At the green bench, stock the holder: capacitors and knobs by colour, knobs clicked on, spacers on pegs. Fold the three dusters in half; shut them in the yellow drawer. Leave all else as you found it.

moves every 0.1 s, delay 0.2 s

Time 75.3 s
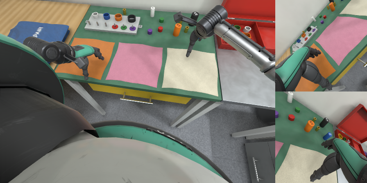C565 R556610359500600499543501590096t515488623i521606624m504606625r487607622l472604602e585559260 L445608329500600499457499410096t515512623i521394624m504394625r487393622l472396602e401582234 E525561

hold
E510494
E536480
E569461
E596445
E606439
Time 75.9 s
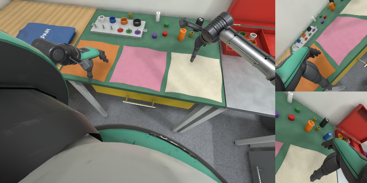C562 R566611353500600499549501587096t515488623i521606624m504606625r487607622l472604602e587559253 L452609331500600499451499413096t515512623i521394624m504394625r487393622l472396602e402583240 E529559

E594446
E563464
hold
hold
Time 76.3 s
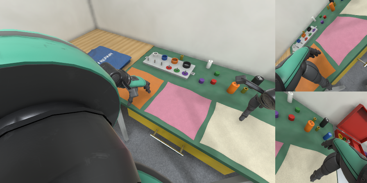C548 R609617311499600499580501560096t515488623i521606624m504606625r487607622l472604602e589565211 L496614337500600499420499440096t515512623i521394624m504394625r487393622l472396602e414588273 E553545

hold
hold
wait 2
R501497498 L504497504
R502493496 L508494509
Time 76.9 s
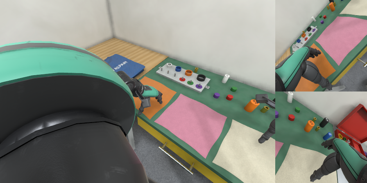C545 R615618302499600499584501554096t515488623i521606624m504606625r487607622l472604602e587566203 L504615336499600499416499446096t515512623i521394624m504394625r487393622l472396602e417590278 E557543

R504490494 L512491515
R505488493 L516489519
R505486491 L519487522
R505485491 L520486523
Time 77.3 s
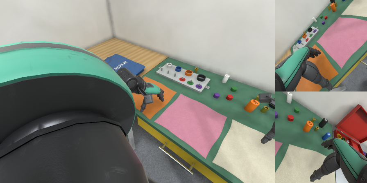C545 R616615301499600499584501554096t515488623i521606624m504606625r487607622l472604602e588565202 L507613339499600499416499446096t515512623i521394624m504394625r487393622l472396602e420591284 E557543

R505484490500500500500 L520485523
R505484490 L520485523
R505484490 L520485524
R505484491 L520485524501500499500
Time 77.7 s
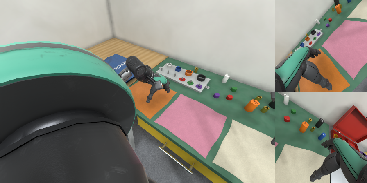C545 R618609297499600499584501554096t515488623i521606624m504606625r487607622l472604602e590563198 L516608349499600499416499446096t515512623i521394624m504394625r487393622l472396602e427592299 E557543

R505484491 L520486523
R505484491 L520486523
R505485491500500500500 L519486522
R505487492 L517487520
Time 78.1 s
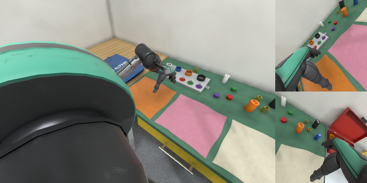C545 R620603293500600500584501554096t515488623i521606624m504606625r487607622l472604602e592561194 L524602359500600499416499446096t515512623i521394624m504394625r487393622l472396602e436589312 E557543

R503489493 L514490516
R502492494 L510493512
R501495497 L505496506
hold
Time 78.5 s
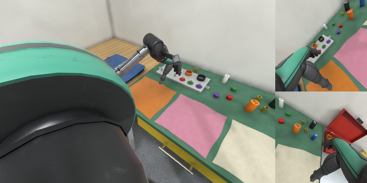C545 R622597290500600500584500554096t515488623i521606624m504606625r487607622l472604602e593559191 L531597367500600499416499446096t515512623i521394624m504394625r487393622l472396602e443585321 E557543

hold
hold
L500499500
R500499500
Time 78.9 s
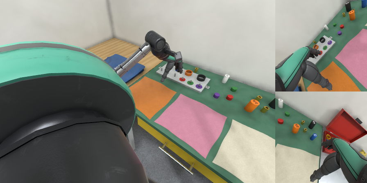C545 R622596289500600500584501554096t515488623i521606624m504606625r487607622l472604602e593559191 L533596369500600500416500446096t515512623i521394624m504394625r487393622l472396602e445584322 E557543

Re503500499 L500499500e501503502
Re504502499 Le502506503
Re504506500 Le502508504
Re504507500 Le503508505
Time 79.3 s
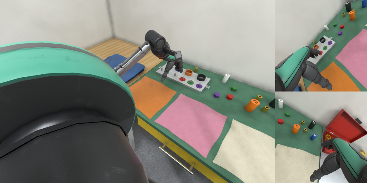C545 R622595289500600500584501554096t515488623i521606624m504606625r487607622l472604602e594558191 L533595369500600500416500446096t515512623i521394624m504394625r487393622l472396602e445584323 E557543

Re504509501 L500498500e503509506
R500498499e505511501 Le503510507
Re506512501 Le504511508
Re506513502 Le505513509
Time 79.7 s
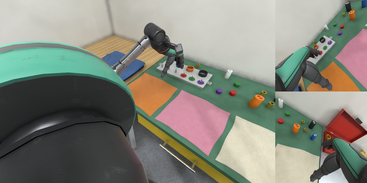C546 R620590288499600500584501554096t515488623i521606624m504606625r487607622l472604602e594555190 L531589368500600500416500446096t515512623i521394624m504394625r487393622l472396602e444582323 E557543

Re507514503 L500498499e505513510
Re507514503 Le506513511
Re507514504 Le506513511
R499498500501500499500e507514504 Le506513511
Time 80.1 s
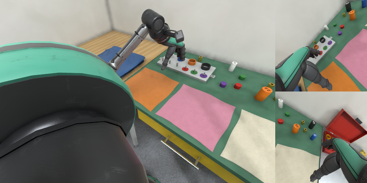C546 R618581286500600500584501554096t515488623i521606624m504606625r487607622l472604602e593552189 L528580366500600500416500446096t515512623i521394624m504394625r487393622l472396602e443578325 E557543

R499498500e507515505 Le506513511
R500499500500500500500e507515506 Le507513511
Re507514507 Le507512512
R500499500e508514507 Le506512512
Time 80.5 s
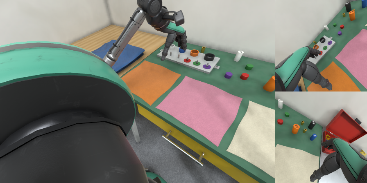C547 R614570285500600500584499554096t515488623i521606624m504606625r487607622l472604602e593548189 L525570364500600500416500446096t515512623i521394624m504394625r487393622l472396602e442574327 E557543

Re508515507 Le507512512
R499499500e508515507 Le507511512
Re508515508 Le506510512
Re508515508 Le506510512
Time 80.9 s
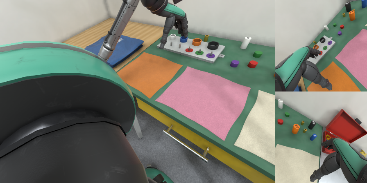C549 R610560283500600500584500555096t515488623i521606624m504606625r487607622l472604602e593544189 L520560361500600500416500445096t515512623i521394624m504394625r487393622l472396602e441568330 E557543

R500500500e508515509 L499500500e506510512
Re508515509 Le506509512
Re508514509 L500500500e506508512
Re507513509 Le506507511
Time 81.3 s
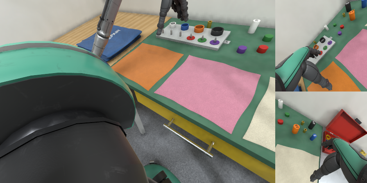C550 R606548280500600500584500555096t515488623i521606624m504606625r487607622l472604602e592539190 L515548359500600500417500445096t515512623i521394624m504394625r487393622l472396602e439561332 E557543

R500500499e506511508 L500500500e504506509
Re505508506 Le502504507
L500501500
R500501500e502505504 Le501502503
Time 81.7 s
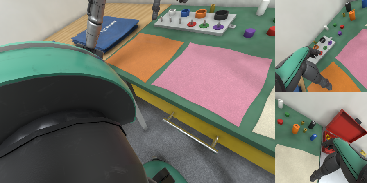C550 R601538278500600500583500556096t515488623i521606624m504606625r487607622l472604602e591534192 L510538356500600500417500444096t515512623i521394624m504394625r487393622l472396602e437554333 E557543

Re501504503
hold
L500500500
hold
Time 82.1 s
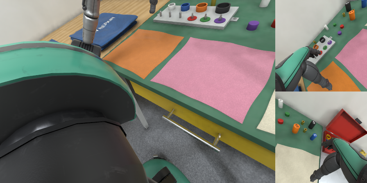C551 R600535278500600500583500556096t515488623i521606624m504606625r487607622l472604602e591533193 L509535355500600500417500444096t515512623i521394624m504394625r487393622l472396602e436551334 E557543

hold
hold
hold
E490498
E468492
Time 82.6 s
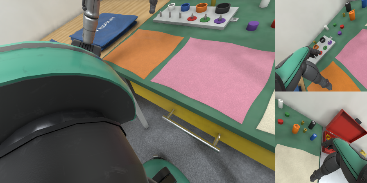C551 R600535278500600500583500556096t515488623i521606624m504606625r487607622l472604602e591533193 L509535355500600500417500444096t515512623i521394624m504394625r487393622l472396602e436551334 E557543

E436484
E402476
E374470
E354465
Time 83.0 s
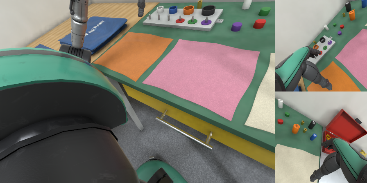C551 R594535288500600500577500564096t515488623i521606624m504606625r487607622l472604602e594533203 L495535356500600500423500436096t515512623i521394624m504394625r487393622l472396602e425551326 E551542

E346463
E349464
E364467
E389474
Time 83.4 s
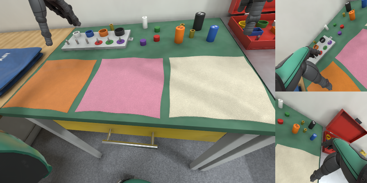C551 R546537329500600500531500595096t515488623i521606624m504606625r487607622l472604602e591535256 L426537334500600500469500405096t515512623i521394624m504394625r487393622l472396602e382553272 E519534

E423482
hold
hold
hold
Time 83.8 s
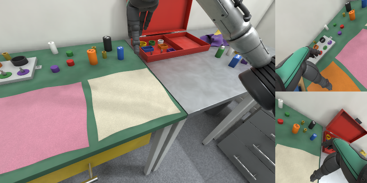C544 R490540339500600500483500598096t515488623i521606624m504606625r487607622l472604602e564538296 L382540287500600500517500401096t515512623i521394624m504394625r487393622l472396602e372556211 E489527

hold
hold
hold
hold
B501502503
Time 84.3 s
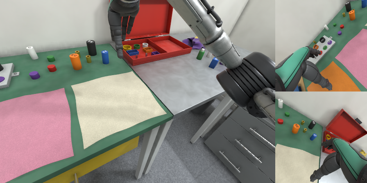C543 R483541338500600500477500597096t515488623i521606624m504606625r487607622l472604602e559538300 L379541280500600500523500403096t515512623i521394624m504394625r487393622l472396602e373557204 E486526

B505508512
B511518526
B518529542
B523538555
B526545564
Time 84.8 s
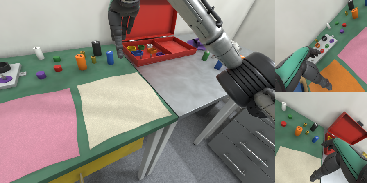C543 R483540338499600500477500597096t515488623i521606624m504606625r487607622l472604602e555539302 L378540280499600500523500403096t515512623i521394624m504394625r487393622l472396602e370557203 E486526

B528549571
B529552575
B529552575
B528550572
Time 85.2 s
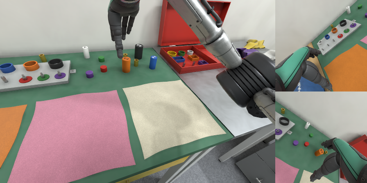C543 R483541338500600500477500597096t515488623i521606624m504606625r487607622l472604602e553538302 L378541280500600500523500403096t515512623i521394624m504394625r487393622l472396602e370557201 E486526

B526545566
B523538557
B518530545
B513521531
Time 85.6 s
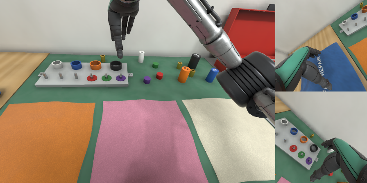C543 R483541338500600500477500597096t515488623i521606624m504606625r487607622l472604602e560538300 L379541280500600500523500403096t515512623i521394624m504394625r487393622l472396602e374557203 E486526

B506510515
hold
hold
R503499499
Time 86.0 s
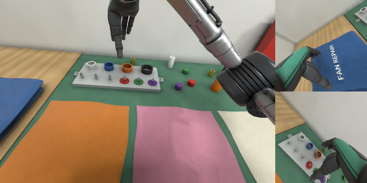C543 R483541338501600500477500597096t515488623i521606624m504606625r487607622l472604602e561538300 L379541280501600500523500403096t515512623i521394624m504394625r487393622l472396602e375557203 E486526

hold
hold
hold
hold
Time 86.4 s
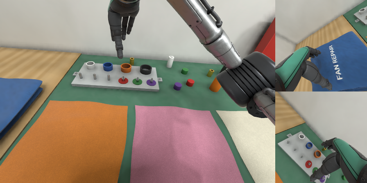C543 R483541338500600500477500597096t515488623i521606624m504606625r487607622l472604602e559538300 L379541280500600500523500403096t515512623i521394624m504394625r487393622l472396602e373557204 E486526

hold
hold
hold
hold
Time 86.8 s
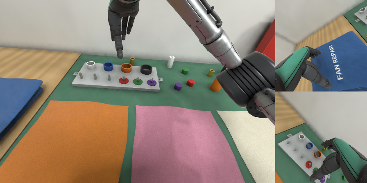C543 R483541338500600500477500597096t515488623i521606624m504606625r487607622l472604602e559538300 L379541280500600500523500403096t515512623i521394624m504394625r487393622l472396602e373557204 E486526

Rr500497501
Ri501500500m501500500r500476499l501488505
Ri502500500m502500500r501442481l504457504
Rr502439455l507437481
Ri502500500r503460449l506449456
Rl503476456
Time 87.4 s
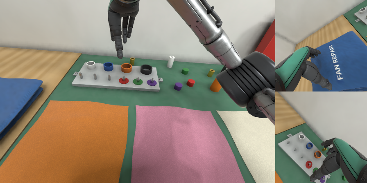C543 R483541338500600500477500597096t515488623i522605624m505606625r487564614l474576609e559538300 L379541280500600500523500403096t515512623i521394624m504394625r487393622l472396602e373557204 E486526

Rr501499487l500498474
Rr500500496l500500494
R502500501t500503501i500493501m500496500r500501496l500501497
R507501503500501500500t500509501i500488501m500491500e509495499
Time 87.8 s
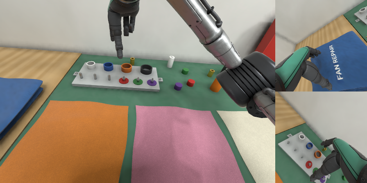C543 R483541338500600500477500597096t515488623i524605624m506606625r490539570l478539562e559538300 L379541280500600500523500403096t515512623i521394624m504394625r487393622l472396602e373557204 E486526

R513502506t500511501i500486501m500488500e516493498
R520504509500502500500t500511500i500488500m500488500e520497497
R525505512500503500500t500511500i500489500m500488500
R528506514500503500500t500513500i500489500m500488500
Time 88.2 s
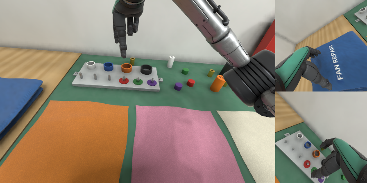C543 R487541340500600500478500597082t515497624i524592626m506596625r490540566l478539560e563537300 L379541280500600500523500403096t515512623i521394624m504394625r487393622l472396602e373557204 E486526

R530506514500504500500t500514500i500491500m500488500
R530507514500504500500i500495500m500495500
R530506515500503500500t500504500i500497500m501495500
R530507515500503500500t500499500i500499500m501499500
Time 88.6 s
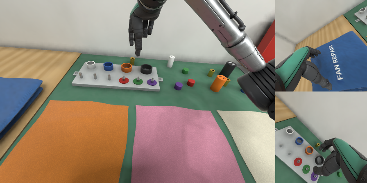C543 R499544346500600500483500599053t515512624i524579626m506582625r490540566l478539560e572539298 L379540280500600500523500403096t515512623i521394624m504394625r487393622l472396602e373557204 E486526

R531507515500504500500t501513499i499492499m500492499r500500499l501500498
R531506515500504500500t500502500i500499500m500498500r499500500l501500500
R531506515500504500500i500501500r500500501e518500491
R530507514500503499500r500500501e518499491
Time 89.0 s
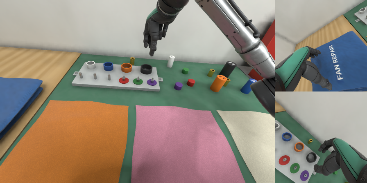C543 R511547352500600500488500599041t516519624i523574625m506577625r490540566l479539559e580541294 L379540280500600500523500403096t515512623i521394624m504394625r487393622l472396602e373557204 E486526

R530507514500503499500
R531508515500504500500
R530506515500504500500
R528506514500503500500
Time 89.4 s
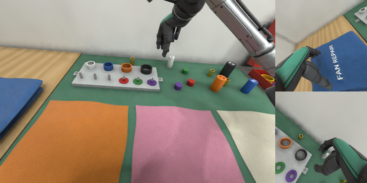C543 R524550358500600500493500600046t515517624i524577625m506577625r490540566l479539560e587541291 L379541280500600500523500403096t515512623i521394624m504394625r487393622l472396602e373557204 E486526

R525505512500503500500
R520504509500503500500
R514502507
R507501503
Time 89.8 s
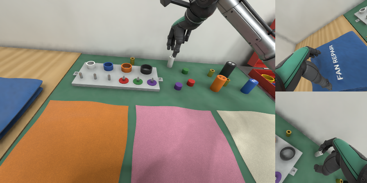C543 R535553364500600499497501600046t515516624i524577625m506577625r490540566l479539560e592542288 L379540280500600500523500403096t515512623i521394624m504394625r487393622l472396602e373557204 E486526

hold
hold
hold
R500501503500501500500t500504500i500496500m500496500
R501503506t500507499m500497499r500500499l500500499
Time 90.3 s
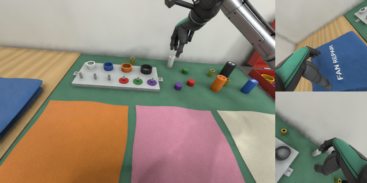C543 R538553365500600499498501600046t515516624i524577625m506577625r490540566l479539560e593543287 L379540280500600500523500403096t515512623i521394624m504394625r487393622l472396602e373557204 E486526

R502505510500502500500t501524495i499489498m499489497r500500497l500500498
R502507512500503500500t500503500i500498500m500498500r500500499l500500499
R502508514500504500500t501517496i499490498m500490498r500500499l500500499
R503508514501504500500t499489502i501504501m500504502r500500502l500500501
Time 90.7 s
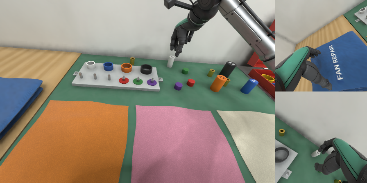C543 R538554368500600499500501600033t515525623i523572625m506573624r490540565l479539559e592543288 L379540280500600500523500403096t515512623i521394624m504394625r487393622l472396602e373557204 E486526

R502508514501503500500m500503501
R502510513500503500500
R502513510
R501516506
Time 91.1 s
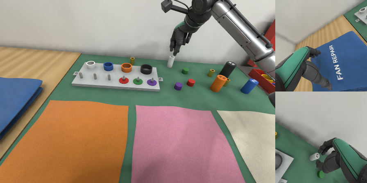C543 R539558373500600500505500600029t515526623i524571625m506571625r490540566l479539559e589544289 L379540280500600500523500403096t515512623i521394624m504394625r487393622l472396602e373557204 E486526

R500516502
R501515500
R500512500e504501497
R500509500
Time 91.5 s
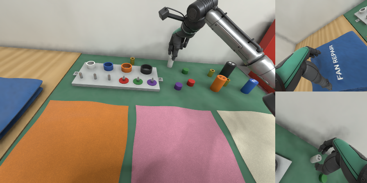C543 R540564376500600499507501600036t515521624i524573625m506572625r490540566l479539559e588546290 L379540280500600500523500403096t515512623i521394624m504394625r487393622l472396602e373557204 E486526

hold
hold
hold
hold
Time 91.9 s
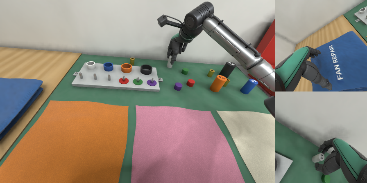C543 R540569377500600499507501600037t515521624i524573625m506572625r490540566l479539559e589547289 L378541280500600500523500403096t515512623i521394624m504394625r487393622l472396602e373557204 E486526

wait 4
Rt500505500i500495500m500495500
hold
Ri500495500m500495500
Rt500504500i500495500m500495500
Ri500495500m500495500
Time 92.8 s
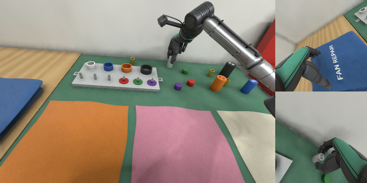C543 R540568377500600499507501600028t515525624i524569625m506568625r490540566l479539559e589547289 L379541280500600500523500403096t515512623i521394624m504394625r487393622l472396602e373557204 E486526

Rt500503500i500495500m500495500
R500499499t500503500i500494500m500495500
Rt500499500i500494500m500499500
Rt500502499i499498499m500499499
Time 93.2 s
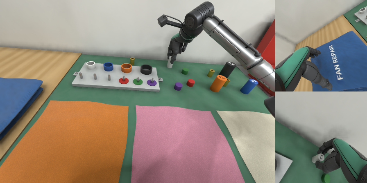C543 R540568377500600499507501600021t515528624i524563626m506563625r490540566l479539559e589547289 L378541280500600500523500403096t515512623i521394624m504394625r487393622l472396602e373557204 E486526

Rt501510497i499497498m500496498r500500498l500500499
Rt502517495i498495497m500493497r500500497l501500497
Rt501513497i499495498m500495498
Rr500500497
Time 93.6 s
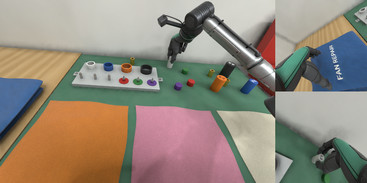C543 R540568376500600499507501600019t515528624i524562625m506562625r490540565l478539559e589547289 L378541280500600500523500403096t515512623i521394624m504394625r487393622l472396602e373557204 E486526

Rm500494498r500500497l501500498
Rl501500498
Rt501512497r500500497l500500498
Ri499494499r500500497l500500498
R500496500t501513497l500500498
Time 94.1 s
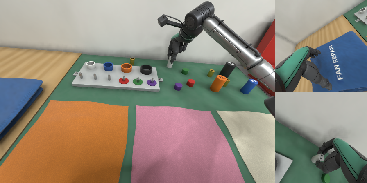C543 R540568376500600499507501600018t515529624i524562625m507562625r490540561l479539555e589547289 L379541280500600500523500403096t515512623i521394624m504394625r487393622l472396602e373557204 E486526

R500489499i499493498m499493497r500501497l500501498
R497482496l500501498
R491477491500498500500t501513496
R483477487500496500500t501514496r499501499l500501499
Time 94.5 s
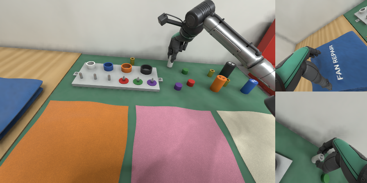C543 R540566376500600499507501600018t515529624i524562626m506562625r491540558l479540553e589546289 L379541280500600500523500403096t515512623i521394624m504394625r487393622l472396602e373557204 E486526

R476479485500495500500
R471482484500493500500t501515496m500493497r499502499l500501499
R470484484500493500500
R467488485500492500500i499493498
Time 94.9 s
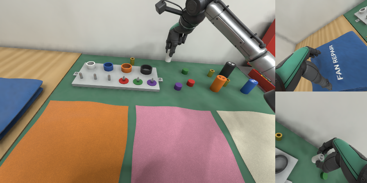C543 R533558372500600499502501600017t515529624i524562625m506562625r490541557l478541551e587544291 L378541280500600500523500403096t515512623i521394624m504394625r487393622l472396602e373557204 E486526

R465492489500492500500m500492497
R463495492500491500500
R463498494501491500500e482496508
R462500495501491499500
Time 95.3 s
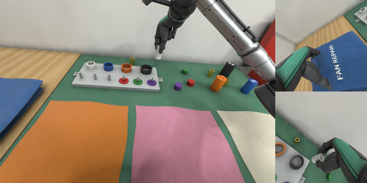C543 R520552366500600500491500600017t515529624i524562625m506562625r490542556l478541551e581543294 L378541280500600500523500403096t515512623i521394624m504394625r487393622l472396602e373557204 E486526

R462500495501492499500
R462500496500492500500
R462500496500492500500
R462499496501491500500
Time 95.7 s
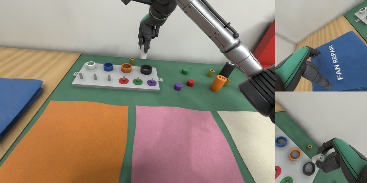C543 R504552364502600501479500598017t515529624i524562625m506562625r490542556l478541551e573541297 L378541280500600500523500403096t515512623i521394624m504394625r487393622l472396602e373557204 E486526

R462499495501491500500
R463499495501491500500
R463500496501492500500
R462500496501492499500e475493502
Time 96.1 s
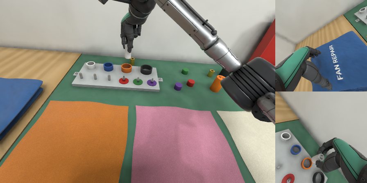C543 R488552362502600501466499594017t515529624i524562625m506562625r490542556l478541551e562541300 L378541280500600500523500403096t515512623i521394624m504394625r487393622l472396602e373557204 E486526

R462500496501492499500
R462499496501491500500
R462500495500491500500
R465503496500493500500
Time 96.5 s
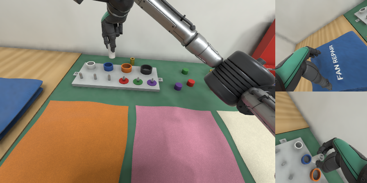C543 R472552361503600503455499589017t515529624i524562625m506562625r490542556l478541551e551538301 L379541280500600500523500403096t515512623i521394624m504394625r487393622l472396602e373557204 E486526

R468508497501495500500
R474512498501497500500
R482512499
R490509500
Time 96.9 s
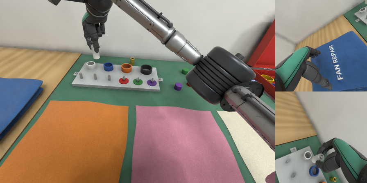C543 R457554359503600503446499584017t515529624i524562625m506562625r490542556l478541551e539537300 L379541280500600500523500403096t515512623i521394624m504394625r487393622l472396602e373557204 E486526

R496504500
hold
hold
R501500499
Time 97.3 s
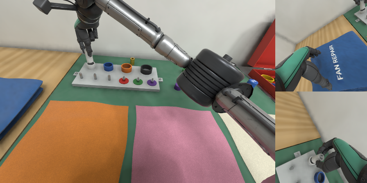C543 R452558359503600503445499584017t515529624i524562625m506562625r490542556l478541551e535538299 L379541280500600500523500403096t515512623i521394624m504394625r487393622l472396602e373557204 E486526

R501502499
R501503499
R500503500
R500502500
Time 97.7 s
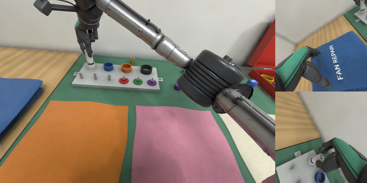C543 R452559359503600503445499584017t515529624i524562625m506562625r490542556l478541551e535538299 L378541280500600500523500403096t515512623i521394624m504394625r487393622l472396602e373557204 E486526

R500503500
R500503500
R501503500
R501503499
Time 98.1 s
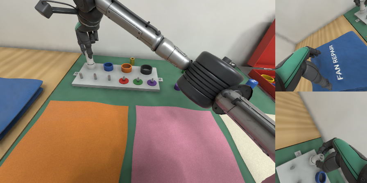C543 R452560359503600503445499584017t515529624i524562625m506562625r490542556l478541551e535539299 L379541280500600500523500403096t515512623i521394624m504394625r487393622l472396602e373557204 E486526

R500503499
hold
hold
hold
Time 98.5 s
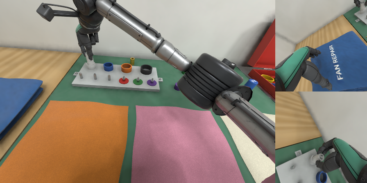C543 R452561359503600503445499584017t515529624i524562625m506562625r490542556l478541551e536540299 L378541280500600500523500403096t515512623i521394624m504394625r487393622l472396602e373557204 E486526

R500501500
R500503500
R500505500
R501505500
R501505500
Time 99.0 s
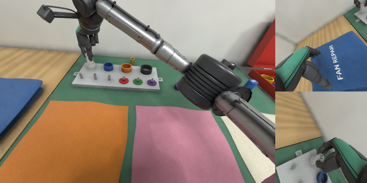C543 R452562359503600503445499584017t515529624i524562625m506562625r490542556l478541551e536540299 L378541280500600500523500403096t515512623i521394624m504394625r487393622l472396602e373557204 E486526

R500504499
R500503499
hold
hold
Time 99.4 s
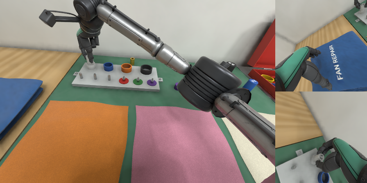C543 R452564359503600503445499584017t515529624i524562625m506562625r490542556l478541551e536542299 L379541280500600500523500403096t515512623i521394624m504394625r487393622l472396602e373557204 E486526

hold
Rt501508498i499496499m500496498
Rt501500500i500499500m500499500
Rt500499500i500501500m500501500
Rt500499500i500502500m500502500
Rt500499500i500503500m500503500
Rt500498500i500503500m500503500
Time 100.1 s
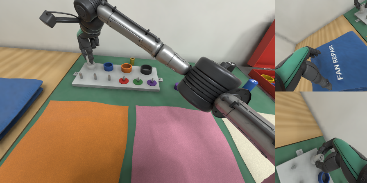C543 R452565359503600503445499584020t515528624i525562626m506563625r490542556l478541551e536542299 L378541280500600500523500403096t515512623i521394624m504394625r487393622l472396602e373557204 E486526

Rt500492500i500509500m500509500r500500503l500499503
Rt500488500i499513500m500512500r500499504
Rt500491500r501497504l501498506
Rm500506500r500499505l500499504
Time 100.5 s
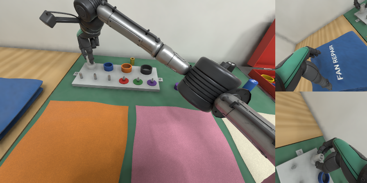C543 R452565359503600503445499584027t515525624i525567626m506567625r490542557l478541551e536542299 L379541280500600500523500403096t515512623i521394624m504394625r487393622l472396602e373557204 E486526

Rl500500503
Rr500500504l500500502
Rr500500502
Rr500500502l501500502
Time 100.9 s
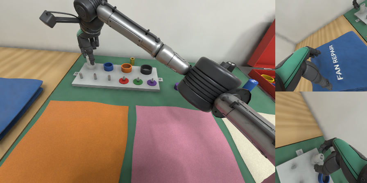C543 R452565359503600503445499584046t515516624i524578626m506578625r490541563l478540557e536542299 L379541280500600500523500403096t515512623i521394624m504394625r487393622l472396602e373557204 E486526

Rr500500502
Rl501500501
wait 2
R500491500
R501482500
R504473499e501484501
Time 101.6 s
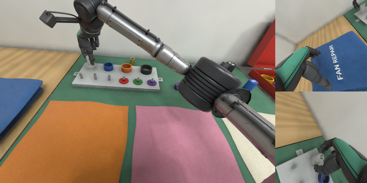C543 R452565359503600503445499584047t515516624i524578626m506578625r490540566l479540559e536542299 L379541280500600500523500403096t515512623i521394624m504394625r487393622l472396602e373557204 E486526

R510470498500501500500
R523476497500503500500
R535487495499505501500
R543495495499507501500
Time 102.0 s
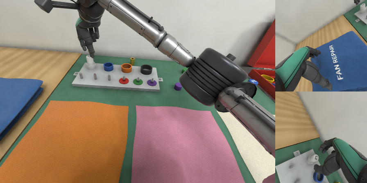C543 R454555359503600504446499584047t515516624i524578626m506578625r490540566l479540559e537537299 L378541280500600500523500403096t515512623i521394624m504394625r487393622l472396602e373557204 E486526

R545499494499507500500
R545499494499507500500
R544499494499507500500e538505497
R544499494499507500500e539503495
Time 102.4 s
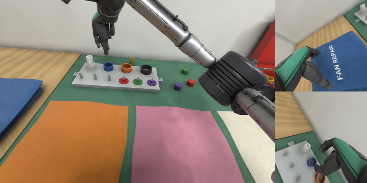C543 R470552357502600503453498588047t515516624i524578626m506578625r490540566l479540559e551539301 L378541280500600500523500403096t515512623i521394624m504394625r487393622l472396602e373557204 E486526

R544499494499507500500
R544499494499507500500
R544498494499507500500
R544499494499506500500
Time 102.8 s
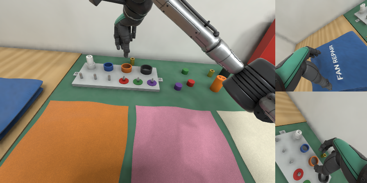C543 R488551354502600502462499593047t515516624i524578626m506578625r490540566l479540559e566541299 L378541280500600500523500403096t515512623i521394624m504394625r487393622l472396602e373557204 E486526

R544499494499506500500
R543499494499507500500
R543498494499507500500
R543499494499507500500
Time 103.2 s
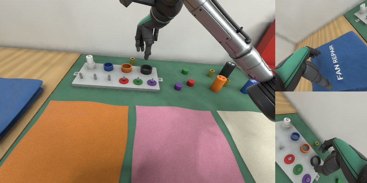C543 R506551352501600501471499596047t515516624i524578626m506578625r490540566l479540559e581544294 L378541280500600500523500403096t515512623i521394624m504394625r487393622l472396602e373557204 E486526

R544499494499507500500e531497480
R544500494499507500500e531496478
R543499494500507500500e529496477
R543501494500507500500e528496475
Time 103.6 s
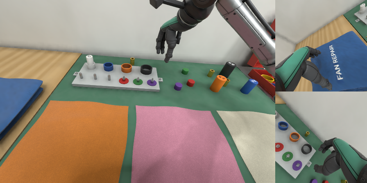C543 R525551349501600500481500598047t515516624i524578626m506578625r490540566l479540559e593544286 L378541280500600500523500403096t515512623i521394624m504394625r487393622l472396602e373557204 E486526

R543501493500507500500
R543502493499507500500
R543502493499507500500
R543502493500508500500
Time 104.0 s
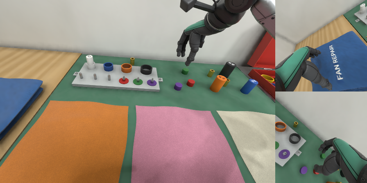C543 R543551346500600500492500600047t515516624i524578626m506578625r490540566l479540559e606542275 L378541280500600500523500403096t515512623i521394624m504394625r487393622l472396602e373557204 E486526

R543501493500508499500
R543502493500508499500
R543502494500507500500
R543502494500507500500
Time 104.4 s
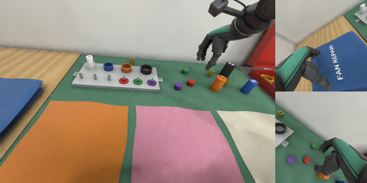C543 R561552343500600500503500600047t515516624i524578626m506578625r490540566l479540559e615538263 L378541280500600500523500403096t515512623i521394624m504394625r487393622l472396602e373557204 E486526

R543501493500508500500
R543502493500508500500
R543502493500507500500
R544502493500507500500e504488473
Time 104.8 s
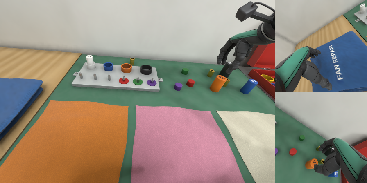C543 R579553341500600500514500599047t515516624i524578626m506578625r490540566l479540559e621530248 L378541280500600500523500403096t515512623i521394624m504394625r487393622l472396602e373557204 E486526

R543503493500507500500e502491477
R539507495500506500500e501491480
R534513497499504499500
R526513499
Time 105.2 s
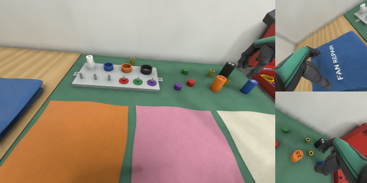C543 R597554338500600500524500597047t515516624i524578626m506578625r490540566l479540559e623524236 L378541280500600500523500403096t515512623i521394624m504394625r487393622l472396602e373557204 E486526

R518512499
R510507499
hold
hold
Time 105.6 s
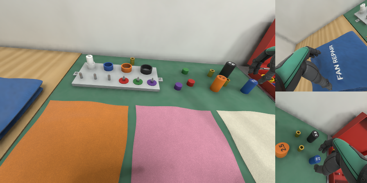C543 R609559337500600499527501596047t515516624i524578626m506578625r490540566l479540559e623522231 L378541280500600500523500403096t515512623i521394624m504394625r487393622l472396602e373557204 E486526

hold
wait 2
R499500500
hold
hold
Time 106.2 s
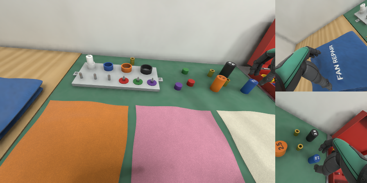C543 R610560337500600499527501596047t515516624i524578626m506578625r490540566l479540559e623521231 L379541280500600500523500403096t515512623i521394624m504394625r487393622l472396602e373557204 E486526

hold
R500505500
R500510500
R501513500501501501500
R501512500
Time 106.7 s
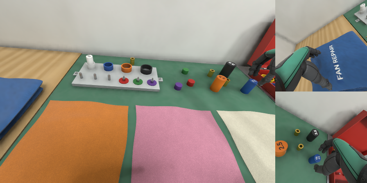C543 R609561337500600499527501596047t515516624i524578626m506578625r490540566l479540559e623521231 L379541280500600500523500403096t515512623i521394624m504394625r487393622l472396602e373557204 E486526

R500512500
R500512500
R500508500
hold
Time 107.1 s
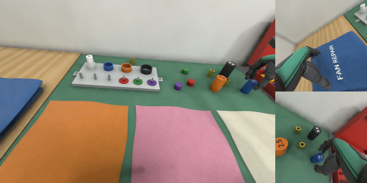C543 R610567337500600500528500596047t515516624i524578626m506578625r490540566l479540559e623521230 L379541280500600500523500403096t515512623i521394624m504394625r487393622l472396602e373557204 E486526

hold
Rt500503500i500497500m500497500
Rt500505500i500495500m500495500
Ri500495500m500495500
Rt500504500i500494500m500495500
Rt500504500i500494500m500495500
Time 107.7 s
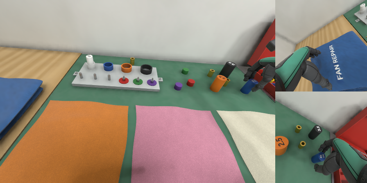C543 R610568337500600500528500596042t515518624i524575626m506575625r490540566l479540559e623521230 L379541280500600500523500403096t515512623i521394624m504394625r487393622l472396602e373557204 E486526

Rt500504500i500494500m500495500
Rt500504500i500494500m500495500
Rt500504500i500494500m500495500
Rt500504500i500494500m500495500
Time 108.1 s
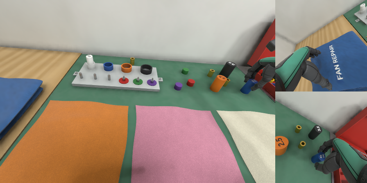C543 R610568337500600500528500596031t515523624i524568626m506569625r490540566l479540559e623521230 L379541280500600500523500403096t515512623i521394624m504394625r487393622l472396602e373557204 E486526

Rt500499500i500499500m500495500
Rt500504499i500497499m500498499
Rt501512497i499494498m500497498r500500498l500500499
Rt501518495i499492497m500495497r500500497l500500497
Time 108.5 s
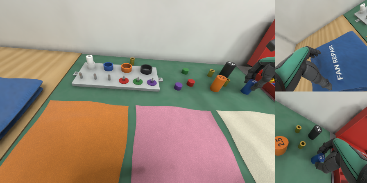C543 R610568337500600500528500596025t515524625i524564626m506565626r490540566l479540559e623521230 L379541280500600500523500403096t515512623i521394624m504394625r487393622l472396602e373557204 E486526

Rt501514497i499494498m500495498
Ri499493498r500500497
Rm499494498r500500497l501501498
Rt502513497l501501498
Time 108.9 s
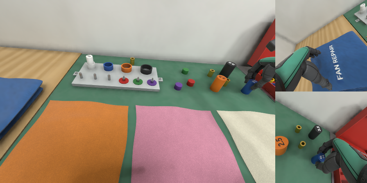C543 R610568337500600500528500596023t515526624i524563625m507565625r490540564l479540557e623521230 L379541280500600500523500403096t515512623i521394624m504394625r487393622l472396602e373557204 E486526

Rt502514497r500500497l501501498
Ri498492498l500500498
R500498499m500493498r500501497l500500498
R500491500t502515496l500500498
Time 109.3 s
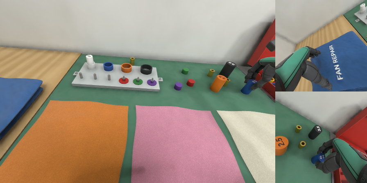C543 R610568337500600500528500596023t515526624i524563625m506564625r490540561l479541555e623521230 L379541280500600500523500403096t515512623i521394624m504394625r487393622l472396602e373557204 E486526

R500483500i499491497r500501498l500501498
R499473499m500493497r500501498
R496467498500499500500t501516496
R487466494500497500500
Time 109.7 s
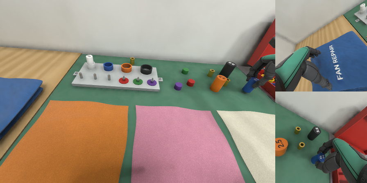C543 R610565337500600500528500596023t515526624i524563626m506564625r490541558l479541552e623521230 L379541280500600500523500403096t515512623i521394624m504394625r487393622l472396602e373557204 E486526

R476471490499495500500t501518495i498491497m500493497r499501499
R466479489499493500500
R460488492499492500500t502518495r499501499
R458495498500493500500
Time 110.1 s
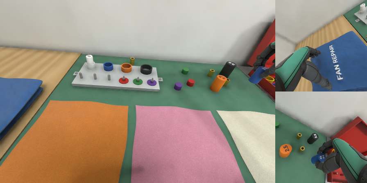C543 R604552335500600500525500597022t515526624i524563625m506564625r490542556l478541551e623521231 L379541280500600500523500403096t515512623i521394624m504394625r487393622l472396602e373557204 E486526

R457499503500493501500
R456500505500493501500
R456500505500493500500
R456500505500494500500
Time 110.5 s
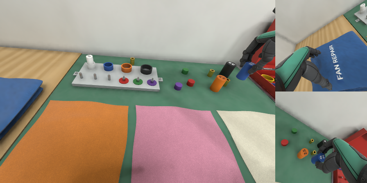C543 R587548333500600500514500599022t515526624i523563625m506564625r490542556l478542551e623523237 L379541280500600500523500403096t515512623i521394624m504394625r487393622l472396602e373557204 E486526

R457501505500494501500
R456501506500493501500
R456500506500493500500e483520540
R456500506500494500500
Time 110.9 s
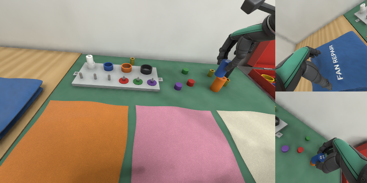C543 R569549336499600499505501600022t515526624i523563625m506564625r490542556l478542551e620532251 L379541280500600500523500403096t515512623i521394624m504394625r487393622l472396602e373557204 E486526

R457500505500494500500
R457501505500493500500
R457501506500493500500
R456501506500494501500
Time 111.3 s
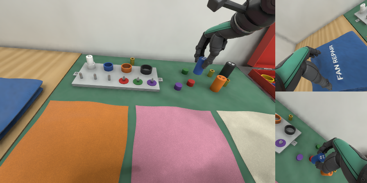C543 R550549338500600499495501600022t515526624i523563625m506564625r490542556l478542551e612540267 L378541280500600500523500403096t515512623i521394624m504394625r487393622l472396602e373557204 E486526

R457501507500494501500
R457500508501494500500
R458501510501494500500
R458501512501494501500e469500522
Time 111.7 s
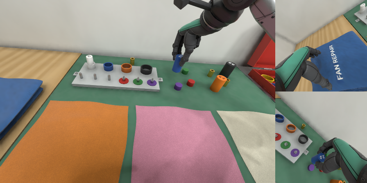C543 R532550341499600499486501599022t515526624i523563625m506564625r490542556l478542551e600544281 L379541280500600500523500403096t515512623i521394624m504394625r487393622l472396602e373557204 E486526

R458501512500494501500e470498520
R458500512501494500500
R458501512501494500500
R458501512501494501500
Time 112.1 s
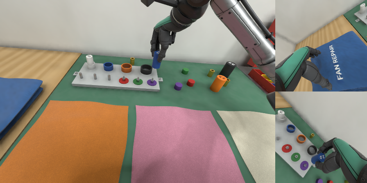C543 R514550346499600499477501597022t515526624i523563625m506564625r490542556l478542551e587544290 L379540280500600500523500403096t515512623i521394624m504394625r487393622l472396602e373557204 E486526

R458501512501494501500
R458501512501494501500
R458501513501494501500
R459501512500494501500
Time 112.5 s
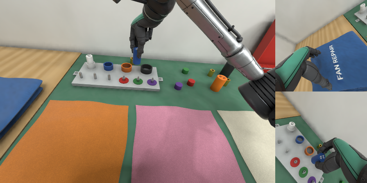C543 R496551351499600500468500595022t515526624i523563625m506564625r490542556l478542551e573543297 L379540280500600500523500403096t515512623i521394624m504394625r487393622l472396602e373556204 E486526

R459501512501495500500
R462505511501495500500
R468509509501495501500
R481514506e488501500
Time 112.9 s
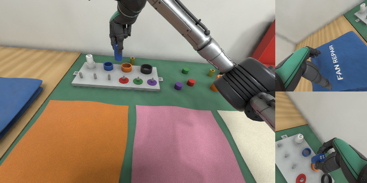C543 R479551356499600500461500592022t515526624i523563625m506564625r490542556l478542551e558541300 L379540280500600500523500403096t515512623i521394624m504394625r487393622l472396602e373556204 E486526

R493516503
R500511500
hold
hold
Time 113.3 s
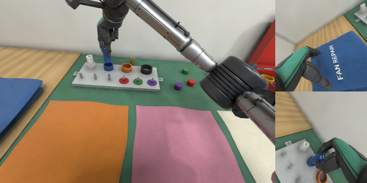C543 R469557359499600500457499590022t515526624i523563625m506564625r490542556l478542551e551542300 L378541280500600500523500403096t515512623i521394624m504394625r487393622l472396602e373557204 E486526

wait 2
R501499500
hold
R501499500
hold
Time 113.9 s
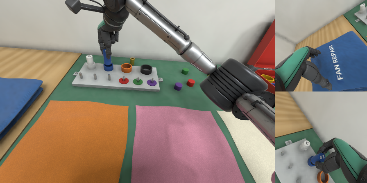C543 R470558359498600500457499590022t515526624i523563625m506564625r490542556l478542551e551543300 L379541280500600500523500403096t515512623i521394624m504394625r487393622l472396602e373557204 E486526

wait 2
R500501499
R500502499
R501503500
R501504500
R500504500
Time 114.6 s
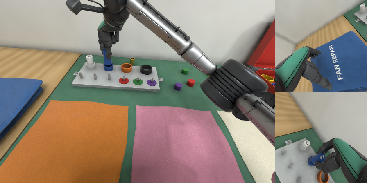C543 R470558359498600500457499590022t515526624i523563625m506564625r490542556l478542551e552543300 L379541280500600500523500403096t515512623i521394624m504394625r487393622l472396602e373557204 E486526

R500504500
R500504499
R500505499
R500505500
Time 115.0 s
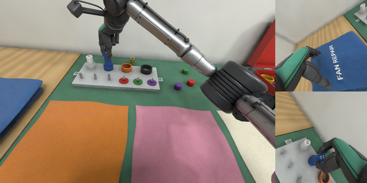C543 R470560359498600500457499590022t515526624i523563625m506564625r490542556l478542551e552544300 L379541280500600500523500403096t515512623i521394624m504394625r487393622l472396602e373557204 E486526

R500505500
R500505500
R500505499
R500504499
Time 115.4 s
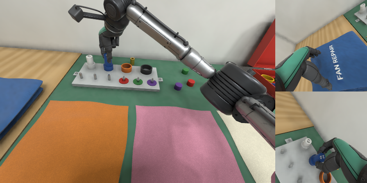C543 R470563359498600500457499590022t515526624i523563625m506564625r490542556l478542551e553545300 L379541280500600500523500403096t515512623i521394624m504394625r487393622l472396602e373557204 E486526

R500502500
hold
hold
hold
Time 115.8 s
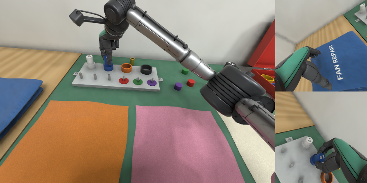C543 R470565359498600500457499590022t515526624i523563625m506564625r490542556l478542551e553546300 L379541280500600500523500403096t515512623i521394624m504394625r487393622l472396602e373557204 E486526

Rt501509498i500496499m500496499
Rt500501500i500499500m500499500
Rt500499500i500501500m500501500
Rt500498500i499502500m500502500
Rt500498500i500502500m500502500
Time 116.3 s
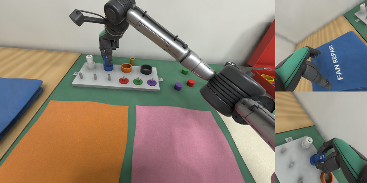C543 R470565359498600500457499590024t515525625i524564626m506565626r490542556l478542551e553546300 L379541280500600500523500403096t515512623i521394624m504394625r487393622l472396602e373557204 E486526

Rt500498500i500503500m500503500
Rt500493500i500510500m500509500r500500503l500499502
Rt500489500i500514500m500513500r500499504l501497503
Rt500492500r500498507l501498505
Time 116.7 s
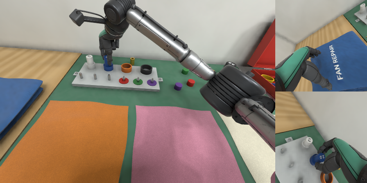C543 R470564359498600500457499590030t515523625i524567626m506568626r490542556l478542551e553546300 L379541280500600500523500403096t515512623i521394624m504394625r487393622l472396602e373557204 E486526

Rl500499503
Rr500500504l500500502
Rr500500502l500500502
Rr500500502
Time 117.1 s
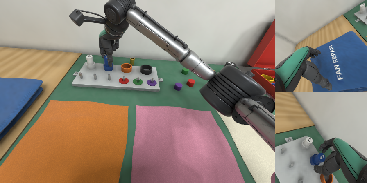C543 R470565359498600500457499590051t515514625i524580626m506580626r490540563l478539556e553546300 L379541280500600500523500403096t515512623i521394624m504394625r487393622l472396602e373557204 E486526

Rr500500502
Rr500500502l501500502
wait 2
R500492499
R501483499
R504473499
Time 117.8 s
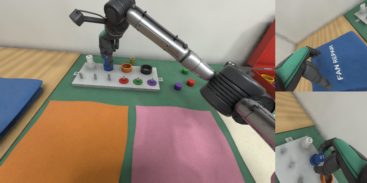C543 R470564359498600500457499590051t515514625i524580626m506580626r490541566l479539559e553546300 L379541280500600500523500403096t515512623i521394624m504394625r487393622l472396602e373557204 E486526

R510470498500501499500
R523476496500504499500
R535487493499506499500
R542495492499506500500e534502496
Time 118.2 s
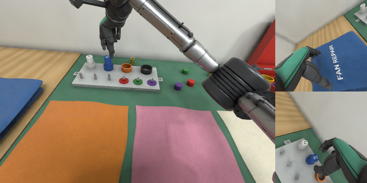C543 R473554358499600501458499591051t515514625i524580626m506580626r490541566l479539559e552542300 L379541280500600500523500403096t515512623i521394624m504394625r487393622l472396602e373557204 E486526

R544496492500506500500e535502495
R544497492500507499500e535503493
R543499491499507499500e533503492
R542498492499506499500
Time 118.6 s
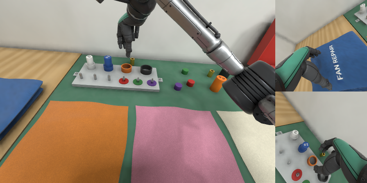C543 R490551355499600501466499594052t515514625i524580626m506580626r490541566l479539559e565542299 L378541280500600500523500403096t515512623i521394624m504394625r487393622l472396602e373557204 E486526

R543498492499506499500
R543498491499506499500
R543497492499506499500
R543498492499507499500
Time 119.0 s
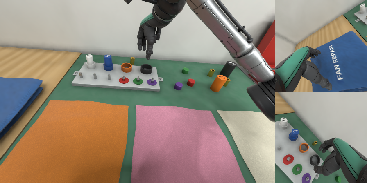C543 R508550351500600500475500597052t515514625i524580626m506580626r490541566l479539559e579543294 L379540280500600500523500403096t515512623i521394624m504394625r487393622l472396602e373556204 E486526

R543499492500507499500
R542500491500506500500
R542501491499506500500e531496476
R543503492499506499500
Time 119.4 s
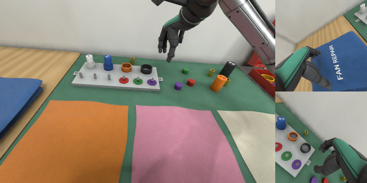C543 R526550348501600500485500599052t515514625i524580626m506580626r490541566l479539559e592544287 L379540280500600500523500403096t515512623i521394624m504394625r487393622l472396602e373556204 E486526

R543503492500506499500
R542504491500506500500
R542503491500506500500
R543503492499506500500
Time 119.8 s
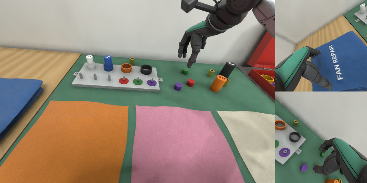C543 R544551345501600500493500600052t515514625i524580626m506580626r490541566l479539559e604543277 L378541280500600500523500403096t515512623i521394624m504394625r487393622l472396602e373557204 E486526

R543503492499506500500
R543503491500506500500
R542503491500506499500
R539505492500506499500
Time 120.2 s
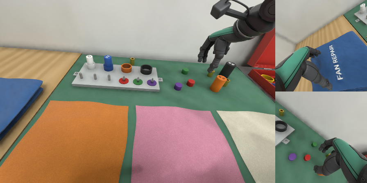C543 R562553341500600499502501600052t515514625i524580626m506580626r490541566l479539559e615538262 L378541280500600500523500403096t515512623i521394624m504394625r487393622l472396602e373557204 E486526

R534507493500505500500
R522512495500503500500
R510515498
R502511500
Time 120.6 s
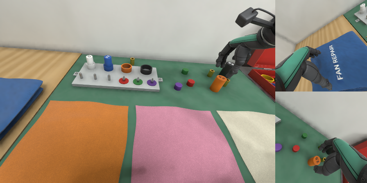C543 R577555338501600499510501599052t515514625i524580626m506580626r490541566l479539559e621529247 L378541280500600500523500403096t515512623i521394624m504394625r487393622l472396602e373557204 E486526

hold
hold
hold
hold
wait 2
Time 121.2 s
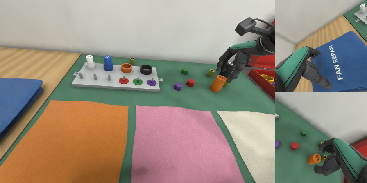C543 R578559338501600499511501599052t515514625i524580626m506580626r490541566l479539559e622527243 L378541280500600500523500403096t515512623i521394624m504394625r487393622l472396602e373557204 E486526

R499500500
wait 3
R501505500
R501511500
R501514500500500501500
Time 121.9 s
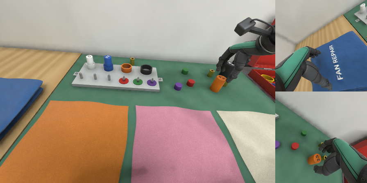C543 R578559338501600499510501599052t515514625i524580626m506580626r490541566l479539559e622527244 L378541280500600500523500403096t515512623i521394624m504394625r487393622l472396602e373557204 E486526

R500513500
R500513499
R500512499
R501507500500501500500
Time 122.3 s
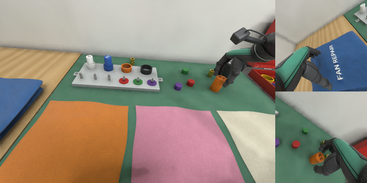C543 R578565338500600499510501599052t515514625i524580626m506580626r490541566l479539559e622526242 L378541280500600500523500403096t515512623i521394624m504394625r487393622l472396602e373557204 E486526

hold
R500500500
hold
Rt500503500i500497500m500497500
Rt500505500i500495500m500495500
Ri500495500m500495500
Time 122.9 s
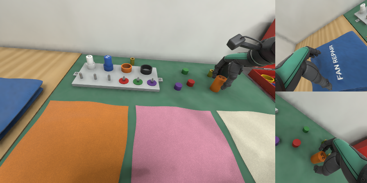C543 R578568338500600499511501599052t515514625i524580626m506580626r490541566l479539559e622526242 L378541280500600500523500403096t515512623i521394624m504394625r487393622l472396602e373557204 E486526

Rt500505500i500494500m500495500
Rt500504500i500494500m500494500
Rt500504500i500494500m500494500
Rt500504500i500494500m500494500
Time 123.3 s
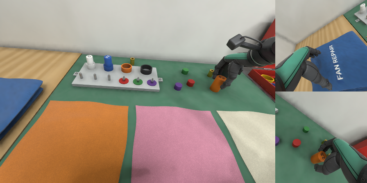C543 R578568338500600499511501599041t515518625i524575626m506575626r490541566l479539559e622526242 L378541280500600500523500403096t515512623i521394624m504394625r487393622l472396602e373557204 E486526

Rt500505500i500493500m500494500
Rt500505500i500493500m500494500
Rt500504499i500497499m500498499
Rt501511497i499496498m500496498r500500498l500500498
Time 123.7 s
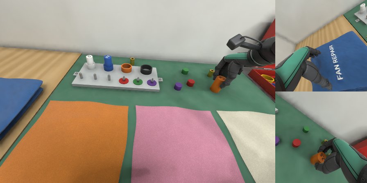C543 R578568338500600499511501599031t515522625i524568626m506568626r490541566l479539559e622526242 L378541280500600500523500403096t515512623i521394624m504394625r487393622l472396602e373557204 E486526

Rt502518495i499493497m500494496r500500497
Rt502519496m500492497l501500497
Rt502518496i499490498m500491497r500500497
Rr500500497l501501497
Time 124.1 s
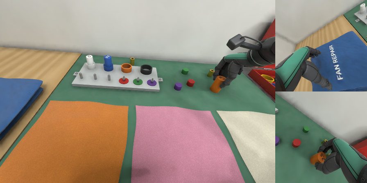C543 R578568338500600499511501599028t515523624i524567625m506567625r490541565l479539558e622526242 L378541280500600500523500403096t515512623i521394624m504394625r487393622l472396602e373557204 E486526

hold
Rr500500497l500500498
R500498500l500500498
R500492500
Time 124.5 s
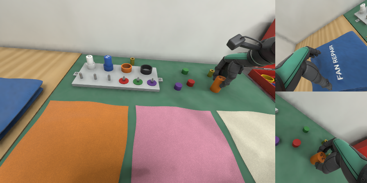C543 R578568338500600499511501599028t515524624i525566626m507567625r490541561l479540555e622526242 L378541280500600500523500403096t515512623i521394624m504394625r487393622l472396602e373557204 E486526

R500483500r500501497l500501498
R497474500500499500500
R491469501
R478474504500497500500
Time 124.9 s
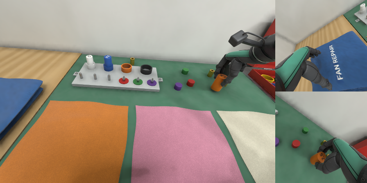C543 R578564338500600499511501599028t515524624i525566626m507567625r490541559l479540553e622526242 L378541280500600500523500403096t515512623i521394624m504394625r487393622l472396602e373557204 E486526

R465484506500495501500i498490497r500501499l500501499
R458492508500493500500
R457494508500493500500e482522540
R457495508500493500500e479516538
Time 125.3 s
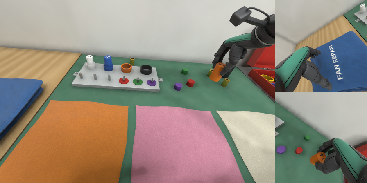C543 R570555339499600499507501600028t515524624i525566626m507567625r490541557l478541552e620533252 L378541280500600500523500403096t515512623i521394624m504394625r487393622l472396602e373557204 E486526

R457494507500494500500
R457495507500494500500
R457496508500493501500
R457497509500493501500
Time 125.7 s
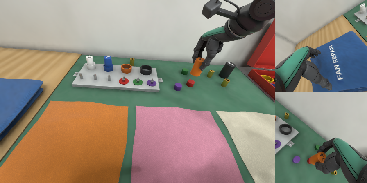C543 R552553343500600499497501600028t515524624i524566626m507567625r490542556l478541551e611541269 L378541280500600500523500403096t515512623i521394624m504394625r487393622l472396602e373557204 E486526

R458497509500494500500
R458498510501494500500
R458499510501494501500
R457500511501495501500
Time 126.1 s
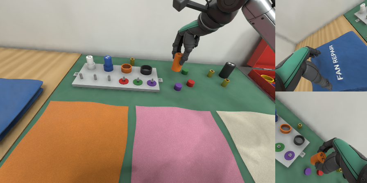C543 R534551347500600498487502599028t515524624i524566626m507567625r490542556l478541551e599545282 L378541280500600500523500403096t515512623i521394624m504394625r487393622l472396602e373557204 E486526

R458500511501495501500
R458500511501495501500e469497518
R458500511500494501500e469495516
R458500512500494500500
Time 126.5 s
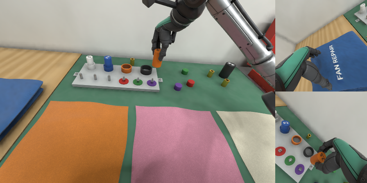C543 R516551351499600499480501598028t515524624i524566626m507567625r490542556l478541551e586546291 L378541280500600500523500403096t515512623i521394624m504394625r487393622l472396602e373557204 E486526

R459500511501495501500
R462504510501495501500
R468508509501496501500
R480514505
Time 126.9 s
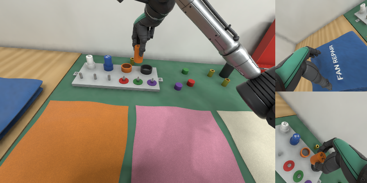C543 R498551356499600499472501596028t515524624i524566626m507567625r490542556l478541551e572543297 L379541280500600500523500403096t515512623i521394624m504394625r487393622l472396602e373557204 E486526

R493517502501499500500
R500511500
hold
hold
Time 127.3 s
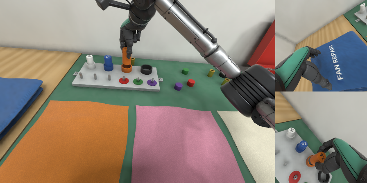C543 R489557359499600500468500595028t515524624i524566626m507567625r490542556l478541551e566545298 L379541280500600500523500403096t515512623i521394624m504394625r487393622l472396602e373557204 E486526

hold
R500501500
R500503500
R500504500
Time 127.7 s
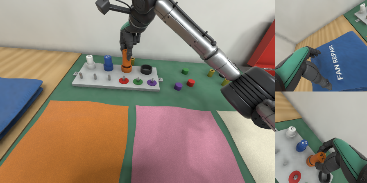C543 R489557359499600500468500595028t515524624i524566626m507567625r490542556l478541551e566546298 L379541280500600500523500403096t515512623i521394624m504394625r487393622l472396602e373557204 E486526

R500504499
R500504499
R500504500
R500504500
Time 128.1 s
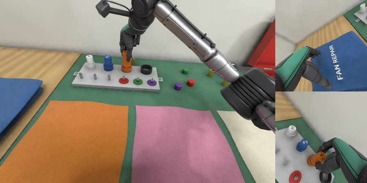C543 R489559359498600500468500595028t515524624i524566626m507567625r490542556l478541551e566547298 L379541280500600500523500403096t515512623i521394624m504394625r487393622l472396602e373557204 E486526

R501504500
R501505499
R500505499
R499505500
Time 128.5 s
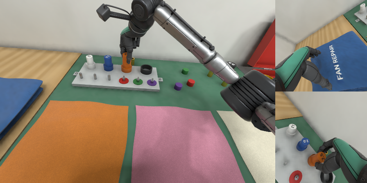C543 R489561359499600500468500595028t515524624i524566626m507567625r490542556l478541551e566548298 L379541280500600500523500403096t515512623i521394624m504394625r487393622l472396602e373557204 E486526

R500505500
R500504499
R500502499
hold
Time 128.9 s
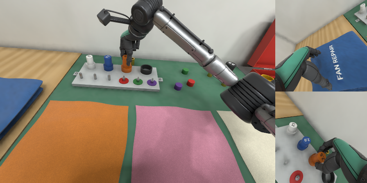C543 R489564359499600500468500595028t515524624i524566626m507567625r490542556l478541551e567549298 L379541280500600500523500403096t515512623i521394624m504394625r487393622l472396602e373557204 E486526

hold
Rt501509498i499495499m500496499
Rt500499500i500499500m500499500
Ri500501500m500501500
Rt500499500i500502500m500502500
Rt500499500i500503500m500503500
Rt500498500i500503500m500503500
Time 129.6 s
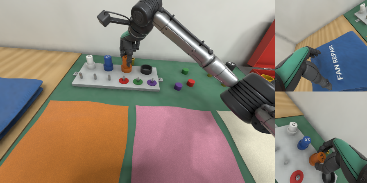C543 R489564359498600500468500595031t515522625i524567626m507567626r490542556l478541551e567549297 L379541280500600500523500403096t515512623i521394624m504394625r487393622l472396602e373557204 E486526

Rt500492500i500509500m500508500r500498502l500499503
Rt500488500i499513500m500512500r500498506
Rt500492500r500499506l501498506
Rr500500504
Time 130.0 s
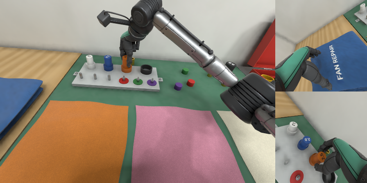C543 R489564359499600500468500595042t515517625i524574626m507574626r490541558l478541552e567549297 L379541280500600500523500403096t515512623i521394624m504394625r487393622l472396602e373557204 E486526

Rr500500502l500500503
Rr500500502l500500502
Rr500500502l500500502
Rr500500502
Rr500500502
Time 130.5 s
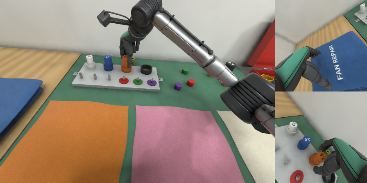C543 R489564359499600500468500595056t515511625i523582626m507582626r490540564l478539558e567549297 L379541280500600500523500403096t515512623i521394624m504394625r487393622l472396602e373557204 E486526

Rl500500501
hold
R500495500
R500488500
R502478500
R506470499499501500500e499483503
R517471500499503500500
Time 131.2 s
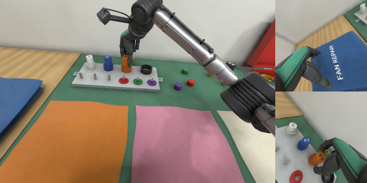C543 R489562359499600500468500595056t515511625i523582626m507582626r490540566l478539560e566548298 L379541280500600500523500403096t515512623i521394624m504394625r487393622l472396602e373557204 E486526

R531481500500504500500
R541491500500505500500
R545495501500506499500
R545496501500506499500
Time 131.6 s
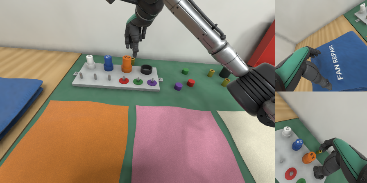C543 R496552359498600500471500596056t515511625i523582626m507582626r490540566l478539560e570543298 L379541280500600500523500403096t515512623i521394624m504394625r487393622l472396602e373557204 E486526

R544496500500506499500
R544497500499506499500
R544497500499506499500e527496486
R544497501499506499500
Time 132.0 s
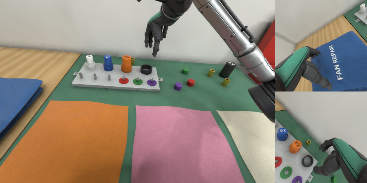C543 R514550359499600500479500598056t515511625i523582626m507582626r490540566l478539560e581544293 L379541280500600500523500403096t515512623i521394624m504394625r487393622l472396602e373557204 E486526

R544496501500506500500
R545498501500506500500
R545499501500506499500
R544499502499506499500
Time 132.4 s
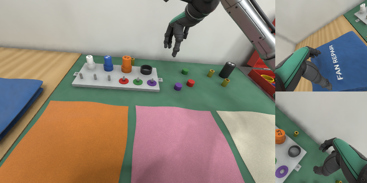C543 R533549359500600499488501599056t515511625i523582626m507582626r490540566l478539560e592543287 L378541280500600500523500403096t515512623i521394624m504394625r487393622l472396602e373557204 E486526

R544501502499506499500
R544502503500506500500
R544504503500506500500
R545503503500506500500
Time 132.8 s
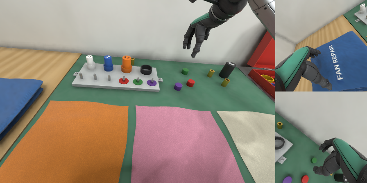C543 R552549360500600499497502600056t515511625i523582626m507582626r490540566l478539560e601543280 L378541280500600500523500403096t515512623i521394624m504394625r487393622l472396602e373557204 E486526

R544503503500506499500
R544503503500506500500e515493482
R544503503500505500500
R545502503501506500500
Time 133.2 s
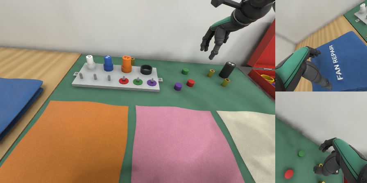C543 R570550361500600499506501600056t515511625i523582626m507582626r490540566l478539560e608542273 L378541280500600500523500403096t515512623i521394624m504394625r487393622l472396602e373557204 E486526

R544503503500506499500
R542504503500506499500
R539506503500505500500
R530510502500504500500
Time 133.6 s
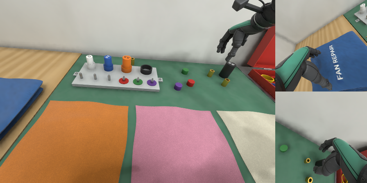C543 R589552363500600499514501599056t515511625i523582626m507582626r490540566l478539560e612539267 L378541280500600500523500403096t515512623i521394624m504394625r487393622l472396602e373557204 E486526

R517514501
R505514500
R500507500
hold
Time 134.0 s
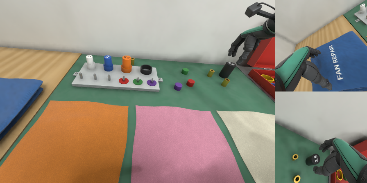C543 R601555364500600498519502598056t515511625i523582626m507582626r490540566l478539560e614539263 L378541280500600500523500403096t515512623i521394624m504394625r487393622l472396602e373557204 E486526

hold
R500505500501500500500
R500511500
R500513499
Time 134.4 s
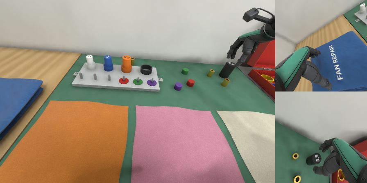C543 R602558364500600498519502598056t515511625i523582626m507582626r490540566l478539560e615539263 L378541280500600500523500403096t515512623i521394624m504394625r487393622l472396602e373557204 E486526

R499513499
R500513499
R500512500
R500507500
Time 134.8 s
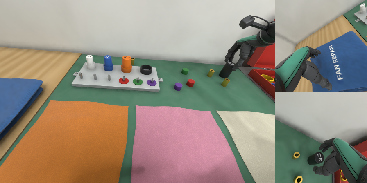C543 R602563364500600499519501598056t515511625i523582626m507582626r490540566l478539560e616539260 L378541280500600500523500403096t515512623i521394624m504394625r487393622l472396602e373557204 E486526

hold
hold
hold
Rt500505500i500496500m500494500
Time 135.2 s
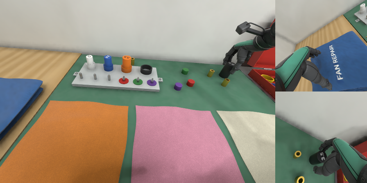C543 R601566364500600499519501598056t515511625i523582626m507582626r490540566l478539560e617539260 L378541280500600500523500403096t515512623i521394624m504394625r487393622l472396602e373557204 E486526

R500500500
Rt500505500m500494500
Rt500504500i500494500m500494500
Rt500504500i500494500m500494500
Rt500504500i500493500m500494500
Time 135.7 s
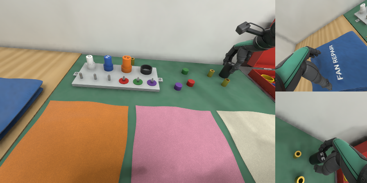C543 R602566364500600499519501598046t515516625i523579626m507576626r490540566l478539560e617539260 L378541280500600500523500403096t515512623i521394624m504394625r487393622l472396602e373557204 E486526

Rt500504500i500493500m500497500
Rt500505500i500493500m500500499
Rt500500499i500492499
Rt500506499i500496499m500495499r500500499
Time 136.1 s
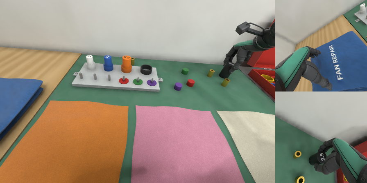C543 R601567364500600499519501598036t515519625i524571626m507571626r490540566l478539560e617539260 L378541280500600500523500403096t515512623i521394624m504394625r487393622l472396602e373557204 E486526

Rt501513497i499494497m499492498r500500497l501500497
Rt502513498i499496499m499494499
Rt502511498m500497499r500500497
Rt502512498i499495499m500496499r500500497l501500498
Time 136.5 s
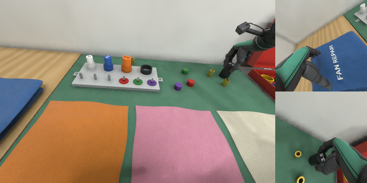C543 R601567364500600499519501598034t515520624i524569625m506568625r490540564l479539558e617539260 L378541280500600500523500403096t515512623i521394624m504394625r487393622l472396602e373557204 E486526

Rt501513498i499493498m500495498r500500497l501500498
Rm500494498r500500497l500500498
Rr500500497l500500498
R500495499t501514497l500500498
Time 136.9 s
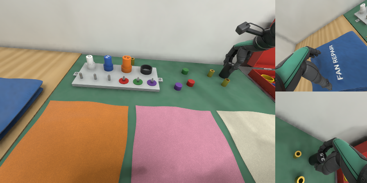C543 R601567364500600499519501598034t515520624i523569626m506569625r490540561l479539555e617539260 L378541280500600500523500403096t515512623i521394624m504394625r487393622l472396602e373557204 E486526

R500487499m500494498r500501497l500501498
R498477500t501515497i499493498l500501498
R496469500i499492498m500493498
R487469499501498500500t501517497i499491498r499501499l500501499
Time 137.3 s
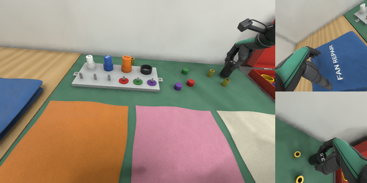C543 R601563363500600499519501598033t515520624i524569625m506569625r491541558l479540553e616539260 L378541280500600500523500403096t515512623i521394624m504394625r487393622l472396602e373557204 E486526

R473477497500496500500t501518496m500492497l500501499
R462487497500494500500r499501499
R457494497500494500500r500502499e493501511
R456496497500494500500
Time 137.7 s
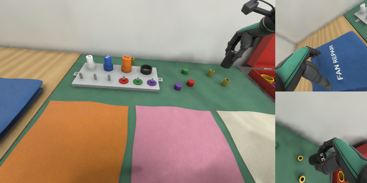C543 R594553363500600499516501599033t515521624i524569625m507569625r490542556l478541551e614539264 L378541280500600500523500403096t515512623i521394624m504394625r487393622l472396602e373557204 E486526

R456496496500494500500
R456498496500493500500
R455497496500493501500
R456497497500494501500
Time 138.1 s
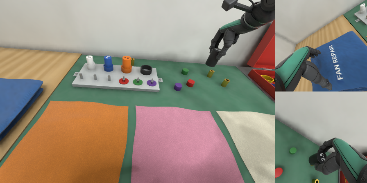C543 R575551362500600500507500600033t515521624i524569625m507569625r490543556l478541551e610540270 L378541280500600500523500403096t515512623i521394624m504394625r487393622l472396602e373557204 E486526

R456497497500494500500
R456498497500494500500
R456498497500495500500e483501517
R456499497501496500500
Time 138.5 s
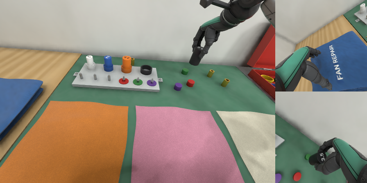C543 R556550361500600500497500600033t515521624i524569625m507569625r490543556l478541551e605543277 L378541280500600500523500403096t515512623i521394624m504394625r487393622l472396602e373557204 E486526

R455499497501496500500
R455499497501495500500
R456499498501495500500
R456499498501496500500
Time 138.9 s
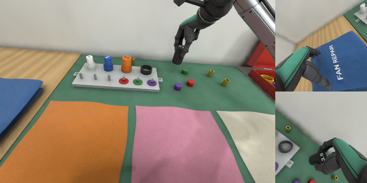C543 R538550359501600501491499600033t515521624i524569625m507569625r490543556l478541551e597544284 L378541280500600500523500403096t515512623i521394624m504394625r487393622l472396602e373557204 E486526

R456499497501496500500
R458501497502496500500
R462505498502496500500
R472511498501497500500e486501507
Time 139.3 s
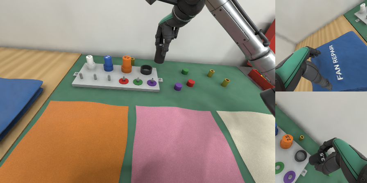C543 R519550359501600502485498599033t515521624i524569625m507569625r490543556l478541551e586544291 L378541280500600500523500403096t515512623i521394624m504394625r487393622l472396602e373557204 E486526

R486515499
R497514500
hold
R501501499
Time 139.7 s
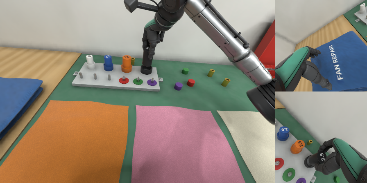C543 R510554358501600504481497598033t515521624i524569625m507569625r490543556l478541551e580545294 L379541280500600500523500403096t515512623i521394624m504394625r487393622l472396602e373557204 E486526

hold
hold
R500500500499500499500
R500502500498500499500
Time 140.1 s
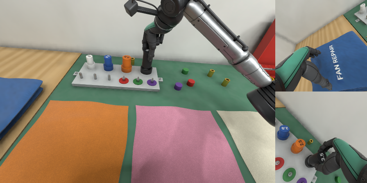C543 R510556358501600504481497598033t515521624i524569625m507569625r490543556l478541551e581546293 L379541280500600500523500403096t515512623i521394624m504394625r487393622l472396602e373557204 E486526

R500503500498500499500
R500504500
R500504499
R500504499
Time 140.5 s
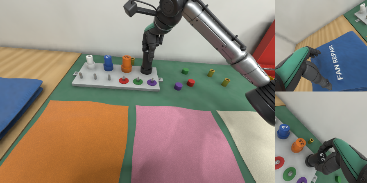C543 R510557358502600501481499598033t515521624i524569625m507569625r490543556l478541551e580546294 L379541280500600500523500403096t515512623i521394624m504394625r487393622l472396602e373557204 E486526

R500504500
R500504500
R500505500
R500505500
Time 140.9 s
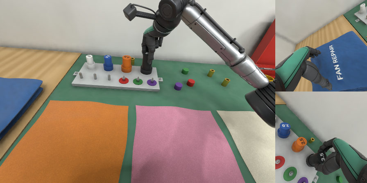C543 R510559358502600501481499598033t515521624i524569625m507569625r490543556l478541551e580547293 L379541280500600500523500403096t515512623i521394624m504394625r487393622l472396602e373557204 E486526

R500505500
R500505499
R500504499
hold
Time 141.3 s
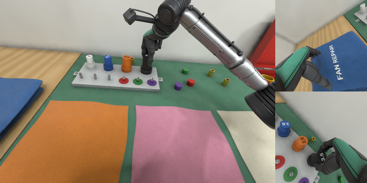C543 R510562358502600501481499598033t515521624i524569625m507569625r490543556l478541551e580548293 L379541280500600500523500403096t515512623i521394624m504394625r487393622l472396602e373557204 E486526

R500500500
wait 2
Rt501509499i499495499m500496499
Rt501500500i500499500m500499500
Rt500499500i500501500m500501500
Rt500499500i500502500m500502500
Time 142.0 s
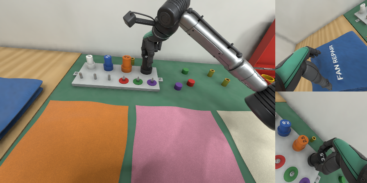C543 R510563358502600501481499598033t515521624i524569625m507569625r490543556l478541551e581549293 L379541280500600500523500403096t515512623i521394624m504394625r487393622l472396602e373557204 E486526

Rt500499500i500503500m500503500
Rt500498500i500503500m500503500
Rt500497500i500504500m500504500
Rt500499500i500504500m500504500r500499502l500499502
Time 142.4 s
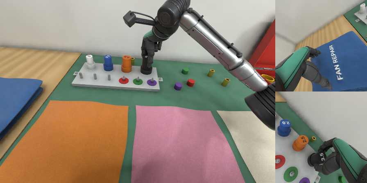C543 R510563358502600501481499598038t515518625i524571626m507571625r490543556l478541551e581549293 L379541280500600500523500403096t515512623i521394624m504394625r487393622l472396602e373557204 E486526

Rr500498506l501498505
Rr500499504l500499504
Rr500497504
Rr500498504l500500502
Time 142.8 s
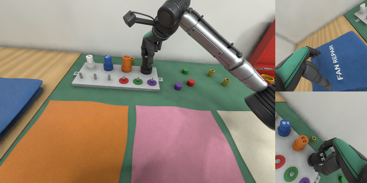C543 R510563358502600501481499598044t515517625i524576626m507576625r490542558l478540553e581549293 L379541280500600500523500403096t515512623i521394624m504394625r487393622l472396602e373557204 E486526

hold
hold
R501493499r500500502l500500502
R501485499
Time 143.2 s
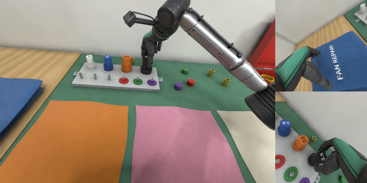C543 R510563358502600501481499598044t515517625i524576626m507576625r490539563l478540556e581549293 L379541280500600500523500403096t515512623i521394624m504394625r487393622l472396602e373557204 E486526

R504477498r500501501
R509475497500501500500r500501501l501500501
R520484494500503500500
R530497490499504500500
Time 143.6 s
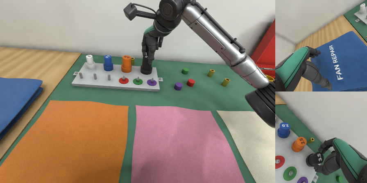C543 R510557358502600501481499598044t515517625i524576626m507576625r490539565l478540558e580547293 L379541280500600500523500403096t515512623i521394624m504394625r487393622l472396602e373557204 E486526

R536506489499505500500l500499501
R537508488499505501500e532501480
R536509488499505501500
R536509488499504500500
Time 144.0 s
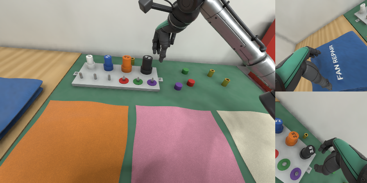C543 R521554354502600501487499599044t515517625i524576626m507576625r490540566l479540559e588546290 L378541280500600500523500403096t515512623i521394624m504394625r487393622l472396602e373557204 E486526

R535509489499504500500
R535509489499504500500
R536509489500505500500
R535509489500505500500
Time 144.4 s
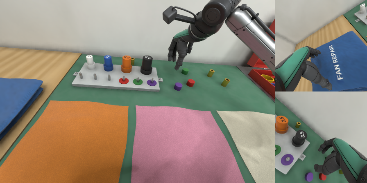C543 R536559349501600500493500600044t515517625i524576626m507576625r490540566l479539560e601546280 L378541280500600500523500403096t515512623i521394624m504394625r487393622l472396602e373557204 E486526

R532511490499504500500
R527513491499503500500
R517515494
R507515498500501500500
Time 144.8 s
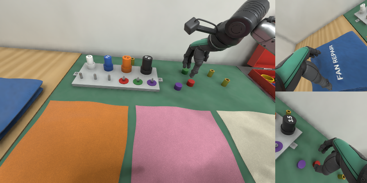C543 R551563345501600500500500600044t515517625i524576626m507576625r490540566l479539560e611543268 L378541280500600500523500403096t515512623i521394624m504394625r487393622l472396602e373557204 E486526

R501510500
hold
hold
hold
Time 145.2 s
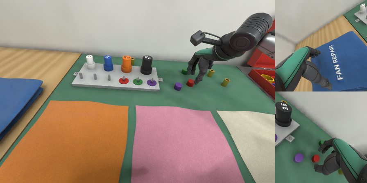C543 R555569344501600499502501600044t515517625i524576626m507576625r490540566l479539560e615541262 L378541280500600500523500403096t515512623i521394624m504394625r487393622l472396602e373557204 E486526

R501505500
R501512500500500501500
R500515499
R500514499
R500508500
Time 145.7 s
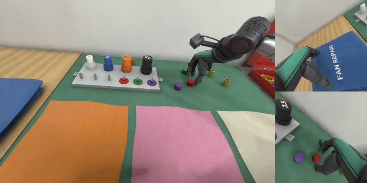C543 R555571344500600499502501600044t515517625i524576626m507576625r490540566l479539560e615541261 L378541280500600500523500403096t515512623i521394624m504394625r487393622l472396602e373557204 E486526

R501503500500501500500
R500500500
hold
Rt500503500i500496500m499497500
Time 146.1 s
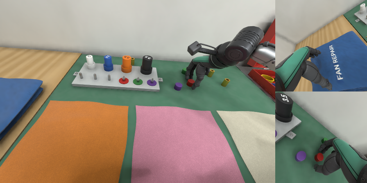C543 R555575343500600499502501600044t515517625i524576626m507576625r490540566l479539560e616541260 L378541280500600500523500403096t515512623i521394624m504394625r487393622l472396602e373557204 E486526

Rt500505500i500494500m499495500
Rt500505500i500494500m500495500
Rt500505500i500494500m500495500
Rt500504500i500494500m500495500
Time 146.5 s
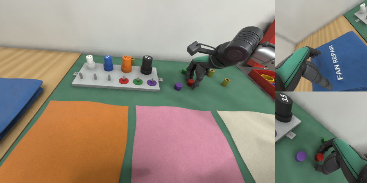C543 R555575343500600499503501600037t515520625i524572626m506572625r490540566l479539560e616541260 L378541280500600500523500403096t515512623i521394624m504394625r487393622l472396602e373557204 E486526

Rt500504500i500494500m500495500
Rt500505500i500494500m500495500
Rt499505500i500494500m500495500
Rt499502500i500493500m500495500
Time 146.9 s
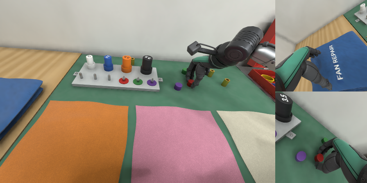C543 R555575343500600499503501600027t516524625i524566626m506567625r490540566l479539560e616541260 L378541280500600500523500403096t515512623i521394624m504394625r487393622l472396602e373557204 E486526

Rt500507499i499496499m500498499
Rt502521493i498491496m500492496r500500498l500501498
Rt504534487i497486494m499487494r500500497l501500497
Rt505536485i497483493m499485493l501501497
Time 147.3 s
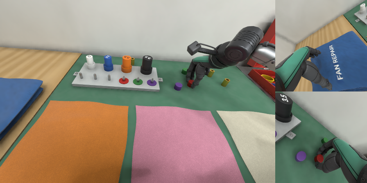C543 R555575344500600499503501600022t515525625i524561626m506564625r490540566l479539560e616541261 L378541280500600500523500403096t515512623i521394624m504394625r487393622l472396602e373557204 E486526

Ri497481493m499483492r500500497l501501497
Rt504533486r500500497
Rl500500498
Rr500500497l500500498
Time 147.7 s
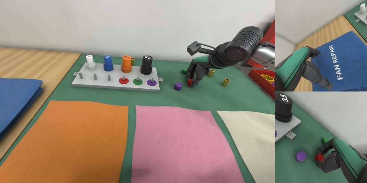C543 R555575343500600499503501600018t516530624i524562626m505564625r490540562l479540556e616541261 L378541280500600500523500403096t515512623i521394624m504394625r487393622l472396602e373557204 E486526

R500498500
R500492500r500501497l500501498
R500484500
R498475499500499500500
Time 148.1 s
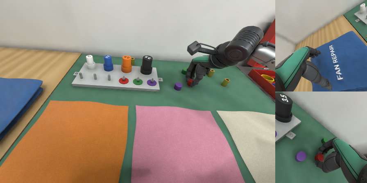C543 R555574344500600499503501600018t516530624i525561626m505563625r491540559l479540554e616541261 L378541280500600500523500403096t515512623i521394624m504394625r487393622l472396602e373557204 E486526

R493470498r499501498l500501498
R480475495500496500500e490503517
R469482493499494500500e486505522
R462489491499493500500t503533486i496481492r500502499
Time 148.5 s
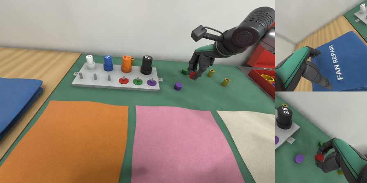C543 R553564343500600499501501600018t516530624i525561626m505563625r490541557l478541552e614542263 L378541280500600500523500403096t515512623i521394624m504394625r487393622l472396602e373557204 E486526

R460492491500492500500
R459494491500492500500
R460494492500492500500
R459495493500492500500
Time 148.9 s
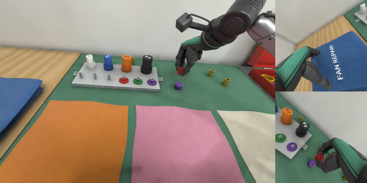C543 R537559339500600499490501599018t515530624i525561625m505563625r490543556l478542551e608544272 L379540280500600500523500403096t515512623i521394624m504394625r487393622l472396602e373556204 E486526

R459496494501492500500
R459498498502492500500
R459500500503491500500
R458501502503490499500
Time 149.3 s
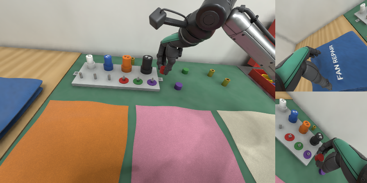C543 R520557337501600500479501598018t515530624i525561625m505563625r490543556l478542551e597547283 L379540280500600500523500403096t515512623i521394624m504394625r487393622l472396602e373556204 E486526

R458500502503490499500e472500517
R458501502503491499500e472498515
R460502502504491499500
R463505501504492500500
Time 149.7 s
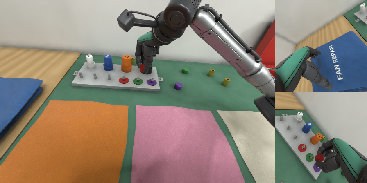C543 R505558338502600503467498594018t515530624i525561625m505563625r490543556l478542551e585549291 L379540280500600500523500403096t515512623i521394624m504394625r487393622l472396602e373556204 E486526

R469510501503493500500
R481514501
R493516500
R500510500
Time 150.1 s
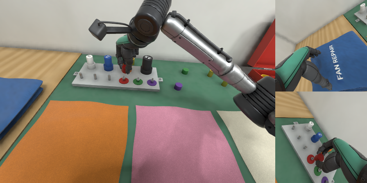C543 R488561339503600508455494589018t515530624i525561625m505563625r490543556l478542551e575550295 L379541280500600500523500403096t515512623i521394624m504394625r487393622l472396602e373557204 E486526

R501504500500499500500
hold
R500499500500500500500
hold
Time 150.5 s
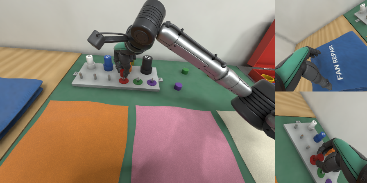C543 R487565339503600508454494589018t515530624i525561625m505563625r490543556l478542551e574552295 L379541280500600500523500403096t515512623i521394624m504394625r487393622l472396602e373557204 E486526

R501500500
R501502500
R500503500
R500502499
R500502499
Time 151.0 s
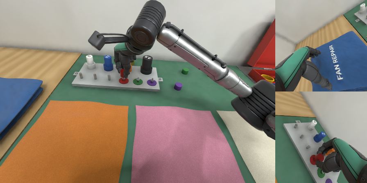C543 R488565339502600508455494589018t515530624i525561625m505563625r490543556l478542551e575552295 L379541280500600500523500403096t515512623i521394624m504394625r487393622l472396602e373557204 E486526

R500502500
R500502500
R500502500
R500502500
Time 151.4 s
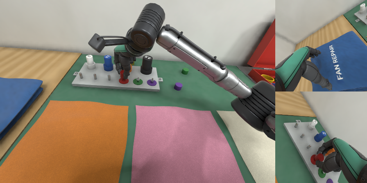C543 R488566339502600508455494589018t515530624i525561625m505563625r490543556l478542551e575552294 L379541280500600500523500403096t515512623i521394624m504394625r487393622l472396602e373557204 E486526

Ri496480492
R500501499
hold
hold
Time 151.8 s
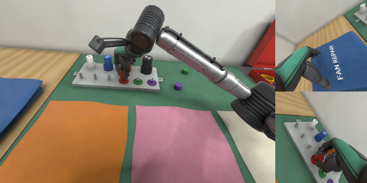C543 R487567339502600508455494589017t515530624i526561625m505563625r490543556l478542551e575553294 L379541280500600500523500403096t515512623i521394624m504394625r487393622l472396602e373557204 E486526

hold
R500501500
R500502500
R501503500t506533486m500483492
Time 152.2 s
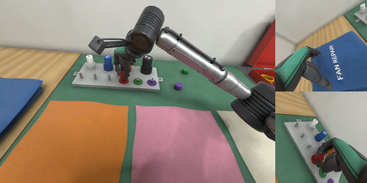C543 R487567339502600508455494589017t514530624i526560625m505563625r490543556l478542551e575553294 L379541280500600500523500403096t515512623i521394624m504394625r487393622l472396602e373557204 E486526

R501503500
R500503499
R500504499i494480491
R500505499
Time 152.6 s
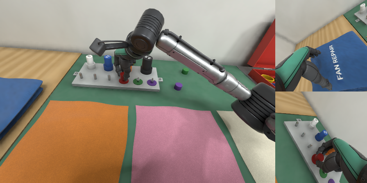C543 R488569339502600508455494589017t515530624i526560625m506563625r490543556l478542551e575553294 L379541280500600500523500403096t515512623i521394624m504394625r487393622l472396602e373557204 E486526

hold
R500505500
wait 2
R500507500
R500508499
R500509499
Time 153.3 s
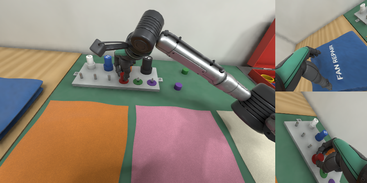C543 R487569339502600509455493589017t515530624i526560625m506563625r490543556l478542551e575554294 L379541280500600500523500403096t515512623i521394624m504394625r487393622l472396602e373557204 E486526

R500510500t507532486
R500510500
R500511500
hold
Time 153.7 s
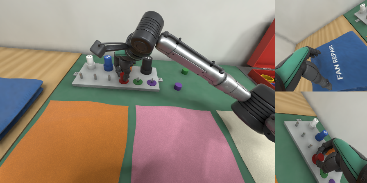C543 R487569340502600509455493589016t515530624i526560625m506563624r490543556l478542551e575554294 L378541280500600500523500403096t515512623i521394624m504394625r487393622l472396602e373557204 E486526

Rt504533486i495484493m500484493
hold
hold
R500508500
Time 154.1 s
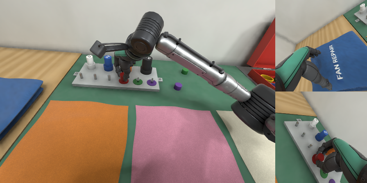C543 R487569340502600510455492589017t515530624i526560625m506563624r490543556l478542551e575554294 L378541280500600500523500403096t515512623i521394624m504394625r487393622l472396602e373557204 E486526

R500506500
R500504500
R500502500
R500501500
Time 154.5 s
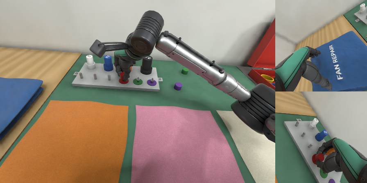C543 R487569339502600509455493589017t514530623i525561625m507564625r490543556l478542551e575554294 L379541280500600500523500403096t515512623i521394624m504394625r487393622l472396602e373557204 E486526

R500500500
hold
hold
Rt504526490i496486495m499486494
Rt503518494i497490497m499490496
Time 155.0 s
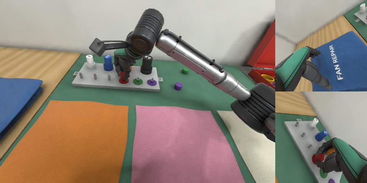C543 R487569339502600508455494589017t514530623i525561625m507564625r490543556l478542551e575554294 L379540280500600500523500403096t515512623i521394624m504394625r487393622l472396602e373557204 E486526

R500499500t503514497i498492498m499492498
R500498500t502510498i498493498m500494498
R500498500t502508498i498494498m500495498
R500497499t501507498m501496498
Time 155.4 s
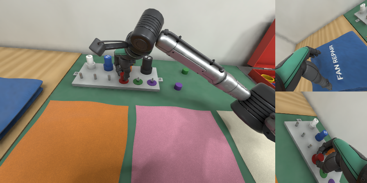C543 R487568339502600508455494589019t514529624i525562626m506564625r490543556l478542551e575554294 L378540280500600500523500403096t515512623i521394624m504394625r487393622l472396602e373557204 E486526

R501497499t501506499i499496499m501497499r500500501l500500501
R500497499t500505499r500499502l500499502
Rm500497499r500499503
R500499500t500504499i499496499m500497499l501499502
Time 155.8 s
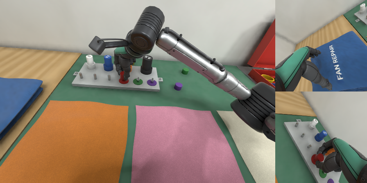C543 R488567339502600508455494589020t515528624i525562626m506564625r490543556l478542551e575553294 L379541280500600500523500403096t515512623i521394624m504394625r487393622l472396602e373557204 E486526

Ri499497499r500499502l501499502
Rr500499502
Rt501507499i499496499r500499502l500499502
Rt501516495i498492497m500492497l500500501
Rt503527491i497486496m500487495r500500499l500501500
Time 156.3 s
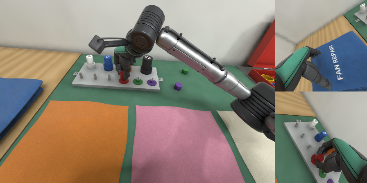C543 R487567339502600508455494589021t514528624i525562626m506564625r490541560l479540554e575553294 L379541280500600500523500403096t515512623i521394624m504394625r487393622l472396602e373557204 E486526

R500499500t503531488i496484494m500485493r500501498l501501498
R500497500r500501497
R500495499m499484493l500501498
R500495499r499501498l500501498
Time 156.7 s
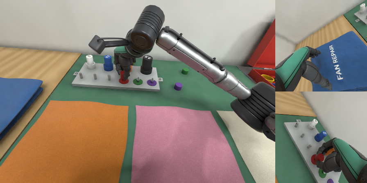C543 R487567339502600508455494589018t514530624i525561626m506564625r490541560l478541554e575553294 L379541280500600500523500403096t515512623i521394624m504394625r487393622l472396602e373557204 E486526

R500495500r499501498
R500496500
hold
hold
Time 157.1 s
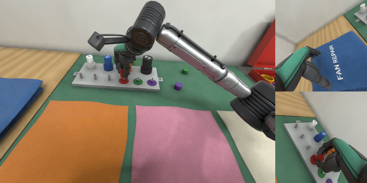C543 R487565339502600508455494589018t513530624i524561625m505564625r490543557l478542552e574552295 L379541280500600500523500403096t515512623i521394624m504394625r487393622l472396602e373557204 E486526

hold
R500501500498500498500t506537483i497481492m500481491l500500499
R499502500497500497500t506538481i497480491m500480490
R499503500497500498500t506538481
R500503500
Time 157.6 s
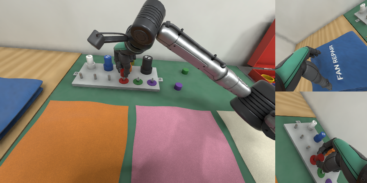C543 R487565339503600507455495589017t513530624i524561625m505564625r490543556l478542551e574552295 L379541280500600500523500403096t515512623i521394624m504394625r487393622l472396602e373557204 E486526

R501503500
R500503500
R500503500
R500503500
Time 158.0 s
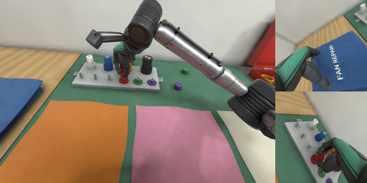C543 R487566339505600505454498589016t513531623i526560625m506564625r490543556l478542551e573552295 L379541280500600500523500403096t515512623i521394624m504394625r487393622l472396602e373557204 E486526

R500503500
R500502499
Re502497500
R500500500
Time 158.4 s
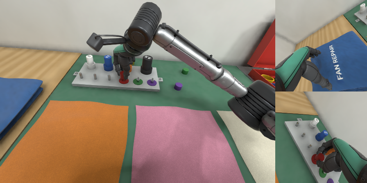C543 R487568339505600505454498589016t513531623i526560625m506564625r490543556l478542551e573553295 L379541280500600500523500403096t515512623i521394624m504394625r487393622l472396602e373557204 E486526

Rt508537482i494480492m499479489
hold
hold
R501501500i498477490
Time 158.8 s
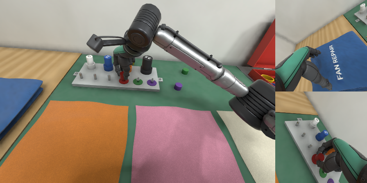C543 R487568339505600505454498589016t513531623i525560625m505564625r490543556l478542551e573552295 L378541280500600500523500403096t515512623i521394624m504394625r487393622l472396602e373557204 E486526

hold
Rt502537482m503482491
R499500499
Rt504537482i489483492
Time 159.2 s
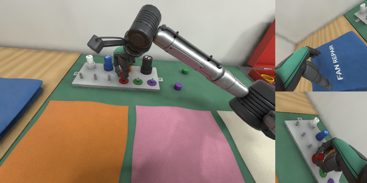C543 R487569339505600505455498589013t516532623i529559625m502561624r490543556l478542551e573552295 L378541280500600500523500403096t515512623i521394624m504394625r487393622l472396602e373557204 E486526

hold
R500500500t508536482i491482492m502480490
hold
R501501501
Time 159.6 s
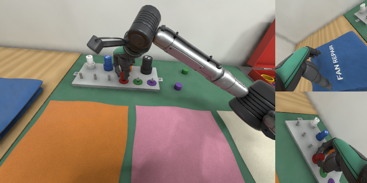C543 R487569339505600505454498589014t511532623i527559625m503563625r490543556l478542551e573552295 L378541280500600500523500403096t515512623i521394624m504394625r487393622l472396602e373557204 E486526

hold
Rt508535483i493479490
hold
hold
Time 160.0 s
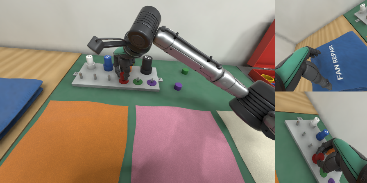C543 R487569339505600505454498589015t512533623i527560625m506565626r490543556l478542551e573552295 L378541280500600500523500403096t515512623i521394624m504394625r487393622l472396602e373557204 E486526

R499502500
R499503500t511535483i491480491m498478488
hold
hold
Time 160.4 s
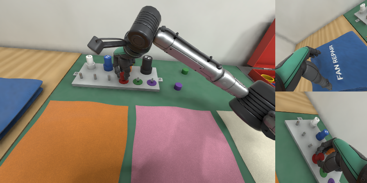C543 R487569339505600505455498589013t511533623i529557624m507565625r490543556l478542551e573553295 L378541280500600500523500403096t515512623i521394624m504394625r487393622l472396602e373557204 E486526

R499504500t512536482i489481490
R499506500
hold
hold
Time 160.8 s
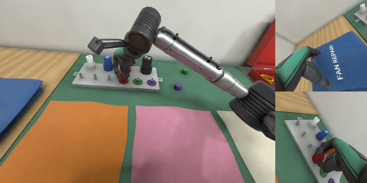C543 R487569339505600505455498589013t511532623i530556624m506564625r490543556l478542551e574553295 L378541280500600500523500403096t515512623i521394624m504394625r487393622l472396602e373557204 E486526

Rt513537482i489480490m499478489
hold
R499506500
R500508500
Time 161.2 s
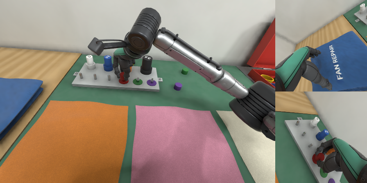C543 R487569339505600505455497589013t511532623i530556624m506564625r490543556l478542551e574553295 L378541280500600500523500403096t515512623i521394624m504394625r487393622l472396602e373557204 E486526

R500510500
hold
hold
Rt513537481
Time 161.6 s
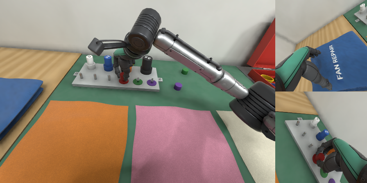C543 R487570339504600506454497589014t513532623i528557625m504563624r490543556l478542551e574553295 L378541280500600500523500403096t515512623i521394624m504394625r487393622l472396602e373557204 E486526

hold
hold
R500511500
R500513500
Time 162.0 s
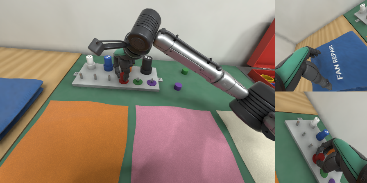C543 R487570339504600506455497589014t513532623i528558625m504563624r490543556l478542551e574553295 L378541280500600500523500403096t515512623i521394624m504394625r487393622l472396602e373557204 E486526

Rt506537482i492483493m501482492
R499513500
hold
Rt508536482i495481491
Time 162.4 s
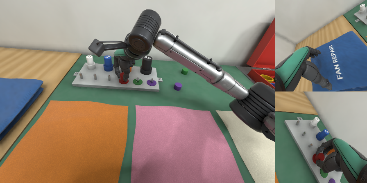C543 R487570340504600506455496589014t514532623i527559625m504563624r490543556l478542551e574553295 L378541280500600500523500403096t515512623i521394624m504394625r487393622l472396602e373557204 E486526

hold
R501514501
R501515501
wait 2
R500511502
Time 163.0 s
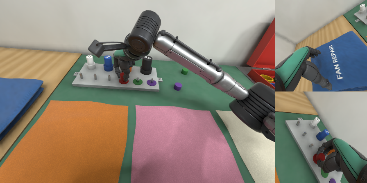C543 R487570339504600507455496589014t511532623i525560625m502563625r490543556l478542551e574554295 L378541280500600500523500403096t515512623i521394624m504394625r487393622l472396602e373557204 E486526

R500508502
R500505501
R500502501
R500501501
hold
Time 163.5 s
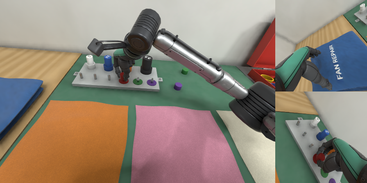C543 R487570339505600506455497589014t512532623i525560625m502563625r490543556l478542551e574553295 L379541280500600500523500403096t515512623i521394624m504394625r487393622l472396602e373557204 E486526

hold
Rt504520493i497490497m502490496
Rt499500500i500499500m500499500
R500502501t500499500i500501500m500501500
Rt500499500i500502500m500501500
Rt501499500i499502500m500502500
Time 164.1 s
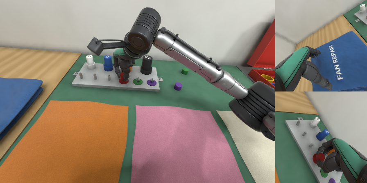C543 R487569339505600505454498589016t512531623i526560625m502564625r490543556l478542551e574553295 L378540280500600500523500403096t515512623i521394624m504394625r487393622l472396602e373557204 E486526

Rt501498500i500503500m500503500
Rt502494500i500508500m501507500r500499502l500499503
Rt503493501i499509500m503506500r500498506
Rt502496501i498506500m503502500r500499505l501498506
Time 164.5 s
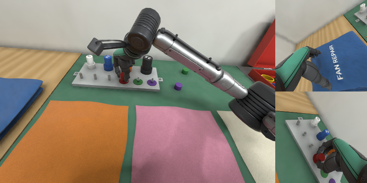C543 R487570339505600505454498589021t512528624i526563625m502566625r490543556l478542551e573553295 L379541280500600500523500403096t515512623i521394624m504394625r487393622l472396602e373557204 E486526

Ri498501500l501499504
Rt501501500m501498500r500500502l500500503
Rm501499500r500500502l500500502
hold
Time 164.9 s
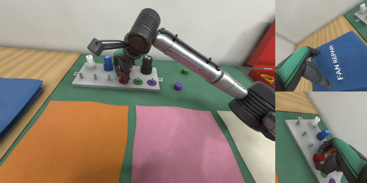C543 R487570339505600505454498589033t514523624i524571625m505571625r490541562l478540556e573553295 L379541280500600500523500403096t515512623i521394624m504394625r487393622l472396602e373557204 E486526

Rr500500502
Rr500500502l501500501
R500499500t500504500i500496500m500495500r500499502l501499502
R500498500
R500497500t500504500i500496500m500495500
Rt500504500i500496500m500500499
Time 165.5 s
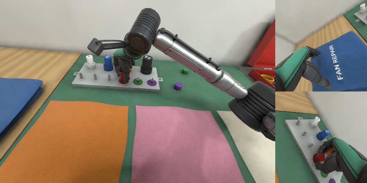C543 R487570339505600505454498589028t515525624i524568625m506568626r490541565l479539559e573553295 L379541280500600500523500403096t515512623i521394624m504394625r487393622l472396602e373557204 E486526

Rt500504500i500496500m500500499
Rt500499500i500495500
Rt500501500i499500500m500497500l500501499
Rr500500499
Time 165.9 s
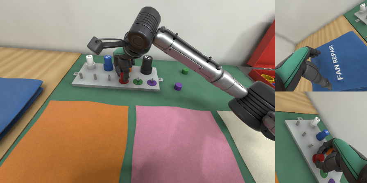C543 R487569339505600505454498589023t515528625i524564626m506567625r490540566l479539560e573553295 L379541280500600500523500403096t515512623i521394624m504394625r487393622l472396602e373557204 E486526

Rr500500498l500501498
Rt500502499i500499499m500498499
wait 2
Ri500499500
hold
R501499499
R501498499
hold
R500498500
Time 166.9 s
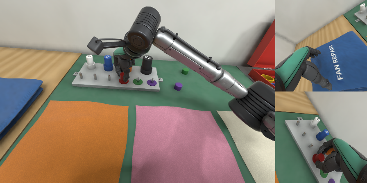C543 R487569339505600505454498589023t515528624i524565625m506567625r490540564l478540558e573553295 L379541280500600500523500403096t515512623i521394624m504394625r487393622l472396602e373557204 E486526

hold
hold
hold
R500498499t500501500
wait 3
Rt500501500i500499500m500499500
Rt500500499i500501500m500499500
Rt500499500m500501500
Rt500498500i500502500m500502500
Rt500497501i500503500m500503500
R500499500t500497500i500503500m500503500
Rt500497500i500504500r500500501l500500501
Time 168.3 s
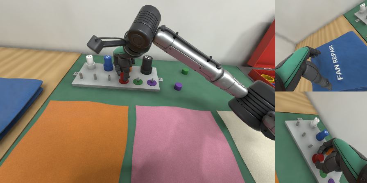C543 R487569339505600505454498589026t515526624i524567626m506569626r490540564l478540558e573553295 L378541280500600500523500403096t515512623i521394624m504394625r487393622l472396602e373557204 E486526

hold
Rr500500502
Rt500499500m500500499l501500501
hold
hold
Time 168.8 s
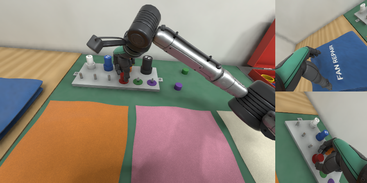C543 R487568339505600505454498589033t515523624i524571626m506571626r490540566l478540559e573553295 L379541280500600500523500403096t515512623i521394624m504394625r487393622l472396602e373557204 E486526

hold
R501492500t500497500i500503500m500503500
R502484500t500495500i500505500m500505500
R505476499500501500500
R512474498500503500500
R524480498499506501500
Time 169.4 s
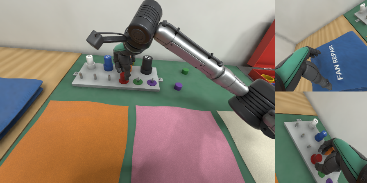C543 R487566339505600505455498589036t514522624i524572626m506572625r490540566l479540559e573551295 L379541280500600500523500403096t515512623i521394624m504394625r487393622l472396602e373557204 E486526

R535491498498508502500e526495491
R541497498498509502500
R542499497499510501500
R542500497499510501500
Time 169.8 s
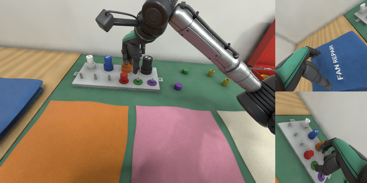C543 R496558338504600503461498592043t514518624i524576626m506576625r490540566l479540559e578548294 L379541280500600500523500403096t515512623i521394624m504394625r487393622l472396602e373557204 E486526

R541500498498510501500
R541500499498510501500
R541500501498509501500
R539501509499508501500
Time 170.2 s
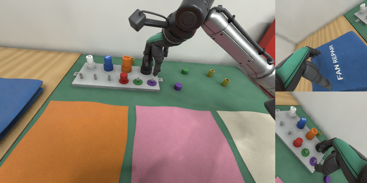C543 R514558337502600501475499597043t514518624i524576626m506576625r490540566l479540559e591548287 L378541280500600500523500403096t515512623i521394624m504394625r487393622l472396602e373557204 E486526

R535503518500507500500
R532505524500506500500
R530505527500505500500
R530505528500505500500e507496494
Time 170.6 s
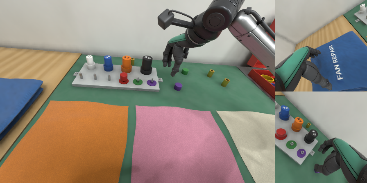C543 R530559341500600500487501599043t514518624i524576626m506576625r490540566l479540559e601547280 L378541280500600500523500403096t515512623i521394624m504394625r487393622l472396602e373557204 E486526

R530505528500505499500
R530504528500505500500
R529505528501505500500
R528507526501505500500
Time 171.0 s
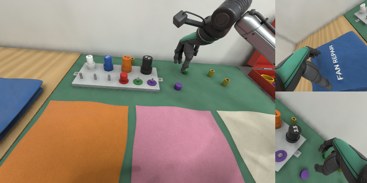C543 R543561352500600499494501600043t514518624i524576626m506576625r490540566l479540559e604546277 L379541280500600500523500403096t515512623i521394624m504394625r487393622l472396602e373557204 E486526

R524510522501504500500
R515513513
R506515505500501499500
R501510501
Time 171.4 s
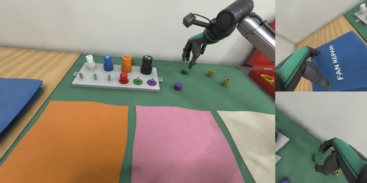C543 R554564363500600499501501600043t514518624i524576626m506576625r490540566l479540559e604547277 L378541280500600500523500403096t515512623i521394624m504394625r487393622l472396602e373557204 E486526

hold
hold
hold
R500505500
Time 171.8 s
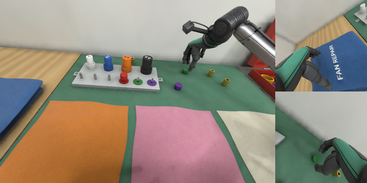C543 R556568365501600499502501600043t514518624i524576626m506576625r490540566l479540559e604548276 L379541280500600500523500403096t515512623i521394624m504394625r487393622l472396602e373557204 E486526

R500512500
R499515500501500501500
R499514500
R500508500
hold
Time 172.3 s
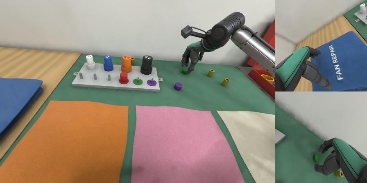C543 R556572365500600499502501600043t514518624i524576626m506576625r490540566l479540559e605549275 L378541280500600500523500403096t515512623i521394624m504394625r487393622l472396602e373557204 E486526

R500500500
hold
Rt501503500i500497500m500498500
Rt501505500i500494500m500496500
Rm500496500
Rt500504500i500494500m500496500
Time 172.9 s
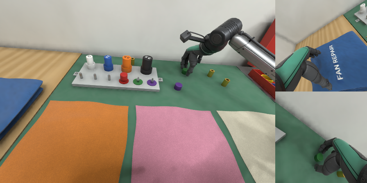C543 R556575365500600500502500600042t515518624i524576626m506576625r490540566l479540559e605549274 L378541280500600500523500403096t515512623i521394624m504394625r487393622l472396602e373557204 E486526

Rt500504500i500494500m500496500
Ri500494500m500496500
Rt500503500i500494500m500496500
Rt500504500i500494500m500496500
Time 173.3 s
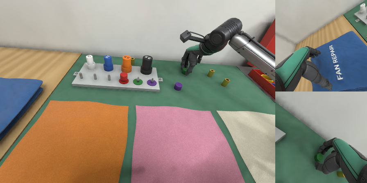C543 R556574365500600500502500600030t515524624i524568626m506570625r490540566l479540559e605549274 L378541280500600500523500403096t515512623i521394624m504394625r487393622l472396602e373557204 E486526

Ri500494499m500496500
Rt500499500i500499499m500496500
Rm500496500
Rm500495500
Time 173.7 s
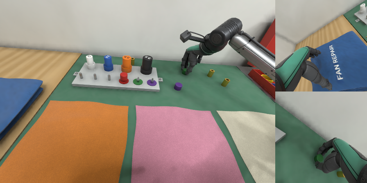C543 R556574365500600500502500600023t515526625i524563626m506565625r490540566l479540559e605549274 L378541280500600500523500403096t515512623i521394624m504394625r487393622l472396602e373557204 E486526

Rt501509498i499496499m500498499
Rt502523494i498490498m500494497r500500497l500500498
Rt503534488i497485495m499489494
Rt503531489i497485495m499487494r500500497l501500497
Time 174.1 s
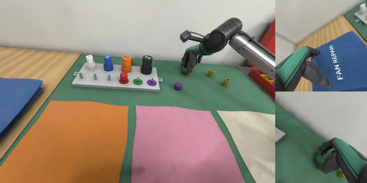C543 R556574365500600500502500600023t515524624i524562625m506562625r490540566l479540559e605549274 L378541280500600500523500403096t515512623i521394624m504394625r487393622l472396602e373557204 E486526

Rt502523493i498487496m500490496r500500497
Rt502522493l501501498
Rr500500497l500500498
Rl500500498
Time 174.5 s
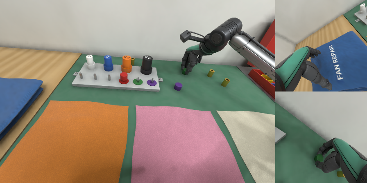C543 R556574365500600500502500600019t515528624i523562625m506563625r490540563l479540556e605549274 L378541280500600500523500403096t515512623i521394624m504394625r487393622l472396602e373557204 E486526

Rr500501497l500500498
R500499500
R500493500r500501497l500501498
R499485499
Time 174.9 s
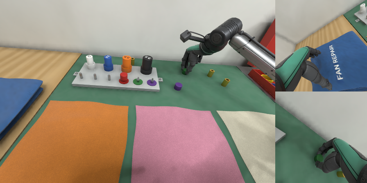C543 R556574365500600500502500600019t515528624i524561626m507563625r490540560l479540554e605549274 L378541280500600500523500403096t515512623i521394624m504394625r487393622l472396602e373557204 E486526

R498476497
R496471494r500501499l500501499
R489474486500498500500e499491503
R480483478499497500500
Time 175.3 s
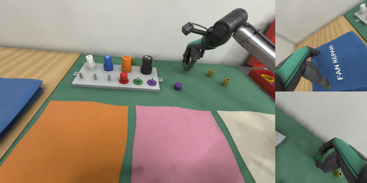C543 R555567364500600500502500600019t515528624i524561626m507563625r490541557l478541552e604548276 L379541280500600500523500403096t515512623i521394624m504394625r487393622l472396602e373557204 E486526

R476491472499496500500r500501499
R474494471500495500500t502526491i497486495m499488495
R474496471500495500500t503529489i497484494m499487494
R473496471499495500500t503532487i497483493m499485493
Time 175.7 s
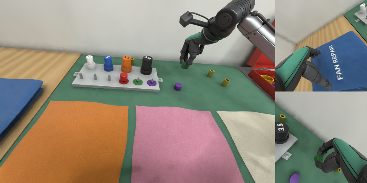C543 R548561357500600500498500600019t515528624i524561626m507563625r490542556l478542551e604546276 L378541280500600500523500403096t515512623i521394624m504394625r487393622l472396602e373557204 E486526

R472497472499495500500
R470497475499495500500
R466497483499496500500
R462497491500496500500t504528489i496485494m499487494e477502521
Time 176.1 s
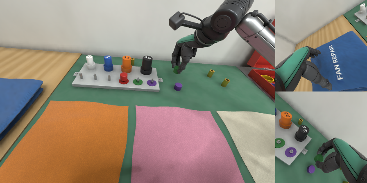C543 R535560343500600500490500599018t514528624i525561625m506563625r490543556l478542551e604547277 L378541280500600500523500403096t515512623i521394624m504394625r487393622l472396602e373557204 E486526

R460498497500496500500t503525491i497487495m499488495e474502522
R460499499500496500500t503522492i497488495m499490495e471502522
R460499500500496500500t503522493
R461500500500496500500
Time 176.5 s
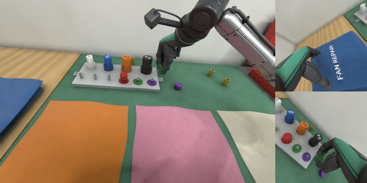C543 R522558339501600499485501599019t514528624i524561625m506563625r490543556l478542551e595548284 L379541280500600500523500403096t515512623i521394624m504394625r487393622l472396602e373557204 E486526

R465503500500497500500
R471508500500497500500
R483513500
R494515500
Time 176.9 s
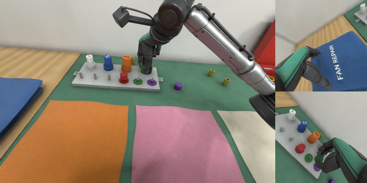C543 R504559339501600499479501598019t515528624i523561625m505562624r490543556l478542551e583549292 L379540280500600500523500403096t515512623i521394624m504394625r487393622l472396602e373557204 E486526

R499511499m500491497
hold
hold
hold
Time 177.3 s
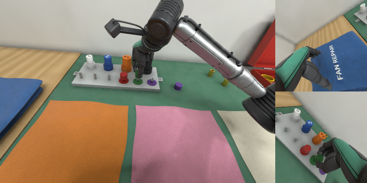C543 R501564339501600499478501598019t515528624i523561625m505563625r490543556l478542551e580551292 L379540280500600500523500403096t515512623i521394624m504394625r487393622l472396602e373557204 E486526

R501500500502500502500
R501500500503500503500
R501501500
R500501500
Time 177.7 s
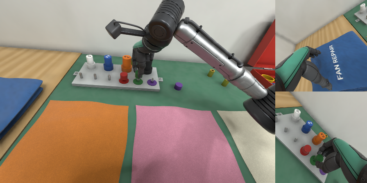C543 R501564340500600501478499598019t515528624i523561625m505563625r490543556l478542551e581551292 L379541280500600500523500403096t515512623i521394624m504394625r487393622l472396602e373557204 E486526

R500502500
R500503500
R500503499
R500503500t501523492
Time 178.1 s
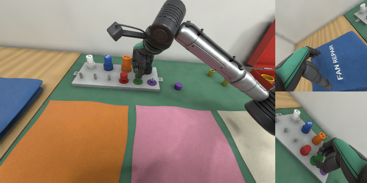C543 R501565340499600502478498598019t515528624i523561625m505563625r490543556l478542551e582552291 L379540280500600500523500403096t515512623i521394624m504394625r487393622l472396602e373557204 E486526

R500502500
R500501500t501523493
hold
hold
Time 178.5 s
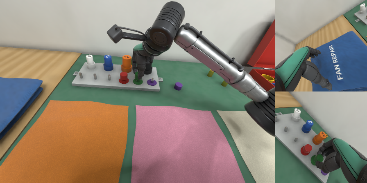C543 R501566340499600502478498598019t514528624i523561625m505563625r490543556l478542551e582553291 L379540280500600500523500403096t515512623i521394624m504394625r487393622l472396602e373557204 E486526

R500502500
R500504500
R501505500
R501504500
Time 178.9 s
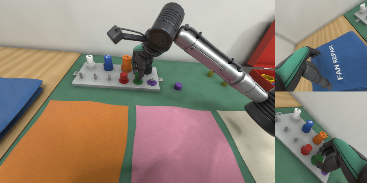C543 R501567340499600502478498598019t514527624i523561625m505563625r490543556l478542551e582553291 L379540280500600500523500403096t515512623i521394624m504394625r487393622l472396602e373557204 E486526

R501505500t503526491i498486495m500489495
R501507500500500500500t504529489i498484494m500488494
R501509500t504532487i497483493m500486493
R500510501
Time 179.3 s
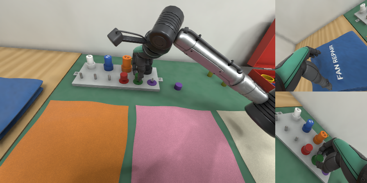C543 R501568340498600502478497598019t514528624i524561625m505563625r490543556l478542551e583553291 L379541280500600500523500403096t515512623i521394624m504394625r487393622l472396602e373557204 E486526

R500512501m500486494
R501513501
R501513501t505533487i498485494
hold
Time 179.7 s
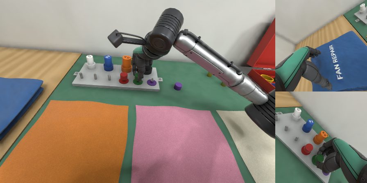C543 R501568340498600503478496597019t514528624i523560625m505562624r490543556l478542551e583554291 L379541280500600500523500403096t515512623i521394624m504394625r487393622l472396602e373557204 E486526

hold
hold
R500511500
hold
R501512500
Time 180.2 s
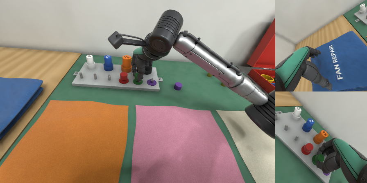C543 R501569340498600503478496597017t514528624i524559624m505562624r490543556l478542551e583554291 L379541280500600500523500403096t515512623i521394624m504394625r487393622l472396602e373557204 E486526

R501513501
hold
hold
hold
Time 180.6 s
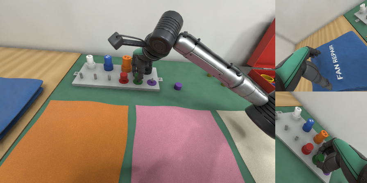C543 R501569340498600504478496597017t515529624i524559624m505562624r490543556l478542551e583554291 L379541280500600500523500403096t515512623i521394624m504394625r487393622l472396602e373557204 E486526

R500509501
R501506501
R501503501
R501501500e501496500
R500501500
hold
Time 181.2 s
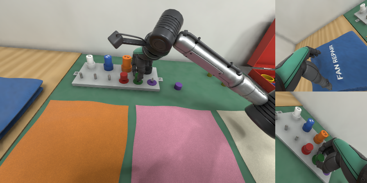C543 R501569340498600503478497598017t515529624i524559624m505562624r490543556l478542551e583554291 L379540280500600500523500403096t515512623i521394624m504394625r487393622l472396602e373557204 E486526

hold
Rt502517495i498493497m500493497
Rt500499500i500499500m500499500
Ri500501500m500501500
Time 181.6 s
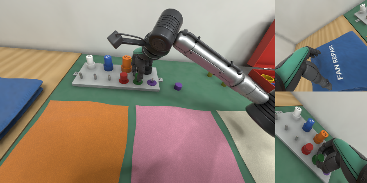C543 R501569340498600502478497598018t515529624i524560624m505563624r490543556l478542551e583553291 L379540280500600500523500403096t515512623i521394624m504394625r487393622l472396602e373557204 E486526

Rt500499500i500501500m500501500
R501501500t500499500i500502500m500502500
Rt500498500i500503500m500503500
Rt500497500i500504500m500504500
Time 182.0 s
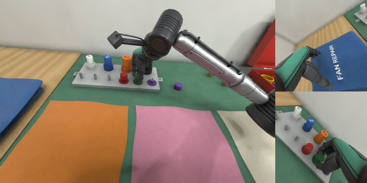C543 R501569340498600502478497598022t515526624i524562625m505564624r490543556l478542551e583553291 L379541280500600500523500403096t515512623i521394624m504394625r487393622l472396602e373557204 E486526

Ri500502500m500502500
Rt500499500i500504500m500501500r500498503l500500502
Rm501501500r500498506l501498505
Ri499503501m501501501r500499505l500499503
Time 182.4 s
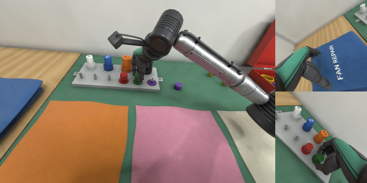C543 R501569340498600502478497598028t515524624i524565625m505568624r490543556l478542551e583553290 L379541280500600500523500403096t515512623i521394624m504394625r487393622l472396602e373557204 E486526

Ri499502501r500499503l501498505
Rm500501501r500500502l500499504
Rt500501501r500500502
Rr500500502
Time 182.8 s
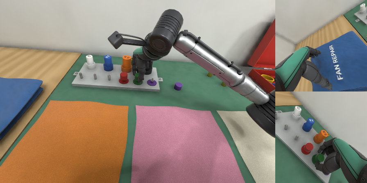C543 R501569340498600502478497598031t515523624i524569626m506569625r490540561l478540556e583553290 L379541280500600500523500403096t515512623i521394624m504394625r487393622l472396602e373557204 E486526

R500499500t500505501i500494500m500495500r500500504l501500501
R500498500t500506500
Rt500507500i500494500m500494500
Rt500502500i500493500m500494500
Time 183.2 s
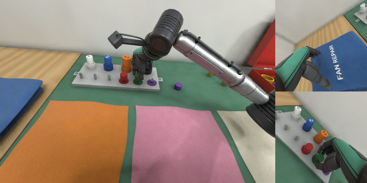C543 R501569340498600502478497598026t515526625i524566626m506567626r490540565l479539559e583553290 L379541280500600500523500403096t515512623i521394624m504394625r487393622l472396602e373557204 E486526

Rt500501499i500496499m500499499
Rt501505498i500498499m500499499r500500499
Rr500500498l500500499
hold
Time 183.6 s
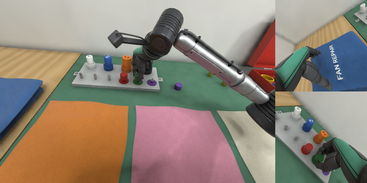C543 R501569340498600502478497598022t514525625i524561626m506563626r490540566l479539559e583553291 L379541280500600500523500403096t515512623i521394624m504394625r487393622l472396602e373557204 E486526

Rr500500498l500500498
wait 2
R500499500
hold
R500498500
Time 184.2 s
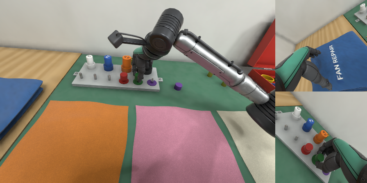C543 R501569340498600502478497598022t515527624i524563626m506564625r490540564l479539557e583553291 L379541280500600500523500403096t515512623i521394624m504394625r487393622l472396602e373557204 E486526

hold
R500498500
hold
hold
hold
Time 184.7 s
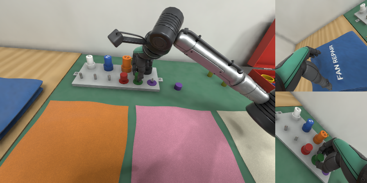C543 R501568340498600502478497598022t515527624i524563626m506564625r490540564l479539557e583553291 L379541280500600500523500403096t515512623i521394624m504394625r487393622l472396602e373557204 E486526

Rt500502500i500499500
R500501500t500499500i500499500m500499500
Ri500501500m500501500
Rt500499500i500502500m500502500
R500498499499500499500t500498500i500503500m500503500
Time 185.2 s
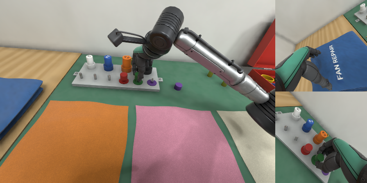C543 R501568340498600502478497598022t515526625i524563626m506564626r490540564l479539557e583553291 L379541280500600500523500403096t515512623i521394624m504394625r487393622l472396602e373557204 E486526

R500497499498500499500t500497500i500504500m500504500
R500497499497500499500t500497500i500504500m500504500
R500498499498500499500t500499500i500504500r500500501l500500501
R499498499499500499500r500500502l500500502
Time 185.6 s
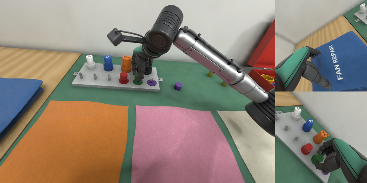C543 R501568340499600501478499598028t515524625i524566626m506567626r490540564l479539557e582553291 L379541280500600500523500403096t515512623i521394624m504394625r487393622l472396602e373557204 E486526

R500499500t500501500
hold
hold
Rt500504500i499495500m500497500
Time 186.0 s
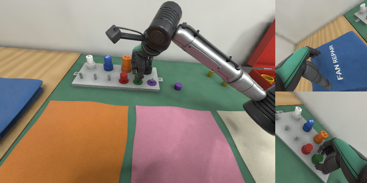C543 R501567339500600499478501598032t515523625i524570626m506570626r490540565l479539559e581552292 L379541280500600500523500403096t515512623i521394624m504394625r487393622l472396602e373557204 E486526

Rt500506500i499493500m500494500
Rt500506500
Rt500505500i500493500m500494500
Rt500502499i500497499m500499499
Rt502519494i499490496m500491496r500500499l500500499
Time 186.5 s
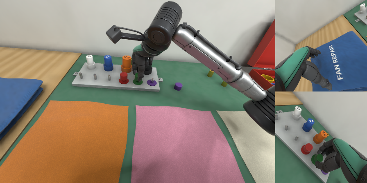C543 R501567339500600499478501598023t515527625i523565626m506566626r490540566l479539559e581552292 L379541280500600500523500403096t515512623i521394624m504394625r487393622l472396602e373557204 E486526

Rt504536485i497483493m499484492r500500497l500500497
Rt506546476i496477490m499478489l501500497
Rr500500497
Ri497476490r500500497l501501498
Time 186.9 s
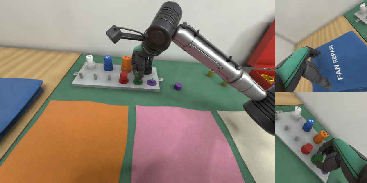C543 R501567339500600499478501598019t515529624i524562625m506564625r491540565l479539558e581552292 L379541280500600500523500403096t515512623i521394624m504394625r487393622l472396602e373557204 E486526

Rl500500498
Rt508545476i495479491m494478489r499500497l500500498
Rt512544476i490487494m493475487r499500497l500500498
hold
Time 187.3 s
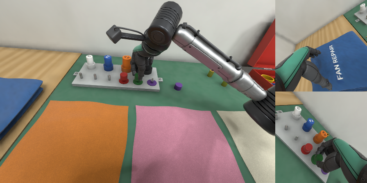C543 R501567339500600499478501598015t510530624i530555624m512565625r491540561l479540555e581552292 L378541280500600500523500403096t515512623i521394624m504394625r487393622l472396602e373557204 E486526

R501502501t515543476i494483492r500501498l500501498
R502504501i496478490m500476487r500501498l500501498
R501506501t506542477m501478489
R500508500t500541478i499474489m502482491r500501499l500501499
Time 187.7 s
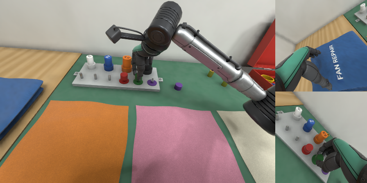C543 R501567339500600499478501598017t517531624i523562625m504563625r490540558l479540553e581552292 L379541280500600500523500403096t515512623i521394624m504394625r487393622l472396602e373557204 E486526

R500509500t494539479i502472488m504486492
R500510499t489537480i501471487r500502499
R498511499t487537480i497472488m501485492
R497513499
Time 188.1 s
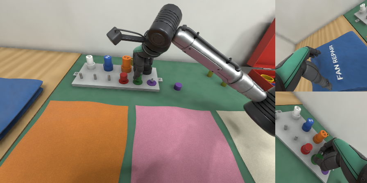C543 R501568340500600500478500598011t530535622i522564626m504558623r490541557l478541551e582553292 L378541280500600500523500403096t515512623i521394624m504394625r487393622l472396602e373557204 E486526

Rt494541478i493477490m499482491
hold
hold
hold
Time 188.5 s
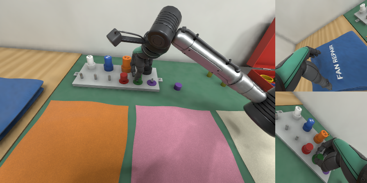C543 R501568340500600500478500598011t523533623i528558625m502561624r490543556l478542551e582553292 L378541280500600500523500403096t515512623i521394624m504394625r487393622l472396602e373557204 E486526

R504505497t497515490m505484492
R501499494t494500500i504488496m503494497r500499502l500499501
R500496494t490478510i504501500m503507502r500499503l500499503
R499495494t488464512i504513502m501516503r500498508l501497506
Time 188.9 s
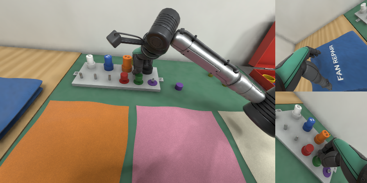C544 R501570340500600499478501598000t527561611i517557623m502554621r490543556l478542551e582553290 L379541280500600500523500403096t515512623i521394624m504394625r487393622l472396602e373556203 E486526

Rt488463512i502514501m501517503r500499505l501498507
R500499496t485457511m502514502
R504503497t483458508i502505501m502505501r500500502
Rt484471500m501500500
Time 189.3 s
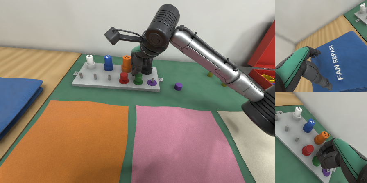C543 R500568340500600499478501598004t527549617i522567625m505568624r490541562l479539557e581553292 L379541280500600500523500403096t515512623i521394624m504394625r487393622l472396602e374557204 E486526

R502501500t497498500i501500500r500500502
R501500500t503510500r500500502
Rt506514501
hold
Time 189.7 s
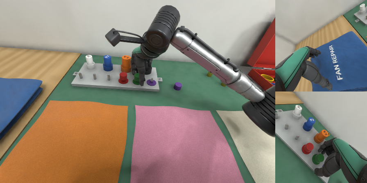C543 R500569339500600499478501598050t509507624i524572626m507573625r490541564l479539559e581553291 L378541280500600500523500403096t515512623i521394624m504394625r487393622l472396602e373557204 E486526

Rt502504500
hold
R500500499t500503499i500498500m500497500
R501500498t500506500i500496500m500495500
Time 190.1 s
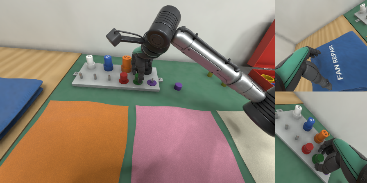C543 R501569339500600499478501598036t515521625i524572625m506572625r490541566l479539559e581553291 L378541280500600500523500403096t515512623i521394624m504394625r487393622l472396602e373557204 E486526

R502499498t500505500
R502499499t500504500i500496500m500495500
Rt500505500i500496500m500495500
Ri500496500m500495500
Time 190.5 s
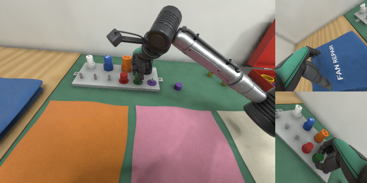C543 R501569339500600499478501598027t515526625i524568625m506568625r490541566l479539559e582553291 L378541280500600500523500403096t515512623i521394624m504394625r487393622l472396602e373557204 E486526

Rt500504500i500501500m499500500
Rt500502499i500499500m500499499
Rr500500499l500501499
Rt500501499r500500498
hold
Rl501500499
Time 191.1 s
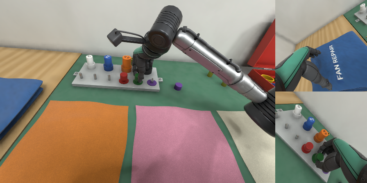C543 R501569339500600499478501598023t515528624i524567626m506566625r490541565l478539558e582553291 L379541280500600500523500403096t515512623i521394624m504394625r487393622l472396602e373557204 E486526

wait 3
R500499499m500499500
R500498499
hold
R500498500
hold
R500498499
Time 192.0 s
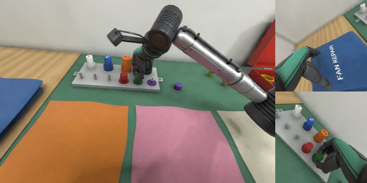C543 R501568339500600499478501598023t515528624i524567626m506566626r490541564l479540557e582553291 L379541280500600500523500403096t515512623i521394624m504394625r487393622l472396602e373557204 E486526

R500498499t501502500
hold
Rm500498499
Rt500501500
Ri500499500m500499500
Rt500499500i500501500m500501500
Rt500499500i500502500m500502500
Rt500498500i500502500m500502500
Rt500497500i500503500m500503500
Rt500495500i500504500m500505500
Rm500504500r500500501l500500501
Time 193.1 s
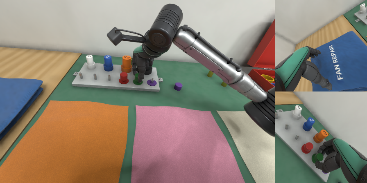C543 R501568339500600499478501598027t515526625i524569626m506568626r490541564l479540557e582553291 L378541280500600500523500403096t515512623i521394624m504394625r487393622l472396602e373557204 E486526

Rm500502500r500500502l500500502
hold
hold
Ri500499500
hold
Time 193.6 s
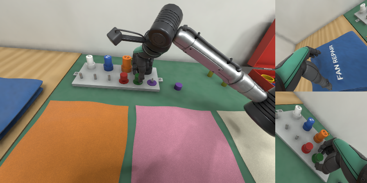C543 R501568339500600499478501598035t515522624i524572626m507572626r490541565l479539559e582553291 L379541280500600500523500403096t515512623i521394624m504394625r487393622l472396602e373557204 E486526

hold
R500493500t500496500i500504500m500503500
R501485500
R505478500500501500500
R511477499500502500500
R522485498500504500500
R531494498500505500500e523495489
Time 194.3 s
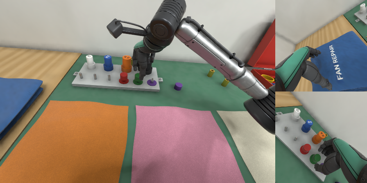C543 R502563339500600499479501598042t515519624i524575626m507575626r490541566l479539559e581551292 L379541280500600500523500403096t515512623i521394624m504394625r487393622l472396602e373557204 E486526

R536501498500506500500e528496485
R537504498500507500500
R537506497500507499500
R536505498500506499500
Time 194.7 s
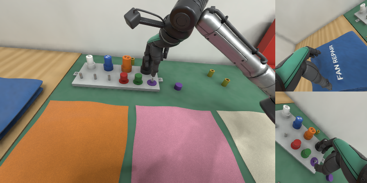C543 R513559338500600499485501599042t515518624i524576626m507575626r490541566l479539559e589548288 L379541280500600500523500403096t515512623i521394624m504394625r487393622l472396602e373557204 E486526

R536505498500506500500
R536505498500506500500
R533507498500506500500
R528510498500505500500
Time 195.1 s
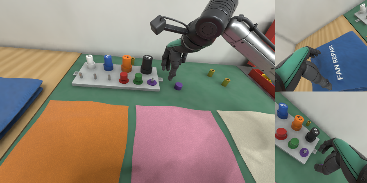C543 R529561337500600499495501600042t515518624i524576626m507575626r490541566l479539559e601548279 L379540280500600500523500403096t515512623i521394624m504394625r487393622l472396602e373557204 E486526

R517512499
R507514499500501499500
R501509500
R500503500
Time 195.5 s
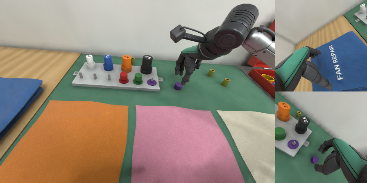C543 R540565337500600499502501600042t515518624i524576626m507575626r490541566l479539559e609546270 L379540280500600500523500403096t515512623i521394624m504394625r487393622l472396602e373557204 E486526

R500500500
hold
R500501500
R500506500
R500512500
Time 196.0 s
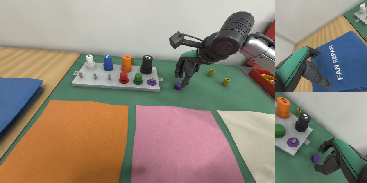C543 R541568337501600499502501600042t515518624i524576626m507575626r490541566l479539559e610546270 L379540280500600500523500403096t515512623i521394624m504394625r487393622l472396602e373557204 E486526

R501516500
R501515500500500501500
R500509499
R500503500
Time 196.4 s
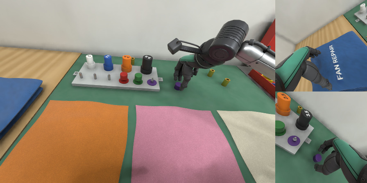C543 R541571337501600499502501600042t515518624i524576626m507575626r490541566l479539559e610546268 L379540280500600500523500403096t515512623i521394624m504394625r487393622l472396602e373557204 E486526

R500500500
hold
Rt500504500i500496500m500496500
Rt500506500i500493500m500494500
Rt500506500m500494500
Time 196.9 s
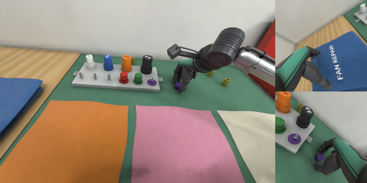C543 R541575337500600499502501600042t515518624i524576626m507575626r490541566l479539559e611547267 L379540280500600500523500403096t515512623i521394624m504394625r487393622l472396602e373557204 E486526

Rt500505500i500493500m500494500
Rt500504500i500493500m500494500
Rt500504500i500493500m500494500
Rt500505500i500493499m500493499
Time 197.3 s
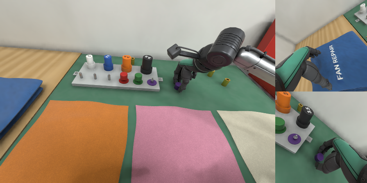C543 R541575337500600499502501600029t515524624i524568626m507569626r490541566l479539559e611547267 L379540280500600500523500403096t515512623i521394624m504394625r487393622l472396602e373557204 E486526

Rt500500499i500498499m500493499
Rt501505499i499496499m500497499
Rt501511497i499495499m500497498r500500498l500500498
Rt501518495i499493498m499496497r500500497
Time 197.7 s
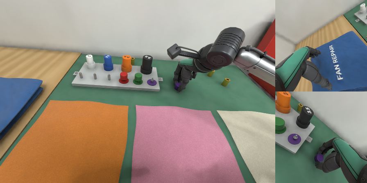C543 R541575337500600499502501600022t515525625i524562626m507563626r490541566l479539559e611547267 L379540280500600500523500403096t515512623i521394624m504394625r487393622l472396602e373557204 E486526

Rm499494497l501500497
Ri498492497r500500497
Rt502515496m500493497r500500497l501500498
Rl500500498
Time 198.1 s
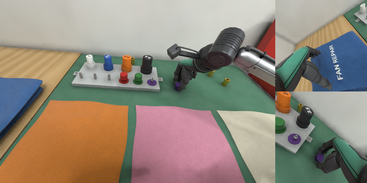C543 R541575337500600499502501600020t514528624i524562626m506563625r490541563l479540557e611547267 L379540280500600500523500403096t515512623i521394624m504394625r487393622l472396602e373557204 E486526

Rr500500497l500500498
hold
R500498500m500493498r499500497l500501498
R500493500
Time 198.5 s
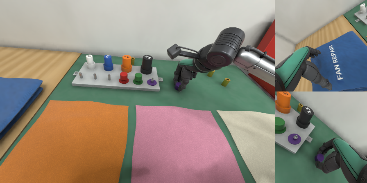C543 R541575337500600499502501600020t515527624i524562625m506563625r491540560l479540555e611547267 L379540280500600500523500403096t515512623i521394624m504394625r487393622l472396602e373557204 E486526

R500486500
R500478499r500501499l500501498e496495506
R497472499500501500500e494495510
R489473501499502500500e486499519
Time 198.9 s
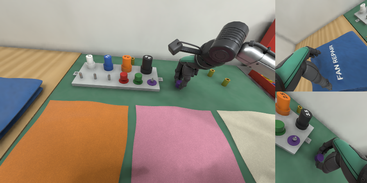C543 R541571337500600499502501600020t515527624i524562625m507563625r490540558l479541553e611546268 L379540280500600500523500403096t515512623i521394624m504394625r487393622l472396602e373557204 E486526

R479478502499503500500r500501499
R470486503500504500500
R466492503500505500500
R465495503500505500500r500502499
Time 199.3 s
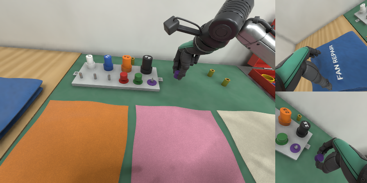C543 R535561337500600499505501600020t515527624i524562625m507563625r490542557l478541551e605546275 L379540280500600500523500403096t515512623i521394624m504394625r487393622l472396602e373557204 E486526

R465497503500505500500
R468502502500504500500e474498518
R474508502500503501500e484494511
R485512501501502501500e493497504
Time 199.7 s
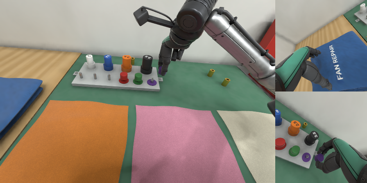C543 R520559338500600498512502599020t515527624i524562625m507563625r490543556l478541551e591548287 L379540280500600500523500403096t515512623i521394624m504394625r487393622l472396602e373557204 E486526

R495514500
R500510500500500500500
hold
hold
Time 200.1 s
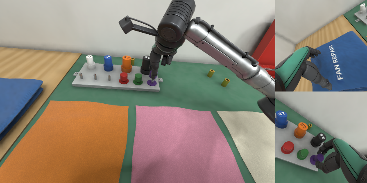C543 R514565339500600499515501599020t515527624i524562625m507563625r490543556l478541551e587548290 L378541280500600500523500403096t515512623i521394624m504394625r487393622l472396602e373557204 E486526

hold
R501500499
R501501499
R500502500
R500503500
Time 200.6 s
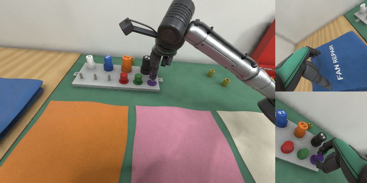C543 R515565339500600499514501599020t515527624i524562625m507563625r490543556l478541551e587548290 L378541280500600500523500403096t515512623i521394624m504394625r487393622l472396602e373557204 E486526

R500503500
R500503500
R500503500
R500503500
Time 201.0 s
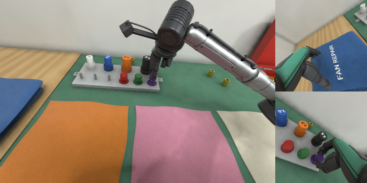C543 R515566339500600499514502599020t515527624i524562625m507563625r490543556l478541551e587549289 L378541280500600500523500403096t515512623i521394624m504394625r487393622l472396602e373557204 E486526

R500503500
R500503500
hold
hold
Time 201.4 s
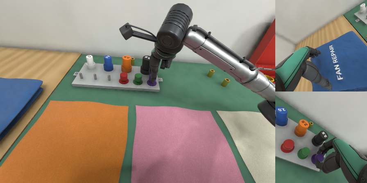C543 R515568339500600498514502599020t515527624i524562625m507563625r490543556l478541551e587549289 L378541280500600500523500403096t515512623i521394624m504394625r487393622l472396602e373557204 E486526

hold
Rt501508499i500496499m500496499
Rt500501500i500499500m500499500
Rt500499500i500501500m500501500
Rt500499500i499502500m500502500
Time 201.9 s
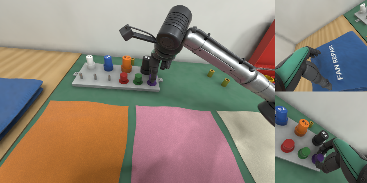C543 R515568339500600499514501599021t515527624i524562625m507563626r490543556l478541551e588549289 L378541280500600500523500403096t515512623i521394624m504394625r487393622l472396602e373557204 E486526

Rt500498500i500503500m500503500
Rt500498500i500503500m500503500
Rt500497500i500504500m500504500
Rt500499500i500504500m500504500r500499502l501498502
Rr500498506l500498505
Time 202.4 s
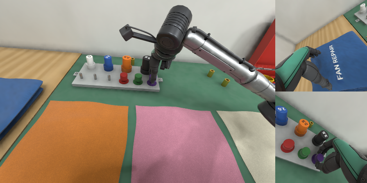C543 R515568339500600499514501599027t514524624i524566626m507566626r490543556l478541551e588549289 L378541280500600500523500403096t515512623i521394624m504394625r487393622l472396602e373557204 E486526

Rt501501500r500498504l501498505
Rr500498506l500499503
Rr500499505l500500502
Rr500499505l500500502
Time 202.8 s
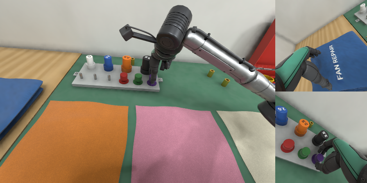C543 R515568339500600499514501599031t514523624i524569626m507570626r490541560l478539555e588549289 L378541280500600500523500403096t515512623i521394624m504394625r487393622l472396602e373557204 E486526

Rr500500502
Rr500500501l501500502
R501497499
R501493499l500500502
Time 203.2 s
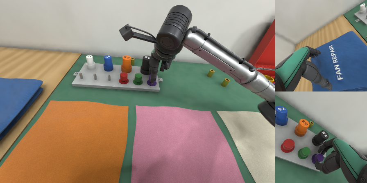C543 R515568339500600499514501599031t515524624i524569626m507570626r490540565l478539558e588549289 L378541280500600500523500403096t515512623i521394624m504394625r487393622l472396602e373557204 E486526

R500489500
R500488500
R500491499
R500495498
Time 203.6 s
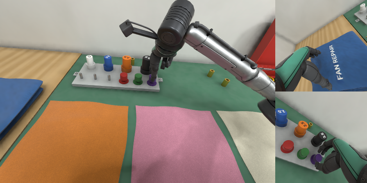C543 R515565339500600499514501599031t515524624i524569626m507570626r490540566l479539560e587549290 L378541280500600500523500403096t515512623i521394624m504394625r487393622l472396602e373557204 E486526

R500498497
hold
hold
hold
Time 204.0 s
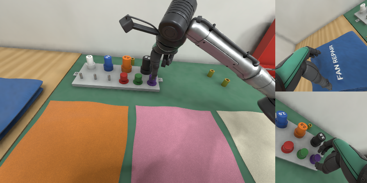C543 R515563338500600499514501599031t515524624i524569626m507570626r490540566l478539560e587548290 L378541280500600500523500403096t515512623i521394624m504394625r487393622l472396602e373557204 E486526

Rt500505500i500494500m500494500
hold
Rt500505500i500494500m500494500
Rt500505500i500494500m500493499
Rt500504500i500494500m500494499
Rt500504500i500494500m500494500
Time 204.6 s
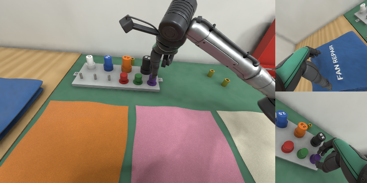C543 R515563338500600499514501599021t515528624i524564626m507564626r490540566l478539560e587548290 L378541280500600500523500403096t515512623i521394624m504394625r487393622l472396602e373557204 E486526

Rt500505500i500493500m500495500
Rt500505500i500493500m500495500
Rt500505500i500493500m500494500
Rt500505500m500495500
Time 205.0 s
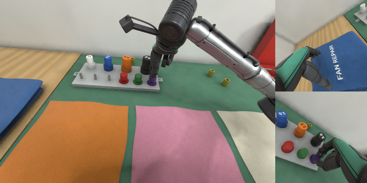C543 R515563338500600499514501599009t515533624i524557626m507557626r490540566l478539560e587548290 L378541280500600500523500403096t515512623i521394624m504394625r487393622l472396602e373557204 E486526

Rt500505500
Rt500505500
Rt500503499i499499499m499498499
Rt500506498m499497499r500500499l501500498
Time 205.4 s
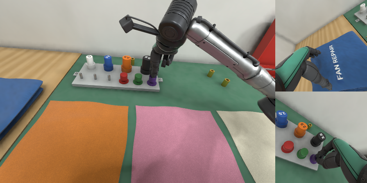C543 R515563338500600499514501599000t515539625i524549625m507551626r490540566l478539560e587548290 L378541280500600500523500403096t515512623i521394624m504394625r487393622l472396602e373557204 E486526

Rt500503498m500498499r500500498
Rt501505498
Rm500499499r500501498l500501498
R500500501r500501498
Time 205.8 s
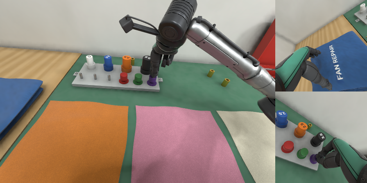C543 R515563338500600499514501599000t514539624i523548625m506550625r490540564l479539558e587548290 L378541280500600500523500403096t515512623i521394624m504394625r487393622l472396602e373557204 E486526

R501501502r500501498l500501498
R501502502r499500498
R500503501l500500499
R500504500l500500499
R500506500m500498499
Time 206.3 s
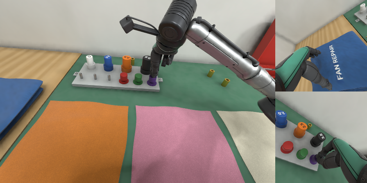C543 R515564339500600499514501599000t514539624i523548625m506550625r490541562l479540556e587548290 L378541280500600500523500403096t515512623i521394624m504394625r487393622l472396602e373557204 E486526

R500508500t501509497i500499499m500497498r500501498l500500499
R500510500r500501497l500501498
R500512501
R501514501t502510497r500501497l501501498
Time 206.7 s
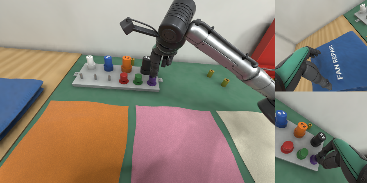C543 R515565339499600499514501599000t514539624i523547625m506549624r490541561l478540555e587549290 L378541280500600500523500403096t515512623i521394624m504394625r487393622l472396602e373557204 E486526

R501515501l500501498
R501516502r500501498
R501517502
hold
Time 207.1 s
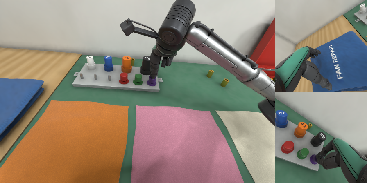C543 R515565340499600500514500599000t514539624i522546624m506548623r490542557l478541552e587549290 L378541280500600500523500403096t515512623i521394624m504394625r487393622l472396602e373557205 E486526

hold
R501514502
R501510501
R501506501
R501502501
R501500501
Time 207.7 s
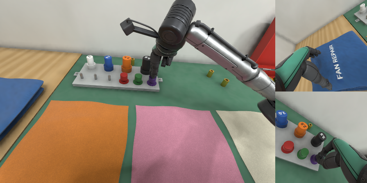C543 R515565340499600499514501599000t514539624i522546624m506548623r490543556l478542552e587549290 L378541280500600500523500403096t515512623i521394624m504394625r487393622l472396602e373557204 E486526

R500498501l501500499
Rm499497499r500501499
hold
hold
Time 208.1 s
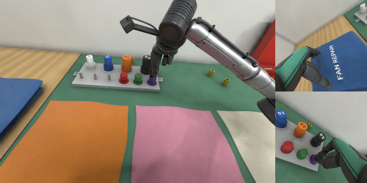C543 R515564339499600498514502599000t514540624i523547624m507549624r490543556l478542551e587548290 L379541280500600500523500403096t515512623i521394624m504394625r487393622l472396602e373557204 E486526

Rt502507498i500501500m500500499r500500501l500500501
Rt501497500i502511502m501509501l500500503
Rt501487500i502519501m501518501r500498505l501498506
Rt501483500i502523501m500520501r500497508l501497507
hold
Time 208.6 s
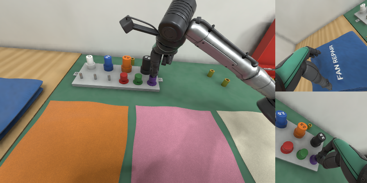C543 R515564339500600499514501599000t514540624i523548625m506551624r490543557l478542552e587548290 L378541280500600500523500403096t515512623i521394624m504394625r487393622l472396602e373557204 E486526

Ri499510499r500499505l500499504
Ri499503499m500502500
Rr500500502l500500501
Rr500500501
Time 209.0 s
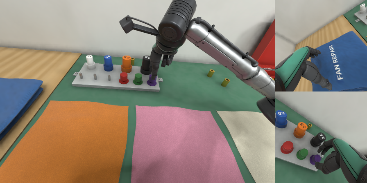C543 R515564339500600499514501599032t515524624i525570626m506570625r490540564l479539559e587548290 L378541280500600500523500403096t515512623i521394624m504394625r487393622l472396602e373557204 E486526

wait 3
R500502499
R500505499
R500508499
R500509500
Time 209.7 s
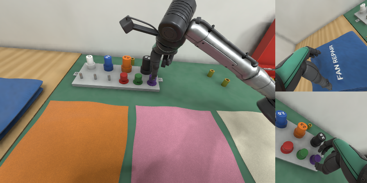C543 R515564339500600499514501599033t515523624i524571625m506571625r490540566l479539560e587549290 L378541280500600500523500403096t515512623i521394624m504394625r487393622l472396602e373557204 E486526

R500509500e503500498
R500507500
R501503500
hold
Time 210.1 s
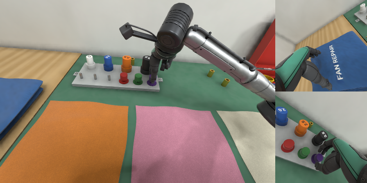C543 R515568339500600498514502599033t515523624i524571625m506571625r490540566l479539560e587550289 L378541280500600500523500403096t515512623i521394624m504394625r487393622l472396602e373557204 E486526

R500500500
hold
Rt500502500i500498500m500497500
Rt500504500i500496500m500495500
R499501499
Rt500504500i500496500m500495500
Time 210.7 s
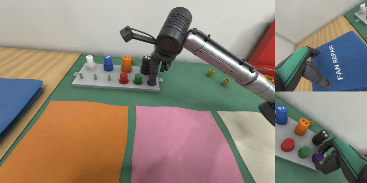C543 R515569339500600499514501599033t515523624i524571625m506570625r490540566l479539560e588550289 L378541280500600500523500403096t515512623i521394624m504394625r487393622l472396602e373557204 E486526

Rt500503500i500496500m500495500
R500499500t500503500i500496500m500495500
Rt500498500i500496500m500501500
Rt500502500i499500500m500499499
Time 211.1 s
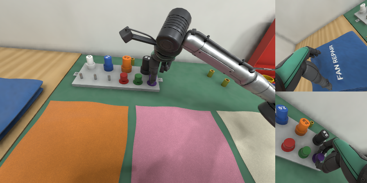C543 R515569339500600499515501599023t515527624i524566625m506565626r490540566l479539560e588550289 L378541280500600500523500403096t515512623i521394624m504394625r487393622l472396602e373557204 E486526

Ri500501500r500500499l500500499
Rt500502500r500500498l500500498
Ri500499500
Ri500499500
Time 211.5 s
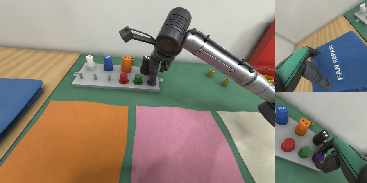C543 R515569339500600499514501599023t515527624i524565625m506565625r490540566l478539560e588550289 L378541280500600500523500403096t515512623i521394624m504394625r487393622l472396602e373557204 E486526

Rr500501499
Rm500498499l501501499
hold
hold
Rm500498500
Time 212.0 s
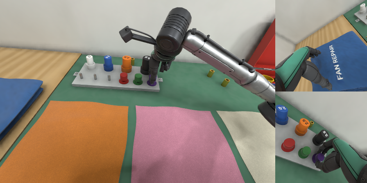C543 R515569339500600499514501599023t515527625i524565626m506565625r490541563l479539557e588550289 L378541280500600500523500403096t515512623i521394624m504394625r487393622l472396602e373557204 E486526

R500499500
hold
R500498500
hold
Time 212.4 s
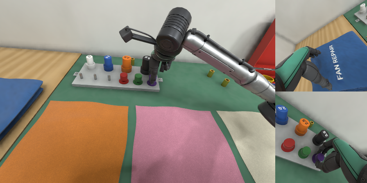C543 R515569339500600499514502599023t515527625i524565626m506564626r490541563l479540557e588550289 L378541280500600500523500403096t515512623i521394624m504394625r487393622l472396602e373557204 E486526

R500498499
hold
hold
hold
Rt500508498i499497499m500496498
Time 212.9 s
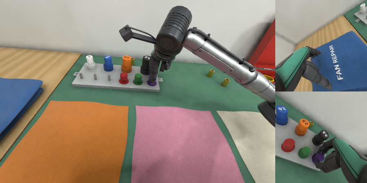C543 R515569339500600499514502599023t515527625i524565626m506564626r490541563l479540557e588549289 L378541280500600500523500403096t515512623i521394624m504394625r487393622l472396602e373557204 E486526

R500499500t501518495i499492498m500491497r500500498l500500499
R500498500t502527490i498488496m499487494r500500497l500500498
R500496500t502526490i498487496m499486494
R500495500t502527490i498486495m499485494r500500497l500500498
R500494500t502526490l500501498
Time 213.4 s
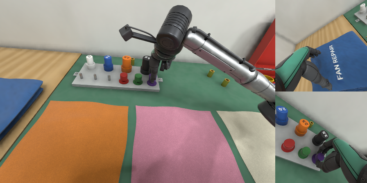C543 R514568339500600499514502599019t516530624i524564625m506563625r490541561l479540556e588549289 L378541280500600500523500403096t515512623i521394624m504394625r487393622l472396602e373557204 E486526

R500494500r500500497l500501498
R501494500l500501498
hold
R500498499r499501498l500501498
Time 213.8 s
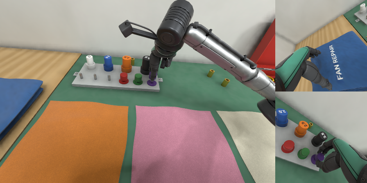C543 R514566339500600499514501599018t516530624i524564625m505562625r490541558l478541553e587549290 L378541280500600500523500403096t515512623i521394624m504394625r487393622l472396602e373557204 E486526

hold
hold
R500501500501500500500r500502499
R500503499502500500500
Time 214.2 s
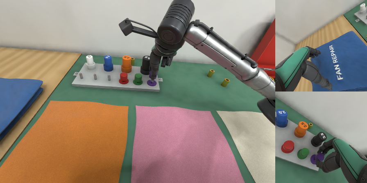C543 R514565339500600499515501599018t516530624i524564625m505562625r490542556l478542551e587548290 L378541280500600500523500403096t515512623i521394624m504394625r487393622l472396602e373557204 E486526

R501504499502500500500
R501503500
R500503500
R500503500
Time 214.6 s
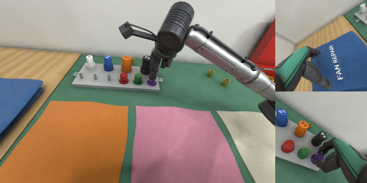C543 R515566339500600501514499599018t516530624i524564625m505562625r490543556l478542551e588549289 L378541280500600500523500403096t515512623i521394624m504394625r487393622l472396602e373557204 E486526

R500504500
R500503500
R500503499
R500502499
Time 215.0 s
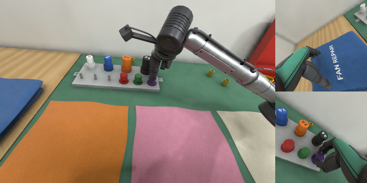C543 R515568339500600501515499599018t516530624i524564625m505562625r490543556l478542551e588549289 L378541280500600500523500403096t515512623i521394624m504394625r487393622l472396602e373557204 E486526

hold
R500500500t501526490
hold
hold
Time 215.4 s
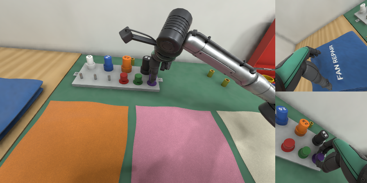C543 R515569339500600501514499599018t516530624i524564625m505562625r490543556l478542551e588550289 L378541280500600500523500403096t515512623i521394624m504394625r487393622l472396602e373557204 E486526

R500502500
R500503500
hold
hold
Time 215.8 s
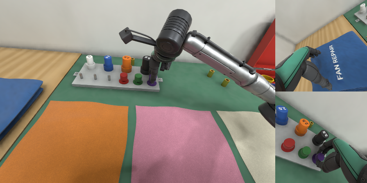C543 R515569339500600501514499599018t515530624i524564625m505563625r490543556l478542551e588550289 L378541280500600500523500403096t515512623i521394624m504394625r487393622l472396602e373557204 E486526

R500503500
R500505500
hold
hold
hold
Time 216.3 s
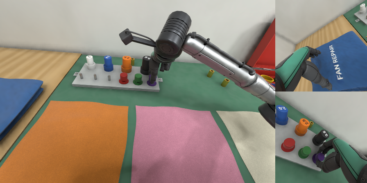C543 R514570339499600501515499599018t515530624i524564625m505562625r490543556l478542551e588550289 L378541280500600500523500403096t515512623i521394624m504394625r487393622l472396602e373557204 E486526

R500507500
R500509500
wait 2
R500509500
hold
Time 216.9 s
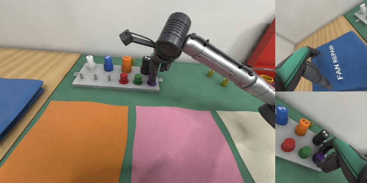C543 R514570339499600502515498599018t514530624i524563625m505562625r490543556l478542551e588551289 L378541280500600500523500403096t515512623i521394624m504394625r487393622l472396602e373557204 E486526

hold
hold
R500511500
R500512500
R500512499t504527490
R500512499
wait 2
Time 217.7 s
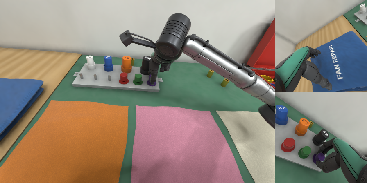C543 R514570340499600502515498599018t514530624i524563625m505562625r490543556l478542551e589551289 L378541280500600500523500403096t515512623i521394624m504394625r487393622l472396602e373557204 E486526

R500509500
R500506500
R500504500
R500501499
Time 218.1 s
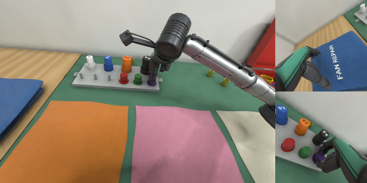C543 R515570340499600502515498599018t514530624i524563625m505562625r490543556l478542551e589551289 L378541280500600500523500403096t515512623i521394624m504394625r487393622l472396602e373557204 E486526

hold
hold
hold
Rt502521493i499490497m500490496
Rt501507498i499497499m500496499
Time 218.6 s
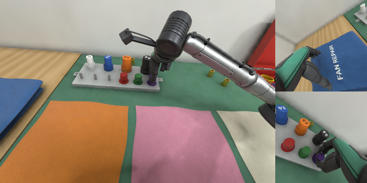C543 R515570339500600501515499599018t515530624i524564625m505562625r490543556l478542551e588551289 L378541280500600500523500403096t515512623i521394624m504394625r487393622l472396602e373557204 E486526

Rt500499500i500501500m500501500
Rt500499500i500501500m500501500
Rt500498500i500502500m500502500
Rt500498500i500502500m500502500
Rt500495500i500505500m500506500r500499501l500499501
Rt500496500i500505500m500506499r500499502l500500503
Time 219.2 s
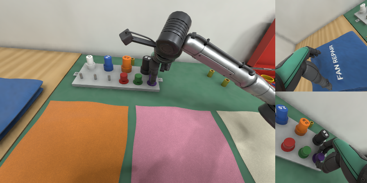C543 R515570339500600501515499599022t515528624i524566625m505564625r490543556l478542551e588551289 L378541280500600500523500403096t515512623i521394624m504394625r487393622l472396602e373557204 E486526

Ri500503500m501504500r500498506l500499504
Ri500500501r500499504l501497504
Ri500499500r500498506l501498505
Rr500499505
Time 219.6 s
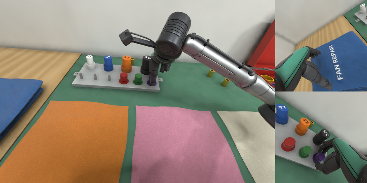C543 R515570339500600501514499599032t514523624i524571625m506570625r490542558l478541553e588551288 L378541280500600500523500403096t515512623i521394624m504394625r487393622l472396602e373557204 E486526

hold
Rl500500502
Rr500500501
hold
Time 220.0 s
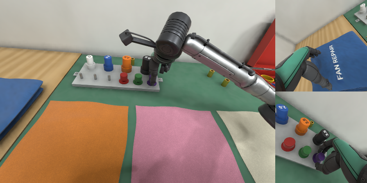C543 R515570339500600501514499599032t514523624i524570625m506570625r490540565l478539559e588551288 L378541280500600500523500403096t515512623i521394624m504394625r487393622l472396602e373557204 E486526

R500499500
R500498500
R500497501
hold
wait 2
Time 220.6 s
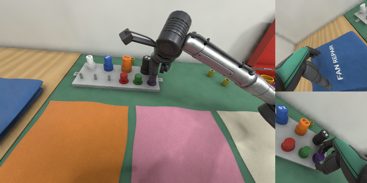C543 R515570339500600501514499599032t514523624i524570625m506570625r490540566l478539560e588550289 L378541280500600500523500403096t515512623i521394624m504394625r487393622l472396602e373557204 E486526

Rt501504500i500496500m500495500
hold
Rm500495500
Rt500503501i500496501m500495500
Rm500495500
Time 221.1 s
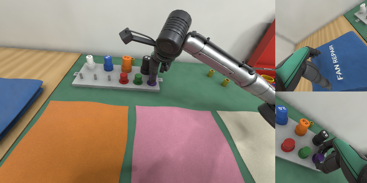C543 R515569339500600501514499599025t515526624i524566625m506566625r490540566l478539560e588550289 L378541280500600500523500403096t515512623i521394624m504394625r487393622l472396602e373557204 E486526

Rt500498500i500495500m500499500
Rt500502499i500499499m500499499
Rr500500499l501500499
hold
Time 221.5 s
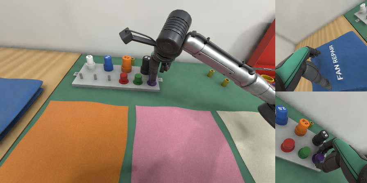C543 R515569339500600501515499599023t515526625i524564626m506564626r490540566l478539560e588550289 L378541280500600500523500403096t515512623i521394624m504394625r487393622l472396602e373557204 E486526

R500499499
Rl500500499
Rr500500499
hold
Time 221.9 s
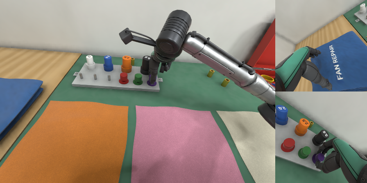C543 R515569339500600501514499599023t515527624i524565625m506564625r490540565l479539558e588550289 L378541280500600500523500403096t515512623i521394624m504394625r487393622l472396602e373557204 E486526

hold
hold
R500499500
hold
hold
R500499500
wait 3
Rt501507499i499496499m500496499
R500500499t502515496i498492498m499492497r500501498l500501498
R500501499t503524492i498488496m499488495r500500497
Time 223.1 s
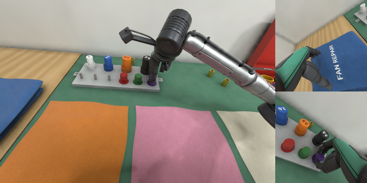C543 R515569339500600501514499599023t515527624i524565625m506564625r490540564l479539558e588550289 L378541280500600500523500403096t515512623i521394624m504394625r487393622l472396602e373557204 E486526

Rt503525491i498487496m499488495r500500497l501501498
R500501500r500500497l501501498
R500501500r500500497l501501498
Rt502523492l500500498
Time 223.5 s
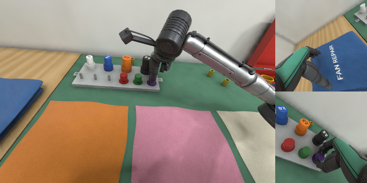C543 R515569339500600501514499599019t515529624i524564625m506562625r490540562l479540556e588550289 L378541280500600500523500403096t515512623i521394624m504394625r487393622l472396602e373557204 E486526

Rr500501497l500500498
hold
Rl500501498
hold
R500500499r499501499l500501498
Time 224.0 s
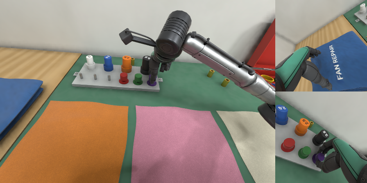C543 R515570339500600501514499599019t515530624i524564625m505562625r490541558l479541553e588551289 L378541280500600500523500403096t515512623i521394624m504394625r487393622l472396602e373557204 E486526

R499500499
hold
R499500499
hold
hold
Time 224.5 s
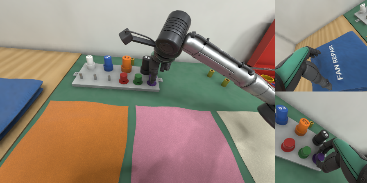C543 R514570339500600501515499599019t515530624i524564625m505563625r490542556l478542551e588551289 L378541280500600500523500403096t515512623i521394624m504394625r487393622l472396602e373557204 E486526

R500500499
R502500499
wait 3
R501500500
R501500501
hold
R501500501
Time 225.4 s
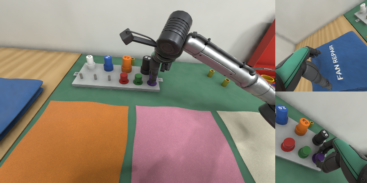C543 R515570339500600501514499599019t515530624i524564625m505562625r490542556l478542551e588551288 L378541280500600500523500403096t515512623i521394624m504394625r487393622l472396602e373557204 E486526

Rt501520493i498488496m500491496r500501499
Rt500517495i499490497m501492497
Rt500521493i498488496m500491496
R499500501t501524492i498487496m500489496
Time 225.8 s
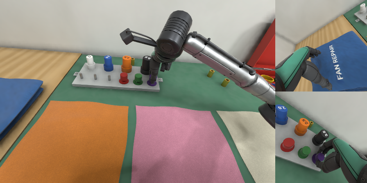C543 R515570339500600501514499599019t515529624i524564625m505562625r490542556l478542551e588551288 L378541280500600500523500403096t515512623i521394624m504394625r487393622l472396602e373557204 E486526

R498500501
hold
hold
R500500499t501513497i499494499m500495498
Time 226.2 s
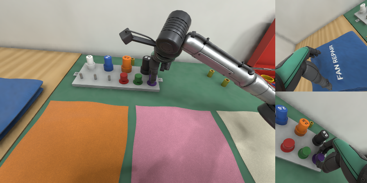C543 R515570339500600501515499599019t514529624i523563625m506562625r490543556l478542551e588551289 L378541280500600500523500403096t515512623i521394624m504394625r487393622l472396602e373557204 E486526

Rt501500500i500501500m499500500
R501500499t500499500m500501500
Rt500498500i500501500m500501500
Rt500498500i500502500m500502500
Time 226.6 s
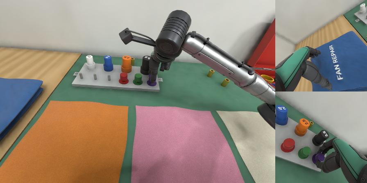C543 R514570339500600501515499599020t514528624i523564626m506563625r490543556l478542551e588551289 L378541280500600500523500403096t515512623i521394624m504394625r487393622l472396602e373557204 E486526

Rt500498500i500503500m500503500
Rt500497500i500505500m500506500r500499504l500499503
Rt501498500i500503500
R500498500i500502500m500503500r500498507l501498506
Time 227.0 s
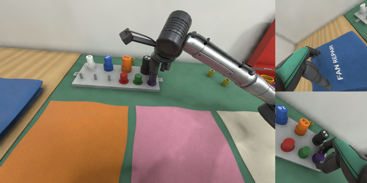C543 R515570339500600501514499599026t514525624i524567625m506566625r490543556l478542551e588551289 L378541280500600500523500403096t515512623i521394624m504394625r487393622l472396602e373557204 E486526

R500494499l500499504
R500489499r500500504l500500503
R500487500r500500502l500500502e499492503
R500488500r500500502
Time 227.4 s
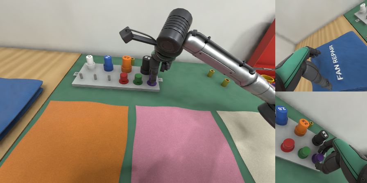C543 R515568339500600501514499599031t515524624i524569625m506570626r490541563l478540556e588550289 L378541280500600500523500403096t515512623i521394624m504394625r487393622l472396602e373557204 E486526

R500491500
R499495501r500500502l501500501
hold
hold
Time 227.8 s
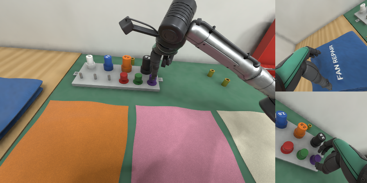C543 R515564339500600501515499599031t515524624i524569625m506570626r490541565l478540558e587548290 L379541280500600500523500403096t515512623i521394624m504394625r487393622l472396602e373557204 E486526

R500499500r500499500l500499501
hold
Rt500502500i500497500m500497500
Rt500505500i500495500m500495500
Ri500495500m500495500
Rt500504500i500495500m500495500
Rt500504500i500495500m500495500
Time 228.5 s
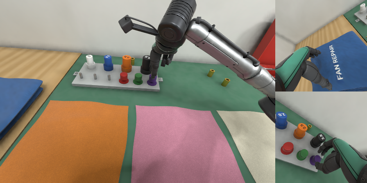C543 R514563339500600501514499599027t515525624i524567625m506568626r490540566l478539559e587547290 L379541280500600500523500403096t515512623i521394624m504394625r487393622l472396602e373557204 E486526

Rt500504500i500495500m500495500
Rt500504500i500495500m500494500
Rt500504500i500494500m500494500
Rt500504500i500494500m500494500
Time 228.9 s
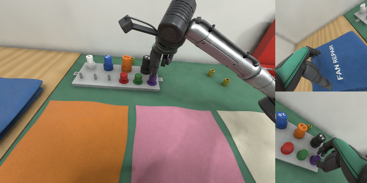C543 R514563339500600501514499599015t515531624i524561626m506561626r490540566l478539559e587547290 L379541280500600500523500403096t515512623i521394624m504394625r487393622l472396602e373557204 E486526

Rt500504500i500494500m500494500
Rt500504500i500494499m500494499
Rt500504500
Rt500504500i500498500m500498500
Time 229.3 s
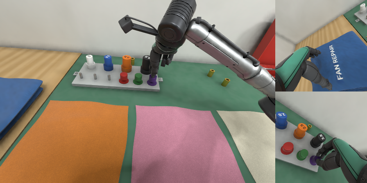C543 R514563339500600501514499599004t515535624i524554626m506554626r490540566l478539559e587547290 L379541280500600500523500403096t515512623i521394624m504394625r487393622l472396602e373557204 E486526

Rt500504500
Rt500505500
Rt500504499i499497499m500498499
Rt500508497i499495498m500496498r500500497l501500497
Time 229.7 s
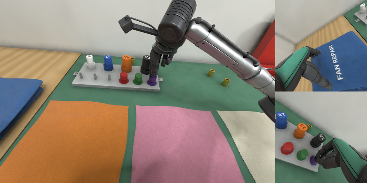C543 R514563339500600501514499599000t515540624i524551626m506550626r490540566l478539559e587547290 L379541280500600500523500403096t515512623i521394624m504394625r487393622l472396602e373557204 E486526

Rt500503499i499498499m500498499
Rt500504499i499498499r500500497
Rr500501498l500501498
R500501500r500501498
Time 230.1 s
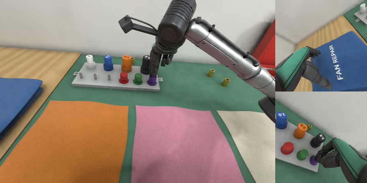C543 R514563339500600501514499599000t515541624i524550625m506550625r490540564l479539557e587547290 L379541280500600500523500403096t515512623i521394624m504394625r487393622l472396602e373557204 E486526

R500503500
R500505500m500498499r500501499
R501506500t500505498
R501509500t501508497i499496499m500496498r500501498l500500499
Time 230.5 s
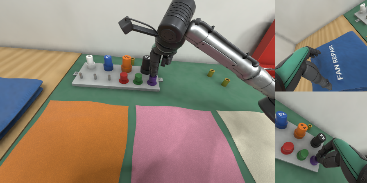C543 R514564339500600501514499599000t515541624i523550625m506550625r490541561l479540555e587548290 L379541280500600500523500403096t515512623i521394624m504394625r487393622l472396602e373557204 E486526

R501511500r500500497l500501498
Rr500500497
Rr500501497l501501498
Ri499496498l500501498
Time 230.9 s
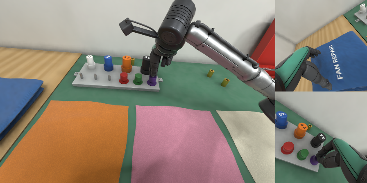C543 R514564340499600502514498599000t515542624i523550626m507550625r490541559l478541554e587548290 L378541280500600500523500403096t515512623i521394624m504394625r487393622l472396602e373557204 E486526

hold
Rr499501498l500501498
R500512500
R500514501
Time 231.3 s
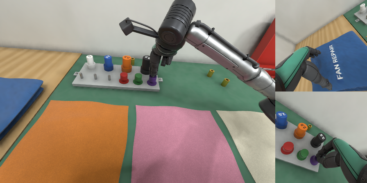C543 R514564340499600502514498599000t515542624i524550625m507549625r490542557l478542552e588548290 L379541280500600500523500403096t515512623i521394624m504394625r487393622l472396602e373557204 E486526

R500516501
R501517500
hold
hold
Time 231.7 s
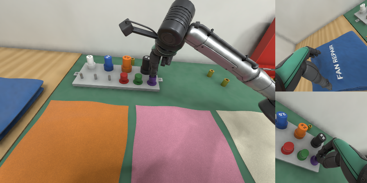C543 R514565340499600502515498599000t515542624i523550625m506549624r490543556l478542551e587549290 L378541280500600500523500403096t515512623i521394624m504394625r487393622l472396602e373557205 E486526

R501513501
R501509501
R501505501
R501502500
R501499500
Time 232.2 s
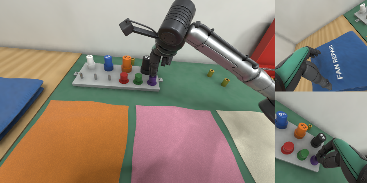C543 R514564340499600502514498599000t516542624i524550625m506549625r490543556l478542551e588548290 L379541280500600500523500403096t515512623i521394624m504394625r487393622l472396602e373557204 E486526

R500497500
hold
hold
hold
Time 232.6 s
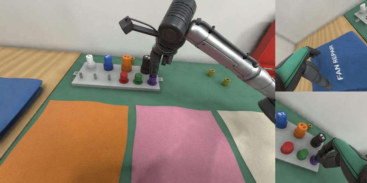C543 R515564339500600501514499599000t515542624i524550625m507549625r490543556l478542551e587548290 L379540280500600500523500403096t515512623i521394624m504394625r487393622l472396602e373556204 E486526

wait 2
Rl500499500
Rt500501499i500502500m500503500r500499502l500499502
Rt500489500i501512501m501514500r500498506l501499503
Rt500481500i500515500m501519500r500498509l501498507
Ri500518500m500518501l501499504
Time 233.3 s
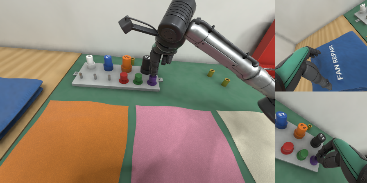C543 R514564339500600501514499599000t515542624i524552625m507551625r490542557l478541552e587548290 L379540280500600500523500403096t515512623i521394624m504394625r487393622l472396602e373557204 E486526

hold
Rr500500502l500500502
hold
hold
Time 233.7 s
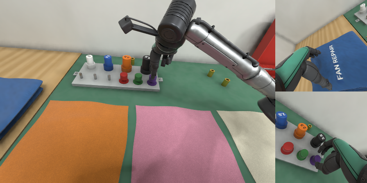C543 R514564339500600501514499599031t515524624i524570625m507570626r490540565l479540557e587548290 L379540280500600500523500403096t515512623i521394624m504394625r487393622l472396602e373557204 E486526

Rl500500501
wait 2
R501503499l501499501
R501506498
R501509499
R501509499
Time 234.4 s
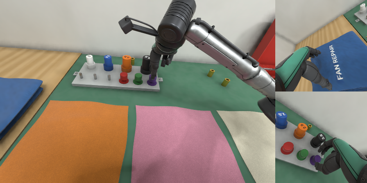C543 R515564339500600501514499599033t516523624i524571625m507571626r490540566l478540559e587548290 L379541280500600500523500403096t515512623i521394624m504394625r487393622l472396602e373557204 E486526

R500509500
R500507500
R500505500
hold
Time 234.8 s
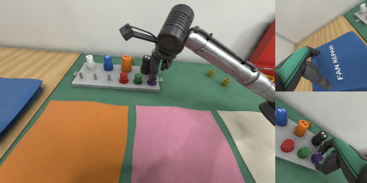C543 R515568339500600501514499599033t516523624i524571625m507571626r490540566l479539560e588550289 L379541280500600500523500403096t515512623i521394624m504394625r487393622l472396602e373557204 E486526

hold
hold
Rt499503501i500495500m500494500
hold
Rt500504500i500495500m500494499
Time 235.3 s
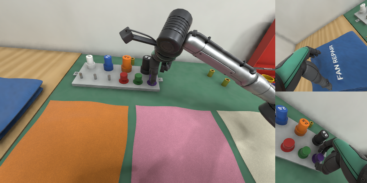C543 R515569339500600501514499599033t515523624i524571625m507571626r490540566l479539560e588550289 L379541280500600500523500403096t515512623i521394624m504394625r487393622l472396602e373557204 E486526

Rt500505500i500495500m500494500
Rt500506500i500495500m500494500
Rt500502500i500499500m499500500
Rt500501499m499499498
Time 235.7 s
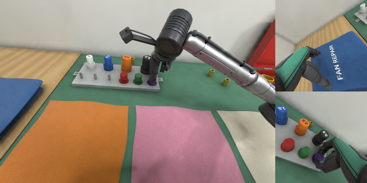C543 R515569339500600501515499599022t515527625i524565626m507564626r490540566l479539560e588550289 L379541280500600500523500403096t515512623i521394624m504394625r487393622l472396602e373557204 E486526

Rr500500499l500500499
hold
Rm500499500
Ri500499499
hold
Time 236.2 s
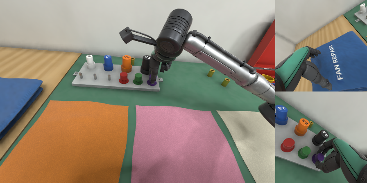C543 R515569339500600501514499599023t515527624i524565625m506564625r490540565l479539559e588550289 L379541280500600500523500403096t515512623i521394624m504394625r487393622l472396602e373557204 E486526

Rr500500499
Rl500500499
hold
hold
R500498499
hold
hold
R500498500
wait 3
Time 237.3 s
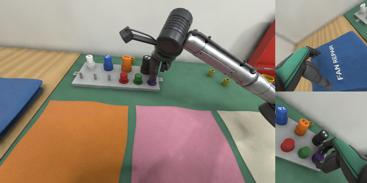C543 R515569339500600501514499599023t515527624i524565625m506564626r490540564l478539558e588550289 L379541280500600500523500403096t515512623i521394624m504394625r487393622l472396602e373557204 E486526

Rt500501500m500499500
Rt500501500i500501500m500500499
Rt500499500m500501500
Rt500498500i500502500m500502500
Rt500497500i500503500m500503500
Rt500497500i500503500m500503500
Rt500497500i500504500m500506500r500500501l500500501
hold
Rr500500502
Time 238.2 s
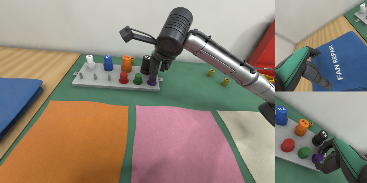C543 R515568339500600501514499599030t515524624i524569625m506568626r490540564l478539558e588550289 L379541280500600500523500403096t515512623i521394624m504394625r487393622l472396602e373557204 E486526

Rl501500501
hold
hold
R500492499
R501483499
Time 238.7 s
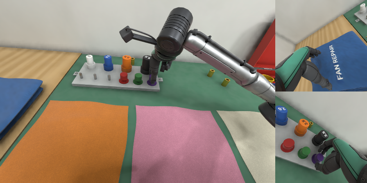C543 R515568339500600501514499599035t515522624i524571625m506572626r490540566l479539559e588550289 L379541280500600500523500403096t515512623i521394624m504394625r487393622l472396602e373557204 E486526

R508476500
R517474501e509486497
R530482502500499499500
R540491503499498499500
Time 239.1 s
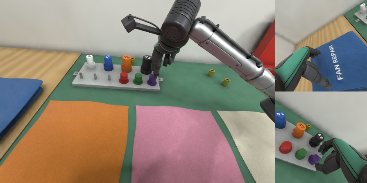C543 R517561339500600501514499599035t515522624i524571625m506572626r490540566l479539559e588548289 L379541280500600500523500403096t515512623i521394624m504394625r487393622l472396602e373557204 E486526

R544498503
R545498503499498500500
R545499503
R545499503
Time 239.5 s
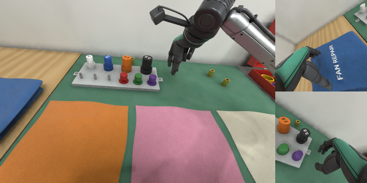C543 R533558340500600500512500599035t515522624i524571625m506572626r490540566l479539559e598544282 L378541280500600500523500403096t515512623i521394624m504394625r487393622l472396602e373557204 E486526

R544501504500501499500
R544502504500502499500
R544503504500502500500
R544503504500502500500
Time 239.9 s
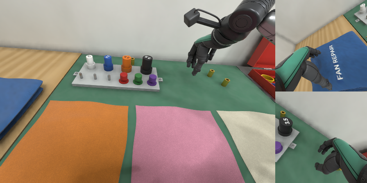C543 R552558342501600499512501599035t515522624i524571625m506572626r490540566l479539559e610541270 L378541280500600500523500403096t515512623i521394624m504394625r487393622l472396602e373557204 E486526

R544503505500503500500
R544503505
R544503505500502500500
R544503504501502499500
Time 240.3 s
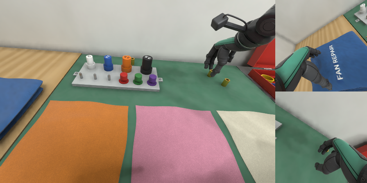C543 R570560344500600499515501599035t515522624i524571625m506572626r490540566l479539559e618536257 L378541280500600500523500403096t515512623i521394624m504394625r487393622l472396602e373557204 E486526

R541505504500503499500
R536507503
R523512502500501500500
R511515501
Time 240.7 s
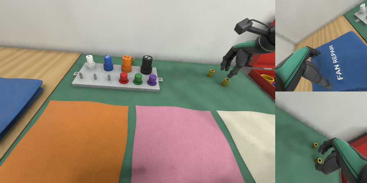C543 R588562346501600499519501598035t515522624i524571625m506572626r490540566l479539559e621530248 L378541280500600500523500403096t515512623i521394624m504394625r487393622l472396602e373557204 E486526

R503511500
R500504500
hold
hold
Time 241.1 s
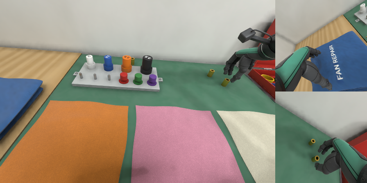C543 R593566346501600499519501598035t515522624i524571625m506572626r490540566l479539559e622528244 L379541280500600500523500403096t515512623i521394624m504394625r487393622l472396602e373557204 E486526

R500505500
R500511500
R500514500500500501500
R499513500
R500508499
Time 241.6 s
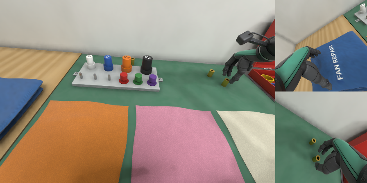C543 R592569346501600499519501598035t515522624i524571625m506572626r490540566l479539559e622528244 L378541280500600500523500403096t515512623i521394624m504394625r487393622l472396602e373557204 E486526

hold
hold
hold
Rt500505500i500496500m500494499
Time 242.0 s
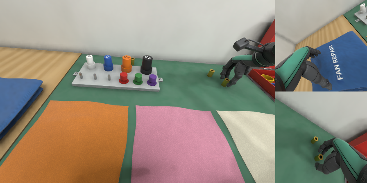C543 R592572346500600499519501598035t515522624i524571625m506572626r490540566l479539559e622527243 L378541280500600500523500403096t515512623i521394624m504394625r487393622l472396602e373557204 E486526

hold
Ri500496500
Rt500504500i499496500m500496500
Rt500504500i500496500m500496500
Rt500504500i500496500m500496500
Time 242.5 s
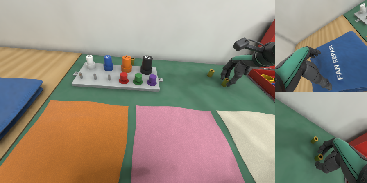C543 R592572346500600499519501598026t515527624i524568625m506567625r490540566l479539559e622527243 L378541280500600500523500403096t515512623i521394624m504394625r487393622l472396602e373557204 E486526

Rt500504500i500496500m500496500
Rt500504500i500496500m500496500
Rt500504500i500496500m500501500
Rt500499500i500496500
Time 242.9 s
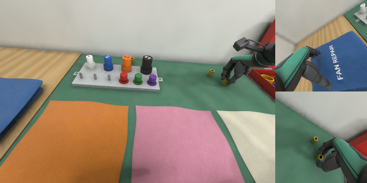C543 R592572346500600499519501598017t515531624i524563625m506563625r490540566l479539559e622527243 L379541280500600500523500403096t515512623i521394624m504394625r487393622l472396602e373557204 E486526

Rt500501500i499500500m500499500
Rt501506498i499498499m500496499r500500499
Rt501510497i499498499m500495499r500500497l500500497
Rt501508498
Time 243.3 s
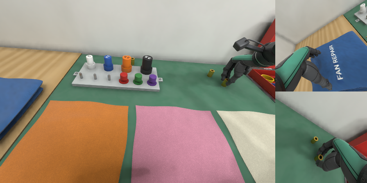C543 R592572346500600499519501598016t515531625i524560626m506563625r490540566l479539559e622527243 L379541280500600500523500403096t515512623i521394624m504394625r487393622l472396602e373557204 E486526

Rt501508498i500496499r500500497l501500497
Rm500496498r500500497l501501497
Rt500508498
Ri499496499r500500497l500500498
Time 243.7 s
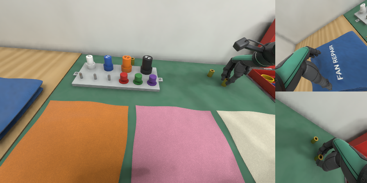C543 R592572346500600499519501598013t515533624i524561625m506562625r490540563l479539557e622527243 L379541280500600500523500403096t515512623i521394624m504394625r487393622l472396602e373557204 E486526

Rr500501497l500500498
R500495500m500496499l500500498
R500488500t501509498r500501497l500501498
R498479499t501509497r500501498
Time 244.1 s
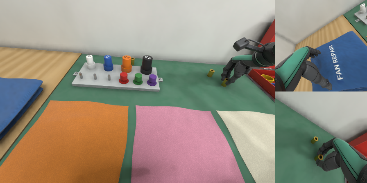C543 R592572346500600499519501598013t515533624i524560625m506561625r490540560l479540554e622527243 L379541280500600500523500403096t515512623i521394624m504394625r487393622l472396602e373557204 E486526

R495470498m500495498l500501499
R485471497500498500500t501510497i499495498m500494498r500501499l500501499
R471479494500496500500r500501499
R462489492500494500500l500501499
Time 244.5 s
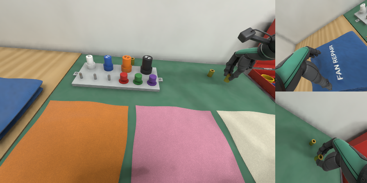C543 R591564345500600499519501598013t515534624i524560625m506562625r490541557l478541552e622528244 L379541280500600500523500403096t515512623i521394624m504394625r487393622l472396602e373557204 E486526

R458493492500494500500r499501499
R458495491500494500500
R458495491500494500500
R458496491499493500500e492510523
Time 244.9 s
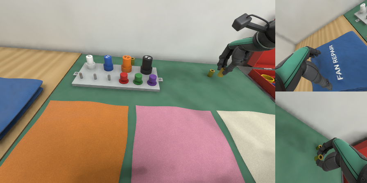C543 R577558343500600499512501599012t515533624i524560625m506561625r490542556l478542551e621531250 L379541280500600500523500403096t515512623i521394624m504394625r487393622l472396602e373557204 E486526

R457496491499493500500e490510523
R457495491500493500500
R458496491500494501500
R458497492500494501500
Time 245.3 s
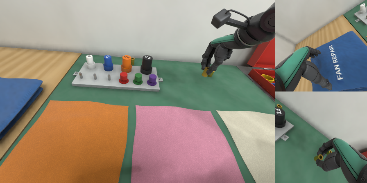C543 R559556339501600499502501600012t515533624i524560625m506561625r489543556l478542551e617536259 L378541280500600500523500403096t515512623i521394624m504394625r487393622l472396602e373557204 E486526

R457497495500493500500
R456498497499492500500
R457498498499492500500
R457498499500493501500e474505527
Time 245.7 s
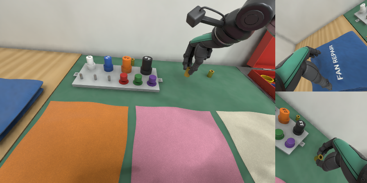C543 R541556336500600499493501600012t515533624i524560625m506561625r489543556l478542551e610541270 L378541280500600500523500403096t515512623i521394624m504394625r487393622l472396602e373557204 E486526

R457498500501493501500e473503526
R457498500500492501500e471503524
R456499500500492500500e469503523
R456498499501492500500
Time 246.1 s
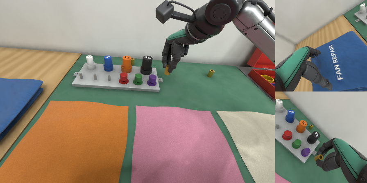C543 R523554336500600499482501598012t515533624i524560625m506561625r489543556l478542551e599544282 L379541280500600500523500403096t515512623i521394624m504394625r487393622l472396602e373557204 E486526

R457500499500492500500
R457498500500493501500
R457499499500493501500
R457499499501492501500
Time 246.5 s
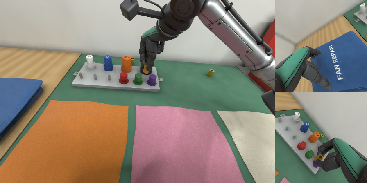C543 R505554336501600499471501596012t515533624i524560625m506561625r489543556l478542551e585545292 L379541280500600500523500403096t515512623i521394624m504394625r487393622l472396602e373557204 E486526

R457499499501492500500
R457499501500493500500e467494510
R457500503500494501500
R457501504500494501500
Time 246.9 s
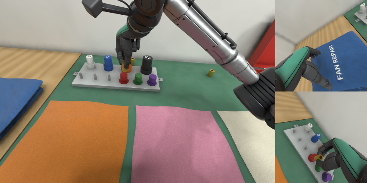C543 R487554336500600499460501592012t515533624i524560625m506561625r489543556l478542551e571544297 L379541280500600500523500403096t515512623i521394624m504394625r487393622l472396602e373557204 E486526

R457501504501494501500
R457501505501495501500
R457501505501495501500
R460504505501495501500
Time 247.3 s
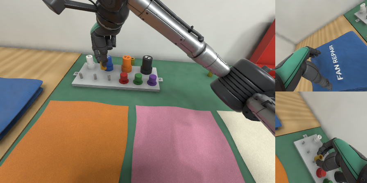C543 R468554337500600499452501588012t515533624i524560625m506561625r489543556l478542551e556542300 L379541280500600500523500403096t515512623i521394624m504394625r487393622l472396602e373557204 E486526

R464508505501495501500t500510497m499494497
R474512504
R487516502
R498514501e502505500
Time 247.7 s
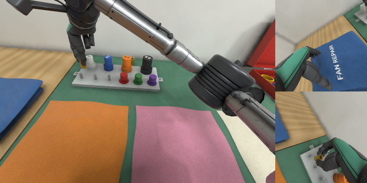C543 R452556339500600499446501584012t515533624i524560625m506561625r489543556l478542551e542541300 L379541280500600500523500403096t515512623i521394624m504394625r487393622l472396602e373557204 E486526

R501507500
hold
R500500499500499500500
hold
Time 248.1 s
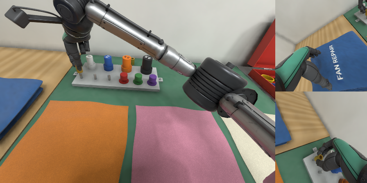C543 R448562340500600500445500584012t515533624i524560625m505561625r489543556l478542551e540542300 L378541280500600500523500403096t515512623i521394624m504394625r487393622l472396602e373557204 E486526

hold
R500500500
R500501501
hold
R500502500
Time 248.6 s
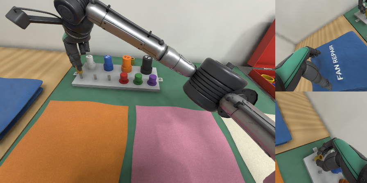C543 R448562340500600500445500583012t515533624i524560625m505561625r489543556l478542551e540542300 L379541280500600500523500403096t515512623i521394624m504394625r487393622l472396602e373557204 E486526

R500503499
R500504500
R500504500t499510497i500496499
R500505500
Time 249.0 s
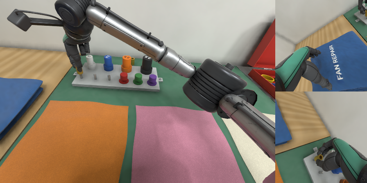C543 R448563340500600500445500583012t515533624i524560625m505561625r489543556l478542551e540543300 L379541280500600500523500403096t515512623i521394624m504394625r487393622l472396602e373557204 E486526

R500505499
R500505499
R500505500
R501505500
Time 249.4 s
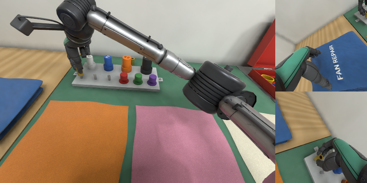C543 R448565340500600500445500583012t515533624i524560625m505561625r489543556l478542551e541544299 L379541280500600500523500403096t515512623i521394624m504394625r487393622l472396602e373557204 E486526

R501506500
R500506500
hold
hold
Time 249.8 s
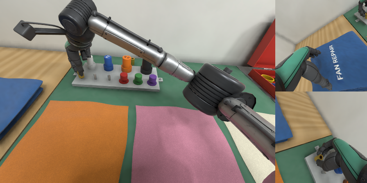C543 R448568340500600500445500583012t514533624i524560625m505561625r489543556l478542551e541546299 L379541280500600500523500403096t515512623i521394624m504394625r487393622l472396602e373557204 E486526

hold
Rt500505499i499498500m500497499
Rt500499500i500499500m500499500
Ri500501500m500501500
Rt500499500i500502500m500502500
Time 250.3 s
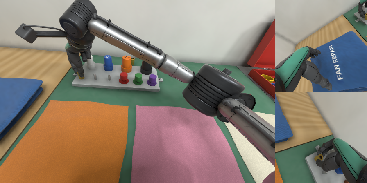C543 R448569340500600500445500583012t514533624i524560625m505561625r489543556l478542551e541546299 L379541280500600500523500403096t515512623i521394624m504394625r487393622l472396602e373557204 E486526

Rt500499500i500503500m500503500
Rt500498500i500503500m500503500
Rt500492500i500509500m500508500r500500503l500499503
Rr500499504
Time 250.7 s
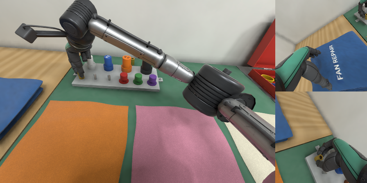C543 R448569340500600500445500583016t514531624i524562625m505563625r489543556l478542551e541546299 L379541280500600500523500403096t515512623i521394624m504394625r487393622l472396602e373557204 E486526

Rm501505500r500498507l501498506
Rt501497500m501502500l501499503
Rr500501504
Rr500500502l500500502
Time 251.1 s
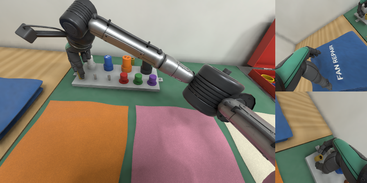C543 R448569340500600500445500583030t514524624i524569625m506570625r490542559l478541553e541546299 L379541280500600500523500403096t515512623i521394624m504394625r487393622l472396602e373557204 E486526

Rr500500502
Ri499501500r500499502
Rl501500502
hold
hold
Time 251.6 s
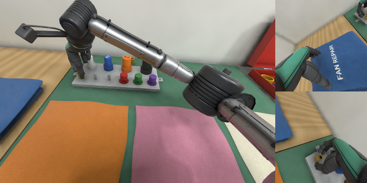C543 R448569340500600500445500583034t515522624i524571625m506571625r490541565l478540558e541546299 L379541280500600500523500403096t515512623i521394624m504394625r487393622l472396602e373557204 E486526

R500492499l500499501
R501483499
R505473499500501500500
R512470498500502500500
R525477496500504500500e518490503
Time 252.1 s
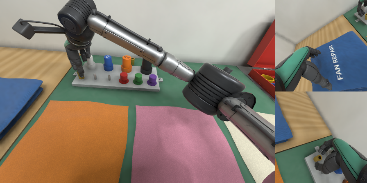C543 R448565340499600500445500583034t515522624i523571625m506571625r490540566l478539560e541545299 L379541280500600500523500403096t515512623i521394624m504394625r487393622l472396602e373557204 E486526

R537487495500506500500
R544494495500506499500
R545497494500506499500
R545499494499507499500
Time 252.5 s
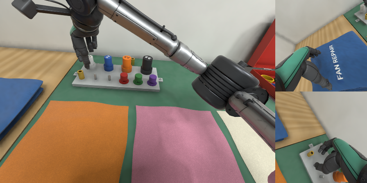C543 R457556339499600500449500586034t515522624i523571625m506571625r490540566l478539560e548541301 L378541280500600500523500403096t515512623i521394624m504394625r487393622l472396602e373557204 E486526

R545498495499507499500
R545499497499507499500
R546499498500507499500e537501492
R546501500500508499500e537500490
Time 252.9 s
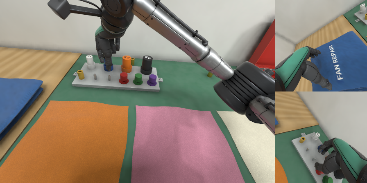C543 R476555336500600500458500591034t515522624i523571625m506571625r490540566l478539560e562544299 L378541280500600500523500403096t515512623i521394624m504394625r487393622l472396602e373557204 E486526

R545501501500508499500
R544501502499508500500
R545500502499508500500
R545501502500508499500
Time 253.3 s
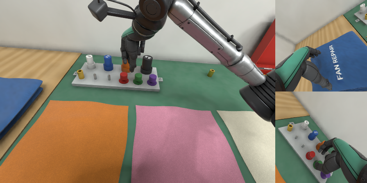C543 R495555336501600500468500595034t515522624i523571625m506571625r490540566l478539560e578545295 L379541280500600500523500403096t515512623i521394624m504394625r487393622l472396602e373557204 E486526

R545501502500508499500
R545500502500508500500
R545500502500508500500e531494477
R544500502500507499500e531492475
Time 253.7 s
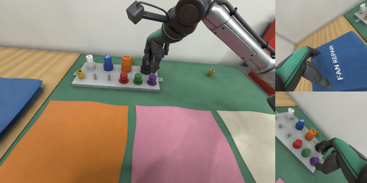C543 R514556337501600500479500598034t515522624i523571625m506571625r490540566l478539560e591545288 L378541280500600500523500403096t515512623i521394624m504394625r487393622l472396602e373557204 E486526

R544501502499507499500
R544501503499508500500
R544501506500507500500
R542502512500506500500
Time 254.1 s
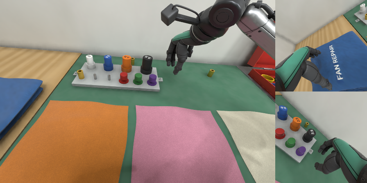C543 R530556338501600500489500599034t515522624i523571625m506571625r490540566l478539560e604543277 L379541280500600500523500403096t515512623i521394624m504394625r487393622l472396602e373557204 E486526

R541503517500505499500
R539504521500504499500
R539505522500504500500
R539505522501504500500
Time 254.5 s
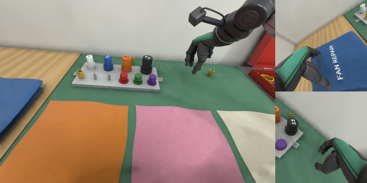C543 R550557343501600499499501600034t515522624i523571625m506571625r490540566l478539560e612540268 L378541280500600500523500403096t515512623i521394624m504394625r487393622l472396602e373557204 E486526

R539504522501504500500
R538504522501504500500
R538504522500504500500
R536506520500504499500
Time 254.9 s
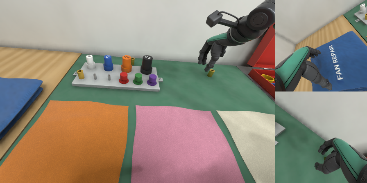C543 R567559352500600499505501600034t515522624i523571625m506571625r490540566l478539560e614539263 L379541280500600500523500403096t515512623i521394624m504394625r487393622l472396602e373557204 E486526

R531509518
R520513511501502499500
R508515505
R502510501
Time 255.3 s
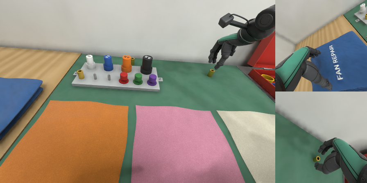C543 R581562360501600499510501600034t515522624i523571625m506571625r490540566l478539560e615540263 L379541280500600500523500403096t515512623i521394624m504394625r487393622l472396602e373557204 E486526

R500504500500500500500
hold
hold
R500505500
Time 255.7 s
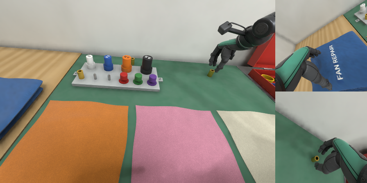C543 R584566362501600500511500599034t515522624i523571625m506571625r490540566l478539560e615540262 L379541280500600500523500403096t515512623i521394624m504394625r487393622l472396602e373557204 E486526

R499511500500500501500
R500514499
R500513499
R500508499499500500500
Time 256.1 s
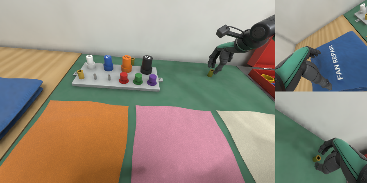C543 R584569362500600500511500599034t515522624i523571625m506571625r490540566l478539560e615540262 L379541280500600500523500403096t515512623i521394624m504394625r487393622l472396602e373557204 E486526

hold
hold
hold
Rt500505500i500495500m500495500
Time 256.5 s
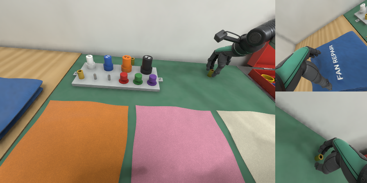C543 R584572361500600499511501599034t515522624i523571625m506571625r490540566l478539560e616540261 L379541280500600500523500403096t515512623i521394624m504394625r487393622l472396602e373557204 E486526

hold
Rt500505500i500495500m500495500
Rt500505500i500495500m500495500
Rt500504500i500495500m500495500
Rt500504500i500495500m500495500
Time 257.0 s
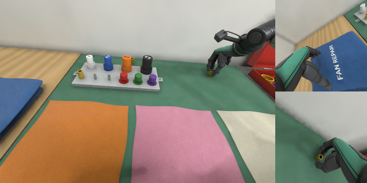C543 R584572361500600499511501599024t515527624i523566625m506566625r490540566l478539560e616540261 L379541280500600500523500403096t515512623i521394624m504394625r487393622l472396602e373557204 E486526

Rt500504500i500495500m500495500
Rt500505500i500495500m500499500
Rt499500500i500494500
Rt500504499i500498499m500497499
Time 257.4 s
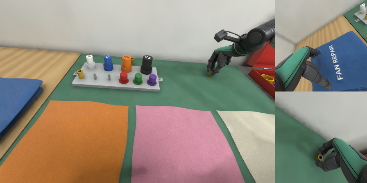C543 R584572362500600499511501599015t516531625i523561626m507561626r490540566l478539560e616540261 L379541280500600500523500403096t515512623i521394624m504394625r487393622l472396602e373557204 E486526

Rt501508497i499497498m499494498r500500498l501501498
Rt502510497r500500497
Rl501501497
Rt500509498i500495499m500495498r500500497
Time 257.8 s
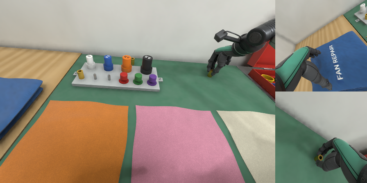C543 R584572361500600499511501599013t515532624i524560625m506560625r490540565l479539559e616540261 L379541280500600500523500403096t515512623i521394624m504394625r487393622l472396602e373557204 E486526

Rr500500497l500500498
Rl500500498
Rr500500497l500500498
R500495500t500510497l501501498
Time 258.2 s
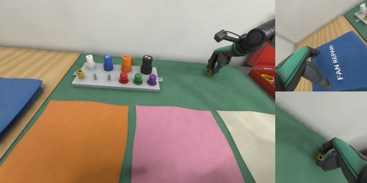C543 R584572361500600499511501599012t516532625i524559626m506560625r490540561l479540556e616540261 L379541280500600500523500403096t515512623i521394624m504394625r487393622l472396602e373557204 E486526

R500488500r500501497l500501498
R498478499i498495498r500501497l500501498
R495470497m500494498l500501498e498495504
R486471492500499500500t500510497r500501498l500501498
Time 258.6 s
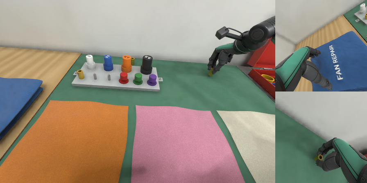C543 R584569361500600499511501599012t516533624i524559626m506560625r490541558l479541553e615540262 L379541280500600500523500403096t515512623i521394624m504394625r487393622l472396602e373557204 E486526

R474479485500497500500t501511497
R465489481500496500500t501512496i499494498r500502499
R463493479500496500500
R462495479500496500500m500494497
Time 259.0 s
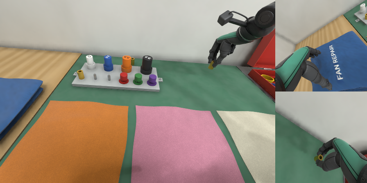C543 R576559357500600499508501600012t515532624i523559625m506560626r490542556l478542551e614539264 L378541280500600500523500403096t515512623i521394624m504394625r487393622l472396602e373557204 E486526

R461496479500495501500
R461496479500495501500
R462495479500496500500
R462495479499496500500
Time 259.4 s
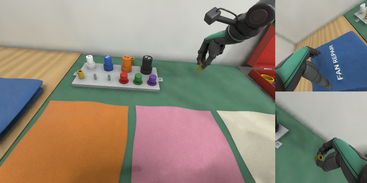C543 R560557349500600500502500600012t516533624i523559625m506560625r490543556l478542551e614539265 L379541280500600500523500403096t515512623i521394624m504394625r487393622l472396602e373557204 E486526

R461495479499495500500
R460496482500495501500e487503517
R459497486500495501500e483503521
R458497490500494500500
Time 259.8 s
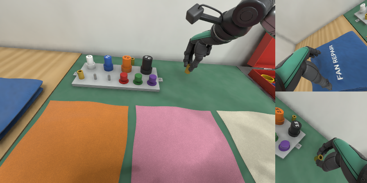C543 R543555340500600499495501600012t516533624i523559625m506560625r490543556l478542551e610541270 L378541280500600500523500403096t515512623i521394624m504394625r487393622l472396602e373557204 E486526

R456498495499493500500
R456498498499493501500
R456499498500493501500
R457498498500493500500
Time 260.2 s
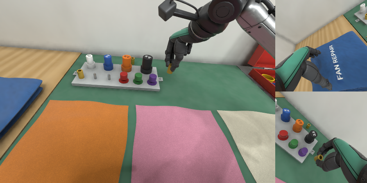C543 R525554336500600499486501599012t516533624i523559625m506560625r490543556l478542551e601543280 L379540280500600500523500403096t515512623i521394624m504394625r487393622l472396602e373556204 E486526

R456498498500493500500
R456498498500493500500
R456499498501493501500e470497515
R457499499501493501500
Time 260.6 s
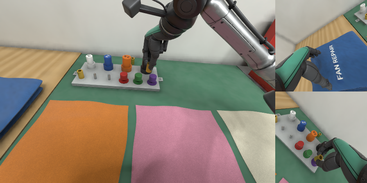C543 R507553336500600499476501597012t516533624i523559625m506560625r490543556l478542551e587544290 L379540280500600500523500403096t515512623i521394624m504394625r487393622l472396602e373556204 E486526

R457499500500494500500
R456501503500495500500
R456501505500496501500
R457502506500496501500
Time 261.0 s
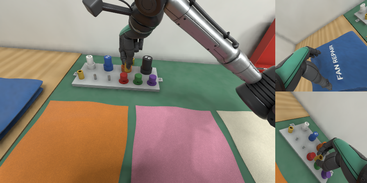C543 R489554336501600499468501595012t516533624i523559625m506560625r490543556l478542551e573544297 L378541280500600500523500403096t515512623i521394624m504394625r487393622l472396602e373557204 E486526

R457502506501496500500
R459504506501496500500
R463508505
R473512504500498501500
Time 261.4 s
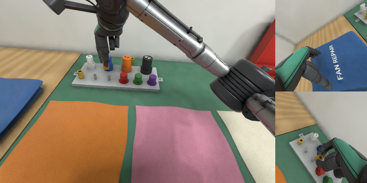C543 R470555339501600499462501592012t516533624i523559625m506560625r490543556l478542551e558542300 L379541280500600500523500403096t515512623i521394624m504394625r487393622l472396602e373557204 E486526

R487516502e495504500
R498514501
R502507500
hold
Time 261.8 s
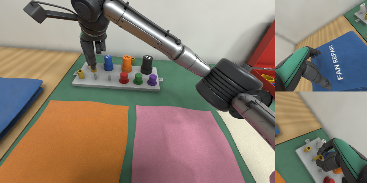C543 R461560340500600498460502591012t516533624i523559625m506560625r490543556l478542551e549542300 L379541280500600500523500403096t515512623i521394624m504394625r487393622l472396602e373556204 E486526

R500499499501500500500
hold
R500500500
hold
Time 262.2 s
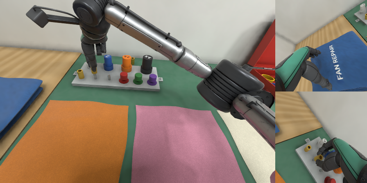C543 R461561340500600499460501591012t516533624i523559625m506560625r490543556l478542551e550543300 L379540280500600500523500403096t515512623i521394624m504394625r487393622l472396602e373556204 E486526

R500501501
R499502500
R500502500
R500502500
R500503500
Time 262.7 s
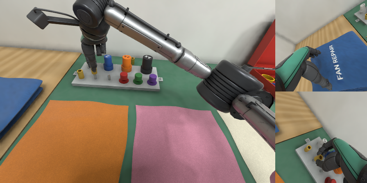C543 R461562340500600499460501592012t516533624i523559625m506560625r490543556l478542551e550543300 L379540280500600500523500403096t515512623i521394624m504394625r487393622l472396602e373556204 E486526

R500504499
R500505499
R500505500
R500506500
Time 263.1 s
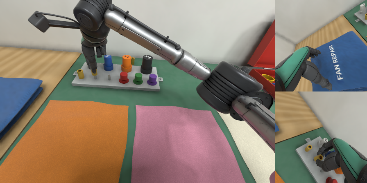C543 R461564340500600499460501592012t516533624i523559625m506560625r490543556l478542551e550544300 L379540280500600500523500403096t515512623i521394624m504394625r487393622l472396602e373556204 E486526

R500505500
R500505500
R501505500
R501506500
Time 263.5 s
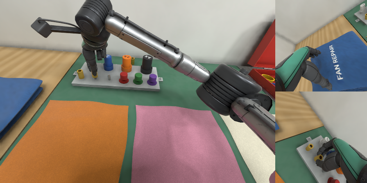C543 R461566340500600499460501591012t516533624i523559625m506560625r490543556l478542551e550546300 L379540280500600500523500403096t515512623i521394624m504394625r487393622l472396602e373556204 E486526

R500505500
hold
hold
hold
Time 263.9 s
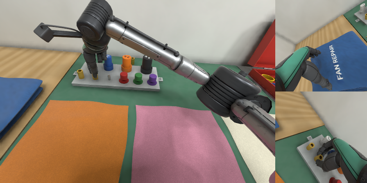C543 R461568340500600499460501592012t516532624i523559625m506560625r490543556l478542551e551547300 L379540280500600500523500403096t515512623i521394624m504394625r487393622l472396602e373557204 E486526

Rt500506499i500497499m500497499
Rt499500500i500499500m500499500
Rt500499500i500501500m500501500
Rt500499500i500502500m500502500
Rt500498500i500503500m500503500
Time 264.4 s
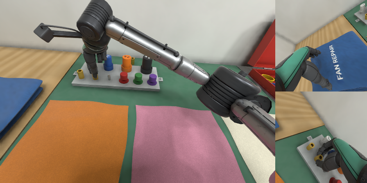C543 R461568340500600499460501592013t516531625i524559625m507560625r490543556l478542551e551547300 L379540280500600500523500403096t515512623i521394624m504394625r487393622l472396602e373556204 E486526

Rt500498500i500503500m500503500
Rt500492500i500509500m500508500r500498504l501498502
Rt500494500r500499503l500499503
Rr500498507l501498506
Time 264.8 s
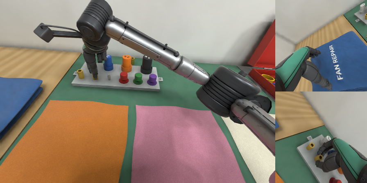C543 R461568340500600499460501592019t515529625i524563625m507563625r490543556l478542551e550547300 L379540280500600500523500403096t515512623i521394624m504394625r487393622l472396602e373557204 E486526

Rl500499504
Rr500500504
Rr500500502l500500502
Rr500500502
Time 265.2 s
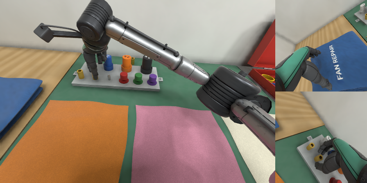C543 R461568340500600499460501592032t515523625i524570625m507570625r490541563l478540557e551547300 L379540280500600500523500403096t515512623i521394624m504394625r487393622l472396602e373556204 E486526

hold
Rr500500502l501500501
Rr500499501
hold
R500496500l500499501
R500490500
R500481499
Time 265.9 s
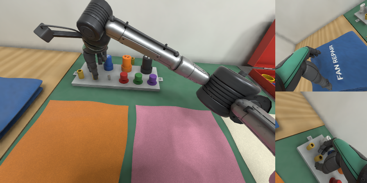C543 R461568340500600499460501592032t515523625i524570625m507570625r490540566l479540559e551547300 L379540280500600500523500403096t515512623i521394624m504394625r487393622l472396602e373556204 E486526

R501473499
R503470503
R509472508500502500500
R516478516500503500500
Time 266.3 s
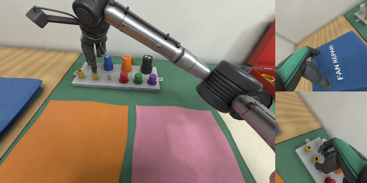C543 R461560340500600499460501592032t515523625i524570625m507570625r490540566l479539560e549544300 L379540280500600500523500403096t515512623i521394624m504394625r487393622l472396602e373556204 E486526

R522489523500504500500
R525496526500505500500e513494500
R525499527500505500500
R526499527500505499500
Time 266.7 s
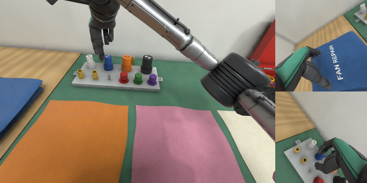C543 R467553346500600499463501593032t515523625i524570625m507570625r490540566l479539560e551540301 L379540280500600500523500403096t515512623i521394624m504394625r487393622l472396602e373557204 E486526

R525500527500505499500
R525499527501505500500
R525499527501505500500
R526499527500504500500
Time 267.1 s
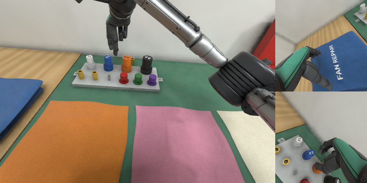C543 R479553359501600499471501596032t515523625i524570625m507570625r490540566l479539560e555539301 L378541280500600500523500403096t515512623i521394624m504394625r487393622l472396602e373557204 E486526

R526498527500504500500
R524502526500505500500
R522508523501505500500
R516517517
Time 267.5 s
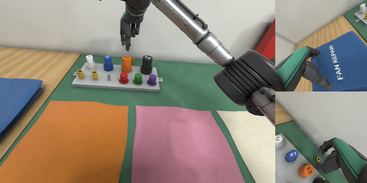C543 R489553371501600499477501597032t515523625i524570625m507570625r490540566l479539560e558538300 L378541280500600500523500403096t515512623i521394624m504394625r487393622l472396602e373557204 E486526

R509525509e508509499
R502527502
R500522500500501500500
R500514499
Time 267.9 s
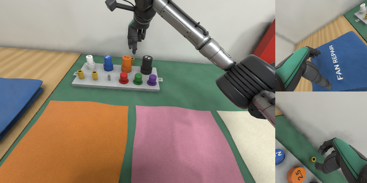C543 R495561377500600499480501598032t515523625i524570625m507570625r490540566l479539560e560540300 L378541280500600500523500403096t515512623i521394624m504394625r487393622l472396602e373557204 E486526

R500506499
hold
hold
R500506500
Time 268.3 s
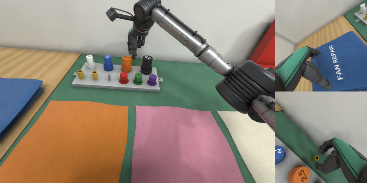C543 R495566377501600499481501598032t515523625i524570625m507570625r490540566l479539560e561543300 L378541280500600500523500403096t515512623i521394624m504394625r487393622l472396602e373557204 E486526

R499512500
R499515500
R499513501501499500500
R500508500
hold
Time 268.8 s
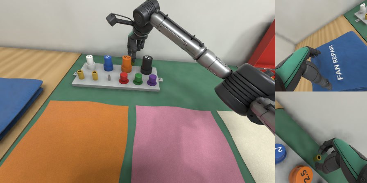C543 R495570377501600499481501598032t515523625i524570625m507570625r490540566l479539560e562545299 L378541280500600500523500403096t515512623i521394624m504394625r487393622l472396602e373557204 E486526

hold
hold
Rt500504500i500497500m500497500
Rt500506500i500495500m500495500
Ri500495500m500495500
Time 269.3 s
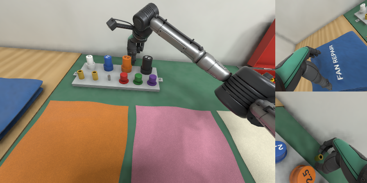C543 R494572377501600500480500598032t515523625i524570625m507570625r490540566l479539560e562546299 L378541280500600500523500403096t515512623i521394624m504394625r487393622l472396602e373557204 E486526

Rt500505500i500495500m500494500
Rt500505500i500495500m500494500
Ri500495500m500494500
Rt500505500i500495500m500494500
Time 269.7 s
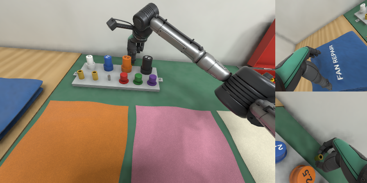C543 R495572377501600500480500598021t515529625i524565625m507564626r490540566l479539560e562546299 L378541280500600500523500403096t515512623i521394624m504394625r487393622l472396602e373557204 E486526

Rt499500500i500495500m500500499
R500500500t500502499i500498500m500498499
Rt500507498i499498499m499496498
Rt501512497i499497499m499493498r500500497l501501498
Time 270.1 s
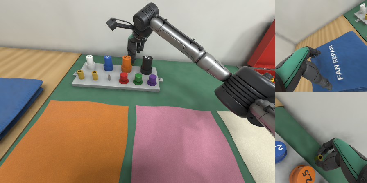C543 R495572377501600500480500598014t515531625i524560626m507560626r490540566l479539560e562546299 L378541280500600500523500403096t515512623i521394624m504394625r487393622l472396602e373557204 E486526

Rt501511497i499497498
Rm500495498r500500497l501500497
Ri499496499r500500497l500500497
Rt500509498r500500497
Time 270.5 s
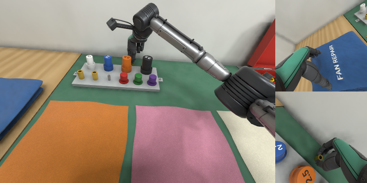C543 R494572377501600500480500598012t515532625i524560626m506560626r490540564l479539558e562546299 L378541280500600500523500403096t515512623i521394624m504394625r487393622l472396602e373557204 E486526

hold
Ri499495498r500500497l500501498
R500498500
R500492500
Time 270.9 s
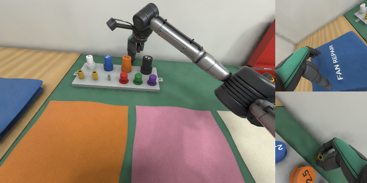C543 R494572377501600500480500598013t516532625i523560626m506560626r490540561l479539555e562546299 L378541280500600500523500403096t515512623i521394624m504394625r487393622l472396602e373557204 E486526

R500484500t500509497i500496499r500501498l500501498
R500475499
R500468499
R500463499r499502499
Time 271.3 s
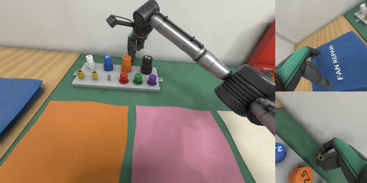C543 R494569377501600500480500598013t515532625i524559625m506560626r491540558l479541553e562545299 L379541280500600500523500403096t515512623i521394624m504394625r487393622l472396602e373557204 E486526

R499463497500501500500
R494469487500502500500t500510497l500501499e497484501
R489478476500503500500t500511497i499495498m500494497r500501499e499489501
R486489469500504499500t500512496i498494498m500493497e501497500
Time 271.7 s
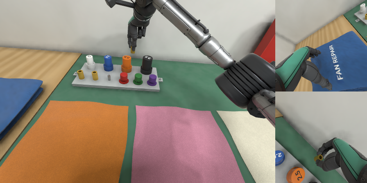C543 R494555376500600500481500598012t515532624i524559626m506560626r490542557l478541552e559538300 L378541280500600500523500403096t515512623i521394624m504394625r487393622l472396602e373557204 E486526

R483496465499505500500e499501500
R482500464499505500500
R482500464499504500500
R482501464500504500500
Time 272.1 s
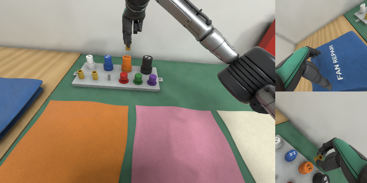C543 R489549365501600500486500599012t515532624i523559625m507560626r490543556l478542551e559536300 L379541280500600500523500403096t515512623i521394624m504394625r487393622l472396602e373557204 E486526

R483501464500505500500
R482503465499505500500
R481507468499505500500
R484516478500506500500t500511497i500495498m500494498
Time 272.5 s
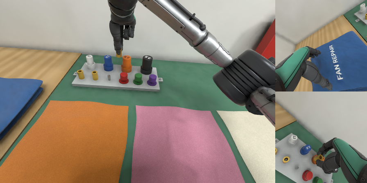C543 R481550350501600500493500600012t515532624i523559625m507560626r490543556l478542551e557538300 L378541280500600500523500403096t515512623i521394624m504394625r487393622l472396602e373557204 E486526

R487524488500505500500t500509498i500496499m500495498
R493525496500503499500e497508499
R498519499
R501510500
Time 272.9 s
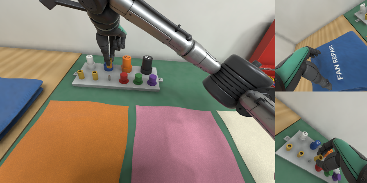C543 R475556340501600500501500600012t515532624i524559625m507560626r490543556l478542551e552541301 L379541280500600500523500403096t515512623i521394624m504394625r487393622l472396602e373557204 E486526

R500503500499500501500
R500499500
hold
hold
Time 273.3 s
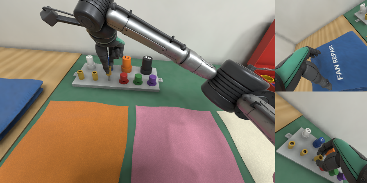C543 R474562340501600500502500600013t515532625i524559625m507560626r490543556l478542551e552543300 L378541280500600500523500403096t515512623i521394624m504394625r487393622l472396602e373557204 E486526

R500500500
R500501500
R500503500
R500503500
R500503500
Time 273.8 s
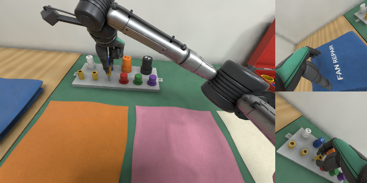C543 R474562340501600500502500600013t515532625i524559625m507560626r490543556l478542551e552543300 L378541280500600500523500403096t515512623i521394624m504394625r487393622l472396602e373557204 E486526

R500503500
R501505500
R501505500
R500506499
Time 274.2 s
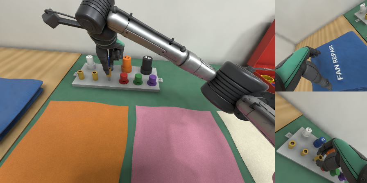C543 R474563340501600500502500600013t515532625i524559625m507560626r490543556l478542551e552544300 L378541280500600500523500403096t515512623i521394624m504394625r487393622l472396602e373557204 E486526

R500505499t502509497m499495498
R500505500
R500505500
R500506500
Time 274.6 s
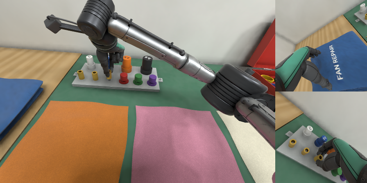C543 R474566340501600499502501600013t515532625i524559625m507560626r490543556l478542551e553545300 L378541280500600500523500403096t515512623i521394624m504394625r487393622l472396602e373557204 E486526

R500506500
hold
hold
Rt500509498
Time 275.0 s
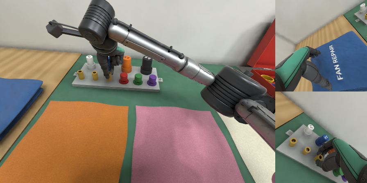C543 R474568340501600500502500600012t516532624i524559626m506560626r490543556l478542551e553547300 L378541280500600500523500403096t515512623i521394624m504394625r487393622l472396602e373557204 E486526

hold
Rt500507499i499496499m500496499
Rt500502500i500499500m500499500
Rt500500499i500501500m500501500
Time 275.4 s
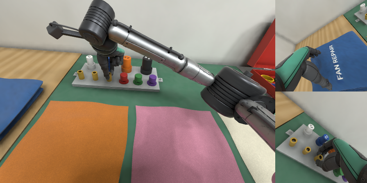C543 R474569340501600500502500600012t516532624i524559626m506560626r490543556l478542551e553547300 L378541280500600500523500403096t515512623i521394624m504394625r487393622l472396602e373557204 E486526

Rt500499500i500502500m500502500
Rt500498500i500502500m500502500
Rt500498500i500503500m500502500
Rt500495500i500507500m500507500r500499501l500499501
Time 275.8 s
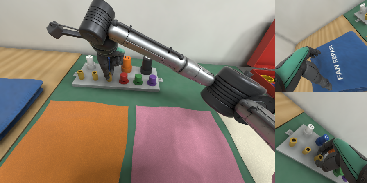C543 R474569340501600500502500600015t516531624i524561626m506561626r490543556l478542551e553547300 L378541280500600500523500403096t515512623i521394624m504394625r487393622l472396602e373557204 E486526

Rt500493499i500509499m500508499r500497503l500500503
Rt500495500i500507500r500498506l500499504
Rr500499504l501498506
Rt499499500r500500503
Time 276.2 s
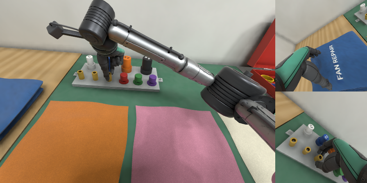C543 R474569340501600500502500600026t516526624i524567626m506567626r490541557l478542552e553547300 L378541280500600500523500403096t515512623i521394624m504394625r487393622l472396602e373557204 E486526

Rr500500502l500499502
Rr500500502l500500502
Rr500500502
Rr500500502
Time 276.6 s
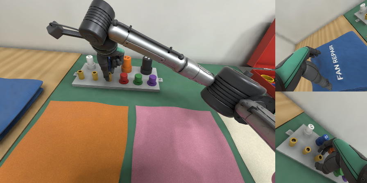C543 R474569340501600500502500600032t515523624i524571626m506570625r490540563l478540558e553547300 L378541280500600500523500403096t515512623i521394624m504394625r487393622l472396602e373557204 E486526

Rr500500502
R501494500r500500502l501499501
R501487499
R500480499
R499474500
R500466500
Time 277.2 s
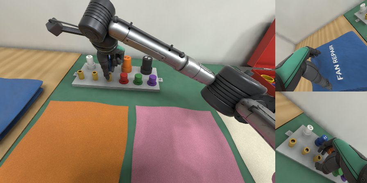C543 R474566340501600500502500600032t515523624i524571626m506570625r490540566l479539560e553546300 L378541280500600500523500403096t515512623i521394624m504394625r487393622l472396602e373557204 E486526

R500464499e496474502
R500475499e499479502
hold
hold
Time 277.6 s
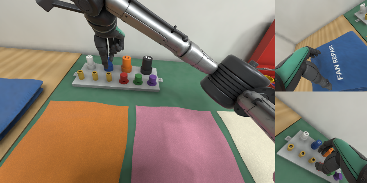C543 R474554340501600499502500600032t515523624i524571626m506570625r490540566l479539560e551539301 L378541280500600500523500403096t515512623i521394624m504394625r487393622l472396602e373557204 E486526

hold
B499500500
B493502496
B482505489
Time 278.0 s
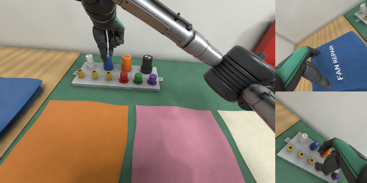C543 R474551340501600500502500600032t515523624i524571626m506570625r490540566l479539560e551536301 L379540280500600500523500403096t515512623i521394624m504394625r487393622l472396602e373556203 E486526

B469509480
B458512473
R501496496501500500500 B449515468
B442518464
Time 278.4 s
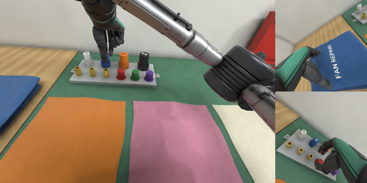C544 R474551339501600499502501600032t515523624i524571626m506570625r490540566l479539560e551535299 L379540280500600499523499403096t515512623i521394624m504394625r487393622l472396602e373556202 E486526

B438519461
B438519460
B440518462
B445517465
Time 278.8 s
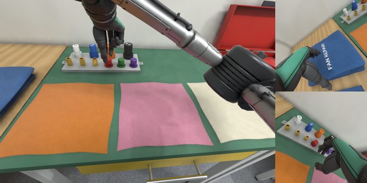C543 R474551340501600500502500600032t515523624i524571626m506570625r490540566l479539560e551536301 L379540280500600500523500403096t515512623i521394624m504394625r487393622l472396602e373556203 E486526

B453514470
B464511477
B476507484
B488503492
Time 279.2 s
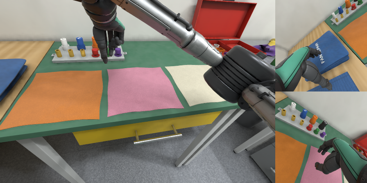C543 R474550340501600500502500600032t515523624i524571626m506570625r490540566l479539560e551536302 L379540280500600500523500403096t515512623i521394624m504394625r487393622l472396602e373557204 E486526

hold
hold
hold
hold
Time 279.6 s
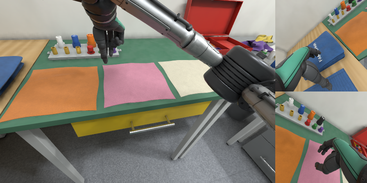C543 R474551340501600500502500600032t515523624i524571626m506570625r490540566l479539560e551536301 L379540280500600500523500403096t515512623i521394624m504394625r487393622l472396602e373557204 E486526

hold
hold
hold
hold
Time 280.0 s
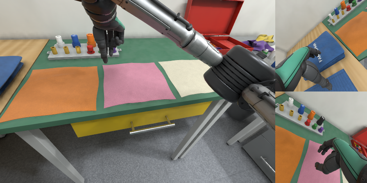C543 R474551340501600500502500600032t515523624i524571626m506570625r490540566l479539560e551536301 L379540280500600500523500403096t515512623i521394624m504394625r487393622l472396602e373556204 E486526

R500500500 L500500500
hold
Re501496497 Le503499498
R500501500 L500501500
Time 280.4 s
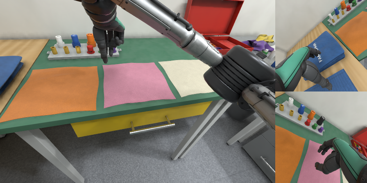C543 R474551340501600500502500600032t515523624i524571626m506570625r490540566l479539560e551536301 L379540280500600500523500403096t515512623i521394624m504394625r487393622l472396602e373556204 E486526

Re503492495 Le505497496
Re504492495 Le506498495
Re504487493 Le507494493
Re503490493 Le508496493
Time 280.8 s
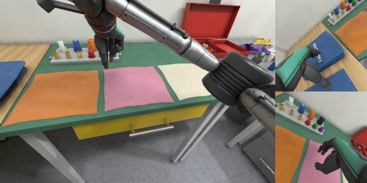C542 R473556342501600500502500600032t515523624i524571626m506570625r490540566l479539560e551539302 L378545282500600500523500403096t515512623i521394624m504394625r487393622l472396602e374561205 E486526

Re503488492 Le508494492
Re503487492 Le509493491
R500501500e503485491 Le509492490
Re503485491 Le510491490
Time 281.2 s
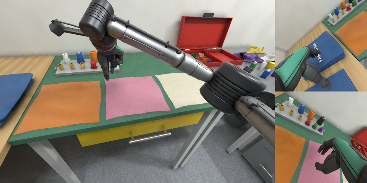C540 R472564346501600500502500600032t515523624i524571626m506570625r490540566l479539560e551542303 L377554285500600500524500403096t515512623i521394624m504394625r487393622l472396602e376567205 E486526

Re502485491 Le510490489
Re502485491 Le510489489
Re501485491 Le510489489
Re501485491 Le510488489
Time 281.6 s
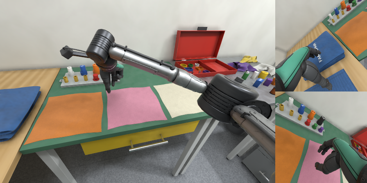C537 R470577352501600500501500600032t515523624i524571626m506570625r490540566l479539560e551549305 L375567291500600500524500403096t515512623i521394624m504394625r487393622l472396602e379576207 E486526

Re501484491 Le509487489
R500500500e500484491 L500500500e509487490
Re500485492 Le509487490
Re500485492 Le509487491
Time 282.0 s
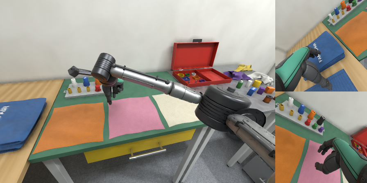C534 R469588357501600500501500600032t515523624i524571626m506570625r490540566l479539560e550553307 L374578296500600500524500403096t515512623i521394624m504394625r487393622l472396602e381582207 E486526

Re499485492 Le508486491
R500499500e499485492 Le508485491
Re499485492 Le508485491
Re499485493 L500499500e508485492
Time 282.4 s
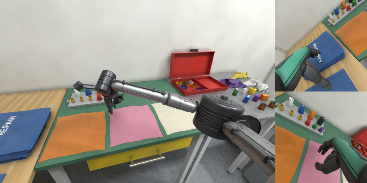C532 R468599361501600500501500600032t515523624i524571626m506570625r490540566l479539560e548557307 L373589300500600500524500403096t515512623i521394624m504394625r487393622l472396602e384587207 E486526

Re498485493 Le508486493
Re498488494 Le507488494
R500499500e499491496 Le505491495
Re500494497 Le503493496
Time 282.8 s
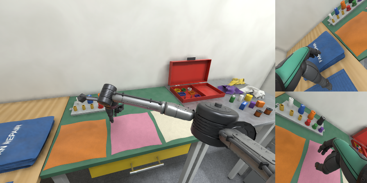C530 R467609364501600500501500600032t515523624i524571626m506570625r490540566l479539560e547561308 L372599303500600500524500403096t515512623i521394624m504394625r487393622l472396602e386591207 E486526

L500498500
R501498500e500496498 Le502496498
R501498500e500497499
hold
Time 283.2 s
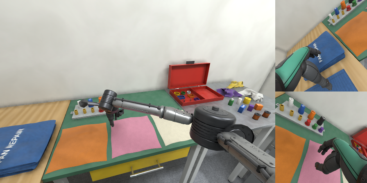C530 R466613366501600500501500600032t515523624i524571626m506570625r490540566l479539560e546562308 L372602305500600500524500403096t515512623i521394624m504394625r487393622l472396602e388592207 E486526

R500500499
hold
hold
hold
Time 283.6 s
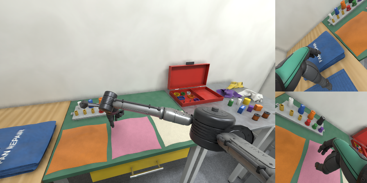C529 R466614366501600500501500600032t515523624i524571626m506570625r490540566l479539560e546562308 L372603305500600500524500403096t515512623i521394624m504394625r487393622l472396602e388592207 E486526

hold
Rt500495501i499507501m500503500r500500502
Rt500483502i499519502m500514502r499500519l501497507
Rt500472501i498529500m499526502r498513543l500503530
Rt500470498i497527497m498531500r495548553l496531547
Ri498517496m498523498r498560537l492559537
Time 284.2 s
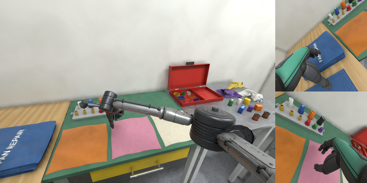C529 R466614366501600500501500600052t515514626i524584628m506578627r490538577l480537564e546562308 L372603305500600500524500403096t515512623i521394624m504394625r487393622l472396602e388592207 E486526

Rr499549514l491558515
Rr501526500l497535497
Rr501513498l500514495
Rl501507496 E503504
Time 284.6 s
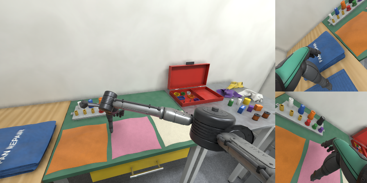C529 R466614366501600500501500600096t515489623i521603625m504606625r487598623l471594607e546562308 L372603305500600500524500403096t515512623i521394624m504394625r487393622l472396602e388592207 E486526

Rr500503499 E515523
Ri500503499 E532551
E548577
E552584
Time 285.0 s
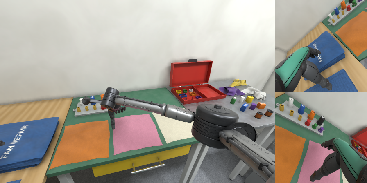C532 R470612367501600500504500600096t515488623i521603625m504606625r488607622l472602604e548561307 L374602309500600500522500402096t515512623i521394624m504394625r487393622l472396602e388591210 E487528

E542568
hold
hold
hold
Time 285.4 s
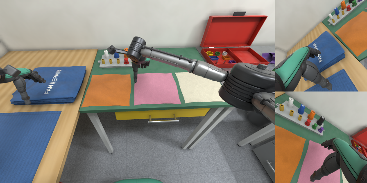C550 R499605372501600500523500597096t515488623i521605625m504606625r487607622l472602604e563553297 L393594333500600500502500400096t515512623i521394624m504394625r487393622l472396602e387583234 E499546

hold
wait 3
R498501500500498500500t500510501i500494501m500494500r500494500l500495503 L506502504500501500500t500495501i500505501m500506500r500506500l500504502
R495502500500495500500t500515501i500489501m500489500r500489500l500490505 L512505510500503500500t500489501i500511501m500511500r500511500l500508504
R492504500500492500500t500515501i500489500m500488500r500488500l500489505 L518509516500504500500t500489501i500512501m500512500r500512500l500508504
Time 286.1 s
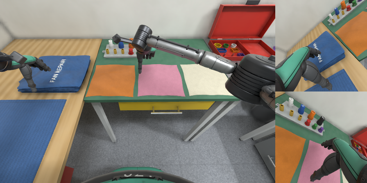C552 R502604372501600500526500597096t515488623i521605625m504606625r487607622l472602604e565552296 L395593336500600500500500400096t515512623i521394624m504394625r487393622l472396602e387582237 E500549

R491506499500490500500t500506500m500488500r500488500l500496502 L522511520501505500500t500488500i500512500m500512500r500512500
R489507499500489500500t500505500i500494499m500495500r500495500l500497501 L526512523501506500500t500494501i500502500m500502500r500506500l501505502
R488506499501488500500t500503500m500495500r500495500 L528512524501507500500t501476500i500511501m500506500r500506500l501506503
R487506499501488500500t500505500i500498500m499500500r500497500 L529513525501507500500t500497500i500503500
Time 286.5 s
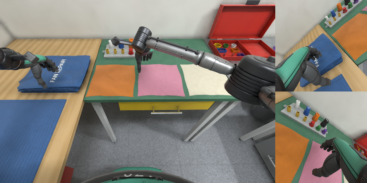C552 R499605372501600500515500599074t515503624i521592625m504593625r488593622l472591609e564553296 L402597342500600500495500400078t515500624i521408626m504407625r488406622l472404606e389583242 E500549

R488507499500488500500t500509500i500497500m500498500 L529514525501507500500t500487499i500507500
R488507499500488500500t500501500i500499500 L529514525501507500500t499508499i500498499
R488507499500488500500t500498500m500498500 L528513525501507500500
R488507499501488500500 L528513525501506500500t500508500
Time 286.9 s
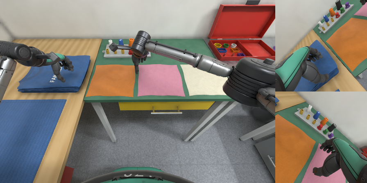C552 R494608372501600500498500600065t515509624i521588625m504590625r488588622l473588610e564555296 L414603352500600500484500401059t515488625i521415626m504412625r488412622l473411609e394584252 E500549

R488508499501488500500 L529514524501506500500
R488509499500488500500 L529515524501507500500
R488511499500488500500 L527515524501507500500
R489516499500490501500e495503499 L521520519501505500500
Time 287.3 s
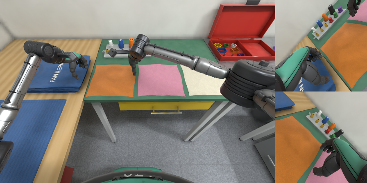C552 R489612371501600501480499598066t515507624i521587625m504588625r488588622l473588610e562556296 L426609363500600501475501403066t515493624i521413625m504412625r488412622l473412609e401585261 E500549

R492521499500492500500 L515524513501503500500
R496520499 L508523506
R499516499 L502519502
R500509500 L500511500
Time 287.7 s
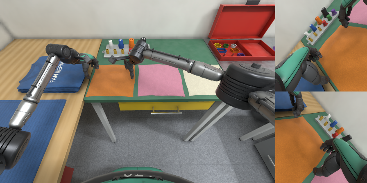C552 R484618371501600501466499594066t515507624i521587625m504588625r488588622l473588610e559558295 L435617371500600501467501405066t515494625i521413625m504412625r488412622l473412609e408585268 E500549

hold
hold
hold
hold
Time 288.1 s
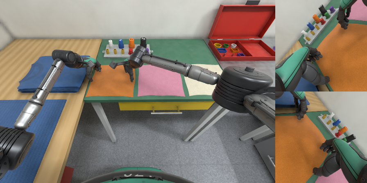C552 R484623371501600501465499594066t515507624i521587625m504588625r488588622l473588610e558560295 L436622372500600502467502406066t515494625i521413625m504412625r488412622l473412609e410586267 E500549

hold
L499499499
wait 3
R500500500500501501500 L500500500500499499500
R500501500500503501500 L500501500500497499500
R500502500500505502500 L500503500500495498500
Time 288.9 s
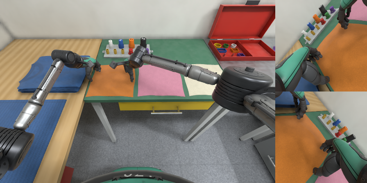C552 R484623371501600501465499594066t515507624i521587625m504588625r488588622l473588610e558560295 L436622372500600502467502406066t515494625i521413625m504412625r488412622l473412609e409586267 E500549

R500503500500506502500 L501503500500493498500
R501503500500508502500 L501504500499492498500
R500503500500508502500 L501504500499492498500
R500503499500508502500 L500505500500492498500
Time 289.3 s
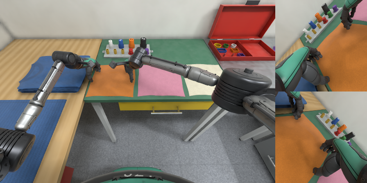C552 R484624371498600501471499596066t515507624i521587625m504588625r488588622l473588610e558561295 L436623372502600502474502403066t515494625i521413625m504412625r488412622l473412609e410587266 E500549

R500504499500509502500 L500504500500492498500
R500505499500509502500 L500505500499492497500
R500506499500508502500 L500506500499492498500
R500506500500505502500 L501507500500495499500
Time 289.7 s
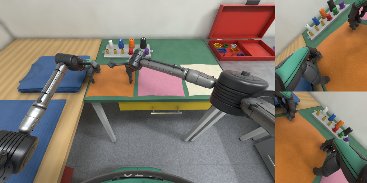C552 R484625371496600501483498599066t515507624i521587625m504588625r488588622l473588610e557562294 L436625372505600501486502401066t515494625i521413625m504412625r488412622l473412609e412588266 E500549

R500506500 L501506500500498499500
R500505500500501500500 L500505500
R500503500 L500503500
hold
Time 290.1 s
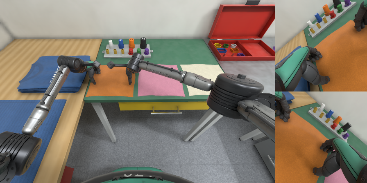C552 R484628371493600501491498600066t515507624i521587625m504588625r488588622l473588610e556564293 L436628372508600501493502400066t515494625i521413625m504412625r488412622l473412609e413590265 E500549

hold
R500502500t501503500i500497500m500497500r500497500l500500499 Lt500497500i500503500m500503500r500503500l499500500
Rt500505500i500495500m500495500r500495500l500498500 Lt500495500i500505500m500505500r500505500l499502500
Ri500495500m500495500r500495500 Li500506500m500505500r500505500l499502500
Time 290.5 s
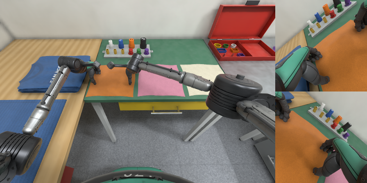C552 R484628371493600501492498600066t515507624i521587625m504588625r488588622l473588610e555564293 L436628372508600501493501400066t515494625i521413625m504413625r488412622l473412609e414589265 E500549

R500502500i500495500m500495500r500495500l499501499 Li500505500m500505500r500505500l500500499
Rt501505500i500495500m500495500r500495500 L499502500t500495500i500505500m500505500r500505500
Rt501505500i500495500m500495500r500495500l499503498 Li500505500m500505500r500505500l499497498
R500502501500500500500i500495500m500495500r500495500l499508498 Lt501500500i500505500m500505500r500505500l499492498
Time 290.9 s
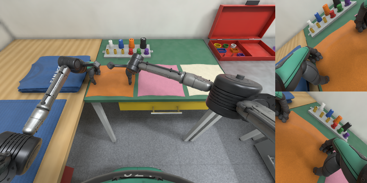C552 R484628371493600501492498600059t514508624i521582625m504583625r488583622l474583611e555564294 L436628372508600501493501400060t515493624i521419625m504417625r488417622l473417611e414590266 E500549

Rt501506500i500495500m500495500r500495500 Li500505500m500505500r500505500
Ri500495500m500495500r500495500 Li500505500m500505500r500505500
Rt501506500i500495500m500495500r500495500 Li500505500m500505500r500505500
Rt500506500i500495500m500494500r500495500 Lt500499500i500505500m500506500r500505500
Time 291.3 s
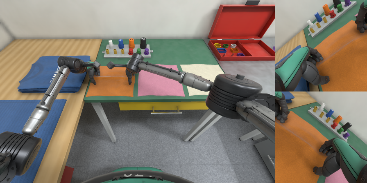C552 R484628371493600501492498600052t515510624i521575625m504579626r488576622l473589609e555564293 L436628372508600501493502400055t515493624i521425625m504422626r488424622l473411609e413590265 E500549

Rt500506500i500495500r500495500 Li500505500r500505500
Rt500506500i500495500m500494499r500495500 Li500505500m500506499r500505500
Ri500495500m500494499r500495500 Li500505500m500506499r500505500
Rt500506500i500495500m500494500r500495500 Li500505500m500506499r500505500
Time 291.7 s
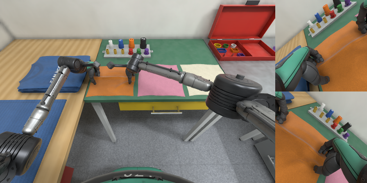C552 R484628371493600502492498600044t515513624i521569625m504575626r488570622l472590609e555564293 L436628372508600501493502400050t515494624i521431625m504425626r488431622l472409609e413590265 E500549

Ri500495500m500495500r500495500 Li500505500m500505500r500505500
Rt500506500i500495500m500495500r500495500 Li500505500m500505500r500505500
Ri500495500m500494500r500495500 Li500505500m500505500r500505500
Rt500503500i500495500m500495500r500495500 Li500505500m500505500r500505500
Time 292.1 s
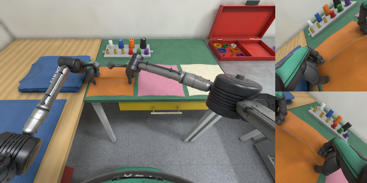C552 R484628371493600501492498600036t515515625i521563625m504569626r488563622l472590609e555564294 L436628372508600501493502400043t515493624i521438625m504432625r488437622l472409609e413590265 E500549

Rt501502500i500494500m500495500r500495500 Li500505500m500505500r500505500
Ri500494500m500494500r500495500 Li500505500m500505500r500505500
Ri500494500m500494500r500495500 Li500505500m500506500r500505500
Ri500493500m500494500r500495500 Li500506500m500506500r500505500
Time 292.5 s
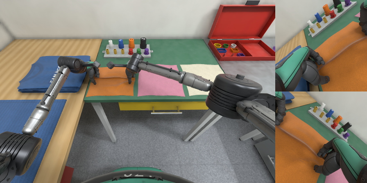C552 R484628371493600501492498600031t515514625i521557626m504563626r488557622l472590609e555564293 L436628372508600501493502400039t515493624i521443626m504435626r488443622l472409609e413590265 E500549

Ri500493499m500493500r500494500 Li500506499m500501499r500505500
Ri500494498m500493499r500494500 Li500506499r500505500
Rt500509499m500497499 Lt500485499i500506498m500505498r500502500
Rt501521496i499492497m500496497r500497500l500499500 Lt501474497i499509496m500508498l500501500
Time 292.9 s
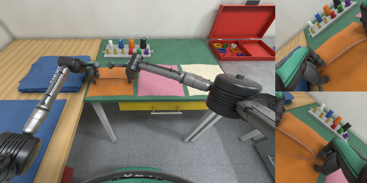C552 R484628372493600502492498600023t515516625i521549625m504558626r488551622l472590609e555564293 L436628372508600502493502400034t515492624i521450625m504438626r488449622l472409609e413590265 E500549

R501503499t502530492i498488494m500494496 Lt502466494i498513494m500510497r500501500
Rt502529492i498487494m501492497l500499500 Lt502471493i498512494m500510497r500503500l500502500
Rt502522493i498489494m501493498l500498501 Lt501481494m500509498l500502501
Rm500495499 Lt502485495m500508499l500503501
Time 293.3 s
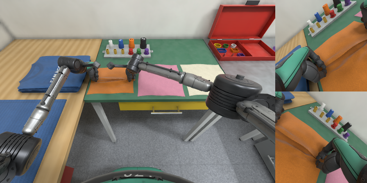C552 R484629371493600501492498600003t516530622i522543623m504552623r488547622l472589609e555564293 L436629372508600501493502400001t516468622i521459622m504446623r488451622l472411609e413590265 E500549

Rt502523492m500495499 Lt503485495m500506499
Rm500495499l500501500 Lt503485495m500507499l501500500
Lt503484494m501507498l500499500
Rt502522491i498486493 Lt504484494m501505499
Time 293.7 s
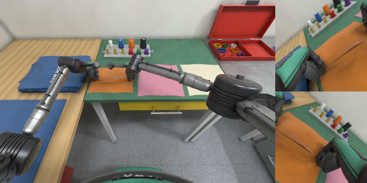C552 R484629371493600501492498600000t516533623i521546624m504547623r488547622l472588610e555564293 L436628372508600501493502400000t514464621i521458623m504453623r488453622l472414610e413590265 E500549

Rm500496498 Lm501505499l500499500
Lt504484494m500505498
hold
Rt503523491
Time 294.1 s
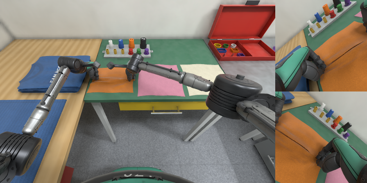C552 R484629371493600501492498600000t515533623i521546624m504546623r488547622l472588610e555564293 L436629372508600501493502400000t514462621i521457623m505456623r488453622l472412610e413590265 E500549

hold
R501501501 L499501500
R501498501m501496498 L499498500
R501495501 L500495500
R501492500 L500492500t504485494
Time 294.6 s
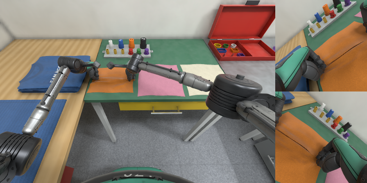C552 R484628371493600501492498600000t515533623i521546624m504546623r488547622l472588610e555564293 L436628372508600501493502400000t514461621i522456623m504457623r488453622l472412610e413590265 E500549

R500490500m500496499e504493503 L500490500
R500488499 L500487500
R500486500 L500485500
R500484500 L500484500
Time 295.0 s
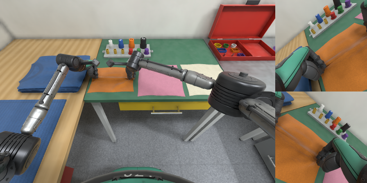C552 R484625371493600501492498600000t515535623i521546624m504545623r488547622l472588610e556563294 L436625372508600501493502400000t513461621i522456623m504457623r488453622l472412610e413589265 E500549

R500485500t503522491 L501486500
R500491500 L501491500
hold
hold
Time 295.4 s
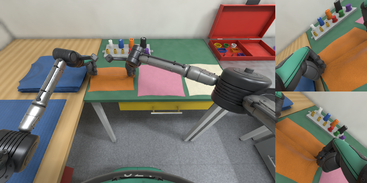C552 R484619371493600501492498600000t515535623i521546624m504544623r488547622l472588610e558560295 L436619372508600501493502400000t513461621i522456623m504457623r488453622l472412610e412588266 E500549

R500495500m501496498 L500495500
R500489499 L500490500
R500484499 L500485500
R500483499 L500483499
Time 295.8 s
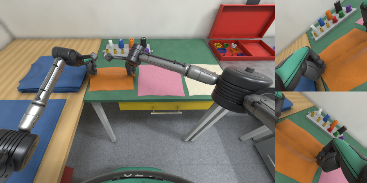C552 R484618371493600501492498600000t515535623i521546624m504544623r488547622l472588610e558560295 L436617372508600501493502400000t513461621i522456623m504457623r488453622l472412610e412588266 E500549

R500482500 L500482499
R500483500 L500483500
R500489500 L500489500
hold
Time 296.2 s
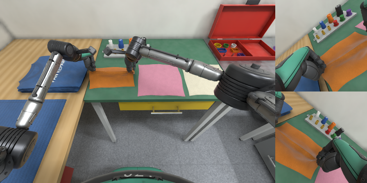C552 R484611371493600501492498600000t515535623i521546624m504544623r488547622l472588610e559558296 L436611372508600501493502400000t513461621i522456623m504457623r488453622l472412610e411587268 E500549

hold
hold
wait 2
R500496503 L500495504
R500491508 L500491508
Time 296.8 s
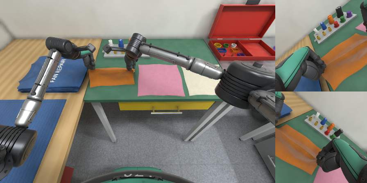C552 R484609371493600501492498600000t515535623i521546624m504544623r488547622l472588610e560557296 L436609372508600501493502400000t513461621i522456623m504457623r488453622l472412610e411586269 E500549

R499486514 L500487514
R499485517 L500485517
R500485519 L499485519
R500487518e488488504 L500487518
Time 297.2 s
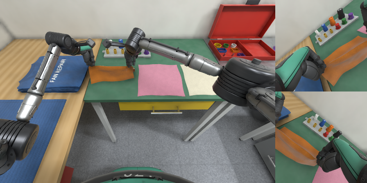C552 R484605375493600501492498600000t515535623i521546624m504544623r488547622l472588610e558555297 L436605376508600501493502400000t513461621i522456623m504457623r488453622l472412610e412584272 E500549

R500490516 L500490516
R500494512 L500493512
R500497506 L500496506
L500498502501499500500
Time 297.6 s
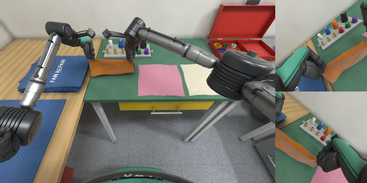C552 R484600382493600501492498600000t515535623i521546624m504544623r488547622l472588610e552551298 L436600383508600501493501400000t513461621i522456623m504457623r488453622l472412610e415578279 E500549

hold
hold
R501500500
hold
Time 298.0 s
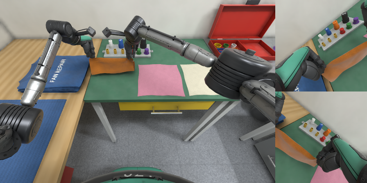C552 R484600383493600501492498600000t515535623i521546624m504544623r488547622l472588610e551550299 L436600384508600501494502400000t513461621i522456623m504457623r488453622l472412610e416577280 E500549

hold
hold
hold
hold
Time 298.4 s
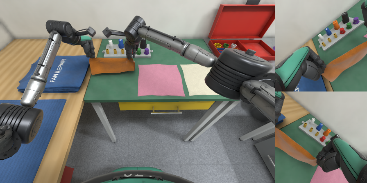C552 R484600383493600501492498600000t515535623i521546624m504544623r488547622l472588610e551550298 L436600384508600501494502400000t513461621i522456623m504457623r488453622l472412610e416577280 E500549

hold
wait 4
R500500499 L500500499
R500504497502500500500 L500504497502500500500
R500509494504500500500 L500509493503500500500
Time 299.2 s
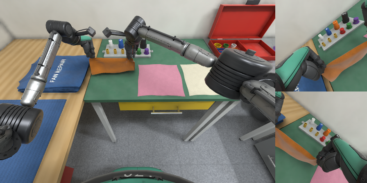C552 R484600383493600501492498600000t515535623i521546624m504544623r488547622l472588610e551550299 L436600384508600502494502400000t513461621i522456623m504457623r488453622l472412610e416577280 E500549

R500512489504500500500 L500512489504500500500
R499512485505500501500 L501512485505500500500
R500512481505500501500 L501512481505500500500
R500511477504500500500 L501512477504500500500
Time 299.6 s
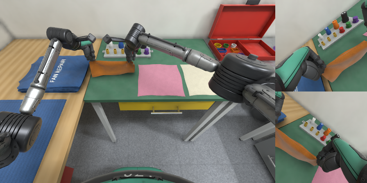C552 R484604380493600506492493599000t515535623i521546624m504544623r488547622l472588610e554553298 L436604381508599506494507400000t513461621i522456623m504457623r488453622l472412610e414581276 E500549

R501511474504500500500 L501512474504501500500
R500513473504500500500e517509493 L500514473505501500500
R500517473504500500500e515509493 L500516473504500500500
R500518473505500500500 L501518473504500500500
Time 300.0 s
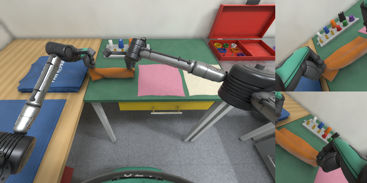C552 R484609371493599513492486599000t515535623i521546624m504544623r488547622l472588610e562558295 L436609372508599513493514401000t513461621i522456623m504457623r488453622l472412610e410588265 E500549

R501521473504500500500 L501520474504500500500
R501521475504500500500 L501521475504500500500
R500520477504500500500 L500521476504500500500
R500519478504500500500 L500519478505500500500
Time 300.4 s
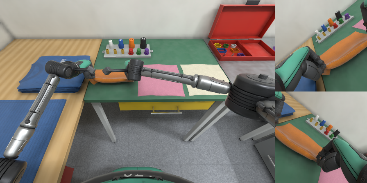C552 R484617360493598520492480598000t515535623i521546624m504544623r488547622l472588610e567563292 L437617361508598520494520402000t513461621i522456623m504457623r488453622l472412610e407594251 E500549

R500516481504500500500 L500516482505500500500
R500513485505500500500e503507495 L501513486504500500500
R500509490505500500500 L501509490504500500500
R500505494504500500500 L500506493504500500500
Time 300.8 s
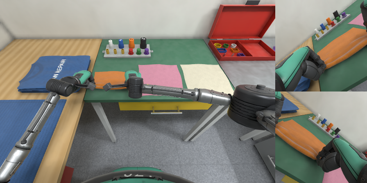C552 R484624352493596526492474596000t515535623i521546624m504544623r488547622l472588610e570568288 L436624353508596526494527404000t513461621i522456623m504457623r488453622l472412610e406597238 E500549

R500502497
hold
R500500500
hold
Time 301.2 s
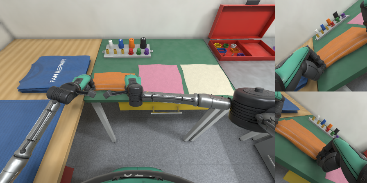C552 R484626350493595530492469595000t515535623i521546624m504544623r488547622l472588610e570570287 L436626350508595530494531405000t513461621i522456623m504457623r488453622l472412610e406597232 E500549

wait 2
Rt503520493i499488495m501499499r500502500l500499500 Lt504487496i498509496m501502499r499498500l500501500
Rt502510497i500500499m500508501r499508500l500492501 Lt503496500i499499500m500493501r499492500l500509501
Rt501498501i501513501m500517502r499515500l501487501 Lt502507503i501483503m499484502r498482502l500515501
Rt501493502i502518502m500518502r498516500l501485499 Lt502511503i501482502m499481501r500484500l501515499
Rt501490502i501518500m500515501r499511500l502488498 Li501483501m500485501l502510498
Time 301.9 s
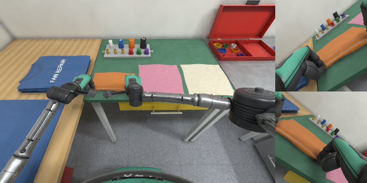C552 R484626350493595530492469595000t514536623i519548625m504546623r488549622l472584611e570570287 L436626350508595530494531405000t513461621i519454624m505455624r487452621l472416611e407597232 E500549

Rt500493501i500509500m500507500r500506500l500497499 Li500491499r500494499l500504498
Rr501503500l500498499 Lr500497500
Ri500499500l499499499 Lm500499500l499501499
R500498500 L500498499
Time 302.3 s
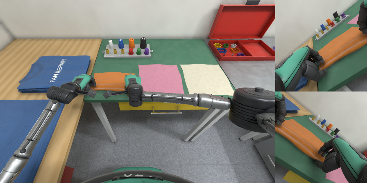C552 R484626350493595530492469595022t515528624i521566625m504565625r486564622l473569610e570570287 L436626350508595530494531405020t515471624i521436626m504436625r487436622l473431610e406597232 E500549

R500496500 L500495499
R501491500t500501500 L500491500
R501487500 L500487500
R500482500 L500483500
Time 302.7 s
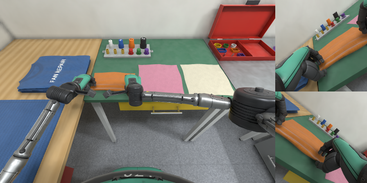C552 R484626350493595530492469595023t515528624i521565625m504565625r487566622l472568609e570570287 L436625350508595530494531405022t515472624i521435625m504435625r487434622l472433609e406597232 E500549

R500479499 L500479500
R500482500 L500481500
R500490500
hold
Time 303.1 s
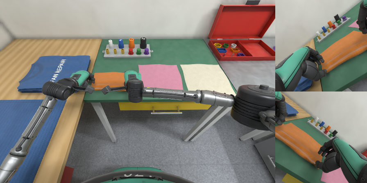C552 R484619349493595530492469595022t515529624i521565625m504565625r487566622l472568609e572568288 L436619350508595530494531405022t515472624i521435625m504435625r487434622l472433609e405597234 E500549

hold
hold
hold
R500500505499500500500t500498500i500502500m500502500r500502500l500502500 L500500505499500500500t500502500i500498500m500498500r500498500l500498500
R500501511497500500500e496494504 L500501511497500500500
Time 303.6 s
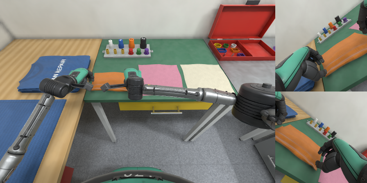C552 R484616349493595530492469595022t515529624i521565625m504565625r487566622l472568609e572567288 L436616350508595530494531405022t515472624i521435625m504435625r487434622l472433609e405596234 E500549

R500502518495500500500t500498500 L500501518495500500500
R499503522494500500500 L500502523494500500500
R499504526493500499500 L501503526493500500500
R500503528493500499500 L500503528493500500500
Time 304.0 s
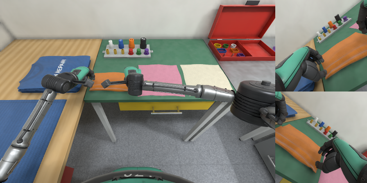C552 R484617354493596526492473596025t515527624i521567625m504567625r487568622l472569609e571566290 L436617354508596527494527404026t515474624i521433625m504433625r487432622l472431609e405596240 E500549

R500503528492500500500 L500503529493500500500
R500503528492500500500 L500503529492500500500
R499503527492500500500 L500503528492499500500
R499504527493500500500e478491508 L500504527493499501500
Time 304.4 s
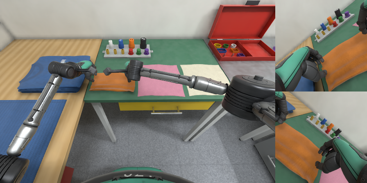C552 R484619364494599516492484598026t515526624i521567625m504567625r487568622l472570609e565563292 L437619365508598516494517402026t515474624i521433625m504433625r487432622l472431609e409593254 E500549

R500509522494500500500e479493506 L500508522494500501500
R501513515496500500500 L500512516495500500500
R500513507498500500500 L500513509
R500512502499500500500 L500512502
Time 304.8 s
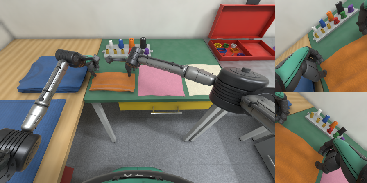C552 R484621375494600504492495600026t515526624i521567625m504567625r487568622l472570609e555560295 L437621376507600505494505400026t515474624i521433625m504433625r487432622l472431609e414588268 E500549

R500507500 L500507500
hold
L500500500500500500500
hold
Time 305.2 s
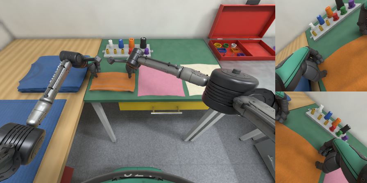C552 R484626377494600502491498600026t515526624i521567625m504567625r487568622l472570609e551561295 L437626378507600503494503400026t515474624i521433625m504433625r487432622l472431609e416587270 E500549

hold
R500502499 L500501499
R500503499 L501503499
R500504500 L501504500
R500504500500501500500 L501504500499500500500
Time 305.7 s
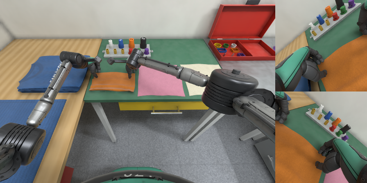C552 R484627377494600502492497600026t515526624i521567625m504567625r487568622l472570609e551561295 L437626378507600503494503400026t515474624i521433625m504433625r487432622l472431609e416587270 E500549

R500504500 L501504500
R500504500 L501504500
hold
hold
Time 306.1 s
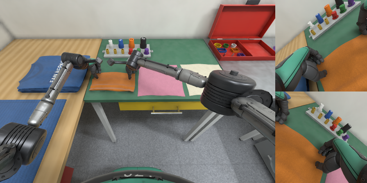C552 R484628377494600502492497600026t515526624i521567625m504567625r487568622l472570609e551562294 L437628378507600502494502400026t515474624i521433625m504433625r487432622l472431609e416587270 E500549

L500502500
hold
Rt500502500i500497500m500498500r500497500l500497500 Lt501497500i500502500m500503500r500503500l500503500
Rt500504500i500495500m500496500r500495500l500495500 Lt500495500i500504500m500505500r500506500l500505500
Rr500495500 Li500504500m500505500
Rt500504500i500495500m500496500r500494500l500495500 Lt500495500i500505500m500505500r500506500l501505500
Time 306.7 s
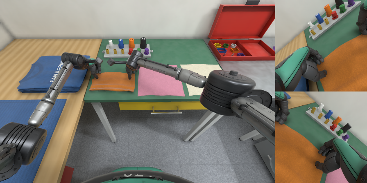C552 R484628377494600502492497600026t515527624i521567625m504567625r487568622l472569609e550562295 L437628378507600502494502400026t515474624i521433625m504433625r487432622l472431609e416587271 E500549

Rt500505500i500495500m500496500r500494500l500495500 Lt500495500i500505500m500505500r500506500l501505500
Ri500495500m500496500r500494500l500495500 Lt501494500i500505500m500505500r500506500
Rt500506500i500495500m500495500r500494500l500495500 Lt501493500i500505500m500505500r500506500l500504500
Rt500501500i500495500m500496500r500494500l501495500 Lt501495499i500505500m500505500r500506500l500504500
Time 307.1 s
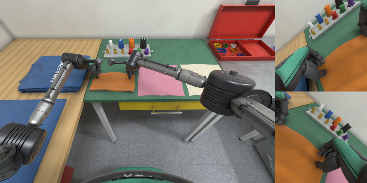C552 R483628377494600502492497600019t515528625i521561625m504562625r487560622l472563609e550562295 L437628378507600502494502400017t514471625i521439625m504440625r487440622l473438609e416587271 E500549

Ri500495500m500495500r500494500l501495500 Lt500499499i500505500m500506500r500506500l500504500
R501503501500500500500i500494500m500495500r500494500l500495500 Li500505500m500506500r501506500l500504500
R501503501i500494499m500495500r500494500l500495500 Li500505500m500506500r501506499l500504500
Ri500494498m500495500l500495500 Li500506499m500502499l500504500
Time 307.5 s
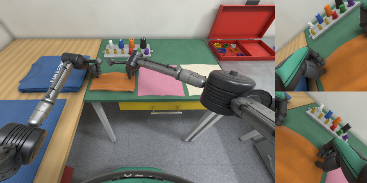C552 R483628377494600502492497600013t515528625i521555626m504557625r487553622l473556609e550562295 L437628378507600502494502400007t515467625i521445626m504445626r487447622l473443609e416587271 E500549

Ri500495499m500495500l500496500 Li500506499l500505500
Rm500495500 Lt501490498i499505498m500504498l500505500
Rt500510498i500501500m500499499 Lt502479493i499510495m501507497
Rt501521495i499495498m500497498 Lt503472488i498513493m501509496
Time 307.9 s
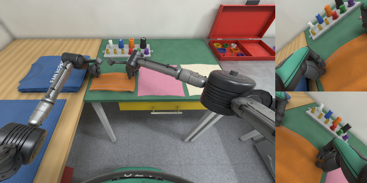C552 R484628377493600502492498600007t515528625i521548624m504551625r487547622l472550609e550562295 L437628378507600502494503400003t515467624i521450625m504449625r488453621l472448609e416587271 E500549

Rt503531489i499490495m501495496 Lt503472488i499513494m501508497
Rt503529488i499488495m501494497
Ri498487494
Lt506475489i499510495m500509496
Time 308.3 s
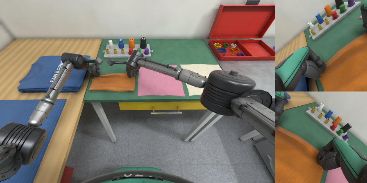C552 R484629377494600502492498600000t515539623i521547624m504547624r487547622l472549609e550562295 L437628378507600502494502400000t513462623i522458623m505452624r488453621l472451609e416587271 E500549

Ri500484493m500495498
Rm500494498
Lt507475489
Rt504522490m500494497
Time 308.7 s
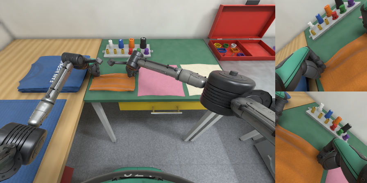C552 R484629377494600502492497600000t514542622i520549625m505547624r487547622l472549609e550562295 L437628378507600502494503400000t511460622i521458623m503452625r488453621l472451609e416587271 E500549

Ri497486493m500494497
Li497511494
R500500500t504523490 L500502500
R500497500t504522490i497485493 L500500500
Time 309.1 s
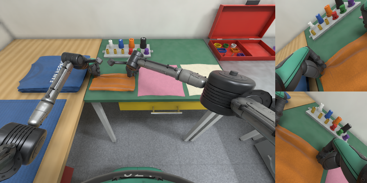C552 R484629377494600502492497600000t514542622i522547624m505546624r487547622l472549609e550562295 L437628378507600502494503400000t512456622i522457623m502452626r488453621l472451609e416587271 E500549

R500494500m500493497 L500496499
R500490499t504522490 L500491498
R500487497 L499487497
R500484496 L500484496
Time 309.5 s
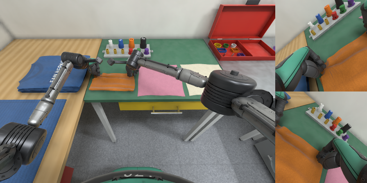C552 R484627377494600502492497600000t514543622i522548625m505546624r487547622l472549609e551562294 L437627378507600502494502400000t511456622i521457623m502452626r488453621l472451609e416587270 E500549

R500486496t504521490i498488494m500497497r500504500l500501500 L500486496
R500492498t502514494i499493497m499500498l500503500
Rt501507497i500496498m499502499
Rt501498500i503500500m499503501
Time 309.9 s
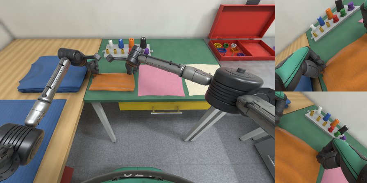C552 R484622375494600502492497600000t514542623i521548625m505546625r487547622l472550609e554560295 L437622377507600502494502400000t511456622i521456623m502451626r488453621l472451609e415587270 E500549

Rt500497500
Rt500496500i500502500m499503501r500502500l500502500
R500501500500499500500t500489501i501510501m499511501r500510501l498508501
R499502500500498500500t500481502i502521502m500519501r500518500l500520501
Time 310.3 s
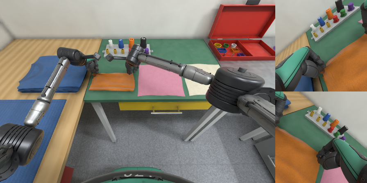C552 R484621375494600502492498600000t514541622i522551626m504550625r487551622l472552609e554560295 L437621376507600502494502400000t511456622i521456623m502451626r488453621l472451609e415587270 E500549

R499502500500498500500t500479501i500524500m500522500r500521500l501522500
R499502501500497499500t500486501m501516500r501514499l503512500
R499503501500497499500t501493500i498508499r500509499l501508499
R499503501500496500500t501498500i499502500
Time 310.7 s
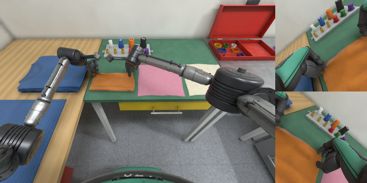C552 R483622375494600502490498600028t514524624i523568627m503567626r487567622l471569610e554560295 L437621377507600502494502400000t511456622i521456623m502451626r488453621l472451609e415587270 E500549

R499503501500496500500t501500500r500502500
R499503501500497499500
R498503501500497499500i500499499
R499503501500497500500t500501500
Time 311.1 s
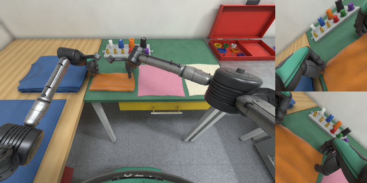C552 R483623376494600501486498599043t515518624i521576626m504575626r487575621l472577609e553561295 L437621377507600502494502400000t511456622i521456623m502451626r488453621l472451609e415587270 E500549

R499503501500497500500
R499502500500497500500
R499502500
R500501500500498500500
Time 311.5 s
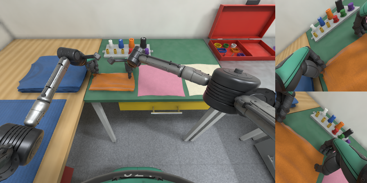C552 R483625376495600501481498598042t515518624i521575625m504575626r488576622l472577609e552561295 L437621377507600502494502400000t511456622i521456623m502451626r488453621l472451609e415587270 E500549

hold
hold
hold
R500501500
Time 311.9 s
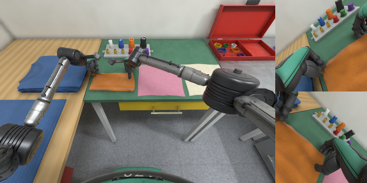C552 R482625376495600501478498597042t515519624i521575625m504575626r488576622l472577609e552561295 L437621377507600502494502400000t511456622i521456623m502451626r488453621l472451609e415587270 E500549

hold
R500503500
R500503500501501500500
R500504500
R500504499
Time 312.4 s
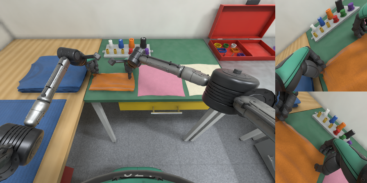C552 R482626376495600501478498597042t515519624i521575625m504575626r488576622l472577609e552561295 L437621377507600502494502400000t511456622i521456623m502451626r488453621l472451609e415587270 E500549

R500505499
R500504500
R500503500
hold
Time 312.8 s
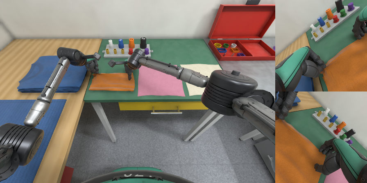C552 R482628376495600502479497598042t515519624i521575625m504575626r488576622l472577609e551562294 L437621377507600502494502400000t511456622i521456623m502451626r488453621l472451609e415587270 E500549

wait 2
Rt501504500i500496500m500494499r500495500l500495500
hold
Rr500495500l500495500
Rt501504500i500496500m500497500r500497500
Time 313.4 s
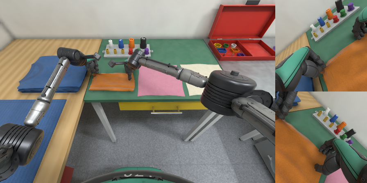C552 R482628377495600501479498598041t514519624i521574625m504574626r488575622l472577609e551562294 L437621377507600502494502400000t511456622i521456623m502451626r488453621l472451609e415587270 E500549

Rt501504500
Rt501505500
hold
Rt501506499i500498500m500499500r500496500l500495500
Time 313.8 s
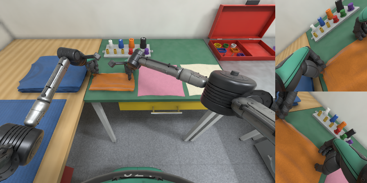C552 R482628376495600501479498598034t514520624i521569625m504569625r488569622l472572609e551562295 L437621377507600502494502400000t511456622i521456623m502451626r488453621l472451609e415587270 E500549

Rt502517497i499493499m500495499r500494500l500493500
Rt500501500i500501500m501500500r499500500l501500500
Rt501510498i500496499m500497499r500497500l501497500
R500501500t501515496i500492498m500495499r500496500l500496500
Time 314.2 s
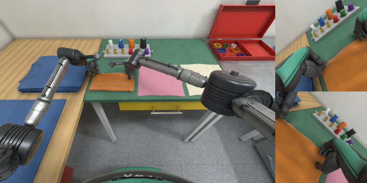C552 R482628376495600501479498598021t516529623i521564625m504566625r488565622l472567609e551562294 L437621377507600502494502400000t511456622i521456623m502451626r488453621l472451609e415587270 E500549

Rt501511497i500493498m500496499
Rt500504500i500498500
Rt499485504i500510503m500506502r500507500l500507500
Rm500508502
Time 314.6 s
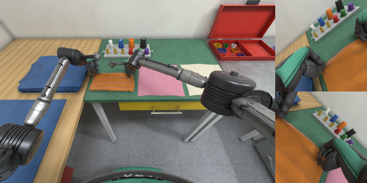C552 R482629376495600502479497598005t517541620i521558623m504563624r488561622l472563609e551562294 L437621377507600502494502400000t511455622i521456623m502451626r488453621l472451609e415587270 E500549

Ri500507501m500508502
Rt499491501i500504500m500507501 Lt506480491
Rt499491501
Rt499491501i500501500
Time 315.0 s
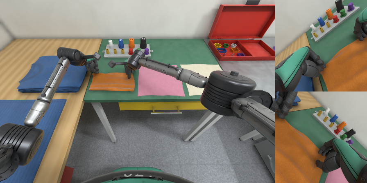C552 R482628377495600502479497598023t516530623i521568625m504568625r487569622l472570609e551562294 L437621377507600502494502400000t512455621i521456623m502451626r488453621l472451609e415587270 E500549

Rt499493502r500499500l500499500
Rt499501501i500495500m500496500r500495500l500495500
Rt500502501
Rt500503500i500495500m500495500r500495500l501495500
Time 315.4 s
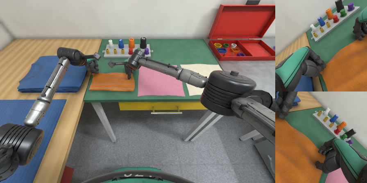C552 R482628377495600502479497598028t515527624i521569625m504571625r487568622l472570609e551562294 L437621377507600502494502400000t512454622i521456623m502451626r488453621l472451609e415587270 E500549

Rt500504500i500496500m500495500
Rm500495500
Rt500506498i500496499m500499499r500496500l500497500
Rt502518494i500491497m500496498r500495500l500496500
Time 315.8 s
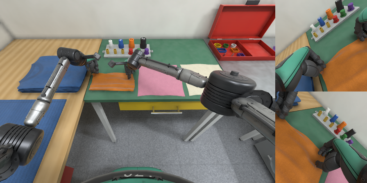C552 R482628376495600502479497598020t515529624i521563625m504565625r488563622l473564609e551562295 L437621377507600502494502400000t512454622i521456623m502451626r488453621l472451609e415587270 E500549

Rt503528489i499486495m500494497l500496500
hold
Rt501513494
Rt499485505i501507502m500503502r500505500l500504500
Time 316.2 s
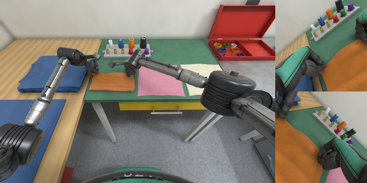C552 R482629376495600502479497598000t516546619i520555623m504560623r488558622l473560609e551562294 L437621377507600502494502400000t512454622i521456623m502451626r488453621l472451609e415587270 E500549

Rt499484506i501508503m500504503
Ri501506502r500504500
Rt500493502i501505501m500503502
Rt500495501
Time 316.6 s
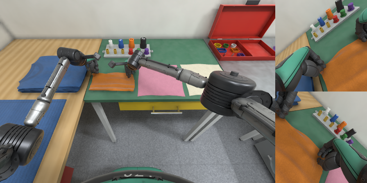C552 R482629376495600502479497598008t515537623i521560625m504560624r488562622l473563609e551562294 L437621377507600502494502400000t512454622i521456623m502451626r488453621l472451609e415587270 E500549

R500500500t500494501i500501500m500502501
Ri499499500
Rt500494501m499503501
Rt500495501i500499500
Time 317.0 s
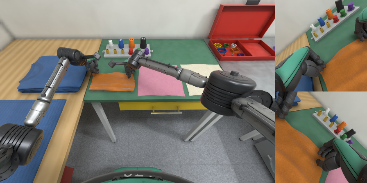C552 R482628377495600502479497598014t515533624i521563625m504561625r487562622l473564609e551562294 L437621377507600502494502400000t512454622i521456623m502451626r488453621l472451609e415587270 E500549

hold
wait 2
R500500500t500495501i500501500m500502500r500501500l500502500
R500495500500499500500t500489501i500507500m501508500r500507500l500507500
R499490500500497499500t500482501i500512500m501516500r500512500l500511500
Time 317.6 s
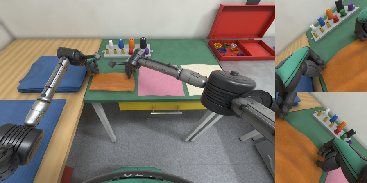C552 R482628377495600502479497598016t515531624i521562625m503563626r487562622l473564609e551562294 L437621377507600502494502400000t512454622i521456623m502451626r488453621l472451609e415587270 E500549

R498487501500493499500t500482500i500516500m500516500r500512500l500514500
R497489501500491499500t500485499i500518500m500516500r500514500l500518500
R497491501500489499500t500489499i500515500m500512500r500516500
R497493501500488499500l501508499
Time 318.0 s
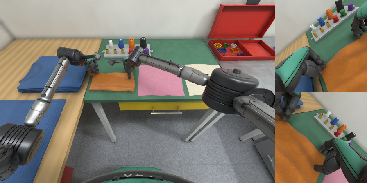C552 R482625377496600501472498596049t515513625i521576626m504579626r487575622l472577610e552561295 L437621377507600502494502400000t512454622i521456623m502451626r488453621l472451609e415587270 E500549

R497495501500488499500t500497500l500504499
R497496500501488499500
R497496500501487499500
R497497500500488499500
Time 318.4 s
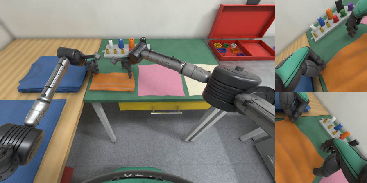C552 R480622377498600501456498590068t515505624i521588626m504588626r487589622l472590609e552559295 L437621377507600502494502400000t512454622i521456623m502451626r488453621l472451609e415587270 E500549

R497497500500489499500
R498497501501489500500
R498497501501491500500
R499498500500494499500
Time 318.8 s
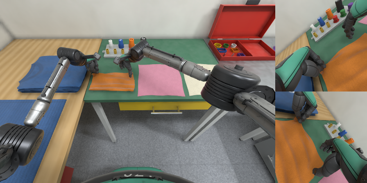C552 R479621377499600501441498581068t515505624i521588626m504588626r487589622l472591609e551559296 L437621377507600502494502400000t512454622i521456623m502451626r488453621l472451609e415587270 E500549

hold
R500499500500499500500
R500500500
hold
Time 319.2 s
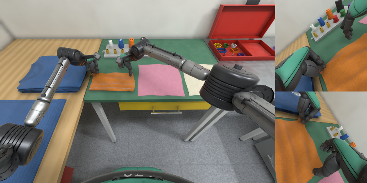C552 R479620377499600501435498576068t515505624i521588626m504588626r487589622l472591609e550558296 L437621377507600502494502400000t512454622i521456623m502451626r488453621l472451609e415587270 E500549

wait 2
R500500498 L500499499
R500500497 L500499497 B502500500
R500500495 L500500494 B505500500
R500500492 L500501492 B508500500
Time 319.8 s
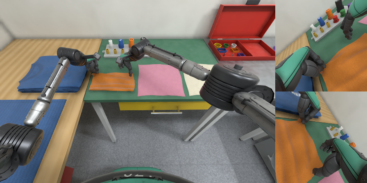C552 R479620377499600502435498576068t515505624i521588626m504588626r487589622l472591609e550558296 L437621376507600502494502400000t512454622i521456623m502451626r488453621l472451609e415587270 E500549

R500501491 L500501491 B510500500
R500500489 L500500489 B512500500
R500499486e513499500 L500500487 B513500500
R500500485 L500499485 B515500500
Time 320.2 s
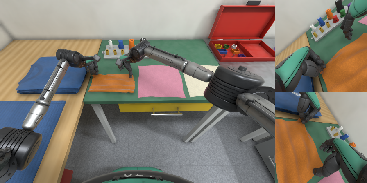C552 R479620374499600502435498576068t515505624i521588626m504588626r487589622l472591609e553559296 L437621373507600502494502400000t512454622i521456623m502451626r488453621l472451609e413588267 E500549

R500500484 L500500484 B515500500
R500500484 L500500484 B516500500
R501500484 L500500484 B516500500
R500499484 L501499485 B516500500
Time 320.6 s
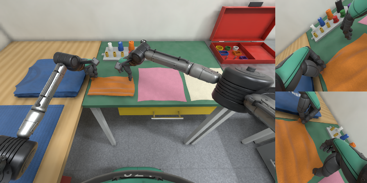C552 R478620368499600502435498576068t515505624i521588626m504588626r487589622l472591609e559560295 L437621367507600502494503400000t512454622i521456623m502451626r488453621l472451609e411590262 E500549

R500500486 L500500486 B514500500
R500499487 L500500487 B512500500
R500499488 L500500488 B511500500
R500499490 L500500490 B509500500
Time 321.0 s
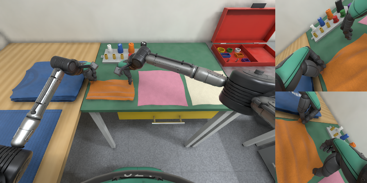C552 R479620362499600502435498576068t515505624i521588626m504588626r487589622l472591609e564561293 L437621361507600502494502400000t512454622i521456623m502451626r488453621l472451609e409592256 E500549

R500500493 L500499493 B507500500
R500500496 B504500500
L500499498
R500499499 L500499498
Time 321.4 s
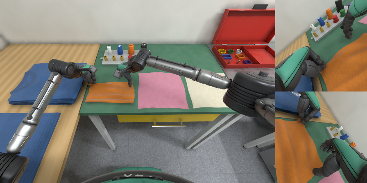C552 R479620358499600502435498576068t515505624i521588626m504588626r487589622l472591609e566561293 L437621357507600502494502400000t512454622i521456623m502451626r488453621l472451609e407593253 E500549

hold
hold
hold
hold
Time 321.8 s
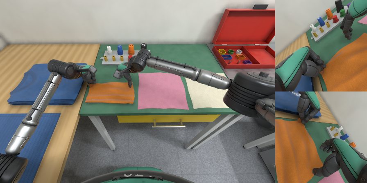C552 R479620357499600502435498576068t515505624i521588626m504588626r487589622l472591609e566562293 L437621357507600502494502400000t512454622i521456623m502451626r488453621l472451609e407593253 E500549

R500500500500497500500
R499500500500495500500
R499501501500492500500
R498502501500489500500
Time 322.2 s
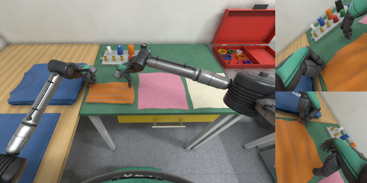C552 R478620357499600501434498575068t515505624i521588626m504588626r487589622l472591609e566561293 L437621356507600502494502400000t512454622i521456623m502451626r488453621l472451609e407593253 E500549

R498502501500487500500
R497502501500486500500
R498503502500486500500
R498503502500486500500
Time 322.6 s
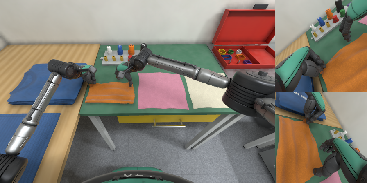C552 R478621358499600501424498564068t515505624i521588626m504588626r487589622l472591609e565561293 L437621356507600502494502400000t512454622i521456623m502451626r488453621l472451609e407593253 E500549

R498503501500486500500
R498502501500486500500
R498502501500486500500
R498503501500486500500
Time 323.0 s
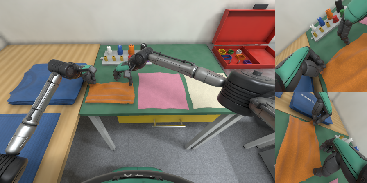C552 R477622358499600501412498547068t515505624i521588626m504588626r487589622l472591609e562561294 L437621356507600502494502400000t512454622i521456623m502451626r488453621l472451609e407593253 E500549

R498503502500486500500
R498502502500486500500
R498502501500486500500
R498502501500488499500
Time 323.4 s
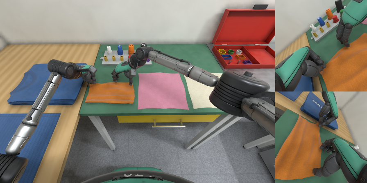C552 R476624359498600500404498529068t515505624i521588626m504588626r487589622l472591609e557562294 L437621356507600502494502400000t512454622i521456623m502451626r488453621l472451609e407593253 E500549

R498502501500490499500
R499501501500493500500
R500500500500496500500
hold
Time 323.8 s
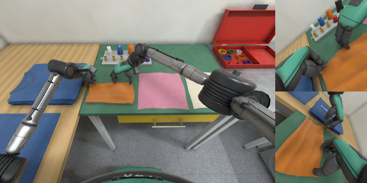C552 R475625360499600500401499511068t515505624i521588626m504588626r487589622l472591609e549562295 L437621356507600502494502400000t512454622i521456623m502451626r488453621l472451609e407593253 E500549

hold
hold
R499503500
R499506501
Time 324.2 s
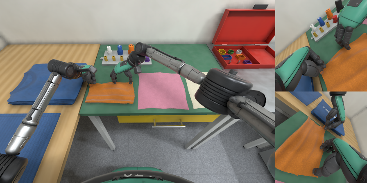C552 R475625360499600500400499507068t515505624i521588626m504588626r487589622l472591609e548561295 L437621356507600502494502400000t512454622i521456623m502451626r488453621l472451609e407593253 E500549

R499507502
R499506502
R499506501
R499506501
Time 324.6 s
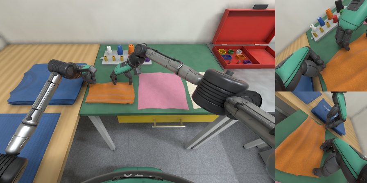C552 R475627360499600500400499508068t515505624i521588626m504588626r487589622l472591609e546562294 L437621356507600502494502400000t512454622i521456623m502451626r488453621l472451609e407593253 E500549

hold
hold
hold
Rt500504500i500498500m500497500r500498500l500497501
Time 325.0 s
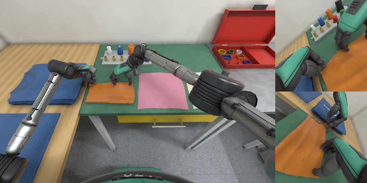C552 R474628361499600500400499508069t515504624i521588626m504588625r487589622l472591609e543562294 L437621357507600502494502400000t512454622i521456623m502451626r488453621l472451609e407593253 E500549

Rt500506500i500496500m500495500r500495500l500495501
Ri500496500
Ri500496500m500495500r500495500l500497500
R501503500500500501500i500495500m500495500r500495500l500497499
Rt499506500i500495500m500495500r500495500l500497499
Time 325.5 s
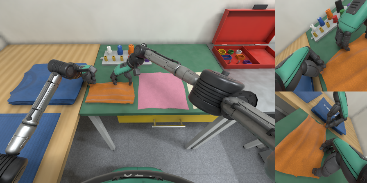C552 R474628361499600500400499508065t516505624i521584626m504586626r487584622l472586610e543562294 L437621357507600502494502400000t512454622i521456623m502451626r488453621l472451609e407593253 E500549

R500503500t499501500i500495500m500495500r500495500l500496500
Ri500495500m500495500r500495500l500495500
Ri500495500m500495500r500495500l500494500
Ri500495500m500494500r500495500
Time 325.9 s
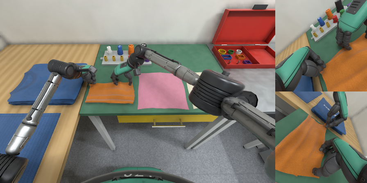C552 R474628361499600500400499508060t516505624i521578626m504581626r487578622l472582609e543562294 L437621357507600502494502400000t512454622i521456623m502451626r488453621l472451609e407593253 E500549

Ri500494500r500495500l500495500
Ri500494500m500494500r500495500l500494500
Ri500494500m500494499r500495500l500494500
Ri500494500m500494499r500495500l500495500
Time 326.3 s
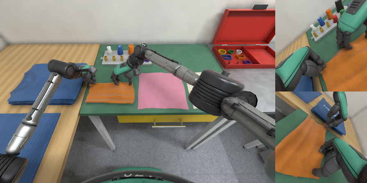C552 R474628361498600500400498508056t516504624i521572626m504578626r488572622l472575609e543562294 L437621357507600502494502400000t512454622i521456623m502451626r488453621l472451609e407593253 E500549

Ri500494499m500494499r500495500l500495500
Ri500494500m500495500r500495500l500495500
Ri500493499m500495500r500494500l501495500
Ri500495500m500496500r500494500l501495500
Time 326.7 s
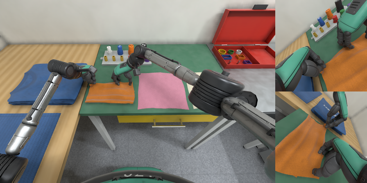C552 R474628361498600500400498508050t516504624i521566625m504572625r488566622l472568609e543562294 L437621357507600502494502400000t512454622i521456623m502451626r488453621l472451609e407593253 E500549

Ri500494500m500495500r500494500l500495500
Rm500495500r500494500l500495500
Ri500494500m500495500r500494500l500495500
Ri500493499m500495500r500494500l500495500
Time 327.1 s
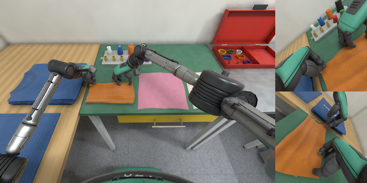C552 R474628361498600500400498508044t516504624i521560626m504566625r488559622l472562609e543562294 L437621357507600502494502400000t512454622i521456623m502451626r488453621l472451609e407593253 E500549

Ri500492499m500495500r500494500l500495500
Ri500497499m500495500r500494500l500495500
Rm500495500r500494500l500495500
Rm500495500l500495500
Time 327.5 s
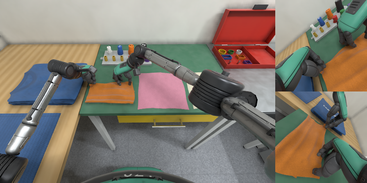C552 R474628361498600500400498508039t515505624i522557627m504560625r487552622l472556609e543562294 L437621357507600502494502400000t512454622i521456623m502451626r488453621l472451609e407593253 E500549

Rm500495500l500496500
Rm500495500
Rm500495500
Rm500495500
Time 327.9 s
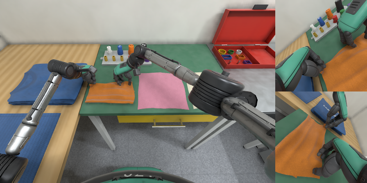C552 R474628361498600500400498508035t515505624i522557626m504554625r487547622l472550609e543562294 L437621357507600502494502400000t512454622i521456623m502451626r488453621l472451609e407593253 E500549

Rm500494499
Rt500517500i499496499m500498499r500501500
Rt501529497i499490497m500495497
R503503500t502539493i499485494m501492496
Rt502539491i499485494m501491496
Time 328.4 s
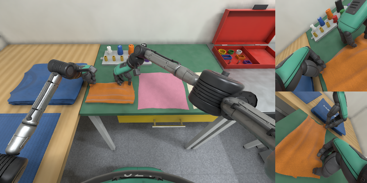C552 R474628361498600500400498507031t515507624i521555625m504550626r487547622l472549609e543562294 L437621357507600502494502400000t512454622i521456623m502451626r488453621l472451609e407593253 E500549

Rt502525492i499489496m501492497r500499500
Rt502521493i498489496m500494498
Rt502522493i498488495
Rt502523492
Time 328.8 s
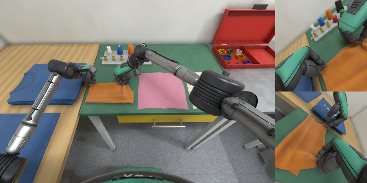C552 R474628361498600500400498508000t516531622i521545623m505545623r487547622l472549609e543562294 L437621357507600502494502400000t512454622i521456623m502451626r488453621l472451609e407593253 E500549

Rt502525491i499488494
hold
Rt502525491
Rt502525491
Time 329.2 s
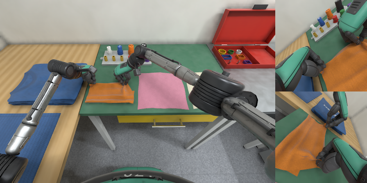C552 R474628361498600500400498508000t516531623i521544624m504544624r487547622l472549609e543562294 L437621357507600502494502400000t512454622i521456623m502451626r488453621l472451609e407593253 E500549

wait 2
R499499499t502525491
R500496499
R502492498
R504488497
R507485495t502525490
R509484494e523495502
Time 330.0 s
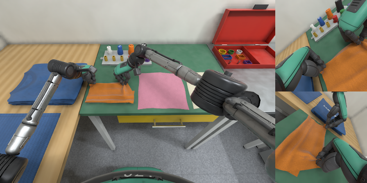C552 R475627360498600500400498508000t516532623i521545624m504544624r487547622l472549609e546562294 L437621356507600502494502400000t512454622i521456623m502451626r488453621l472451609e407593253 E500549

R506490495
R503496498500500500500
hold
hold
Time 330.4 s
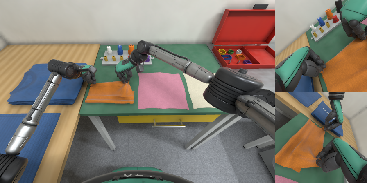C552 R477621358498600500400498508000t516533623i521545624m504544624r487547622l472549609e553561295 L437621357507600502494502400000t512454622i521456623m502451626r488453621l472451609e407593253 E500549

R500500500
hold
R500496497 L500496497
R501491494 L500490493
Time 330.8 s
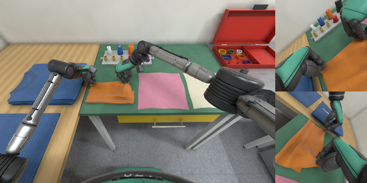C552 R477621358498600500400498508000t516533623i521545624m504544624r487547622l472549609e554561295 L437621356507600502494502400000t512454622i521456623m502451626r488453621l472451609e407593253 E500549

R501483489 L500483488
R500477484 L500478484
R500474480 L500475480
R501473476 L500473477
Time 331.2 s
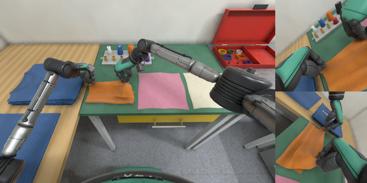C552 R477616355498600500400498508000t516533623i521545624m504544624r487547622l472549609e557560295 L437616353507600502494502400000t512454622i521456623m502451626r488453621l472451609e406593251 E500549

R501474473 L500474473
R501477470 L501477470
R500482468e521493496 L501482467
R500487467e520494496 L500487466
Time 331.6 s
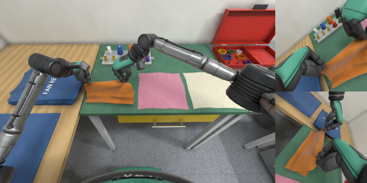C552 R477606345498600500400498508000t516533623i521545624m504544624r487547622l472549609e567558294 L437606343507600502494503400000t512454622i521456623m502451626r488453621l472451609e402592247 E500549

R500494466 L500494466
R501501466 L501501466
R500506468 L501506468
R500510471 L500510471
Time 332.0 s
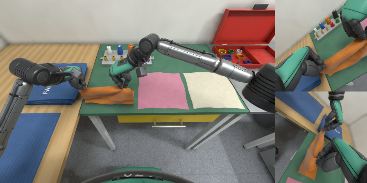C552 R477601331498600500400498508000t516533623i521545624m504544624r487547622l472549609e576556292 L437601329507600502494503400000t512454622i521456623m502451626r488453621l472451609e399592238 E500549

R501513475 L500513475
R501513479 L500514479
R500512484 L500512484
R500509489 L500509489
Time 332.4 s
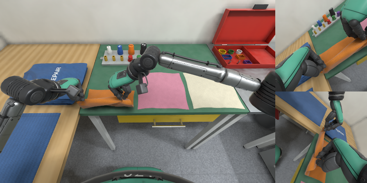C552 R478606319498600500400498508000t516533623i521545624m504544624r487547622l472549609e580558289 L438606318507600502494503400000t512454622i521456623m502451626r488453621l472451609e397592224 E500549

R500505494 L500505494
L500502498
hold
hold
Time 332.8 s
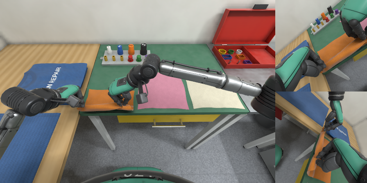C552 R478609315498600500400498508000t516533623i521545624m504544624r487547622l472549609e582560288 L438609313507600502494502400000t512454622i521456623m502451626r488453621l472451609e398591217 E500549

R500499501
R500498504 L500498504
R500497509 L500497510
R500496515 L500496517
R500496520e494494505 L499497522
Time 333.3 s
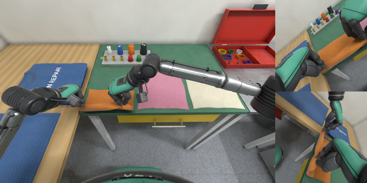C552 R478609316498600500400498508000t516533623i521545624m504544624r487547622l472549609e581560288 L438608315507600502494502400000t512454622i521456623m502451626r488453621l472451609e398591218 E500549

R500500524 L499500526
R500505526 L499504529
R500510526 L500509530
R501514527 L500513530
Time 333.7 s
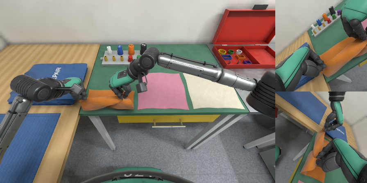C552 R477608325498600500400498508000t516533623i521545624m504544624r487547622l472549609e579559290 L437608324507600501494502400000t512454622i521456623m502451626r488453621l472451609e398592227 E500549

R500517526 L500517528
R500519524 L499519526
R500520522 L499519524
R500520519 L499519522
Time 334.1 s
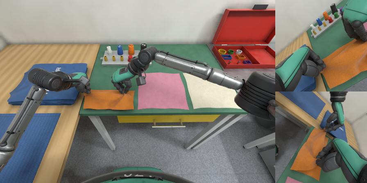C552 R477615336498600499400498508000t516533623i521545624m504544624r487547622l472549609e573561291 L437614336507600501494502400000t512454622i521456623m502451626r488453621l472451609e401594237 E500549

R500518516 L499518518
R500515513 L499515514
R501510508 L500510509
R500506504 L500506505
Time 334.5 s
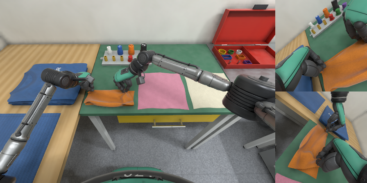C552 R477623344498600499400498508000t516533623i521546624m504544624r487547622l472549609e567564292 L437622345507600501494502400000t512454622i521456623m502451626r488453621l472451609e404594242 E500549

R501503502
hold
hold
hold
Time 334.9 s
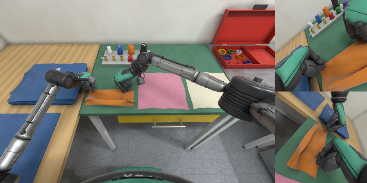C552 R477625346498600500400498508000t516533623i521546624m504544624r487547622l472549609e564565292 L437625347507600502494502400000t512454622i521456623m502451626r488453621l472451609e405595244 E500549

R500490497499500500500 L499490497499500500500
R500480493498500500500 L500480494497500500500
R500471489498500500500e512487504 L500471490496500500500
R501467485498500500500e514485503 L500467485496500500500
R501465481498500500500e515486502 L500465481496500500500
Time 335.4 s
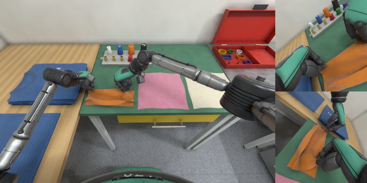C552 R477622345498600499400498508000t516533623i521546624m504544624r487547622l472549609e566564292 L437622346507600501494501400000t512454622i521456623m502451626r488453621l472451609e404594244 E500549

R501466477498500500500 L500466477496500500500
R501472473497500500500 L501471473495500500500
R500477471497500500500 L500477471495500500500
R500489469497500500500 L500489469496501500500
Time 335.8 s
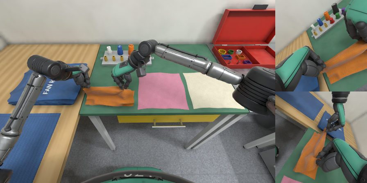C552 R477607337498600496400498508000t516533623i521546624m504544624r487547622l472549609e572558293 L437607338507600495494495400000t512454622i521456623m502451626r488453621l472451609e401592245 E500549

R500501468497500500500 L500501468496500500500
R501512469497500500500 L501512468495500500500
R501518470497499500500 L501518470495500500500
R501523474e507507494 L500522474496500500500
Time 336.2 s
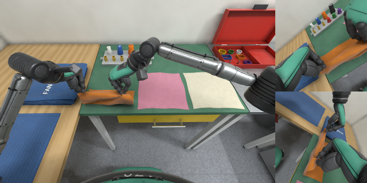C552 R477602324498600493400499508000t516533623i521546624m504544624r487547622l472549609e578557291 L437602325507599489494490401000t512454622i521456623m502451626r488453621l472451609e398592240 E500549

R500524478497500500500 L500524478496500500500
R500522483 L500522483496500500500
R500519487497500500500 L500518488496500500500
R500513492 L500513492496500500500
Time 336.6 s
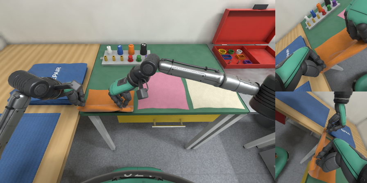C552 R478611313498599489400499508000t516533623i521546624m504544624r487547622l472549609e581560288 L438610314507598484495484401000t512454622i521456623m502451626r488453621l472451609e397592228 E500549

R500508496498500500500 L500508496496500500500
L500504498
R501501499
hold
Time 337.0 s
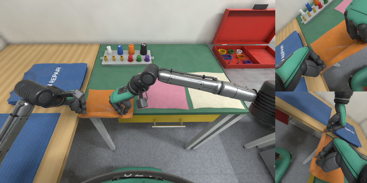C552 R478617309498599486400499508000t516533623i521546624m504544624r487547622l472549609e581563286 L438616310507597478495478403000t512454622i521456623m502451626r488453621l472451609e398592225 E500549

hold
R500496502501500500500 L500495502502500500500
R500491505502500500500 L500491505504500500500
R500485509503500500500 L500486509506500500500
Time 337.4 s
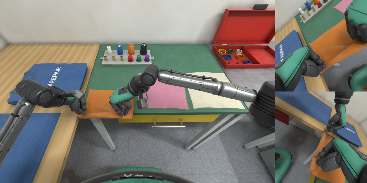C552 R478617308498599486400499508000t516533623i521546624m504544624r487547622l472549609e581564286 L438617310508597478494478403000t512454622i521456623m502451626r488453621l472451609e398592225 E500549

R500482512504500500500 L499482512506500500500
R499481517504500500500 L499481516506500500500
R500485520503500500500 L499485520505500500500
R500495523503500500500 L500495523506500500500
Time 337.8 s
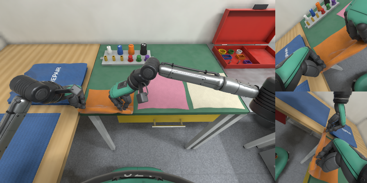C552 R478611313498600490400499508000t516533623i521546624m504544624r487547622l472549609e581561287 L438610314508599485494486401000t512454622i521456623m502451626r488453621l472451609e397592227 E500549

R500504524503500500500 L500504523506500500500
R500512523504500500500 L500512522506500500500
R500516521504500500500 L499516521506500500500
R500516518504500499500 L500516517506500500500
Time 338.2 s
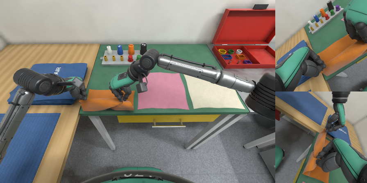C552 R477610323498600495400498508000t516533623i521546624m504544624r487547622l472549609e579560289 L438609324508599493494494400000t512454622i521456623m502451626r488453621l472451609e398592232 E500549

R500513514503500500500 L500513514506500501500
R501508508502500500500 L500508508
L500503502502500500500
hold
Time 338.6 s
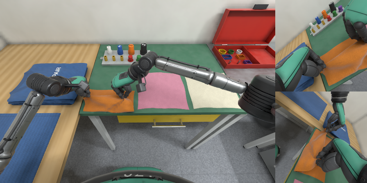C552 R477616330498600499400498508000t516533623i521546624m504544624r487547622l472549609e575562289 L437616331507600501494501400000t512454622i521456623m502451626r488453621l472451609e400594232 E500549

hold
R500503503 L499503504
R500507508 L499507508
R500511513 L500511514
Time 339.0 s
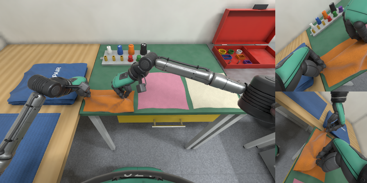C552 R477616330498600500400498508000t516533623i521546624m504544624r487547622l472549609e575562290 L437616332507600502494503400000t512454622i521456623m502451626r488453621l472451609e401594232 E500549

R500514517 L500513517
R500515518e488502503 L499514519
R500514517e488501503 L499514518
R500511515 L499512516
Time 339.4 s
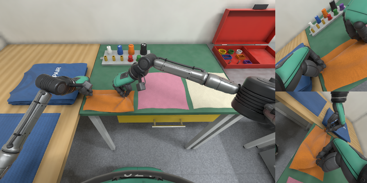C552 R477621336498600500400498508000t516533623i521546624m504544624r487547622l472549609e572564290 L437621337507600502494502400000t512454622i521456623m502451626r488453621l472451609e402595235 E500549

R500509513 L500510513
R500507510 L500506510
R501505507 L500504507
hold
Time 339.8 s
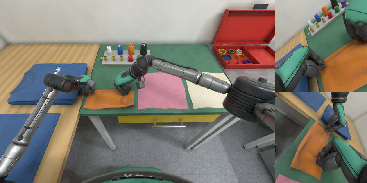C552 R477626342498600500400498508000t516533623i521546624m504544624r487547622l472549609e567565291 L437626344507600502494502400000t512454622i521456623m502451626r488453621l472451609e405595240 E500549

hold
hold
hold
hold
Rt502523491i498488494m501496497r500502500l500501500 Lt506483491i498510495m503509495r499499501l500499500
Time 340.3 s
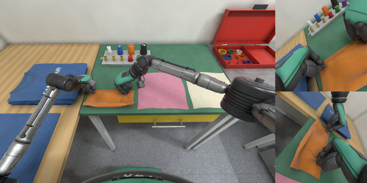C552 R477627343498600500400498508000t516533623i521546624m504544624r487547622l472549609e565565291 L437627345507600502494502400000t512454622i521456623m502451626r488453621l472451609e405595241 E500549

Rt501513496i500499499m500506500r499509500l499507501 Lt505495497i500499500m502500498r499491501l499493501
R500500500t499499500i500516502m500515501r499516501l499518501 Lt503513501i501484502m501487499r499482501l499482501
Rt499491501i500521502m500518501r500519501l500520500 Lt503521503i500478502m501483500r499480500l500480500
Rt499488502i499522500m500522501r501512499l501514499 L500500500t503524504i500481502m500484500r501486500l501486499
Ri499513499m500513500r501509499l501507499 Lt501514502i499487500m501489500r501492499l501492499
Rt500497500i499505499m500507500 Lt500505501
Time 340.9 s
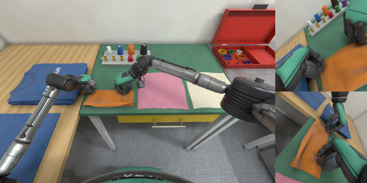C552 R477627343498600500400498508009t516533623i522557626m504557625r487561623l471564610e565565291 L437627345507600502494502400006t514463622i522444625m503441625r487438622l471436610e405595241 E500549

Rm500501500l501502500 Lr500498500
Lt500499500
hold
R500498500 L500499500
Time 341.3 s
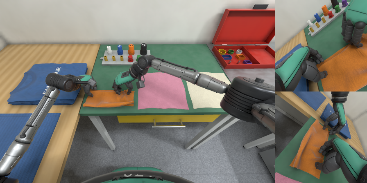C552 R477627343498600500400498508030t515525624i521570625m504570625r488570622l473572609e565565291 L437627345507600502494502400031t515476625i521431625m504430625r488430622l472428609e405595241 E500549

R500496500 L500496500
R500492500 L500492500
R500487500 L500487500
R500482500 L500482499
R500476500 L500476499
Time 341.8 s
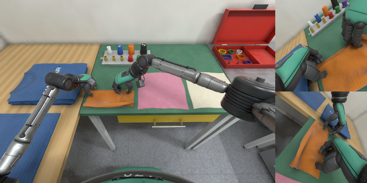C552 R477626343498600500400498508030t515525624i521570625m504570625r488570622l473572609e566565291 L437625345507600502494502400030t515476625i521431625m504430625r487430622l472428609e405595242 E500549

R500476500 L500476500
R500485500 L500485500
hold
hold
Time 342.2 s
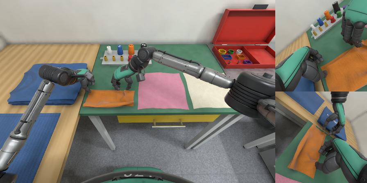C552 R477617344498600500400498508030t515525624i521570625m504570625r488570622l473572609e568561292 L437616345507600502494503400030t515476625i521431625m504430625r487430622l472428609e404594244 E500549

R506500501500503500500t500497500i500502500m500502500r500503500l500503500 L505500502t500502500i500498500m500499500r500499500l500498500
R513499502500507500500t500491500i500508500m500508500r500509500l500508500 L511499504t500507500i500492500m500493500r500493500l500492500
R521498504500511500500t500486500i500513500m500513500r500514500l500513500 L519497505t500513500i500487500m500488500r500488500l500487500
R526497506500513500500t500484500i500515500m500515500r500515500l500513500e524494494 L524497506t500516500i500484500m500484500r500485500l501487500
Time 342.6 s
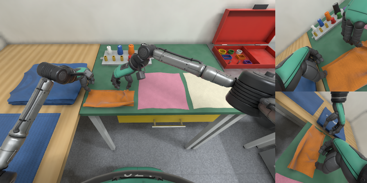C552 R478616344498600500400498509031t515524624i521570625m504570625r488570622l473573609e569561292 L438615345507600502494502400031t515476625i521431625m504430625r487430622l472428609e404594245 E500549

R530496507500516500500 L527496507r500488500
R532496507500517499500 L528496508
R533496507500517499500l500502500 L530496508
R533496507499517500500 L530497508
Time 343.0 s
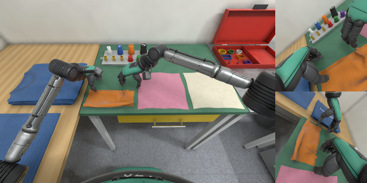C552 R486615346499600500403499524059t515510624i521584625m504584625r488585622l472587609e578559290 L445615348507600502494502400058t515489625i521416625m504416625r487416622l472414609e409595250 E500549

R533496507499517500500 L530497508499500500500
R533497507500517499500 L529496509
R532497507500518499500 L529496509
R532497507500518500500e518492489 L529497508
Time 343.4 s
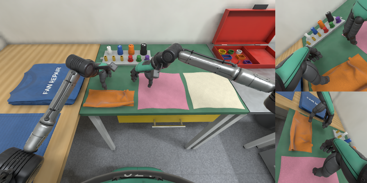C552 R502613349499600500414499551066t515506624i521587625m504587625r488588622l473589609e589557285 L459613351507600501494502400066t515494625i521413625m504413625r487412622l473413609e417595257 E500549

R532497507500517500500 L530498507
R532498507500517500500 L530499506
R532501507499517500500 L530501506e511495514
R532502507499517501500 L530503506e507493515
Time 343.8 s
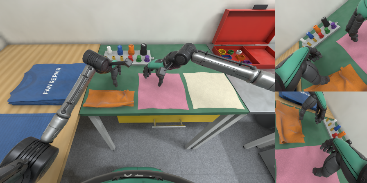C552 R514612352500600500428500569066t515506624i521587625m504587625r488588622l473588609e597555280 L470612355507600501494501400066t515494625i521413625m504413625r487412622l473413609e425595263 E500549

R531504506500517502500 L530504506e504491516
R530504506500517502500 L530504505500500499500e503488518
R530504506500517502500 L530505504e501486519
R531504506500517502500 L529505505e504485519
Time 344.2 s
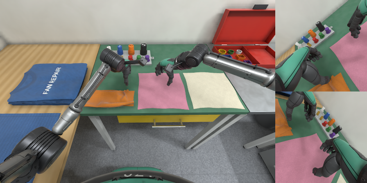C552 R529613355498600500450499586066t515506624i521587625m504587625r488588622l473588609e602554274 L485613357507600501494501400066t515494625i521413625m504413625r487412622l473413609e429592269 E500549

R530505505500517501500 L529506505e512489514
R530506506500517501500 L528508505e518495509
R528511506499516502500 L522514503e516499503
R524517505499514502500 L513519502
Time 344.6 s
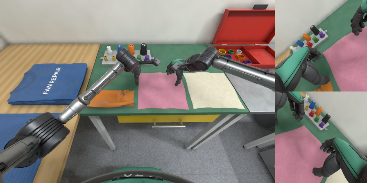C552 R542615357495600500473498596066t515506624i521587625m504587625r488588622l473588609e606554270 L497616359507600501494501400066t515494625i521413625m504413625r487412622l473413609e432586277 E500549

R514519503500508501500 L506517501
R505520500 L502515499
R500512499 L500508499
hold
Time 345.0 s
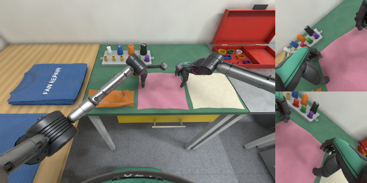C552 R551621359493600500492499600066t515506624i521587625m504587625r488588622l473588609e607556267 L504622361507600501494501400066t515494625i521413625m504413625r487412622l473413609e437586277 E500549

R499500500
hold
L499500500
R500500500 L499501500
R500501500 L500502500
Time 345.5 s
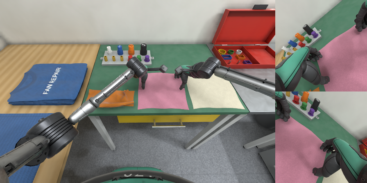C552 R551625359493600501492499600066t515506624i521587625m504587625r488588622l473588609e606557267 L504624360507600501494501400066t515494625i521413625m504413625r487412622l473413609e437587277 E500549

R500503500 L500503500
R500505500500501499500 L501504500
R501505501 L501505500
R501505501500500500500 L501505500
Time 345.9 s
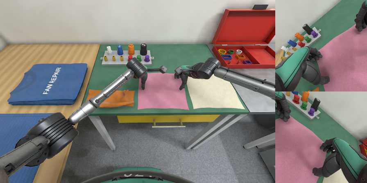C552 R551626359493600501492499600066t515506624i521587625m504587625r488588622l473588609e606558267 L504626360507600501494501400066t515494625i521413625m504413625r487412622l473413609e437587276 E500549

R501505500 L500504500
R500505499 L500504500
R500504500 L500504500
R500503500
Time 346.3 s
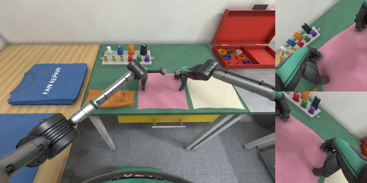C552 R552628359494600501492499600066t515506624i521587625m504587625r488588622l473588609e606558268 L504628361507600501494501400066t515494625i521413625m504413625r487412622l473413609e437587276 E500549

L500502500
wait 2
Rt500505500i500496500m500497500r500498500l500499500 Lt500498500i500504500m500503500r500502500l500503500
Rt500507500i500494500m500495500r500495500l500497500 Lt500495500i500506500m500505500r500505500l500505500
Ri500494500l500498500
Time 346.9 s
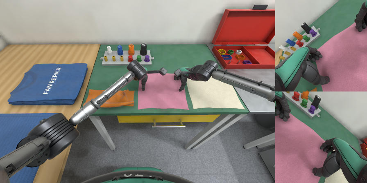C552 R552629360494600501492499600066t515506624i521587625m504587625r488588622l473588609e605559268 L504628361508600501494501400067t515494625i521413625m504413625r487412622l473413609e438587276 E500549

Ri500494500m500495500r500495500l499501499 Li500505500m500505500r500505500l499505500
Rt500507500i500495500m500495500r500495500l499503498 Li500505500m500505500r500505500l499505500
Ri500495500m500495500r500495500 Li500505500m500505500r500505500l500505500
Ri500496500m500495500r500495500l499508498 Lt501500500i500505500m500505500r500505500l500505500
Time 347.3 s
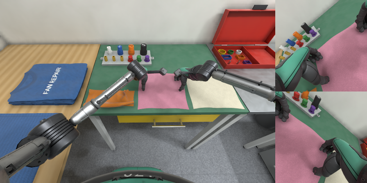C552 R552629360494600501492499600059t515508624i521581625m504583625r488583622l473582611e605559268 L504628361508600501494501400061t514493624i521419625m504416625r487417622l473419609e438587276 E500549

Rt500506500i500496500m500495500r500495500 Li500505500m500505500r500505500l500505500
Rt500506500i500496500m500495500r500495500 Li500504500m500505500r500505500l500505500
Ri500496500m500495500r500494500 Li500504500m500505500r500506500l500505500
Rt500506500i500496500m500495500r500494500 Li500504500m500506500r500506500l500505500
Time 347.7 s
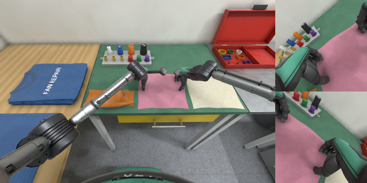C552 R552629360494600501492499600051t515510624i521575625m504578625r488577622l473588610e605559268 L504628361508600501494502400056t515493624i521425625m504420626r487423622l472425609e438587276 E500549

Rt500506500i500497500m500495500r500494500 Li500504500r500506500l500505500
Rt500506500i500496500m500495500r500494500 Li500504500m500506499r500506500l500505500
Rm500495500r500494500 L500502499i500504500m500506499r500506500l500505500
Rt500506500i500497500m500495500r500494500 Li500504500r500506500l500505500
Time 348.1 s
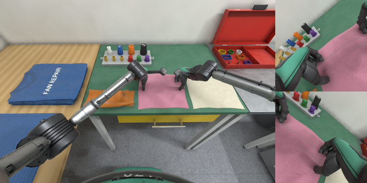C552 R552629360494600501492499600044t515513624i521570625m504574625r488570622l472590609e605559268 L504628361508600501494502400053t515494624i521430625m504422626r487430622l472431609e438587276 E500549

Ri500497500m500494499r500494500 Li500504500m500505500r500506500l500505500
Rt500505500i500497500m500494499r500494500 Li500504500m500504500r500506500l501505500
Rt500506500i500497501m500494500r500494500 Li500504500m500505500r500506500l501505500
Ri500497500m500495500r500494500 Li500504500m500505500r500506500l500505500
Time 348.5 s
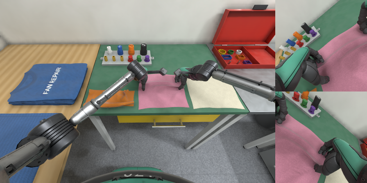C552 R552629360494600501492499600037t515516624i521566625m504570626r488562622l472590609e605559268 L504628361508600501494501400047t515493624i521435625m504428625r487437622l472437609e438587276 E500549

Rt500506500i500496500m500496500r500494500 Li500504500m500505500r500506500l500505500
Rt500507500i500494500m500494500r500494499 Li500504500m500505500r500506499l500505500
Rt500502500m500495500r500494499 Li500505500m500506500r500506499l500505500
Ri500495500m500495500r500494500 Li500505500m500506500r500506500l500505500
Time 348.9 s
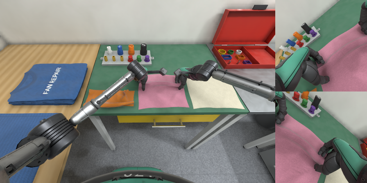C552 R552629360494600501492499600030t515518625i521563625m504564625r488555622l472590609e606559268 L504628361507600501494502400043t515493624i521440625m504431626r487445622l472444609e438587276 E500549

Ri500494500m500494500 Li500505500m500501499l500504500
Ri500494500m500494500 Li500505500r500503500
Ri500494500m500494500 Li500505500m500500499
Ri500493499m500499499 Li500506499
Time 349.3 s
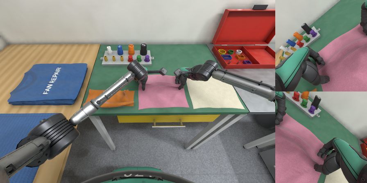C552 R552628360494600501492499600025t515517625i521557626m504558626r488548622l472590609e606559268 L504628361508600502494502400039t515493624i521445625m504433626r487452622l472450609e438587276 E500549

Rt500504500m500498499 Li500506498
Rt501515497i500493497m500495497 Lt500480499i499506498m500502500r500494500l500494500
Rt502525494i499490496m500491497l500499500 Lt501469496i499509496m500505499
Rt503532490i499488494m500490496 Lt502460492i498513494m500508498r500496500l500496500
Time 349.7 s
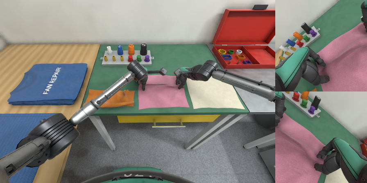C552 R552628360494600501492498600018t515520625i521549625m504556626r488547622l472590609e605559268 L504628361508600501494502400035t515492624i521451625m504433625r487453622l472451609e438587276 E500549

Rt502523492i499490495m501492497 Lt503468491i499513494m500510498r500502500l500502500
Rt502519493i499489495m501492497l500498501 Lm500509498r500505500l500505500
Rt502519493i500487494m501492497 Lt503482494m500508499r500505500l501505500
Lm500506499
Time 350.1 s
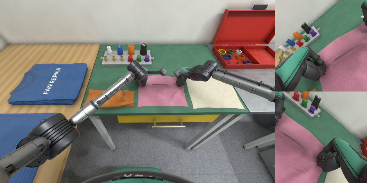C552 R552629360494600501492499600000t516536622i519545624m504551624r488546621l472589609e605559268 L504628361507600501494501400003t515466622i522457623m504439624r487448622l472445609e438587276 E500549

Rt502520492m500492497l501501500 Lt504482493i499512494m500505499
Rm500492497 Lt505481493m500505499
Rt503521492m501492497 Lm500505499
hold
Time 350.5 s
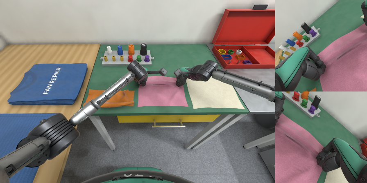C552 R552629360494600501492499600000t515537622i521544624m504547624r488546621l472587610e605559268 L504629361508600501494501400000t513463622i520456623m504447623r487453622l473451609e438587276 E500549

Rt503522491 Lt505481492m501505498
hold
hold
hold
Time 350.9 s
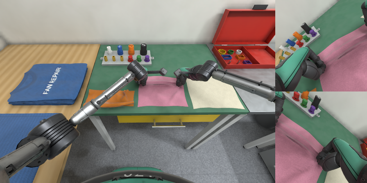C552 R552629360494600501492499600000t514539622i521545624m505543623r488547622l473588610e605559268 L504628361508600501494502400000t513462622i521456623m504448624r487453622l473451609e438587276 E500549

hold
R500498500 L500498500m500505498
R500494500 L500495500
R500490500 L500490500
R501486500 L500486500501500500500
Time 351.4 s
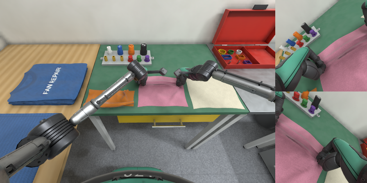C552 R552628359494600501492499600000t514539622i521545624m505543623r488547622l473588610e605559268 L504628361507600501494501400000t513462622i521456623m505449624r487453622l473451609e438587276 E500549

R501481500 L500481500
R500477500 L500477499
R500475500 L500475500t505481492
R500474500 L500474500
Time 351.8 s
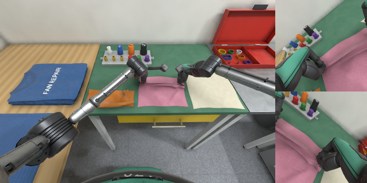C552 R552622360494600501492499600000t514539622i521546624m505543623r488547622l473588610e607557267 L504622361507600502494502400000t513462622i521456623m504449624r487453622l473451609e437587277 E500549

R500475500e504488501 L500474500
R500477500 L500477500
R500486500 L500486499
R500494500
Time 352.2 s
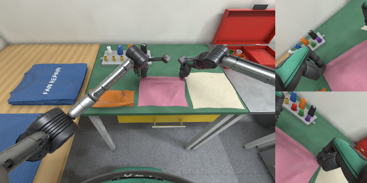C552 R552612360494600501492499600000t514539622i521546624m505543623r488547622l473588610e608553267 L504611361508600502494502400000t513462622i521456623m504449624r487453622l473451609e437584279 E500549

hold
hold
hold
hold
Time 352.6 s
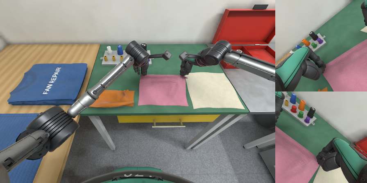C552 R552609360494600501492499600000t514539622i521546624m505543623r488547622l473588610e609551267 L504609360507600502494502400000t513462622i521456623m504449624r487453622l473451609e437584280 E500549

hold
hold
hold
hold
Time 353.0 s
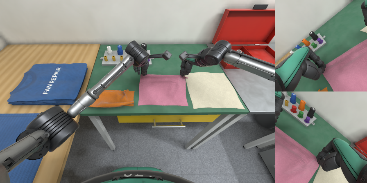C552 R552609360494600501492499600000t514539622i521546624m505543623r488547622l473588610e609551267 L504609360507600502494502400000t513462622i521456623m504449624r487453622l473451609e437584280 E500549

hold
hold
hold
R500502502 L500502502
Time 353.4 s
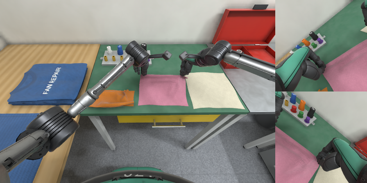C552 R552609360494600501492499600000t514539622i521546624m505543623r488547622l473588610e609551267 L504609360507600502494502400000t513462622i521456623m504449624r487453622l473451609e437584280 E500549

R500505504 L500505504
R500508505 L500508506
R500510506 L500510506
R500511503 L500511503
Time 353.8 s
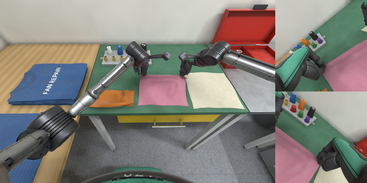C552 R552610361494600501492499600000t514539622i521546624m505543623r488547622l473588610e608552268 L504610362507600502494502400000t513462622i521456623m504449624r487453622l473451609e438584280 E500549

R500511498 L500511498
R500511493 L500511493
R500512489 L500512489
R500514487 L500514487
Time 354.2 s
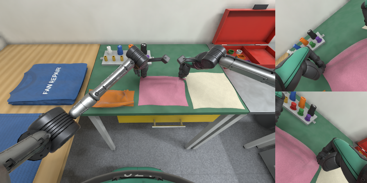C552 R552615361494600501492499600000t514539622i521546624m505543623r488547622l473588610e607554268 L504615362507600502494502400000t513462622i521456623m504449624r487453622l473451609e438584279 E500549

R500514488 L500514488e494506494
R500510496 L500511496
R500506505 L500506505
R500506513 L499504513
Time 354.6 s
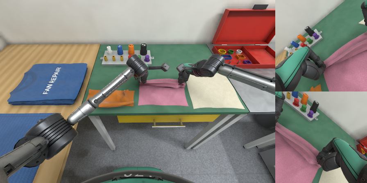C552 R552621357494600501492499600000t514539622i521546624m505543623r488547622l473588610e608555266 L504620358507600502494502400000t513462622i521456623m504449624r487453622l473451609e436587276 E500549

R499507519 L499506519
R500508522 L499508522
R500508523 L499508523
R500507523 L500507523
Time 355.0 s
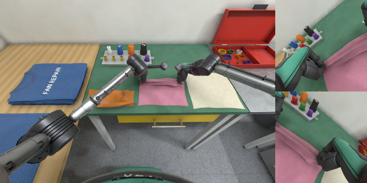C552 R552623362494600500492499600000t514539622i521546624m505543623r488547622l473588610e606557269 L504623363507600501494502400000t513462622i521456623m504449624r487453622l473451609e438586278 E500549

R500506521 L500506521
R500504517 L500505517
R499503512 L499502512
R500501506 L499501506
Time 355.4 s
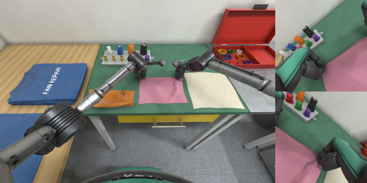C552 R552627372493600500492499600000t514539622i521545624m505543623r488547622l473588610e600559274 L504626373507600501494502400000t513462622i521456623m504449624r487453622l473451609e443581282 E500549

hold
hold
hold
R500500500
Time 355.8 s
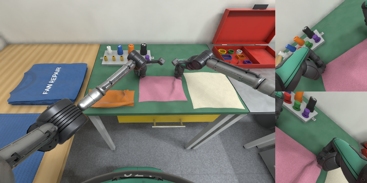C552 R552627374494600501492499600000t514539622i521545624m505543623r488547622l473588610e597560276 L504627375507600502494502400000t513461622i521456623m504449624r487453622l473451609e445580283 E500549

hold
Rt503518493i499489495m500498499r500502500l499500500 Lt504483493i499509495m500503498r500498500l499499500
Rt502508498i500500499m499507501r500504499l500491501 Lt503493498i500498500m500497500r500492501l498493501
Rt501496501i501513501m500514502r499514500l501483500 Lt502504502i501486502m500490501r499486501l499487500
Rt501492502i502515502m499517502r499515501l501484500 Lt503509503i501483502m500488501r500489500l500486500
Ri501515501m500511501r499513501l501488498 Lt502510503i501485502r501491499l501490500
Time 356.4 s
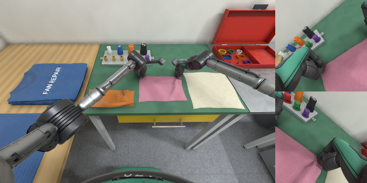C552 R552627374494600501492499600000t514539622i519547624m505544624r488548621l472585610e597560276 L504627375507600502494502400000t512461621i519454624m504448624r487451622l472449610e445580283 E500549

Ri500509500m499508501r500506500l500495498 Li500492501r501494499l501494500
Rl499497499 L500499500i501498500r500496500
Rm500503500 Li500500499
Rt500499500
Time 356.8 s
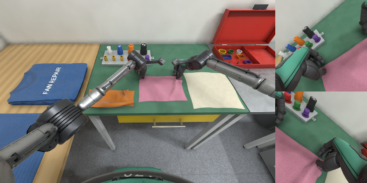C552 R552627374494600501492499600015t515532624i521563626m504560625r487563622l473567610e597560276 L504627375507600502494502400017t515469624i521437626m504437625r488438621l472435610e445580283 E500549

hold
hold
hold
R500492499t500494500i500506500m500506500r500506500l501506500e503494501 L500492499t500505500i500494500m500494500r500494500l500494500
R500484498500499500500t500489500i500511500m500512500r500512500l501511500 L501484498500501501500t500511500i500488500m500489500r500489500l500489500
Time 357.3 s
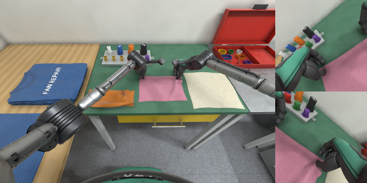C552 R552627374494600501492499600018t515530624i521563625m504563625r487564622l472566609e597560276 L504627375507600502494502400018t515470624i521437625m504436625r487436622l473434610e445580283 E500549

R500480494500494500500t500484500i500516500m500516500r500516500l500514500 L500481494500506501500t500516500i500484500m500484500r500487500l500486500
R499483489501489499500t500482500i500518500m500518500r500518500l500517500 L500484488500512501500t500518500i500482500m500483500r500486500l500483499
R499488486501485499500t500484500i500515500m500515500r500515500l500515499 L499490484500516501500t500515500i500485500m500485500r500485500l500486499
R499493484501483499500t500490500m500509500 L500494483501517501500t500510500i500491500
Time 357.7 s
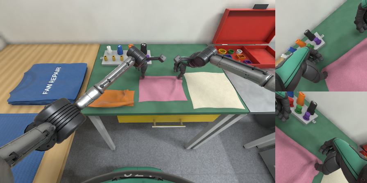C552 R552621372494600500486499599044t515518624i521576625m504577625r487577622l472578610e599557276 L504621373507600501489502401044t515482625i521424625m504423625r487424622l472422610e443579284 E500549

R499496484501482499500 L500496483501518501500
R499497484501482499500 L500497483500518502500
R499497484500482499500 L499497483500518502500l500499500
R500497484500482499500 L499497483501518501500
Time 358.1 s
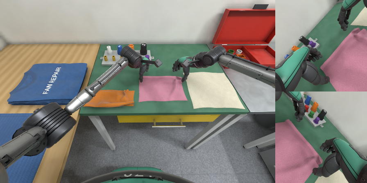C552 R551618366495600501463497593068t515505624i521588625m504588625r487589622l473591609e604554272 L504618366505600501464503407068t515495625i521412625m504412625r487412622l472410609e436582282 E500549

R500497484501482499500 L499497483501518501500e483498498
R499497484501482498500 L500497483500518501500
R499498484500482498500 L500497484500518501500
R498500483500482499500 L500499483500518501500
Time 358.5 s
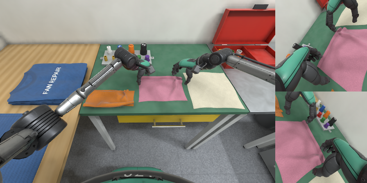C552 R551617360496600501442497582068t515505624i521588625m504588625r487589622l473591609e608553268 L504617360503600502444503418068t515495625i521412625m504411625r487412622l472409609e429582280 E500549

R498501483500482500500 L501501483500517501500
R498502484500482500500 L503503483500517500500
R497505484500482499500 L504505483500518500500
R496507483500482499500 L504506483500518500500
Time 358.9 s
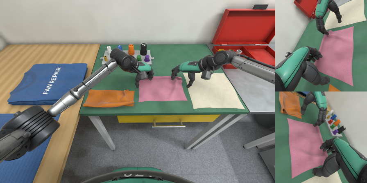C552 R550617352498600501421497561068t515505624i521588625m504588625r487589622l473591609e609553266 L504617352502600501422503437068t515495625i521412625m504411625r487412622l472409609e424582279 E500549

R495507483500482500500 L505507483500518500500
R495507484500482500500 L505507483500518500500
R495508483499482500500e498501503 L505507483500518500500
R496507483499482500500 L505507483500518500500
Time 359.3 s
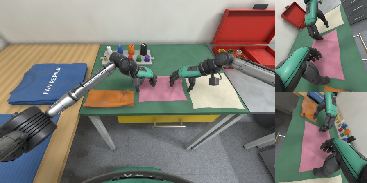C552 R549620345498600501408497539068t515505624i521588625m504588625r487589622l473591609e609554265 L506620345503600501408503460068t515495625i521412625m504411625r487412622l472409609e422582279 E500549

R496507485500483500500 L505507484500517500500
R496507486500484500500 L504506486499515500500
R497505488500488500500 L503505488499512500500
R497503491500491500500 L503504491500509500500
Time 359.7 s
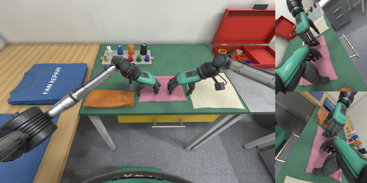C552 R547623339497600500401497514068t515505624i521588625m504588625r487589622l473591609e608555266 L508623338503600501401503484068t515495625i521412625m504411625r487412622l472409609e423582279 E500549

hold
hold
hold
R500501500 L500501500
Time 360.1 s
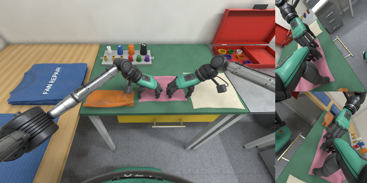C552 R546624336497600500400497503068t515505624i521588625m504588625r487589622l473591609e608556266 L509624335503600500400503495068t515495625i521412625m504411625r487412622l472409609e423582279 E500549

R500503500499499499500 L500502500
R500504500 L500503499
R500504500 L500504500500501501500
R500505500 L500505500
R500506500 L501505500
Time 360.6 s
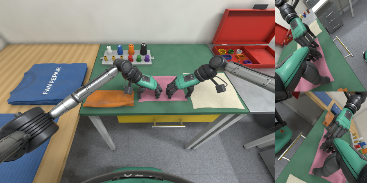C552 R546625336498600499400498502068t515505624i521588625m504588625r487589622l473591609e607557267 L509625335503600500400503495068t515495625i521412625m504411625r487412622l472409609e424582279 E500549

R500506500 L501506499
R500505500 L501505500
R500504500500500499500 L500504500
R500503500 L500503500
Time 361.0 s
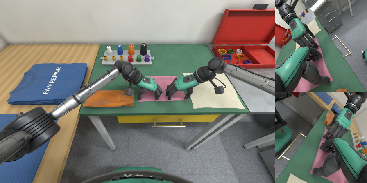C552 R546628336498600499400498502068t515505624i521588625m504588625r487589622l473591609e606558267 L509628335502600500400502496068t515495625i521412625m504411625r487412622l472409609e424583279 E500549

hold
L500503500499500500500
hold
Rt500501500 Lt501499500
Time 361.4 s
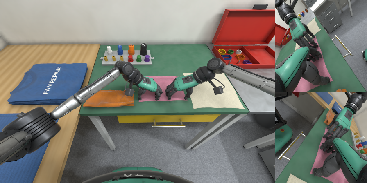C552 R546628336499600500400499502069t515505624i521588625m504588625r487589622l473591609e606558268 L509628335502600501400502496069t515495625i521412625m504411625r487412622l472409609e425583279 E500549

Rt500504500i500498500m500497500r500497500l500497501 Lt501497500i500503500m500503500r500503500l500503501
Rt500506500i500495500m500495500r500495500l500495501 Lt501495500i500505500m500505500r500505500l500505501
hold
Ri500495500m500495500r500495500l500497500 Li500505500m500505500r500505500l500503500
Rt500506500i500495500m500495500r500495500l500497499 Lt500495500i500505500m500505500r500505500l500503499
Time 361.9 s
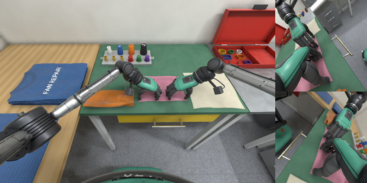C552 R546628336499600500400499502066t515505624i521586625m504586625r487586622l473587610e606558268 L509628335501600500400501496065t515495624i521415625m504415625r487415622l472413610e425583279 E500549

Rt500506500m500495500r500495500 Li500505500m500505500r500505500l500503500
Rt500506500i500495500m500495500r500495500l500497500 Lt500494500i500505500m500505500r500505500l500504500
Rt500506500i500495500m500495500r500495500l500495500 Li500505500m500505500r500505500l500505500
Rt500506500i500495500m500495500r500495500l500495500 Lt500498500i500505500m500505500r500505500
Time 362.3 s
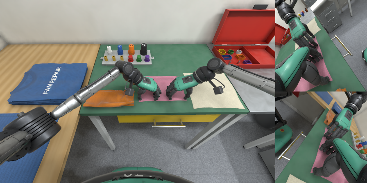C552 R546628336499600500400499502061t515507624i521582625m504584625r487580622l473583609e606558268 L509628335501600500400501496060t515494624i521420625m504420625r487421622l472417609e425583279 E500549

Rt500506500i500495500m500495500r500495500l500496500 Li500505500m500504500r500505500l500504500
R501503500t500506500i500495500r500495500l500495500 Li500505500m500504500r500505500l500505500
R501503500499500500500t500506501i500495500m500495500r500495500l500495500 Li500505500m500504500r500506500
Rt500506501i500494500m500495500r500495500l500495500 Li500506499m500504500r500506500l500504500
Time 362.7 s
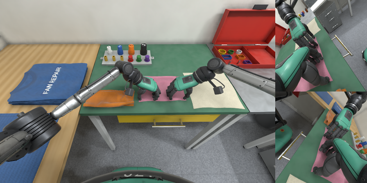C552 R546628336499600500400499502055t515510624i521579626m504581626r487574622l473578609e606558268 L509628335502600500400502496056t514495624i521423626m504426625r487427622l472422609e425583279 E500549

Rt500506500m500494499r500495500l500495500 Lm500504500r500506500l500505500
Ri500494500r500495500l500495500 Li500506499m500504500r500506500l500505500
Rt500506500i500494500m500495500r500495500l500495500 Li500504500m500504500r500506500l500505500
Rt500506500i500493500m500496501r500495500l500495500 Lm500504500r500506500l500505500
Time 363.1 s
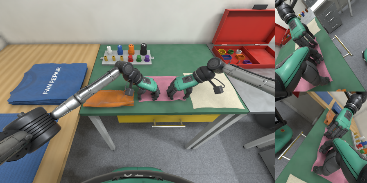C552 R546628336499600499400499502048t515511625i521574626m504576625r487568622l472571609e606558268 L509628335502600500400502496051t514495624i521428625m504430625r487434622l472429609e425583279 E500549

Rt500507500i500492499m500496500r500495500l500495500 Li500503500m500504500r500506500l500506500
Rt500507500i500491499m500495500r500495500l500495500 Li500504500m500505500r500506500l501506500
Rt500508499i500497499m500494499r500495500l500495500 Lm500505500r500506500l501506500
Rt500503500m500495500r500494500l500495500 Li500504500m500505500r500506500l500506500
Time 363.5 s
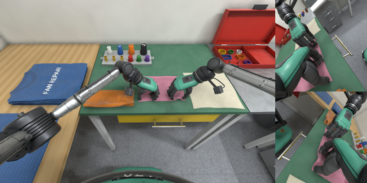C552 R546628336499600499400499502042t515513625i521569626m504571625r487562622l472565609e606558268 L509628335501600500400501496047t514495624i521431625m504435625r487441622l472435609e425583279 E500549

Rm500495500r500494500l500495500 Li500505500m500505500r500506500l500505500
Rm500496500r500494500l500495500 Lm500506500r500506500l500506500
Rm500495500r500494500l500495500 Li500505500m500501499r500505499l500506500
Rm500495500r500494500l500495500 Li500505500m500500499l500506500
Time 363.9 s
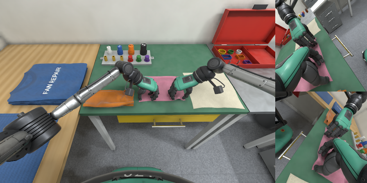C552 R546628336499600499400499502036t515515625i521567625m504565625r487555622l472559609e606558268 L510628335502600500400502496043t514494624i521435625m504437626r487449622l472442609e425583279 E500549

Rm500495500r500495500l500495500 Li500505500l500506500
Rm500495500l501494500 Li500506500
Rm500495500 Lt501491500i500503499r500494500l500499500
Rm500494499 Lt501480499i500508497m500504499r500493500l501493500
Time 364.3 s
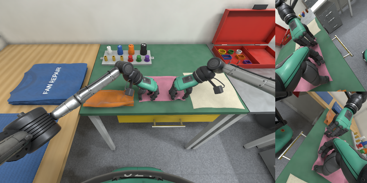C552 R546628336499600499400499502034t515514625i521567625m504560626r487548622l472552609e606558268 L510628335502600500400502496040t514493624i521438626m504438625r487453621l472449610e425583279 E500549

Rt500509499m500498499r500506500l500503500 Lt502469496i499514495m500508498l500494500
Rt501520497i500494499m500496498r500510500l500510500 Lt503465492i499518494m500510497r500499500l500497500
Rt502531493i500488497m500495497l500509500 Lt502469492i499514496m500509498r500502500l500502500
Rt503537490i500485496m500493497r500504500 Lt502482494i500510497m500508498r500505500l500505500
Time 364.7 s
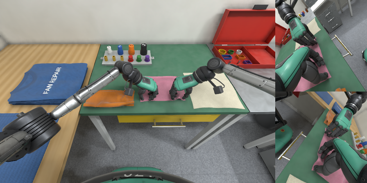C552 R546628336499600499400499502032t515515625i521567625m504556625r487550622l473551609e606558268 L509628335502600500400502495014t515475623i520448623m504443624r487446621l472445610e425583279 E500549

Ri500488496m500493497r500499500l500500499 Li499512496m500506499r500506500l500506500
Ri499490497m500494498r500496500l500497500 Lt502482494i499513496m501507499
Rt501510496m501493498l500496500 Lt502481493i499514495m501506499
Rt501511496i499491497m501493498r500497500 Lt503479492i502515494m501507498
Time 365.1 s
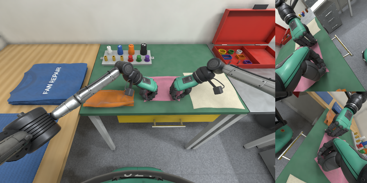C552 R546629336499600499400499502000t517544619i521557623m504552623r487555622l473557609e606558268 L509628335502600500400502496000t515465622i519452624m504451623r487451621l472450610e425583279 E500549

Rt501512496i500490497m501493498r500497500l500497500 Lt503478492i501516493m500507498
Ri500489496m500492497r500497500l500497500 Lm500508498
Rt501513495i500488496m500491497r500497500l500497500 Lt503478492
Rt500514494 Lt503480492i498512494m501508497
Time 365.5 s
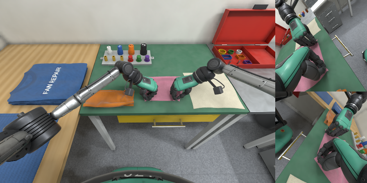C552 R546629336499600499400499502000t518544620i521557624m504550624r487551622l472553609e606558268 L509628335502600500400502496000t515462622i521455624m504453624r487453621l472451610e425583279 E500549

Ri499487496m501492497r500498500l500498500 Lt503479491
Rt500515494m502492497r500498500l500498500
Ri498487495
Rt501517493i498486495m501491496
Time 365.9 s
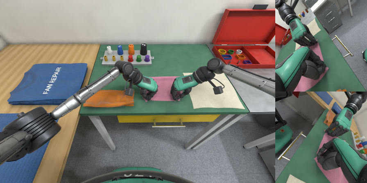C552 R545628336498600499400498502000t518544620i522556624m503548625r487549622l472550609e606558268 L510628335502600500400502496000t514461622i521455624m503455625r487453621l472451610e425583279 E500549

hold
Rt500517492
R502501500t501518492i500485494 L499502500
R502498500 L499499500
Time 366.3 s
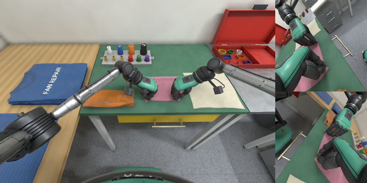C552 R545628336499600499400499502000t518544621i520556625m504547625r487547622l472549609e606558268 L510628335502600500400502496000t514461622i520455624m503455625r487453621l472451610e425583279 E500549

R502494501 L499494501
R502488502t500518491i498485494 L498489501
R502482503t500516492 L497483503
R502477505 L496478505
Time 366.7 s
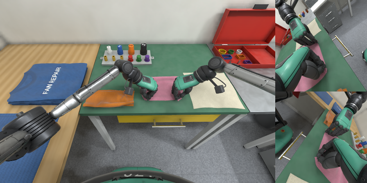C552 R546627336499600499400499502000t518546621i522553625m504547625r487547622l472549609e606558267 L509626335502600500400502496000t512460621i521455624m503455625r487453621l472451610e425582279 E500549

R502481505 L497481505
R502491503 L498490503
hold
Lt505481492m502504497
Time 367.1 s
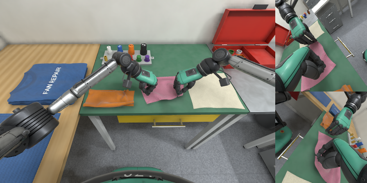C552 R547619338499600499400499502000t518546621i523554625m504547625r487547622l472549609e607555268 L508619337502600500400502496000t512459621i521455624m503457624r487453621l472451610e424580281 E500549

Lt505481492
R500499500500500502500 L501500499t504487495i499508496m500500498r500495502l499496501
R500499500501500504500 L502500499500499500500t502507502i501484504m499483502r499482503l496483503
R501500500501500507500 L504500499t501529503i501466502m499468502r499465502l499465501
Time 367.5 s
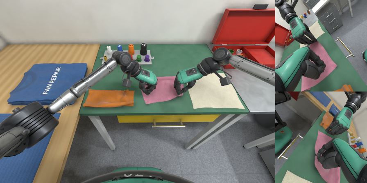C552 R547619338499600499400499502000t518546621i523554625m504547625r487547622l472549609e607555268 L508619337502600500400502496000t514459621i521454624m506455625r487453621l472451610e424580281 E500549

R502501499500500510500 L505500499500498500500t501537503i501466501m499462501r500469500l502466499
R503501499500500513500 L506501499i500477498m500473499r502481498
R503500500501500514500 L507501498501498500500i499486498m500485498r501489498l502489497
R502501500501500514500e500505495 L508500498501497500500r501493498l501494498
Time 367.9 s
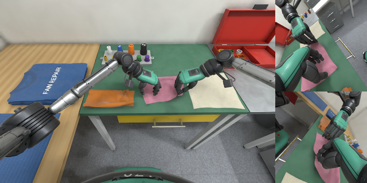C552 R547619338487599499401487502000t518546621i523554625m504547625r487547622l472549609e608557266 L510619336502600500400502493050t515486625i522422627m504421627r486420624l471416611e424580281 E500549

R502501500500500513500 L508500498500497499500l500496499
R502500500500500511500 L507501498500498499500i500498500
R501501499500500509500 L506502498500498500500r500499500
R500501499500500506500 L506502499500497500500
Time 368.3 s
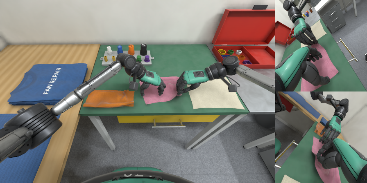C552 R547619338468595500405468502000t518546621i523554625m504547625r487547622l472549609e608559264 L513619336502600500401502490068t515495624i521412625m504412625r488412621l472409609e426581281 E500549

R500500500 L506503499500497500500
L505504498500498500500
L505505498500498500500
L504505498500498500500
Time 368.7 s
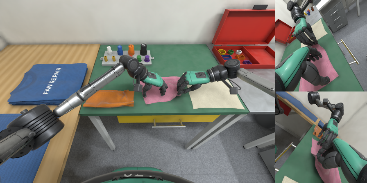C552 R547619338461592501408461502000t518547621i523554625m504547625r487547622l472549609e607562263 L515621335502600500401502486069t515495624i521412626m504411625r488411621l472409609e427582280 E500549

L504506498500498500500
L503506499
L503506499500498500500
L502504499
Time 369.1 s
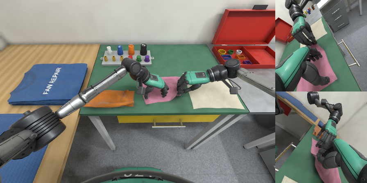C552 R547619338461592500408461502000t518547621i523554625m504547625r487547622l472549609e607561263 L517623335502600500401502484069t515495624i521412626m504411625r488411621l472409609e428583280 E500549

L502503499
L501502499
hold
hold
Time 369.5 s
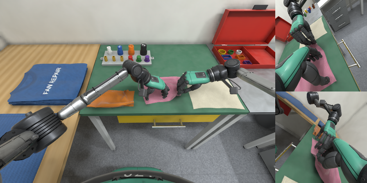C552 R547619338461592500408461502000t518547621i523554625m504547625r487547622l472549609e607561263 L518625334502600500402502482069t515495624i521412626m504411625r488411621l472409609e429583279 E500549

hold
L500502501
L499505501500499500500
L500506501
L500506501
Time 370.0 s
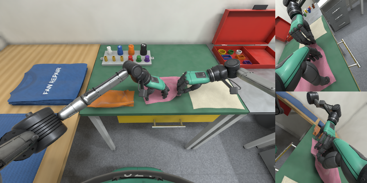C552 R547619338461592500408461502000t518547621i523554625m504547625r487547622l472549609e607561263 L518626335502600500402502482069t515495624i521412626m504411625r488411621l472409609e429584279 E500549

L500506501501500500500
L499506500
hold
hold
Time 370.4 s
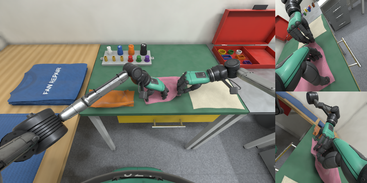C552 R547619338461592500408461502000t518547621i523554625m504547625r487547622l472549609e607561263 L518628335502600501402502481069t515495624i521412626m504411625r488411621l472409609e429584278 E500549

hold
Lt500496500i500502500m500503500r500503500l500503501
L500502500500500500500t500494500i500504500m500505500r500505500l500505501
Li500504500r500505500
L500502500t500494500i500504500m500505500r500505500l500503500
R500500500 Li500505500m500505500r500505500l500503499
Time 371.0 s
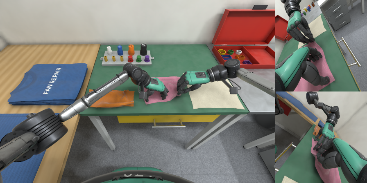C552 R547619338461592501408461502000t518547621i523554625m504547625r487547622l472549609e607562264 L518628335501600501402502481066t515494624i521413626m504414625r488413621l472412610e429584279 E500549

Lt500494500m500505500r500505500
Lt500498500i500505500m500505500r500505500l500504500
Li500505500m500505500r500505500l500505500
Li500505500m500505500r500505500l500506500
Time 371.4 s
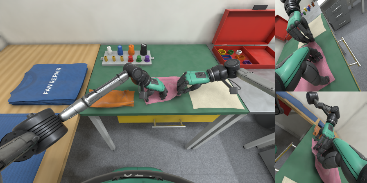C552 R547619338461592501408461502000t518547621i523554625m504547625r487547622l472549609e607561264 L518628335501600501402501481060t515494624i521418626m504420625r488419621l472417609e430584279 E500549

Li500505500m500505501r500505500
Li500505500m500505501r500505500l500505500
Li500505500m500505500r500505500l500505500
Li500506500m500506500r500505500l500505500
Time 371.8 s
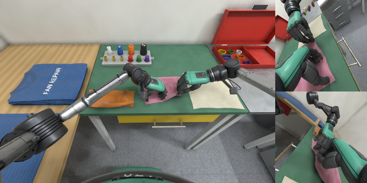C552 R547619338461592500408461502000t518547621i523554625m504547626r487547622l472549609e607561264 L518628335502600501402502481057t515495624i521421626m504426625r488425621l472423609e429584278 E500549

Li500506499m500507499r500505500l500505500
Li500506500m500506500r500505500l500505500
Li500506500m500506500r500505500l500505500
Li500505500m500506500r500505500l500505500
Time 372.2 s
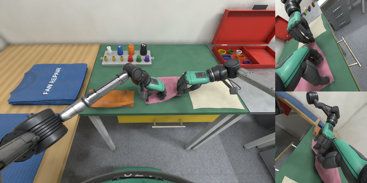C552 R547619338461592500408461502000t518547621i523554625m504547626r487547622l472549609e607561264 L518628335502600501402502481051t515494624i521425626m504431626r488432621l472429609e429584278 E500549

Li500507500m500506500r500505500l500505500
Li500507499m500506499r500505500l500505500
Li500503499m500506499r500505500l500505500
Lm500506499r500505500l500505500
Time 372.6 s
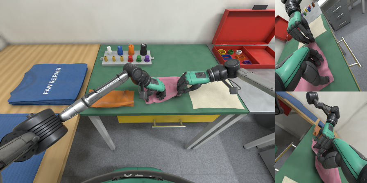C552 R547619338461592500408461502000t518547621i523554625m504547626r487547622l472549609e607561264 L518628335502600501402502481045t515493624i521429626m504439626r488438621l472435609e429584278 E500549

Lm500505500r500505500l501505500
Lm500504500r500505500l501505500
Li501500500m500504500r500505500l500505500
Lm500505500r500505500l500505500
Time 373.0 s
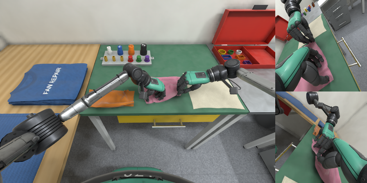C552 R547619338461592501408461502000t518547621i523554625m504547626r487547622l472549609e607561264 L518628335502600501402502481039t515492624i521431625m504446625r488444622l472441609e429584278 E500549

Lm500505500r500505500l500505500
Lt500494500m500502500r500503500l500504500
Lt501481499i499505499m500502498r500496500l500496500
Lt502470496i499511497m500504497l500496500
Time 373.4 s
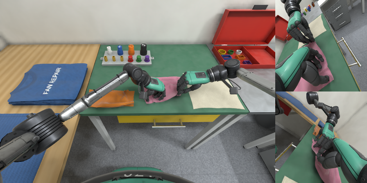C552 R547619338461592500408461502000t518547621i523554625m504547626r487547622l472549609e607561263 L518628335502600501402502481036t515492624i521431625m504451625r488450622l472447609e429584278 E500549

Lt503463492i499516495m501507496r500496500
Lt502469492i500514496m501507497r500501500l500501500
Li500510498m501507498r500505500l500504500
Lt500487496i500508499r500506500l500505500
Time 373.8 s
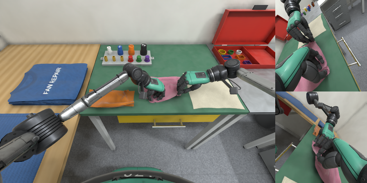C552 R547619338461592501408461502000t518547621i523554625m504547626r487547622l472549609e607561264 L518629335501600501402502481005t516468621i521441623m504454623r488446622l472445609e430584278 E500549

Lt500485495i499509498l501505500
Lt500483494i499509497
Lt500482494i499510497
Lt500482493
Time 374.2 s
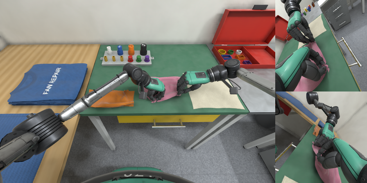C552 R547619338461592500408461502000t518547621i523554625m504547626r487547622l472549609e607561263 L518628335502600501402502481000t518464621i521446623m507454625r488452622l472450609e429584278 E500549

hold
Lt500481493i499511496
hold
Lt500481492
Li500512495
L499501500
L499498500
L499494500t499480492
L497489501
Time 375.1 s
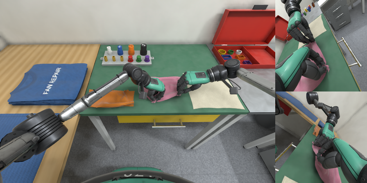C552 R547619338461592500408461502000t518547621i523554625m504547626r487547622l472549609e607561263 L518628335502600501402502481000t519463622i521447624m507454625r488453622l473451609e429584278 E500549

L494484503
L490479506
L489479507
L493487504
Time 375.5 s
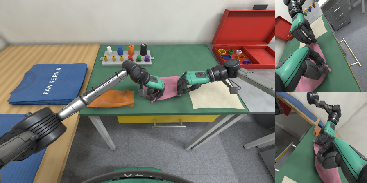C552 R547619338461592500408461502000t518547621i523554625m504547626r487547622l472549609e607561263 L517624335502600501402502481000t519463622i522447624m507454625r488453622l473451609e428583279 E500549

Rt500516492
L499500500
hold
hold
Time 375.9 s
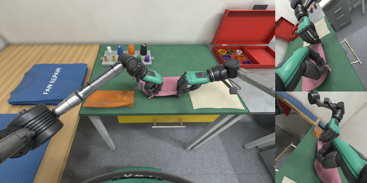C552 R547619338461592500408461502000t518547621i523554625m504547626r487547622l472549609e607561263 L514619337502600501402502481000t519463622i522447624m507454625r488453622l473451609e427581280 E500549

R500494502500501497500 L499495502500500499500
R500488504500502495500 L498488504500501498500
R499480507500503492500 L498481507500502497500
R499476508499504490500 L497477509500502496500
R499471510499504489500 L497473511500502495500
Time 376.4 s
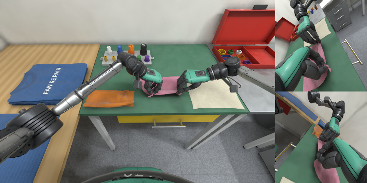C552 R547617339464593501407464503000t518547621i523554625m504547626r487547622l472549609e608560264 L514617338503600501402504482000t519463622i522447624m507454625r488453622l473451609e426581281 E500549

R499470511499504489500 L497471512501502495500
R499470512500503490500 L497471513501503496500
R499470513500502491500 L498470514
R499470514500500493500e494486515 L498471514500502500500
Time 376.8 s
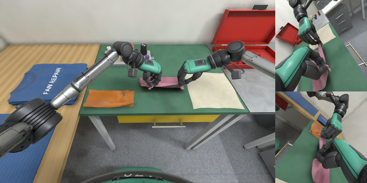C552 R547606343479598501403479509000t518547621i523554625m504547626r487547622l472549609e609554266 L513606343510599501402510485000t519463622i522446624m507454625r488453622l473451609e426578284 E500549

R500470515499500495500e493486516 L498471515
R500471515499499497500 L498471515499501502500
R500472515500499498500 L499471515499501503500
R500471515500499498500 L499470516500501503500
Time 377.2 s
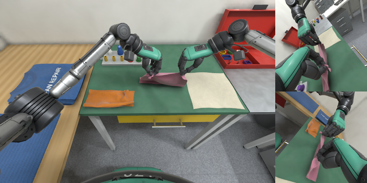C552 R547594349489599501401489510000t518548620i523554626m504547626r487547622l472549609e607548271 L512594348512599501401512488000t519463622i522446625m507454625r488453622l473451609e429572289 E500549

R500471515500499497500 L499471515500501503500
R500470514500499497500 L498470514500501503500
R500470512500499497500 L499470512500501503500
R501471510 L499471510500500503500
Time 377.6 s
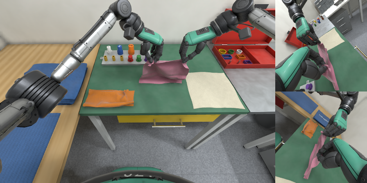C552 R547582355492600501401492509000t518548620i523554626m504547626r487547622l472549609e602544278 L512582355508600500401508489000t519463622i522446625m507454625r488453622l473451609e434562294 E500549

R501474509500500498500 L499473508500500503500
R501479506499500498500 L499478507
R500484504499500498500e494488506 L500484505
R500491502 L499491502500500501500
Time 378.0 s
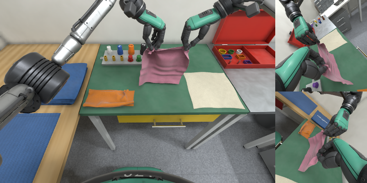C552 R547570359495600501400495508000t518548620i523555626m504547626r487547622l472549609e597540283 L512570359505600500401505490000t519463622i522446625m507454625r488453622l473451609e438552298 E500549

hold
hold
hold
hold
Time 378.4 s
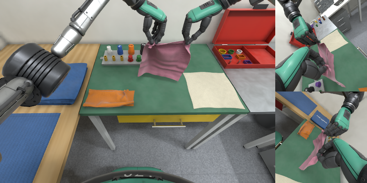C552 R547566361497600500400497508000t518548620i523555626m504547626r487547622l472549609e596536285 L512565360504600500401504490000t519463622i522446625m507454625r488453622l473451609e440549299 E500549

hold
hold
hold
hold
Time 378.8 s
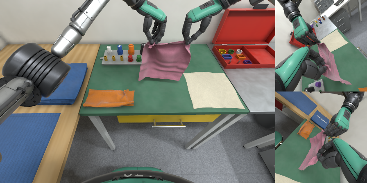C552 R547566361497600500400497508000t518548620i523555626m504547626r487547622l472549609e596536285 L512565360504600500401504490000t519463622i522446625m507454625r488453622l473451609e440549299 E500549

hold
hold
hold
hold
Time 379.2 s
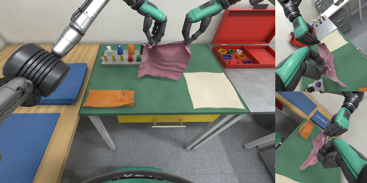C552 R547566361497600500400497508000t518548620i523555626m504547626r487547622l472549609e596536285 L512565360504600500401504490000t519463622i522446625m507454625r488453622l473451609e440549299 E500549

hold
hold
hold
hold
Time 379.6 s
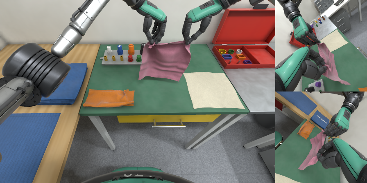C552 R547566361497600500400497508000t518548620i523555626m504547626r487547622l472549609e596536285 L512565360504600500401504490000t519463622i522446625m507454625r488453622l473451609e440549299 E500549

hold
hold
hold
hold
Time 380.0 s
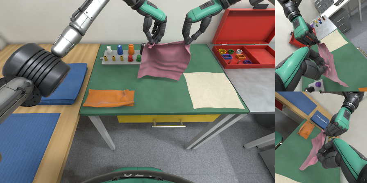C552 R547566361497600500400497508000t518548620i523555626m504547626r487547622l472549609e596536285 L512565360504600500401504490000t519463622i522446625m507454625r488453622l473451609e440549299 E500549

hold
hold
hold
hold
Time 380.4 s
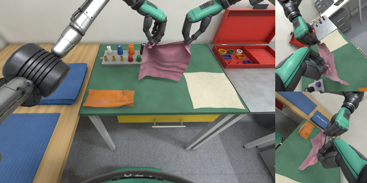C552 R547566361497600500400497508000t518548620i523555626m504547626r487547622l472549609e596536285 L512565360504600500401504490000t519463622i522446625m507454625r488453622l473451609e440549299 E500549

hold
hold
hold
hold
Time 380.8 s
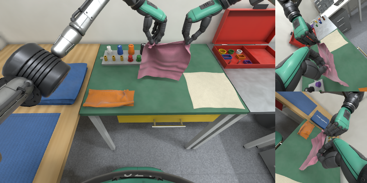C552 R547566361497600500400497508000t518548620i523555626m504547626r487547622l472549609e596536285 L512565360504600500401504490000t519463622i522446625m507454625r488453622l473451609e440549299 E500549

hold
hold
hold
hold
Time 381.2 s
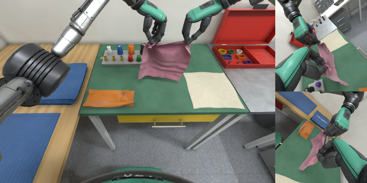C552 R547566361497600500400497508000t518548620i523555626m504547626r487547622l472549609e596536285 L512565360504600500401504490000t519463622i522446625m507454625r488453622l473451609e440549299 E500549

hold
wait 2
R503502503 L501504502
R505505506500500499500 L502509505500500501500
R507509509 L504514508
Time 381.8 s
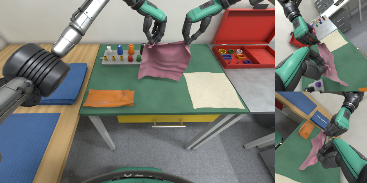C552 R547566361497600500400497508000t518548620i523555626m504547626r487547622l472549609e596536285 L512565360504600500401504490000t519463622i522446625m507454625r488453622l473451609e440549299 E500549

R508513509500499498500 L504517509500500502500
R507516501 L504520506
R504518492 L504521501e500506498
R502517485i497484493 L502521493
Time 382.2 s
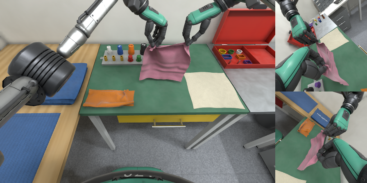C552 R549570364499600500400499508000t518549620i523555626m504546625r487547622l472549609e593537286 L514571363502600500400502491000t519463622i522446625m507454625r488453622l473451609e443548299 E500549

R501515481 L500519486
R500513480 L499518481
R501512479 L499516479
R501514480 L500514479
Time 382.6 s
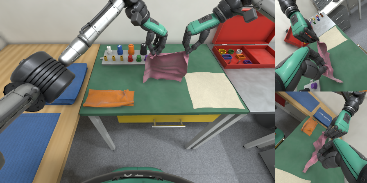C552 R550577358499600500400499507000t518548620i522555626m504546625r487547622l472549609e598540282 L515579360502600500400502491000t519463622i522446624m507454625r488453622l473451609e441553298 E500549

R501515481 L500514479
R501515481 L500516480
R501515481 L500517480
R501515482 L500517481
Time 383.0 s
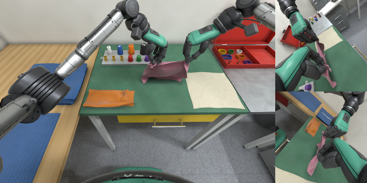C552 R550582350499600500400499508000t518548620i522555626m504546625r487547622l472549609e604543276 L515585352502600500400502490000t519463622i522446624m507454625r488453622l473451609e436561295 E500549

R501515482 L500517481
R501516482 L500517481
R501516482e510499485 L500517480
R501516482 L499518480
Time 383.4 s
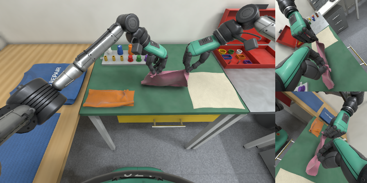C552 R550588343499600500400499508000t518548620i522555626m504546625r487547622l472549609e609545270 L515592344502600500400502490000t519463622i522446624m507454625r488453622l473451609e431568291 E500549

R500515481 L499518481
R500516481 L500518481
R501516482 L500517481
R501517483 L500517481
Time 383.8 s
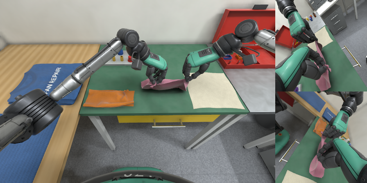C552 R550595336499600500400499508000t518548620i522555626m504546625r487547622l472549609e613545264 L515599336502600500400502490000t519463622i522446624m507454625r488453622l473451609e428573287 E500549

R501517482 L500518481
R501517482 L500518482
R501516483 L500518482
R501515484 L499517483
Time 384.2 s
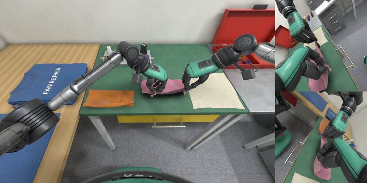C552 R550602329499600500400499508000t518548620i522555626m504546625r487547622l472549609e615546258 L515606329502600500400502490000t519463622i522446624m507454625r488453622l473451609e424578283 E500549

R501514485 L500516484
R501512488 L500513487
R501509491 L499510490
R501505495 L499506494
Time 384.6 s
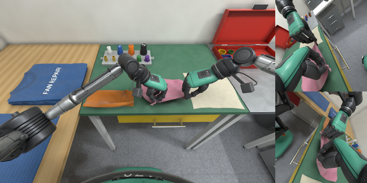C552 R550608322499600500400499508000t518548620i522555626m504546625r487547622l472549609e617546254 L515612322502600500400502490000t519463622i522446624m507454625r488453622l473451609e422582279 E500549

hold
hold
hold
R501502503 L500502502
R501504507 L500503506
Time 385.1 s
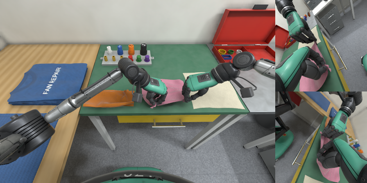C552 R550610321499600500400499508000t518548620i522555626m504546625r487547622l472549609e618546252 L515614320502600500400502490000t519463622i522446624m507454625r488453622l473451609e421583277 E500549

R502506511 L501504511
R503506515 L501504514
R502503518499501500500 L501502517501499501500
R501499520 L501499518
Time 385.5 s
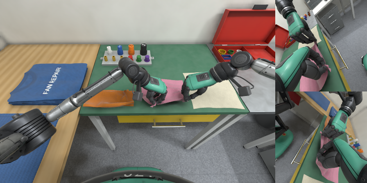C552 R550611323499600500400499508000t518548620i522555626m504546625r487547622l472549609e617547254 L516615323502600500400502490000t519463622i522446624m507454625r488453622l473451609e422583278 E500549

R501495520500502500500 L500496518500498500500
R501492520500503500500 L499494517500497500500
R501490519500504500500 L499492517500497500500
R500490519500504500500e495497510 L499491517500497500500
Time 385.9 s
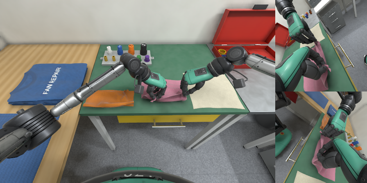C552 R551611330498600499400499509000t518548620i522555626m504546625r487547622l472549609e614550260 L516615329501600500401501489000t519463622i522446624m507454625r488453622l473451609e425581280 E500549

R500493519501504500500 L499491517500496500500
R500497520501504500500 L499494517500495500500
R501503519500504500500 L499499517500496500500
R501508519 L499504517500497501500
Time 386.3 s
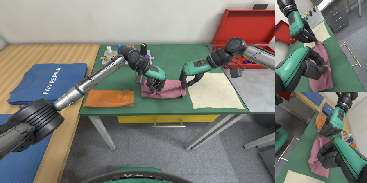C552 R551607339498600499401498515000t518548620i522555626m504546625r487547622l472549609e611549265 L516611337502600500401502484000t519463622i522446624m507454625r488453622l473451609e428578283 E500549

R501512518500502500500 L499508517501497501500
R501514517500502500500 L500510517501497500500
R500515516500502499500 L499512515
R500515515501502499500 L499512514500498500500
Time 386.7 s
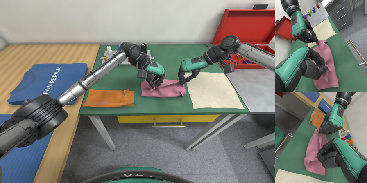C552 R551610347498600499402498519000t518548620i522555626m504546625r487547622l472549609e607552270 L516612344501600500402501479000t519463622i522446624m507454625r488453622l473451609e431576285 E500549

R500515515501502500500 L499513514500498500500
R501515515500502500500 L499513515500498500500
R501515516500502500500 L499513515501498501500
R500515516 L499512515501498501500
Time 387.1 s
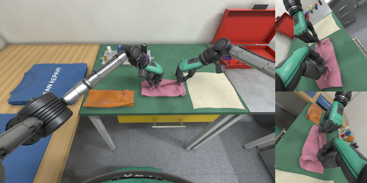C552 R551615353498600499402499521000t518548620i522555626m504546625r487547622l472549609e602555274 L516617350502600500403502477000t519463622i522446624m507454625r488453622l473451609e434576286 E500549

R500514515 L499512514
R501512513500501500500 L499511513500498500500
R501509511 L500508510
R501507508501501499500 L499506507
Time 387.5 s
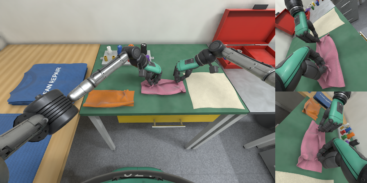C552 R550622360498600499403498523000t518548620i522555626m504546625r487547622l472549609e595558279 L516622357501600500403501474000t519463622i522446624m507454625r488453622l473451609e439574288 E500549

R501504504501501499500 L499503504
hold
hold
hold
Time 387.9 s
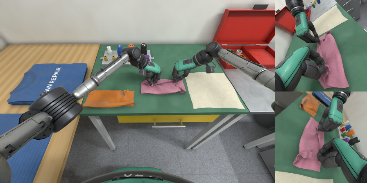C552 R551625364498600500403499524000t518548620i522555626m504546625r487547622l472549609e591559282 L516625360502600500404502473000t519463622i522446624m507454625r488453622l473451609e442573289 E500549

Rt499511494i498487494m500496496r500502500l500502500 Lt499483493i498510496m498506496r499498500l499498500
Rt498498500i499497497m500507499r500509500l499508501 Lt498494498i499500499m497495499r499490501l498492501
Rt497482504i500509500m500518501r499516500l499519501 Lt497508501i500489500m497482500r500483501l498481501
Rt497475505i500513500m500522502r500518501l500520500 Lt497513502i500485501m498478501r500480501l500479500
Rt496473504i500512500m501521501r501511499l501513499 Lt497516503i500485501m499481501r501487499l501486499
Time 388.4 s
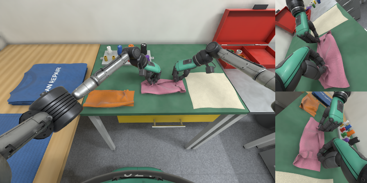C552 R551625364499600500403499525000t518549620i521556626m504547624r487550622l472551609e591559282 L516625360502600500404502473000t518462622i521446625m506453625r487450622l472449609e442573289 E500549

Rt499487501m500510500r501508499l501507499 Lt499509501i500492501m500491500r500493499l501493499
Rt500496500m500503500 Li500498500l501498499
hold
Rt500501500m500499500 Li500501500
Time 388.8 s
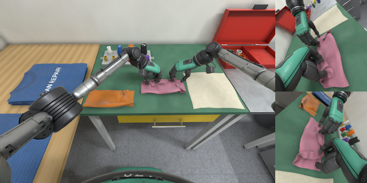C552 R551626364499600500403499525032t515523624i521569625m504570625r488566621l472570609e591559282 L516625360501600500404501473031t515476625i521430625m504430625r488431622l472429609e442573289 E500549

hold
R499498500 L500498500
R499495500 L500496500t500499500
R500491500 L500491500
R501486500 L500487500
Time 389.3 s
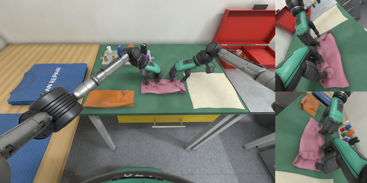C552 R551625364499600500403499525031t515524624i521570625m504570625r487569621l472572609e591559282 L516625360501600500404501473031t515476624i521431625m504430625r487430622l473429609e442573289 E500549

R500482500e506490500 L500482500
R500478499 L500478499
R500482499 L500481499
R500490500 L500490500
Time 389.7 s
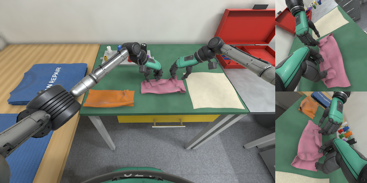C552 R551619364499600500403499525031t515524624i521570625m504570625r487569621l472572609e593556282 L516619360501600501404501473030t515475624i521431625m504430625r487430622l473429609e441572289 E500549

hold
L500500500
hold
hold
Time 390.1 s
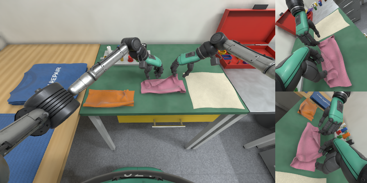C552 R551615364499600500403499525031t515524624i521570625m504570625r487569621l472572609e595554281 L516615360501600501404501473030t515475624i521431625m504430625r487430622l473429609e440571290 E500549

R503501498
R507503498
R512507498
R515510499
R516513499
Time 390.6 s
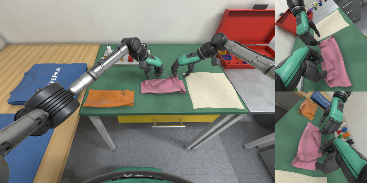C552 R552616364499600500403499525031t515524624i521570625m504570625r487569621l472572609e595554281 L516615360501600500404501473030t515475624i521431625m504430625r487430622l473429609e440571290 E500549

R515515499
R513515499
R509512499
R505507500
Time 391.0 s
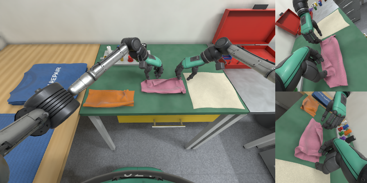C552 R558621363499600500403499525031t515524624i521570625m504570625r487569621l472572609e595556280 L516615360501600500404501473030t515475624i521431625m504430625r487430622l473429609e440571290 E500549

R502503500
hold
hold
Ri500501500
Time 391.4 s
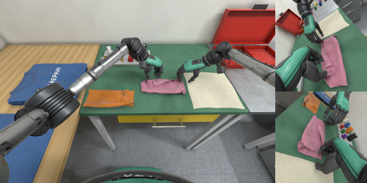C552 R561625363498600500403499525031t515524624i521570625m504570625r487569621l472572609e594558280 L516615360501600500404501473030t515475624i521431625m504430625r487430622l473429609e440571290 E500549

Ri499511501
Ri499512501
Ri499512501
Ri500511500
Ri501509499
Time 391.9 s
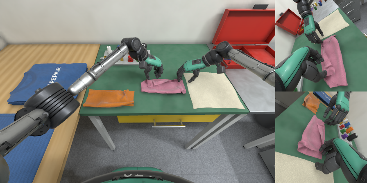C552 R561625363499600500403499525036t515524624i521580626m504570625r487569621l472572609e594558280 L516615360501600500404501473030t515475624i521431625m504430625r487430622l473429609e440571290 E500549

hold
hold
Ri500501500
hold
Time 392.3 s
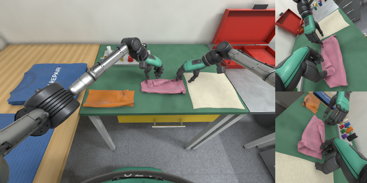C552 R561625363499600500403499525041t515524624i521590625m504570625r487569621l472572609e594558280 L516615360501600500404501473030t515475624i521431625m504430625r487430622l473429609e440571290 E500549

hold
R500494500
R500487500
R500479500
R500477499
R500483499
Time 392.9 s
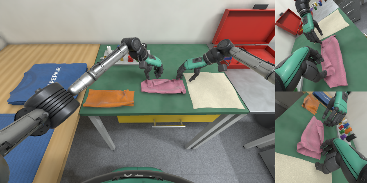C552 R561622363499600500403499525042t515524624i521591625m504570625r487569621l472572609e595557280 L516615360501600500404501473030t515475624i521431625m504430625r487430622l473429609e440571290 E500549

hold
hold
hold
R498500498500503500500t500499500i500495500m500501500r500502500l500502500 L499499498500497500500t500502500i500498500m500498500r500498500l500498500
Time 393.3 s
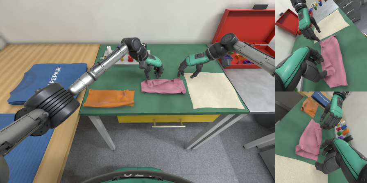C552 R561616363499600500403499525042t515524624i521591625m504570625r487569621l472572609e597555279 L516615360501600501404501473030t515475624i521431625m504430625r487430622l473429609e440571290 E500549

R496499496500507500500i500489500e509496493 L498499496500493500500e489503498
R494499493500510500500i500488500 L497499495500490499500m500499500
R492498492500513500500i500488500m500501500 L496499494500487499500
R491499490500515500500t500501500i499500500m500500499 L495500493500485500500
R491498489500516501500t501511498i500498499m500497499 L495499492500484500500
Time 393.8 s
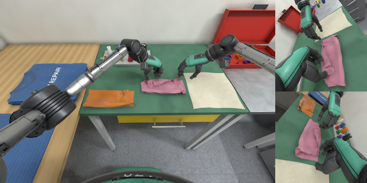C552 R560616362499600500406499533038t515523624i521581625m504571625r487571621l472574609e600554276 L515615359502600501406502465034t515477624i521429625m504429625r487429622l472427609e437572289 E500549

R491498489500517501500t500499500i500496500m500501500 L496499492500484499500
R491499490500517501500i500495500m500501501 L495500492500484499500
R491500490500517501500i500496500 L495501493500483499500
R491500491500516502500i500497500 L495501494500483499500
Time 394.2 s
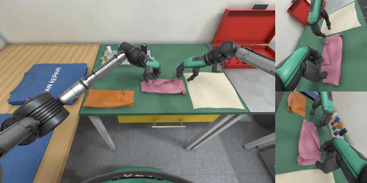C552 R556616357499600500416499554029t515529623i521576625m504569625r487571621l472574609e607552270 L513615356502600501417502444034t515477624i521429625m504429625r487428622l472427609e431576286 E500549

R491501491500516502500 L496502494499484498500
R492501492500517502500 L495502495499484498500
R493502492499517502500 L495503495499483498500
R493502492499516503500e504496495 L495503495500483498500
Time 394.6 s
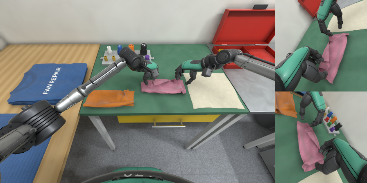C552 R552616354497600501431497572034t515522624i521572625m504571626r487571621l472574609e611551265 L511615353504600501433504426034t515477624i521429625m504429625r487428622l472427609e428580282 E500549

R494503492499516503500 L496503495500484498500
R494503493500517503500 L496503495499484497500
R494504493499517503500 L496503496499484497500
R494503493499517504500 L495504496499484497500
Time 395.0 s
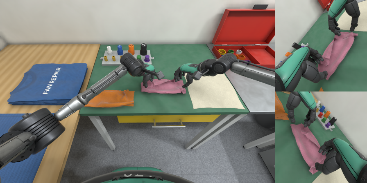C552 R550617351494600501447496585034t515522624i521571625m504571626r487571621l472574609e612549262 L509616352506600502450505413034t515477624i521429625m504429625r487428622l472427609e428584278 E500549

R495503493500516503500 L496504496499485497500
R495502494500514503500 L496504496500486498500
R496502495499511502500 L497503497500489499500
R496502496499508502500 L498502498500492499500
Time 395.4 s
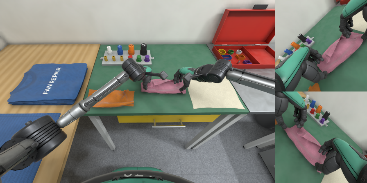C552 R547619348490599502472495596034t515522624i521571625m504571626r487571621l472574609e613551260 L507618350511599502475505403034t515477624i521429625m504429625r487428622l472427609e429588274 E500549

R498501498500505501500 L499501499500495499500
hold
R500500500
hold
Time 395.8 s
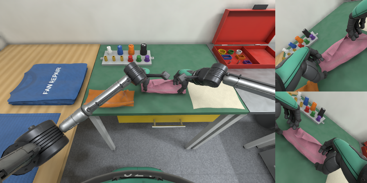C552 R545619346487599503485495599034t515522624i521571625m504571626r487571621l472574609e613553260 L506619349512599504487506401034t515477624i521429625m504429625r487428622l472427609e430590272 E500549

hold
R500501500 L500501499
R499503499 L499502498
R498505498 L499504498499500500500
R497506498 L499506498
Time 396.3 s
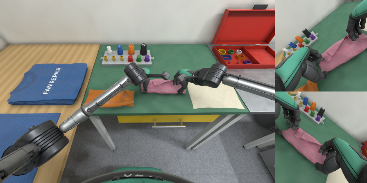C552 R545620346488599503485495599034t515522624i521571625m504571626r487571621l472574609e613553260 L506619349512599504488506401034t515477624i521429625m504429625r487428622l472427609e430590272 E500549

R497506499 L499507497
R497507499 L499507497e495500499
R498507499499500499500 L499507497
R498508499 L499507498
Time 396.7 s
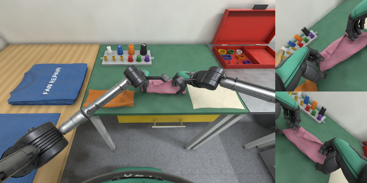C552 R544622345488599503485495599034t515522624i521571625m504571626r487571621l472574609e612554260 L506622348512599503488505401034t515477624i521429625m504429625r487428622l472427609e430591271 E500549

R499508500 L500508499
R500508500 L500508501500501500500
R501507500 L500507501
R500507500 L500506500
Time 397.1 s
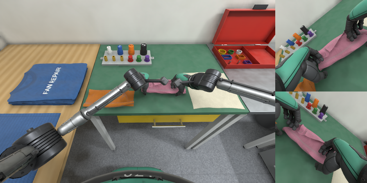C552 R544626345489599502485496599034t515522624i521571625m504571626r487571621l472574609e611556261 L506625347512599503487505401034t515477624i521429625m504429625r487428622l472427609e429591270 E500549

R499505501 L500505500
R499504500 L500504500
R500502500
hold
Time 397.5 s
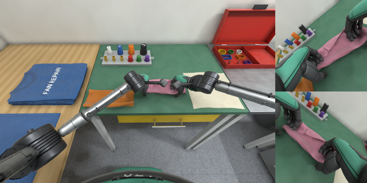C552 R544628345488599502485496599034t515522624i521571625m504571626r487571621l472574609e610557261 L506628347512599503487505401034t515477624i521429625m504429625r487428622l472427609e429591270 E500549

hold
Rr500501501
Rt500502500i500497500m500497500r500498501l500497500 Lt500498500i500503500m500502500r500503500l500503500
Rt500504500i500495500m500495500r500496500l500495500 Lt500496500i500505500m500504500r500505500l500505500
Rm500495500r500494500 Li500505500r500505500l500505500
Rt500504500i500495500m500495500r500494500l500495500 Lt500496500i500506500m500504500r500505500l500505500
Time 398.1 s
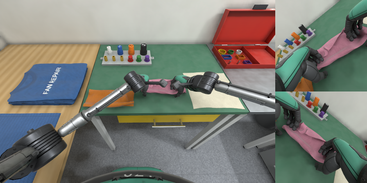C552 R544628346489599503485496599032t515523624i521570625m504570625r487571622l472572609e610557261 L506628347512599503487505401032t515477624i521430626m504429625r487430622l472428609e429591270 E500549

Rt500503500i500495500m500495500r500495500l500495500 Lt500497500i500506500m500504500r500505500l500505500
Rt500503500i500495500m500495500r500494500l500495500 Lt500497500i500506500m500504500r500505500
Rt500503500i500495500m500494500r500494500l501494500 Lt499497500i500506499m500504500r500505500l500504500
Rt500504500i500495500m500494500r500494500l501494500 Lt499497500i500506499m500504500r500506500l500504500
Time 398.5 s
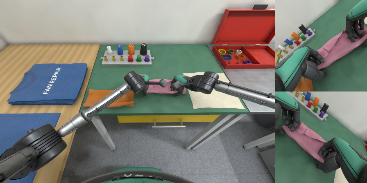C552 R544628346489599503485495599022t515527624i521563625m504565626r487564622l472566609e610557261 L506628347512599503487505401022t516472624i521437626m504434625r487436622l472435609e429591270 E500549

Ri500495500m500494500r500494500l500495500 Lt500497500i500505500m500504500r500506500l500504500
Rt500504500i500495500m500494500r500494500l500495500 Lt500496500m500504500r500506500l500504500
Rt500504500i500494500m500494500r500494500l500495500 Lt500496500i500504500m500504500r500506500l500504500
Rt500504500i500494500m500494500r500494499l500495500 Lt500496500i500505500m500504500r500506500l500504500
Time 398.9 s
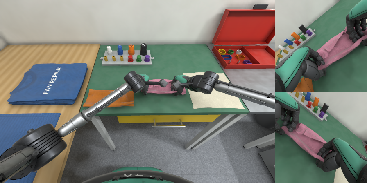C552 R544628346489599503485495599012t515531624i521558626m504560626r487557622l472559609e610557261 L506628347512599503487505401013t515469624i521444625m504438625r487443622l472439609e429591270 E500549

Rt500504500i500494499m500494499r500494499l500494500 Lt500496500i500505500m500504500r500506500l500504500
Rt500505500i500494498m500494499r500495500l500494500 Lt500496500i500505499m500504500r500505500l501504500
Rt500505500i500495499m500494500 Lt500496500i500506498m500504500l501505500
Rt500506500 Lt500495500i500505499m500504500l500505500
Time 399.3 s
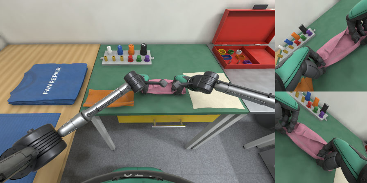C552 R544628346489599503485495599002t515535624i521551625m504554625r487550621l472553610e610557261 L506628347512599503487505401004t515464624i521448626m504441625r487450622l472444609e429591270 E500549

Rt500508499m500500499 Lt500494500m500504500l500504500
Rt500505499i500498500m500497499 Lt500493499m500505500l500503500
Rt501516495i499492497m501494498 Lt500497499i499501499m500505500
Rt503526490i498486495m501490497 Lt500498499m500505500
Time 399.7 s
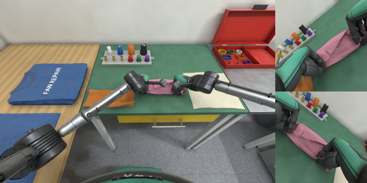C552 R544628346489599503485495599001t515536626i522550626m504552626r487548622l472549609e610557261 L506628347512599503487505401000t515463625i522449626m504445625r487453622l472450609e429591270 E500549

Rt504532485i497482492m501489495 Lt500492498i499504499m500502499
Lt502481494i499510497m500503498
Rt505532486m501490495 Lt503471488i498515494m501506496
Rt505530486 Lt504468485i498517492m501507496
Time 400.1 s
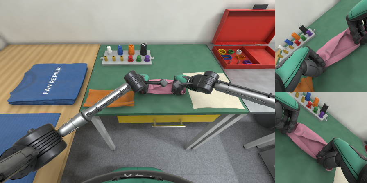C552 R543628346488599503485495599000t514539625i522550625m503550626r487548622l472549609e610557261 L506628347512599503487505401000t515462625i521449626m504447626r487453622l472451609e429591270 E500549

Lt504468485
R502503499t505530486i496483492m502490495 Lm500507496
Li499518492
hold
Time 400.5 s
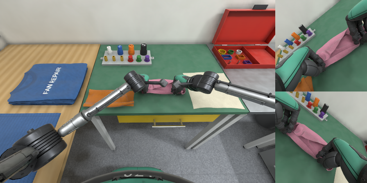C552 R543628346488599503485495599000t513539624i523549625m503550626r487548622l472549609e610557262 L506628347512599503487505401000t514461625i521449626m505447625r487453622l472451609e429591270 E500549

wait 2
Ri496482492 Li497515493
R502502499 L499500501
R502499499 L499498501
R502495500 L498494502
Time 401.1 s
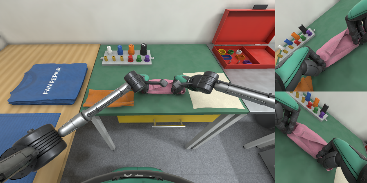C552 R543628346488599503485495599000t513540624i523550625m502550626r487548622l472549609e610557261 L506628347513599503487505401000t513460625i522451625m504447625r487453622l472451609e429591270 E500549

R501490502 L500489503t506477489m501507497
R500484504 L500483504
R500478505e502490503 L500478506
R500479506e502490503 L500479506
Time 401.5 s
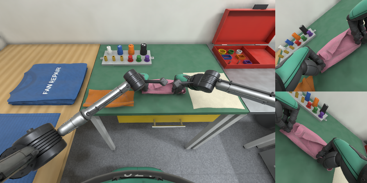C552 R544626346489599502485496599000t513540624i522549625m502549626r487548622l472549609e611556261 L506626348512599503487505401000t512453622i520451625m504447625r487453622l472451609e429591270 E500549

R500487504 L500487504
Lt506479490i499513494r500496500l500496500
hold
hold
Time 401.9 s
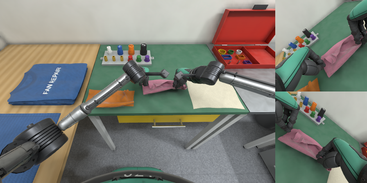C552 R544619348488599502485496599000t513540624i522549625m502549626r487548622l472549609e611553262 L506618350512599503487505401000t512453623i520451625m504447625r487453622l472451609e429589273 E500549

Lt506484492i503511495m500506497r500499500
Lt505492496i504506498m500503499
L501501500t504501499i503501500m500501500
Lt502503500i501499501m499500500
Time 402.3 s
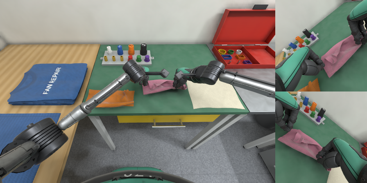C552 R544619348488599502485496599000t513540624i522549625m502549626r487548622l472549609e611553262 L506618350512599503487505401000t510453623i519450625m504446626r487449622l472447609e429589273 E500549

Lm499500500
Lm500500499
Lm501500500
hold
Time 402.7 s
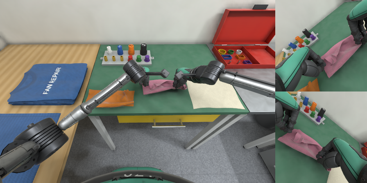C552 R544619348488599502485496599000t513540624i522549625m502549626r487548622l472549609e611553262 L506618350512599503487505401000t512456622i523450626m503446626r487449622l472447609e430589273 E500549

R500498500 L499500499t501504501i501495501m500497501r500496500l499496501
R500496500 L499500497t501516502i500485502m500488501r500491500l499488501
R500493499 L499500496t501524501i501478502m500481500r500480500l500481501
R499491499 L499500496500499500500t501522500i500476500r501484500
R499489499 L499500495i499487498m500489499
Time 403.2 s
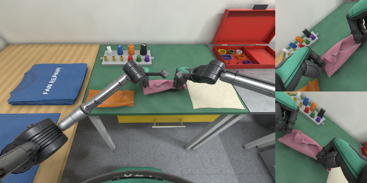C552 R544618348489599502485496599000t513540624i522549625m502549626r487548622l472549609e611553262 L506618349512599503487505401007t513465624i523445627m503440626r487443622l471440610e429589273 E500549

R499488499 L499499494t501505500i499492498r500493500l501493499
R500489499501500500500 L498499494
R500490499 L498500495i499498500
R500491499500500501500 L499500496i499500500
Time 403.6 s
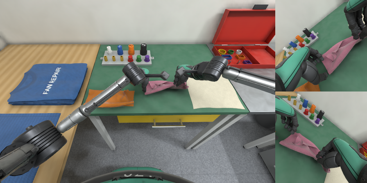C552 R544613347488599502485496599000t513540624i522549625m502549626r487547622l472549609e612552262 L505618347512599503488505401041t514482623i522426626m503425625r488428622l472426610e429590272 E500549

R500493500 L499500497t501499501m501501500
R500496500
Li500501499
hold
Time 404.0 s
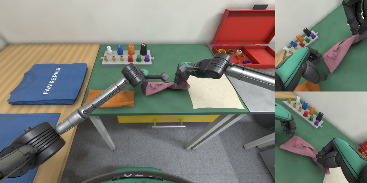C552 R544610347488599503485495599000t513540624i522549625m502549626r487547622l472549609e613551261 L505618346512599503488505401041t515482624i521425626m504425625r487425622l473423609e428590271 E500549

hold
L502500499500499500500t500499500r500503500l500503500
L504501498t501492499i500503500m500502500
L505503497500499500500t500497500i500501500l500501500
L506503497500498499500t500494499i500502500l500501500
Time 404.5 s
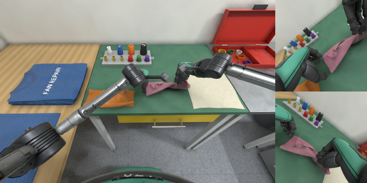C552 R544610347488599503485495599000t513540624i522549625m502549626r487547622l472549609e613550261 L505618345512599503488505401040t515480625i521426625m504426625r487427622l473425609e428590271 E500549

L507503496500497499500t501485497i500508499m500505499l500501500
L508504496499497499500t500498500i500501500m500501500
L508505496t500505500
L507505496500498499500t499510502i500497501
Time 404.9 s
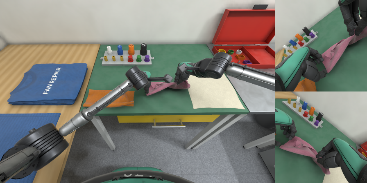C552 R544610347488599503485495599000t513540624i522549625m502549626r487547622l472549609e613550261 L507620344513599504491505401029t515473624i521429625m504429625r487428622l473426609e430591270 E500549

L506506497500498499500
L505507498
L503509499
L502509499
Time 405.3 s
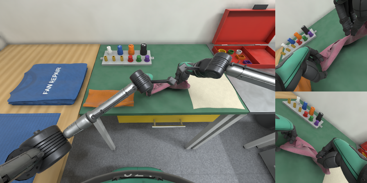C552 R544610347488599503485495599000t513540624i522549625m502549626r487547622l472549609e613550261 L511622343514599503494504400034t515477625i521429626m504429625r487428622l473426609e432592269 E500549

L502509500
L501508500
L500507500
L501504500
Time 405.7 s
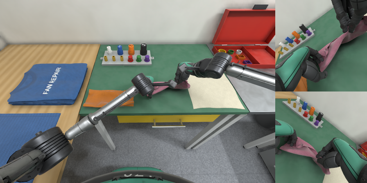C552 R543610347488599503485495599000t513540624i522549625m502549626r487547622l472549609e613550261 L512626343514599503494504400034t515478625i521429626m504429625r487428622l473426609e433593268 E500549

L501502500
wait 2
Lt500493500i500506500m500505500r500506500l500505500
L500500501
L500500502t500493500i500506500r500506500l500505500
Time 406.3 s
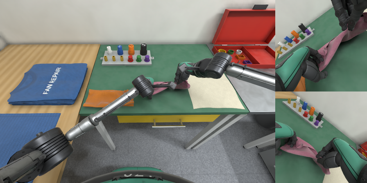C552 R544610347488599503485495599000t513540624i522549625m502549626r487547622l472549609e613550261 L512628343514599503494504400034t515478625i521429626m504429625r487428622l473426609e434593268 E500549

L500501502t500494500i500506500m500505500r500506500l500505500
Lt500495500i500506500m500505500r500506500l500505500
L499501501t500494499i500506499r500506500l500505500
L499501502t500494499i500506499m500505500r500506500l500505500
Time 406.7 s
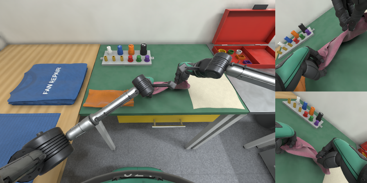C552 R544610347488599503485495599000t513540624i522549625m502549626r487547622l472549609e613550261 L512628343514599503494504400020t515470625i521436626m504434625r487435622l472432609e434593268 E500549

Lt500495500i500506500m500505500r500506500l500505500
L500501502r500506499l500506500
Lt500496500i500505500m499505500r500506499l500506500
Lt500495500i500506500r500506500l500506500
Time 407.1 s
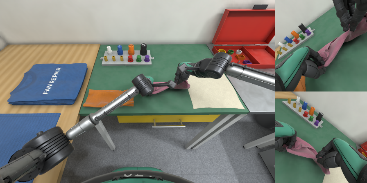C552 R543610347488599503485495599000t513540624i522549625m502549626r487547622l472549609e613550261 L512628344514599503494504400007t515464624i521443625m505439625r487443622l472439609e434593268 E500549

Lt500494499i500506499m500504500r500505500l500506500
Lt500493499i500507498m500505500r500505500l501506500
Lt500495500i499505499m500505500l501505500
Lt500496499i499503499m500501500r500501500l501502500
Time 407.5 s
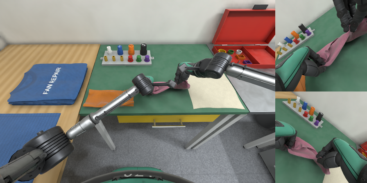C552 R543610347488599503485495599000t513540624i522549625m502549626r487547622l472549609e613550261 L512628345514599503494504400002t515462625i522447626m504443625r487450622l472446610e434593269 E500549

Lt501484495i498509497m500503498l500501500
Lt503473489i498516494m501507497
Lt504467485i498520492m501509496
Lt504467484
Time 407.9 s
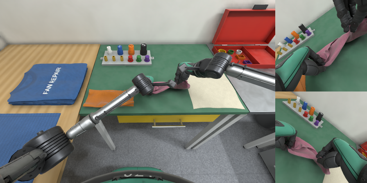C552 R543610347488599503485495599000t513540624i522549625m502549626r487547622l472549609e613550261 L512628345514599503494504400001t515461626i521447626m504444626r487453622l473450610e434593269 E500549

hold
hold
L499499500
L499496500
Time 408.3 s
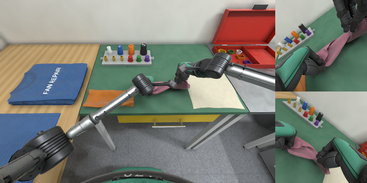C552 R543610347488599503485495599000t513540624i522549625m502549626r487547622l472549609e613550261 L512628345514599503494504400000t515461626i521448626m505447625r487453622l472451610e434593269 E500549

L499493500
L498490500
L497489500e496497505
L496488499
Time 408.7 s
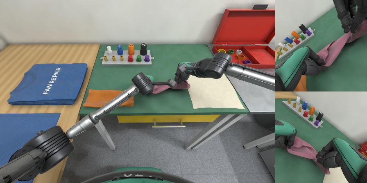C552 R543610347488599503485495599000t513540624i522549625m502549626r487547622l472549609e613550261 L512626344514599503494504400000t515460625i521448626m505447624r487453622l472451610e434593269 E500549

L495488499
L495488500
L497492500
hold
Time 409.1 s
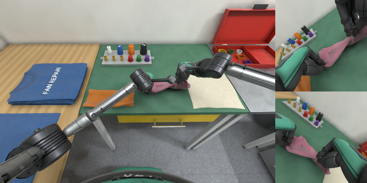C552 R544610347488599503485495599000t513540624i522549625m502549626r487547622l472549609e613550261 L510621344514599503494504400000t515460625i521448626m505448624r487453622l472451610e432591270 E500549

hold
hold
R499497500 L499496501
R499494500500500501500 L498492501500501500500
R498491500 L497488501500502500500
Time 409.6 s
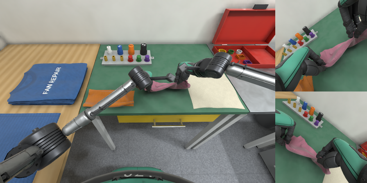C552 R544610347488599503485495599000t513540624i522549625m502549626r487547622l472549609e613550261 L509620344514599503494504400000t515460625i521448626m505448624r487453622l472451610e432591270 E500549

R498489500500500502500 L496485502500503500500
R497487501499499501500 L496482502500503499500
R497486502499499501500 L495481503500503499500
R496486504500499501500 L495481504
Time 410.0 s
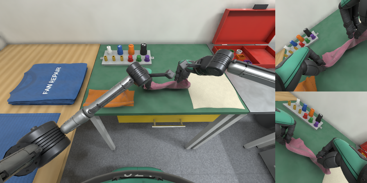C552 R543607347487599503485495599000t513539624i522549625m502549626r487547622l472549609e613550261 L509616345514599503492504400000t515460625i521448626m505448624r487453622l472451610e431590272 E500549

R497486505 L495481505501502500500
R497487506500499500500 L496481505501502500500
R497488506500498500500 L496481506500502500500
R496489509 L496481506500502500500
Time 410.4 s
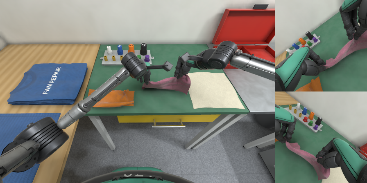C552 R542601349485599502484495599000t513539624i522549625m502549626r487547622l472549609e613548262 L507607346515599503488505401000t515460625i521448626m505448624r487453622l472451610e430588274 E500549

R496491511 L495482508
R496493512e494497510 L495483510500501500500
R497494512 L496486513
R497495513 L496488515500501500500
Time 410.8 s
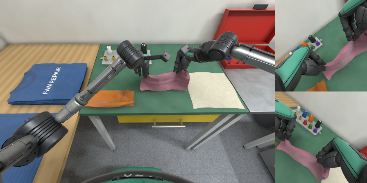C552 R540597353485599502482495598000t513539624i522549625m502549626r487547622l472549609e611548265 L505599349515599503486505401000t515460625i521448626m505448624r487453622l472451610e429585277 E500549

R497498513 L495492517
R497498514 L495494518e499490510
R497498514 L496497519e496487512
R498498513 L496498518e494485512
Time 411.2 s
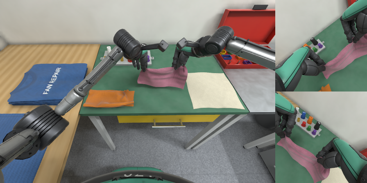C552 R539595358485599502482495598000t513539624i522549625m502549626r487547622l472549609e608548270 L503595356515599502484505401000t515460625i521448626m505448624r487453622l472451610e430582281 E500549

R498498512 L496498517e497488509
R499499510 L497497513
R498499507 L499498509
R499499503 L499499505
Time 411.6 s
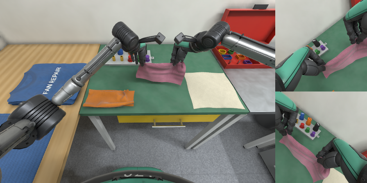C552 R538594364485599502482496598000t513540624i522549625m502549626r487547622l472549609e605548273 L501594363515599502485505401000t515460625i521448626m505448624r487453622l472451610e429576285 E500549

R500499501
hold
hold
hold
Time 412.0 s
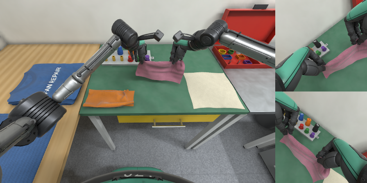C552 R537594366485599502482495598000t513539624i522549625m502549626r487547622l472549609e604548275 L501593366515599502485505401000t515460625i521448626m505448624r487453622l472451610e430575286 E500549

hold
hold
R503506499 L503505499
R506512498 L506511498
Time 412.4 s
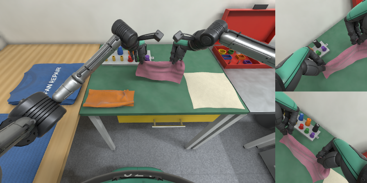C552 R537594366485599502482495598000t513539624i522549625m502549626r487547622l472549609e604548275 L501593366515599502485505401000t515460625i521448626m505448624r487453622l472451610e430575286 E500549

R508514497 L508515497
R509514496 L508514496
R508513495501499500500 L507513494501500500500
R506512493502499500500 L506512493502500500500
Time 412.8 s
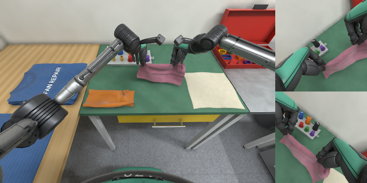C552 R539598365485599502482495598000t513539624i522549625m502549626r487547622l472549609e605550273 L503597365515599502485505401000t515460625i521448626m505448624r487453622l472451610e431577285 E500549

R504512489502500500500 L505512489502500500500
R503512486502500500500 L503512486503500500500
R501512481503500500500 L502512481504500500500
R500511477505500500500 L500511477504500500500
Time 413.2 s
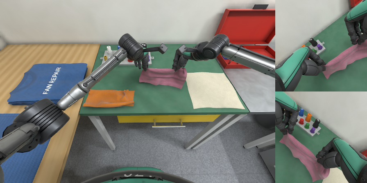C552 R542603362485599504481493598000t513539624i522549625m502549626r487547622l472549609e607551269 L505603362515599504485507401000t515460625i521448626m505448624r487453622l472451610e431580283 E500549

R498512474505500500500 L499512474504500500500
R497513473504500500500 L497514473505500500500
R496516473504500500500e509500484 L497516473505501500500
R496518473505500500500 L496518473504500500500e484510480
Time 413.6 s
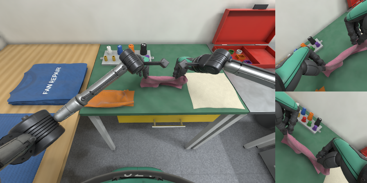C552 R542609353485598510482487597000t513539624i522549625m502549626r487547622l472549609e612552262 L506608353515598510485513402000t515460625i521448626m505448624r487453622l472451610e427585276 E500549

R496520473506500500500 L496520474505500500500e484509479
R497521474506500500500 L497521474506500500500e486510477
R498522476506500500500 L498522475506500500500e488510478
R498519479505500500500 L498519478505500500500
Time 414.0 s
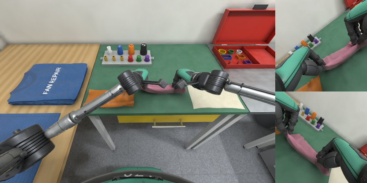C552 R541616342485597517482480596000t513540624i522549625m502549626r487547622l472549609e615553255 L504615343515597518485520403000t515460625i521448626m505447624r487453622l472451610e420590268 E500549

R497515482504499500500 L499515482504500500500
R499512486 L499512486
R500508490501500500500 L499508490501500500500
R500504494 L499505494
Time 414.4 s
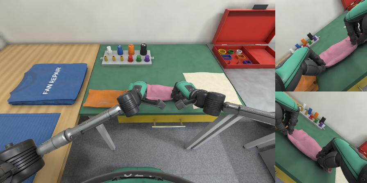C552 R540624334485596524482473594000t513540624i522549625m502549626r487547622l472549609e616556250 L503623334515596525485527405000t515460625i521448626m505447624r487453622l472451610e416594259 E500549

R500502497 L500503497
hold
hold
hold
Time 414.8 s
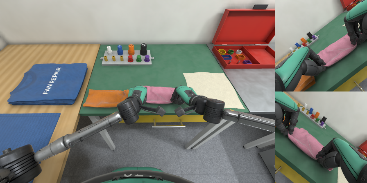C552 R540626331485596525482472594000t513540624i522549625m502549626r487547622l472549609e616556248 L503625331515595526485528405000t515460625i521448626m505447624r487453622l472451610e415595257 E500549

Rt505527488i497486493m502492496r500501500l500501500 Lt503472487i498517493m500504498r500499500l500499500
Rt503511495i498498498m501503498r500509500l498508501 Lt502488494i500503498m500496499r500491501l499495500
Rt502493499i499514501m501515500r499516500l499516501 Lt500507499i499490500m499488501r500486501l499484500
Rt502486500i499518501m501515500r500518500l500518500 Lt500516500i495487499m500487501r500485500l500481500
Rt503483501i499517499m502515500 Lt502519501i497483499m500488501r501491499l501486500
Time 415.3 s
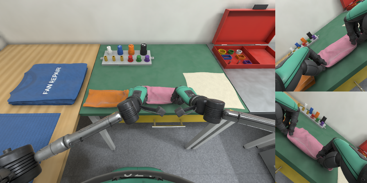C552 R540626330485596525482472594000t513540624i522550625m502551626r487549622l472551610e616556248 L503626331515595526485528405000t515458624i527449626m504446624r487451622l472449610e415595257 E500549

Rt501489501i500509499m501507500r501507500l501507499 Lt501512500i498490499m500494500r500492499l501493499
Rt500497500i500502499 Lt500504500i499496500m500498500
hold
Rt500501500 Lm500501500l500499500
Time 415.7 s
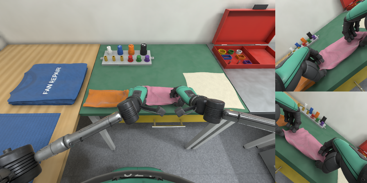C552 R540626331485596525482472594027t515526624i521568625m504568625r487567622l472569610e616556248 L503625331515595526485528405027t515474624i521432625m504432625r488436621l472432610e415595257 E500549

Lt500499500
R500498500 L500498500
R500495500 L500495500
R500491500 L500491500
R500487500 L500487500
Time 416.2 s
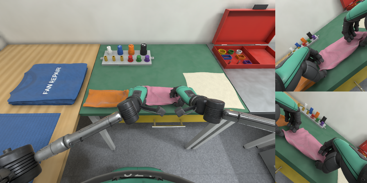C552 R540626330485596525482472594027t515526624i521568625m504568625r488568622l472570609e616556248 L503625331515595526485528405027t515474624i521433625m504433625r487432621l472430609e415595257 E500549

R499482500 L500482499
R500479499 L500478499
R500477499 L500477500
R500476500 L500476500
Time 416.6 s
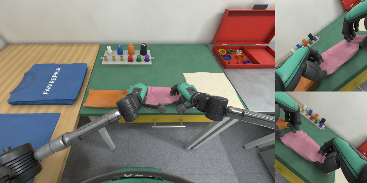C552 R540621331485596525482472594027t515526624i521568625m504568625r488568622l472570609e617554248 L503620331515595526485528405026t515474624i521433625m504433625r487432621l472430609e415594258 E500549

R500481500 L500481500
R500490500 L500491500
hold
hold
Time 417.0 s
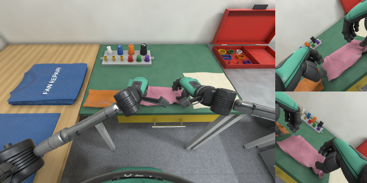C552 R540612331485596525482472594027t515526624i521568625m504568625r488568622l472570609e619550247 L503611331515595526485528405026t515474624i521433625m504433625r487432621l472430609e416593260 E500549

L500499500
B499497500
B498492500
B496485500
B495479501
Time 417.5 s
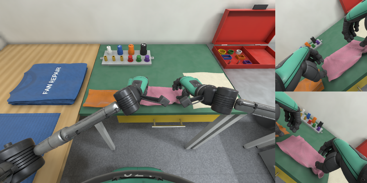C552 R540611330485596525481472594027t515526624i521568625m504568625r488568622l472570609e619550246 L503610331516595526485528405026t515474624i521433625m504433625r487432621l472430609e416593260 E500549

B493473501
B492468501
B491463501
B491459501
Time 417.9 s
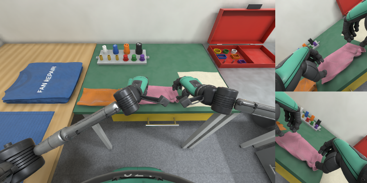C552 R540611330485596525482472594027t515526624i521568625m504568625r488568622l472570609e617550247 L503610331516595526485528405026t515474624i521433625m504433625r487432621l472430609e414593261 E500549

B489456501
B488453501
B488451501
B488449501
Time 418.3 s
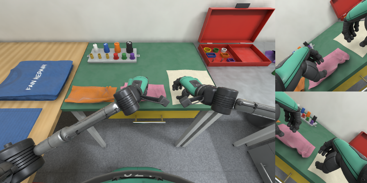C552 R540611330485596525482472594027t515526624i521568625m504568625r488568622l472570609e617550247 L503610330516595526485528405026t515474624i521433625m504433625r487432621l472430609e414593261 E500549

B487449501
B487449501
B488450501
B488451502
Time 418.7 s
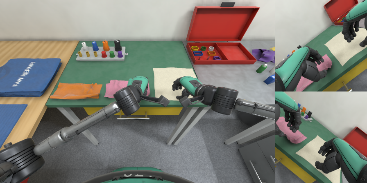C552 R540611330485596525482472594027t515526624i521568625m504568625r488568622l472570609e616550247 L503610331515595526485528405026t515474624i521433625m504433625r487432621l472430609e413593261 E500549

B489453502
B489457501
B490461500
B491465501
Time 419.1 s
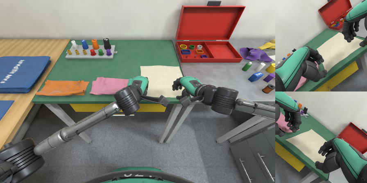C552 R540611331485596525482472594027t515526624i521568625m504568625r488568622l472570609e616550247 L503610331515595526485528405026t515474624i521433625m504433625r487432621l472430609e413593261 E500549

B493469501
B494475501
B496481500
B497487500
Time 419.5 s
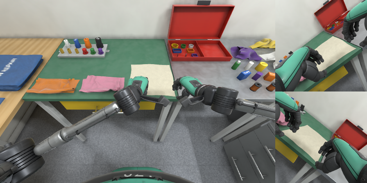C552 R540611331485596525482472594027t515526624i521568625m504568625r488568622l472570609e617550247 L503610331515595526485528405026t515474624i521433625m504433625r487432621l472430609e414593261 E500549

hold
hold
L498500500
hold
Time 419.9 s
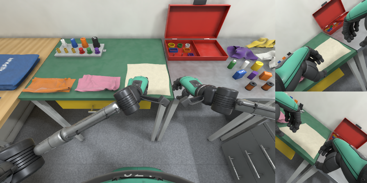C552 R539611331485596525482472594027t515526624i521568625m504568625r488568622l472570609e618550247 L503610331515595526485528405026t515474624i521433625m504433625r487432621l472430609e415593260 E500549

hold
hold
hold
hold
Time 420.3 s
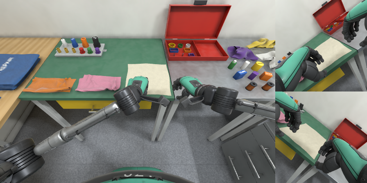C552 R540611330485596525482472594027t515526624i521568625m504568625r488568622l472570609e619550246 L503610331515595526485528405026t515474624i521433625m504433625r487432621l472430609e416593260 E500549

R499500501t500498500i500501500m500501500r500501500l501501500 L499500501t500501500i500499500m500499500r500498500l500499500
R499500505499500500500t500493500i500507500m500506500r500507500l501507500 L498500505499500500500t500507500i500493500m500493500r500493500l500493500
R499501509498501500500t500487500i500512500m500512500r500512500l500512500 L496501510t500512500i500488500m500488500r500488500l500488500
R498502515498502499500t500484500i500516500m500516500r500514500l500516500 L494502516498499501500t500517500i500484500m500484500r500485500l500484500
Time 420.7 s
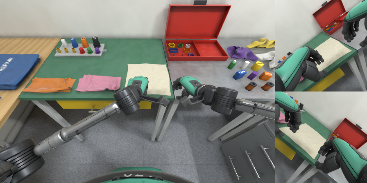C552 R540611331485596525482472594028t515525624i521568625m504568625r488569622l472571609e619550247 L503611331515595526485528405027t515474624i521432625m504432625r487431621l472430609e416593260 E500549

R496502520497502499500t500486500i500514500m500514500r500513499 L492503520497498501500t500514500i500486500m500486500r500486500l501489500
R496503523497502499500 L491503523496498501500
R496503525497502499500l500503500 L490503525496499501500t500504500
R496503525496502499500i500501500r500502500 L490503526497499501500
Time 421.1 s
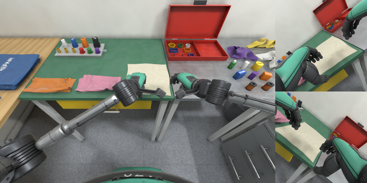C552 R539612338486597522484476596062t515509624i521586625m504585626r488585622l472588609e616553251 L500612338514596523486524404061t515491624i521415625m504415625r487415622l472413609e416592263 E500549

R496502526496503499500 L490503526497498501500l500499500
R496503525496503499500 L490503526496498501500
R496503525497503499500 L490503526496498501500
R497503525497502498500 L489503526497498501500l500498500e503491514
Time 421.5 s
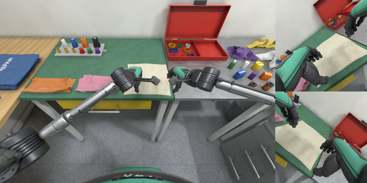C552 R537614348488598516487482597066t515506624i521588625m504587626r488588621l472588610e611557260 L496613348512598518488519403066t515494624i521413625m504413625r487412621l473412609e418590267 E500549

R497503525496502498500 L489503526497498501500
R496503525496502499500e483501521 L490503526497499501500
R496503525497503499500e483500520 L490503525496499501500
R496504525497503499500 L490503525496498501500
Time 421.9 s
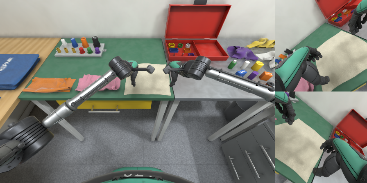C552 R536616358491599511489488599066t515506624i521588625m504587626r488588621l473588610e605559268 L492615359510599512490513401066t515494624i521413625m504413625r487412621l473410609e420586273 E500549

R496505525496502499500 L490504526497498501500
R497505525497502499500 L491505526497499501500
R498508523497502499500 L492508524497499501500
R498511520497502499500 L495511521497499501500
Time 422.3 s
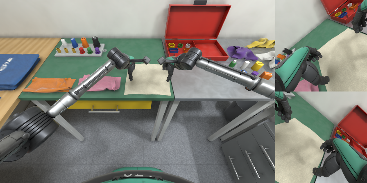C552 R534618369493600505492494600066t515506624i521588625m504587626r488588621l473588610e597560277 L488617370508599507492507401066t515494624i521413625m504413625r487412621l473410609e424582279 E500549

R499513516498501500500 L497514518497499501500
R500512512499500500500 L499512514
R501510508499500500500 L500510509499500500500
R500505504 L500505504
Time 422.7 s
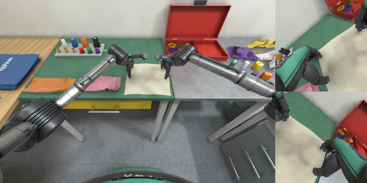C552 R534623376493600501494498600066t515506624i521588625m504587626r488588621l473588610e589561282 L486622378507600501493502400066t515494624i521413625m504413625r487412621l473410609e429578284 E500549

hold
hold
hold
R500501500 L500501500
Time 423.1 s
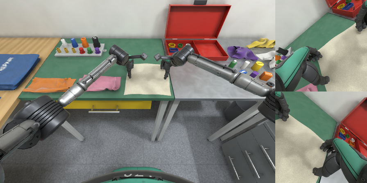C552 R533625378493600501494499600066t515506624i521588625m504587626r488588621l473588610e586562284 L486624380507600501492502400066t515494624i521413625m504413625r487412621l473410609e432577285 E500549

R500502500 L500502500
R500503500 L500504500
R500504500 L500505500
R500505500 L501505500
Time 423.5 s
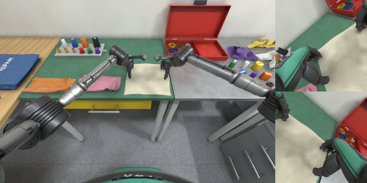C552 R534625378493600501494499600066t515506624i521588625m504587626r488588621l473588610e586562284 L486625380507600501492502400066t515494624i521413625m504413625r487412621l473410609e432577285 E500549

R500506499 L501505499
R500505500 L500505499
R500504500 L500505500
R500503500 L500504500
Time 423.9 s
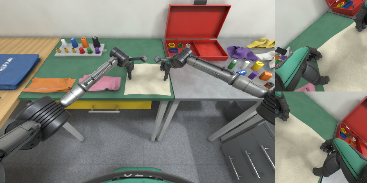C552 R534628378493600501494499600066t515506624i521588625m504587626r488588621l473588610e586563284 L486627380507600501492502400066t515494624i521413625m504413625r487412621l473410609e432578284 E500549

R500503500 L501503500
hold
hold
Lt501500500
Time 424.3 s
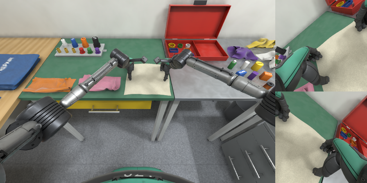C552 R534629379493600501494499600067t515506624i521588625m504587625r488588621l473588610e585564284 L486628380507600501492502400066t514494624i521413625m504413625r487412621l473410609e433578285 E500549

hold
Rt500504500i500496500m500497500r500497500l500500499 Lt501497500i500503500m500503500r500503500l500502500
Rt500506500i500494500m500495500r500495500l500498500 Lt501494500i500505500m500505500r500505500l500504500
R500503500r500495500l500499499 L500502500i500505500r500505500l500504500
Rt500506500i500495500m500495500r500495500l499501499 Li500505500m500505500r500505500l500505500
Ri500495500m500495500r500495500l499503498 Lt501494500i500505500m500505500r500505500l500505500
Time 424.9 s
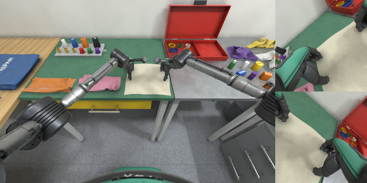C552 R534629379493600501494499600062t515508624i521583625m504586625r488584621l473584611e585564284 L486628380507600501492502400062t514493624i521416625m504416625r487416621l473413609e433578285 E500549

Rt500506500i500495500m500495500r500495500l499503498 Li500505500m500505500r500505500l500505500
Ri500495500m500495500r500495500l499508498 Lt501494500i500505500m500505500r500505500l500505500
Rt500506500i500495500m500495500r500495500 Li500505500m500505500r500505500l500505500
Ri500496500m500495500r500495500 Lt501494500i500505500m500505500r500505500l500505500
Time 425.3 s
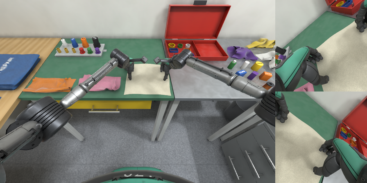C552 R534629379493600501494498600056t515509624i521577625m504584626r488579621l473583611e585564284 L486628380507600501492502400055t514492624i521422625m504421625r487421621l473419609e433578285 E500549

Rt500506500i500496500m500495500r500495500 Lt500494500i500505500m500505500r500505500l500505500
R501503499i500496500m500495499r500495500 L499503500t500494500i500505500m500505500r500505500l500505500
Rt500506500i500496500m500494499r500495500 Lt500494500i500505500m500505500r500505500l500505500
Ri500496500m500495500r500495500 Lt500494500i500505500m500506500r500505500l500505500
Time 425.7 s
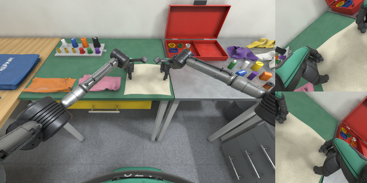C552 R534628379493600501494498600051t515512624i521572625m504582626r488573621l472591609e585564284 L486628380507600501492502400047t515489624i521428625m504425625r487428622l473426609e433578285 E500549

Rt500505500i500496500m500496500r500495500 Lt500494500i500505500r500505500l500505500
Rt500505500i500496500m500496500r500495500 Lt500494500i501505500m500506499r500505500l500505500
Ri500496500m500495500r500495500 Lt500494500i501505500m500506499r500505500l500505500
Rt500506500i500496500m500495500r500495500 Lt500493500i500505500m500506499r500505500l500505500
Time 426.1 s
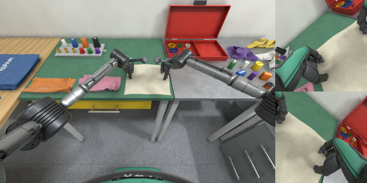C552 R534629378493600501494499600044t515513624i521567625m504577625r488566621l472591609e585564284 L486628380507600502492502400039t515485624i521434625m504428626r487434622l473432609e433578285 E500549

Ri500496500m500495500r500495500 Li500505500m500505500r500505500l500505500
Rt500506500i500496500m500495500r500495500 Lt500493500i500505500m500504500r500505500l500505500
Rt500502500i500496500m500495500r500495500 Lt500497500i500505500m500504500r500505500l500505500
Ri500496500m500495500r500495500 Li500505500m500505500r500505500l500505500
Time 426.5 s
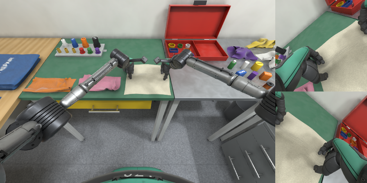C552 R534629379493600501494499600038t515514625i521562625m504572625r488560622l472591609e585564284 L486628380507600501492502400030t515483625i521440625m504435625r487440622l472438609e433578285 E500549

Ri500496500m500495500r500495500 Li500505500r500505500l500505500
Ri500495500m500494500r500495500 Li500505500m500505500r500505500l500505500
Ri500495500m500494500r500495500 Li500506500m500505500r500505500l500505500
Ri500495500m500499499r500495500 Li500506499m500505500r500506500l500505500
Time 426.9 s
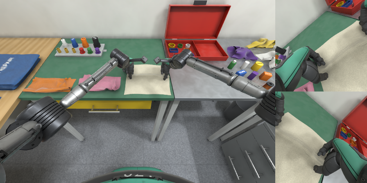C552 R534628379493600501494499600035t515513625i521558625m504568626r488554622l472591609e585564284 L486628380507600501492502400025t515483625i521446626m504440625r487446622l472444609e433578285 E500549

Ri500495500r500495500 Lm500505500l500505500
Ri500495500 Li500503499m500506500
Ri500495499 Lt500492499m500501499
Rt500508499i500497499m500499500r500506500 Lt501482497i499507497m500504498l501500500
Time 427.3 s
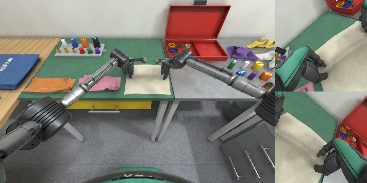C552 R534628379493600501494499600029t515516624i521552626m504567625r488548622l472591609e585564284 L486628380507600502492502400019t515482625i521452625m504444626r487452622l472450609e433578285 E500549

Rt501519497i499493497m500496499r500506500l500499500 Lt502473493i498512495m500507496
Rt502529493i499489495m500493498 Lt503470490i498514493m500510496
Rt502530491i499488494m500491497r500501500l500498501
Rt502520493i499489495m500491498r500498500l500498501 Lt502475491m501505499
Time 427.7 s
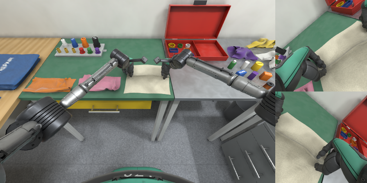C552 R534629378493600501494499600015t516526623i520545624m504566625r488552622l472590609e585564284 L486628380507600502492502400002t516469623i521456624m504448624r487453622l473451609e433578285 E500549

Rt502519494r500497500
Rt502520493i499487493m500495499r500496500l501499500 Lt503476491m500503500
Rt502521492i499486493m500495499r500496500l501501500 L499503500
Rt502521492m500495499
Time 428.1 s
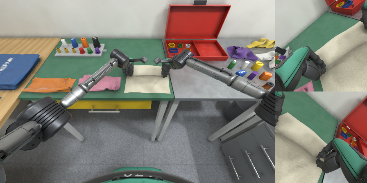C552 R534629378493600501494499600004t516533622i520546624m504558623r488551622l472588610e585564284 L486628380507600502492502400000t515465623i521453624m505454622r487453622l473451609e433578285 E500549

Ri498486493 Lt503477491m500503499
Rt502521492
Rt502522492m500498500
R500500501m500498500 L499502500
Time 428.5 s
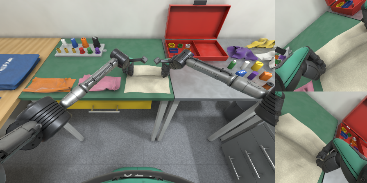C552 R534629378493600501494499600001t516534623i521546624m504553622r488547622l473589609e585564284 L486628380507600502492502400000t514464623i521453624m504455623r487453622l473451609e433578285 E500549

R500497501l500499500 L499500500t504477490m501503498
R500494501t502522491m500497499 L499497500
R500490501 L499492500
R500488500t502522491l500499500 L499488500
R500486500 L500486499
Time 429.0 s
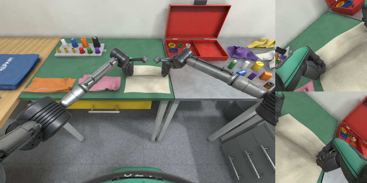C552 R534628378493600501494499600000t516535623i521547625m504552622r488547622l473588609e585563283 L486627380507600501492502400000t514464623i521453624m504454623r487453622l473451609e433578284 E500549

R500485499 L500486499
R501485500l500499500e505491501 L500485500
R501487500 L499486500
R500490500t502522491 L500489500
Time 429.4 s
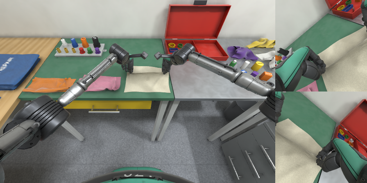C552 R534622378493600501494499600000t516535623i521547625m504551622r488547622l473587609e587562284 L486622380507600501492502400000t514464623i521453624m504454623r487453622l473451609e432577285 E500549

R500494499 L500493500
R500496500l500499500
hold
hold
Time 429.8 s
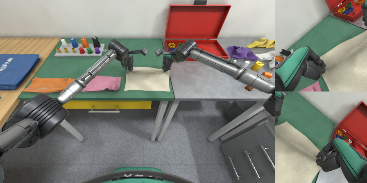C552 R534618378493600501494499600000t516535623i521547625m504551622r488547622l473586609e588559284 L486618380507600501492502400000t514464623i521453624m504454623r487453622l473451609e431576286 E500549

hold
R500505499 L500504499
R500509499 L500509499
R500512498 L500513498
R500512498 L500512498
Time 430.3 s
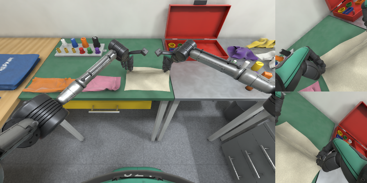C552 R534619378493600501494499600000t516535623i521547625m504551622r488547622l473585609e588560284 L486619380507600501492502400000t514464623i521453624m504454623r487453622l473451609e431576285 E500549

R500512497 L500511497
R500510497 L500510497
R500509497 L499510497
R500509497 L500508498
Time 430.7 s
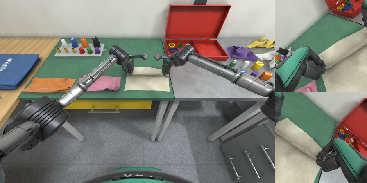C552 R534624377493600501494499600000t516535623i521547625m504551622r488547622l473585609e587562283 L486624379507600501492502400000t514464623i521453624m504454623r487453622l473451609e432578284 E500549

R500507498 L500507498e497500499
R500505499 L500505498
Rt502522491 L499503499
hold
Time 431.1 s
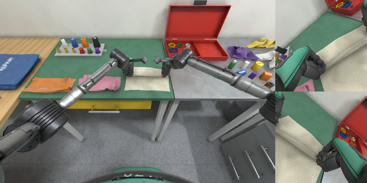C552 R534627377493600501494499600000t516535623i521547625m504551622r488547622l473585609e587563283 L486627378507600501492502400000t514464623i521453624m504454623r487453622l473451609e431579284 E500549

hold
R501496500 L500495500
R501489500 L500488500
R501482500 L500481501
R500477500m501498500 L500477500
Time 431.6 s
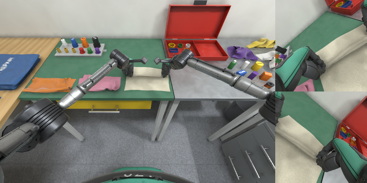C552 R533627376493600501494499600000t516535623i521548625m504551622r488547622l473585609e587563283 L486627378507600501492502400000t514464623i521453624m504454623r487453622l473451609e431579284 E500549

R500473500 L499473500
R500471500 L499472500
R500470501m500498499e505486503 L500470501
R500470501 L500469502
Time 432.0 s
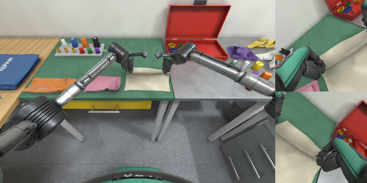C552 R534618376493600501494499600000t516535623i521548625m505551623r488547622l473585609e589560283 L486618378507600501493502400000t514464623i521453624m504454623r487453622l473451609e429577285 E500549

R500469502 L500469502
R501471503 L500471503
R501473505 L501473504
R500475506 L500476505
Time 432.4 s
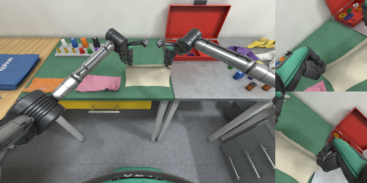C552 R534606377493600501494499600000t516535623i521548625m505551623r488547622l473585609e591555284 L486606379507600501492502400000t514464623i521453624m504454623r487453622l473451609e429574287 E500549

R500479506 L500479506
R500482506 L499482507
R500487506 L500487506
R500491505 L500491505
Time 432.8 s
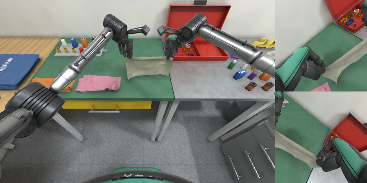C552 R534597379493600501494499600000t516535623i521548625m504551623r488547622l473585609e590552286 L486596380507600501492502400000t514464623i521453624m504454623r487453622l473451609e430569290 E500549

R500495502 L500495503
hold
hold
R500500500
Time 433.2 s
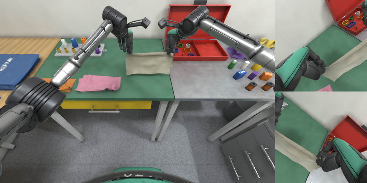C552 R534591381493600501494499600000t516535623i521548625m504551623r488547622l473585609e589550287 L486591383507600501492502400000t514464623i521453624m504454623r487453622l473451609e432566292 E500549

hold
hold
hold
hold
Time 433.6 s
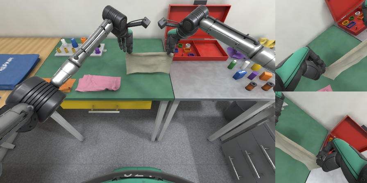C552 R534591381493600501494499600000t516535623i521548625m504551623r488547622l473585609e589550287 L486591383507600501492502400000t514464623i521453624m504454623r487453622l473451609e432566292 E500549

hold
hold
hold
hold
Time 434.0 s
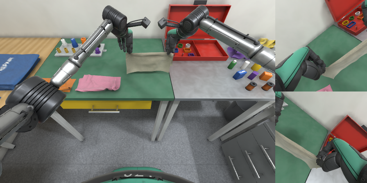C552 R534592381493600501494499600000t516535623i521548625m504551623r488547622l473585609e589550287 L486591383507600501492502400000t514464623i521453624m504454623r487453622l473451609e432566292 E500549

hold
hold
hold
hold
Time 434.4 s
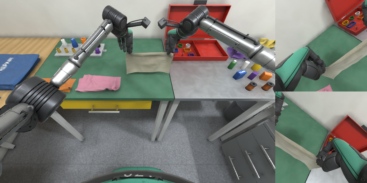C552 R534592381493600501494499600000t516535623i521548625m504551623r488547622l473585609e589550287 L486591383507600501492502400000t514464623i521453624m504454623r487453622l473451609e432566292 E500549

hold
hold
hold
hold
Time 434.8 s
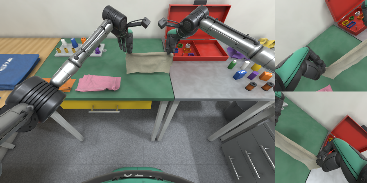C552 R534592381493600501494499600000t516535623i521548625m504551623r488547622l473585609e589550287 L486591383507600501492502400000t514464623i521453624m504454623r487453622l473451609e432566292 E500549

hold
hold
hold
hold
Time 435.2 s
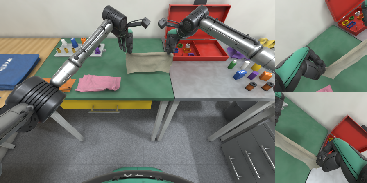C552 R534592381493600501494499600000t516535623i521548625m504551623r488547622l473585609e589550287 L486591383507600501492502400000t514464623i521453624m504454623r487453622l473451609e432566292 E500549

hold
hold
hold
hold
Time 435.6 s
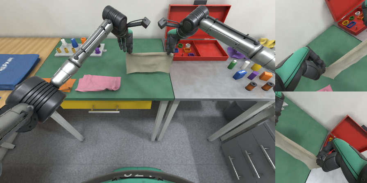C552 R534592381493600501494499600000t516535623i521548625m504551623r488547622l473585609e589550287 L486591383507600501492502400000t514464623i521453624m504454623r487453622l473451609e432566292 E500549

R500505497 L500503495
R500511493 L500508491
R500515488 L500512486
R500516485 L500513482e488512491
R500518481e512504490 L499514479
R500518478 L500514477
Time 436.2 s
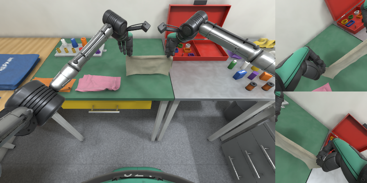C552 R534595379493600501494499600000t516535623i521548625m504551623r488547622l473585609e590552285 L486594380507600501492502400000t514464623i521453624m504454623r487453622l473451609e430569290 E500549

R500516477 L500513476
R500514477 L500512476
R500511478 L500510478
R500508481 L499508481
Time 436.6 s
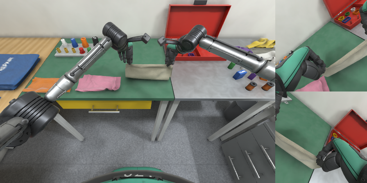C552 R534603370493600501494499600000t516535623i521548625m504551623r488547622l473585609e596554281 L486600371507600502493502400000t514463623i521453624m504454623r487453622l473451609e424575285 E500549

R500505486 L500505487
R500503494 L500503494
R500502504 L500501504
R500502513 L500499512
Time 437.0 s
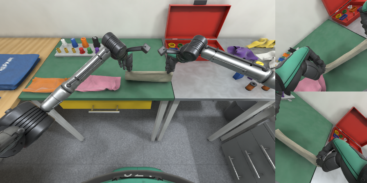C552 R534607362493600501494499600000t516535623i521548625m504551623r488547622l473585609e599556277 L486603363507600502493502400000t514463623i521453624m504454623r487453622l473451609e421579281 E500549

R500501519 L500499519
R500502522 L500499523
R500503522 L500501522
R500504519 L500501519
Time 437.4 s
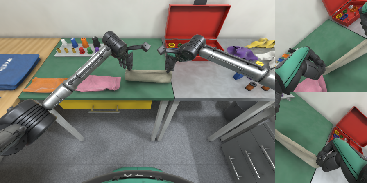C552 R534607365493600501494499600000t516535623i521548625m504551623r488547622l473585609e597556279 L486604366507600501492502400000t514463623i521453624m504454623r487453622l473451609e423578283 E500549

R500505513502500500500 L499504513501500500500
R500506507 L499505507503500499500
R501508499503500500500 L500508497
R500508492503500500500 L500509489503500500500
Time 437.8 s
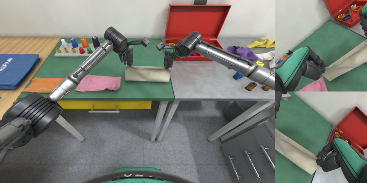C552 R533609374493600501494499600000t516535623i521548625m504551623r488547622l473585609e592557282 L486605375507600501492502400000t514463623i521453624m504454623r487453622l473451609e427575286 E500549

R500509485504500500500e511502490 L500510483504500500500
R500509481504500500500 L500511479505500500500
R500510480504500500500 L500512477504500500500
R500510481505500500500 L500513477504500500500e485511484
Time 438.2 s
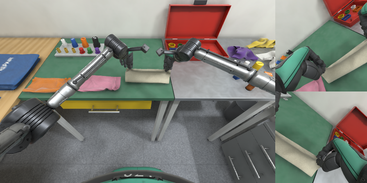C552 R534613372493600505494494600000t516535623i521548625m504551623r488547622l473585609e594559280 L486608372508600506492507401000t514463623i521453624m504454623r487453622l473451609e424579282 E500549

R500511483505500500500 L500514480504500500500
R500510486504500500500 L500513483504500500500
R500506492 L500507489503500500500
R500502497501500500500 L500502496
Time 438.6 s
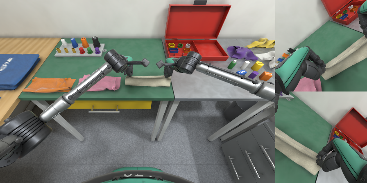C552 R534617364493599512494487599000t516535623i521548625m504551623r488547622l473585609e599561274 L486614363508599513493513401000t514463623i521453624m504454623r487453622l473451609e418584275 E500549

hold
hold
hold
hold
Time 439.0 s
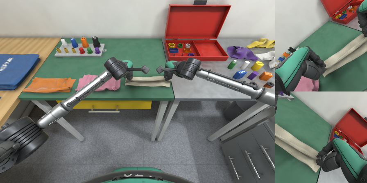C552 R533619362493599515494485599000t516535623i521548625m504551623r488547622l473585609e600562272 L486616360508599515493516402000t514463623i521453624m504454623r487453622l473451609e417586272 E500549

R500496493501500500500 L500495498501500500500
R500493488502500500500 L500491495502500500500
R500492485503500500500 L499490492502500500500
R500494485 L499494490502500500500
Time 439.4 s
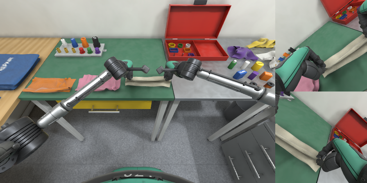C552 R533618361493599515494484599000t516535623i521548625m504551623r488547622l473585609e601562272 L486614360508598516493517402000t514463623i521453624m504454623r487453622l473451609e417586272 E500549

R500499486502499500500 L500500490502500500500
R500504487502500500500 L500506490503500500500
R500508488503500500500 L500512490
R500512489 L500517488502500500500
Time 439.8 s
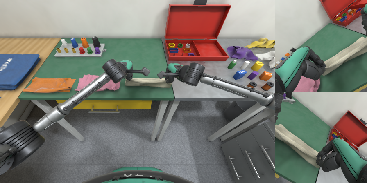C552 R534617355493598519494481598000t516535623i521548625m504551623r488547622l473585609e604561268 L486613356508598519493520402000t514463623i521453624m504454623r487453622l473451609e415586270 E500549

R500514491503500500500 L500519488503500500500
R500515492504500500500 L500518489504500500500
R500514494504500500500e500504496 L500516492504500500500
R500512497503500500500 L500514495503500500500
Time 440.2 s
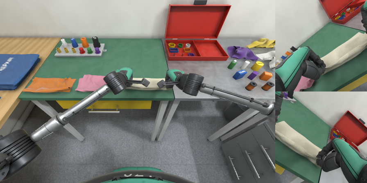C552 R533622351493597523494476597000t516535623i521548625m504551623r488547622l473585609e605563265 L486620352508597523493524403000t514463623i521453624m504454623r487453622l473451609e413589265 E500549

R500507499 L500509497
hold
hold
hold
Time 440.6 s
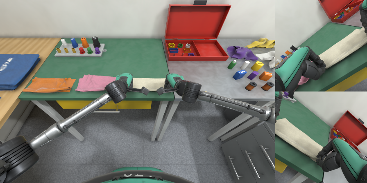C552 R533626350493596526494473596000t516535623i521548625m504551623r488547622l473585609e605565263 L486625350508596527493527404000t514463623i521453624m504454623r487453622l473451609e412591261 E500549

hold
hold
L500499501
hold
L500499501
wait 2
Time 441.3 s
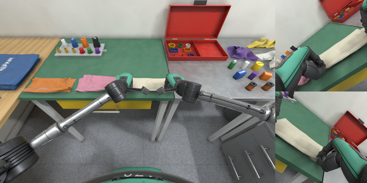C552 R533626350493596526494473596000t516535623i521548625m504551623r488547622l473585609e605565263 L486624350508596527493527404000t514463623i521453624m504454623r487453622l473451609e412591261 E500549

Rl500499500 Lt504478491
Rt501515494i499493496m500503500r499505501l500496500 Lt503485495i499506497m500498501r500495501l499495500
Rt500501499i500511501m500511502r499516501l500491500 Lt502500500i500491501m499486502r499485501l498486501
Rt499491502i500519501m500516503r500519500l499491501 Lt501511502i500481502m500479502r500483501l499478501
Rt500487502i500521500m500515502r501513500l500491500 Lt501515502i501479500m500481501r501488499l500484500
Ri500514500m500508501r500509499 Lt500513502i501485500r501490499l501492499
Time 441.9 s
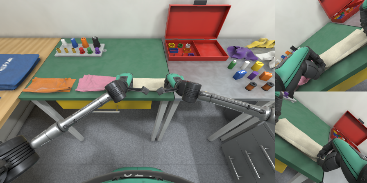C552 R533626350493596526494473596002t515537622i521552625m504557624r487556622l472578610e605565263 L486624350508596527493527404000t514461622i520449625m504447624r487444623l471442610e412591261 E500549

Rt500495501i500505500 Lt500505500i500494499m500496500l501497499
Lt500501500i500499500r500496500
Rr500501500
Ri500499500
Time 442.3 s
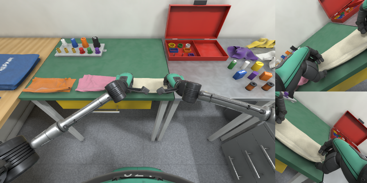C552 R533626350493596526494473596029t515525624i521569625m504568625r487568621l472572610e605565263 L486624350508596527493527404029t515475624i521431625m504431625r488431622l472430610e412591261 E500549

hold
R500497500 L500497500
R500494500 L500493500
R500488500 L500488500
R500484500 L500485499e497495505
R500480499 L500481499
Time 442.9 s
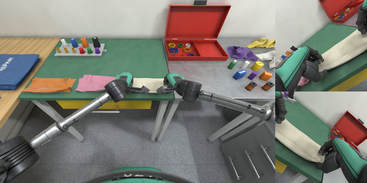C552 R533625350493596526494473596029t515525625i521568625m504568625r487569622l472571610e605565263 L486623350508596527493527404029t515475624i521431625m504431625r488431622l472429609e412591262 E500549

R500478499 L500477500
R500476500 L500476500
R500478500 L500477500
R500485500 L500485500
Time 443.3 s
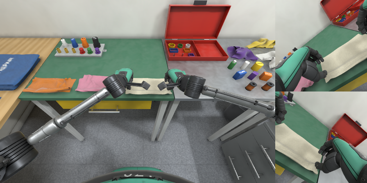C552 R534617350493596526494473596029t515525625i521568625m504568625r487569622l472571610e607562263 L486616350508596527493527404029t515475624i521431625m504431625r488431622l472429609e411589264 E500549

hold
hold
hold
hold
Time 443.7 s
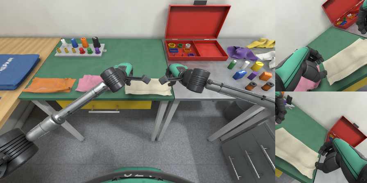C552 R533611350493596526494473596029t515525625i521568625m504568625r487569622l472571610e608560263 L486609350508596527493527404029t515475624i521431625m504431625r488431622l472429609e411588265 E500549

B499500500
B492501500
B479502500
B463504499
B451505499
B443506499
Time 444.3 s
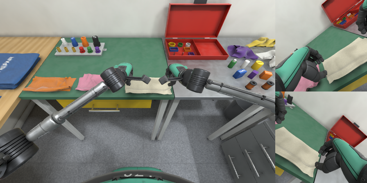C553 R533612349493596526494474596029t515525625i521568625m504568625r487569622l472571610e607560261 L486610349508596526493527404029t515475624i521431625m504431625r488431622l472429609e411588263 E500549

L499497496501500500500 B439507499
L500500500 B441507499
B448506499
B459504499
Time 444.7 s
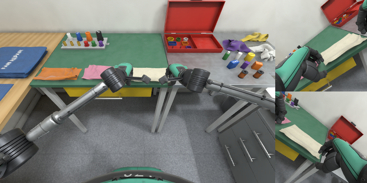C552 R533611350493596526494473596029t515525625i521568625m504568625r487569622l472571610e607560261 L486609350508596527493527404029t515475624i521431625m504431625r488431622l472429609e411588263 E500549

B472503499
B487501500
hold
hold
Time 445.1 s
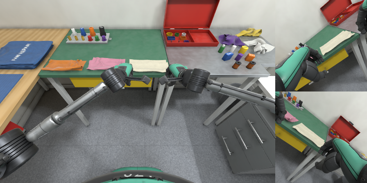C552 R534610350493596527494473596029t515525625i521568625m504568625r487569622l472571610e608560265 L486609351508596528493528404029t515475624i521431625m504431625r488431622l472429609e411588267 E500549

hold
hold
hold
hold
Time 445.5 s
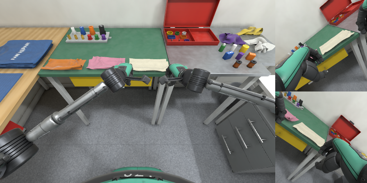C553 R533611349493596526494474596029t515525625i521568625m504568625r487569622l472571610e608560262 L486610350508596527493527404029t515475624i521431625m504431625r488431622l472429609e411588264 E500549

hold
hold
hold
hold
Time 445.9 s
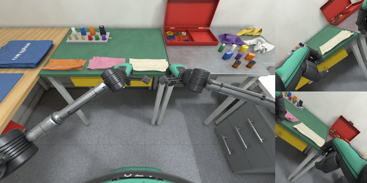C552 R533611350493596526494473596029t515525625i521568625m504568625r487569622l472571610e608560264 L486609350508596527493528404029t515475624i521431625m504431625r488431622l472429609e411588266 E500549

L495503500502500500500t500502500i500498500m500497500r500497500l500497500
L489507500504499501500
L482513501506498501500t500502500i500498500m500498500
L478516502507498501500
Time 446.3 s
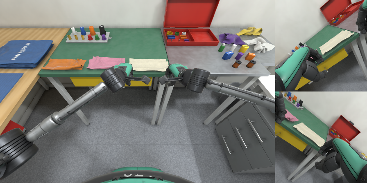C552 R533611350493596526494473596029t515525625i521568625m504568625r487569622l472571610e608560264 L485610350508596528493528404029t515475624i521431625m504431625r488431622l472428609e411588265 E500549

L474519502508498501500
L473520502509498501500
L472521503510497501500
L472521504509497501500
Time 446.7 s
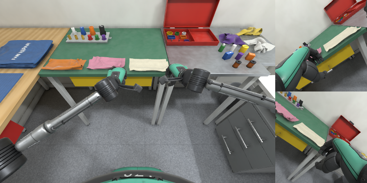C552 R533611350493596526494473596029t515525625i521568625m504568625r487569622l472571610e608560263 L476616351505593537495538407033t515477624i521429625m504429625r488428622l472426609e405589258 E500549

L473522506509497501500e491500485
L475523509509498501500
L477524511509498501500
L478524513508498500500
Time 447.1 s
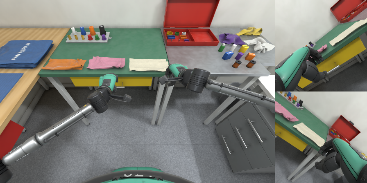C552 R533611350493596526494473596029t515525625i521568625m504568625r487569622l472571610e608560264 L465625354502587550498550413033t515477624i521429625m504429625r488428622l472426609e400590250 E500549

L480524514507498500500
L483525515506498500500
L488525516505499500500
L493523516
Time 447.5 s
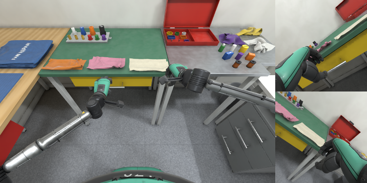C552 R534611350493596526494473596029t515525625i521568625m504568625r487569622l472571610e608560263 L455635360501580559500559420033t515477624i521429625m504429625r488428622l472426609e402592247 E500549

L497518514
L500513511
L500507506
hold
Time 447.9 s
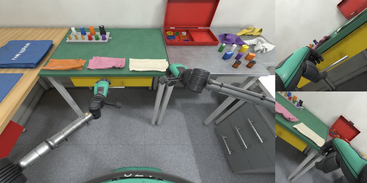C552 R533611350493596526494473596029t515525625i521568625m504568625r487569622l472571610e608560263 L452644366500578563500563422033t515477624i521429625m504429625r488428622l472426609e409595249 E500549

L500499500
hold
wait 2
L500501501e499499503
L500503503e501499505
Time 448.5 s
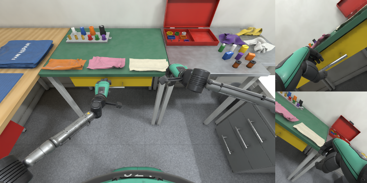C552 R533611350493596526494473596029t515525625i521568625m504568625r487569622l472571610e608560263 L452646368500578563500563422033t515477624i521429625m504429625r488428622l472426609e410596250 E500549

L500505505
L500506505
L500507506
L500507507
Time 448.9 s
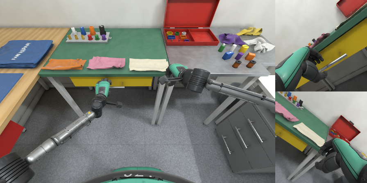C552 R533611350493596526494473596029t515525625i521568625m504568625r487569622l472571610e608560263 L452648369500578563500563422033t515477624i521429625m504429625r488428622l472426609e411595251 E500549

L499507507
L500508506
L500508506
L500506506500499500500
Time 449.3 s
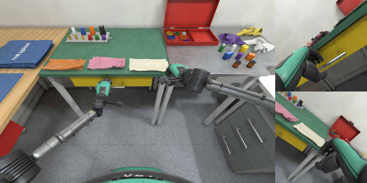C552 R533611350493596526494473596029t515525625i521568625m504568625r487569622l472571610e608560263 L452651372500578563500563422033t515477624i521429625m504429625r488428622l472426609e414596254 E500549

L500505505
L500504504
hold
hold
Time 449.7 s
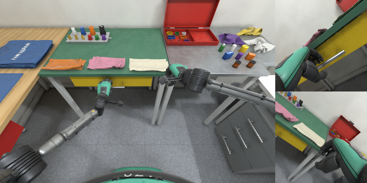C552 R533611350493596526494473596029t515525625i521568625m504568625r487569622l472571610e608560263 L452654374500578563501563422033t515477624i521429625m504429625r488428622l472426609e417596256 E500549

hold
hold
hold
L499500499
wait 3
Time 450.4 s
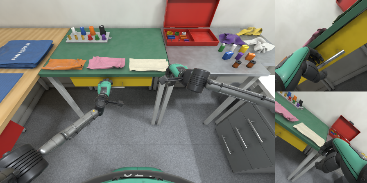C552 R533611350493596526494473596029t515525625i521568625m504568625r487569622l472571610e608560263 L452654375500578563501563422033t515477624i521429625m504429625r488428622l472426609e418596257 E500549

Lt500495500i500505500m500505500r500505500l500505500
hold
Lt500495500i500505500m500505500r500505500
Lt500496500i500505500m500505500r500505500l500506500
Lt500496500i500505500m500505500r500505500l500506500
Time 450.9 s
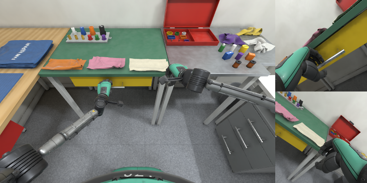C552 R533611350493596526494473596029t515525625i521568625m504568625r487569622l472571610e608560263 L452654374500578563501563422025t515473624i521433625m504433625r488432622l472430609e418596257 E500549

Lt500496500i500505500m500505500r500505500l501506500
Lt500496500i500505500m500505500r500506500l501506500
Lt500496500i500505500m500505500r500505500l500506500
Lt500496500i500505500m500505500r500501500l500506500
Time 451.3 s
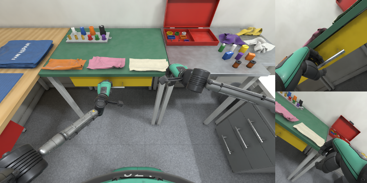C552 R533611350493596526494473596029t515525625i521568625m504568625r487569622l472571610e608560263 L452654374500578563501563422015t515469624i521439625m504439625r488438622l472437610e418596257 E500549

Lt500496500i500506500m500505500l500506500
Lt500496500i500501499m500500499l500505500
Lt500496500i500500499m500499499l500501500
Lt500496500
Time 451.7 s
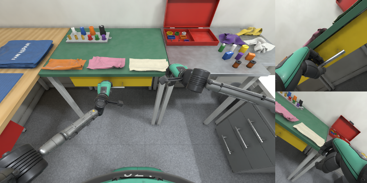C552 R533611350493596526494473596029t515525625i521568625m504568625r487569622l472571610e608560263 L452654375500578563501563422007t515465624i521442626m504442626r487440622l472443610e418596257 E500549

Lt501493498i500507499m500504499r500502499l501502499
Lt502479491i499516495m500509497r500504498
Lt504467481i498523490m501513494r501506498l501504499
Lt505464478i498524488m501513494
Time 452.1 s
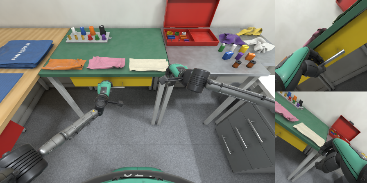C552 R533611350493596526494473596029t515525625i521568625m504568625r487569622l472571610e608560263 L452654375499578563501563422004t515461624i521443626m504442625r487440622l472444610e418596257 E500549

Lt505464479l501504499
L501499498r500505498
hold
Lm500510495l501505499
L500499497
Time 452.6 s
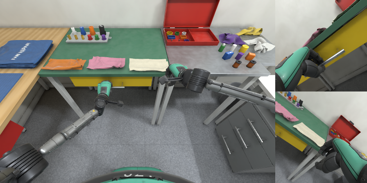C552 R533611350493596526494473596029t515525625i521568625m504568625r487569622l472571610e608560263 L452654375499578563500563422000t515459623i520445625m505445625r488442621l472444610e418596257 E500549

L500499495
L500499493
L500499490
L500499488
L500499486
L500499484
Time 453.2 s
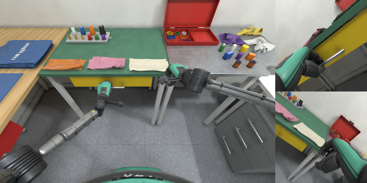C552 R533611350493596526494473596029t515525625i521568625m504568625r487569622l472571610e608560263 L452654373499578563500563422000t515459623i520445625m504445625r487441621l472444610e417596255 E500549

L500499483
L500499481t505465480l501506498
L500499479
L500499476
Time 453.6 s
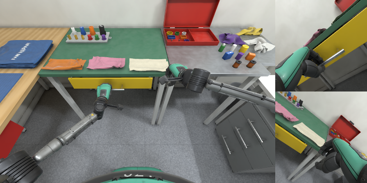C552 R533611350493596526494473596029t515525625i521568625m504568625r487569622l472571610e608560263 L452654369499578563500563422000t515459623i520445625m504445625r487441621l472444610e415597252 E500549

L501499473
L501499470
L501499468e486498480
L501499468
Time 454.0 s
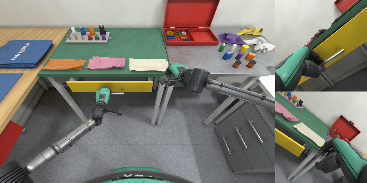C552 R533611350493596526494473596029t515525625i521568625m504568625r487569622l472571610e608560263 L452654361499578563500563422000t515459623i520445625m504445625r487441621l472444610e411597245 E500549

L501499468
L501499467
L501499467
L501499468
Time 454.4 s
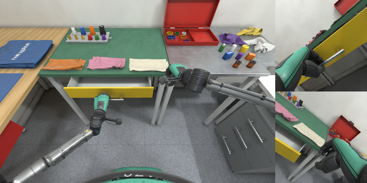C552 R534611350493596526494473596029t515525625i521568625m504568625r487569622l472571610e608560263 L452654349499578563500563422000t515459623i520445625m504445625r487441621l472444610e406596237 E500549

L501499470
L501499473
L501499475
L501500477
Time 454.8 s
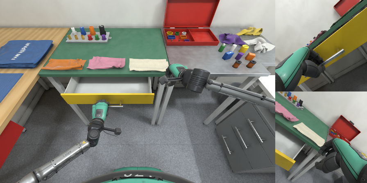C552 R533611350493596526494473596029t515525625i521568625m504568625r487569622l472571610e608560263 L452654337498578563500563422000t515459623i520445625m504445625r487441621l472444610e402595230 E500549

L501500479
L501500481
L501499482
L501499485i499522490l502507498
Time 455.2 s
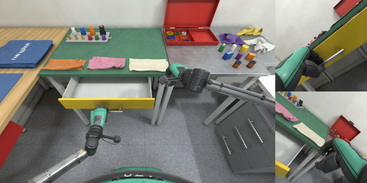C552 R533611350493596526494473596029t515525625i521568625m504568625r487569622l472571610e608560263 L452654329498578563500563422000t515459623i520445625m504445625r487441621l472444610e400594225 E500549

hold
hold
hold
L501500491
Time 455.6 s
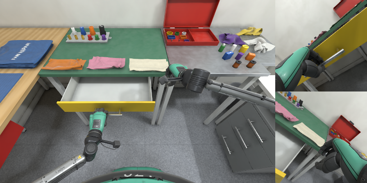C552 R533611350493596526494473596029t515525625i521568625m504568625r487569622l472571610e608560263 L452654325498578563499563422000t515459623i521445625m504445625r487441621l472444610e399593222 E500549

L501500485e495496496
L501500482
L501500483
L501500488
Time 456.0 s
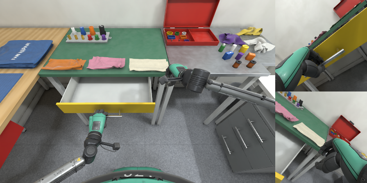C552 R533611350493596526494473596029t515525625i521568625m504568625r487569622l472571610e608560263 L451654322498578563500563422000t515459623i521445626m504445625r487441621l472444610e398592221 E500549

hold
hold
Lt504466481r501504499
L501500496
L501500491
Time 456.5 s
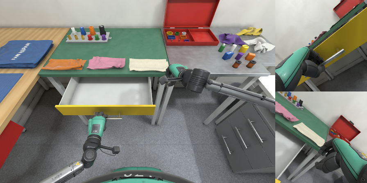C552 R533611350493596526494473596029t515525625i521568625m504568625r487569622l472571610e608560263 L452654320498578563500563422000t515459623i521445626m504445625r487441621l472444610e397591220 E500549

L501500486
L501500482
L501500483
L501500488500500498500
hold
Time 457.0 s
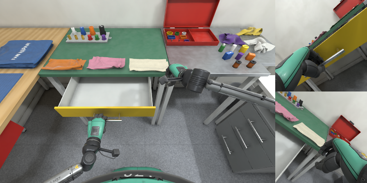C552 R533611350493596526494473596029t515525625i521568625m504568625r487569622l472571610e608560263 L451654316498578563500563422000t515459623i521445626m504445625r488441622l472444610e396590218 E500549

L501500496
hold
L501500495r500505498l503508497
L501500491
L502500485
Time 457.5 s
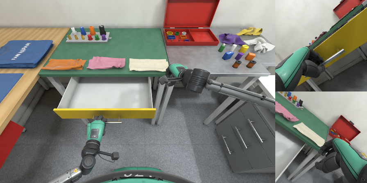C552 R533611350493596526494473596029t515525625i521568625m504568625r487569622l472571610e608560263 L451654314499577563499563423000t515459623i521445626m504445625r488442622l472445610e395590217 E500549

L502500482
L501500483
L501500488
hold
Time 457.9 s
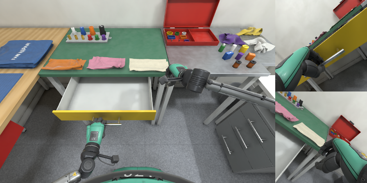C552 R533611350493596526494473596029t515525625i521568625m504568625r487569622l472571610e608560263 L452654311499577563499563423000t515459623i521445625m504445625r487442621l472445610e395589216 E500549

hold
hold
L501500491
L501500485
L502500482
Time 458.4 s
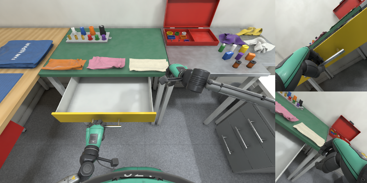C552 R533611350493596526494473596029t515525625i521568625m504568625r487569622l472571610e608560263 L451654309499577563499563423000t515459623i521445625m504446625r487442621l472445610e394588215 E500549

L502500483
L501500488
hold
hold
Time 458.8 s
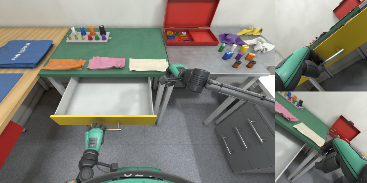C552 R533611350493596526494473596029t515525625i521568625m504568625r487569622l472571610e608560263 L452654304499577563499563423000t515459623i521445625m504446625r487442621l472445610e393587213 E500549

hold
L501500491
L502500485
L502500482
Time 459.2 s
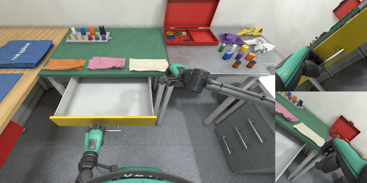C552 R533611350493596526494473596029t515525625i521568625m504568625r487569622l472571610e608560263 L451654303499577563499563423000t515459623i521445625m504446625r487442621l472445610e393587212 E500549

L502500483
L501500487
hold
hold
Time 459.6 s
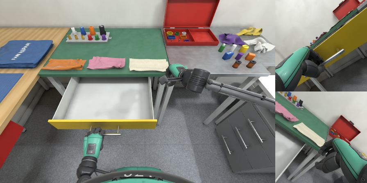C552 R534611350493596526494473596029t515525625i521568625m504568625r487569622l472571610e608560263 L452654299499577563499563423000t515459623i521445625m504446625r487442621l472445610e392585210 E500549

hold
Lt502482493i499512496m500505498r500502499l502504499
Lt499500500i500501500m500501500r500501500l499500500
Lt500501500i500499500m500499500r500499500l500499500
Lt500501499i500499499m500499499r500499500l500498500
Lt500501499i500499499m500498499r500498499l500497500
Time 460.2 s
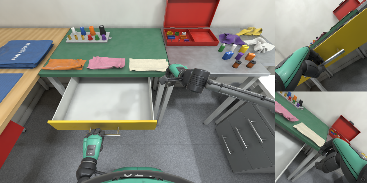C552 R533611350493596526494473596029t515525625i521568625m504568625r487569622l472571610e608560263 L452654298499577563500563423002t515461624i521443626m504444626r487441622l472444610e392585210 E500549

Lt500502500i500499499m500498499r500498499l500497500
Lt500509501i500493499m500493499r501493499l500489499
Lt500513501i499488499m501487499r501491499l500486499
Li499487499m501487499r501488500l500486499
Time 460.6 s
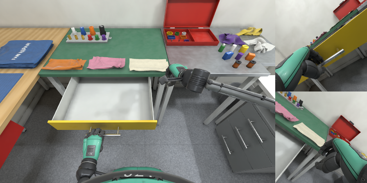C552 R533611350493596526494473596029t515525625i521568625m504568625r487569622l472571610e608560263 L452654297499578563501563422008t515463623i521440626m504440626r487437621l472440610e392585210 E500549

Li500494500m500494500r500495501l501494500
Lt500503500i500500501m500500501r500500501l501499500
Lr500503500l500502500
Li500502500m500502500
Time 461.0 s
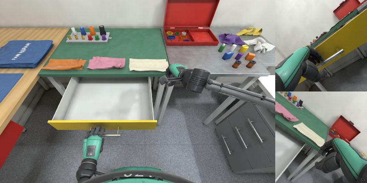C552 R533611350493596526494473596029t515525625i521568625m504568625r487569622l472571610e608560264 L452654297500578563501563422032t515475624i521428625m504428625r488427622l472426609e392585210 E500549

Ll500501500
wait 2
L500496499
L500492497499500500500
L500487495
L500483494498500500500
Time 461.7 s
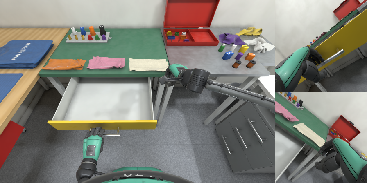C552 R533611350493596526494473596029t515525625i521568625m504568625r487569622l472571610e608560263 L452654297500578563501563422030t515476624i521431625m504430625r488429621l473428609e392585210 E500549

L500480495498500500500
L500479496497500500500
L501478498496500500500
L502477500496501500500
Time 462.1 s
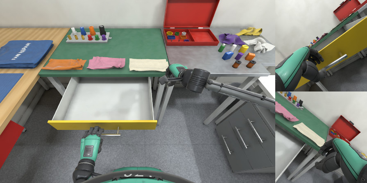C552 R533611350493596526494473596029t515525625i521568625m504568625r487569622l472571610e608560264 L452647295500579561501561421030t515476624i521431625m504430625r488429621l473428609e388581209 E500549

L502477503495501500500
L502478504495501500500
L503479504495500500500
L503481503495500500500e493494508
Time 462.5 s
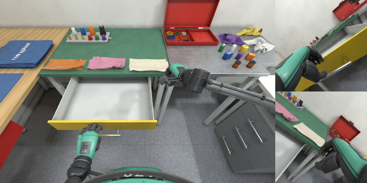C552 R533611350493596526494473596029t515525625i521568625m504568625r487569622l472571610e608560264 L452638294500583556500556417030t515476624i521431625m504430625r488429621l473428609e384576209 E500549

L502484503496501500500
L501488503497501500500
hold
L500498500
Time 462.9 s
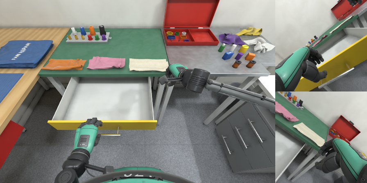C552 R533611350493596526494473596029t515525625i521568625m504568625r487569622l472571610e608560264 L453630296501587550499550413030t515476624i521431625m504430625r488429621l473428609e381573212 E500549

hold
hold
R501500503i500501500m500501500r500501500 L504495506499500500500
R502500506499500499500 L507491513497501501500
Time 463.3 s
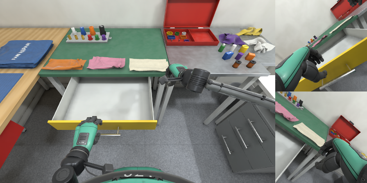C552 R533611350493596526494473596029t515525625i521568625m504568625r487569622l472571610e608560264 L454629296501587549499549413030t515476624i521431625m504430625r488429621l473428609e381573212 E500549

R502501510498500498500 L511485522495501501500
R503501513497500497500 L514482527493501500500
R503502515497500497500 L517480531492501500500
R504503515 L518480533493502500500
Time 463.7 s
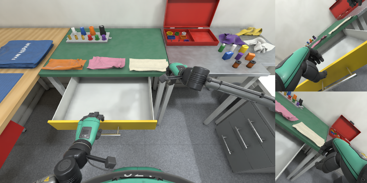C552 R534611352495597525494475597030t515525625i521569625m504569625r487570622l472571610e607560265 L456626301500589545498545411030t515476624i521431625m504430625r488429621l473428609e382576215 E500549

R503504515498500499500 L518484536494502500500
R502504516 L519488537495501500500e525522538
R502504516498500500500 L519492538496501500500
R502504516498500500500 L519495539496501500500
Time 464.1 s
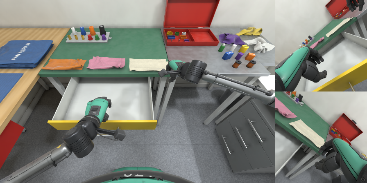C552 R536613358497598521493478597030t515525625i521569625m504569625r487570622l472571610e604560269 L464618314501594535496535407030t515476624i521431625m504430625r488429621l473428609e390586226 E500549

R502504516498500500500 L519496539496500500500
R501504515498500501500 L519495539497500500500
R501504515 L519496538497500500500
R501504515499500501500 L519496538497501500500
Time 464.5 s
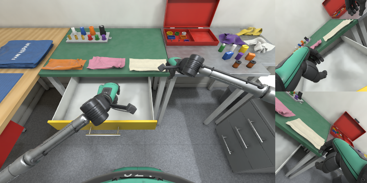C552 R536615365498598518493482598030t515525625i521569625m504569625r487570622l472571610e601561272 L472616330501596529495529404030t515476624i521431625m504430625r488429621l473428609e403594242 E500549

R501504515499500501500 L518496539497501500500
R501504516498500501500 L518496539498500500500e525494534
R501505516 L516498540497500500500
R501505515498500501500 L514501541497500499500
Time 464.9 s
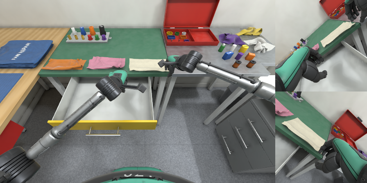C552 R537617371496599516493484598030t515525625i521569625m504569625r487570622l472571610e597562276 L480615346501597524494524403030t515476624i521431625m504430625r488429621l473428609e415595257 E500549

R501505515 L510504541497500498500
R501504516499500501500 L507507541497500498500
R501504515498500500500 L504509542497500498500
R501504515498500500500e489496510 L503510542497500498500
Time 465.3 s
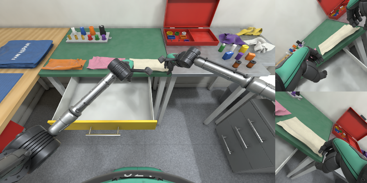C552 R537619378495599513493487599030t515525625i521569625m504569625r487570622l472571610e593562279 L486615363502598519494519402030t515476624i521431625m504430625r488429621l473428609e425591270 E500549

R501504514499500501500 L503509540497500498500
R501504513499500501500 L503508536497500498500
R501503511 L502507529498500498500
R500502508499500500500 L501506521
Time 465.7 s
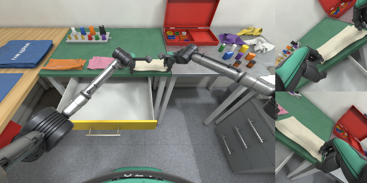C552 R537621384494599510493489599030t515525625i521569625m504569625r487570622l472571610e588561283 L489619380505599513494513401030t515476624i521431625m504430625r488429621l473428609e435583280 E500549

L499503511
L499501504
hold
L500500500500500500500
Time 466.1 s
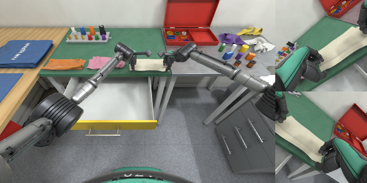C552 R538622387493599509493491599030t515525625i521569625m504569625r487570622l472571610e584561286 L490621389506599511493511401030t515476624i521431625m504430625r488429621l473428609e442576286 E500549

hold
hold
R500501500 L499501499
R500502500 L499503499
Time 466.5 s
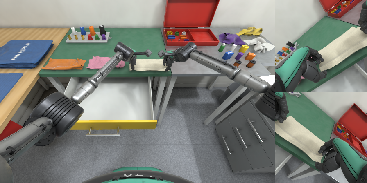C552 R538622387493599509493490599030t515525625i521569625m504569625r487570622l472571610e584561286 L490621390506599511493511401030t515476624i521431625m504430625r488429621l473428609e442576286 E500549

R500504500 L500504500499500500500
R500505501499500500500 L500505500
R500506501 L501505500499500499500
R500506501 L500507500498500499500
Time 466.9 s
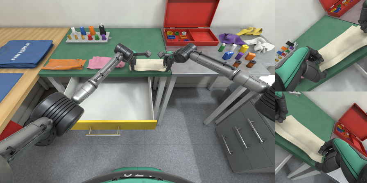C552 R538623387494599509493491599030t515525625i521569625m504569625r487570622l472571610e584561286 L490623389506599510494510401030t515476624i521431625m504430625r488429621l473428609e442576286 E500549

R500506500499500500500 L500507500
R500506501 L500507500499500500500
R500506501499500500500 L500507500499500500500
R500506501 L500505500499500500500
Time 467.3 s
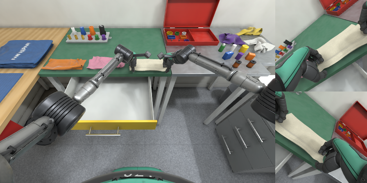C552 R538626388493600507493492599030t515525625i521569625m504569625r487570622l472571610e583562286 L490625389507599508494509401030t515476624i521431625m504430625r488429621l473428609e443576287 E500549

R500504500 L500504500
R500503500 L500503500
hold
L500501499499500500500
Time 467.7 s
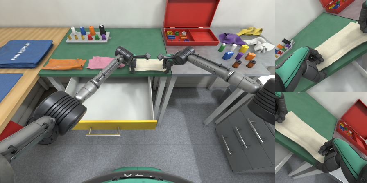C552 R538628388493600507493493599030t515525625i521569625m504569625r487570622l472571610e581563286 L490628389507600507494507400030t515476624i521431625m504430625r488429621l473428609e444575287 E500549

hold
L500500500
hold
Rt500505500i500497500m500497500r500497500l500497500 Lt500499500i500502500m500503500r500502500l500503500
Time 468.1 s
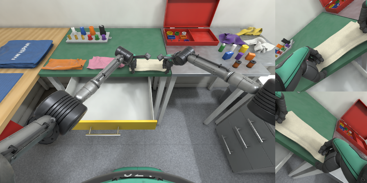C552 R538628388493600507493493599030t515525625i521569625m504569625r487570622l472571610e581563287 L490628389507600506494506400030t515475624i521431625m504431625r488429621l473428609e445575287 E500549

R500500500t500507500i500495500m500495500r500495500l500495500 Lt500496500i500504500m500505500r500504500l500505500
R500501501i500495500r500495500 L500501501i500504500r500504500l500505500
R500502501t500501499i500495500m500495500r500495500l500494500 Li500504500m500505500r500504500l500505500
Ri500495500m500495500r500495500l500494500 L500502501t500496500i500504500m500505500r500504500l500505500
R500502502i500495500m500495500r500495500l500494500 L500502502i500504500m500505500r500504500l500505500
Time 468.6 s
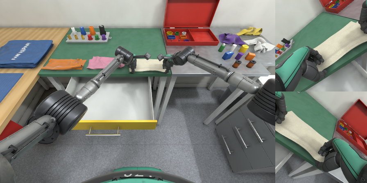C552 R538628388493600507493493599023t515527625i521565625m504565625r487565622l472567610e581563287 L490628390507600506494506400025t515474624i521434625m504434625r488433621l473432609e445575287 E500549

R500502502499500500500i500494500m500494500r500495500l500494500 Lt500495500i500505500m500505500r500504500l500505500
Ri500494500m500494500r500495500l500494500 L499502502t501494500i500505500m500505500r500504500l500505500
R500502501i500494500m500499500r500495500l500494500 L499502502t501494500i500505500m500505500r500504500l500505500
R500503501i500494500r500495500l500494500 L500502502t500494500i500505500m500505500r500504500l500505500
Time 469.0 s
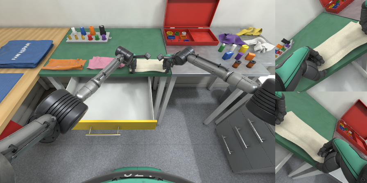C552 R538628389493600507493493599021t515525625i521559626m504562626r487560622l472560610e580563287 L490628390507600506493506400019t514473625i521439625m504440625r488437621l473438609e446574288 E500549

R500503501i500494499r500495500l501494500 L500502502t500493500i500505500m500505500r500504500l500505500
Ri500493499r500495500l501494499 Lt500493500i500505500m500506500r500504500l500505500
R500502501t500506499i500497499m500499500l501499499 Lt500493500i500505500m500506500r500504500l500505500
Rt501517496i500493497m500496499 Lt500492499i500506499m500502499r500504500l500505500
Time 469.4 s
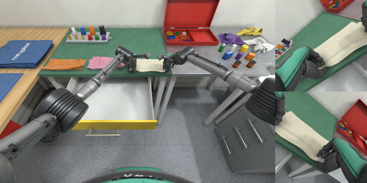C552 R538628389493600506493493600014t515527624i521552626m504559625r487554622l472553610e580563288 L490628391507600506494507400007t515467625i521445626m504445626r488442621l473444609e446573288 E500549

Rt503527491i499488494m500493497r500498500 Lt501491499i500506499r500504500
Rt503526490i499486494m500493497l500500501 Lt501491499r500505500
Rm500494498r500498500l500499500 Lt501486495i499506497m500504498r500506500
Rt503523491i499484493m500496499r500498500l500498500 Lt503476490i498513495m500508497
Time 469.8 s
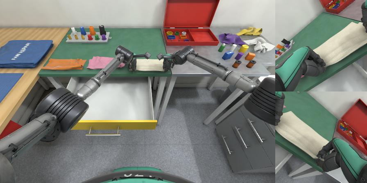C552 R538628390493600506493493600002t516536623i522549625m504556624r487550622l473552609e579563288 L490628391507600506493507400000t515463626i521449626m504448626r488447622l473450609e446573288 E500549

Rt505524490m500496499l500498500 Lt504468484i498518492m501511496
Ri502482492m500496499
Rt505524490m500496499 Lm501509496
Rt504524490m500496499
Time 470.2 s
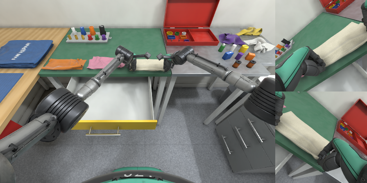C552 R538629390493600506493493600000t513537623i518550625m504552623r487548622l473550609e579563288 L490628391507600506493507400000t514460625i520449626m504449625r488453622l473451609e446573288 E500549

Rm500495499
Rt503524490
hold
Rm501495498
R502499500 L499500500
R502496500t503524489 L499497500
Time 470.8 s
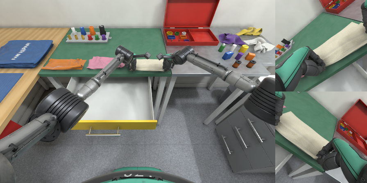C552 R537628390493600506493493600000t515539623i522550626m504551624r487547622l473549609e579563288 L490628391507600506493507400000t514460625i520449626m504449625r488453622l473451609e446573288 E500549

R501492500 L499493500
R500489500 L499490500
R500487500 L499488499
R500487499 L500487499
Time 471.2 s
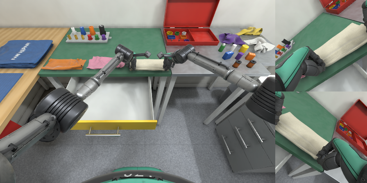C552 R538626389493600506493493600000t515539623i522550626m504550624r487547622l473549609e580562287 L490626391507600506493506400000t514460625i520449626m504449626r488453622l473451609e446573288 E500549

R500487499 L500487500
R500488500 L500488500
R500492500 L500492500
hold
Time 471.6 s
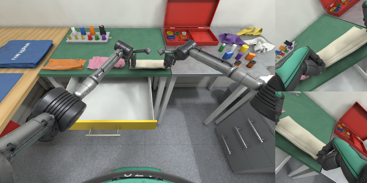C552 R538621389493600506493493600000t515539623i522550626m505550624r487547622l473549609e582561287 L490621391507600506494507400000t514460625i520449626m504449626r488453622l473451609e445573288 E500549

hold
hold
R500495500 L500495500501500500500
R500490500501500500500 L500490500
R500485500 L500485499
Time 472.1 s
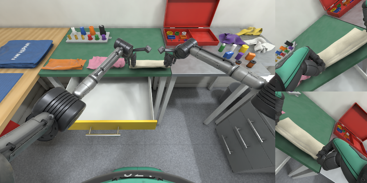C552 R538620389493600506493493600000t515539623i522550626m505550624r487547622l473549609e582560287 L490620391507600506494506400000t514460625i520449626m504449626r488453622l473451609e444573288 E500549

R500482500e505491501 L500481499501500500500
R500478500501500500500e507489500 L500478499
R499476499 L499476498501500500500e492497502
R499476497501500500500 L499476496502500500500e491498501
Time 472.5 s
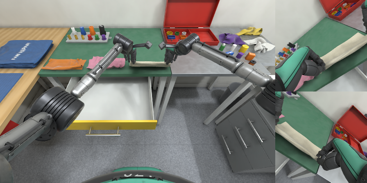C552 R538613390493600507493492599000t515539623i522550626m505550624r487547622l473549609e584558287 L490613391507599508494508401000t514460625i520449626m504449626r488453622l473451609e443573289 E500549

R499475495502500500500 L499476494e491500500
R497477492502500500500 L498478492502500500500
R495480490502499500500 L496479489502500500500
R492483487502499500500 L492483486502500500500e482505495
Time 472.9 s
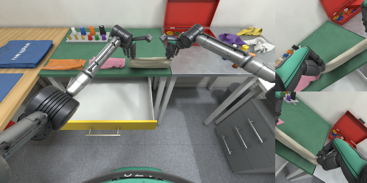C552 R537603388494599510493490599000t515539623i522550626m505550624r487547622l473549609e587554287 L490603389507599510494510401000t514460625i520449626m504449626r488453622l473451609e440572289 E500549

R489487484502500500500 L489488483502500500500e478507493
R486492482502500501500 L487493482502500500500
R485495481502500501500 L485495481502501500500
R484497482502500500500 L484496482
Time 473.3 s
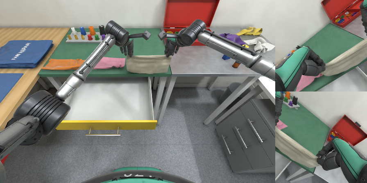C552 R534597383493599513493487599000t515539623i522550626m505550624r487547622l473549609e591553285 L486597383507599514494514401000t514460625i520449626m504449626r488453622l473451609e433575287 E500549

R483498483502500500500 L483498483501500500500
R481499486502500500500 L482499485502500500500
R479500489 L480500487
R477502491501500500500 L478502491501500500500
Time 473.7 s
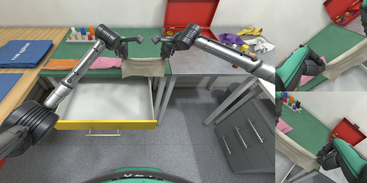C552 R527596376493598516493483598000t515539623i522550626m505550624r487547622l473549609e593554283 L479595376507598516493517402000t514460625i520449626m504449626r488453622l473451609e424579282 E500549

R477504494501500500500e490502506 L477504494501500500500
R476505496502500500500 L477504496501500500500
R477504497 L477504497501500500500
R477505497501500500500 L476505497501500500500
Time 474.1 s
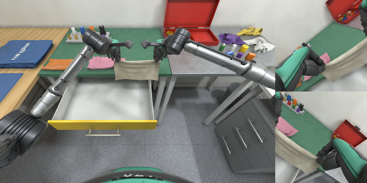C552 R518597373493598518493481598000t515539623i522550626m505550624r487547622l473549609e590556284 L470596372507598519493519402000t514460625i520449626m504449626r488453622l473451609e417582276 E500549

R477505497501500500500 L476505497502500500500
R477506498502500500500 L477506497
R478508498 L478507498502500500500
R480512499502500500500 L480511500
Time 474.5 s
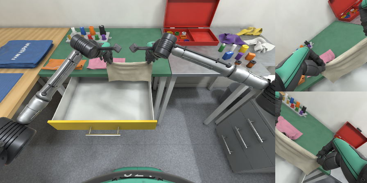C552 R508599371493598520493480598000t515539623i522550626m505550624r487547622l473549609e584558287 L460599371507598521493521403000t514460625i520449626m504449626r488453622l473451609e410583271 E500549

R484515501502500500500 L483516501502500500500
R488519502502500500500 L488519502502500500500
R492521503502500500500e491507500 L491522503502500500500
R494522504502499500500e493506500 L494522504
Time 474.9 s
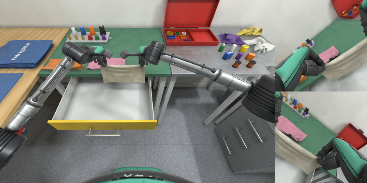C552 R500605372493597523493477597000t515539623i522550626m505550624r487547622l473549609e578561289 L453604371508597523493524403000t514460625i520449626m504449626r488453622l473451609e405584266 E500549

R497522504e493507499 L496523504501500500500
R498522504501500500500e493509498 L498522504
R499520503e494507498 L499520503501500500500
R500516502 L500516502
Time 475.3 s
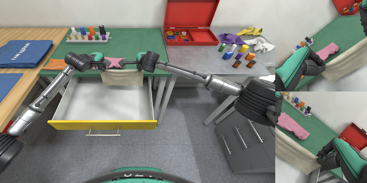C552 R498614373493597524492475597000t515539623i522550626m505550624r487547622l473549609e574565289 L450614373508597525493525404000t514460625i520449626m504449626r488453622l473451609e405586264 E500549

R500511502 L500511502
R500506501 L501505501
L500502500
hold
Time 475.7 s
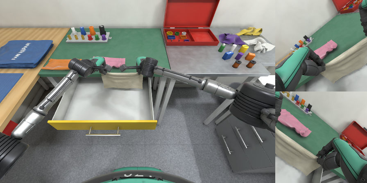C552 R497620375493597525492474596000t515539623i522550626m505550624r487547622l473549609e572567288 L450620374508596525493526404000t514460625i520449626m504449626r488453622l473451609e406587263 E500549

hold
hold
hold
hold
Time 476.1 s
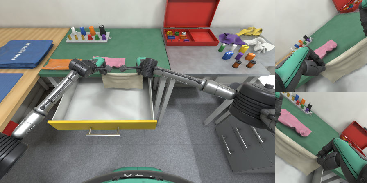C552 R497620374493597525493474596000t515539623i522550626m505550624r487547622l473549609e571567288 L450620374508596525493526404000t514460625i520449626m504449626r488453622l473451609e406587263 E500549

hold
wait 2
R500505500 L500503501
R500510500 L500507501
R500515498 L501511500
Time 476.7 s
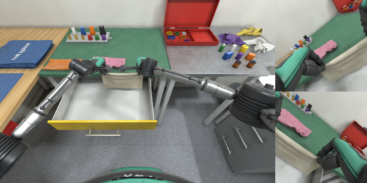C552 R497621374493597525493474596000t515539623i522550626m505550624r487547622l473549609e571567288 L450620374508596525493526404000t514460625i520449626m504449626r488453622l473451609e406587263 E500549

R500516496 L500514496
R500517489 L500515490
R500516483 L500515483e494505486
R500515478 L500514478e492505482
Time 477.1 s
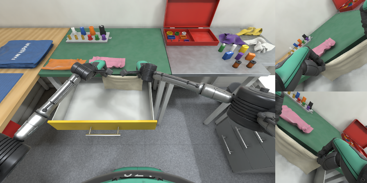C552 R498627373493597525493474596000t515539623i522550626m505550624r487547622l473549609e570570287 L450625374508596525493526404000t514460625i520449626m504449626r488453622l473451609e407588262 E500549

R500513477 L500514476e492505481
R500511478 L500511478
R500509481 L500508481
R501505487 L500505487
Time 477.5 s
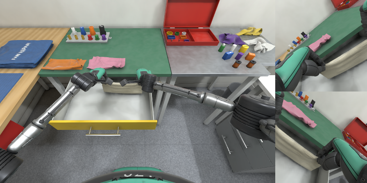C552 R497633364493596525493474596000t515539623i522550626m505550624r487547622l473549609e573573284 L450631365508596526493526404000t514460625i520449626m504449626r488453622l473451609e404590255 E500549

R500503493 L500503493
R500501504e498497503 L500501504
R500500513e494495506 L500500513
R500500520e491495508 L500499520
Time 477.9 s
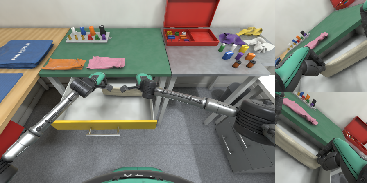C552 R498635360493597525493474596000t515539623i522550626m505550624r487547622l473549609e575576281 L450633360508596526493526404000t514460625i520449626m504449626r488453622l473451609e403591250 E500549

R500501522 L500499522
R500502521 L500501520
R500503517 L500502517
R500505511 L500504512
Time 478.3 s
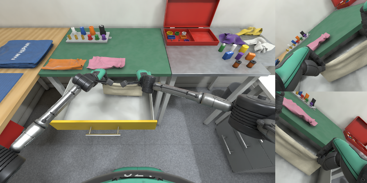C552 R498635367494597525492475596000t515539623i522550626m505550624r487547622l473549609e572574284 L450633367508596525493526404000t514460625i520449626m504449626r488453622l473451609e405590256 E500549

R500506506 L500505506
R500507499 L500506499
R500507492 L500507492
R501508484 L500508484
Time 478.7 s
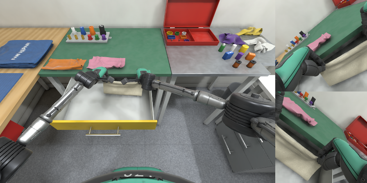C552 R498638372493597525493475596000t515539623i522550626m505550624r487547622l473549609e568574285 L450635372508596525493526404000t514460625i520449626m504449626r488453622l473451609e408590260 E500549

R500509478 L500508479
R500508475 L500509475
R500508475e510505492 L500508474
R500507476e510503493 L501508475
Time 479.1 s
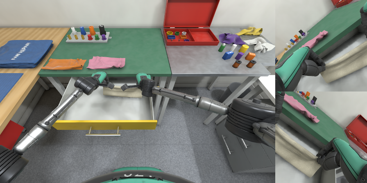C552 R498641365493597525493474596000t515539623i522550626m505550624r487547622l473549609e570576282 L450638366508596525493526404000t514460625i520449626m504449626r488453622l473451609e407592255 E500549

R500506478 L500507478
R500506481 L500508482
R501507485 L500509486
R501509488 L501512488
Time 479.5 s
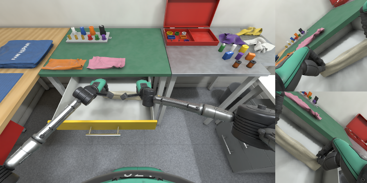C552 R497644356493596525493474596000t515539623i522550626m505550624r487547622l473549609e574579279 L450642356508596526493526404000t514460625i520449626m504449626r488453622l473451609e404593246 E500549

R500512489 L500515488
R500515489 L500518488
R500515490 L500518490e502502493
R500513493 L500516493e502502496
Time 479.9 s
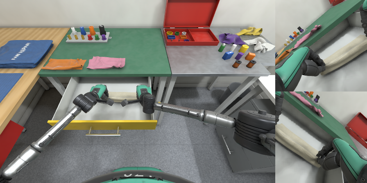C552 R498649350493597525493474596000t515539623i522550626m505550624r487547622l473549609e575581276 L450647350508596525493526404000t514460625i520449626m504449626r488453622l473451609e404595241 E500549

R499510496 L500512496e502502497
R500507498 L500507498
R500502499 L500502499
hold
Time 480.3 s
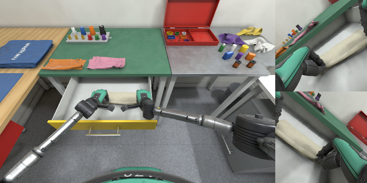C552 R498654348493597525493474596000t515539623i522550626m505550624r487547622l473549609e574583274 L450653348508596525493526404000t514460625i520449626m504449626r488453622l473451609e405596239 E500549

hold
R500501500t503524490 L500501500t504470486
R500502500t502515493i498490495m500501499r500505500l499505501 Lt503480491i500509496m500503498r499495501l498495501
Rt501499499i499508501m500511501r499514501l498514501 L500501500t501499497i501491500m500491499r499484501l498486501
Rt500488501i499514499m500517501r500518501l499518501 Lt501513499i501485499m500485499r500481500l499483500
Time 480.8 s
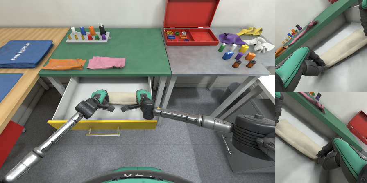C552 R498654348493597525493474596000t515539623i522551626m504550624r487547622l473549609e574583274 L450654348508596525493526404000t514460625i520449626m504449626r488453622l473451609e405596239 E500549

R500497500t500484502i499520500m500516501r501512499l500518500 L500497500t501517500i501483499m500483500r501487500l501484499
R500493500t500486502i499514499r501510499l502510499 L500493500i501488500r500491499l501491499
R500488500t500494501i500506500m500503501 L500488500t500507501i500495501m500496501l501495500
R500484500 L500485500
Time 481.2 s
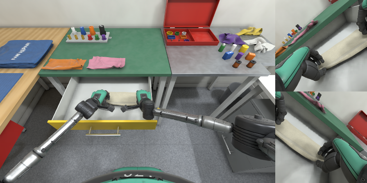C552 R498654348493597525493474596024t515528624i521566625m504567625r487564622l471569611e574584274 L450653348508596525493526404023t515471624i521433625m504433625r488435622l472433609e405596239 E500549

R500479500i500499500e507491505 L500480500i500501500m500501500
R501475500t500501500e508489506 L500475500
R501472500 L500472500
R500473499 L500473499
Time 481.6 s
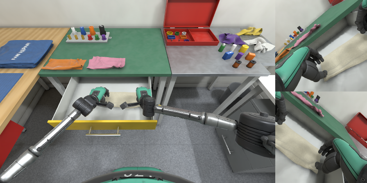C552 R498647348493596525493474596029t515525624i521569625m504568626r488569622l473571610e576582275 L450646348508596525493526404029t515475625i521431626m504431625r487431621l473429610e403595239 E500549

R500482500 L500482500
L500493500
hold
hold
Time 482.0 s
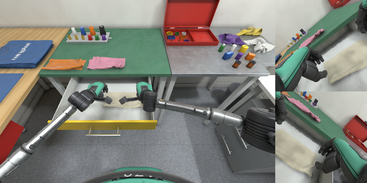C552 R498638347493597525493474596028t515525624i521569625m504568626r488569622l473571610e579578277 L450637348508596525493526404029t515475625i521431626m504432625r487431621l473429610e400593240 E500549

R500488500 L500488500
R500475500 L500475500
R500466501e507488507 L500466501
R500465503e506486508 L500465503
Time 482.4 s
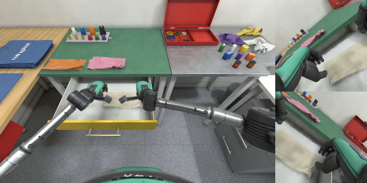C552 R498635347493597525493474596028t515525624i521569625m504568626r488569622l473571610e580578276 L450634348508596526493526404029t515475625i521431626m504432625r487431621l473429610e400592240 E500549

R500466505e504487508 L500466505
R500468506e503489507 L500468506
R500474505e502491506 L500475505
R500481504 L500481504
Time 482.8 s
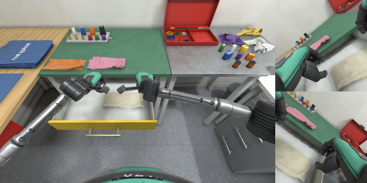C552 R498621349493597525492474596028t515525624i521569625m504568626r488569622l473571610e582573279 L450620349508596526493526404029t515475625i521431626m504432625r487431621l473429610e397590243 E500549

R500490503 L500490502
hold
hold
L500500500
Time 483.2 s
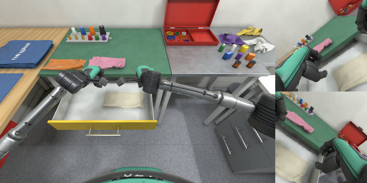C552 R498614351493597525492475596028t515525624i521569625m504568626r488569622l473571610e582570281 L450614351508596525493526404029t515475625i521431626m504432625r487431621l473429610e396588246 E500549

hold
B501505500
B502514500
B503524500
B504534500
B505542500
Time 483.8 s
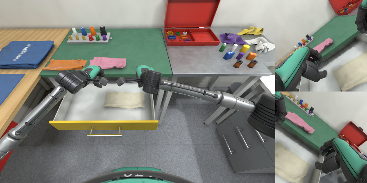C552 R497614351493597525493474596028t515525624i521569625m504568626r488569622l473571610e581570282 L450613351507596525493526404029t515475625i521431626m504432625r487431621l473429610e394588246 E500549

B506550500
B507555500
B508559500
R499500500 B509562500
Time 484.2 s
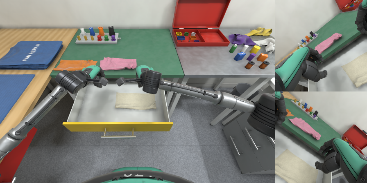C552 R497614351493597525493474596028t515525624i521569625m504568626r488569622l473571610e585570281 L450614351507596525493526404029t515475625i521431626m504432625r487431621l473429610e399588246 E500549

B509563500
B508562500
B507560500
B507556500
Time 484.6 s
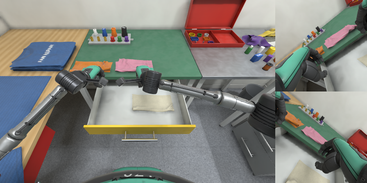C552 R498614350493597525492475596028t515525624i521569625m504568626r488569622l473571610e586570281 L450614351508596525493526404029t515475625i521431626m504432625r487431621l473429610e400588246 E500549

B507550500
B506543500
B505535500
L502499500 B503526499
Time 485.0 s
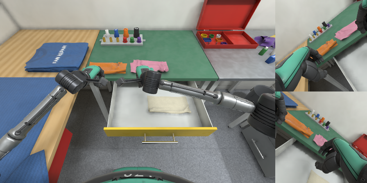C552 R498614351494597525492474596028t515525624i521569625m504568626r488569622l473571610e583570282 L450614351508596525493526404029t515475625i521431626m504432625r487431621l473429610e397588246 E500549

B502516500
hold
hold
hold
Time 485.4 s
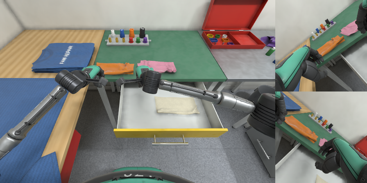C552 R498614350494597525492475596028t515525624i521569625m504568626r488569622l473571610e584570281 L450614351508596525493526404029t515475625i521431626m504432625r487431621l473429610e397588246 E500549

hold
hold
R498500501t500499500 L498500501
R497500505499500500500t500496500i500504500m500504499r500504500l500504500 L497500504499500500500t500503500i500496500m500496500r500496500l500496500
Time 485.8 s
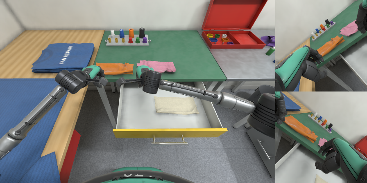C552 R497614351493597525493474596028t515525624i521569625m504568626r488569622l473571610e582570281 L450614351507596525493526404029t515475625i521431626m504432625r487431621l473429610e395588246 E500549

R495500509 L495500509
R492501515498500500500i500503500 L492501515498500500500i500497500
R489502520497500500500m500501500 L489501519497500500500
R487502524496500500500 L486502522496500500500
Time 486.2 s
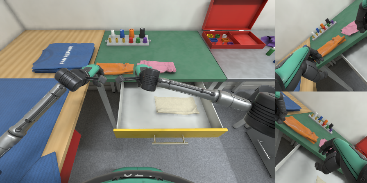C552 R496614353493597524493476597035t515522624i521572625m504572625r488572622l473574610e581570282 L448614353508597524493525403035t515478625i521428626m504428625r487428621l473426610e396588248 E500549

R486501525496500500500 L485502524496500500500
R486501525497500500500 L486502525497500500500
R487502525497500500500 L487501524497500500500
R487502525497500500500 L486502524497500500500
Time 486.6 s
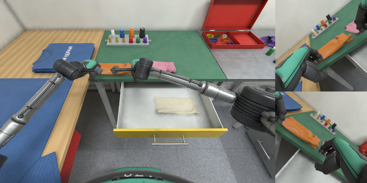C552 R491615363493598518492481598036t515522624i521572625m504572625r488573622l473575610e572569287 L443615363508598519493519402036t515478625i521428626m504428625r487427621l473426610e397585255 E500549

R486501525496500500500e472490511 L485501524496499500500
R486501524496500500500e472489510 L486502523497499500500
R488501522497500500500e473490508 L488501521497500500500
R491501517498501500500 L490501516
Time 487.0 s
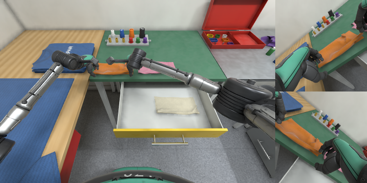C552 R485616373494599512492487599036t515522624i521572625m504572625r488573622l473575610e561566291 L437616373508599513493514401036t515478625i521428626m504428625r487427621l473426610e400583263 E500549

R493500513 L493500512498500501500
R497500506500500500500
R499500502
L500499500
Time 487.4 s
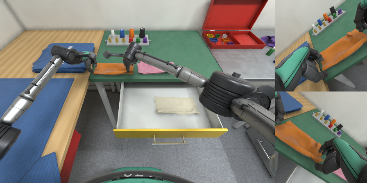C552 R481617380494599509493490599036t515522624i521572625m504572625r488573622l473575610e551563294 L434617379507599509493510401036t515478625i521428626m504428625r487427621l473426610e403580269 E500549

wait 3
R501500499
L501500500
hold
hold
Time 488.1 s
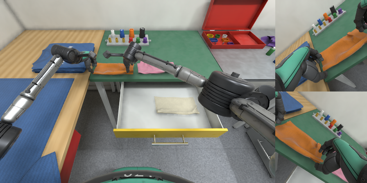C552 R481617380494599510493490599036t515522624i521572625m504572625r488573622l473575610e550563294 L434617379507599510493510401036t515478625i521428626m504428625r487427621l473426610e403580270 E500549

hold
R500501501499500500500 L500501501
R500503502 L500503501
R500505503499500500500 L501506502499500500500
R500507503499500500500 L502507503
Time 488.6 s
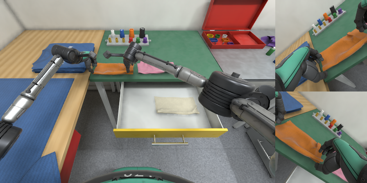C552 R481617380494599509493490599036t515522624i521572625m504572625r488573622l473575610e550563294 L434617379507599510493510401036t515478625i521428626m504428625r487427621l473426610e403580270 E500549

R500508504499500500500 L502508504499500499500
R499509504499500500500 L501509503499500500500
R499510503498500500500 L500510503498500500500
R500510502 L501509503
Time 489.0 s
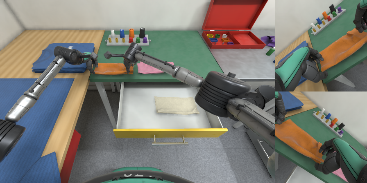C552 R481620382494600508493492599036t515522624i521572625m504572625r488573622l473575610e547563294 L434620381508599508493509401036t515478625i521428626m504428625r487427621l473426610e405580271 E500549

R500509502 L501509502
R501509502499501500500 L500510501499500500500
R500509501 L500510501
R499508500 L500508501
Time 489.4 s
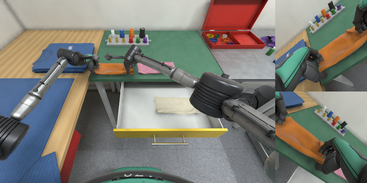C552 R481624383494600506493494600036t515522624i521572625m504572625r488573622l473575610e544563293 L435624382508599506493507400036t515478625i521428626m504428625r487427621l473426610e407580273 E500549

R500507500 L500506501
R500505500e498497501 L500505500
hold
R500501500499500500500
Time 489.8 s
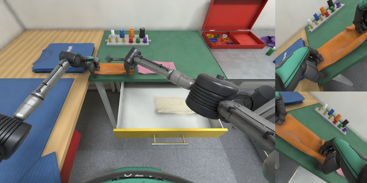C552 R481628383494600505493495600036t515522624i521572625m504572625r488573622l473575610e541564293 L435628382508600505493506400036t515478625i521428626m504428625r487427621l473426610e408580273 E500549

L500500500499500500500
Lt500501500
hold
Rt500503500i500498500m500498500r500497500l500499500 L500500500t500496500i500504500m500503500r500502500l500501500
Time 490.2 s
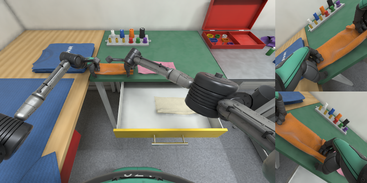C552 R481628383494600504493496600036t515522624i521572625m504572625r488573622l473575610e540563294 L434628382508600505493506400035t515478625i521428626m504428625r487427621l473426610e408580274 E500549

R500501500t500505500i500496500m500496500r500495500l500497500 L500501500t500494500i500506500m500505500r500505500l500504500
R500502500i500496500r500495500 L500501501m500505500
R500502501t500505500i500496500m500496500r500495500l500497500e500497501 L500502502t500494500i500506500m500505500r500505500l500504500
R500503502t501506500i500496500m500496500r500495500l500496500e500496501 Lt500495500i500506500m500505500r500505500l500505500
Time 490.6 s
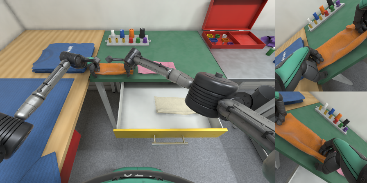C552 R481628383494600504493496600033t515522624i521571625m504571625r488570622l473574610e540563294 L435628382508600505493505400031t515476625i521431626m504430625r487429621l473427610e409580274 E500549

Rt501506500i500496500m500496500r500495500l500495500e500496502 L500502502t500495500i500506500m500505500l500505500
Rt501507499i500496500m500496500r500495500l500495500 Lt500494500i500506500m500505500r500505500l500506500
Rt501509499i500496500m500496500r500495500l500494500 L499502503t500494500i500506500m500505500r500505500l500506500
R501504503i500496500m500496500r500495500l500494500e499496501 L499502503t500493499i500506500m500505500l500506500
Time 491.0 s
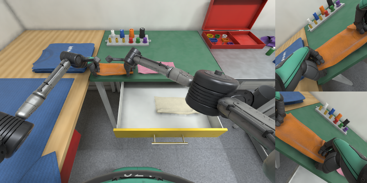C552 R481628384494600504493496600027t514523625i521565625m504566625r488564622l473569610e540561295 L435628383508600505493505400020t515471625i521438626m504436625r487435621l473433610e409580275 E500549

R500503503501500500500i500495500m500496500r500495500l500494500e498496501 L500503503t500492499i500506500m500505500r500505500l500506499
R501503504t501509499i500495500m500496500r500495500l500494500 L500502503t500493499i500507499m500505500r500505500l500506499
Rt500508499i500495500m500496500r500495500l500494500 Li500509498m500505500r500505500l500506500
R500503501i500495500m500496500r500495500l500494500 Lt500497499i500506499m500505500r500505500
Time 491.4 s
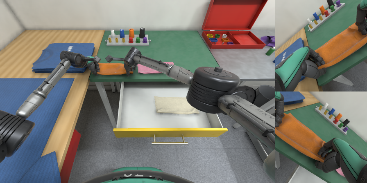C552 R481628384494600504493496600019t515527625i521561625m504561625r488558622l472562610e540560295 L435628384508600505493505400009t515466625i521443626m504441625r487441621l473440610e410580275 E500549

Rt500506500i500495500m500496500r500495500l500494499 Li499504499m500506500r500505500l500505500
Rt500505500i500495500m500496500r500495500l500494499 Lm500506500r500505500l500506500
Rt500505500i500495500m500496500r500495500l500494500 Lm500506499r500505500
Rt500507499i500494499m500496500 Lt502488497i499508497m500503498r501505500
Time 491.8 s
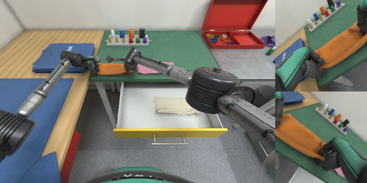C552 R481628384493600505493495600007t515534624i521555626m504557625r487552622l472554610e540560295 L435628384508600505493506400007t514468625i522445627m504446626r487447622l473446609e410579275 E500549

Rt500507499m500496500 Lt503477493i499513495m501504497
Rt500508499m500495500 Lt505467487i498518492m501506496
Rt501504499i500497499m499500500 Lt505467486i498515493
Rt502515495i499491497m500497498
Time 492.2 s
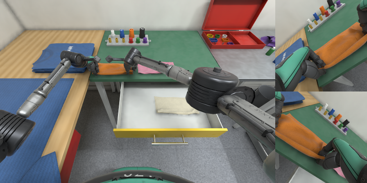C552 R481628384493600505493495600002t515536625i521551626m504553625r487547622l472549610e540560295 L435628384508600505493505400001t513467625i521452625m504450625r488452622l473451609e410580275 E500549

Rt503526490i498485494m500494497 Lm500507497r501505497
Rt504533485i497482492m501492496
Li496517492
hold
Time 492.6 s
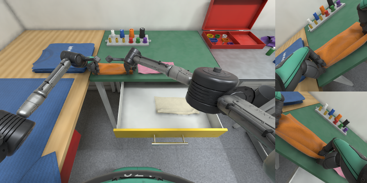C552 R481628384494600505493495600000t514537625i522550626m504552625r487547622l472548610e540560295 L435628384508600505493505400000t514465625i523451625m504450625r488451623l473451609e410580275 E500549

Lt505468486
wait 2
R501500500 L500499500
R501497500 L500496500
R500493501 L500493501
R499490500 L500489501
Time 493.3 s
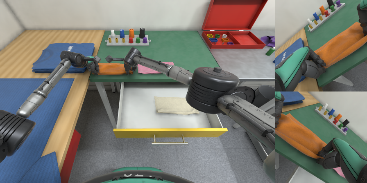C552 R481628384494600505493495600000t515537625i523549625m505552625r487547622l472548610e540560295 L435628384508600505493505400000t513465625i522450625m504450625r488452622l473451609e410580275 E500549

R500487500 L500487500
R501486500 L500486499
R500486500 L500487499
R500489500 L500488500
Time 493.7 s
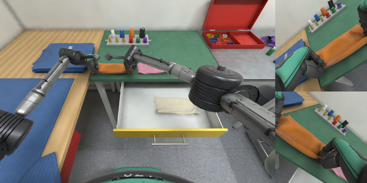C552 R481625384494600504493495600000t515537625i523549625m505552625r487547622l472548610e542559295 L435624384508600505493505400000t514465625i522450625m504449625r488452622l473451609e409579275 E500549

R500493499 L500493500
hold
hold
hold
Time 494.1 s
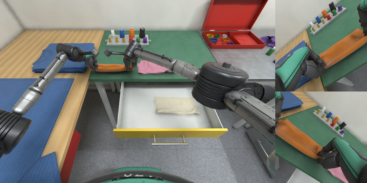C552 R481620384494600505493495600000t515537625i523549625m505552625r487547622l472548610e544557296 L435620384508600505493505400000t514465625i522450625m504449625r488452622l473451609e408578275 E500549

R500495500 L500495500501500500500
R500489500501500500500 L500489500
R501482500502500500500 L500482499501500500500
R501478499502499500500 L501478499502500501500
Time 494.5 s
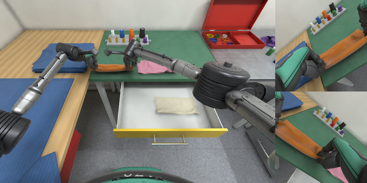C552 R481619384494600505493495600000t515537625i523549625m505552625r487547622l472548610e544557296 L435619384508600505493506400000t514464625i522450626m504449625r488452622l473451609e408578275 E500549

R501474497502499500500 L501475498503500501500
R501473496502500500500e514489503 L500473496
R501473494503500500500e515489503 L501473493502500500500
R502474491503500500500e516491502 L502474491502500500500r500503499
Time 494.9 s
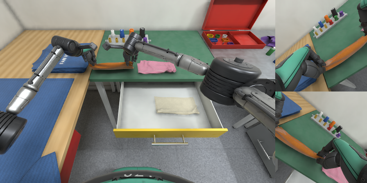C552 R481610383494599508492492599000t515537625i523549625m505552625r487547622l472548610e549554297 L435610383507599508493509401000t514464625i522450626m504449626r488453621l473451609e406577275 E500549

R505477487e521493500 L505478487502500500500
R509481483502500501500 L509481483502500500500
R512487480502500500500 L513487480502500500500r501503498
R515491478502500500500 L515490479502500500500
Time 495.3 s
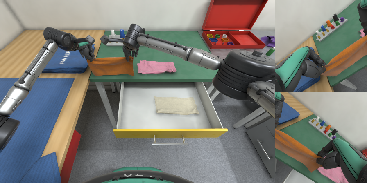C552 R483599379493599511493488599000t515537625i523549625m505552625r487547622l472548610e556550298 L436599379507599512493512401000t514463624i522450626m504448626r487454621l473451609e403576273 E500549

R516494478501500500500 L516495478502500500500e492504488
R517496478501500500500 L517496478
R517497479501500500500 L518497479501501499500
R519498481501500500500 L520497481501501499500
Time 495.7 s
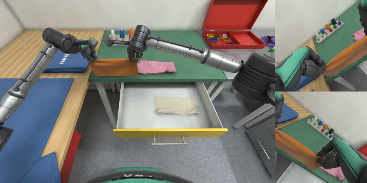C552 R488596372493599514493485599000t515537625i523549625m505552625r487547622l472548610e568551296 L441596372507599515494515401000t514463624i522450626m504448626r488456620l473451609e399578268 E500549

R522498485502500500500 L522498485502500500500
R524499488e526497489 L525499488
R526501492501500500500e525496489 L527501492501500500500
R527502495 L527502495
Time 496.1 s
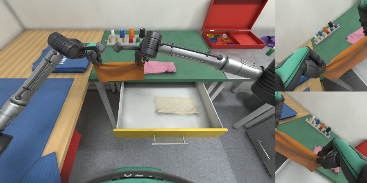C552 R497595363493598517493482598000t515537625i523549625m505552625r487547622l472548610e579551292 L451595363507598518494518402000t514463624i522450626m504448626r488456620l473451609e399580265 E500549

R528503496 L527503496501500500500
R527502497501500499500 L527502497
R527502497 L528502497501500500500
R527502497501500500500 L527502497501500500500
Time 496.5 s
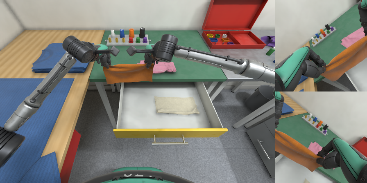C552 R509596361493598518493481598000t515537625i523549625m505552625r487547622l472548610e589550287 L462596361507598519494519402000t514463624i522450626m504448626r488456620l473451609e404583267 E500549

R528502497 L527502497
R528502497501500500500e520495484 L528502497501500500500
R527503497e519494484 L528503497502500500500
R526504497502500500500e518496483 L527505496
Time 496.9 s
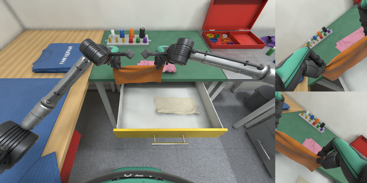C552 R520597360493598520493480598000t515537625i523549625m505552625r487547622l472548610e597550281 L474596360507598520494520402000t514463624i522450626m504448626r488456620l473451609e411585270 E500549

R525509497 L524509497502501500500
R523514499502500500500 L522513499502500500500
R518519500 L518519500502500500500
R513523501502500500500 L513523501502500500500
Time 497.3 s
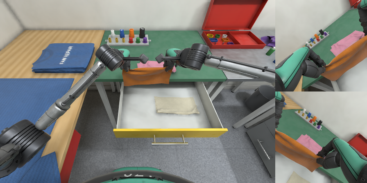C552 R531600359493597522493477597000t515537625i523549625m505552625r487547622l472548610e604549274 L484600359507597522493523403000t514463624i522450626m504448626r488456620l473451609e418587271 E500549

R509525502 L509526502502500500500
R506526503502500500500 L506526502
R503525502 L503525502
R501523502 L501523502e499502496
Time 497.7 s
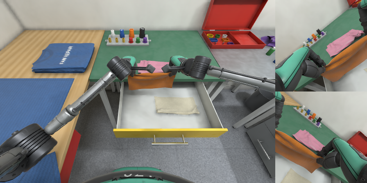C552 R536609359493597524493475597000t515537625i523549625m505552625r487547622l472548610e607551270 L490609360507597525494525403000t514463624i522450626m504448626r488456620l473451609e422590269 E500549

R500518502 L500518502
R500513501 L499513501
R500507500 L500507500
hold
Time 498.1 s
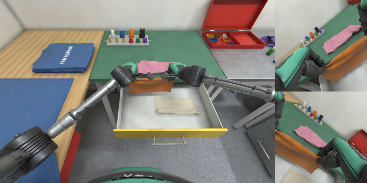C552 R537618360493597525493474596000t515537625i523549625m505552625r487547622l472548610e605556270 L490618360507597525493526404000t514463624i522450626m504448626r488456620l473451609e422591268 E500549

R500500500
hold
hold
hold
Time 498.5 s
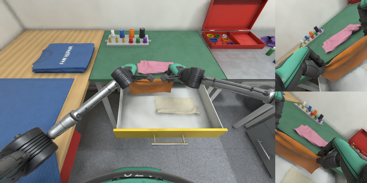C552 R537620361493596525493474596000t515537625i523549625m505552625r487547622l472548610e605557270 L490619360507597525493526404000t514463624i522450626m504448626r488456620l473451609e423592267 E500549

hold
hold
hold
hold
hold
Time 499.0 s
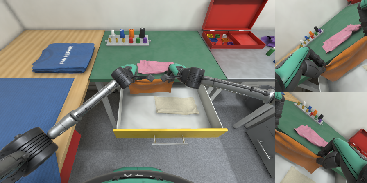C552 R537620361493596525493474596000t515537625i523549625m505552625r487547622l472548610e605557270 L490619360507597525494526404000t514463624i522450626m504448626r488456620l473451609e423592267 E500549

hold
R500505500 L500502501
R500512501e497502503 L500504502
R500517501 L500507502
R500517500 L500510501
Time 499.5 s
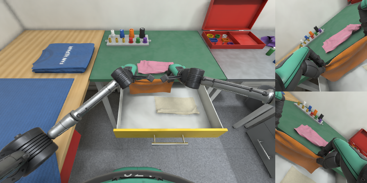C552 R537621361493596525493474596000t515537625i523549625m505552625r487547622l472548610e605557270 L490620361507597525494526404000t514463624i522450626m504448626r488456620l473451609e423592267 E500549

R500521498 L500513499
R500523496 L500514497
R500521492 L500514491
R500516487 L500514484
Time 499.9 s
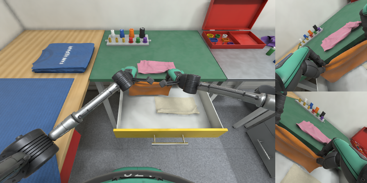C552 R537628361493596525493474596000t515537625i523549625m505552625r487547622l472548610e603559271 L490624361507597525494525404000t514463624i522450626m504448626r488456620l473451609e423592266 E500549

R500511483 L500514478
R500509481 L500512477
R500508482 L500509478
R500506484 L500507481
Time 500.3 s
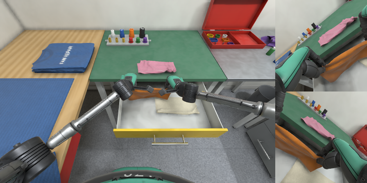C552 R537636355493596525493474596000t515537625i523549625m505552625r487547622l472548610e603563268 L491630354507597525494526404000t514463624i522450626m504448626r488456620l473451609e422595261 E500549

R500504490 L500505487
R500503495 L500503494
R500501503 L500500504e499497504
R500499510 L500498512e501496510
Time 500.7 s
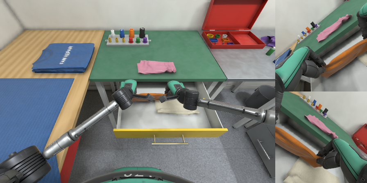C552 R537638349493596526493474596000t515537625i523549625m505552625r487547622l472548610e605564265 L490633347507596525494526404000t514463624i522450626m504448626r488456620l473451609e420597256 E500549

R500499516e494497510 L500498519e505495513
R500500518 L500500522
R500500517 L500500522
R500502513 L500502518
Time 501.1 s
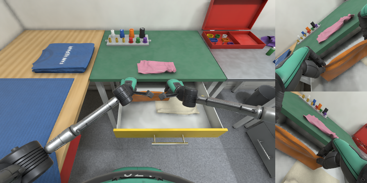C552 R537638354493596525493474596000t515537625i523549625m505552625r487547622l472548610e603564267 L490633353507597525494526404000t514463624i522450626m504448626r488456620l473451609e421596259 E500549

R499503509 L500504511
R500504505 L499505506
R500505499 L499507499
R500505494 L500507492
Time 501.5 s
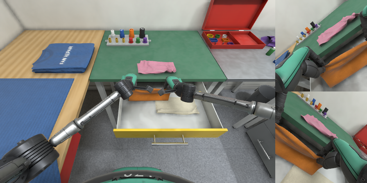C552 R537640359493596525493474596000t515537625i523549625m505552625r487547622l472548610e600565270 L490635359507597525493525403000t514463624i522450626m504448626r488456620l473451609e424594263 E500549

R500506487 L501508484
R500507483 L500508479
R500507480 L500509475
R501506479 L500509474
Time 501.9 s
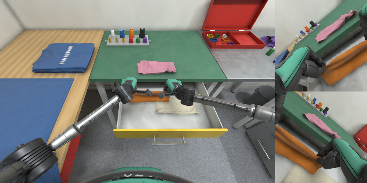C552 R537642355493596525493474596000t515537625i523549625m505552625r487547622l472548610e601566269 L491638355507597525494526404000t514463624i522450626m504448626r488456620l473451609e423595261 E500549

R500505480 L500508475e491504485
R500506482 L500507477
R500506486 L500507482
R500507489 L500509486
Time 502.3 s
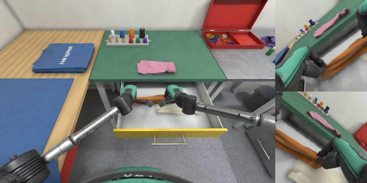C552 R537645347493596526493474596000t515537625i523549625m505552625r487547622l472548610e603567264 L490641345507596525494526404000t514463624i522450626m504448626r488456620l473451609e420598254 E500549

R500510490e500501498 L500513488
R500513490 L501516488
R500512491 L500517489
R500512491 L500518490
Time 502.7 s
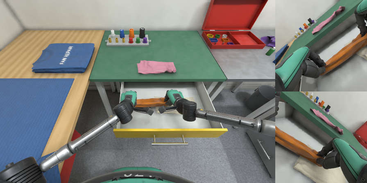C552 R537649342493596526493474596000t515537625i523549625m505552625r487547622l472548610e604568262 L490646339507597525494526404000t514463624i522450626m504448626r488456620l473451609e419599249 E500549

R500510493 L500515493
R500508496 L501512495
R500504498 L500507498
hold
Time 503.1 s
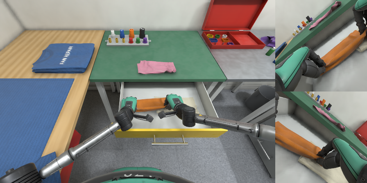C552 R537653339493596526493474596000t515537625i523549625m505552625r487547622l472548610e603570261 L491653335507596525494526404000t514463624i522450626m504448626r488456620l473451609e419600246 E500549

hold
hold
R500501496503500500500 L500500498504500500500
R500501493506500500500 L500501495507500500500
R500502491508500500500 L500502493508500500500
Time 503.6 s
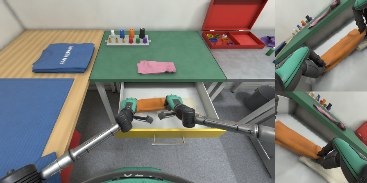C552 R537654339493596526493474596000t515537625i523549625m505552625r487547622l472548610e603571260 L491654335507596526494526404000t514463624i522450626m504448626r488456620l473451609e420601245 E500549

R500501492508500500500 L500502494508500500500
R500501495505500500500 L500502496
hold
hold
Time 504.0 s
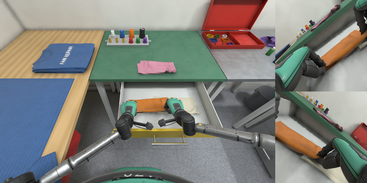C552 R537654336493593536493464593000t515537625i523549625m505552625r487547622l472548610e603573257 L491655333507593536494537407000t514463624i522450626m504448626r488456620l473451609e420601241 E500549

hold
hold
Rt503528488i497486494m500495497r500502500l500502500 Lt504473489i498515493m501507496r500497501l499498500
Rt502513494i498499498m499503499r499509501l499510501 Lt503488495i499501498m500497498r499490502l498492501
Rt501495499i500515501m499513501r499517500l498518501 Lt502505499i500488500m500487499r499478503l499483500
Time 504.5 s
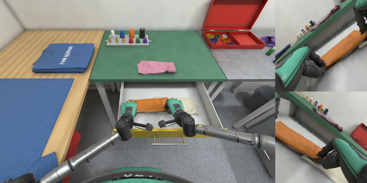C552 R537655336493593536493463593000t515537625i523549625m505552625r487547622l472548610e603574256 L491655333507593536494537407000t514463624i522450626m504448626r488456620l473451609e420602240 E500549

Rt503488500i502519501m500516501r500519500l500517500 Lt502513500i502484499m500485499r500483501l500481500
Rt502484501i502519499m500514501 Lt502517501i501483499m500486500r500490499l501487499
Rt500489501i501510499m500507500l501507499 Lt500511501i501490500m500493500r500493499l501493499
Rt500496500m500502500l501504499 Lt500503501i500497501m500498501
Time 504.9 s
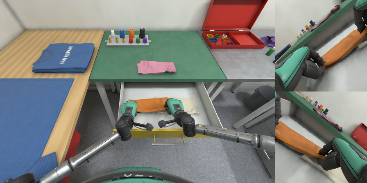C552 R537655336493593536493463593011t515535624i521559626m504562625r487562622l471564610e603574256 L491655333507593536494537407011t515465623i520440625m504438625r487438622l471436610e420602240 E500549

Ri500499500
Rt500501500 L500500499t500499500i500501500
R500500498 L500500498m500501500
R500499497 L500499497
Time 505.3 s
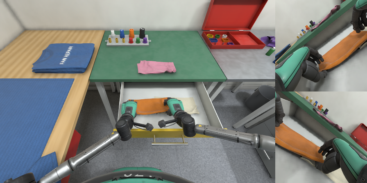C552 R537655336493593536493463593029t515525624i521569625m504569625r487569622l472570609e603574256 L491655333507593536494537407030t515475625i521431626m504431626r487432621l473429609e420602240 E500549

R500497496 L500497497
R500492496 L500492497e494499501
R500487496 L500487496
R500482498 L499482497
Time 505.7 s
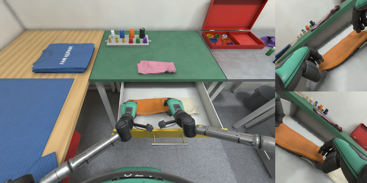C552 R537654335493593536493463593028t515525624i521568625m504569625r487569622l472571609e604573256 L491654332507593536494537407029t515475624i521431625m504432626r487431621l473429609e419602239 E500549

R499477499 L500478498
R500473500e509486501 L500473500
R500469501e509484502 L500469501
R500474502 L500474502
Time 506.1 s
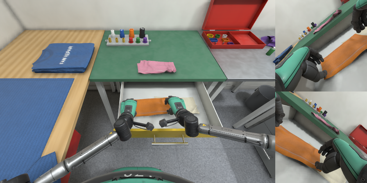C552 R537647334493593536493463593028t515525624i521568625m504569625r487569622l472571609e607570254 L490647330507593537494537407029t515475624i521431625m504432626r487431621l473429609e417601239 E500549

R500487501 L500487502
L500497501
R500500500
hold
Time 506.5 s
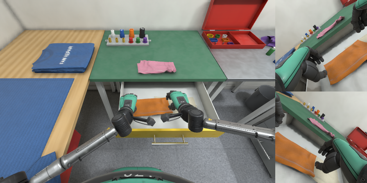C552 R537637334493593536493463593028t515525624i521568625m504569625r487569622l472571609e610565255 L490637331507593536494537407029t515475624i521431625m504432626r487431621l473429609e415600241 E500549

R501496501 L501496501
R503490503499500500500 L502490504499500500500
R506483506497500500500 L504483509498500500500
R509476509496500500500 L505476513496500500500
R511472512495500500500 L507472516495500500500e508496524
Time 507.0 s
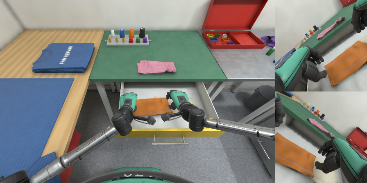C552 R538635335493593536493464593028t515525624i521568625m504569625r487569622l472571609e610564255 L491636332507593536494536407029t515475624i521431625m504432626r487431621l473429609e416600242 E500549

R513471516494500499500 L507470520494500500500
R512474522494500500500 L508474526494500500500
R511480529495500500500 L508480531495500500500
R511487534495500500500 L508486535496500500500
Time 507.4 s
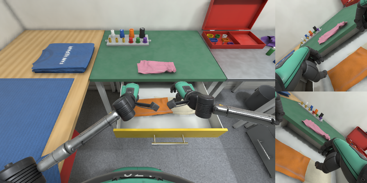C552 R542625339494596529493471595028t515525624i521568625m504569625r487569622l472571609e613557255 L493625338507595530494530405029t515475624i521431625m504432626r487431621l473429609e419599251 E500549

R510491536496500500500e492493519 L507490537496500500500
R510493536496500500500 L507492538496500500500
R509493536496500500500 L508492537497500500500e512481534
R509494536496500500500 L508493537497500499500e510477535
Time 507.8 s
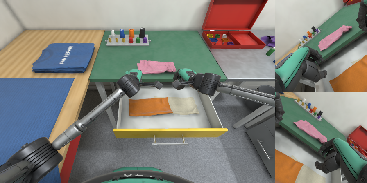C552 R547619352493597522493478597028t515525624i521568625m504569625r487569622l472571609e612554261 L497619352507597523494523403029t515475624i521431625m504432626r487431621l473429609e427595263 E500549

R509495537497500500500 L506493538497500500500e514478530
R508497536497501500500 L506496536497500500500e519480524
R506501533 L505501533498500500500
R504502528499500500500 L504504529499500499500
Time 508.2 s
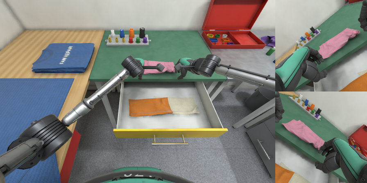C552 R550616368493598516492483598028t515525624i521568625m504569625r487569622l472571609e607552270 L500616368507598517493518402029t515475624i521431625m504432626r487431621l473429609e434586277 E500549

R502502522499500499500 L502505522499500499500
R501502514 L501504514
R501501506500500500500
hold
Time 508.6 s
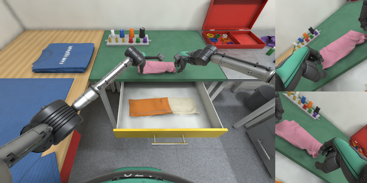C552 R552617380493599513493486599028t515525624i521568625m504569625r487569622l472571609e600552278 L502617380507599514493514401029t515475624i521431625m504432626r487431621l473429609e441580283 E500549

R500499499
hold
hold
R500501500501503501500 L500502501499501500500
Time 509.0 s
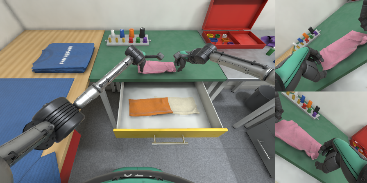C552 R553618381493599513493487599028t515525624i521568625m504569625r487569622l472571609e599552279 L502618381508599514493515401029t515475624i521431625m504432626r487431621l473429609e442579284 E500549

R500502500501505502500 L500503502
R499504500502508502500 L501504502498502499500
R499505500502510503500 L501505503497503499500
R499506500503510503500 L501507503496503499500
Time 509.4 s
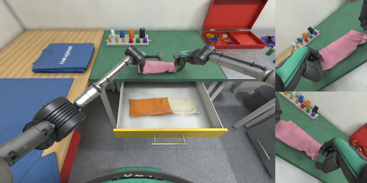C552 R553618381493599514496486599028t515525624i521568625m504569625r487569622l472571609e599553278 L502619382508599513493514401029t515475624i521431625m504432626r487431621l473429609e443578284 E500549

R499507501503510503500 L500508503496503499500
R499509501502509503500 L500509503497503499500
R500509500502507502500 L500508503498502500500
R500509500501504501500 L501509501498501500500
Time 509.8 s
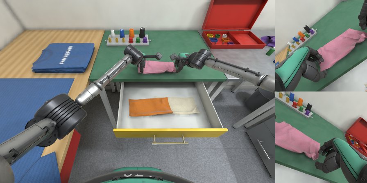C552 R552621382491598519511482598028t515525624i521568625m504569625r487569622l472571609e598557278 L503622382510599508488509401029t515475624i521431625m504432626r487431621l473429609e444577286 E500549

R499508499501502500500 L501509500
R499508500 L500508501
R500508499 L499507501
R500505500 L499506500499500500500
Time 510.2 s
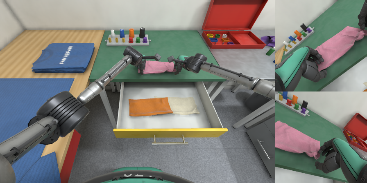C552 R552624382490597522519481596028t515525624i521568625m504569625r487569622l472571609e596560278 L503625383510599504486506401029t515475624i521431625m504432626r487431621l473429609e446575287 E500549

R500504500501501501500 L500505499
hold
R500501500500500500500
R500499500 L500500500
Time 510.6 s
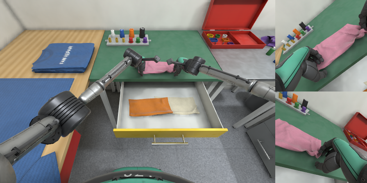C552 R552627382490597522519480596028t515525624i521568625m504569625r487569622l472571609e595561277 L503628383510599503486505401029t515475624i521431625m504432626r487431621l473429609e447575287 E500549

hold
Rt500503500i500497500m500497500r500496500l500497500 Lt500498500i500502500m500503500r500502500l500503500
Rt500505500i500495500m500495500r500494500l500495500 L500501500t500495500i500505500m500505500r500504500l500505500
R500500500t500505500i500495500m500495500r500494500l500495500 L500502501m500505500e498496502
Rt500505500i500495500m500495500r500494500l500495500 L500502501t500496500i500505500m500506500r500504500l500505500e497495504
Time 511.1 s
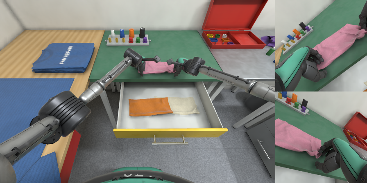C552 R552627382490597522519480596027t515526624i521568625m504568625r487568622l472570609e595561277 L503628383510599504486505401028t515475624i521432625m504432625r487432621l473430609e447575287 E500549

Rt500504500i500495500m500495500r500494500l500495500e500497501 Lt500496500i500505500m500505500r500504500l500505500e497496503
R499501500t500504500i500494500m500495500r500494500l500495500 L499503501t500496500i500505500m500506500r500504500
R500500500t499505500i500494500m500495500r500494499l500495500 L499503501t500496500i500505500m500501500r500504500l500504500
Rt499505500i500494500m500495500r500494499l500495500 L499503501t500496500i500505500r500504500l500504500
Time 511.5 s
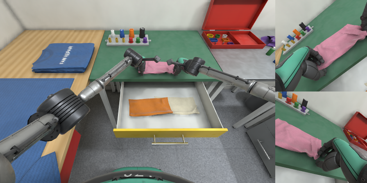C552 R552628382490597522519480596015t516532625i521562626m504562625r487560622l472564609e595561278 L503628384510599504486506401017t515469624i521438625m504437626r487437621l473436609e447573288 E500549

R500500500t500505500i500494500m500495500r500494500l500495500 Lt499496500i500505500r500504500l500504500
Rt500505500i500494500m500495500r500495500l501495500 L499502501t499496500i500505500r500504500l500504500
Rt500505500i500493499m500495500r500495500l501495500 Lt499495500i500506500r500504500l500504500
Rt500505500i500493498m500495500r500496500l500495500 L499502501t500494499i500506499r500504500l500504500
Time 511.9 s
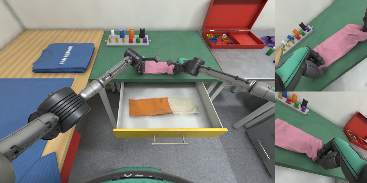C552 R552628382490597522519480596003t515537625i521555626m504556625r487553621l472557609e595561278 L503628385510599504486505401009t516465624i521444626m504439625r487442621l473441609e447573288 E500549

Rt500506500m500494500l500495500 Lt500494499i500507498r500505500l500505500
Rt500507500i499496499l500496500 Lt500493499r500505500l500505500
Rt501506498m500499499 Lr500505500l500505500
Rt502518494i498489496m500494497 Lt499492499i499501499r500505500
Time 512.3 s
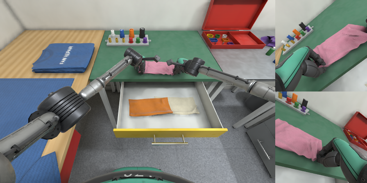C552 R552628382490597522519480596000t515540625i522550626m504550626r487548622l472551609e595561278 L503628385510599504486505401005t516463625i522448626m504439625r487446621l472446609e448572289 E500549

Rt503529488i498484493m501491496 Lt499491499
Rt504533485i498482492m501490495
Lt500491498i499504499m500501500r500497500l500496500
Lt502482493i499511497m500504499l500497500
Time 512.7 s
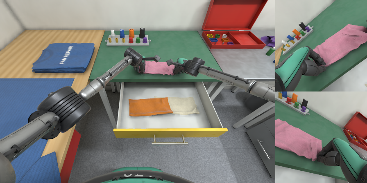C552 R552628382490597522519480596000t513543625i521549625m503548626r487547622l472549609e595561278 L503628385510599504486505401003t515461626i521447626m504439625r487452622l473451609e448572289 E500549

Lt503473487i498517494m500507498
Lt504469484i498519492m501508497
Li499520491r500501500
Lt505470486
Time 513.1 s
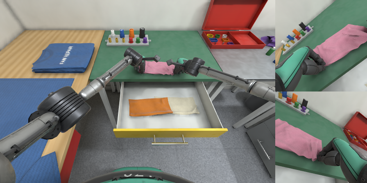C552 R552628382490597522519480596000t512544625i520548625m502547625r487547622l472549609e595561278 L503628385510599504486505401000t514458625i521446627m504441625r487450622l473448609e448572289 E500549

R500500500 Lt505474488i496517493
Lt507475488i499518492m500506498
hold
hold
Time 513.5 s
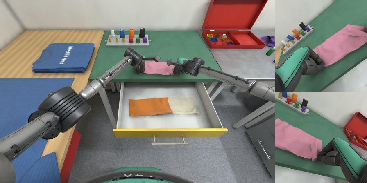C552 R552628382490597522519480596000t512544625i520548625m502547625r487547622l472549609e595561278 L503628385510599504486505401000t510452623i518446626m504441624r487450622l473448609e448572289 E500549

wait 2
R501498500 L499500500
R502496500 L499497500
R503493501 L499493500
R504492501 L500489500
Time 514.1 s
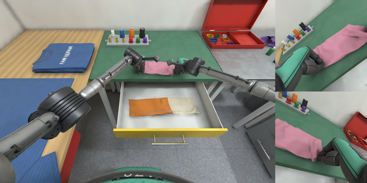C552 R552627382490597522519480596000t512544625i520548625m502547625r487547622l472549609e595561278 L503628385510599504486505401000t510453623i520447626m504440625r487450622l473448609e447572289 E500549

R505490501 L500487500
R505489501 L500487500
R505488501 L500486499
R504488501t503499500i501502501m502503500r500504500l500504500 L500486499
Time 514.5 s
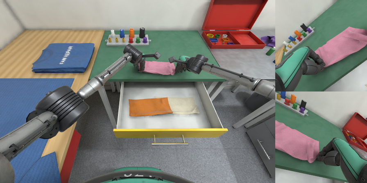C552 R554624382490597522519480596000t512544625i520548625m502547625r487547622l472549609e597559277 L503624385510599504486505401000t510453623i520448626m504440625r487450622l473448609e446572289 E500549

R504487501 L500487500
R503489501 L500490500
R501493500 L500493500
Rt501503499i500499500
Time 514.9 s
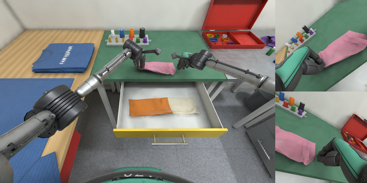C552 R556619383490597522519480596000t514542625i521551626m504550626r487550622l472552609e598557277 L503619385510599504486505401000t510453623i520448626m504440625r487450622l473448609e445572289 E500549

Rt501502499
R500500500
Rt501502499
Rt501503499
hold
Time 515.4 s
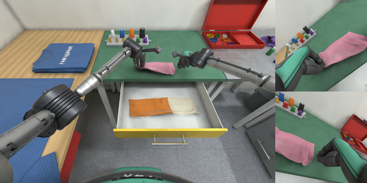C552 R556618383490597522519480596000t514542625i522551626m504550625r487551622l472553609e599557277 L503617385510599504486505401000t510453623i520448626m504440625r487450622l473448609e445571290 E500549

Ri500498499
hold
Rm500499499
Rt501504498
hold
Rt501504499
Rt505501500i500504501m500501501
Rt527516494i504532504m499518506r499508503l499502500
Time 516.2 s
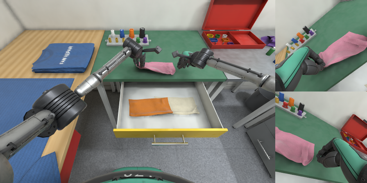C552 R556618383490597522519480596000t514542624i522551626m504550625r487551622l472553609e599557277 L503617385510599504486505401000t510453623i520448626m504440625r487450622l473448609e445571290 E500549

Rt543528482i507565493m498554506r497532505l495511502
Rt542541468i504578476m500582491r495569494l487539498
Rt521544459i501560469m501578476r496576480l487558484
Rt502536464i499534476r499556476l493552478
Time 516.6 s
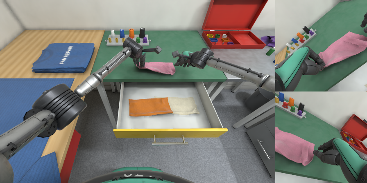C552 R556618383490597522519480596014t548560615i527595627m502584633r485570627l469559610e599557277 L503617385510599504486505401000t510453623i520448626m504440625r487450622l473448609e445571290 E500549

Rt494522479i500513488m501519486l498530481
Rt495509491i500504496r501510491l501510492
Rt496497505i501493506m500472515r501493505l500503498
Rt492487515i502486512m501417510r503444518l503480512
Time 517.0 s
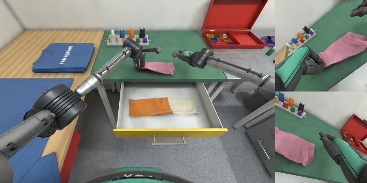C552 R556618383490597522519480596027t559602575i527641601m504647608r483639604l459617591e599557277 L503617385510599504486505401000t510453623i520448626m504440625r487450622l473448609e445571290 E500549

Rt484481518i503480515m501396469r506403492l513435507
Rt477482514i502479513m501424443r506412452l518420474
Rt477491506r504453439l514442454
Rl508480460
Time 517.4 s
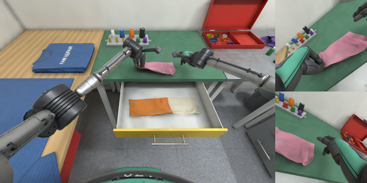C552 R556618383490597522519480596000t555589589i529628612m505568618r486584620l464594603e599557277 L503617385510599504486505401000t510453623i520448626m504440625r487450622l473448609e445571290 E500549

Rt492494496i499495503m500500493l503500482
Rt502493497m500501495r500500496l501502493
R500500499499499499500t501495501l500502497
R499499497498496499500t501497500m500501498l500501499
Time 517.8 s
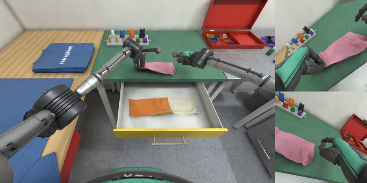C552 R556618383490597522519480596000t533582594i529612621m505539567r490537560l478536557e599557277 L503617385510599504486505401000t510453623i520448626m504440625r487450622l473448609e445571290 E500549

R499499496497493498500t499498500i500499500
R499499494496491497500
R499500492494490495500
R498499492494488495500
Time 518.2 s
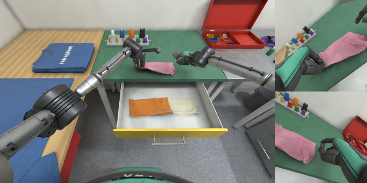C552 R555618382491598518512483598000t533578594i528610622m505540564r490537558l478538555e599556277 L503617385510599504486505401000t510453623i520448626m504440625r487450622l473448609e445571290 E500549

R497499492493487495500
R497500491493487495500e501489503
R494500491493488496500
R492502490494489496500
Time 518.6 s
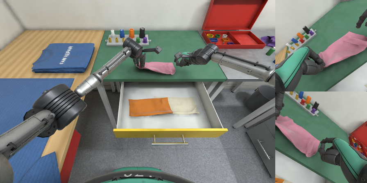C552 R555618378496600508494492599000t532578594i528610622m505540564r490537558l478538555e600553277 L503617385510599504486505401000t510453623i520448626m504440625r487450622l473448609e445571290 E500549

R489504490495492497500
R487504492498496498500
R485505493
R484506493
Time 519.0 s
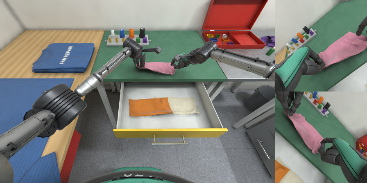C552 R551619374500600500480500598000t532578594i528610622m505540564r490537558l478538555e599550279 L503617385510599504486505401000t510453623i520448626m504440625r487450622l473448609e445571290 E500549

R487508494
R490511496
R494514497
R497515499
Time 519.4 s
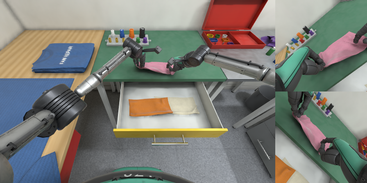C552 R545622371501600500480500598000t532578594i528610622m505540564r490537558l478538555e598552279 L503617385510599504486505401000t510453623i520448626m504440625r487450622l473448609e445571290 E500549

R499513499
R500510499
R500506500
hold
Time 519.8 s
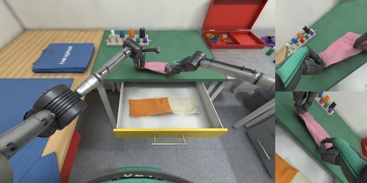C552 R544628371501600500480500598000t532578594i528610622m505540564r490537558l478538555e596554280 L503617385510599504486505401000t510453623i520448626m504440625r487450622l473448609e445571290 E500549

hold
hold
R503499500
R505499500
R506499501
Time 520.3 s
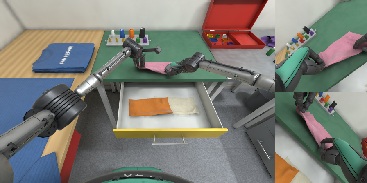C552 R544629371501600500480500598000t532578594i528610622m505540564r490537558l478538555e596555280 L503617385510599504486505401000t510453623i520448626m504440625r487450622l473448609e445571290 E500549

R506499501
R506498501
R506497501
R505495501
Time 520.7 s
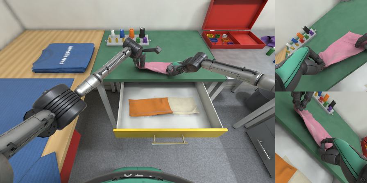C552 R547629371501600500480500598000t532578594i528610622m505540564r490537558l478538555e597555279 L503617385510599504486505401000t510453623i520448626m504440625r487450622l473448609e445571290 E500549

R505493501
R505492501
R506493501
R508494501
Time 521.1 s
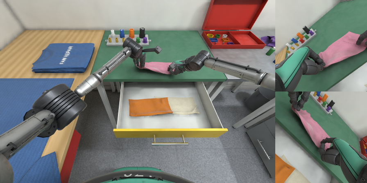C552 R549627371501600500480500598000t532578594i528610622m505540564r490537558l478538555e598554279 L503617385510599504486505401000t510453623i520448626m504440625r487450622l473448609e445571290 E500549

R510495501
R512498502e503494499
R512500502
R508500502
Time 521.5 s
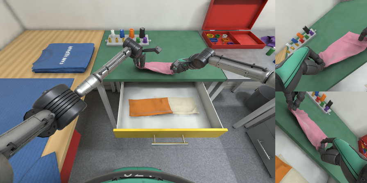C552 R553625372501600500480500598000t532578594i528610622m505540564r490537558l478538555e599553278 L503617385510599504486505401000t510453623i520448626m504440625r487450622l473448609e445571290 E500549

hold
hold
hold
hold
hold
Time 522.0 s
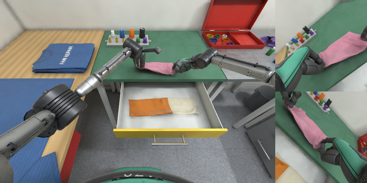C552 R555625373501600500480500598000t532578594i528610622m505540564r490537558l478538555e600552278 L503618385510599503486505401000t510453623i520448626m504440625r487450622l473448609e445571290 E500549

R499499499
hold
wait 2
R501496494
R502493488
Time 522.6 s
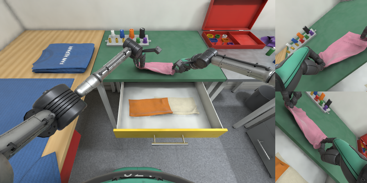C552 R555625373501600500480500598000t532578594i528610622m505540564r490537558l478538555e600552278 L503618385510599504486505401000t510453623i520448626m504440625r487450622l473448609e445571290 E500549

R502494484
R502499482
R500505486
R499509492
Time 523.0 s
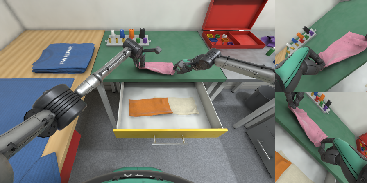C552 R556623368501600500480500598000t532578594i528610622m505540564r490537558l478538555e603551275 L503618385510599504486505401000t510453623i520448626m504440625r487450622l473448609e445571290 E500549

R498511496499499500500
R499510499
R499509501
R500508501
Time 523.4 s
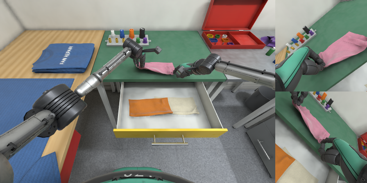C552 R555627364501600500479500598000t532578594i528610622m505540564r490537558l478538555e605552272 L503618385510599504486505401000t510453623i520448626m504440625r487450622l473448609e445571290 E500549

R500507501
R500505500
R500503500
hold
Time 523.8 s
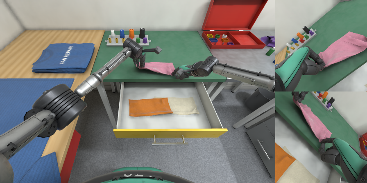C552 R555630365501600500479501598000t532578594i528610622m505540564r490537558l478538555e604553273 L503618385510599504486505401000t510453623i520448626m504440625r487450622l473448609e445571290 E500549

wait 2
L500500500
hold
R500502500i500500499
hold
R500502500
R500502500 L499501500
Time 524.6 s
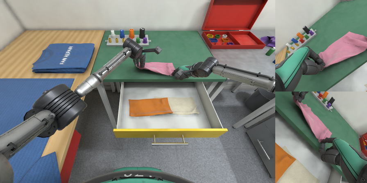C552 R555630365501600500479500598000t532578594i529610621m505540564r490537558l478538555e603553273 L503618385510599504486505401000t510453623i520448626m504440625r487450622l473448609e445571290 E500549

R500502500i500500501 L496502499
L492503498
L490504498
L490505498
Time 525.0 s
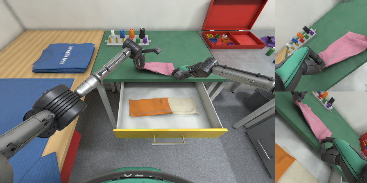C552 R555631365500600500479500598000t532578594i529610621m505540564r490537558l478538555e603554273 L502618385510599504486505401000t510453623i520448626m504440625r487450622l473448609e444572289 E500549

L491505498
L491504498
L490504498
L491504498
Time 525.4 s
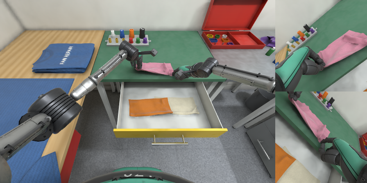C552 R555631365500600501479499598000t532578594i529610621m505540564r490537558l478538555e604554273 L498620384510599504486505401000t510453623i520448626m504440625r487450622l473448609e441574288 E500549

L492504499
L495502499
L497501500
hold
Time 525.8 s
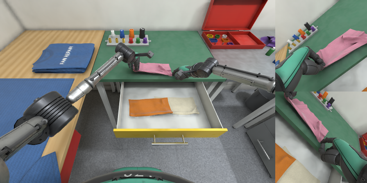C552 R555631365500600501479499598000t532578594i529610621m505540564r490537558l478538555e604554273 L495621383510599504486505401000t510453623i520448626m504440625r487450622l473448609e438576287 E500549

Ri499500500
hold
R500501501
R500498501
R500494501
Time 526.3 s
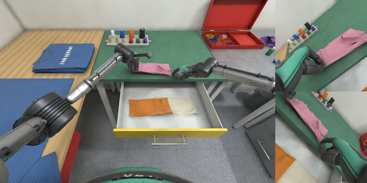C552 R555631365500600501479499598000t532578594i529610621m505540564r490537558l478538555e603554273 L494622383510599504486505401000t510453623i520448626m504440625r487450622l473448609e437576287 E500549

R499488503
R499483506i501500500
R497480510
R495479515
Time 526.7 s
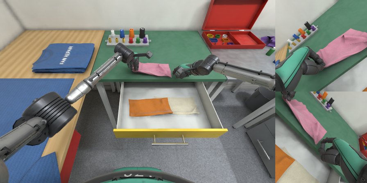C552 R555627366501600500479500598000t532578594i528610621m505540564r490537558l478538555e604553273 L494622383510599503486505401000t510453623i520448626m504440625r487450622l473448609e437576286 E500549

R492480522
R491484524e485494517
R491488521
R494492515
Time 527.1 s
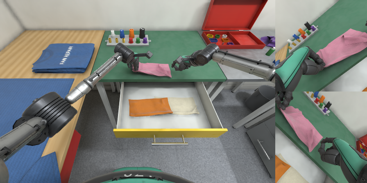C552 R553619373500600500479500598000t532578594i529610621m505540564r490537558l478538555e601551277 L494622383510599504486505401000t510453623i520448626m504440625r487450622l473448609e437576287 E500549

R497496507
hold
hold
hold
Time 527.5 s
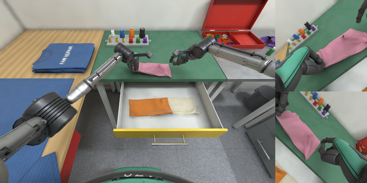C552 R551617378501600499479501598000t532578594i529610621m505540564r490537558l478538555e596549282 L494622383510599504486505401000t510453623i520448626m504440625r487450622l473448609e437576287 E500549

R500500500
hold
R500500500
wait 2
Rt500499501i499500500
Rt500489513i498499501m500499509r500499502
Rt496468526i495497502m500506535r500498522l502495508
Rt490431530i494494503m499531555r498518553l501501534
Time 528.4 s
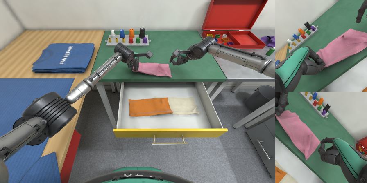C552 R551617379501600500479500598000t532578595i529610621m505540564r490537558l478538555e596549282 L494622383510599504486505401000t510453623i520448626m504440625r487450622l473448609e437576286 E500549

Rt487431519i494496502m499564550r497550561l497531552
Rt487447506m499560528r497572540l490562541
Rt491471497l492565515
Rt495484496m500514499l499537497
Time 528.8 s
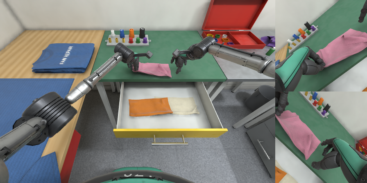C552 R551617379501600500479500598067t522511627i522605624m504581624r488564619l475548601e596550282 L494622383510599504486505401000t510453623i520448626m504440625r487450622l473448609e437576286 E500549

Rt498490497m500505499r500508498l501516494
hold
Rl500505498
hold
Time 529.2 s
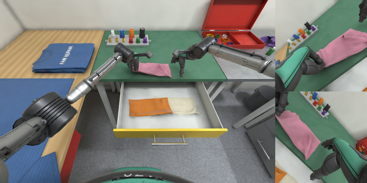C552 R551617379501600500479500598096t516489623i521605624m504606625r487606622l472601604e596549282 L494622383510599504486505401000t510453623i520448626m504440625r487450622l473448609e437576286 E500549

hold
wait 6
R499500500500500501500t499509501i500492501m500495500r500496500l500496502
R497501500t499515501i500486501m500490500r500490500l500492504
R494501499501500501500t500516501i500485501m500488500r500489500l500490505
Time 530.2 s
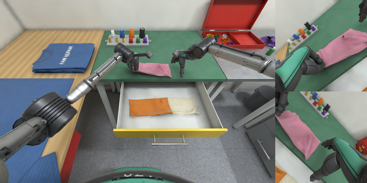C552 R551617379501600500479500598096t516488623i521605624m504606625r487607622l472603603e596549282 L494622383510599504486505401000t510453623i520448626m504440625r487450622l473448609e437576286 E500549

R492501499501500501500t500513500i500488500m500488500r500489500l500488503
R491501499500500502500t500513500i500488500m500488500r500489500l500488502
R490502499500500502500t500514500i500489500m500488500r500488500l500489501
R490502499501500502500t500514500i500488500m500488500r500488500l500489500
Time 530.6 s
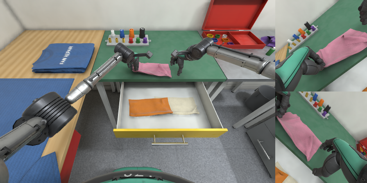C552 R548617378499600500479499598069t515506624i521587625m504592625r487593622l473588609e596550282 L494622383510599504486505401000t510453623i520448626m504440625r487450622l473448609e437576286 E500549

R489502499501500502500t500511500i500488500m500488500r500488500l500489500
R490502499t500508500i500495500m500488500r500488500l500496500
R490502499500500502500t500501500i500494500m500490500r500489500l500496500
R490502499t500502500i500497500m500495500r500494500
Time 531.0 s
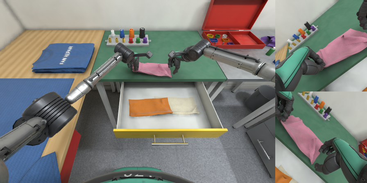C552 R544618378496600501479498598038t515521624i521573626m504577625r487578622l472574609e595551283 L494622383510599504486505401000t510453623i520448626m504440625r487450622l473448609e437576286 E500549

R490502499501500502500m500500499r500496500
R490502499t501512497i500493498m500498499
R491502499501500502500t500501500i500499500m500499500
R490503499t501509498i500495499m500496500
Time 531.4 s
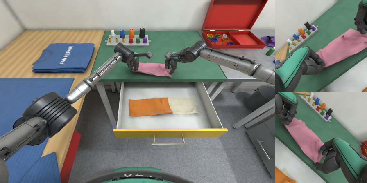C552 R540619378493600502479497598031t515524624i521569625m504570625r487570622l472572609e593552283 L494622383510599504486505401000t510453623i520448626m504440625r487450622l473448609e437576286 E500549

R490503499500500502500t499495502i500503501m500500501
R490503499t500496501
R492503499501501502500
R492505499
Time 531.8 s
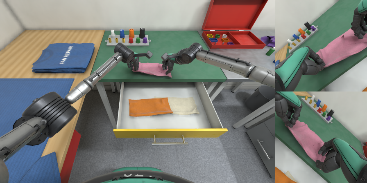C552 R535620378491600502479496598023t515529624i521566625m504568625r487569622l472572609e592554284 L494622383510599504486505401000t510453623i520448626m504440625r487450622l473448609e437576286 E500549

R492506499i500501500
R492506499501500501500
R494506499501501501500e498501501
R496505500501501501500
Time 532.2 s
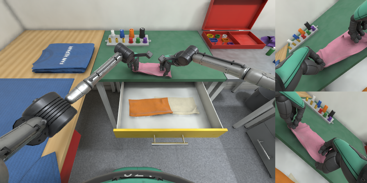C552 R532622377490599503480495598029t515525624i521568625m504569625r487569622l472572609e590555284 L494622383510599504486505401000t510453623i520448626m504440625r487450622l473448609e437576287 E500549

R497503500
hold
R499500500
R500500500
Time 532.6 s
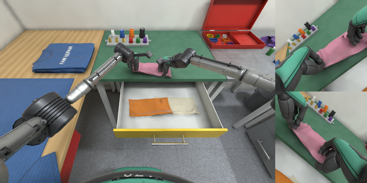C552 R530625377488599504481493598029t515525624i521569625m504569625r487569622l472572609e589556285 L494622383510599504486505401000t510453623i520448626m504440625r487450622l473448609e437576286 E500549

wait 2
R500502500
R499504500
R499506500
R499506500
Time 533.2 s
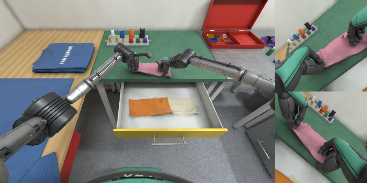C552 R530625377488599504481493598029t515525624i521569625m504569625r487569622l472572609e589556285 L494622383510599504486505401000t510453623i520448626m504440625r487450622l473448609e437576287 E500549

R500506500
R500506500
hold
hold
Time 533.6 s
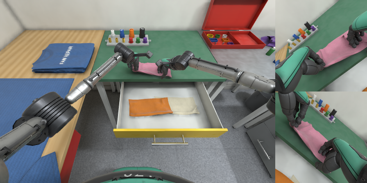C552 R530628377488599505481493598029t515525624i521569625m504569625r487569622l472572609e588557285 L494622383510599504486505401000t510453623i520448626m504440625r487450622l473448609e437576286 E500549

hold
R500501500t500503500i500498500m500498500r500497500l500498500
Rt500505500i500495500m500495500r500494500l500495500
R500502500t500505500i500495500l500495500
R500502500t499500500i500495500m500495500r500494500l500495500
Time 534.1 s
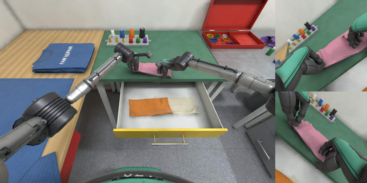C552 R530629378488599505481493598027t515526624i521568625m504568625r487568622l472571609e588558285 L494622383510599504486505401000t510453623i520448626m504440625r487450622l473448609e437576287 E500549

R500502501t500500499i500495500m500495500r500494500l500495500
Ri500495500m500495500r500494500l500495500
R500502501i500494500m500494500r500494500l500494500
Rt500502500i500494500m500499500r500494500l500494500
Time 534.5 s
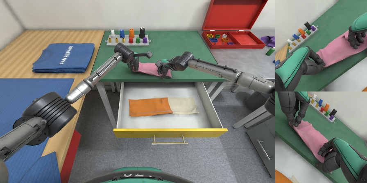C552 R530629378488599505481493598023t515525625i521562626m504564626r487560622l472564609e588558285 L494622383510599504486505401000t510453623i520448626m504440625r487450622l473448609e437576287 E500549

R500503500t500502500i500494500r500494500l500494500
R500503500i500494500r500494499l501494500
Ri500494500r500493499l501494500
R501503501i500493499l500494500
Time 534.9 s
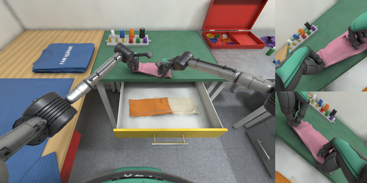C552 R530629379488599505481493598020t515523625i521555626m504562625r487554622l472557609e587558285 L494622383510599504486505401000t510453623i520448626m504440625r487450622l473448609e437576287 E500549

Rt500507499i500496499m500499500r501499500l500498500
Rt501517496i499493497m500496499r501501500
Rt502527492i499490495m500494498
Rt503534488i499487494m500492497r499500500l500499500
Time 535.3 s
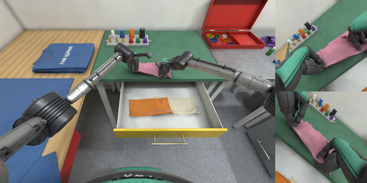C552 R530629379489599505481493598017t516523625i521548625m504561625r487549622l472551609e587558286 L494621383510599504486505401000t510453623i520448626m504440625r487450622l473448609e437576287 E500549

Rr500499500l500499500
R500502503500500501500t502532489m500496499r501496498
Rt502533489i500496498m500497500l500498500
Rt502533488i500495498m500497500
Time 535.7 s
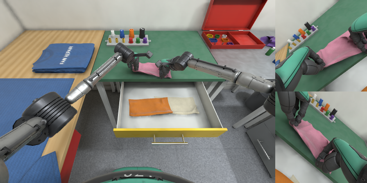C552 R530629378489599505481493598003t516527624i519538620m504553622r487551622l472551610e587558286 L494621383510599504486505401000t510453623i520448626m504440625r487450622l473448609e437576287 E500549

Rt502533488i500494497m500497500
Rt503533487m500497499
Rt503533487m500497499
Rt503534487
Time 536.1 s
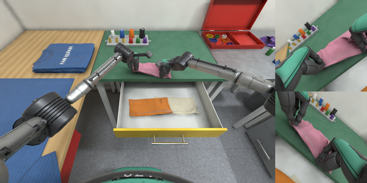C552 R530629378488599504481494598000t516529625i520538621m504550622r488548620l472549610e587558286 L494621383510599504486505401000t510453623i520448626m504440625r487450622l473448609e437576287 E500549

hold
R499500505m500499500
R499498506t503534487
R499495507m500499500
R500491508m500499500
R500486510t503535486m500499500
R499482512m500499500
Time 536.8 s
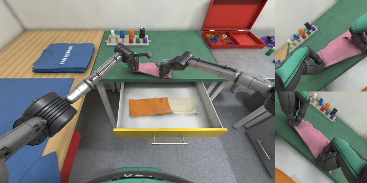C552 R530629378488599503481495598000t515530625i520538621m504547622r488547620l472549610e587558286 L494621383510599504486505401000t510453623i520448626m504440625r487450622l473448609e437576287 E500549

R499488506t505528488
R499489505m500498499
R500491503
R500495502
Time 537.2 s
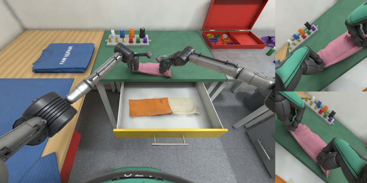C552 R530624381488599504481494598000t513537624i520543623m504548623r488547620l472549610e587556286 L494622383510599503486505401000t510453623i520448626m504440625r487450622l473448609e437576286 E500549

hold
hold
hold
hold
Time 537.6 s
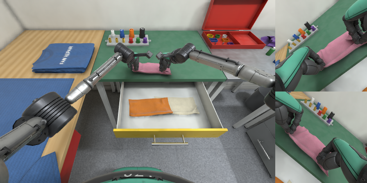C552 R530621382488599504481493598000t512538624i520543623m504548623r488547620l472549610e586555287 L494622383510599504486505401000t510453623i520448626m504440625r487450622l473448609e437576287 E500549

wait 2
R501496501 L500496501
R501492503499501500500 L500492502500501499500
R500488505 L500488503500501498500
R500486505499501501500 L499485503500501498500
R500484505 L499482504500501498500
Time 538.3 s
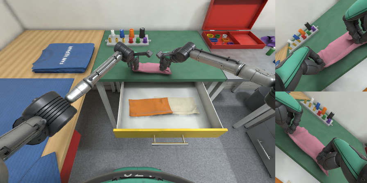C552 R530620382488599504482494598000t512538623i520543623m504548623r488547620l472549610e586555287 L494620383511599503486505401000t510453623i520448626m504440625r487450622l473448609e437575287 E500549

R501482506499501501500e499490504 L499480504
R500480505 L499480503500501499500
R501481504 L499480502500501499500
R501481502499500501500m501497499 L499480501500501498500
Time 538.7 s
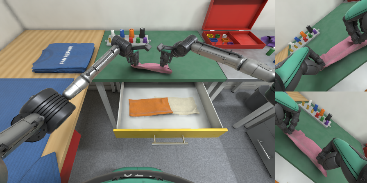C552 R530614385487599503483495598000t511539623i520543623m504548622r488547620l472549610e586552288 L494613385513599503485505401000t510453623i520448626m504440625r487450622l473448609e436573288 E500549

R501480501 L500480500e495493504
R500480499i499492496l500504500 L500481498
R500480497 L500481496
R500482494500500501500 L499481493499501499500
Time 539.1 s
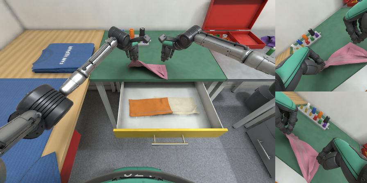C552 R530606386486599502483496598000t511540623i520543623m504548623r488547620l472549610e586549289 L494605385515599503483506402000t510453623i520448626m504440625r487450622l473448609e435571290 E500549

R500482492t505520491i498493496m500497499r500501500 L500482491
R501484491t504511496i499498499m500499500r499502501 L500484490
R500486490t503502499i499502500m499502501r499503501 L500487490
R500490491t502498500i500503501m499502501r499503501 L500490491
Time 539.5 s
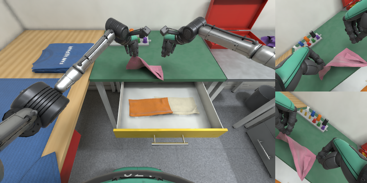C552 R530599384485599502483495598000t512542622i522545624m505549624r488547620l472553609e589546288 L493598383516599502483505402000t510453623i520448626m504440625r487450622l473448609e433570290 E500549

R500492494r500501501 L500493493
R500495497t502499500r500501501 L500496496
R500498499 L500498499
Rt502510497i500495498m501498499r500499499
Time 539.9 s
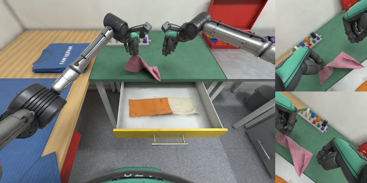C552 R530593381485599502483495598000t513539623i521549625m503551625r487551621l472553610e592544286 L494593379516599502483505402000t510453623i520448626m504440625r487450622l473448609e431570290 E500549

Rt503520492i499489495m501495497r500497499
Rt504523489i498487494m501494497r501497499
Rt503513495i499492497m500497499r500499500
Rt502502499i498498499m500499500r500501500
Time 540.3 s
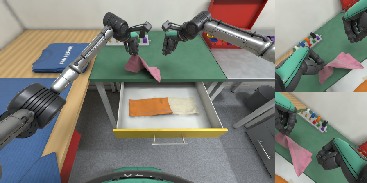C552 R530593380485599502483496598000t513543622i522548625m504551624r488550621l472553610e592544286 L493593379516599502483505402000t510453623i520448626m504440625r487450622l473448609e431570290 E500549

Rt501494502i499502501m500501501r500502501
R500501499501501500500t501492502i499504501m500503501r500505501l500502500
R499503497503502501500t500484502i501513502m500513501r499514502l497512501
R498506493505504502500t500476502i501523502m500519501r499525501l499523501
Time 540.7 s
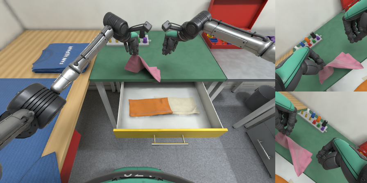C552 R530593380485599502483495598000t513542622i522550625m504551625r488550621l472553610e592544286 L494593379516599502483505402000t510453623i520448626m504440625r487450622l473448609e431570290 E500549

R498509491507507504500t500477501i501527502m500521500r500526500l501524500e511504491
R497511489508509505500i499521498m500517499l502517499
R496512488509509505500t501493500l502508498
R496513488509509505500
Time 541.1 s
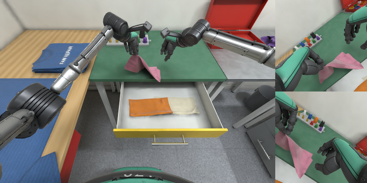C552 R530596378482598511491487599039t514518624i523572628m504572626r487575622l471577610e595546284 L494593379516599502483505402000t510453623i520448626m504440625r487450622l473448609e431570290 E500549

R496513488509510505500t501500500i499502499
R496513488509510505500l500501500
R496514488510510505500
R496514488510510505500
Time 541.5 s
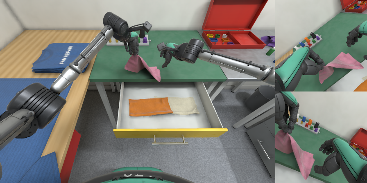C552 R528601373478594527506474596050t514514624i522579626m504579625r488580622l472581609e599551279 L494592379516599502483505402000t510453623i520448626m504440625r487450622l473448609e431570290 E500549

R496513488509510505500
R496513488509510505500
R496513488510510505500
R495514488510510505500
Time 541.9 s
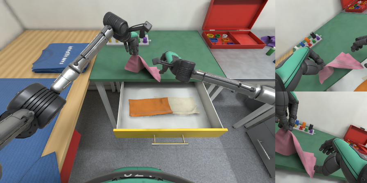C552 R526606369476587543522462590050t515514624i521580625m504579625r488580622l472582609e599560274 L494592379516599502483505402000t510453623i520448626m504440625r487450622l473448609e431570290 E500549

R495515489510510505500
R495516492509509505500e488518496
R494518496508508504500e486517499
R494519502506506503500e485515501
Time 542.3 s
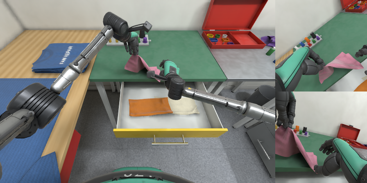C552 R524612365477578558538452579050t515514624i521580625m504579625r488580622l472582609e596569271 L494592379516599502483505402000t510453623i520448626m504440625r487450622l473448609e431570290 E500549

R495520507
R496515511
R496515511
R496513509500500500500
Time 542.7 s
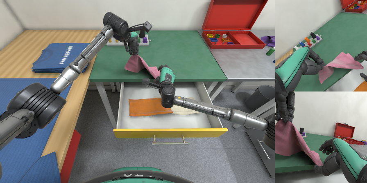C552 R522620367479573565545448573050t515514624i521580625m504579625r488580622l472582609e590575271 L494592379516599502483505402000t510453623i520448626m504440625r487450622l473448609e431570290 E500549

R498509507
R499505505
hold
hold
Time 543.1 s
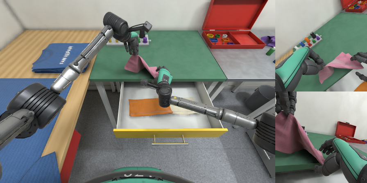C552 R521625370479573565545448573050t515514624i521580625m504579625r488580622l472582609e586578272 L494592379516599502483505402000t510453623i520448626m504440625r487450622l473448609e431570290 E500549

hold
hold
R499502501t500503500i500497500m500498500r500497500l500496500
R499503503t500505500i500495500m500495500r500495500l500494500
R499503503i500495500r500495500
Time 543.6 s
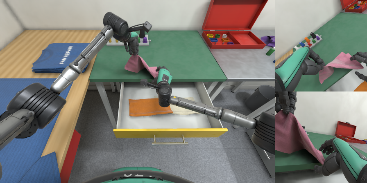C552 R521625371479573565545448573050t515514624i521580625m504579625r488580622l472582609e585578273 L494592379516599502483505402000t510453623i520448626m504440625r487450622l473448609e431570290 E500549

R499502502t500504500i500495500m500495500r500495500l500494500
Rt500504500i500495500m500496500r500494500l500494500
R500500500i500495500m500496500r500494500l500494500
Rt500504500i500495500m500496500r500494500l500495500
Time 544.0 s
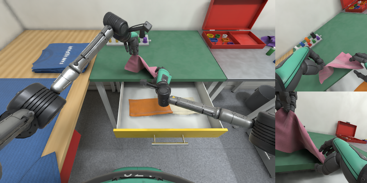C552 R520626372479573565545448573039t515519624i521574625m504573625r488574622l472574609e584578273 L494592379516599502483505402000t510453623i520448626m504440625r487450622l473448609e431570290 E500549

Rt500504500i500495500m500496500r500494500l500495500
Rt500504500i500495500m500496500r500494500l500495500
Rt500504500i500495500m500496500r500494500l500495500
Rt500504500i500495500m500496500r500494500l500495500
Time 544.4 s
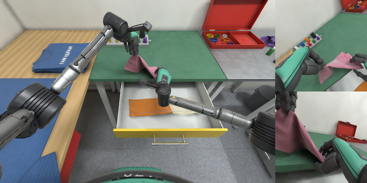C552 R520626372479573565545448573029t515524624i521567625m504568625r488566622l472568609e584578273 L494592379516599502483505402000t510453623i520448626m504440625r487450622l473448609e431570290 E500549

Rt500504500i500495500m500496500r500494500l501495500
Rt500505500i500495500m500496500r500494500l501495500
Rt500505500i500495500m500496500r500494500l500495500
Rt500505500i500495500m500496500r500494499l500495500
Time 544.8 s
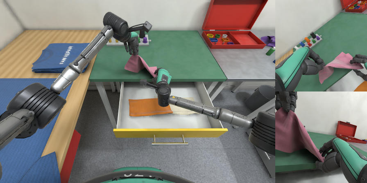C552 R520626372479573565545448573019t515528624i521561625m504564625r488559622l472561609e584578273 L494592379516599502483505402000t510453623i520448626m504440625r487450622l473448609e431570290 E500549

Rt500505500i500494500m500495500r500494499l500495500
Rt500505500i500494500m500495500r500494500l500495500
Rt500505500i500494500m500495500l500495500
Rt500505500i500494499m500495500r500496500l500495500
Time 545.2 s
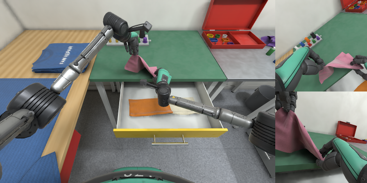C552 R520626372479573565545448573007t515534624i521555626m504558625r488552621l472555609e584578273 L494592379516599502483505402000t510453623i520448626m504440625r487450622l473448609e431570290 E500549

Rt500505500i500494498m500495500l500496500
Rt500506500m500495500
Rt500507500m500495500
Rt500504499m500494500
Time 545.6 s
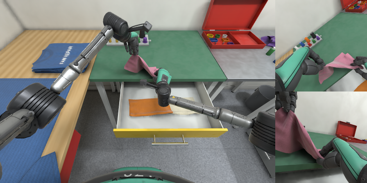C552 R520626372479573565545448573000t515537625i522551626m504553625r488547622l472550609e584578273 L494592379516599502483505402000t510453623i520448626m504440625r487450622l473448609e431570290 E500549

Rt501513495i499494498m500497498
Rt502525490i498487495m501494496
Rt504534484i497483492m501493495
hold
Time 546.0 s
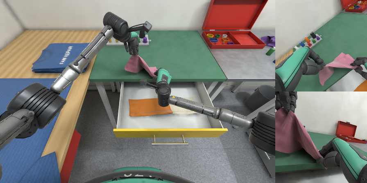C552 R520626372479573565545448573000t515539625i522551626m504549626r488547622l472549609e584578273 L494592379516599502483505402000t510453623i520448626m504440625r487450622l473448609e431570290 E500549

hold
hold
Rt503530486i495483493
hold
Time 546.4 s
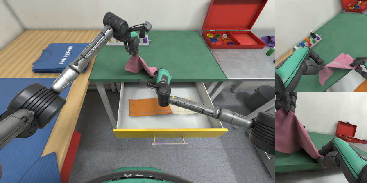C552 R520626372479573565545448573000t516542625i524551626m503550625r488547622l472549609e584578273 L494592379516599502483505402000t510453623i520448626m504440625r487450622l473448609e431570290 E500549

hold
Rt503531486i496482492m501492496
hold
hold
hold
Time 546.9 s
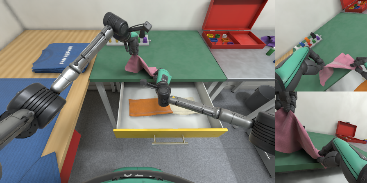C552 R520626372479573565545448573000t515542625i523551626m503550625r488547622l472549609e584578273 L494592379516599502483505402000t510453623i520448626m504440625r487450622l473448609e431570290 E500549

hold
R501498501499499499500
R503495502
R506493504498497498500
R507491505497496497500
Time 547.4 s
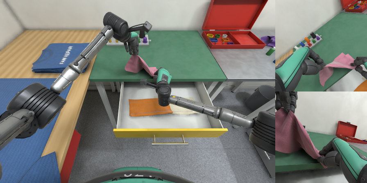C552 R521626372479574564544449574000t513543625i520552626m503550625r488547622l472549609e584578273 L494592379516599502483505402000t510453623i520448626m504440625r487450622l473448609e431570290 E500549

R508489506496496497500
R508489506495495497500e511485505
R507489506495495497500e511484505
R508488506496495496500
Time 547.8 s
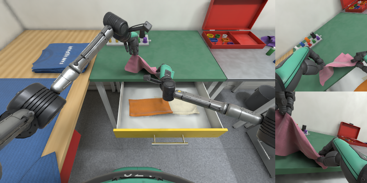C552 R524622374479578559538451578000t513543625i520552626m503550625r488547622l472549609e588575274 L494592379516599502483505402000t510453623i520448626m504440625r487450622l473448609e431570290 E500549

R507488505495495496500
R507487505495495496500
R506488504495495497500
R506489504496495497500
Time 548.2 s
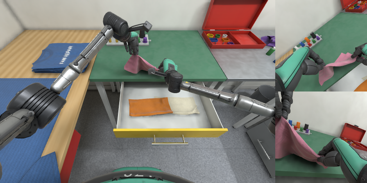C552 R527618376479583552530455584000t513543625i520552626m503550625r488547622l472549609e592568276 L494592379516599502483505402000t510453623i520448626m504440625r487450622l473448609e431570290 E500549

R505490503497496497500
R504493502498497498500
R502496501
R500498501499499500500
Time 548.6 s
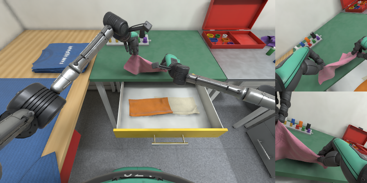C552 R529613378479586546522458588000t513543625i520552626m503550625r488547622l472549609e595563277 L494592379516599502483505402000t510453623i520448626m504440625r487450622l473448609e431570290 E500549

hold
hold
hold
hold
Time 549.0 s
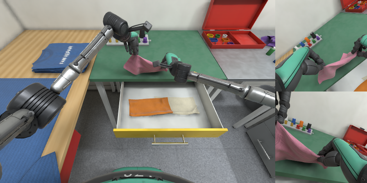C552 R529613378478587545521459589000t513543625i520552626m503550625r488547622l472549609e595562277 L494592379516599502483505402000t510453623i520448626m504440625r487450622l473448609e431570290 E500549

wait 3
R503493501498497498500 L500500500501500500500
R505487503495495496500
R507483504494493495500 L500499499501499500500
R506484503494493495500 L500499499
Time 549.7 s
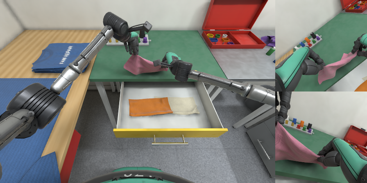C552 R530611378479588543518461590000t513543625i520552626m503550625r488547622l472549609e596561277 L494592379516599503483506402000t510453623i520448626m504440625r487450622l473448609e431570290 E500549

R506483503494493495500 L500500500501500501500
R506483503493493495500 L499500500
R505483501493493495500e503477505 L499499498502499500500
R502482499493493496500 L500499496503499500500
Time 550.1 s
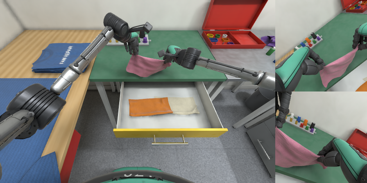C552 R533605379482593533506468595000t513543625i520552626m503550625r488547622l472549609e598554279 L494592379515599504483507402000t510453623i520448626m504440625r487450622l473448609e430571289 E500549

R501482497493492496500 L500499496503499501500
R501484496492492496500 L500499496503499501500
R502483497492492496500 L500498496503499501500
R501484496493493497500 L500499495503499500500
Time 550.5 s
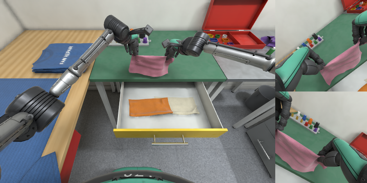C552 R534598379484597521494478597000t513543625i520552626m503550626r488547622l472549609e599546281 L493592378515599508484510402000t510453623i520448626m504440625r487450622l473448609e429572288 E500549

R500490490496495498500 L499500490503499500500
R500497483500498499500 L499502484502499501500
R500501480 L499502481502499501500
R500502480502501500500 L500502480
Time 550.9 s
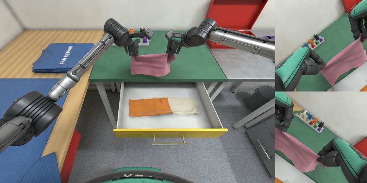C552 R534593375487598512485486598000t513543625i520552626m503551626r488547622l472549609e600541281 L493592375514598513486515402000t510453623i520448626m504440625r487450622l473448609e427574286 E500549

R499502481 L500502481502500500500
R499502481502500500500 L500502481
R499502481502500499500 L499502481501500500500
R500503481e509498490 L499503482502499500500e490505492
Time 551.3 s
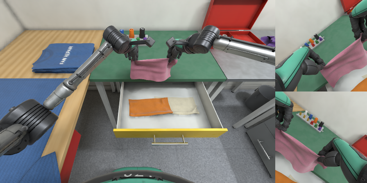C552 R534594367487598515486483598000t513543625i520552626m503551626r488547622l472549609e604542276 L493593367513598516486518403000t510453623i520448626m504440625r487450622l473448609e423578282 E500549

R499507483501500500500 L500508484
R499512486502500500500 L500512487501500501500
R500516488 L500516488501501501500
R500516488501500500500 L500516488502500500500
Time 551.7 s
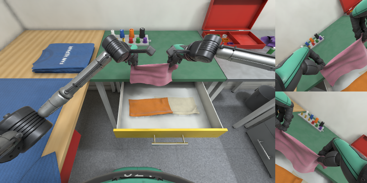C552 R534596360487598518486481597000t513543625i520552626m503551626r488547622l472549609e608542272 L493595360513597518487520403000t510453623i520448626m504440625r487450622l473448609e419581278 E500549

R499516488501500500500 L499516488
R499516488502500500500 L500515488501500500500
R500516493 L499516493501500500500
R500516498501500500500 L500516498501500500500
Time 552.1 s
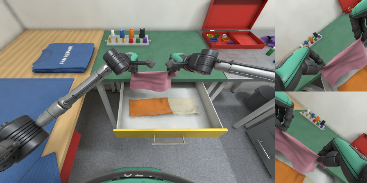C552 R534603355488597520486479597000t513543625i520552626m503551626r488547622l472549609e609545269 L492602355513597520487522403000t510453623i520448626m504440625r487450622l473448609e417585273 E500549

R500516502501500500500 L500517501501500500500
R500517502 L500516502502500500500
R500517501501500500500 L500516502
R500516501 L500516501501500500500
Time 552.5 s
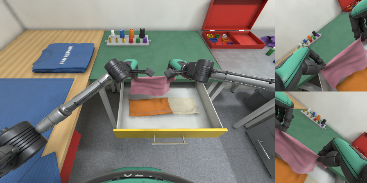C552 R534610354488597521486477596000t513543625i520552626m503551626r488547622l472549609e609548269 L493609354513597522487523404000t510453623i520448626m504440625r487450622l473448609e416587270 E500549

R500516501502500500500e497505502 L500516501501500500500
R500514501 L500515501501500500500
R500509500 L500509500
L500503500
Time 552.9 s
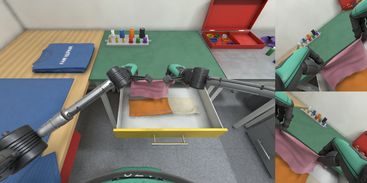C552 R534617355488596523486475596000t513543625i520552626m503551626r488547622l472549609e608551269 L492616355513596523487525404000t510453623i520448626m504440625r487450622l473448609e416589268 E500549

R500500500
hold
hold
hold
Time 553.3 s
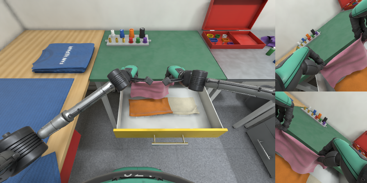C552 R534619355488596524486475596000t513543625i520552626m503551626r488547622l472549609e607552269 L493617355513596524487525404000t510453623i520448626m504440625r487450622l473448609e416589267 E500549

hold
hold
hold
hold
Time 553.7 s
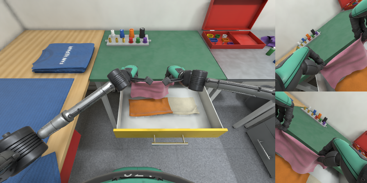C552 R534619355488596524486475596000t513543625i520552626m503551626r488547622l472549609e607552269 L493617355513596524487525404000t510453623i520448626m504440625r487450622l473448609e417589267 E500549

hold
hold
hold
hold
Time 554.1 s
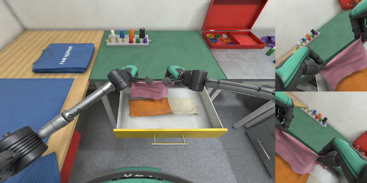C552 R534619355488596524486475596000t513543625i520552626m503551626r488547622l472549609e607552269 L493617355513596524487525404000t510453623i520448626m504440625r487450622l473448609e417589267 E500549

hold
hold
hold
R500506506 L500508506
R500513512 L500516513501500500500
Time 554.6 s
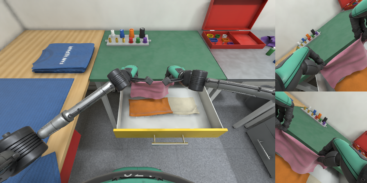C552 R534619355488596524486475596000t513543625i520552626m503551626r488547622l472549609e607552269 L493617355513596524487525404000t510453623i520448626m504440625r487450622l473448609e417589267 E500549

R499517515 L500521516
R500517514 L500520514
R500517510 L500519509
R500516505 L499518505e502500501
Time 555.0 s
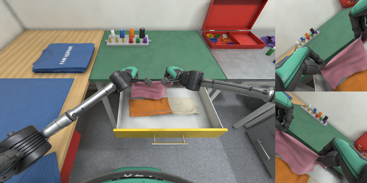C552 R533624360488596523486475596000t513543625i520552626m503551626r488547622l472549609e605554272 L493624360513596524487526404000t510453623i520448626m504440625r487450622l473448609e419590268 E500549

R500514501 L500517501
R500513497 L500515497
R500511493500499500500 L500513493
R500508489 L500510489
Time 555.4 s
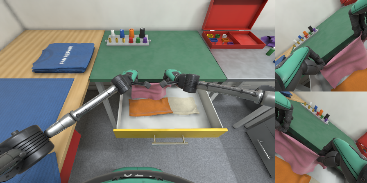C552 R534631362488596523486475596000t513543625i520552626m503551626r488547622l472549609e602558273 L493632362513596524487526404000t510453623i520448626m504440625r487450622l473448609e420590268 E500549

R500505484 L500507484
R500504480 L500505479
R500503478 L500502477
R500502477e508499490 L500501477
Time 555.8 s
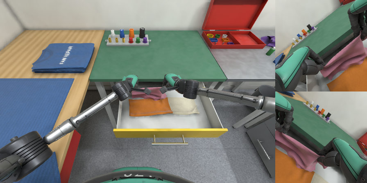C552 R533634356487596523486475596000t513543625i520552626m503551626r488547622l472549609e603560271 L493636357513596525487526404000t510453623i520448626m504440625r487450622l473448609e420592265 E500549

R500503476e508498490 L500501477
R501504476e508499489 L500502476
R500504477 L500501476
R500504479 L500501477
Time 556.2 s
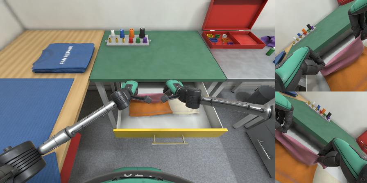C552 R534635347487596524486475596000t513543625i520552626m503551626r488547622l472549609e606560266 L492636347513596525487526404000t510453623i520448626m504440625r487450622l473448609e416594259 E500549

R500504482500499500500 L500502480499499500500
R500504486 L501502483
R500504492500498500500 L501502488500498500500
R500503498500498500500 L500502492500498500500
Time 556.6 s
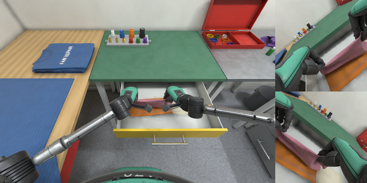C552 R534637338487596524485475596000t513543625i520552626m503551626r488547622l472549609e609560262 L493637338513596524488526404000t510453623i520448626m504440625r487450622l473448609e414596253 E500549

R500501505500497500500 L500501498500497500500e501501500
R499499512500495500500 L500500502500495500500
R498498518500494500500 L500499506500495500500
R499499520500495500500 L500498507500495500500
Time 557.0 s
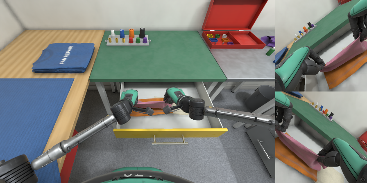C552 R534638338486596523482475595000t513543625i520552626m503551626r488547622l472549609e609560261 L493638336512596525491526404000t510453623i520448626m504440625r487450622l473448609e414597250 E500549

R499500519500495500500 L500499508500495500500
R498502517499495500500 L501499507500495500500
R498503514499496500500 L500500506499496500500
R498505510498497500500 L500502503498497500500
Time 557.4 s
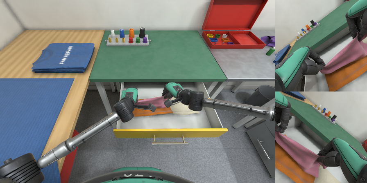C552 R533638346484596522474475593000t513543625i520552626m503551626r488547622l472549609e607560265 L493637338510596526498526403000t510453623i520448626m504440625r487450622l473448609e417598251 E500549

R499507504 L500503500498498500500
R499508499498500499500 L500504497498499499500
R500508493498500499500e499499502 L499506493498500499500
R500507489498500500500 L499507490498500500500
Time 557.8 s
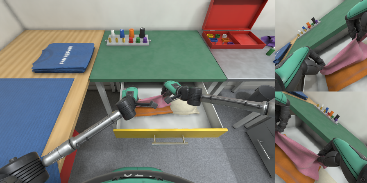C552 R532641349484597519471477593000t513543625i520552626m503551626r488547622l472549609e605559268 L493638339509597524502524403000t510453623i520448626m504440625r487450622l473448609e420598252 E500549

R501508486497501500500 L500507487497501500500
R501508483 L500508485
R500508483498500499500 L500510484498500500500
R500508483497500499500 L500512484497500500500
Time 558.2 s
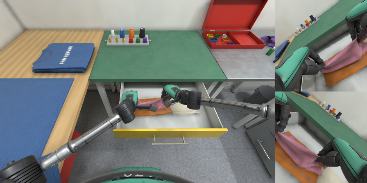C552 R532644345484598515471481594000t513543625i520552626m503551626r488547622l472549609e605560268 L493641335510597520502520402000t510453623i520448626m504440625r487450622l473448609e419599250 E500549

R500508485 L501513485
R501509487498500500500 L500513487498500499500
R500509489497500500500 L500512489497500499500
R500508491 L500511491
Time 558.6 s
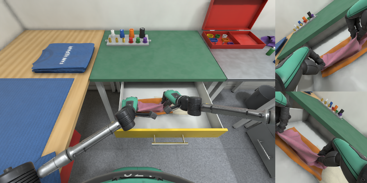C552 R532648338485598512471484594000t513543625i520552626m503551626r488547622l472549609e606561266 L493646328510598517501517401000t510453623i520448626m504440625r487450622l473448609e418600246 E500549

R499508494498500499500 L500510493498500500500
R499507496498500499500 L500509495498500500500e499499501
R500504498498500500500 L500505498498500500500
R500501500
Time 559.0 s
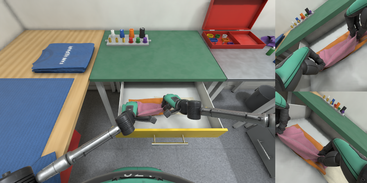C552 R532651334486599509472487595000t513543625i520552626m503551626r488547622l472549609e606562265 L493651325511598514502514401000t510453623i520448626m504440625r487450622l473448609e418600244 E500549

hold
hold
hold
R502500494501502500500 L500499500500502500500
R503500488501504500500 L499499500501504500500
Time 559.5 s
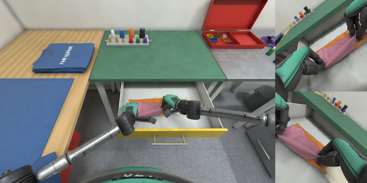C552 R532652334486599508472488595000t513543625i520552626m503551626r488547622l472549609e605562265 L493652324511599512501512401000t510453623i520448626m504440625r487450622l473448609e417600245 E500549

R503501484502506500500 L499500500502506500500
R503501483502507500500 L500500499502507500500
R502502483502507500500e503504491 L500500499502507500500
R501502485502506500500 L500500500502506500500
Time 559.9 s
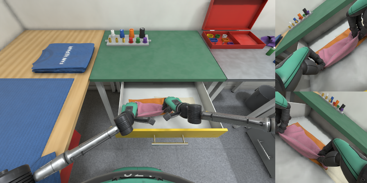C552 R533652330486599510476487596000t513543625i520552626m503551626r488547622l472549609e607564262 L493652324512598513496514401000t510453623i520448626m504440625r487450622l473448609e415599245 E500549

R500502489502504500500 L500501500502504500500
R500501493502503500500 L499501500502503500500
R500500496
hold
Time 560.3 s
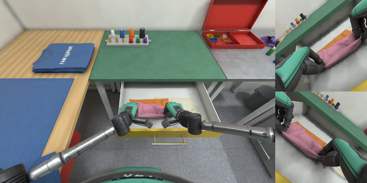C552 R534653324487598514485484598000t513543625i520552626m503551626r488547622l472549609e608565258 L493652324513598515488516402000t510452623i520448626m504440625r487450622l473448609e413598245 E500549

R500500500
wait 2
R500500499
R500501497497500500500 L500500497498500500500
R500502494495500500500 L500501494496500500500
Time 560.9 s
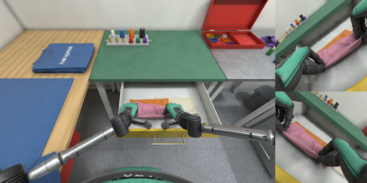C552 R534653323487598515486483598000t513543625i520552626m503551626r488547622l472549609e608566257 L492652324513598516487517402000t510452623i520448626m504440625r487450622l473448609e412598245 E500549

R501503493495500500500 L500503493495500500500
R501504493496500500500 L500504493496500500500
R500504495 L500504494497500500500
R500503496499500500500 L500503495
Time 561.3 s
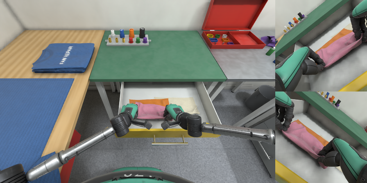C552 R534654321487599510486488598000t513543625i520553626m503551626r488547622l472549609e608565257 L493653322513598511487513402000t510452623i520448626m504440625r487450622l473448609e412598245 E500549

hold
hold
hold
R500500500t505526488i499483493m502493496r500502500l500502500 L500500500t508479490i500514494m500506497r500498500l499499500
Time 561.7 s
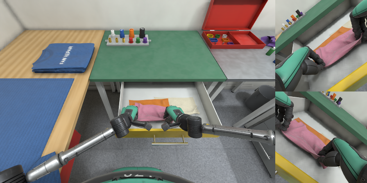C552 R534655319487599508486490599000t513543625i520553626m503551626r488547622l472549609e608565257 L493654320513599509487510401000t510452623i520448626m504440625r487450622l473448609e412598244 E500549

Rt503509495i501496498m501503499r499510501l499508501 Lt506496497i501502498m500500499r500491501l498492501
Rt502490499i500511499m501514499r499517501l500518501 Lt505515501i501486501m500494500r500483501l499487501
Rt500482500i498513499m501515500r499521501l501515500 Lt505522502i499483500m500492500r501486500l500487500
Rt501479501i498517499m501516500r501513499l501513499 Lt506525502i499483499m500492500r500491499l501491499
Rt500487501i499510500m500507501r501507499l501507499 Lt501514501i500492499m500496500r500495499l501493499
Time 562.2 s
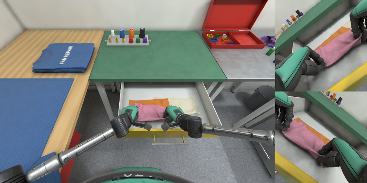C552 R534655319487599508486490599000t514543624i523553626m503553625r487552622l471554610e608565257 L493654320513599509486510401000t510453622i522448625m504439625r487446622l471444610e412598244 E500549

Rt500496500i500504500m500502500 Lt500504500i500498500
Ll500497500
Rt500501500l500501500 Lr500499500
R500500499 Li500501500
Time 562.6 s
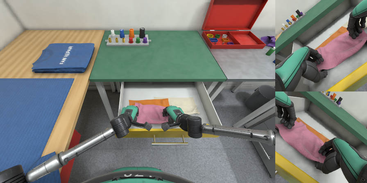C552 R534655319487599508486490599030t515524625i520569625m504569626r488569621l473570609e608565257 L493654320513599509487510401031t515476624i521430625m504431625r487432621l472430609e412598244 E500549

R500499499 L500498499
R500496498 L500496498
R500492498 L500492498
R500488497 L500488497
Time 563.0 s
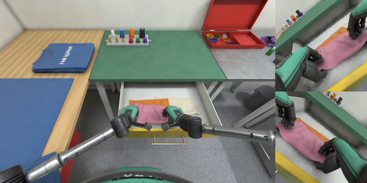C552 R534655319487599508486490599029t515525625i521569625m504568625r488569621l473571609e609565257 L493654320513599509487510401029t515475624i521431626m504431625r487431621l472429609e412598244 E500549

R500484497 L500484497
R499480496 L500481496
R500477497 L499478497
R500474498 L500474497e495496505
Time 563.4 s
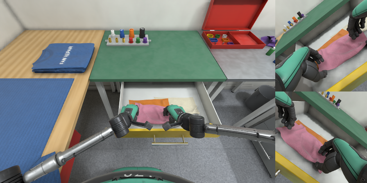C552 R534650318487599508486490599029t515525625i521569625m504568625r488569621l473571609e610563256 L493648319513599509487511401029t515475624i521432626m504431625r487431621l472429609e411598244 E500549

R500472499 L500471499
R500470499 L500471500
R500477499 L500478500
R500488500 L500488499
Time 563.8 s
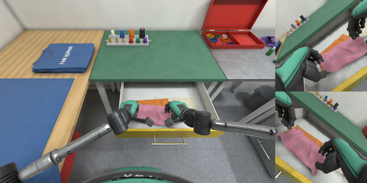C552 R534639317487599508486490599029t515525625i521569625m504568625r488569621l473571609e613558254 L493637318513599509487511401029t515475624i521432626m504431625r487431621l472429609e409596245 E500549

hold
hold
L500500501
hold
R501500499t500504500i500498500m500497500r500497500l500497500 L500499500t500503500i500497500m500497500r500497500l500497500
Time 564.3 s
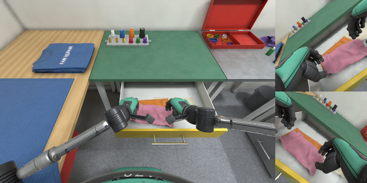C552 R534634317487599508486490599029t515525625i521569625m504568625r488569621l473571609e615556254 L493633318513599509486510401029t515475624i521432626m504431625r487431621l472429609e408596246 E500549

R505499496501500499500t500506500i500496500m500495500r500495500l500495500 L498496500t500508500i500491500m500492500r500491500l500491500
R510498492502501499500i500495500m500495500l500495500 L495492500500499501500t500514500i500486500m500486500r500486500l500487500
R516496488503501499500t500505500i500495500m500495500r500495500l500495500 L492488500501498502500t500517500i500483500m500483500r500484500l500483500
R520495484505501500500t500504500i500495500m500495500r500495500l500495500 L490484499501497502500t500518500i500483500m500482500r500482500l500484498
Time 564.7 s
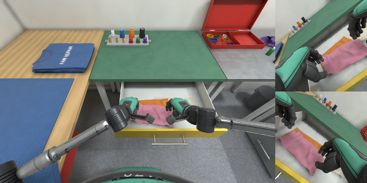C552 R535634317488599508486490599024t515528625i521567625m504566625r488567621l472568609e615555253 L492632318513599509486510401034t515478624i521428626m504428625r487428621l472426609e408596246 E500549

R524495482506502500500t500505500i500495500m500495500r500495500l500495500 L488481499502497502500t500518500i500482500m500482500r500484500l500485495
R526495480506502499500t500505500i500495500m500494500r500495500l500495500 L487481500502497502500t500518499i500483499m500482500r500483500l501490495
R526495480506502499500t500505500i500495500r500495500l500496500 L486481500502497502500t500513498i500488498m500487500r500490500l500492496
R525496479506502499500t500503499i500498499m500499499 L485481500502497502500r500492500l499493497e491494503
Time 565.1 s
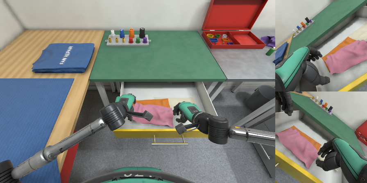C552 R543632311489598515488483598012t515533625i521561625m504560626r488561622l472562609e619550244 L488626318510599511490512401077t515499625i521407626m504407625r487407622l472406607e406595246 E500549

R525499478507502499500t501512496i500494498m500497498 L484482500502497502500t500503499r500496500l499493497
R525502477508502499500t500503499i500498500m500499500 L483483501502496502500i500497499l499495497
R523505476509503499500t501510496i500494498m500496499 L483483500502496502500
R522507476509503499500t502516493i499491496m500495498 L482484500502496502500
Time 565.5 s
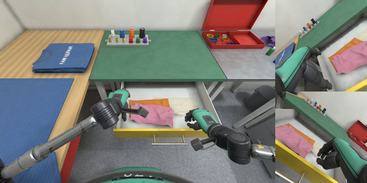C552 R554630302491596525491474596001t515540624i521556624m504556625r488556622l472558609e623541234 L482618318507599514494515401096t515511623i521398626m504394625r487394622l472398603e402592247 E500549

R521509476510503499500t499496502i500501501m500501501 L482485500502496501500
R520511476510503498500 L482485501502496501500
R517517479511503498500 L481485501503497502500
R514523483511504499500m500501500 L481485500503497502500
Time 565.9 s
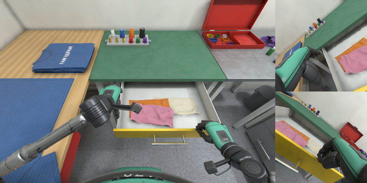C552 R564633293494592538495462592000t515545622i521555624m504552624r488556622l472558609e623537229 L474612318504598518499518402096t515512623i521396625m504394625r487393622l473398604e399590246 E500549

R509529489511504499500 L482485500503496501500
R505531494510503499500e491538516 L482485501502496501500
R502530501508502499500 L482486501502496502500
R501526508506502499500 L484487501502497502500
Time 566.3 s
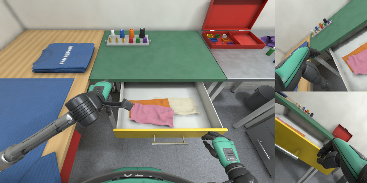C552 R570642286498585552498448585001t514539625i521555626m504555625r488556622l472558609e622546231 L466605319501598522504522403096t515512623i521396625m504394625r487393622l473398604e394587244 E500549

R500520510503502499500 L487490501502498501500
R500513510 L491492501501498501500e493493500
R500507506 L495496501e496495502
R500502502 Le499499502
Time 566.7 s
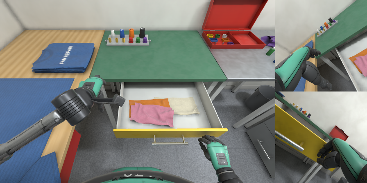C552 R570652288500580560500440580001t514539625i521555626m504555625r488556622l472558609e618559237 L459600319498597525508525403096t515512623i521396625m504394625r487393622l473398604e390584243 E500549

hold
hold
R500499500501500500500
hold
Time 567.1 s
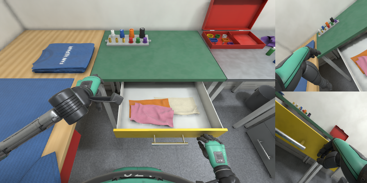C552 R570654290500580560500440580001t514539625i521555626m504555625r488556622l472558609e617561237 L458599320497597525509525404096t515512623i521396625m504394625r487393622l473398603e389583244 E500549

hold
hold
hold
R500500500
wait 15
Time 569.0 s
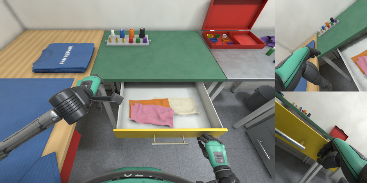C552 R570654290500579561500439579001t514539625i521555626m504555625r488556622l472558609e617561238 L458599320497597525509525404096t515512623i521396625m504394625r487393622l472397603e389583244 E500549

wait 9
R500504502
R501508504501500500500
R500509506
R500507508
R500503509
R500501511501500500500
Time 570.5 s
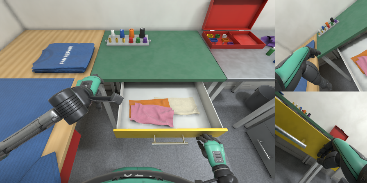C552 R570657291500579562500438579001t514539625i521555626m504555625r488556622l472558609e616563238 L458599320497597525509525404096t515512623i521396625m504394625r487393622l472397603e389583244 E500549

R500500514m499506503 L500500500
R500500518m499508504
R500500521500500500500m499510504r500502501
R501500524m499511505
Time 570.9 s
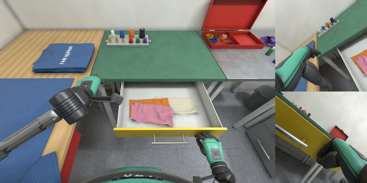C552 R570658295501578563500437578000t514539625i521555626m504549622r488555621l472558609e615564240 L458599320497597525509525404096t515512623i521396625m504394625r487393622l472397603e389583245 E500549

R501500526501500500500m499512505
R500500528m499513505r500502500
R500500530m500513505
R501499531m500514505r500500499
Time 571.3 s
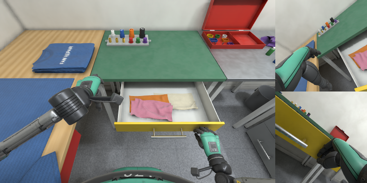C552 R570658302501578563500437578000t514539625i521555626m504550624r488556622l472558609e614565242 L458599320497597525509525404096t515512623i521396625m504394625r487393622l472397603e389583244 E500549

R501499532r500499500
R500499532501500500500m499514504e495502513
R500498533
R500498533m499514504
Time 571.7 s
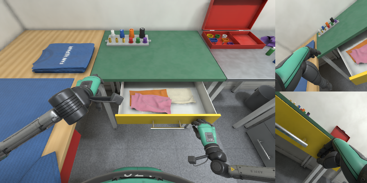C552 R571658313501577563500437577000t514539625i521555626m504553625r488556621l472558609e613566244 L458599320497597525509525404096t515512623i521396625m504394625r487393622l472397603e389583244 E500549

R500498533501500500500
R500498532
R500497532m499514505
R500497533
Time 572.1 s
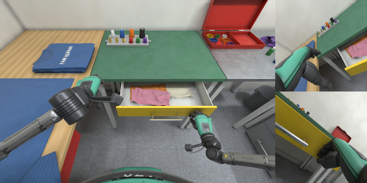C552 R570658324501577564500436577001t514539625i521555626m504554625r488556622l472558609e611568249 L458599320497597525509525404096t515512623i521396625m504394625r487393622l472397603e389583244 E500549

R500497533501500500500
R500497532m499514504
R500497531
R501497530501500499500e491502515
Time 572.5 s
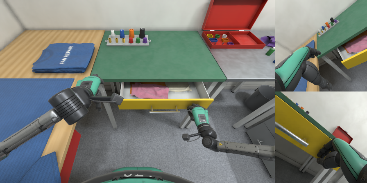C552 R570658335500576565500435576002t514539625i521555626m504555626r488556622l472558609e608570253 L458599320497597525509525404096t515512623i521396625m504394625r487393622l472397603e389583244 E500549

R501497529
R500497528501500500500
R500497527m499513503
R500497526
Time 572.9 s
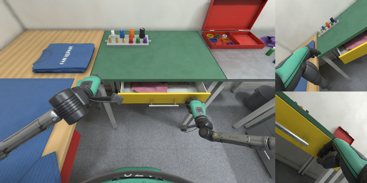C552 R570658346501576565500435576002t514539625i521555626m504556626r488556622l472558609e604571258 L458599320497597525509525404096t515512623i521396625m504394625r487393622l472397603e389583244 E500549

R501497524m500512503
R501497522
R500496520
R500496518
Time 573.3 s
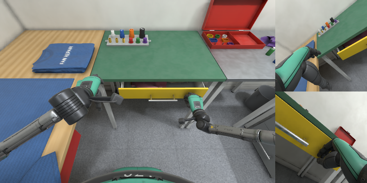C552 R570659355501576565500435576002t514539625i521555626m504556625r488556622l472558609e601573261 L458599320497597525509525404096t515512623i521396625m504394625r487393622l472397603e389583244 E500549

R500497516
R500497514
R500497511m499512504
R500497508
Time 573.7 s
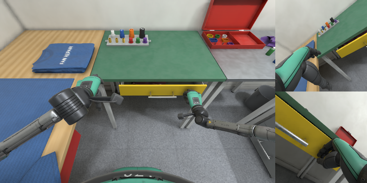C552 R570658361501576565500435576002t514539625i521555626m504556625r488556622l472558609e598574264 L458599320497597525509525404096t515512623i521396625m504394625r487393622l472397603e389583244 E500549

R500498506
Rm499511504
hold
hold
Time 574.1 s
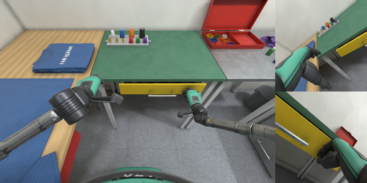C552 R570658363501576566500434576002t514539625i521555626m504556626r488556622l472558609e597574265 L458599320497597525509525404096t515512623i521396625m504394625r487393622l472397603e389583244 E500549

Rm499510503
hold
hold
hold
Rm500509503
hold
hold
hold
hold
Rm500509503
Rm500509502
hold
R500498504m499509502
hold
hold
hold
Rm499510504
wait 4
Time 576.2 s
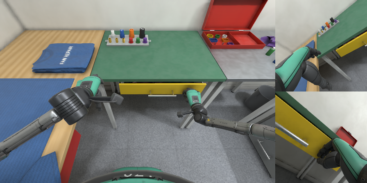C552 R570658363501575566500434575002t514539625i521555626m504555626r488556622l472558609e597574265 L458599320497597525509525404096t515512623i521396625m504394625r487393622l472397603e389583244 E500549

hold
hold
Rm500509504
hold
Rm500509503
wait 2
R500498507
R500498511
R500498513
R500498513
R500498512m499511503
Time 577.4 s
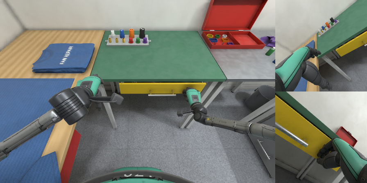C552 R570658365501575566500434575001t514539625i521555626m504554625r488556622l472558609e597575266 L458599320497597525509525404096t515512623i521396625m504394625r487393622l472397603e389583244 E500549

R500498512
R500498511
R501498509
R501498507
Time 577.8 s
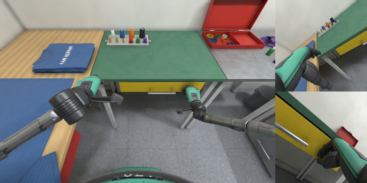C552 R570658368501575566500434575002t514539625i521555626m504556625r488556622l472558609e594575267 L458599320497597525509525404096t515512623i521396625m504394625r487393622l472397603e389583244 E500549

R500499507m500508503
hold
hold
hold
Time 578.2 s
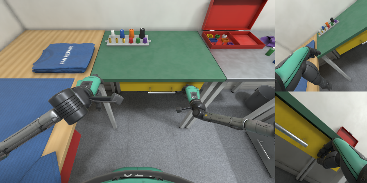C552 R570658370501575566500434575002t514539625i521555626m504555625r488556622l472558609e593576268 L458599320497597525509525404096t515512623i521396625m504394625r487393622l472397603e389583244 E500549

hold
hold
Rm499511504
hold
hold
Rm499512505
hold
hold
R501500505
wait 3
Rm500512503
hold
hold
Rm499513504
hold
hold
Rm499514504
hold
hold
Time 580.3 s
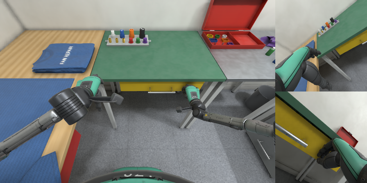C552 R570658370501575566500434575001t514539625i521555626m504555625r488556622l472558609e593576268 L458599320497597525509525404096t515512623i521396625m504394625r487393622l472397603e389583244 E500549

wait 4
Rm499514505
hold
hold
R500499506
R500499507m499514504
R501499508
R501500508
hold
hold
Rm499516505 L500501502500500500500
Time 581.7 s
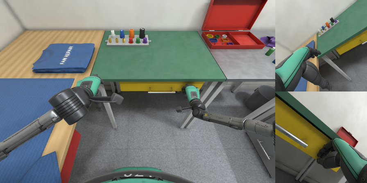C552 R570658370501575566500434575001t514539625i521555626m504554625r488556622l472558609e593576269 L458599320497597525509525404096t515512623i521396625m504394625r487393622l472397603e389583245 E500549

hold
hold
Rm499517506
hold
hold
Rm499518505
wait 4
Rm499519506
hold
hold
R500500508m499519505
hold
Rm499519505
Rm499520505
hold
hold
hold
Rm499521505
hold
hold
hold
Rm499521506
hold
Rm499522506
hold
Rt501499500
R500499504t501494500i500506500m499529505r500506500l500506500
R501498498498499500500t500488500i500511500m499536503r500510500l500508500e507493501
R501495491498499500500t500484500i500516500m500538501r500511500l500513500 L500500502
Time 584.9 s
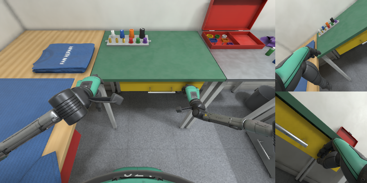C552 R570658370501575566500434575001t515539625i521555626m504554625r488556622l472558609e593576269 L458599320497597525509526404096t515512623i521396625m504394625r487393622l472397603e389583244 E500549

R501492485498500500500t500482500i500518500m500538498r500513500l500518500
R501492479498500500500t500481500i500518500m500537495r500516500l500517500
R501494474497499500500t500481500i500518500m501530493r500521500l500519499
R501494470497499500500t500481500i500518500m501515496r500518501l500517497
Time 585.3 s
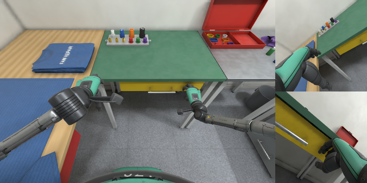C552 R571657364501576565500435576039t515523625i521571626m504583627r488568622l472572610e597573266 L458599320497597525509525404096t515512623i521396625m504394625r487393622l472397603e389583244 E500549

R502492470496499501500t500482500i500518500m500499502r500521500l500516495
R502488471496499501500t500482498i500517498m500497504r500519499l500514494
R503486473495500500500i500511498m499496504r500513499
R504483475494500500500r500508499
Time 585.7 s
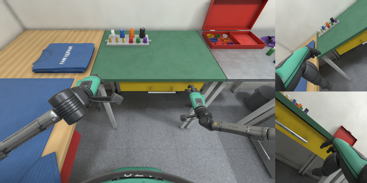C552 R571654353500579561500439579088t515500625i521595626m505610622r488592623l472595607e606568259 L458599320498597525509525404096t515512623i521396625m504394625r487393622l472397603e389583244 E500549

R505480477493500500500l500502499e518475486
R505478479493500500500
R505478479493500500500
R505478480493499500500
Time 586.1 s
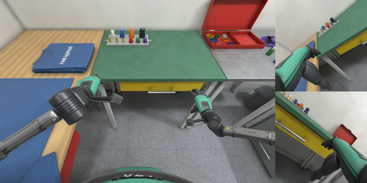C552 R573649343500583556500444583096t515488623i521605624m504607625r487606622l472604603e614560252 L458599320497597525509525404096t515512623i521396625m504394625r487393622l472397603e389583244 E500549

R505477481493500500500
R506475483494501500500
R505474484494501501500
R505473487494501501500
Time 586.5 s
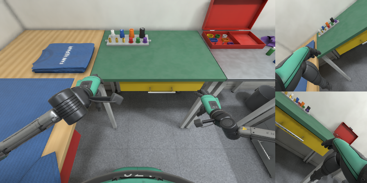C552 R575638333500589546500454589096t515488623i521606624m504606625r487607621l472605602e619550244 L458599320497597525509525404096t515512623i521396625m504394625r487393622l472397603e389583244 E500549

R505471490494501500500
R505470491494502500500
R505470493495502500500
R505470493495502500500
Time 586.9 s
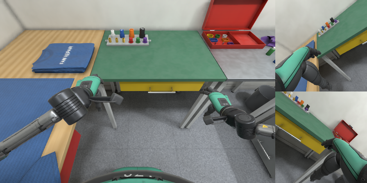C552 R577627327501593538502462593096t515488623i521606624m504606625r487607621l472605602e623540236 L458599320497597525509525404096t515512623i521396625m504394625r487393622l472397603e389583244 E500549

R505470494495503500500
R505471494495503500500
R505473494496502500500
R504478495496502500500
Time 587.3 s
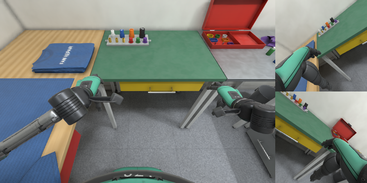C552 R579615323502595531505469595096t515488623i521606624m504606625r487607621l472605602e624533228 L458599320497597525509525404096t515512623i521396625m504394625r487393622l472397603e389583244 E500549

R503483496
R502490498
R501496499499500500500
hold
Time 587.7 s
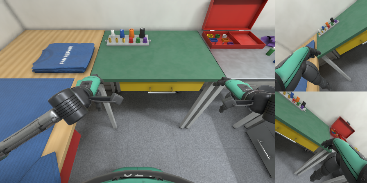C552 R581605321502597525508474596096t515488623i521606624m504606625r487607621l472605602e623528222 L458599320497597525509525404096t515512623i521396625m504394625r487393622l472397603e389583244 E500549

hold
hold
hold
hold
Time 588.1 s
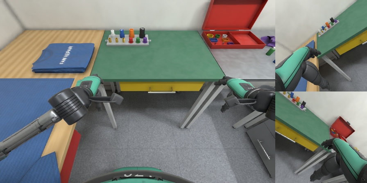C552 R581604321502597525508475597096t515488623i521606624m504606625r487607621l472605602e623527222 L458599320497597525509525404096t515512623i521396625m504394625r487393622l472397603e389583244 E500549

hold
hold
hold
hold
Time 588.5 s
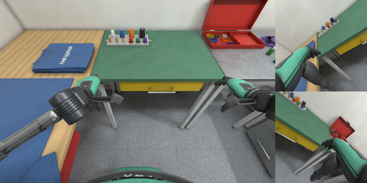C552 R581604321502597525508475597096t515488623i521606624m504606625r487607621l472605602e623527222 L458599320497597525509525404096t515512623i521396625m504394625r487393622l472397603e389583244 E500549

hold
hold
hold
hold
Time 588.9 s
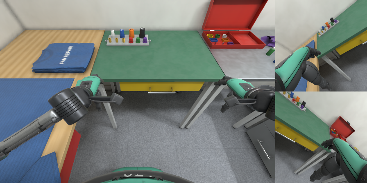C552 R581604321502597525508475597096t515488623i521606624m504606625r487607621l472605602e623527222 L458599320497597525509525404096t515512623i521396625m504394625r487393622l472397603e389583244 E500549

done
